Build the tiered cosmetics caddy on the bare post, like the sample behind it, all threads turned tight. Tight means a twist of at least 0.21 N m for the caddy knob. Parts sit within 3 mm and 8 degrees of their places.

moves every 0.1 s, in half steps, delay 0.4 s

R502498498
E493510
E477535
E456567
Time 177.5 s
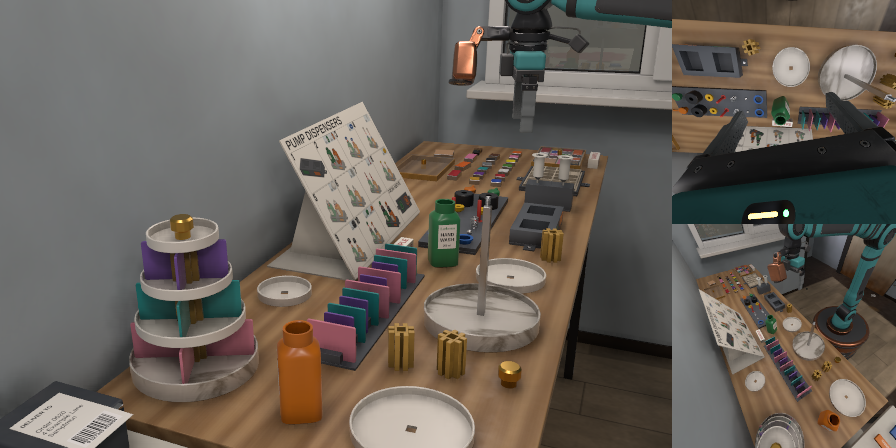C520 R585567552500600500486500401110

E440593
E434602
E443588
E463558
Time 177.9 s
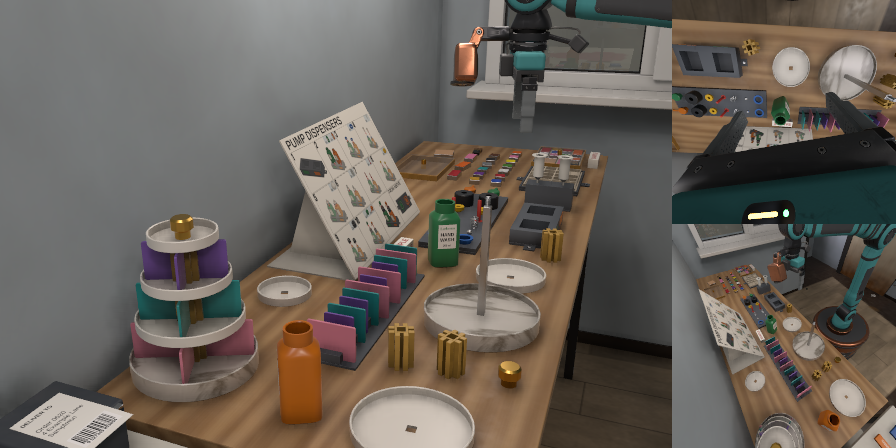C520 R585567552500600500486500401110

hold
hold
hold
hold
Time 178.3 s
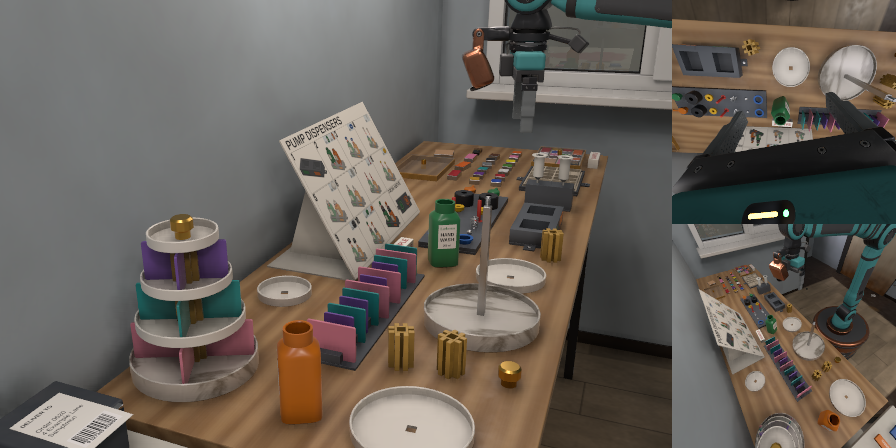C520 R585567552500600500486500401110

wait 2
R496478488500500502460
R490460471501500504460
R469462434502498514460
R451478396503496522472
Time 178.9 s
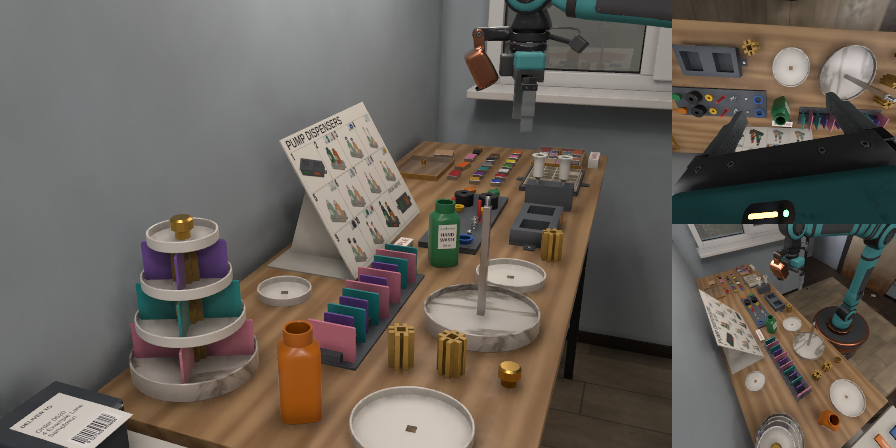C520 R585567552500600500486500401110

R436496369504494530500
R429506356504494534500
R426516354504494536500
R427524351502494538500
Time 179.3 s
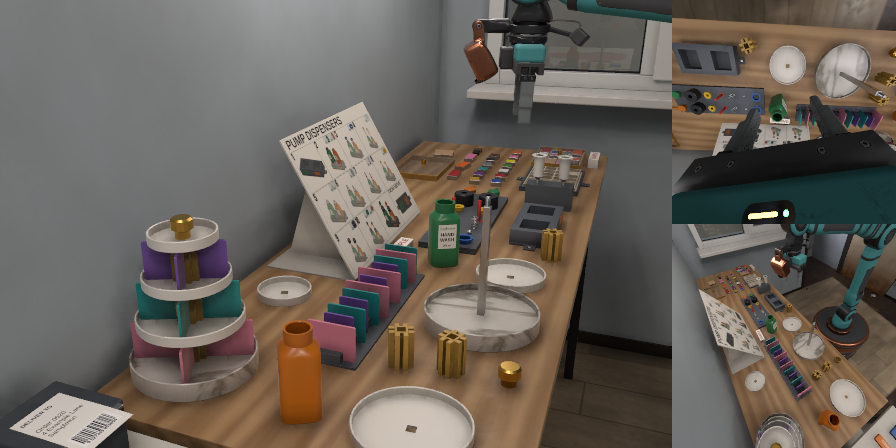C520 R582562546496600500487500401053

R429536355502494538500
R430544356502494538500
R431554359501494538500
R433562361501494538500
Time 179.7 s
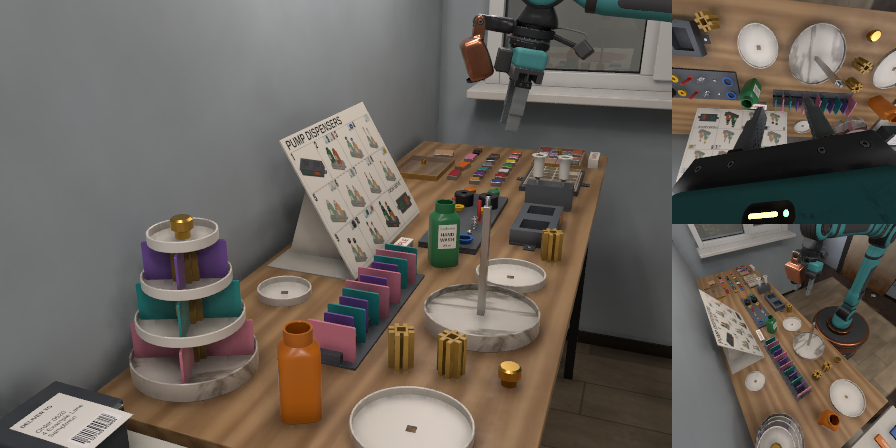C520 R570564524479598503490501401052

R434570366501492538500
R435576370501492538500
R439586375500492538500
R443594382500494538500
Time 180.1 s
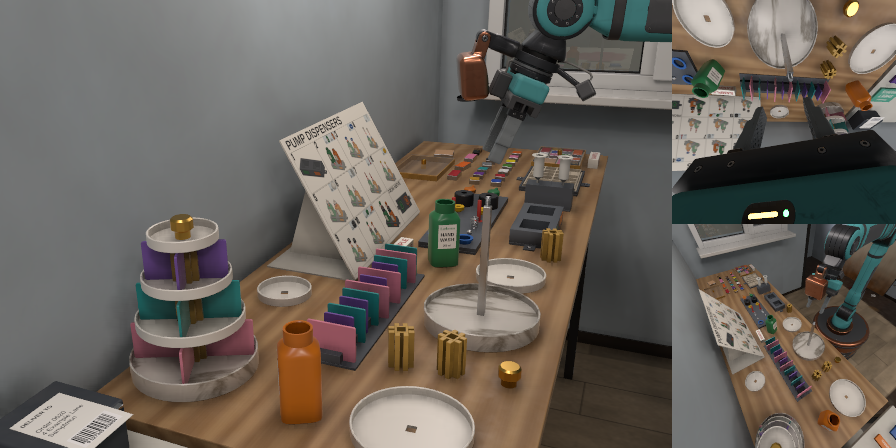C520 R560570503462592504493501400052

R450608396499494538500
R457620415499494536500
R473634443499494528500
R485638466498496518500
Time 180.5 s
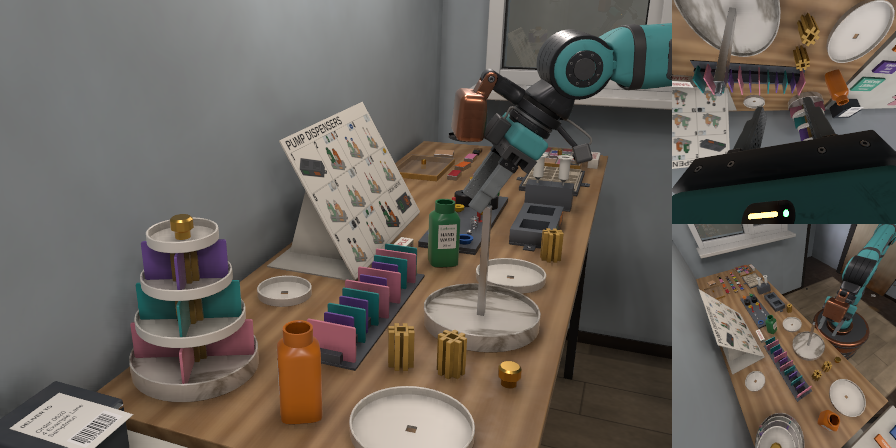C520 R548584480441581503497501400052

R496622486
R502594494500498504500
R502556498
hold
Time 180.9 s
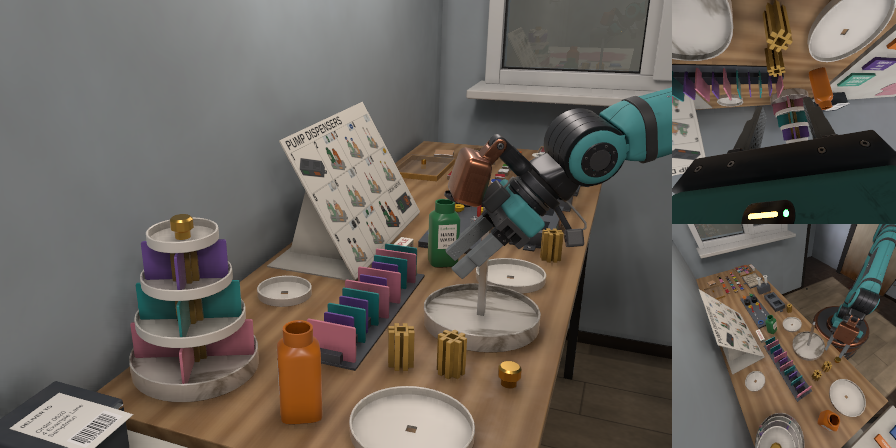C520 R541604467428569501499501400052

hold
hold
hold
hold
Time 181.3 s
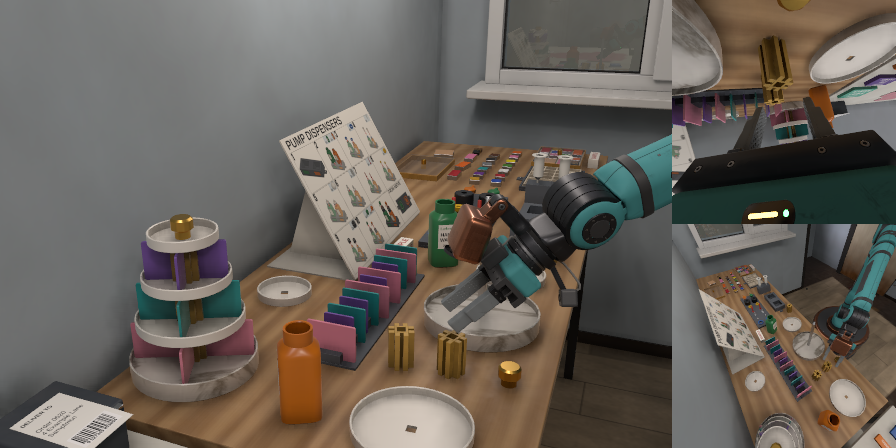C520 R540619466426567500500500400052

hold
R504496502
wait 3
R502496500
hold
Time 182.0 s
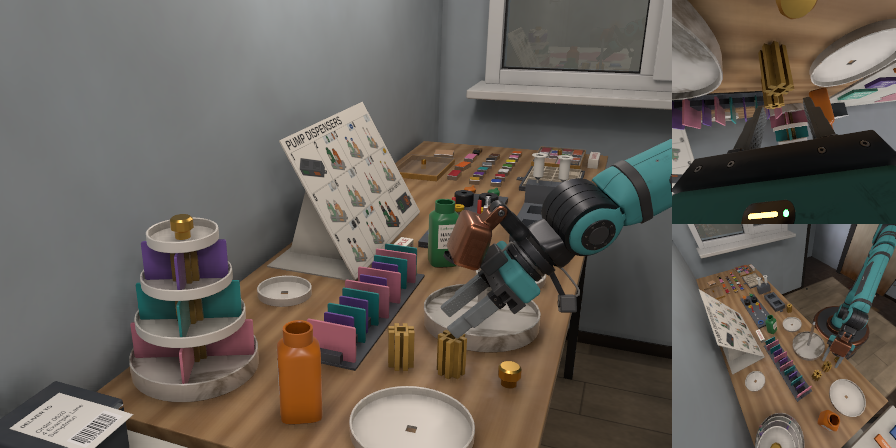C520 R541619466426567500500500400052

hold
R502476502500500500504
R500462502
R500478502500498502500
R500512500
R502528500
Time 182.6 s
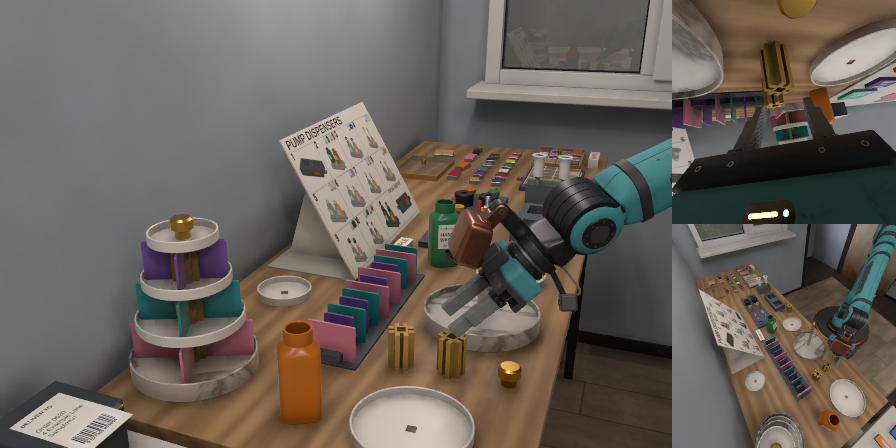C520 R541619466426567500500500400055

R502520500500500500500
hold
hold
hold
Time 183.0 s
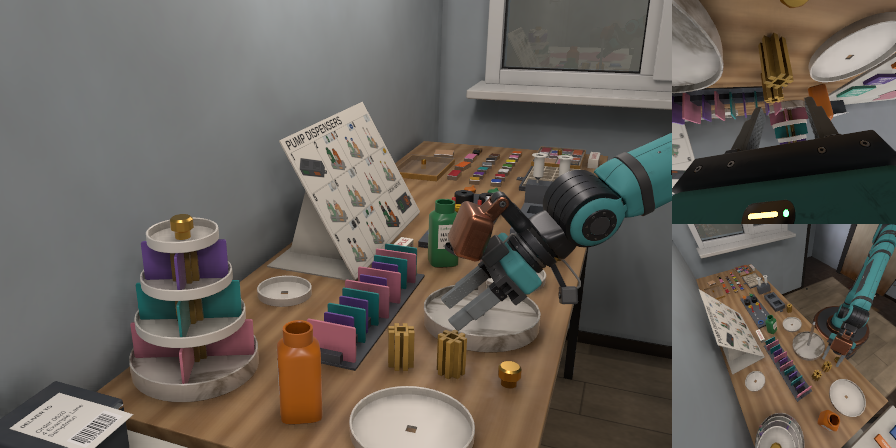C520 R540618466425567499501500400056

R502520500
R502544500
R502560500
R502558500
R502540500
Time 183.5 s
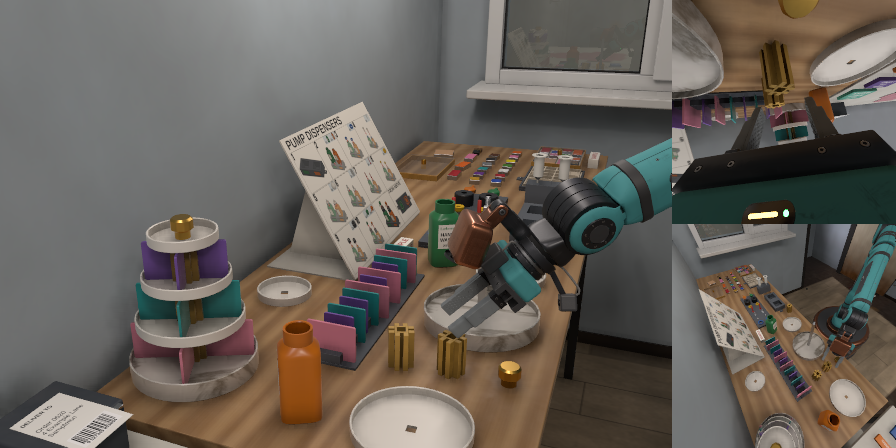C520 R541619466426567500501500400056

hold
hold
hold
hold
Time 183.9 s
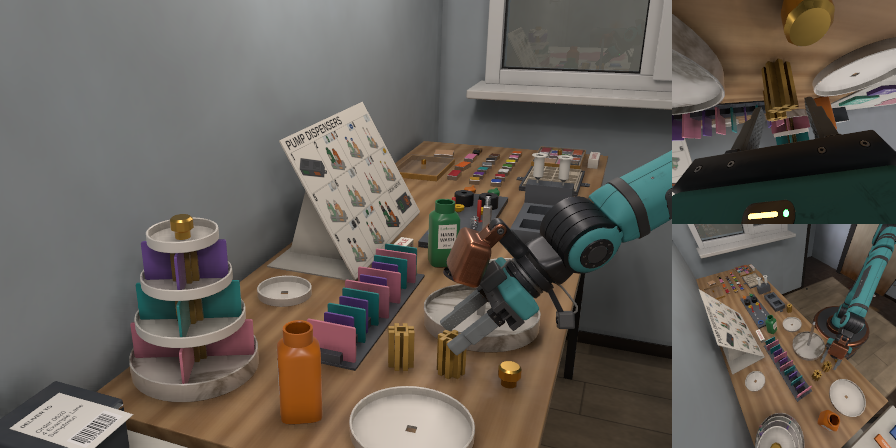C520 R541628466426567500501500400056

R502498500500500500460
R502498500500500500460
R502496500500500500460
R502496500500500500490
R502482500500500500490
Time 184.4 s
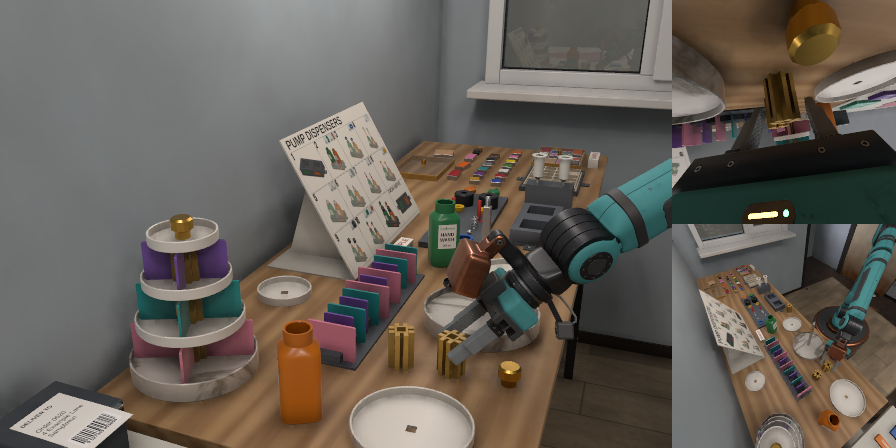C520 R541630466426567500501500400056

R502458500500500500490
R502424502500494500500
R504390502500486500500
R508366510498478500500
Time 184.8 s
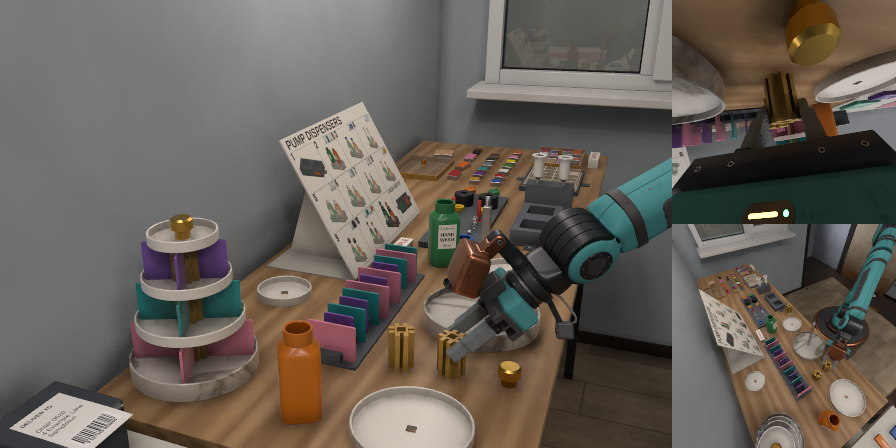C520 R541629466426567500501500400040

R515352523498474502500
R525352544498470502500
R538360564500470502500
R545368579500470502500
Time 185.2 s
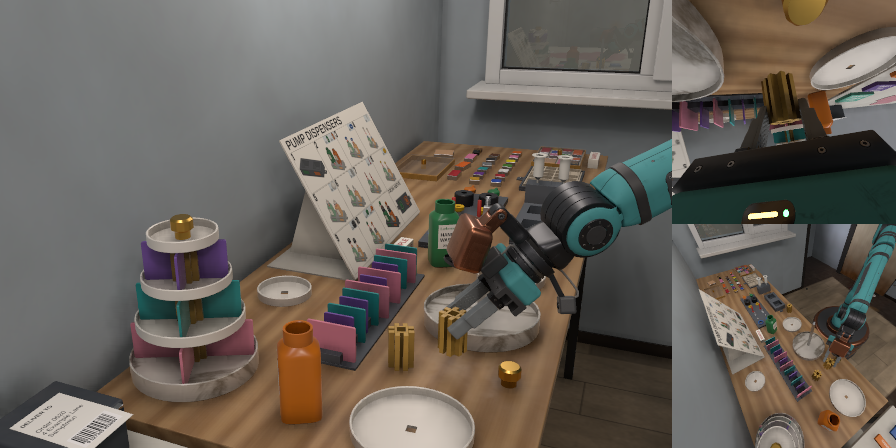C520 R541615466426567496506500400040

R550376589500470500500
R550378594500476500500
R550380597
R551386598
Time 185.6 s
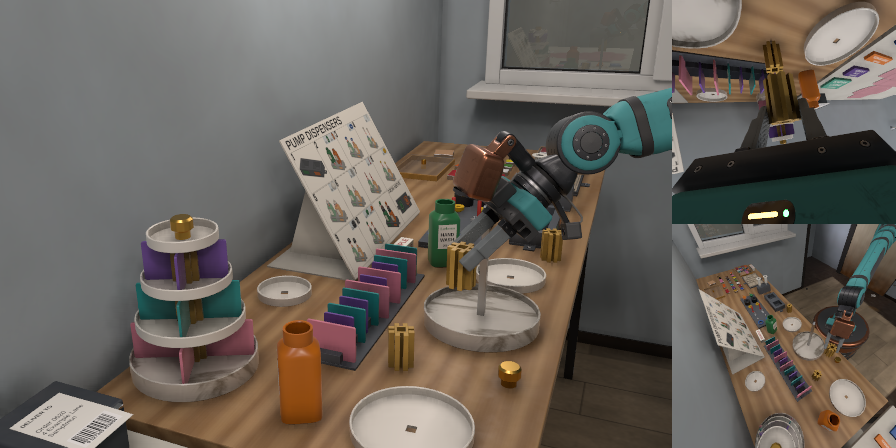C520 R546592475428567483522500403040

R549400597
R543432583
R528482554502500501500
R514516526
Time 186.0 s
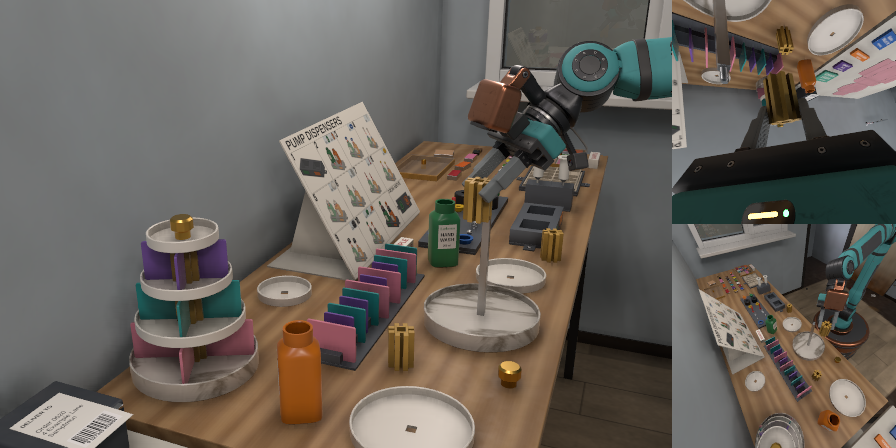C520 R553575489430567476532499405040

R505524510
hold
hold
R503500499
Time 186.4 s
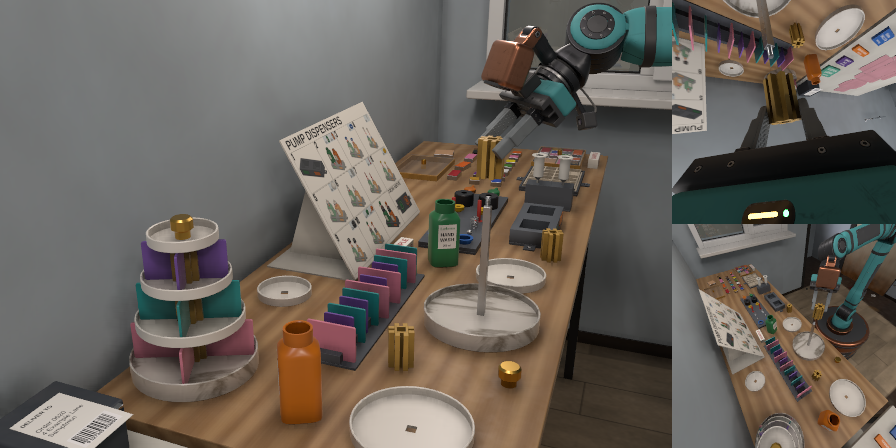C520 R559566501430567475533500406040

hold
hold
hold
hold
R501498496
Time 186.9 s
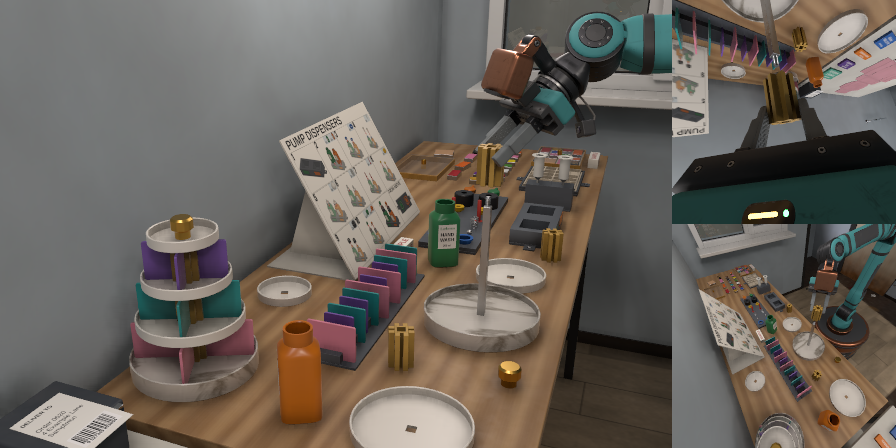C520 R559569502430567476533500406040

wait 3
R502496501
hold
R502498501
R502512501500496500500
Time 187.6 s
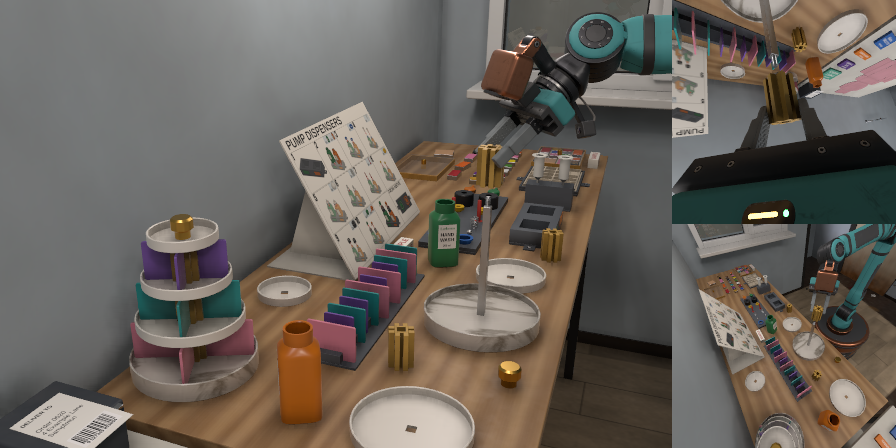C520 R559569502430567476533500406040

R502528501500494500500
R502540501500492500500
R502544501
R503538499
R503530499
R503518499
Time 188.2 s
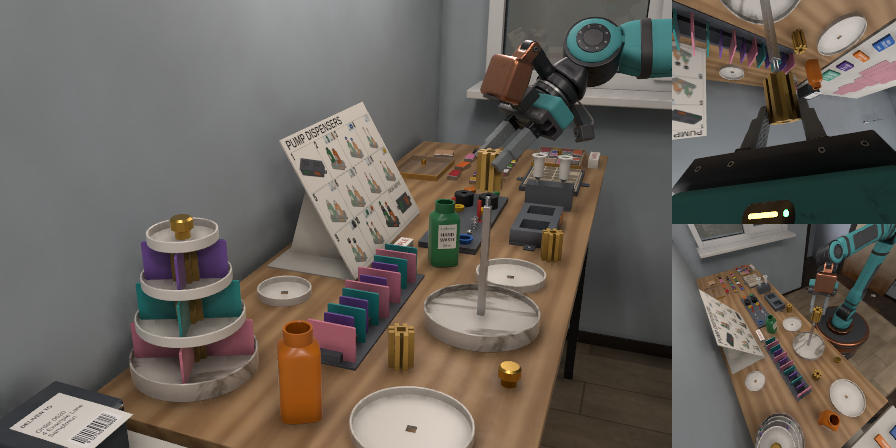C520 R559572502430567474535500406040

hold
hold
hold
hold
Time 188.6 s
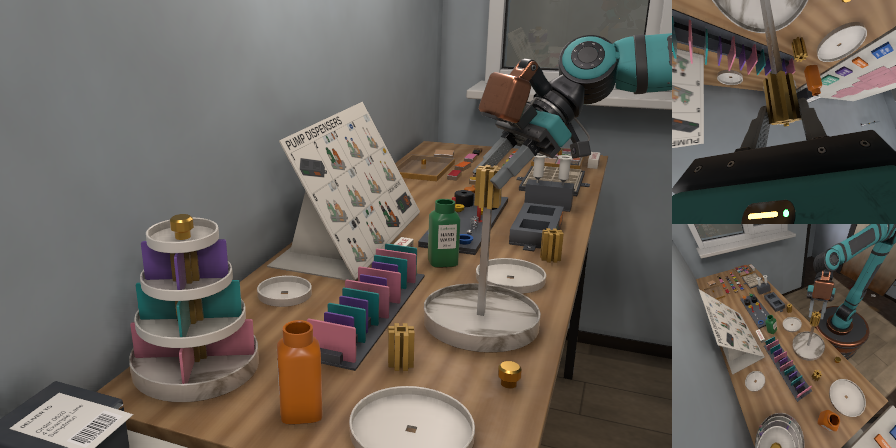C520 R559578502431567473536500407040

E506500
E526500
E557500
E591500
E619500
E637500
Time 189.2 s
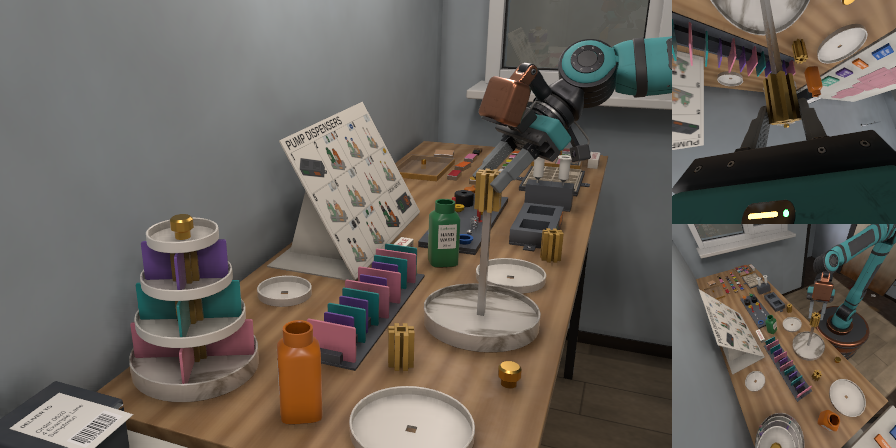C520 R559579502431567473536500407040

E642500
E634500
E612500
E578500
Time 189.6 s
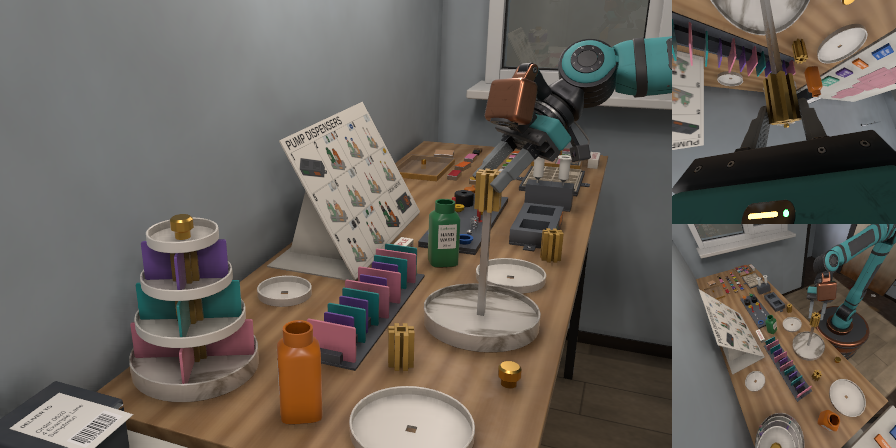C520 R559579502431567473536500407040

hold
hold
hold
hold
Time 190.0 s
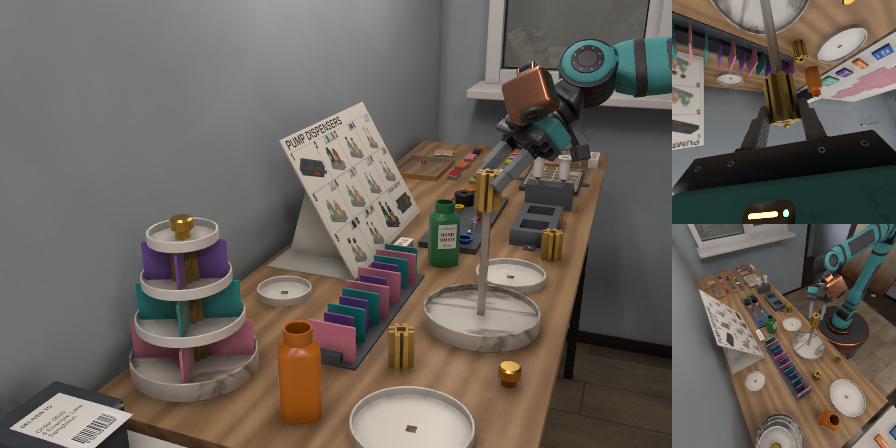C520 R559579502431567473536500407040

hold
hold
hold
R502518499
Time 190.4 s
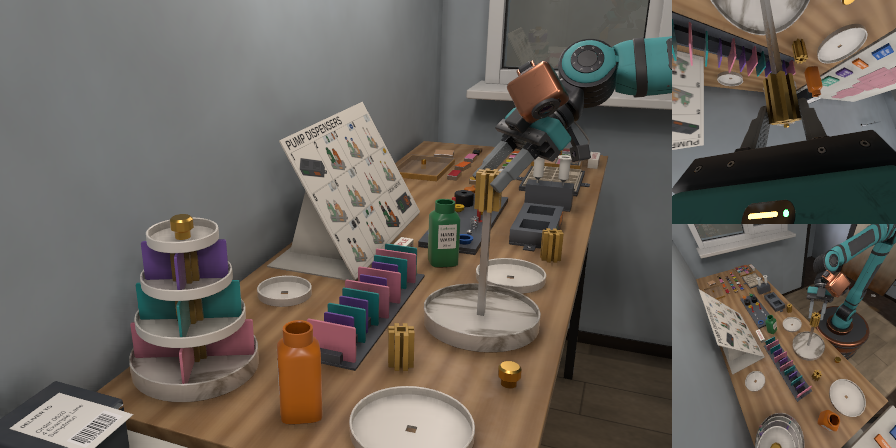C520 R559579502431567473536500407040

R502542499
R502572499
R502592499
R502606499
R504614499
R504618499
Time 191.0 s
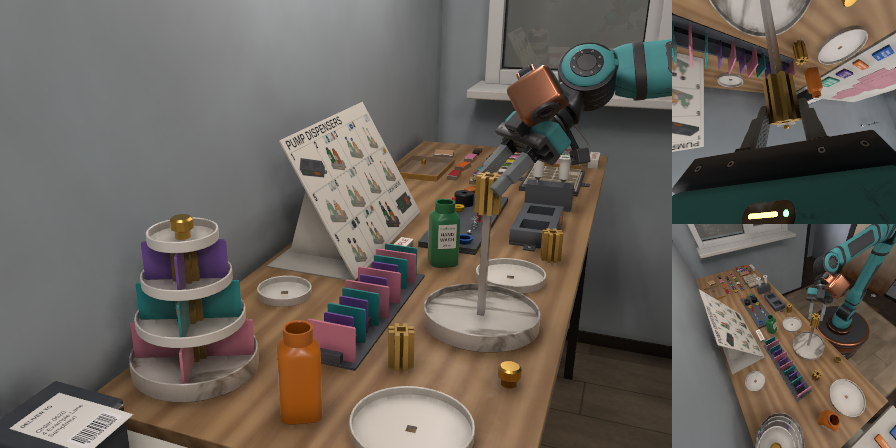C520 R559583502431567473537500407040

R502618499
R502612499
R502604499
R504584499
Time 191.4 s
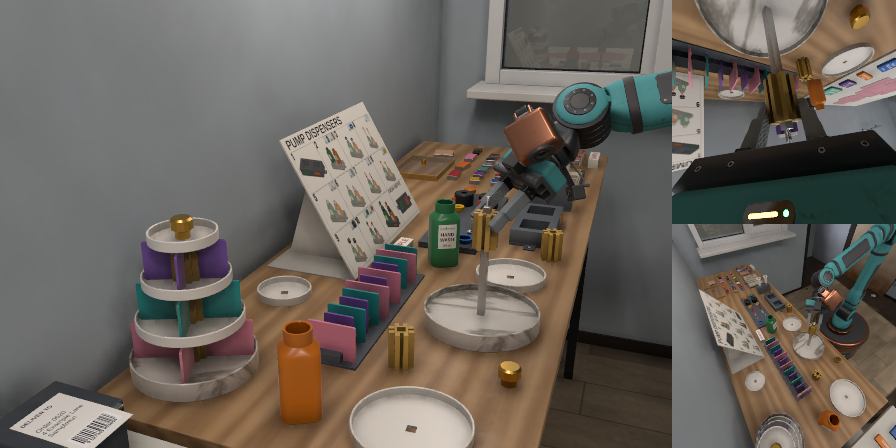C520 R559600502431567473537500407040

R502564499
R502538499
hold
hold
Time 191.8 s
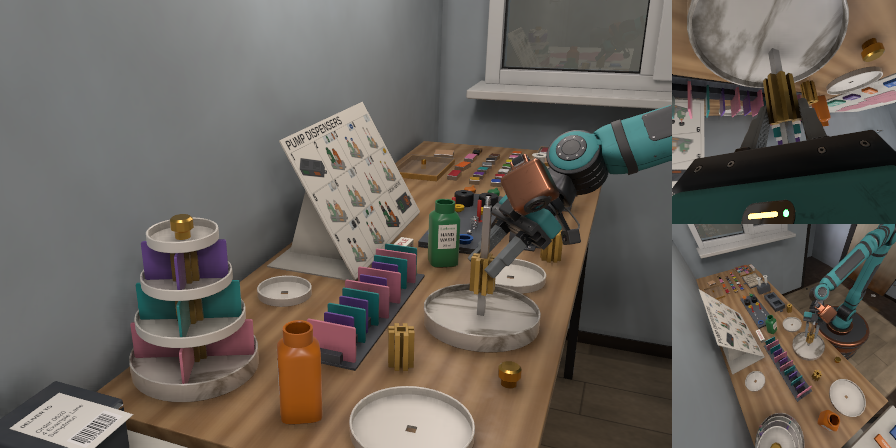C520 R559618502431567473537500407040

hold
hold
R502498499500498500516
hold
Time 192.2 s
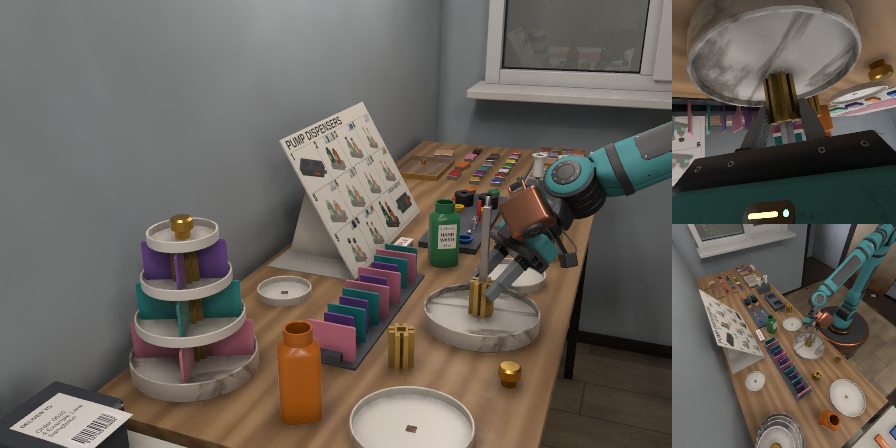C520 R559625502431567473536500407040

hold
hold
R511488503
R526474509
R549450519
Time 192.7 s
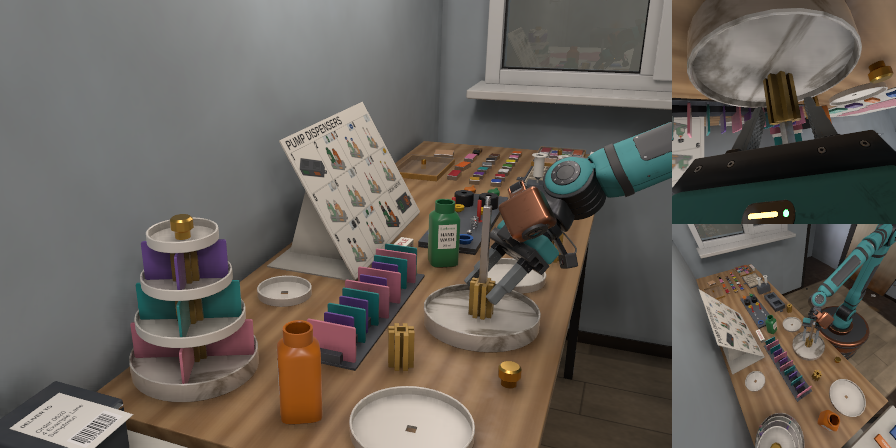C520 R559625502431567472537500407056

R572430527
R582420532
R579422529
R560440522
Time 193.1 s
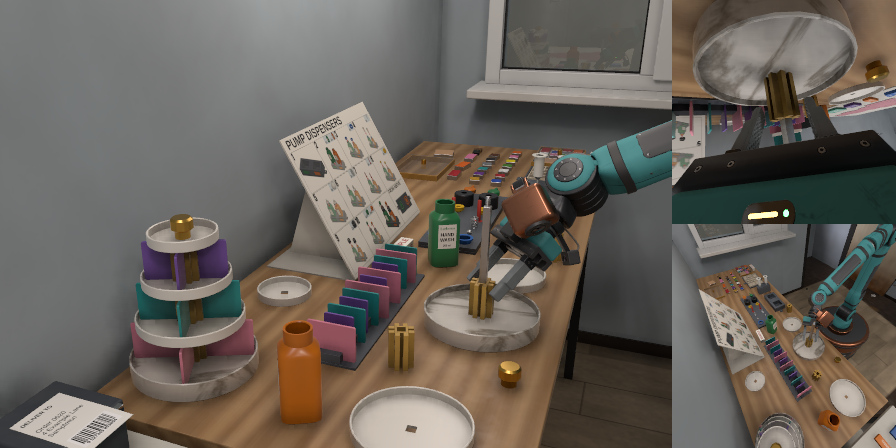C520 R562622503431567472537500407056

R537466512
hold
hold
hold
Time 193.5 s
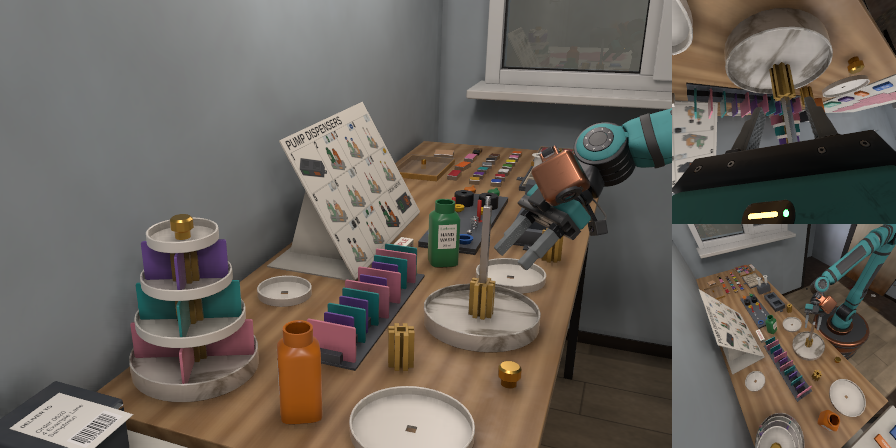C520 R574610508431567472537500407056

E499500
E484500
E457500
E422500
E391500
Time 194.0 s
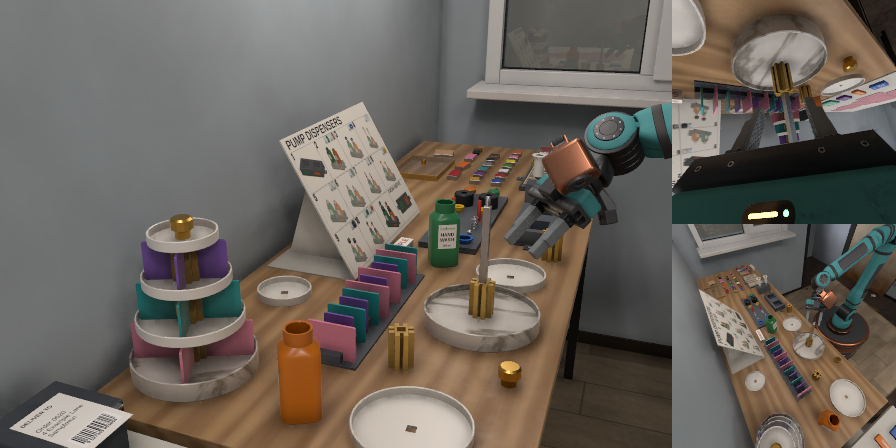C520 R576609508431567472537500407056

E368500
E358500
E361500
E378500
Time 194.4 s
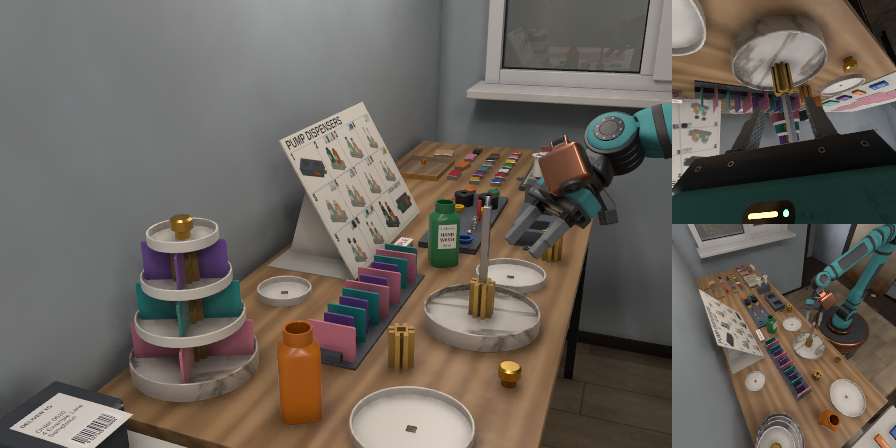C520 R576609508431567472537500407056

E407500
E444500
hold
hold
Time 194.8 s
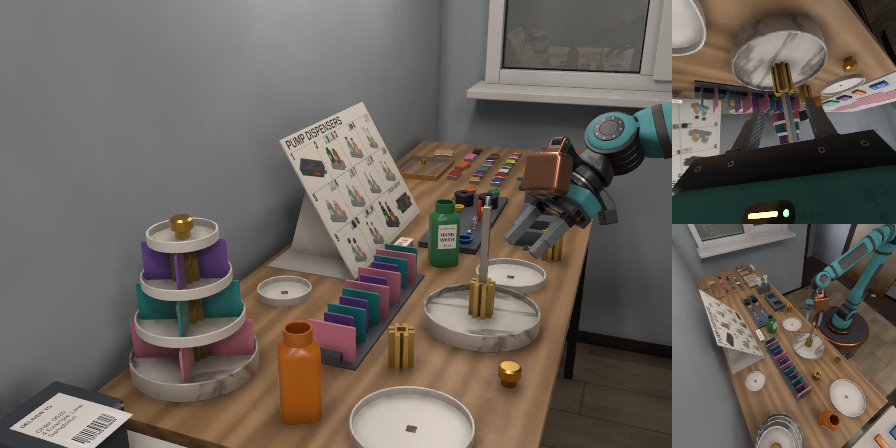C520 R576609508431567472537500407056

hold
hold
hold
hold
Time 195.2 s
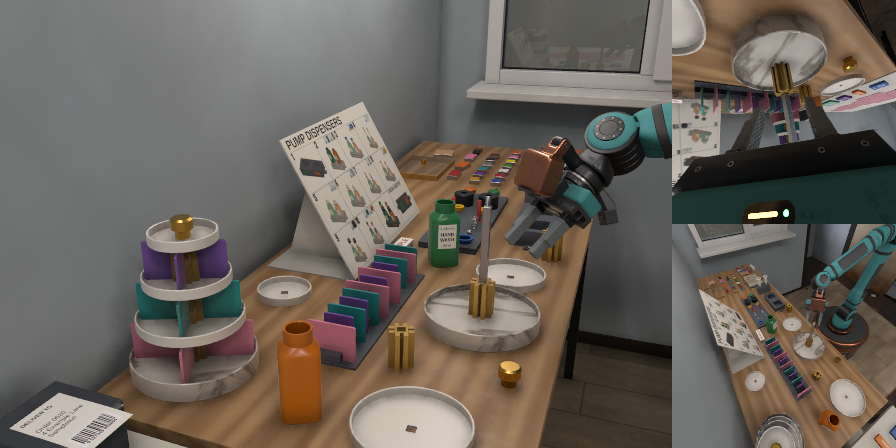C520 R576609508431567472537500407056

R494478509501504496460
R480462522504510491500
R452466550509520473500
R425484574513532454500
R404504593515542440500
R395514598514548433500
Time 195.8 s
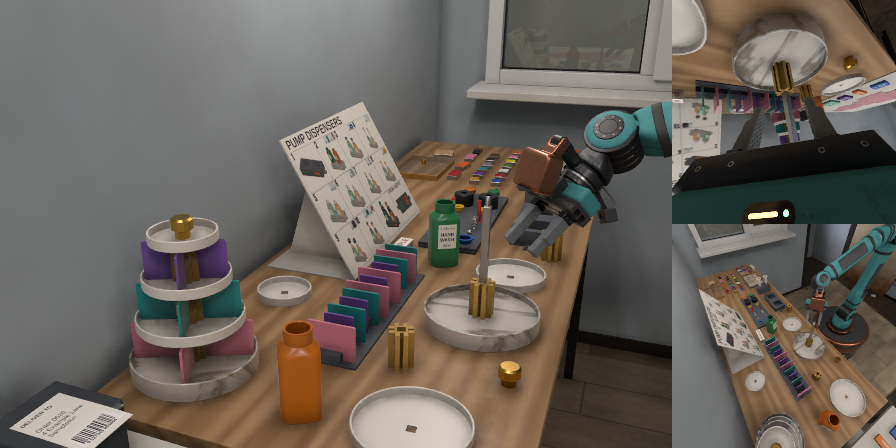C520 R575606510432569474536500407033

R393514587510548432500
R391514569507546434500
R389512545502544436500
R389512524498544440500
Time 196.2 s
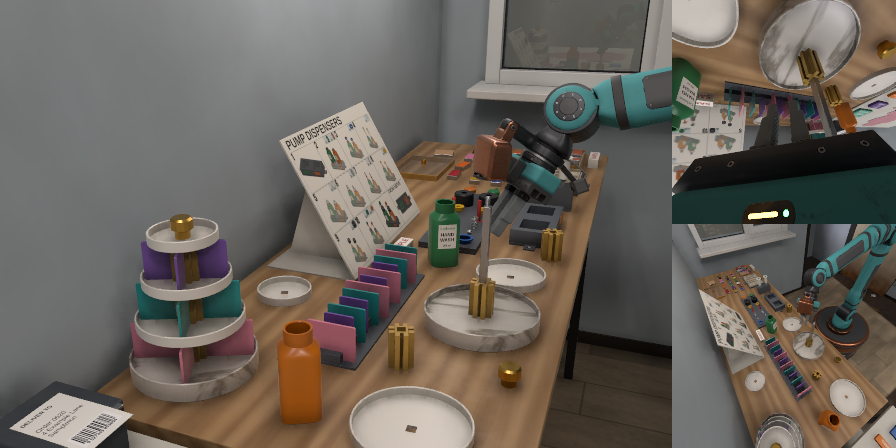C520 R564605521448585488520499402016

R390510505494542442500
R392510488491540443500
R393510476487538445500
R389518467485536450500
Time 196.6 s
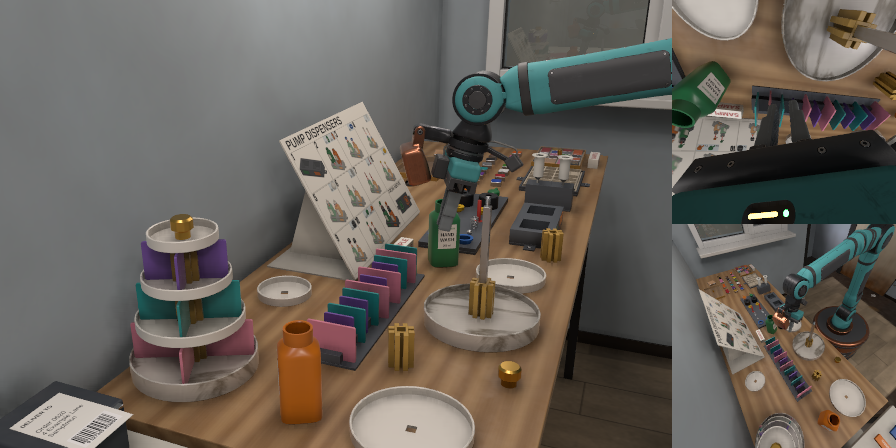C520 R543608532485599500491499400016

R389528464486530456500
R417544471490520470500
R452554482494510483500
R485542489
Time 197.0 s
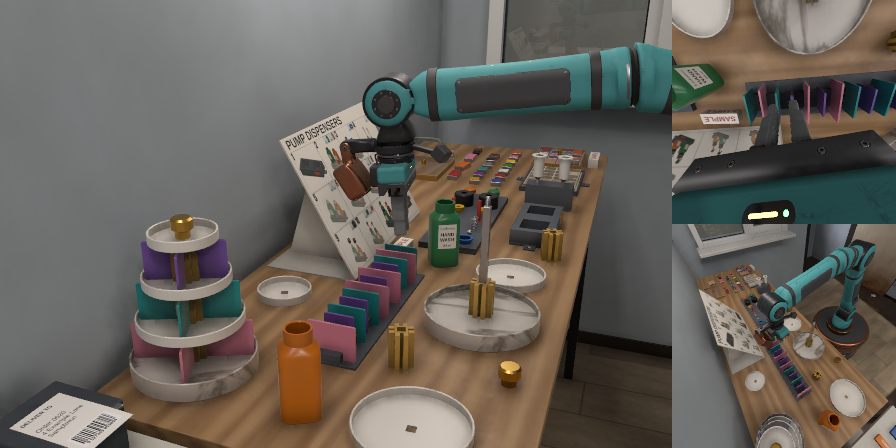C520 R525610530516599494468499405016

R498522494497502499500
hold
hold
hold
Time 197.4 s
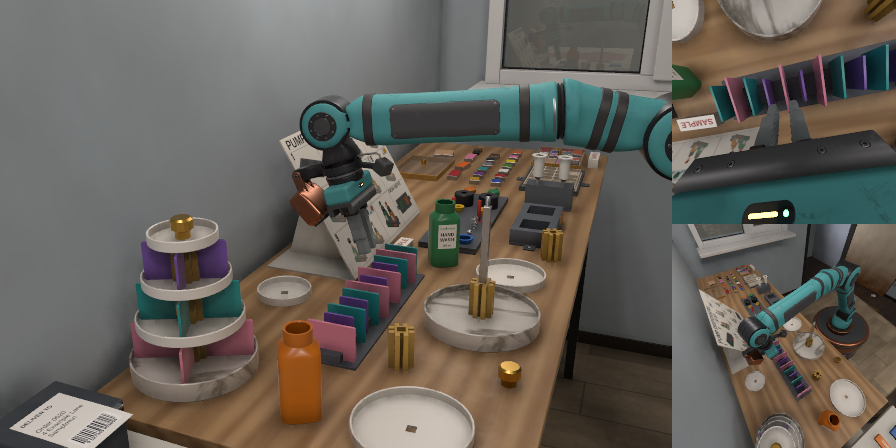C520 R514618526528595488460500408016

hold
R502520499
R500542500
R499556498
R499556498
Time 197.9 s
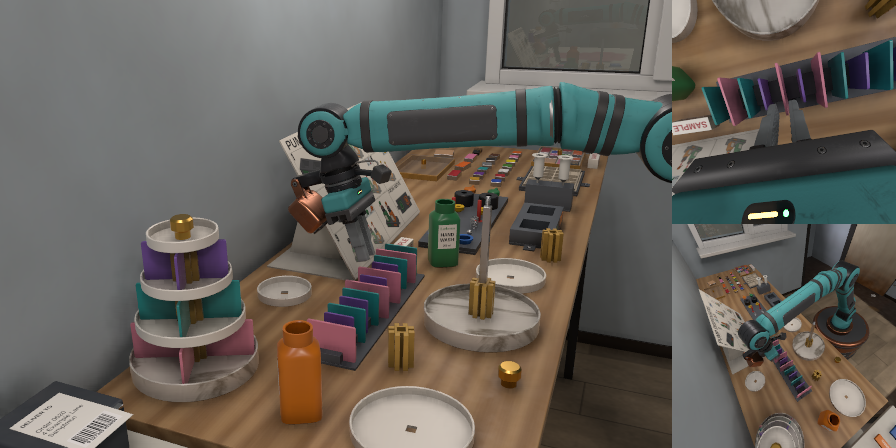C520 R514619526528595487460500408016

R501536497
R502518499
R502504499
hold
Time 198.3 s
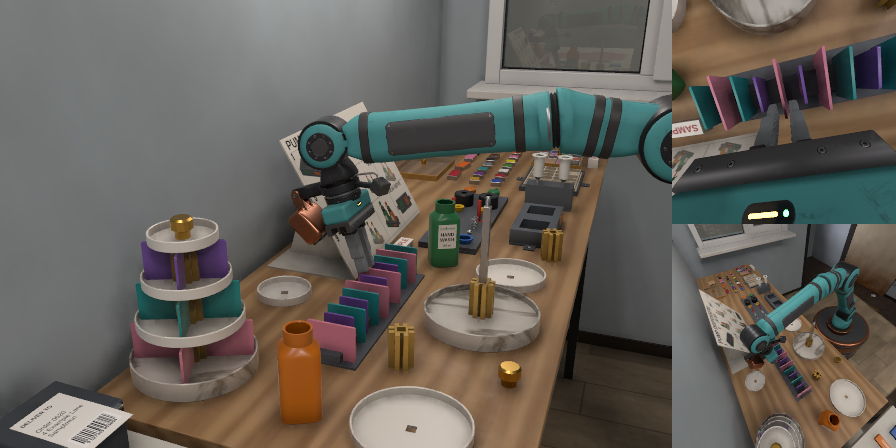C520 R514627526528595487460500408016

hold
hold
R502498499500500500484
hold
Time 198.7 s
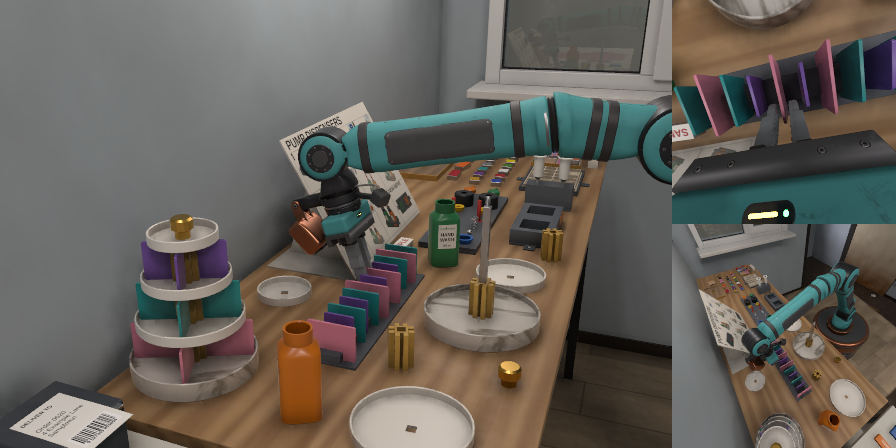C520 R514630526528595487460500408016

hold
hold
R502480499
R502452499
R514416492
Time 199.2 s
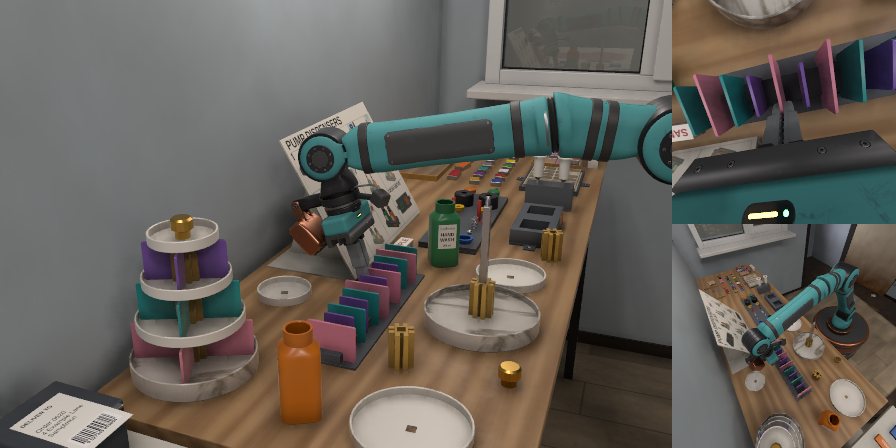C520 R514630526528595487460500408003

R535386480
R569380463
R604394443
R627418431500498500500
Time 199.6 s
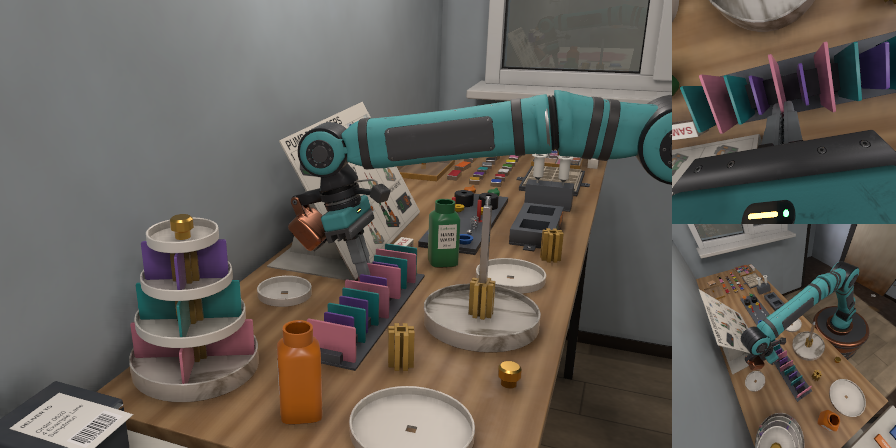C520 R514624526528595487460500408003

R638440426
R617474438
R576514459
R535536481
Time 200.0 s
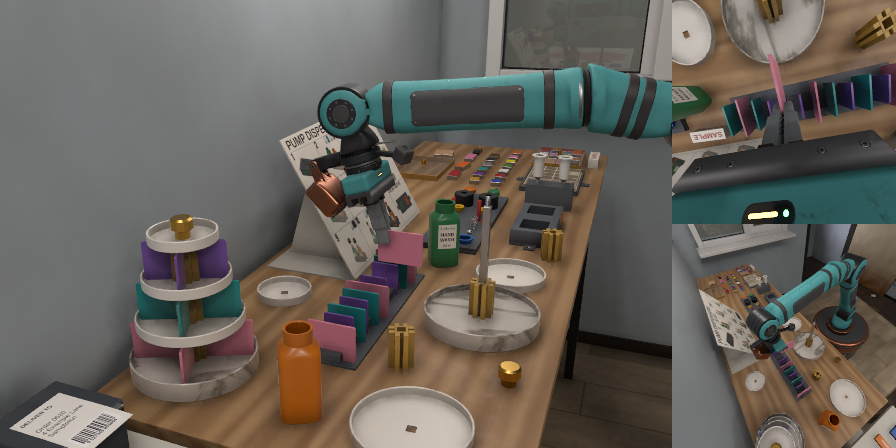C520 R525608520528595487460500408003

R510532493
hold
hold
hold
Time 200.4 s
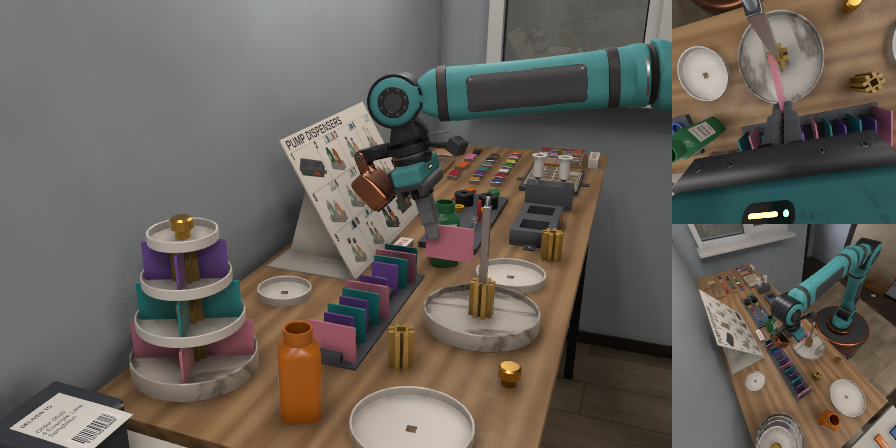C520 R543606510528595488460500408003

hold
R502508499
R504518498
R504522498
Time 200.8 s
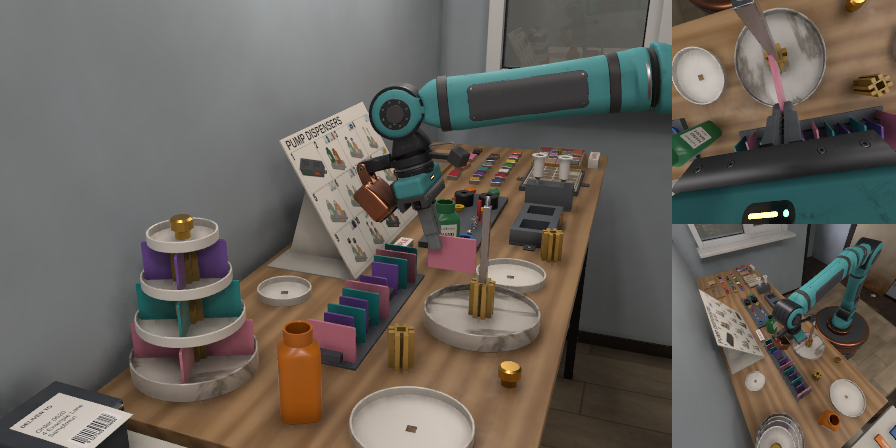C520 R543608510528595488460500408003

R504520498
hold
hold
hold
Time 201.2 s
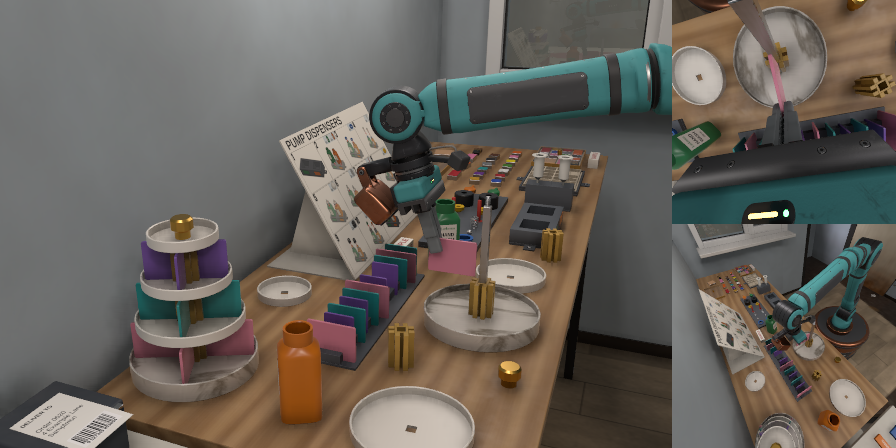C520 R543611510528595488460500408003

hold
R502516499
R504536498
R504556498
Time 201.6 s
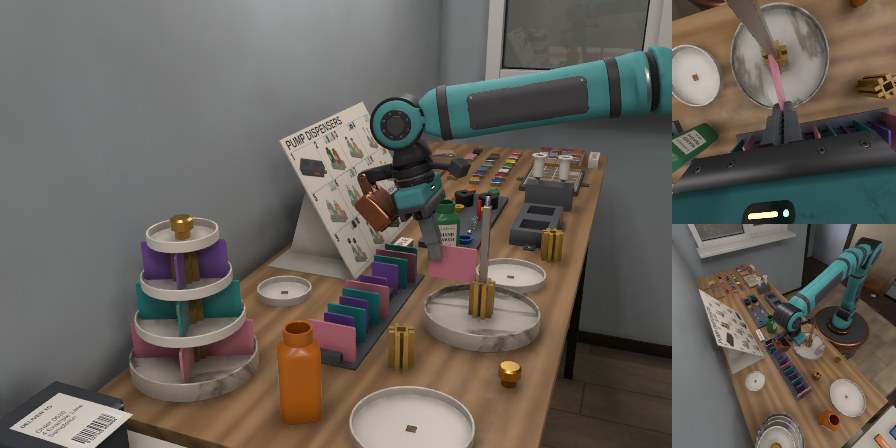C520 R543613510528595488460500408003

R504562498
R504558498
R502546499
R502528499
hold
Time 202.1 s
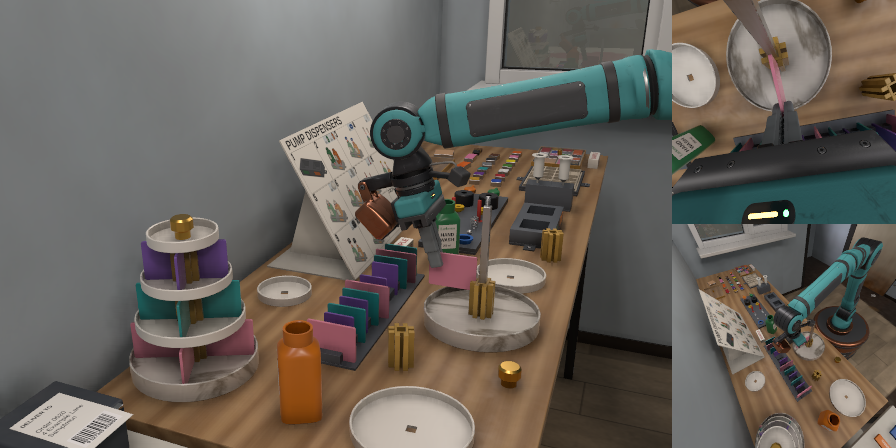C520 R543619510528595488460500408003

hold
hold
R503498501500500500513
hold
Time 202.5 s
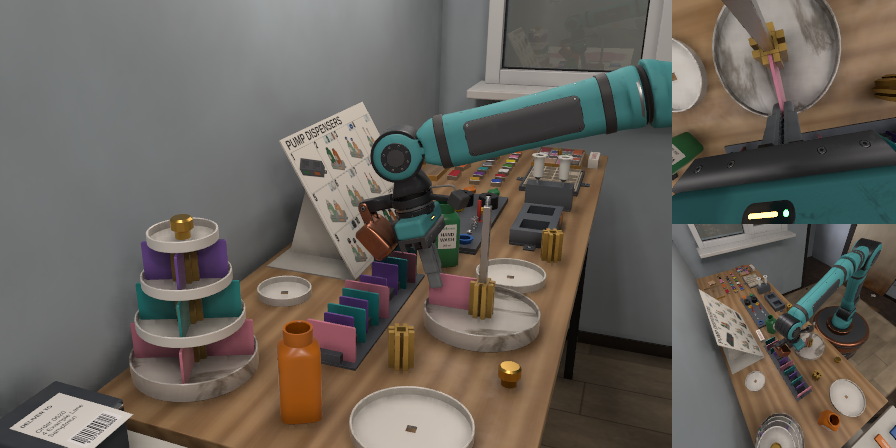C520 R543626510528595488460500408003

hold
R502498499
R502494499
R502472499
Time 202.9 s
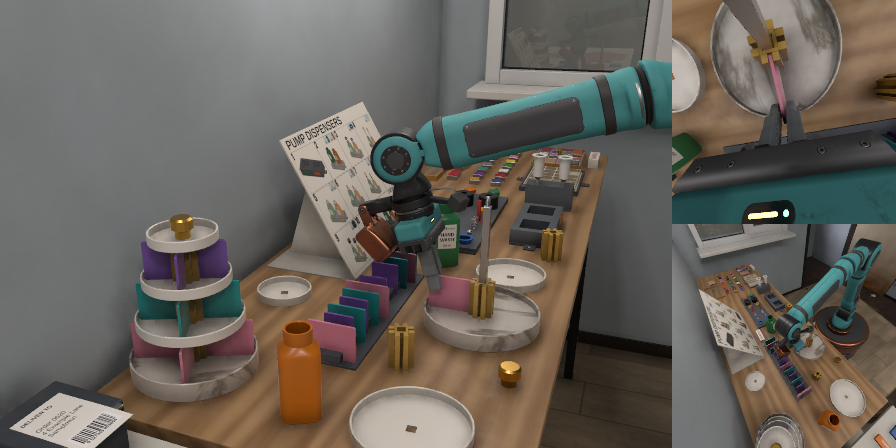C520 R543627510528595487460500408016

R501444502501500502500
R496418515506500513500
R491410534512500528500
R482432564520500546500
R474458592526500561500
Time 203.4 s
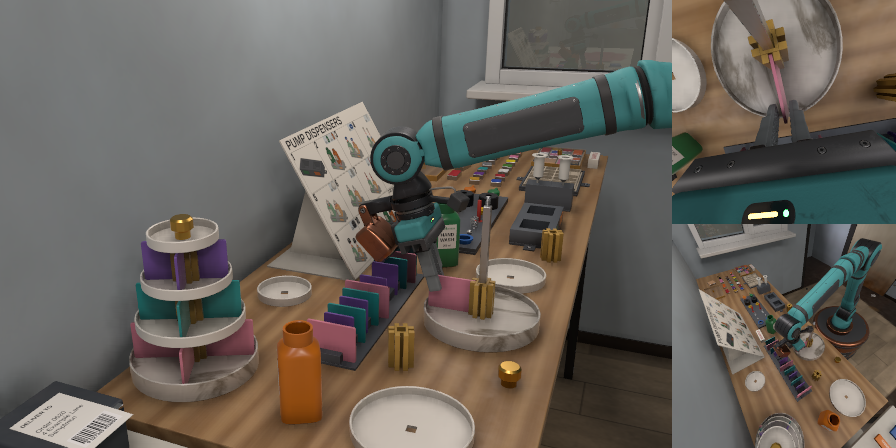C520 R543625510529595487460500408016

R468482612530500570500
R465492620532500573500
R467502616532502569500
R473516603529500562500
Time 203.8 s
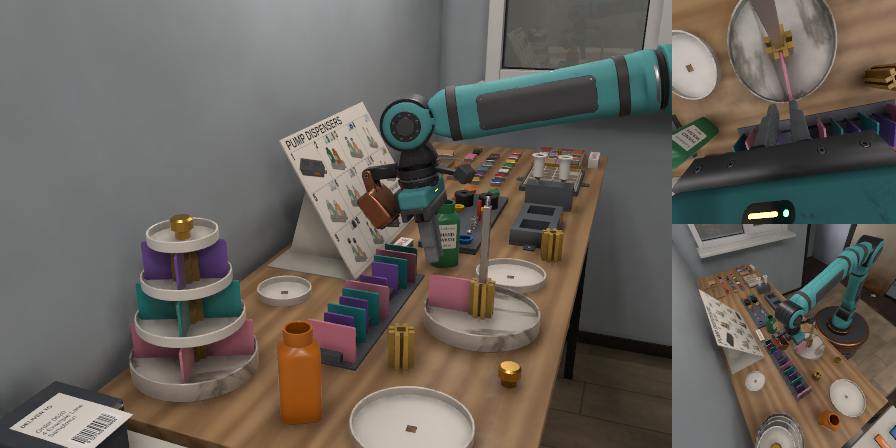C520 R541613516513599494460500408016

R481536572521500543500
R491548539
R497540512
hold
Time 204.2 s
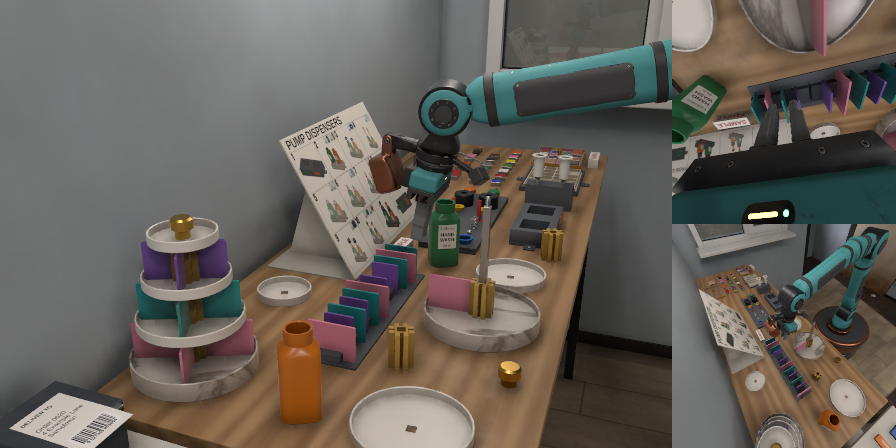C520 R536612535475596511460500408016

hold
hold
hold
R502520499
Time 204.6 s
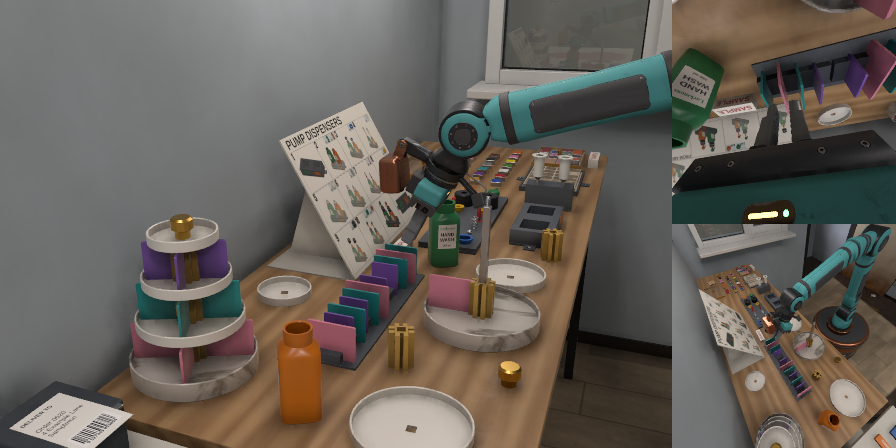C520 R533619542461591517460500408016

R502542499
R502558499
R501558497
R501540497
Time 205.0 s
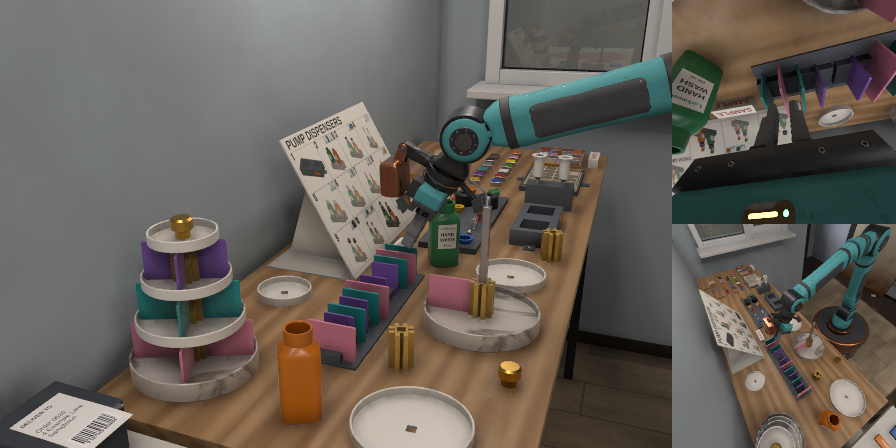C520 R534620542461590517460500408016

hold
hold
R504500498
hold
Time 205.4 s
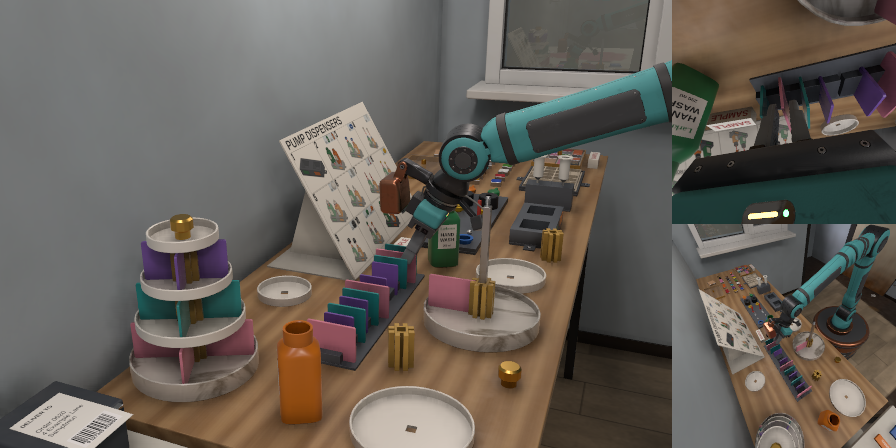C520 R534629542461591517460500408016

hold
R502496499500500500484
hold
hold
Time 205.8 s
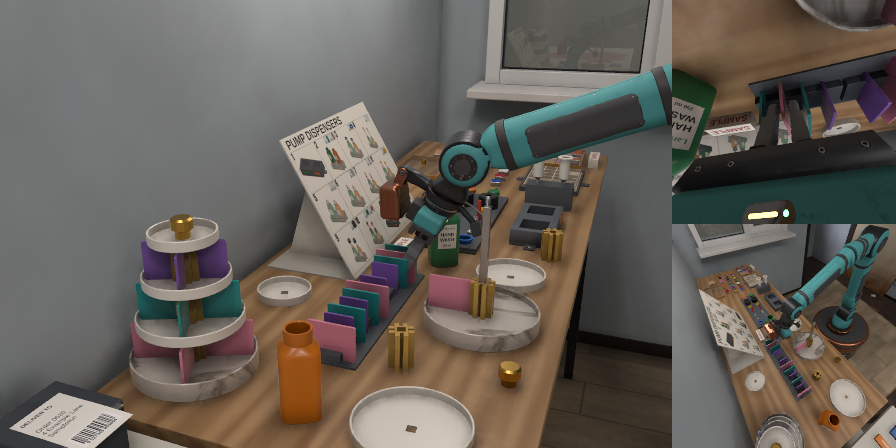C520 R534630542461591517460500408016

hold
R502484499
R502458499
R511424495
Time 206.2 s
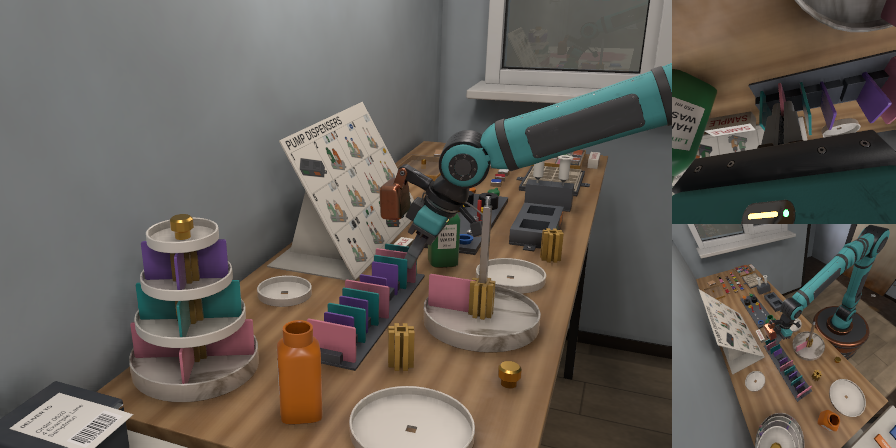C520 R534630542461591517460500408003

R527394486
R542392475500488500500
R551416467500464500500
R552446463500440500500
R550466463498426501500
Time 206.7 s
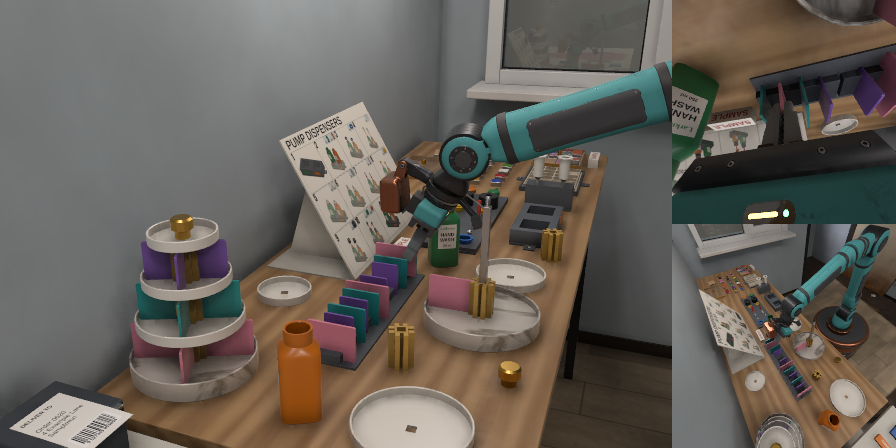C520 R534623542461591517460500408003

R551476464498420501500
R551478464498418500500
R551478464500418500500
R553476464500418500500
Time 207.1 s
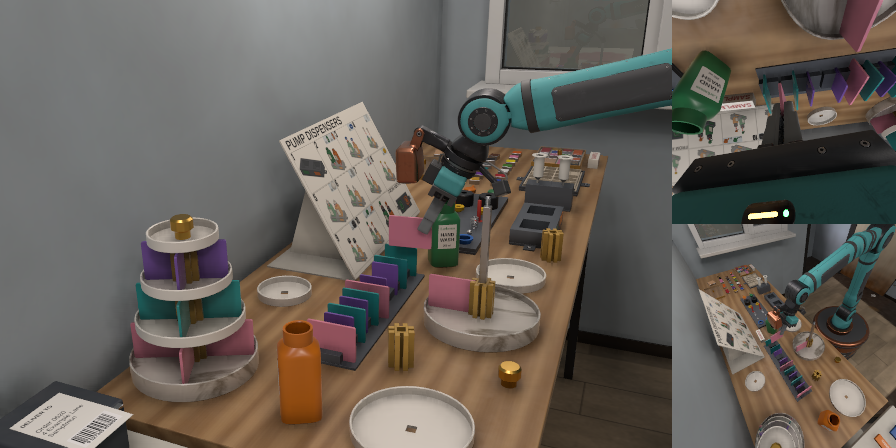C520 R542610537459591509480501402003

R554478464500418500500
R555478465498418499500
R555480466498418499500
R557480464498418499500
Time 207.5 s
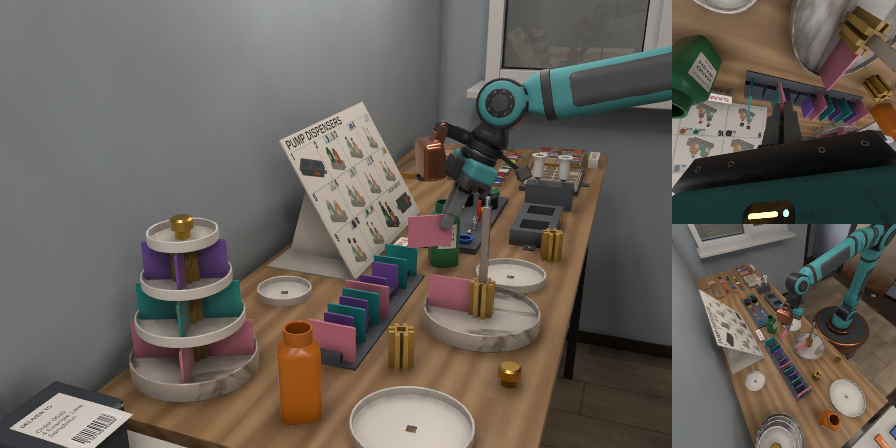C520 R550607531459591490525500403003

R557486466500420500500
R558494467500424500500
R548512474500438500500
R532534484
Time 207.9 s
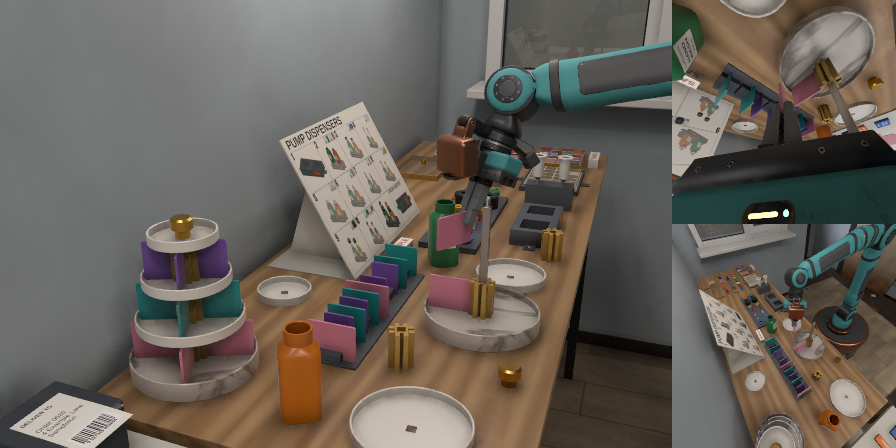C520 R559604525468591472566500425003

R516540492499482498500
R507530497
hold
hold
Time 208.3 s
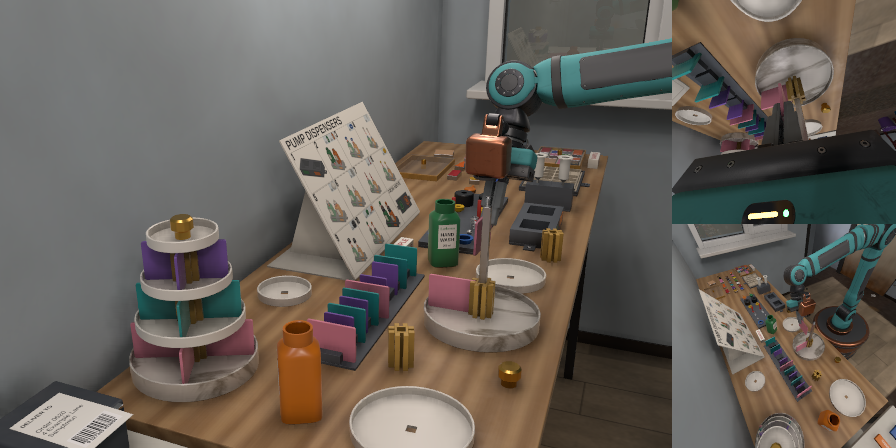C520 R567604520481590462590501456003

hold
hold
R499508498
R498516496
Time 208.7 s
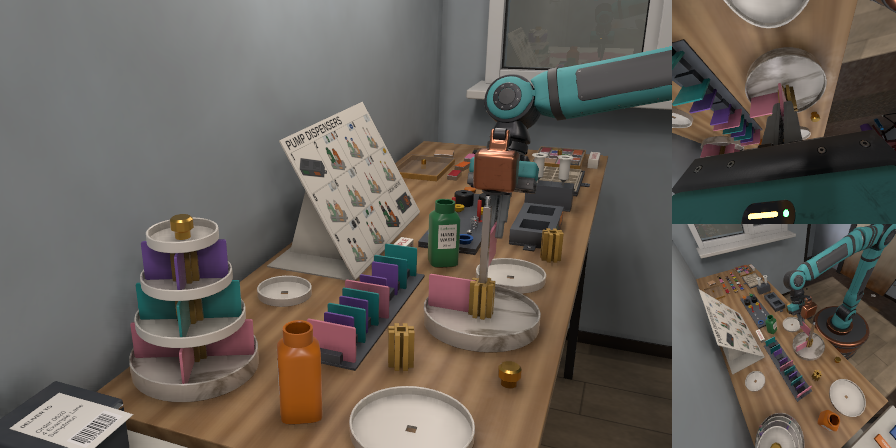C520 R568609520483590461592500460003

R498522496
R498518496
R501512497
hold
hold
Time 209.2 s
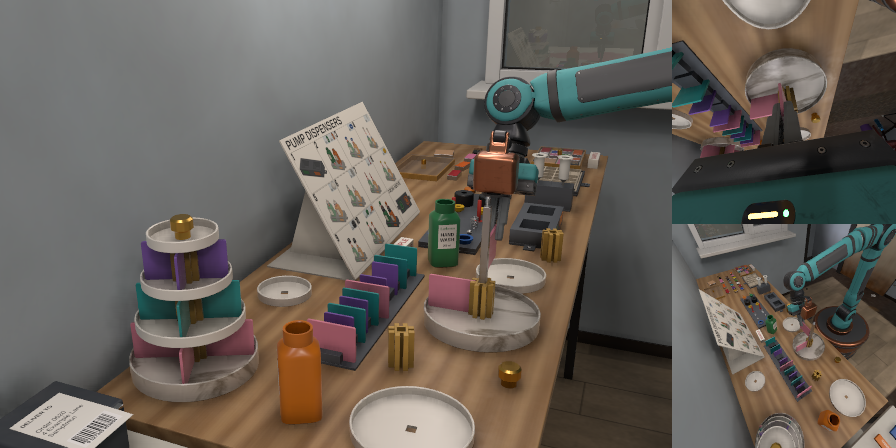C520 R568610520483590461592500460003

R502498499
hold
hold
R501516497
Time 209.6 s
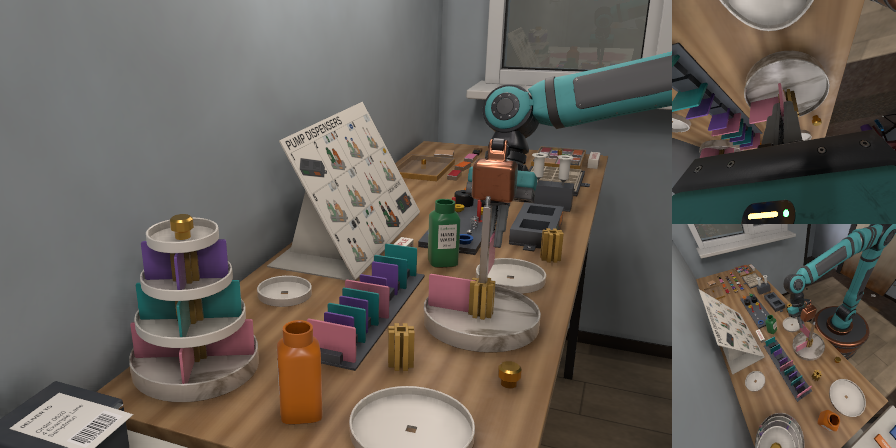C520 R568613520483590461592500460003

R501534497
R501554497
R501562497
R501558497
R501546497
R501528497
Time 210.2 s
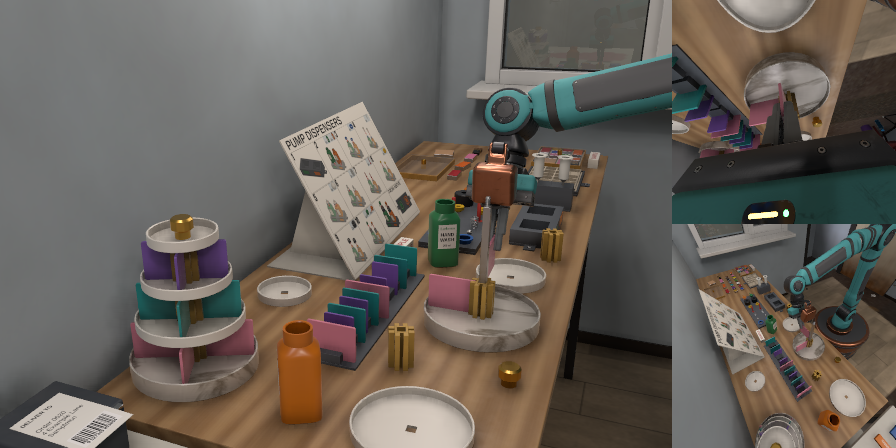C520 R568615519483590461592500460003

hold
hold
R502498499
hold
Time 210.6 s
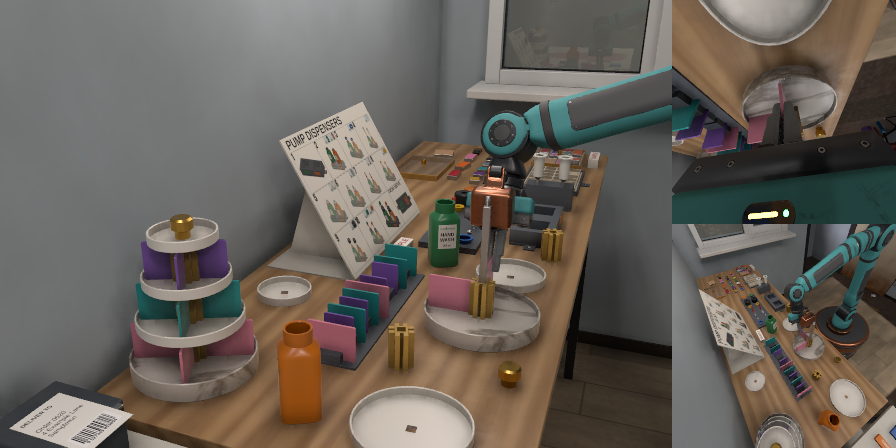C520 R568625519483590461592500460003

hold
R502498499502500499513
hold
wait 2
R502482499
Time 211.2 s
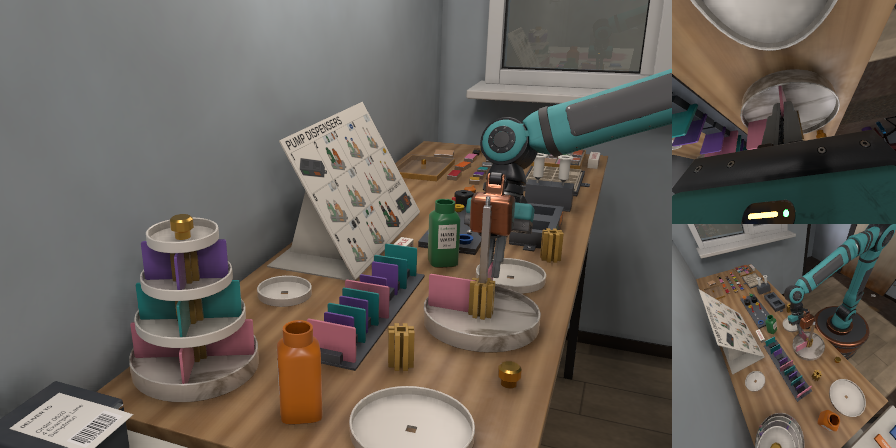C520 R568627519483590461592500460003

R502452499
R497414497
R487378495
R455370487
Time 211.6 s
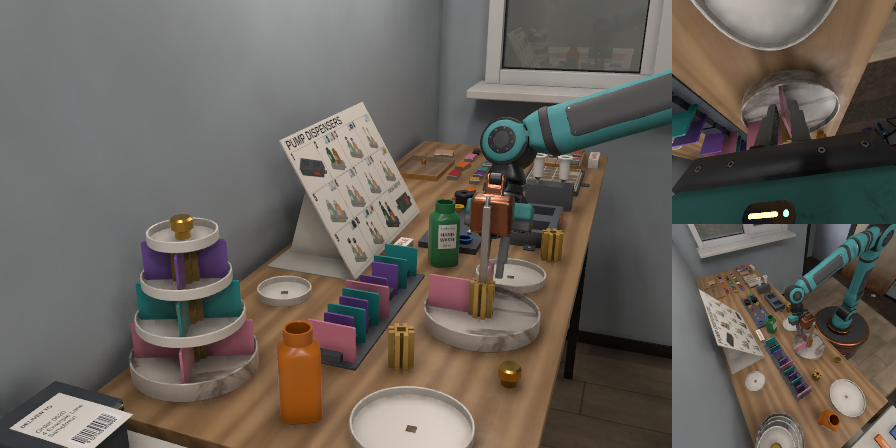C520 R568627519484591462592500460016

R413388474
R376420464498510501500
R357446457498528501500
R360464455498550501500
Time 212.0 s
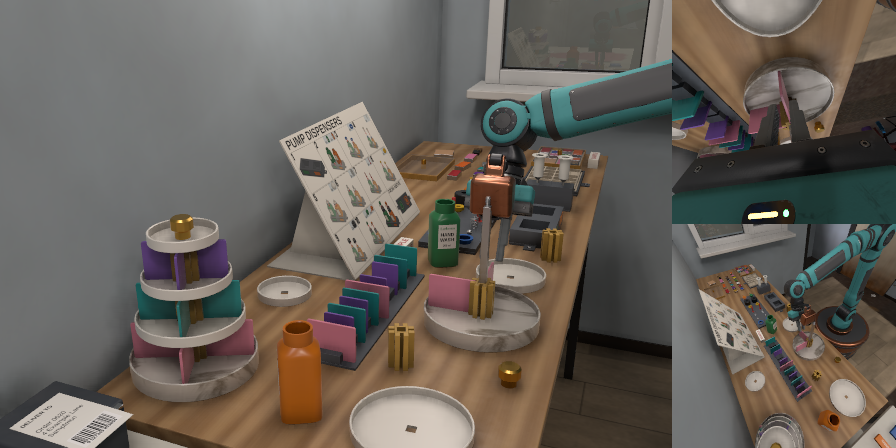C520 R567616519483591462592500460016

R370476453501568502500
R380486445501580502500
R389496439500586503500
R398508430500588503500
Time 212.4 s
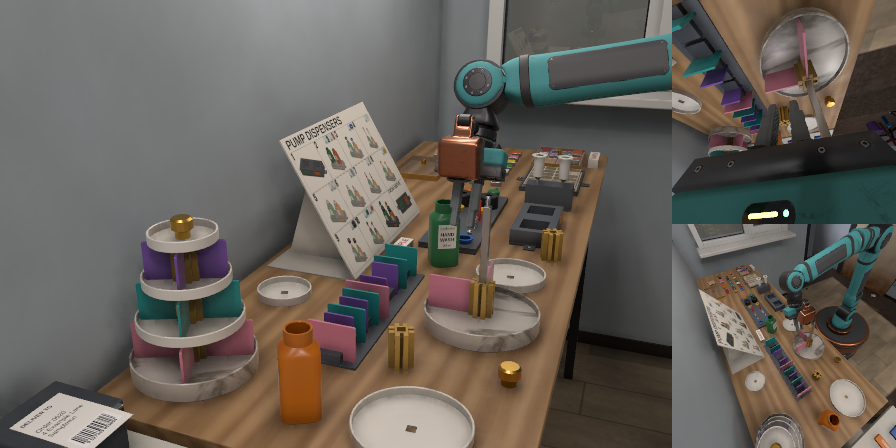C520 R550601515482591462590500456016

R406516422500588503500
R418524414501588503500
R428530411500588504500
R437538408499588504500
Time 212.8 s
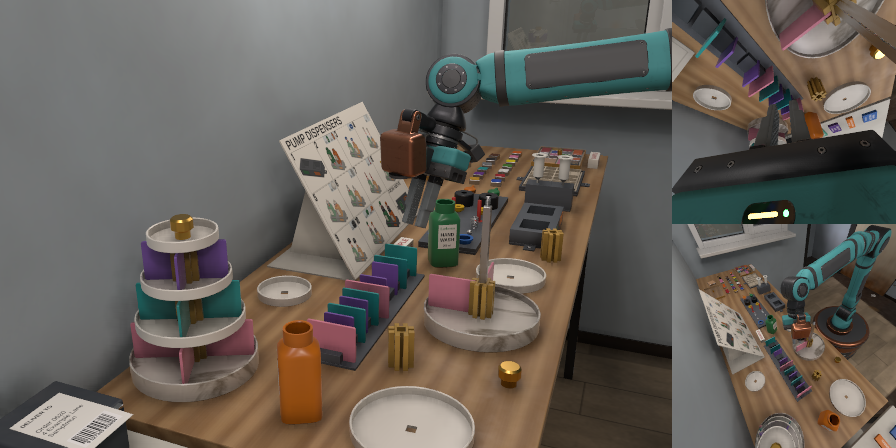C520 R528598506467591475560500420016

R443540406499586504500
R448546405500582502500
R451554408500576502500
R461562425500558502500
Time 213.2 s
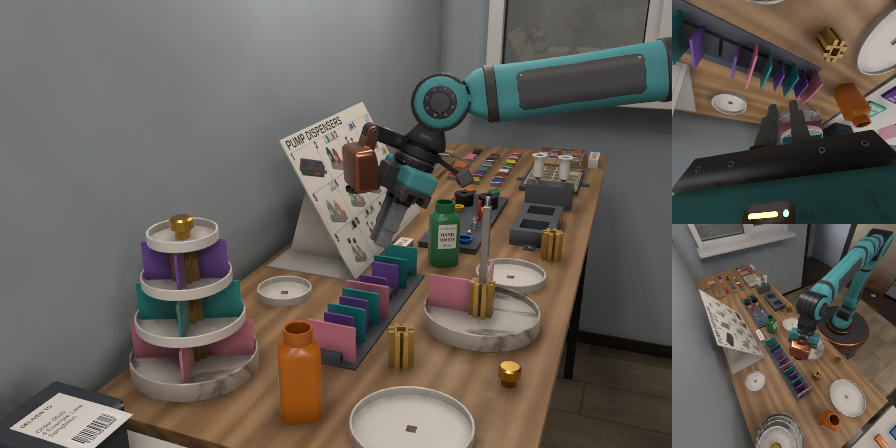C520 R514602492459591494515500401016

R475568453501536502500
R490556478
R500536494
hold
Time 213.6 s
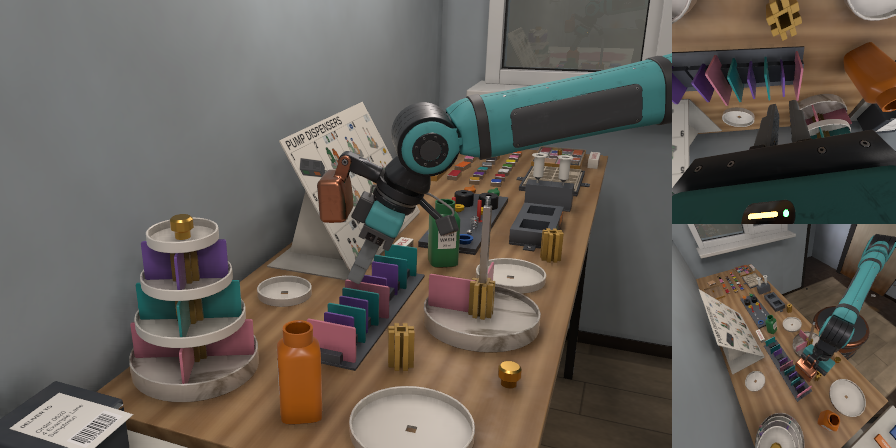C520 R506610477460591513470500405016

hold
hold
hold
hold
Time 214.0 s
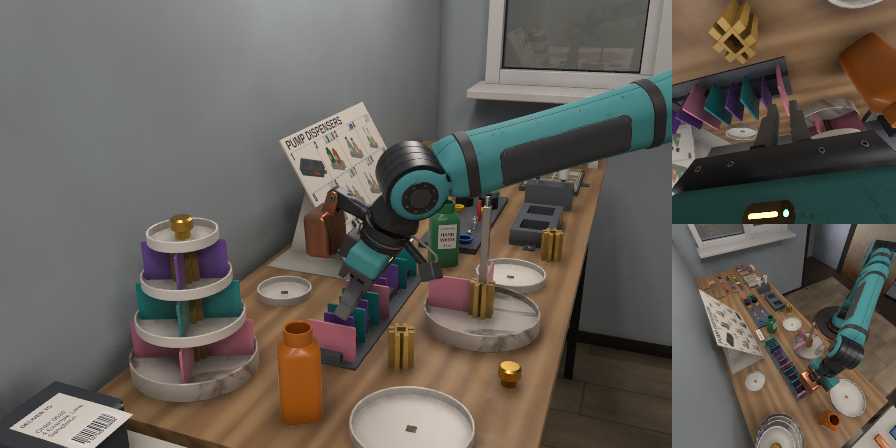C520 R503619473461591517460500408016

hold
R502496504
hold
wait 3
R503518501
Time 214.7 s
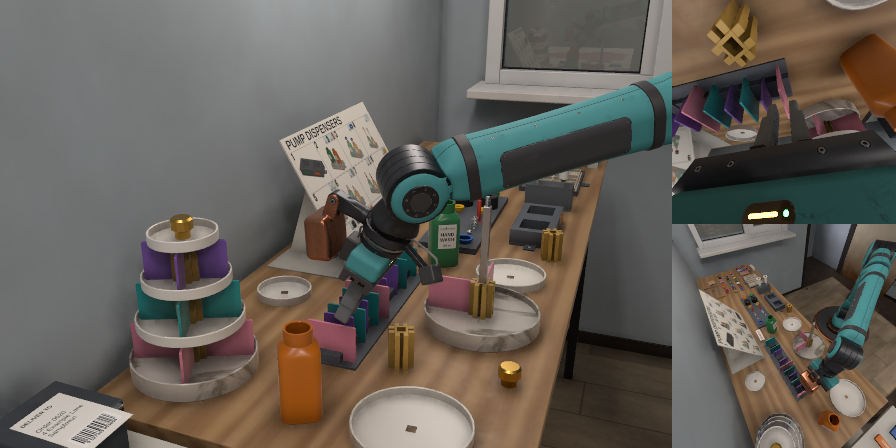C520 R503619473461591517460500408016

R503540501
R503556501
R503556501
R503538501
hold
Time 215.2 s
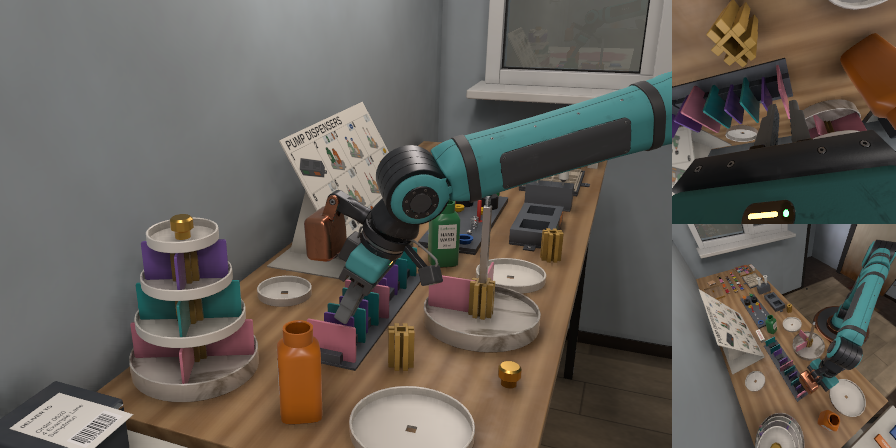C520 R503622473461590517460500408016

hold
hold
hold
R503498501500500500484
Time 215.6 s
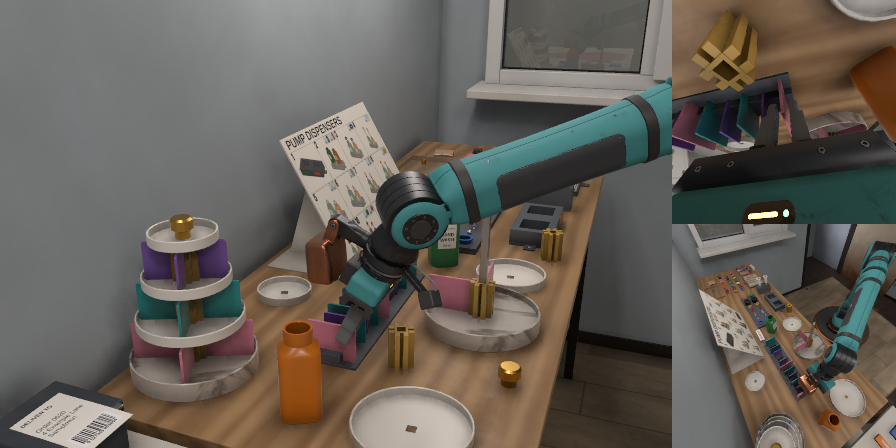C520 R503630473461590517460500408016

hold
hold
hold
R501482502
R501456502
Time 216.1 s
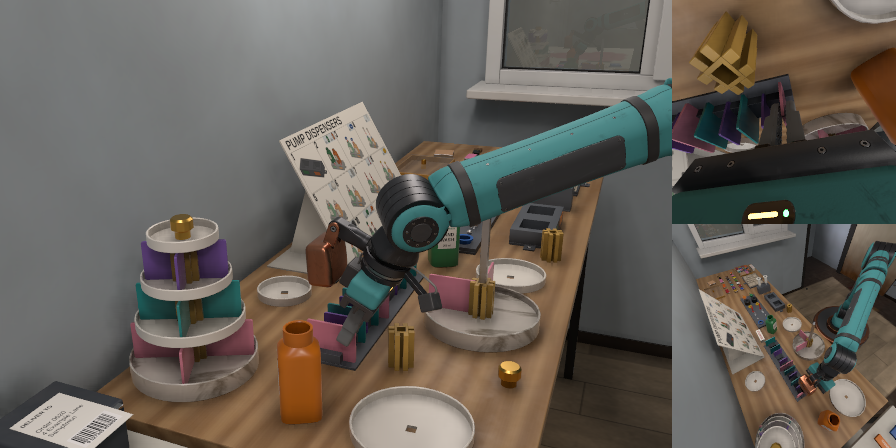C520 R503630473461591517460500408004

R513422505
R534394509
R559392516500512500500
R577412521500532500500
R582444522500554500500
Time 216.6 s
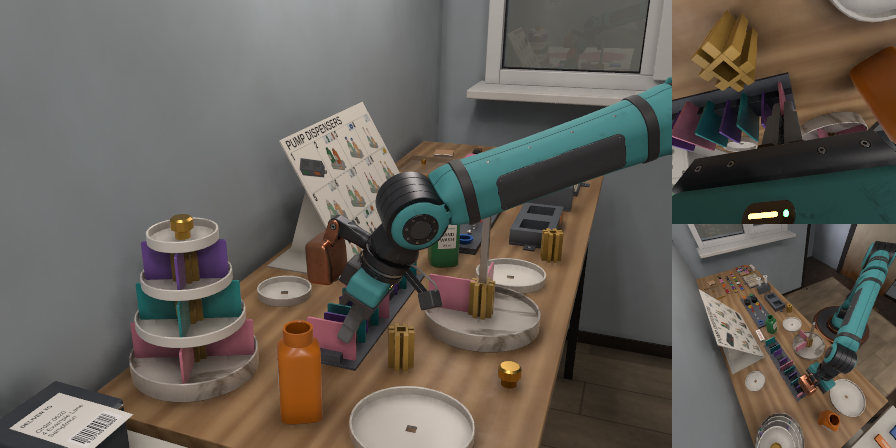C520 R503626473461591517460500408003

R582466524500570500500
R577476523500578500500
R577480522502582499500
R576480522501584499500
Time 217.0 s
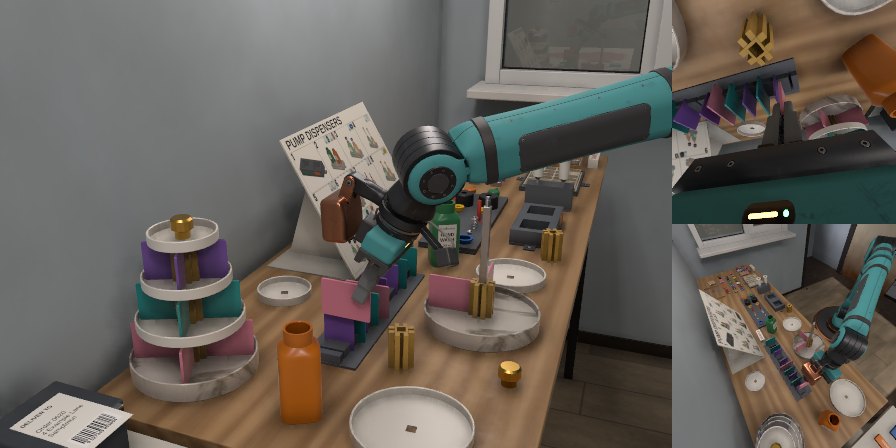C520 R512611476463590520451500413003

R577478520501584498500
R578478520501584498500
R578480518501584498500
R577482517501584498500
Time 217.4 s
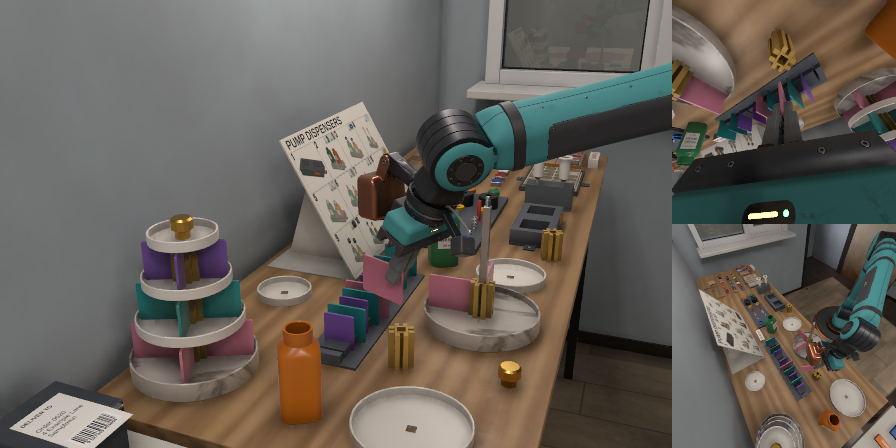C520 R525607479474591534420499441003

R576482516500584498500
R577486514500582498500
R578494515500578500500
R566512512500562500500
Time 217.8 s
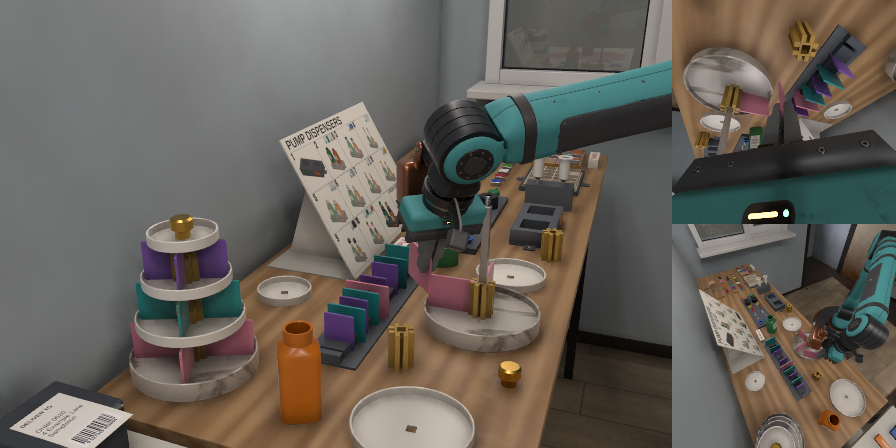C520 R535604482490591541403500478003

R543536508500540500500
R520542504
R507530502
R504514500
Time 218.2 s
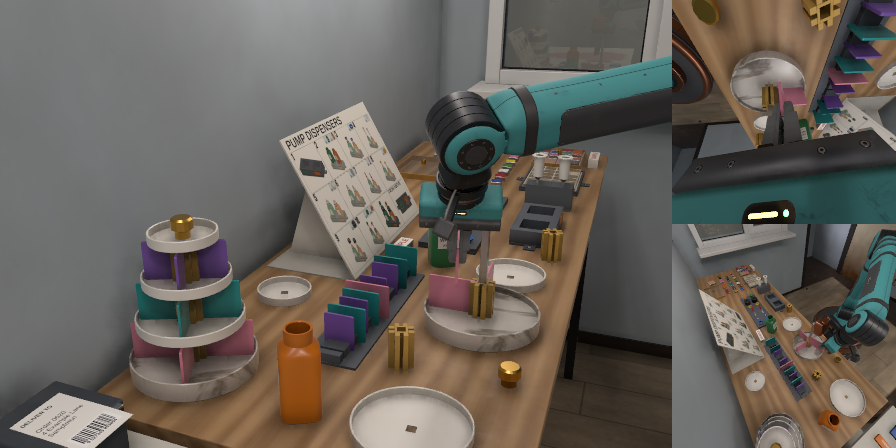C520 R548602484509591541403500523003

hold
hold
hold
R501508502
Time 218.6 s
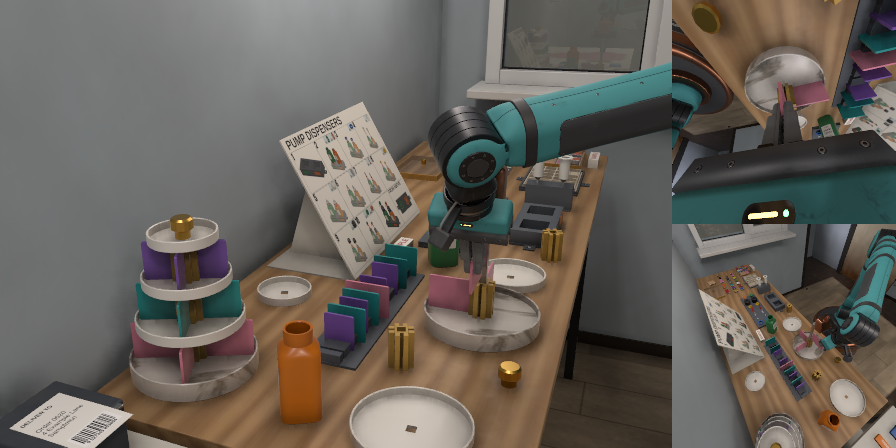C520 R553608485517591539408500540003

R503516501
R503522501498500501500
R503518501
R503512501
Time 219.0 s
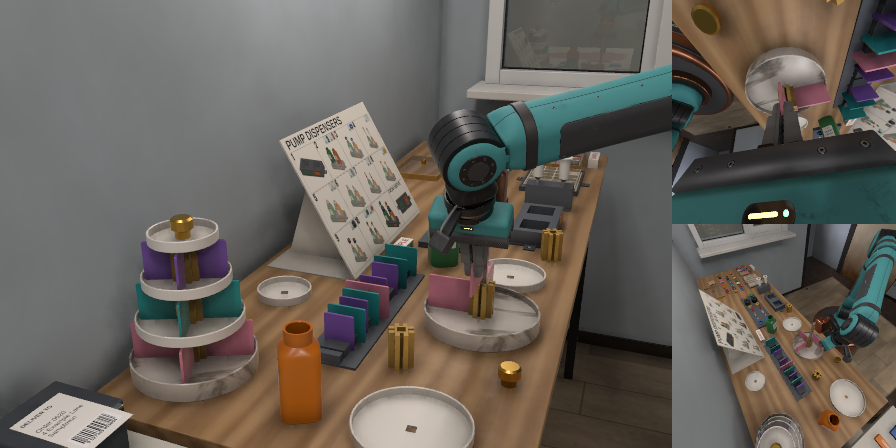C520 R553608485516591539408500540003

hold
hold
hold
hold
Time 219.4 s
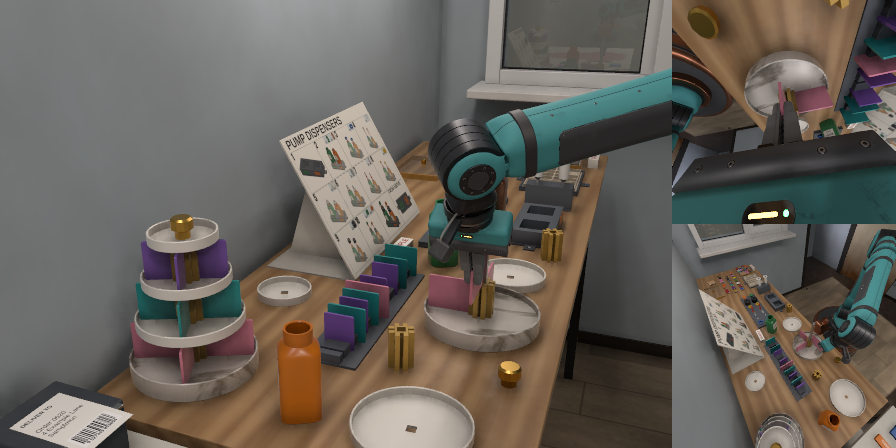C520 R553612485516591538408500540003

R502516504
R502534504
R503554503
R503562503
R503558503
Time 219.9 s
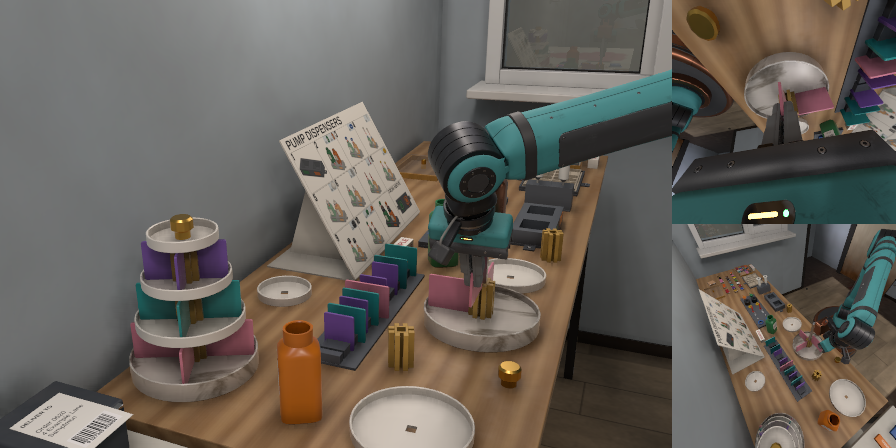C520 R553613485516591538408500540003

R503546503
R503528501
hold
R502502499500500500500
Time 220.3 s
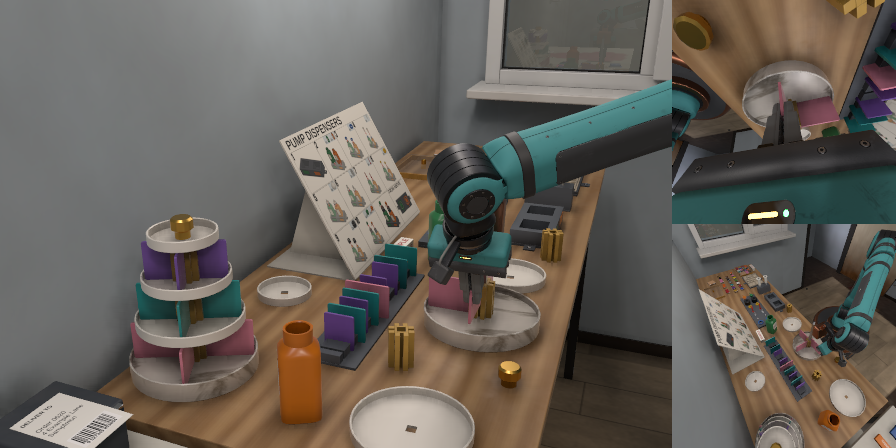C520 R553621485516591538408500540003

hold
hold
R501498502
R501498502500500500513
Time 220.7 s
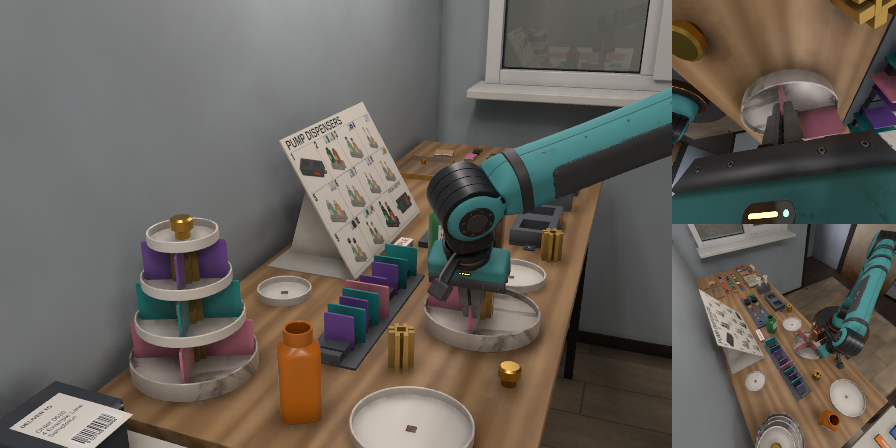C520 R553626485516591538408500540003

hold
hold
hold
R503492501
R503468501
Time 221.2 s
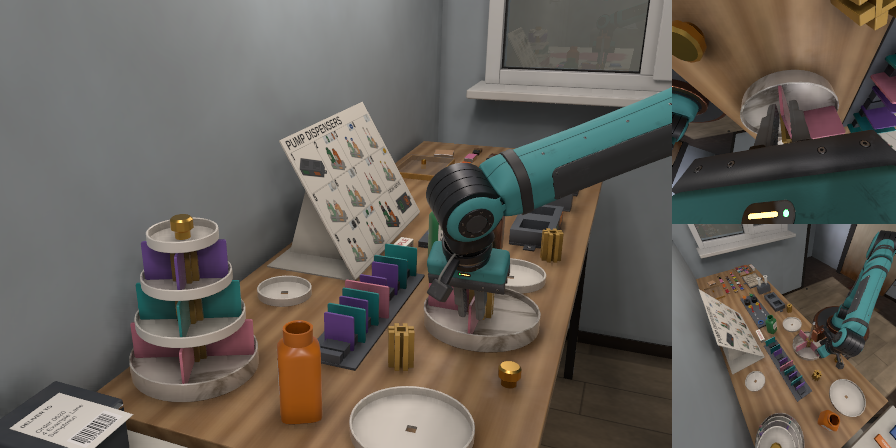C520 R553626486517591538408500540016

R503438501500498500500
R501408502500484500500
R495396504500466500500
R482406514500444500500
R466424524500428500500
R447456536500418500500
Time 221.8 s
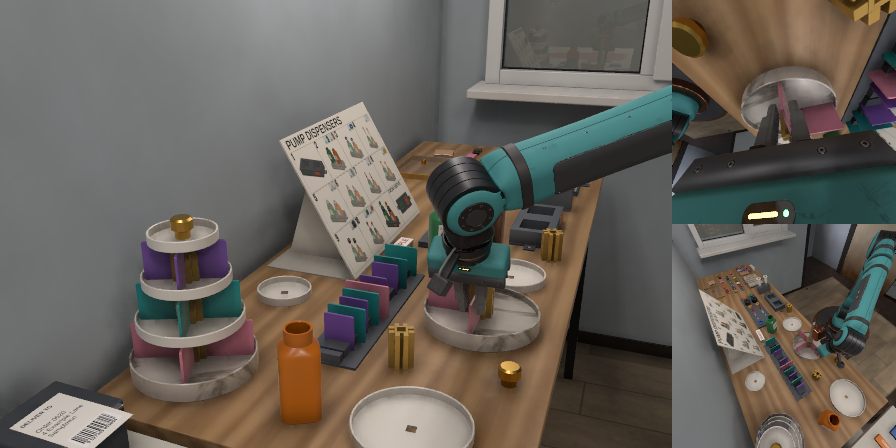C520 R553621486516591539408500539016

R436482544500414500500
R429500550500414502500
R427508549502414502500
R426510549502414502500
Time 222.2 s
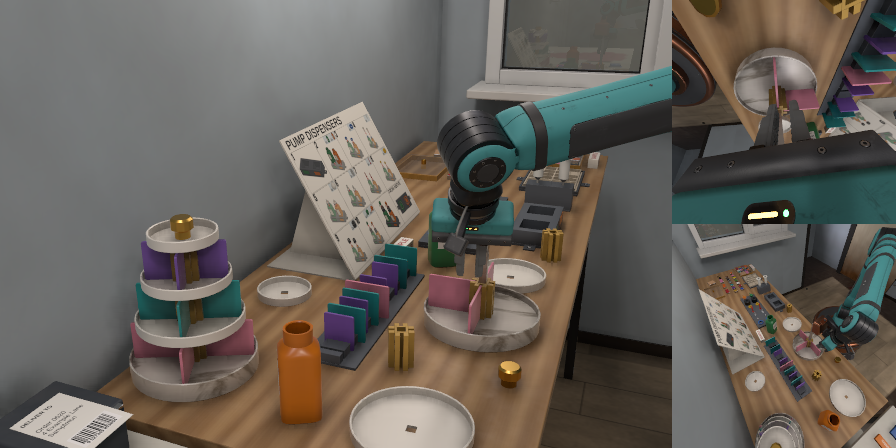C520 R549607488504591541400500509016

R426512548501412503500
R428514547501412503500
R429516547501414503500
R430524545500420503500
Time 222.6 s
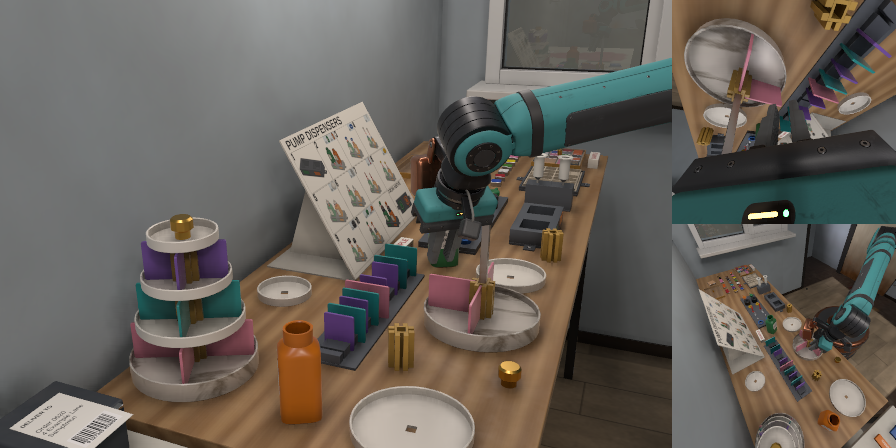C520 R538606495485591538408501462016

R435534541500428503500
R454550531500450503500
R476556519
R494546505
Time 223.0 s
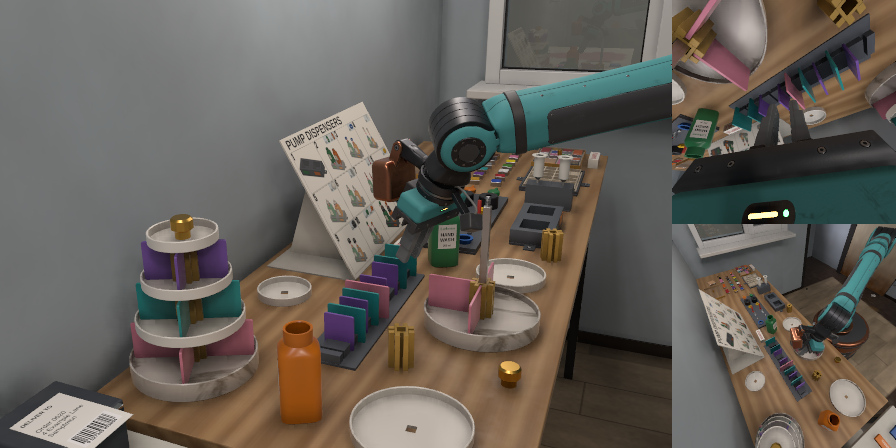C520 R527609502470591529432501427016

hold
hold
R503500501
hold
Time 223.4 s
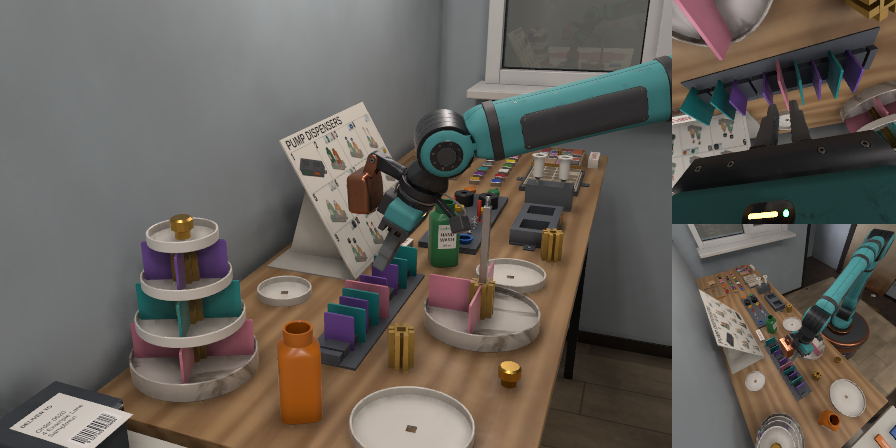C520 R519616507462591518459500409016

hold
R502520499
R502542499
R502558499
R503556501
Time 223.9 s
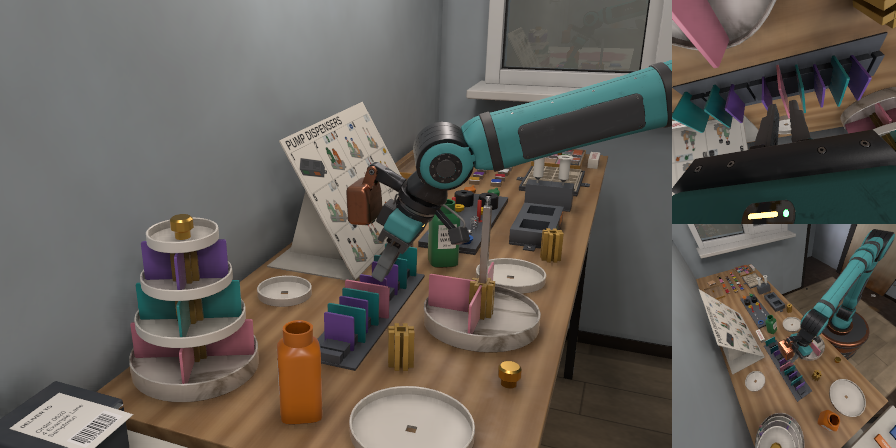C520 R518619507461591517460500408016

R503538501
hold
hold
hold
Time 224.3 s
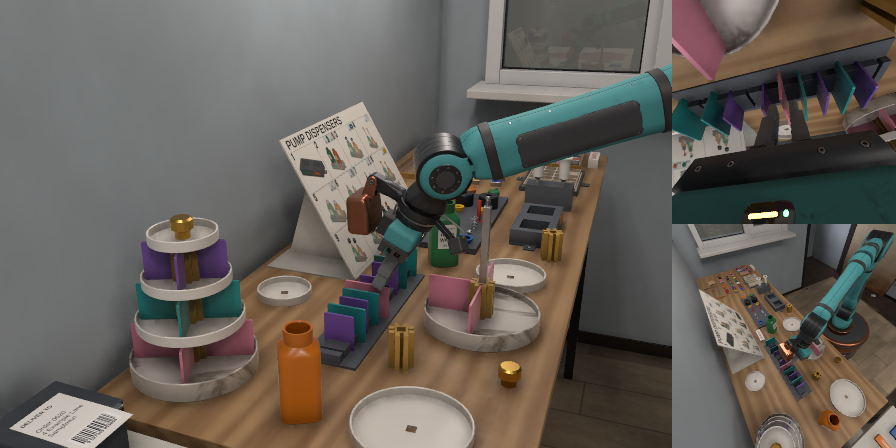C520 R518626507461591517460500408016

hold
R502498499
hold
R501498497
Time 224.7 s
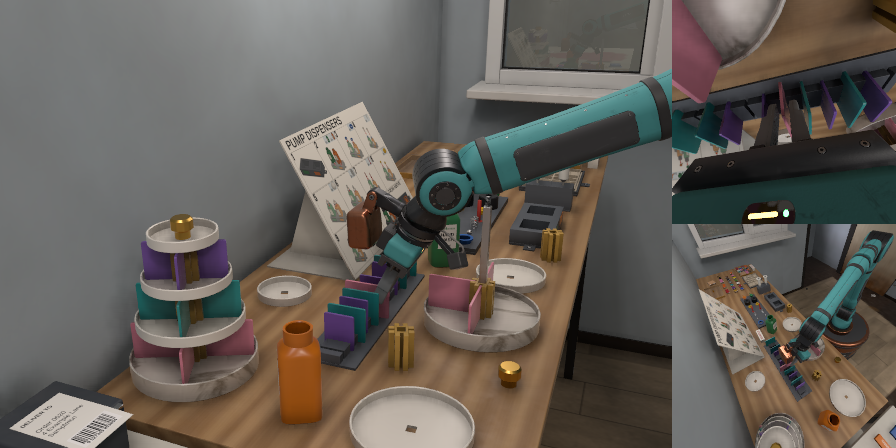C520 R519630508461591517460500408016

hold
hold
R502498499
hold
hold
R502498499500500500484
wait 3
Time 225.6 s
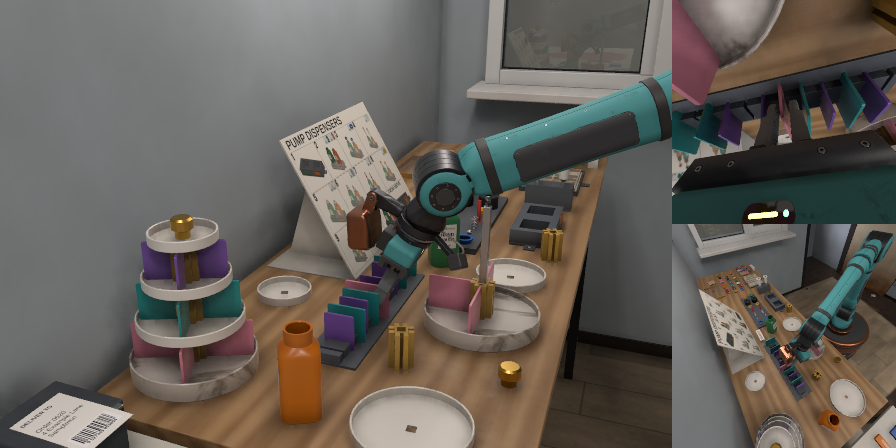C520 R518630507461591517460500408016

R502482499
R502456499
R509422490
R519394470
R534386439
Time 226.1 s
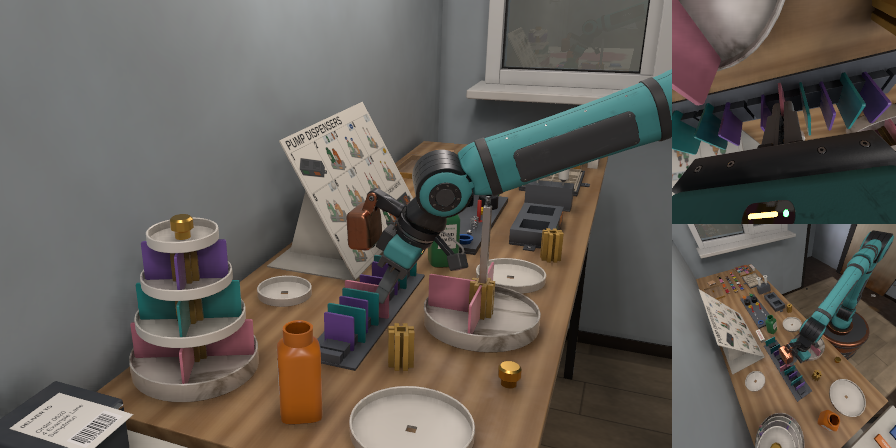C520 R518630507461591517460500408003

R551392408
R566410386
R578422374
R592434381
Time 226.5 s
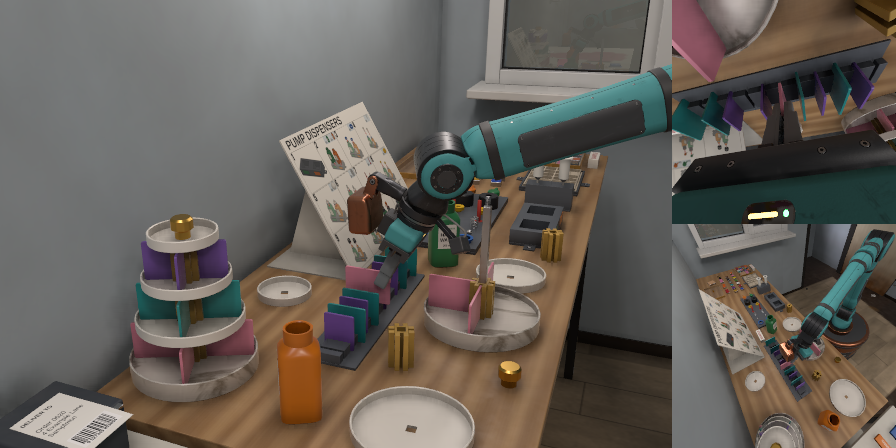C520 R519621506461591517460500408003

R611442399
R630456438497498499500
R645472487
R650492533
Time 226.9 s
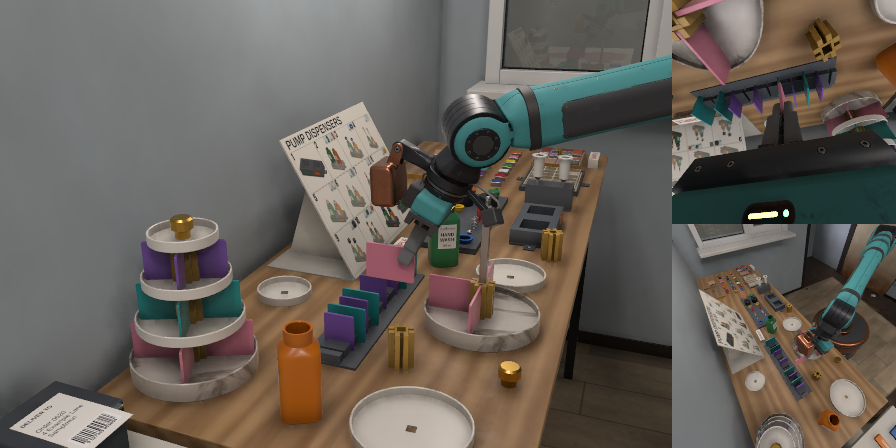C520 R530604487461590518460501408003

R645508568
R637522585
R625532590
R600544572
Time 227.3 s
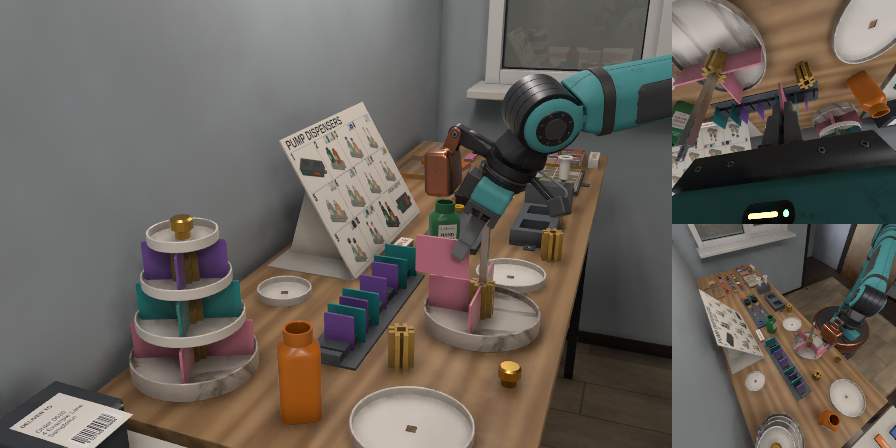C520 R551597477461591517460500408003

R563554547
R531550522
R511534506
hold
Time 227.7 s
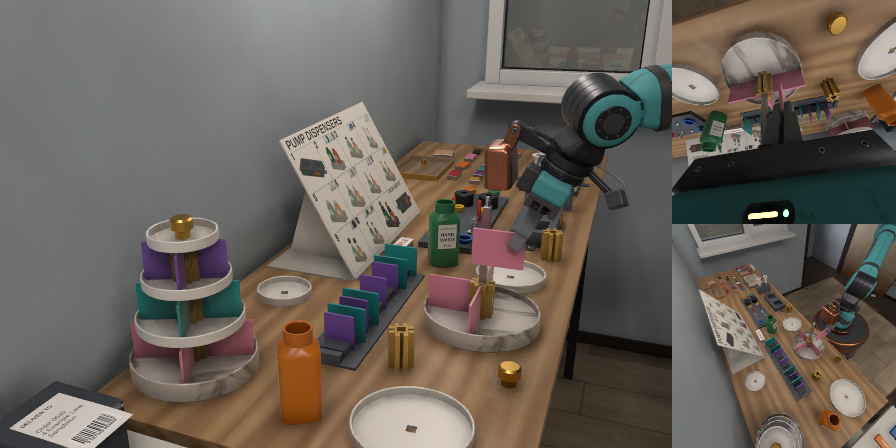C520 R572601490461591516461499408003

hold
hold
hold
R499508503
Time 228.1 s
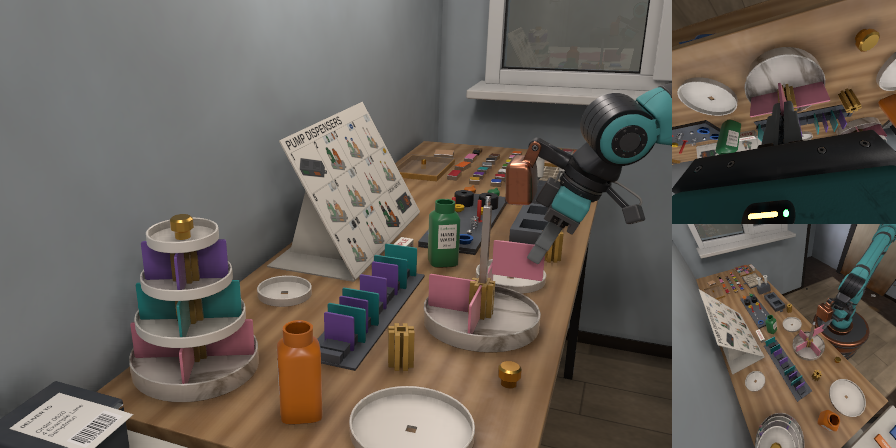C520 R578608494462591516461500408003

R499516503
R499522503
R500518500
R500510500
hold
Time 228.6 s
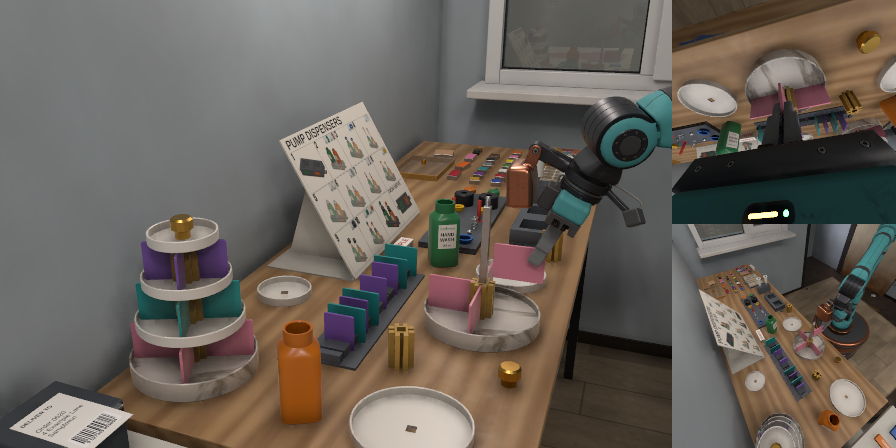C520 R578609495461591516461500408003

R502500499
hold
hold
hold
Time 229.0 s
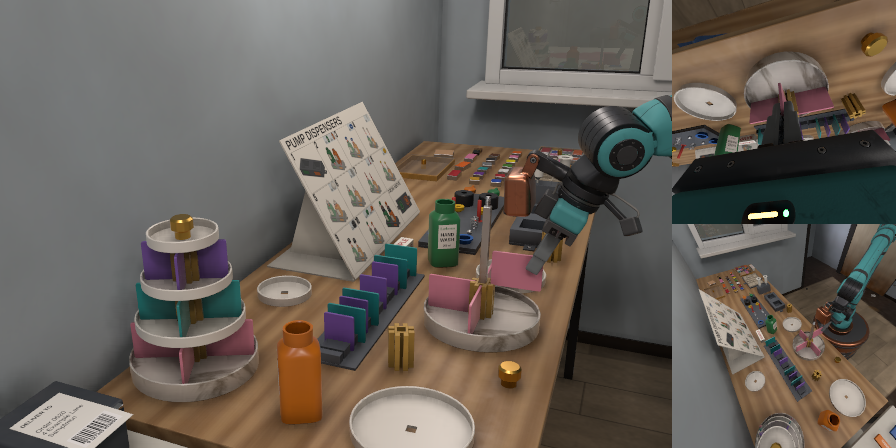C520 R578612495462591516461500408003

R501516502
R499536503
R498556501
R500562500
R500556500
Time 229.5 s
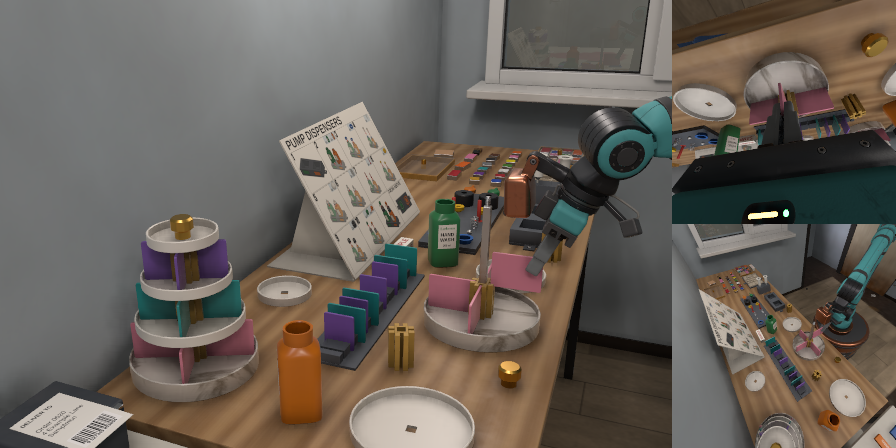C520 R578613495461591516461500408003

R503546501
R503528501
R502514499
R502504499
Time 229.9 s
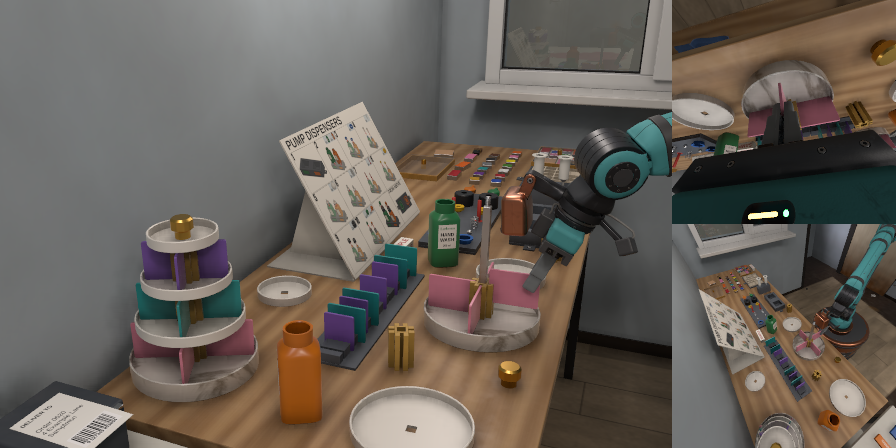C520 R577623495461591516460500408003

hold
hold
R503498501500500500515
hold
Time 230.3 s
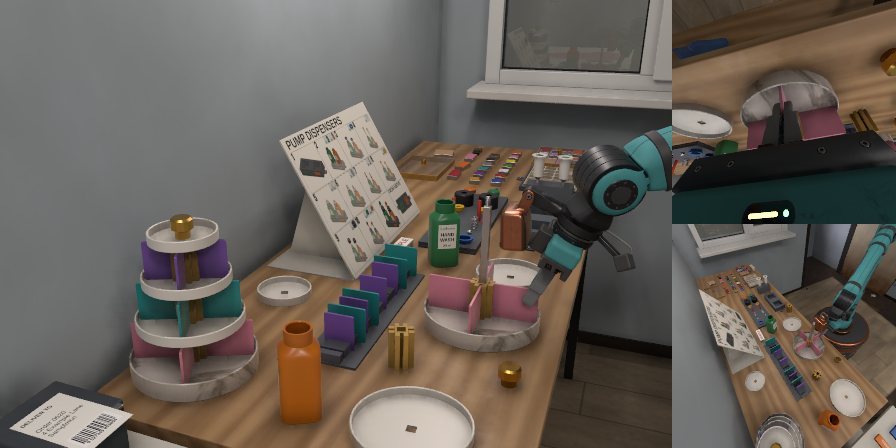C520 R577627495461591516461500408003

hold
hold
R502492499
R502470499
R499440498
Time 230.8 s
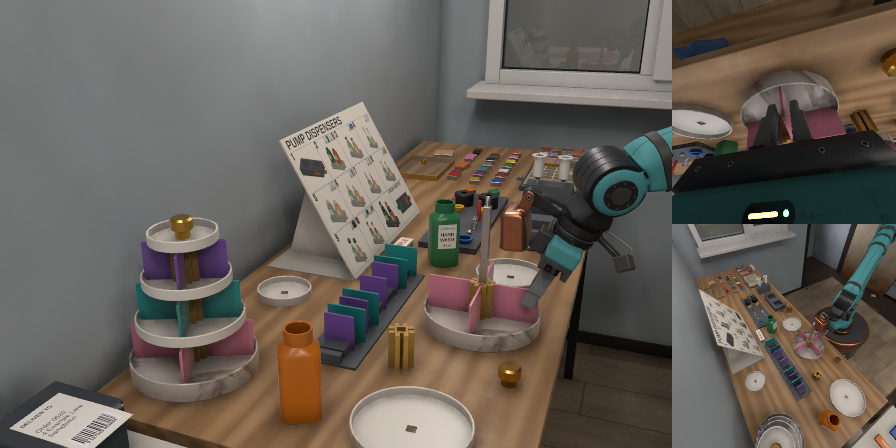C520 R577627495461591516461500408018

R498402494
R489382485
R462402453
R433444420499504498500
R412492392495514489500
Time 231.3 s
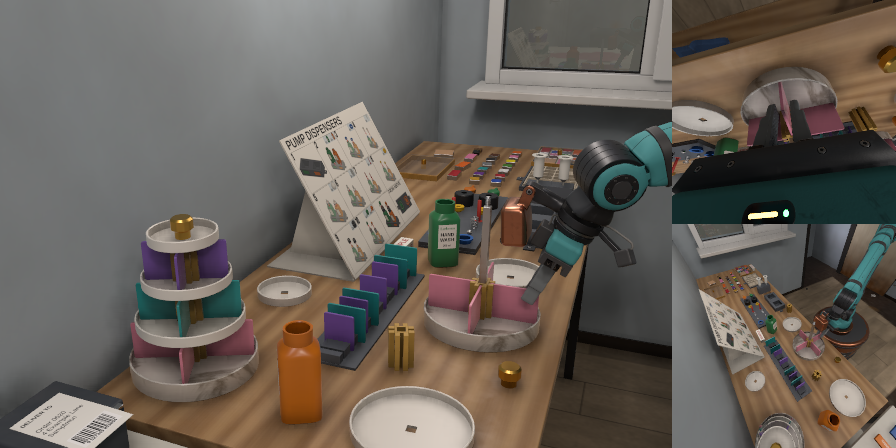C520 R577621495461591516461500408018

R406520379489526479500
R407532373482534471500
R409534373478538466500
R409536373476540466500
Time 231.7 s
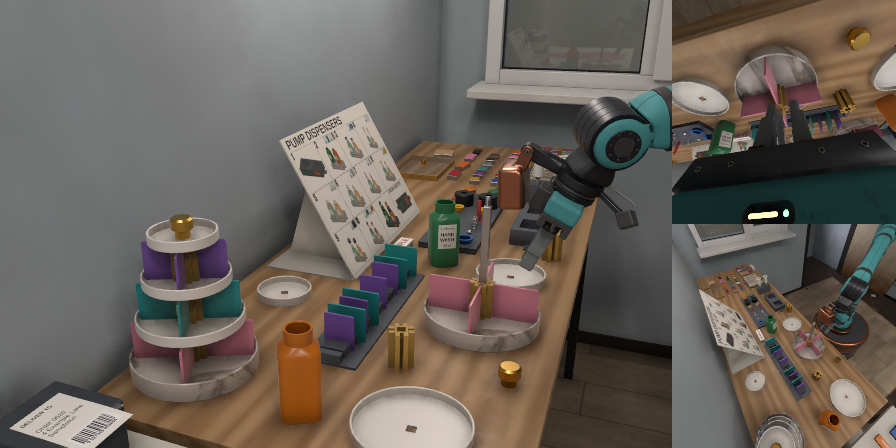C520 R572607489462591516460500408018

R410538372474540467500
R414546379476538471500
R425554393477532475500
R449560427484522485500
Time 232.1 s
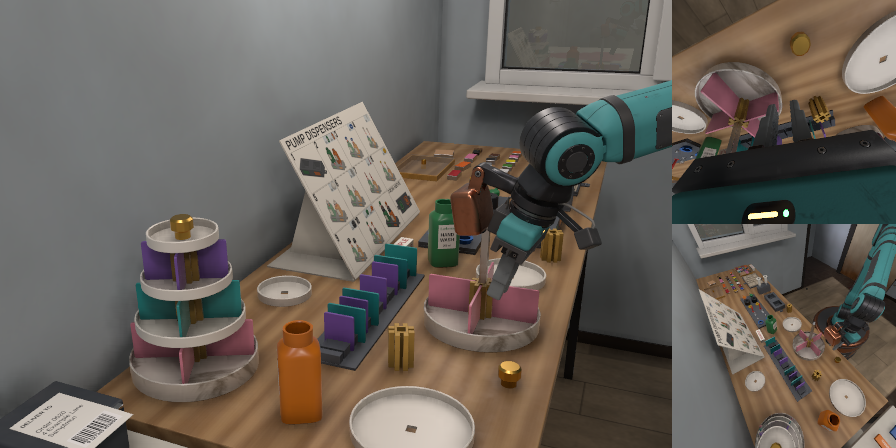C520 R555612467480597513443500418018

R473560462490512493500
R492542488
hold
hold
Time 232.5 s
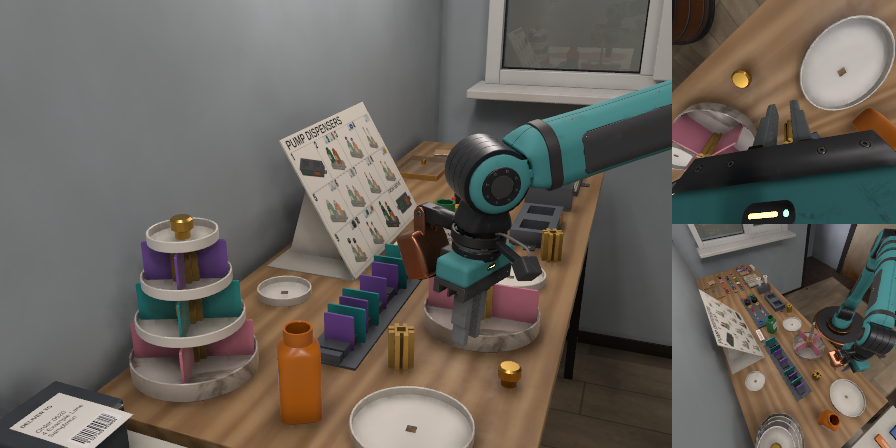C520 R542619449496600504429500430018

hold
hold
hold
hold
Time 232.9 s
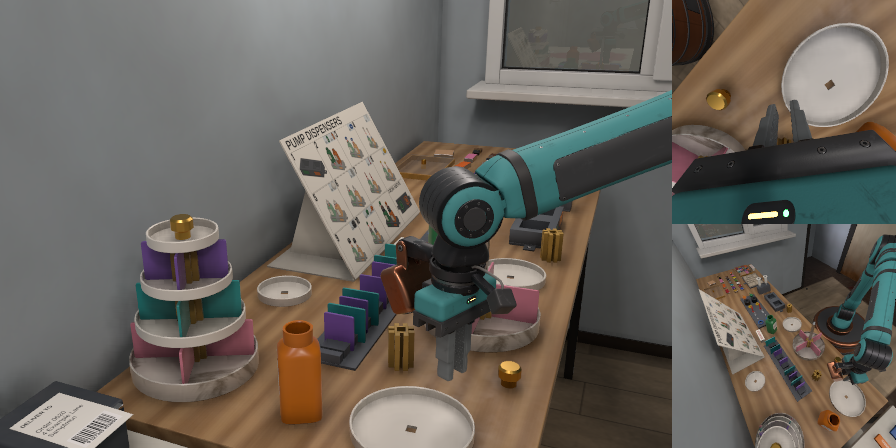C520 R539627444500600500425500434018

hold
R502496504
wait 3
R504520501499502499500
R504544501
R504562501499504499500
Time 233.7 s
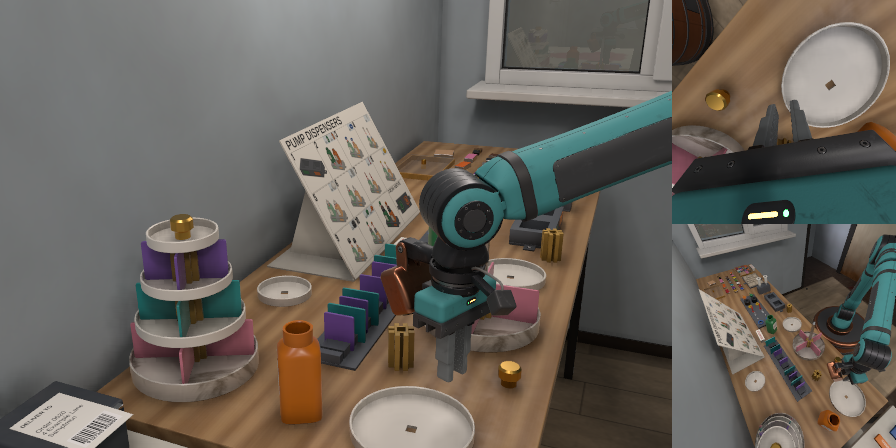C520 R539627445500600500425500434018

R502560501
R503542500
hold
hold
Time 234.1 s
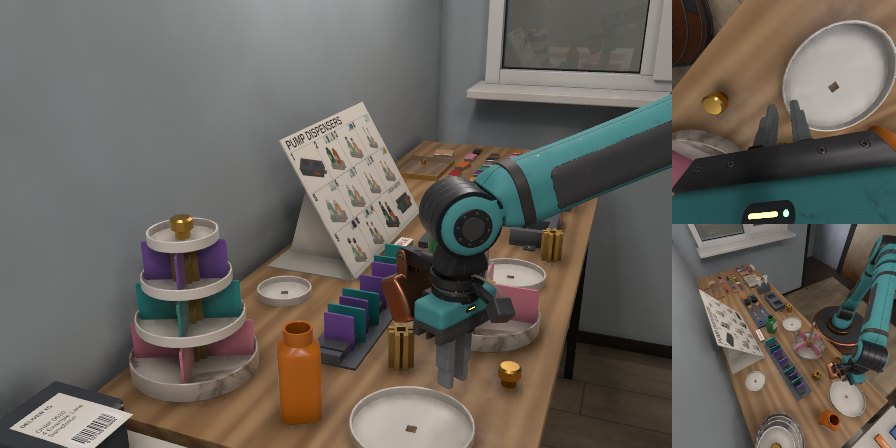C520 R539633445500600500425500434018

hold
hold
R503498503500500500482
hold
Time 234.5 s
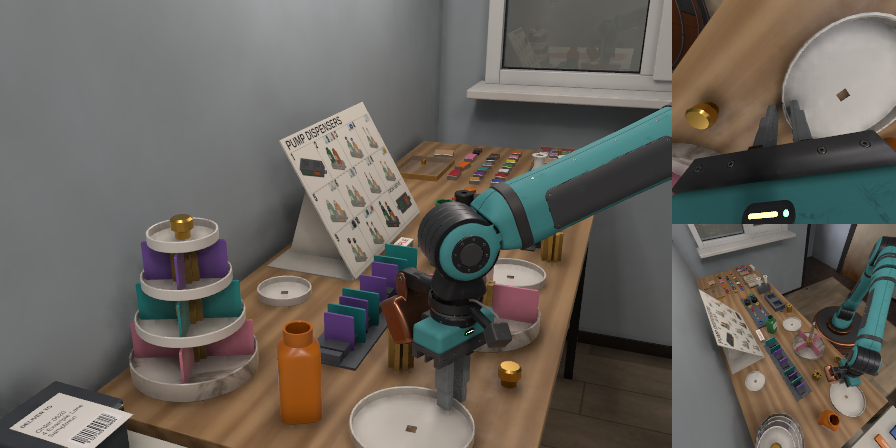C520 R539638444501600499424500435018

hold
hold
R502482501
R502454501500502500500
R500416503500518500500
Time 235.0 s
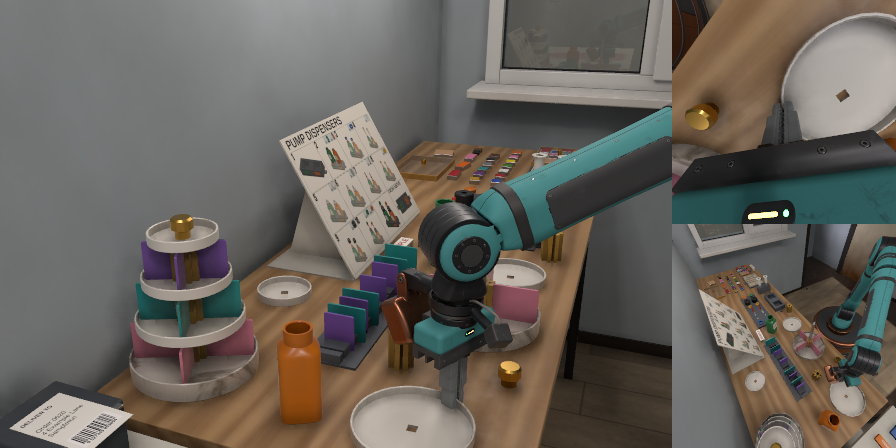C520 R539639445501600499424500435003

R503384505499542502500
R510364513499566502500
R520356524499578502500
R531358539500584500500
R541364552500584500500
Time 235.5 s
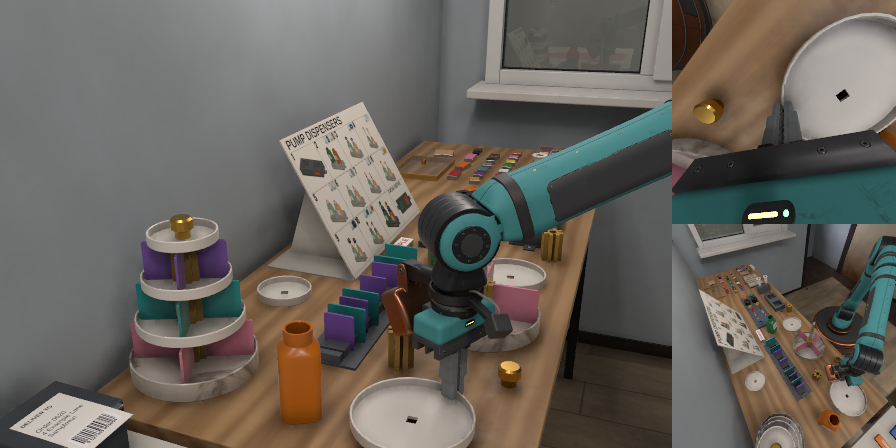C520 R539631445501600500421500439003

R550370563500584500500
R557376570502584500500
R563384577502586500500
R567392583502586498500
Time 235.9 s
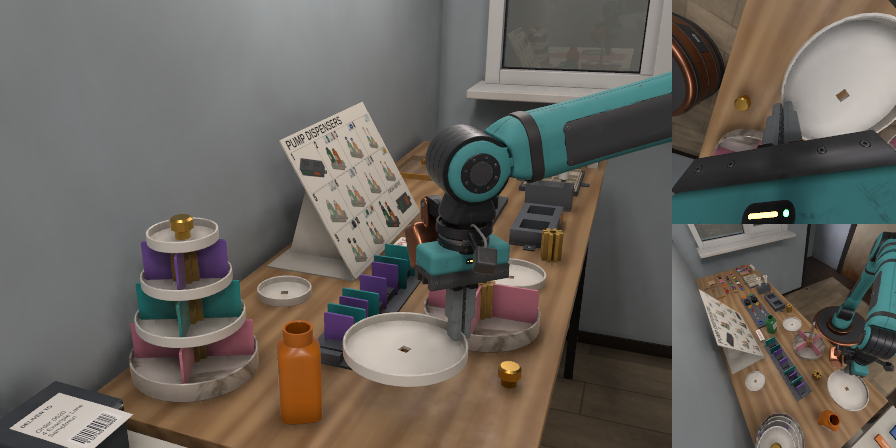C520 R542609449500600499402500478003

R572402592500586500500
R577414599500584500500
R584430606500580500500
R590446611502572499500
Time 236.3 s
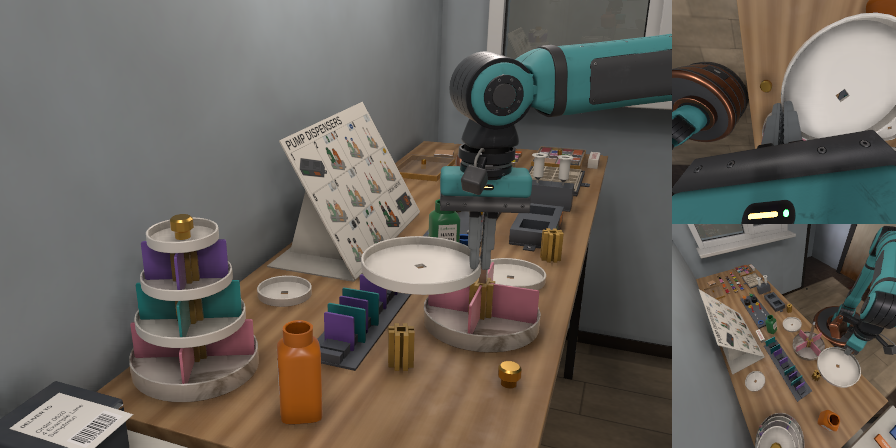C520 R551589460500600500403500526003

R579478598502556499500
R556518568
R530546536
R512552514
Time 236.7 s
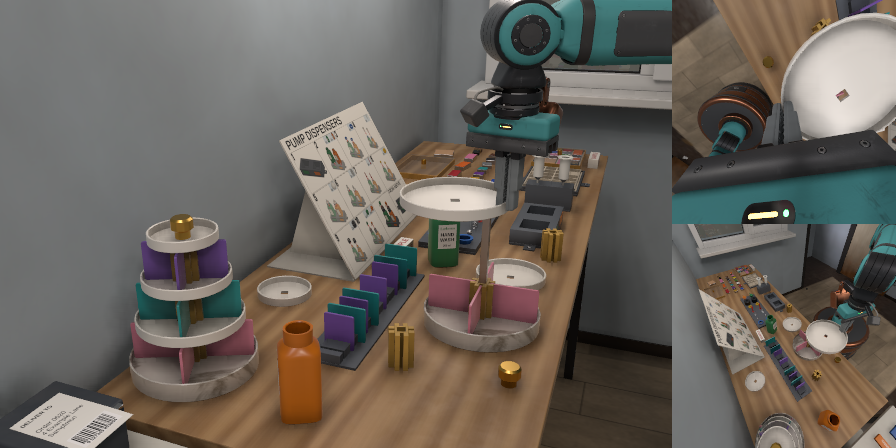C520 R563576476500600499426500567003

R506542505
R504532501
R503524500
R500518500
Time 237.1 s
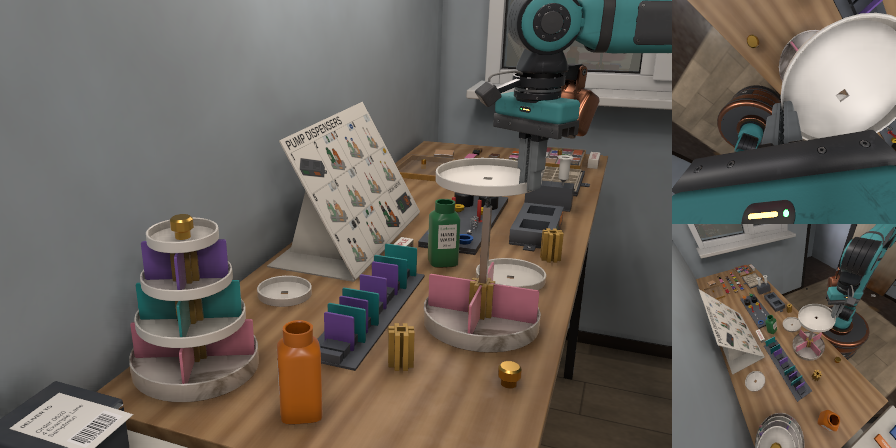C520 R572578487500600500440500580003

R500510500
hold
hold
hold
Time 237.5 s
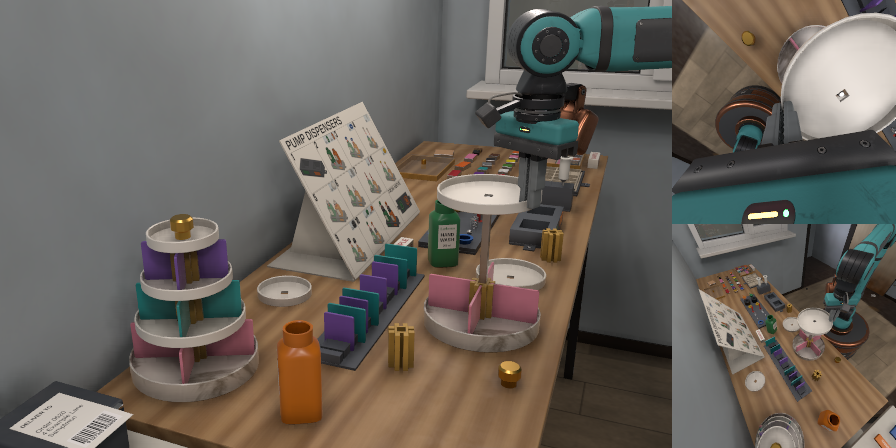C520 R572584487501600500440500580003

hold
hold
R503498500
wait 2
R503502500499500502500
R504508498
R503510500
R503510500
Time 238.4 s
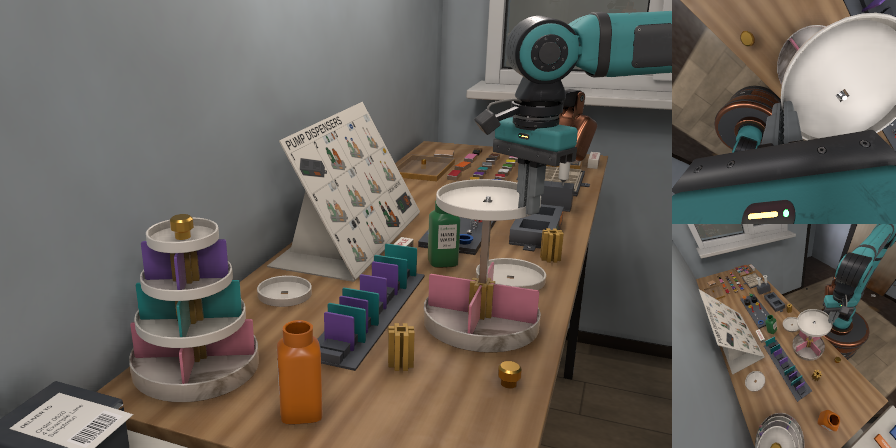C520 R572585487501600500440500580003

hold
hold
hold
hold
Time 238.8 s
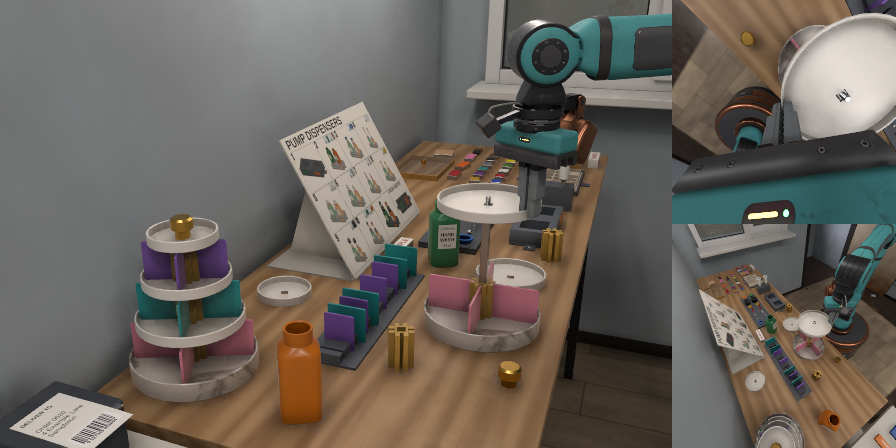C520 R572587487500600499440501580003

R503514500
R503534500
R503562500
R503580500
R502594501
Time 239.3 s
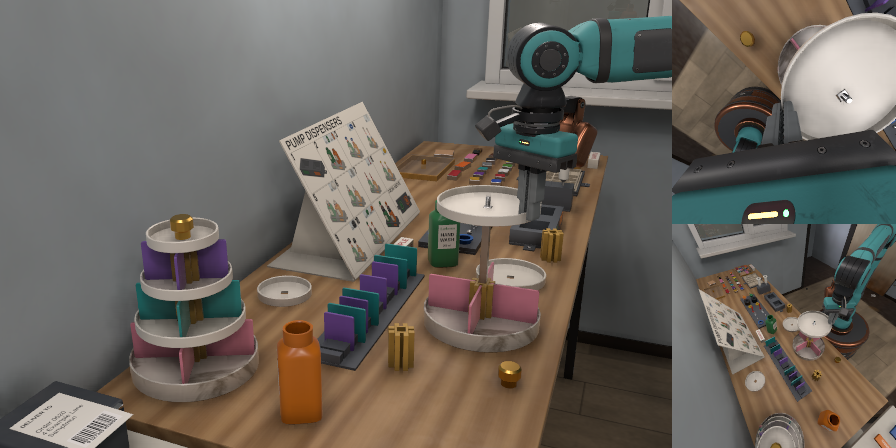C520 R572588487500600499440501580003

R502598501
R502596501
R503588500
R503570500
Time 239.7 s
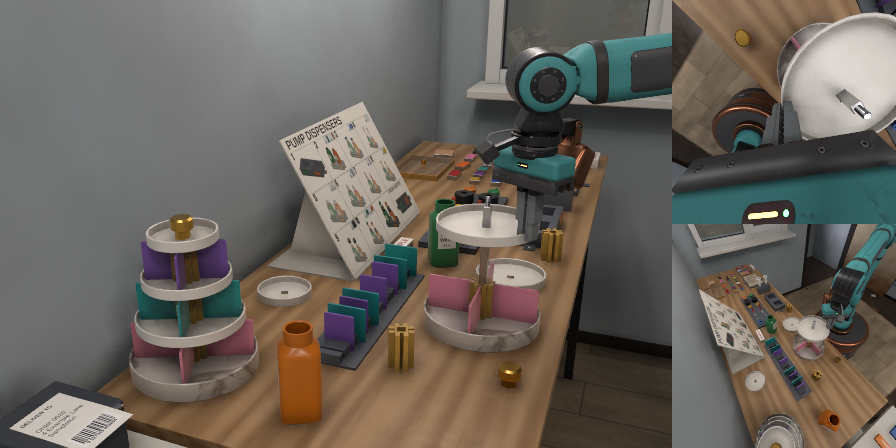C520 R572600487500600499440500580003

R503552500
R503528500
hold
hold
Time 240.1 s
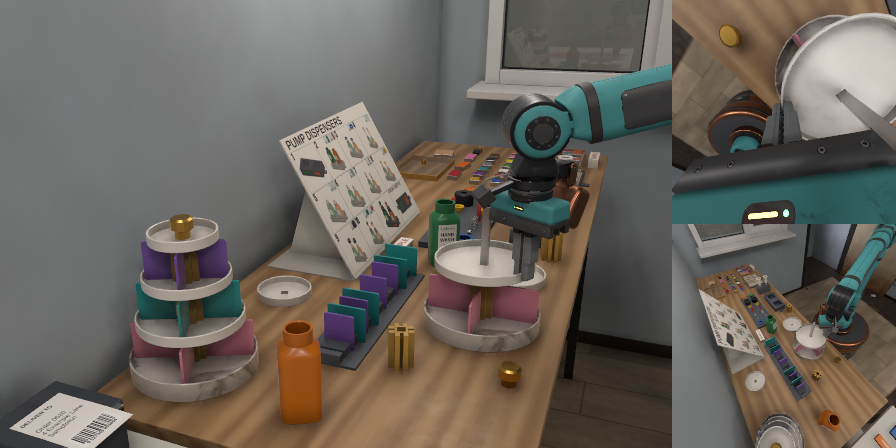C520 R572614487500600499440501580003

hold
R502498501500500500540
R502498501500500500540
R502498501500500500540
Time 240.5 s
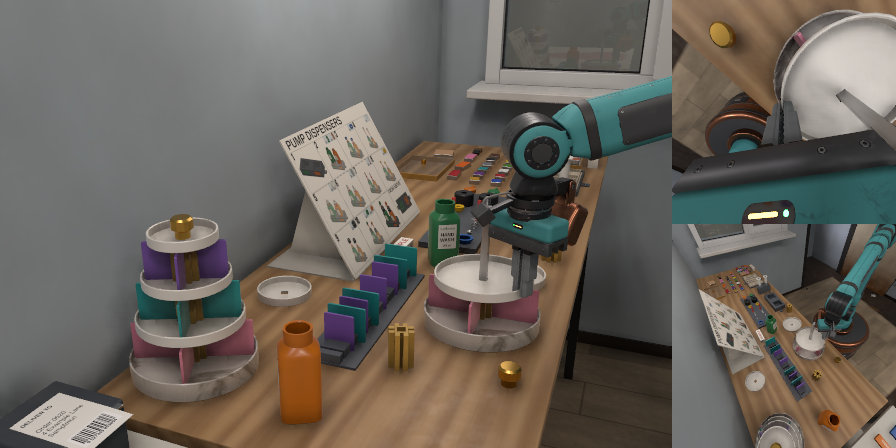C520 R572619487500600499440500580003

R501498498499500502521
hold
R503498500
R502494501
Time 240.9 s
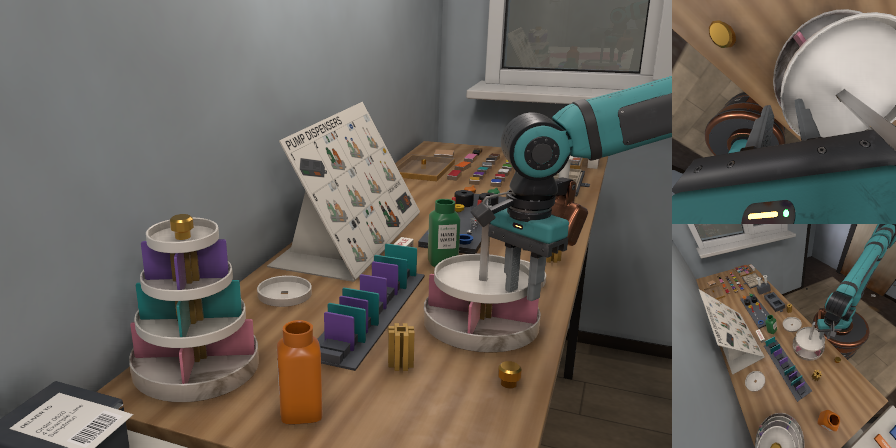C520 R572619487500600499440500580050

R502470501
R503442502
R513408520
R523390545500502500500
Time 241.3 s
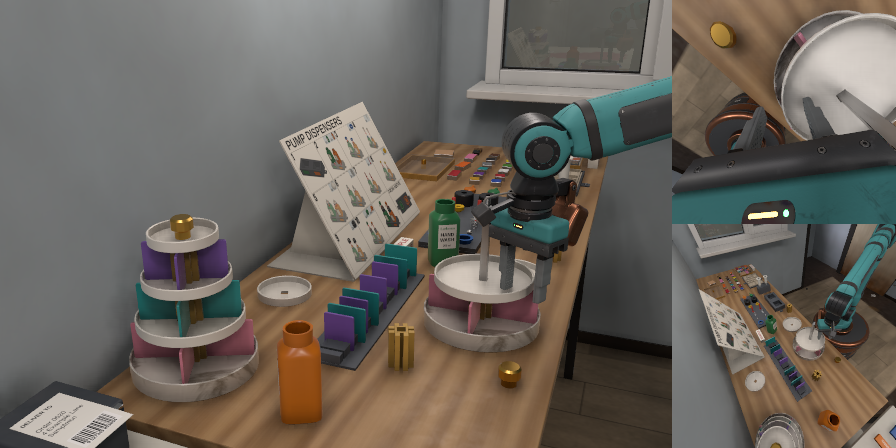C520 R572619487499600499440500580052

R541398581496510505500
R553418612494520511500
R562438632489536522500
R563454641484550530500
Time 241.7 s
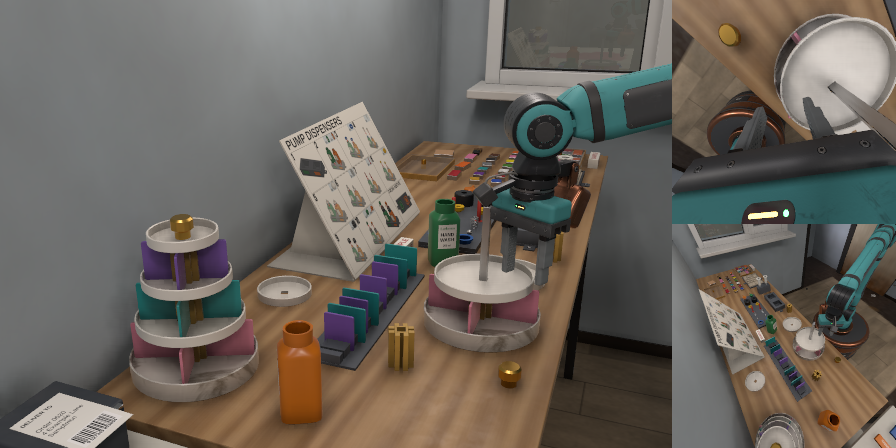C520 R574607489499600499440500580052

R563468645484560537500
R564480650487564543500
R563494652491566544500
R565506654494566544500
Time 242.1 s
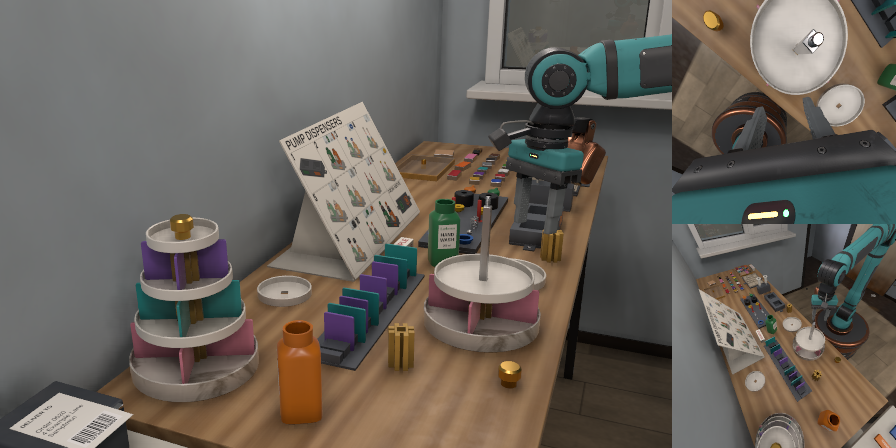C520 R582596509489599494454500589052

R565520653497560540500
R566532653500550532500
R569546649503532522500
R566560640
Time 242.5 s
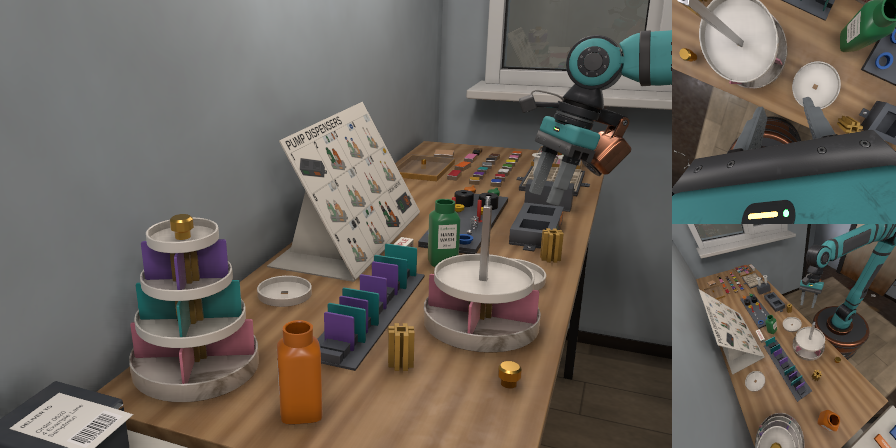C520 R591594530467594494483501599052

R557584616502508504500
R544602588
R527604552
R515588525
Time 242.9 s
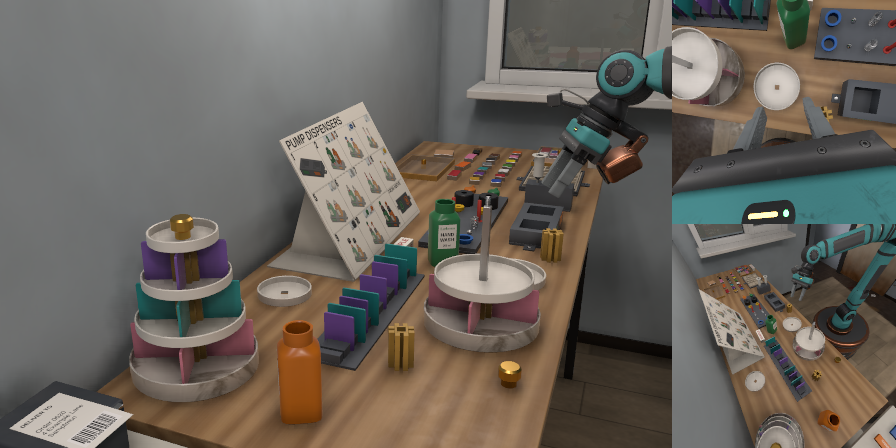C520 R603600557450587504509501600052

R507556507
hold
hold
hold
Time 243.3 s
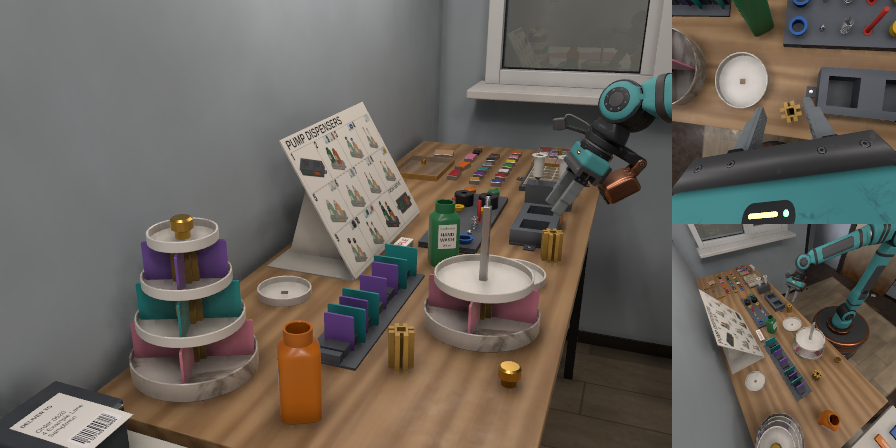C520 R608616569450586505511501599052

R502500498
hold
hold
hold
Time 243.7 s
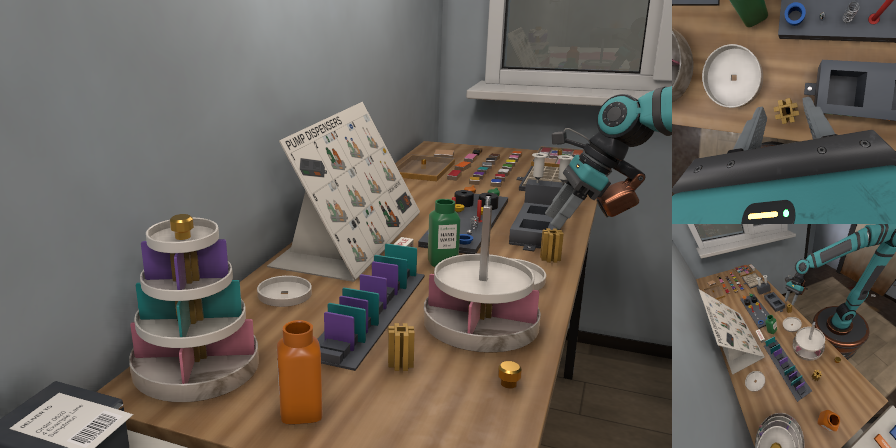C520 R608620569450587505511500599052

R500498496
hold
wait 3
R502520500
R502540500
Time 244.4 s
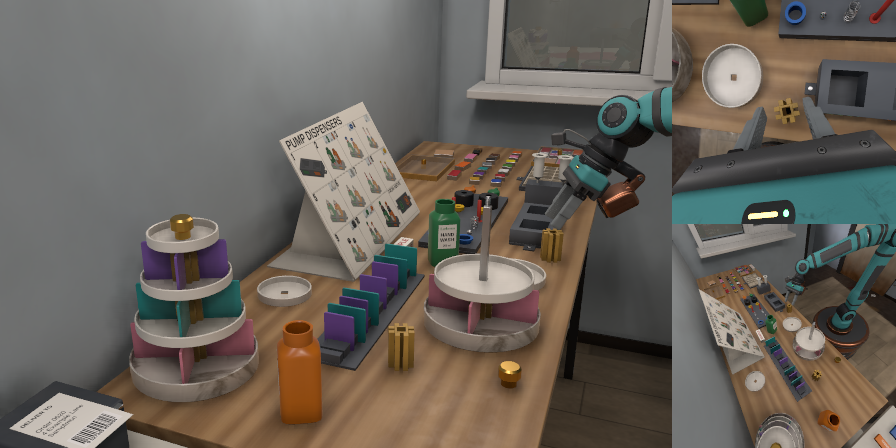C520 R608620569450587505511500599052

R502556500500498500500
R502556500
R502538500
hold
hold
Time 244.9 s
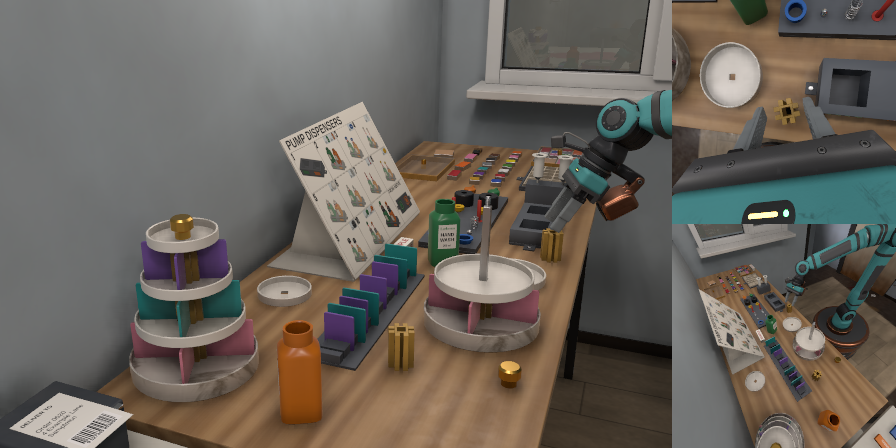C520 R608624569450587505511500599052

hold
hold
R500498498502500500460
R500498498502500500460
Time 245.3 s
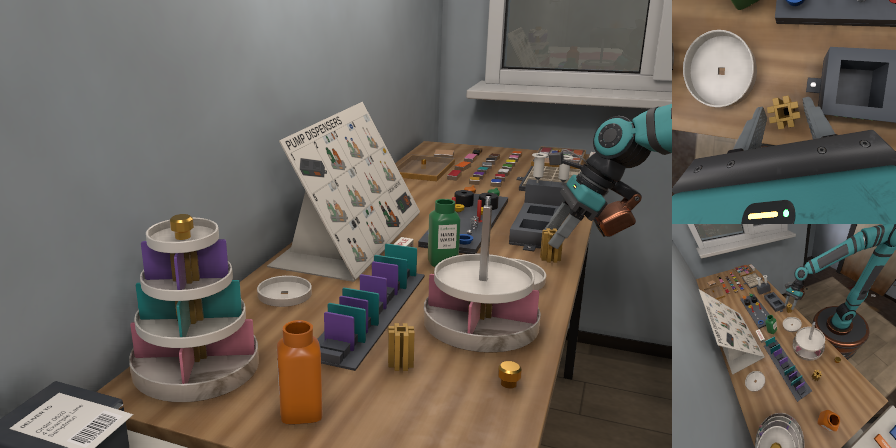C520 R608630569450587505510500599052

R502498498500500500462
hold
R502482500
R502454500
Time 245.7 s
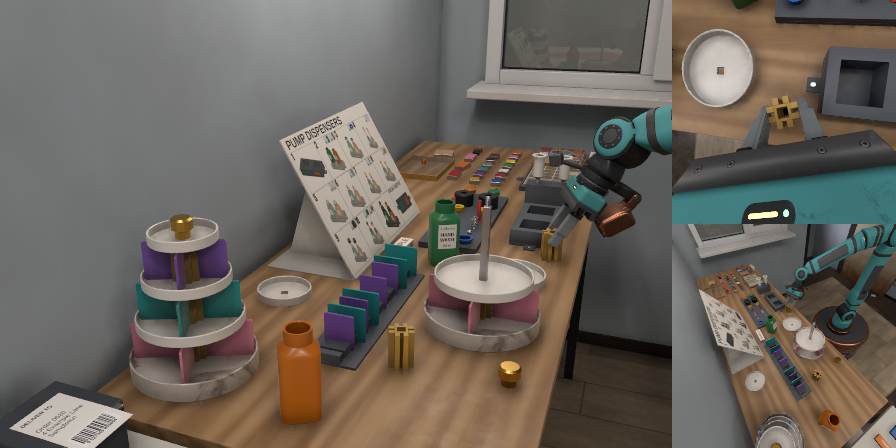C520 R608630569450587505510500599037

R499414494500490500500
R495374486500472502500
R485352471500454502500
R469346452500444500500
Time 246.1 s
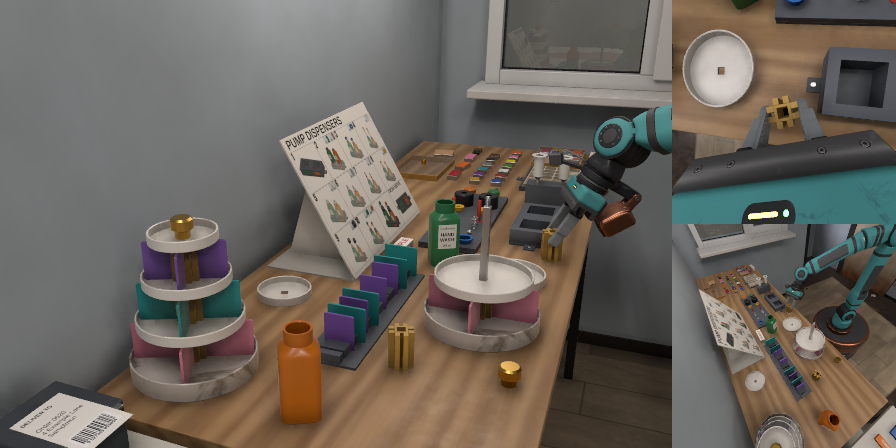C520 R608628569450587505510500599037

R453352429500440500500
R440360412500440500500
R433370398500438502500
R428376392499438502500
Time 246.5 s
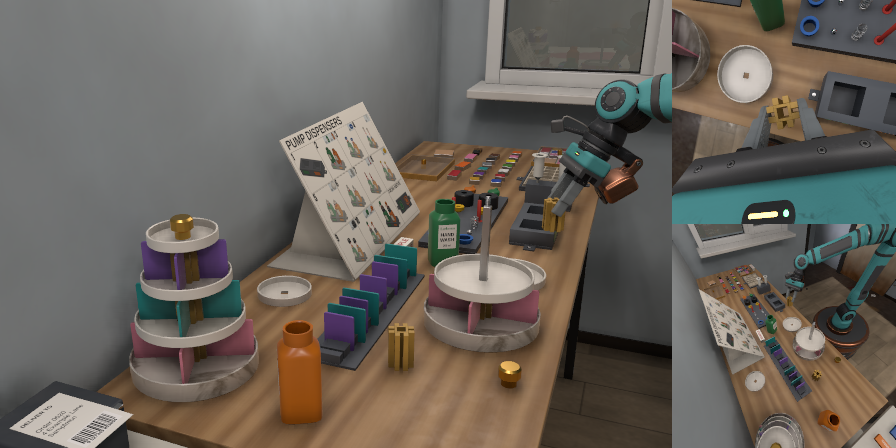C520 R606607565450587495490500600037

R423384385499438502500
R419392381497438501500
R417402376497438501500
R413410372497438501500
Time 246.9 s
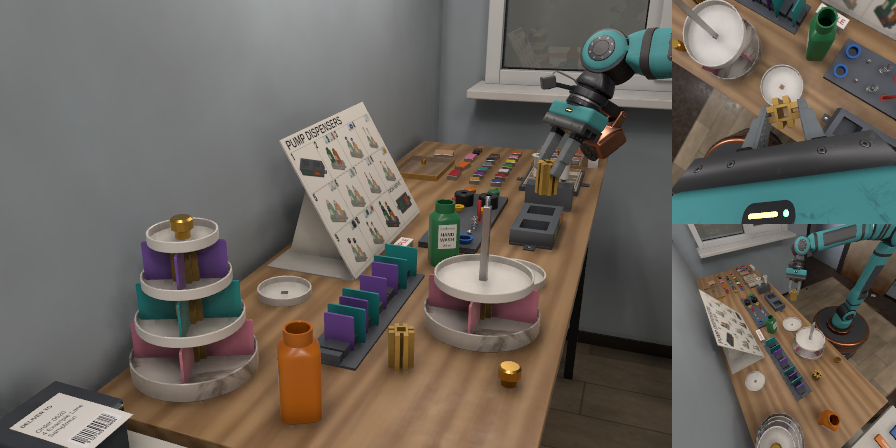C520 R596585551455587480458499591037

R409422368499438502500
R406434365499440501500
R406448365498444501500
R406462366497456500500
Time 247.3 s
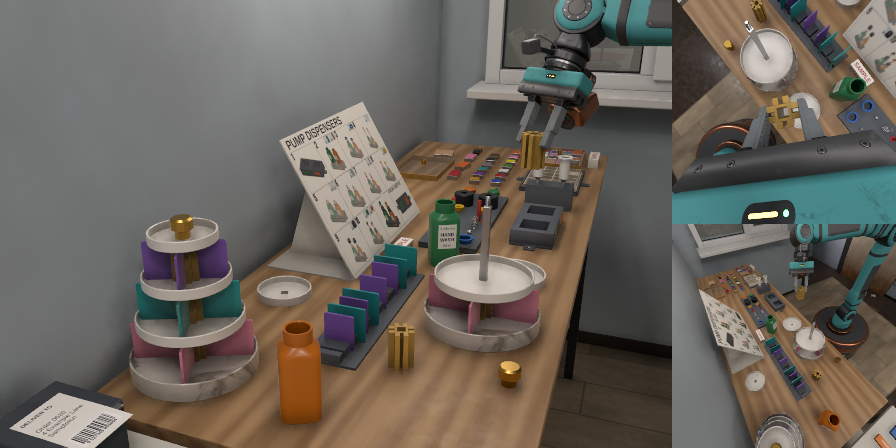C520 R582569532465587466430500571037

R423488388498470501500
R449520423498482501500
R475536461498492501500
R491530484
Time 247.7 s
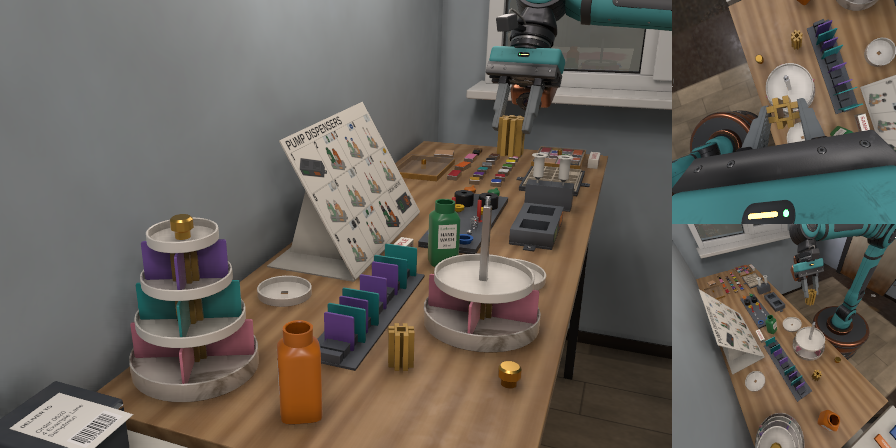C520 R569560513476587457413500549037

hold
hold
hold
hold
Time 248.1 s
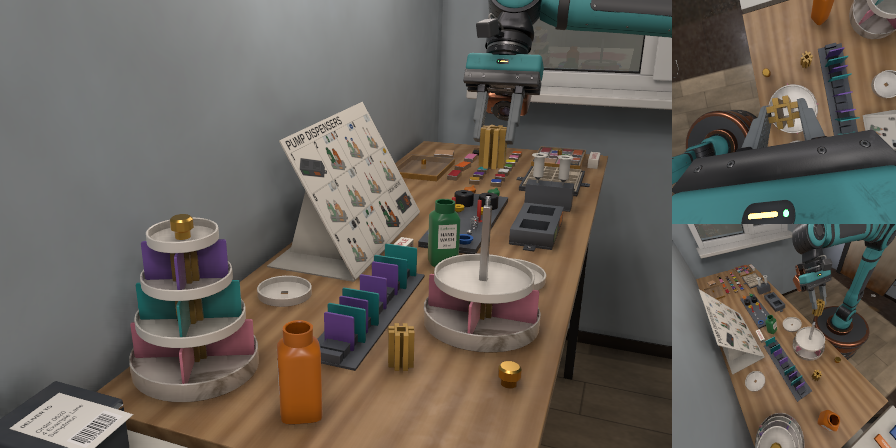C520 R560563501480587454408500539037

R502514499
R502530499
R502546499
R500554500
R500554500
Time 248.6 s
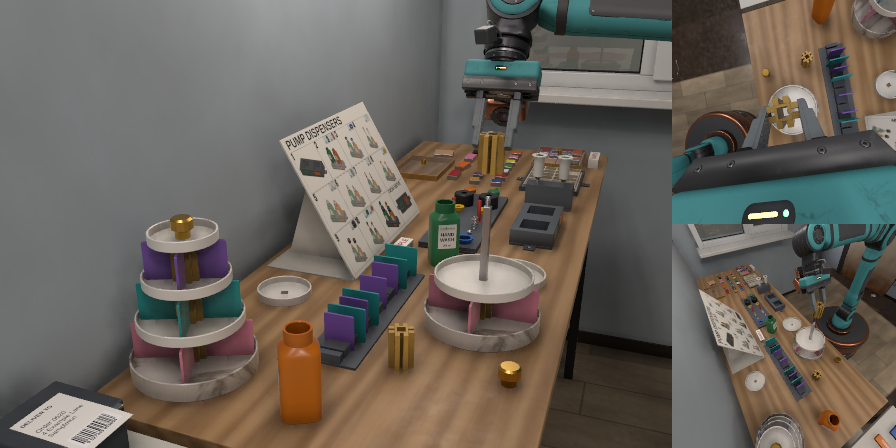C520 R560564501480587454408500539037

R502552499
R502540499
R502530499
R502516499
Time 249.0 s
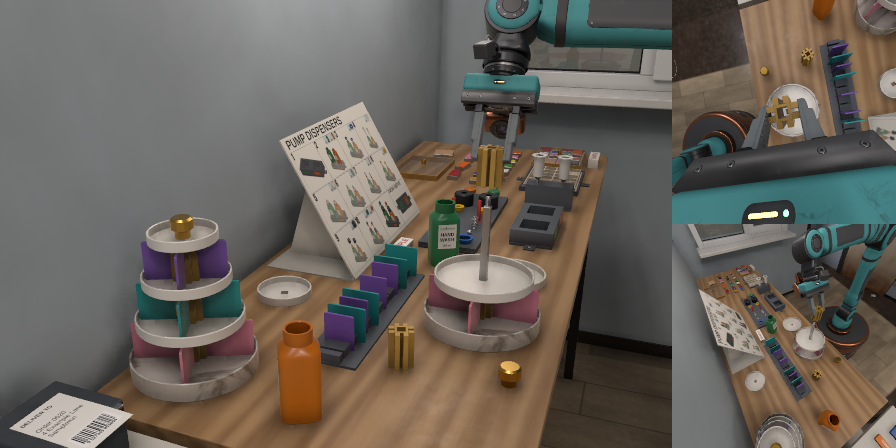C520 R560572501480587454408500539037

hold
hold
hold
hold
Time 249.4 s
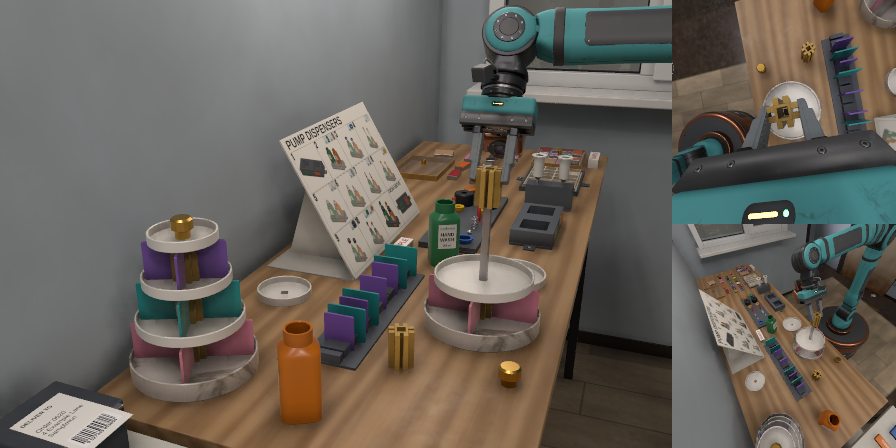C520 R560579501480587454408500539037

hold
R502514499
R502534499
R502560499
R502576499
R502590499
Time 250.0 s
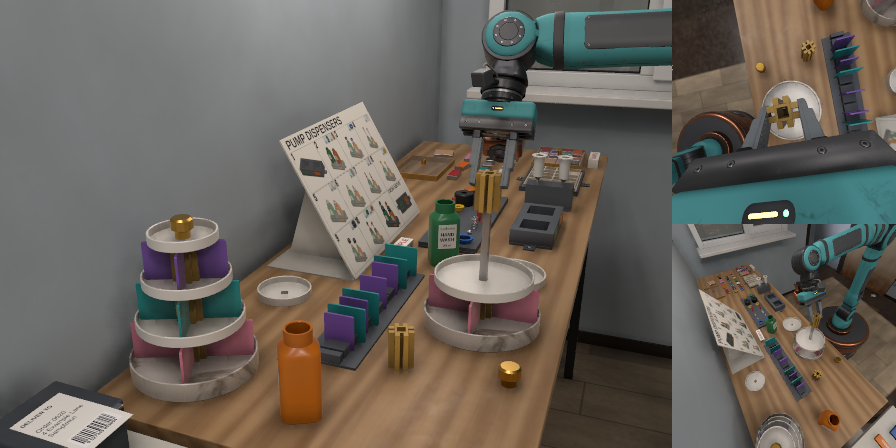C520 R560580501480587454408500539037

R502596499
R502594499
R502586499
R502568499
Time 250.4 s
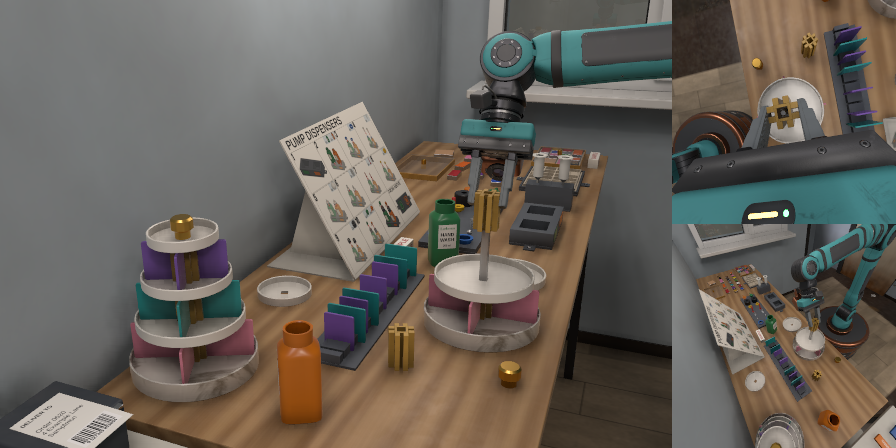C520 R560589501480587454408500539037

R502550499
R502528499
R502512499
hold
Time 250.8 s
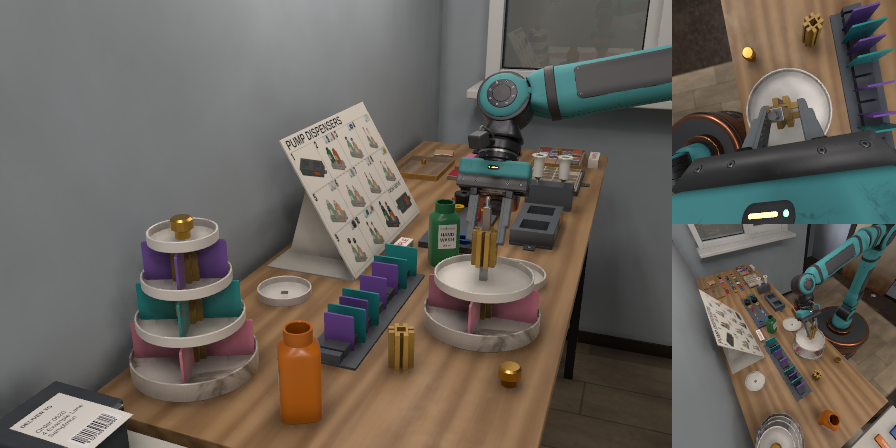C520 R560605501480587454408500539037

hold
R502500499502500499515
hold
hold
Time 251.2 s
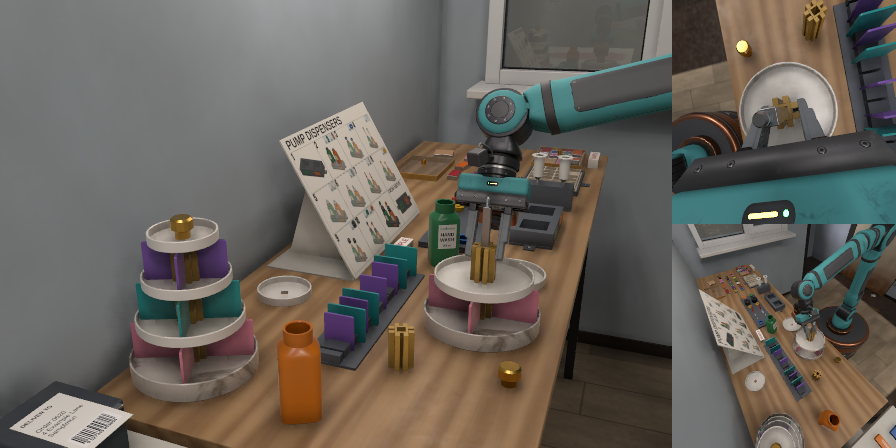C520 R560610501480587454408500539037

hold
R503492501
R507476510
R511454521
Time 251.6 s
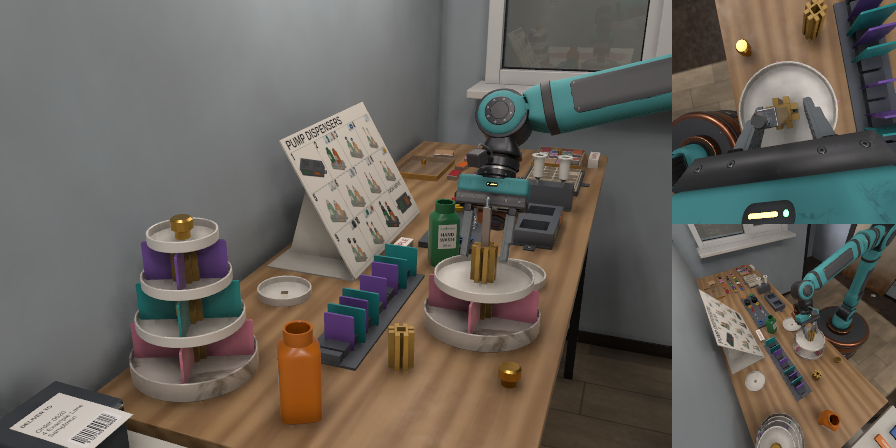C520 R560610501481587455408500539052

R516436532
R518428536
R514446527
hold
hold
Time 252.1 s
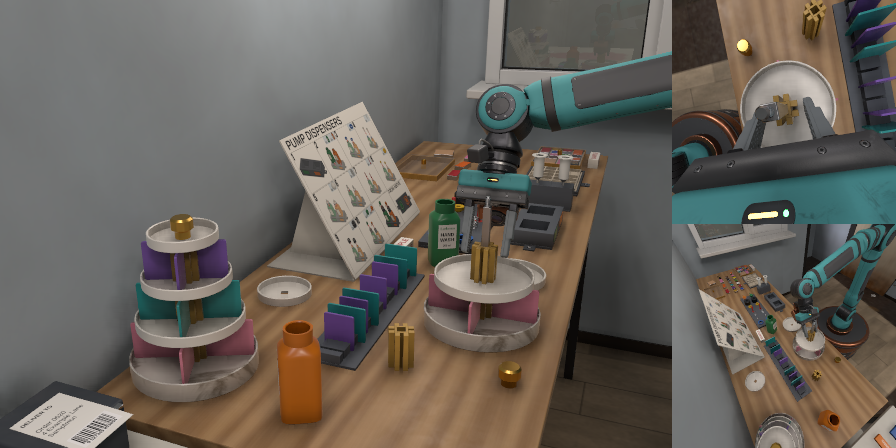C520 R561606503481587455408500539052

hold
hold
R498478501503494501464
R494464507504486500500
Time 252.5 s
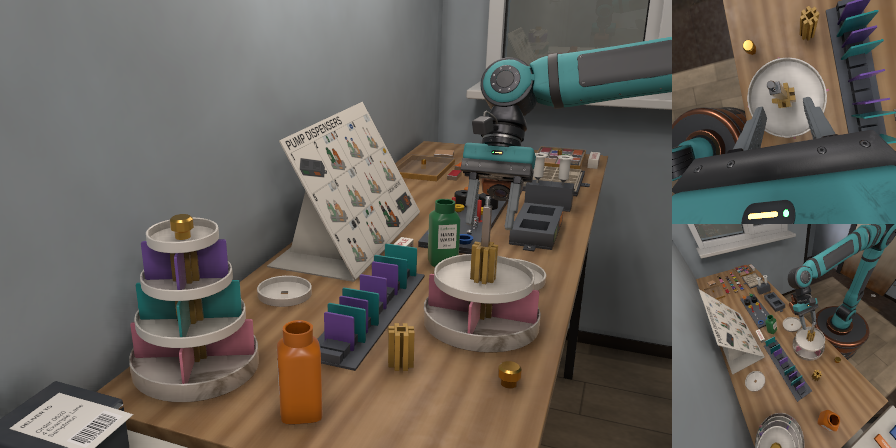C520 R563598507481587455408500539052

R478470520512466497500
R463492532517446495500
R449514543521430495500
R444524547524424498500
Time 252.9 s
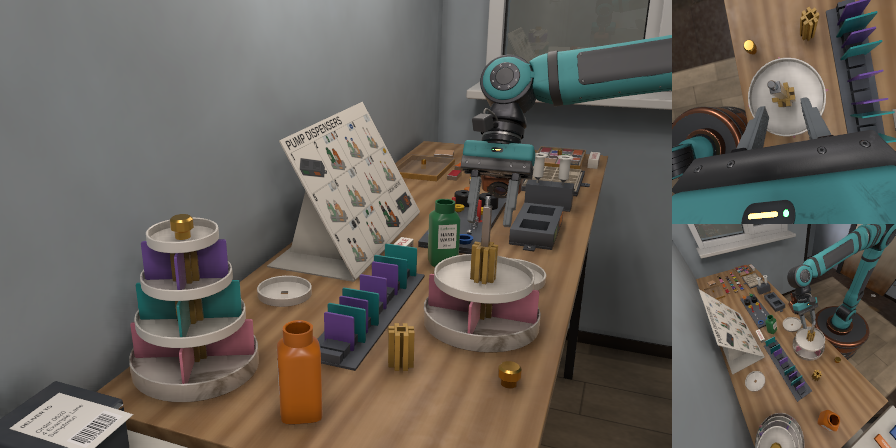C520 R562596508482587455407500537025

R443528551526422500500
R442528550526420503500
R440528550526420506500
R439528552525420509500
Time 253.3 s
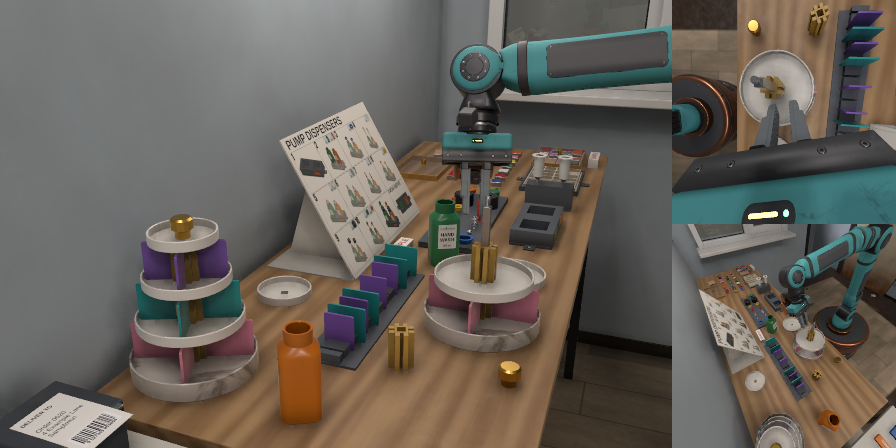C520 R555596514498592461400500504016

R438528552525422514500
R435528552524422515500
R433528551522422518500
R433530550519422519500
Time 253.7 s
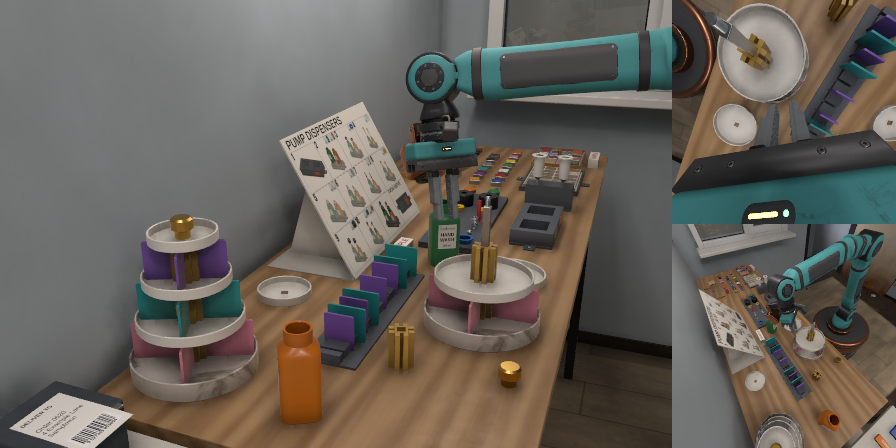C520 R545601523510597477409500460016

R434538548515428519500
R440548544513438518500
R456558531509458513500
R476560518
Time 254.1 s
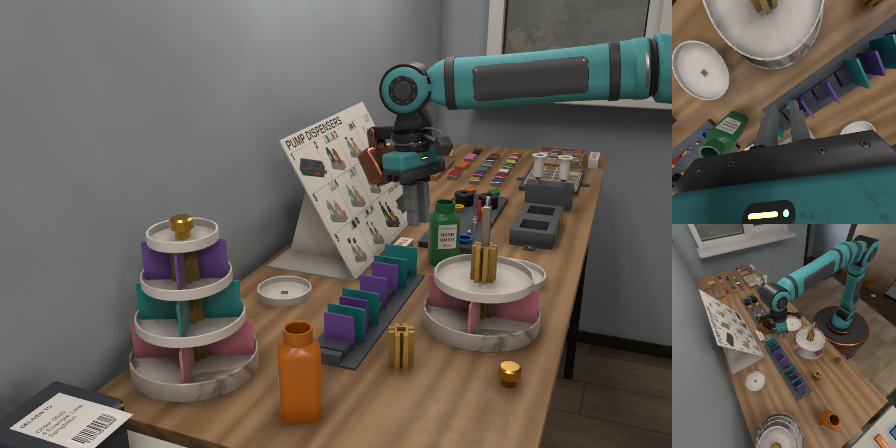C520 R534606531507600493435500424016

R492544506502492504500
R500524500
hold
hold
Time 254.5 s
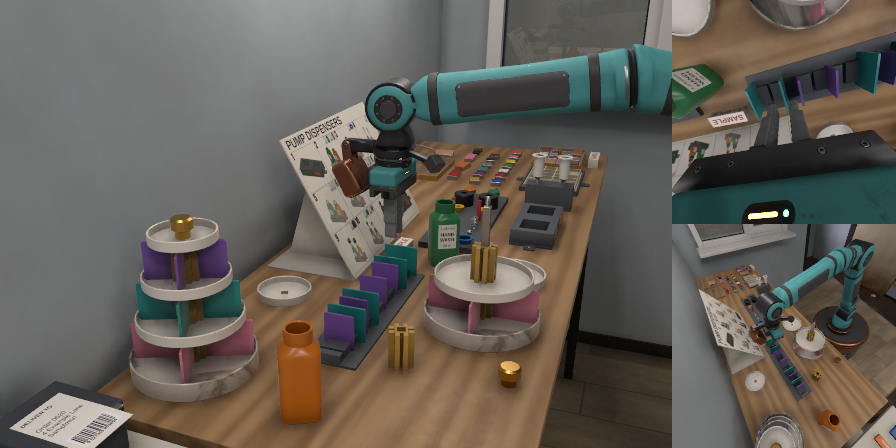C520 R526615537501600500459500409016

hold
hold
R502520499
R502542499500498500500
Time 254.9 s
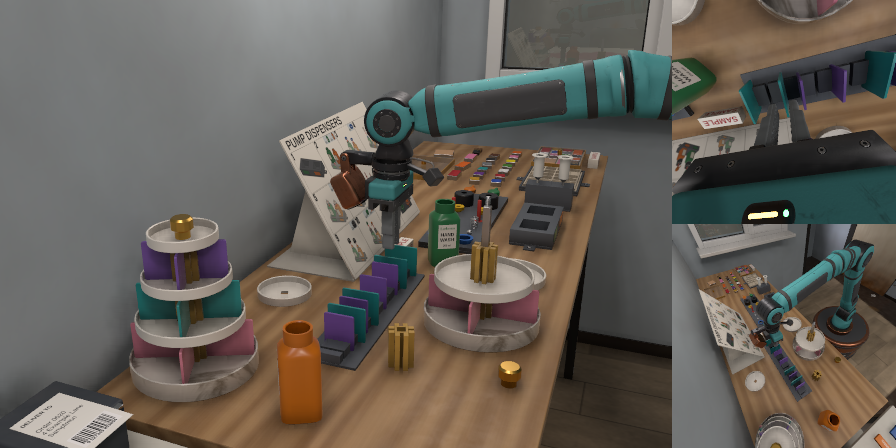C520 R525618537500600500459500409016

R501558497
R501556497
R501536497
R502518499
hold
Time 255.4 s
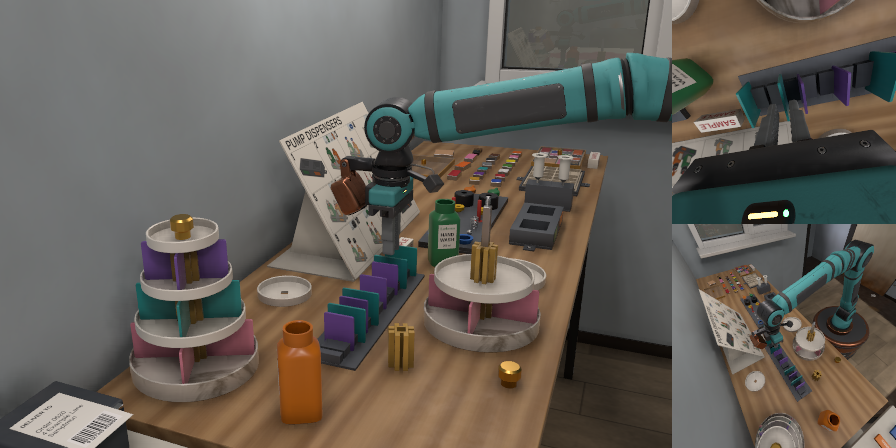C520 R525623537500600500460500408016

hold
hold
R502498499500500500484
hold
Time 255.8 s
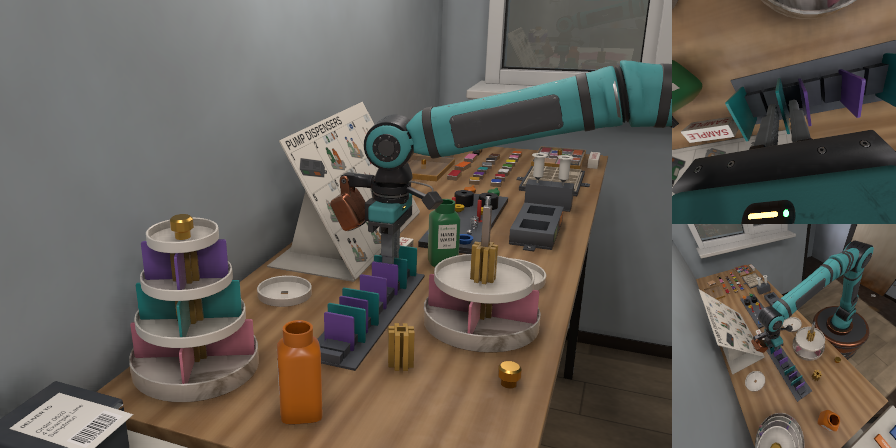C520 R525629537500600500460500408016

hold
hold
R502492499
R502468499
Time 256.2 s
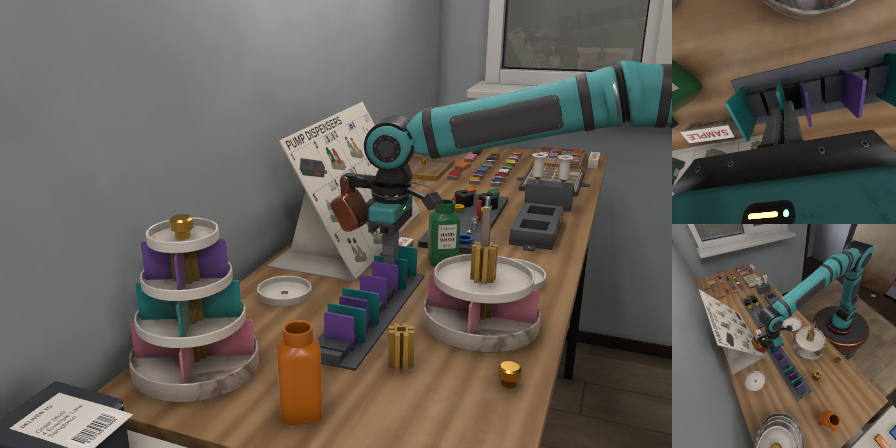C520 R525629537500600500460500408003

R505436496
R514396483
R529370466
R550368439
R570376415
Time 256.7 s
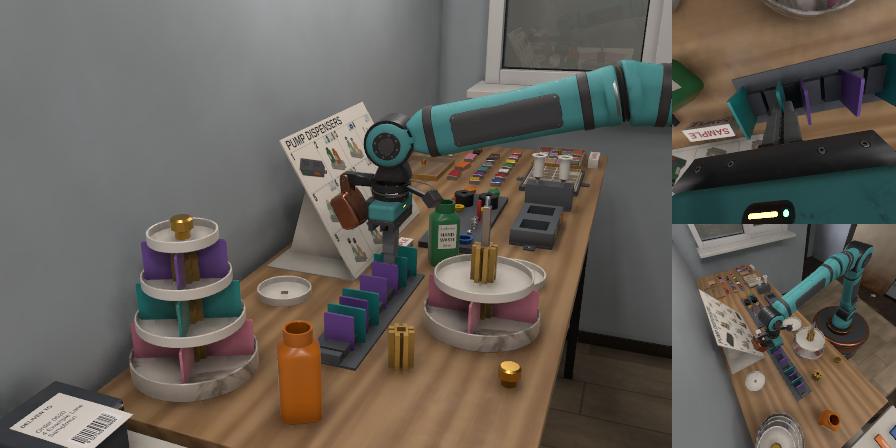C520 R525625537500600500460500408003

R582386399
R588392392
R590402391
R584420396
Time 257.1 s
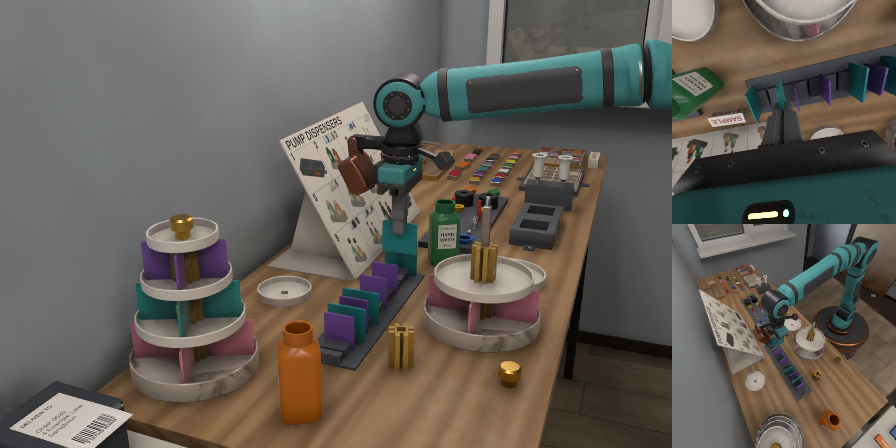C520 R532605529500600500460500408003

R561466425
R534512459
R513530486
hold
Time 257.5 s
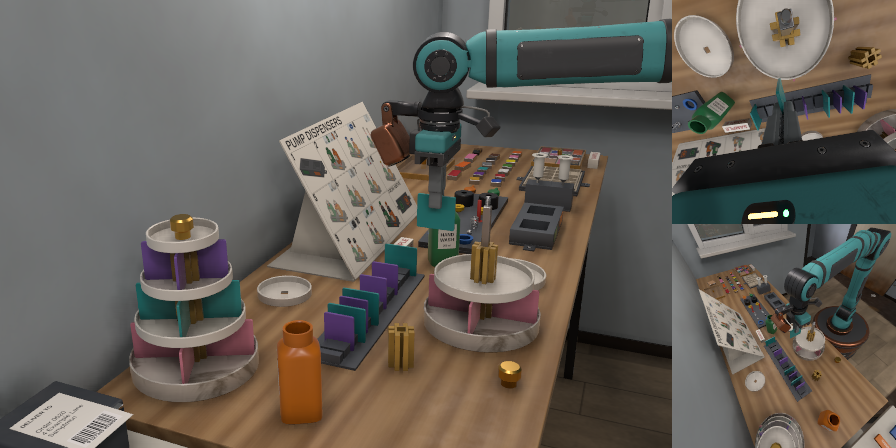C520 R544591514500600500460500408003

hold
hold
hold
hold
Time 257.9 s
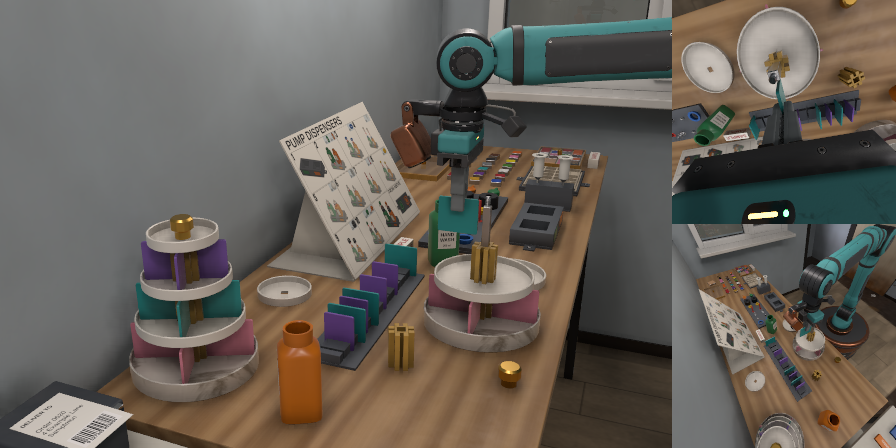C520 R550591507500600500460500408003

hold
hold
R503498501
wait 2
R503508501
R504516500
R504522500
R502518499
R502512499
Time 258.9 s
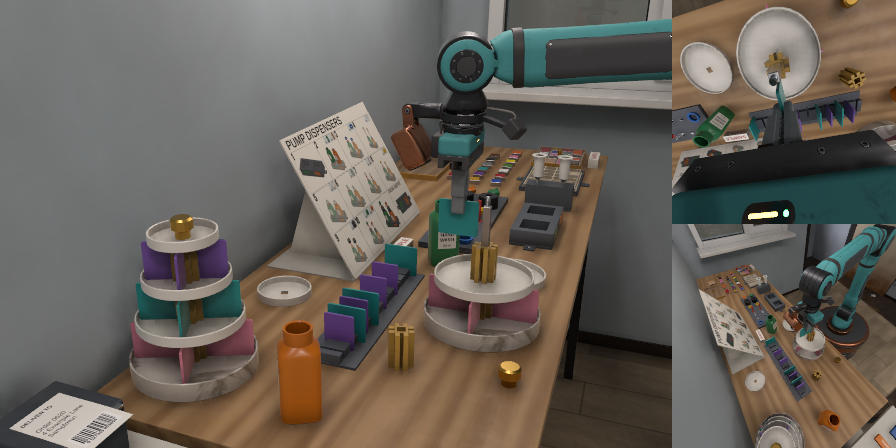C520 R550592507500600500460500408003

hold
hold
hold
R502516499
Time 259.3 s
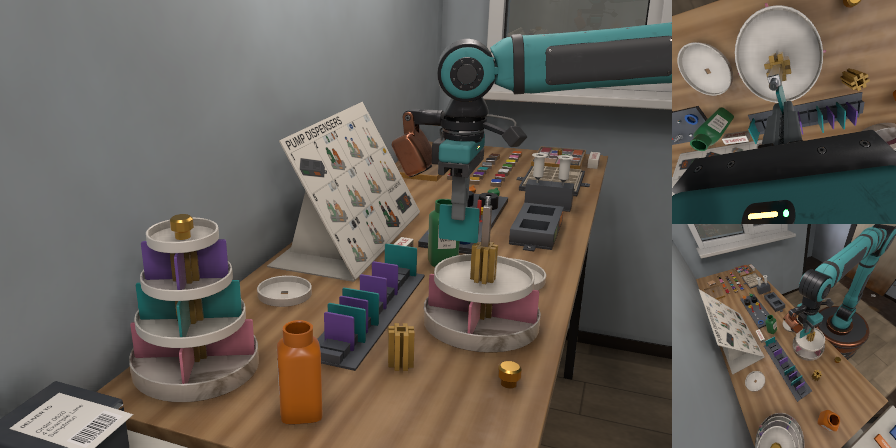C520 R550595507500600500460500408003

R504534498
R504554498
R504562498
R504558500
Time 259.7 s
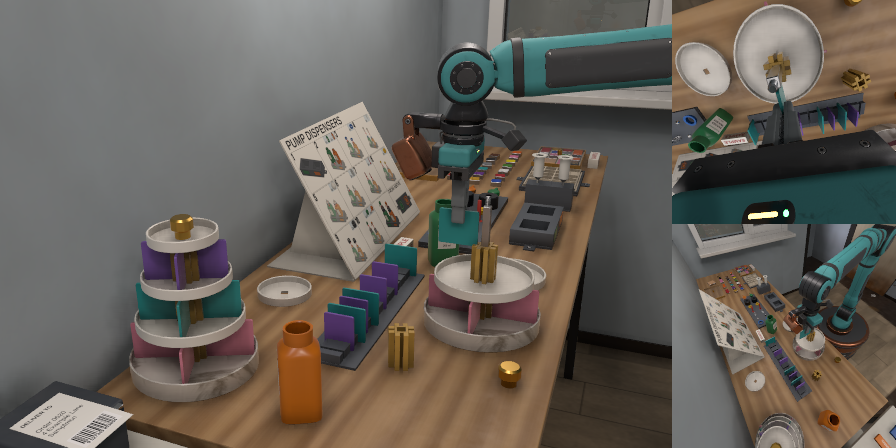C520 R550596507500600500460500408003

R503548501
R503528501
hold
hold
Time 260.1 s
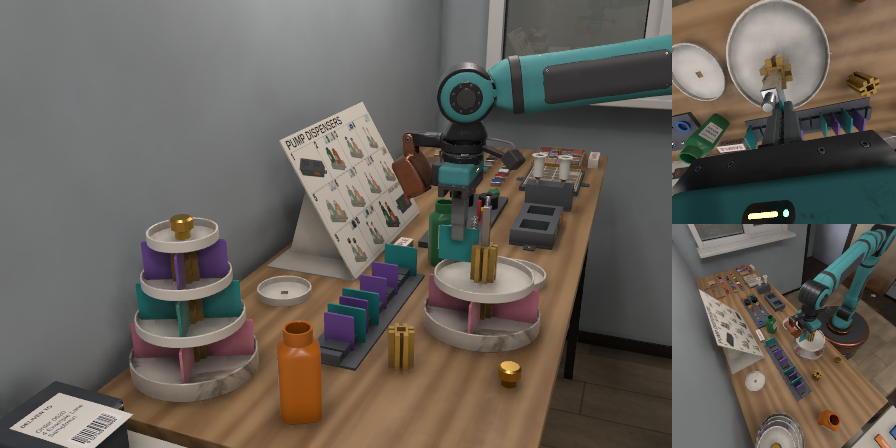C520 R551604507500600500460500408003

hold
hold
R502498499500500500513
hold
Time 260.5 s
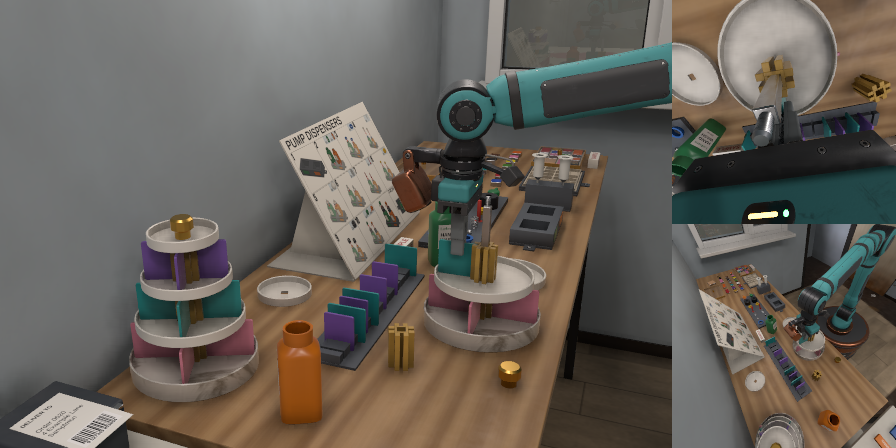C520 R551610507500600500460500408003

hold
hold
R502482499
R502454499
R487432499
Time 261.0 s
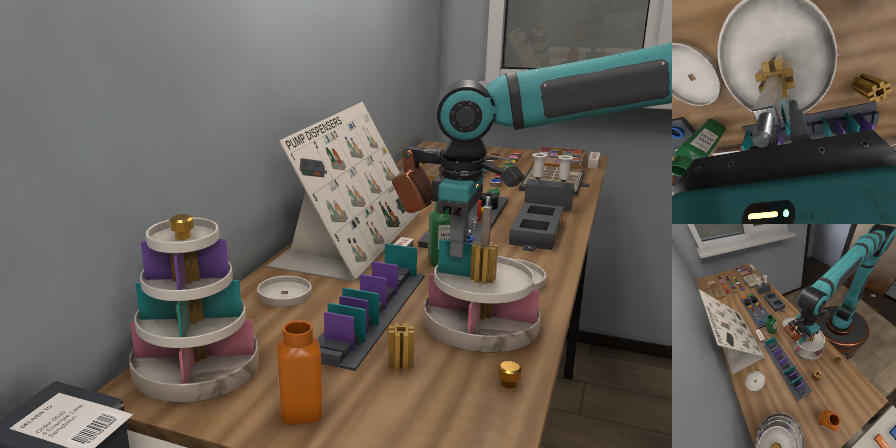C520 R551610507500600500460500408016

R460426498
R420450496
R382490495
R355524493
R342546492
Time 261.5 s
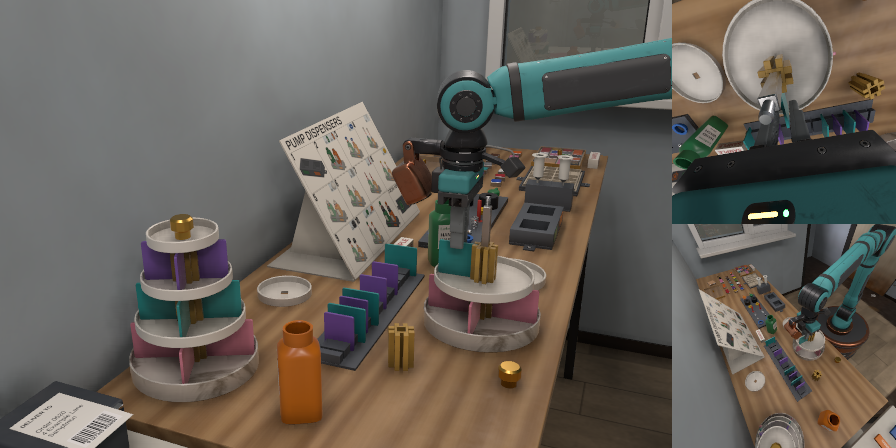C520 R550603507500600500460500408016

R344556491
R353566492
R387572495
R431574497
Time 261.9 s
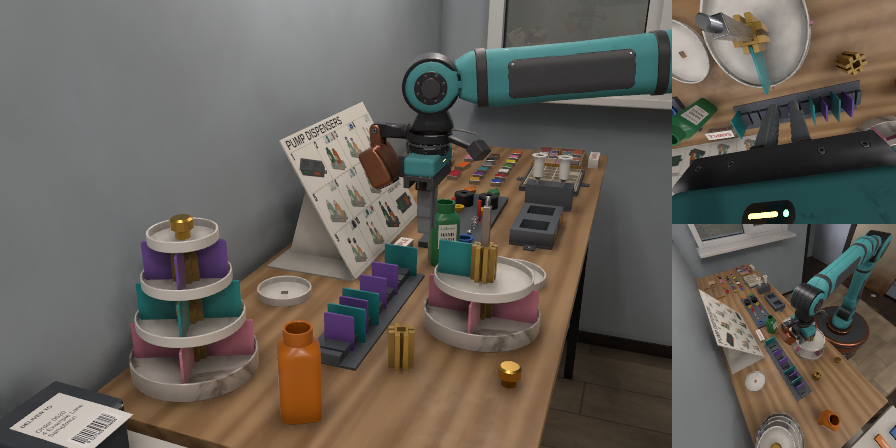C520 R531601506500600500460500408016

R471558498
R493532499
hold
R502504499
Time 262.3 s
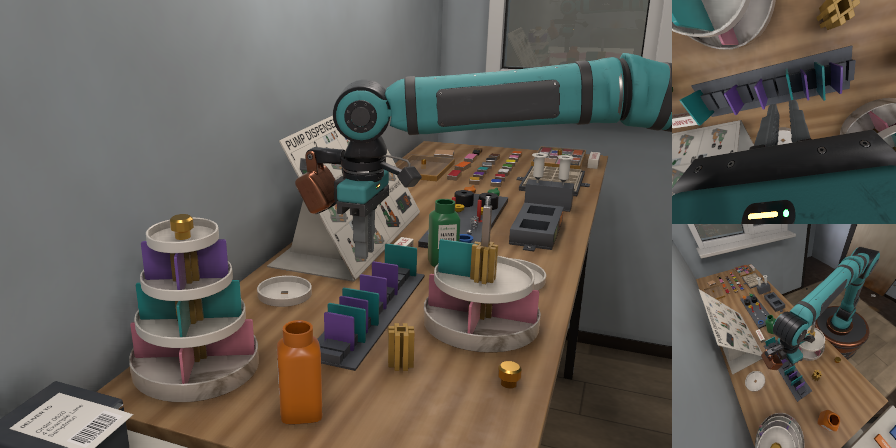C520 R508612505501600500460500408016

hold
hold
R502520499
R502542499
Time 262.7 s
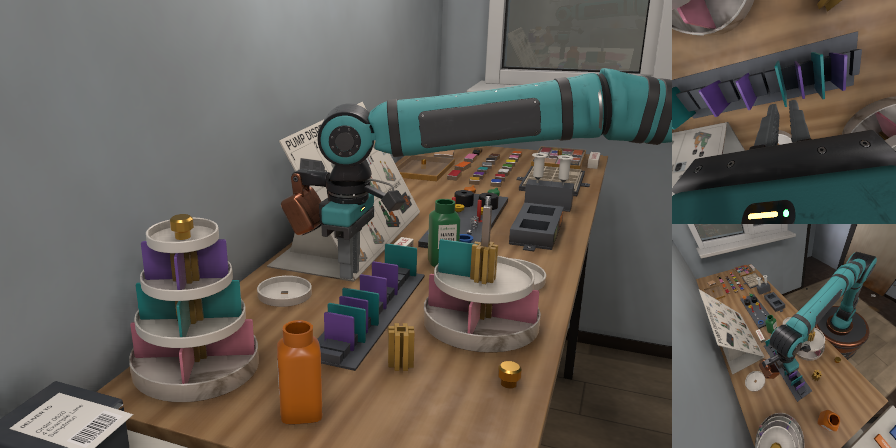C520 R506618505500600500460500408016

R502558499
R502556499
R503538501
hold
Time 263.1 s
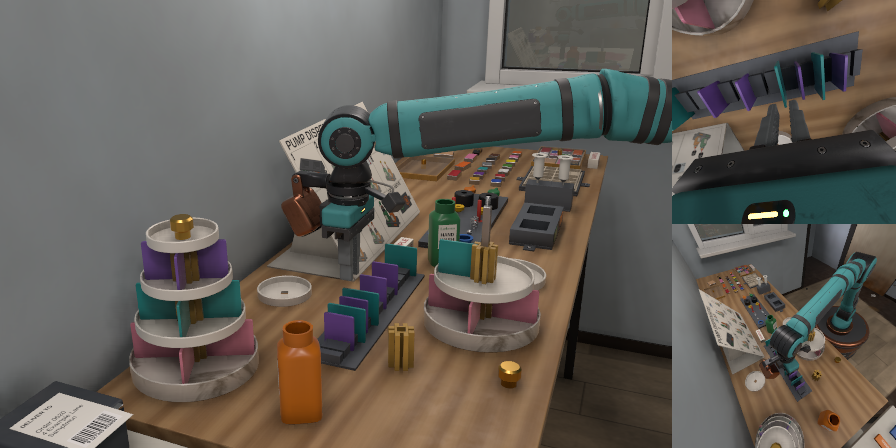C520 R506620505500600500460500408016

hold
R502498499
hold
hold
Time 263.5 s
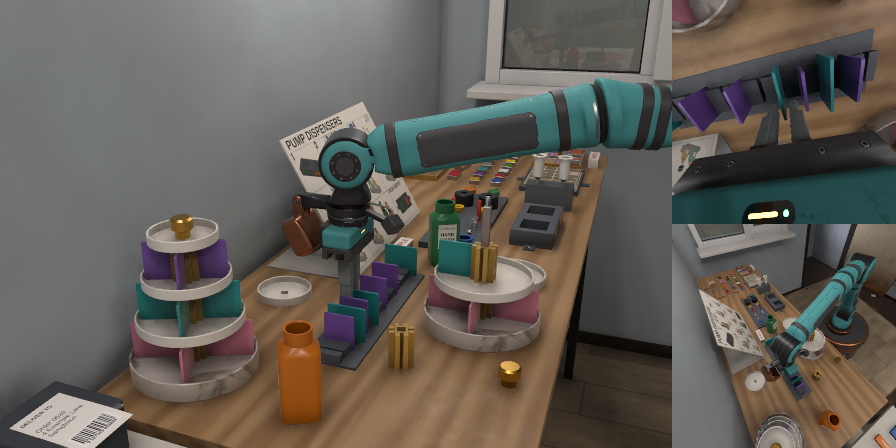C520 R506629505500600500460500408016

R502498499500500500484
hold
hold
hold
R502482499
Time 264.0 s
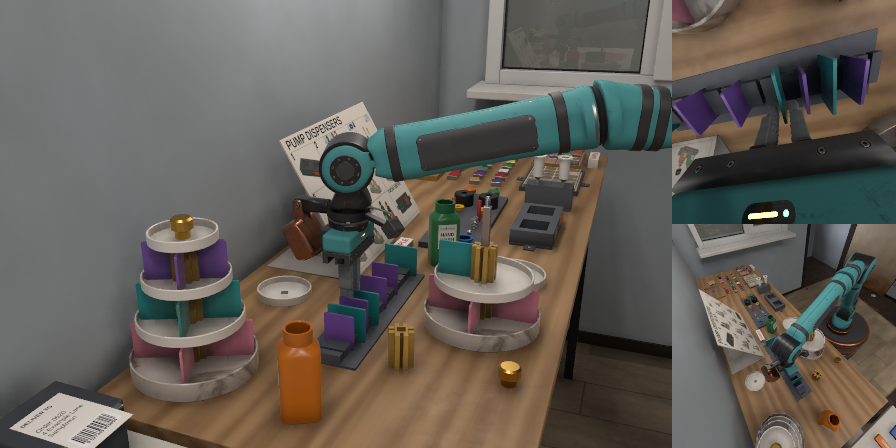C520 R506629505500600500460500408010

R502454499
R506424499501486502500
R514400496501462502500
R528390490500440500500
R545392484500424500500
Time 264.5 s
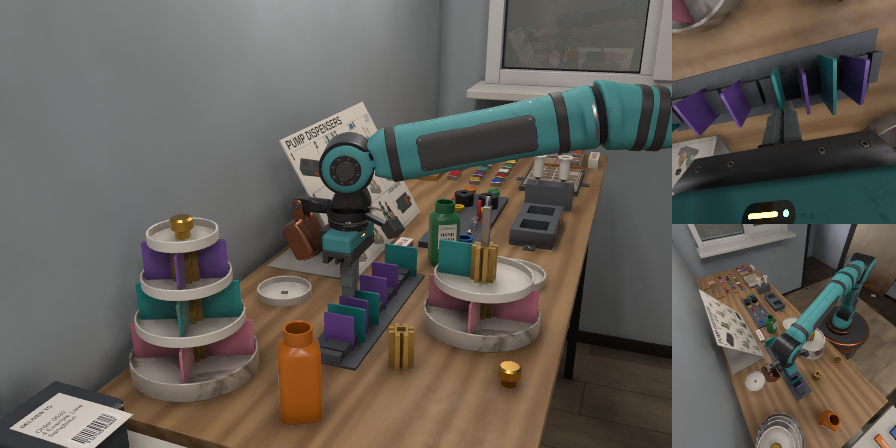C520 R506628505500600500460500408003

R563396478500418500500
R573402476500416500500
R580408473500416500500
R585414471500416500500
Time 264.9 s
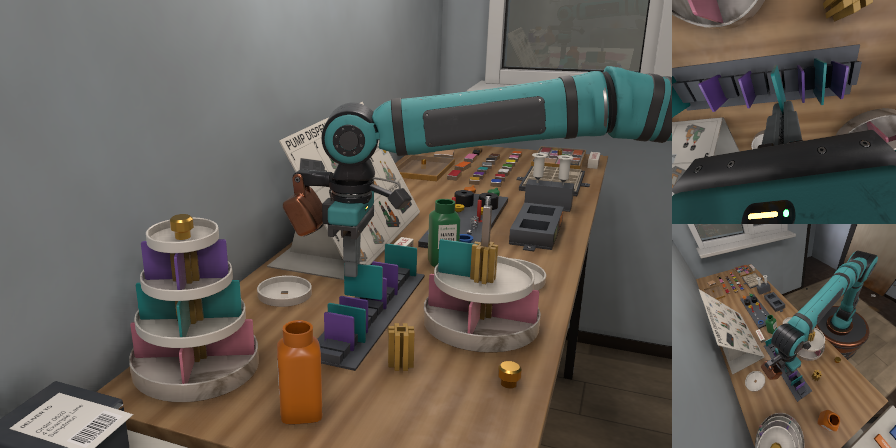C520 R508613504500600500481500402003

R591420469500416500500
R597428467499416497500
R603442464499416497500
R608458463498416499500
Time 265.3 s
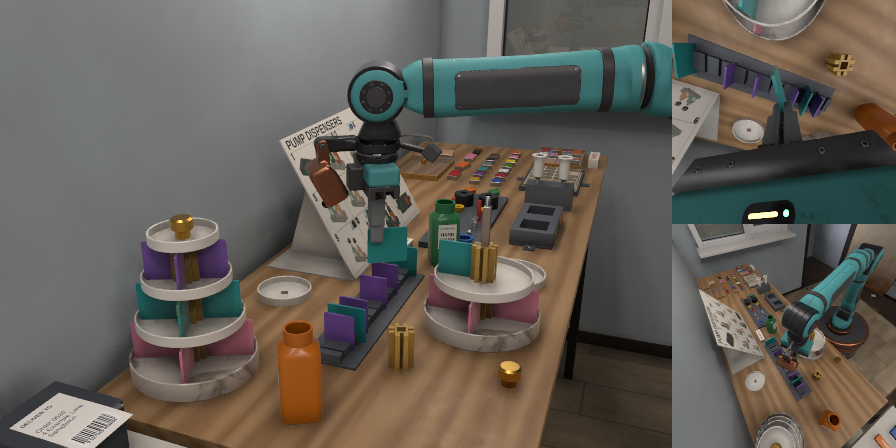C520 R518599500499600500522501402003

R612476461500422500500
R616494460500432500500
R597516466500448500500
R562540479
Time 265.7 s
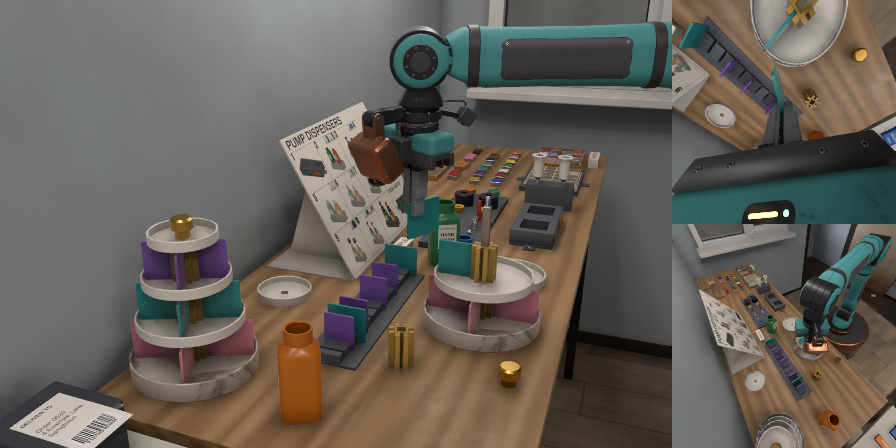C520 R535587494500600500569500427003

R529546490
hold
R504514498
hold
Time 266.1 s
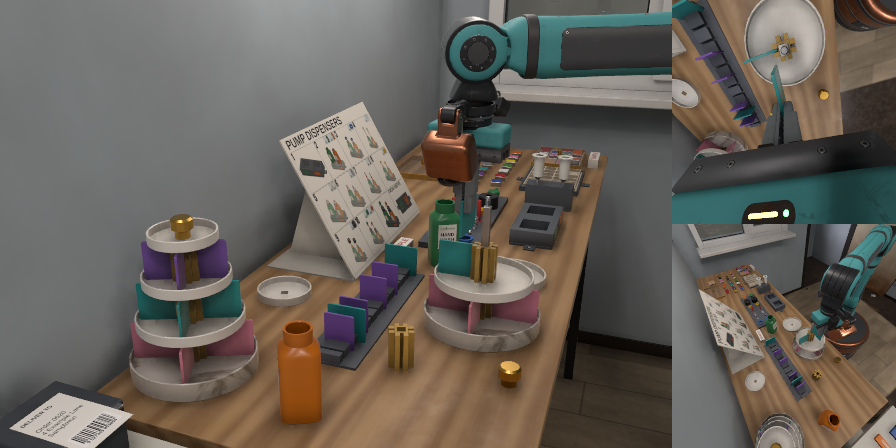C520 R552586488499600500590501457003

hold
hold
R501508502
R502516504
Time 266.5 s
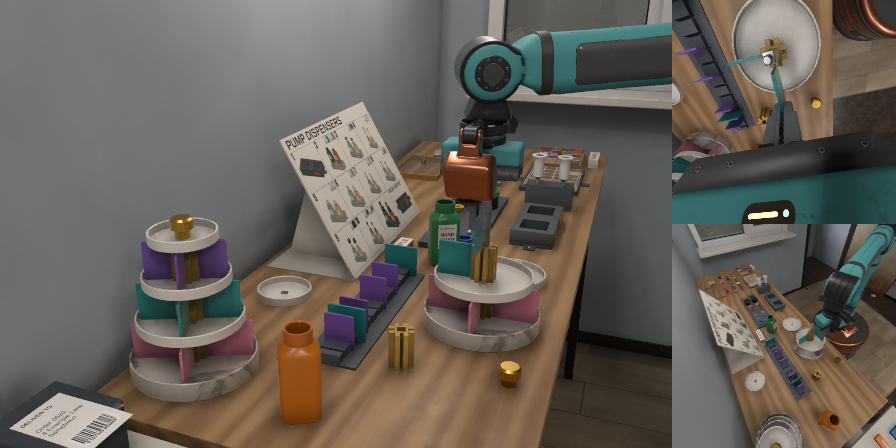C520 R554592487500600500592500460003

R502522504
R502518504
R503510501
R503504501
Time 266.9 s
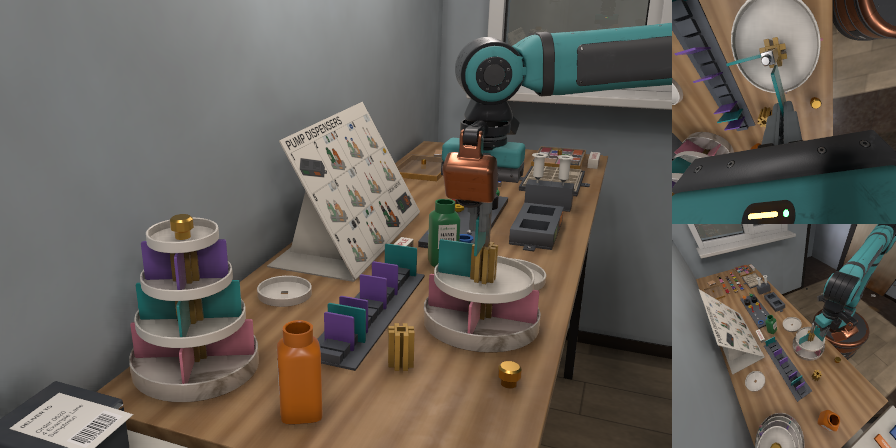C520 R554593488500600500592500460003

hold
hold
hold
R503516501
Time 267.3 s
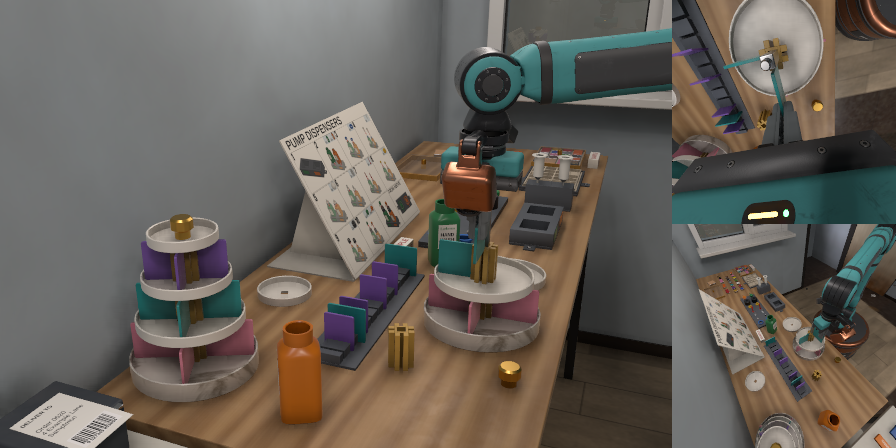C520 R554596488500600500592500460003

R503536501
R501554502
R501562502
R503558501
R503546501
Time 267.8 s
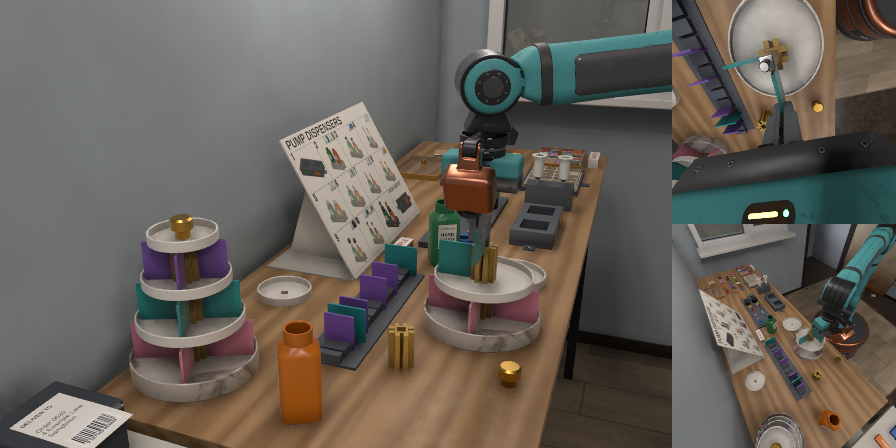C520 R554598488500600500592500460003

R503528501
hold
hold
hold
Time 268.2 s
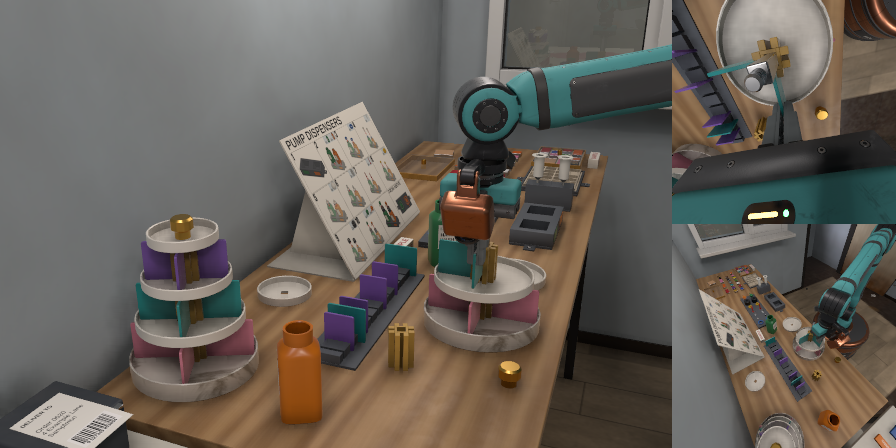C520 R554608488500600500592500460003

R502498499500500500513
hold
hold
R503498501
R503494501
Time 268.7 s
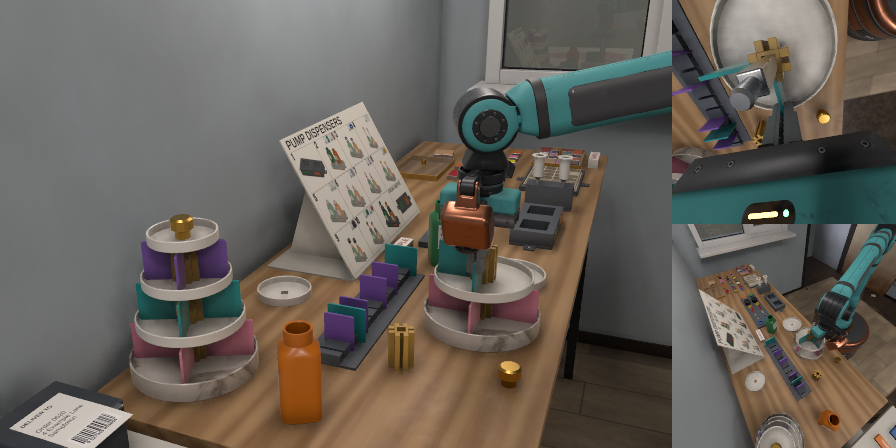C520 R554610488500600500592500460003

R503468501
R500440500500496500500
R487422499500482500500
R470424500500466500500
R445454498500444500500
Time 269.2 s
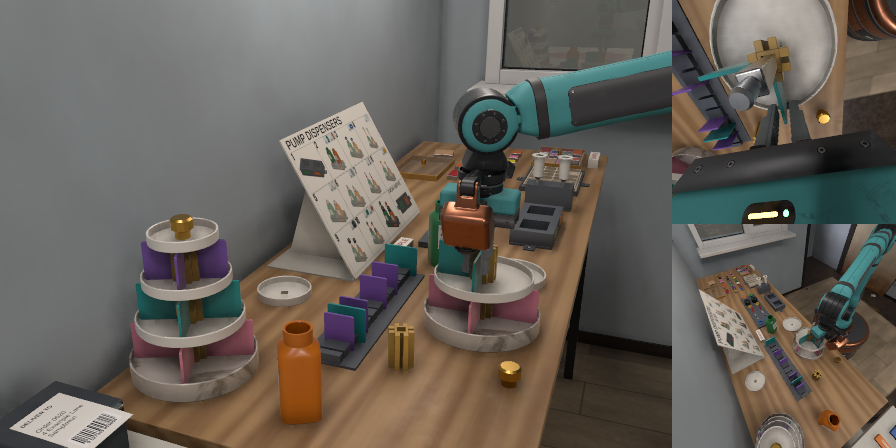C520 R554609488500600500592500460016

R430486499500428500500
R421512498500418500500
R417522498500414500500
R418526498500414500500
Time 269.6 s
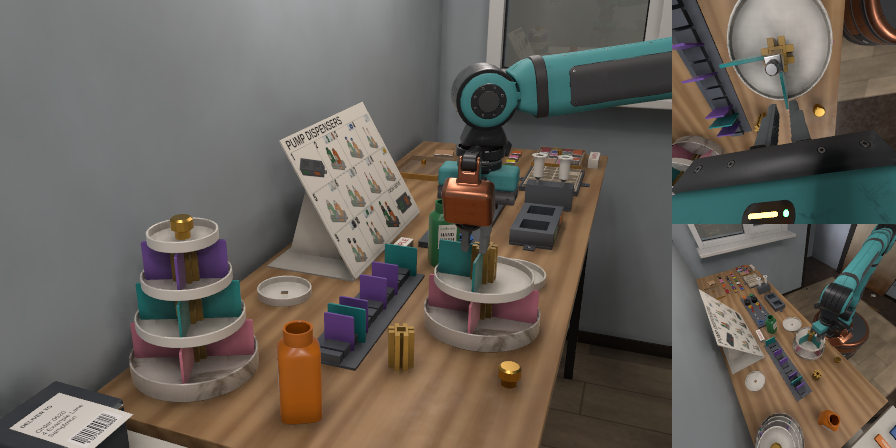C520 R551598488500600500596500471016

R418526498500414500500
R416526498500414500500
R416526498501414503500
R417526497501414503500
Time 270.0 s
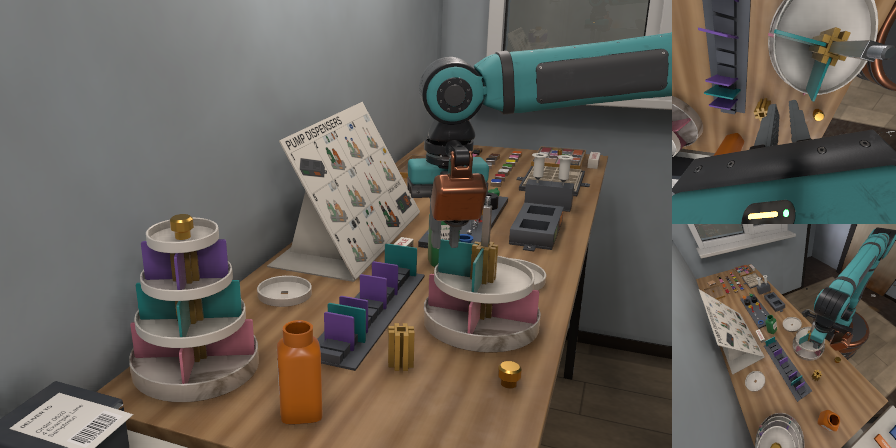C520 R538600488500600500599500516016

R417528498502414501500
R418536498500420500500
R422548498500430500500
R446558500500452500500
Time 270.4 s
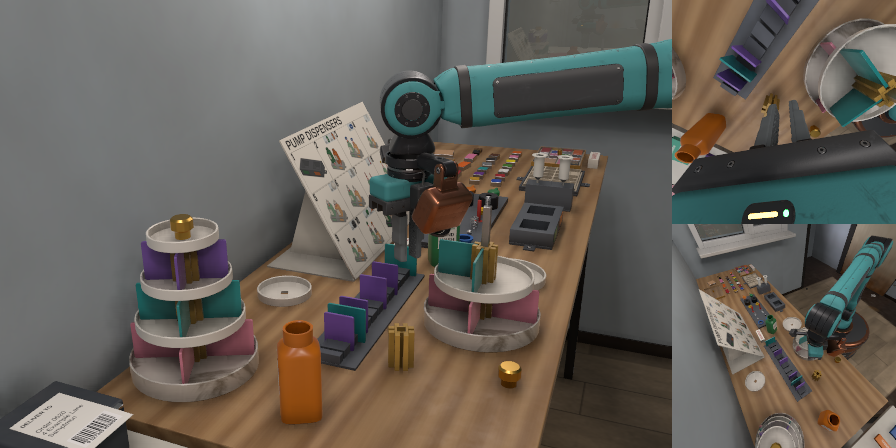C520 R524604488500600500580500560016

R472560500
R493544499
R500524500
hold
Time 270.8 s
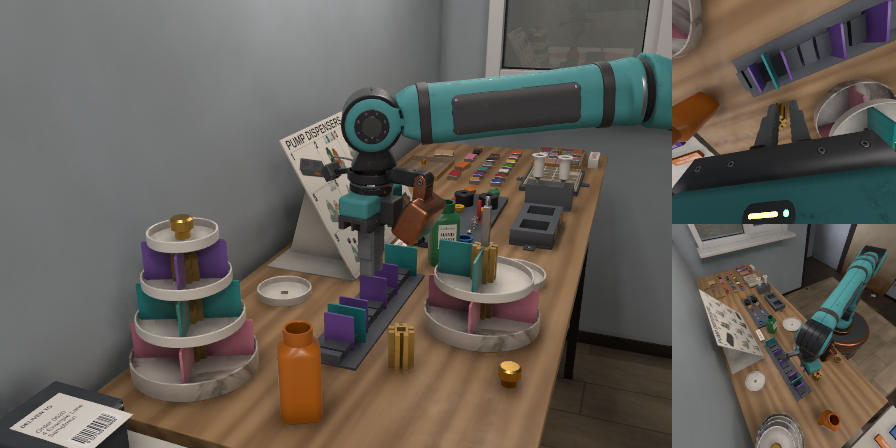C520 R511611487500600500547500588016

hold
hold
hold
R503520501
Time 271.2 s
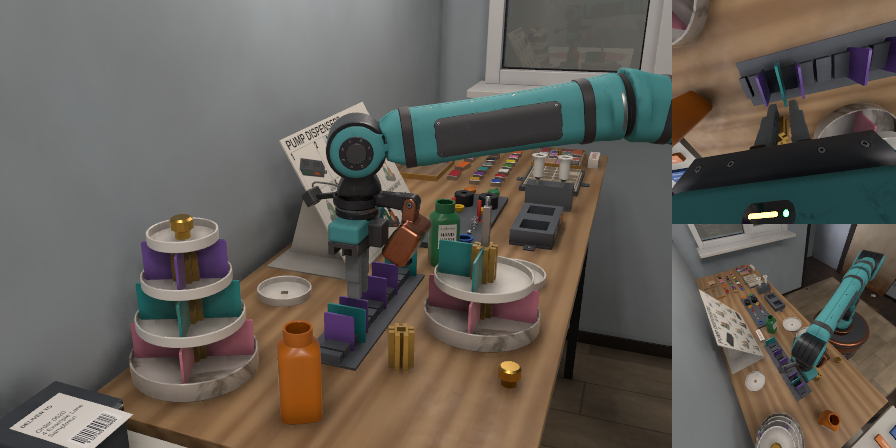C520 R509618487500600500540500592016

R503542501500498500500
R503558501
R503556501
R503538501
hold
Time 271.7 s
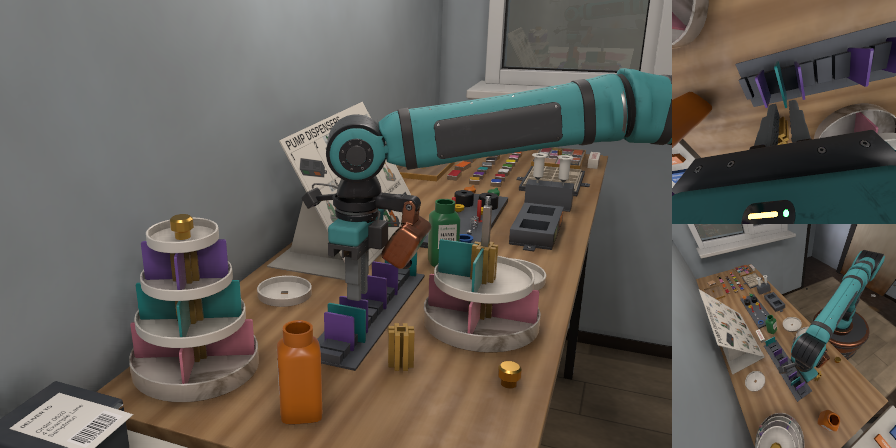C520 R509620487500600500540500591016

hold
hold
hold
R503496501500500500484
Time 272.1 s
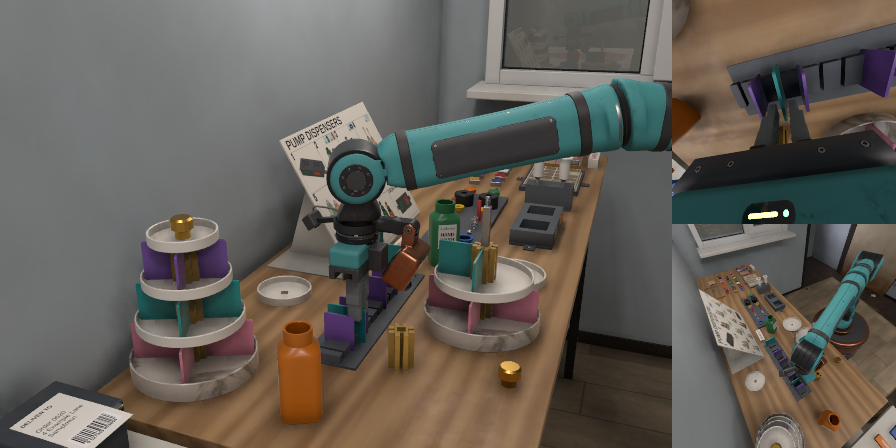C520 R509629487500600500540500592016

hold
hold
hold
R500484500
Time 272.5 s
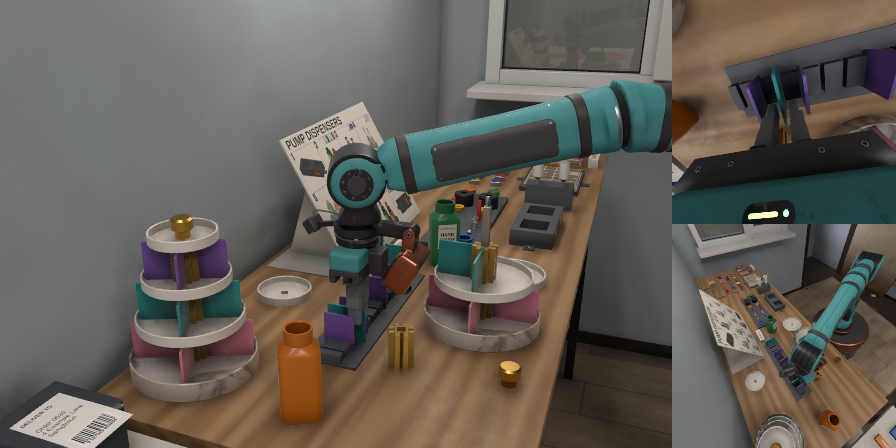C520 R509629487500600500540500592004

R500458500
R510426498
R525392493
R552378484
R580378472
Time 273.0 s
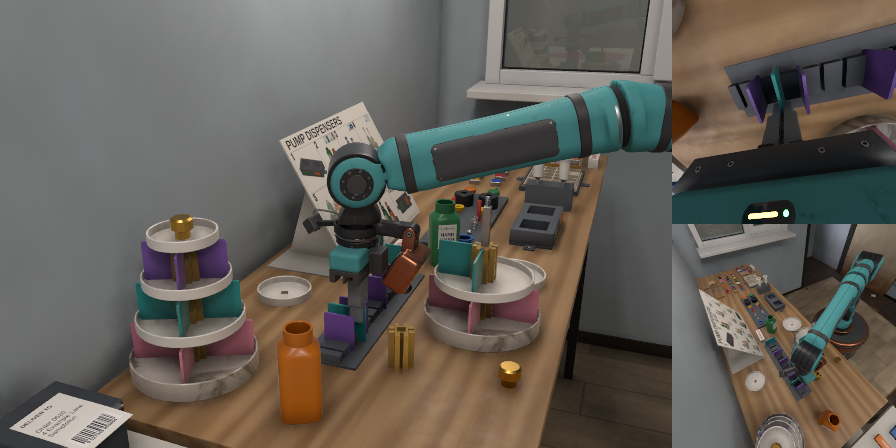C520 R509628487500600500540500592003

R602386465
R616396461
R627404465
R634412477
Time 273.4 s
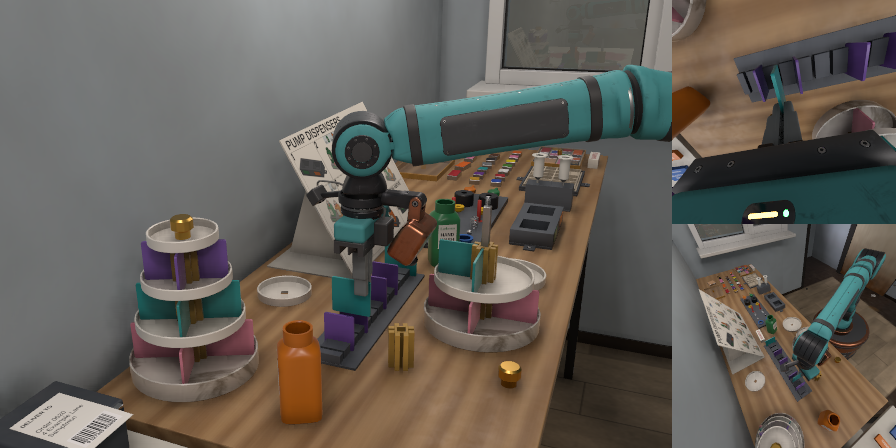C520 R513612486500600500540500592003

R640424496
R645436518498500501500
R645452542
R641468565
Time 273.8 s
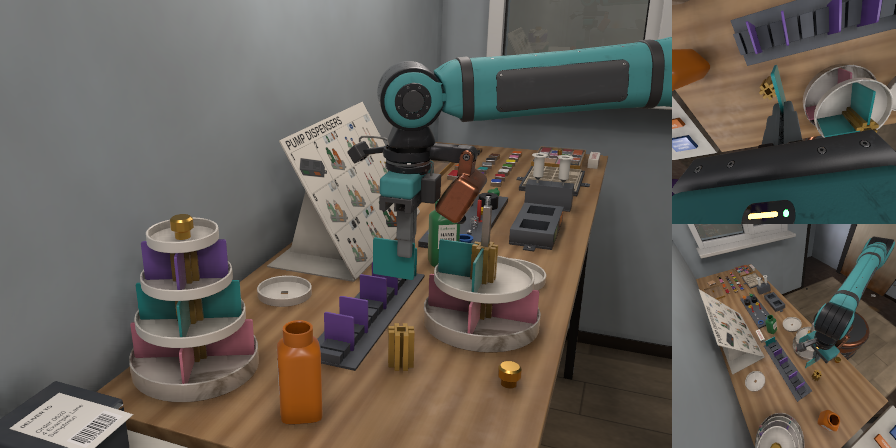C520 R532595480500600501540500592003

R634486578
R624504580
R598524567
R562540543
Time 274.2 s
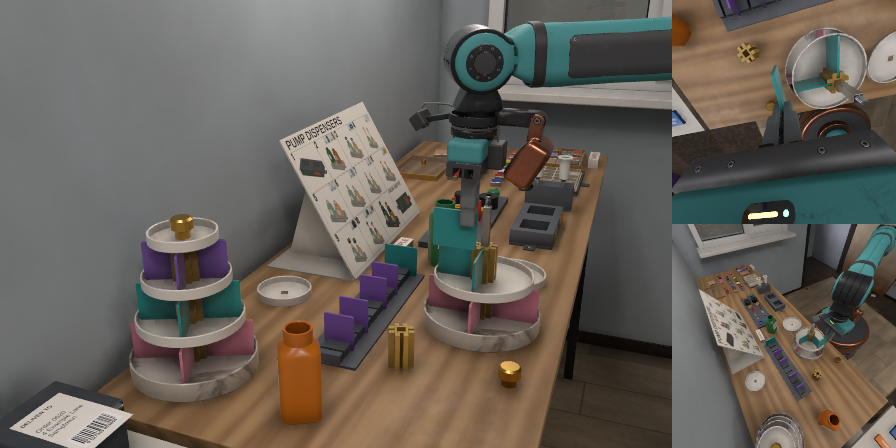C520 R552586482499600500540500592003

R530542520
R511530504
hold
hold
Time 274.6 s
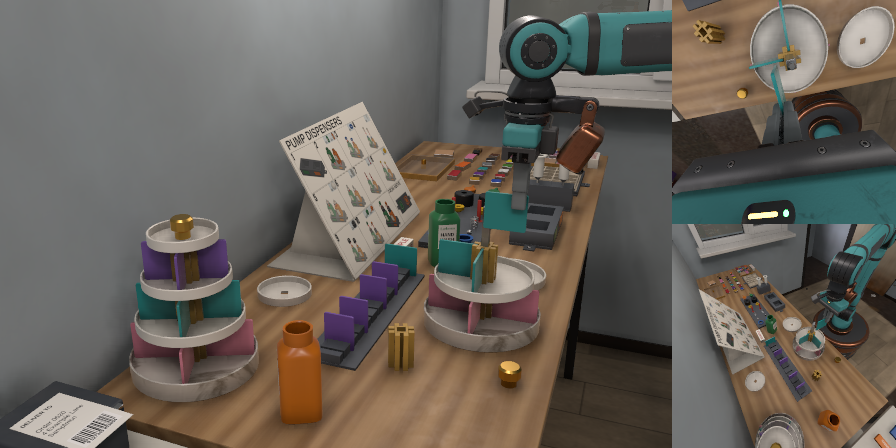C520 R573587495499600499540501592003

R502498499
hold
R500500500
R500508500
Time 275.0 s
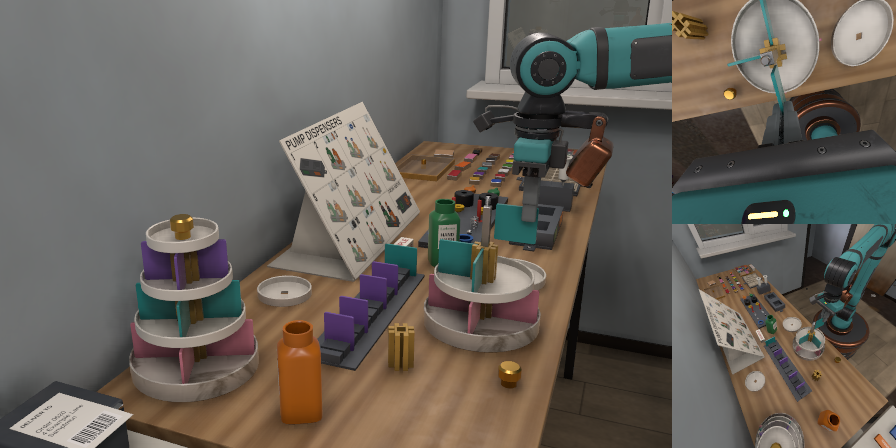C520 R576592496500600500540500592003

R499516498
R499520498
R499518498
R500510500500500500500
hold
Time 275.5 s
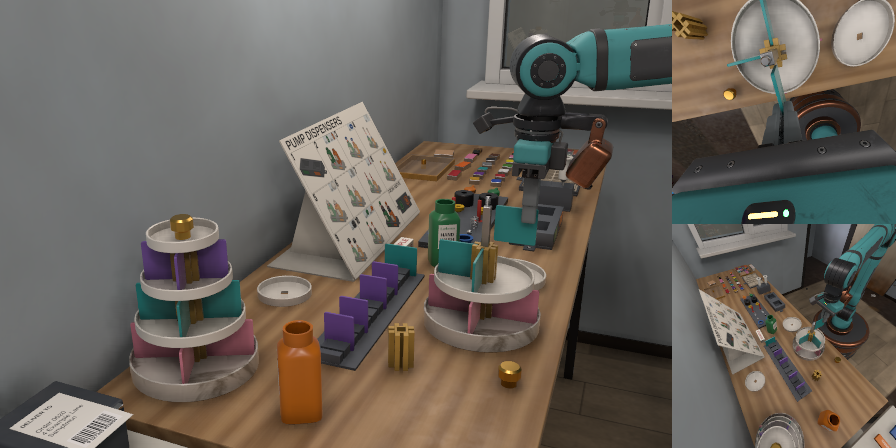C520 R575593496500600500540500592003

hold
hold
R502516499
R500536500
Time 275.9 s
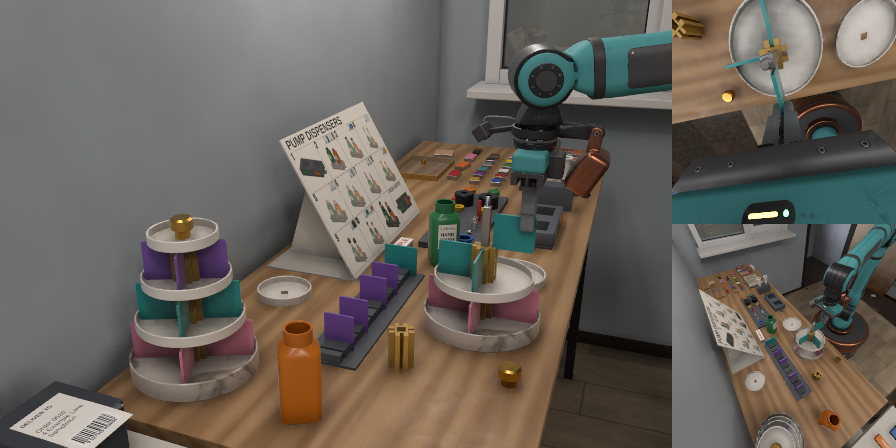C520 R575596496500600500540500592003

R500556500
R500562500
R500556500
R503546501
R503528501
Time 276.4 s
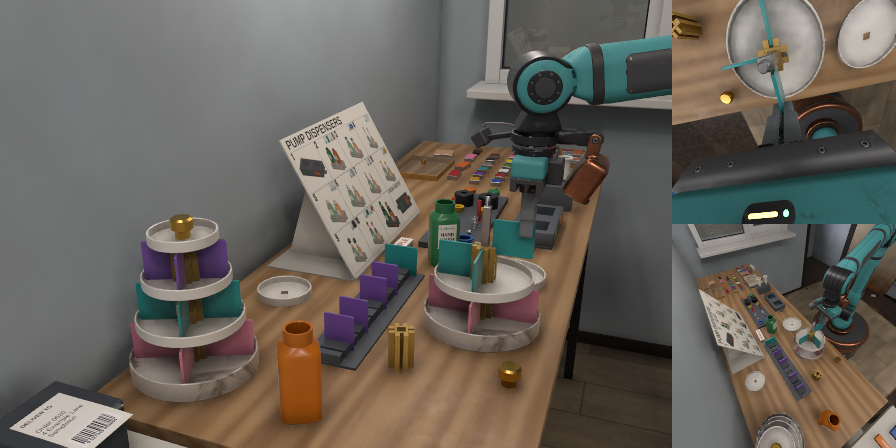C520 R575601496500600500540500592003

hold
hold
hold
R502498499
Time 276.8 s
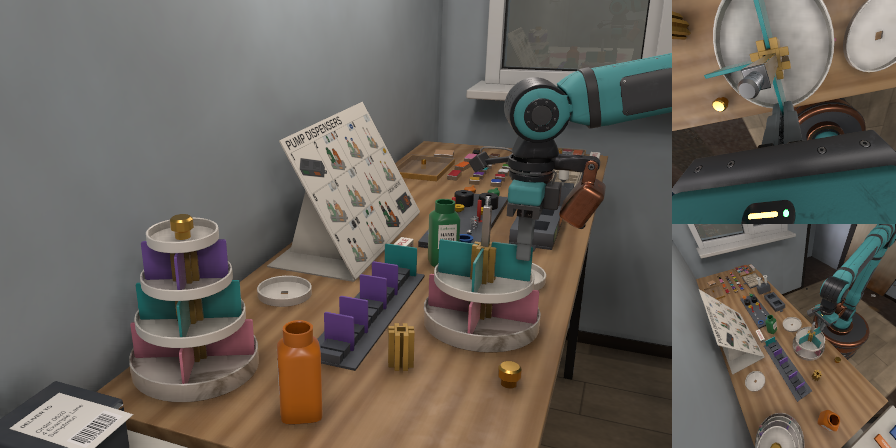C520 R575609496500600500540500592003

hold
R502498499500500500513
hold
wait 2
R502482499
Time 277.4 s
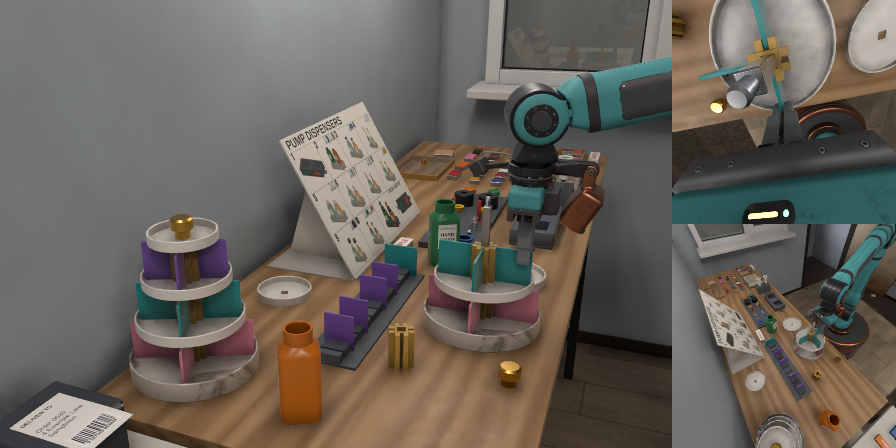C520 R575610496500600500540500592003

R502454499
R498428516
R492416547
R486430578500508500500
R483460597500522500500
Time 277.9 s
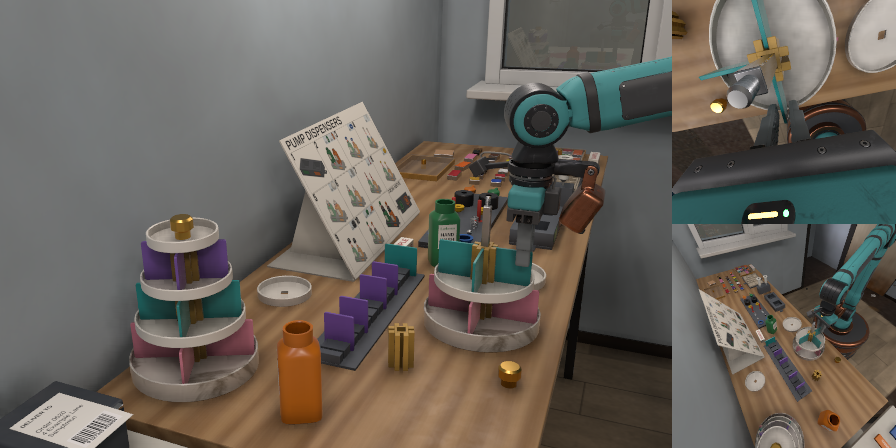C520 R575609496500600500540500592016

R483486591500542500500
R486500573502560499500
R490500556502574499500
R491502544502582499500
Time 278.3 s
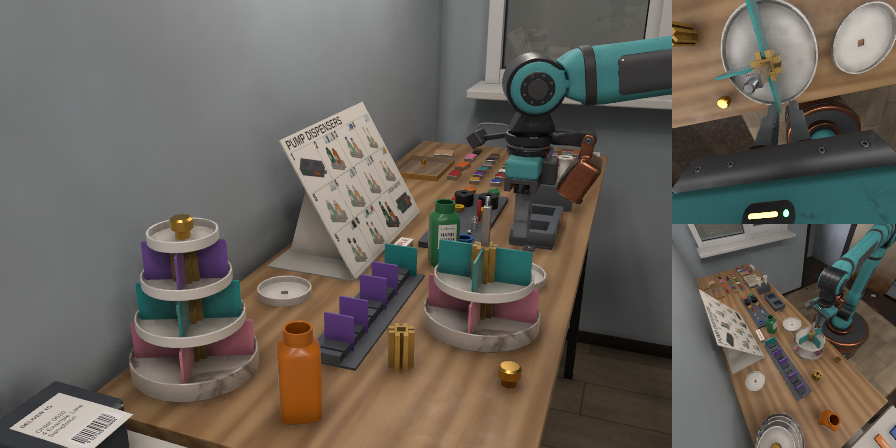C520 R573597504500600499541501591016

R492502541500586500500
R490502537500586500500
R490502537502586501500
R487502536502586501500
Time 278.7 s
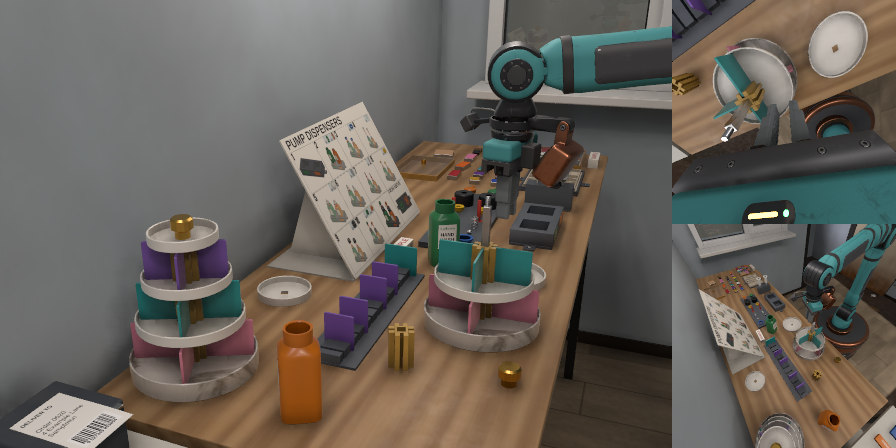C520 R570596516500600500569500572016

R486502535502586501500
R484502535500588500500
R483502536500588500500
R482502534500586500500
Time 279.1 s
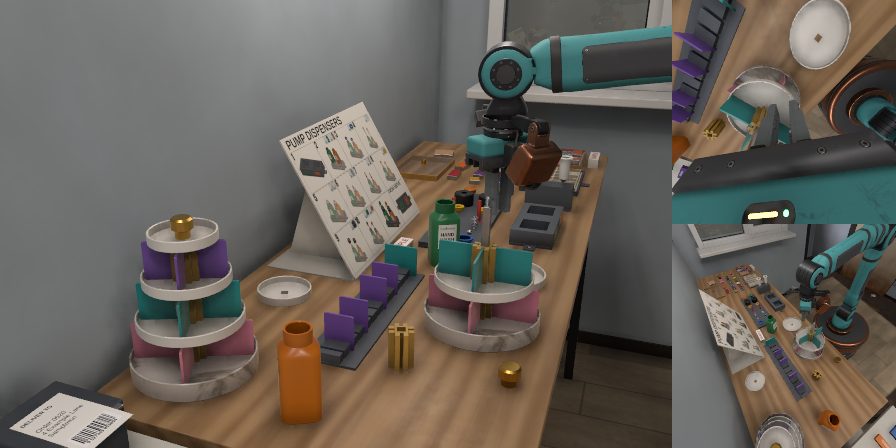C520 R569597522500600500595500531016

R480502533500586500500
R477502532500586500500
R475502531501586502500
R475502529501586502500
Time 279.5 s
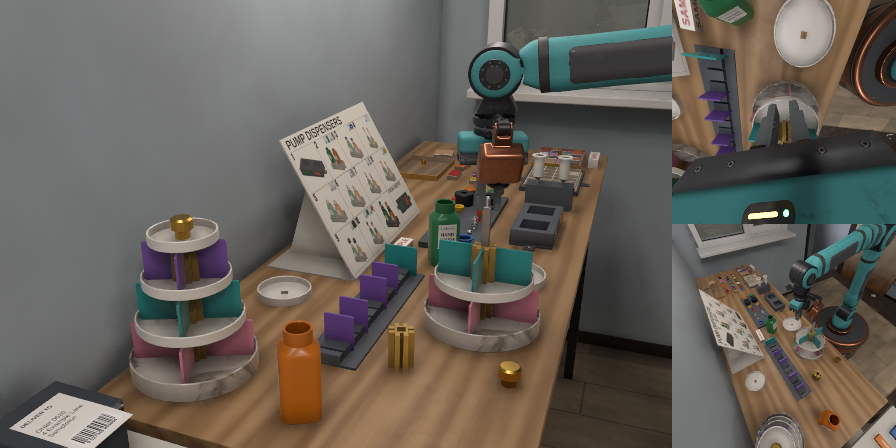C520 R566598528500600500598500482016

R475502527501586502500
R473504527500586500500
R472502526500586500500
R470502523500586500500
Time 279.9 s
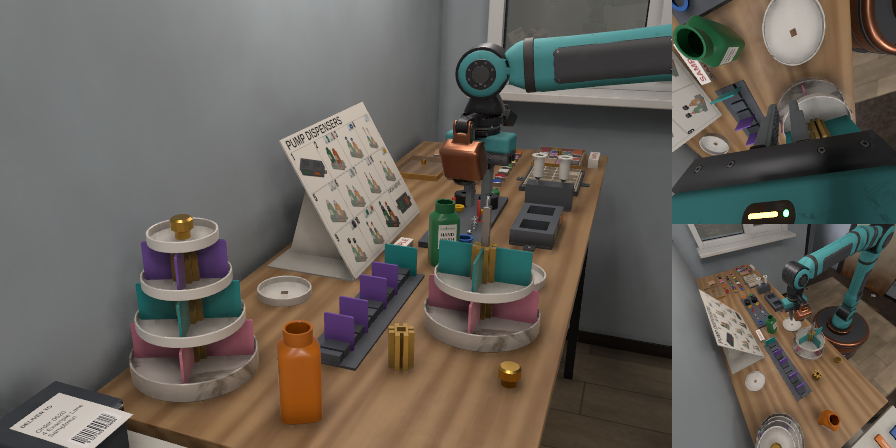C520 R562598533500600499579500438016

R468502522500586500500
R469500520502586501500
R466500521502586500500
R466502518502588500500
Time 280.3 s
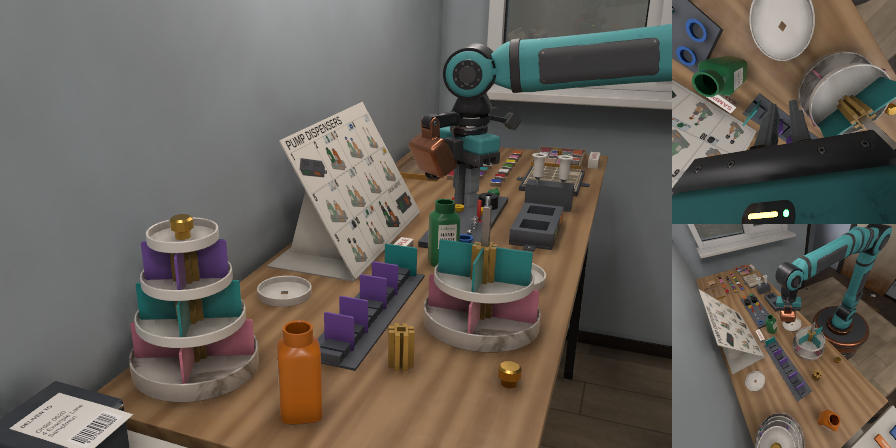C520 R557599538500600499541499409016

R448506524500578500500
R422512537500560500500
R402536546500536500500
R403568544500518500500
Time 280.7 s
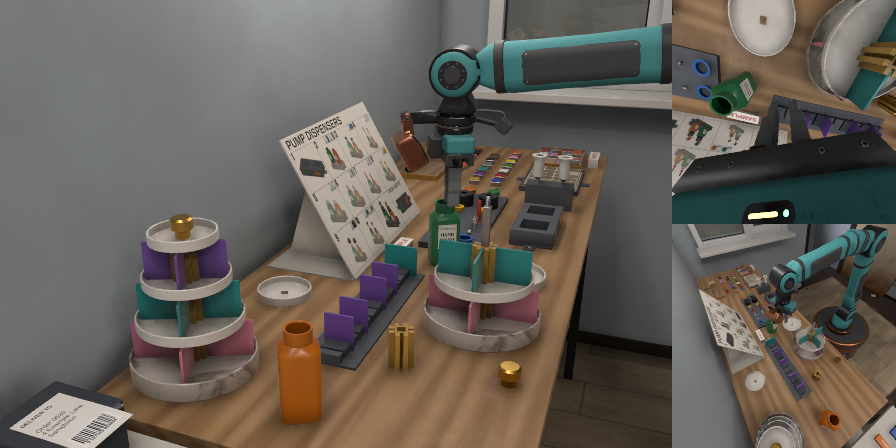C520 R551600542500600500493500400016

R427588534
R458588518
R484568507
R497538499
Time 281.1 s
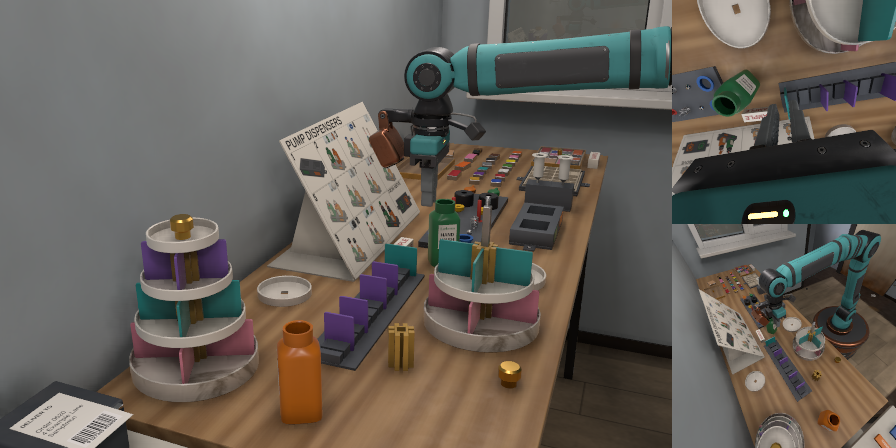C520 R539603548500600500461500408016

hold
R501504497
hold
hold
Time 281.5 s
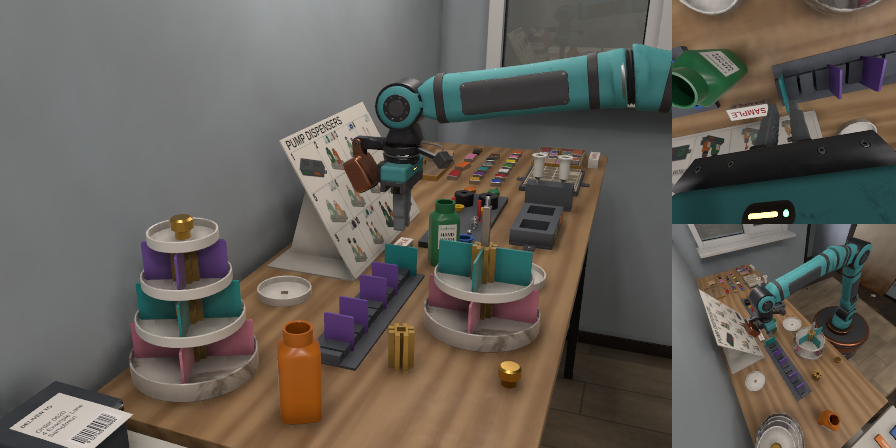C520 R531617551500600499460500408016

hold
hold
hold
R501496497
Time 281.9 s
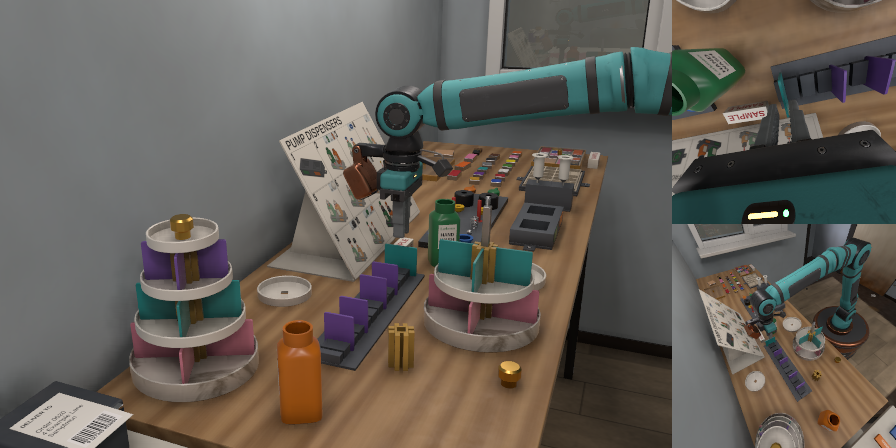C520 R531619551500600500460500408016

hold
hold
R503520497
R504540498
R504556498
R502554499
R501538497
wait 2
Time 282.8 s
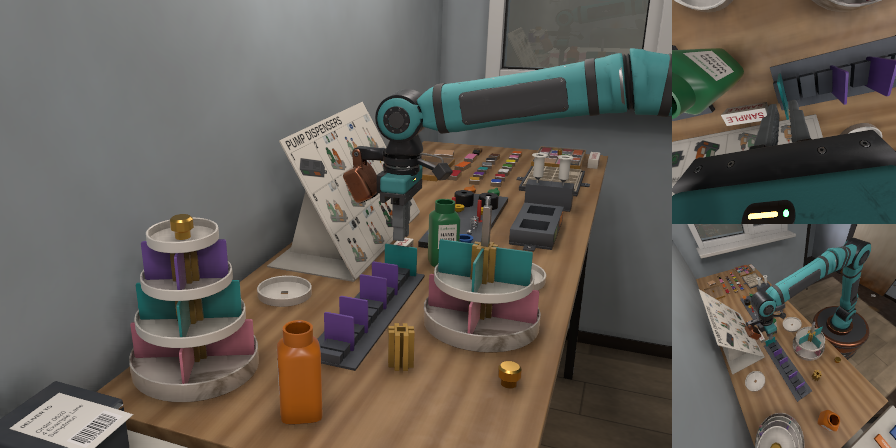C520 R531621551500600500460500408016

hold
hold
R502498499500500500484
hold
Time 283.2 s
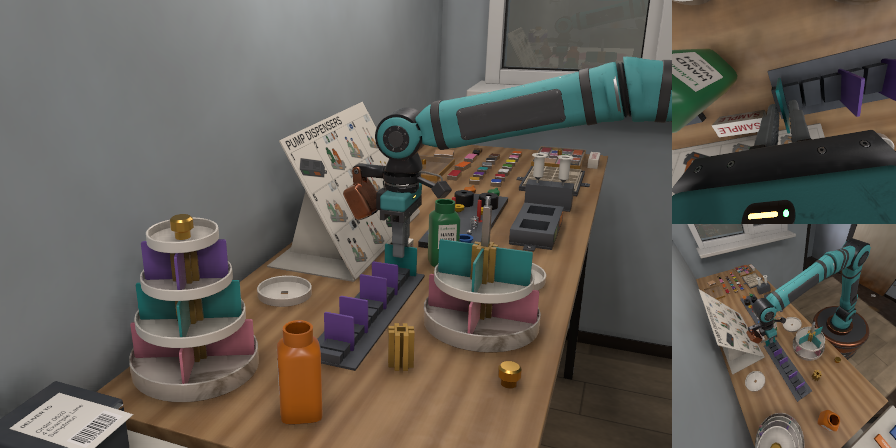C520 R531629551500600500460500408016

hold
hold
R502482499
R501456497
R506426493500514500500
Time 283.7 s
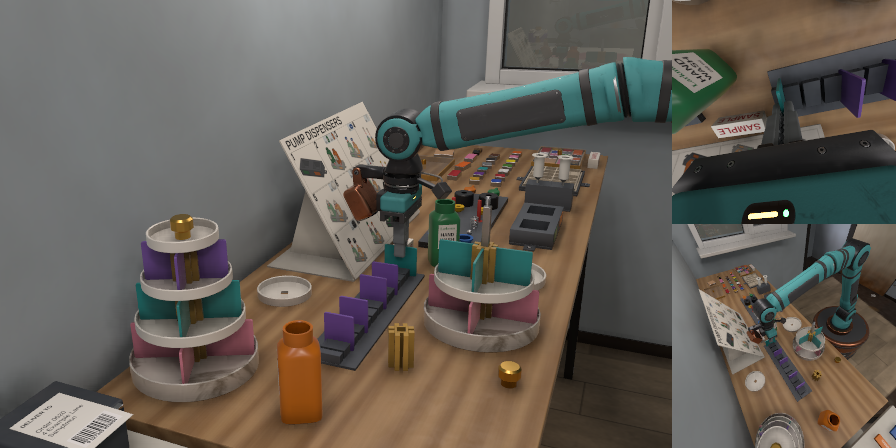C520 R531629551500600500460500408003

R510404489500538500500
R523400474502560499500
R537408458502574499500
R550418441500580500500
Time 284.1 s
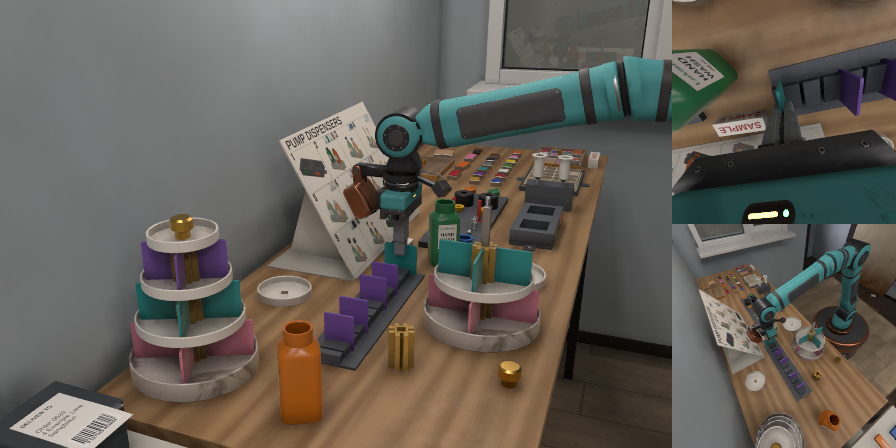C520 R531625551500600500460500408003

R561428432500582500500
R566434427500584500500
R568440424500584500500
R567442423500584500500
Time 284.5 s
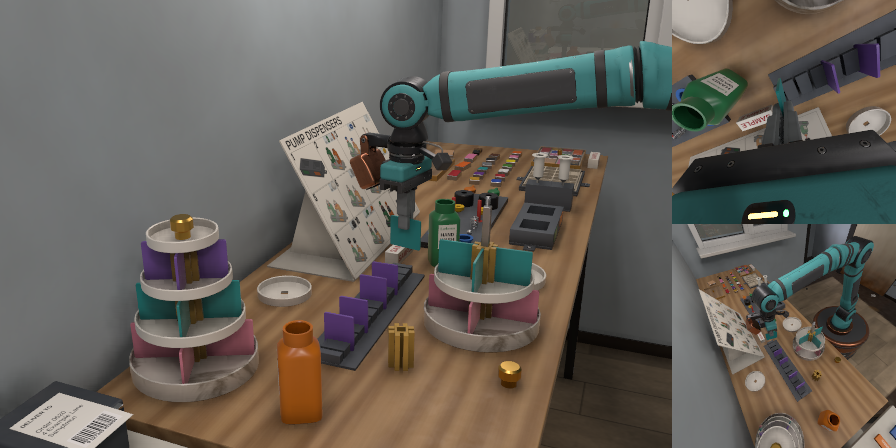C520 R535610547500600500433500426003

R568442425500584500500
R567440424500584500500
R569442423500584500500
R569446422500578500500
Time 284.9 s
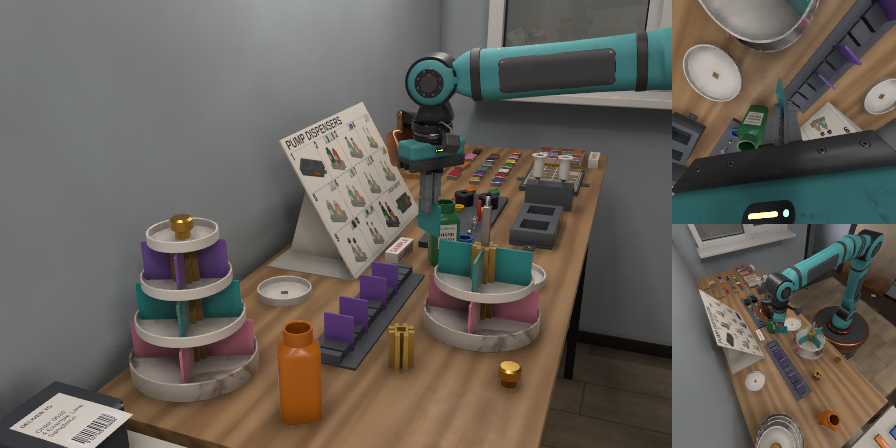C520 R545600535500600500406500465003

R571452422500570498500
R562476434498552498500
R540512456
R520534480500514500500
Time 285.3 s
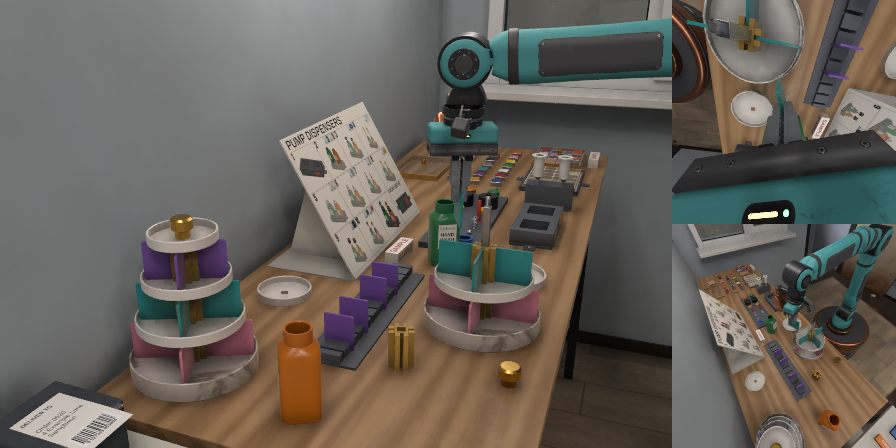C520 R556591523499600501401499512003

R506528493500504500500
hold
hold
hold
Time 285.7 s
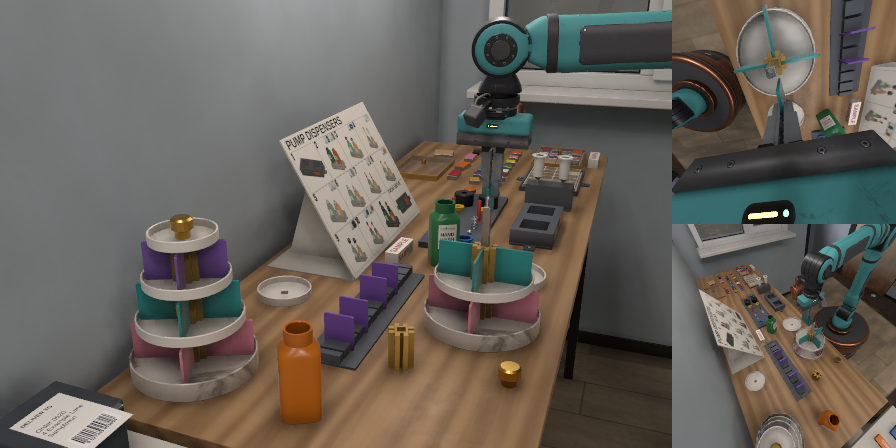C520 R565589513500600500408500538003

hold
hold
R503500501
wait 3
R501508497
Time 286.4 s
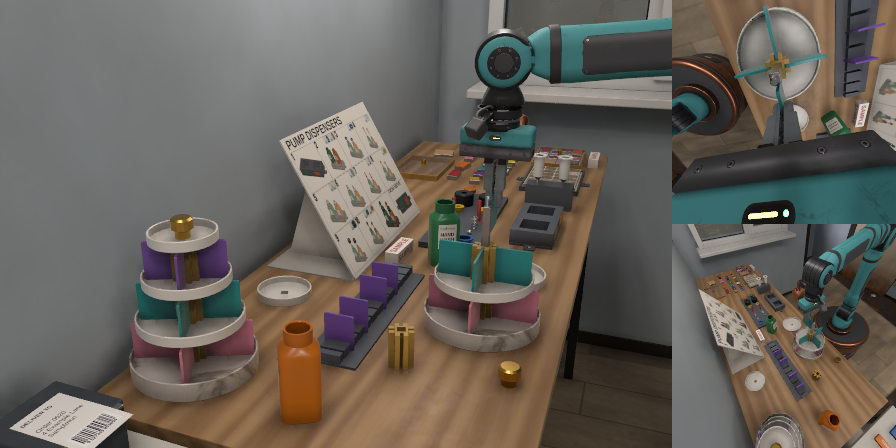C520 R565591513500600500408500539003

R501516497
R499522498
R502520499
hold
R502504499
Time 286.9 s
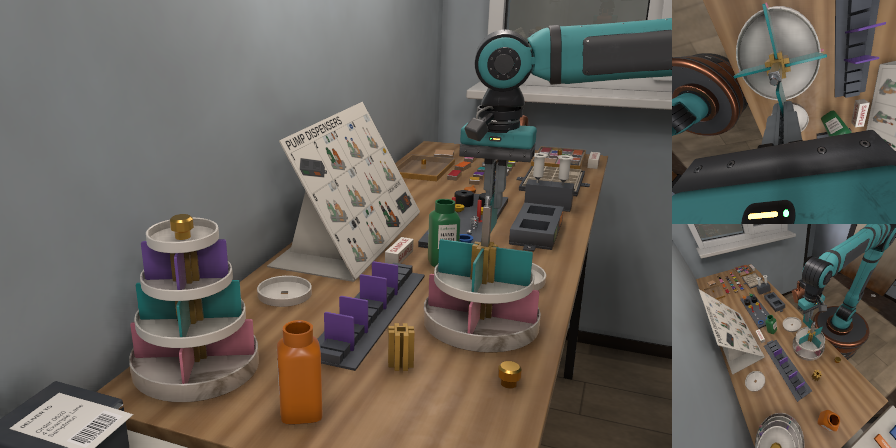C520 R565592513500600500408500539003

hold
hold
R501516497
R501534497
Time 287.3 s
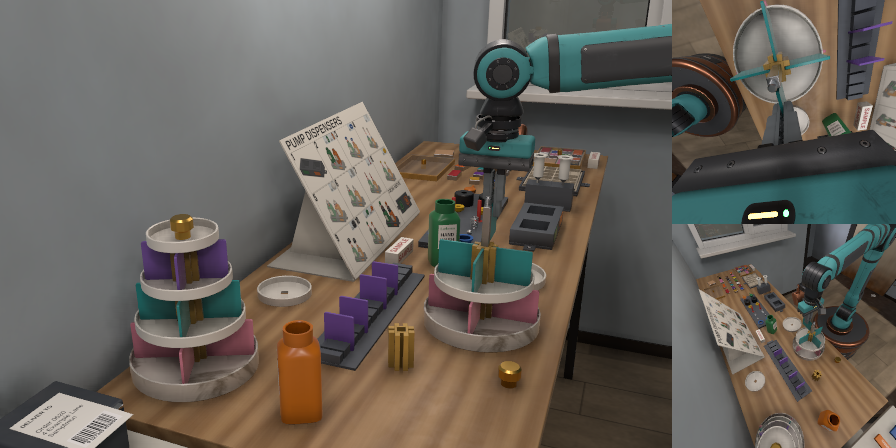C520 R565596513500600500408500539003

R501554497
R501562497
R501558497
R501546497
R502528499
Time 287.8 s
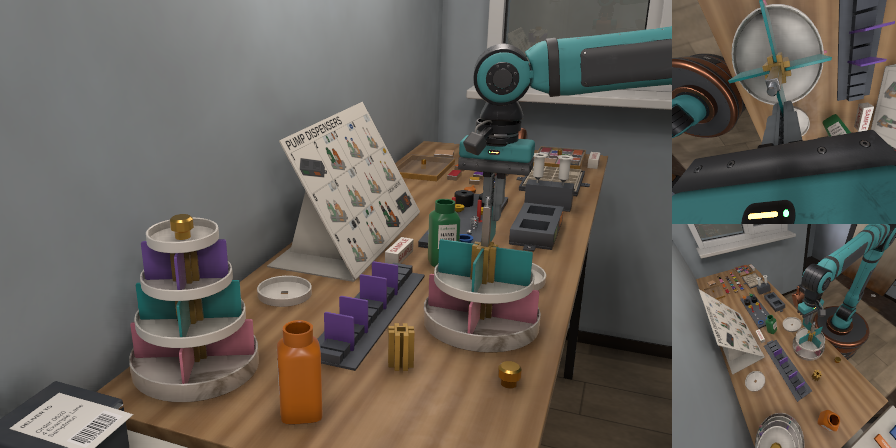C520 R565599512500600500408500539003

hold
hold
hold
R502498499500500500515
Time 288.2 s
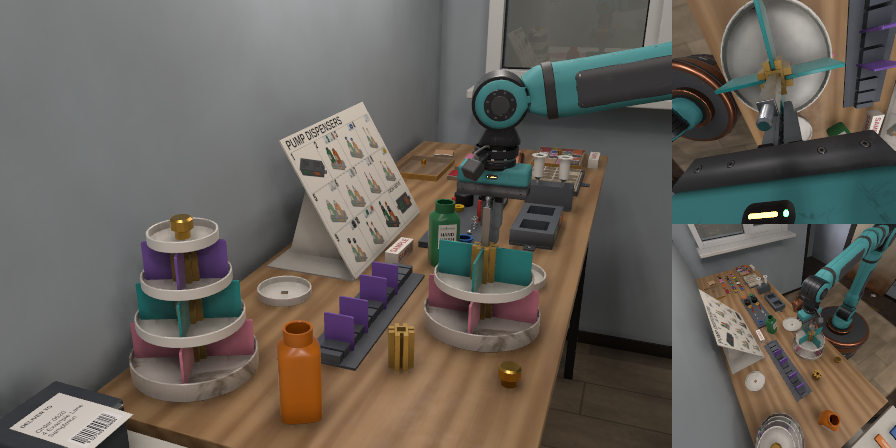C520 R565609512500600500408500539003

hold
hold
hold
R502494499
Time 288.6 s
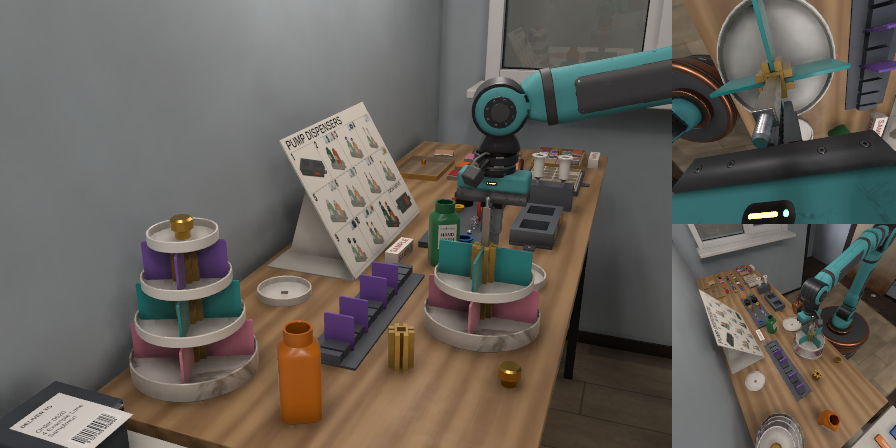C520 R565610512500600500408500539003

R502472499
R505448502
R518428512
R537428530
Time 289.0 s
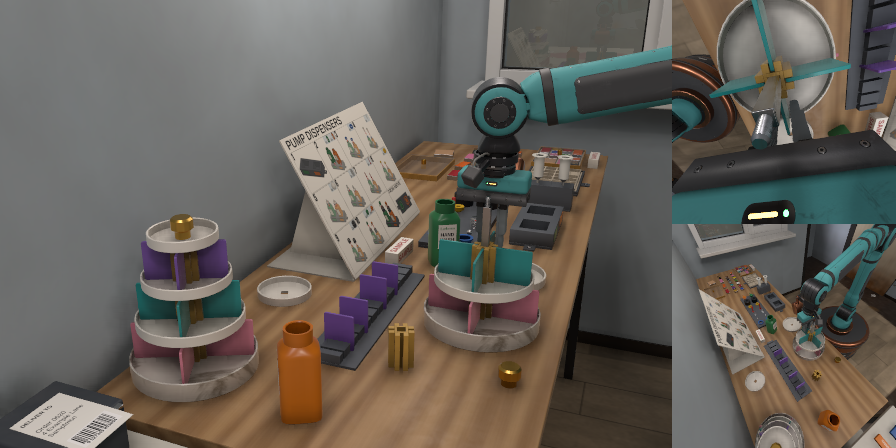C520 R565610512500600500408500539018

R564460553500498500500
R591500574500496500500
R607534587
R614548591500496500500
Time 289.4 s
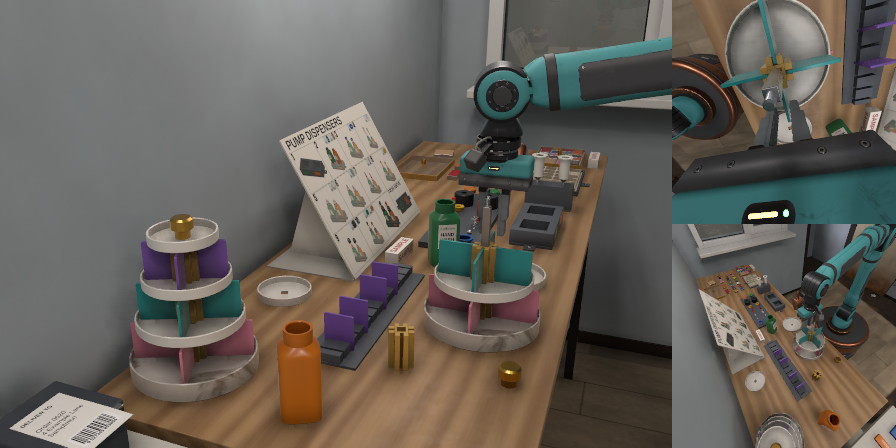C520 R566602513500600500408500539018

R613558592500496500500
R609566588502496499500
R586586569502496499500
R559604546
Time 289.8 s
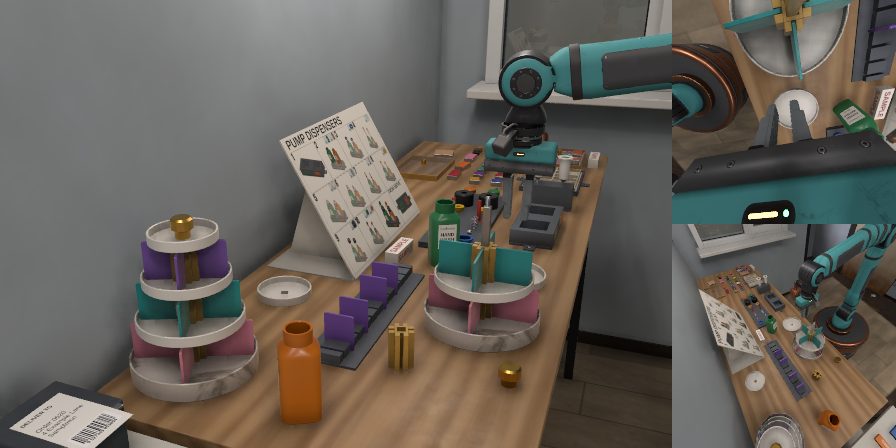C520 R582603527500600500407500538018

R531602525
R514584510
R505550502
hold
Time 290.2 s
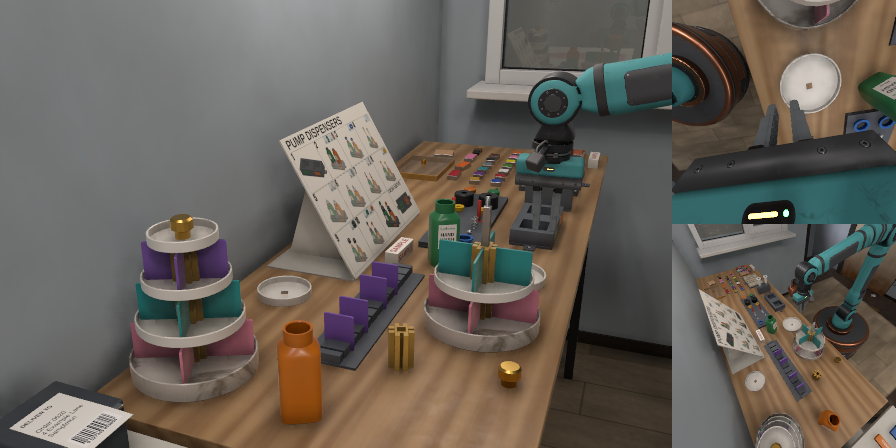C520 R597616539500600499407500535018

hold
hold
hold
R502520499500498500500
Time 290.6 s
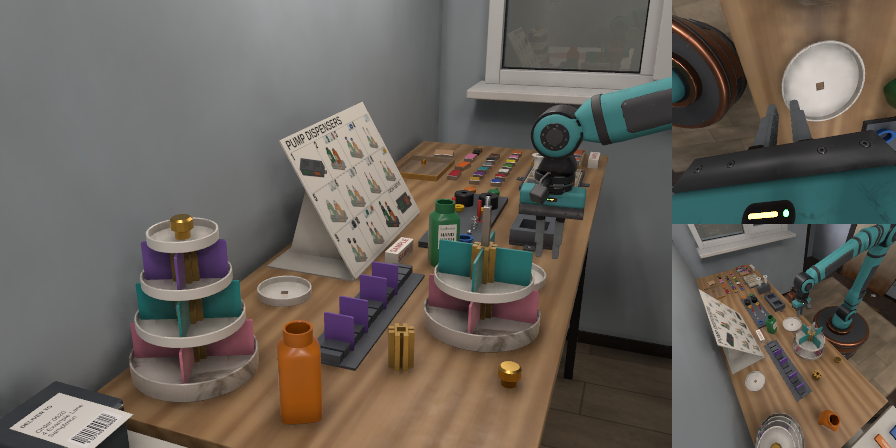C520 R598627540500600500406500535018

R504544499
R504562499
R504560499
R502542499
R502522499
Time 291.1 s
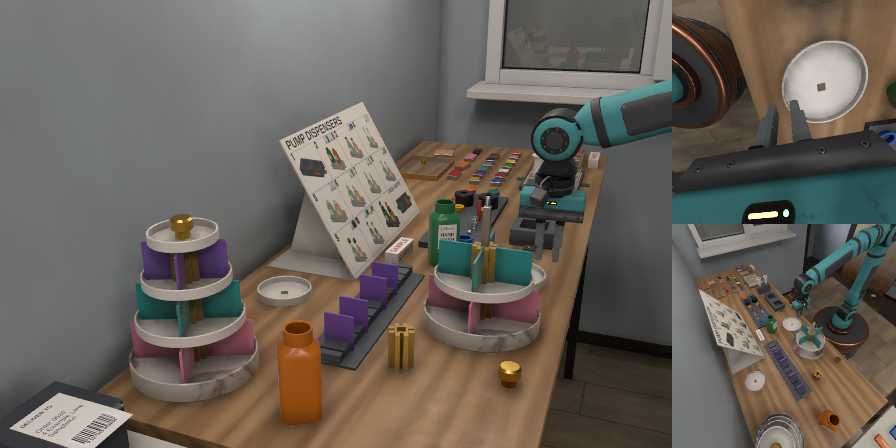C520 R598630540500600500406500535018

hold
hold
hold
R502498499500500500482
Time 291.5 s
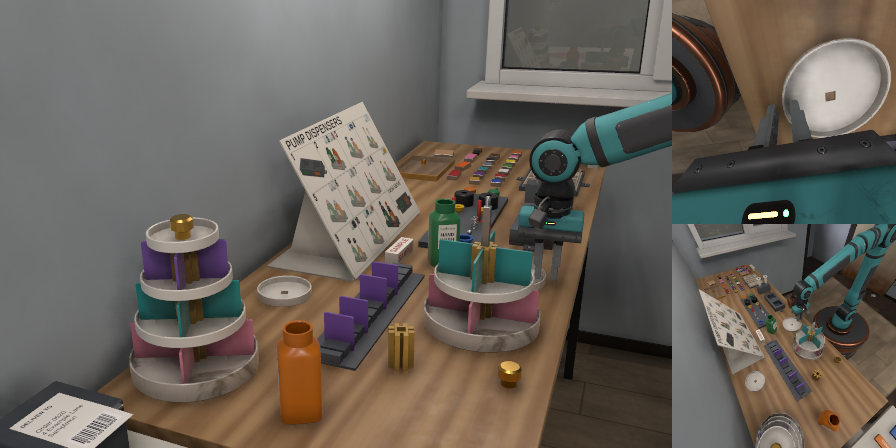C520 R599638540500600500406500534018

hold
hold
hold
R501492497
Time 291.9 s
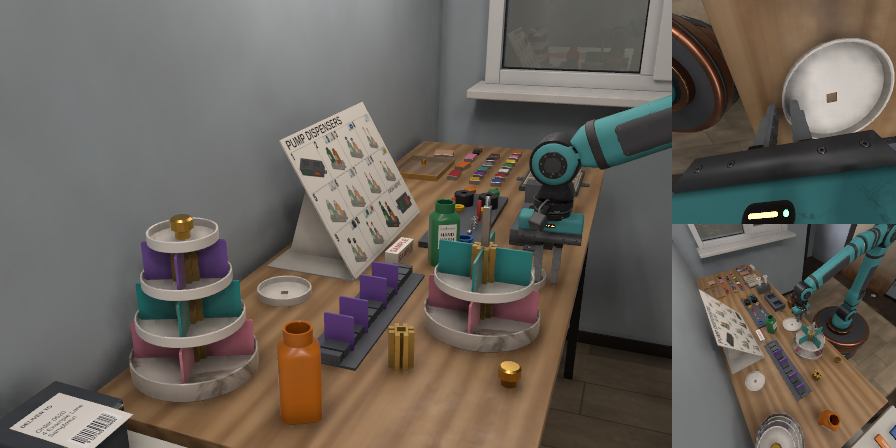C520 R599639540500600500406500534004

R501466497
R499434496
R493392488500502500500
R488360474500504500500
R480342458
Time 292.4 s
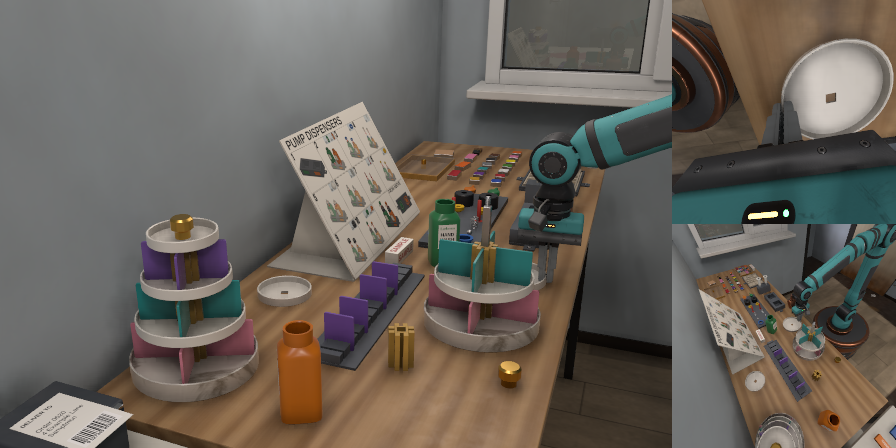C520 R599637540500600500406500534003

R475334445500504500500
R470336439500504500500
R468338433500504500500
R464342426498504501500
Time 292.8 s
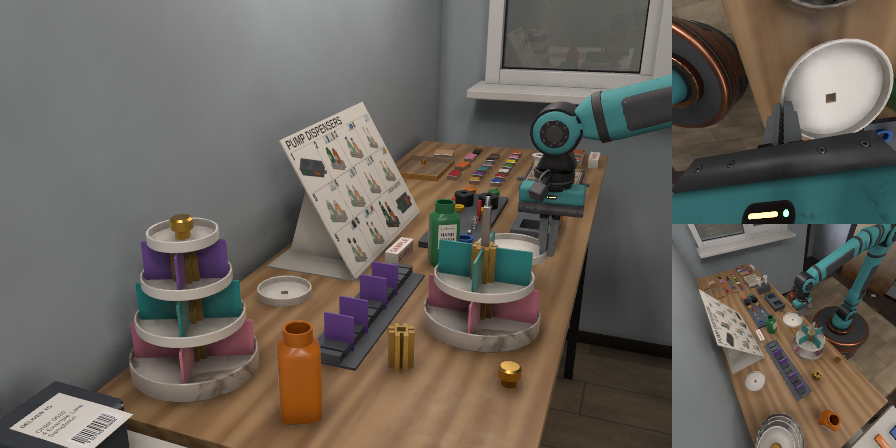C520 R597618537500600500407500536003

R461348419498504501500
R452364403498504501500
R442386388
R434430370
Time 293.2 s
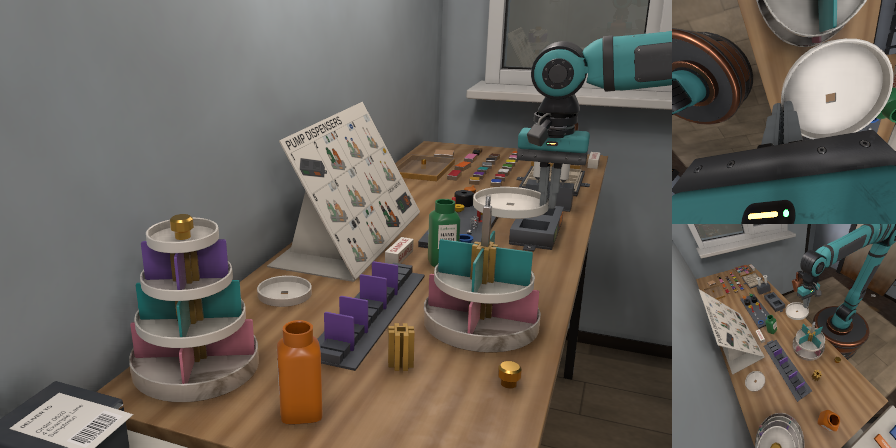C520 R591592527500600500408500538003

R431476364
R447524392
R466556432
R487560469
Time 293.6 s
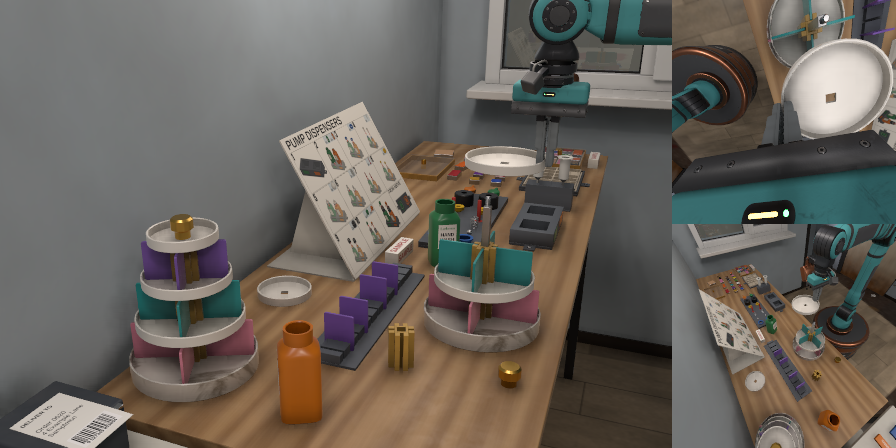C520 R583572510500600500408500540003

R498552490
R501538497
R502530499
R500522500
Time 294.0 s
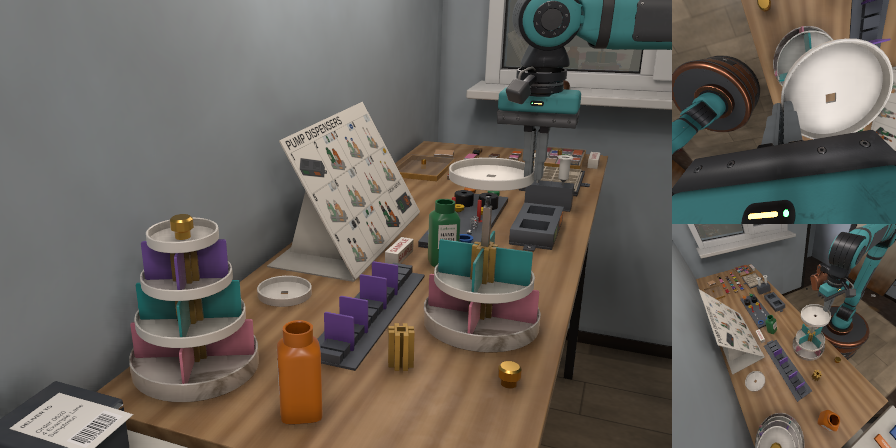C520 R575578496501600500408501540003

R500514500
hold
hold
hold
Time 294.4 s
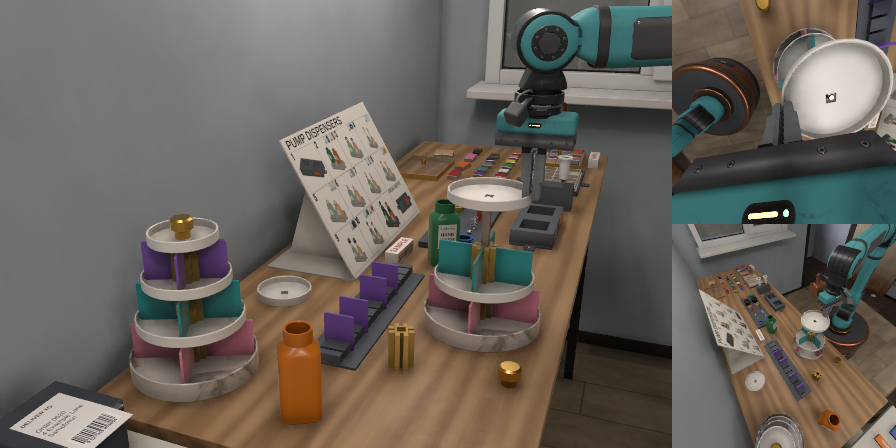C520 R575584496500600500408500540003

hold
R503504501
R503508501502498499500
R503512501
R503510501
hold
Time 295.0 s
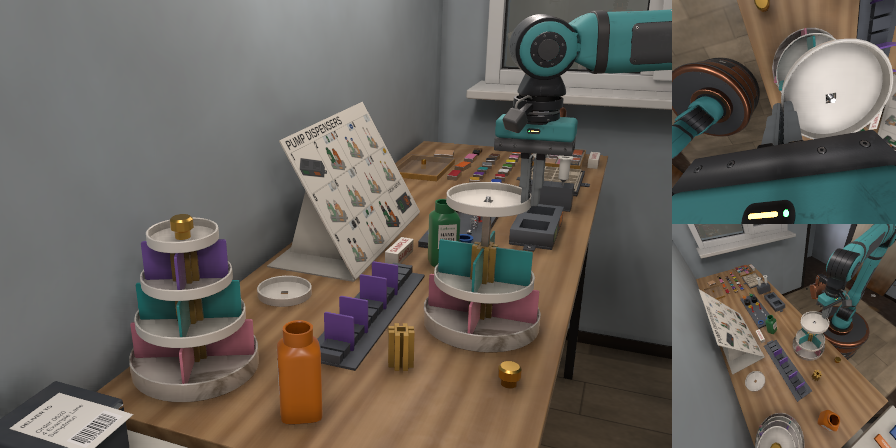C520 R575585496500600500408500540003

hold
hold
hold
hold
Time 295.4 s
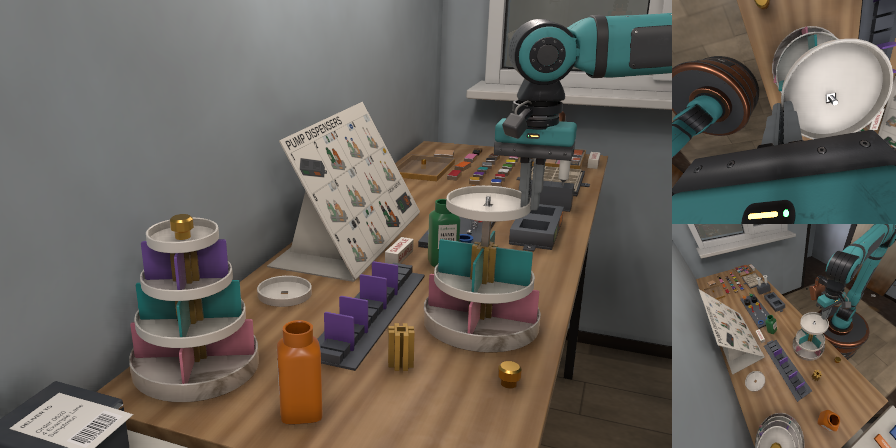C520 R575587496501600500408501539003

hold
R502516499
R502536499
R502560499
R502572499
R502566499
R502554499
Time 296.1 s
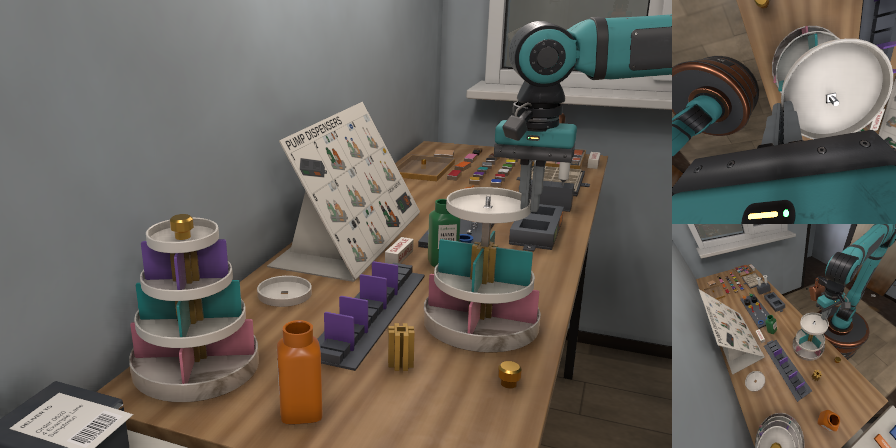C520 R575588496501600500408500539003

R503532501
hold
hold
hold
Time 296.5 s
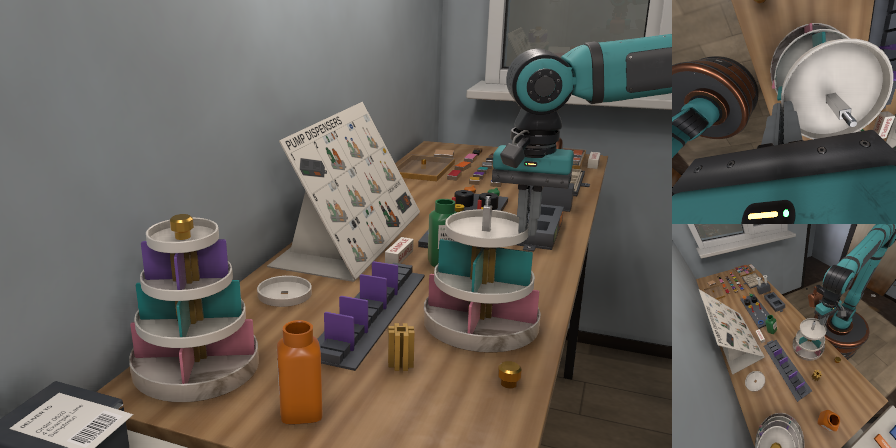C520 R575600496501600500408501539003

R502498499500500500540
R502498499500500500540
R502498499500500500540
hold
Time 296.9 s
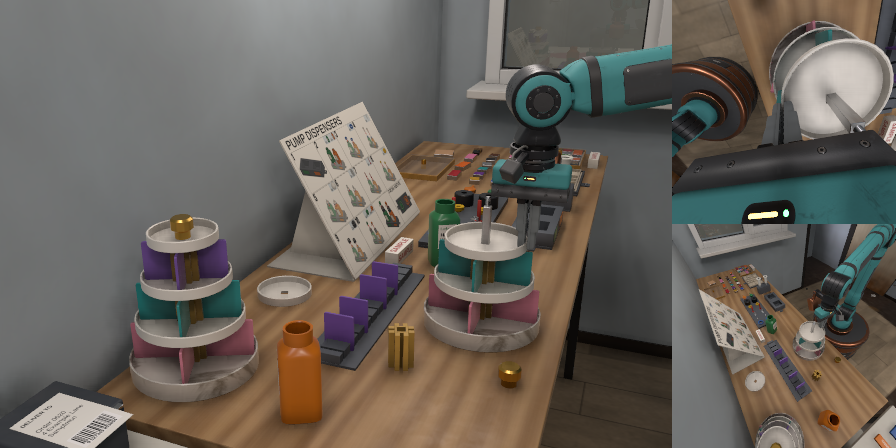C520 R575603496501600500408500539003

hold
hold
R502494499
R502474499
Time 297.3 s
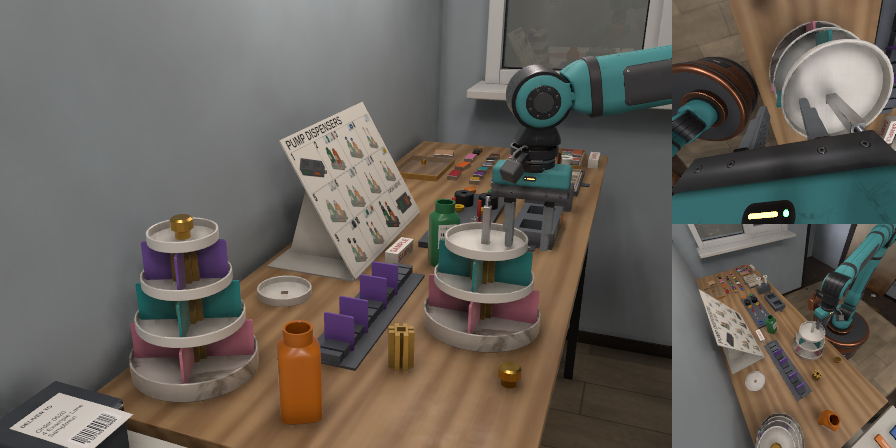C520 R575603496501600500408500539052

R498452494
R482446467500494500500
R459456435500488500500
R438482402500482500500
R421502387500480500500
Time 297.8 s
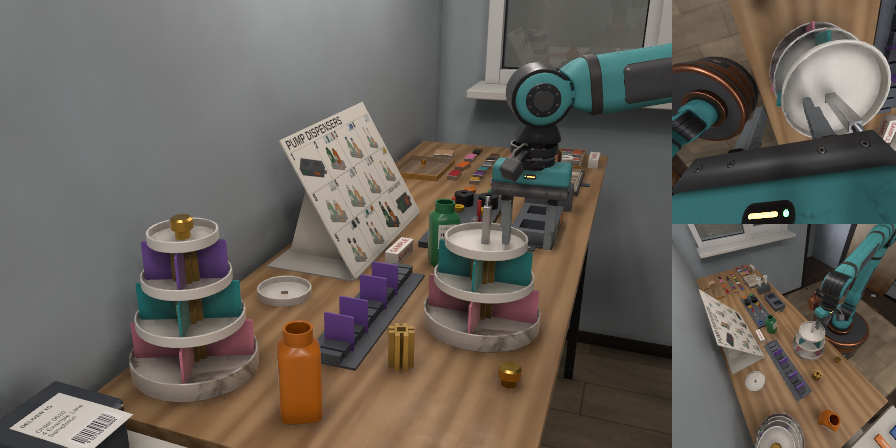C520 R575600496501600500408501539052

R406516392498478501500
R389522406498476501500
R373524435499476502500
R360526462499476502500
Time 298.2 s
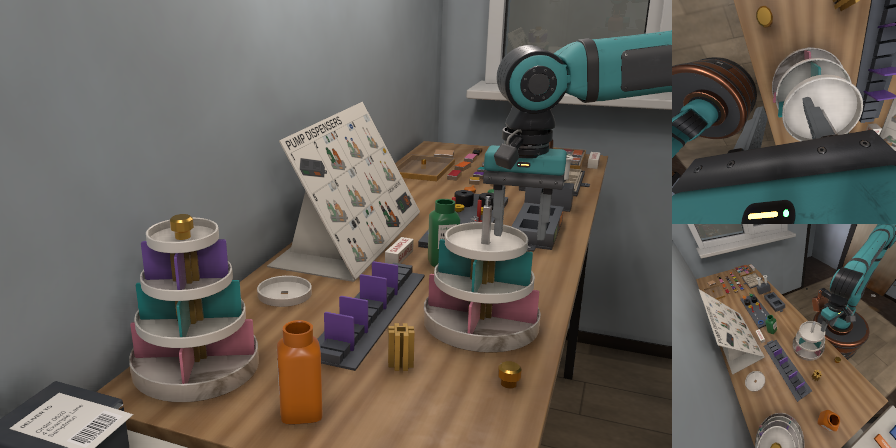C520 R566595483501600501405500531052

R356530487498478502500
R360540503498478500500
R388566509500482500500
R423588509500486502500
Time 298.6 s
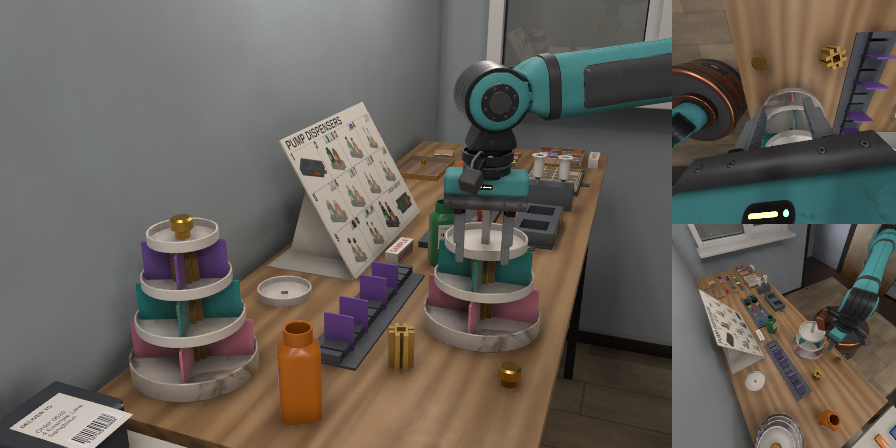C520 R550599471501600501402500520052

R458590506500492502500
R484574503
R496546502
hold
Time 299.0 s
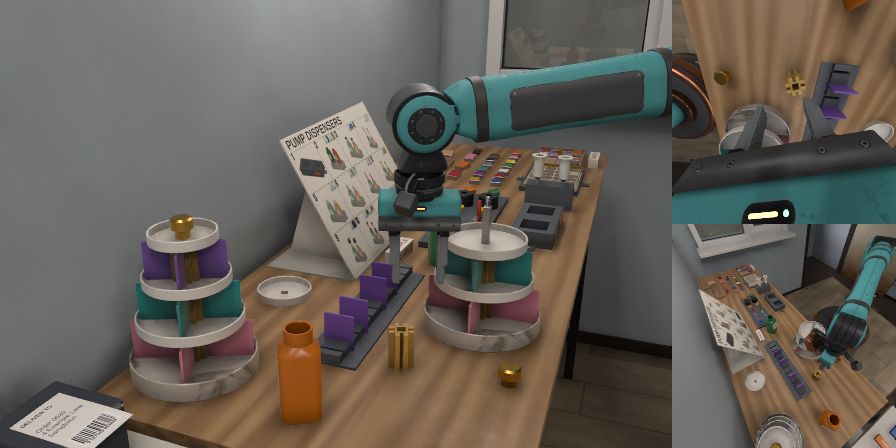C520 R527609471501600500400501507052

hold
hold
hold
hold
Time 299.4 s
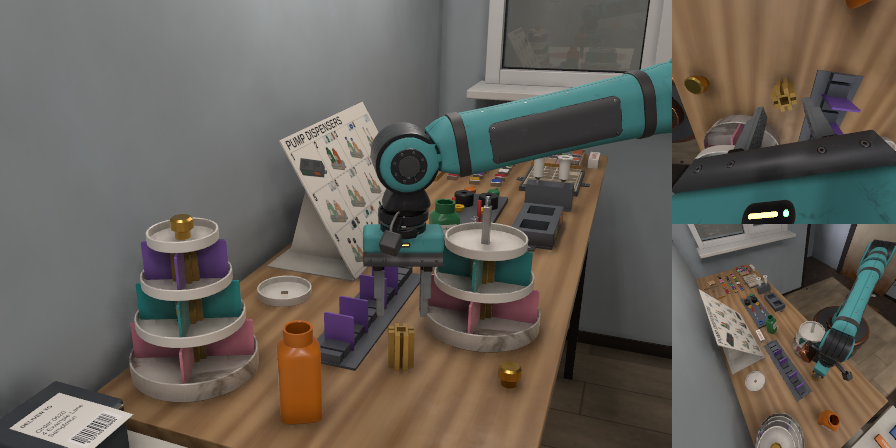C520 R524619471500600500400500506052

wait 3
R502498502
hold
hold
R502520502
R502540502
R502556504
R502556502
R504540502
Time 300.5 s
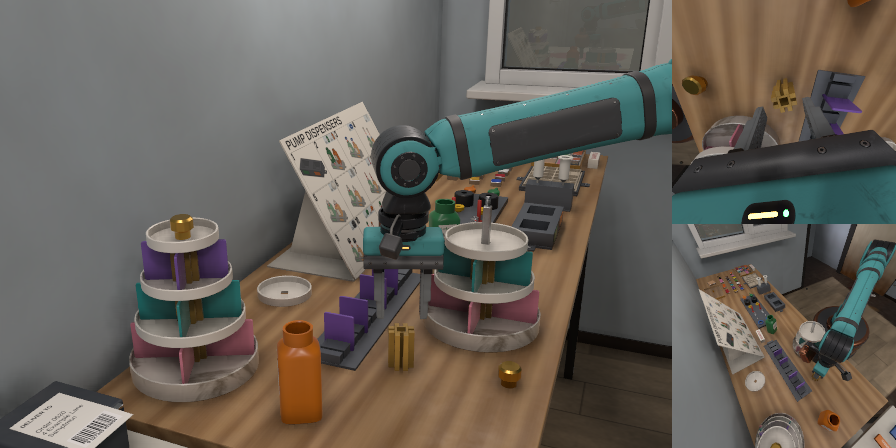C520 R524620472500600500400500506052

hold
hold
hold
hold
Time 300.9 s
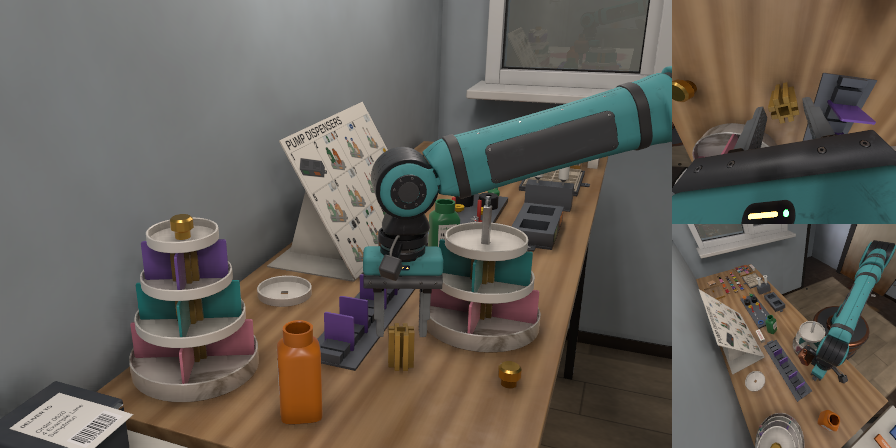C520 R524629472500600500400500506052

R500498500500500500460
R500498500500500500460
R502496500500500500460
R502496502498500500490
R502484502498500500490
R502460502500500500490
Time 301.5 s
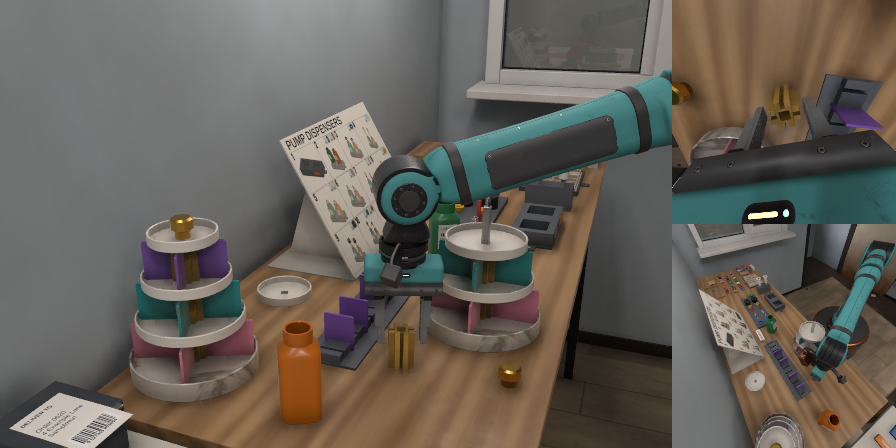C520 R524630472500600500400500506041

R502424502500504502500
R504388502500508502500
R510362507500514500500
R521350516500518500500
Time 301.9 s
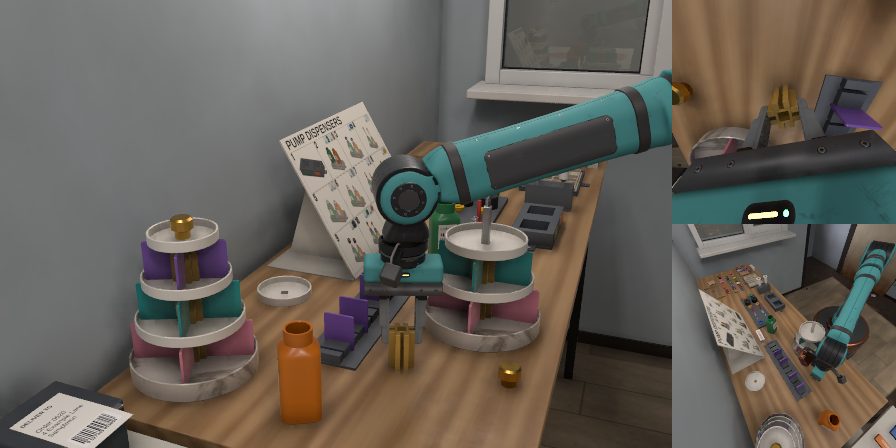C520 R524629472500600500400500506037

R535350529500518500500
R547352539500518500500
R558358548500520500500
R564362554500520500500
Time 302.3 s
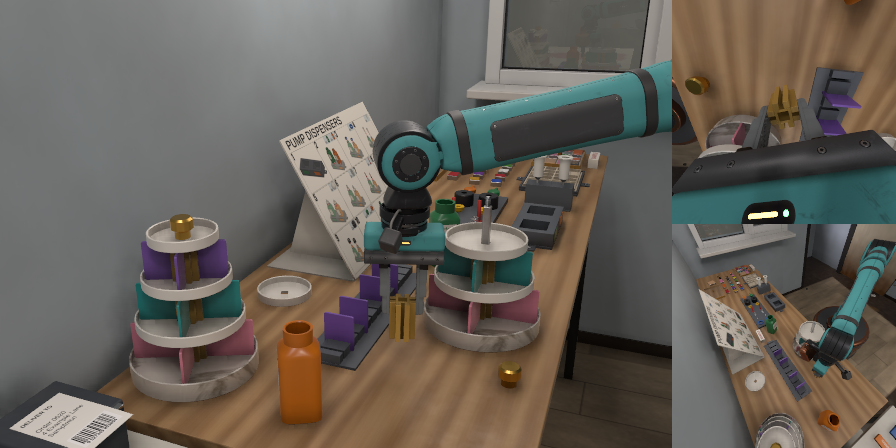C520 R525612472500600500401500511037

R571368559500520500500
R577374564500518498500
R585384571499520498500
R593396575500520500500
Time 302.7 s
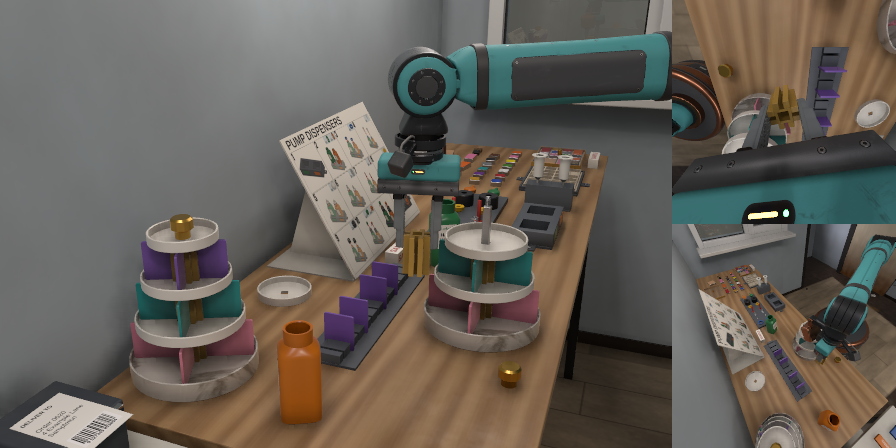C520 R532588479500600500402500521037

R597416580500518500500
R598440580500514500500
R580476568
R552512543
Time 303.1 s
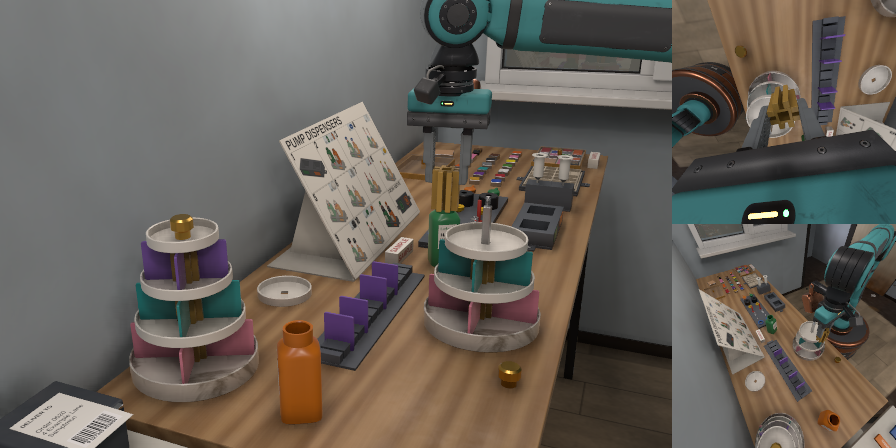C520 R544568489500600500405500532037

R526530520502502499500
R509526505
hold
hold
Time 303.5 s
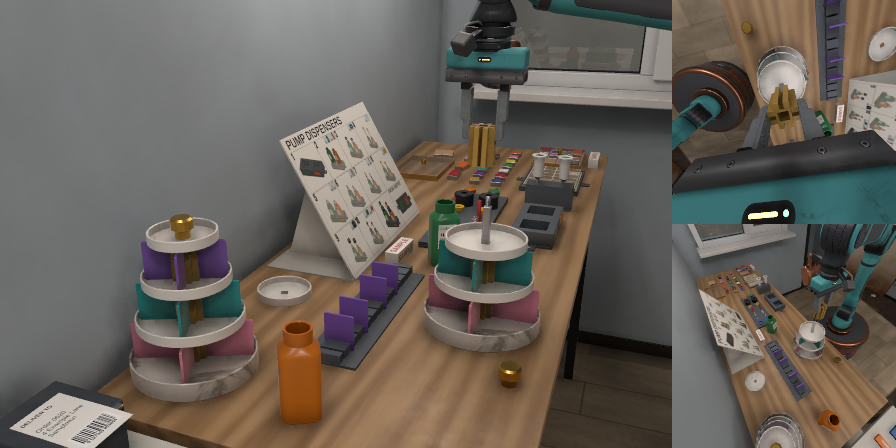C520 R559560501499600499408500539037

hold
hold
hold
hold
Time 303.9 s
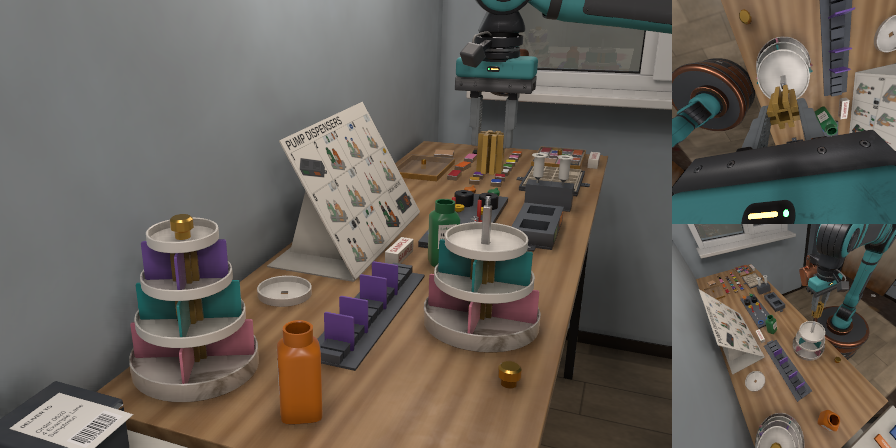C520 R561564503500600500408500540037

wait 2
R501514497
R501530497
R501546497500498500500
R502554499
R502554499
R502550499
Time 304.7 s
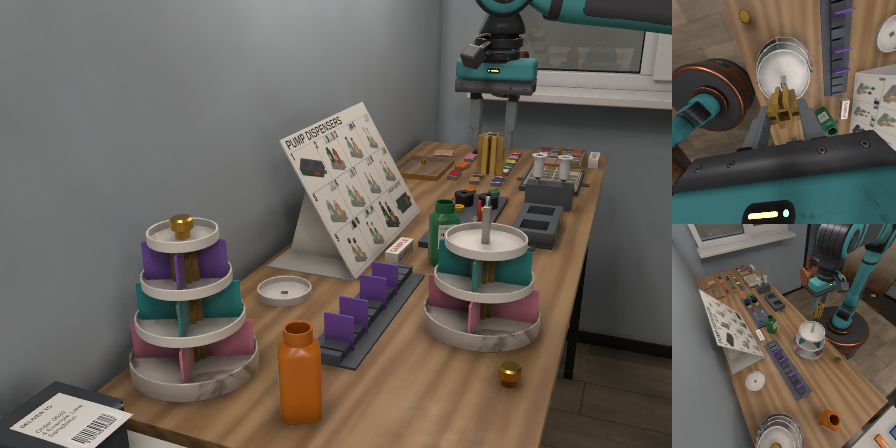C520 R561566502500600500408500540037

R502540499
R502530499
hold
hold
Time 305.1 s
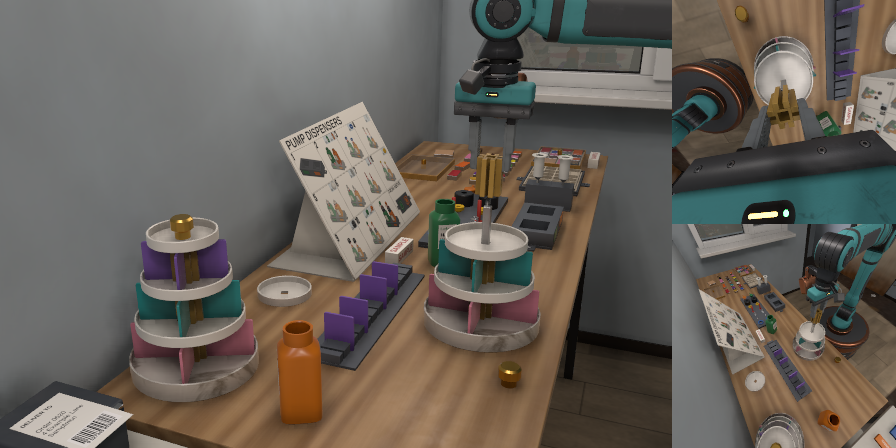C520 R560575502500600500408500539037

hold
hold
R502516499
R502536499
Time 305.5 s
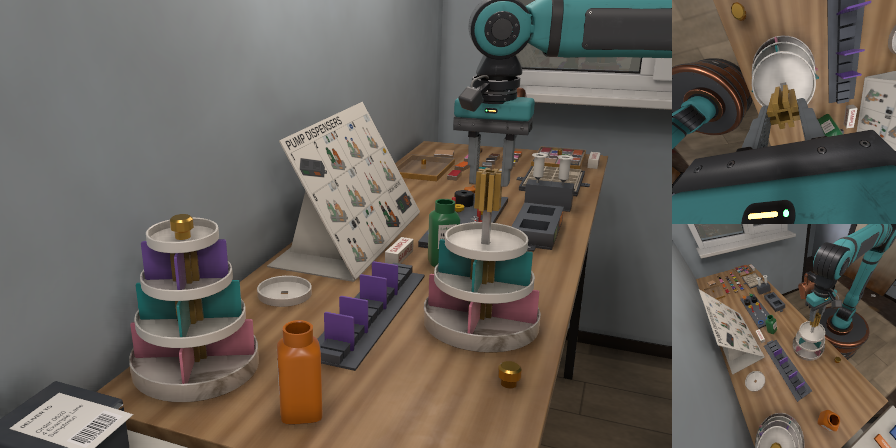C520 R560579502500600500408500539037

R502556499
R502566499
R502562499
R502550499
R502530499
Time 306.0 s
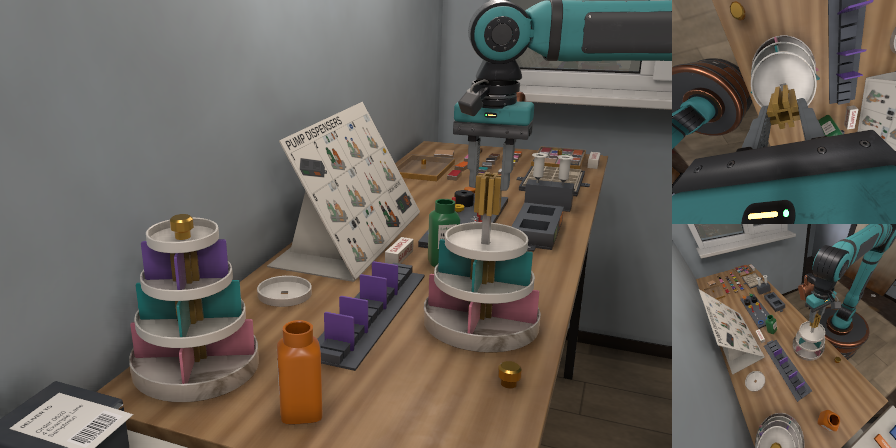C520 R560583502500600500408500539037

hold
hold
hold
R502498499500500500515
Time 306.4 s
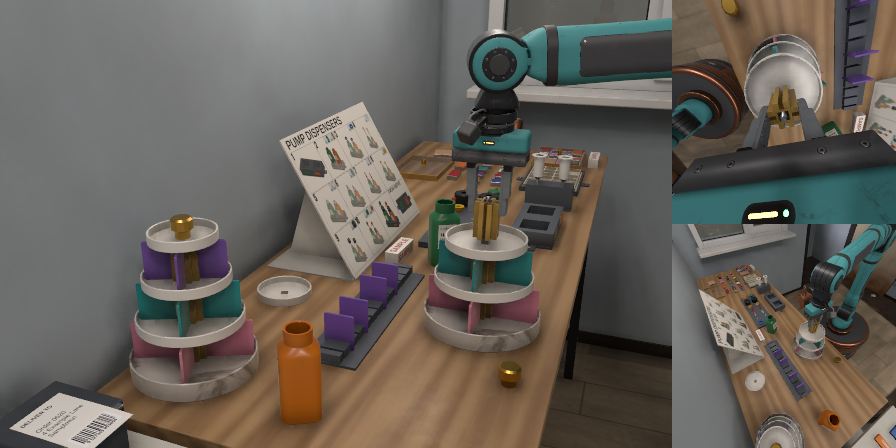C520 R560592502500600500408500539037

hold
hold
hold
R502484499
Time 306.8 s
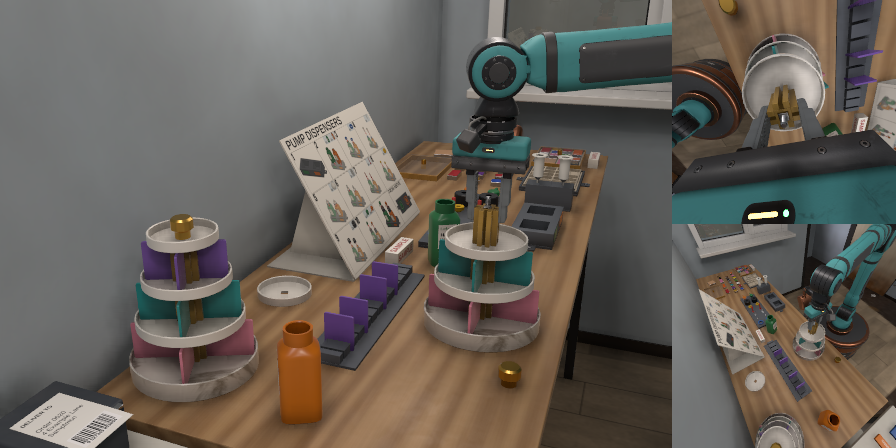C520 R560593502500600500408500539038

R502462499
R502438499
R503420501
R504426500
R503450501
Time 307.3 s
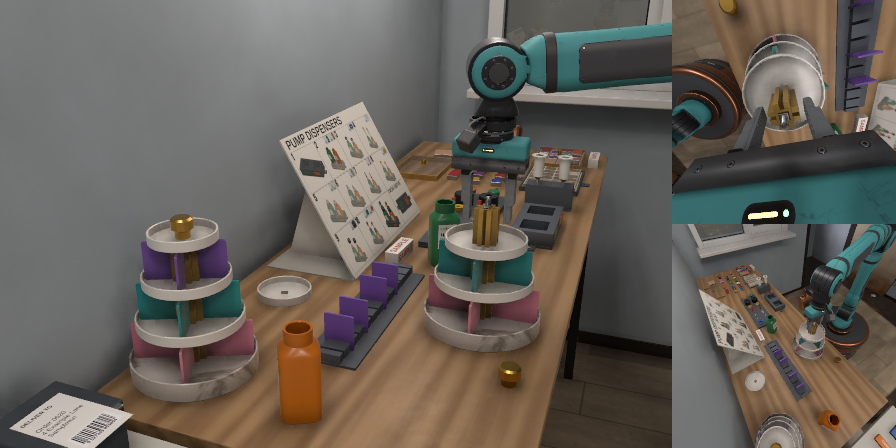C520 R560593502500600500408500539052

R502476499
hold
hold
hold
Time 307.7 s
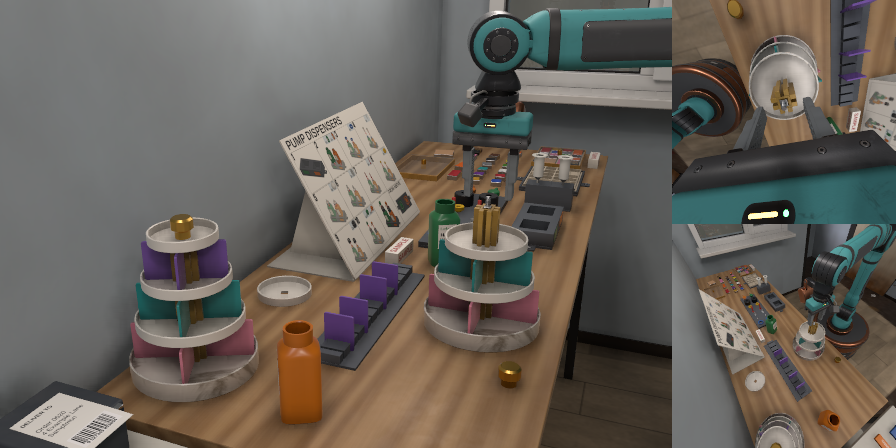C520 R560583502500600500408500539052

R496482502500494500464
R489468505500486500500
R472476510500464500500
R456498515500444500500
R445520518500426500500
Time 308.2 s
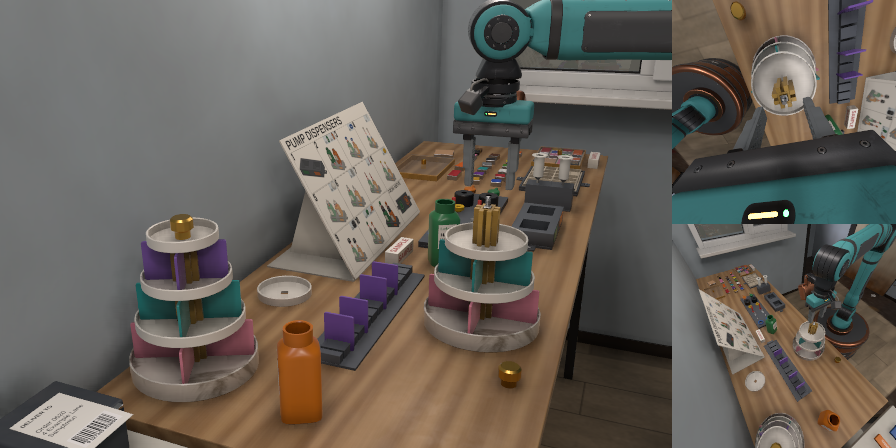C520 R560580502500600500408500539052

R441532518500420500500
R442536520500416500500
R442536519500416500500
R442536520500416502500
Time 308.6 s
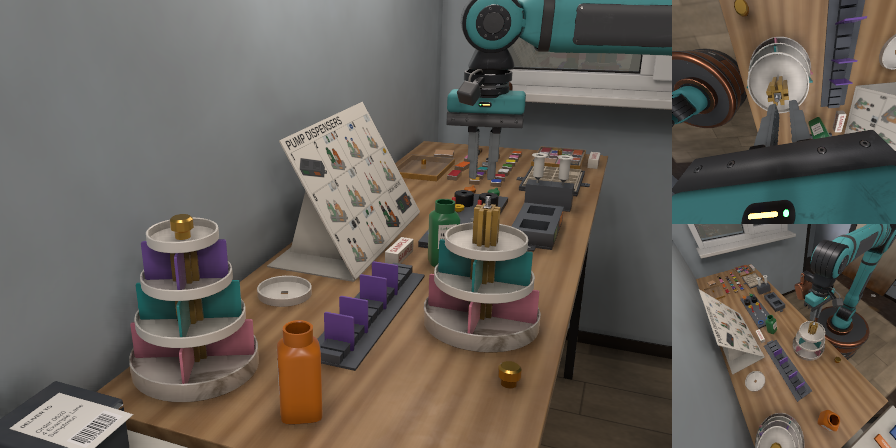C520 R555577504500600500402500519016

R440538519500416502500
R440538519499418502500
R441538520500418500500
R441538521500416500500
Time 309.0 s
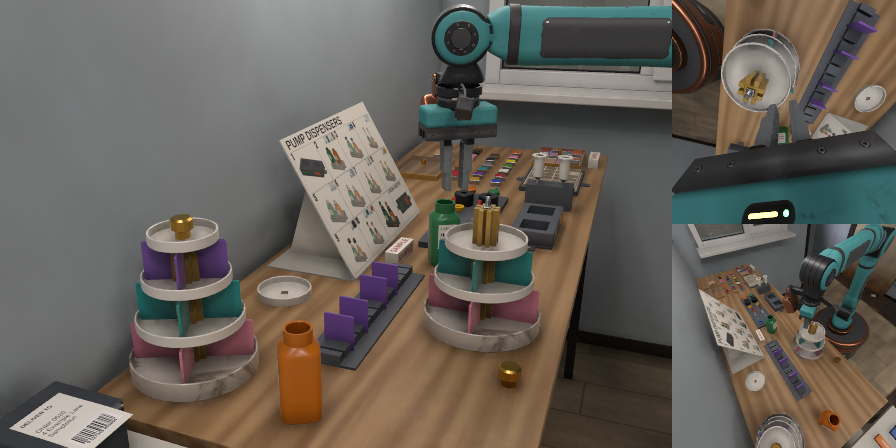C520 R545583507501600500404501472016

R438540521500418500500
R427550525499432501500
R416566527498450501500
R420594526
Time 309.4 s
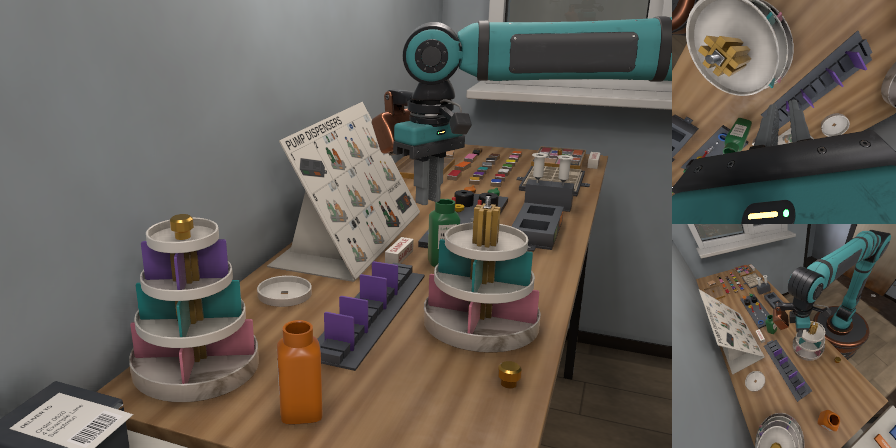C520 R535590510500600500427500431016

R437614521
R463610510501496502500
R485588505
R496554502
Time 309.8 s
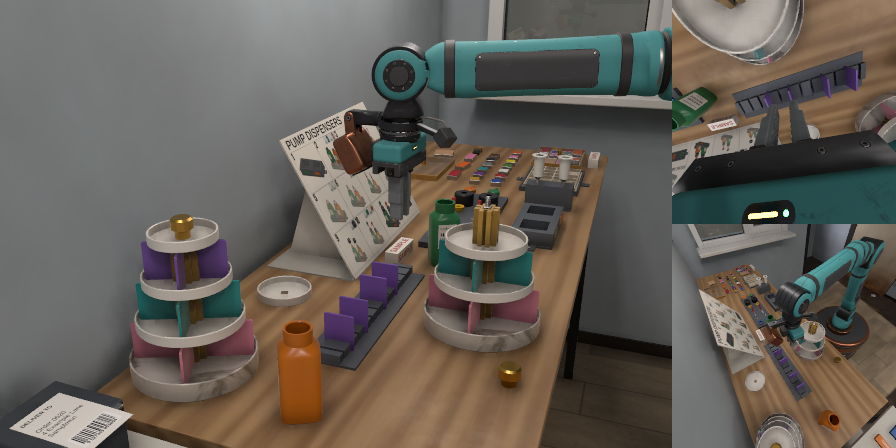C520 R523599514500600500457500410016

R500526500
hold
hold
hold
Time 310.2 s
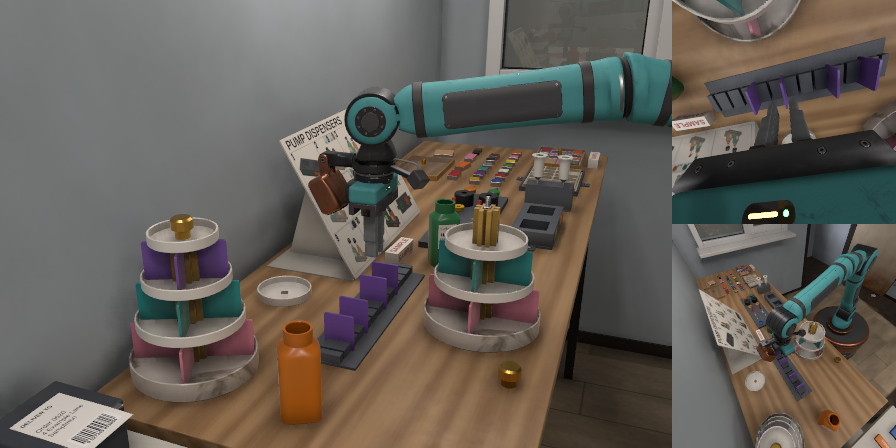C520 R517616516500600500460500408016

R502520499
R502542499
R502556499
R502556499
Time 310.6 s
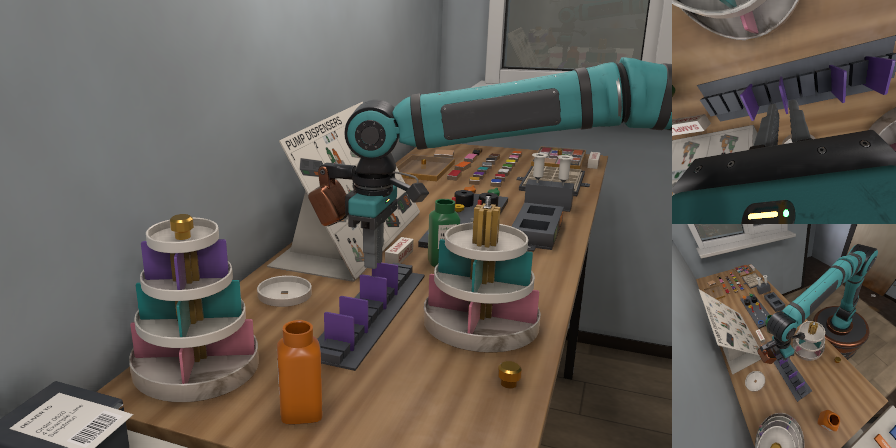C520 R516618517500600500460500408016

R502538499
hold
hold
hold
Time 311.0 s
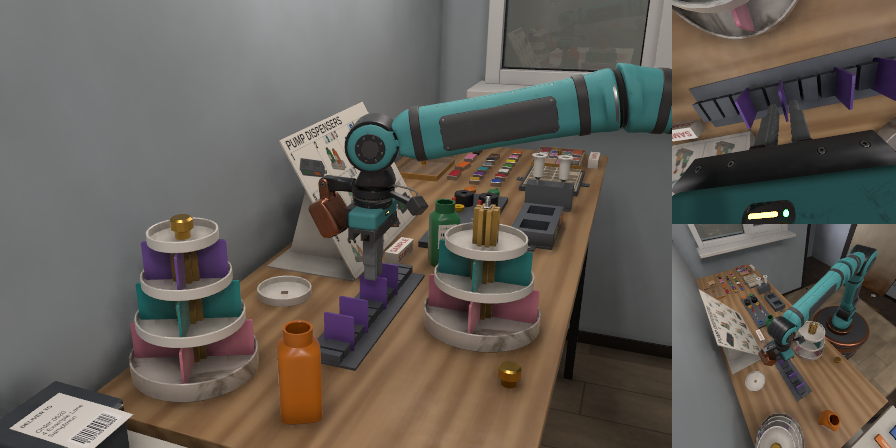C520 R516626516500600500460500408016

hold
R502496499500500500484
hold
hold
hold
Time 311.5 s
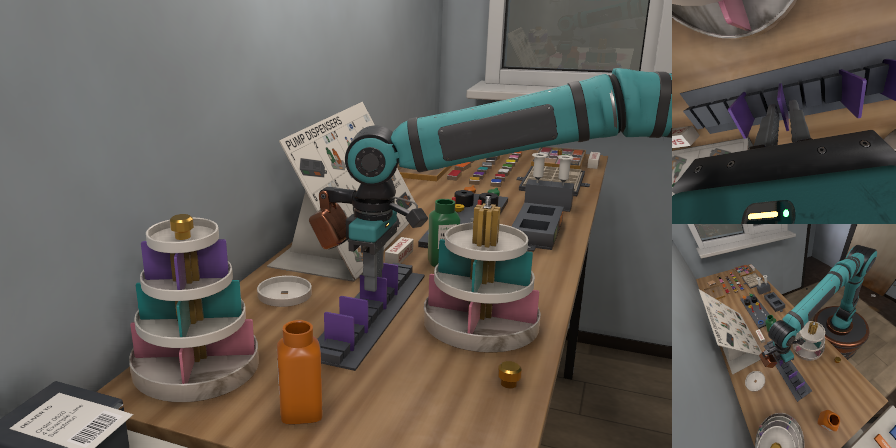C520 R516629516500600500460500408016

R502484499
R502458499
R508420499
R520384496
R539364489
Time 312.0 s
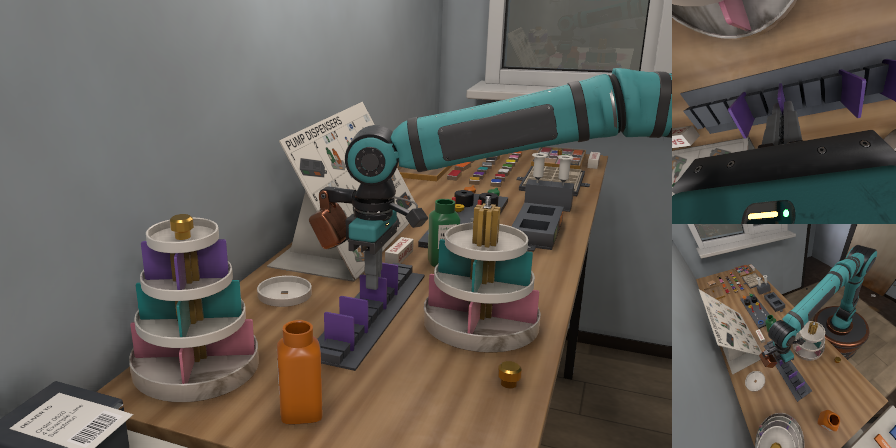C520 R516629516500600500460500408003

R564358481500498500500
R583360475
R596366471
R600368470
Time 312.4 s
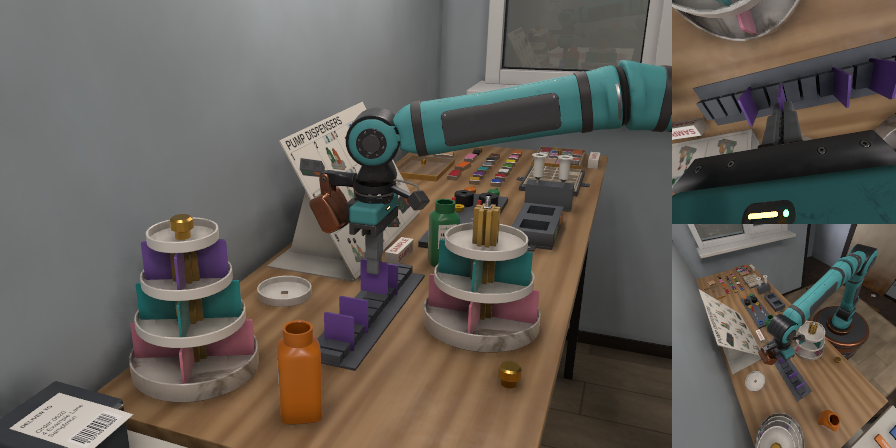C520 R518616516500600500460500408003

R602370469
R602376469
R602386469
R586424477
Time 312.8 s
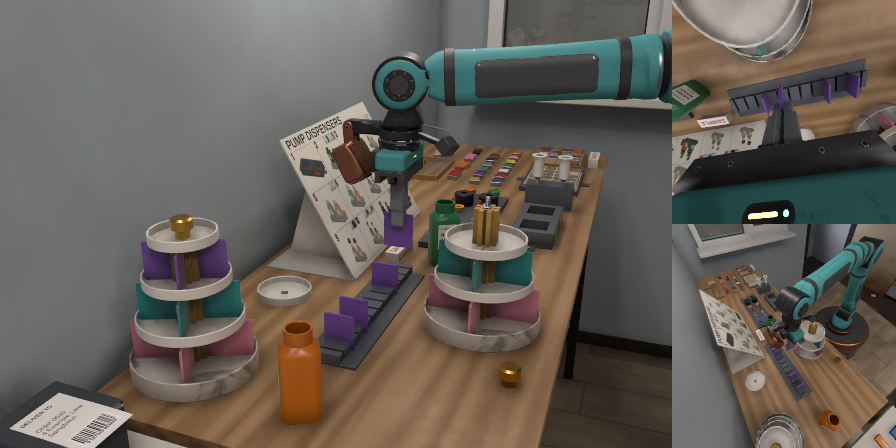C520 R531594512500600500461500408003

R555480485
R525518493
hold
R504512498
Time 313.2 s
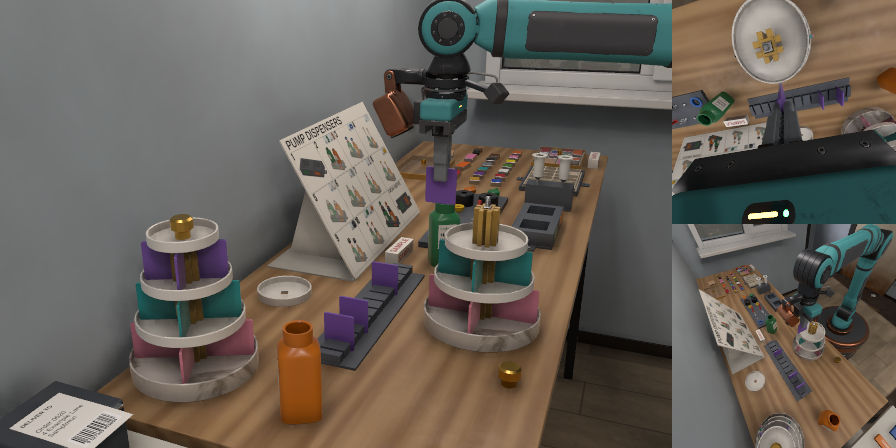C520 R547574507500600500461500408003

hold
hold
hold
R502508499
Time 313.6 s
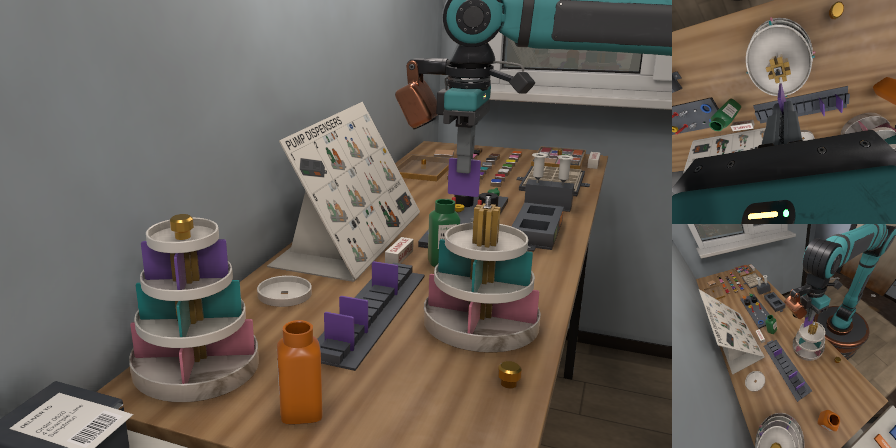C520 R551575506500600500461500408003

R504518498500498500500
R504522498
R504520498
hold
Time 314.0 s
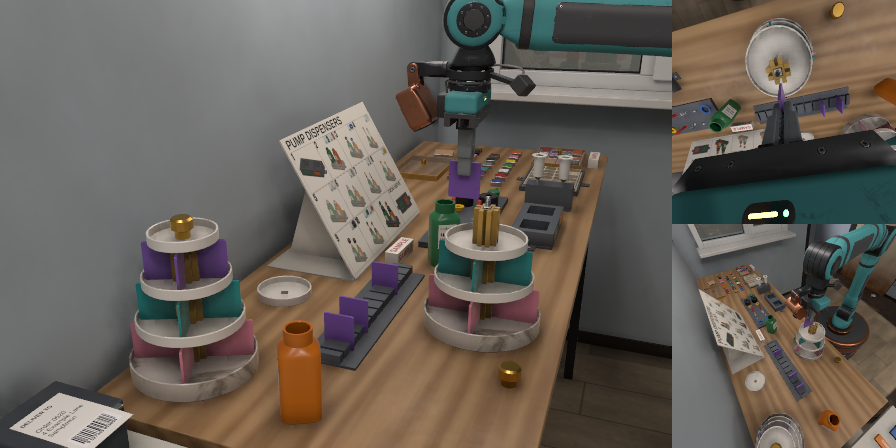C520 R552576506500600500461500408003

R502504499
hold
hold
R504516498
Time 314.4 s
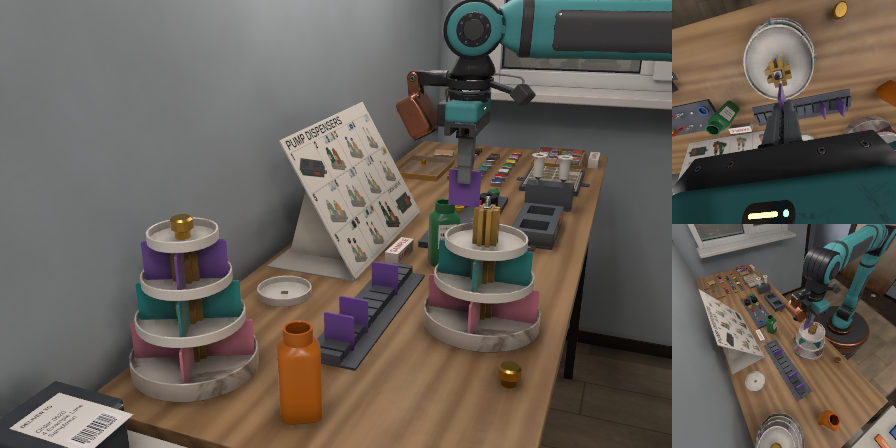C520 R552580506500600500462500408003

R504536500
R504554500
R504562498
R504558498
R504546498
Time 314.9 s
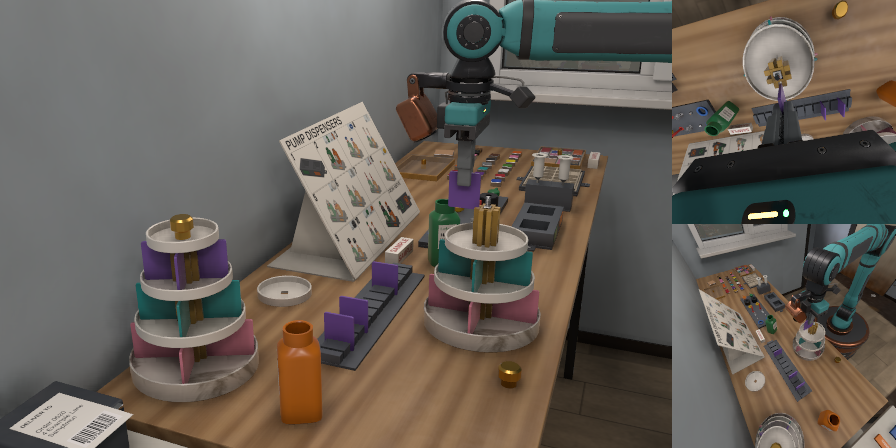C520 R552581506500600500462500408003

R502528499
hold
hold
hold
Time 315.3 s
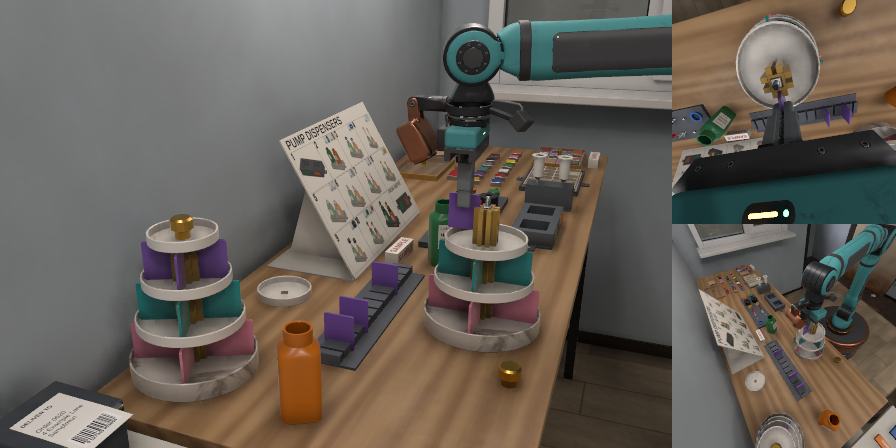C520 R552591506500600500462500408003

hold
R503498501500500500513
hold
hold
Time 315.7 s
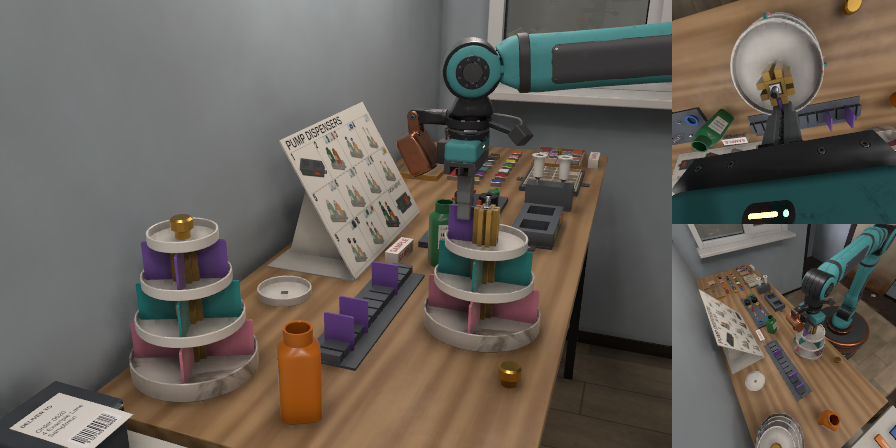C520 R552594506500600500461500408003

hold
R502482499
R502456499
R490436496
R466432490
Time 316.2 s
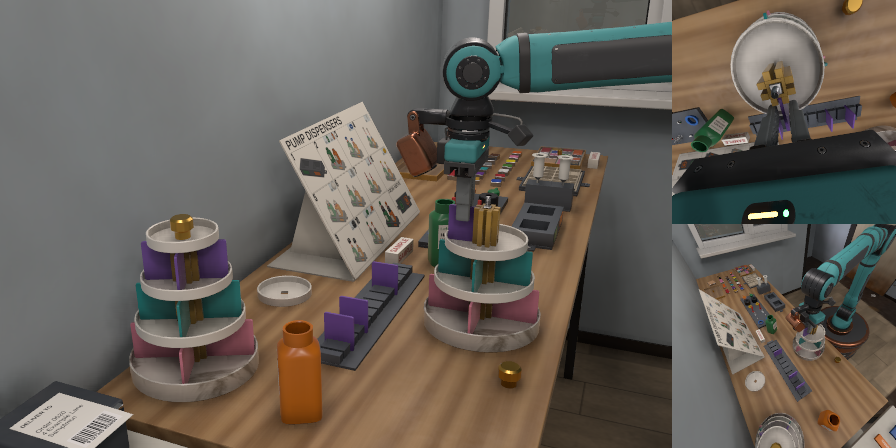C520 R552594506500600500462500408016

R430458484
R395504477500502500500
R373542471
R361566469
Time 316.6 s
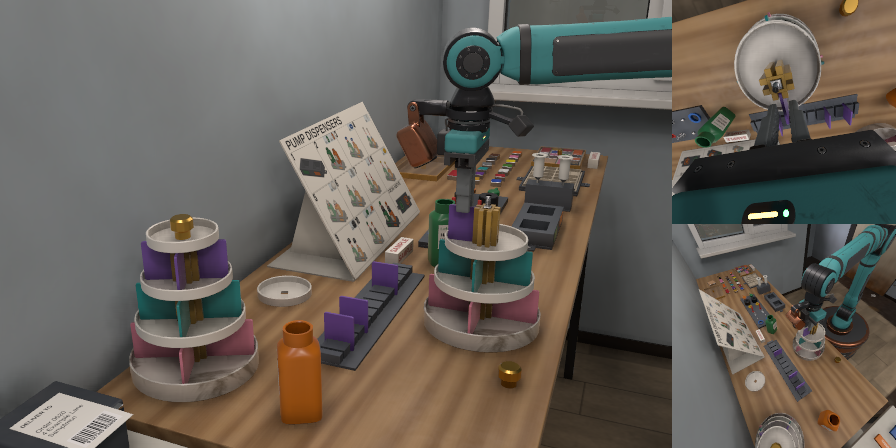C520 R552589506500600500461500408016

R360574468
R360578468
R379592471
R406610479
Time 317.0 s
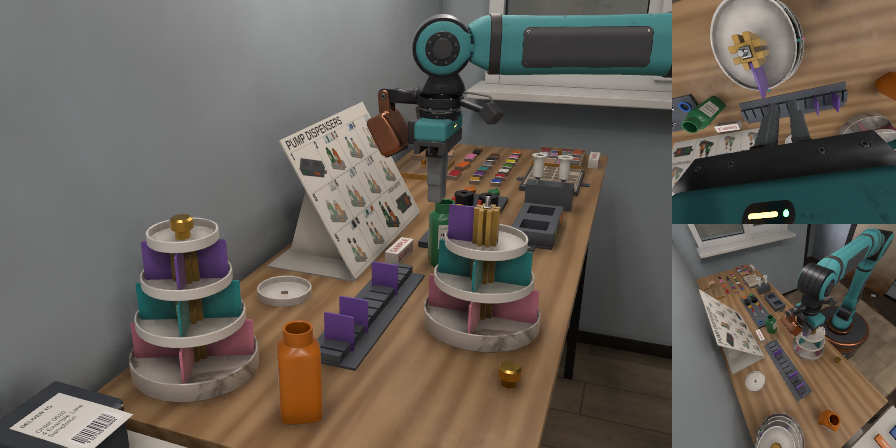C520 R535588502500600500461500408016

R444614487
R473598492
R492570497
R500538500
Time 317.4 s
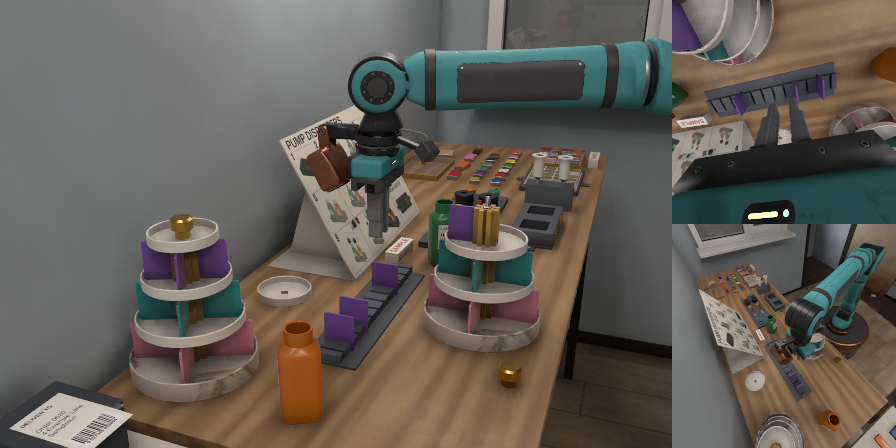C520 R513602497501600500461500408016

hold
hold
hold
hold
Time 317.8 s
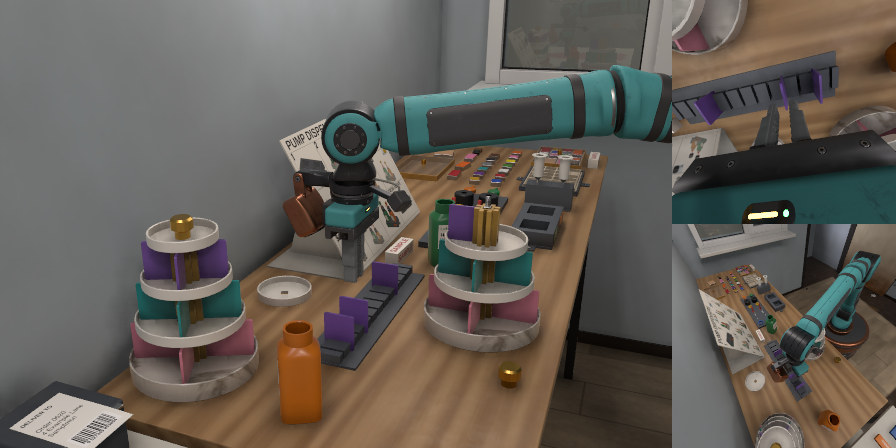C520 R507617496500600500461500408016

R500518500500502500500
R501540502
R501556502
R503556501
R502538499
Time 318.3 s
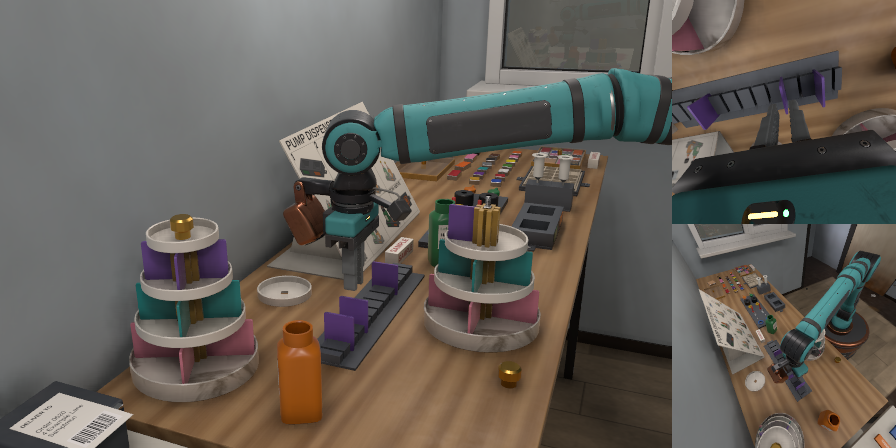C520 R507619496500600500461500408016

hold
hold
R503500501
hold
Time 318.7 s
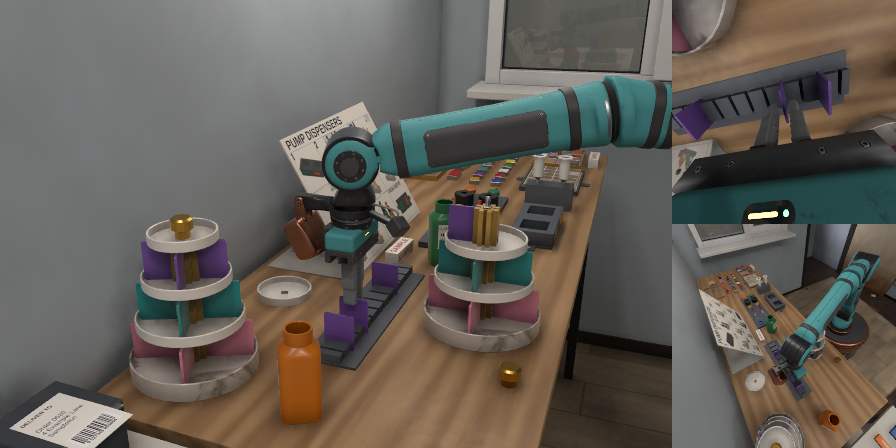C520 R507627496500600500460500408016

hold
hold
R502496499501500502484
hold
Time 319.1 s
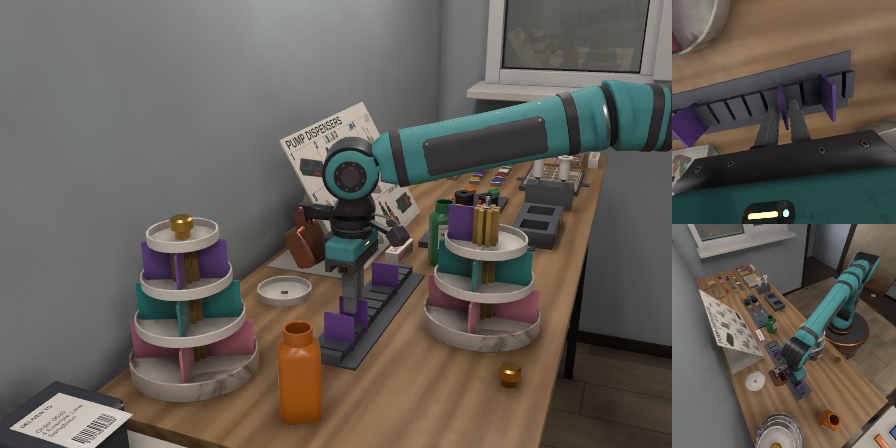C520 R507629496500600500460500408016

hold
R503498501500500500500
R503494501
R503472501
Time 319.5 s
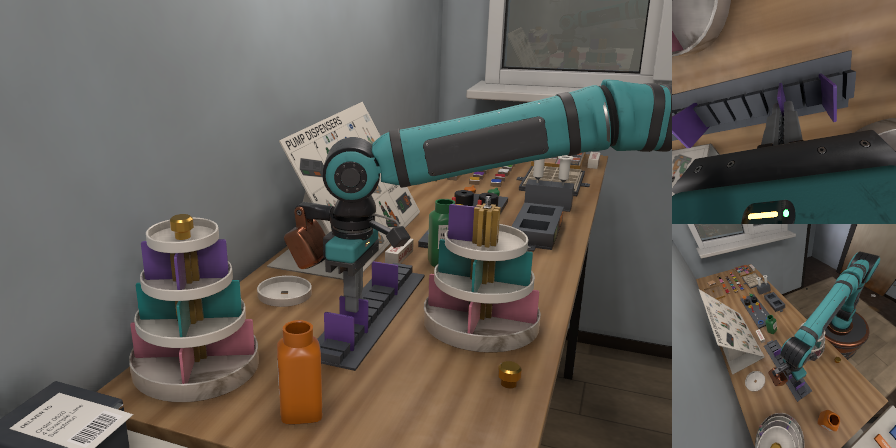C520 R507629496500600500460500408003

R503444501
R513406501
R527380501
R551366502
R573366503
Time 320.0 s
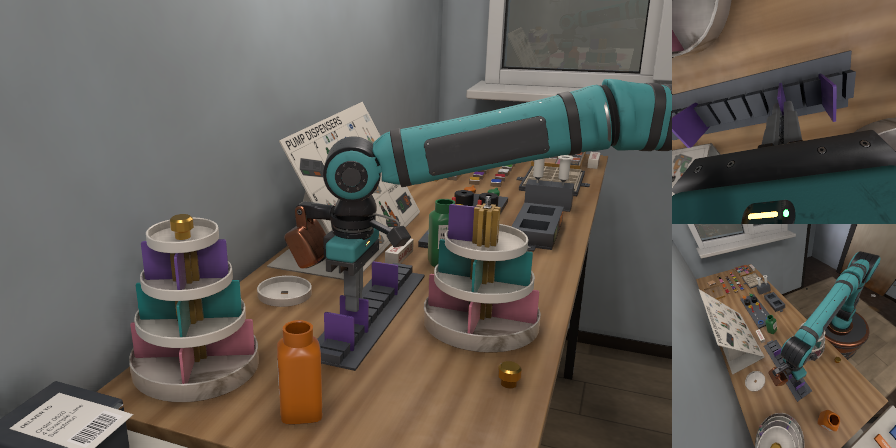C520 R507628496500600500460500408003

R593372503
R602376503
R611382504
R615388504
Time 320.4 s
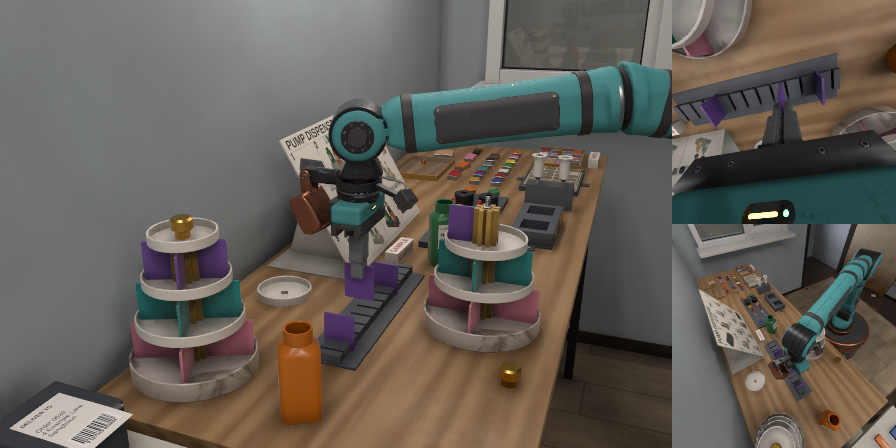C520 R512609496500600500460500408003

R622398505500498500500
R630406507
R638420505
R644434506
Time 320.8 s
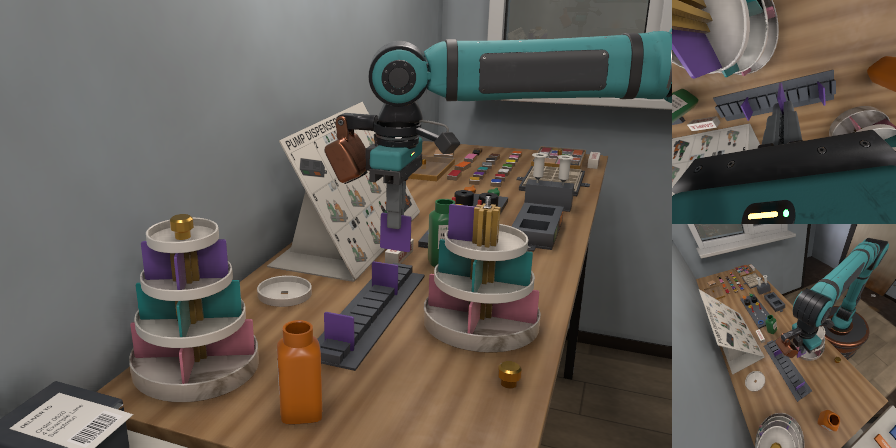C520 R528589497499600500460500408003

R641456505
R629478506
R591508504
R551530502
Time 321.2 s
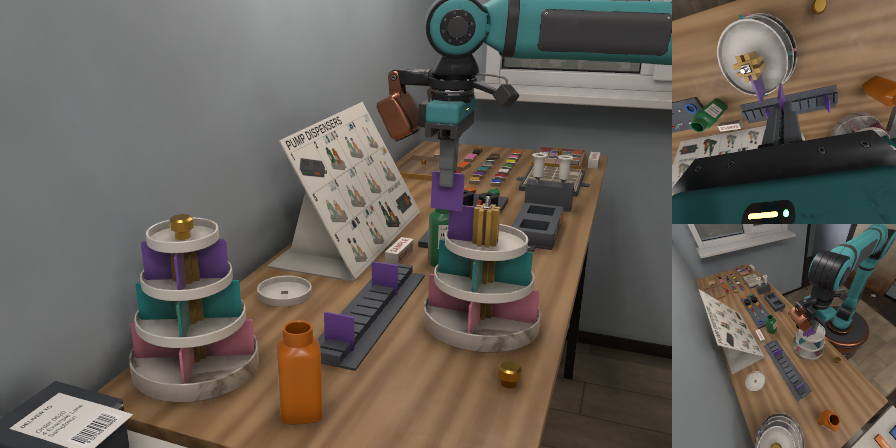C520 R549575498499600500461500408003

R520532500
hold
hold
hold
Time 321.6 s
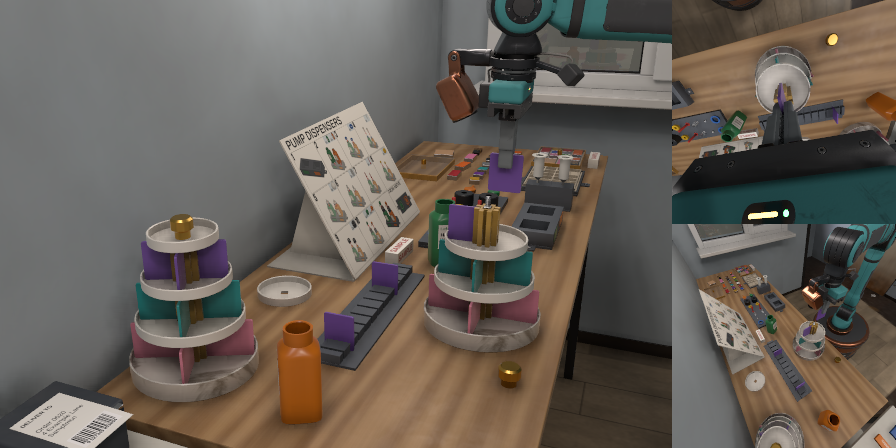C520 R568572499499600500461500408003

R502498499
hold
R500504500
R500514500
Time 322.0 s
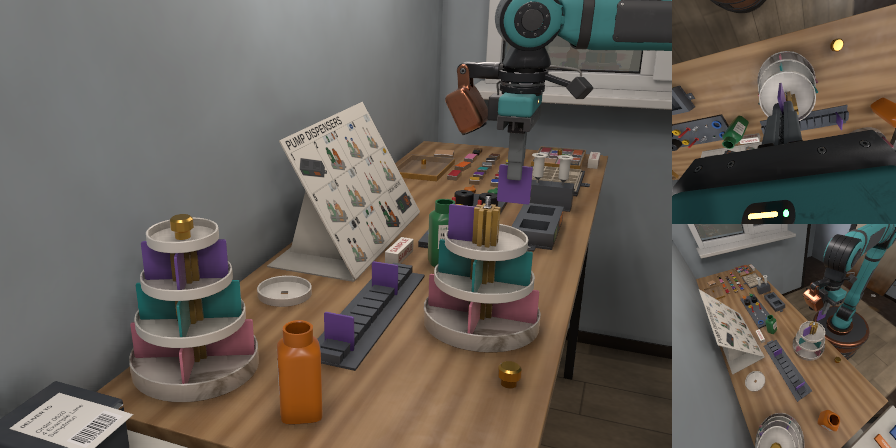C520 R569576499500600500461500408003

R500520500
R500522500
R500516500
hold
R503502501
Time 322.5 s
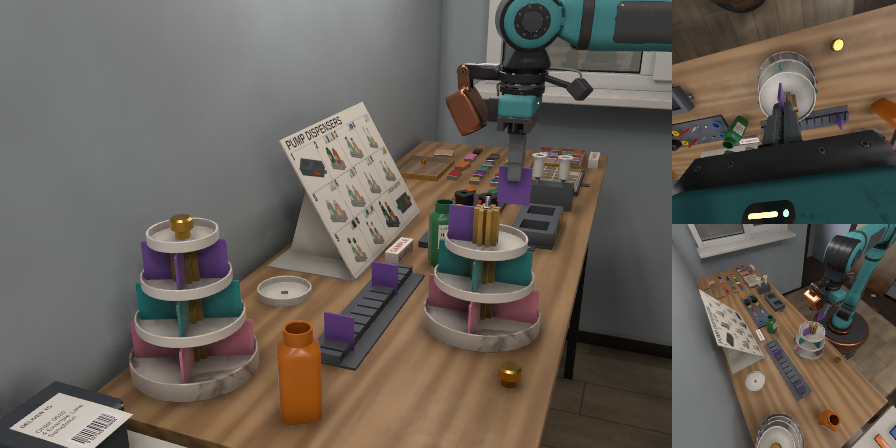C520 R569577499500600500461500408003

hold
hold
hold
R500516500
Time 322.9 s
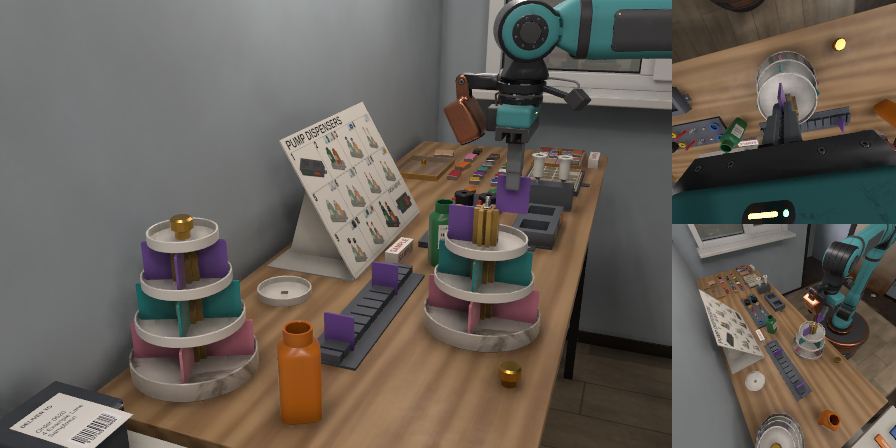C520 R569580499500600500461500408003

R500534500
R500554500
R500562500
R500558500
R502548499500498500500
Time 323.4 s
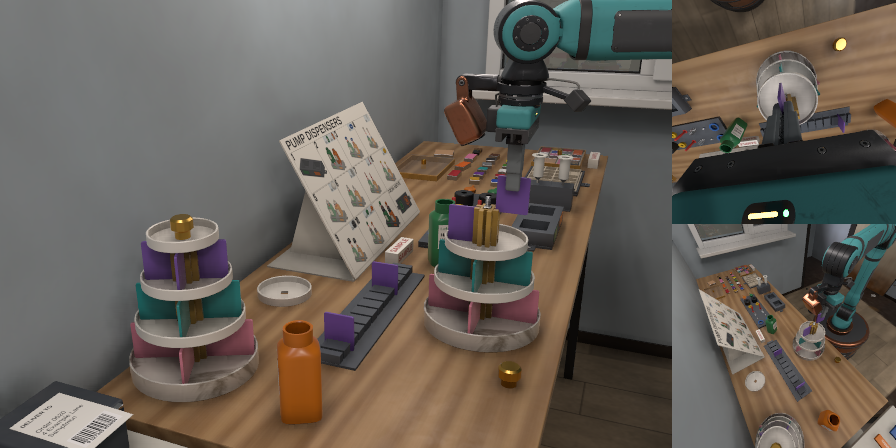C520 R569580499500600500461500408003

R503528501
hold
R503502501
hold
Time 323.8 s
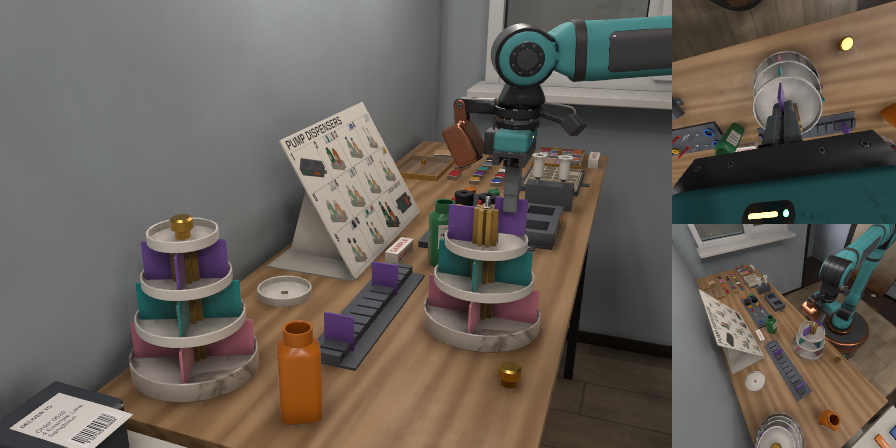C520 R569591499500600500461500408003

hold
hold
R502498499500500500513
hold
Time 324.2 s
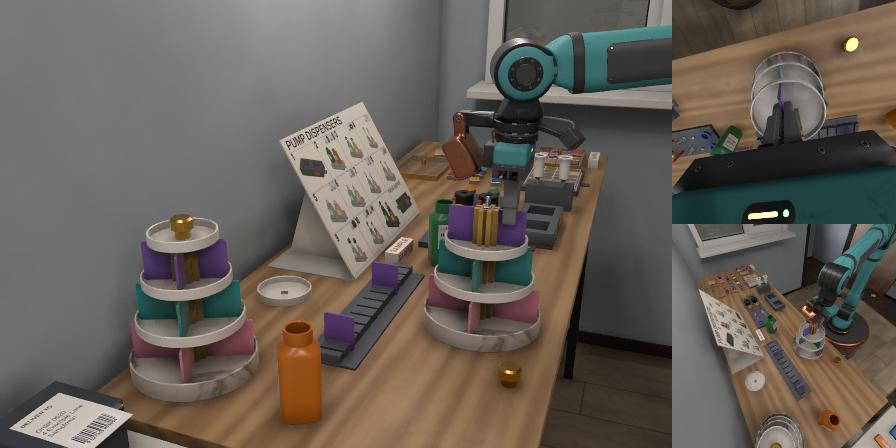C520 R569594499500600500461500408003

hold
hold
R502482499
R502458499
R490430508
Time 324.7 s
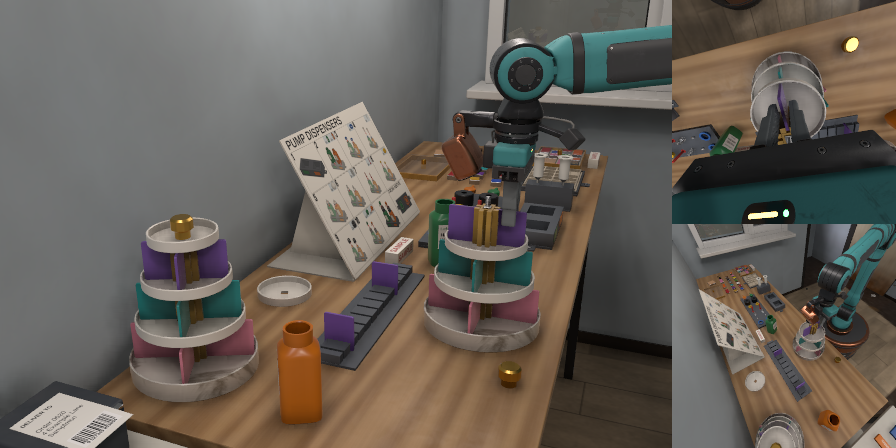C520 R569594499500600500461500408016

R470410521
R440420542500502500500
R406448565
R384486579
R372520587
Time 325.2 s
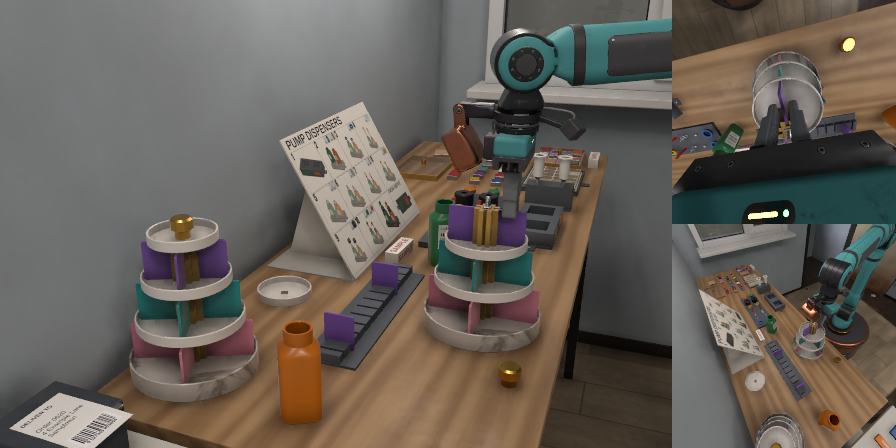C520 R568587499500600500461500408016

R375548588
R381572583
R391590577
R397604570
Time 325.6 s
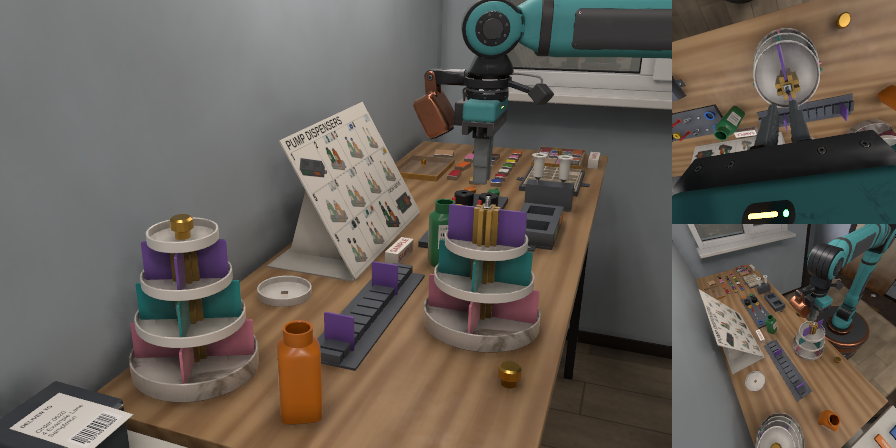C520 R553579509500600500461500408016

R415616560
R436628545
R462622527
R481604512
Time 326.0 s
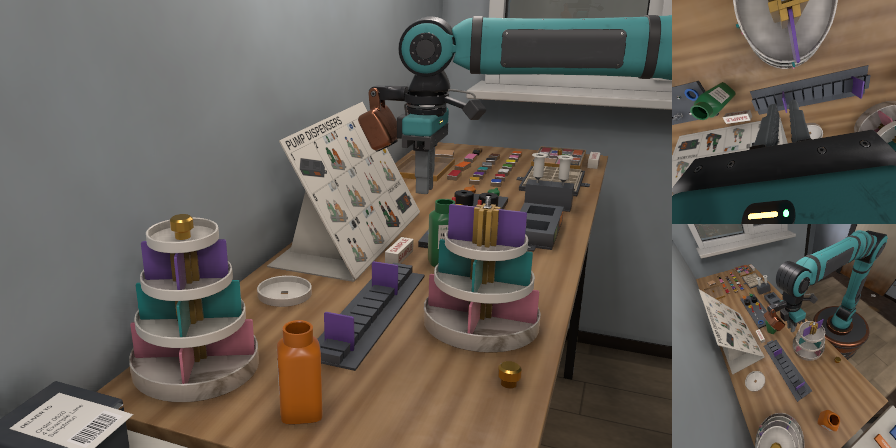C520 R533591523500600500461500408016

R493570505
R500538500500502500500
R502514499
hold
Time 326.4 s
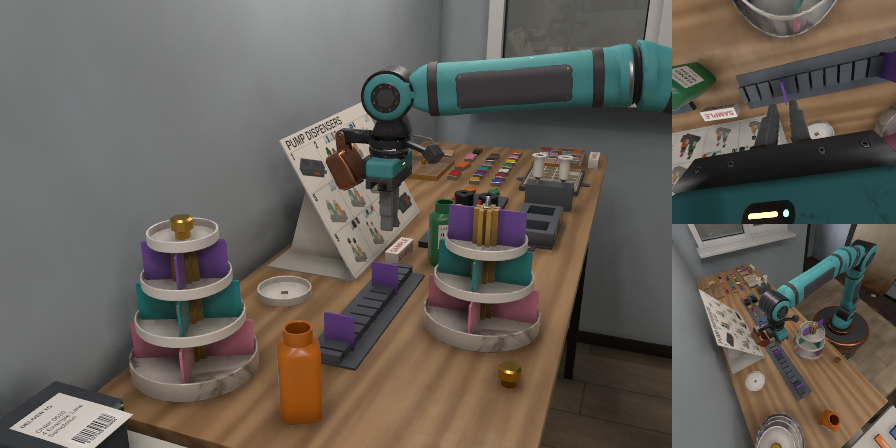C520 R523611530500600500461500408016

hold
hold
R502518499
R502540499501500502500
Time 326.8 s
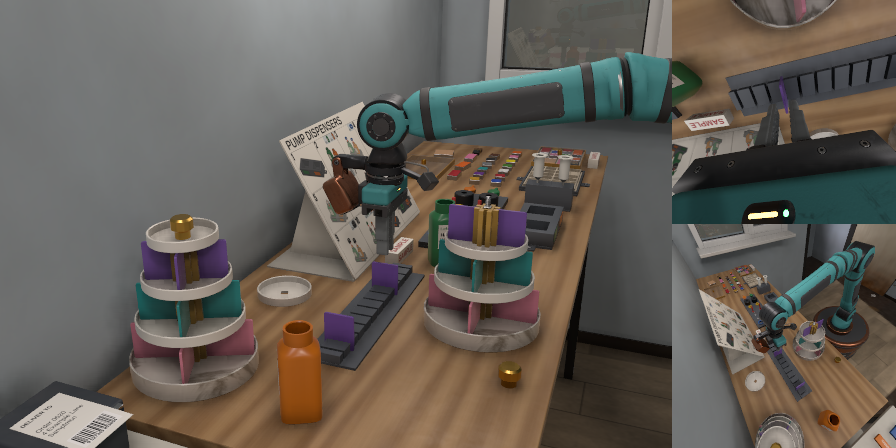C520 R522618530500600500460500408016

R502556499
R504556498
R502538499
hold
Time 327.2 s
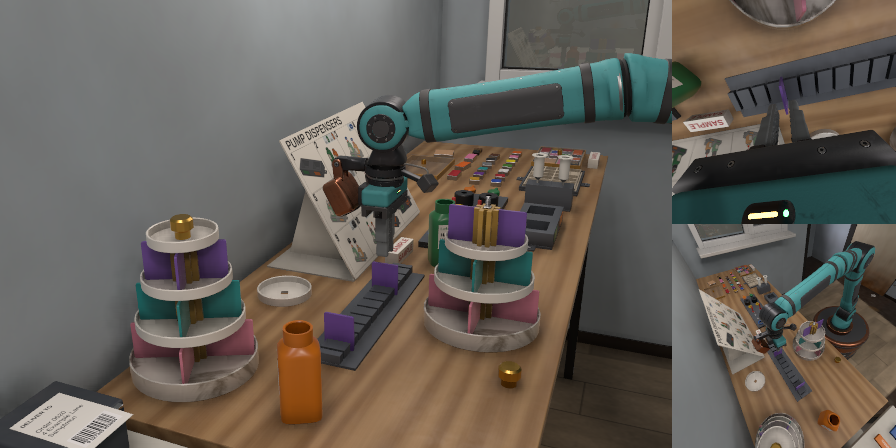C520 R522620530500600500460500408016

R502504499
hold
hold
R502498499500500500484
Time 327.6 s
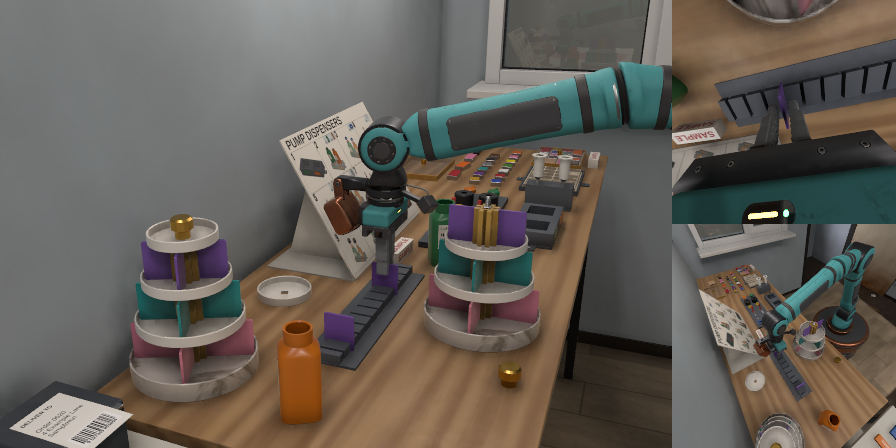C520 R522628530500600500460500408016

hold
hold
hold
R502482499
R502454499
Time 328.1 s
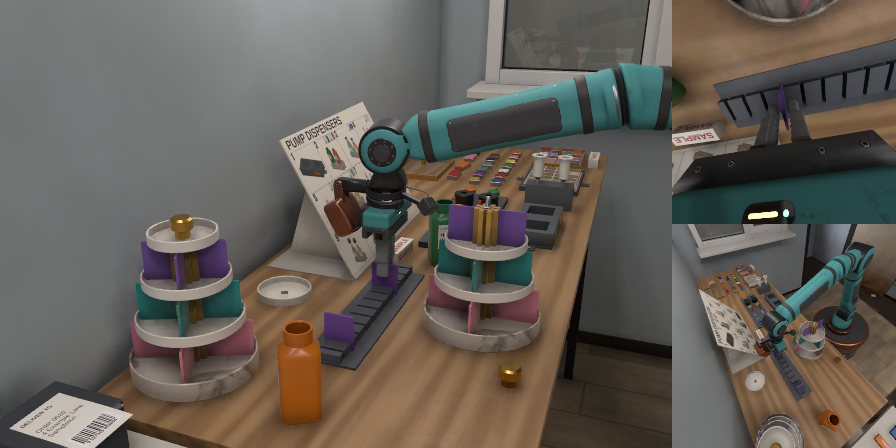C520 R522629530500600500460500408004

R502420499500514500500
R504390498500536500500
R509372496500560500500
R520366490500574500500
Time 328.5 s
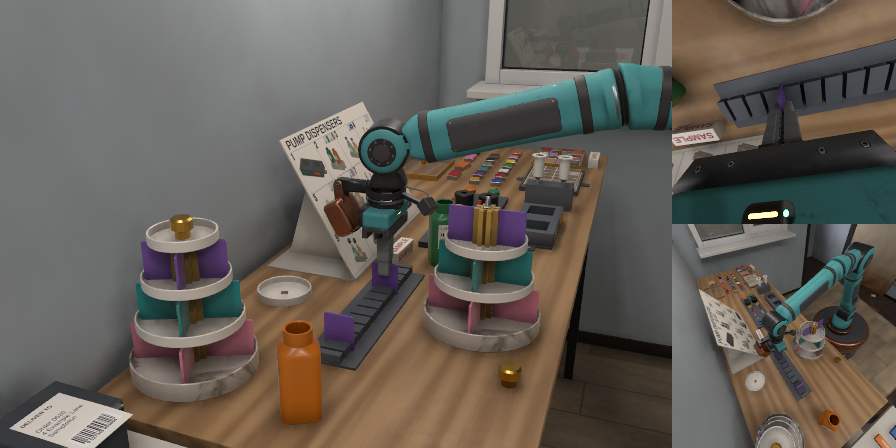C520 R522628530500600500460500408003

R532366484500582500500
R548372477500584500500
R560376472500584500500
R573382467500584500500
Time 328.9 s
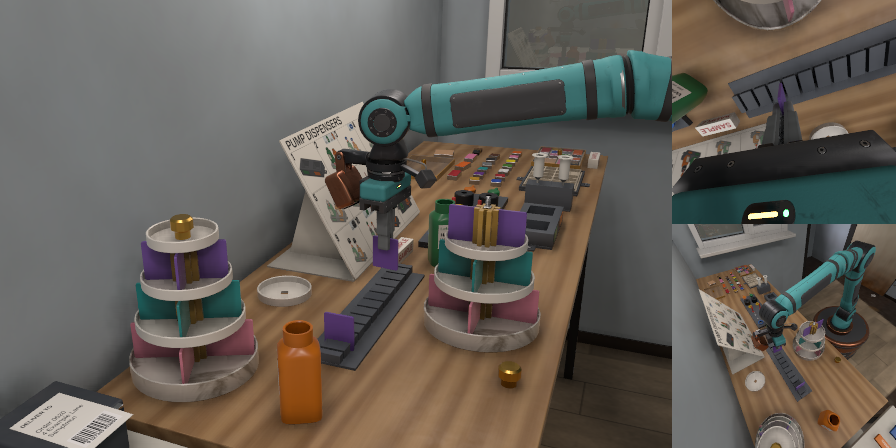C520 R523611530500600500442500419003

R580390463500584500500
R588398460500584500500
R597410454501584498500
R606426452500584498500
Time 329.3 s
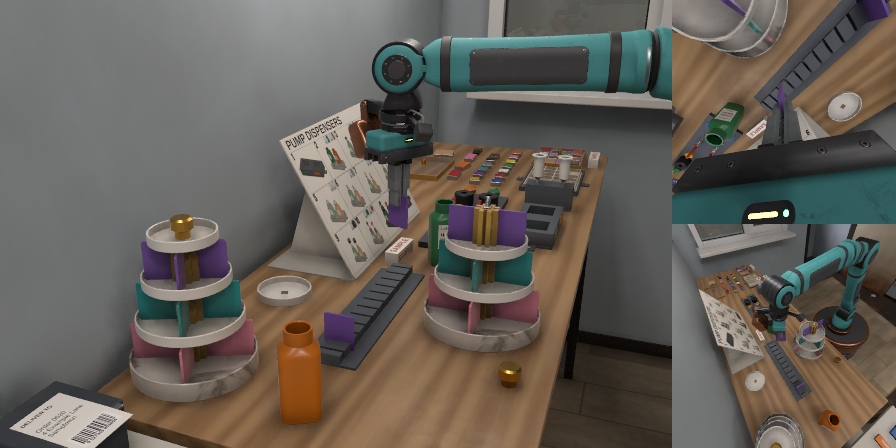C520 R530590527499600500411499454003

R615448448498578498500
R619470446498568500500
R602500455500550500500
R566530469
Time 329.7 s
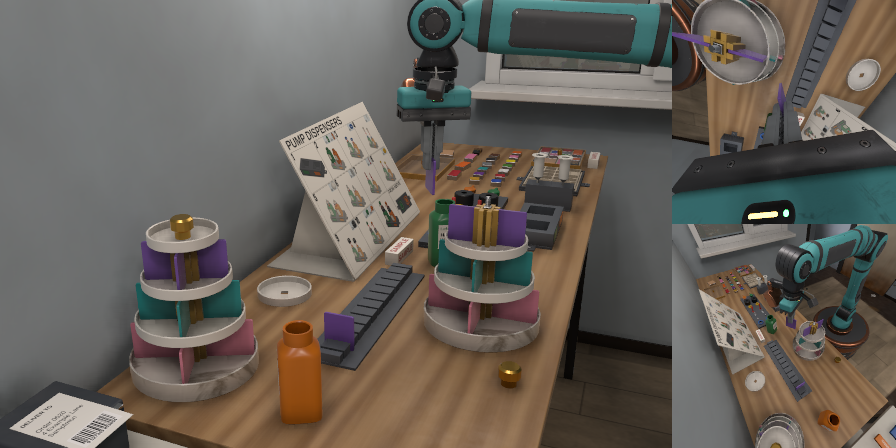C520 R545575520499600501400499500003

R531542485
R509534496
hold
hold
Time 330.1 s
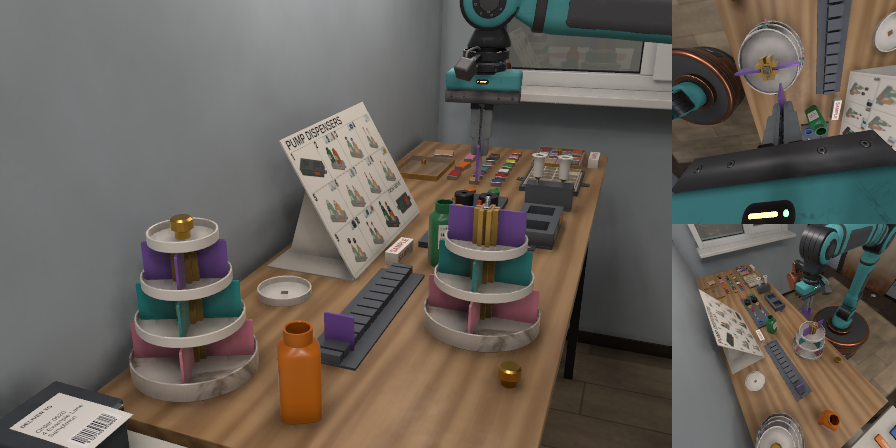C520 R561570513499600500406499534003

hold
hold
R501506497
R500516496
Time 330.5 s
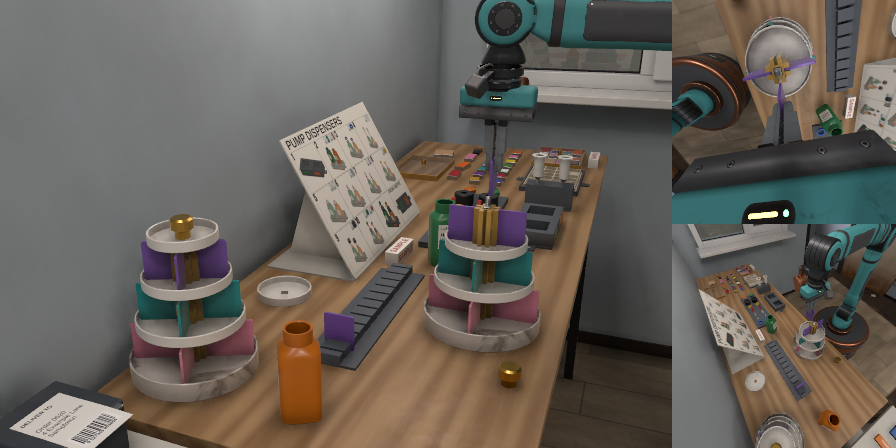C520 R564576511500600501408500539003

R500520496
R501518497
R502510499
hold
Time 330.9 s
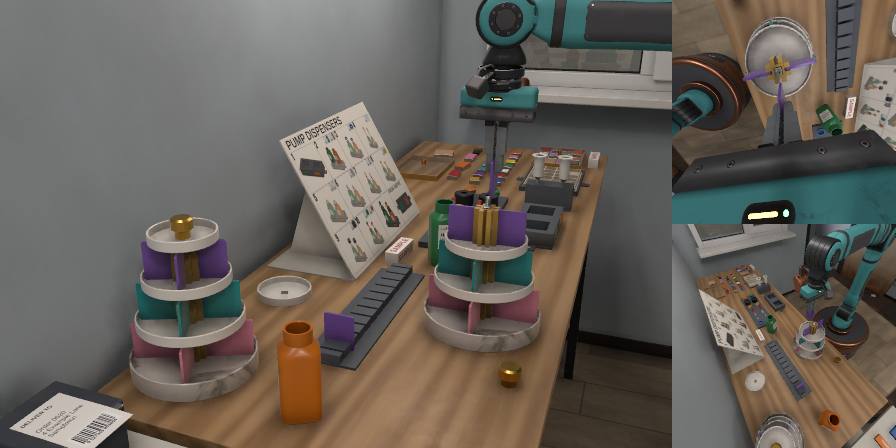C520 R564576511500600501408500539003

hold
hold
R501516497
R501536497
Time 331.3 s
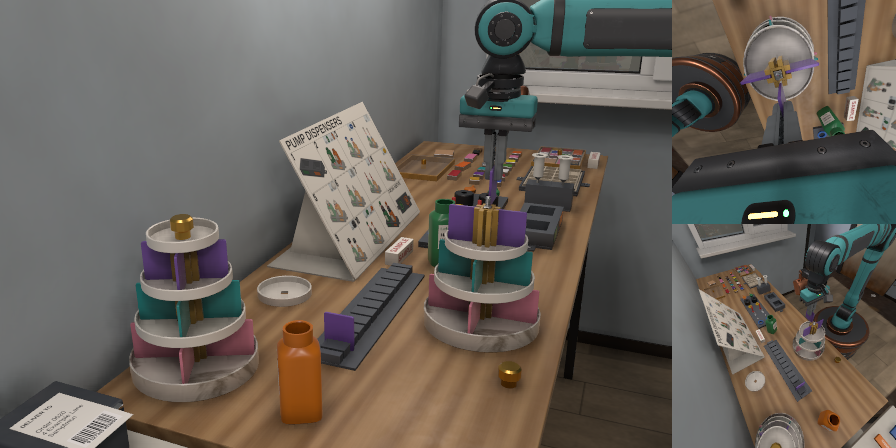C520 R564580511500600501408500539003

R501554497
R501562497
R501558497
R501546497
R502528499
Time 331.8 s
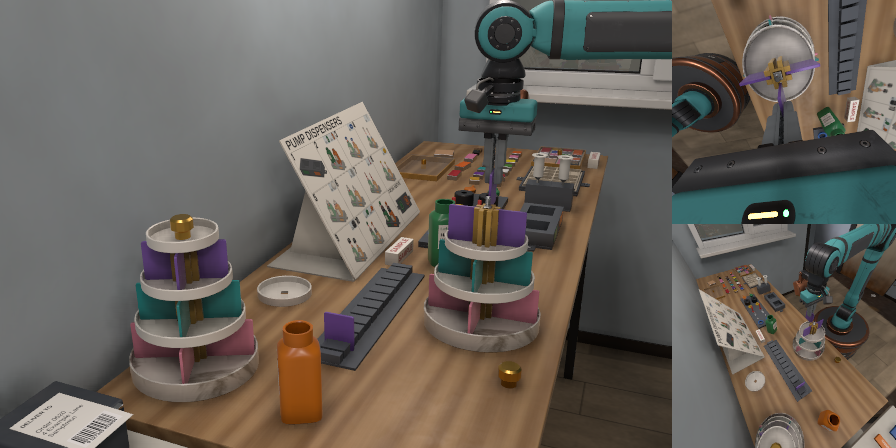C520 R564583511500600501408500539003

hold
hold
hold
hold
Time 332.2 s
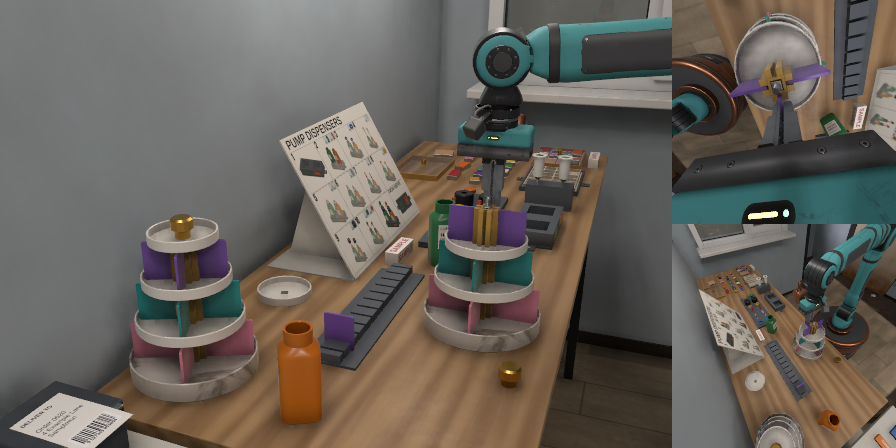C520 R564592510500600501408500539003

R502498499500500500513
hold
hold
hold
R502484499
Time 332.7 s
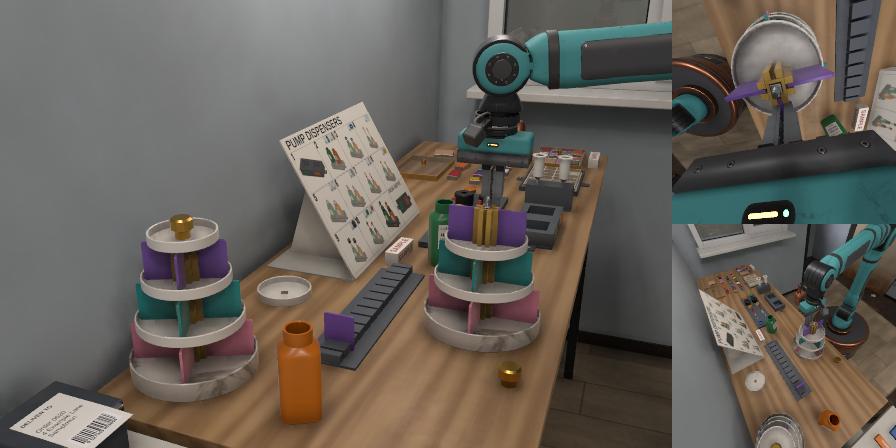C520 R564593510500600501408500539003

R502460499
R494434496500494500500
R476416488500484500500
R449424476500468500500
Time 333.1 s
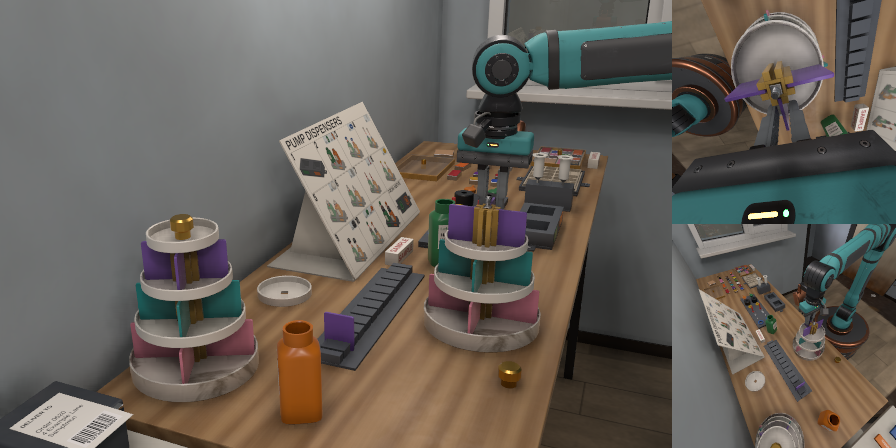C520 R564593510500600501408500539016

R419452462500448500500
R398484452500432500500
R385506447498424500500
R385520444498420500500
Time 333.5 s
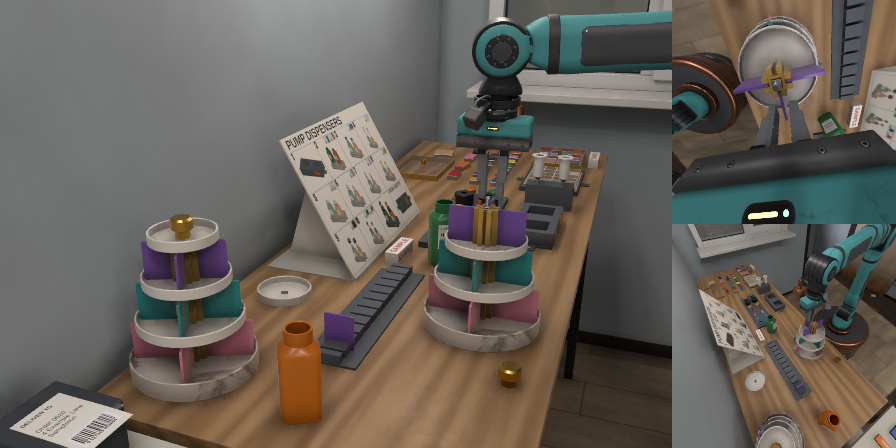C520 R562583510500600501406500534016

R388532446498420500500
R392544448500420500500
R396554449500420502500
R399562454499420502500
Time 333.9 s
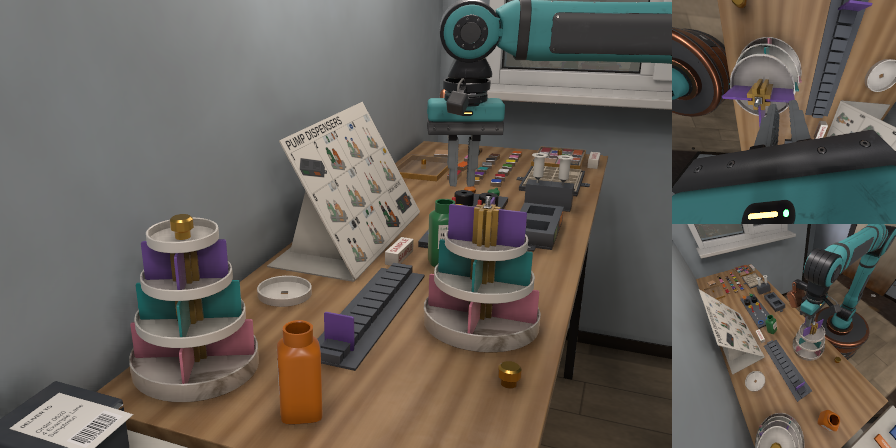C520 R545580502500600500400500498016

R402568454499420502500
R404576457499422502500
R409580458500422500500
R414586460500428500500
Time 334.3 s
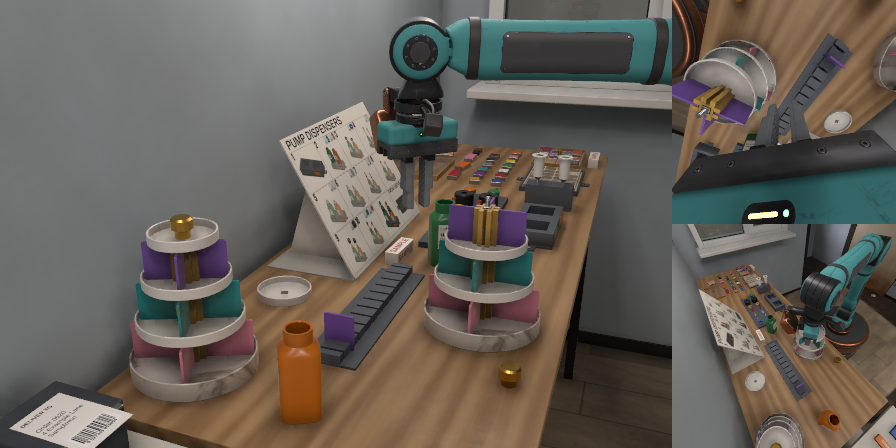C520 R527588494500600500411500454016

R421592462498440501500
R437590471498460501500
R462580482498478501500
R485560492
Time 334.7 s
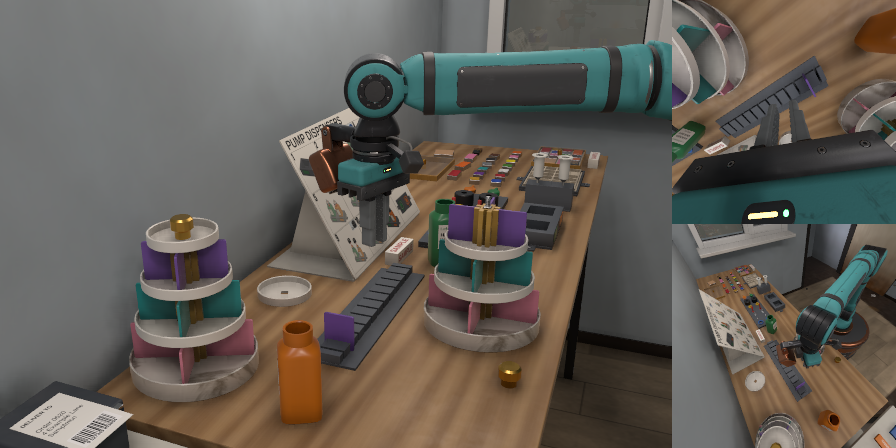C520 R511600487500600500440501420016

hold
hold
R501502502
R501500502
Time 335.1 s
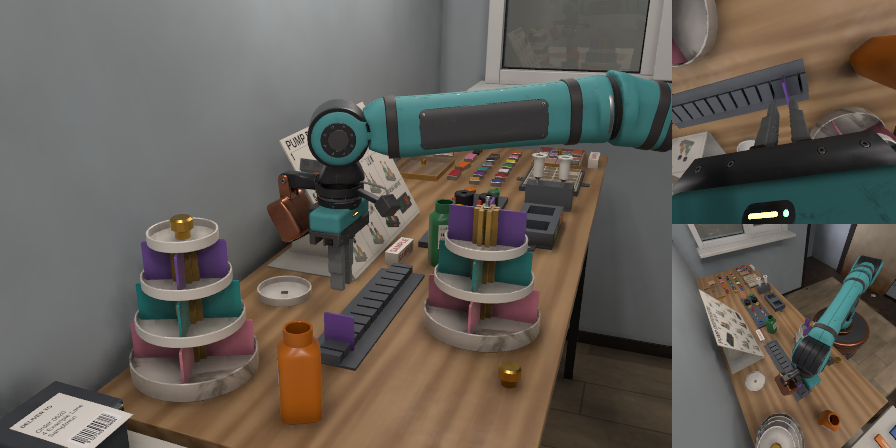C520 R502615482501600500459500409016

hold
hold
hold
R503520501
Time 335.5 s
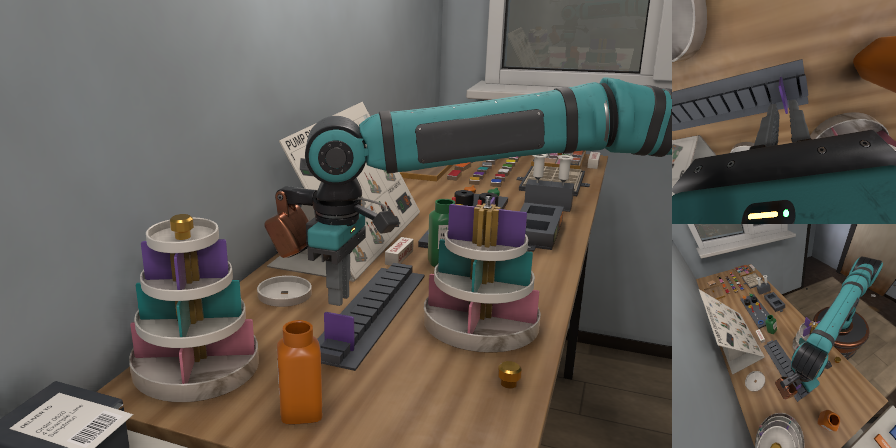C520 R501618482500600500460500408016

R503542501
R503558501
R503556501
R503540501
R503520501501500502500
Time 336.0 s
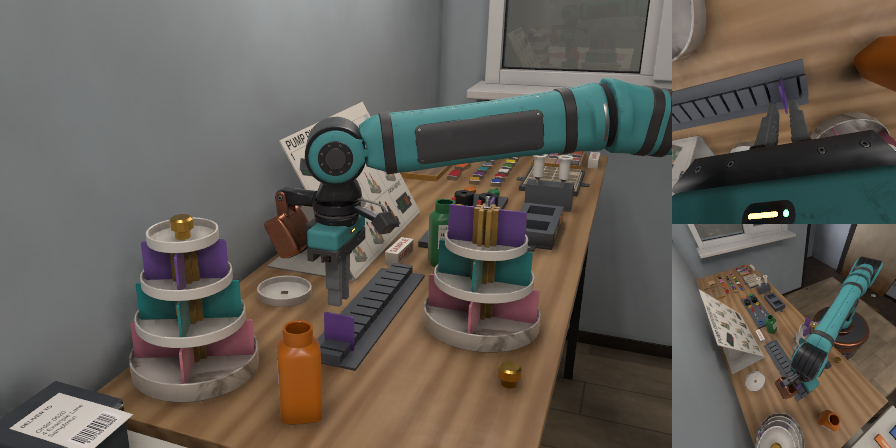C520 R501620482500600500460500408016

hold
hold
hold
hold
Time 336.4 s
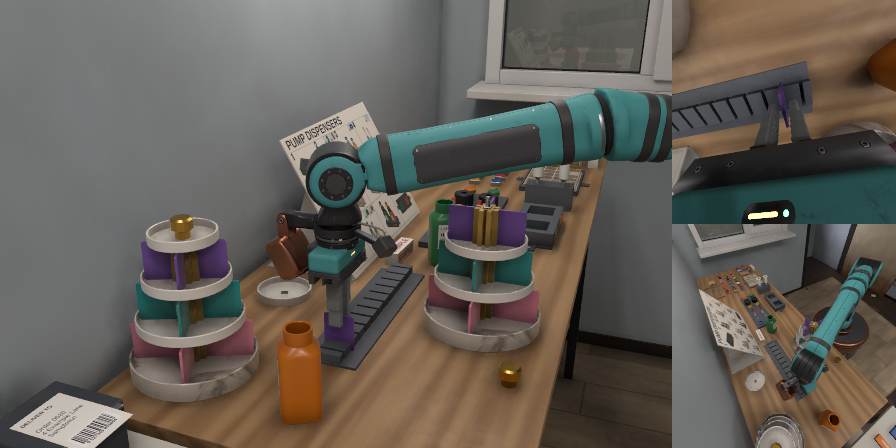C520 R501628482500600500460500408016

R501496502500500500484
hold
hold
hold
R502482499
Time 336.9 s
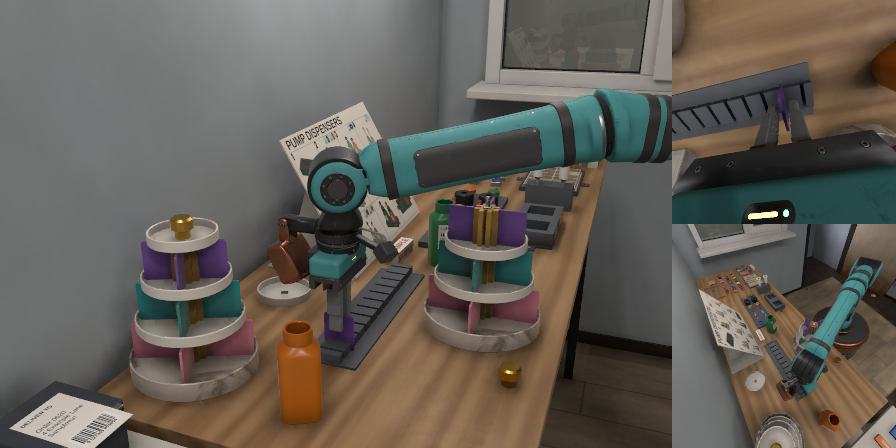C520 R501629482500600500460500408016

R502454499
R509422500500514500500
R521396504500538500500
R542384510500560500500
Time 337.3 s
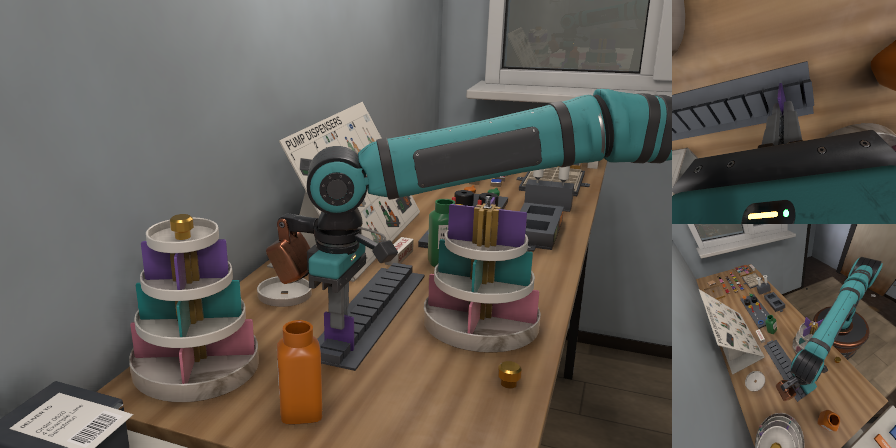C520 R501629482500600500460500408003

R567386515500574500500
R586394518500580500500
R600404519500584500500
R606408520500584500500
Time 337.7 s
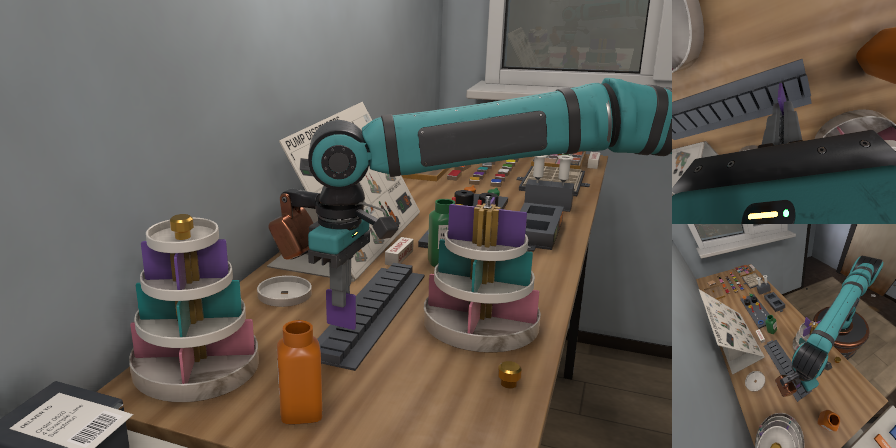C520 R504615483500600500445500416003

R609410522500584500500
R608410522500584500500
R608412523500584500500
R608412522501584498500
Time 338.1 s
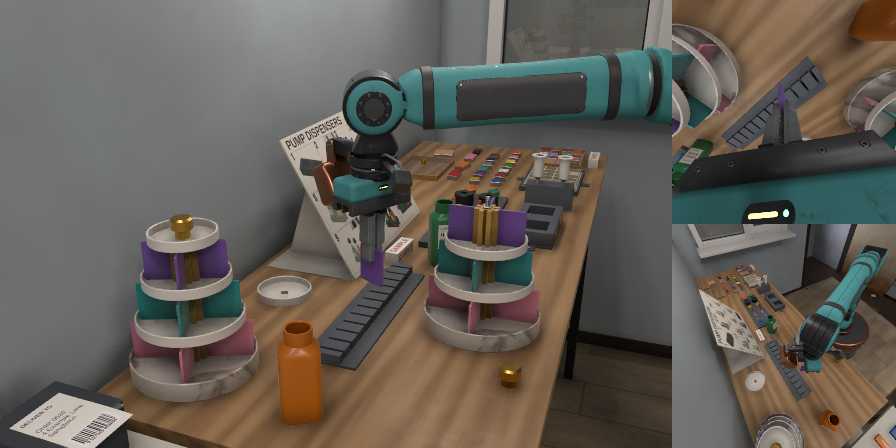C520 R518599485499600500414500449003

R610412521500584498500
R611416522498578498500
R612422523500568500500
R595450519500548500500
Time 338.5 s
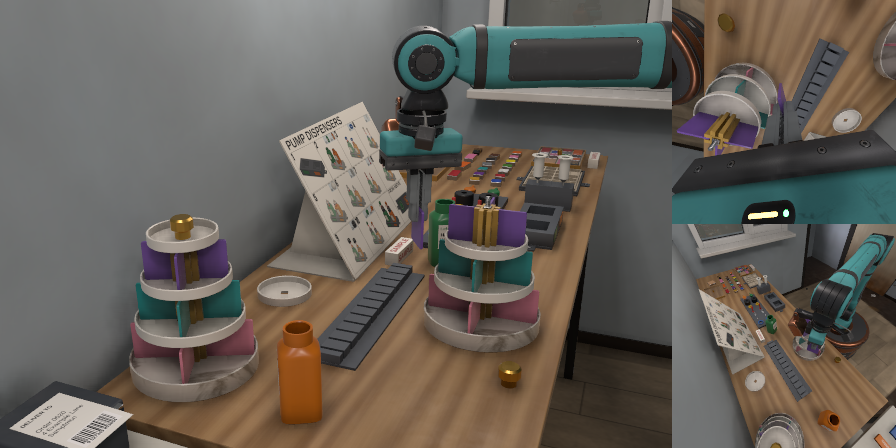C520 R533586489499600500401499489003

R563496511500528500500
R532524506
R510528503
hold
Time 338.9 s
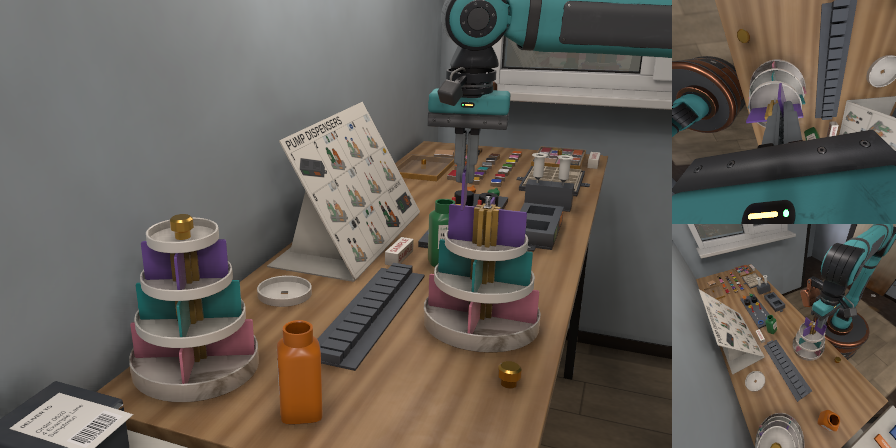C520 R553572493499600500406499534003

R504502498500500500500
R504498498
hold
hold
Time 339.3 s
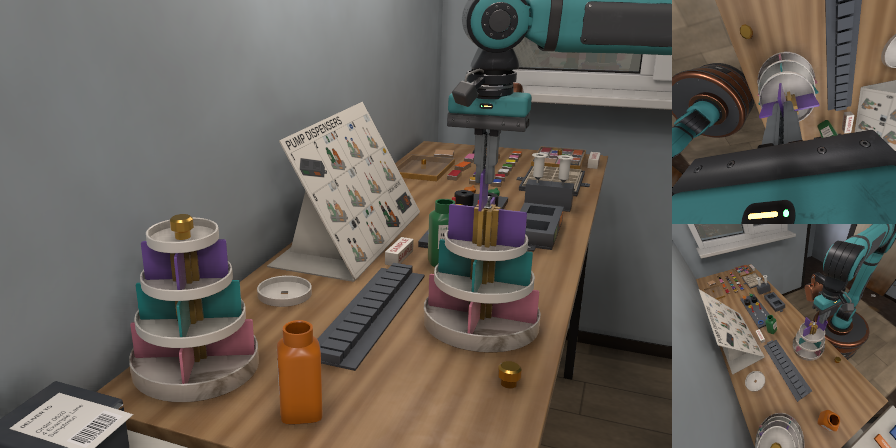C520 R557576493500600500408500539003

R501506502
R501516502
R501520502
R502518499
R502512499
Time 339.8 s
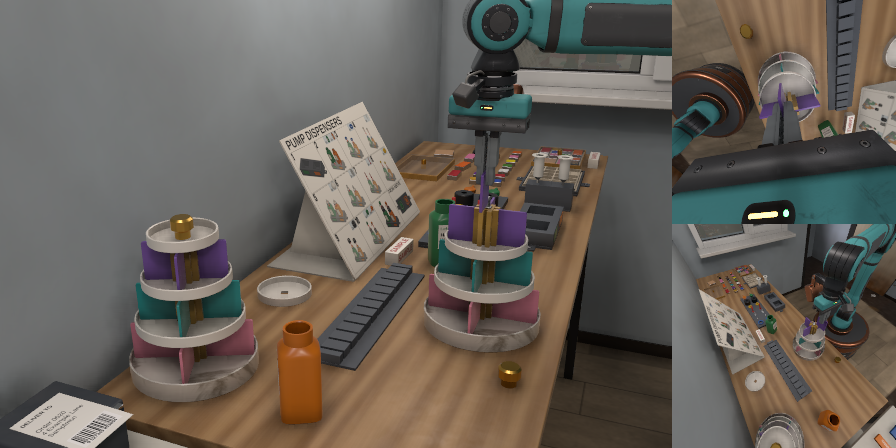C520 R557576493500600500408500539003

hold
hold
hold
hold
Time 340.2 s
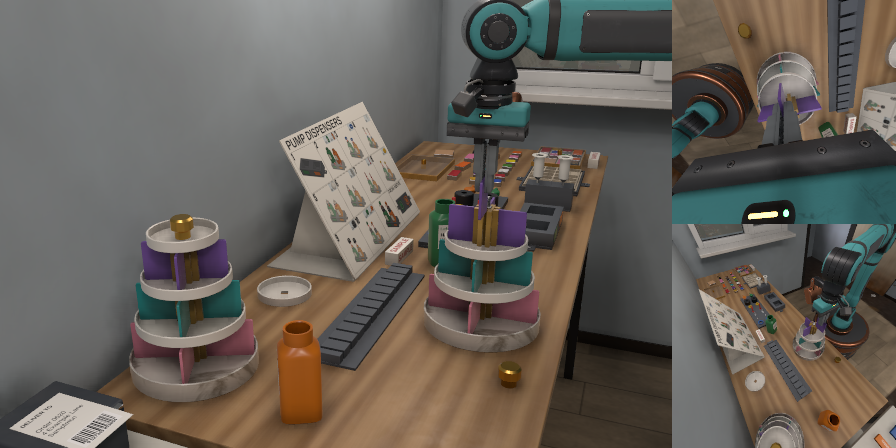C520 R557579493500600500408500539003

R503514501
R503534503
R503554503
R503562503
R503558501
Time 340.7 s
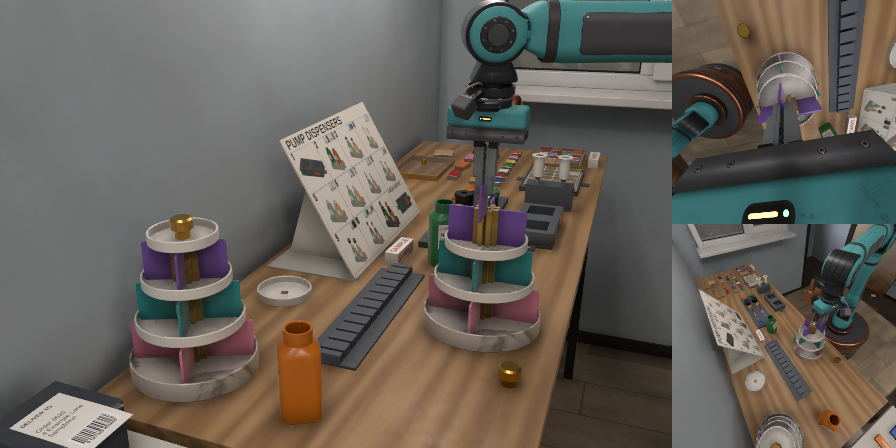C520 R557580493500600500408500539003

R503546501
R503528501
hold
hold
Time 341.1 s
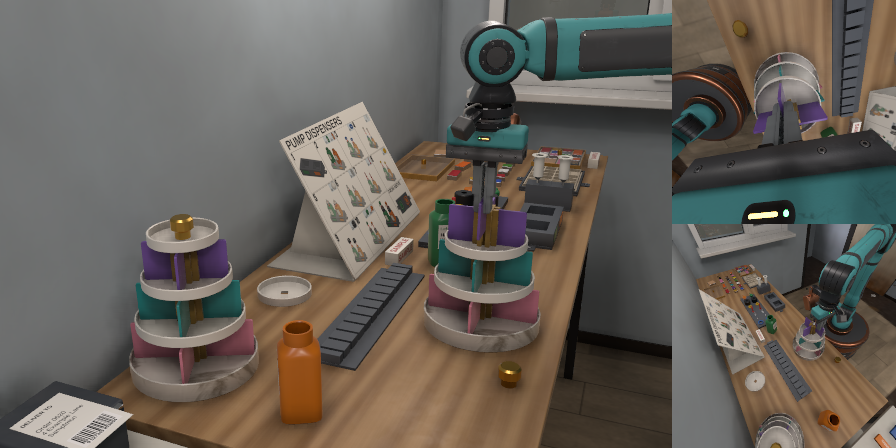C520 R557588494500600500408500539003

hold
hold
R502498499500500500515
hold
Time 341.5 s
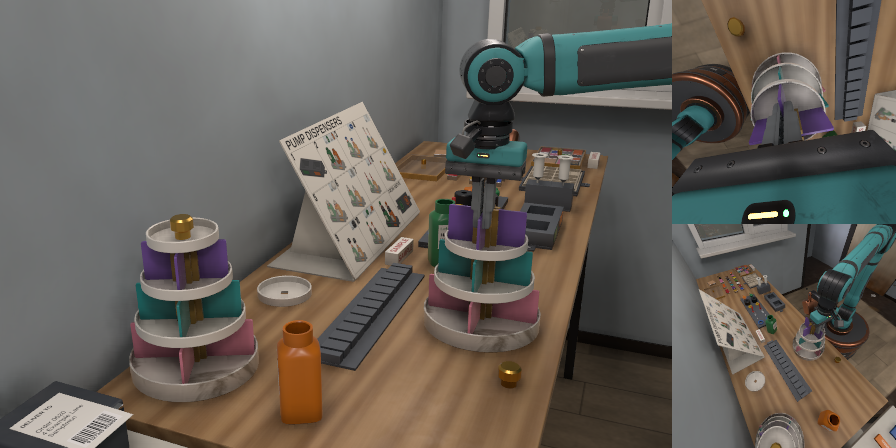C520 R557593494500600500408500539003

hold
hold
R502484499
R502456499
R489438505500502500500
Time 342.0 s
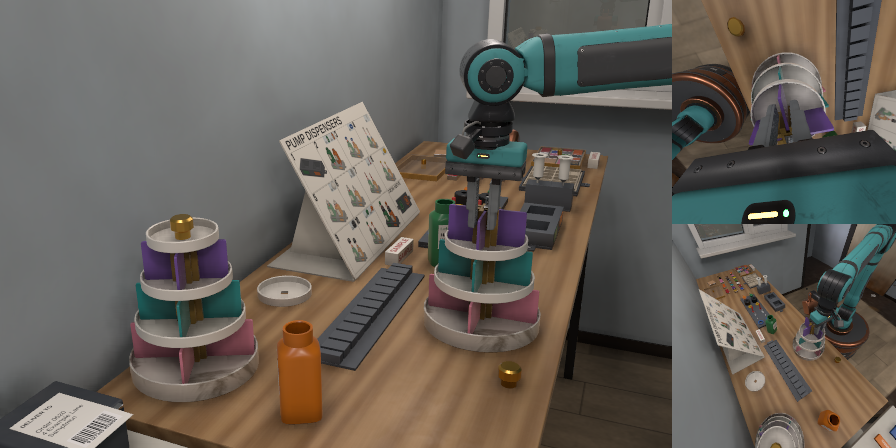C520 R557594494500600500408500539018

R464434517500506500500
R428462531500512500500
R397506545500518500500
R375544553500522500500
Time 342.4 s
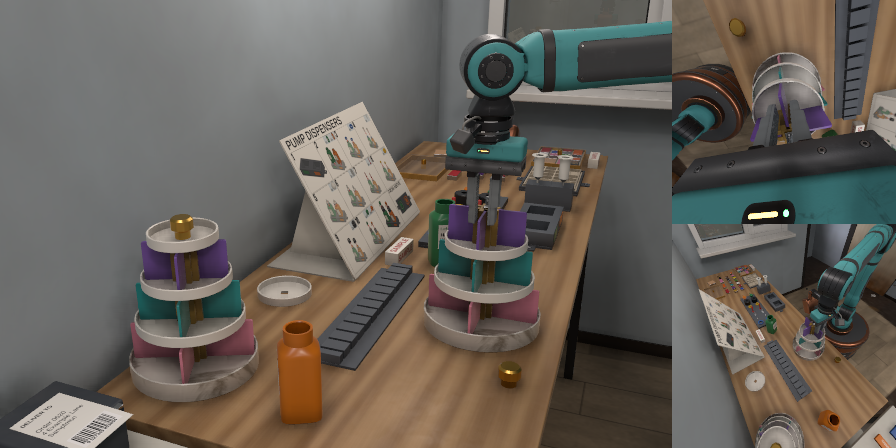C520 R556589494500600500408500539018

R365566557500524500500
R363572557500526500500
R364574557501526502500
R364574558501526502500
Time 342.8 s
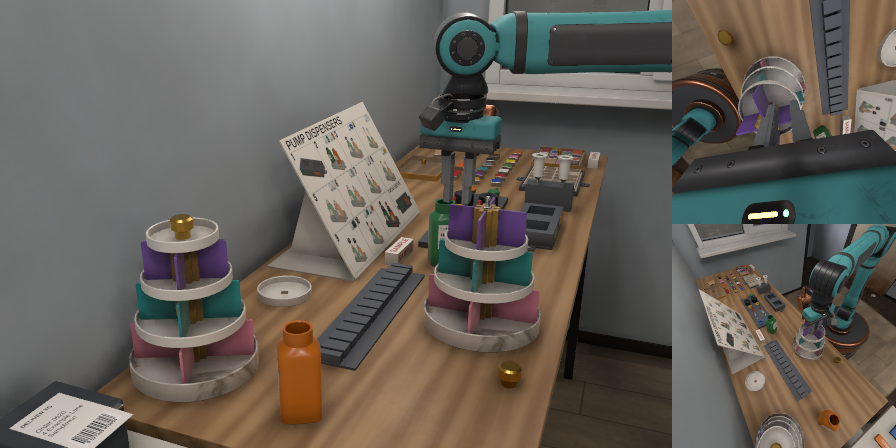C520 R542587500500600500412500547018

R365574557501526502500
R364576557500526500500
R364576556500526500500
R369580556500524500500
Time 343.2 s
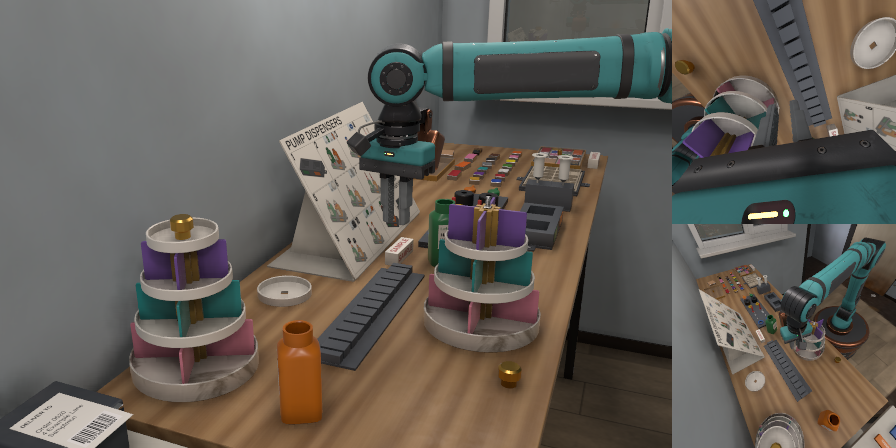C520 R519599509500600500419500559018

R379584551500520503500
R406586539500514503500
R442580522
R475560509
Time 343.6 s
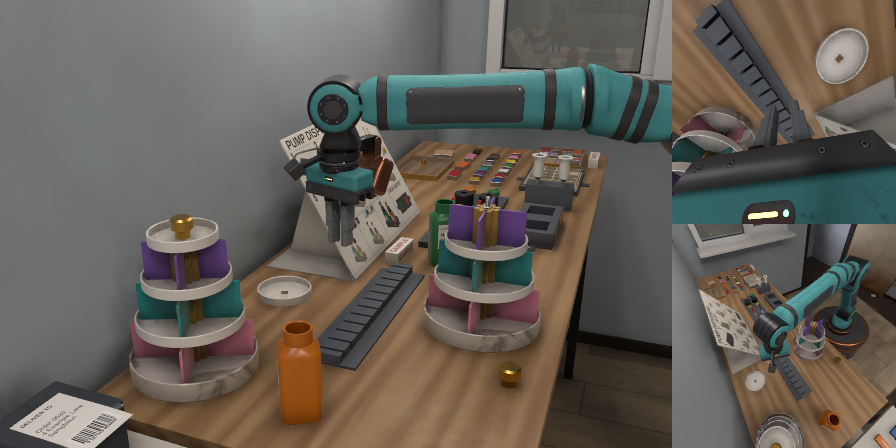C520 R497611519501600500429501570018

R494534503
hold
hold
hold
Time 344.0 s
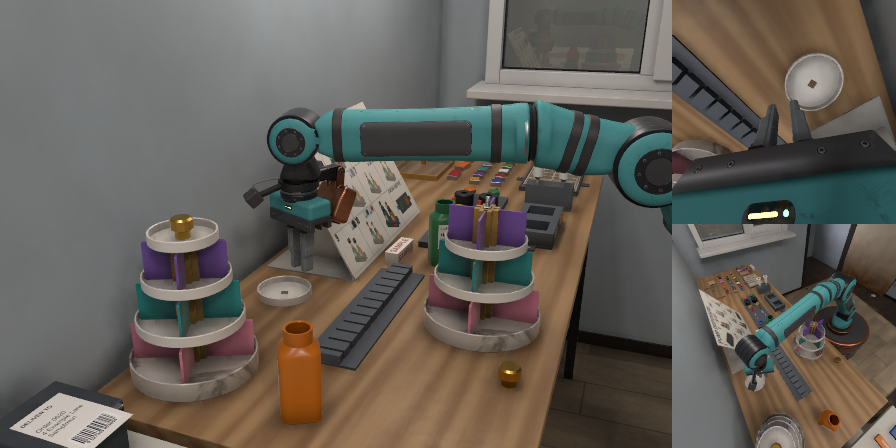C520 R485624523500600500433500574018

hold
R504522501500494500500
R506544503500488500500
R506562503
R504560501
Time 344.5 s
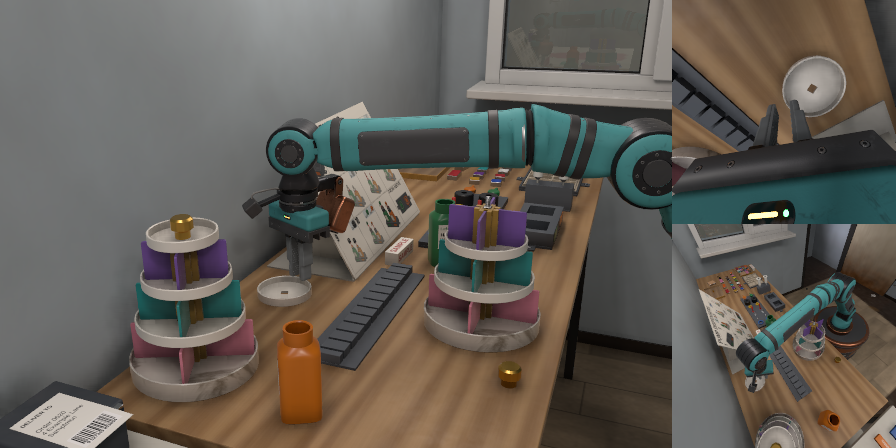C520 R484627524500600500433500574018

R503542500
R503522500
hold
hold
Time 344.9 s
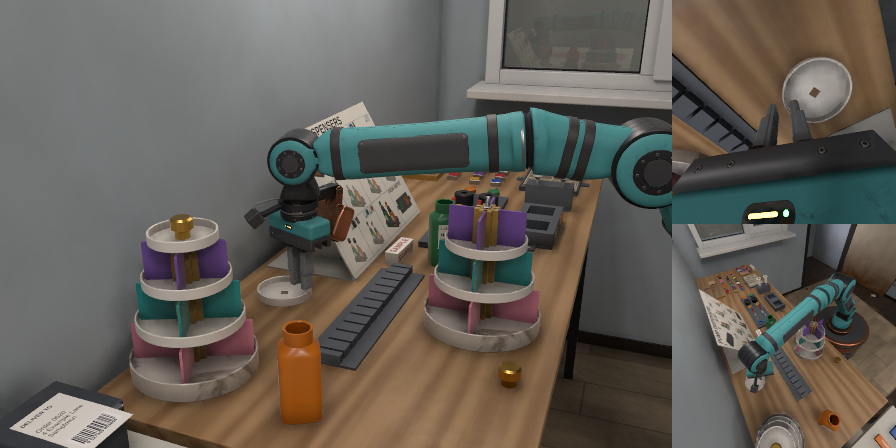C520 R485634524500600500430500571018

hold
R501496499500500500482
hold
hold
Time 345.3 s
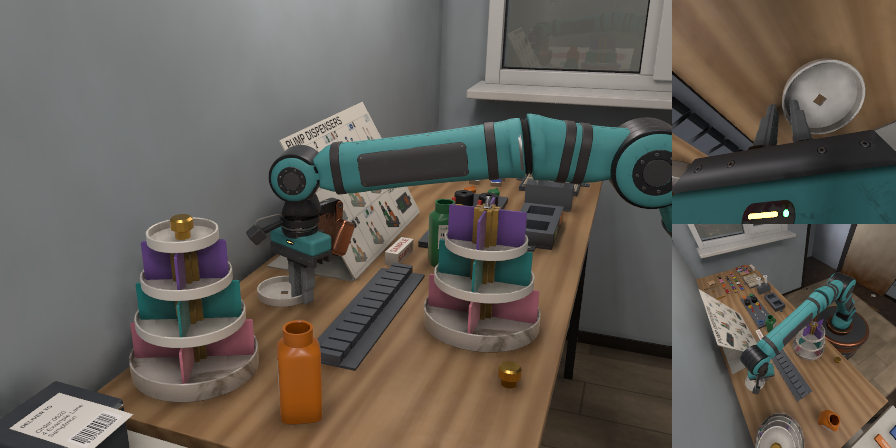C520 R485639524500600500429500571018

hold
R503492500
R503468500
R503436500
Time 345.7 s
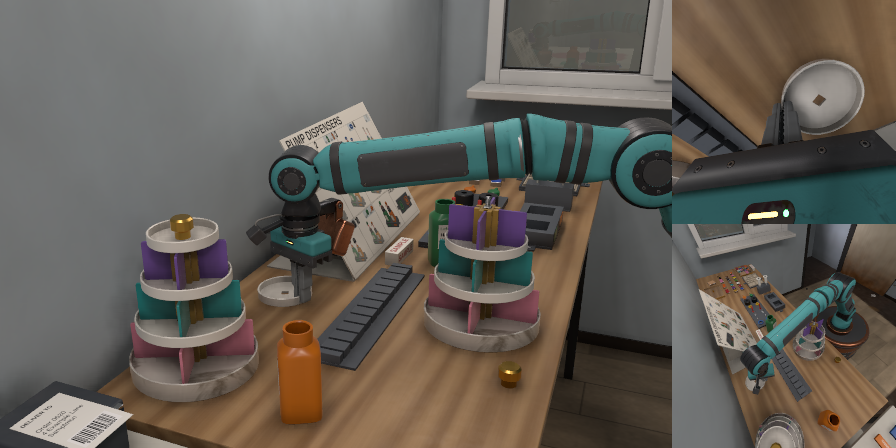C520 R485639524500600500429500571003

R508392497500506500500
R518362493500510500500
R541348481500516500500
R566352472500518500500
R592362462500518500500
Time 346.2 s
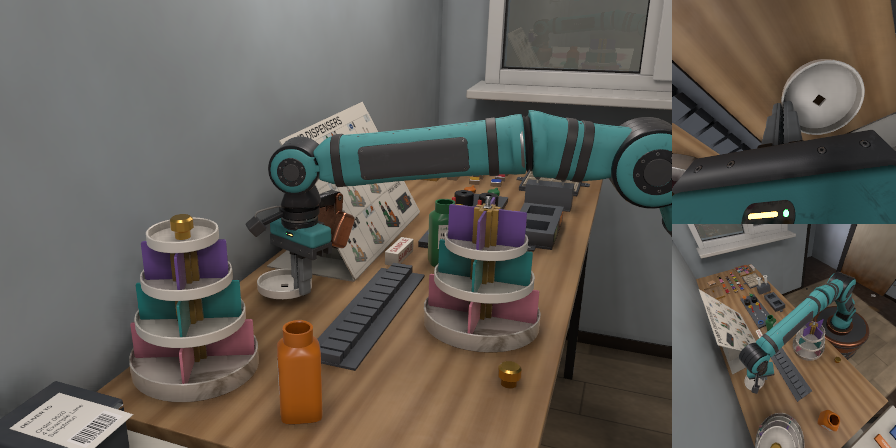C520 R485631524500600500430500571003

R610372455500518500500
R621384449500518500500
R629394445500518500500
R635402445500518500500
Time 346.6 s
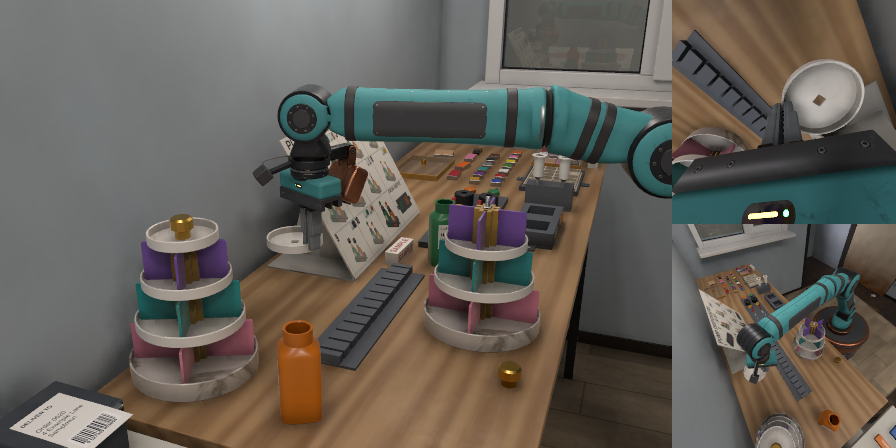C520 R494607521500600500437500577003

R639410443500520500500
R644420441500520500500
R648430439501520498500
R652442437501518498500
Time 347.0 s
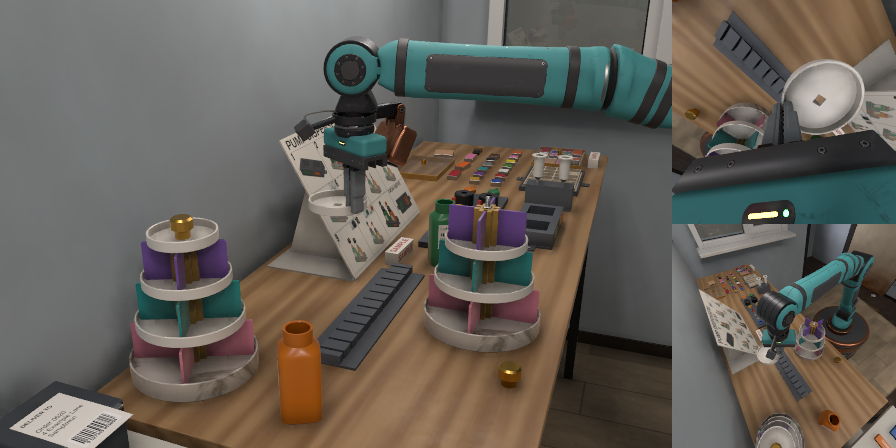C520 R514589512499600500445500584003

R655452436499518497500
R658464436498516499500
R651476439498512499500
R616508455
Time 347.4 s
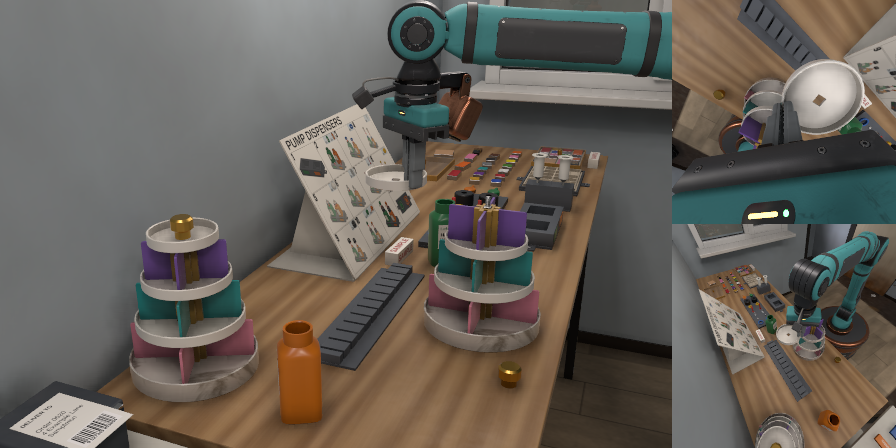C520 R534579504499600500454499589003

R573540472
R531554487
R511548494
R505536498
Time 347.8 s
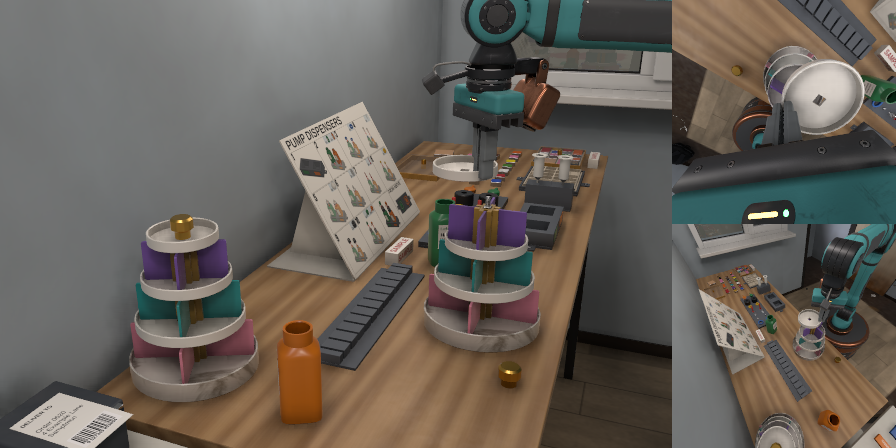C520 R561574493499600500462500592003

R504526500
R504520502
R502512501
R502506501
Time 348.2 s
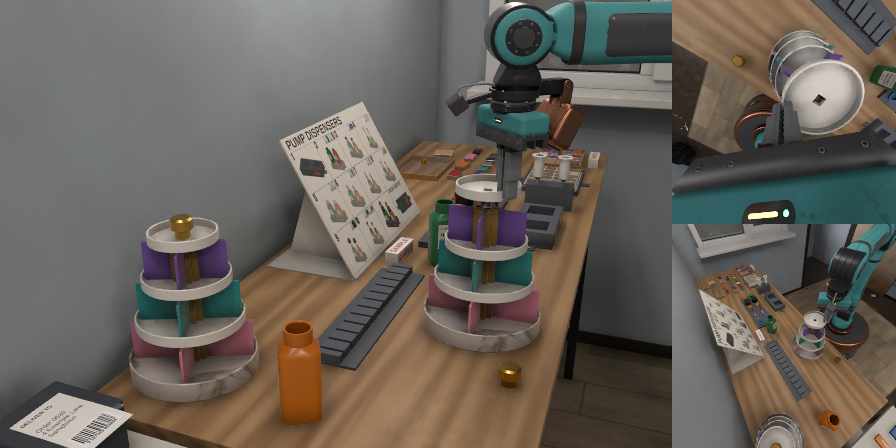C520 R565581491500600500462500592003

hold
hold
hold
R502504501
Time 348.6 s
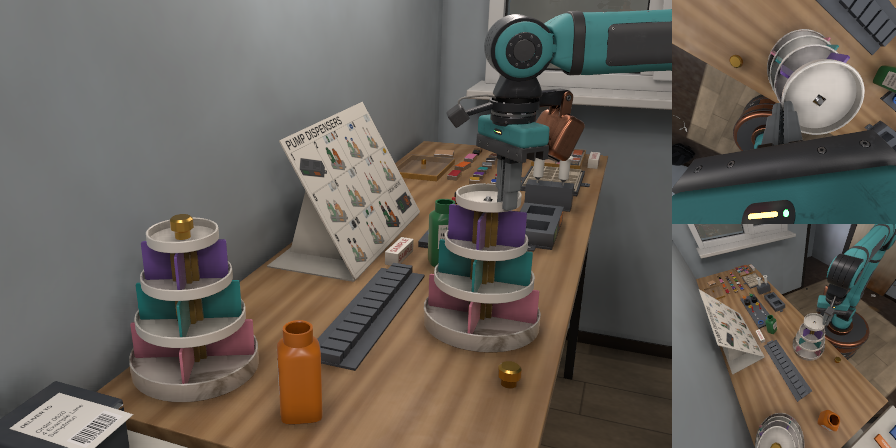C520 R565585491500600500462500592003

R502510501
R502510501
hold
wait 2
R503498499500500500540
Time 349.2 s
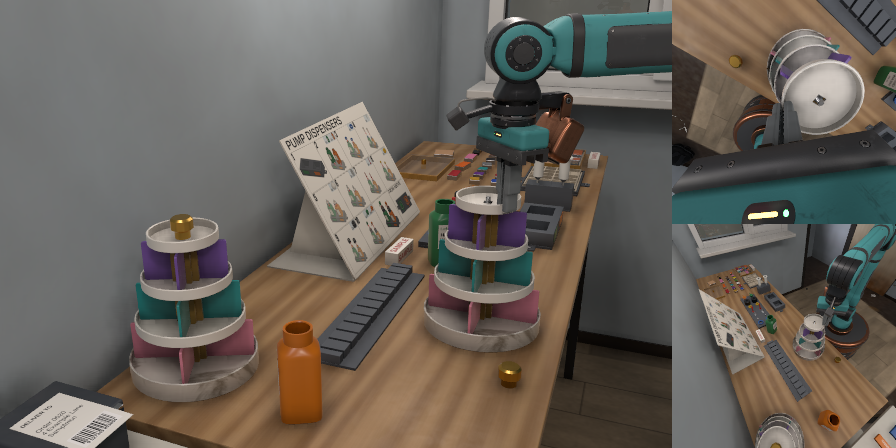C520 R565586491500600500462500592003

R503498499500500500540
R503498499500500500540
R502498501500500500520
hold
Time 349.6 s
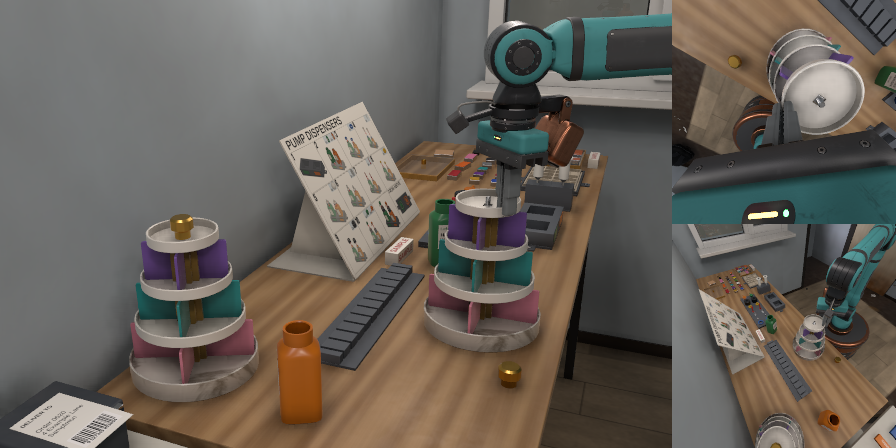C520 R565587491500600500462500592003

hold
R502482501
R503454499
R500440489500486500500
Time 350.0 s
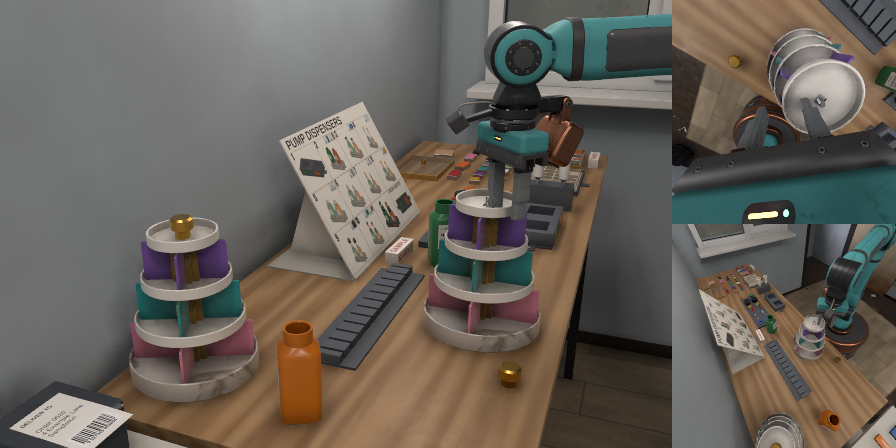C520 R565587491500600500462500592047

R501446472500462500500
R497470455500438500500
R496492445500424500500
R495506440500416500500
R496518441500414500500
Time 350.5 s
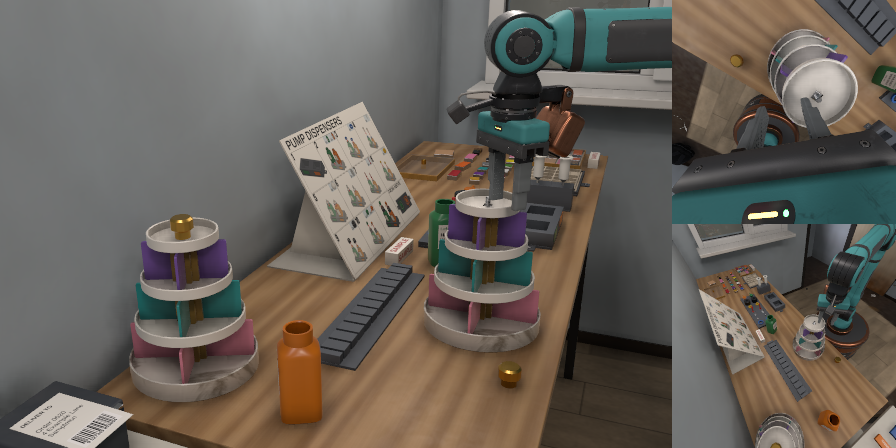C520 R565581490500600500459500591047

R496526445500414500500
R498534448500414500500
R497538453498414501500
R498544457498414501500
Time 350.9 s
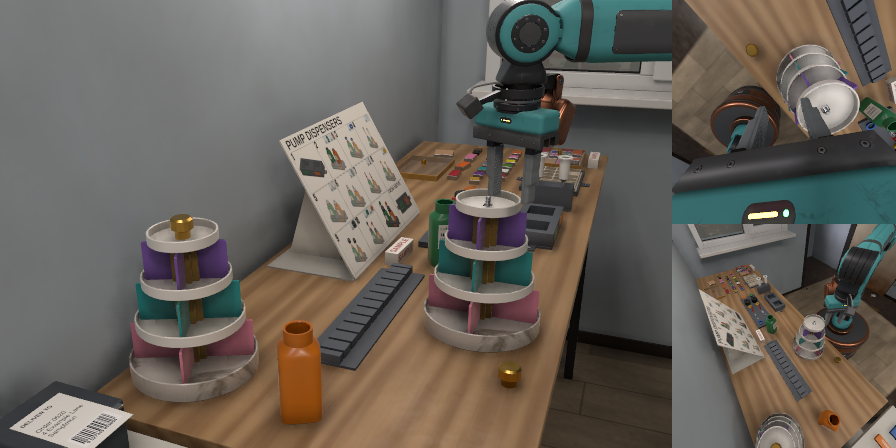C520 R564579482501600500425500566047

R498546459498414501500
R499548462500414500500
R498550464500414500500
R498552466500414500500
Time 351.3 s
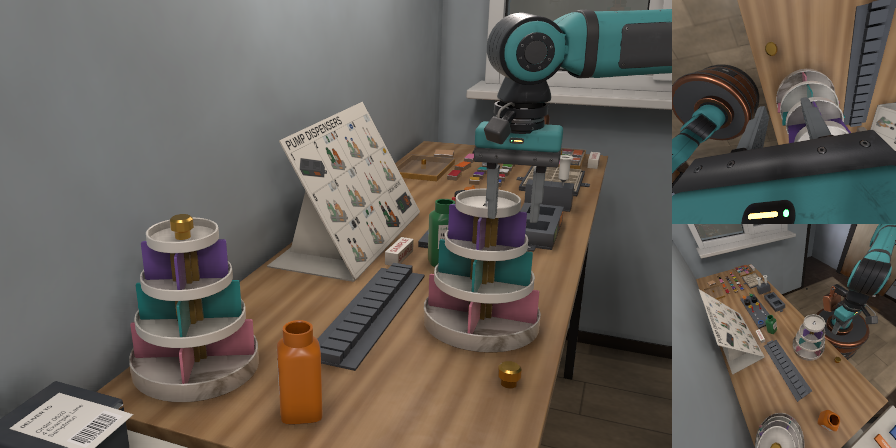C520 R563585473501600500403500523047

R498554467500414502500
R499554470499414502500
R500554471499414502500
R501554472500414500500
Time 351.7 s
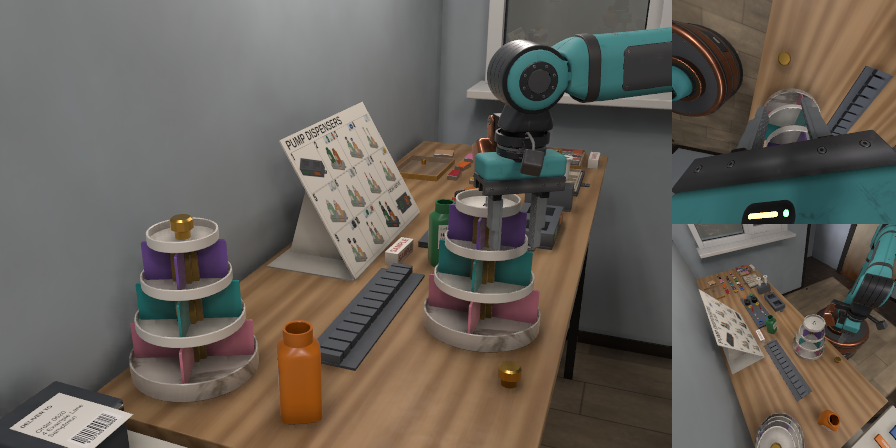C520 R563593467501600501403501475047

R500554474500414500500
R499556479500414500500
R500562483498418501500
R499574487498426501500
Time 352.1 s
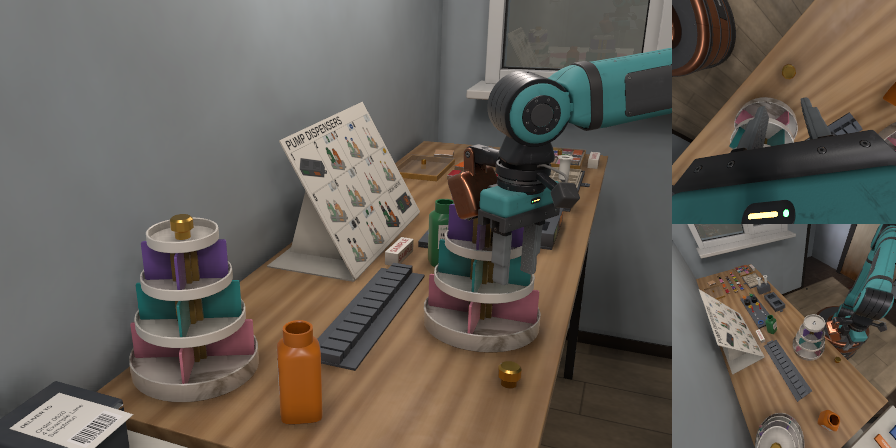C520 R562603462500600501427500432047

R501580491498444501500
R501580496500466500500
R502562500
R502536500
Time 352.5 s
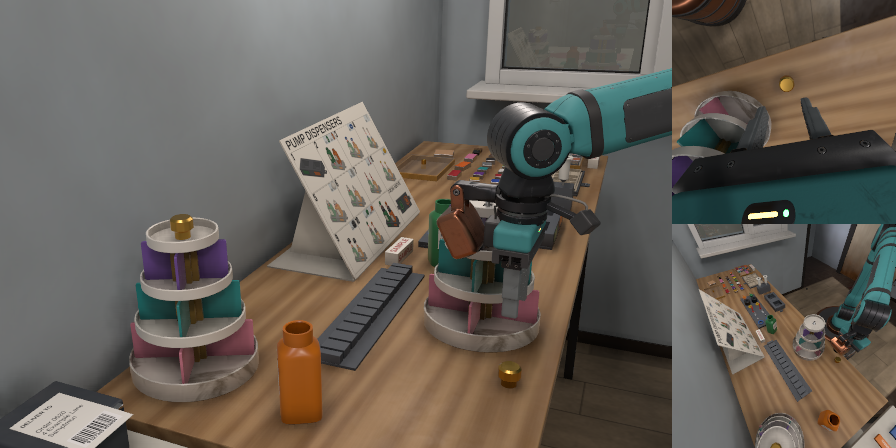C520 R562613458500600501466501406047

R504514501
hold
R502498502
hold
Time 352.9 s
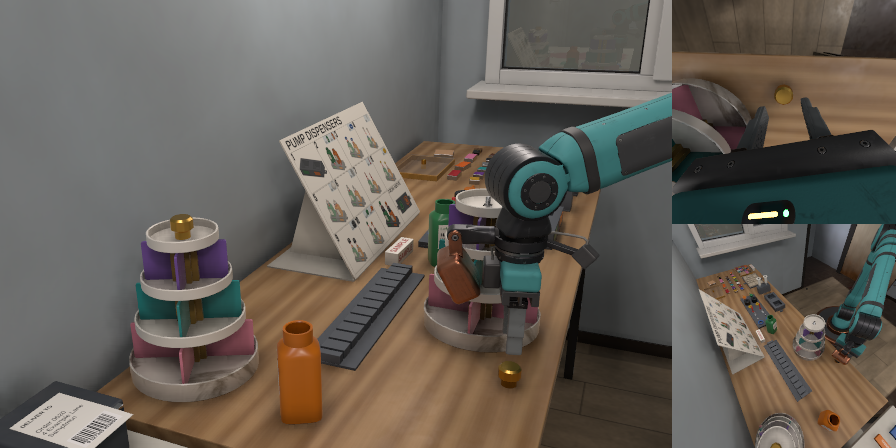C520 R561625457500600500485500401047

hold
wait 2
R500496502
hold
hold
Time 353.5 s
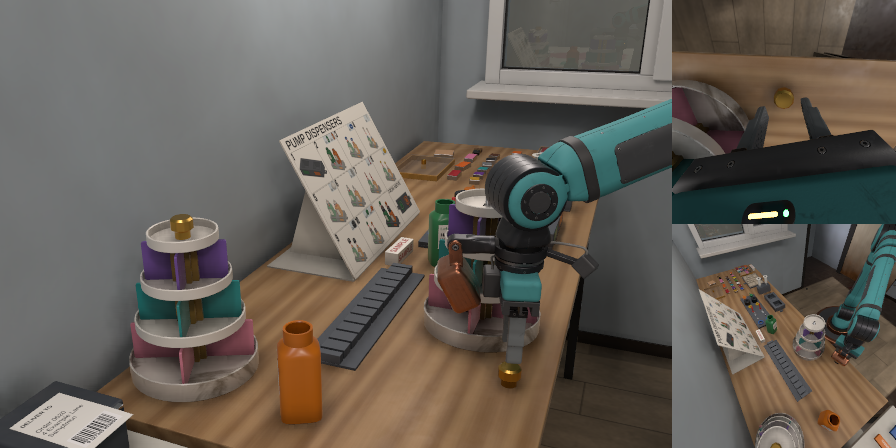C520 R562626457500600500485500401047

R502498502
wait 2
R502522502
R502544500
R502562500
R502560500
R502542502
hold
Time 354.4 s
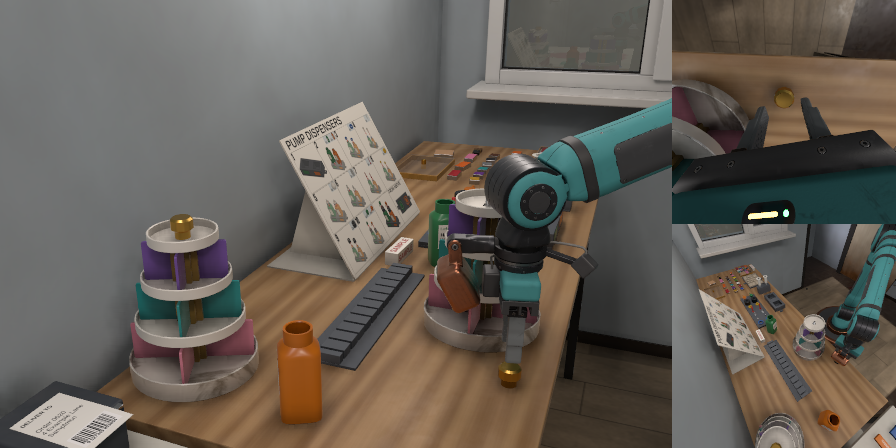C520 R562628458500600500485500401047

hold
hold
hold
R502498500498500500460
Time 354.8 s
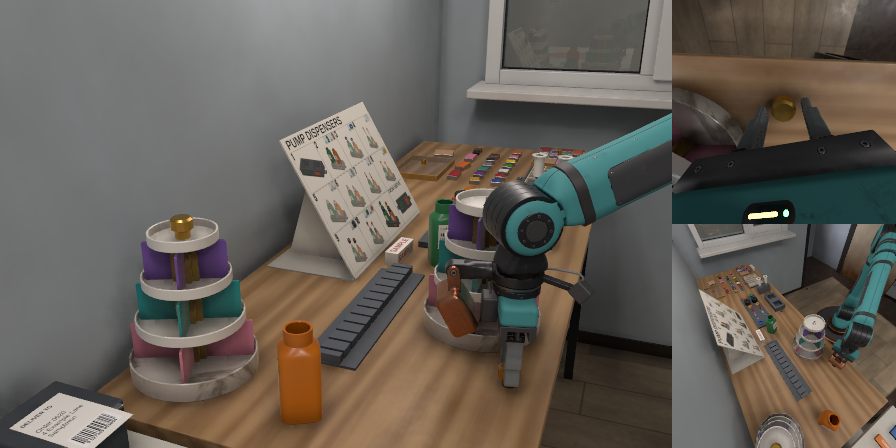C520 R561637458500600500485500401047

R502498500498500500460
R502498502500500500460
R502498502500500500490
R502482502500498500490
R502456500500496500490
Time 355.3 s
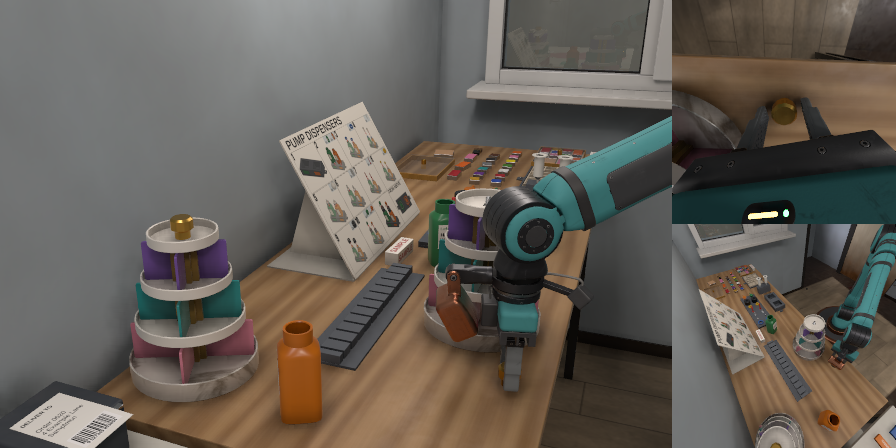C520 R562638458500600500485500401034

R502430500500482500500
R502418500500458500500
R502414502500436500500
R502412502500422500500
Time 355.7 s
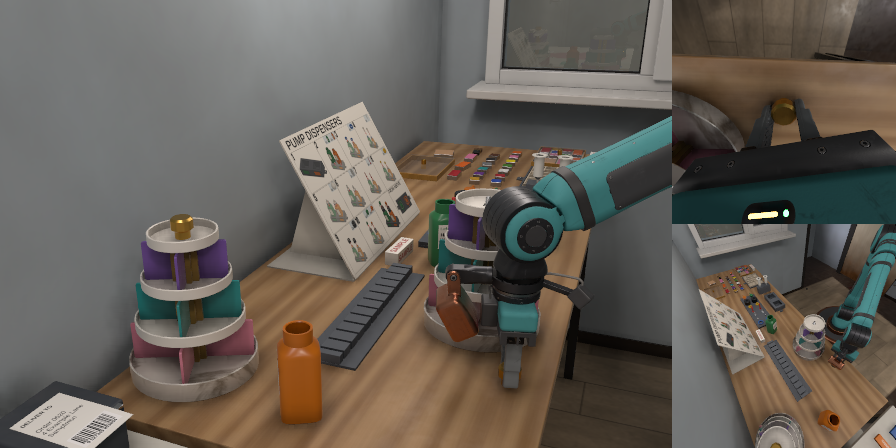C520 R562637458500600500486500401031

R502412502500416500500
R501412504500414500500
R502412507500414500500
R502412510500414500500
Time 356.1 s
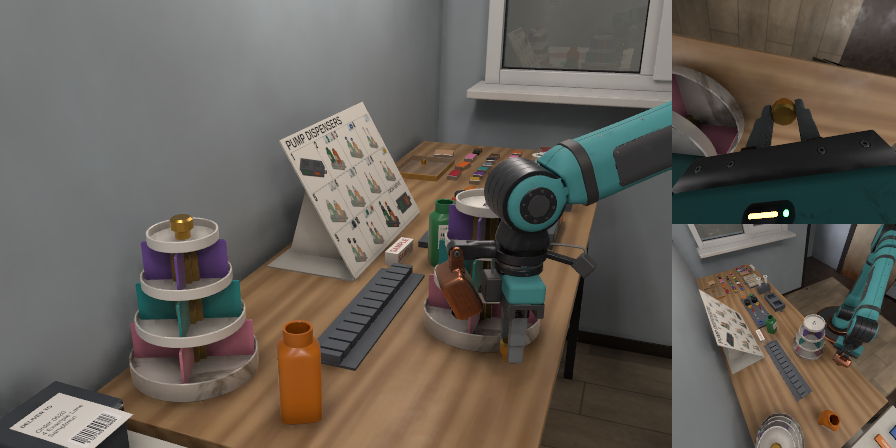C520 R562624457500600500510500400031

R503414515500414500500
R502416521500414500500
R501420531499414499500
R500424541499414498500
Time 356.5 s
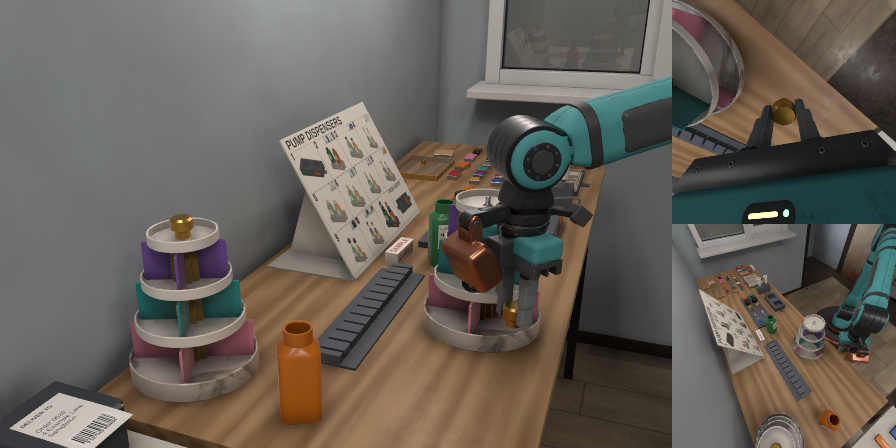C520 R562610458500600500555500416031

R500430549500414500500
R500436557500414500500
R502442565500414500500
R499444569500416500500
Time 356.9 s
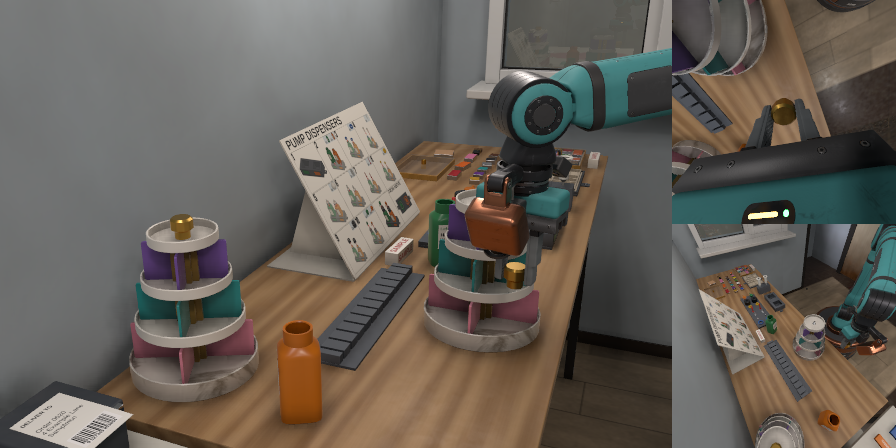C520 R561597462500600500588500452031

R499448570502416500500
R499448570502414500500
R500448571502414500500
R500448571500414500500
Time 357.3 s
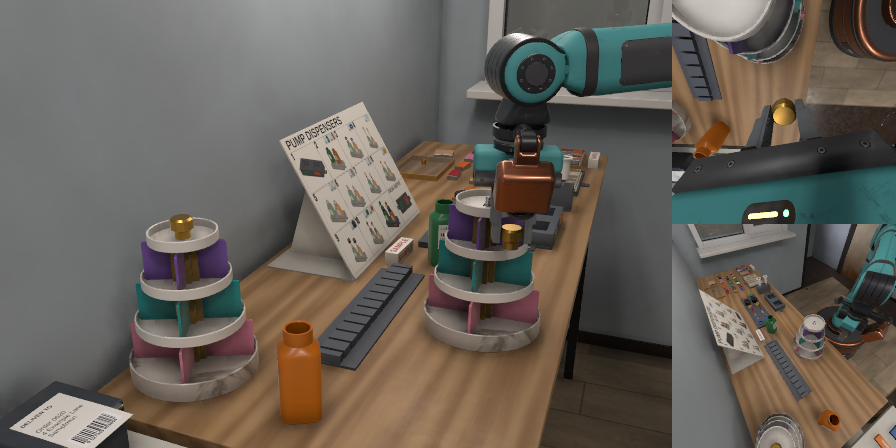C520 R561588469500600499600500493031

R502448571500414500500
R501448570500414500500
R501450574502420501500
R499450583501430501500
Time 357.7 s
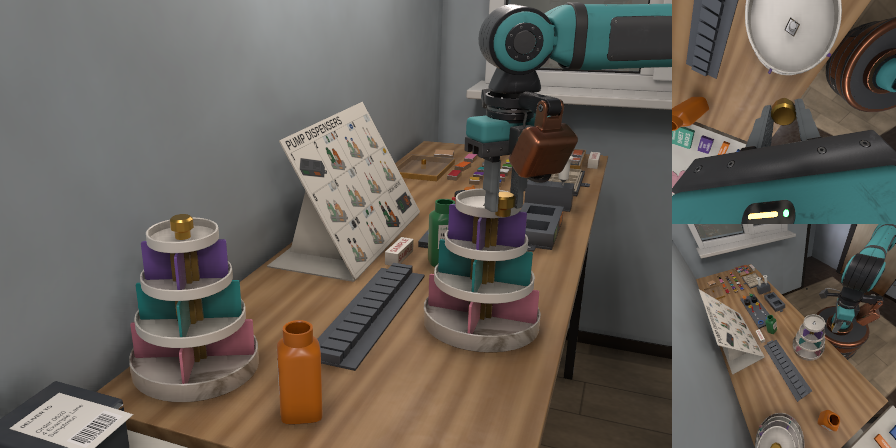C520 R561579482500600500589500545031

R499472575502448499500
R499508553502470499500
R500532525
hold
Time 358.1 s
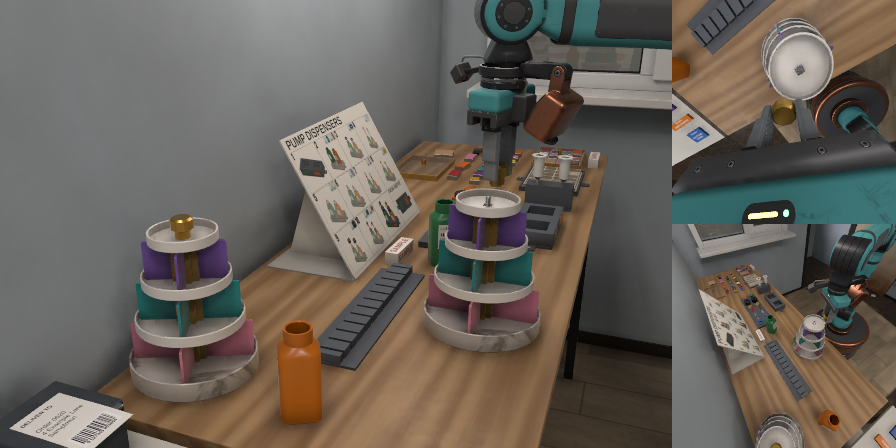C520 R561571494500600499559501581031

R503512501
hold
hold
hold
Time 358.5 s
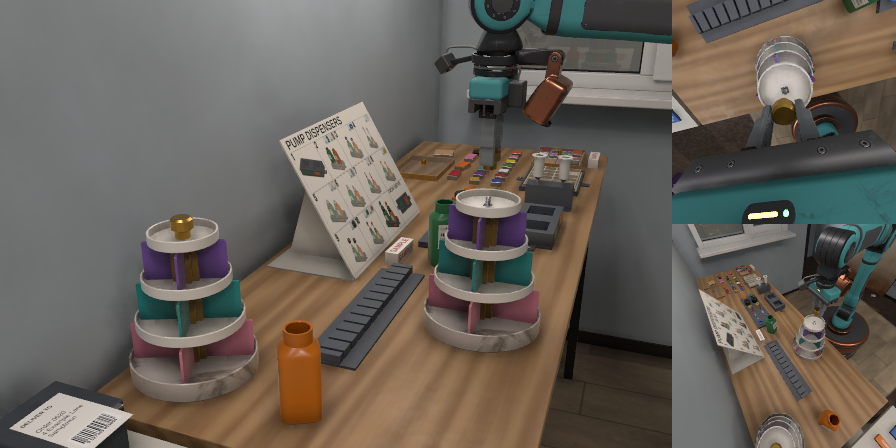C520 R560571502500600500544500590031

hold
hold
hold
R504498498
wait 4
R503512501
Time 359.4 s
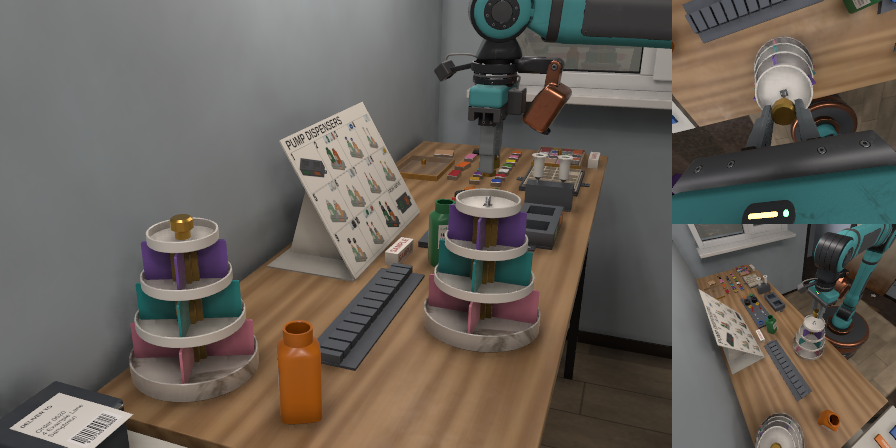C520 R560573502500600500544500590031

R504528500
R504540498
R504544498499500503500
R502538499
R503530501
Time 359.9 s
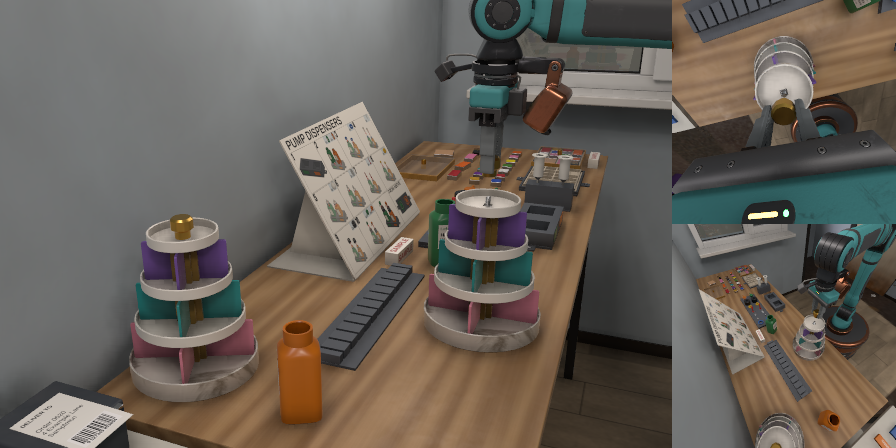C520 R560574502500600500544500590031

R503516501500500500500
hold
R502500499
hold
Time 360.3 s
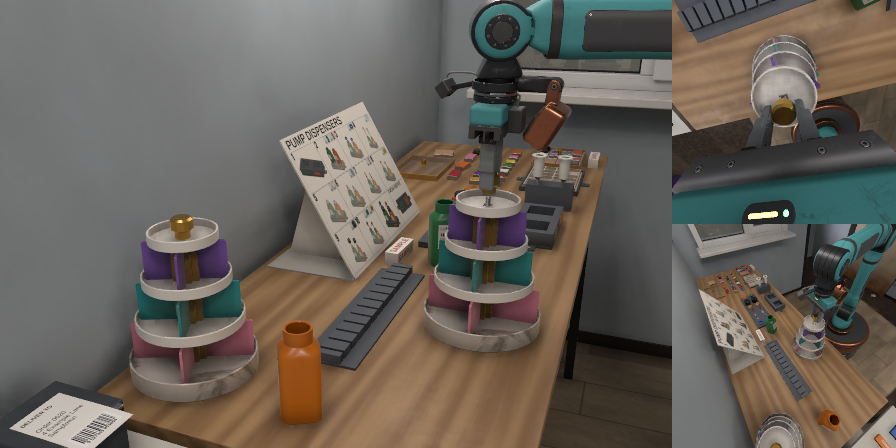C520 R561580502500600500544500590031

hold
R502500499
R502504499
R502506499
R502504499500508500500
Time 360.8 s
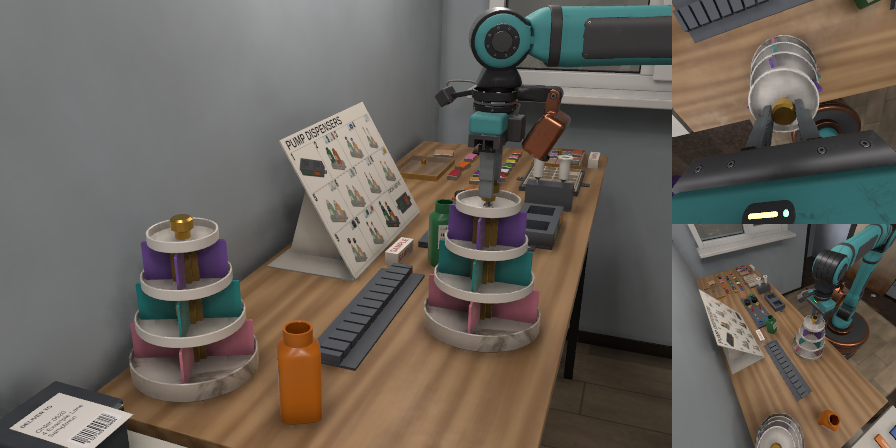C520 R561583502500600500544500590031

R502502499500546500500
R502500499500590500500
R502500499500624500500
R502500499500640500500
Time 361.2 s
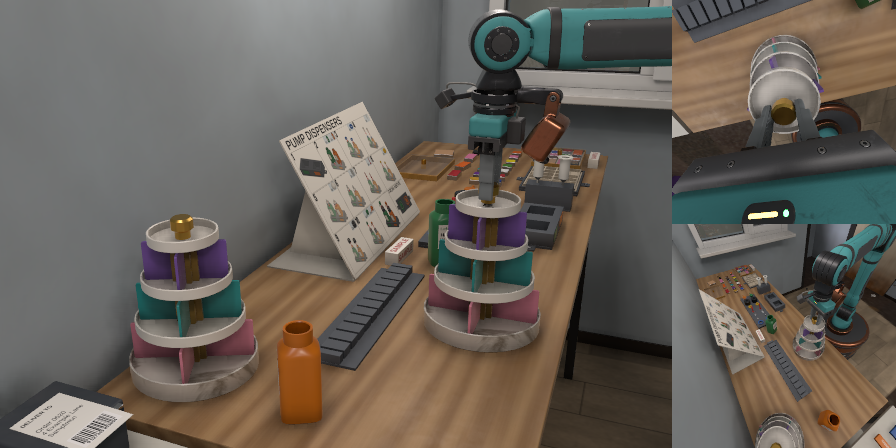C520 R561584502500600500544500590031

R503500500500646500500
R503500499500648500500
R503500499500648500500
R502500500500648500500
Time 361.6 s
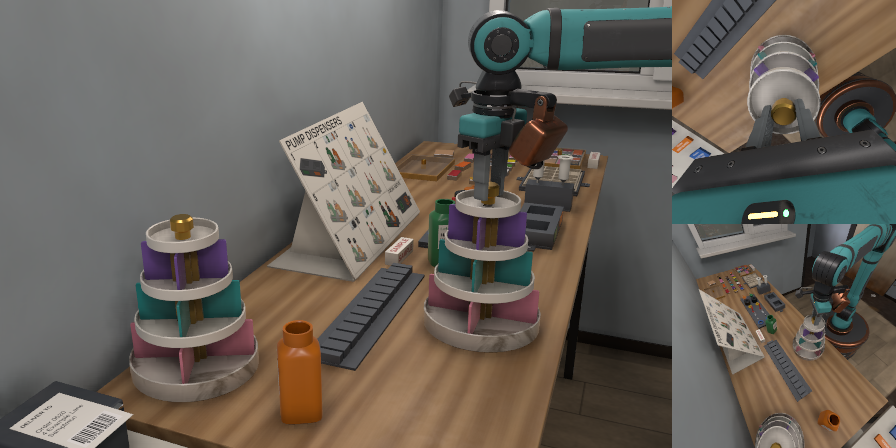C520 R561584502500600500586500551031

R502500500500648500500
R502500499500648500500
R502500499500646500500
R503500500500646500500
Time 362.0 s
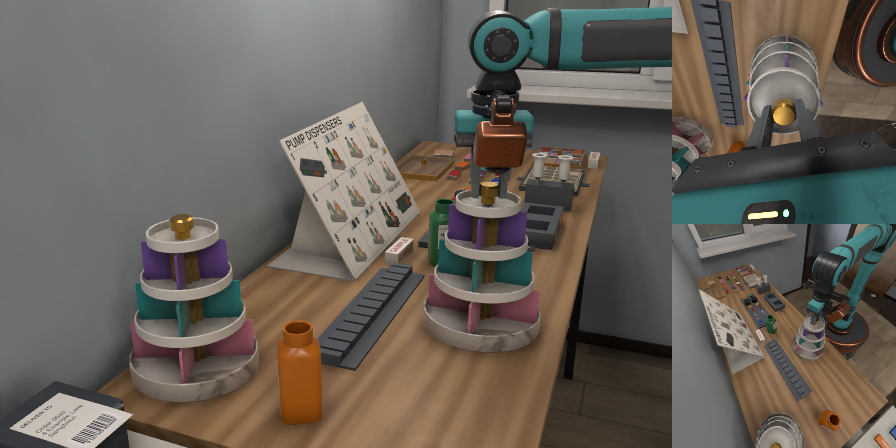C520 R560584502500600500598500481031

R503500500500648500500
R503500499500648500500
R504500499500648500500
R504500498500648500500
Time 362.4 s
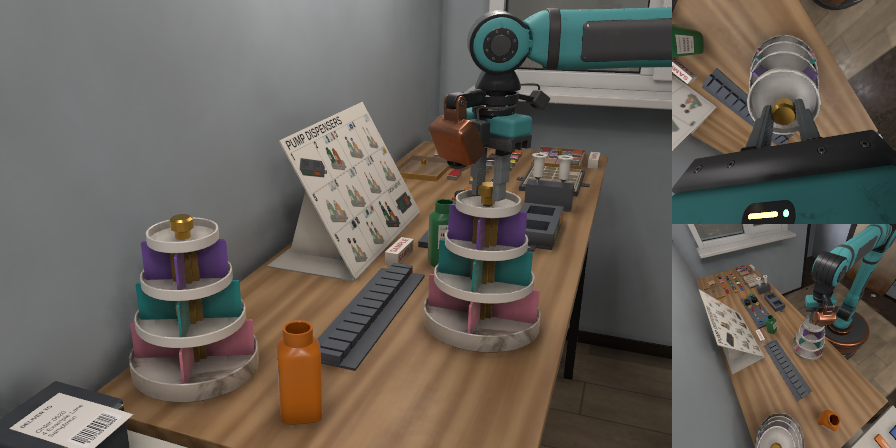C520 R560584502500600500552500415031

R504500499500648500500
R504500499500648500500
R503500498500648500500
R504500499500648500500
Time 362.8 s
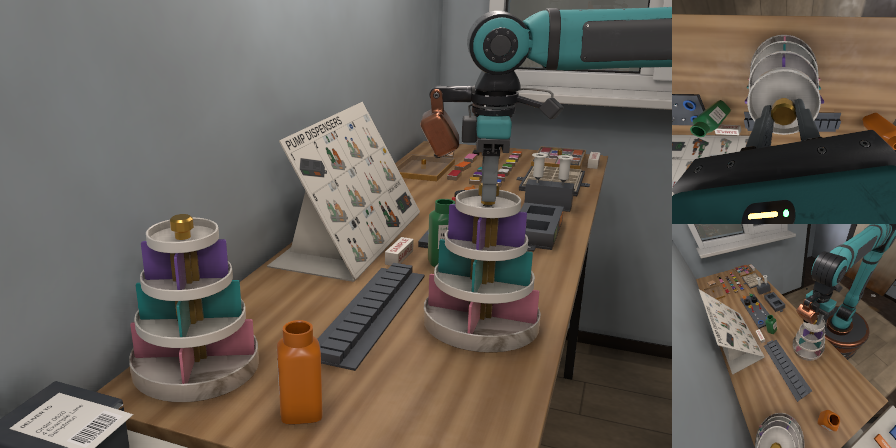C520 R560584502500600500463500407031

R504500498500648500500
R503500499500646500500
R502500498500646500500
R502500498500648500500
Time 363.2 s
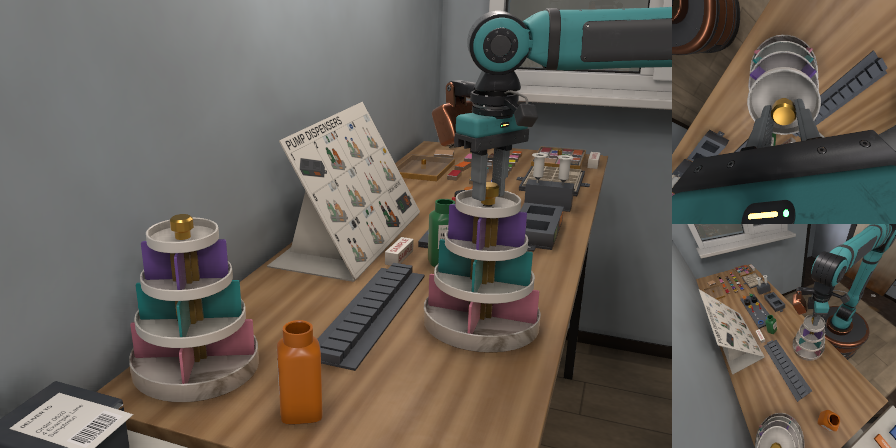C520 R560584502500600500406500465031

R503500497500648500500
R504500498498648501500
R503500497498646501500
R501500498500614500500
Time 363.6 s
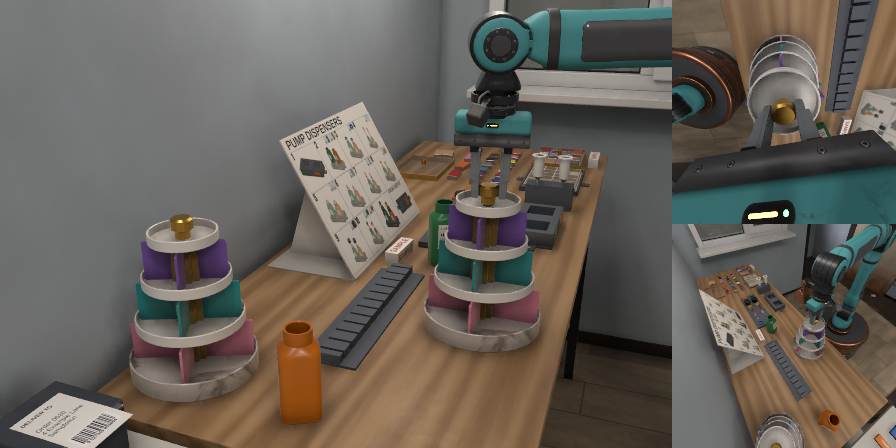C520 R561584502500600500411500545031

R503500499500570500500
hold
hold
hold
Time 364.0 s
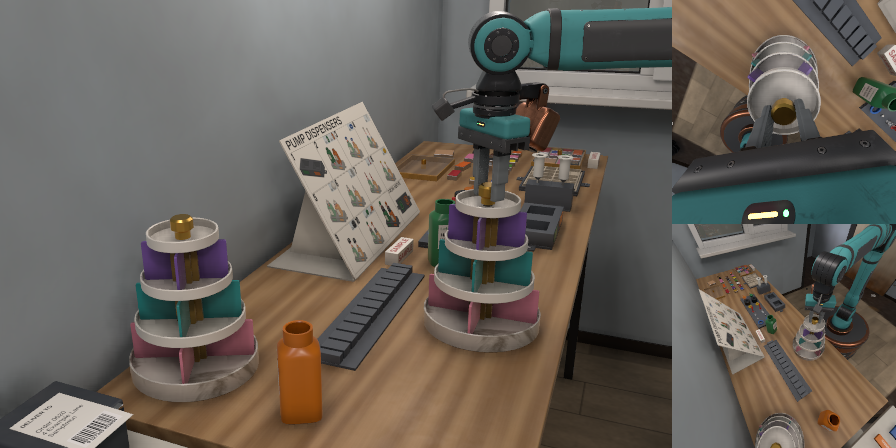C520 R561584502500600500470500595031

hold
R502500498500500500512
hold
hold
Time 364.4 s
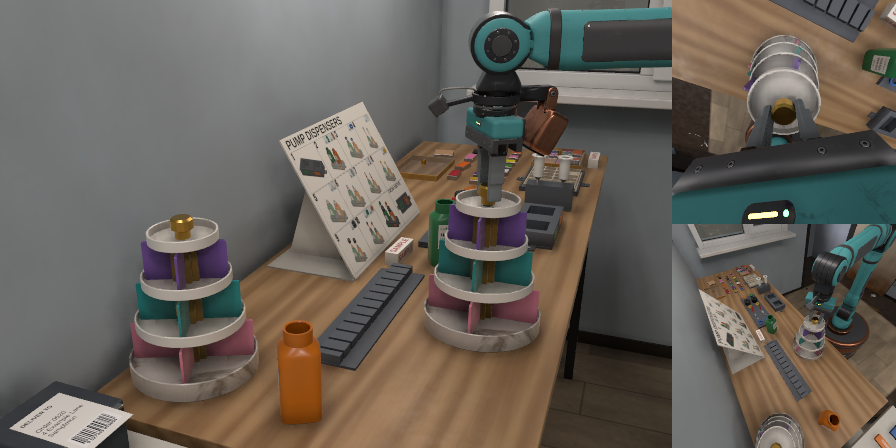C520 R561584502500600500483500598031

hold
R502496500500486500500
R502496500500444500500
R502496500500400500500
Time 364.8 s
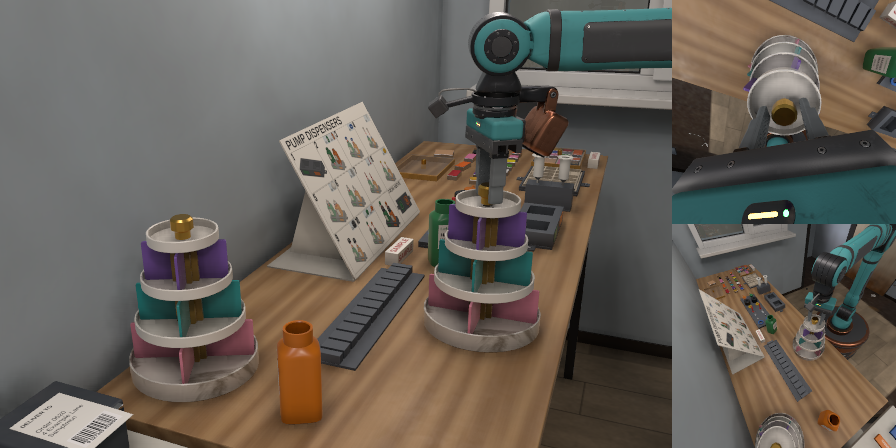C520 R561585502500600500483500599043

R502496501500370500500
R503496499500358500500
R501496498502354501500
R501498499501354501500
R502498499501354502500
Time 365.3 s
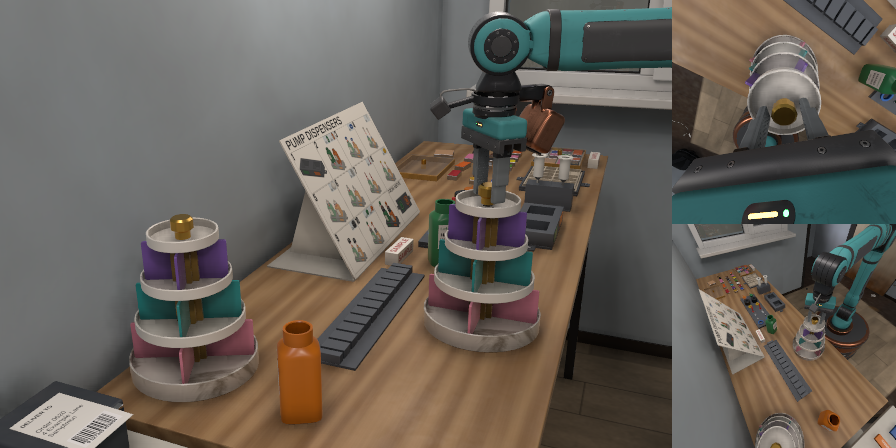C520 R561584502500600500451500587043

R502498499500354500500
R502498500500352500500
R502498500500352500500
R502498501500352500500
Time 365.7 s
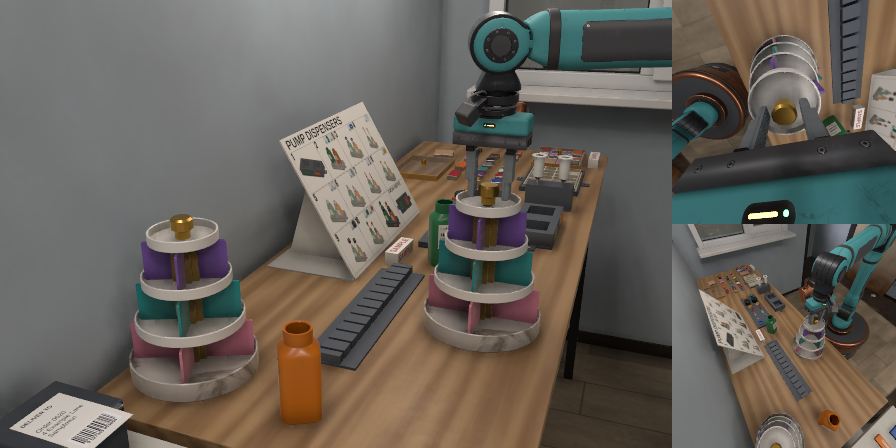C520 R561584502500600500406500534043

R503496499500354500500
R503496500499354502500
R503498500498354501500
R503498501500354500500
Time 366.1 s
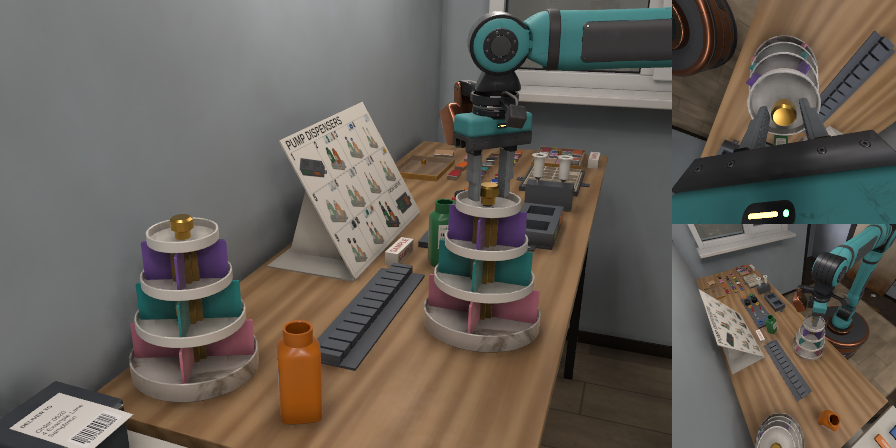C520 R561584502500600500417500445043

R502498499501354502500
R502498500500352500500
R502498500500352500500
R502498501500352500500
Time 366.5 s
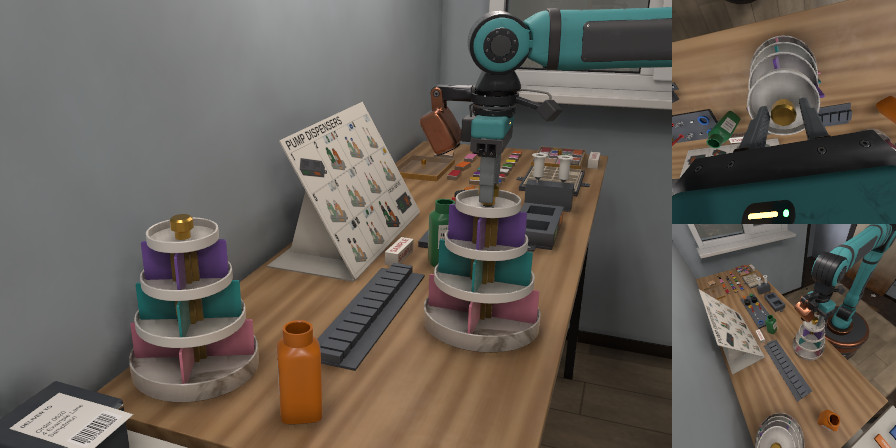C520 R561584502500600500484500401043

R503498499500354500500
R503496500500354500500
R502496499500354500500
R502498499500352500500
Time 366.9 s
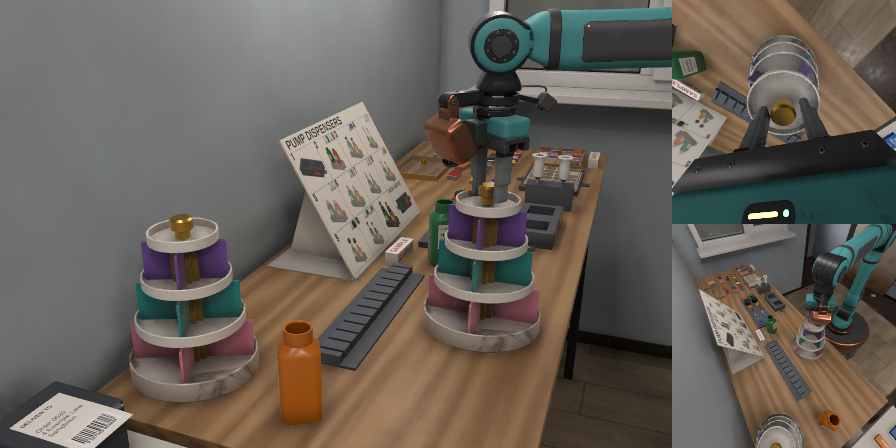C520 R561584502500600500562500422043

R502498500500352500500
R502498500500352500500
R502496500500354500500
R502498501500358500500
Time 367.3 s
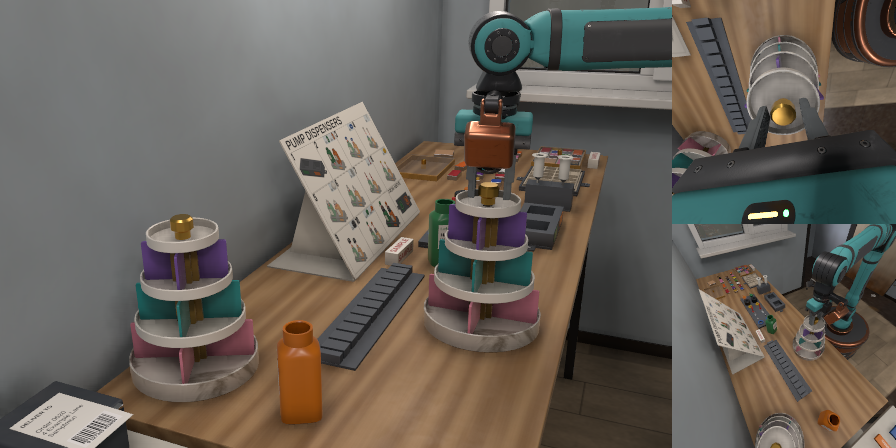C520 R561584502500600500600500493043

R503498500500396500500
R502498499500440500500
hold
hold
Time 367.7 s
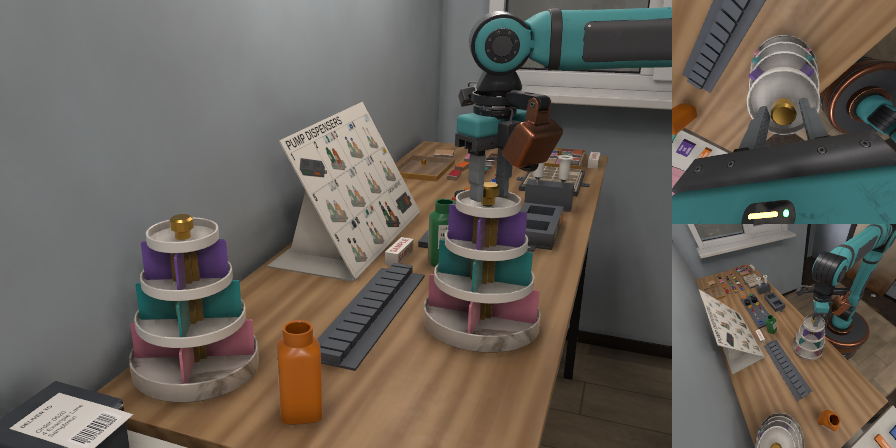C520 R561584502500600500573500569043

hold
hold
R503498501500500500460
R503498501500500500460
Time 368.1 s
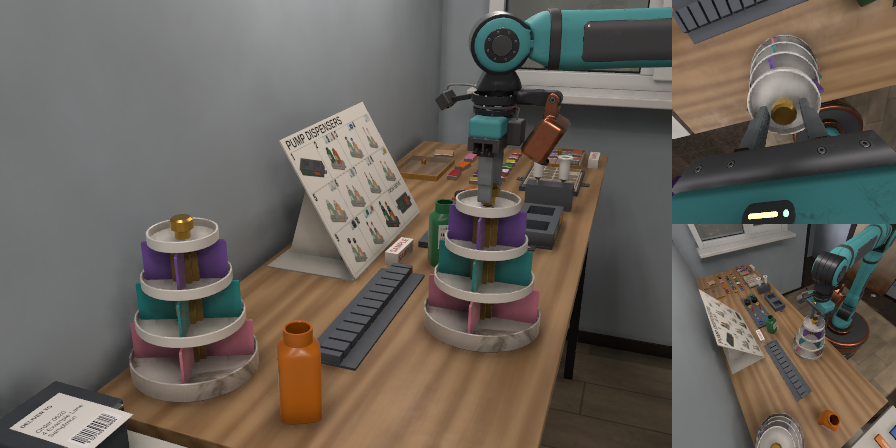C520 R561584502500600500544501590043

R502498499500500500469
hold
R502498499500520500500
R502498499500564500500
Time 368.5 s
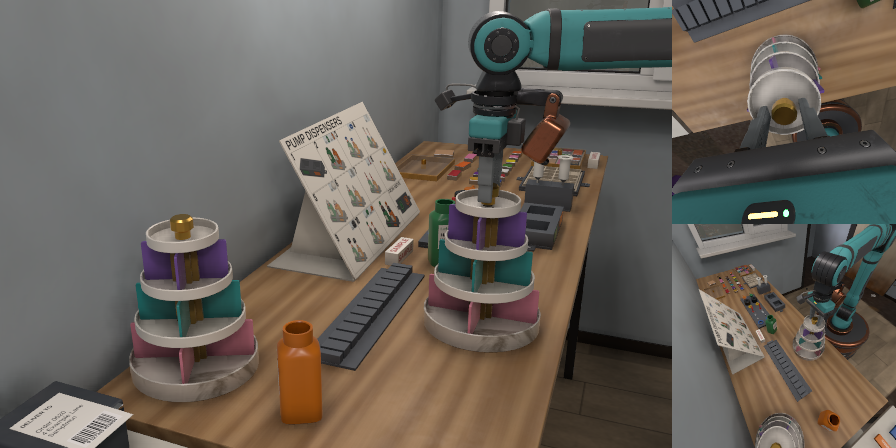C520 R561584502500600500544500590031

R502498499502606499500
R503498501500634500500
R503498500500642500500
R503498500500646500500
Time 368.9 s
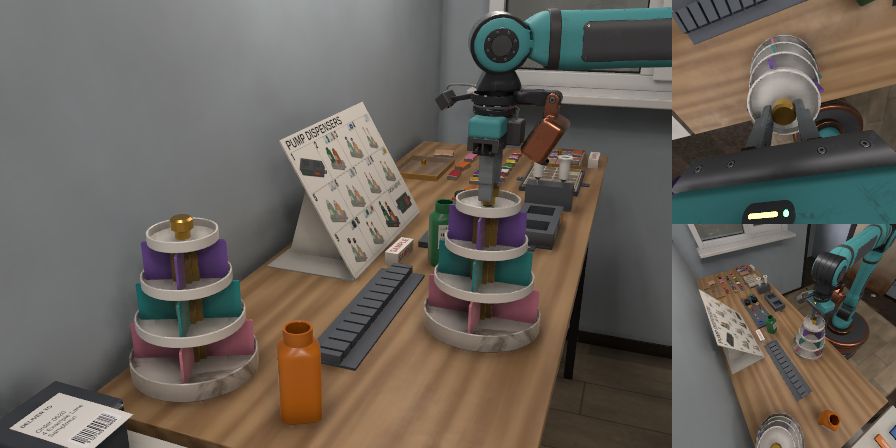C520 R561584502500600500553500585031

R502498501500646500500
R502498500500648500500
R502498500500648500500
R504498499500648500500
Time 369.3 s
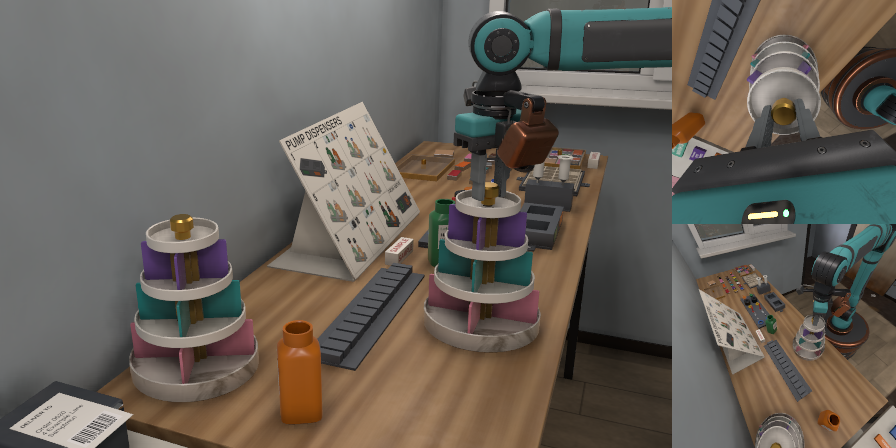C520 R561584502500600500597500524031

R504498500500646500500
R503498501500646500500
R503498500500646500500
R503498499500648500500
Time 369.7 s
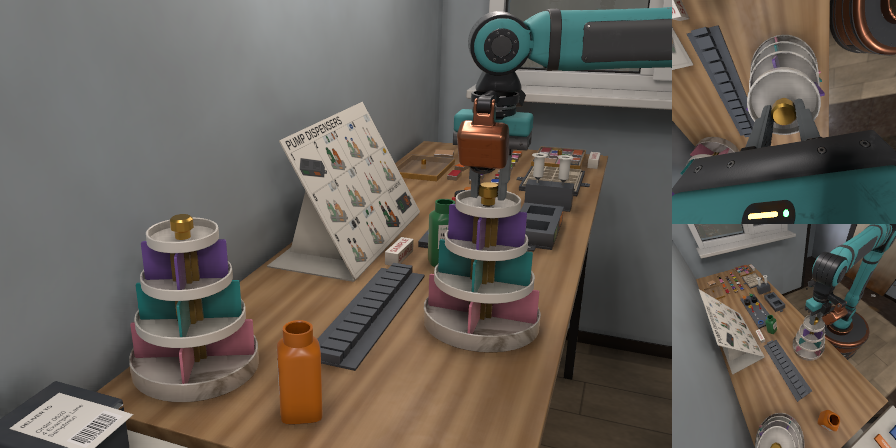C520 R560584502500600500583500444031

R504498500500648500500
R504498499500648500500
R504498500500646500500
R504498499500646500500
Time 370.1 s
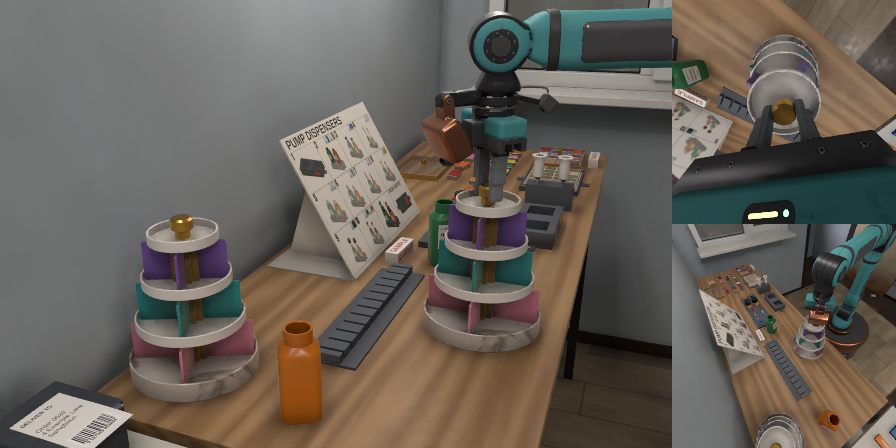C520 R560584502500600500516500401031

R504498498500646500500
R504498499500648500500
R504498498499648502500
R503498499499648502500
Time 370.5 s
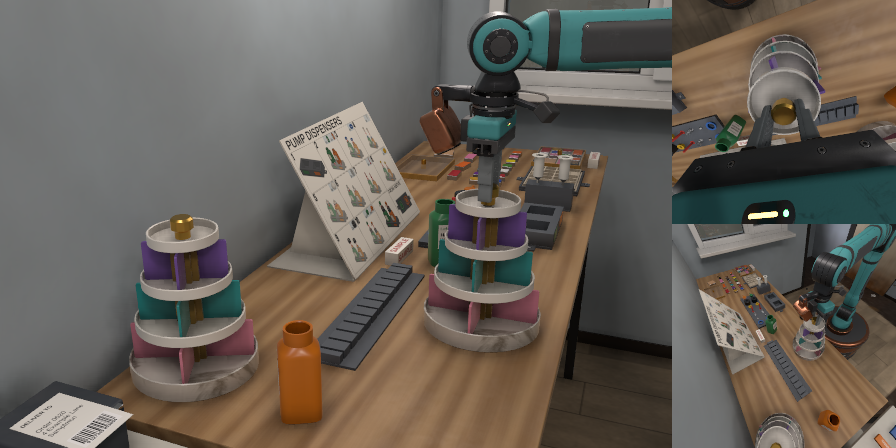C520 R560584502500600500438500422031

R502498499500646500500
R502498498500646500500
R502498498500646500500
R502498499501648502500
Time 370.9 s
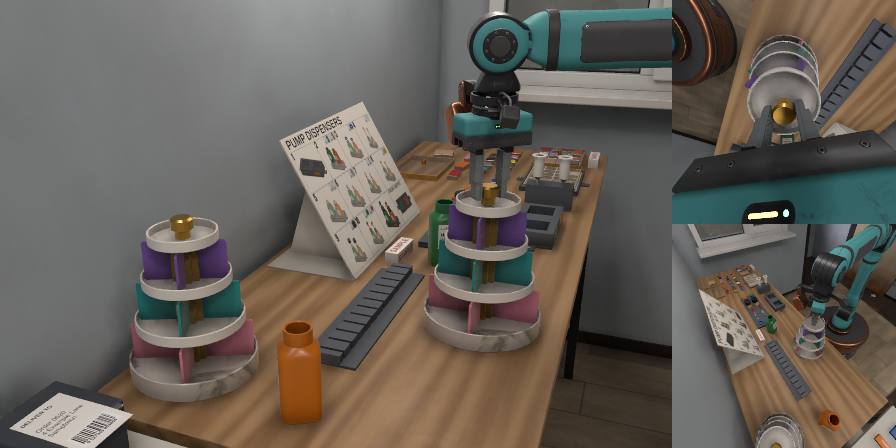C520 R561584502500600500400500493031

R502498499501648502500
R501498499500636500500
R501498498500596500500
R503498499500552500500
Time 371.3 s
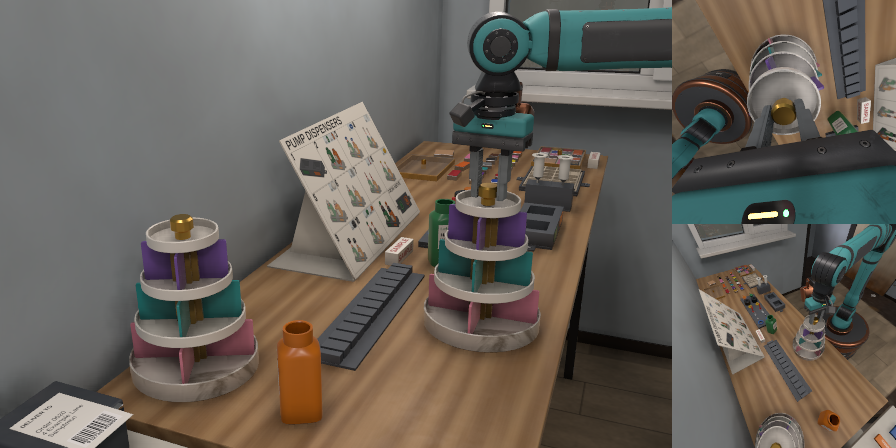C520 R561584502500600500427500569031

hold
hold
hold
R502498498502500500512
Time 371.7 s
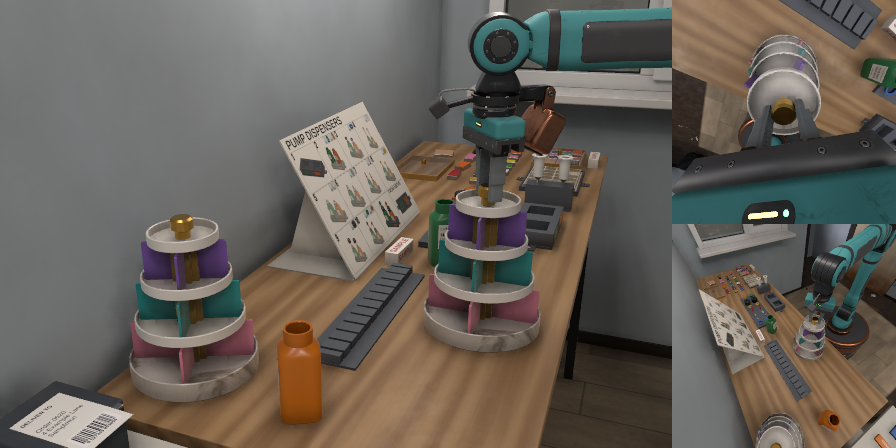C520 R561585502500600500480500598031

hold
hold
R502496500500500500500
hold
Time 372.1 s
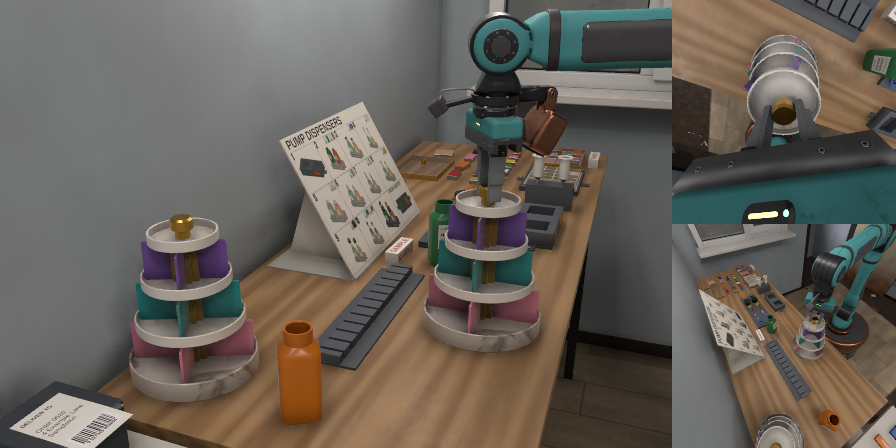C520 R561585502500600500482500598034

R502498500500472500500
R502498500500428500500
R502498500500386500500
R502498501500364500500
R503498499500356500500
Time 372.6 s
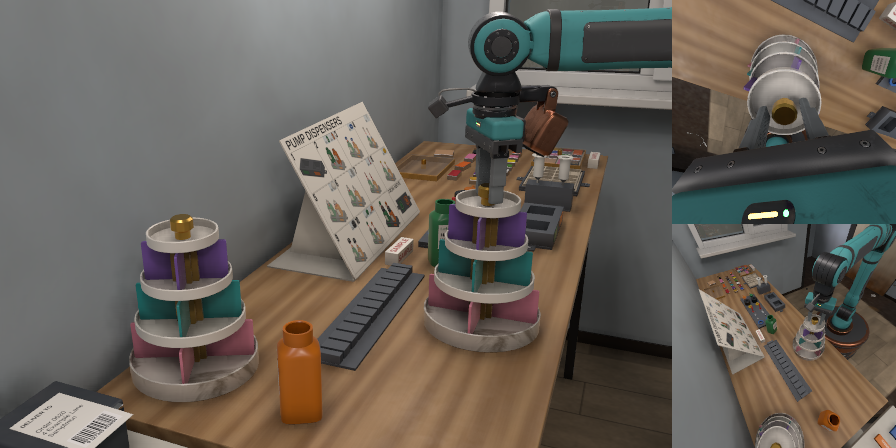C520 R561584502500600500482500598043

R501498498500354500500
R502498499500354500500
R502496499500354500500
R502498499500354500500
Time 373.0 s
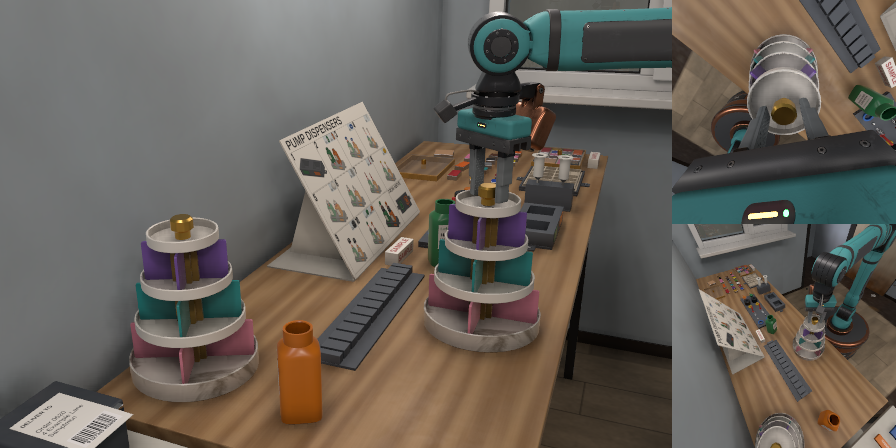C520 R561585502500600500429500570043

R502498500500352500500
R502498500500352502500
R502498501499352502500
R503496499500354500500
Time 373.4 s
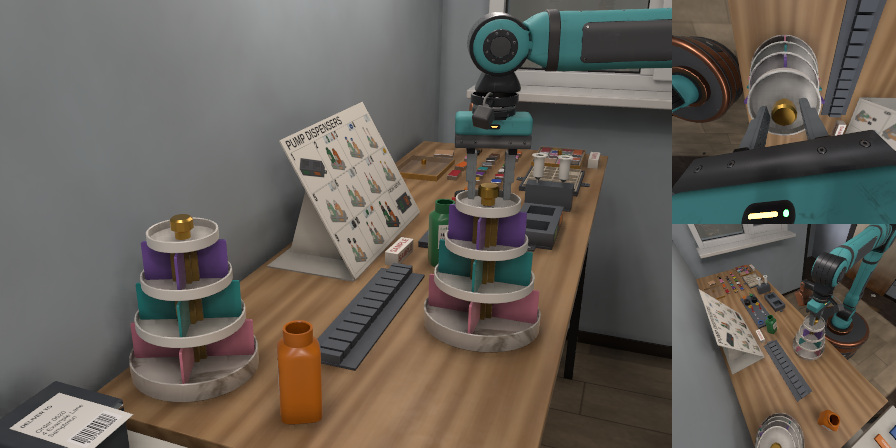C520 R561585502500600500400500496043

R503496500500354500500
R502498499500354500500
R502498499500352500500
R502498500500352500500
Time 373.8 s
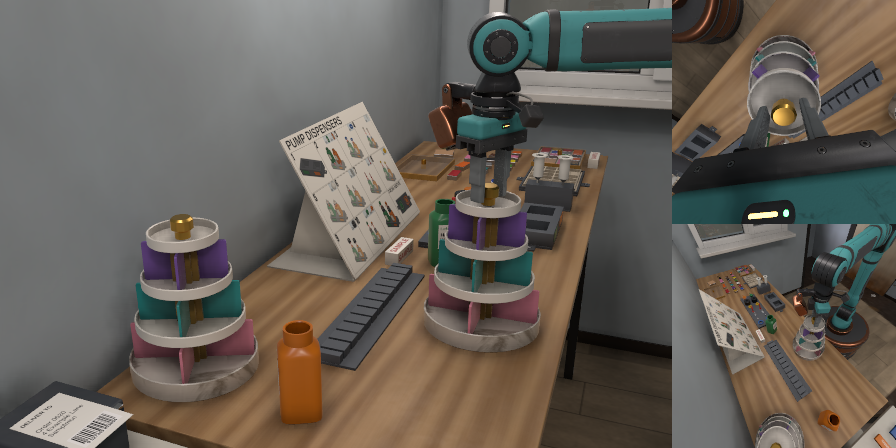C520 R561585502500600500436500423043

R502498500500352500500
R502498500500354500500
R502498501500354500500
R503496500500354500500
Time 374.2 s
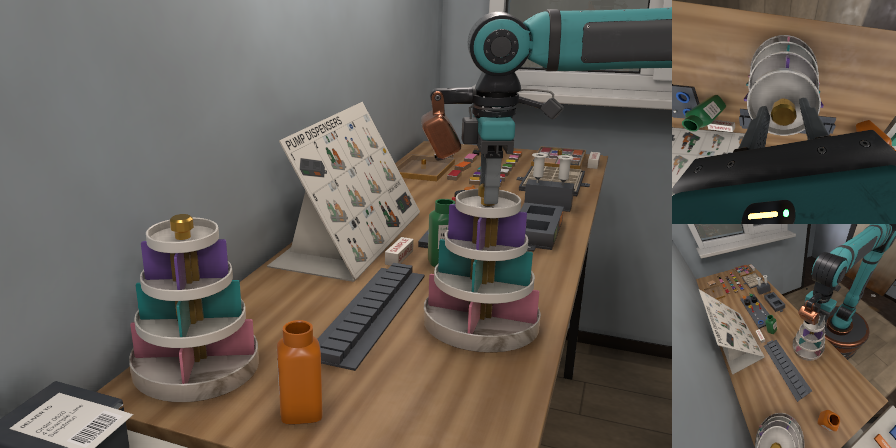C520 R561585502500600500513500401043

R503496500499354498500
R503496501499354498500
R502498499500352500500
R502498500500352500500
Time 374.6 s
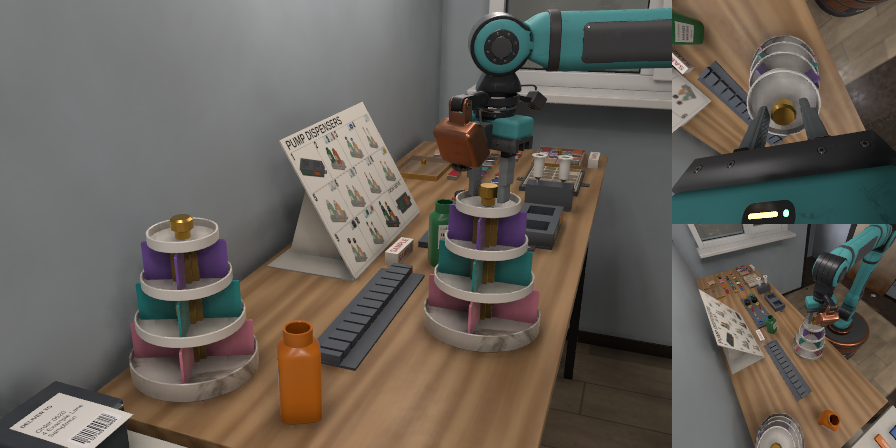C520 R561585502500600501582501443043

R502498498500352500500
R502498501500354500500
R502498501500370500500
R503498500500412500500
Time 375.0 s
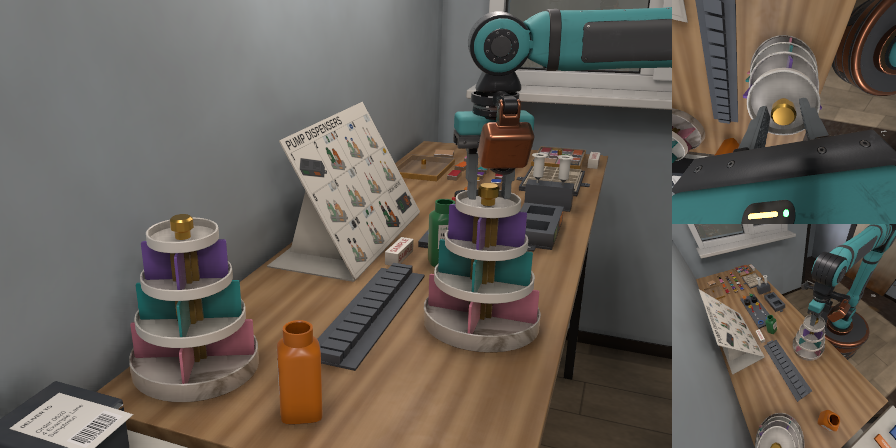C520 R561584502500600500598500522043

hold
hold
hold
hold
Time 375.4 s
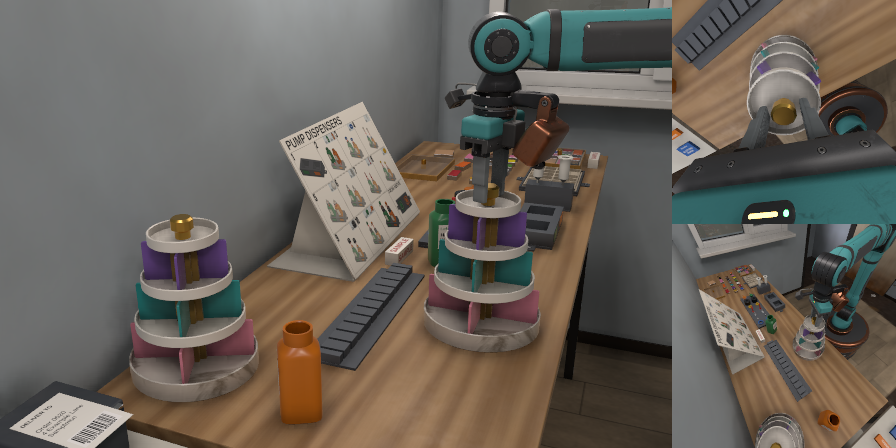C520 R561585502500600500554500584043

R502498499500500500460
R502498499500500500460
R502498499500500500466
hold
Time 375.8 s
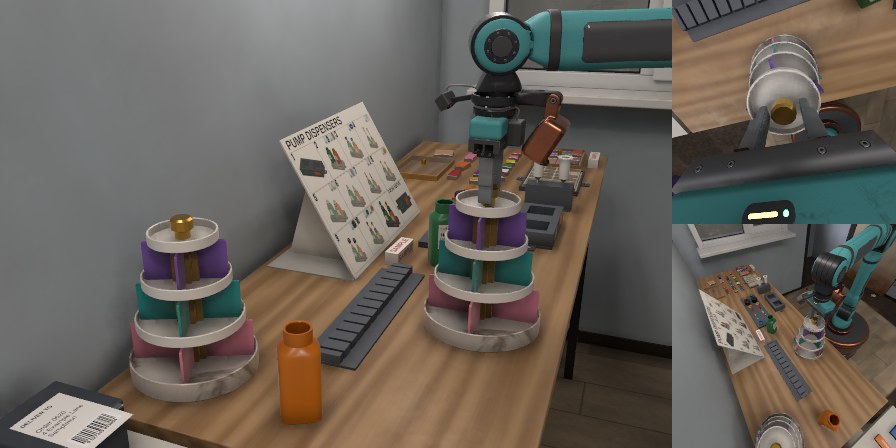C520 R561585502500600500543500590043

R502498499500504500500
R500498500500538500500
R500498500500582500500
R500498500500620500500
R500498500500638500500
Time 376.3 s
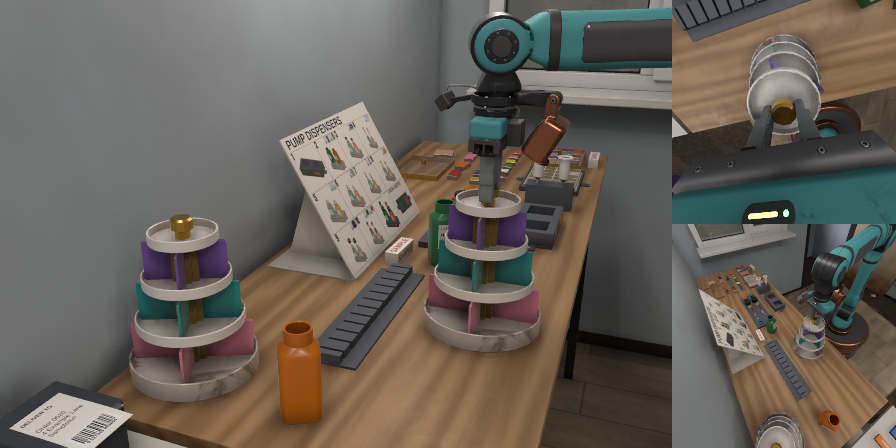C520 R561585502500600500543500590031

R500498500500646500500
R502498501500648500500
R502498501500648500500
R502498500500648500500
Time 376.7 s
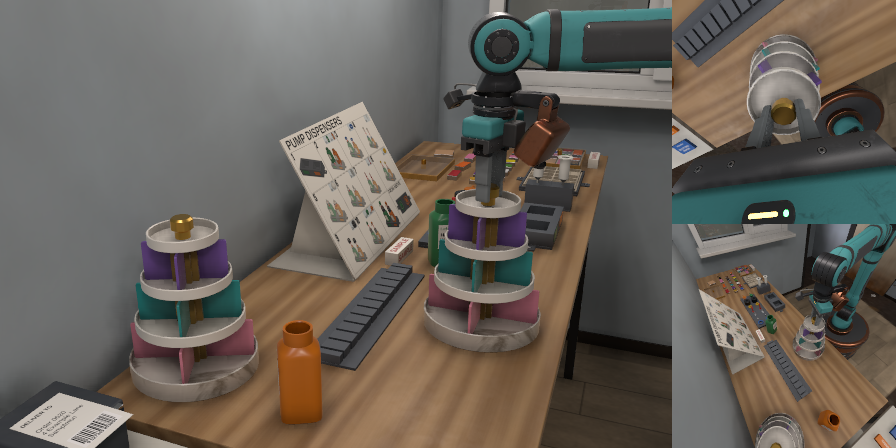C520 R561585502500600500578500563031

R502498500500648500500
R502498501500648500500
R503498501500646500500
R503498500500646500500
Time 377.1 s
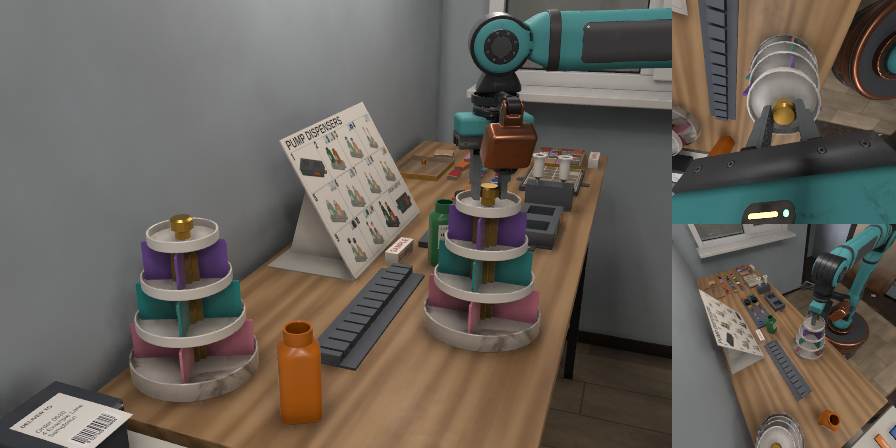C520 R560585502500600500599500485031

R503498500500646500500
R504498500500648500500
R504498499500648500500
R504498498500648500500
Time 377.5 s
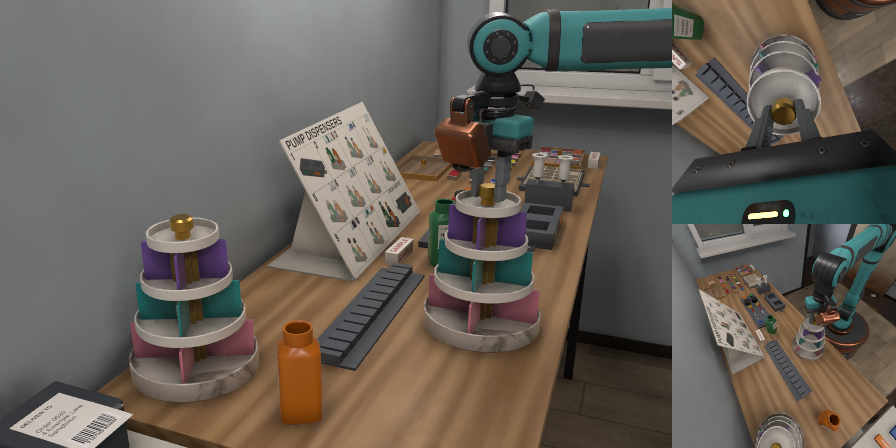C520 R560585502500600500556500417031

R504498499500646500500
R504498499500646500500
R503498498500646500500
R503498497500648500500
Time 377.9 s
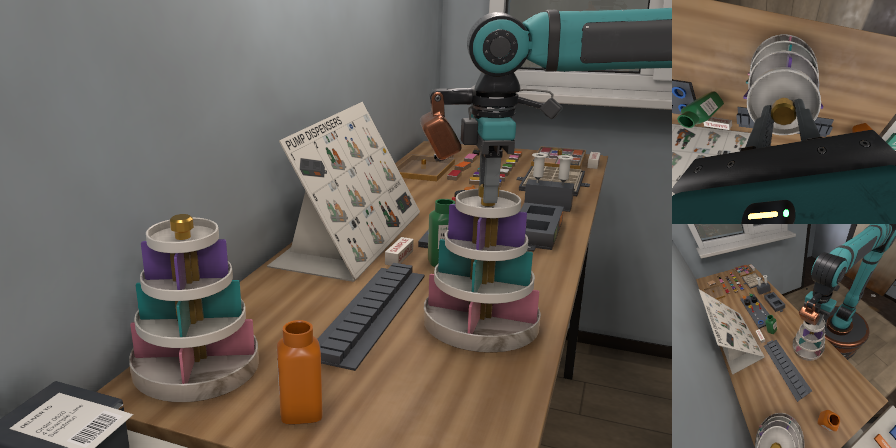C520 R560585502500600500476500403031

R504498498500648500500
R503498497500648500500
R502498498500646500500
R502498498500646500500
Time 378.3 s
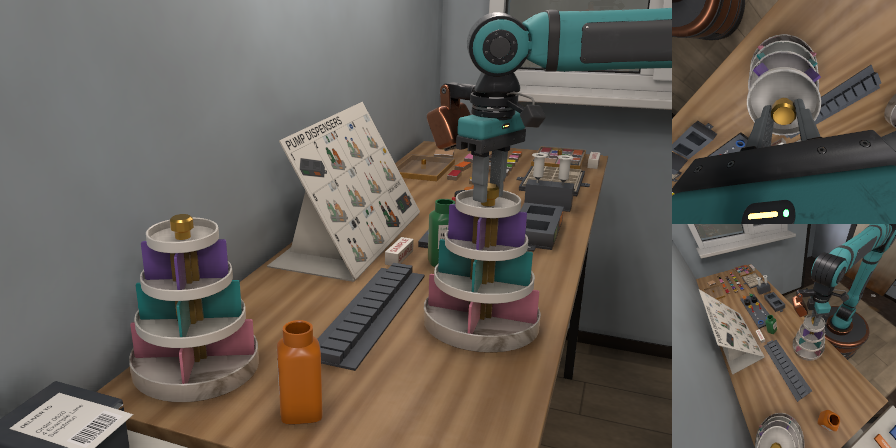C520 R560585503500600500413500451031

R502498498500646500500
R501498497500648500500
R500498497500648500500
R501498499500622500500
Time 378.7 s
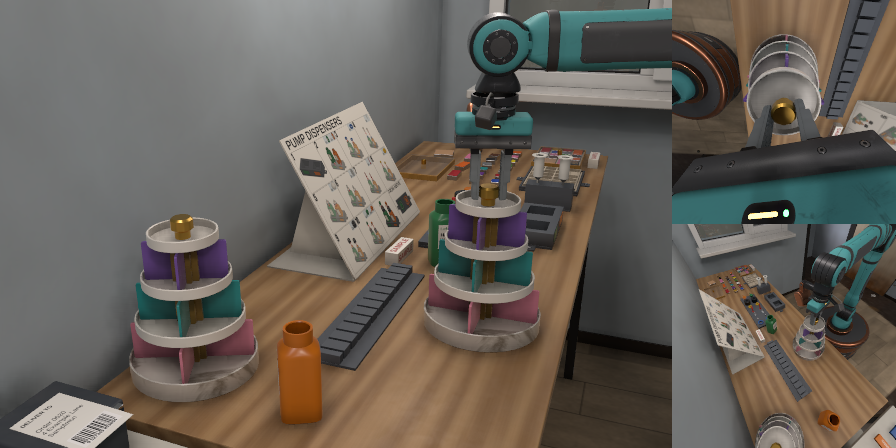C520 R561585503500600500405500532031

R501498498500578500500
hold
hold
hold
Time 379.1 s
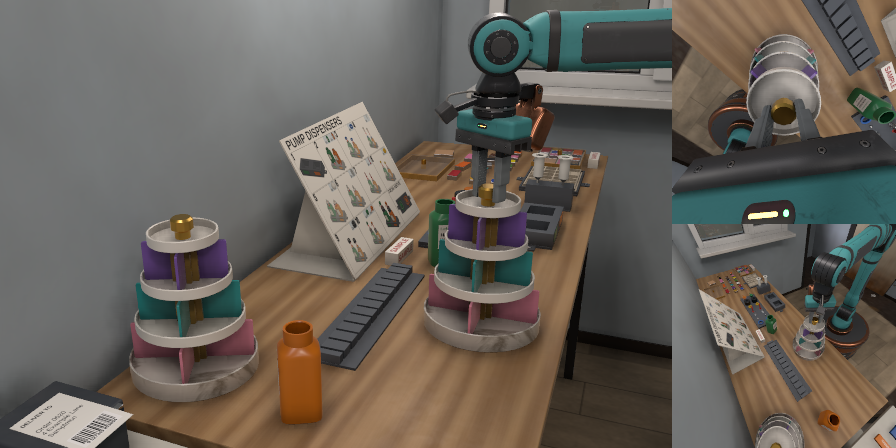C520 R561585502500600500459500591031

hold
R500498498500500500511
hold
hold
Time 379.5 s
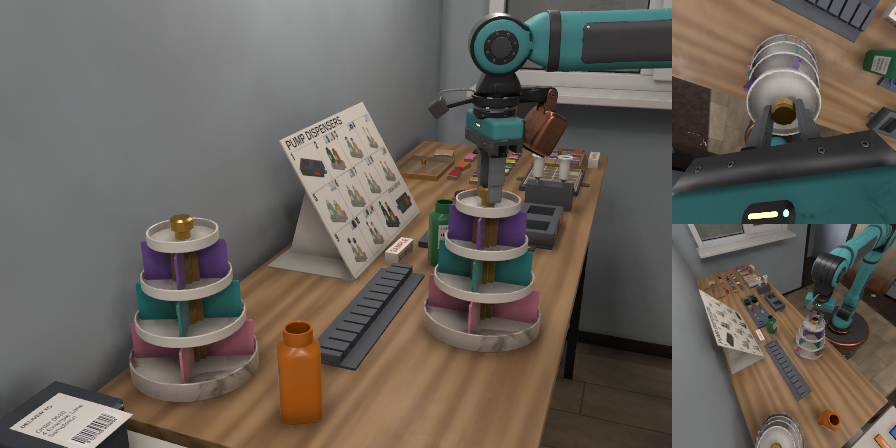C520 R561585502500600500482500598031

hold
R502496500500492500500
R502496500500454500500
R502498500500410500500
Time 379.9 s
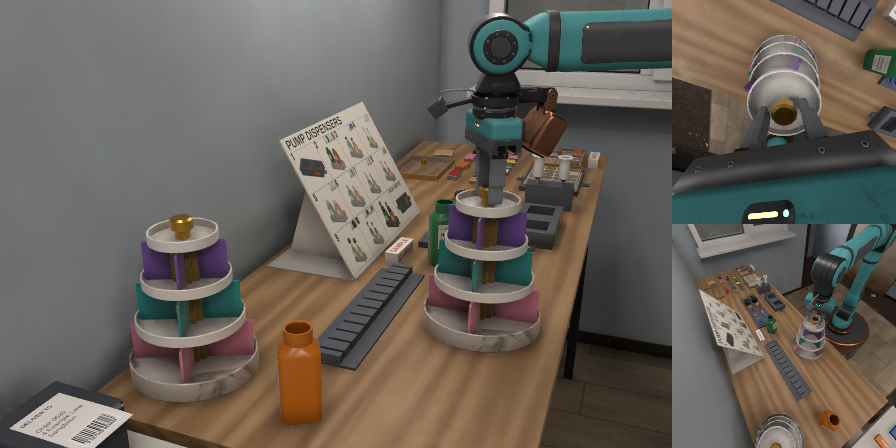C520 R560585502500600500483500599042

R502498500500374500500
R503498499500360500500
R503498499502354501500
R503498500501354501500
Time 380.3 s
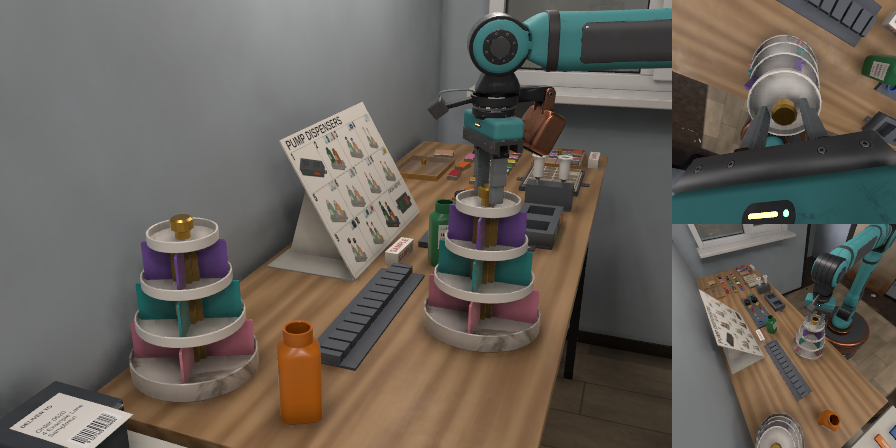C520 R560585502500600500463500593042

R502498499500352500500
R502496499500354500500
R502498500500354500500
R502496500500354500500
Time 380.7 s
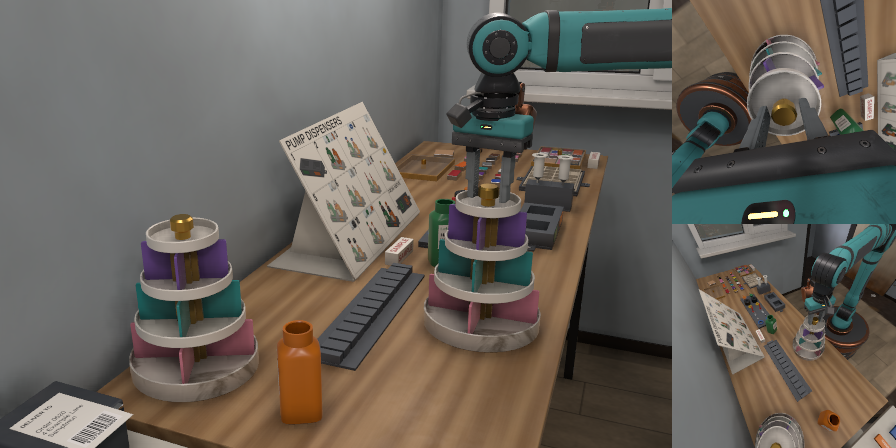C520 R561585502500600500408500538042

R502498500500352500500
R502498501500352500500
R503498500500352500500
R503498500498354501500
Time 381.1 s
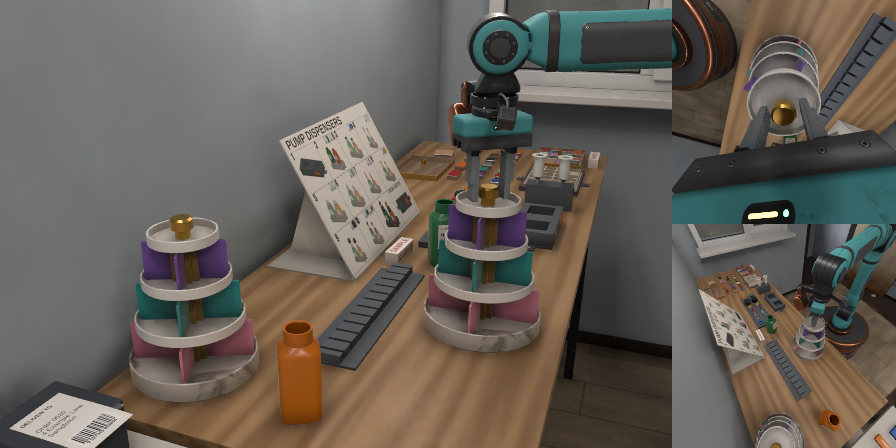C520 R561585502500600500409500458042

R502496499498354501500
R502498499500354500500
R502498500500352500500
R502498500500352500500
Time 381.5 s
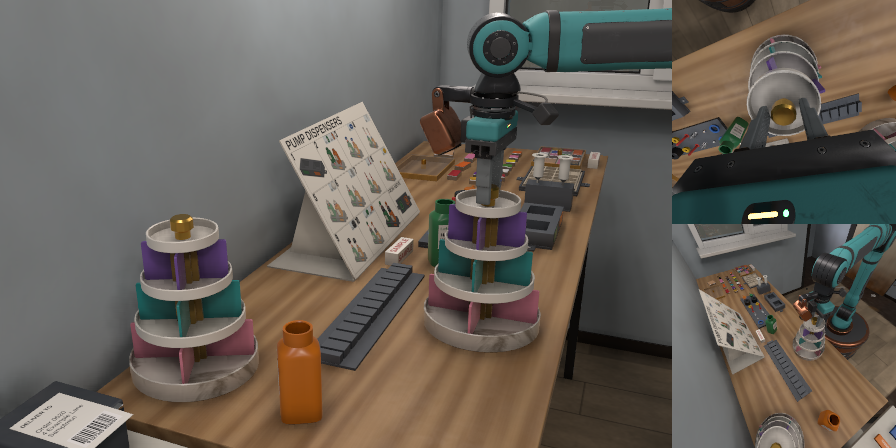C520 R561585502500600501470501405042

R502496501500354500500
R503496499500354500500
R503498500500354500500
R503498500499352498500
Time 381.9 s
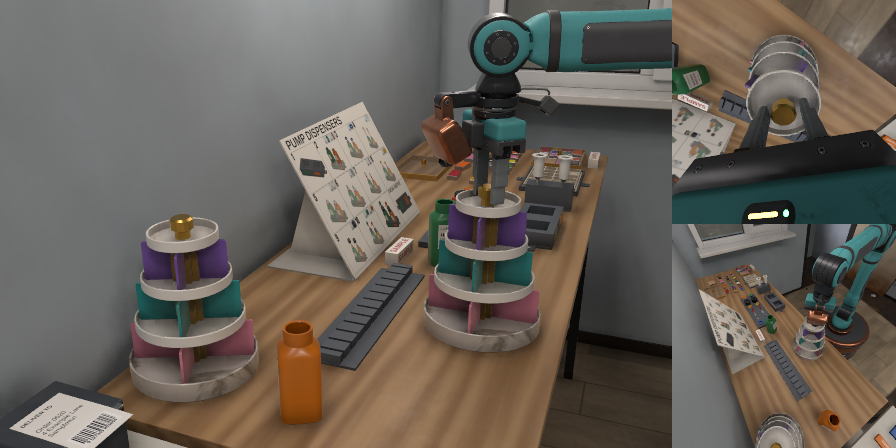C520 R560585502500600500550500413042

R502498499499352498500
R502498500500352500500
R502498500500354500500
R502498500500354500500
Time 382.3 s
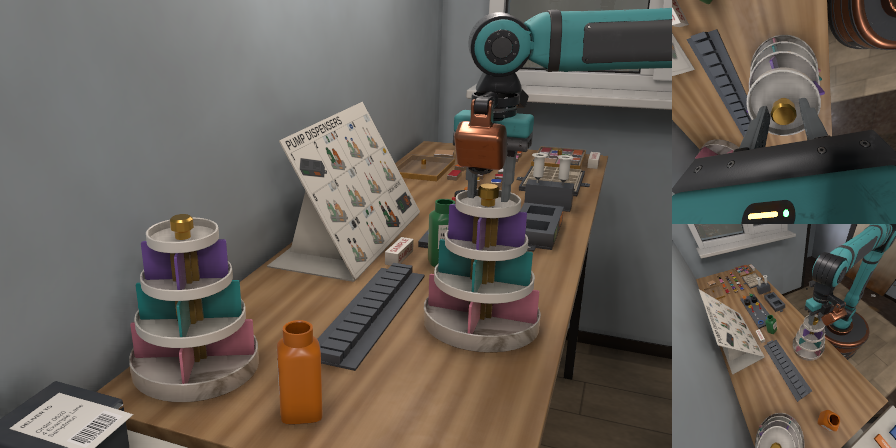C520 R561585502500600500598500478042

R502498501500356500500
R501498498500386500500
R501496499500430500500
hold
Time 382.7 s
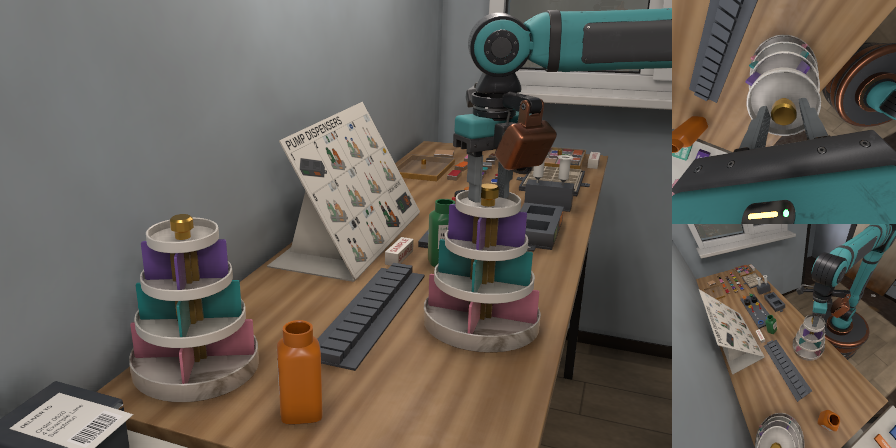C520 R561585502500600500587500549042

hold
hold
hold
R503498501500500500460
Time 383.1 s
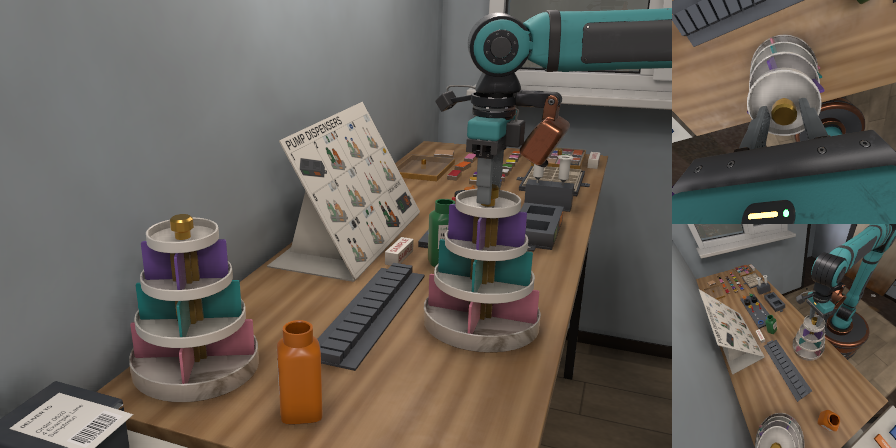C520 R560585502500600500544500590042

R503498501500500500460
R502498499500500500490
R502498499500500500490
R502498499500514500490
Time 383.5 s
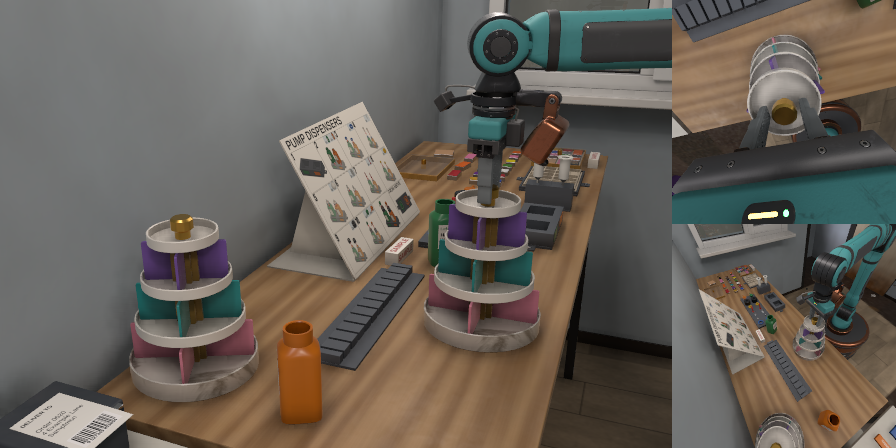C520 R560585502500600500543500590031

R502498499500556500500
R502500499500600500500
R502500499500630500500
R503500500500642500500
R503500500500644500500
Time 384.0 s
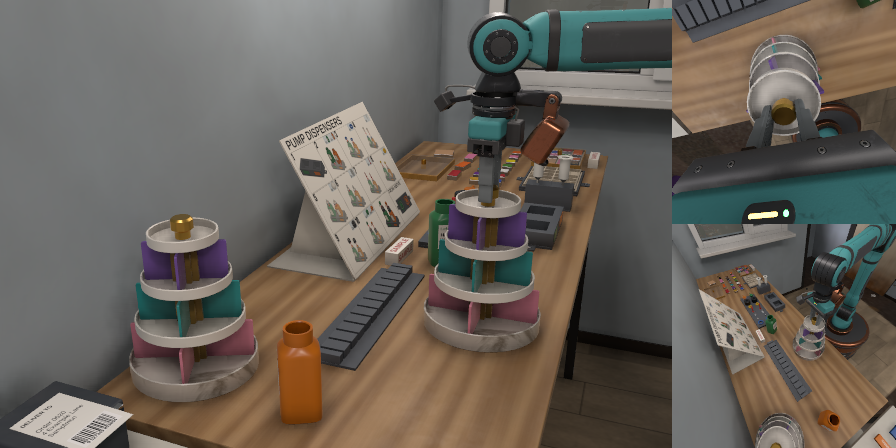C520 R560585502500600500545500589030

R503500499500646500500
R502500499500646500500
R502500498500648500500
R502500500500648500500
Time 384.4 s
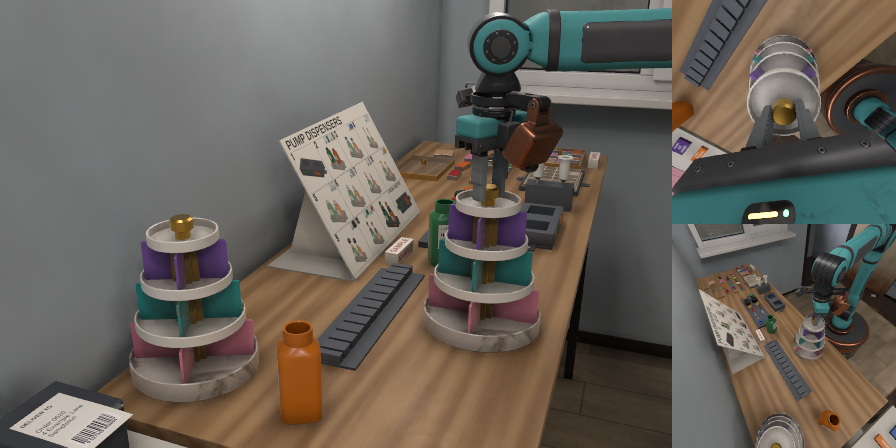C520 R560585502500600500593500537030

R502500499500648500500
R502500499500646500500
R503500500500646500500
R503500500500646500500
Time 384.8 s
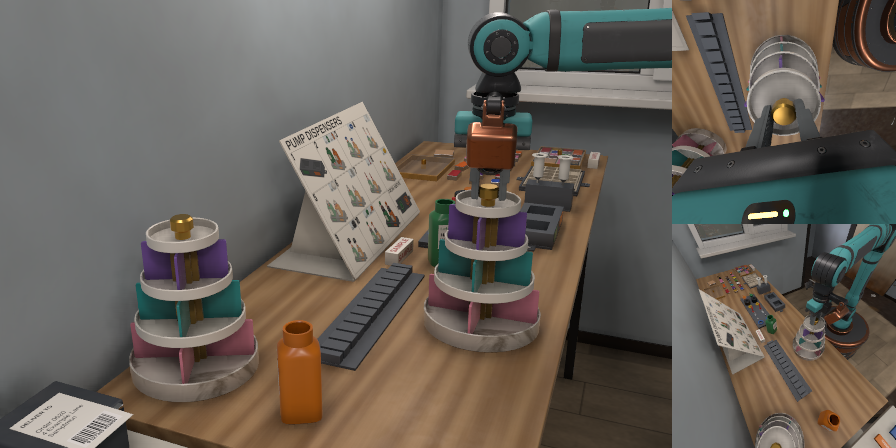C520 R560585502500600500590500457030

R503500499500648500500
R502500498500648500500
R502500498500648500500
R502500500500646500500
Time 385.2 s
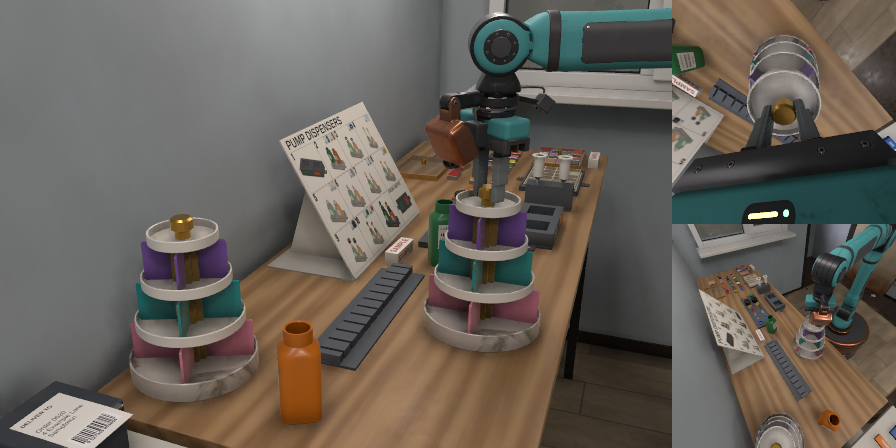C520 R560585502500600500539500408030

R502500499500646500500
R502500499500646500500
R503500500500648500500
R503500499500648500500
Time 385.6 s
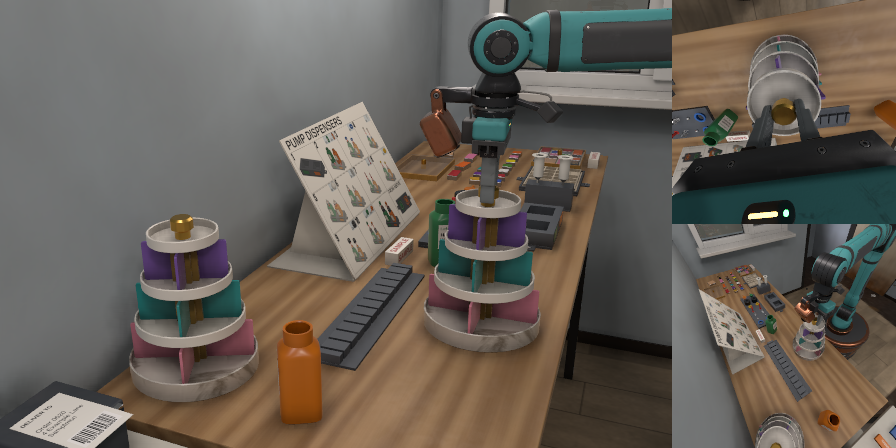C520 R560585502500600500449500414030

R503500499500648500500
R502500498500646500500
R502500500500646500500
R502500499500646500500
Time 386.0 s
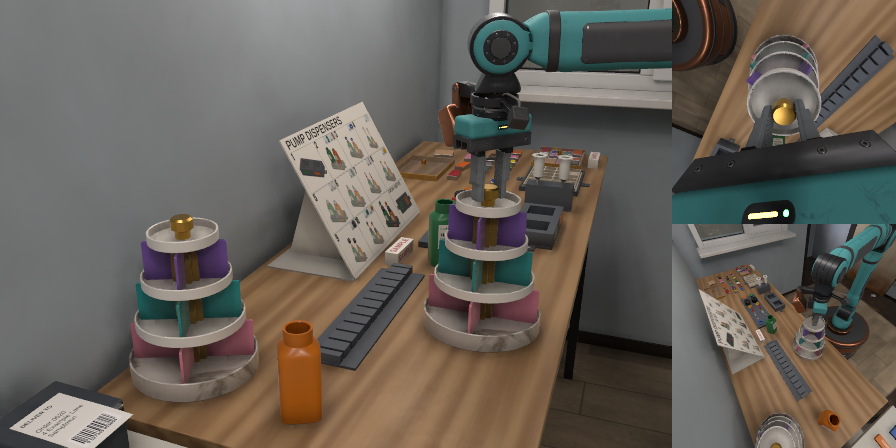C520 R561585502500600500402500479030

R502500499500648500500
R503500500501642502500
R503500500502606501500
R503500499500562500500
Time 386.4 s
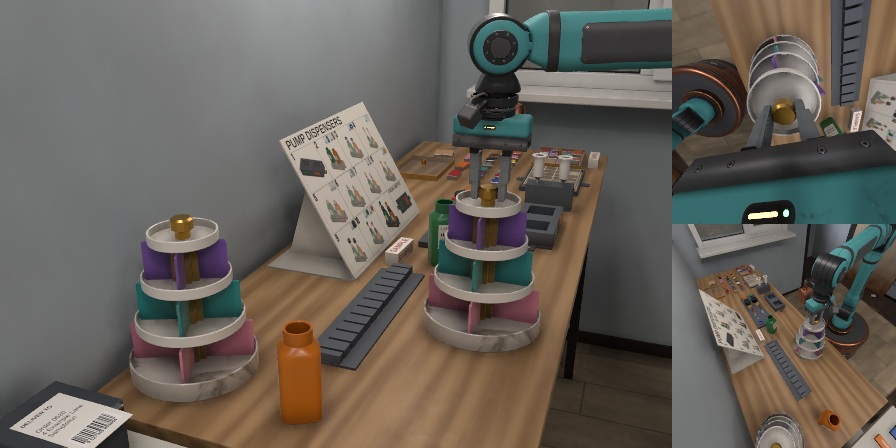C520 R561585502500600500418500557030

hold
hold
hold
hold
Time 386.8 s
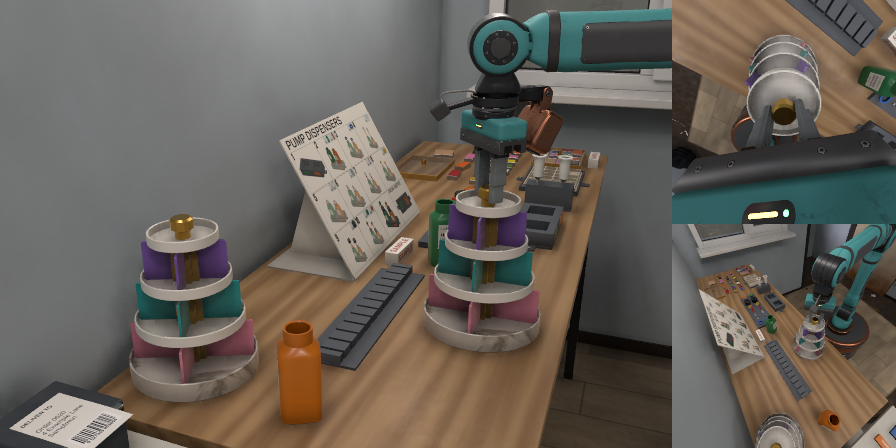C520 R561585502500600500476500597030

R502500498500498500512
hold
hold
hold
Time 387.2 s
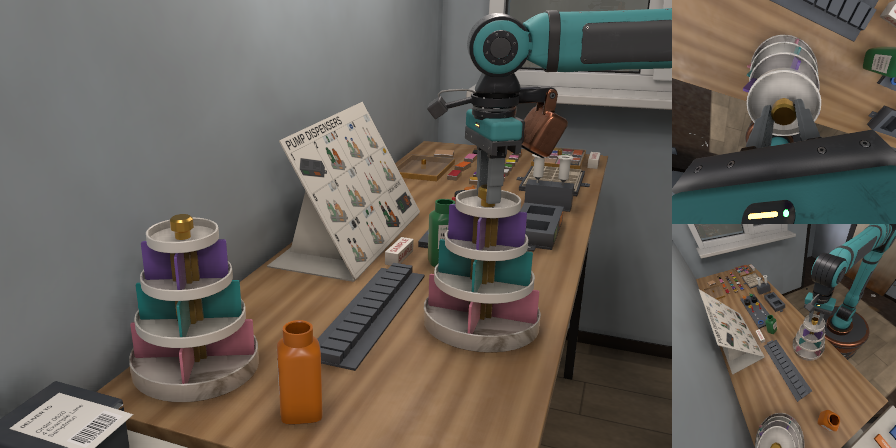C520 R560585502500600500483500599030

R502496500502478500500
R502496500500436500500
R502496500500392500500
R502498501500366500500
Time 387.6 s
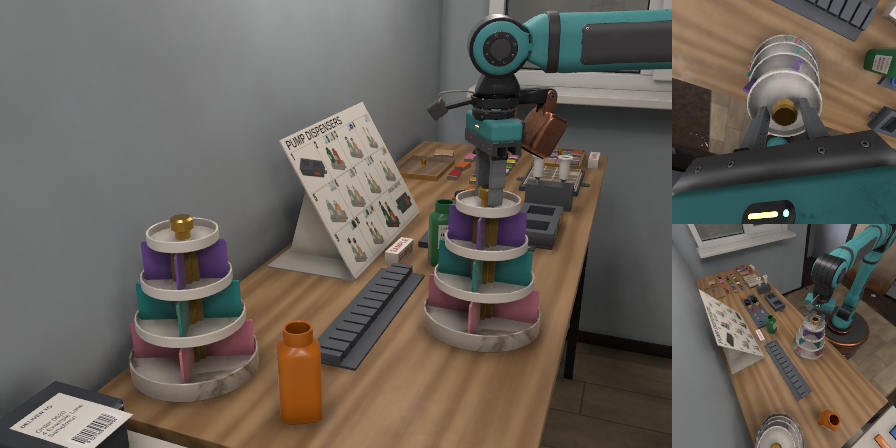C520 R561585502500600500483500598042

R503498499500356500500
R503498500500352500500
R503498500500352500500
R503498501500352500500
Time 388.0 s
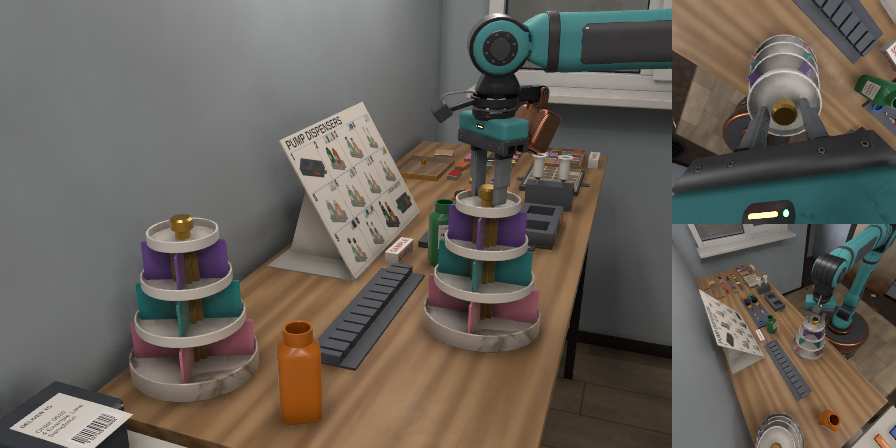C520 R560585502500600500439500580042

R502498499500352500500
R502498500500352500500
R502496498500350502500
R502496501499350502500
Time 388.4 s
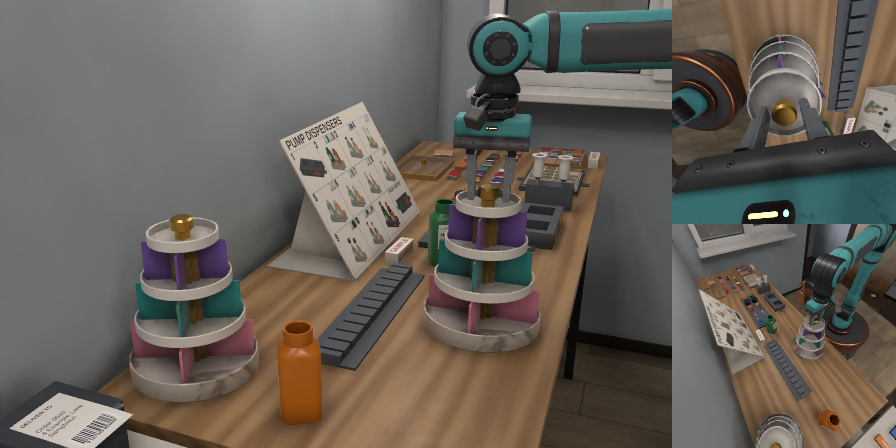C520 R561585502500600500400500509042

R503496499500352500500
R503498500500352500500
R502498499500352500500
R502498499500352500500
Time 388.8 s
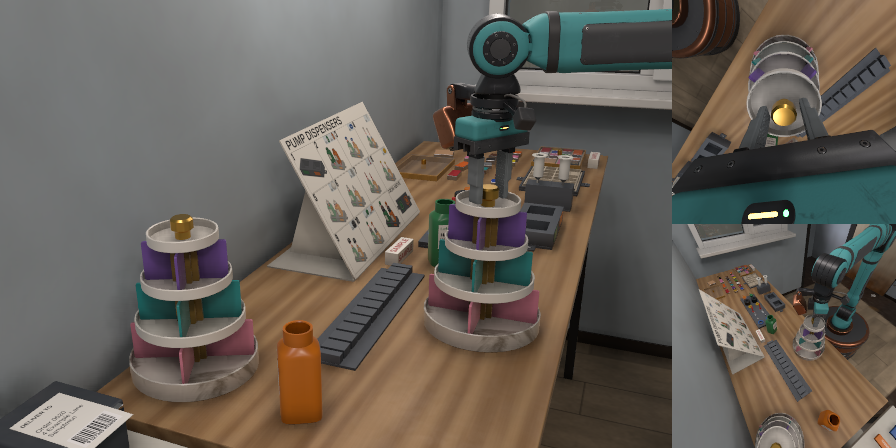C520 R561585502500600500427500432042

R502498500500352500500
R502498500500352500500
R502498500500372500500
R502498501500416500500
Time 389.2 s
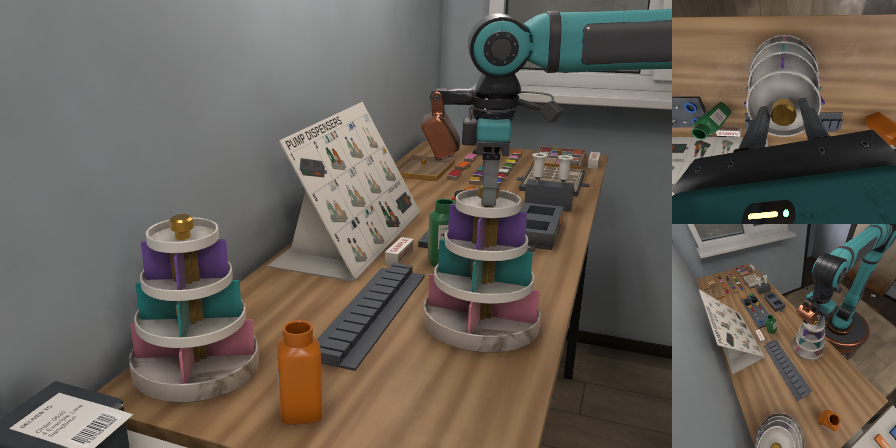C520 R561585502500600500491500400042

hold
hold
hold
hold
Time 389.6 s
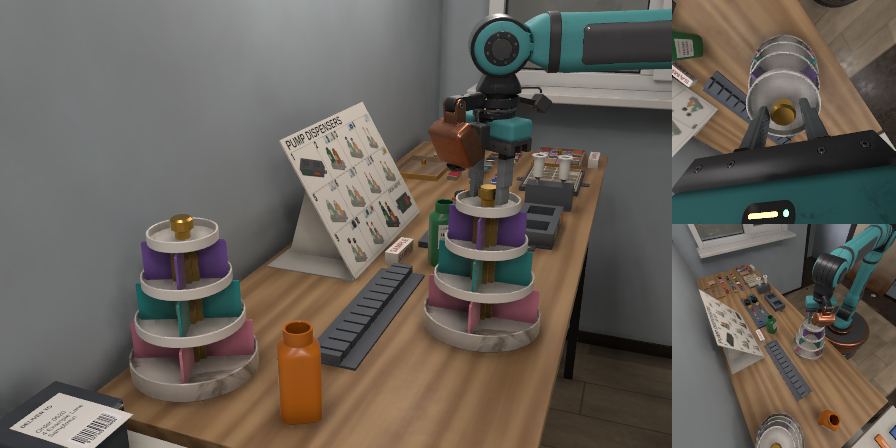C520 R561585502500600501568501426042

R503496500500500500493
hold
R503496500500500500493
hold
R501498499500500500493
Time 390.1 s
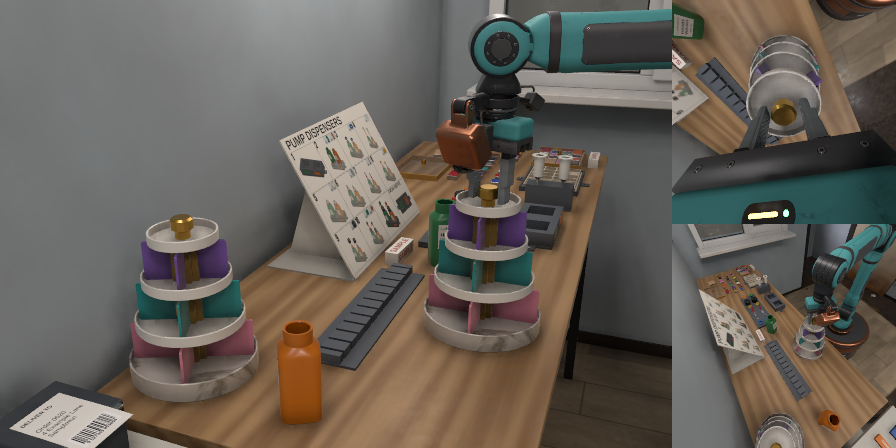C520 R561585502500600501572501430042

hold
R501498499500504500493
R501498499500538500504
R503498500500580500500
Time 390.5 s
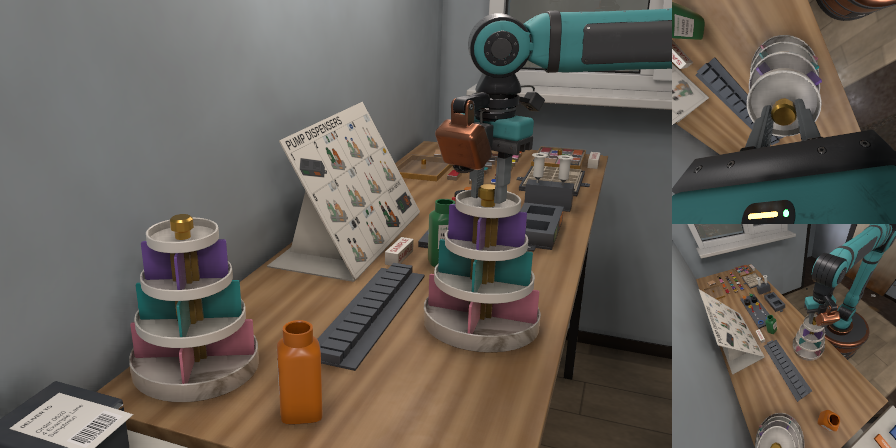C520 R561585502500600501572501430031

R503498500500614500500
R503498500500630500500
R503498499500636500500
R502498499500638500500
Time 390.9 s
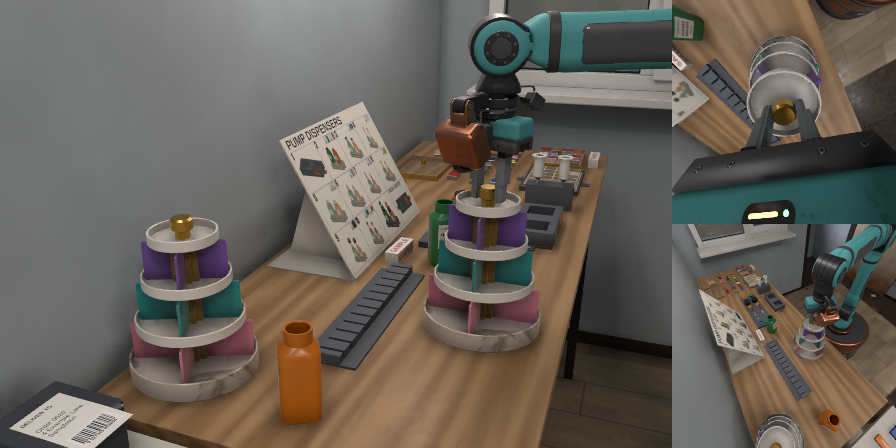C520 R561585502500600501565501424031

R502498498500638500500
R502498500500638502500
R502498499501638502500
R502498499501638502500
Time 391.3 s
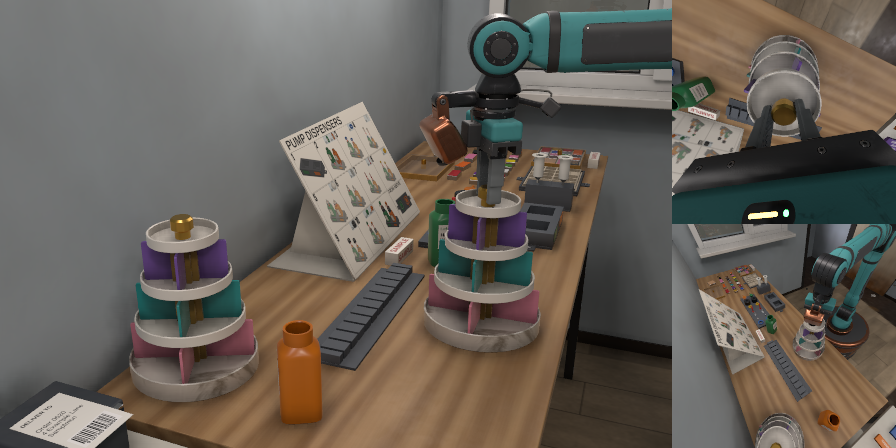C520 R561585502500600501498501400031

R502498499500638500500
R503498500499638502500
R503498499499638502500
R502498499500638500500
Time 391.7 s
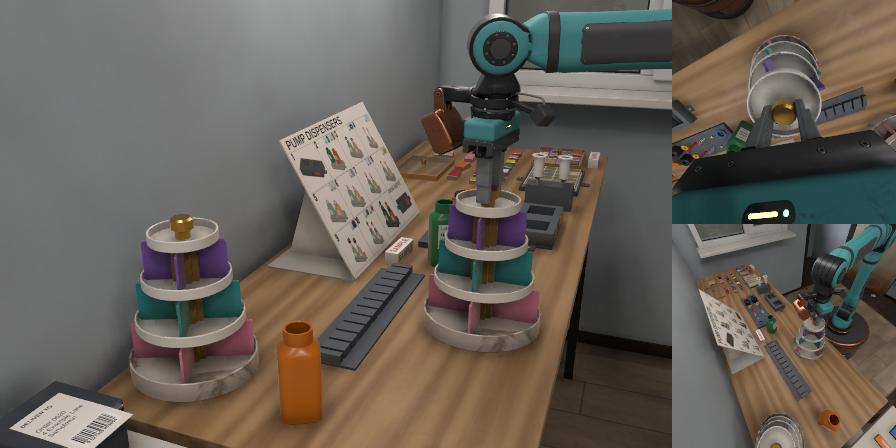C520 R561585502500600500429500430031

R502498498500638500500
R502498500500632500500
R502498499500598500500
R502496499500558500500
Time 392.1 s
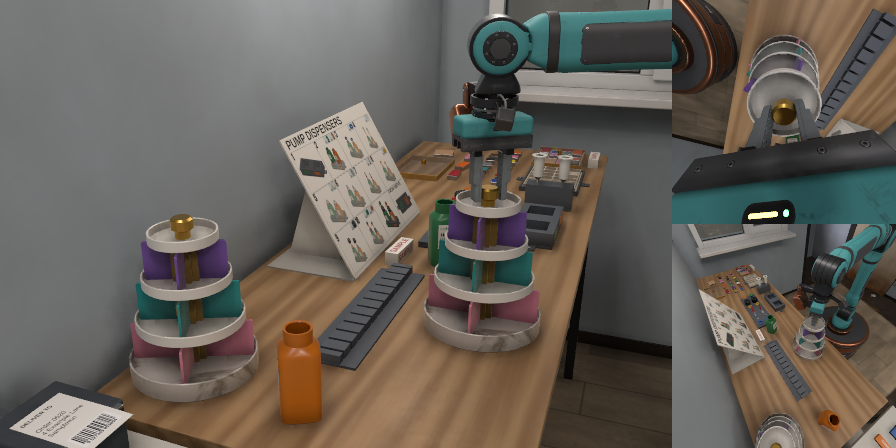C520 R561585502500600500400500500031

hold
hold
hold
hold
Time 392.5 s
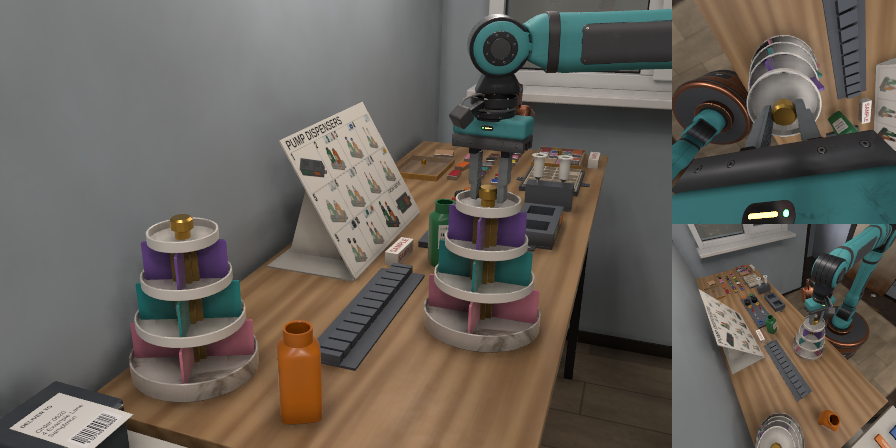C520 R560585502500600500421500561031

R503496500500502500515
hold
hold
hold
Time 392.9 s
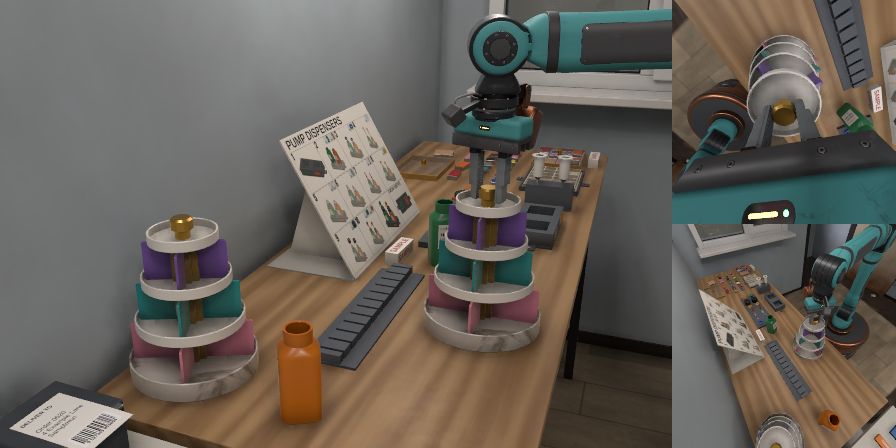C520 R560585502500600500425500566031

R503490500
R503470500
R503440500
R501410499
R501394499
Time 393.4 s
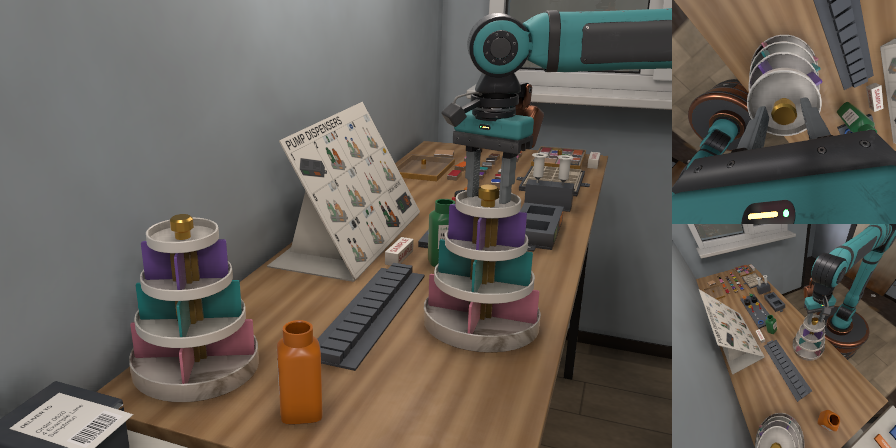C520 R561585502500600500425500566046

R501396499
R503418500
R503450500
hold
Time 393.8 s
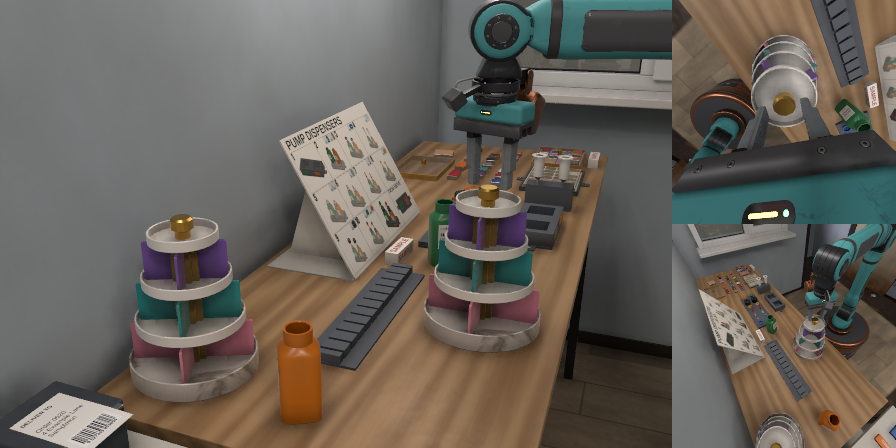C520 R561578502500600500425500567046

hold
hold
hold
hold
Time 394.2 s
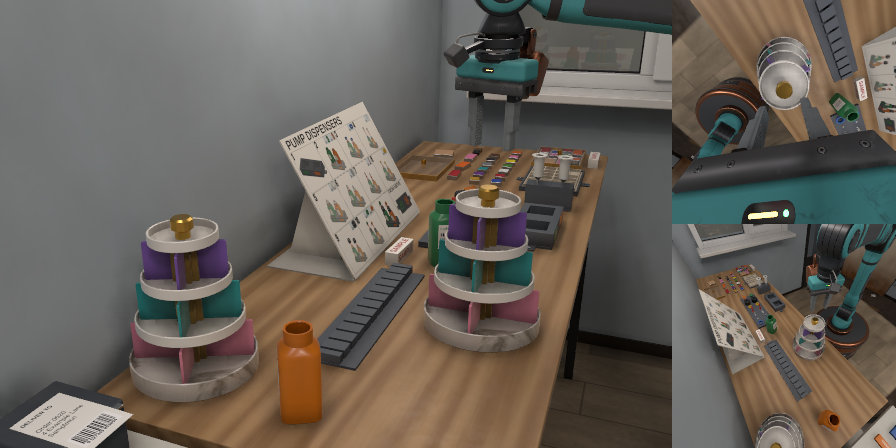C520 R561563502500600500425500567046

hold
hold
hold
hold
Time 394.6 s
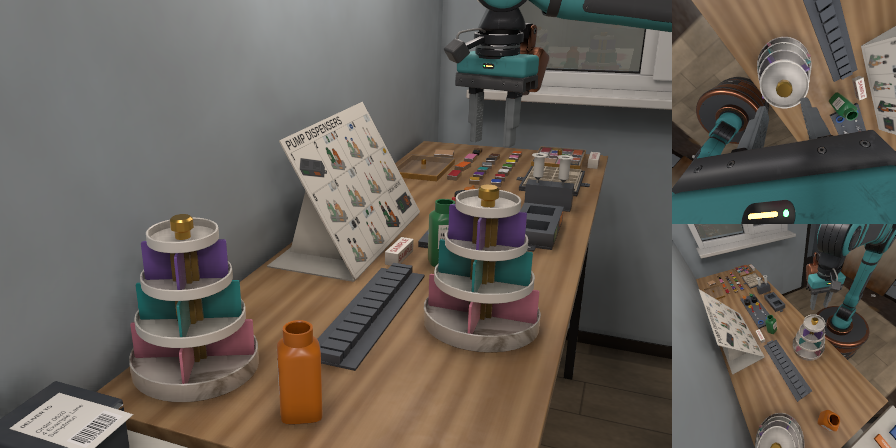C520 R561563502500600500425500567046

hold
hold
hold
hold
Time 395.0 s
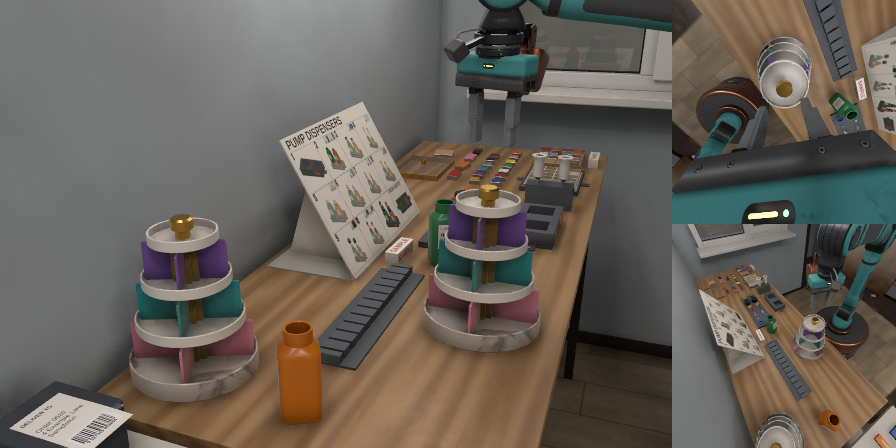C520 R561563502500600500425500567046

done
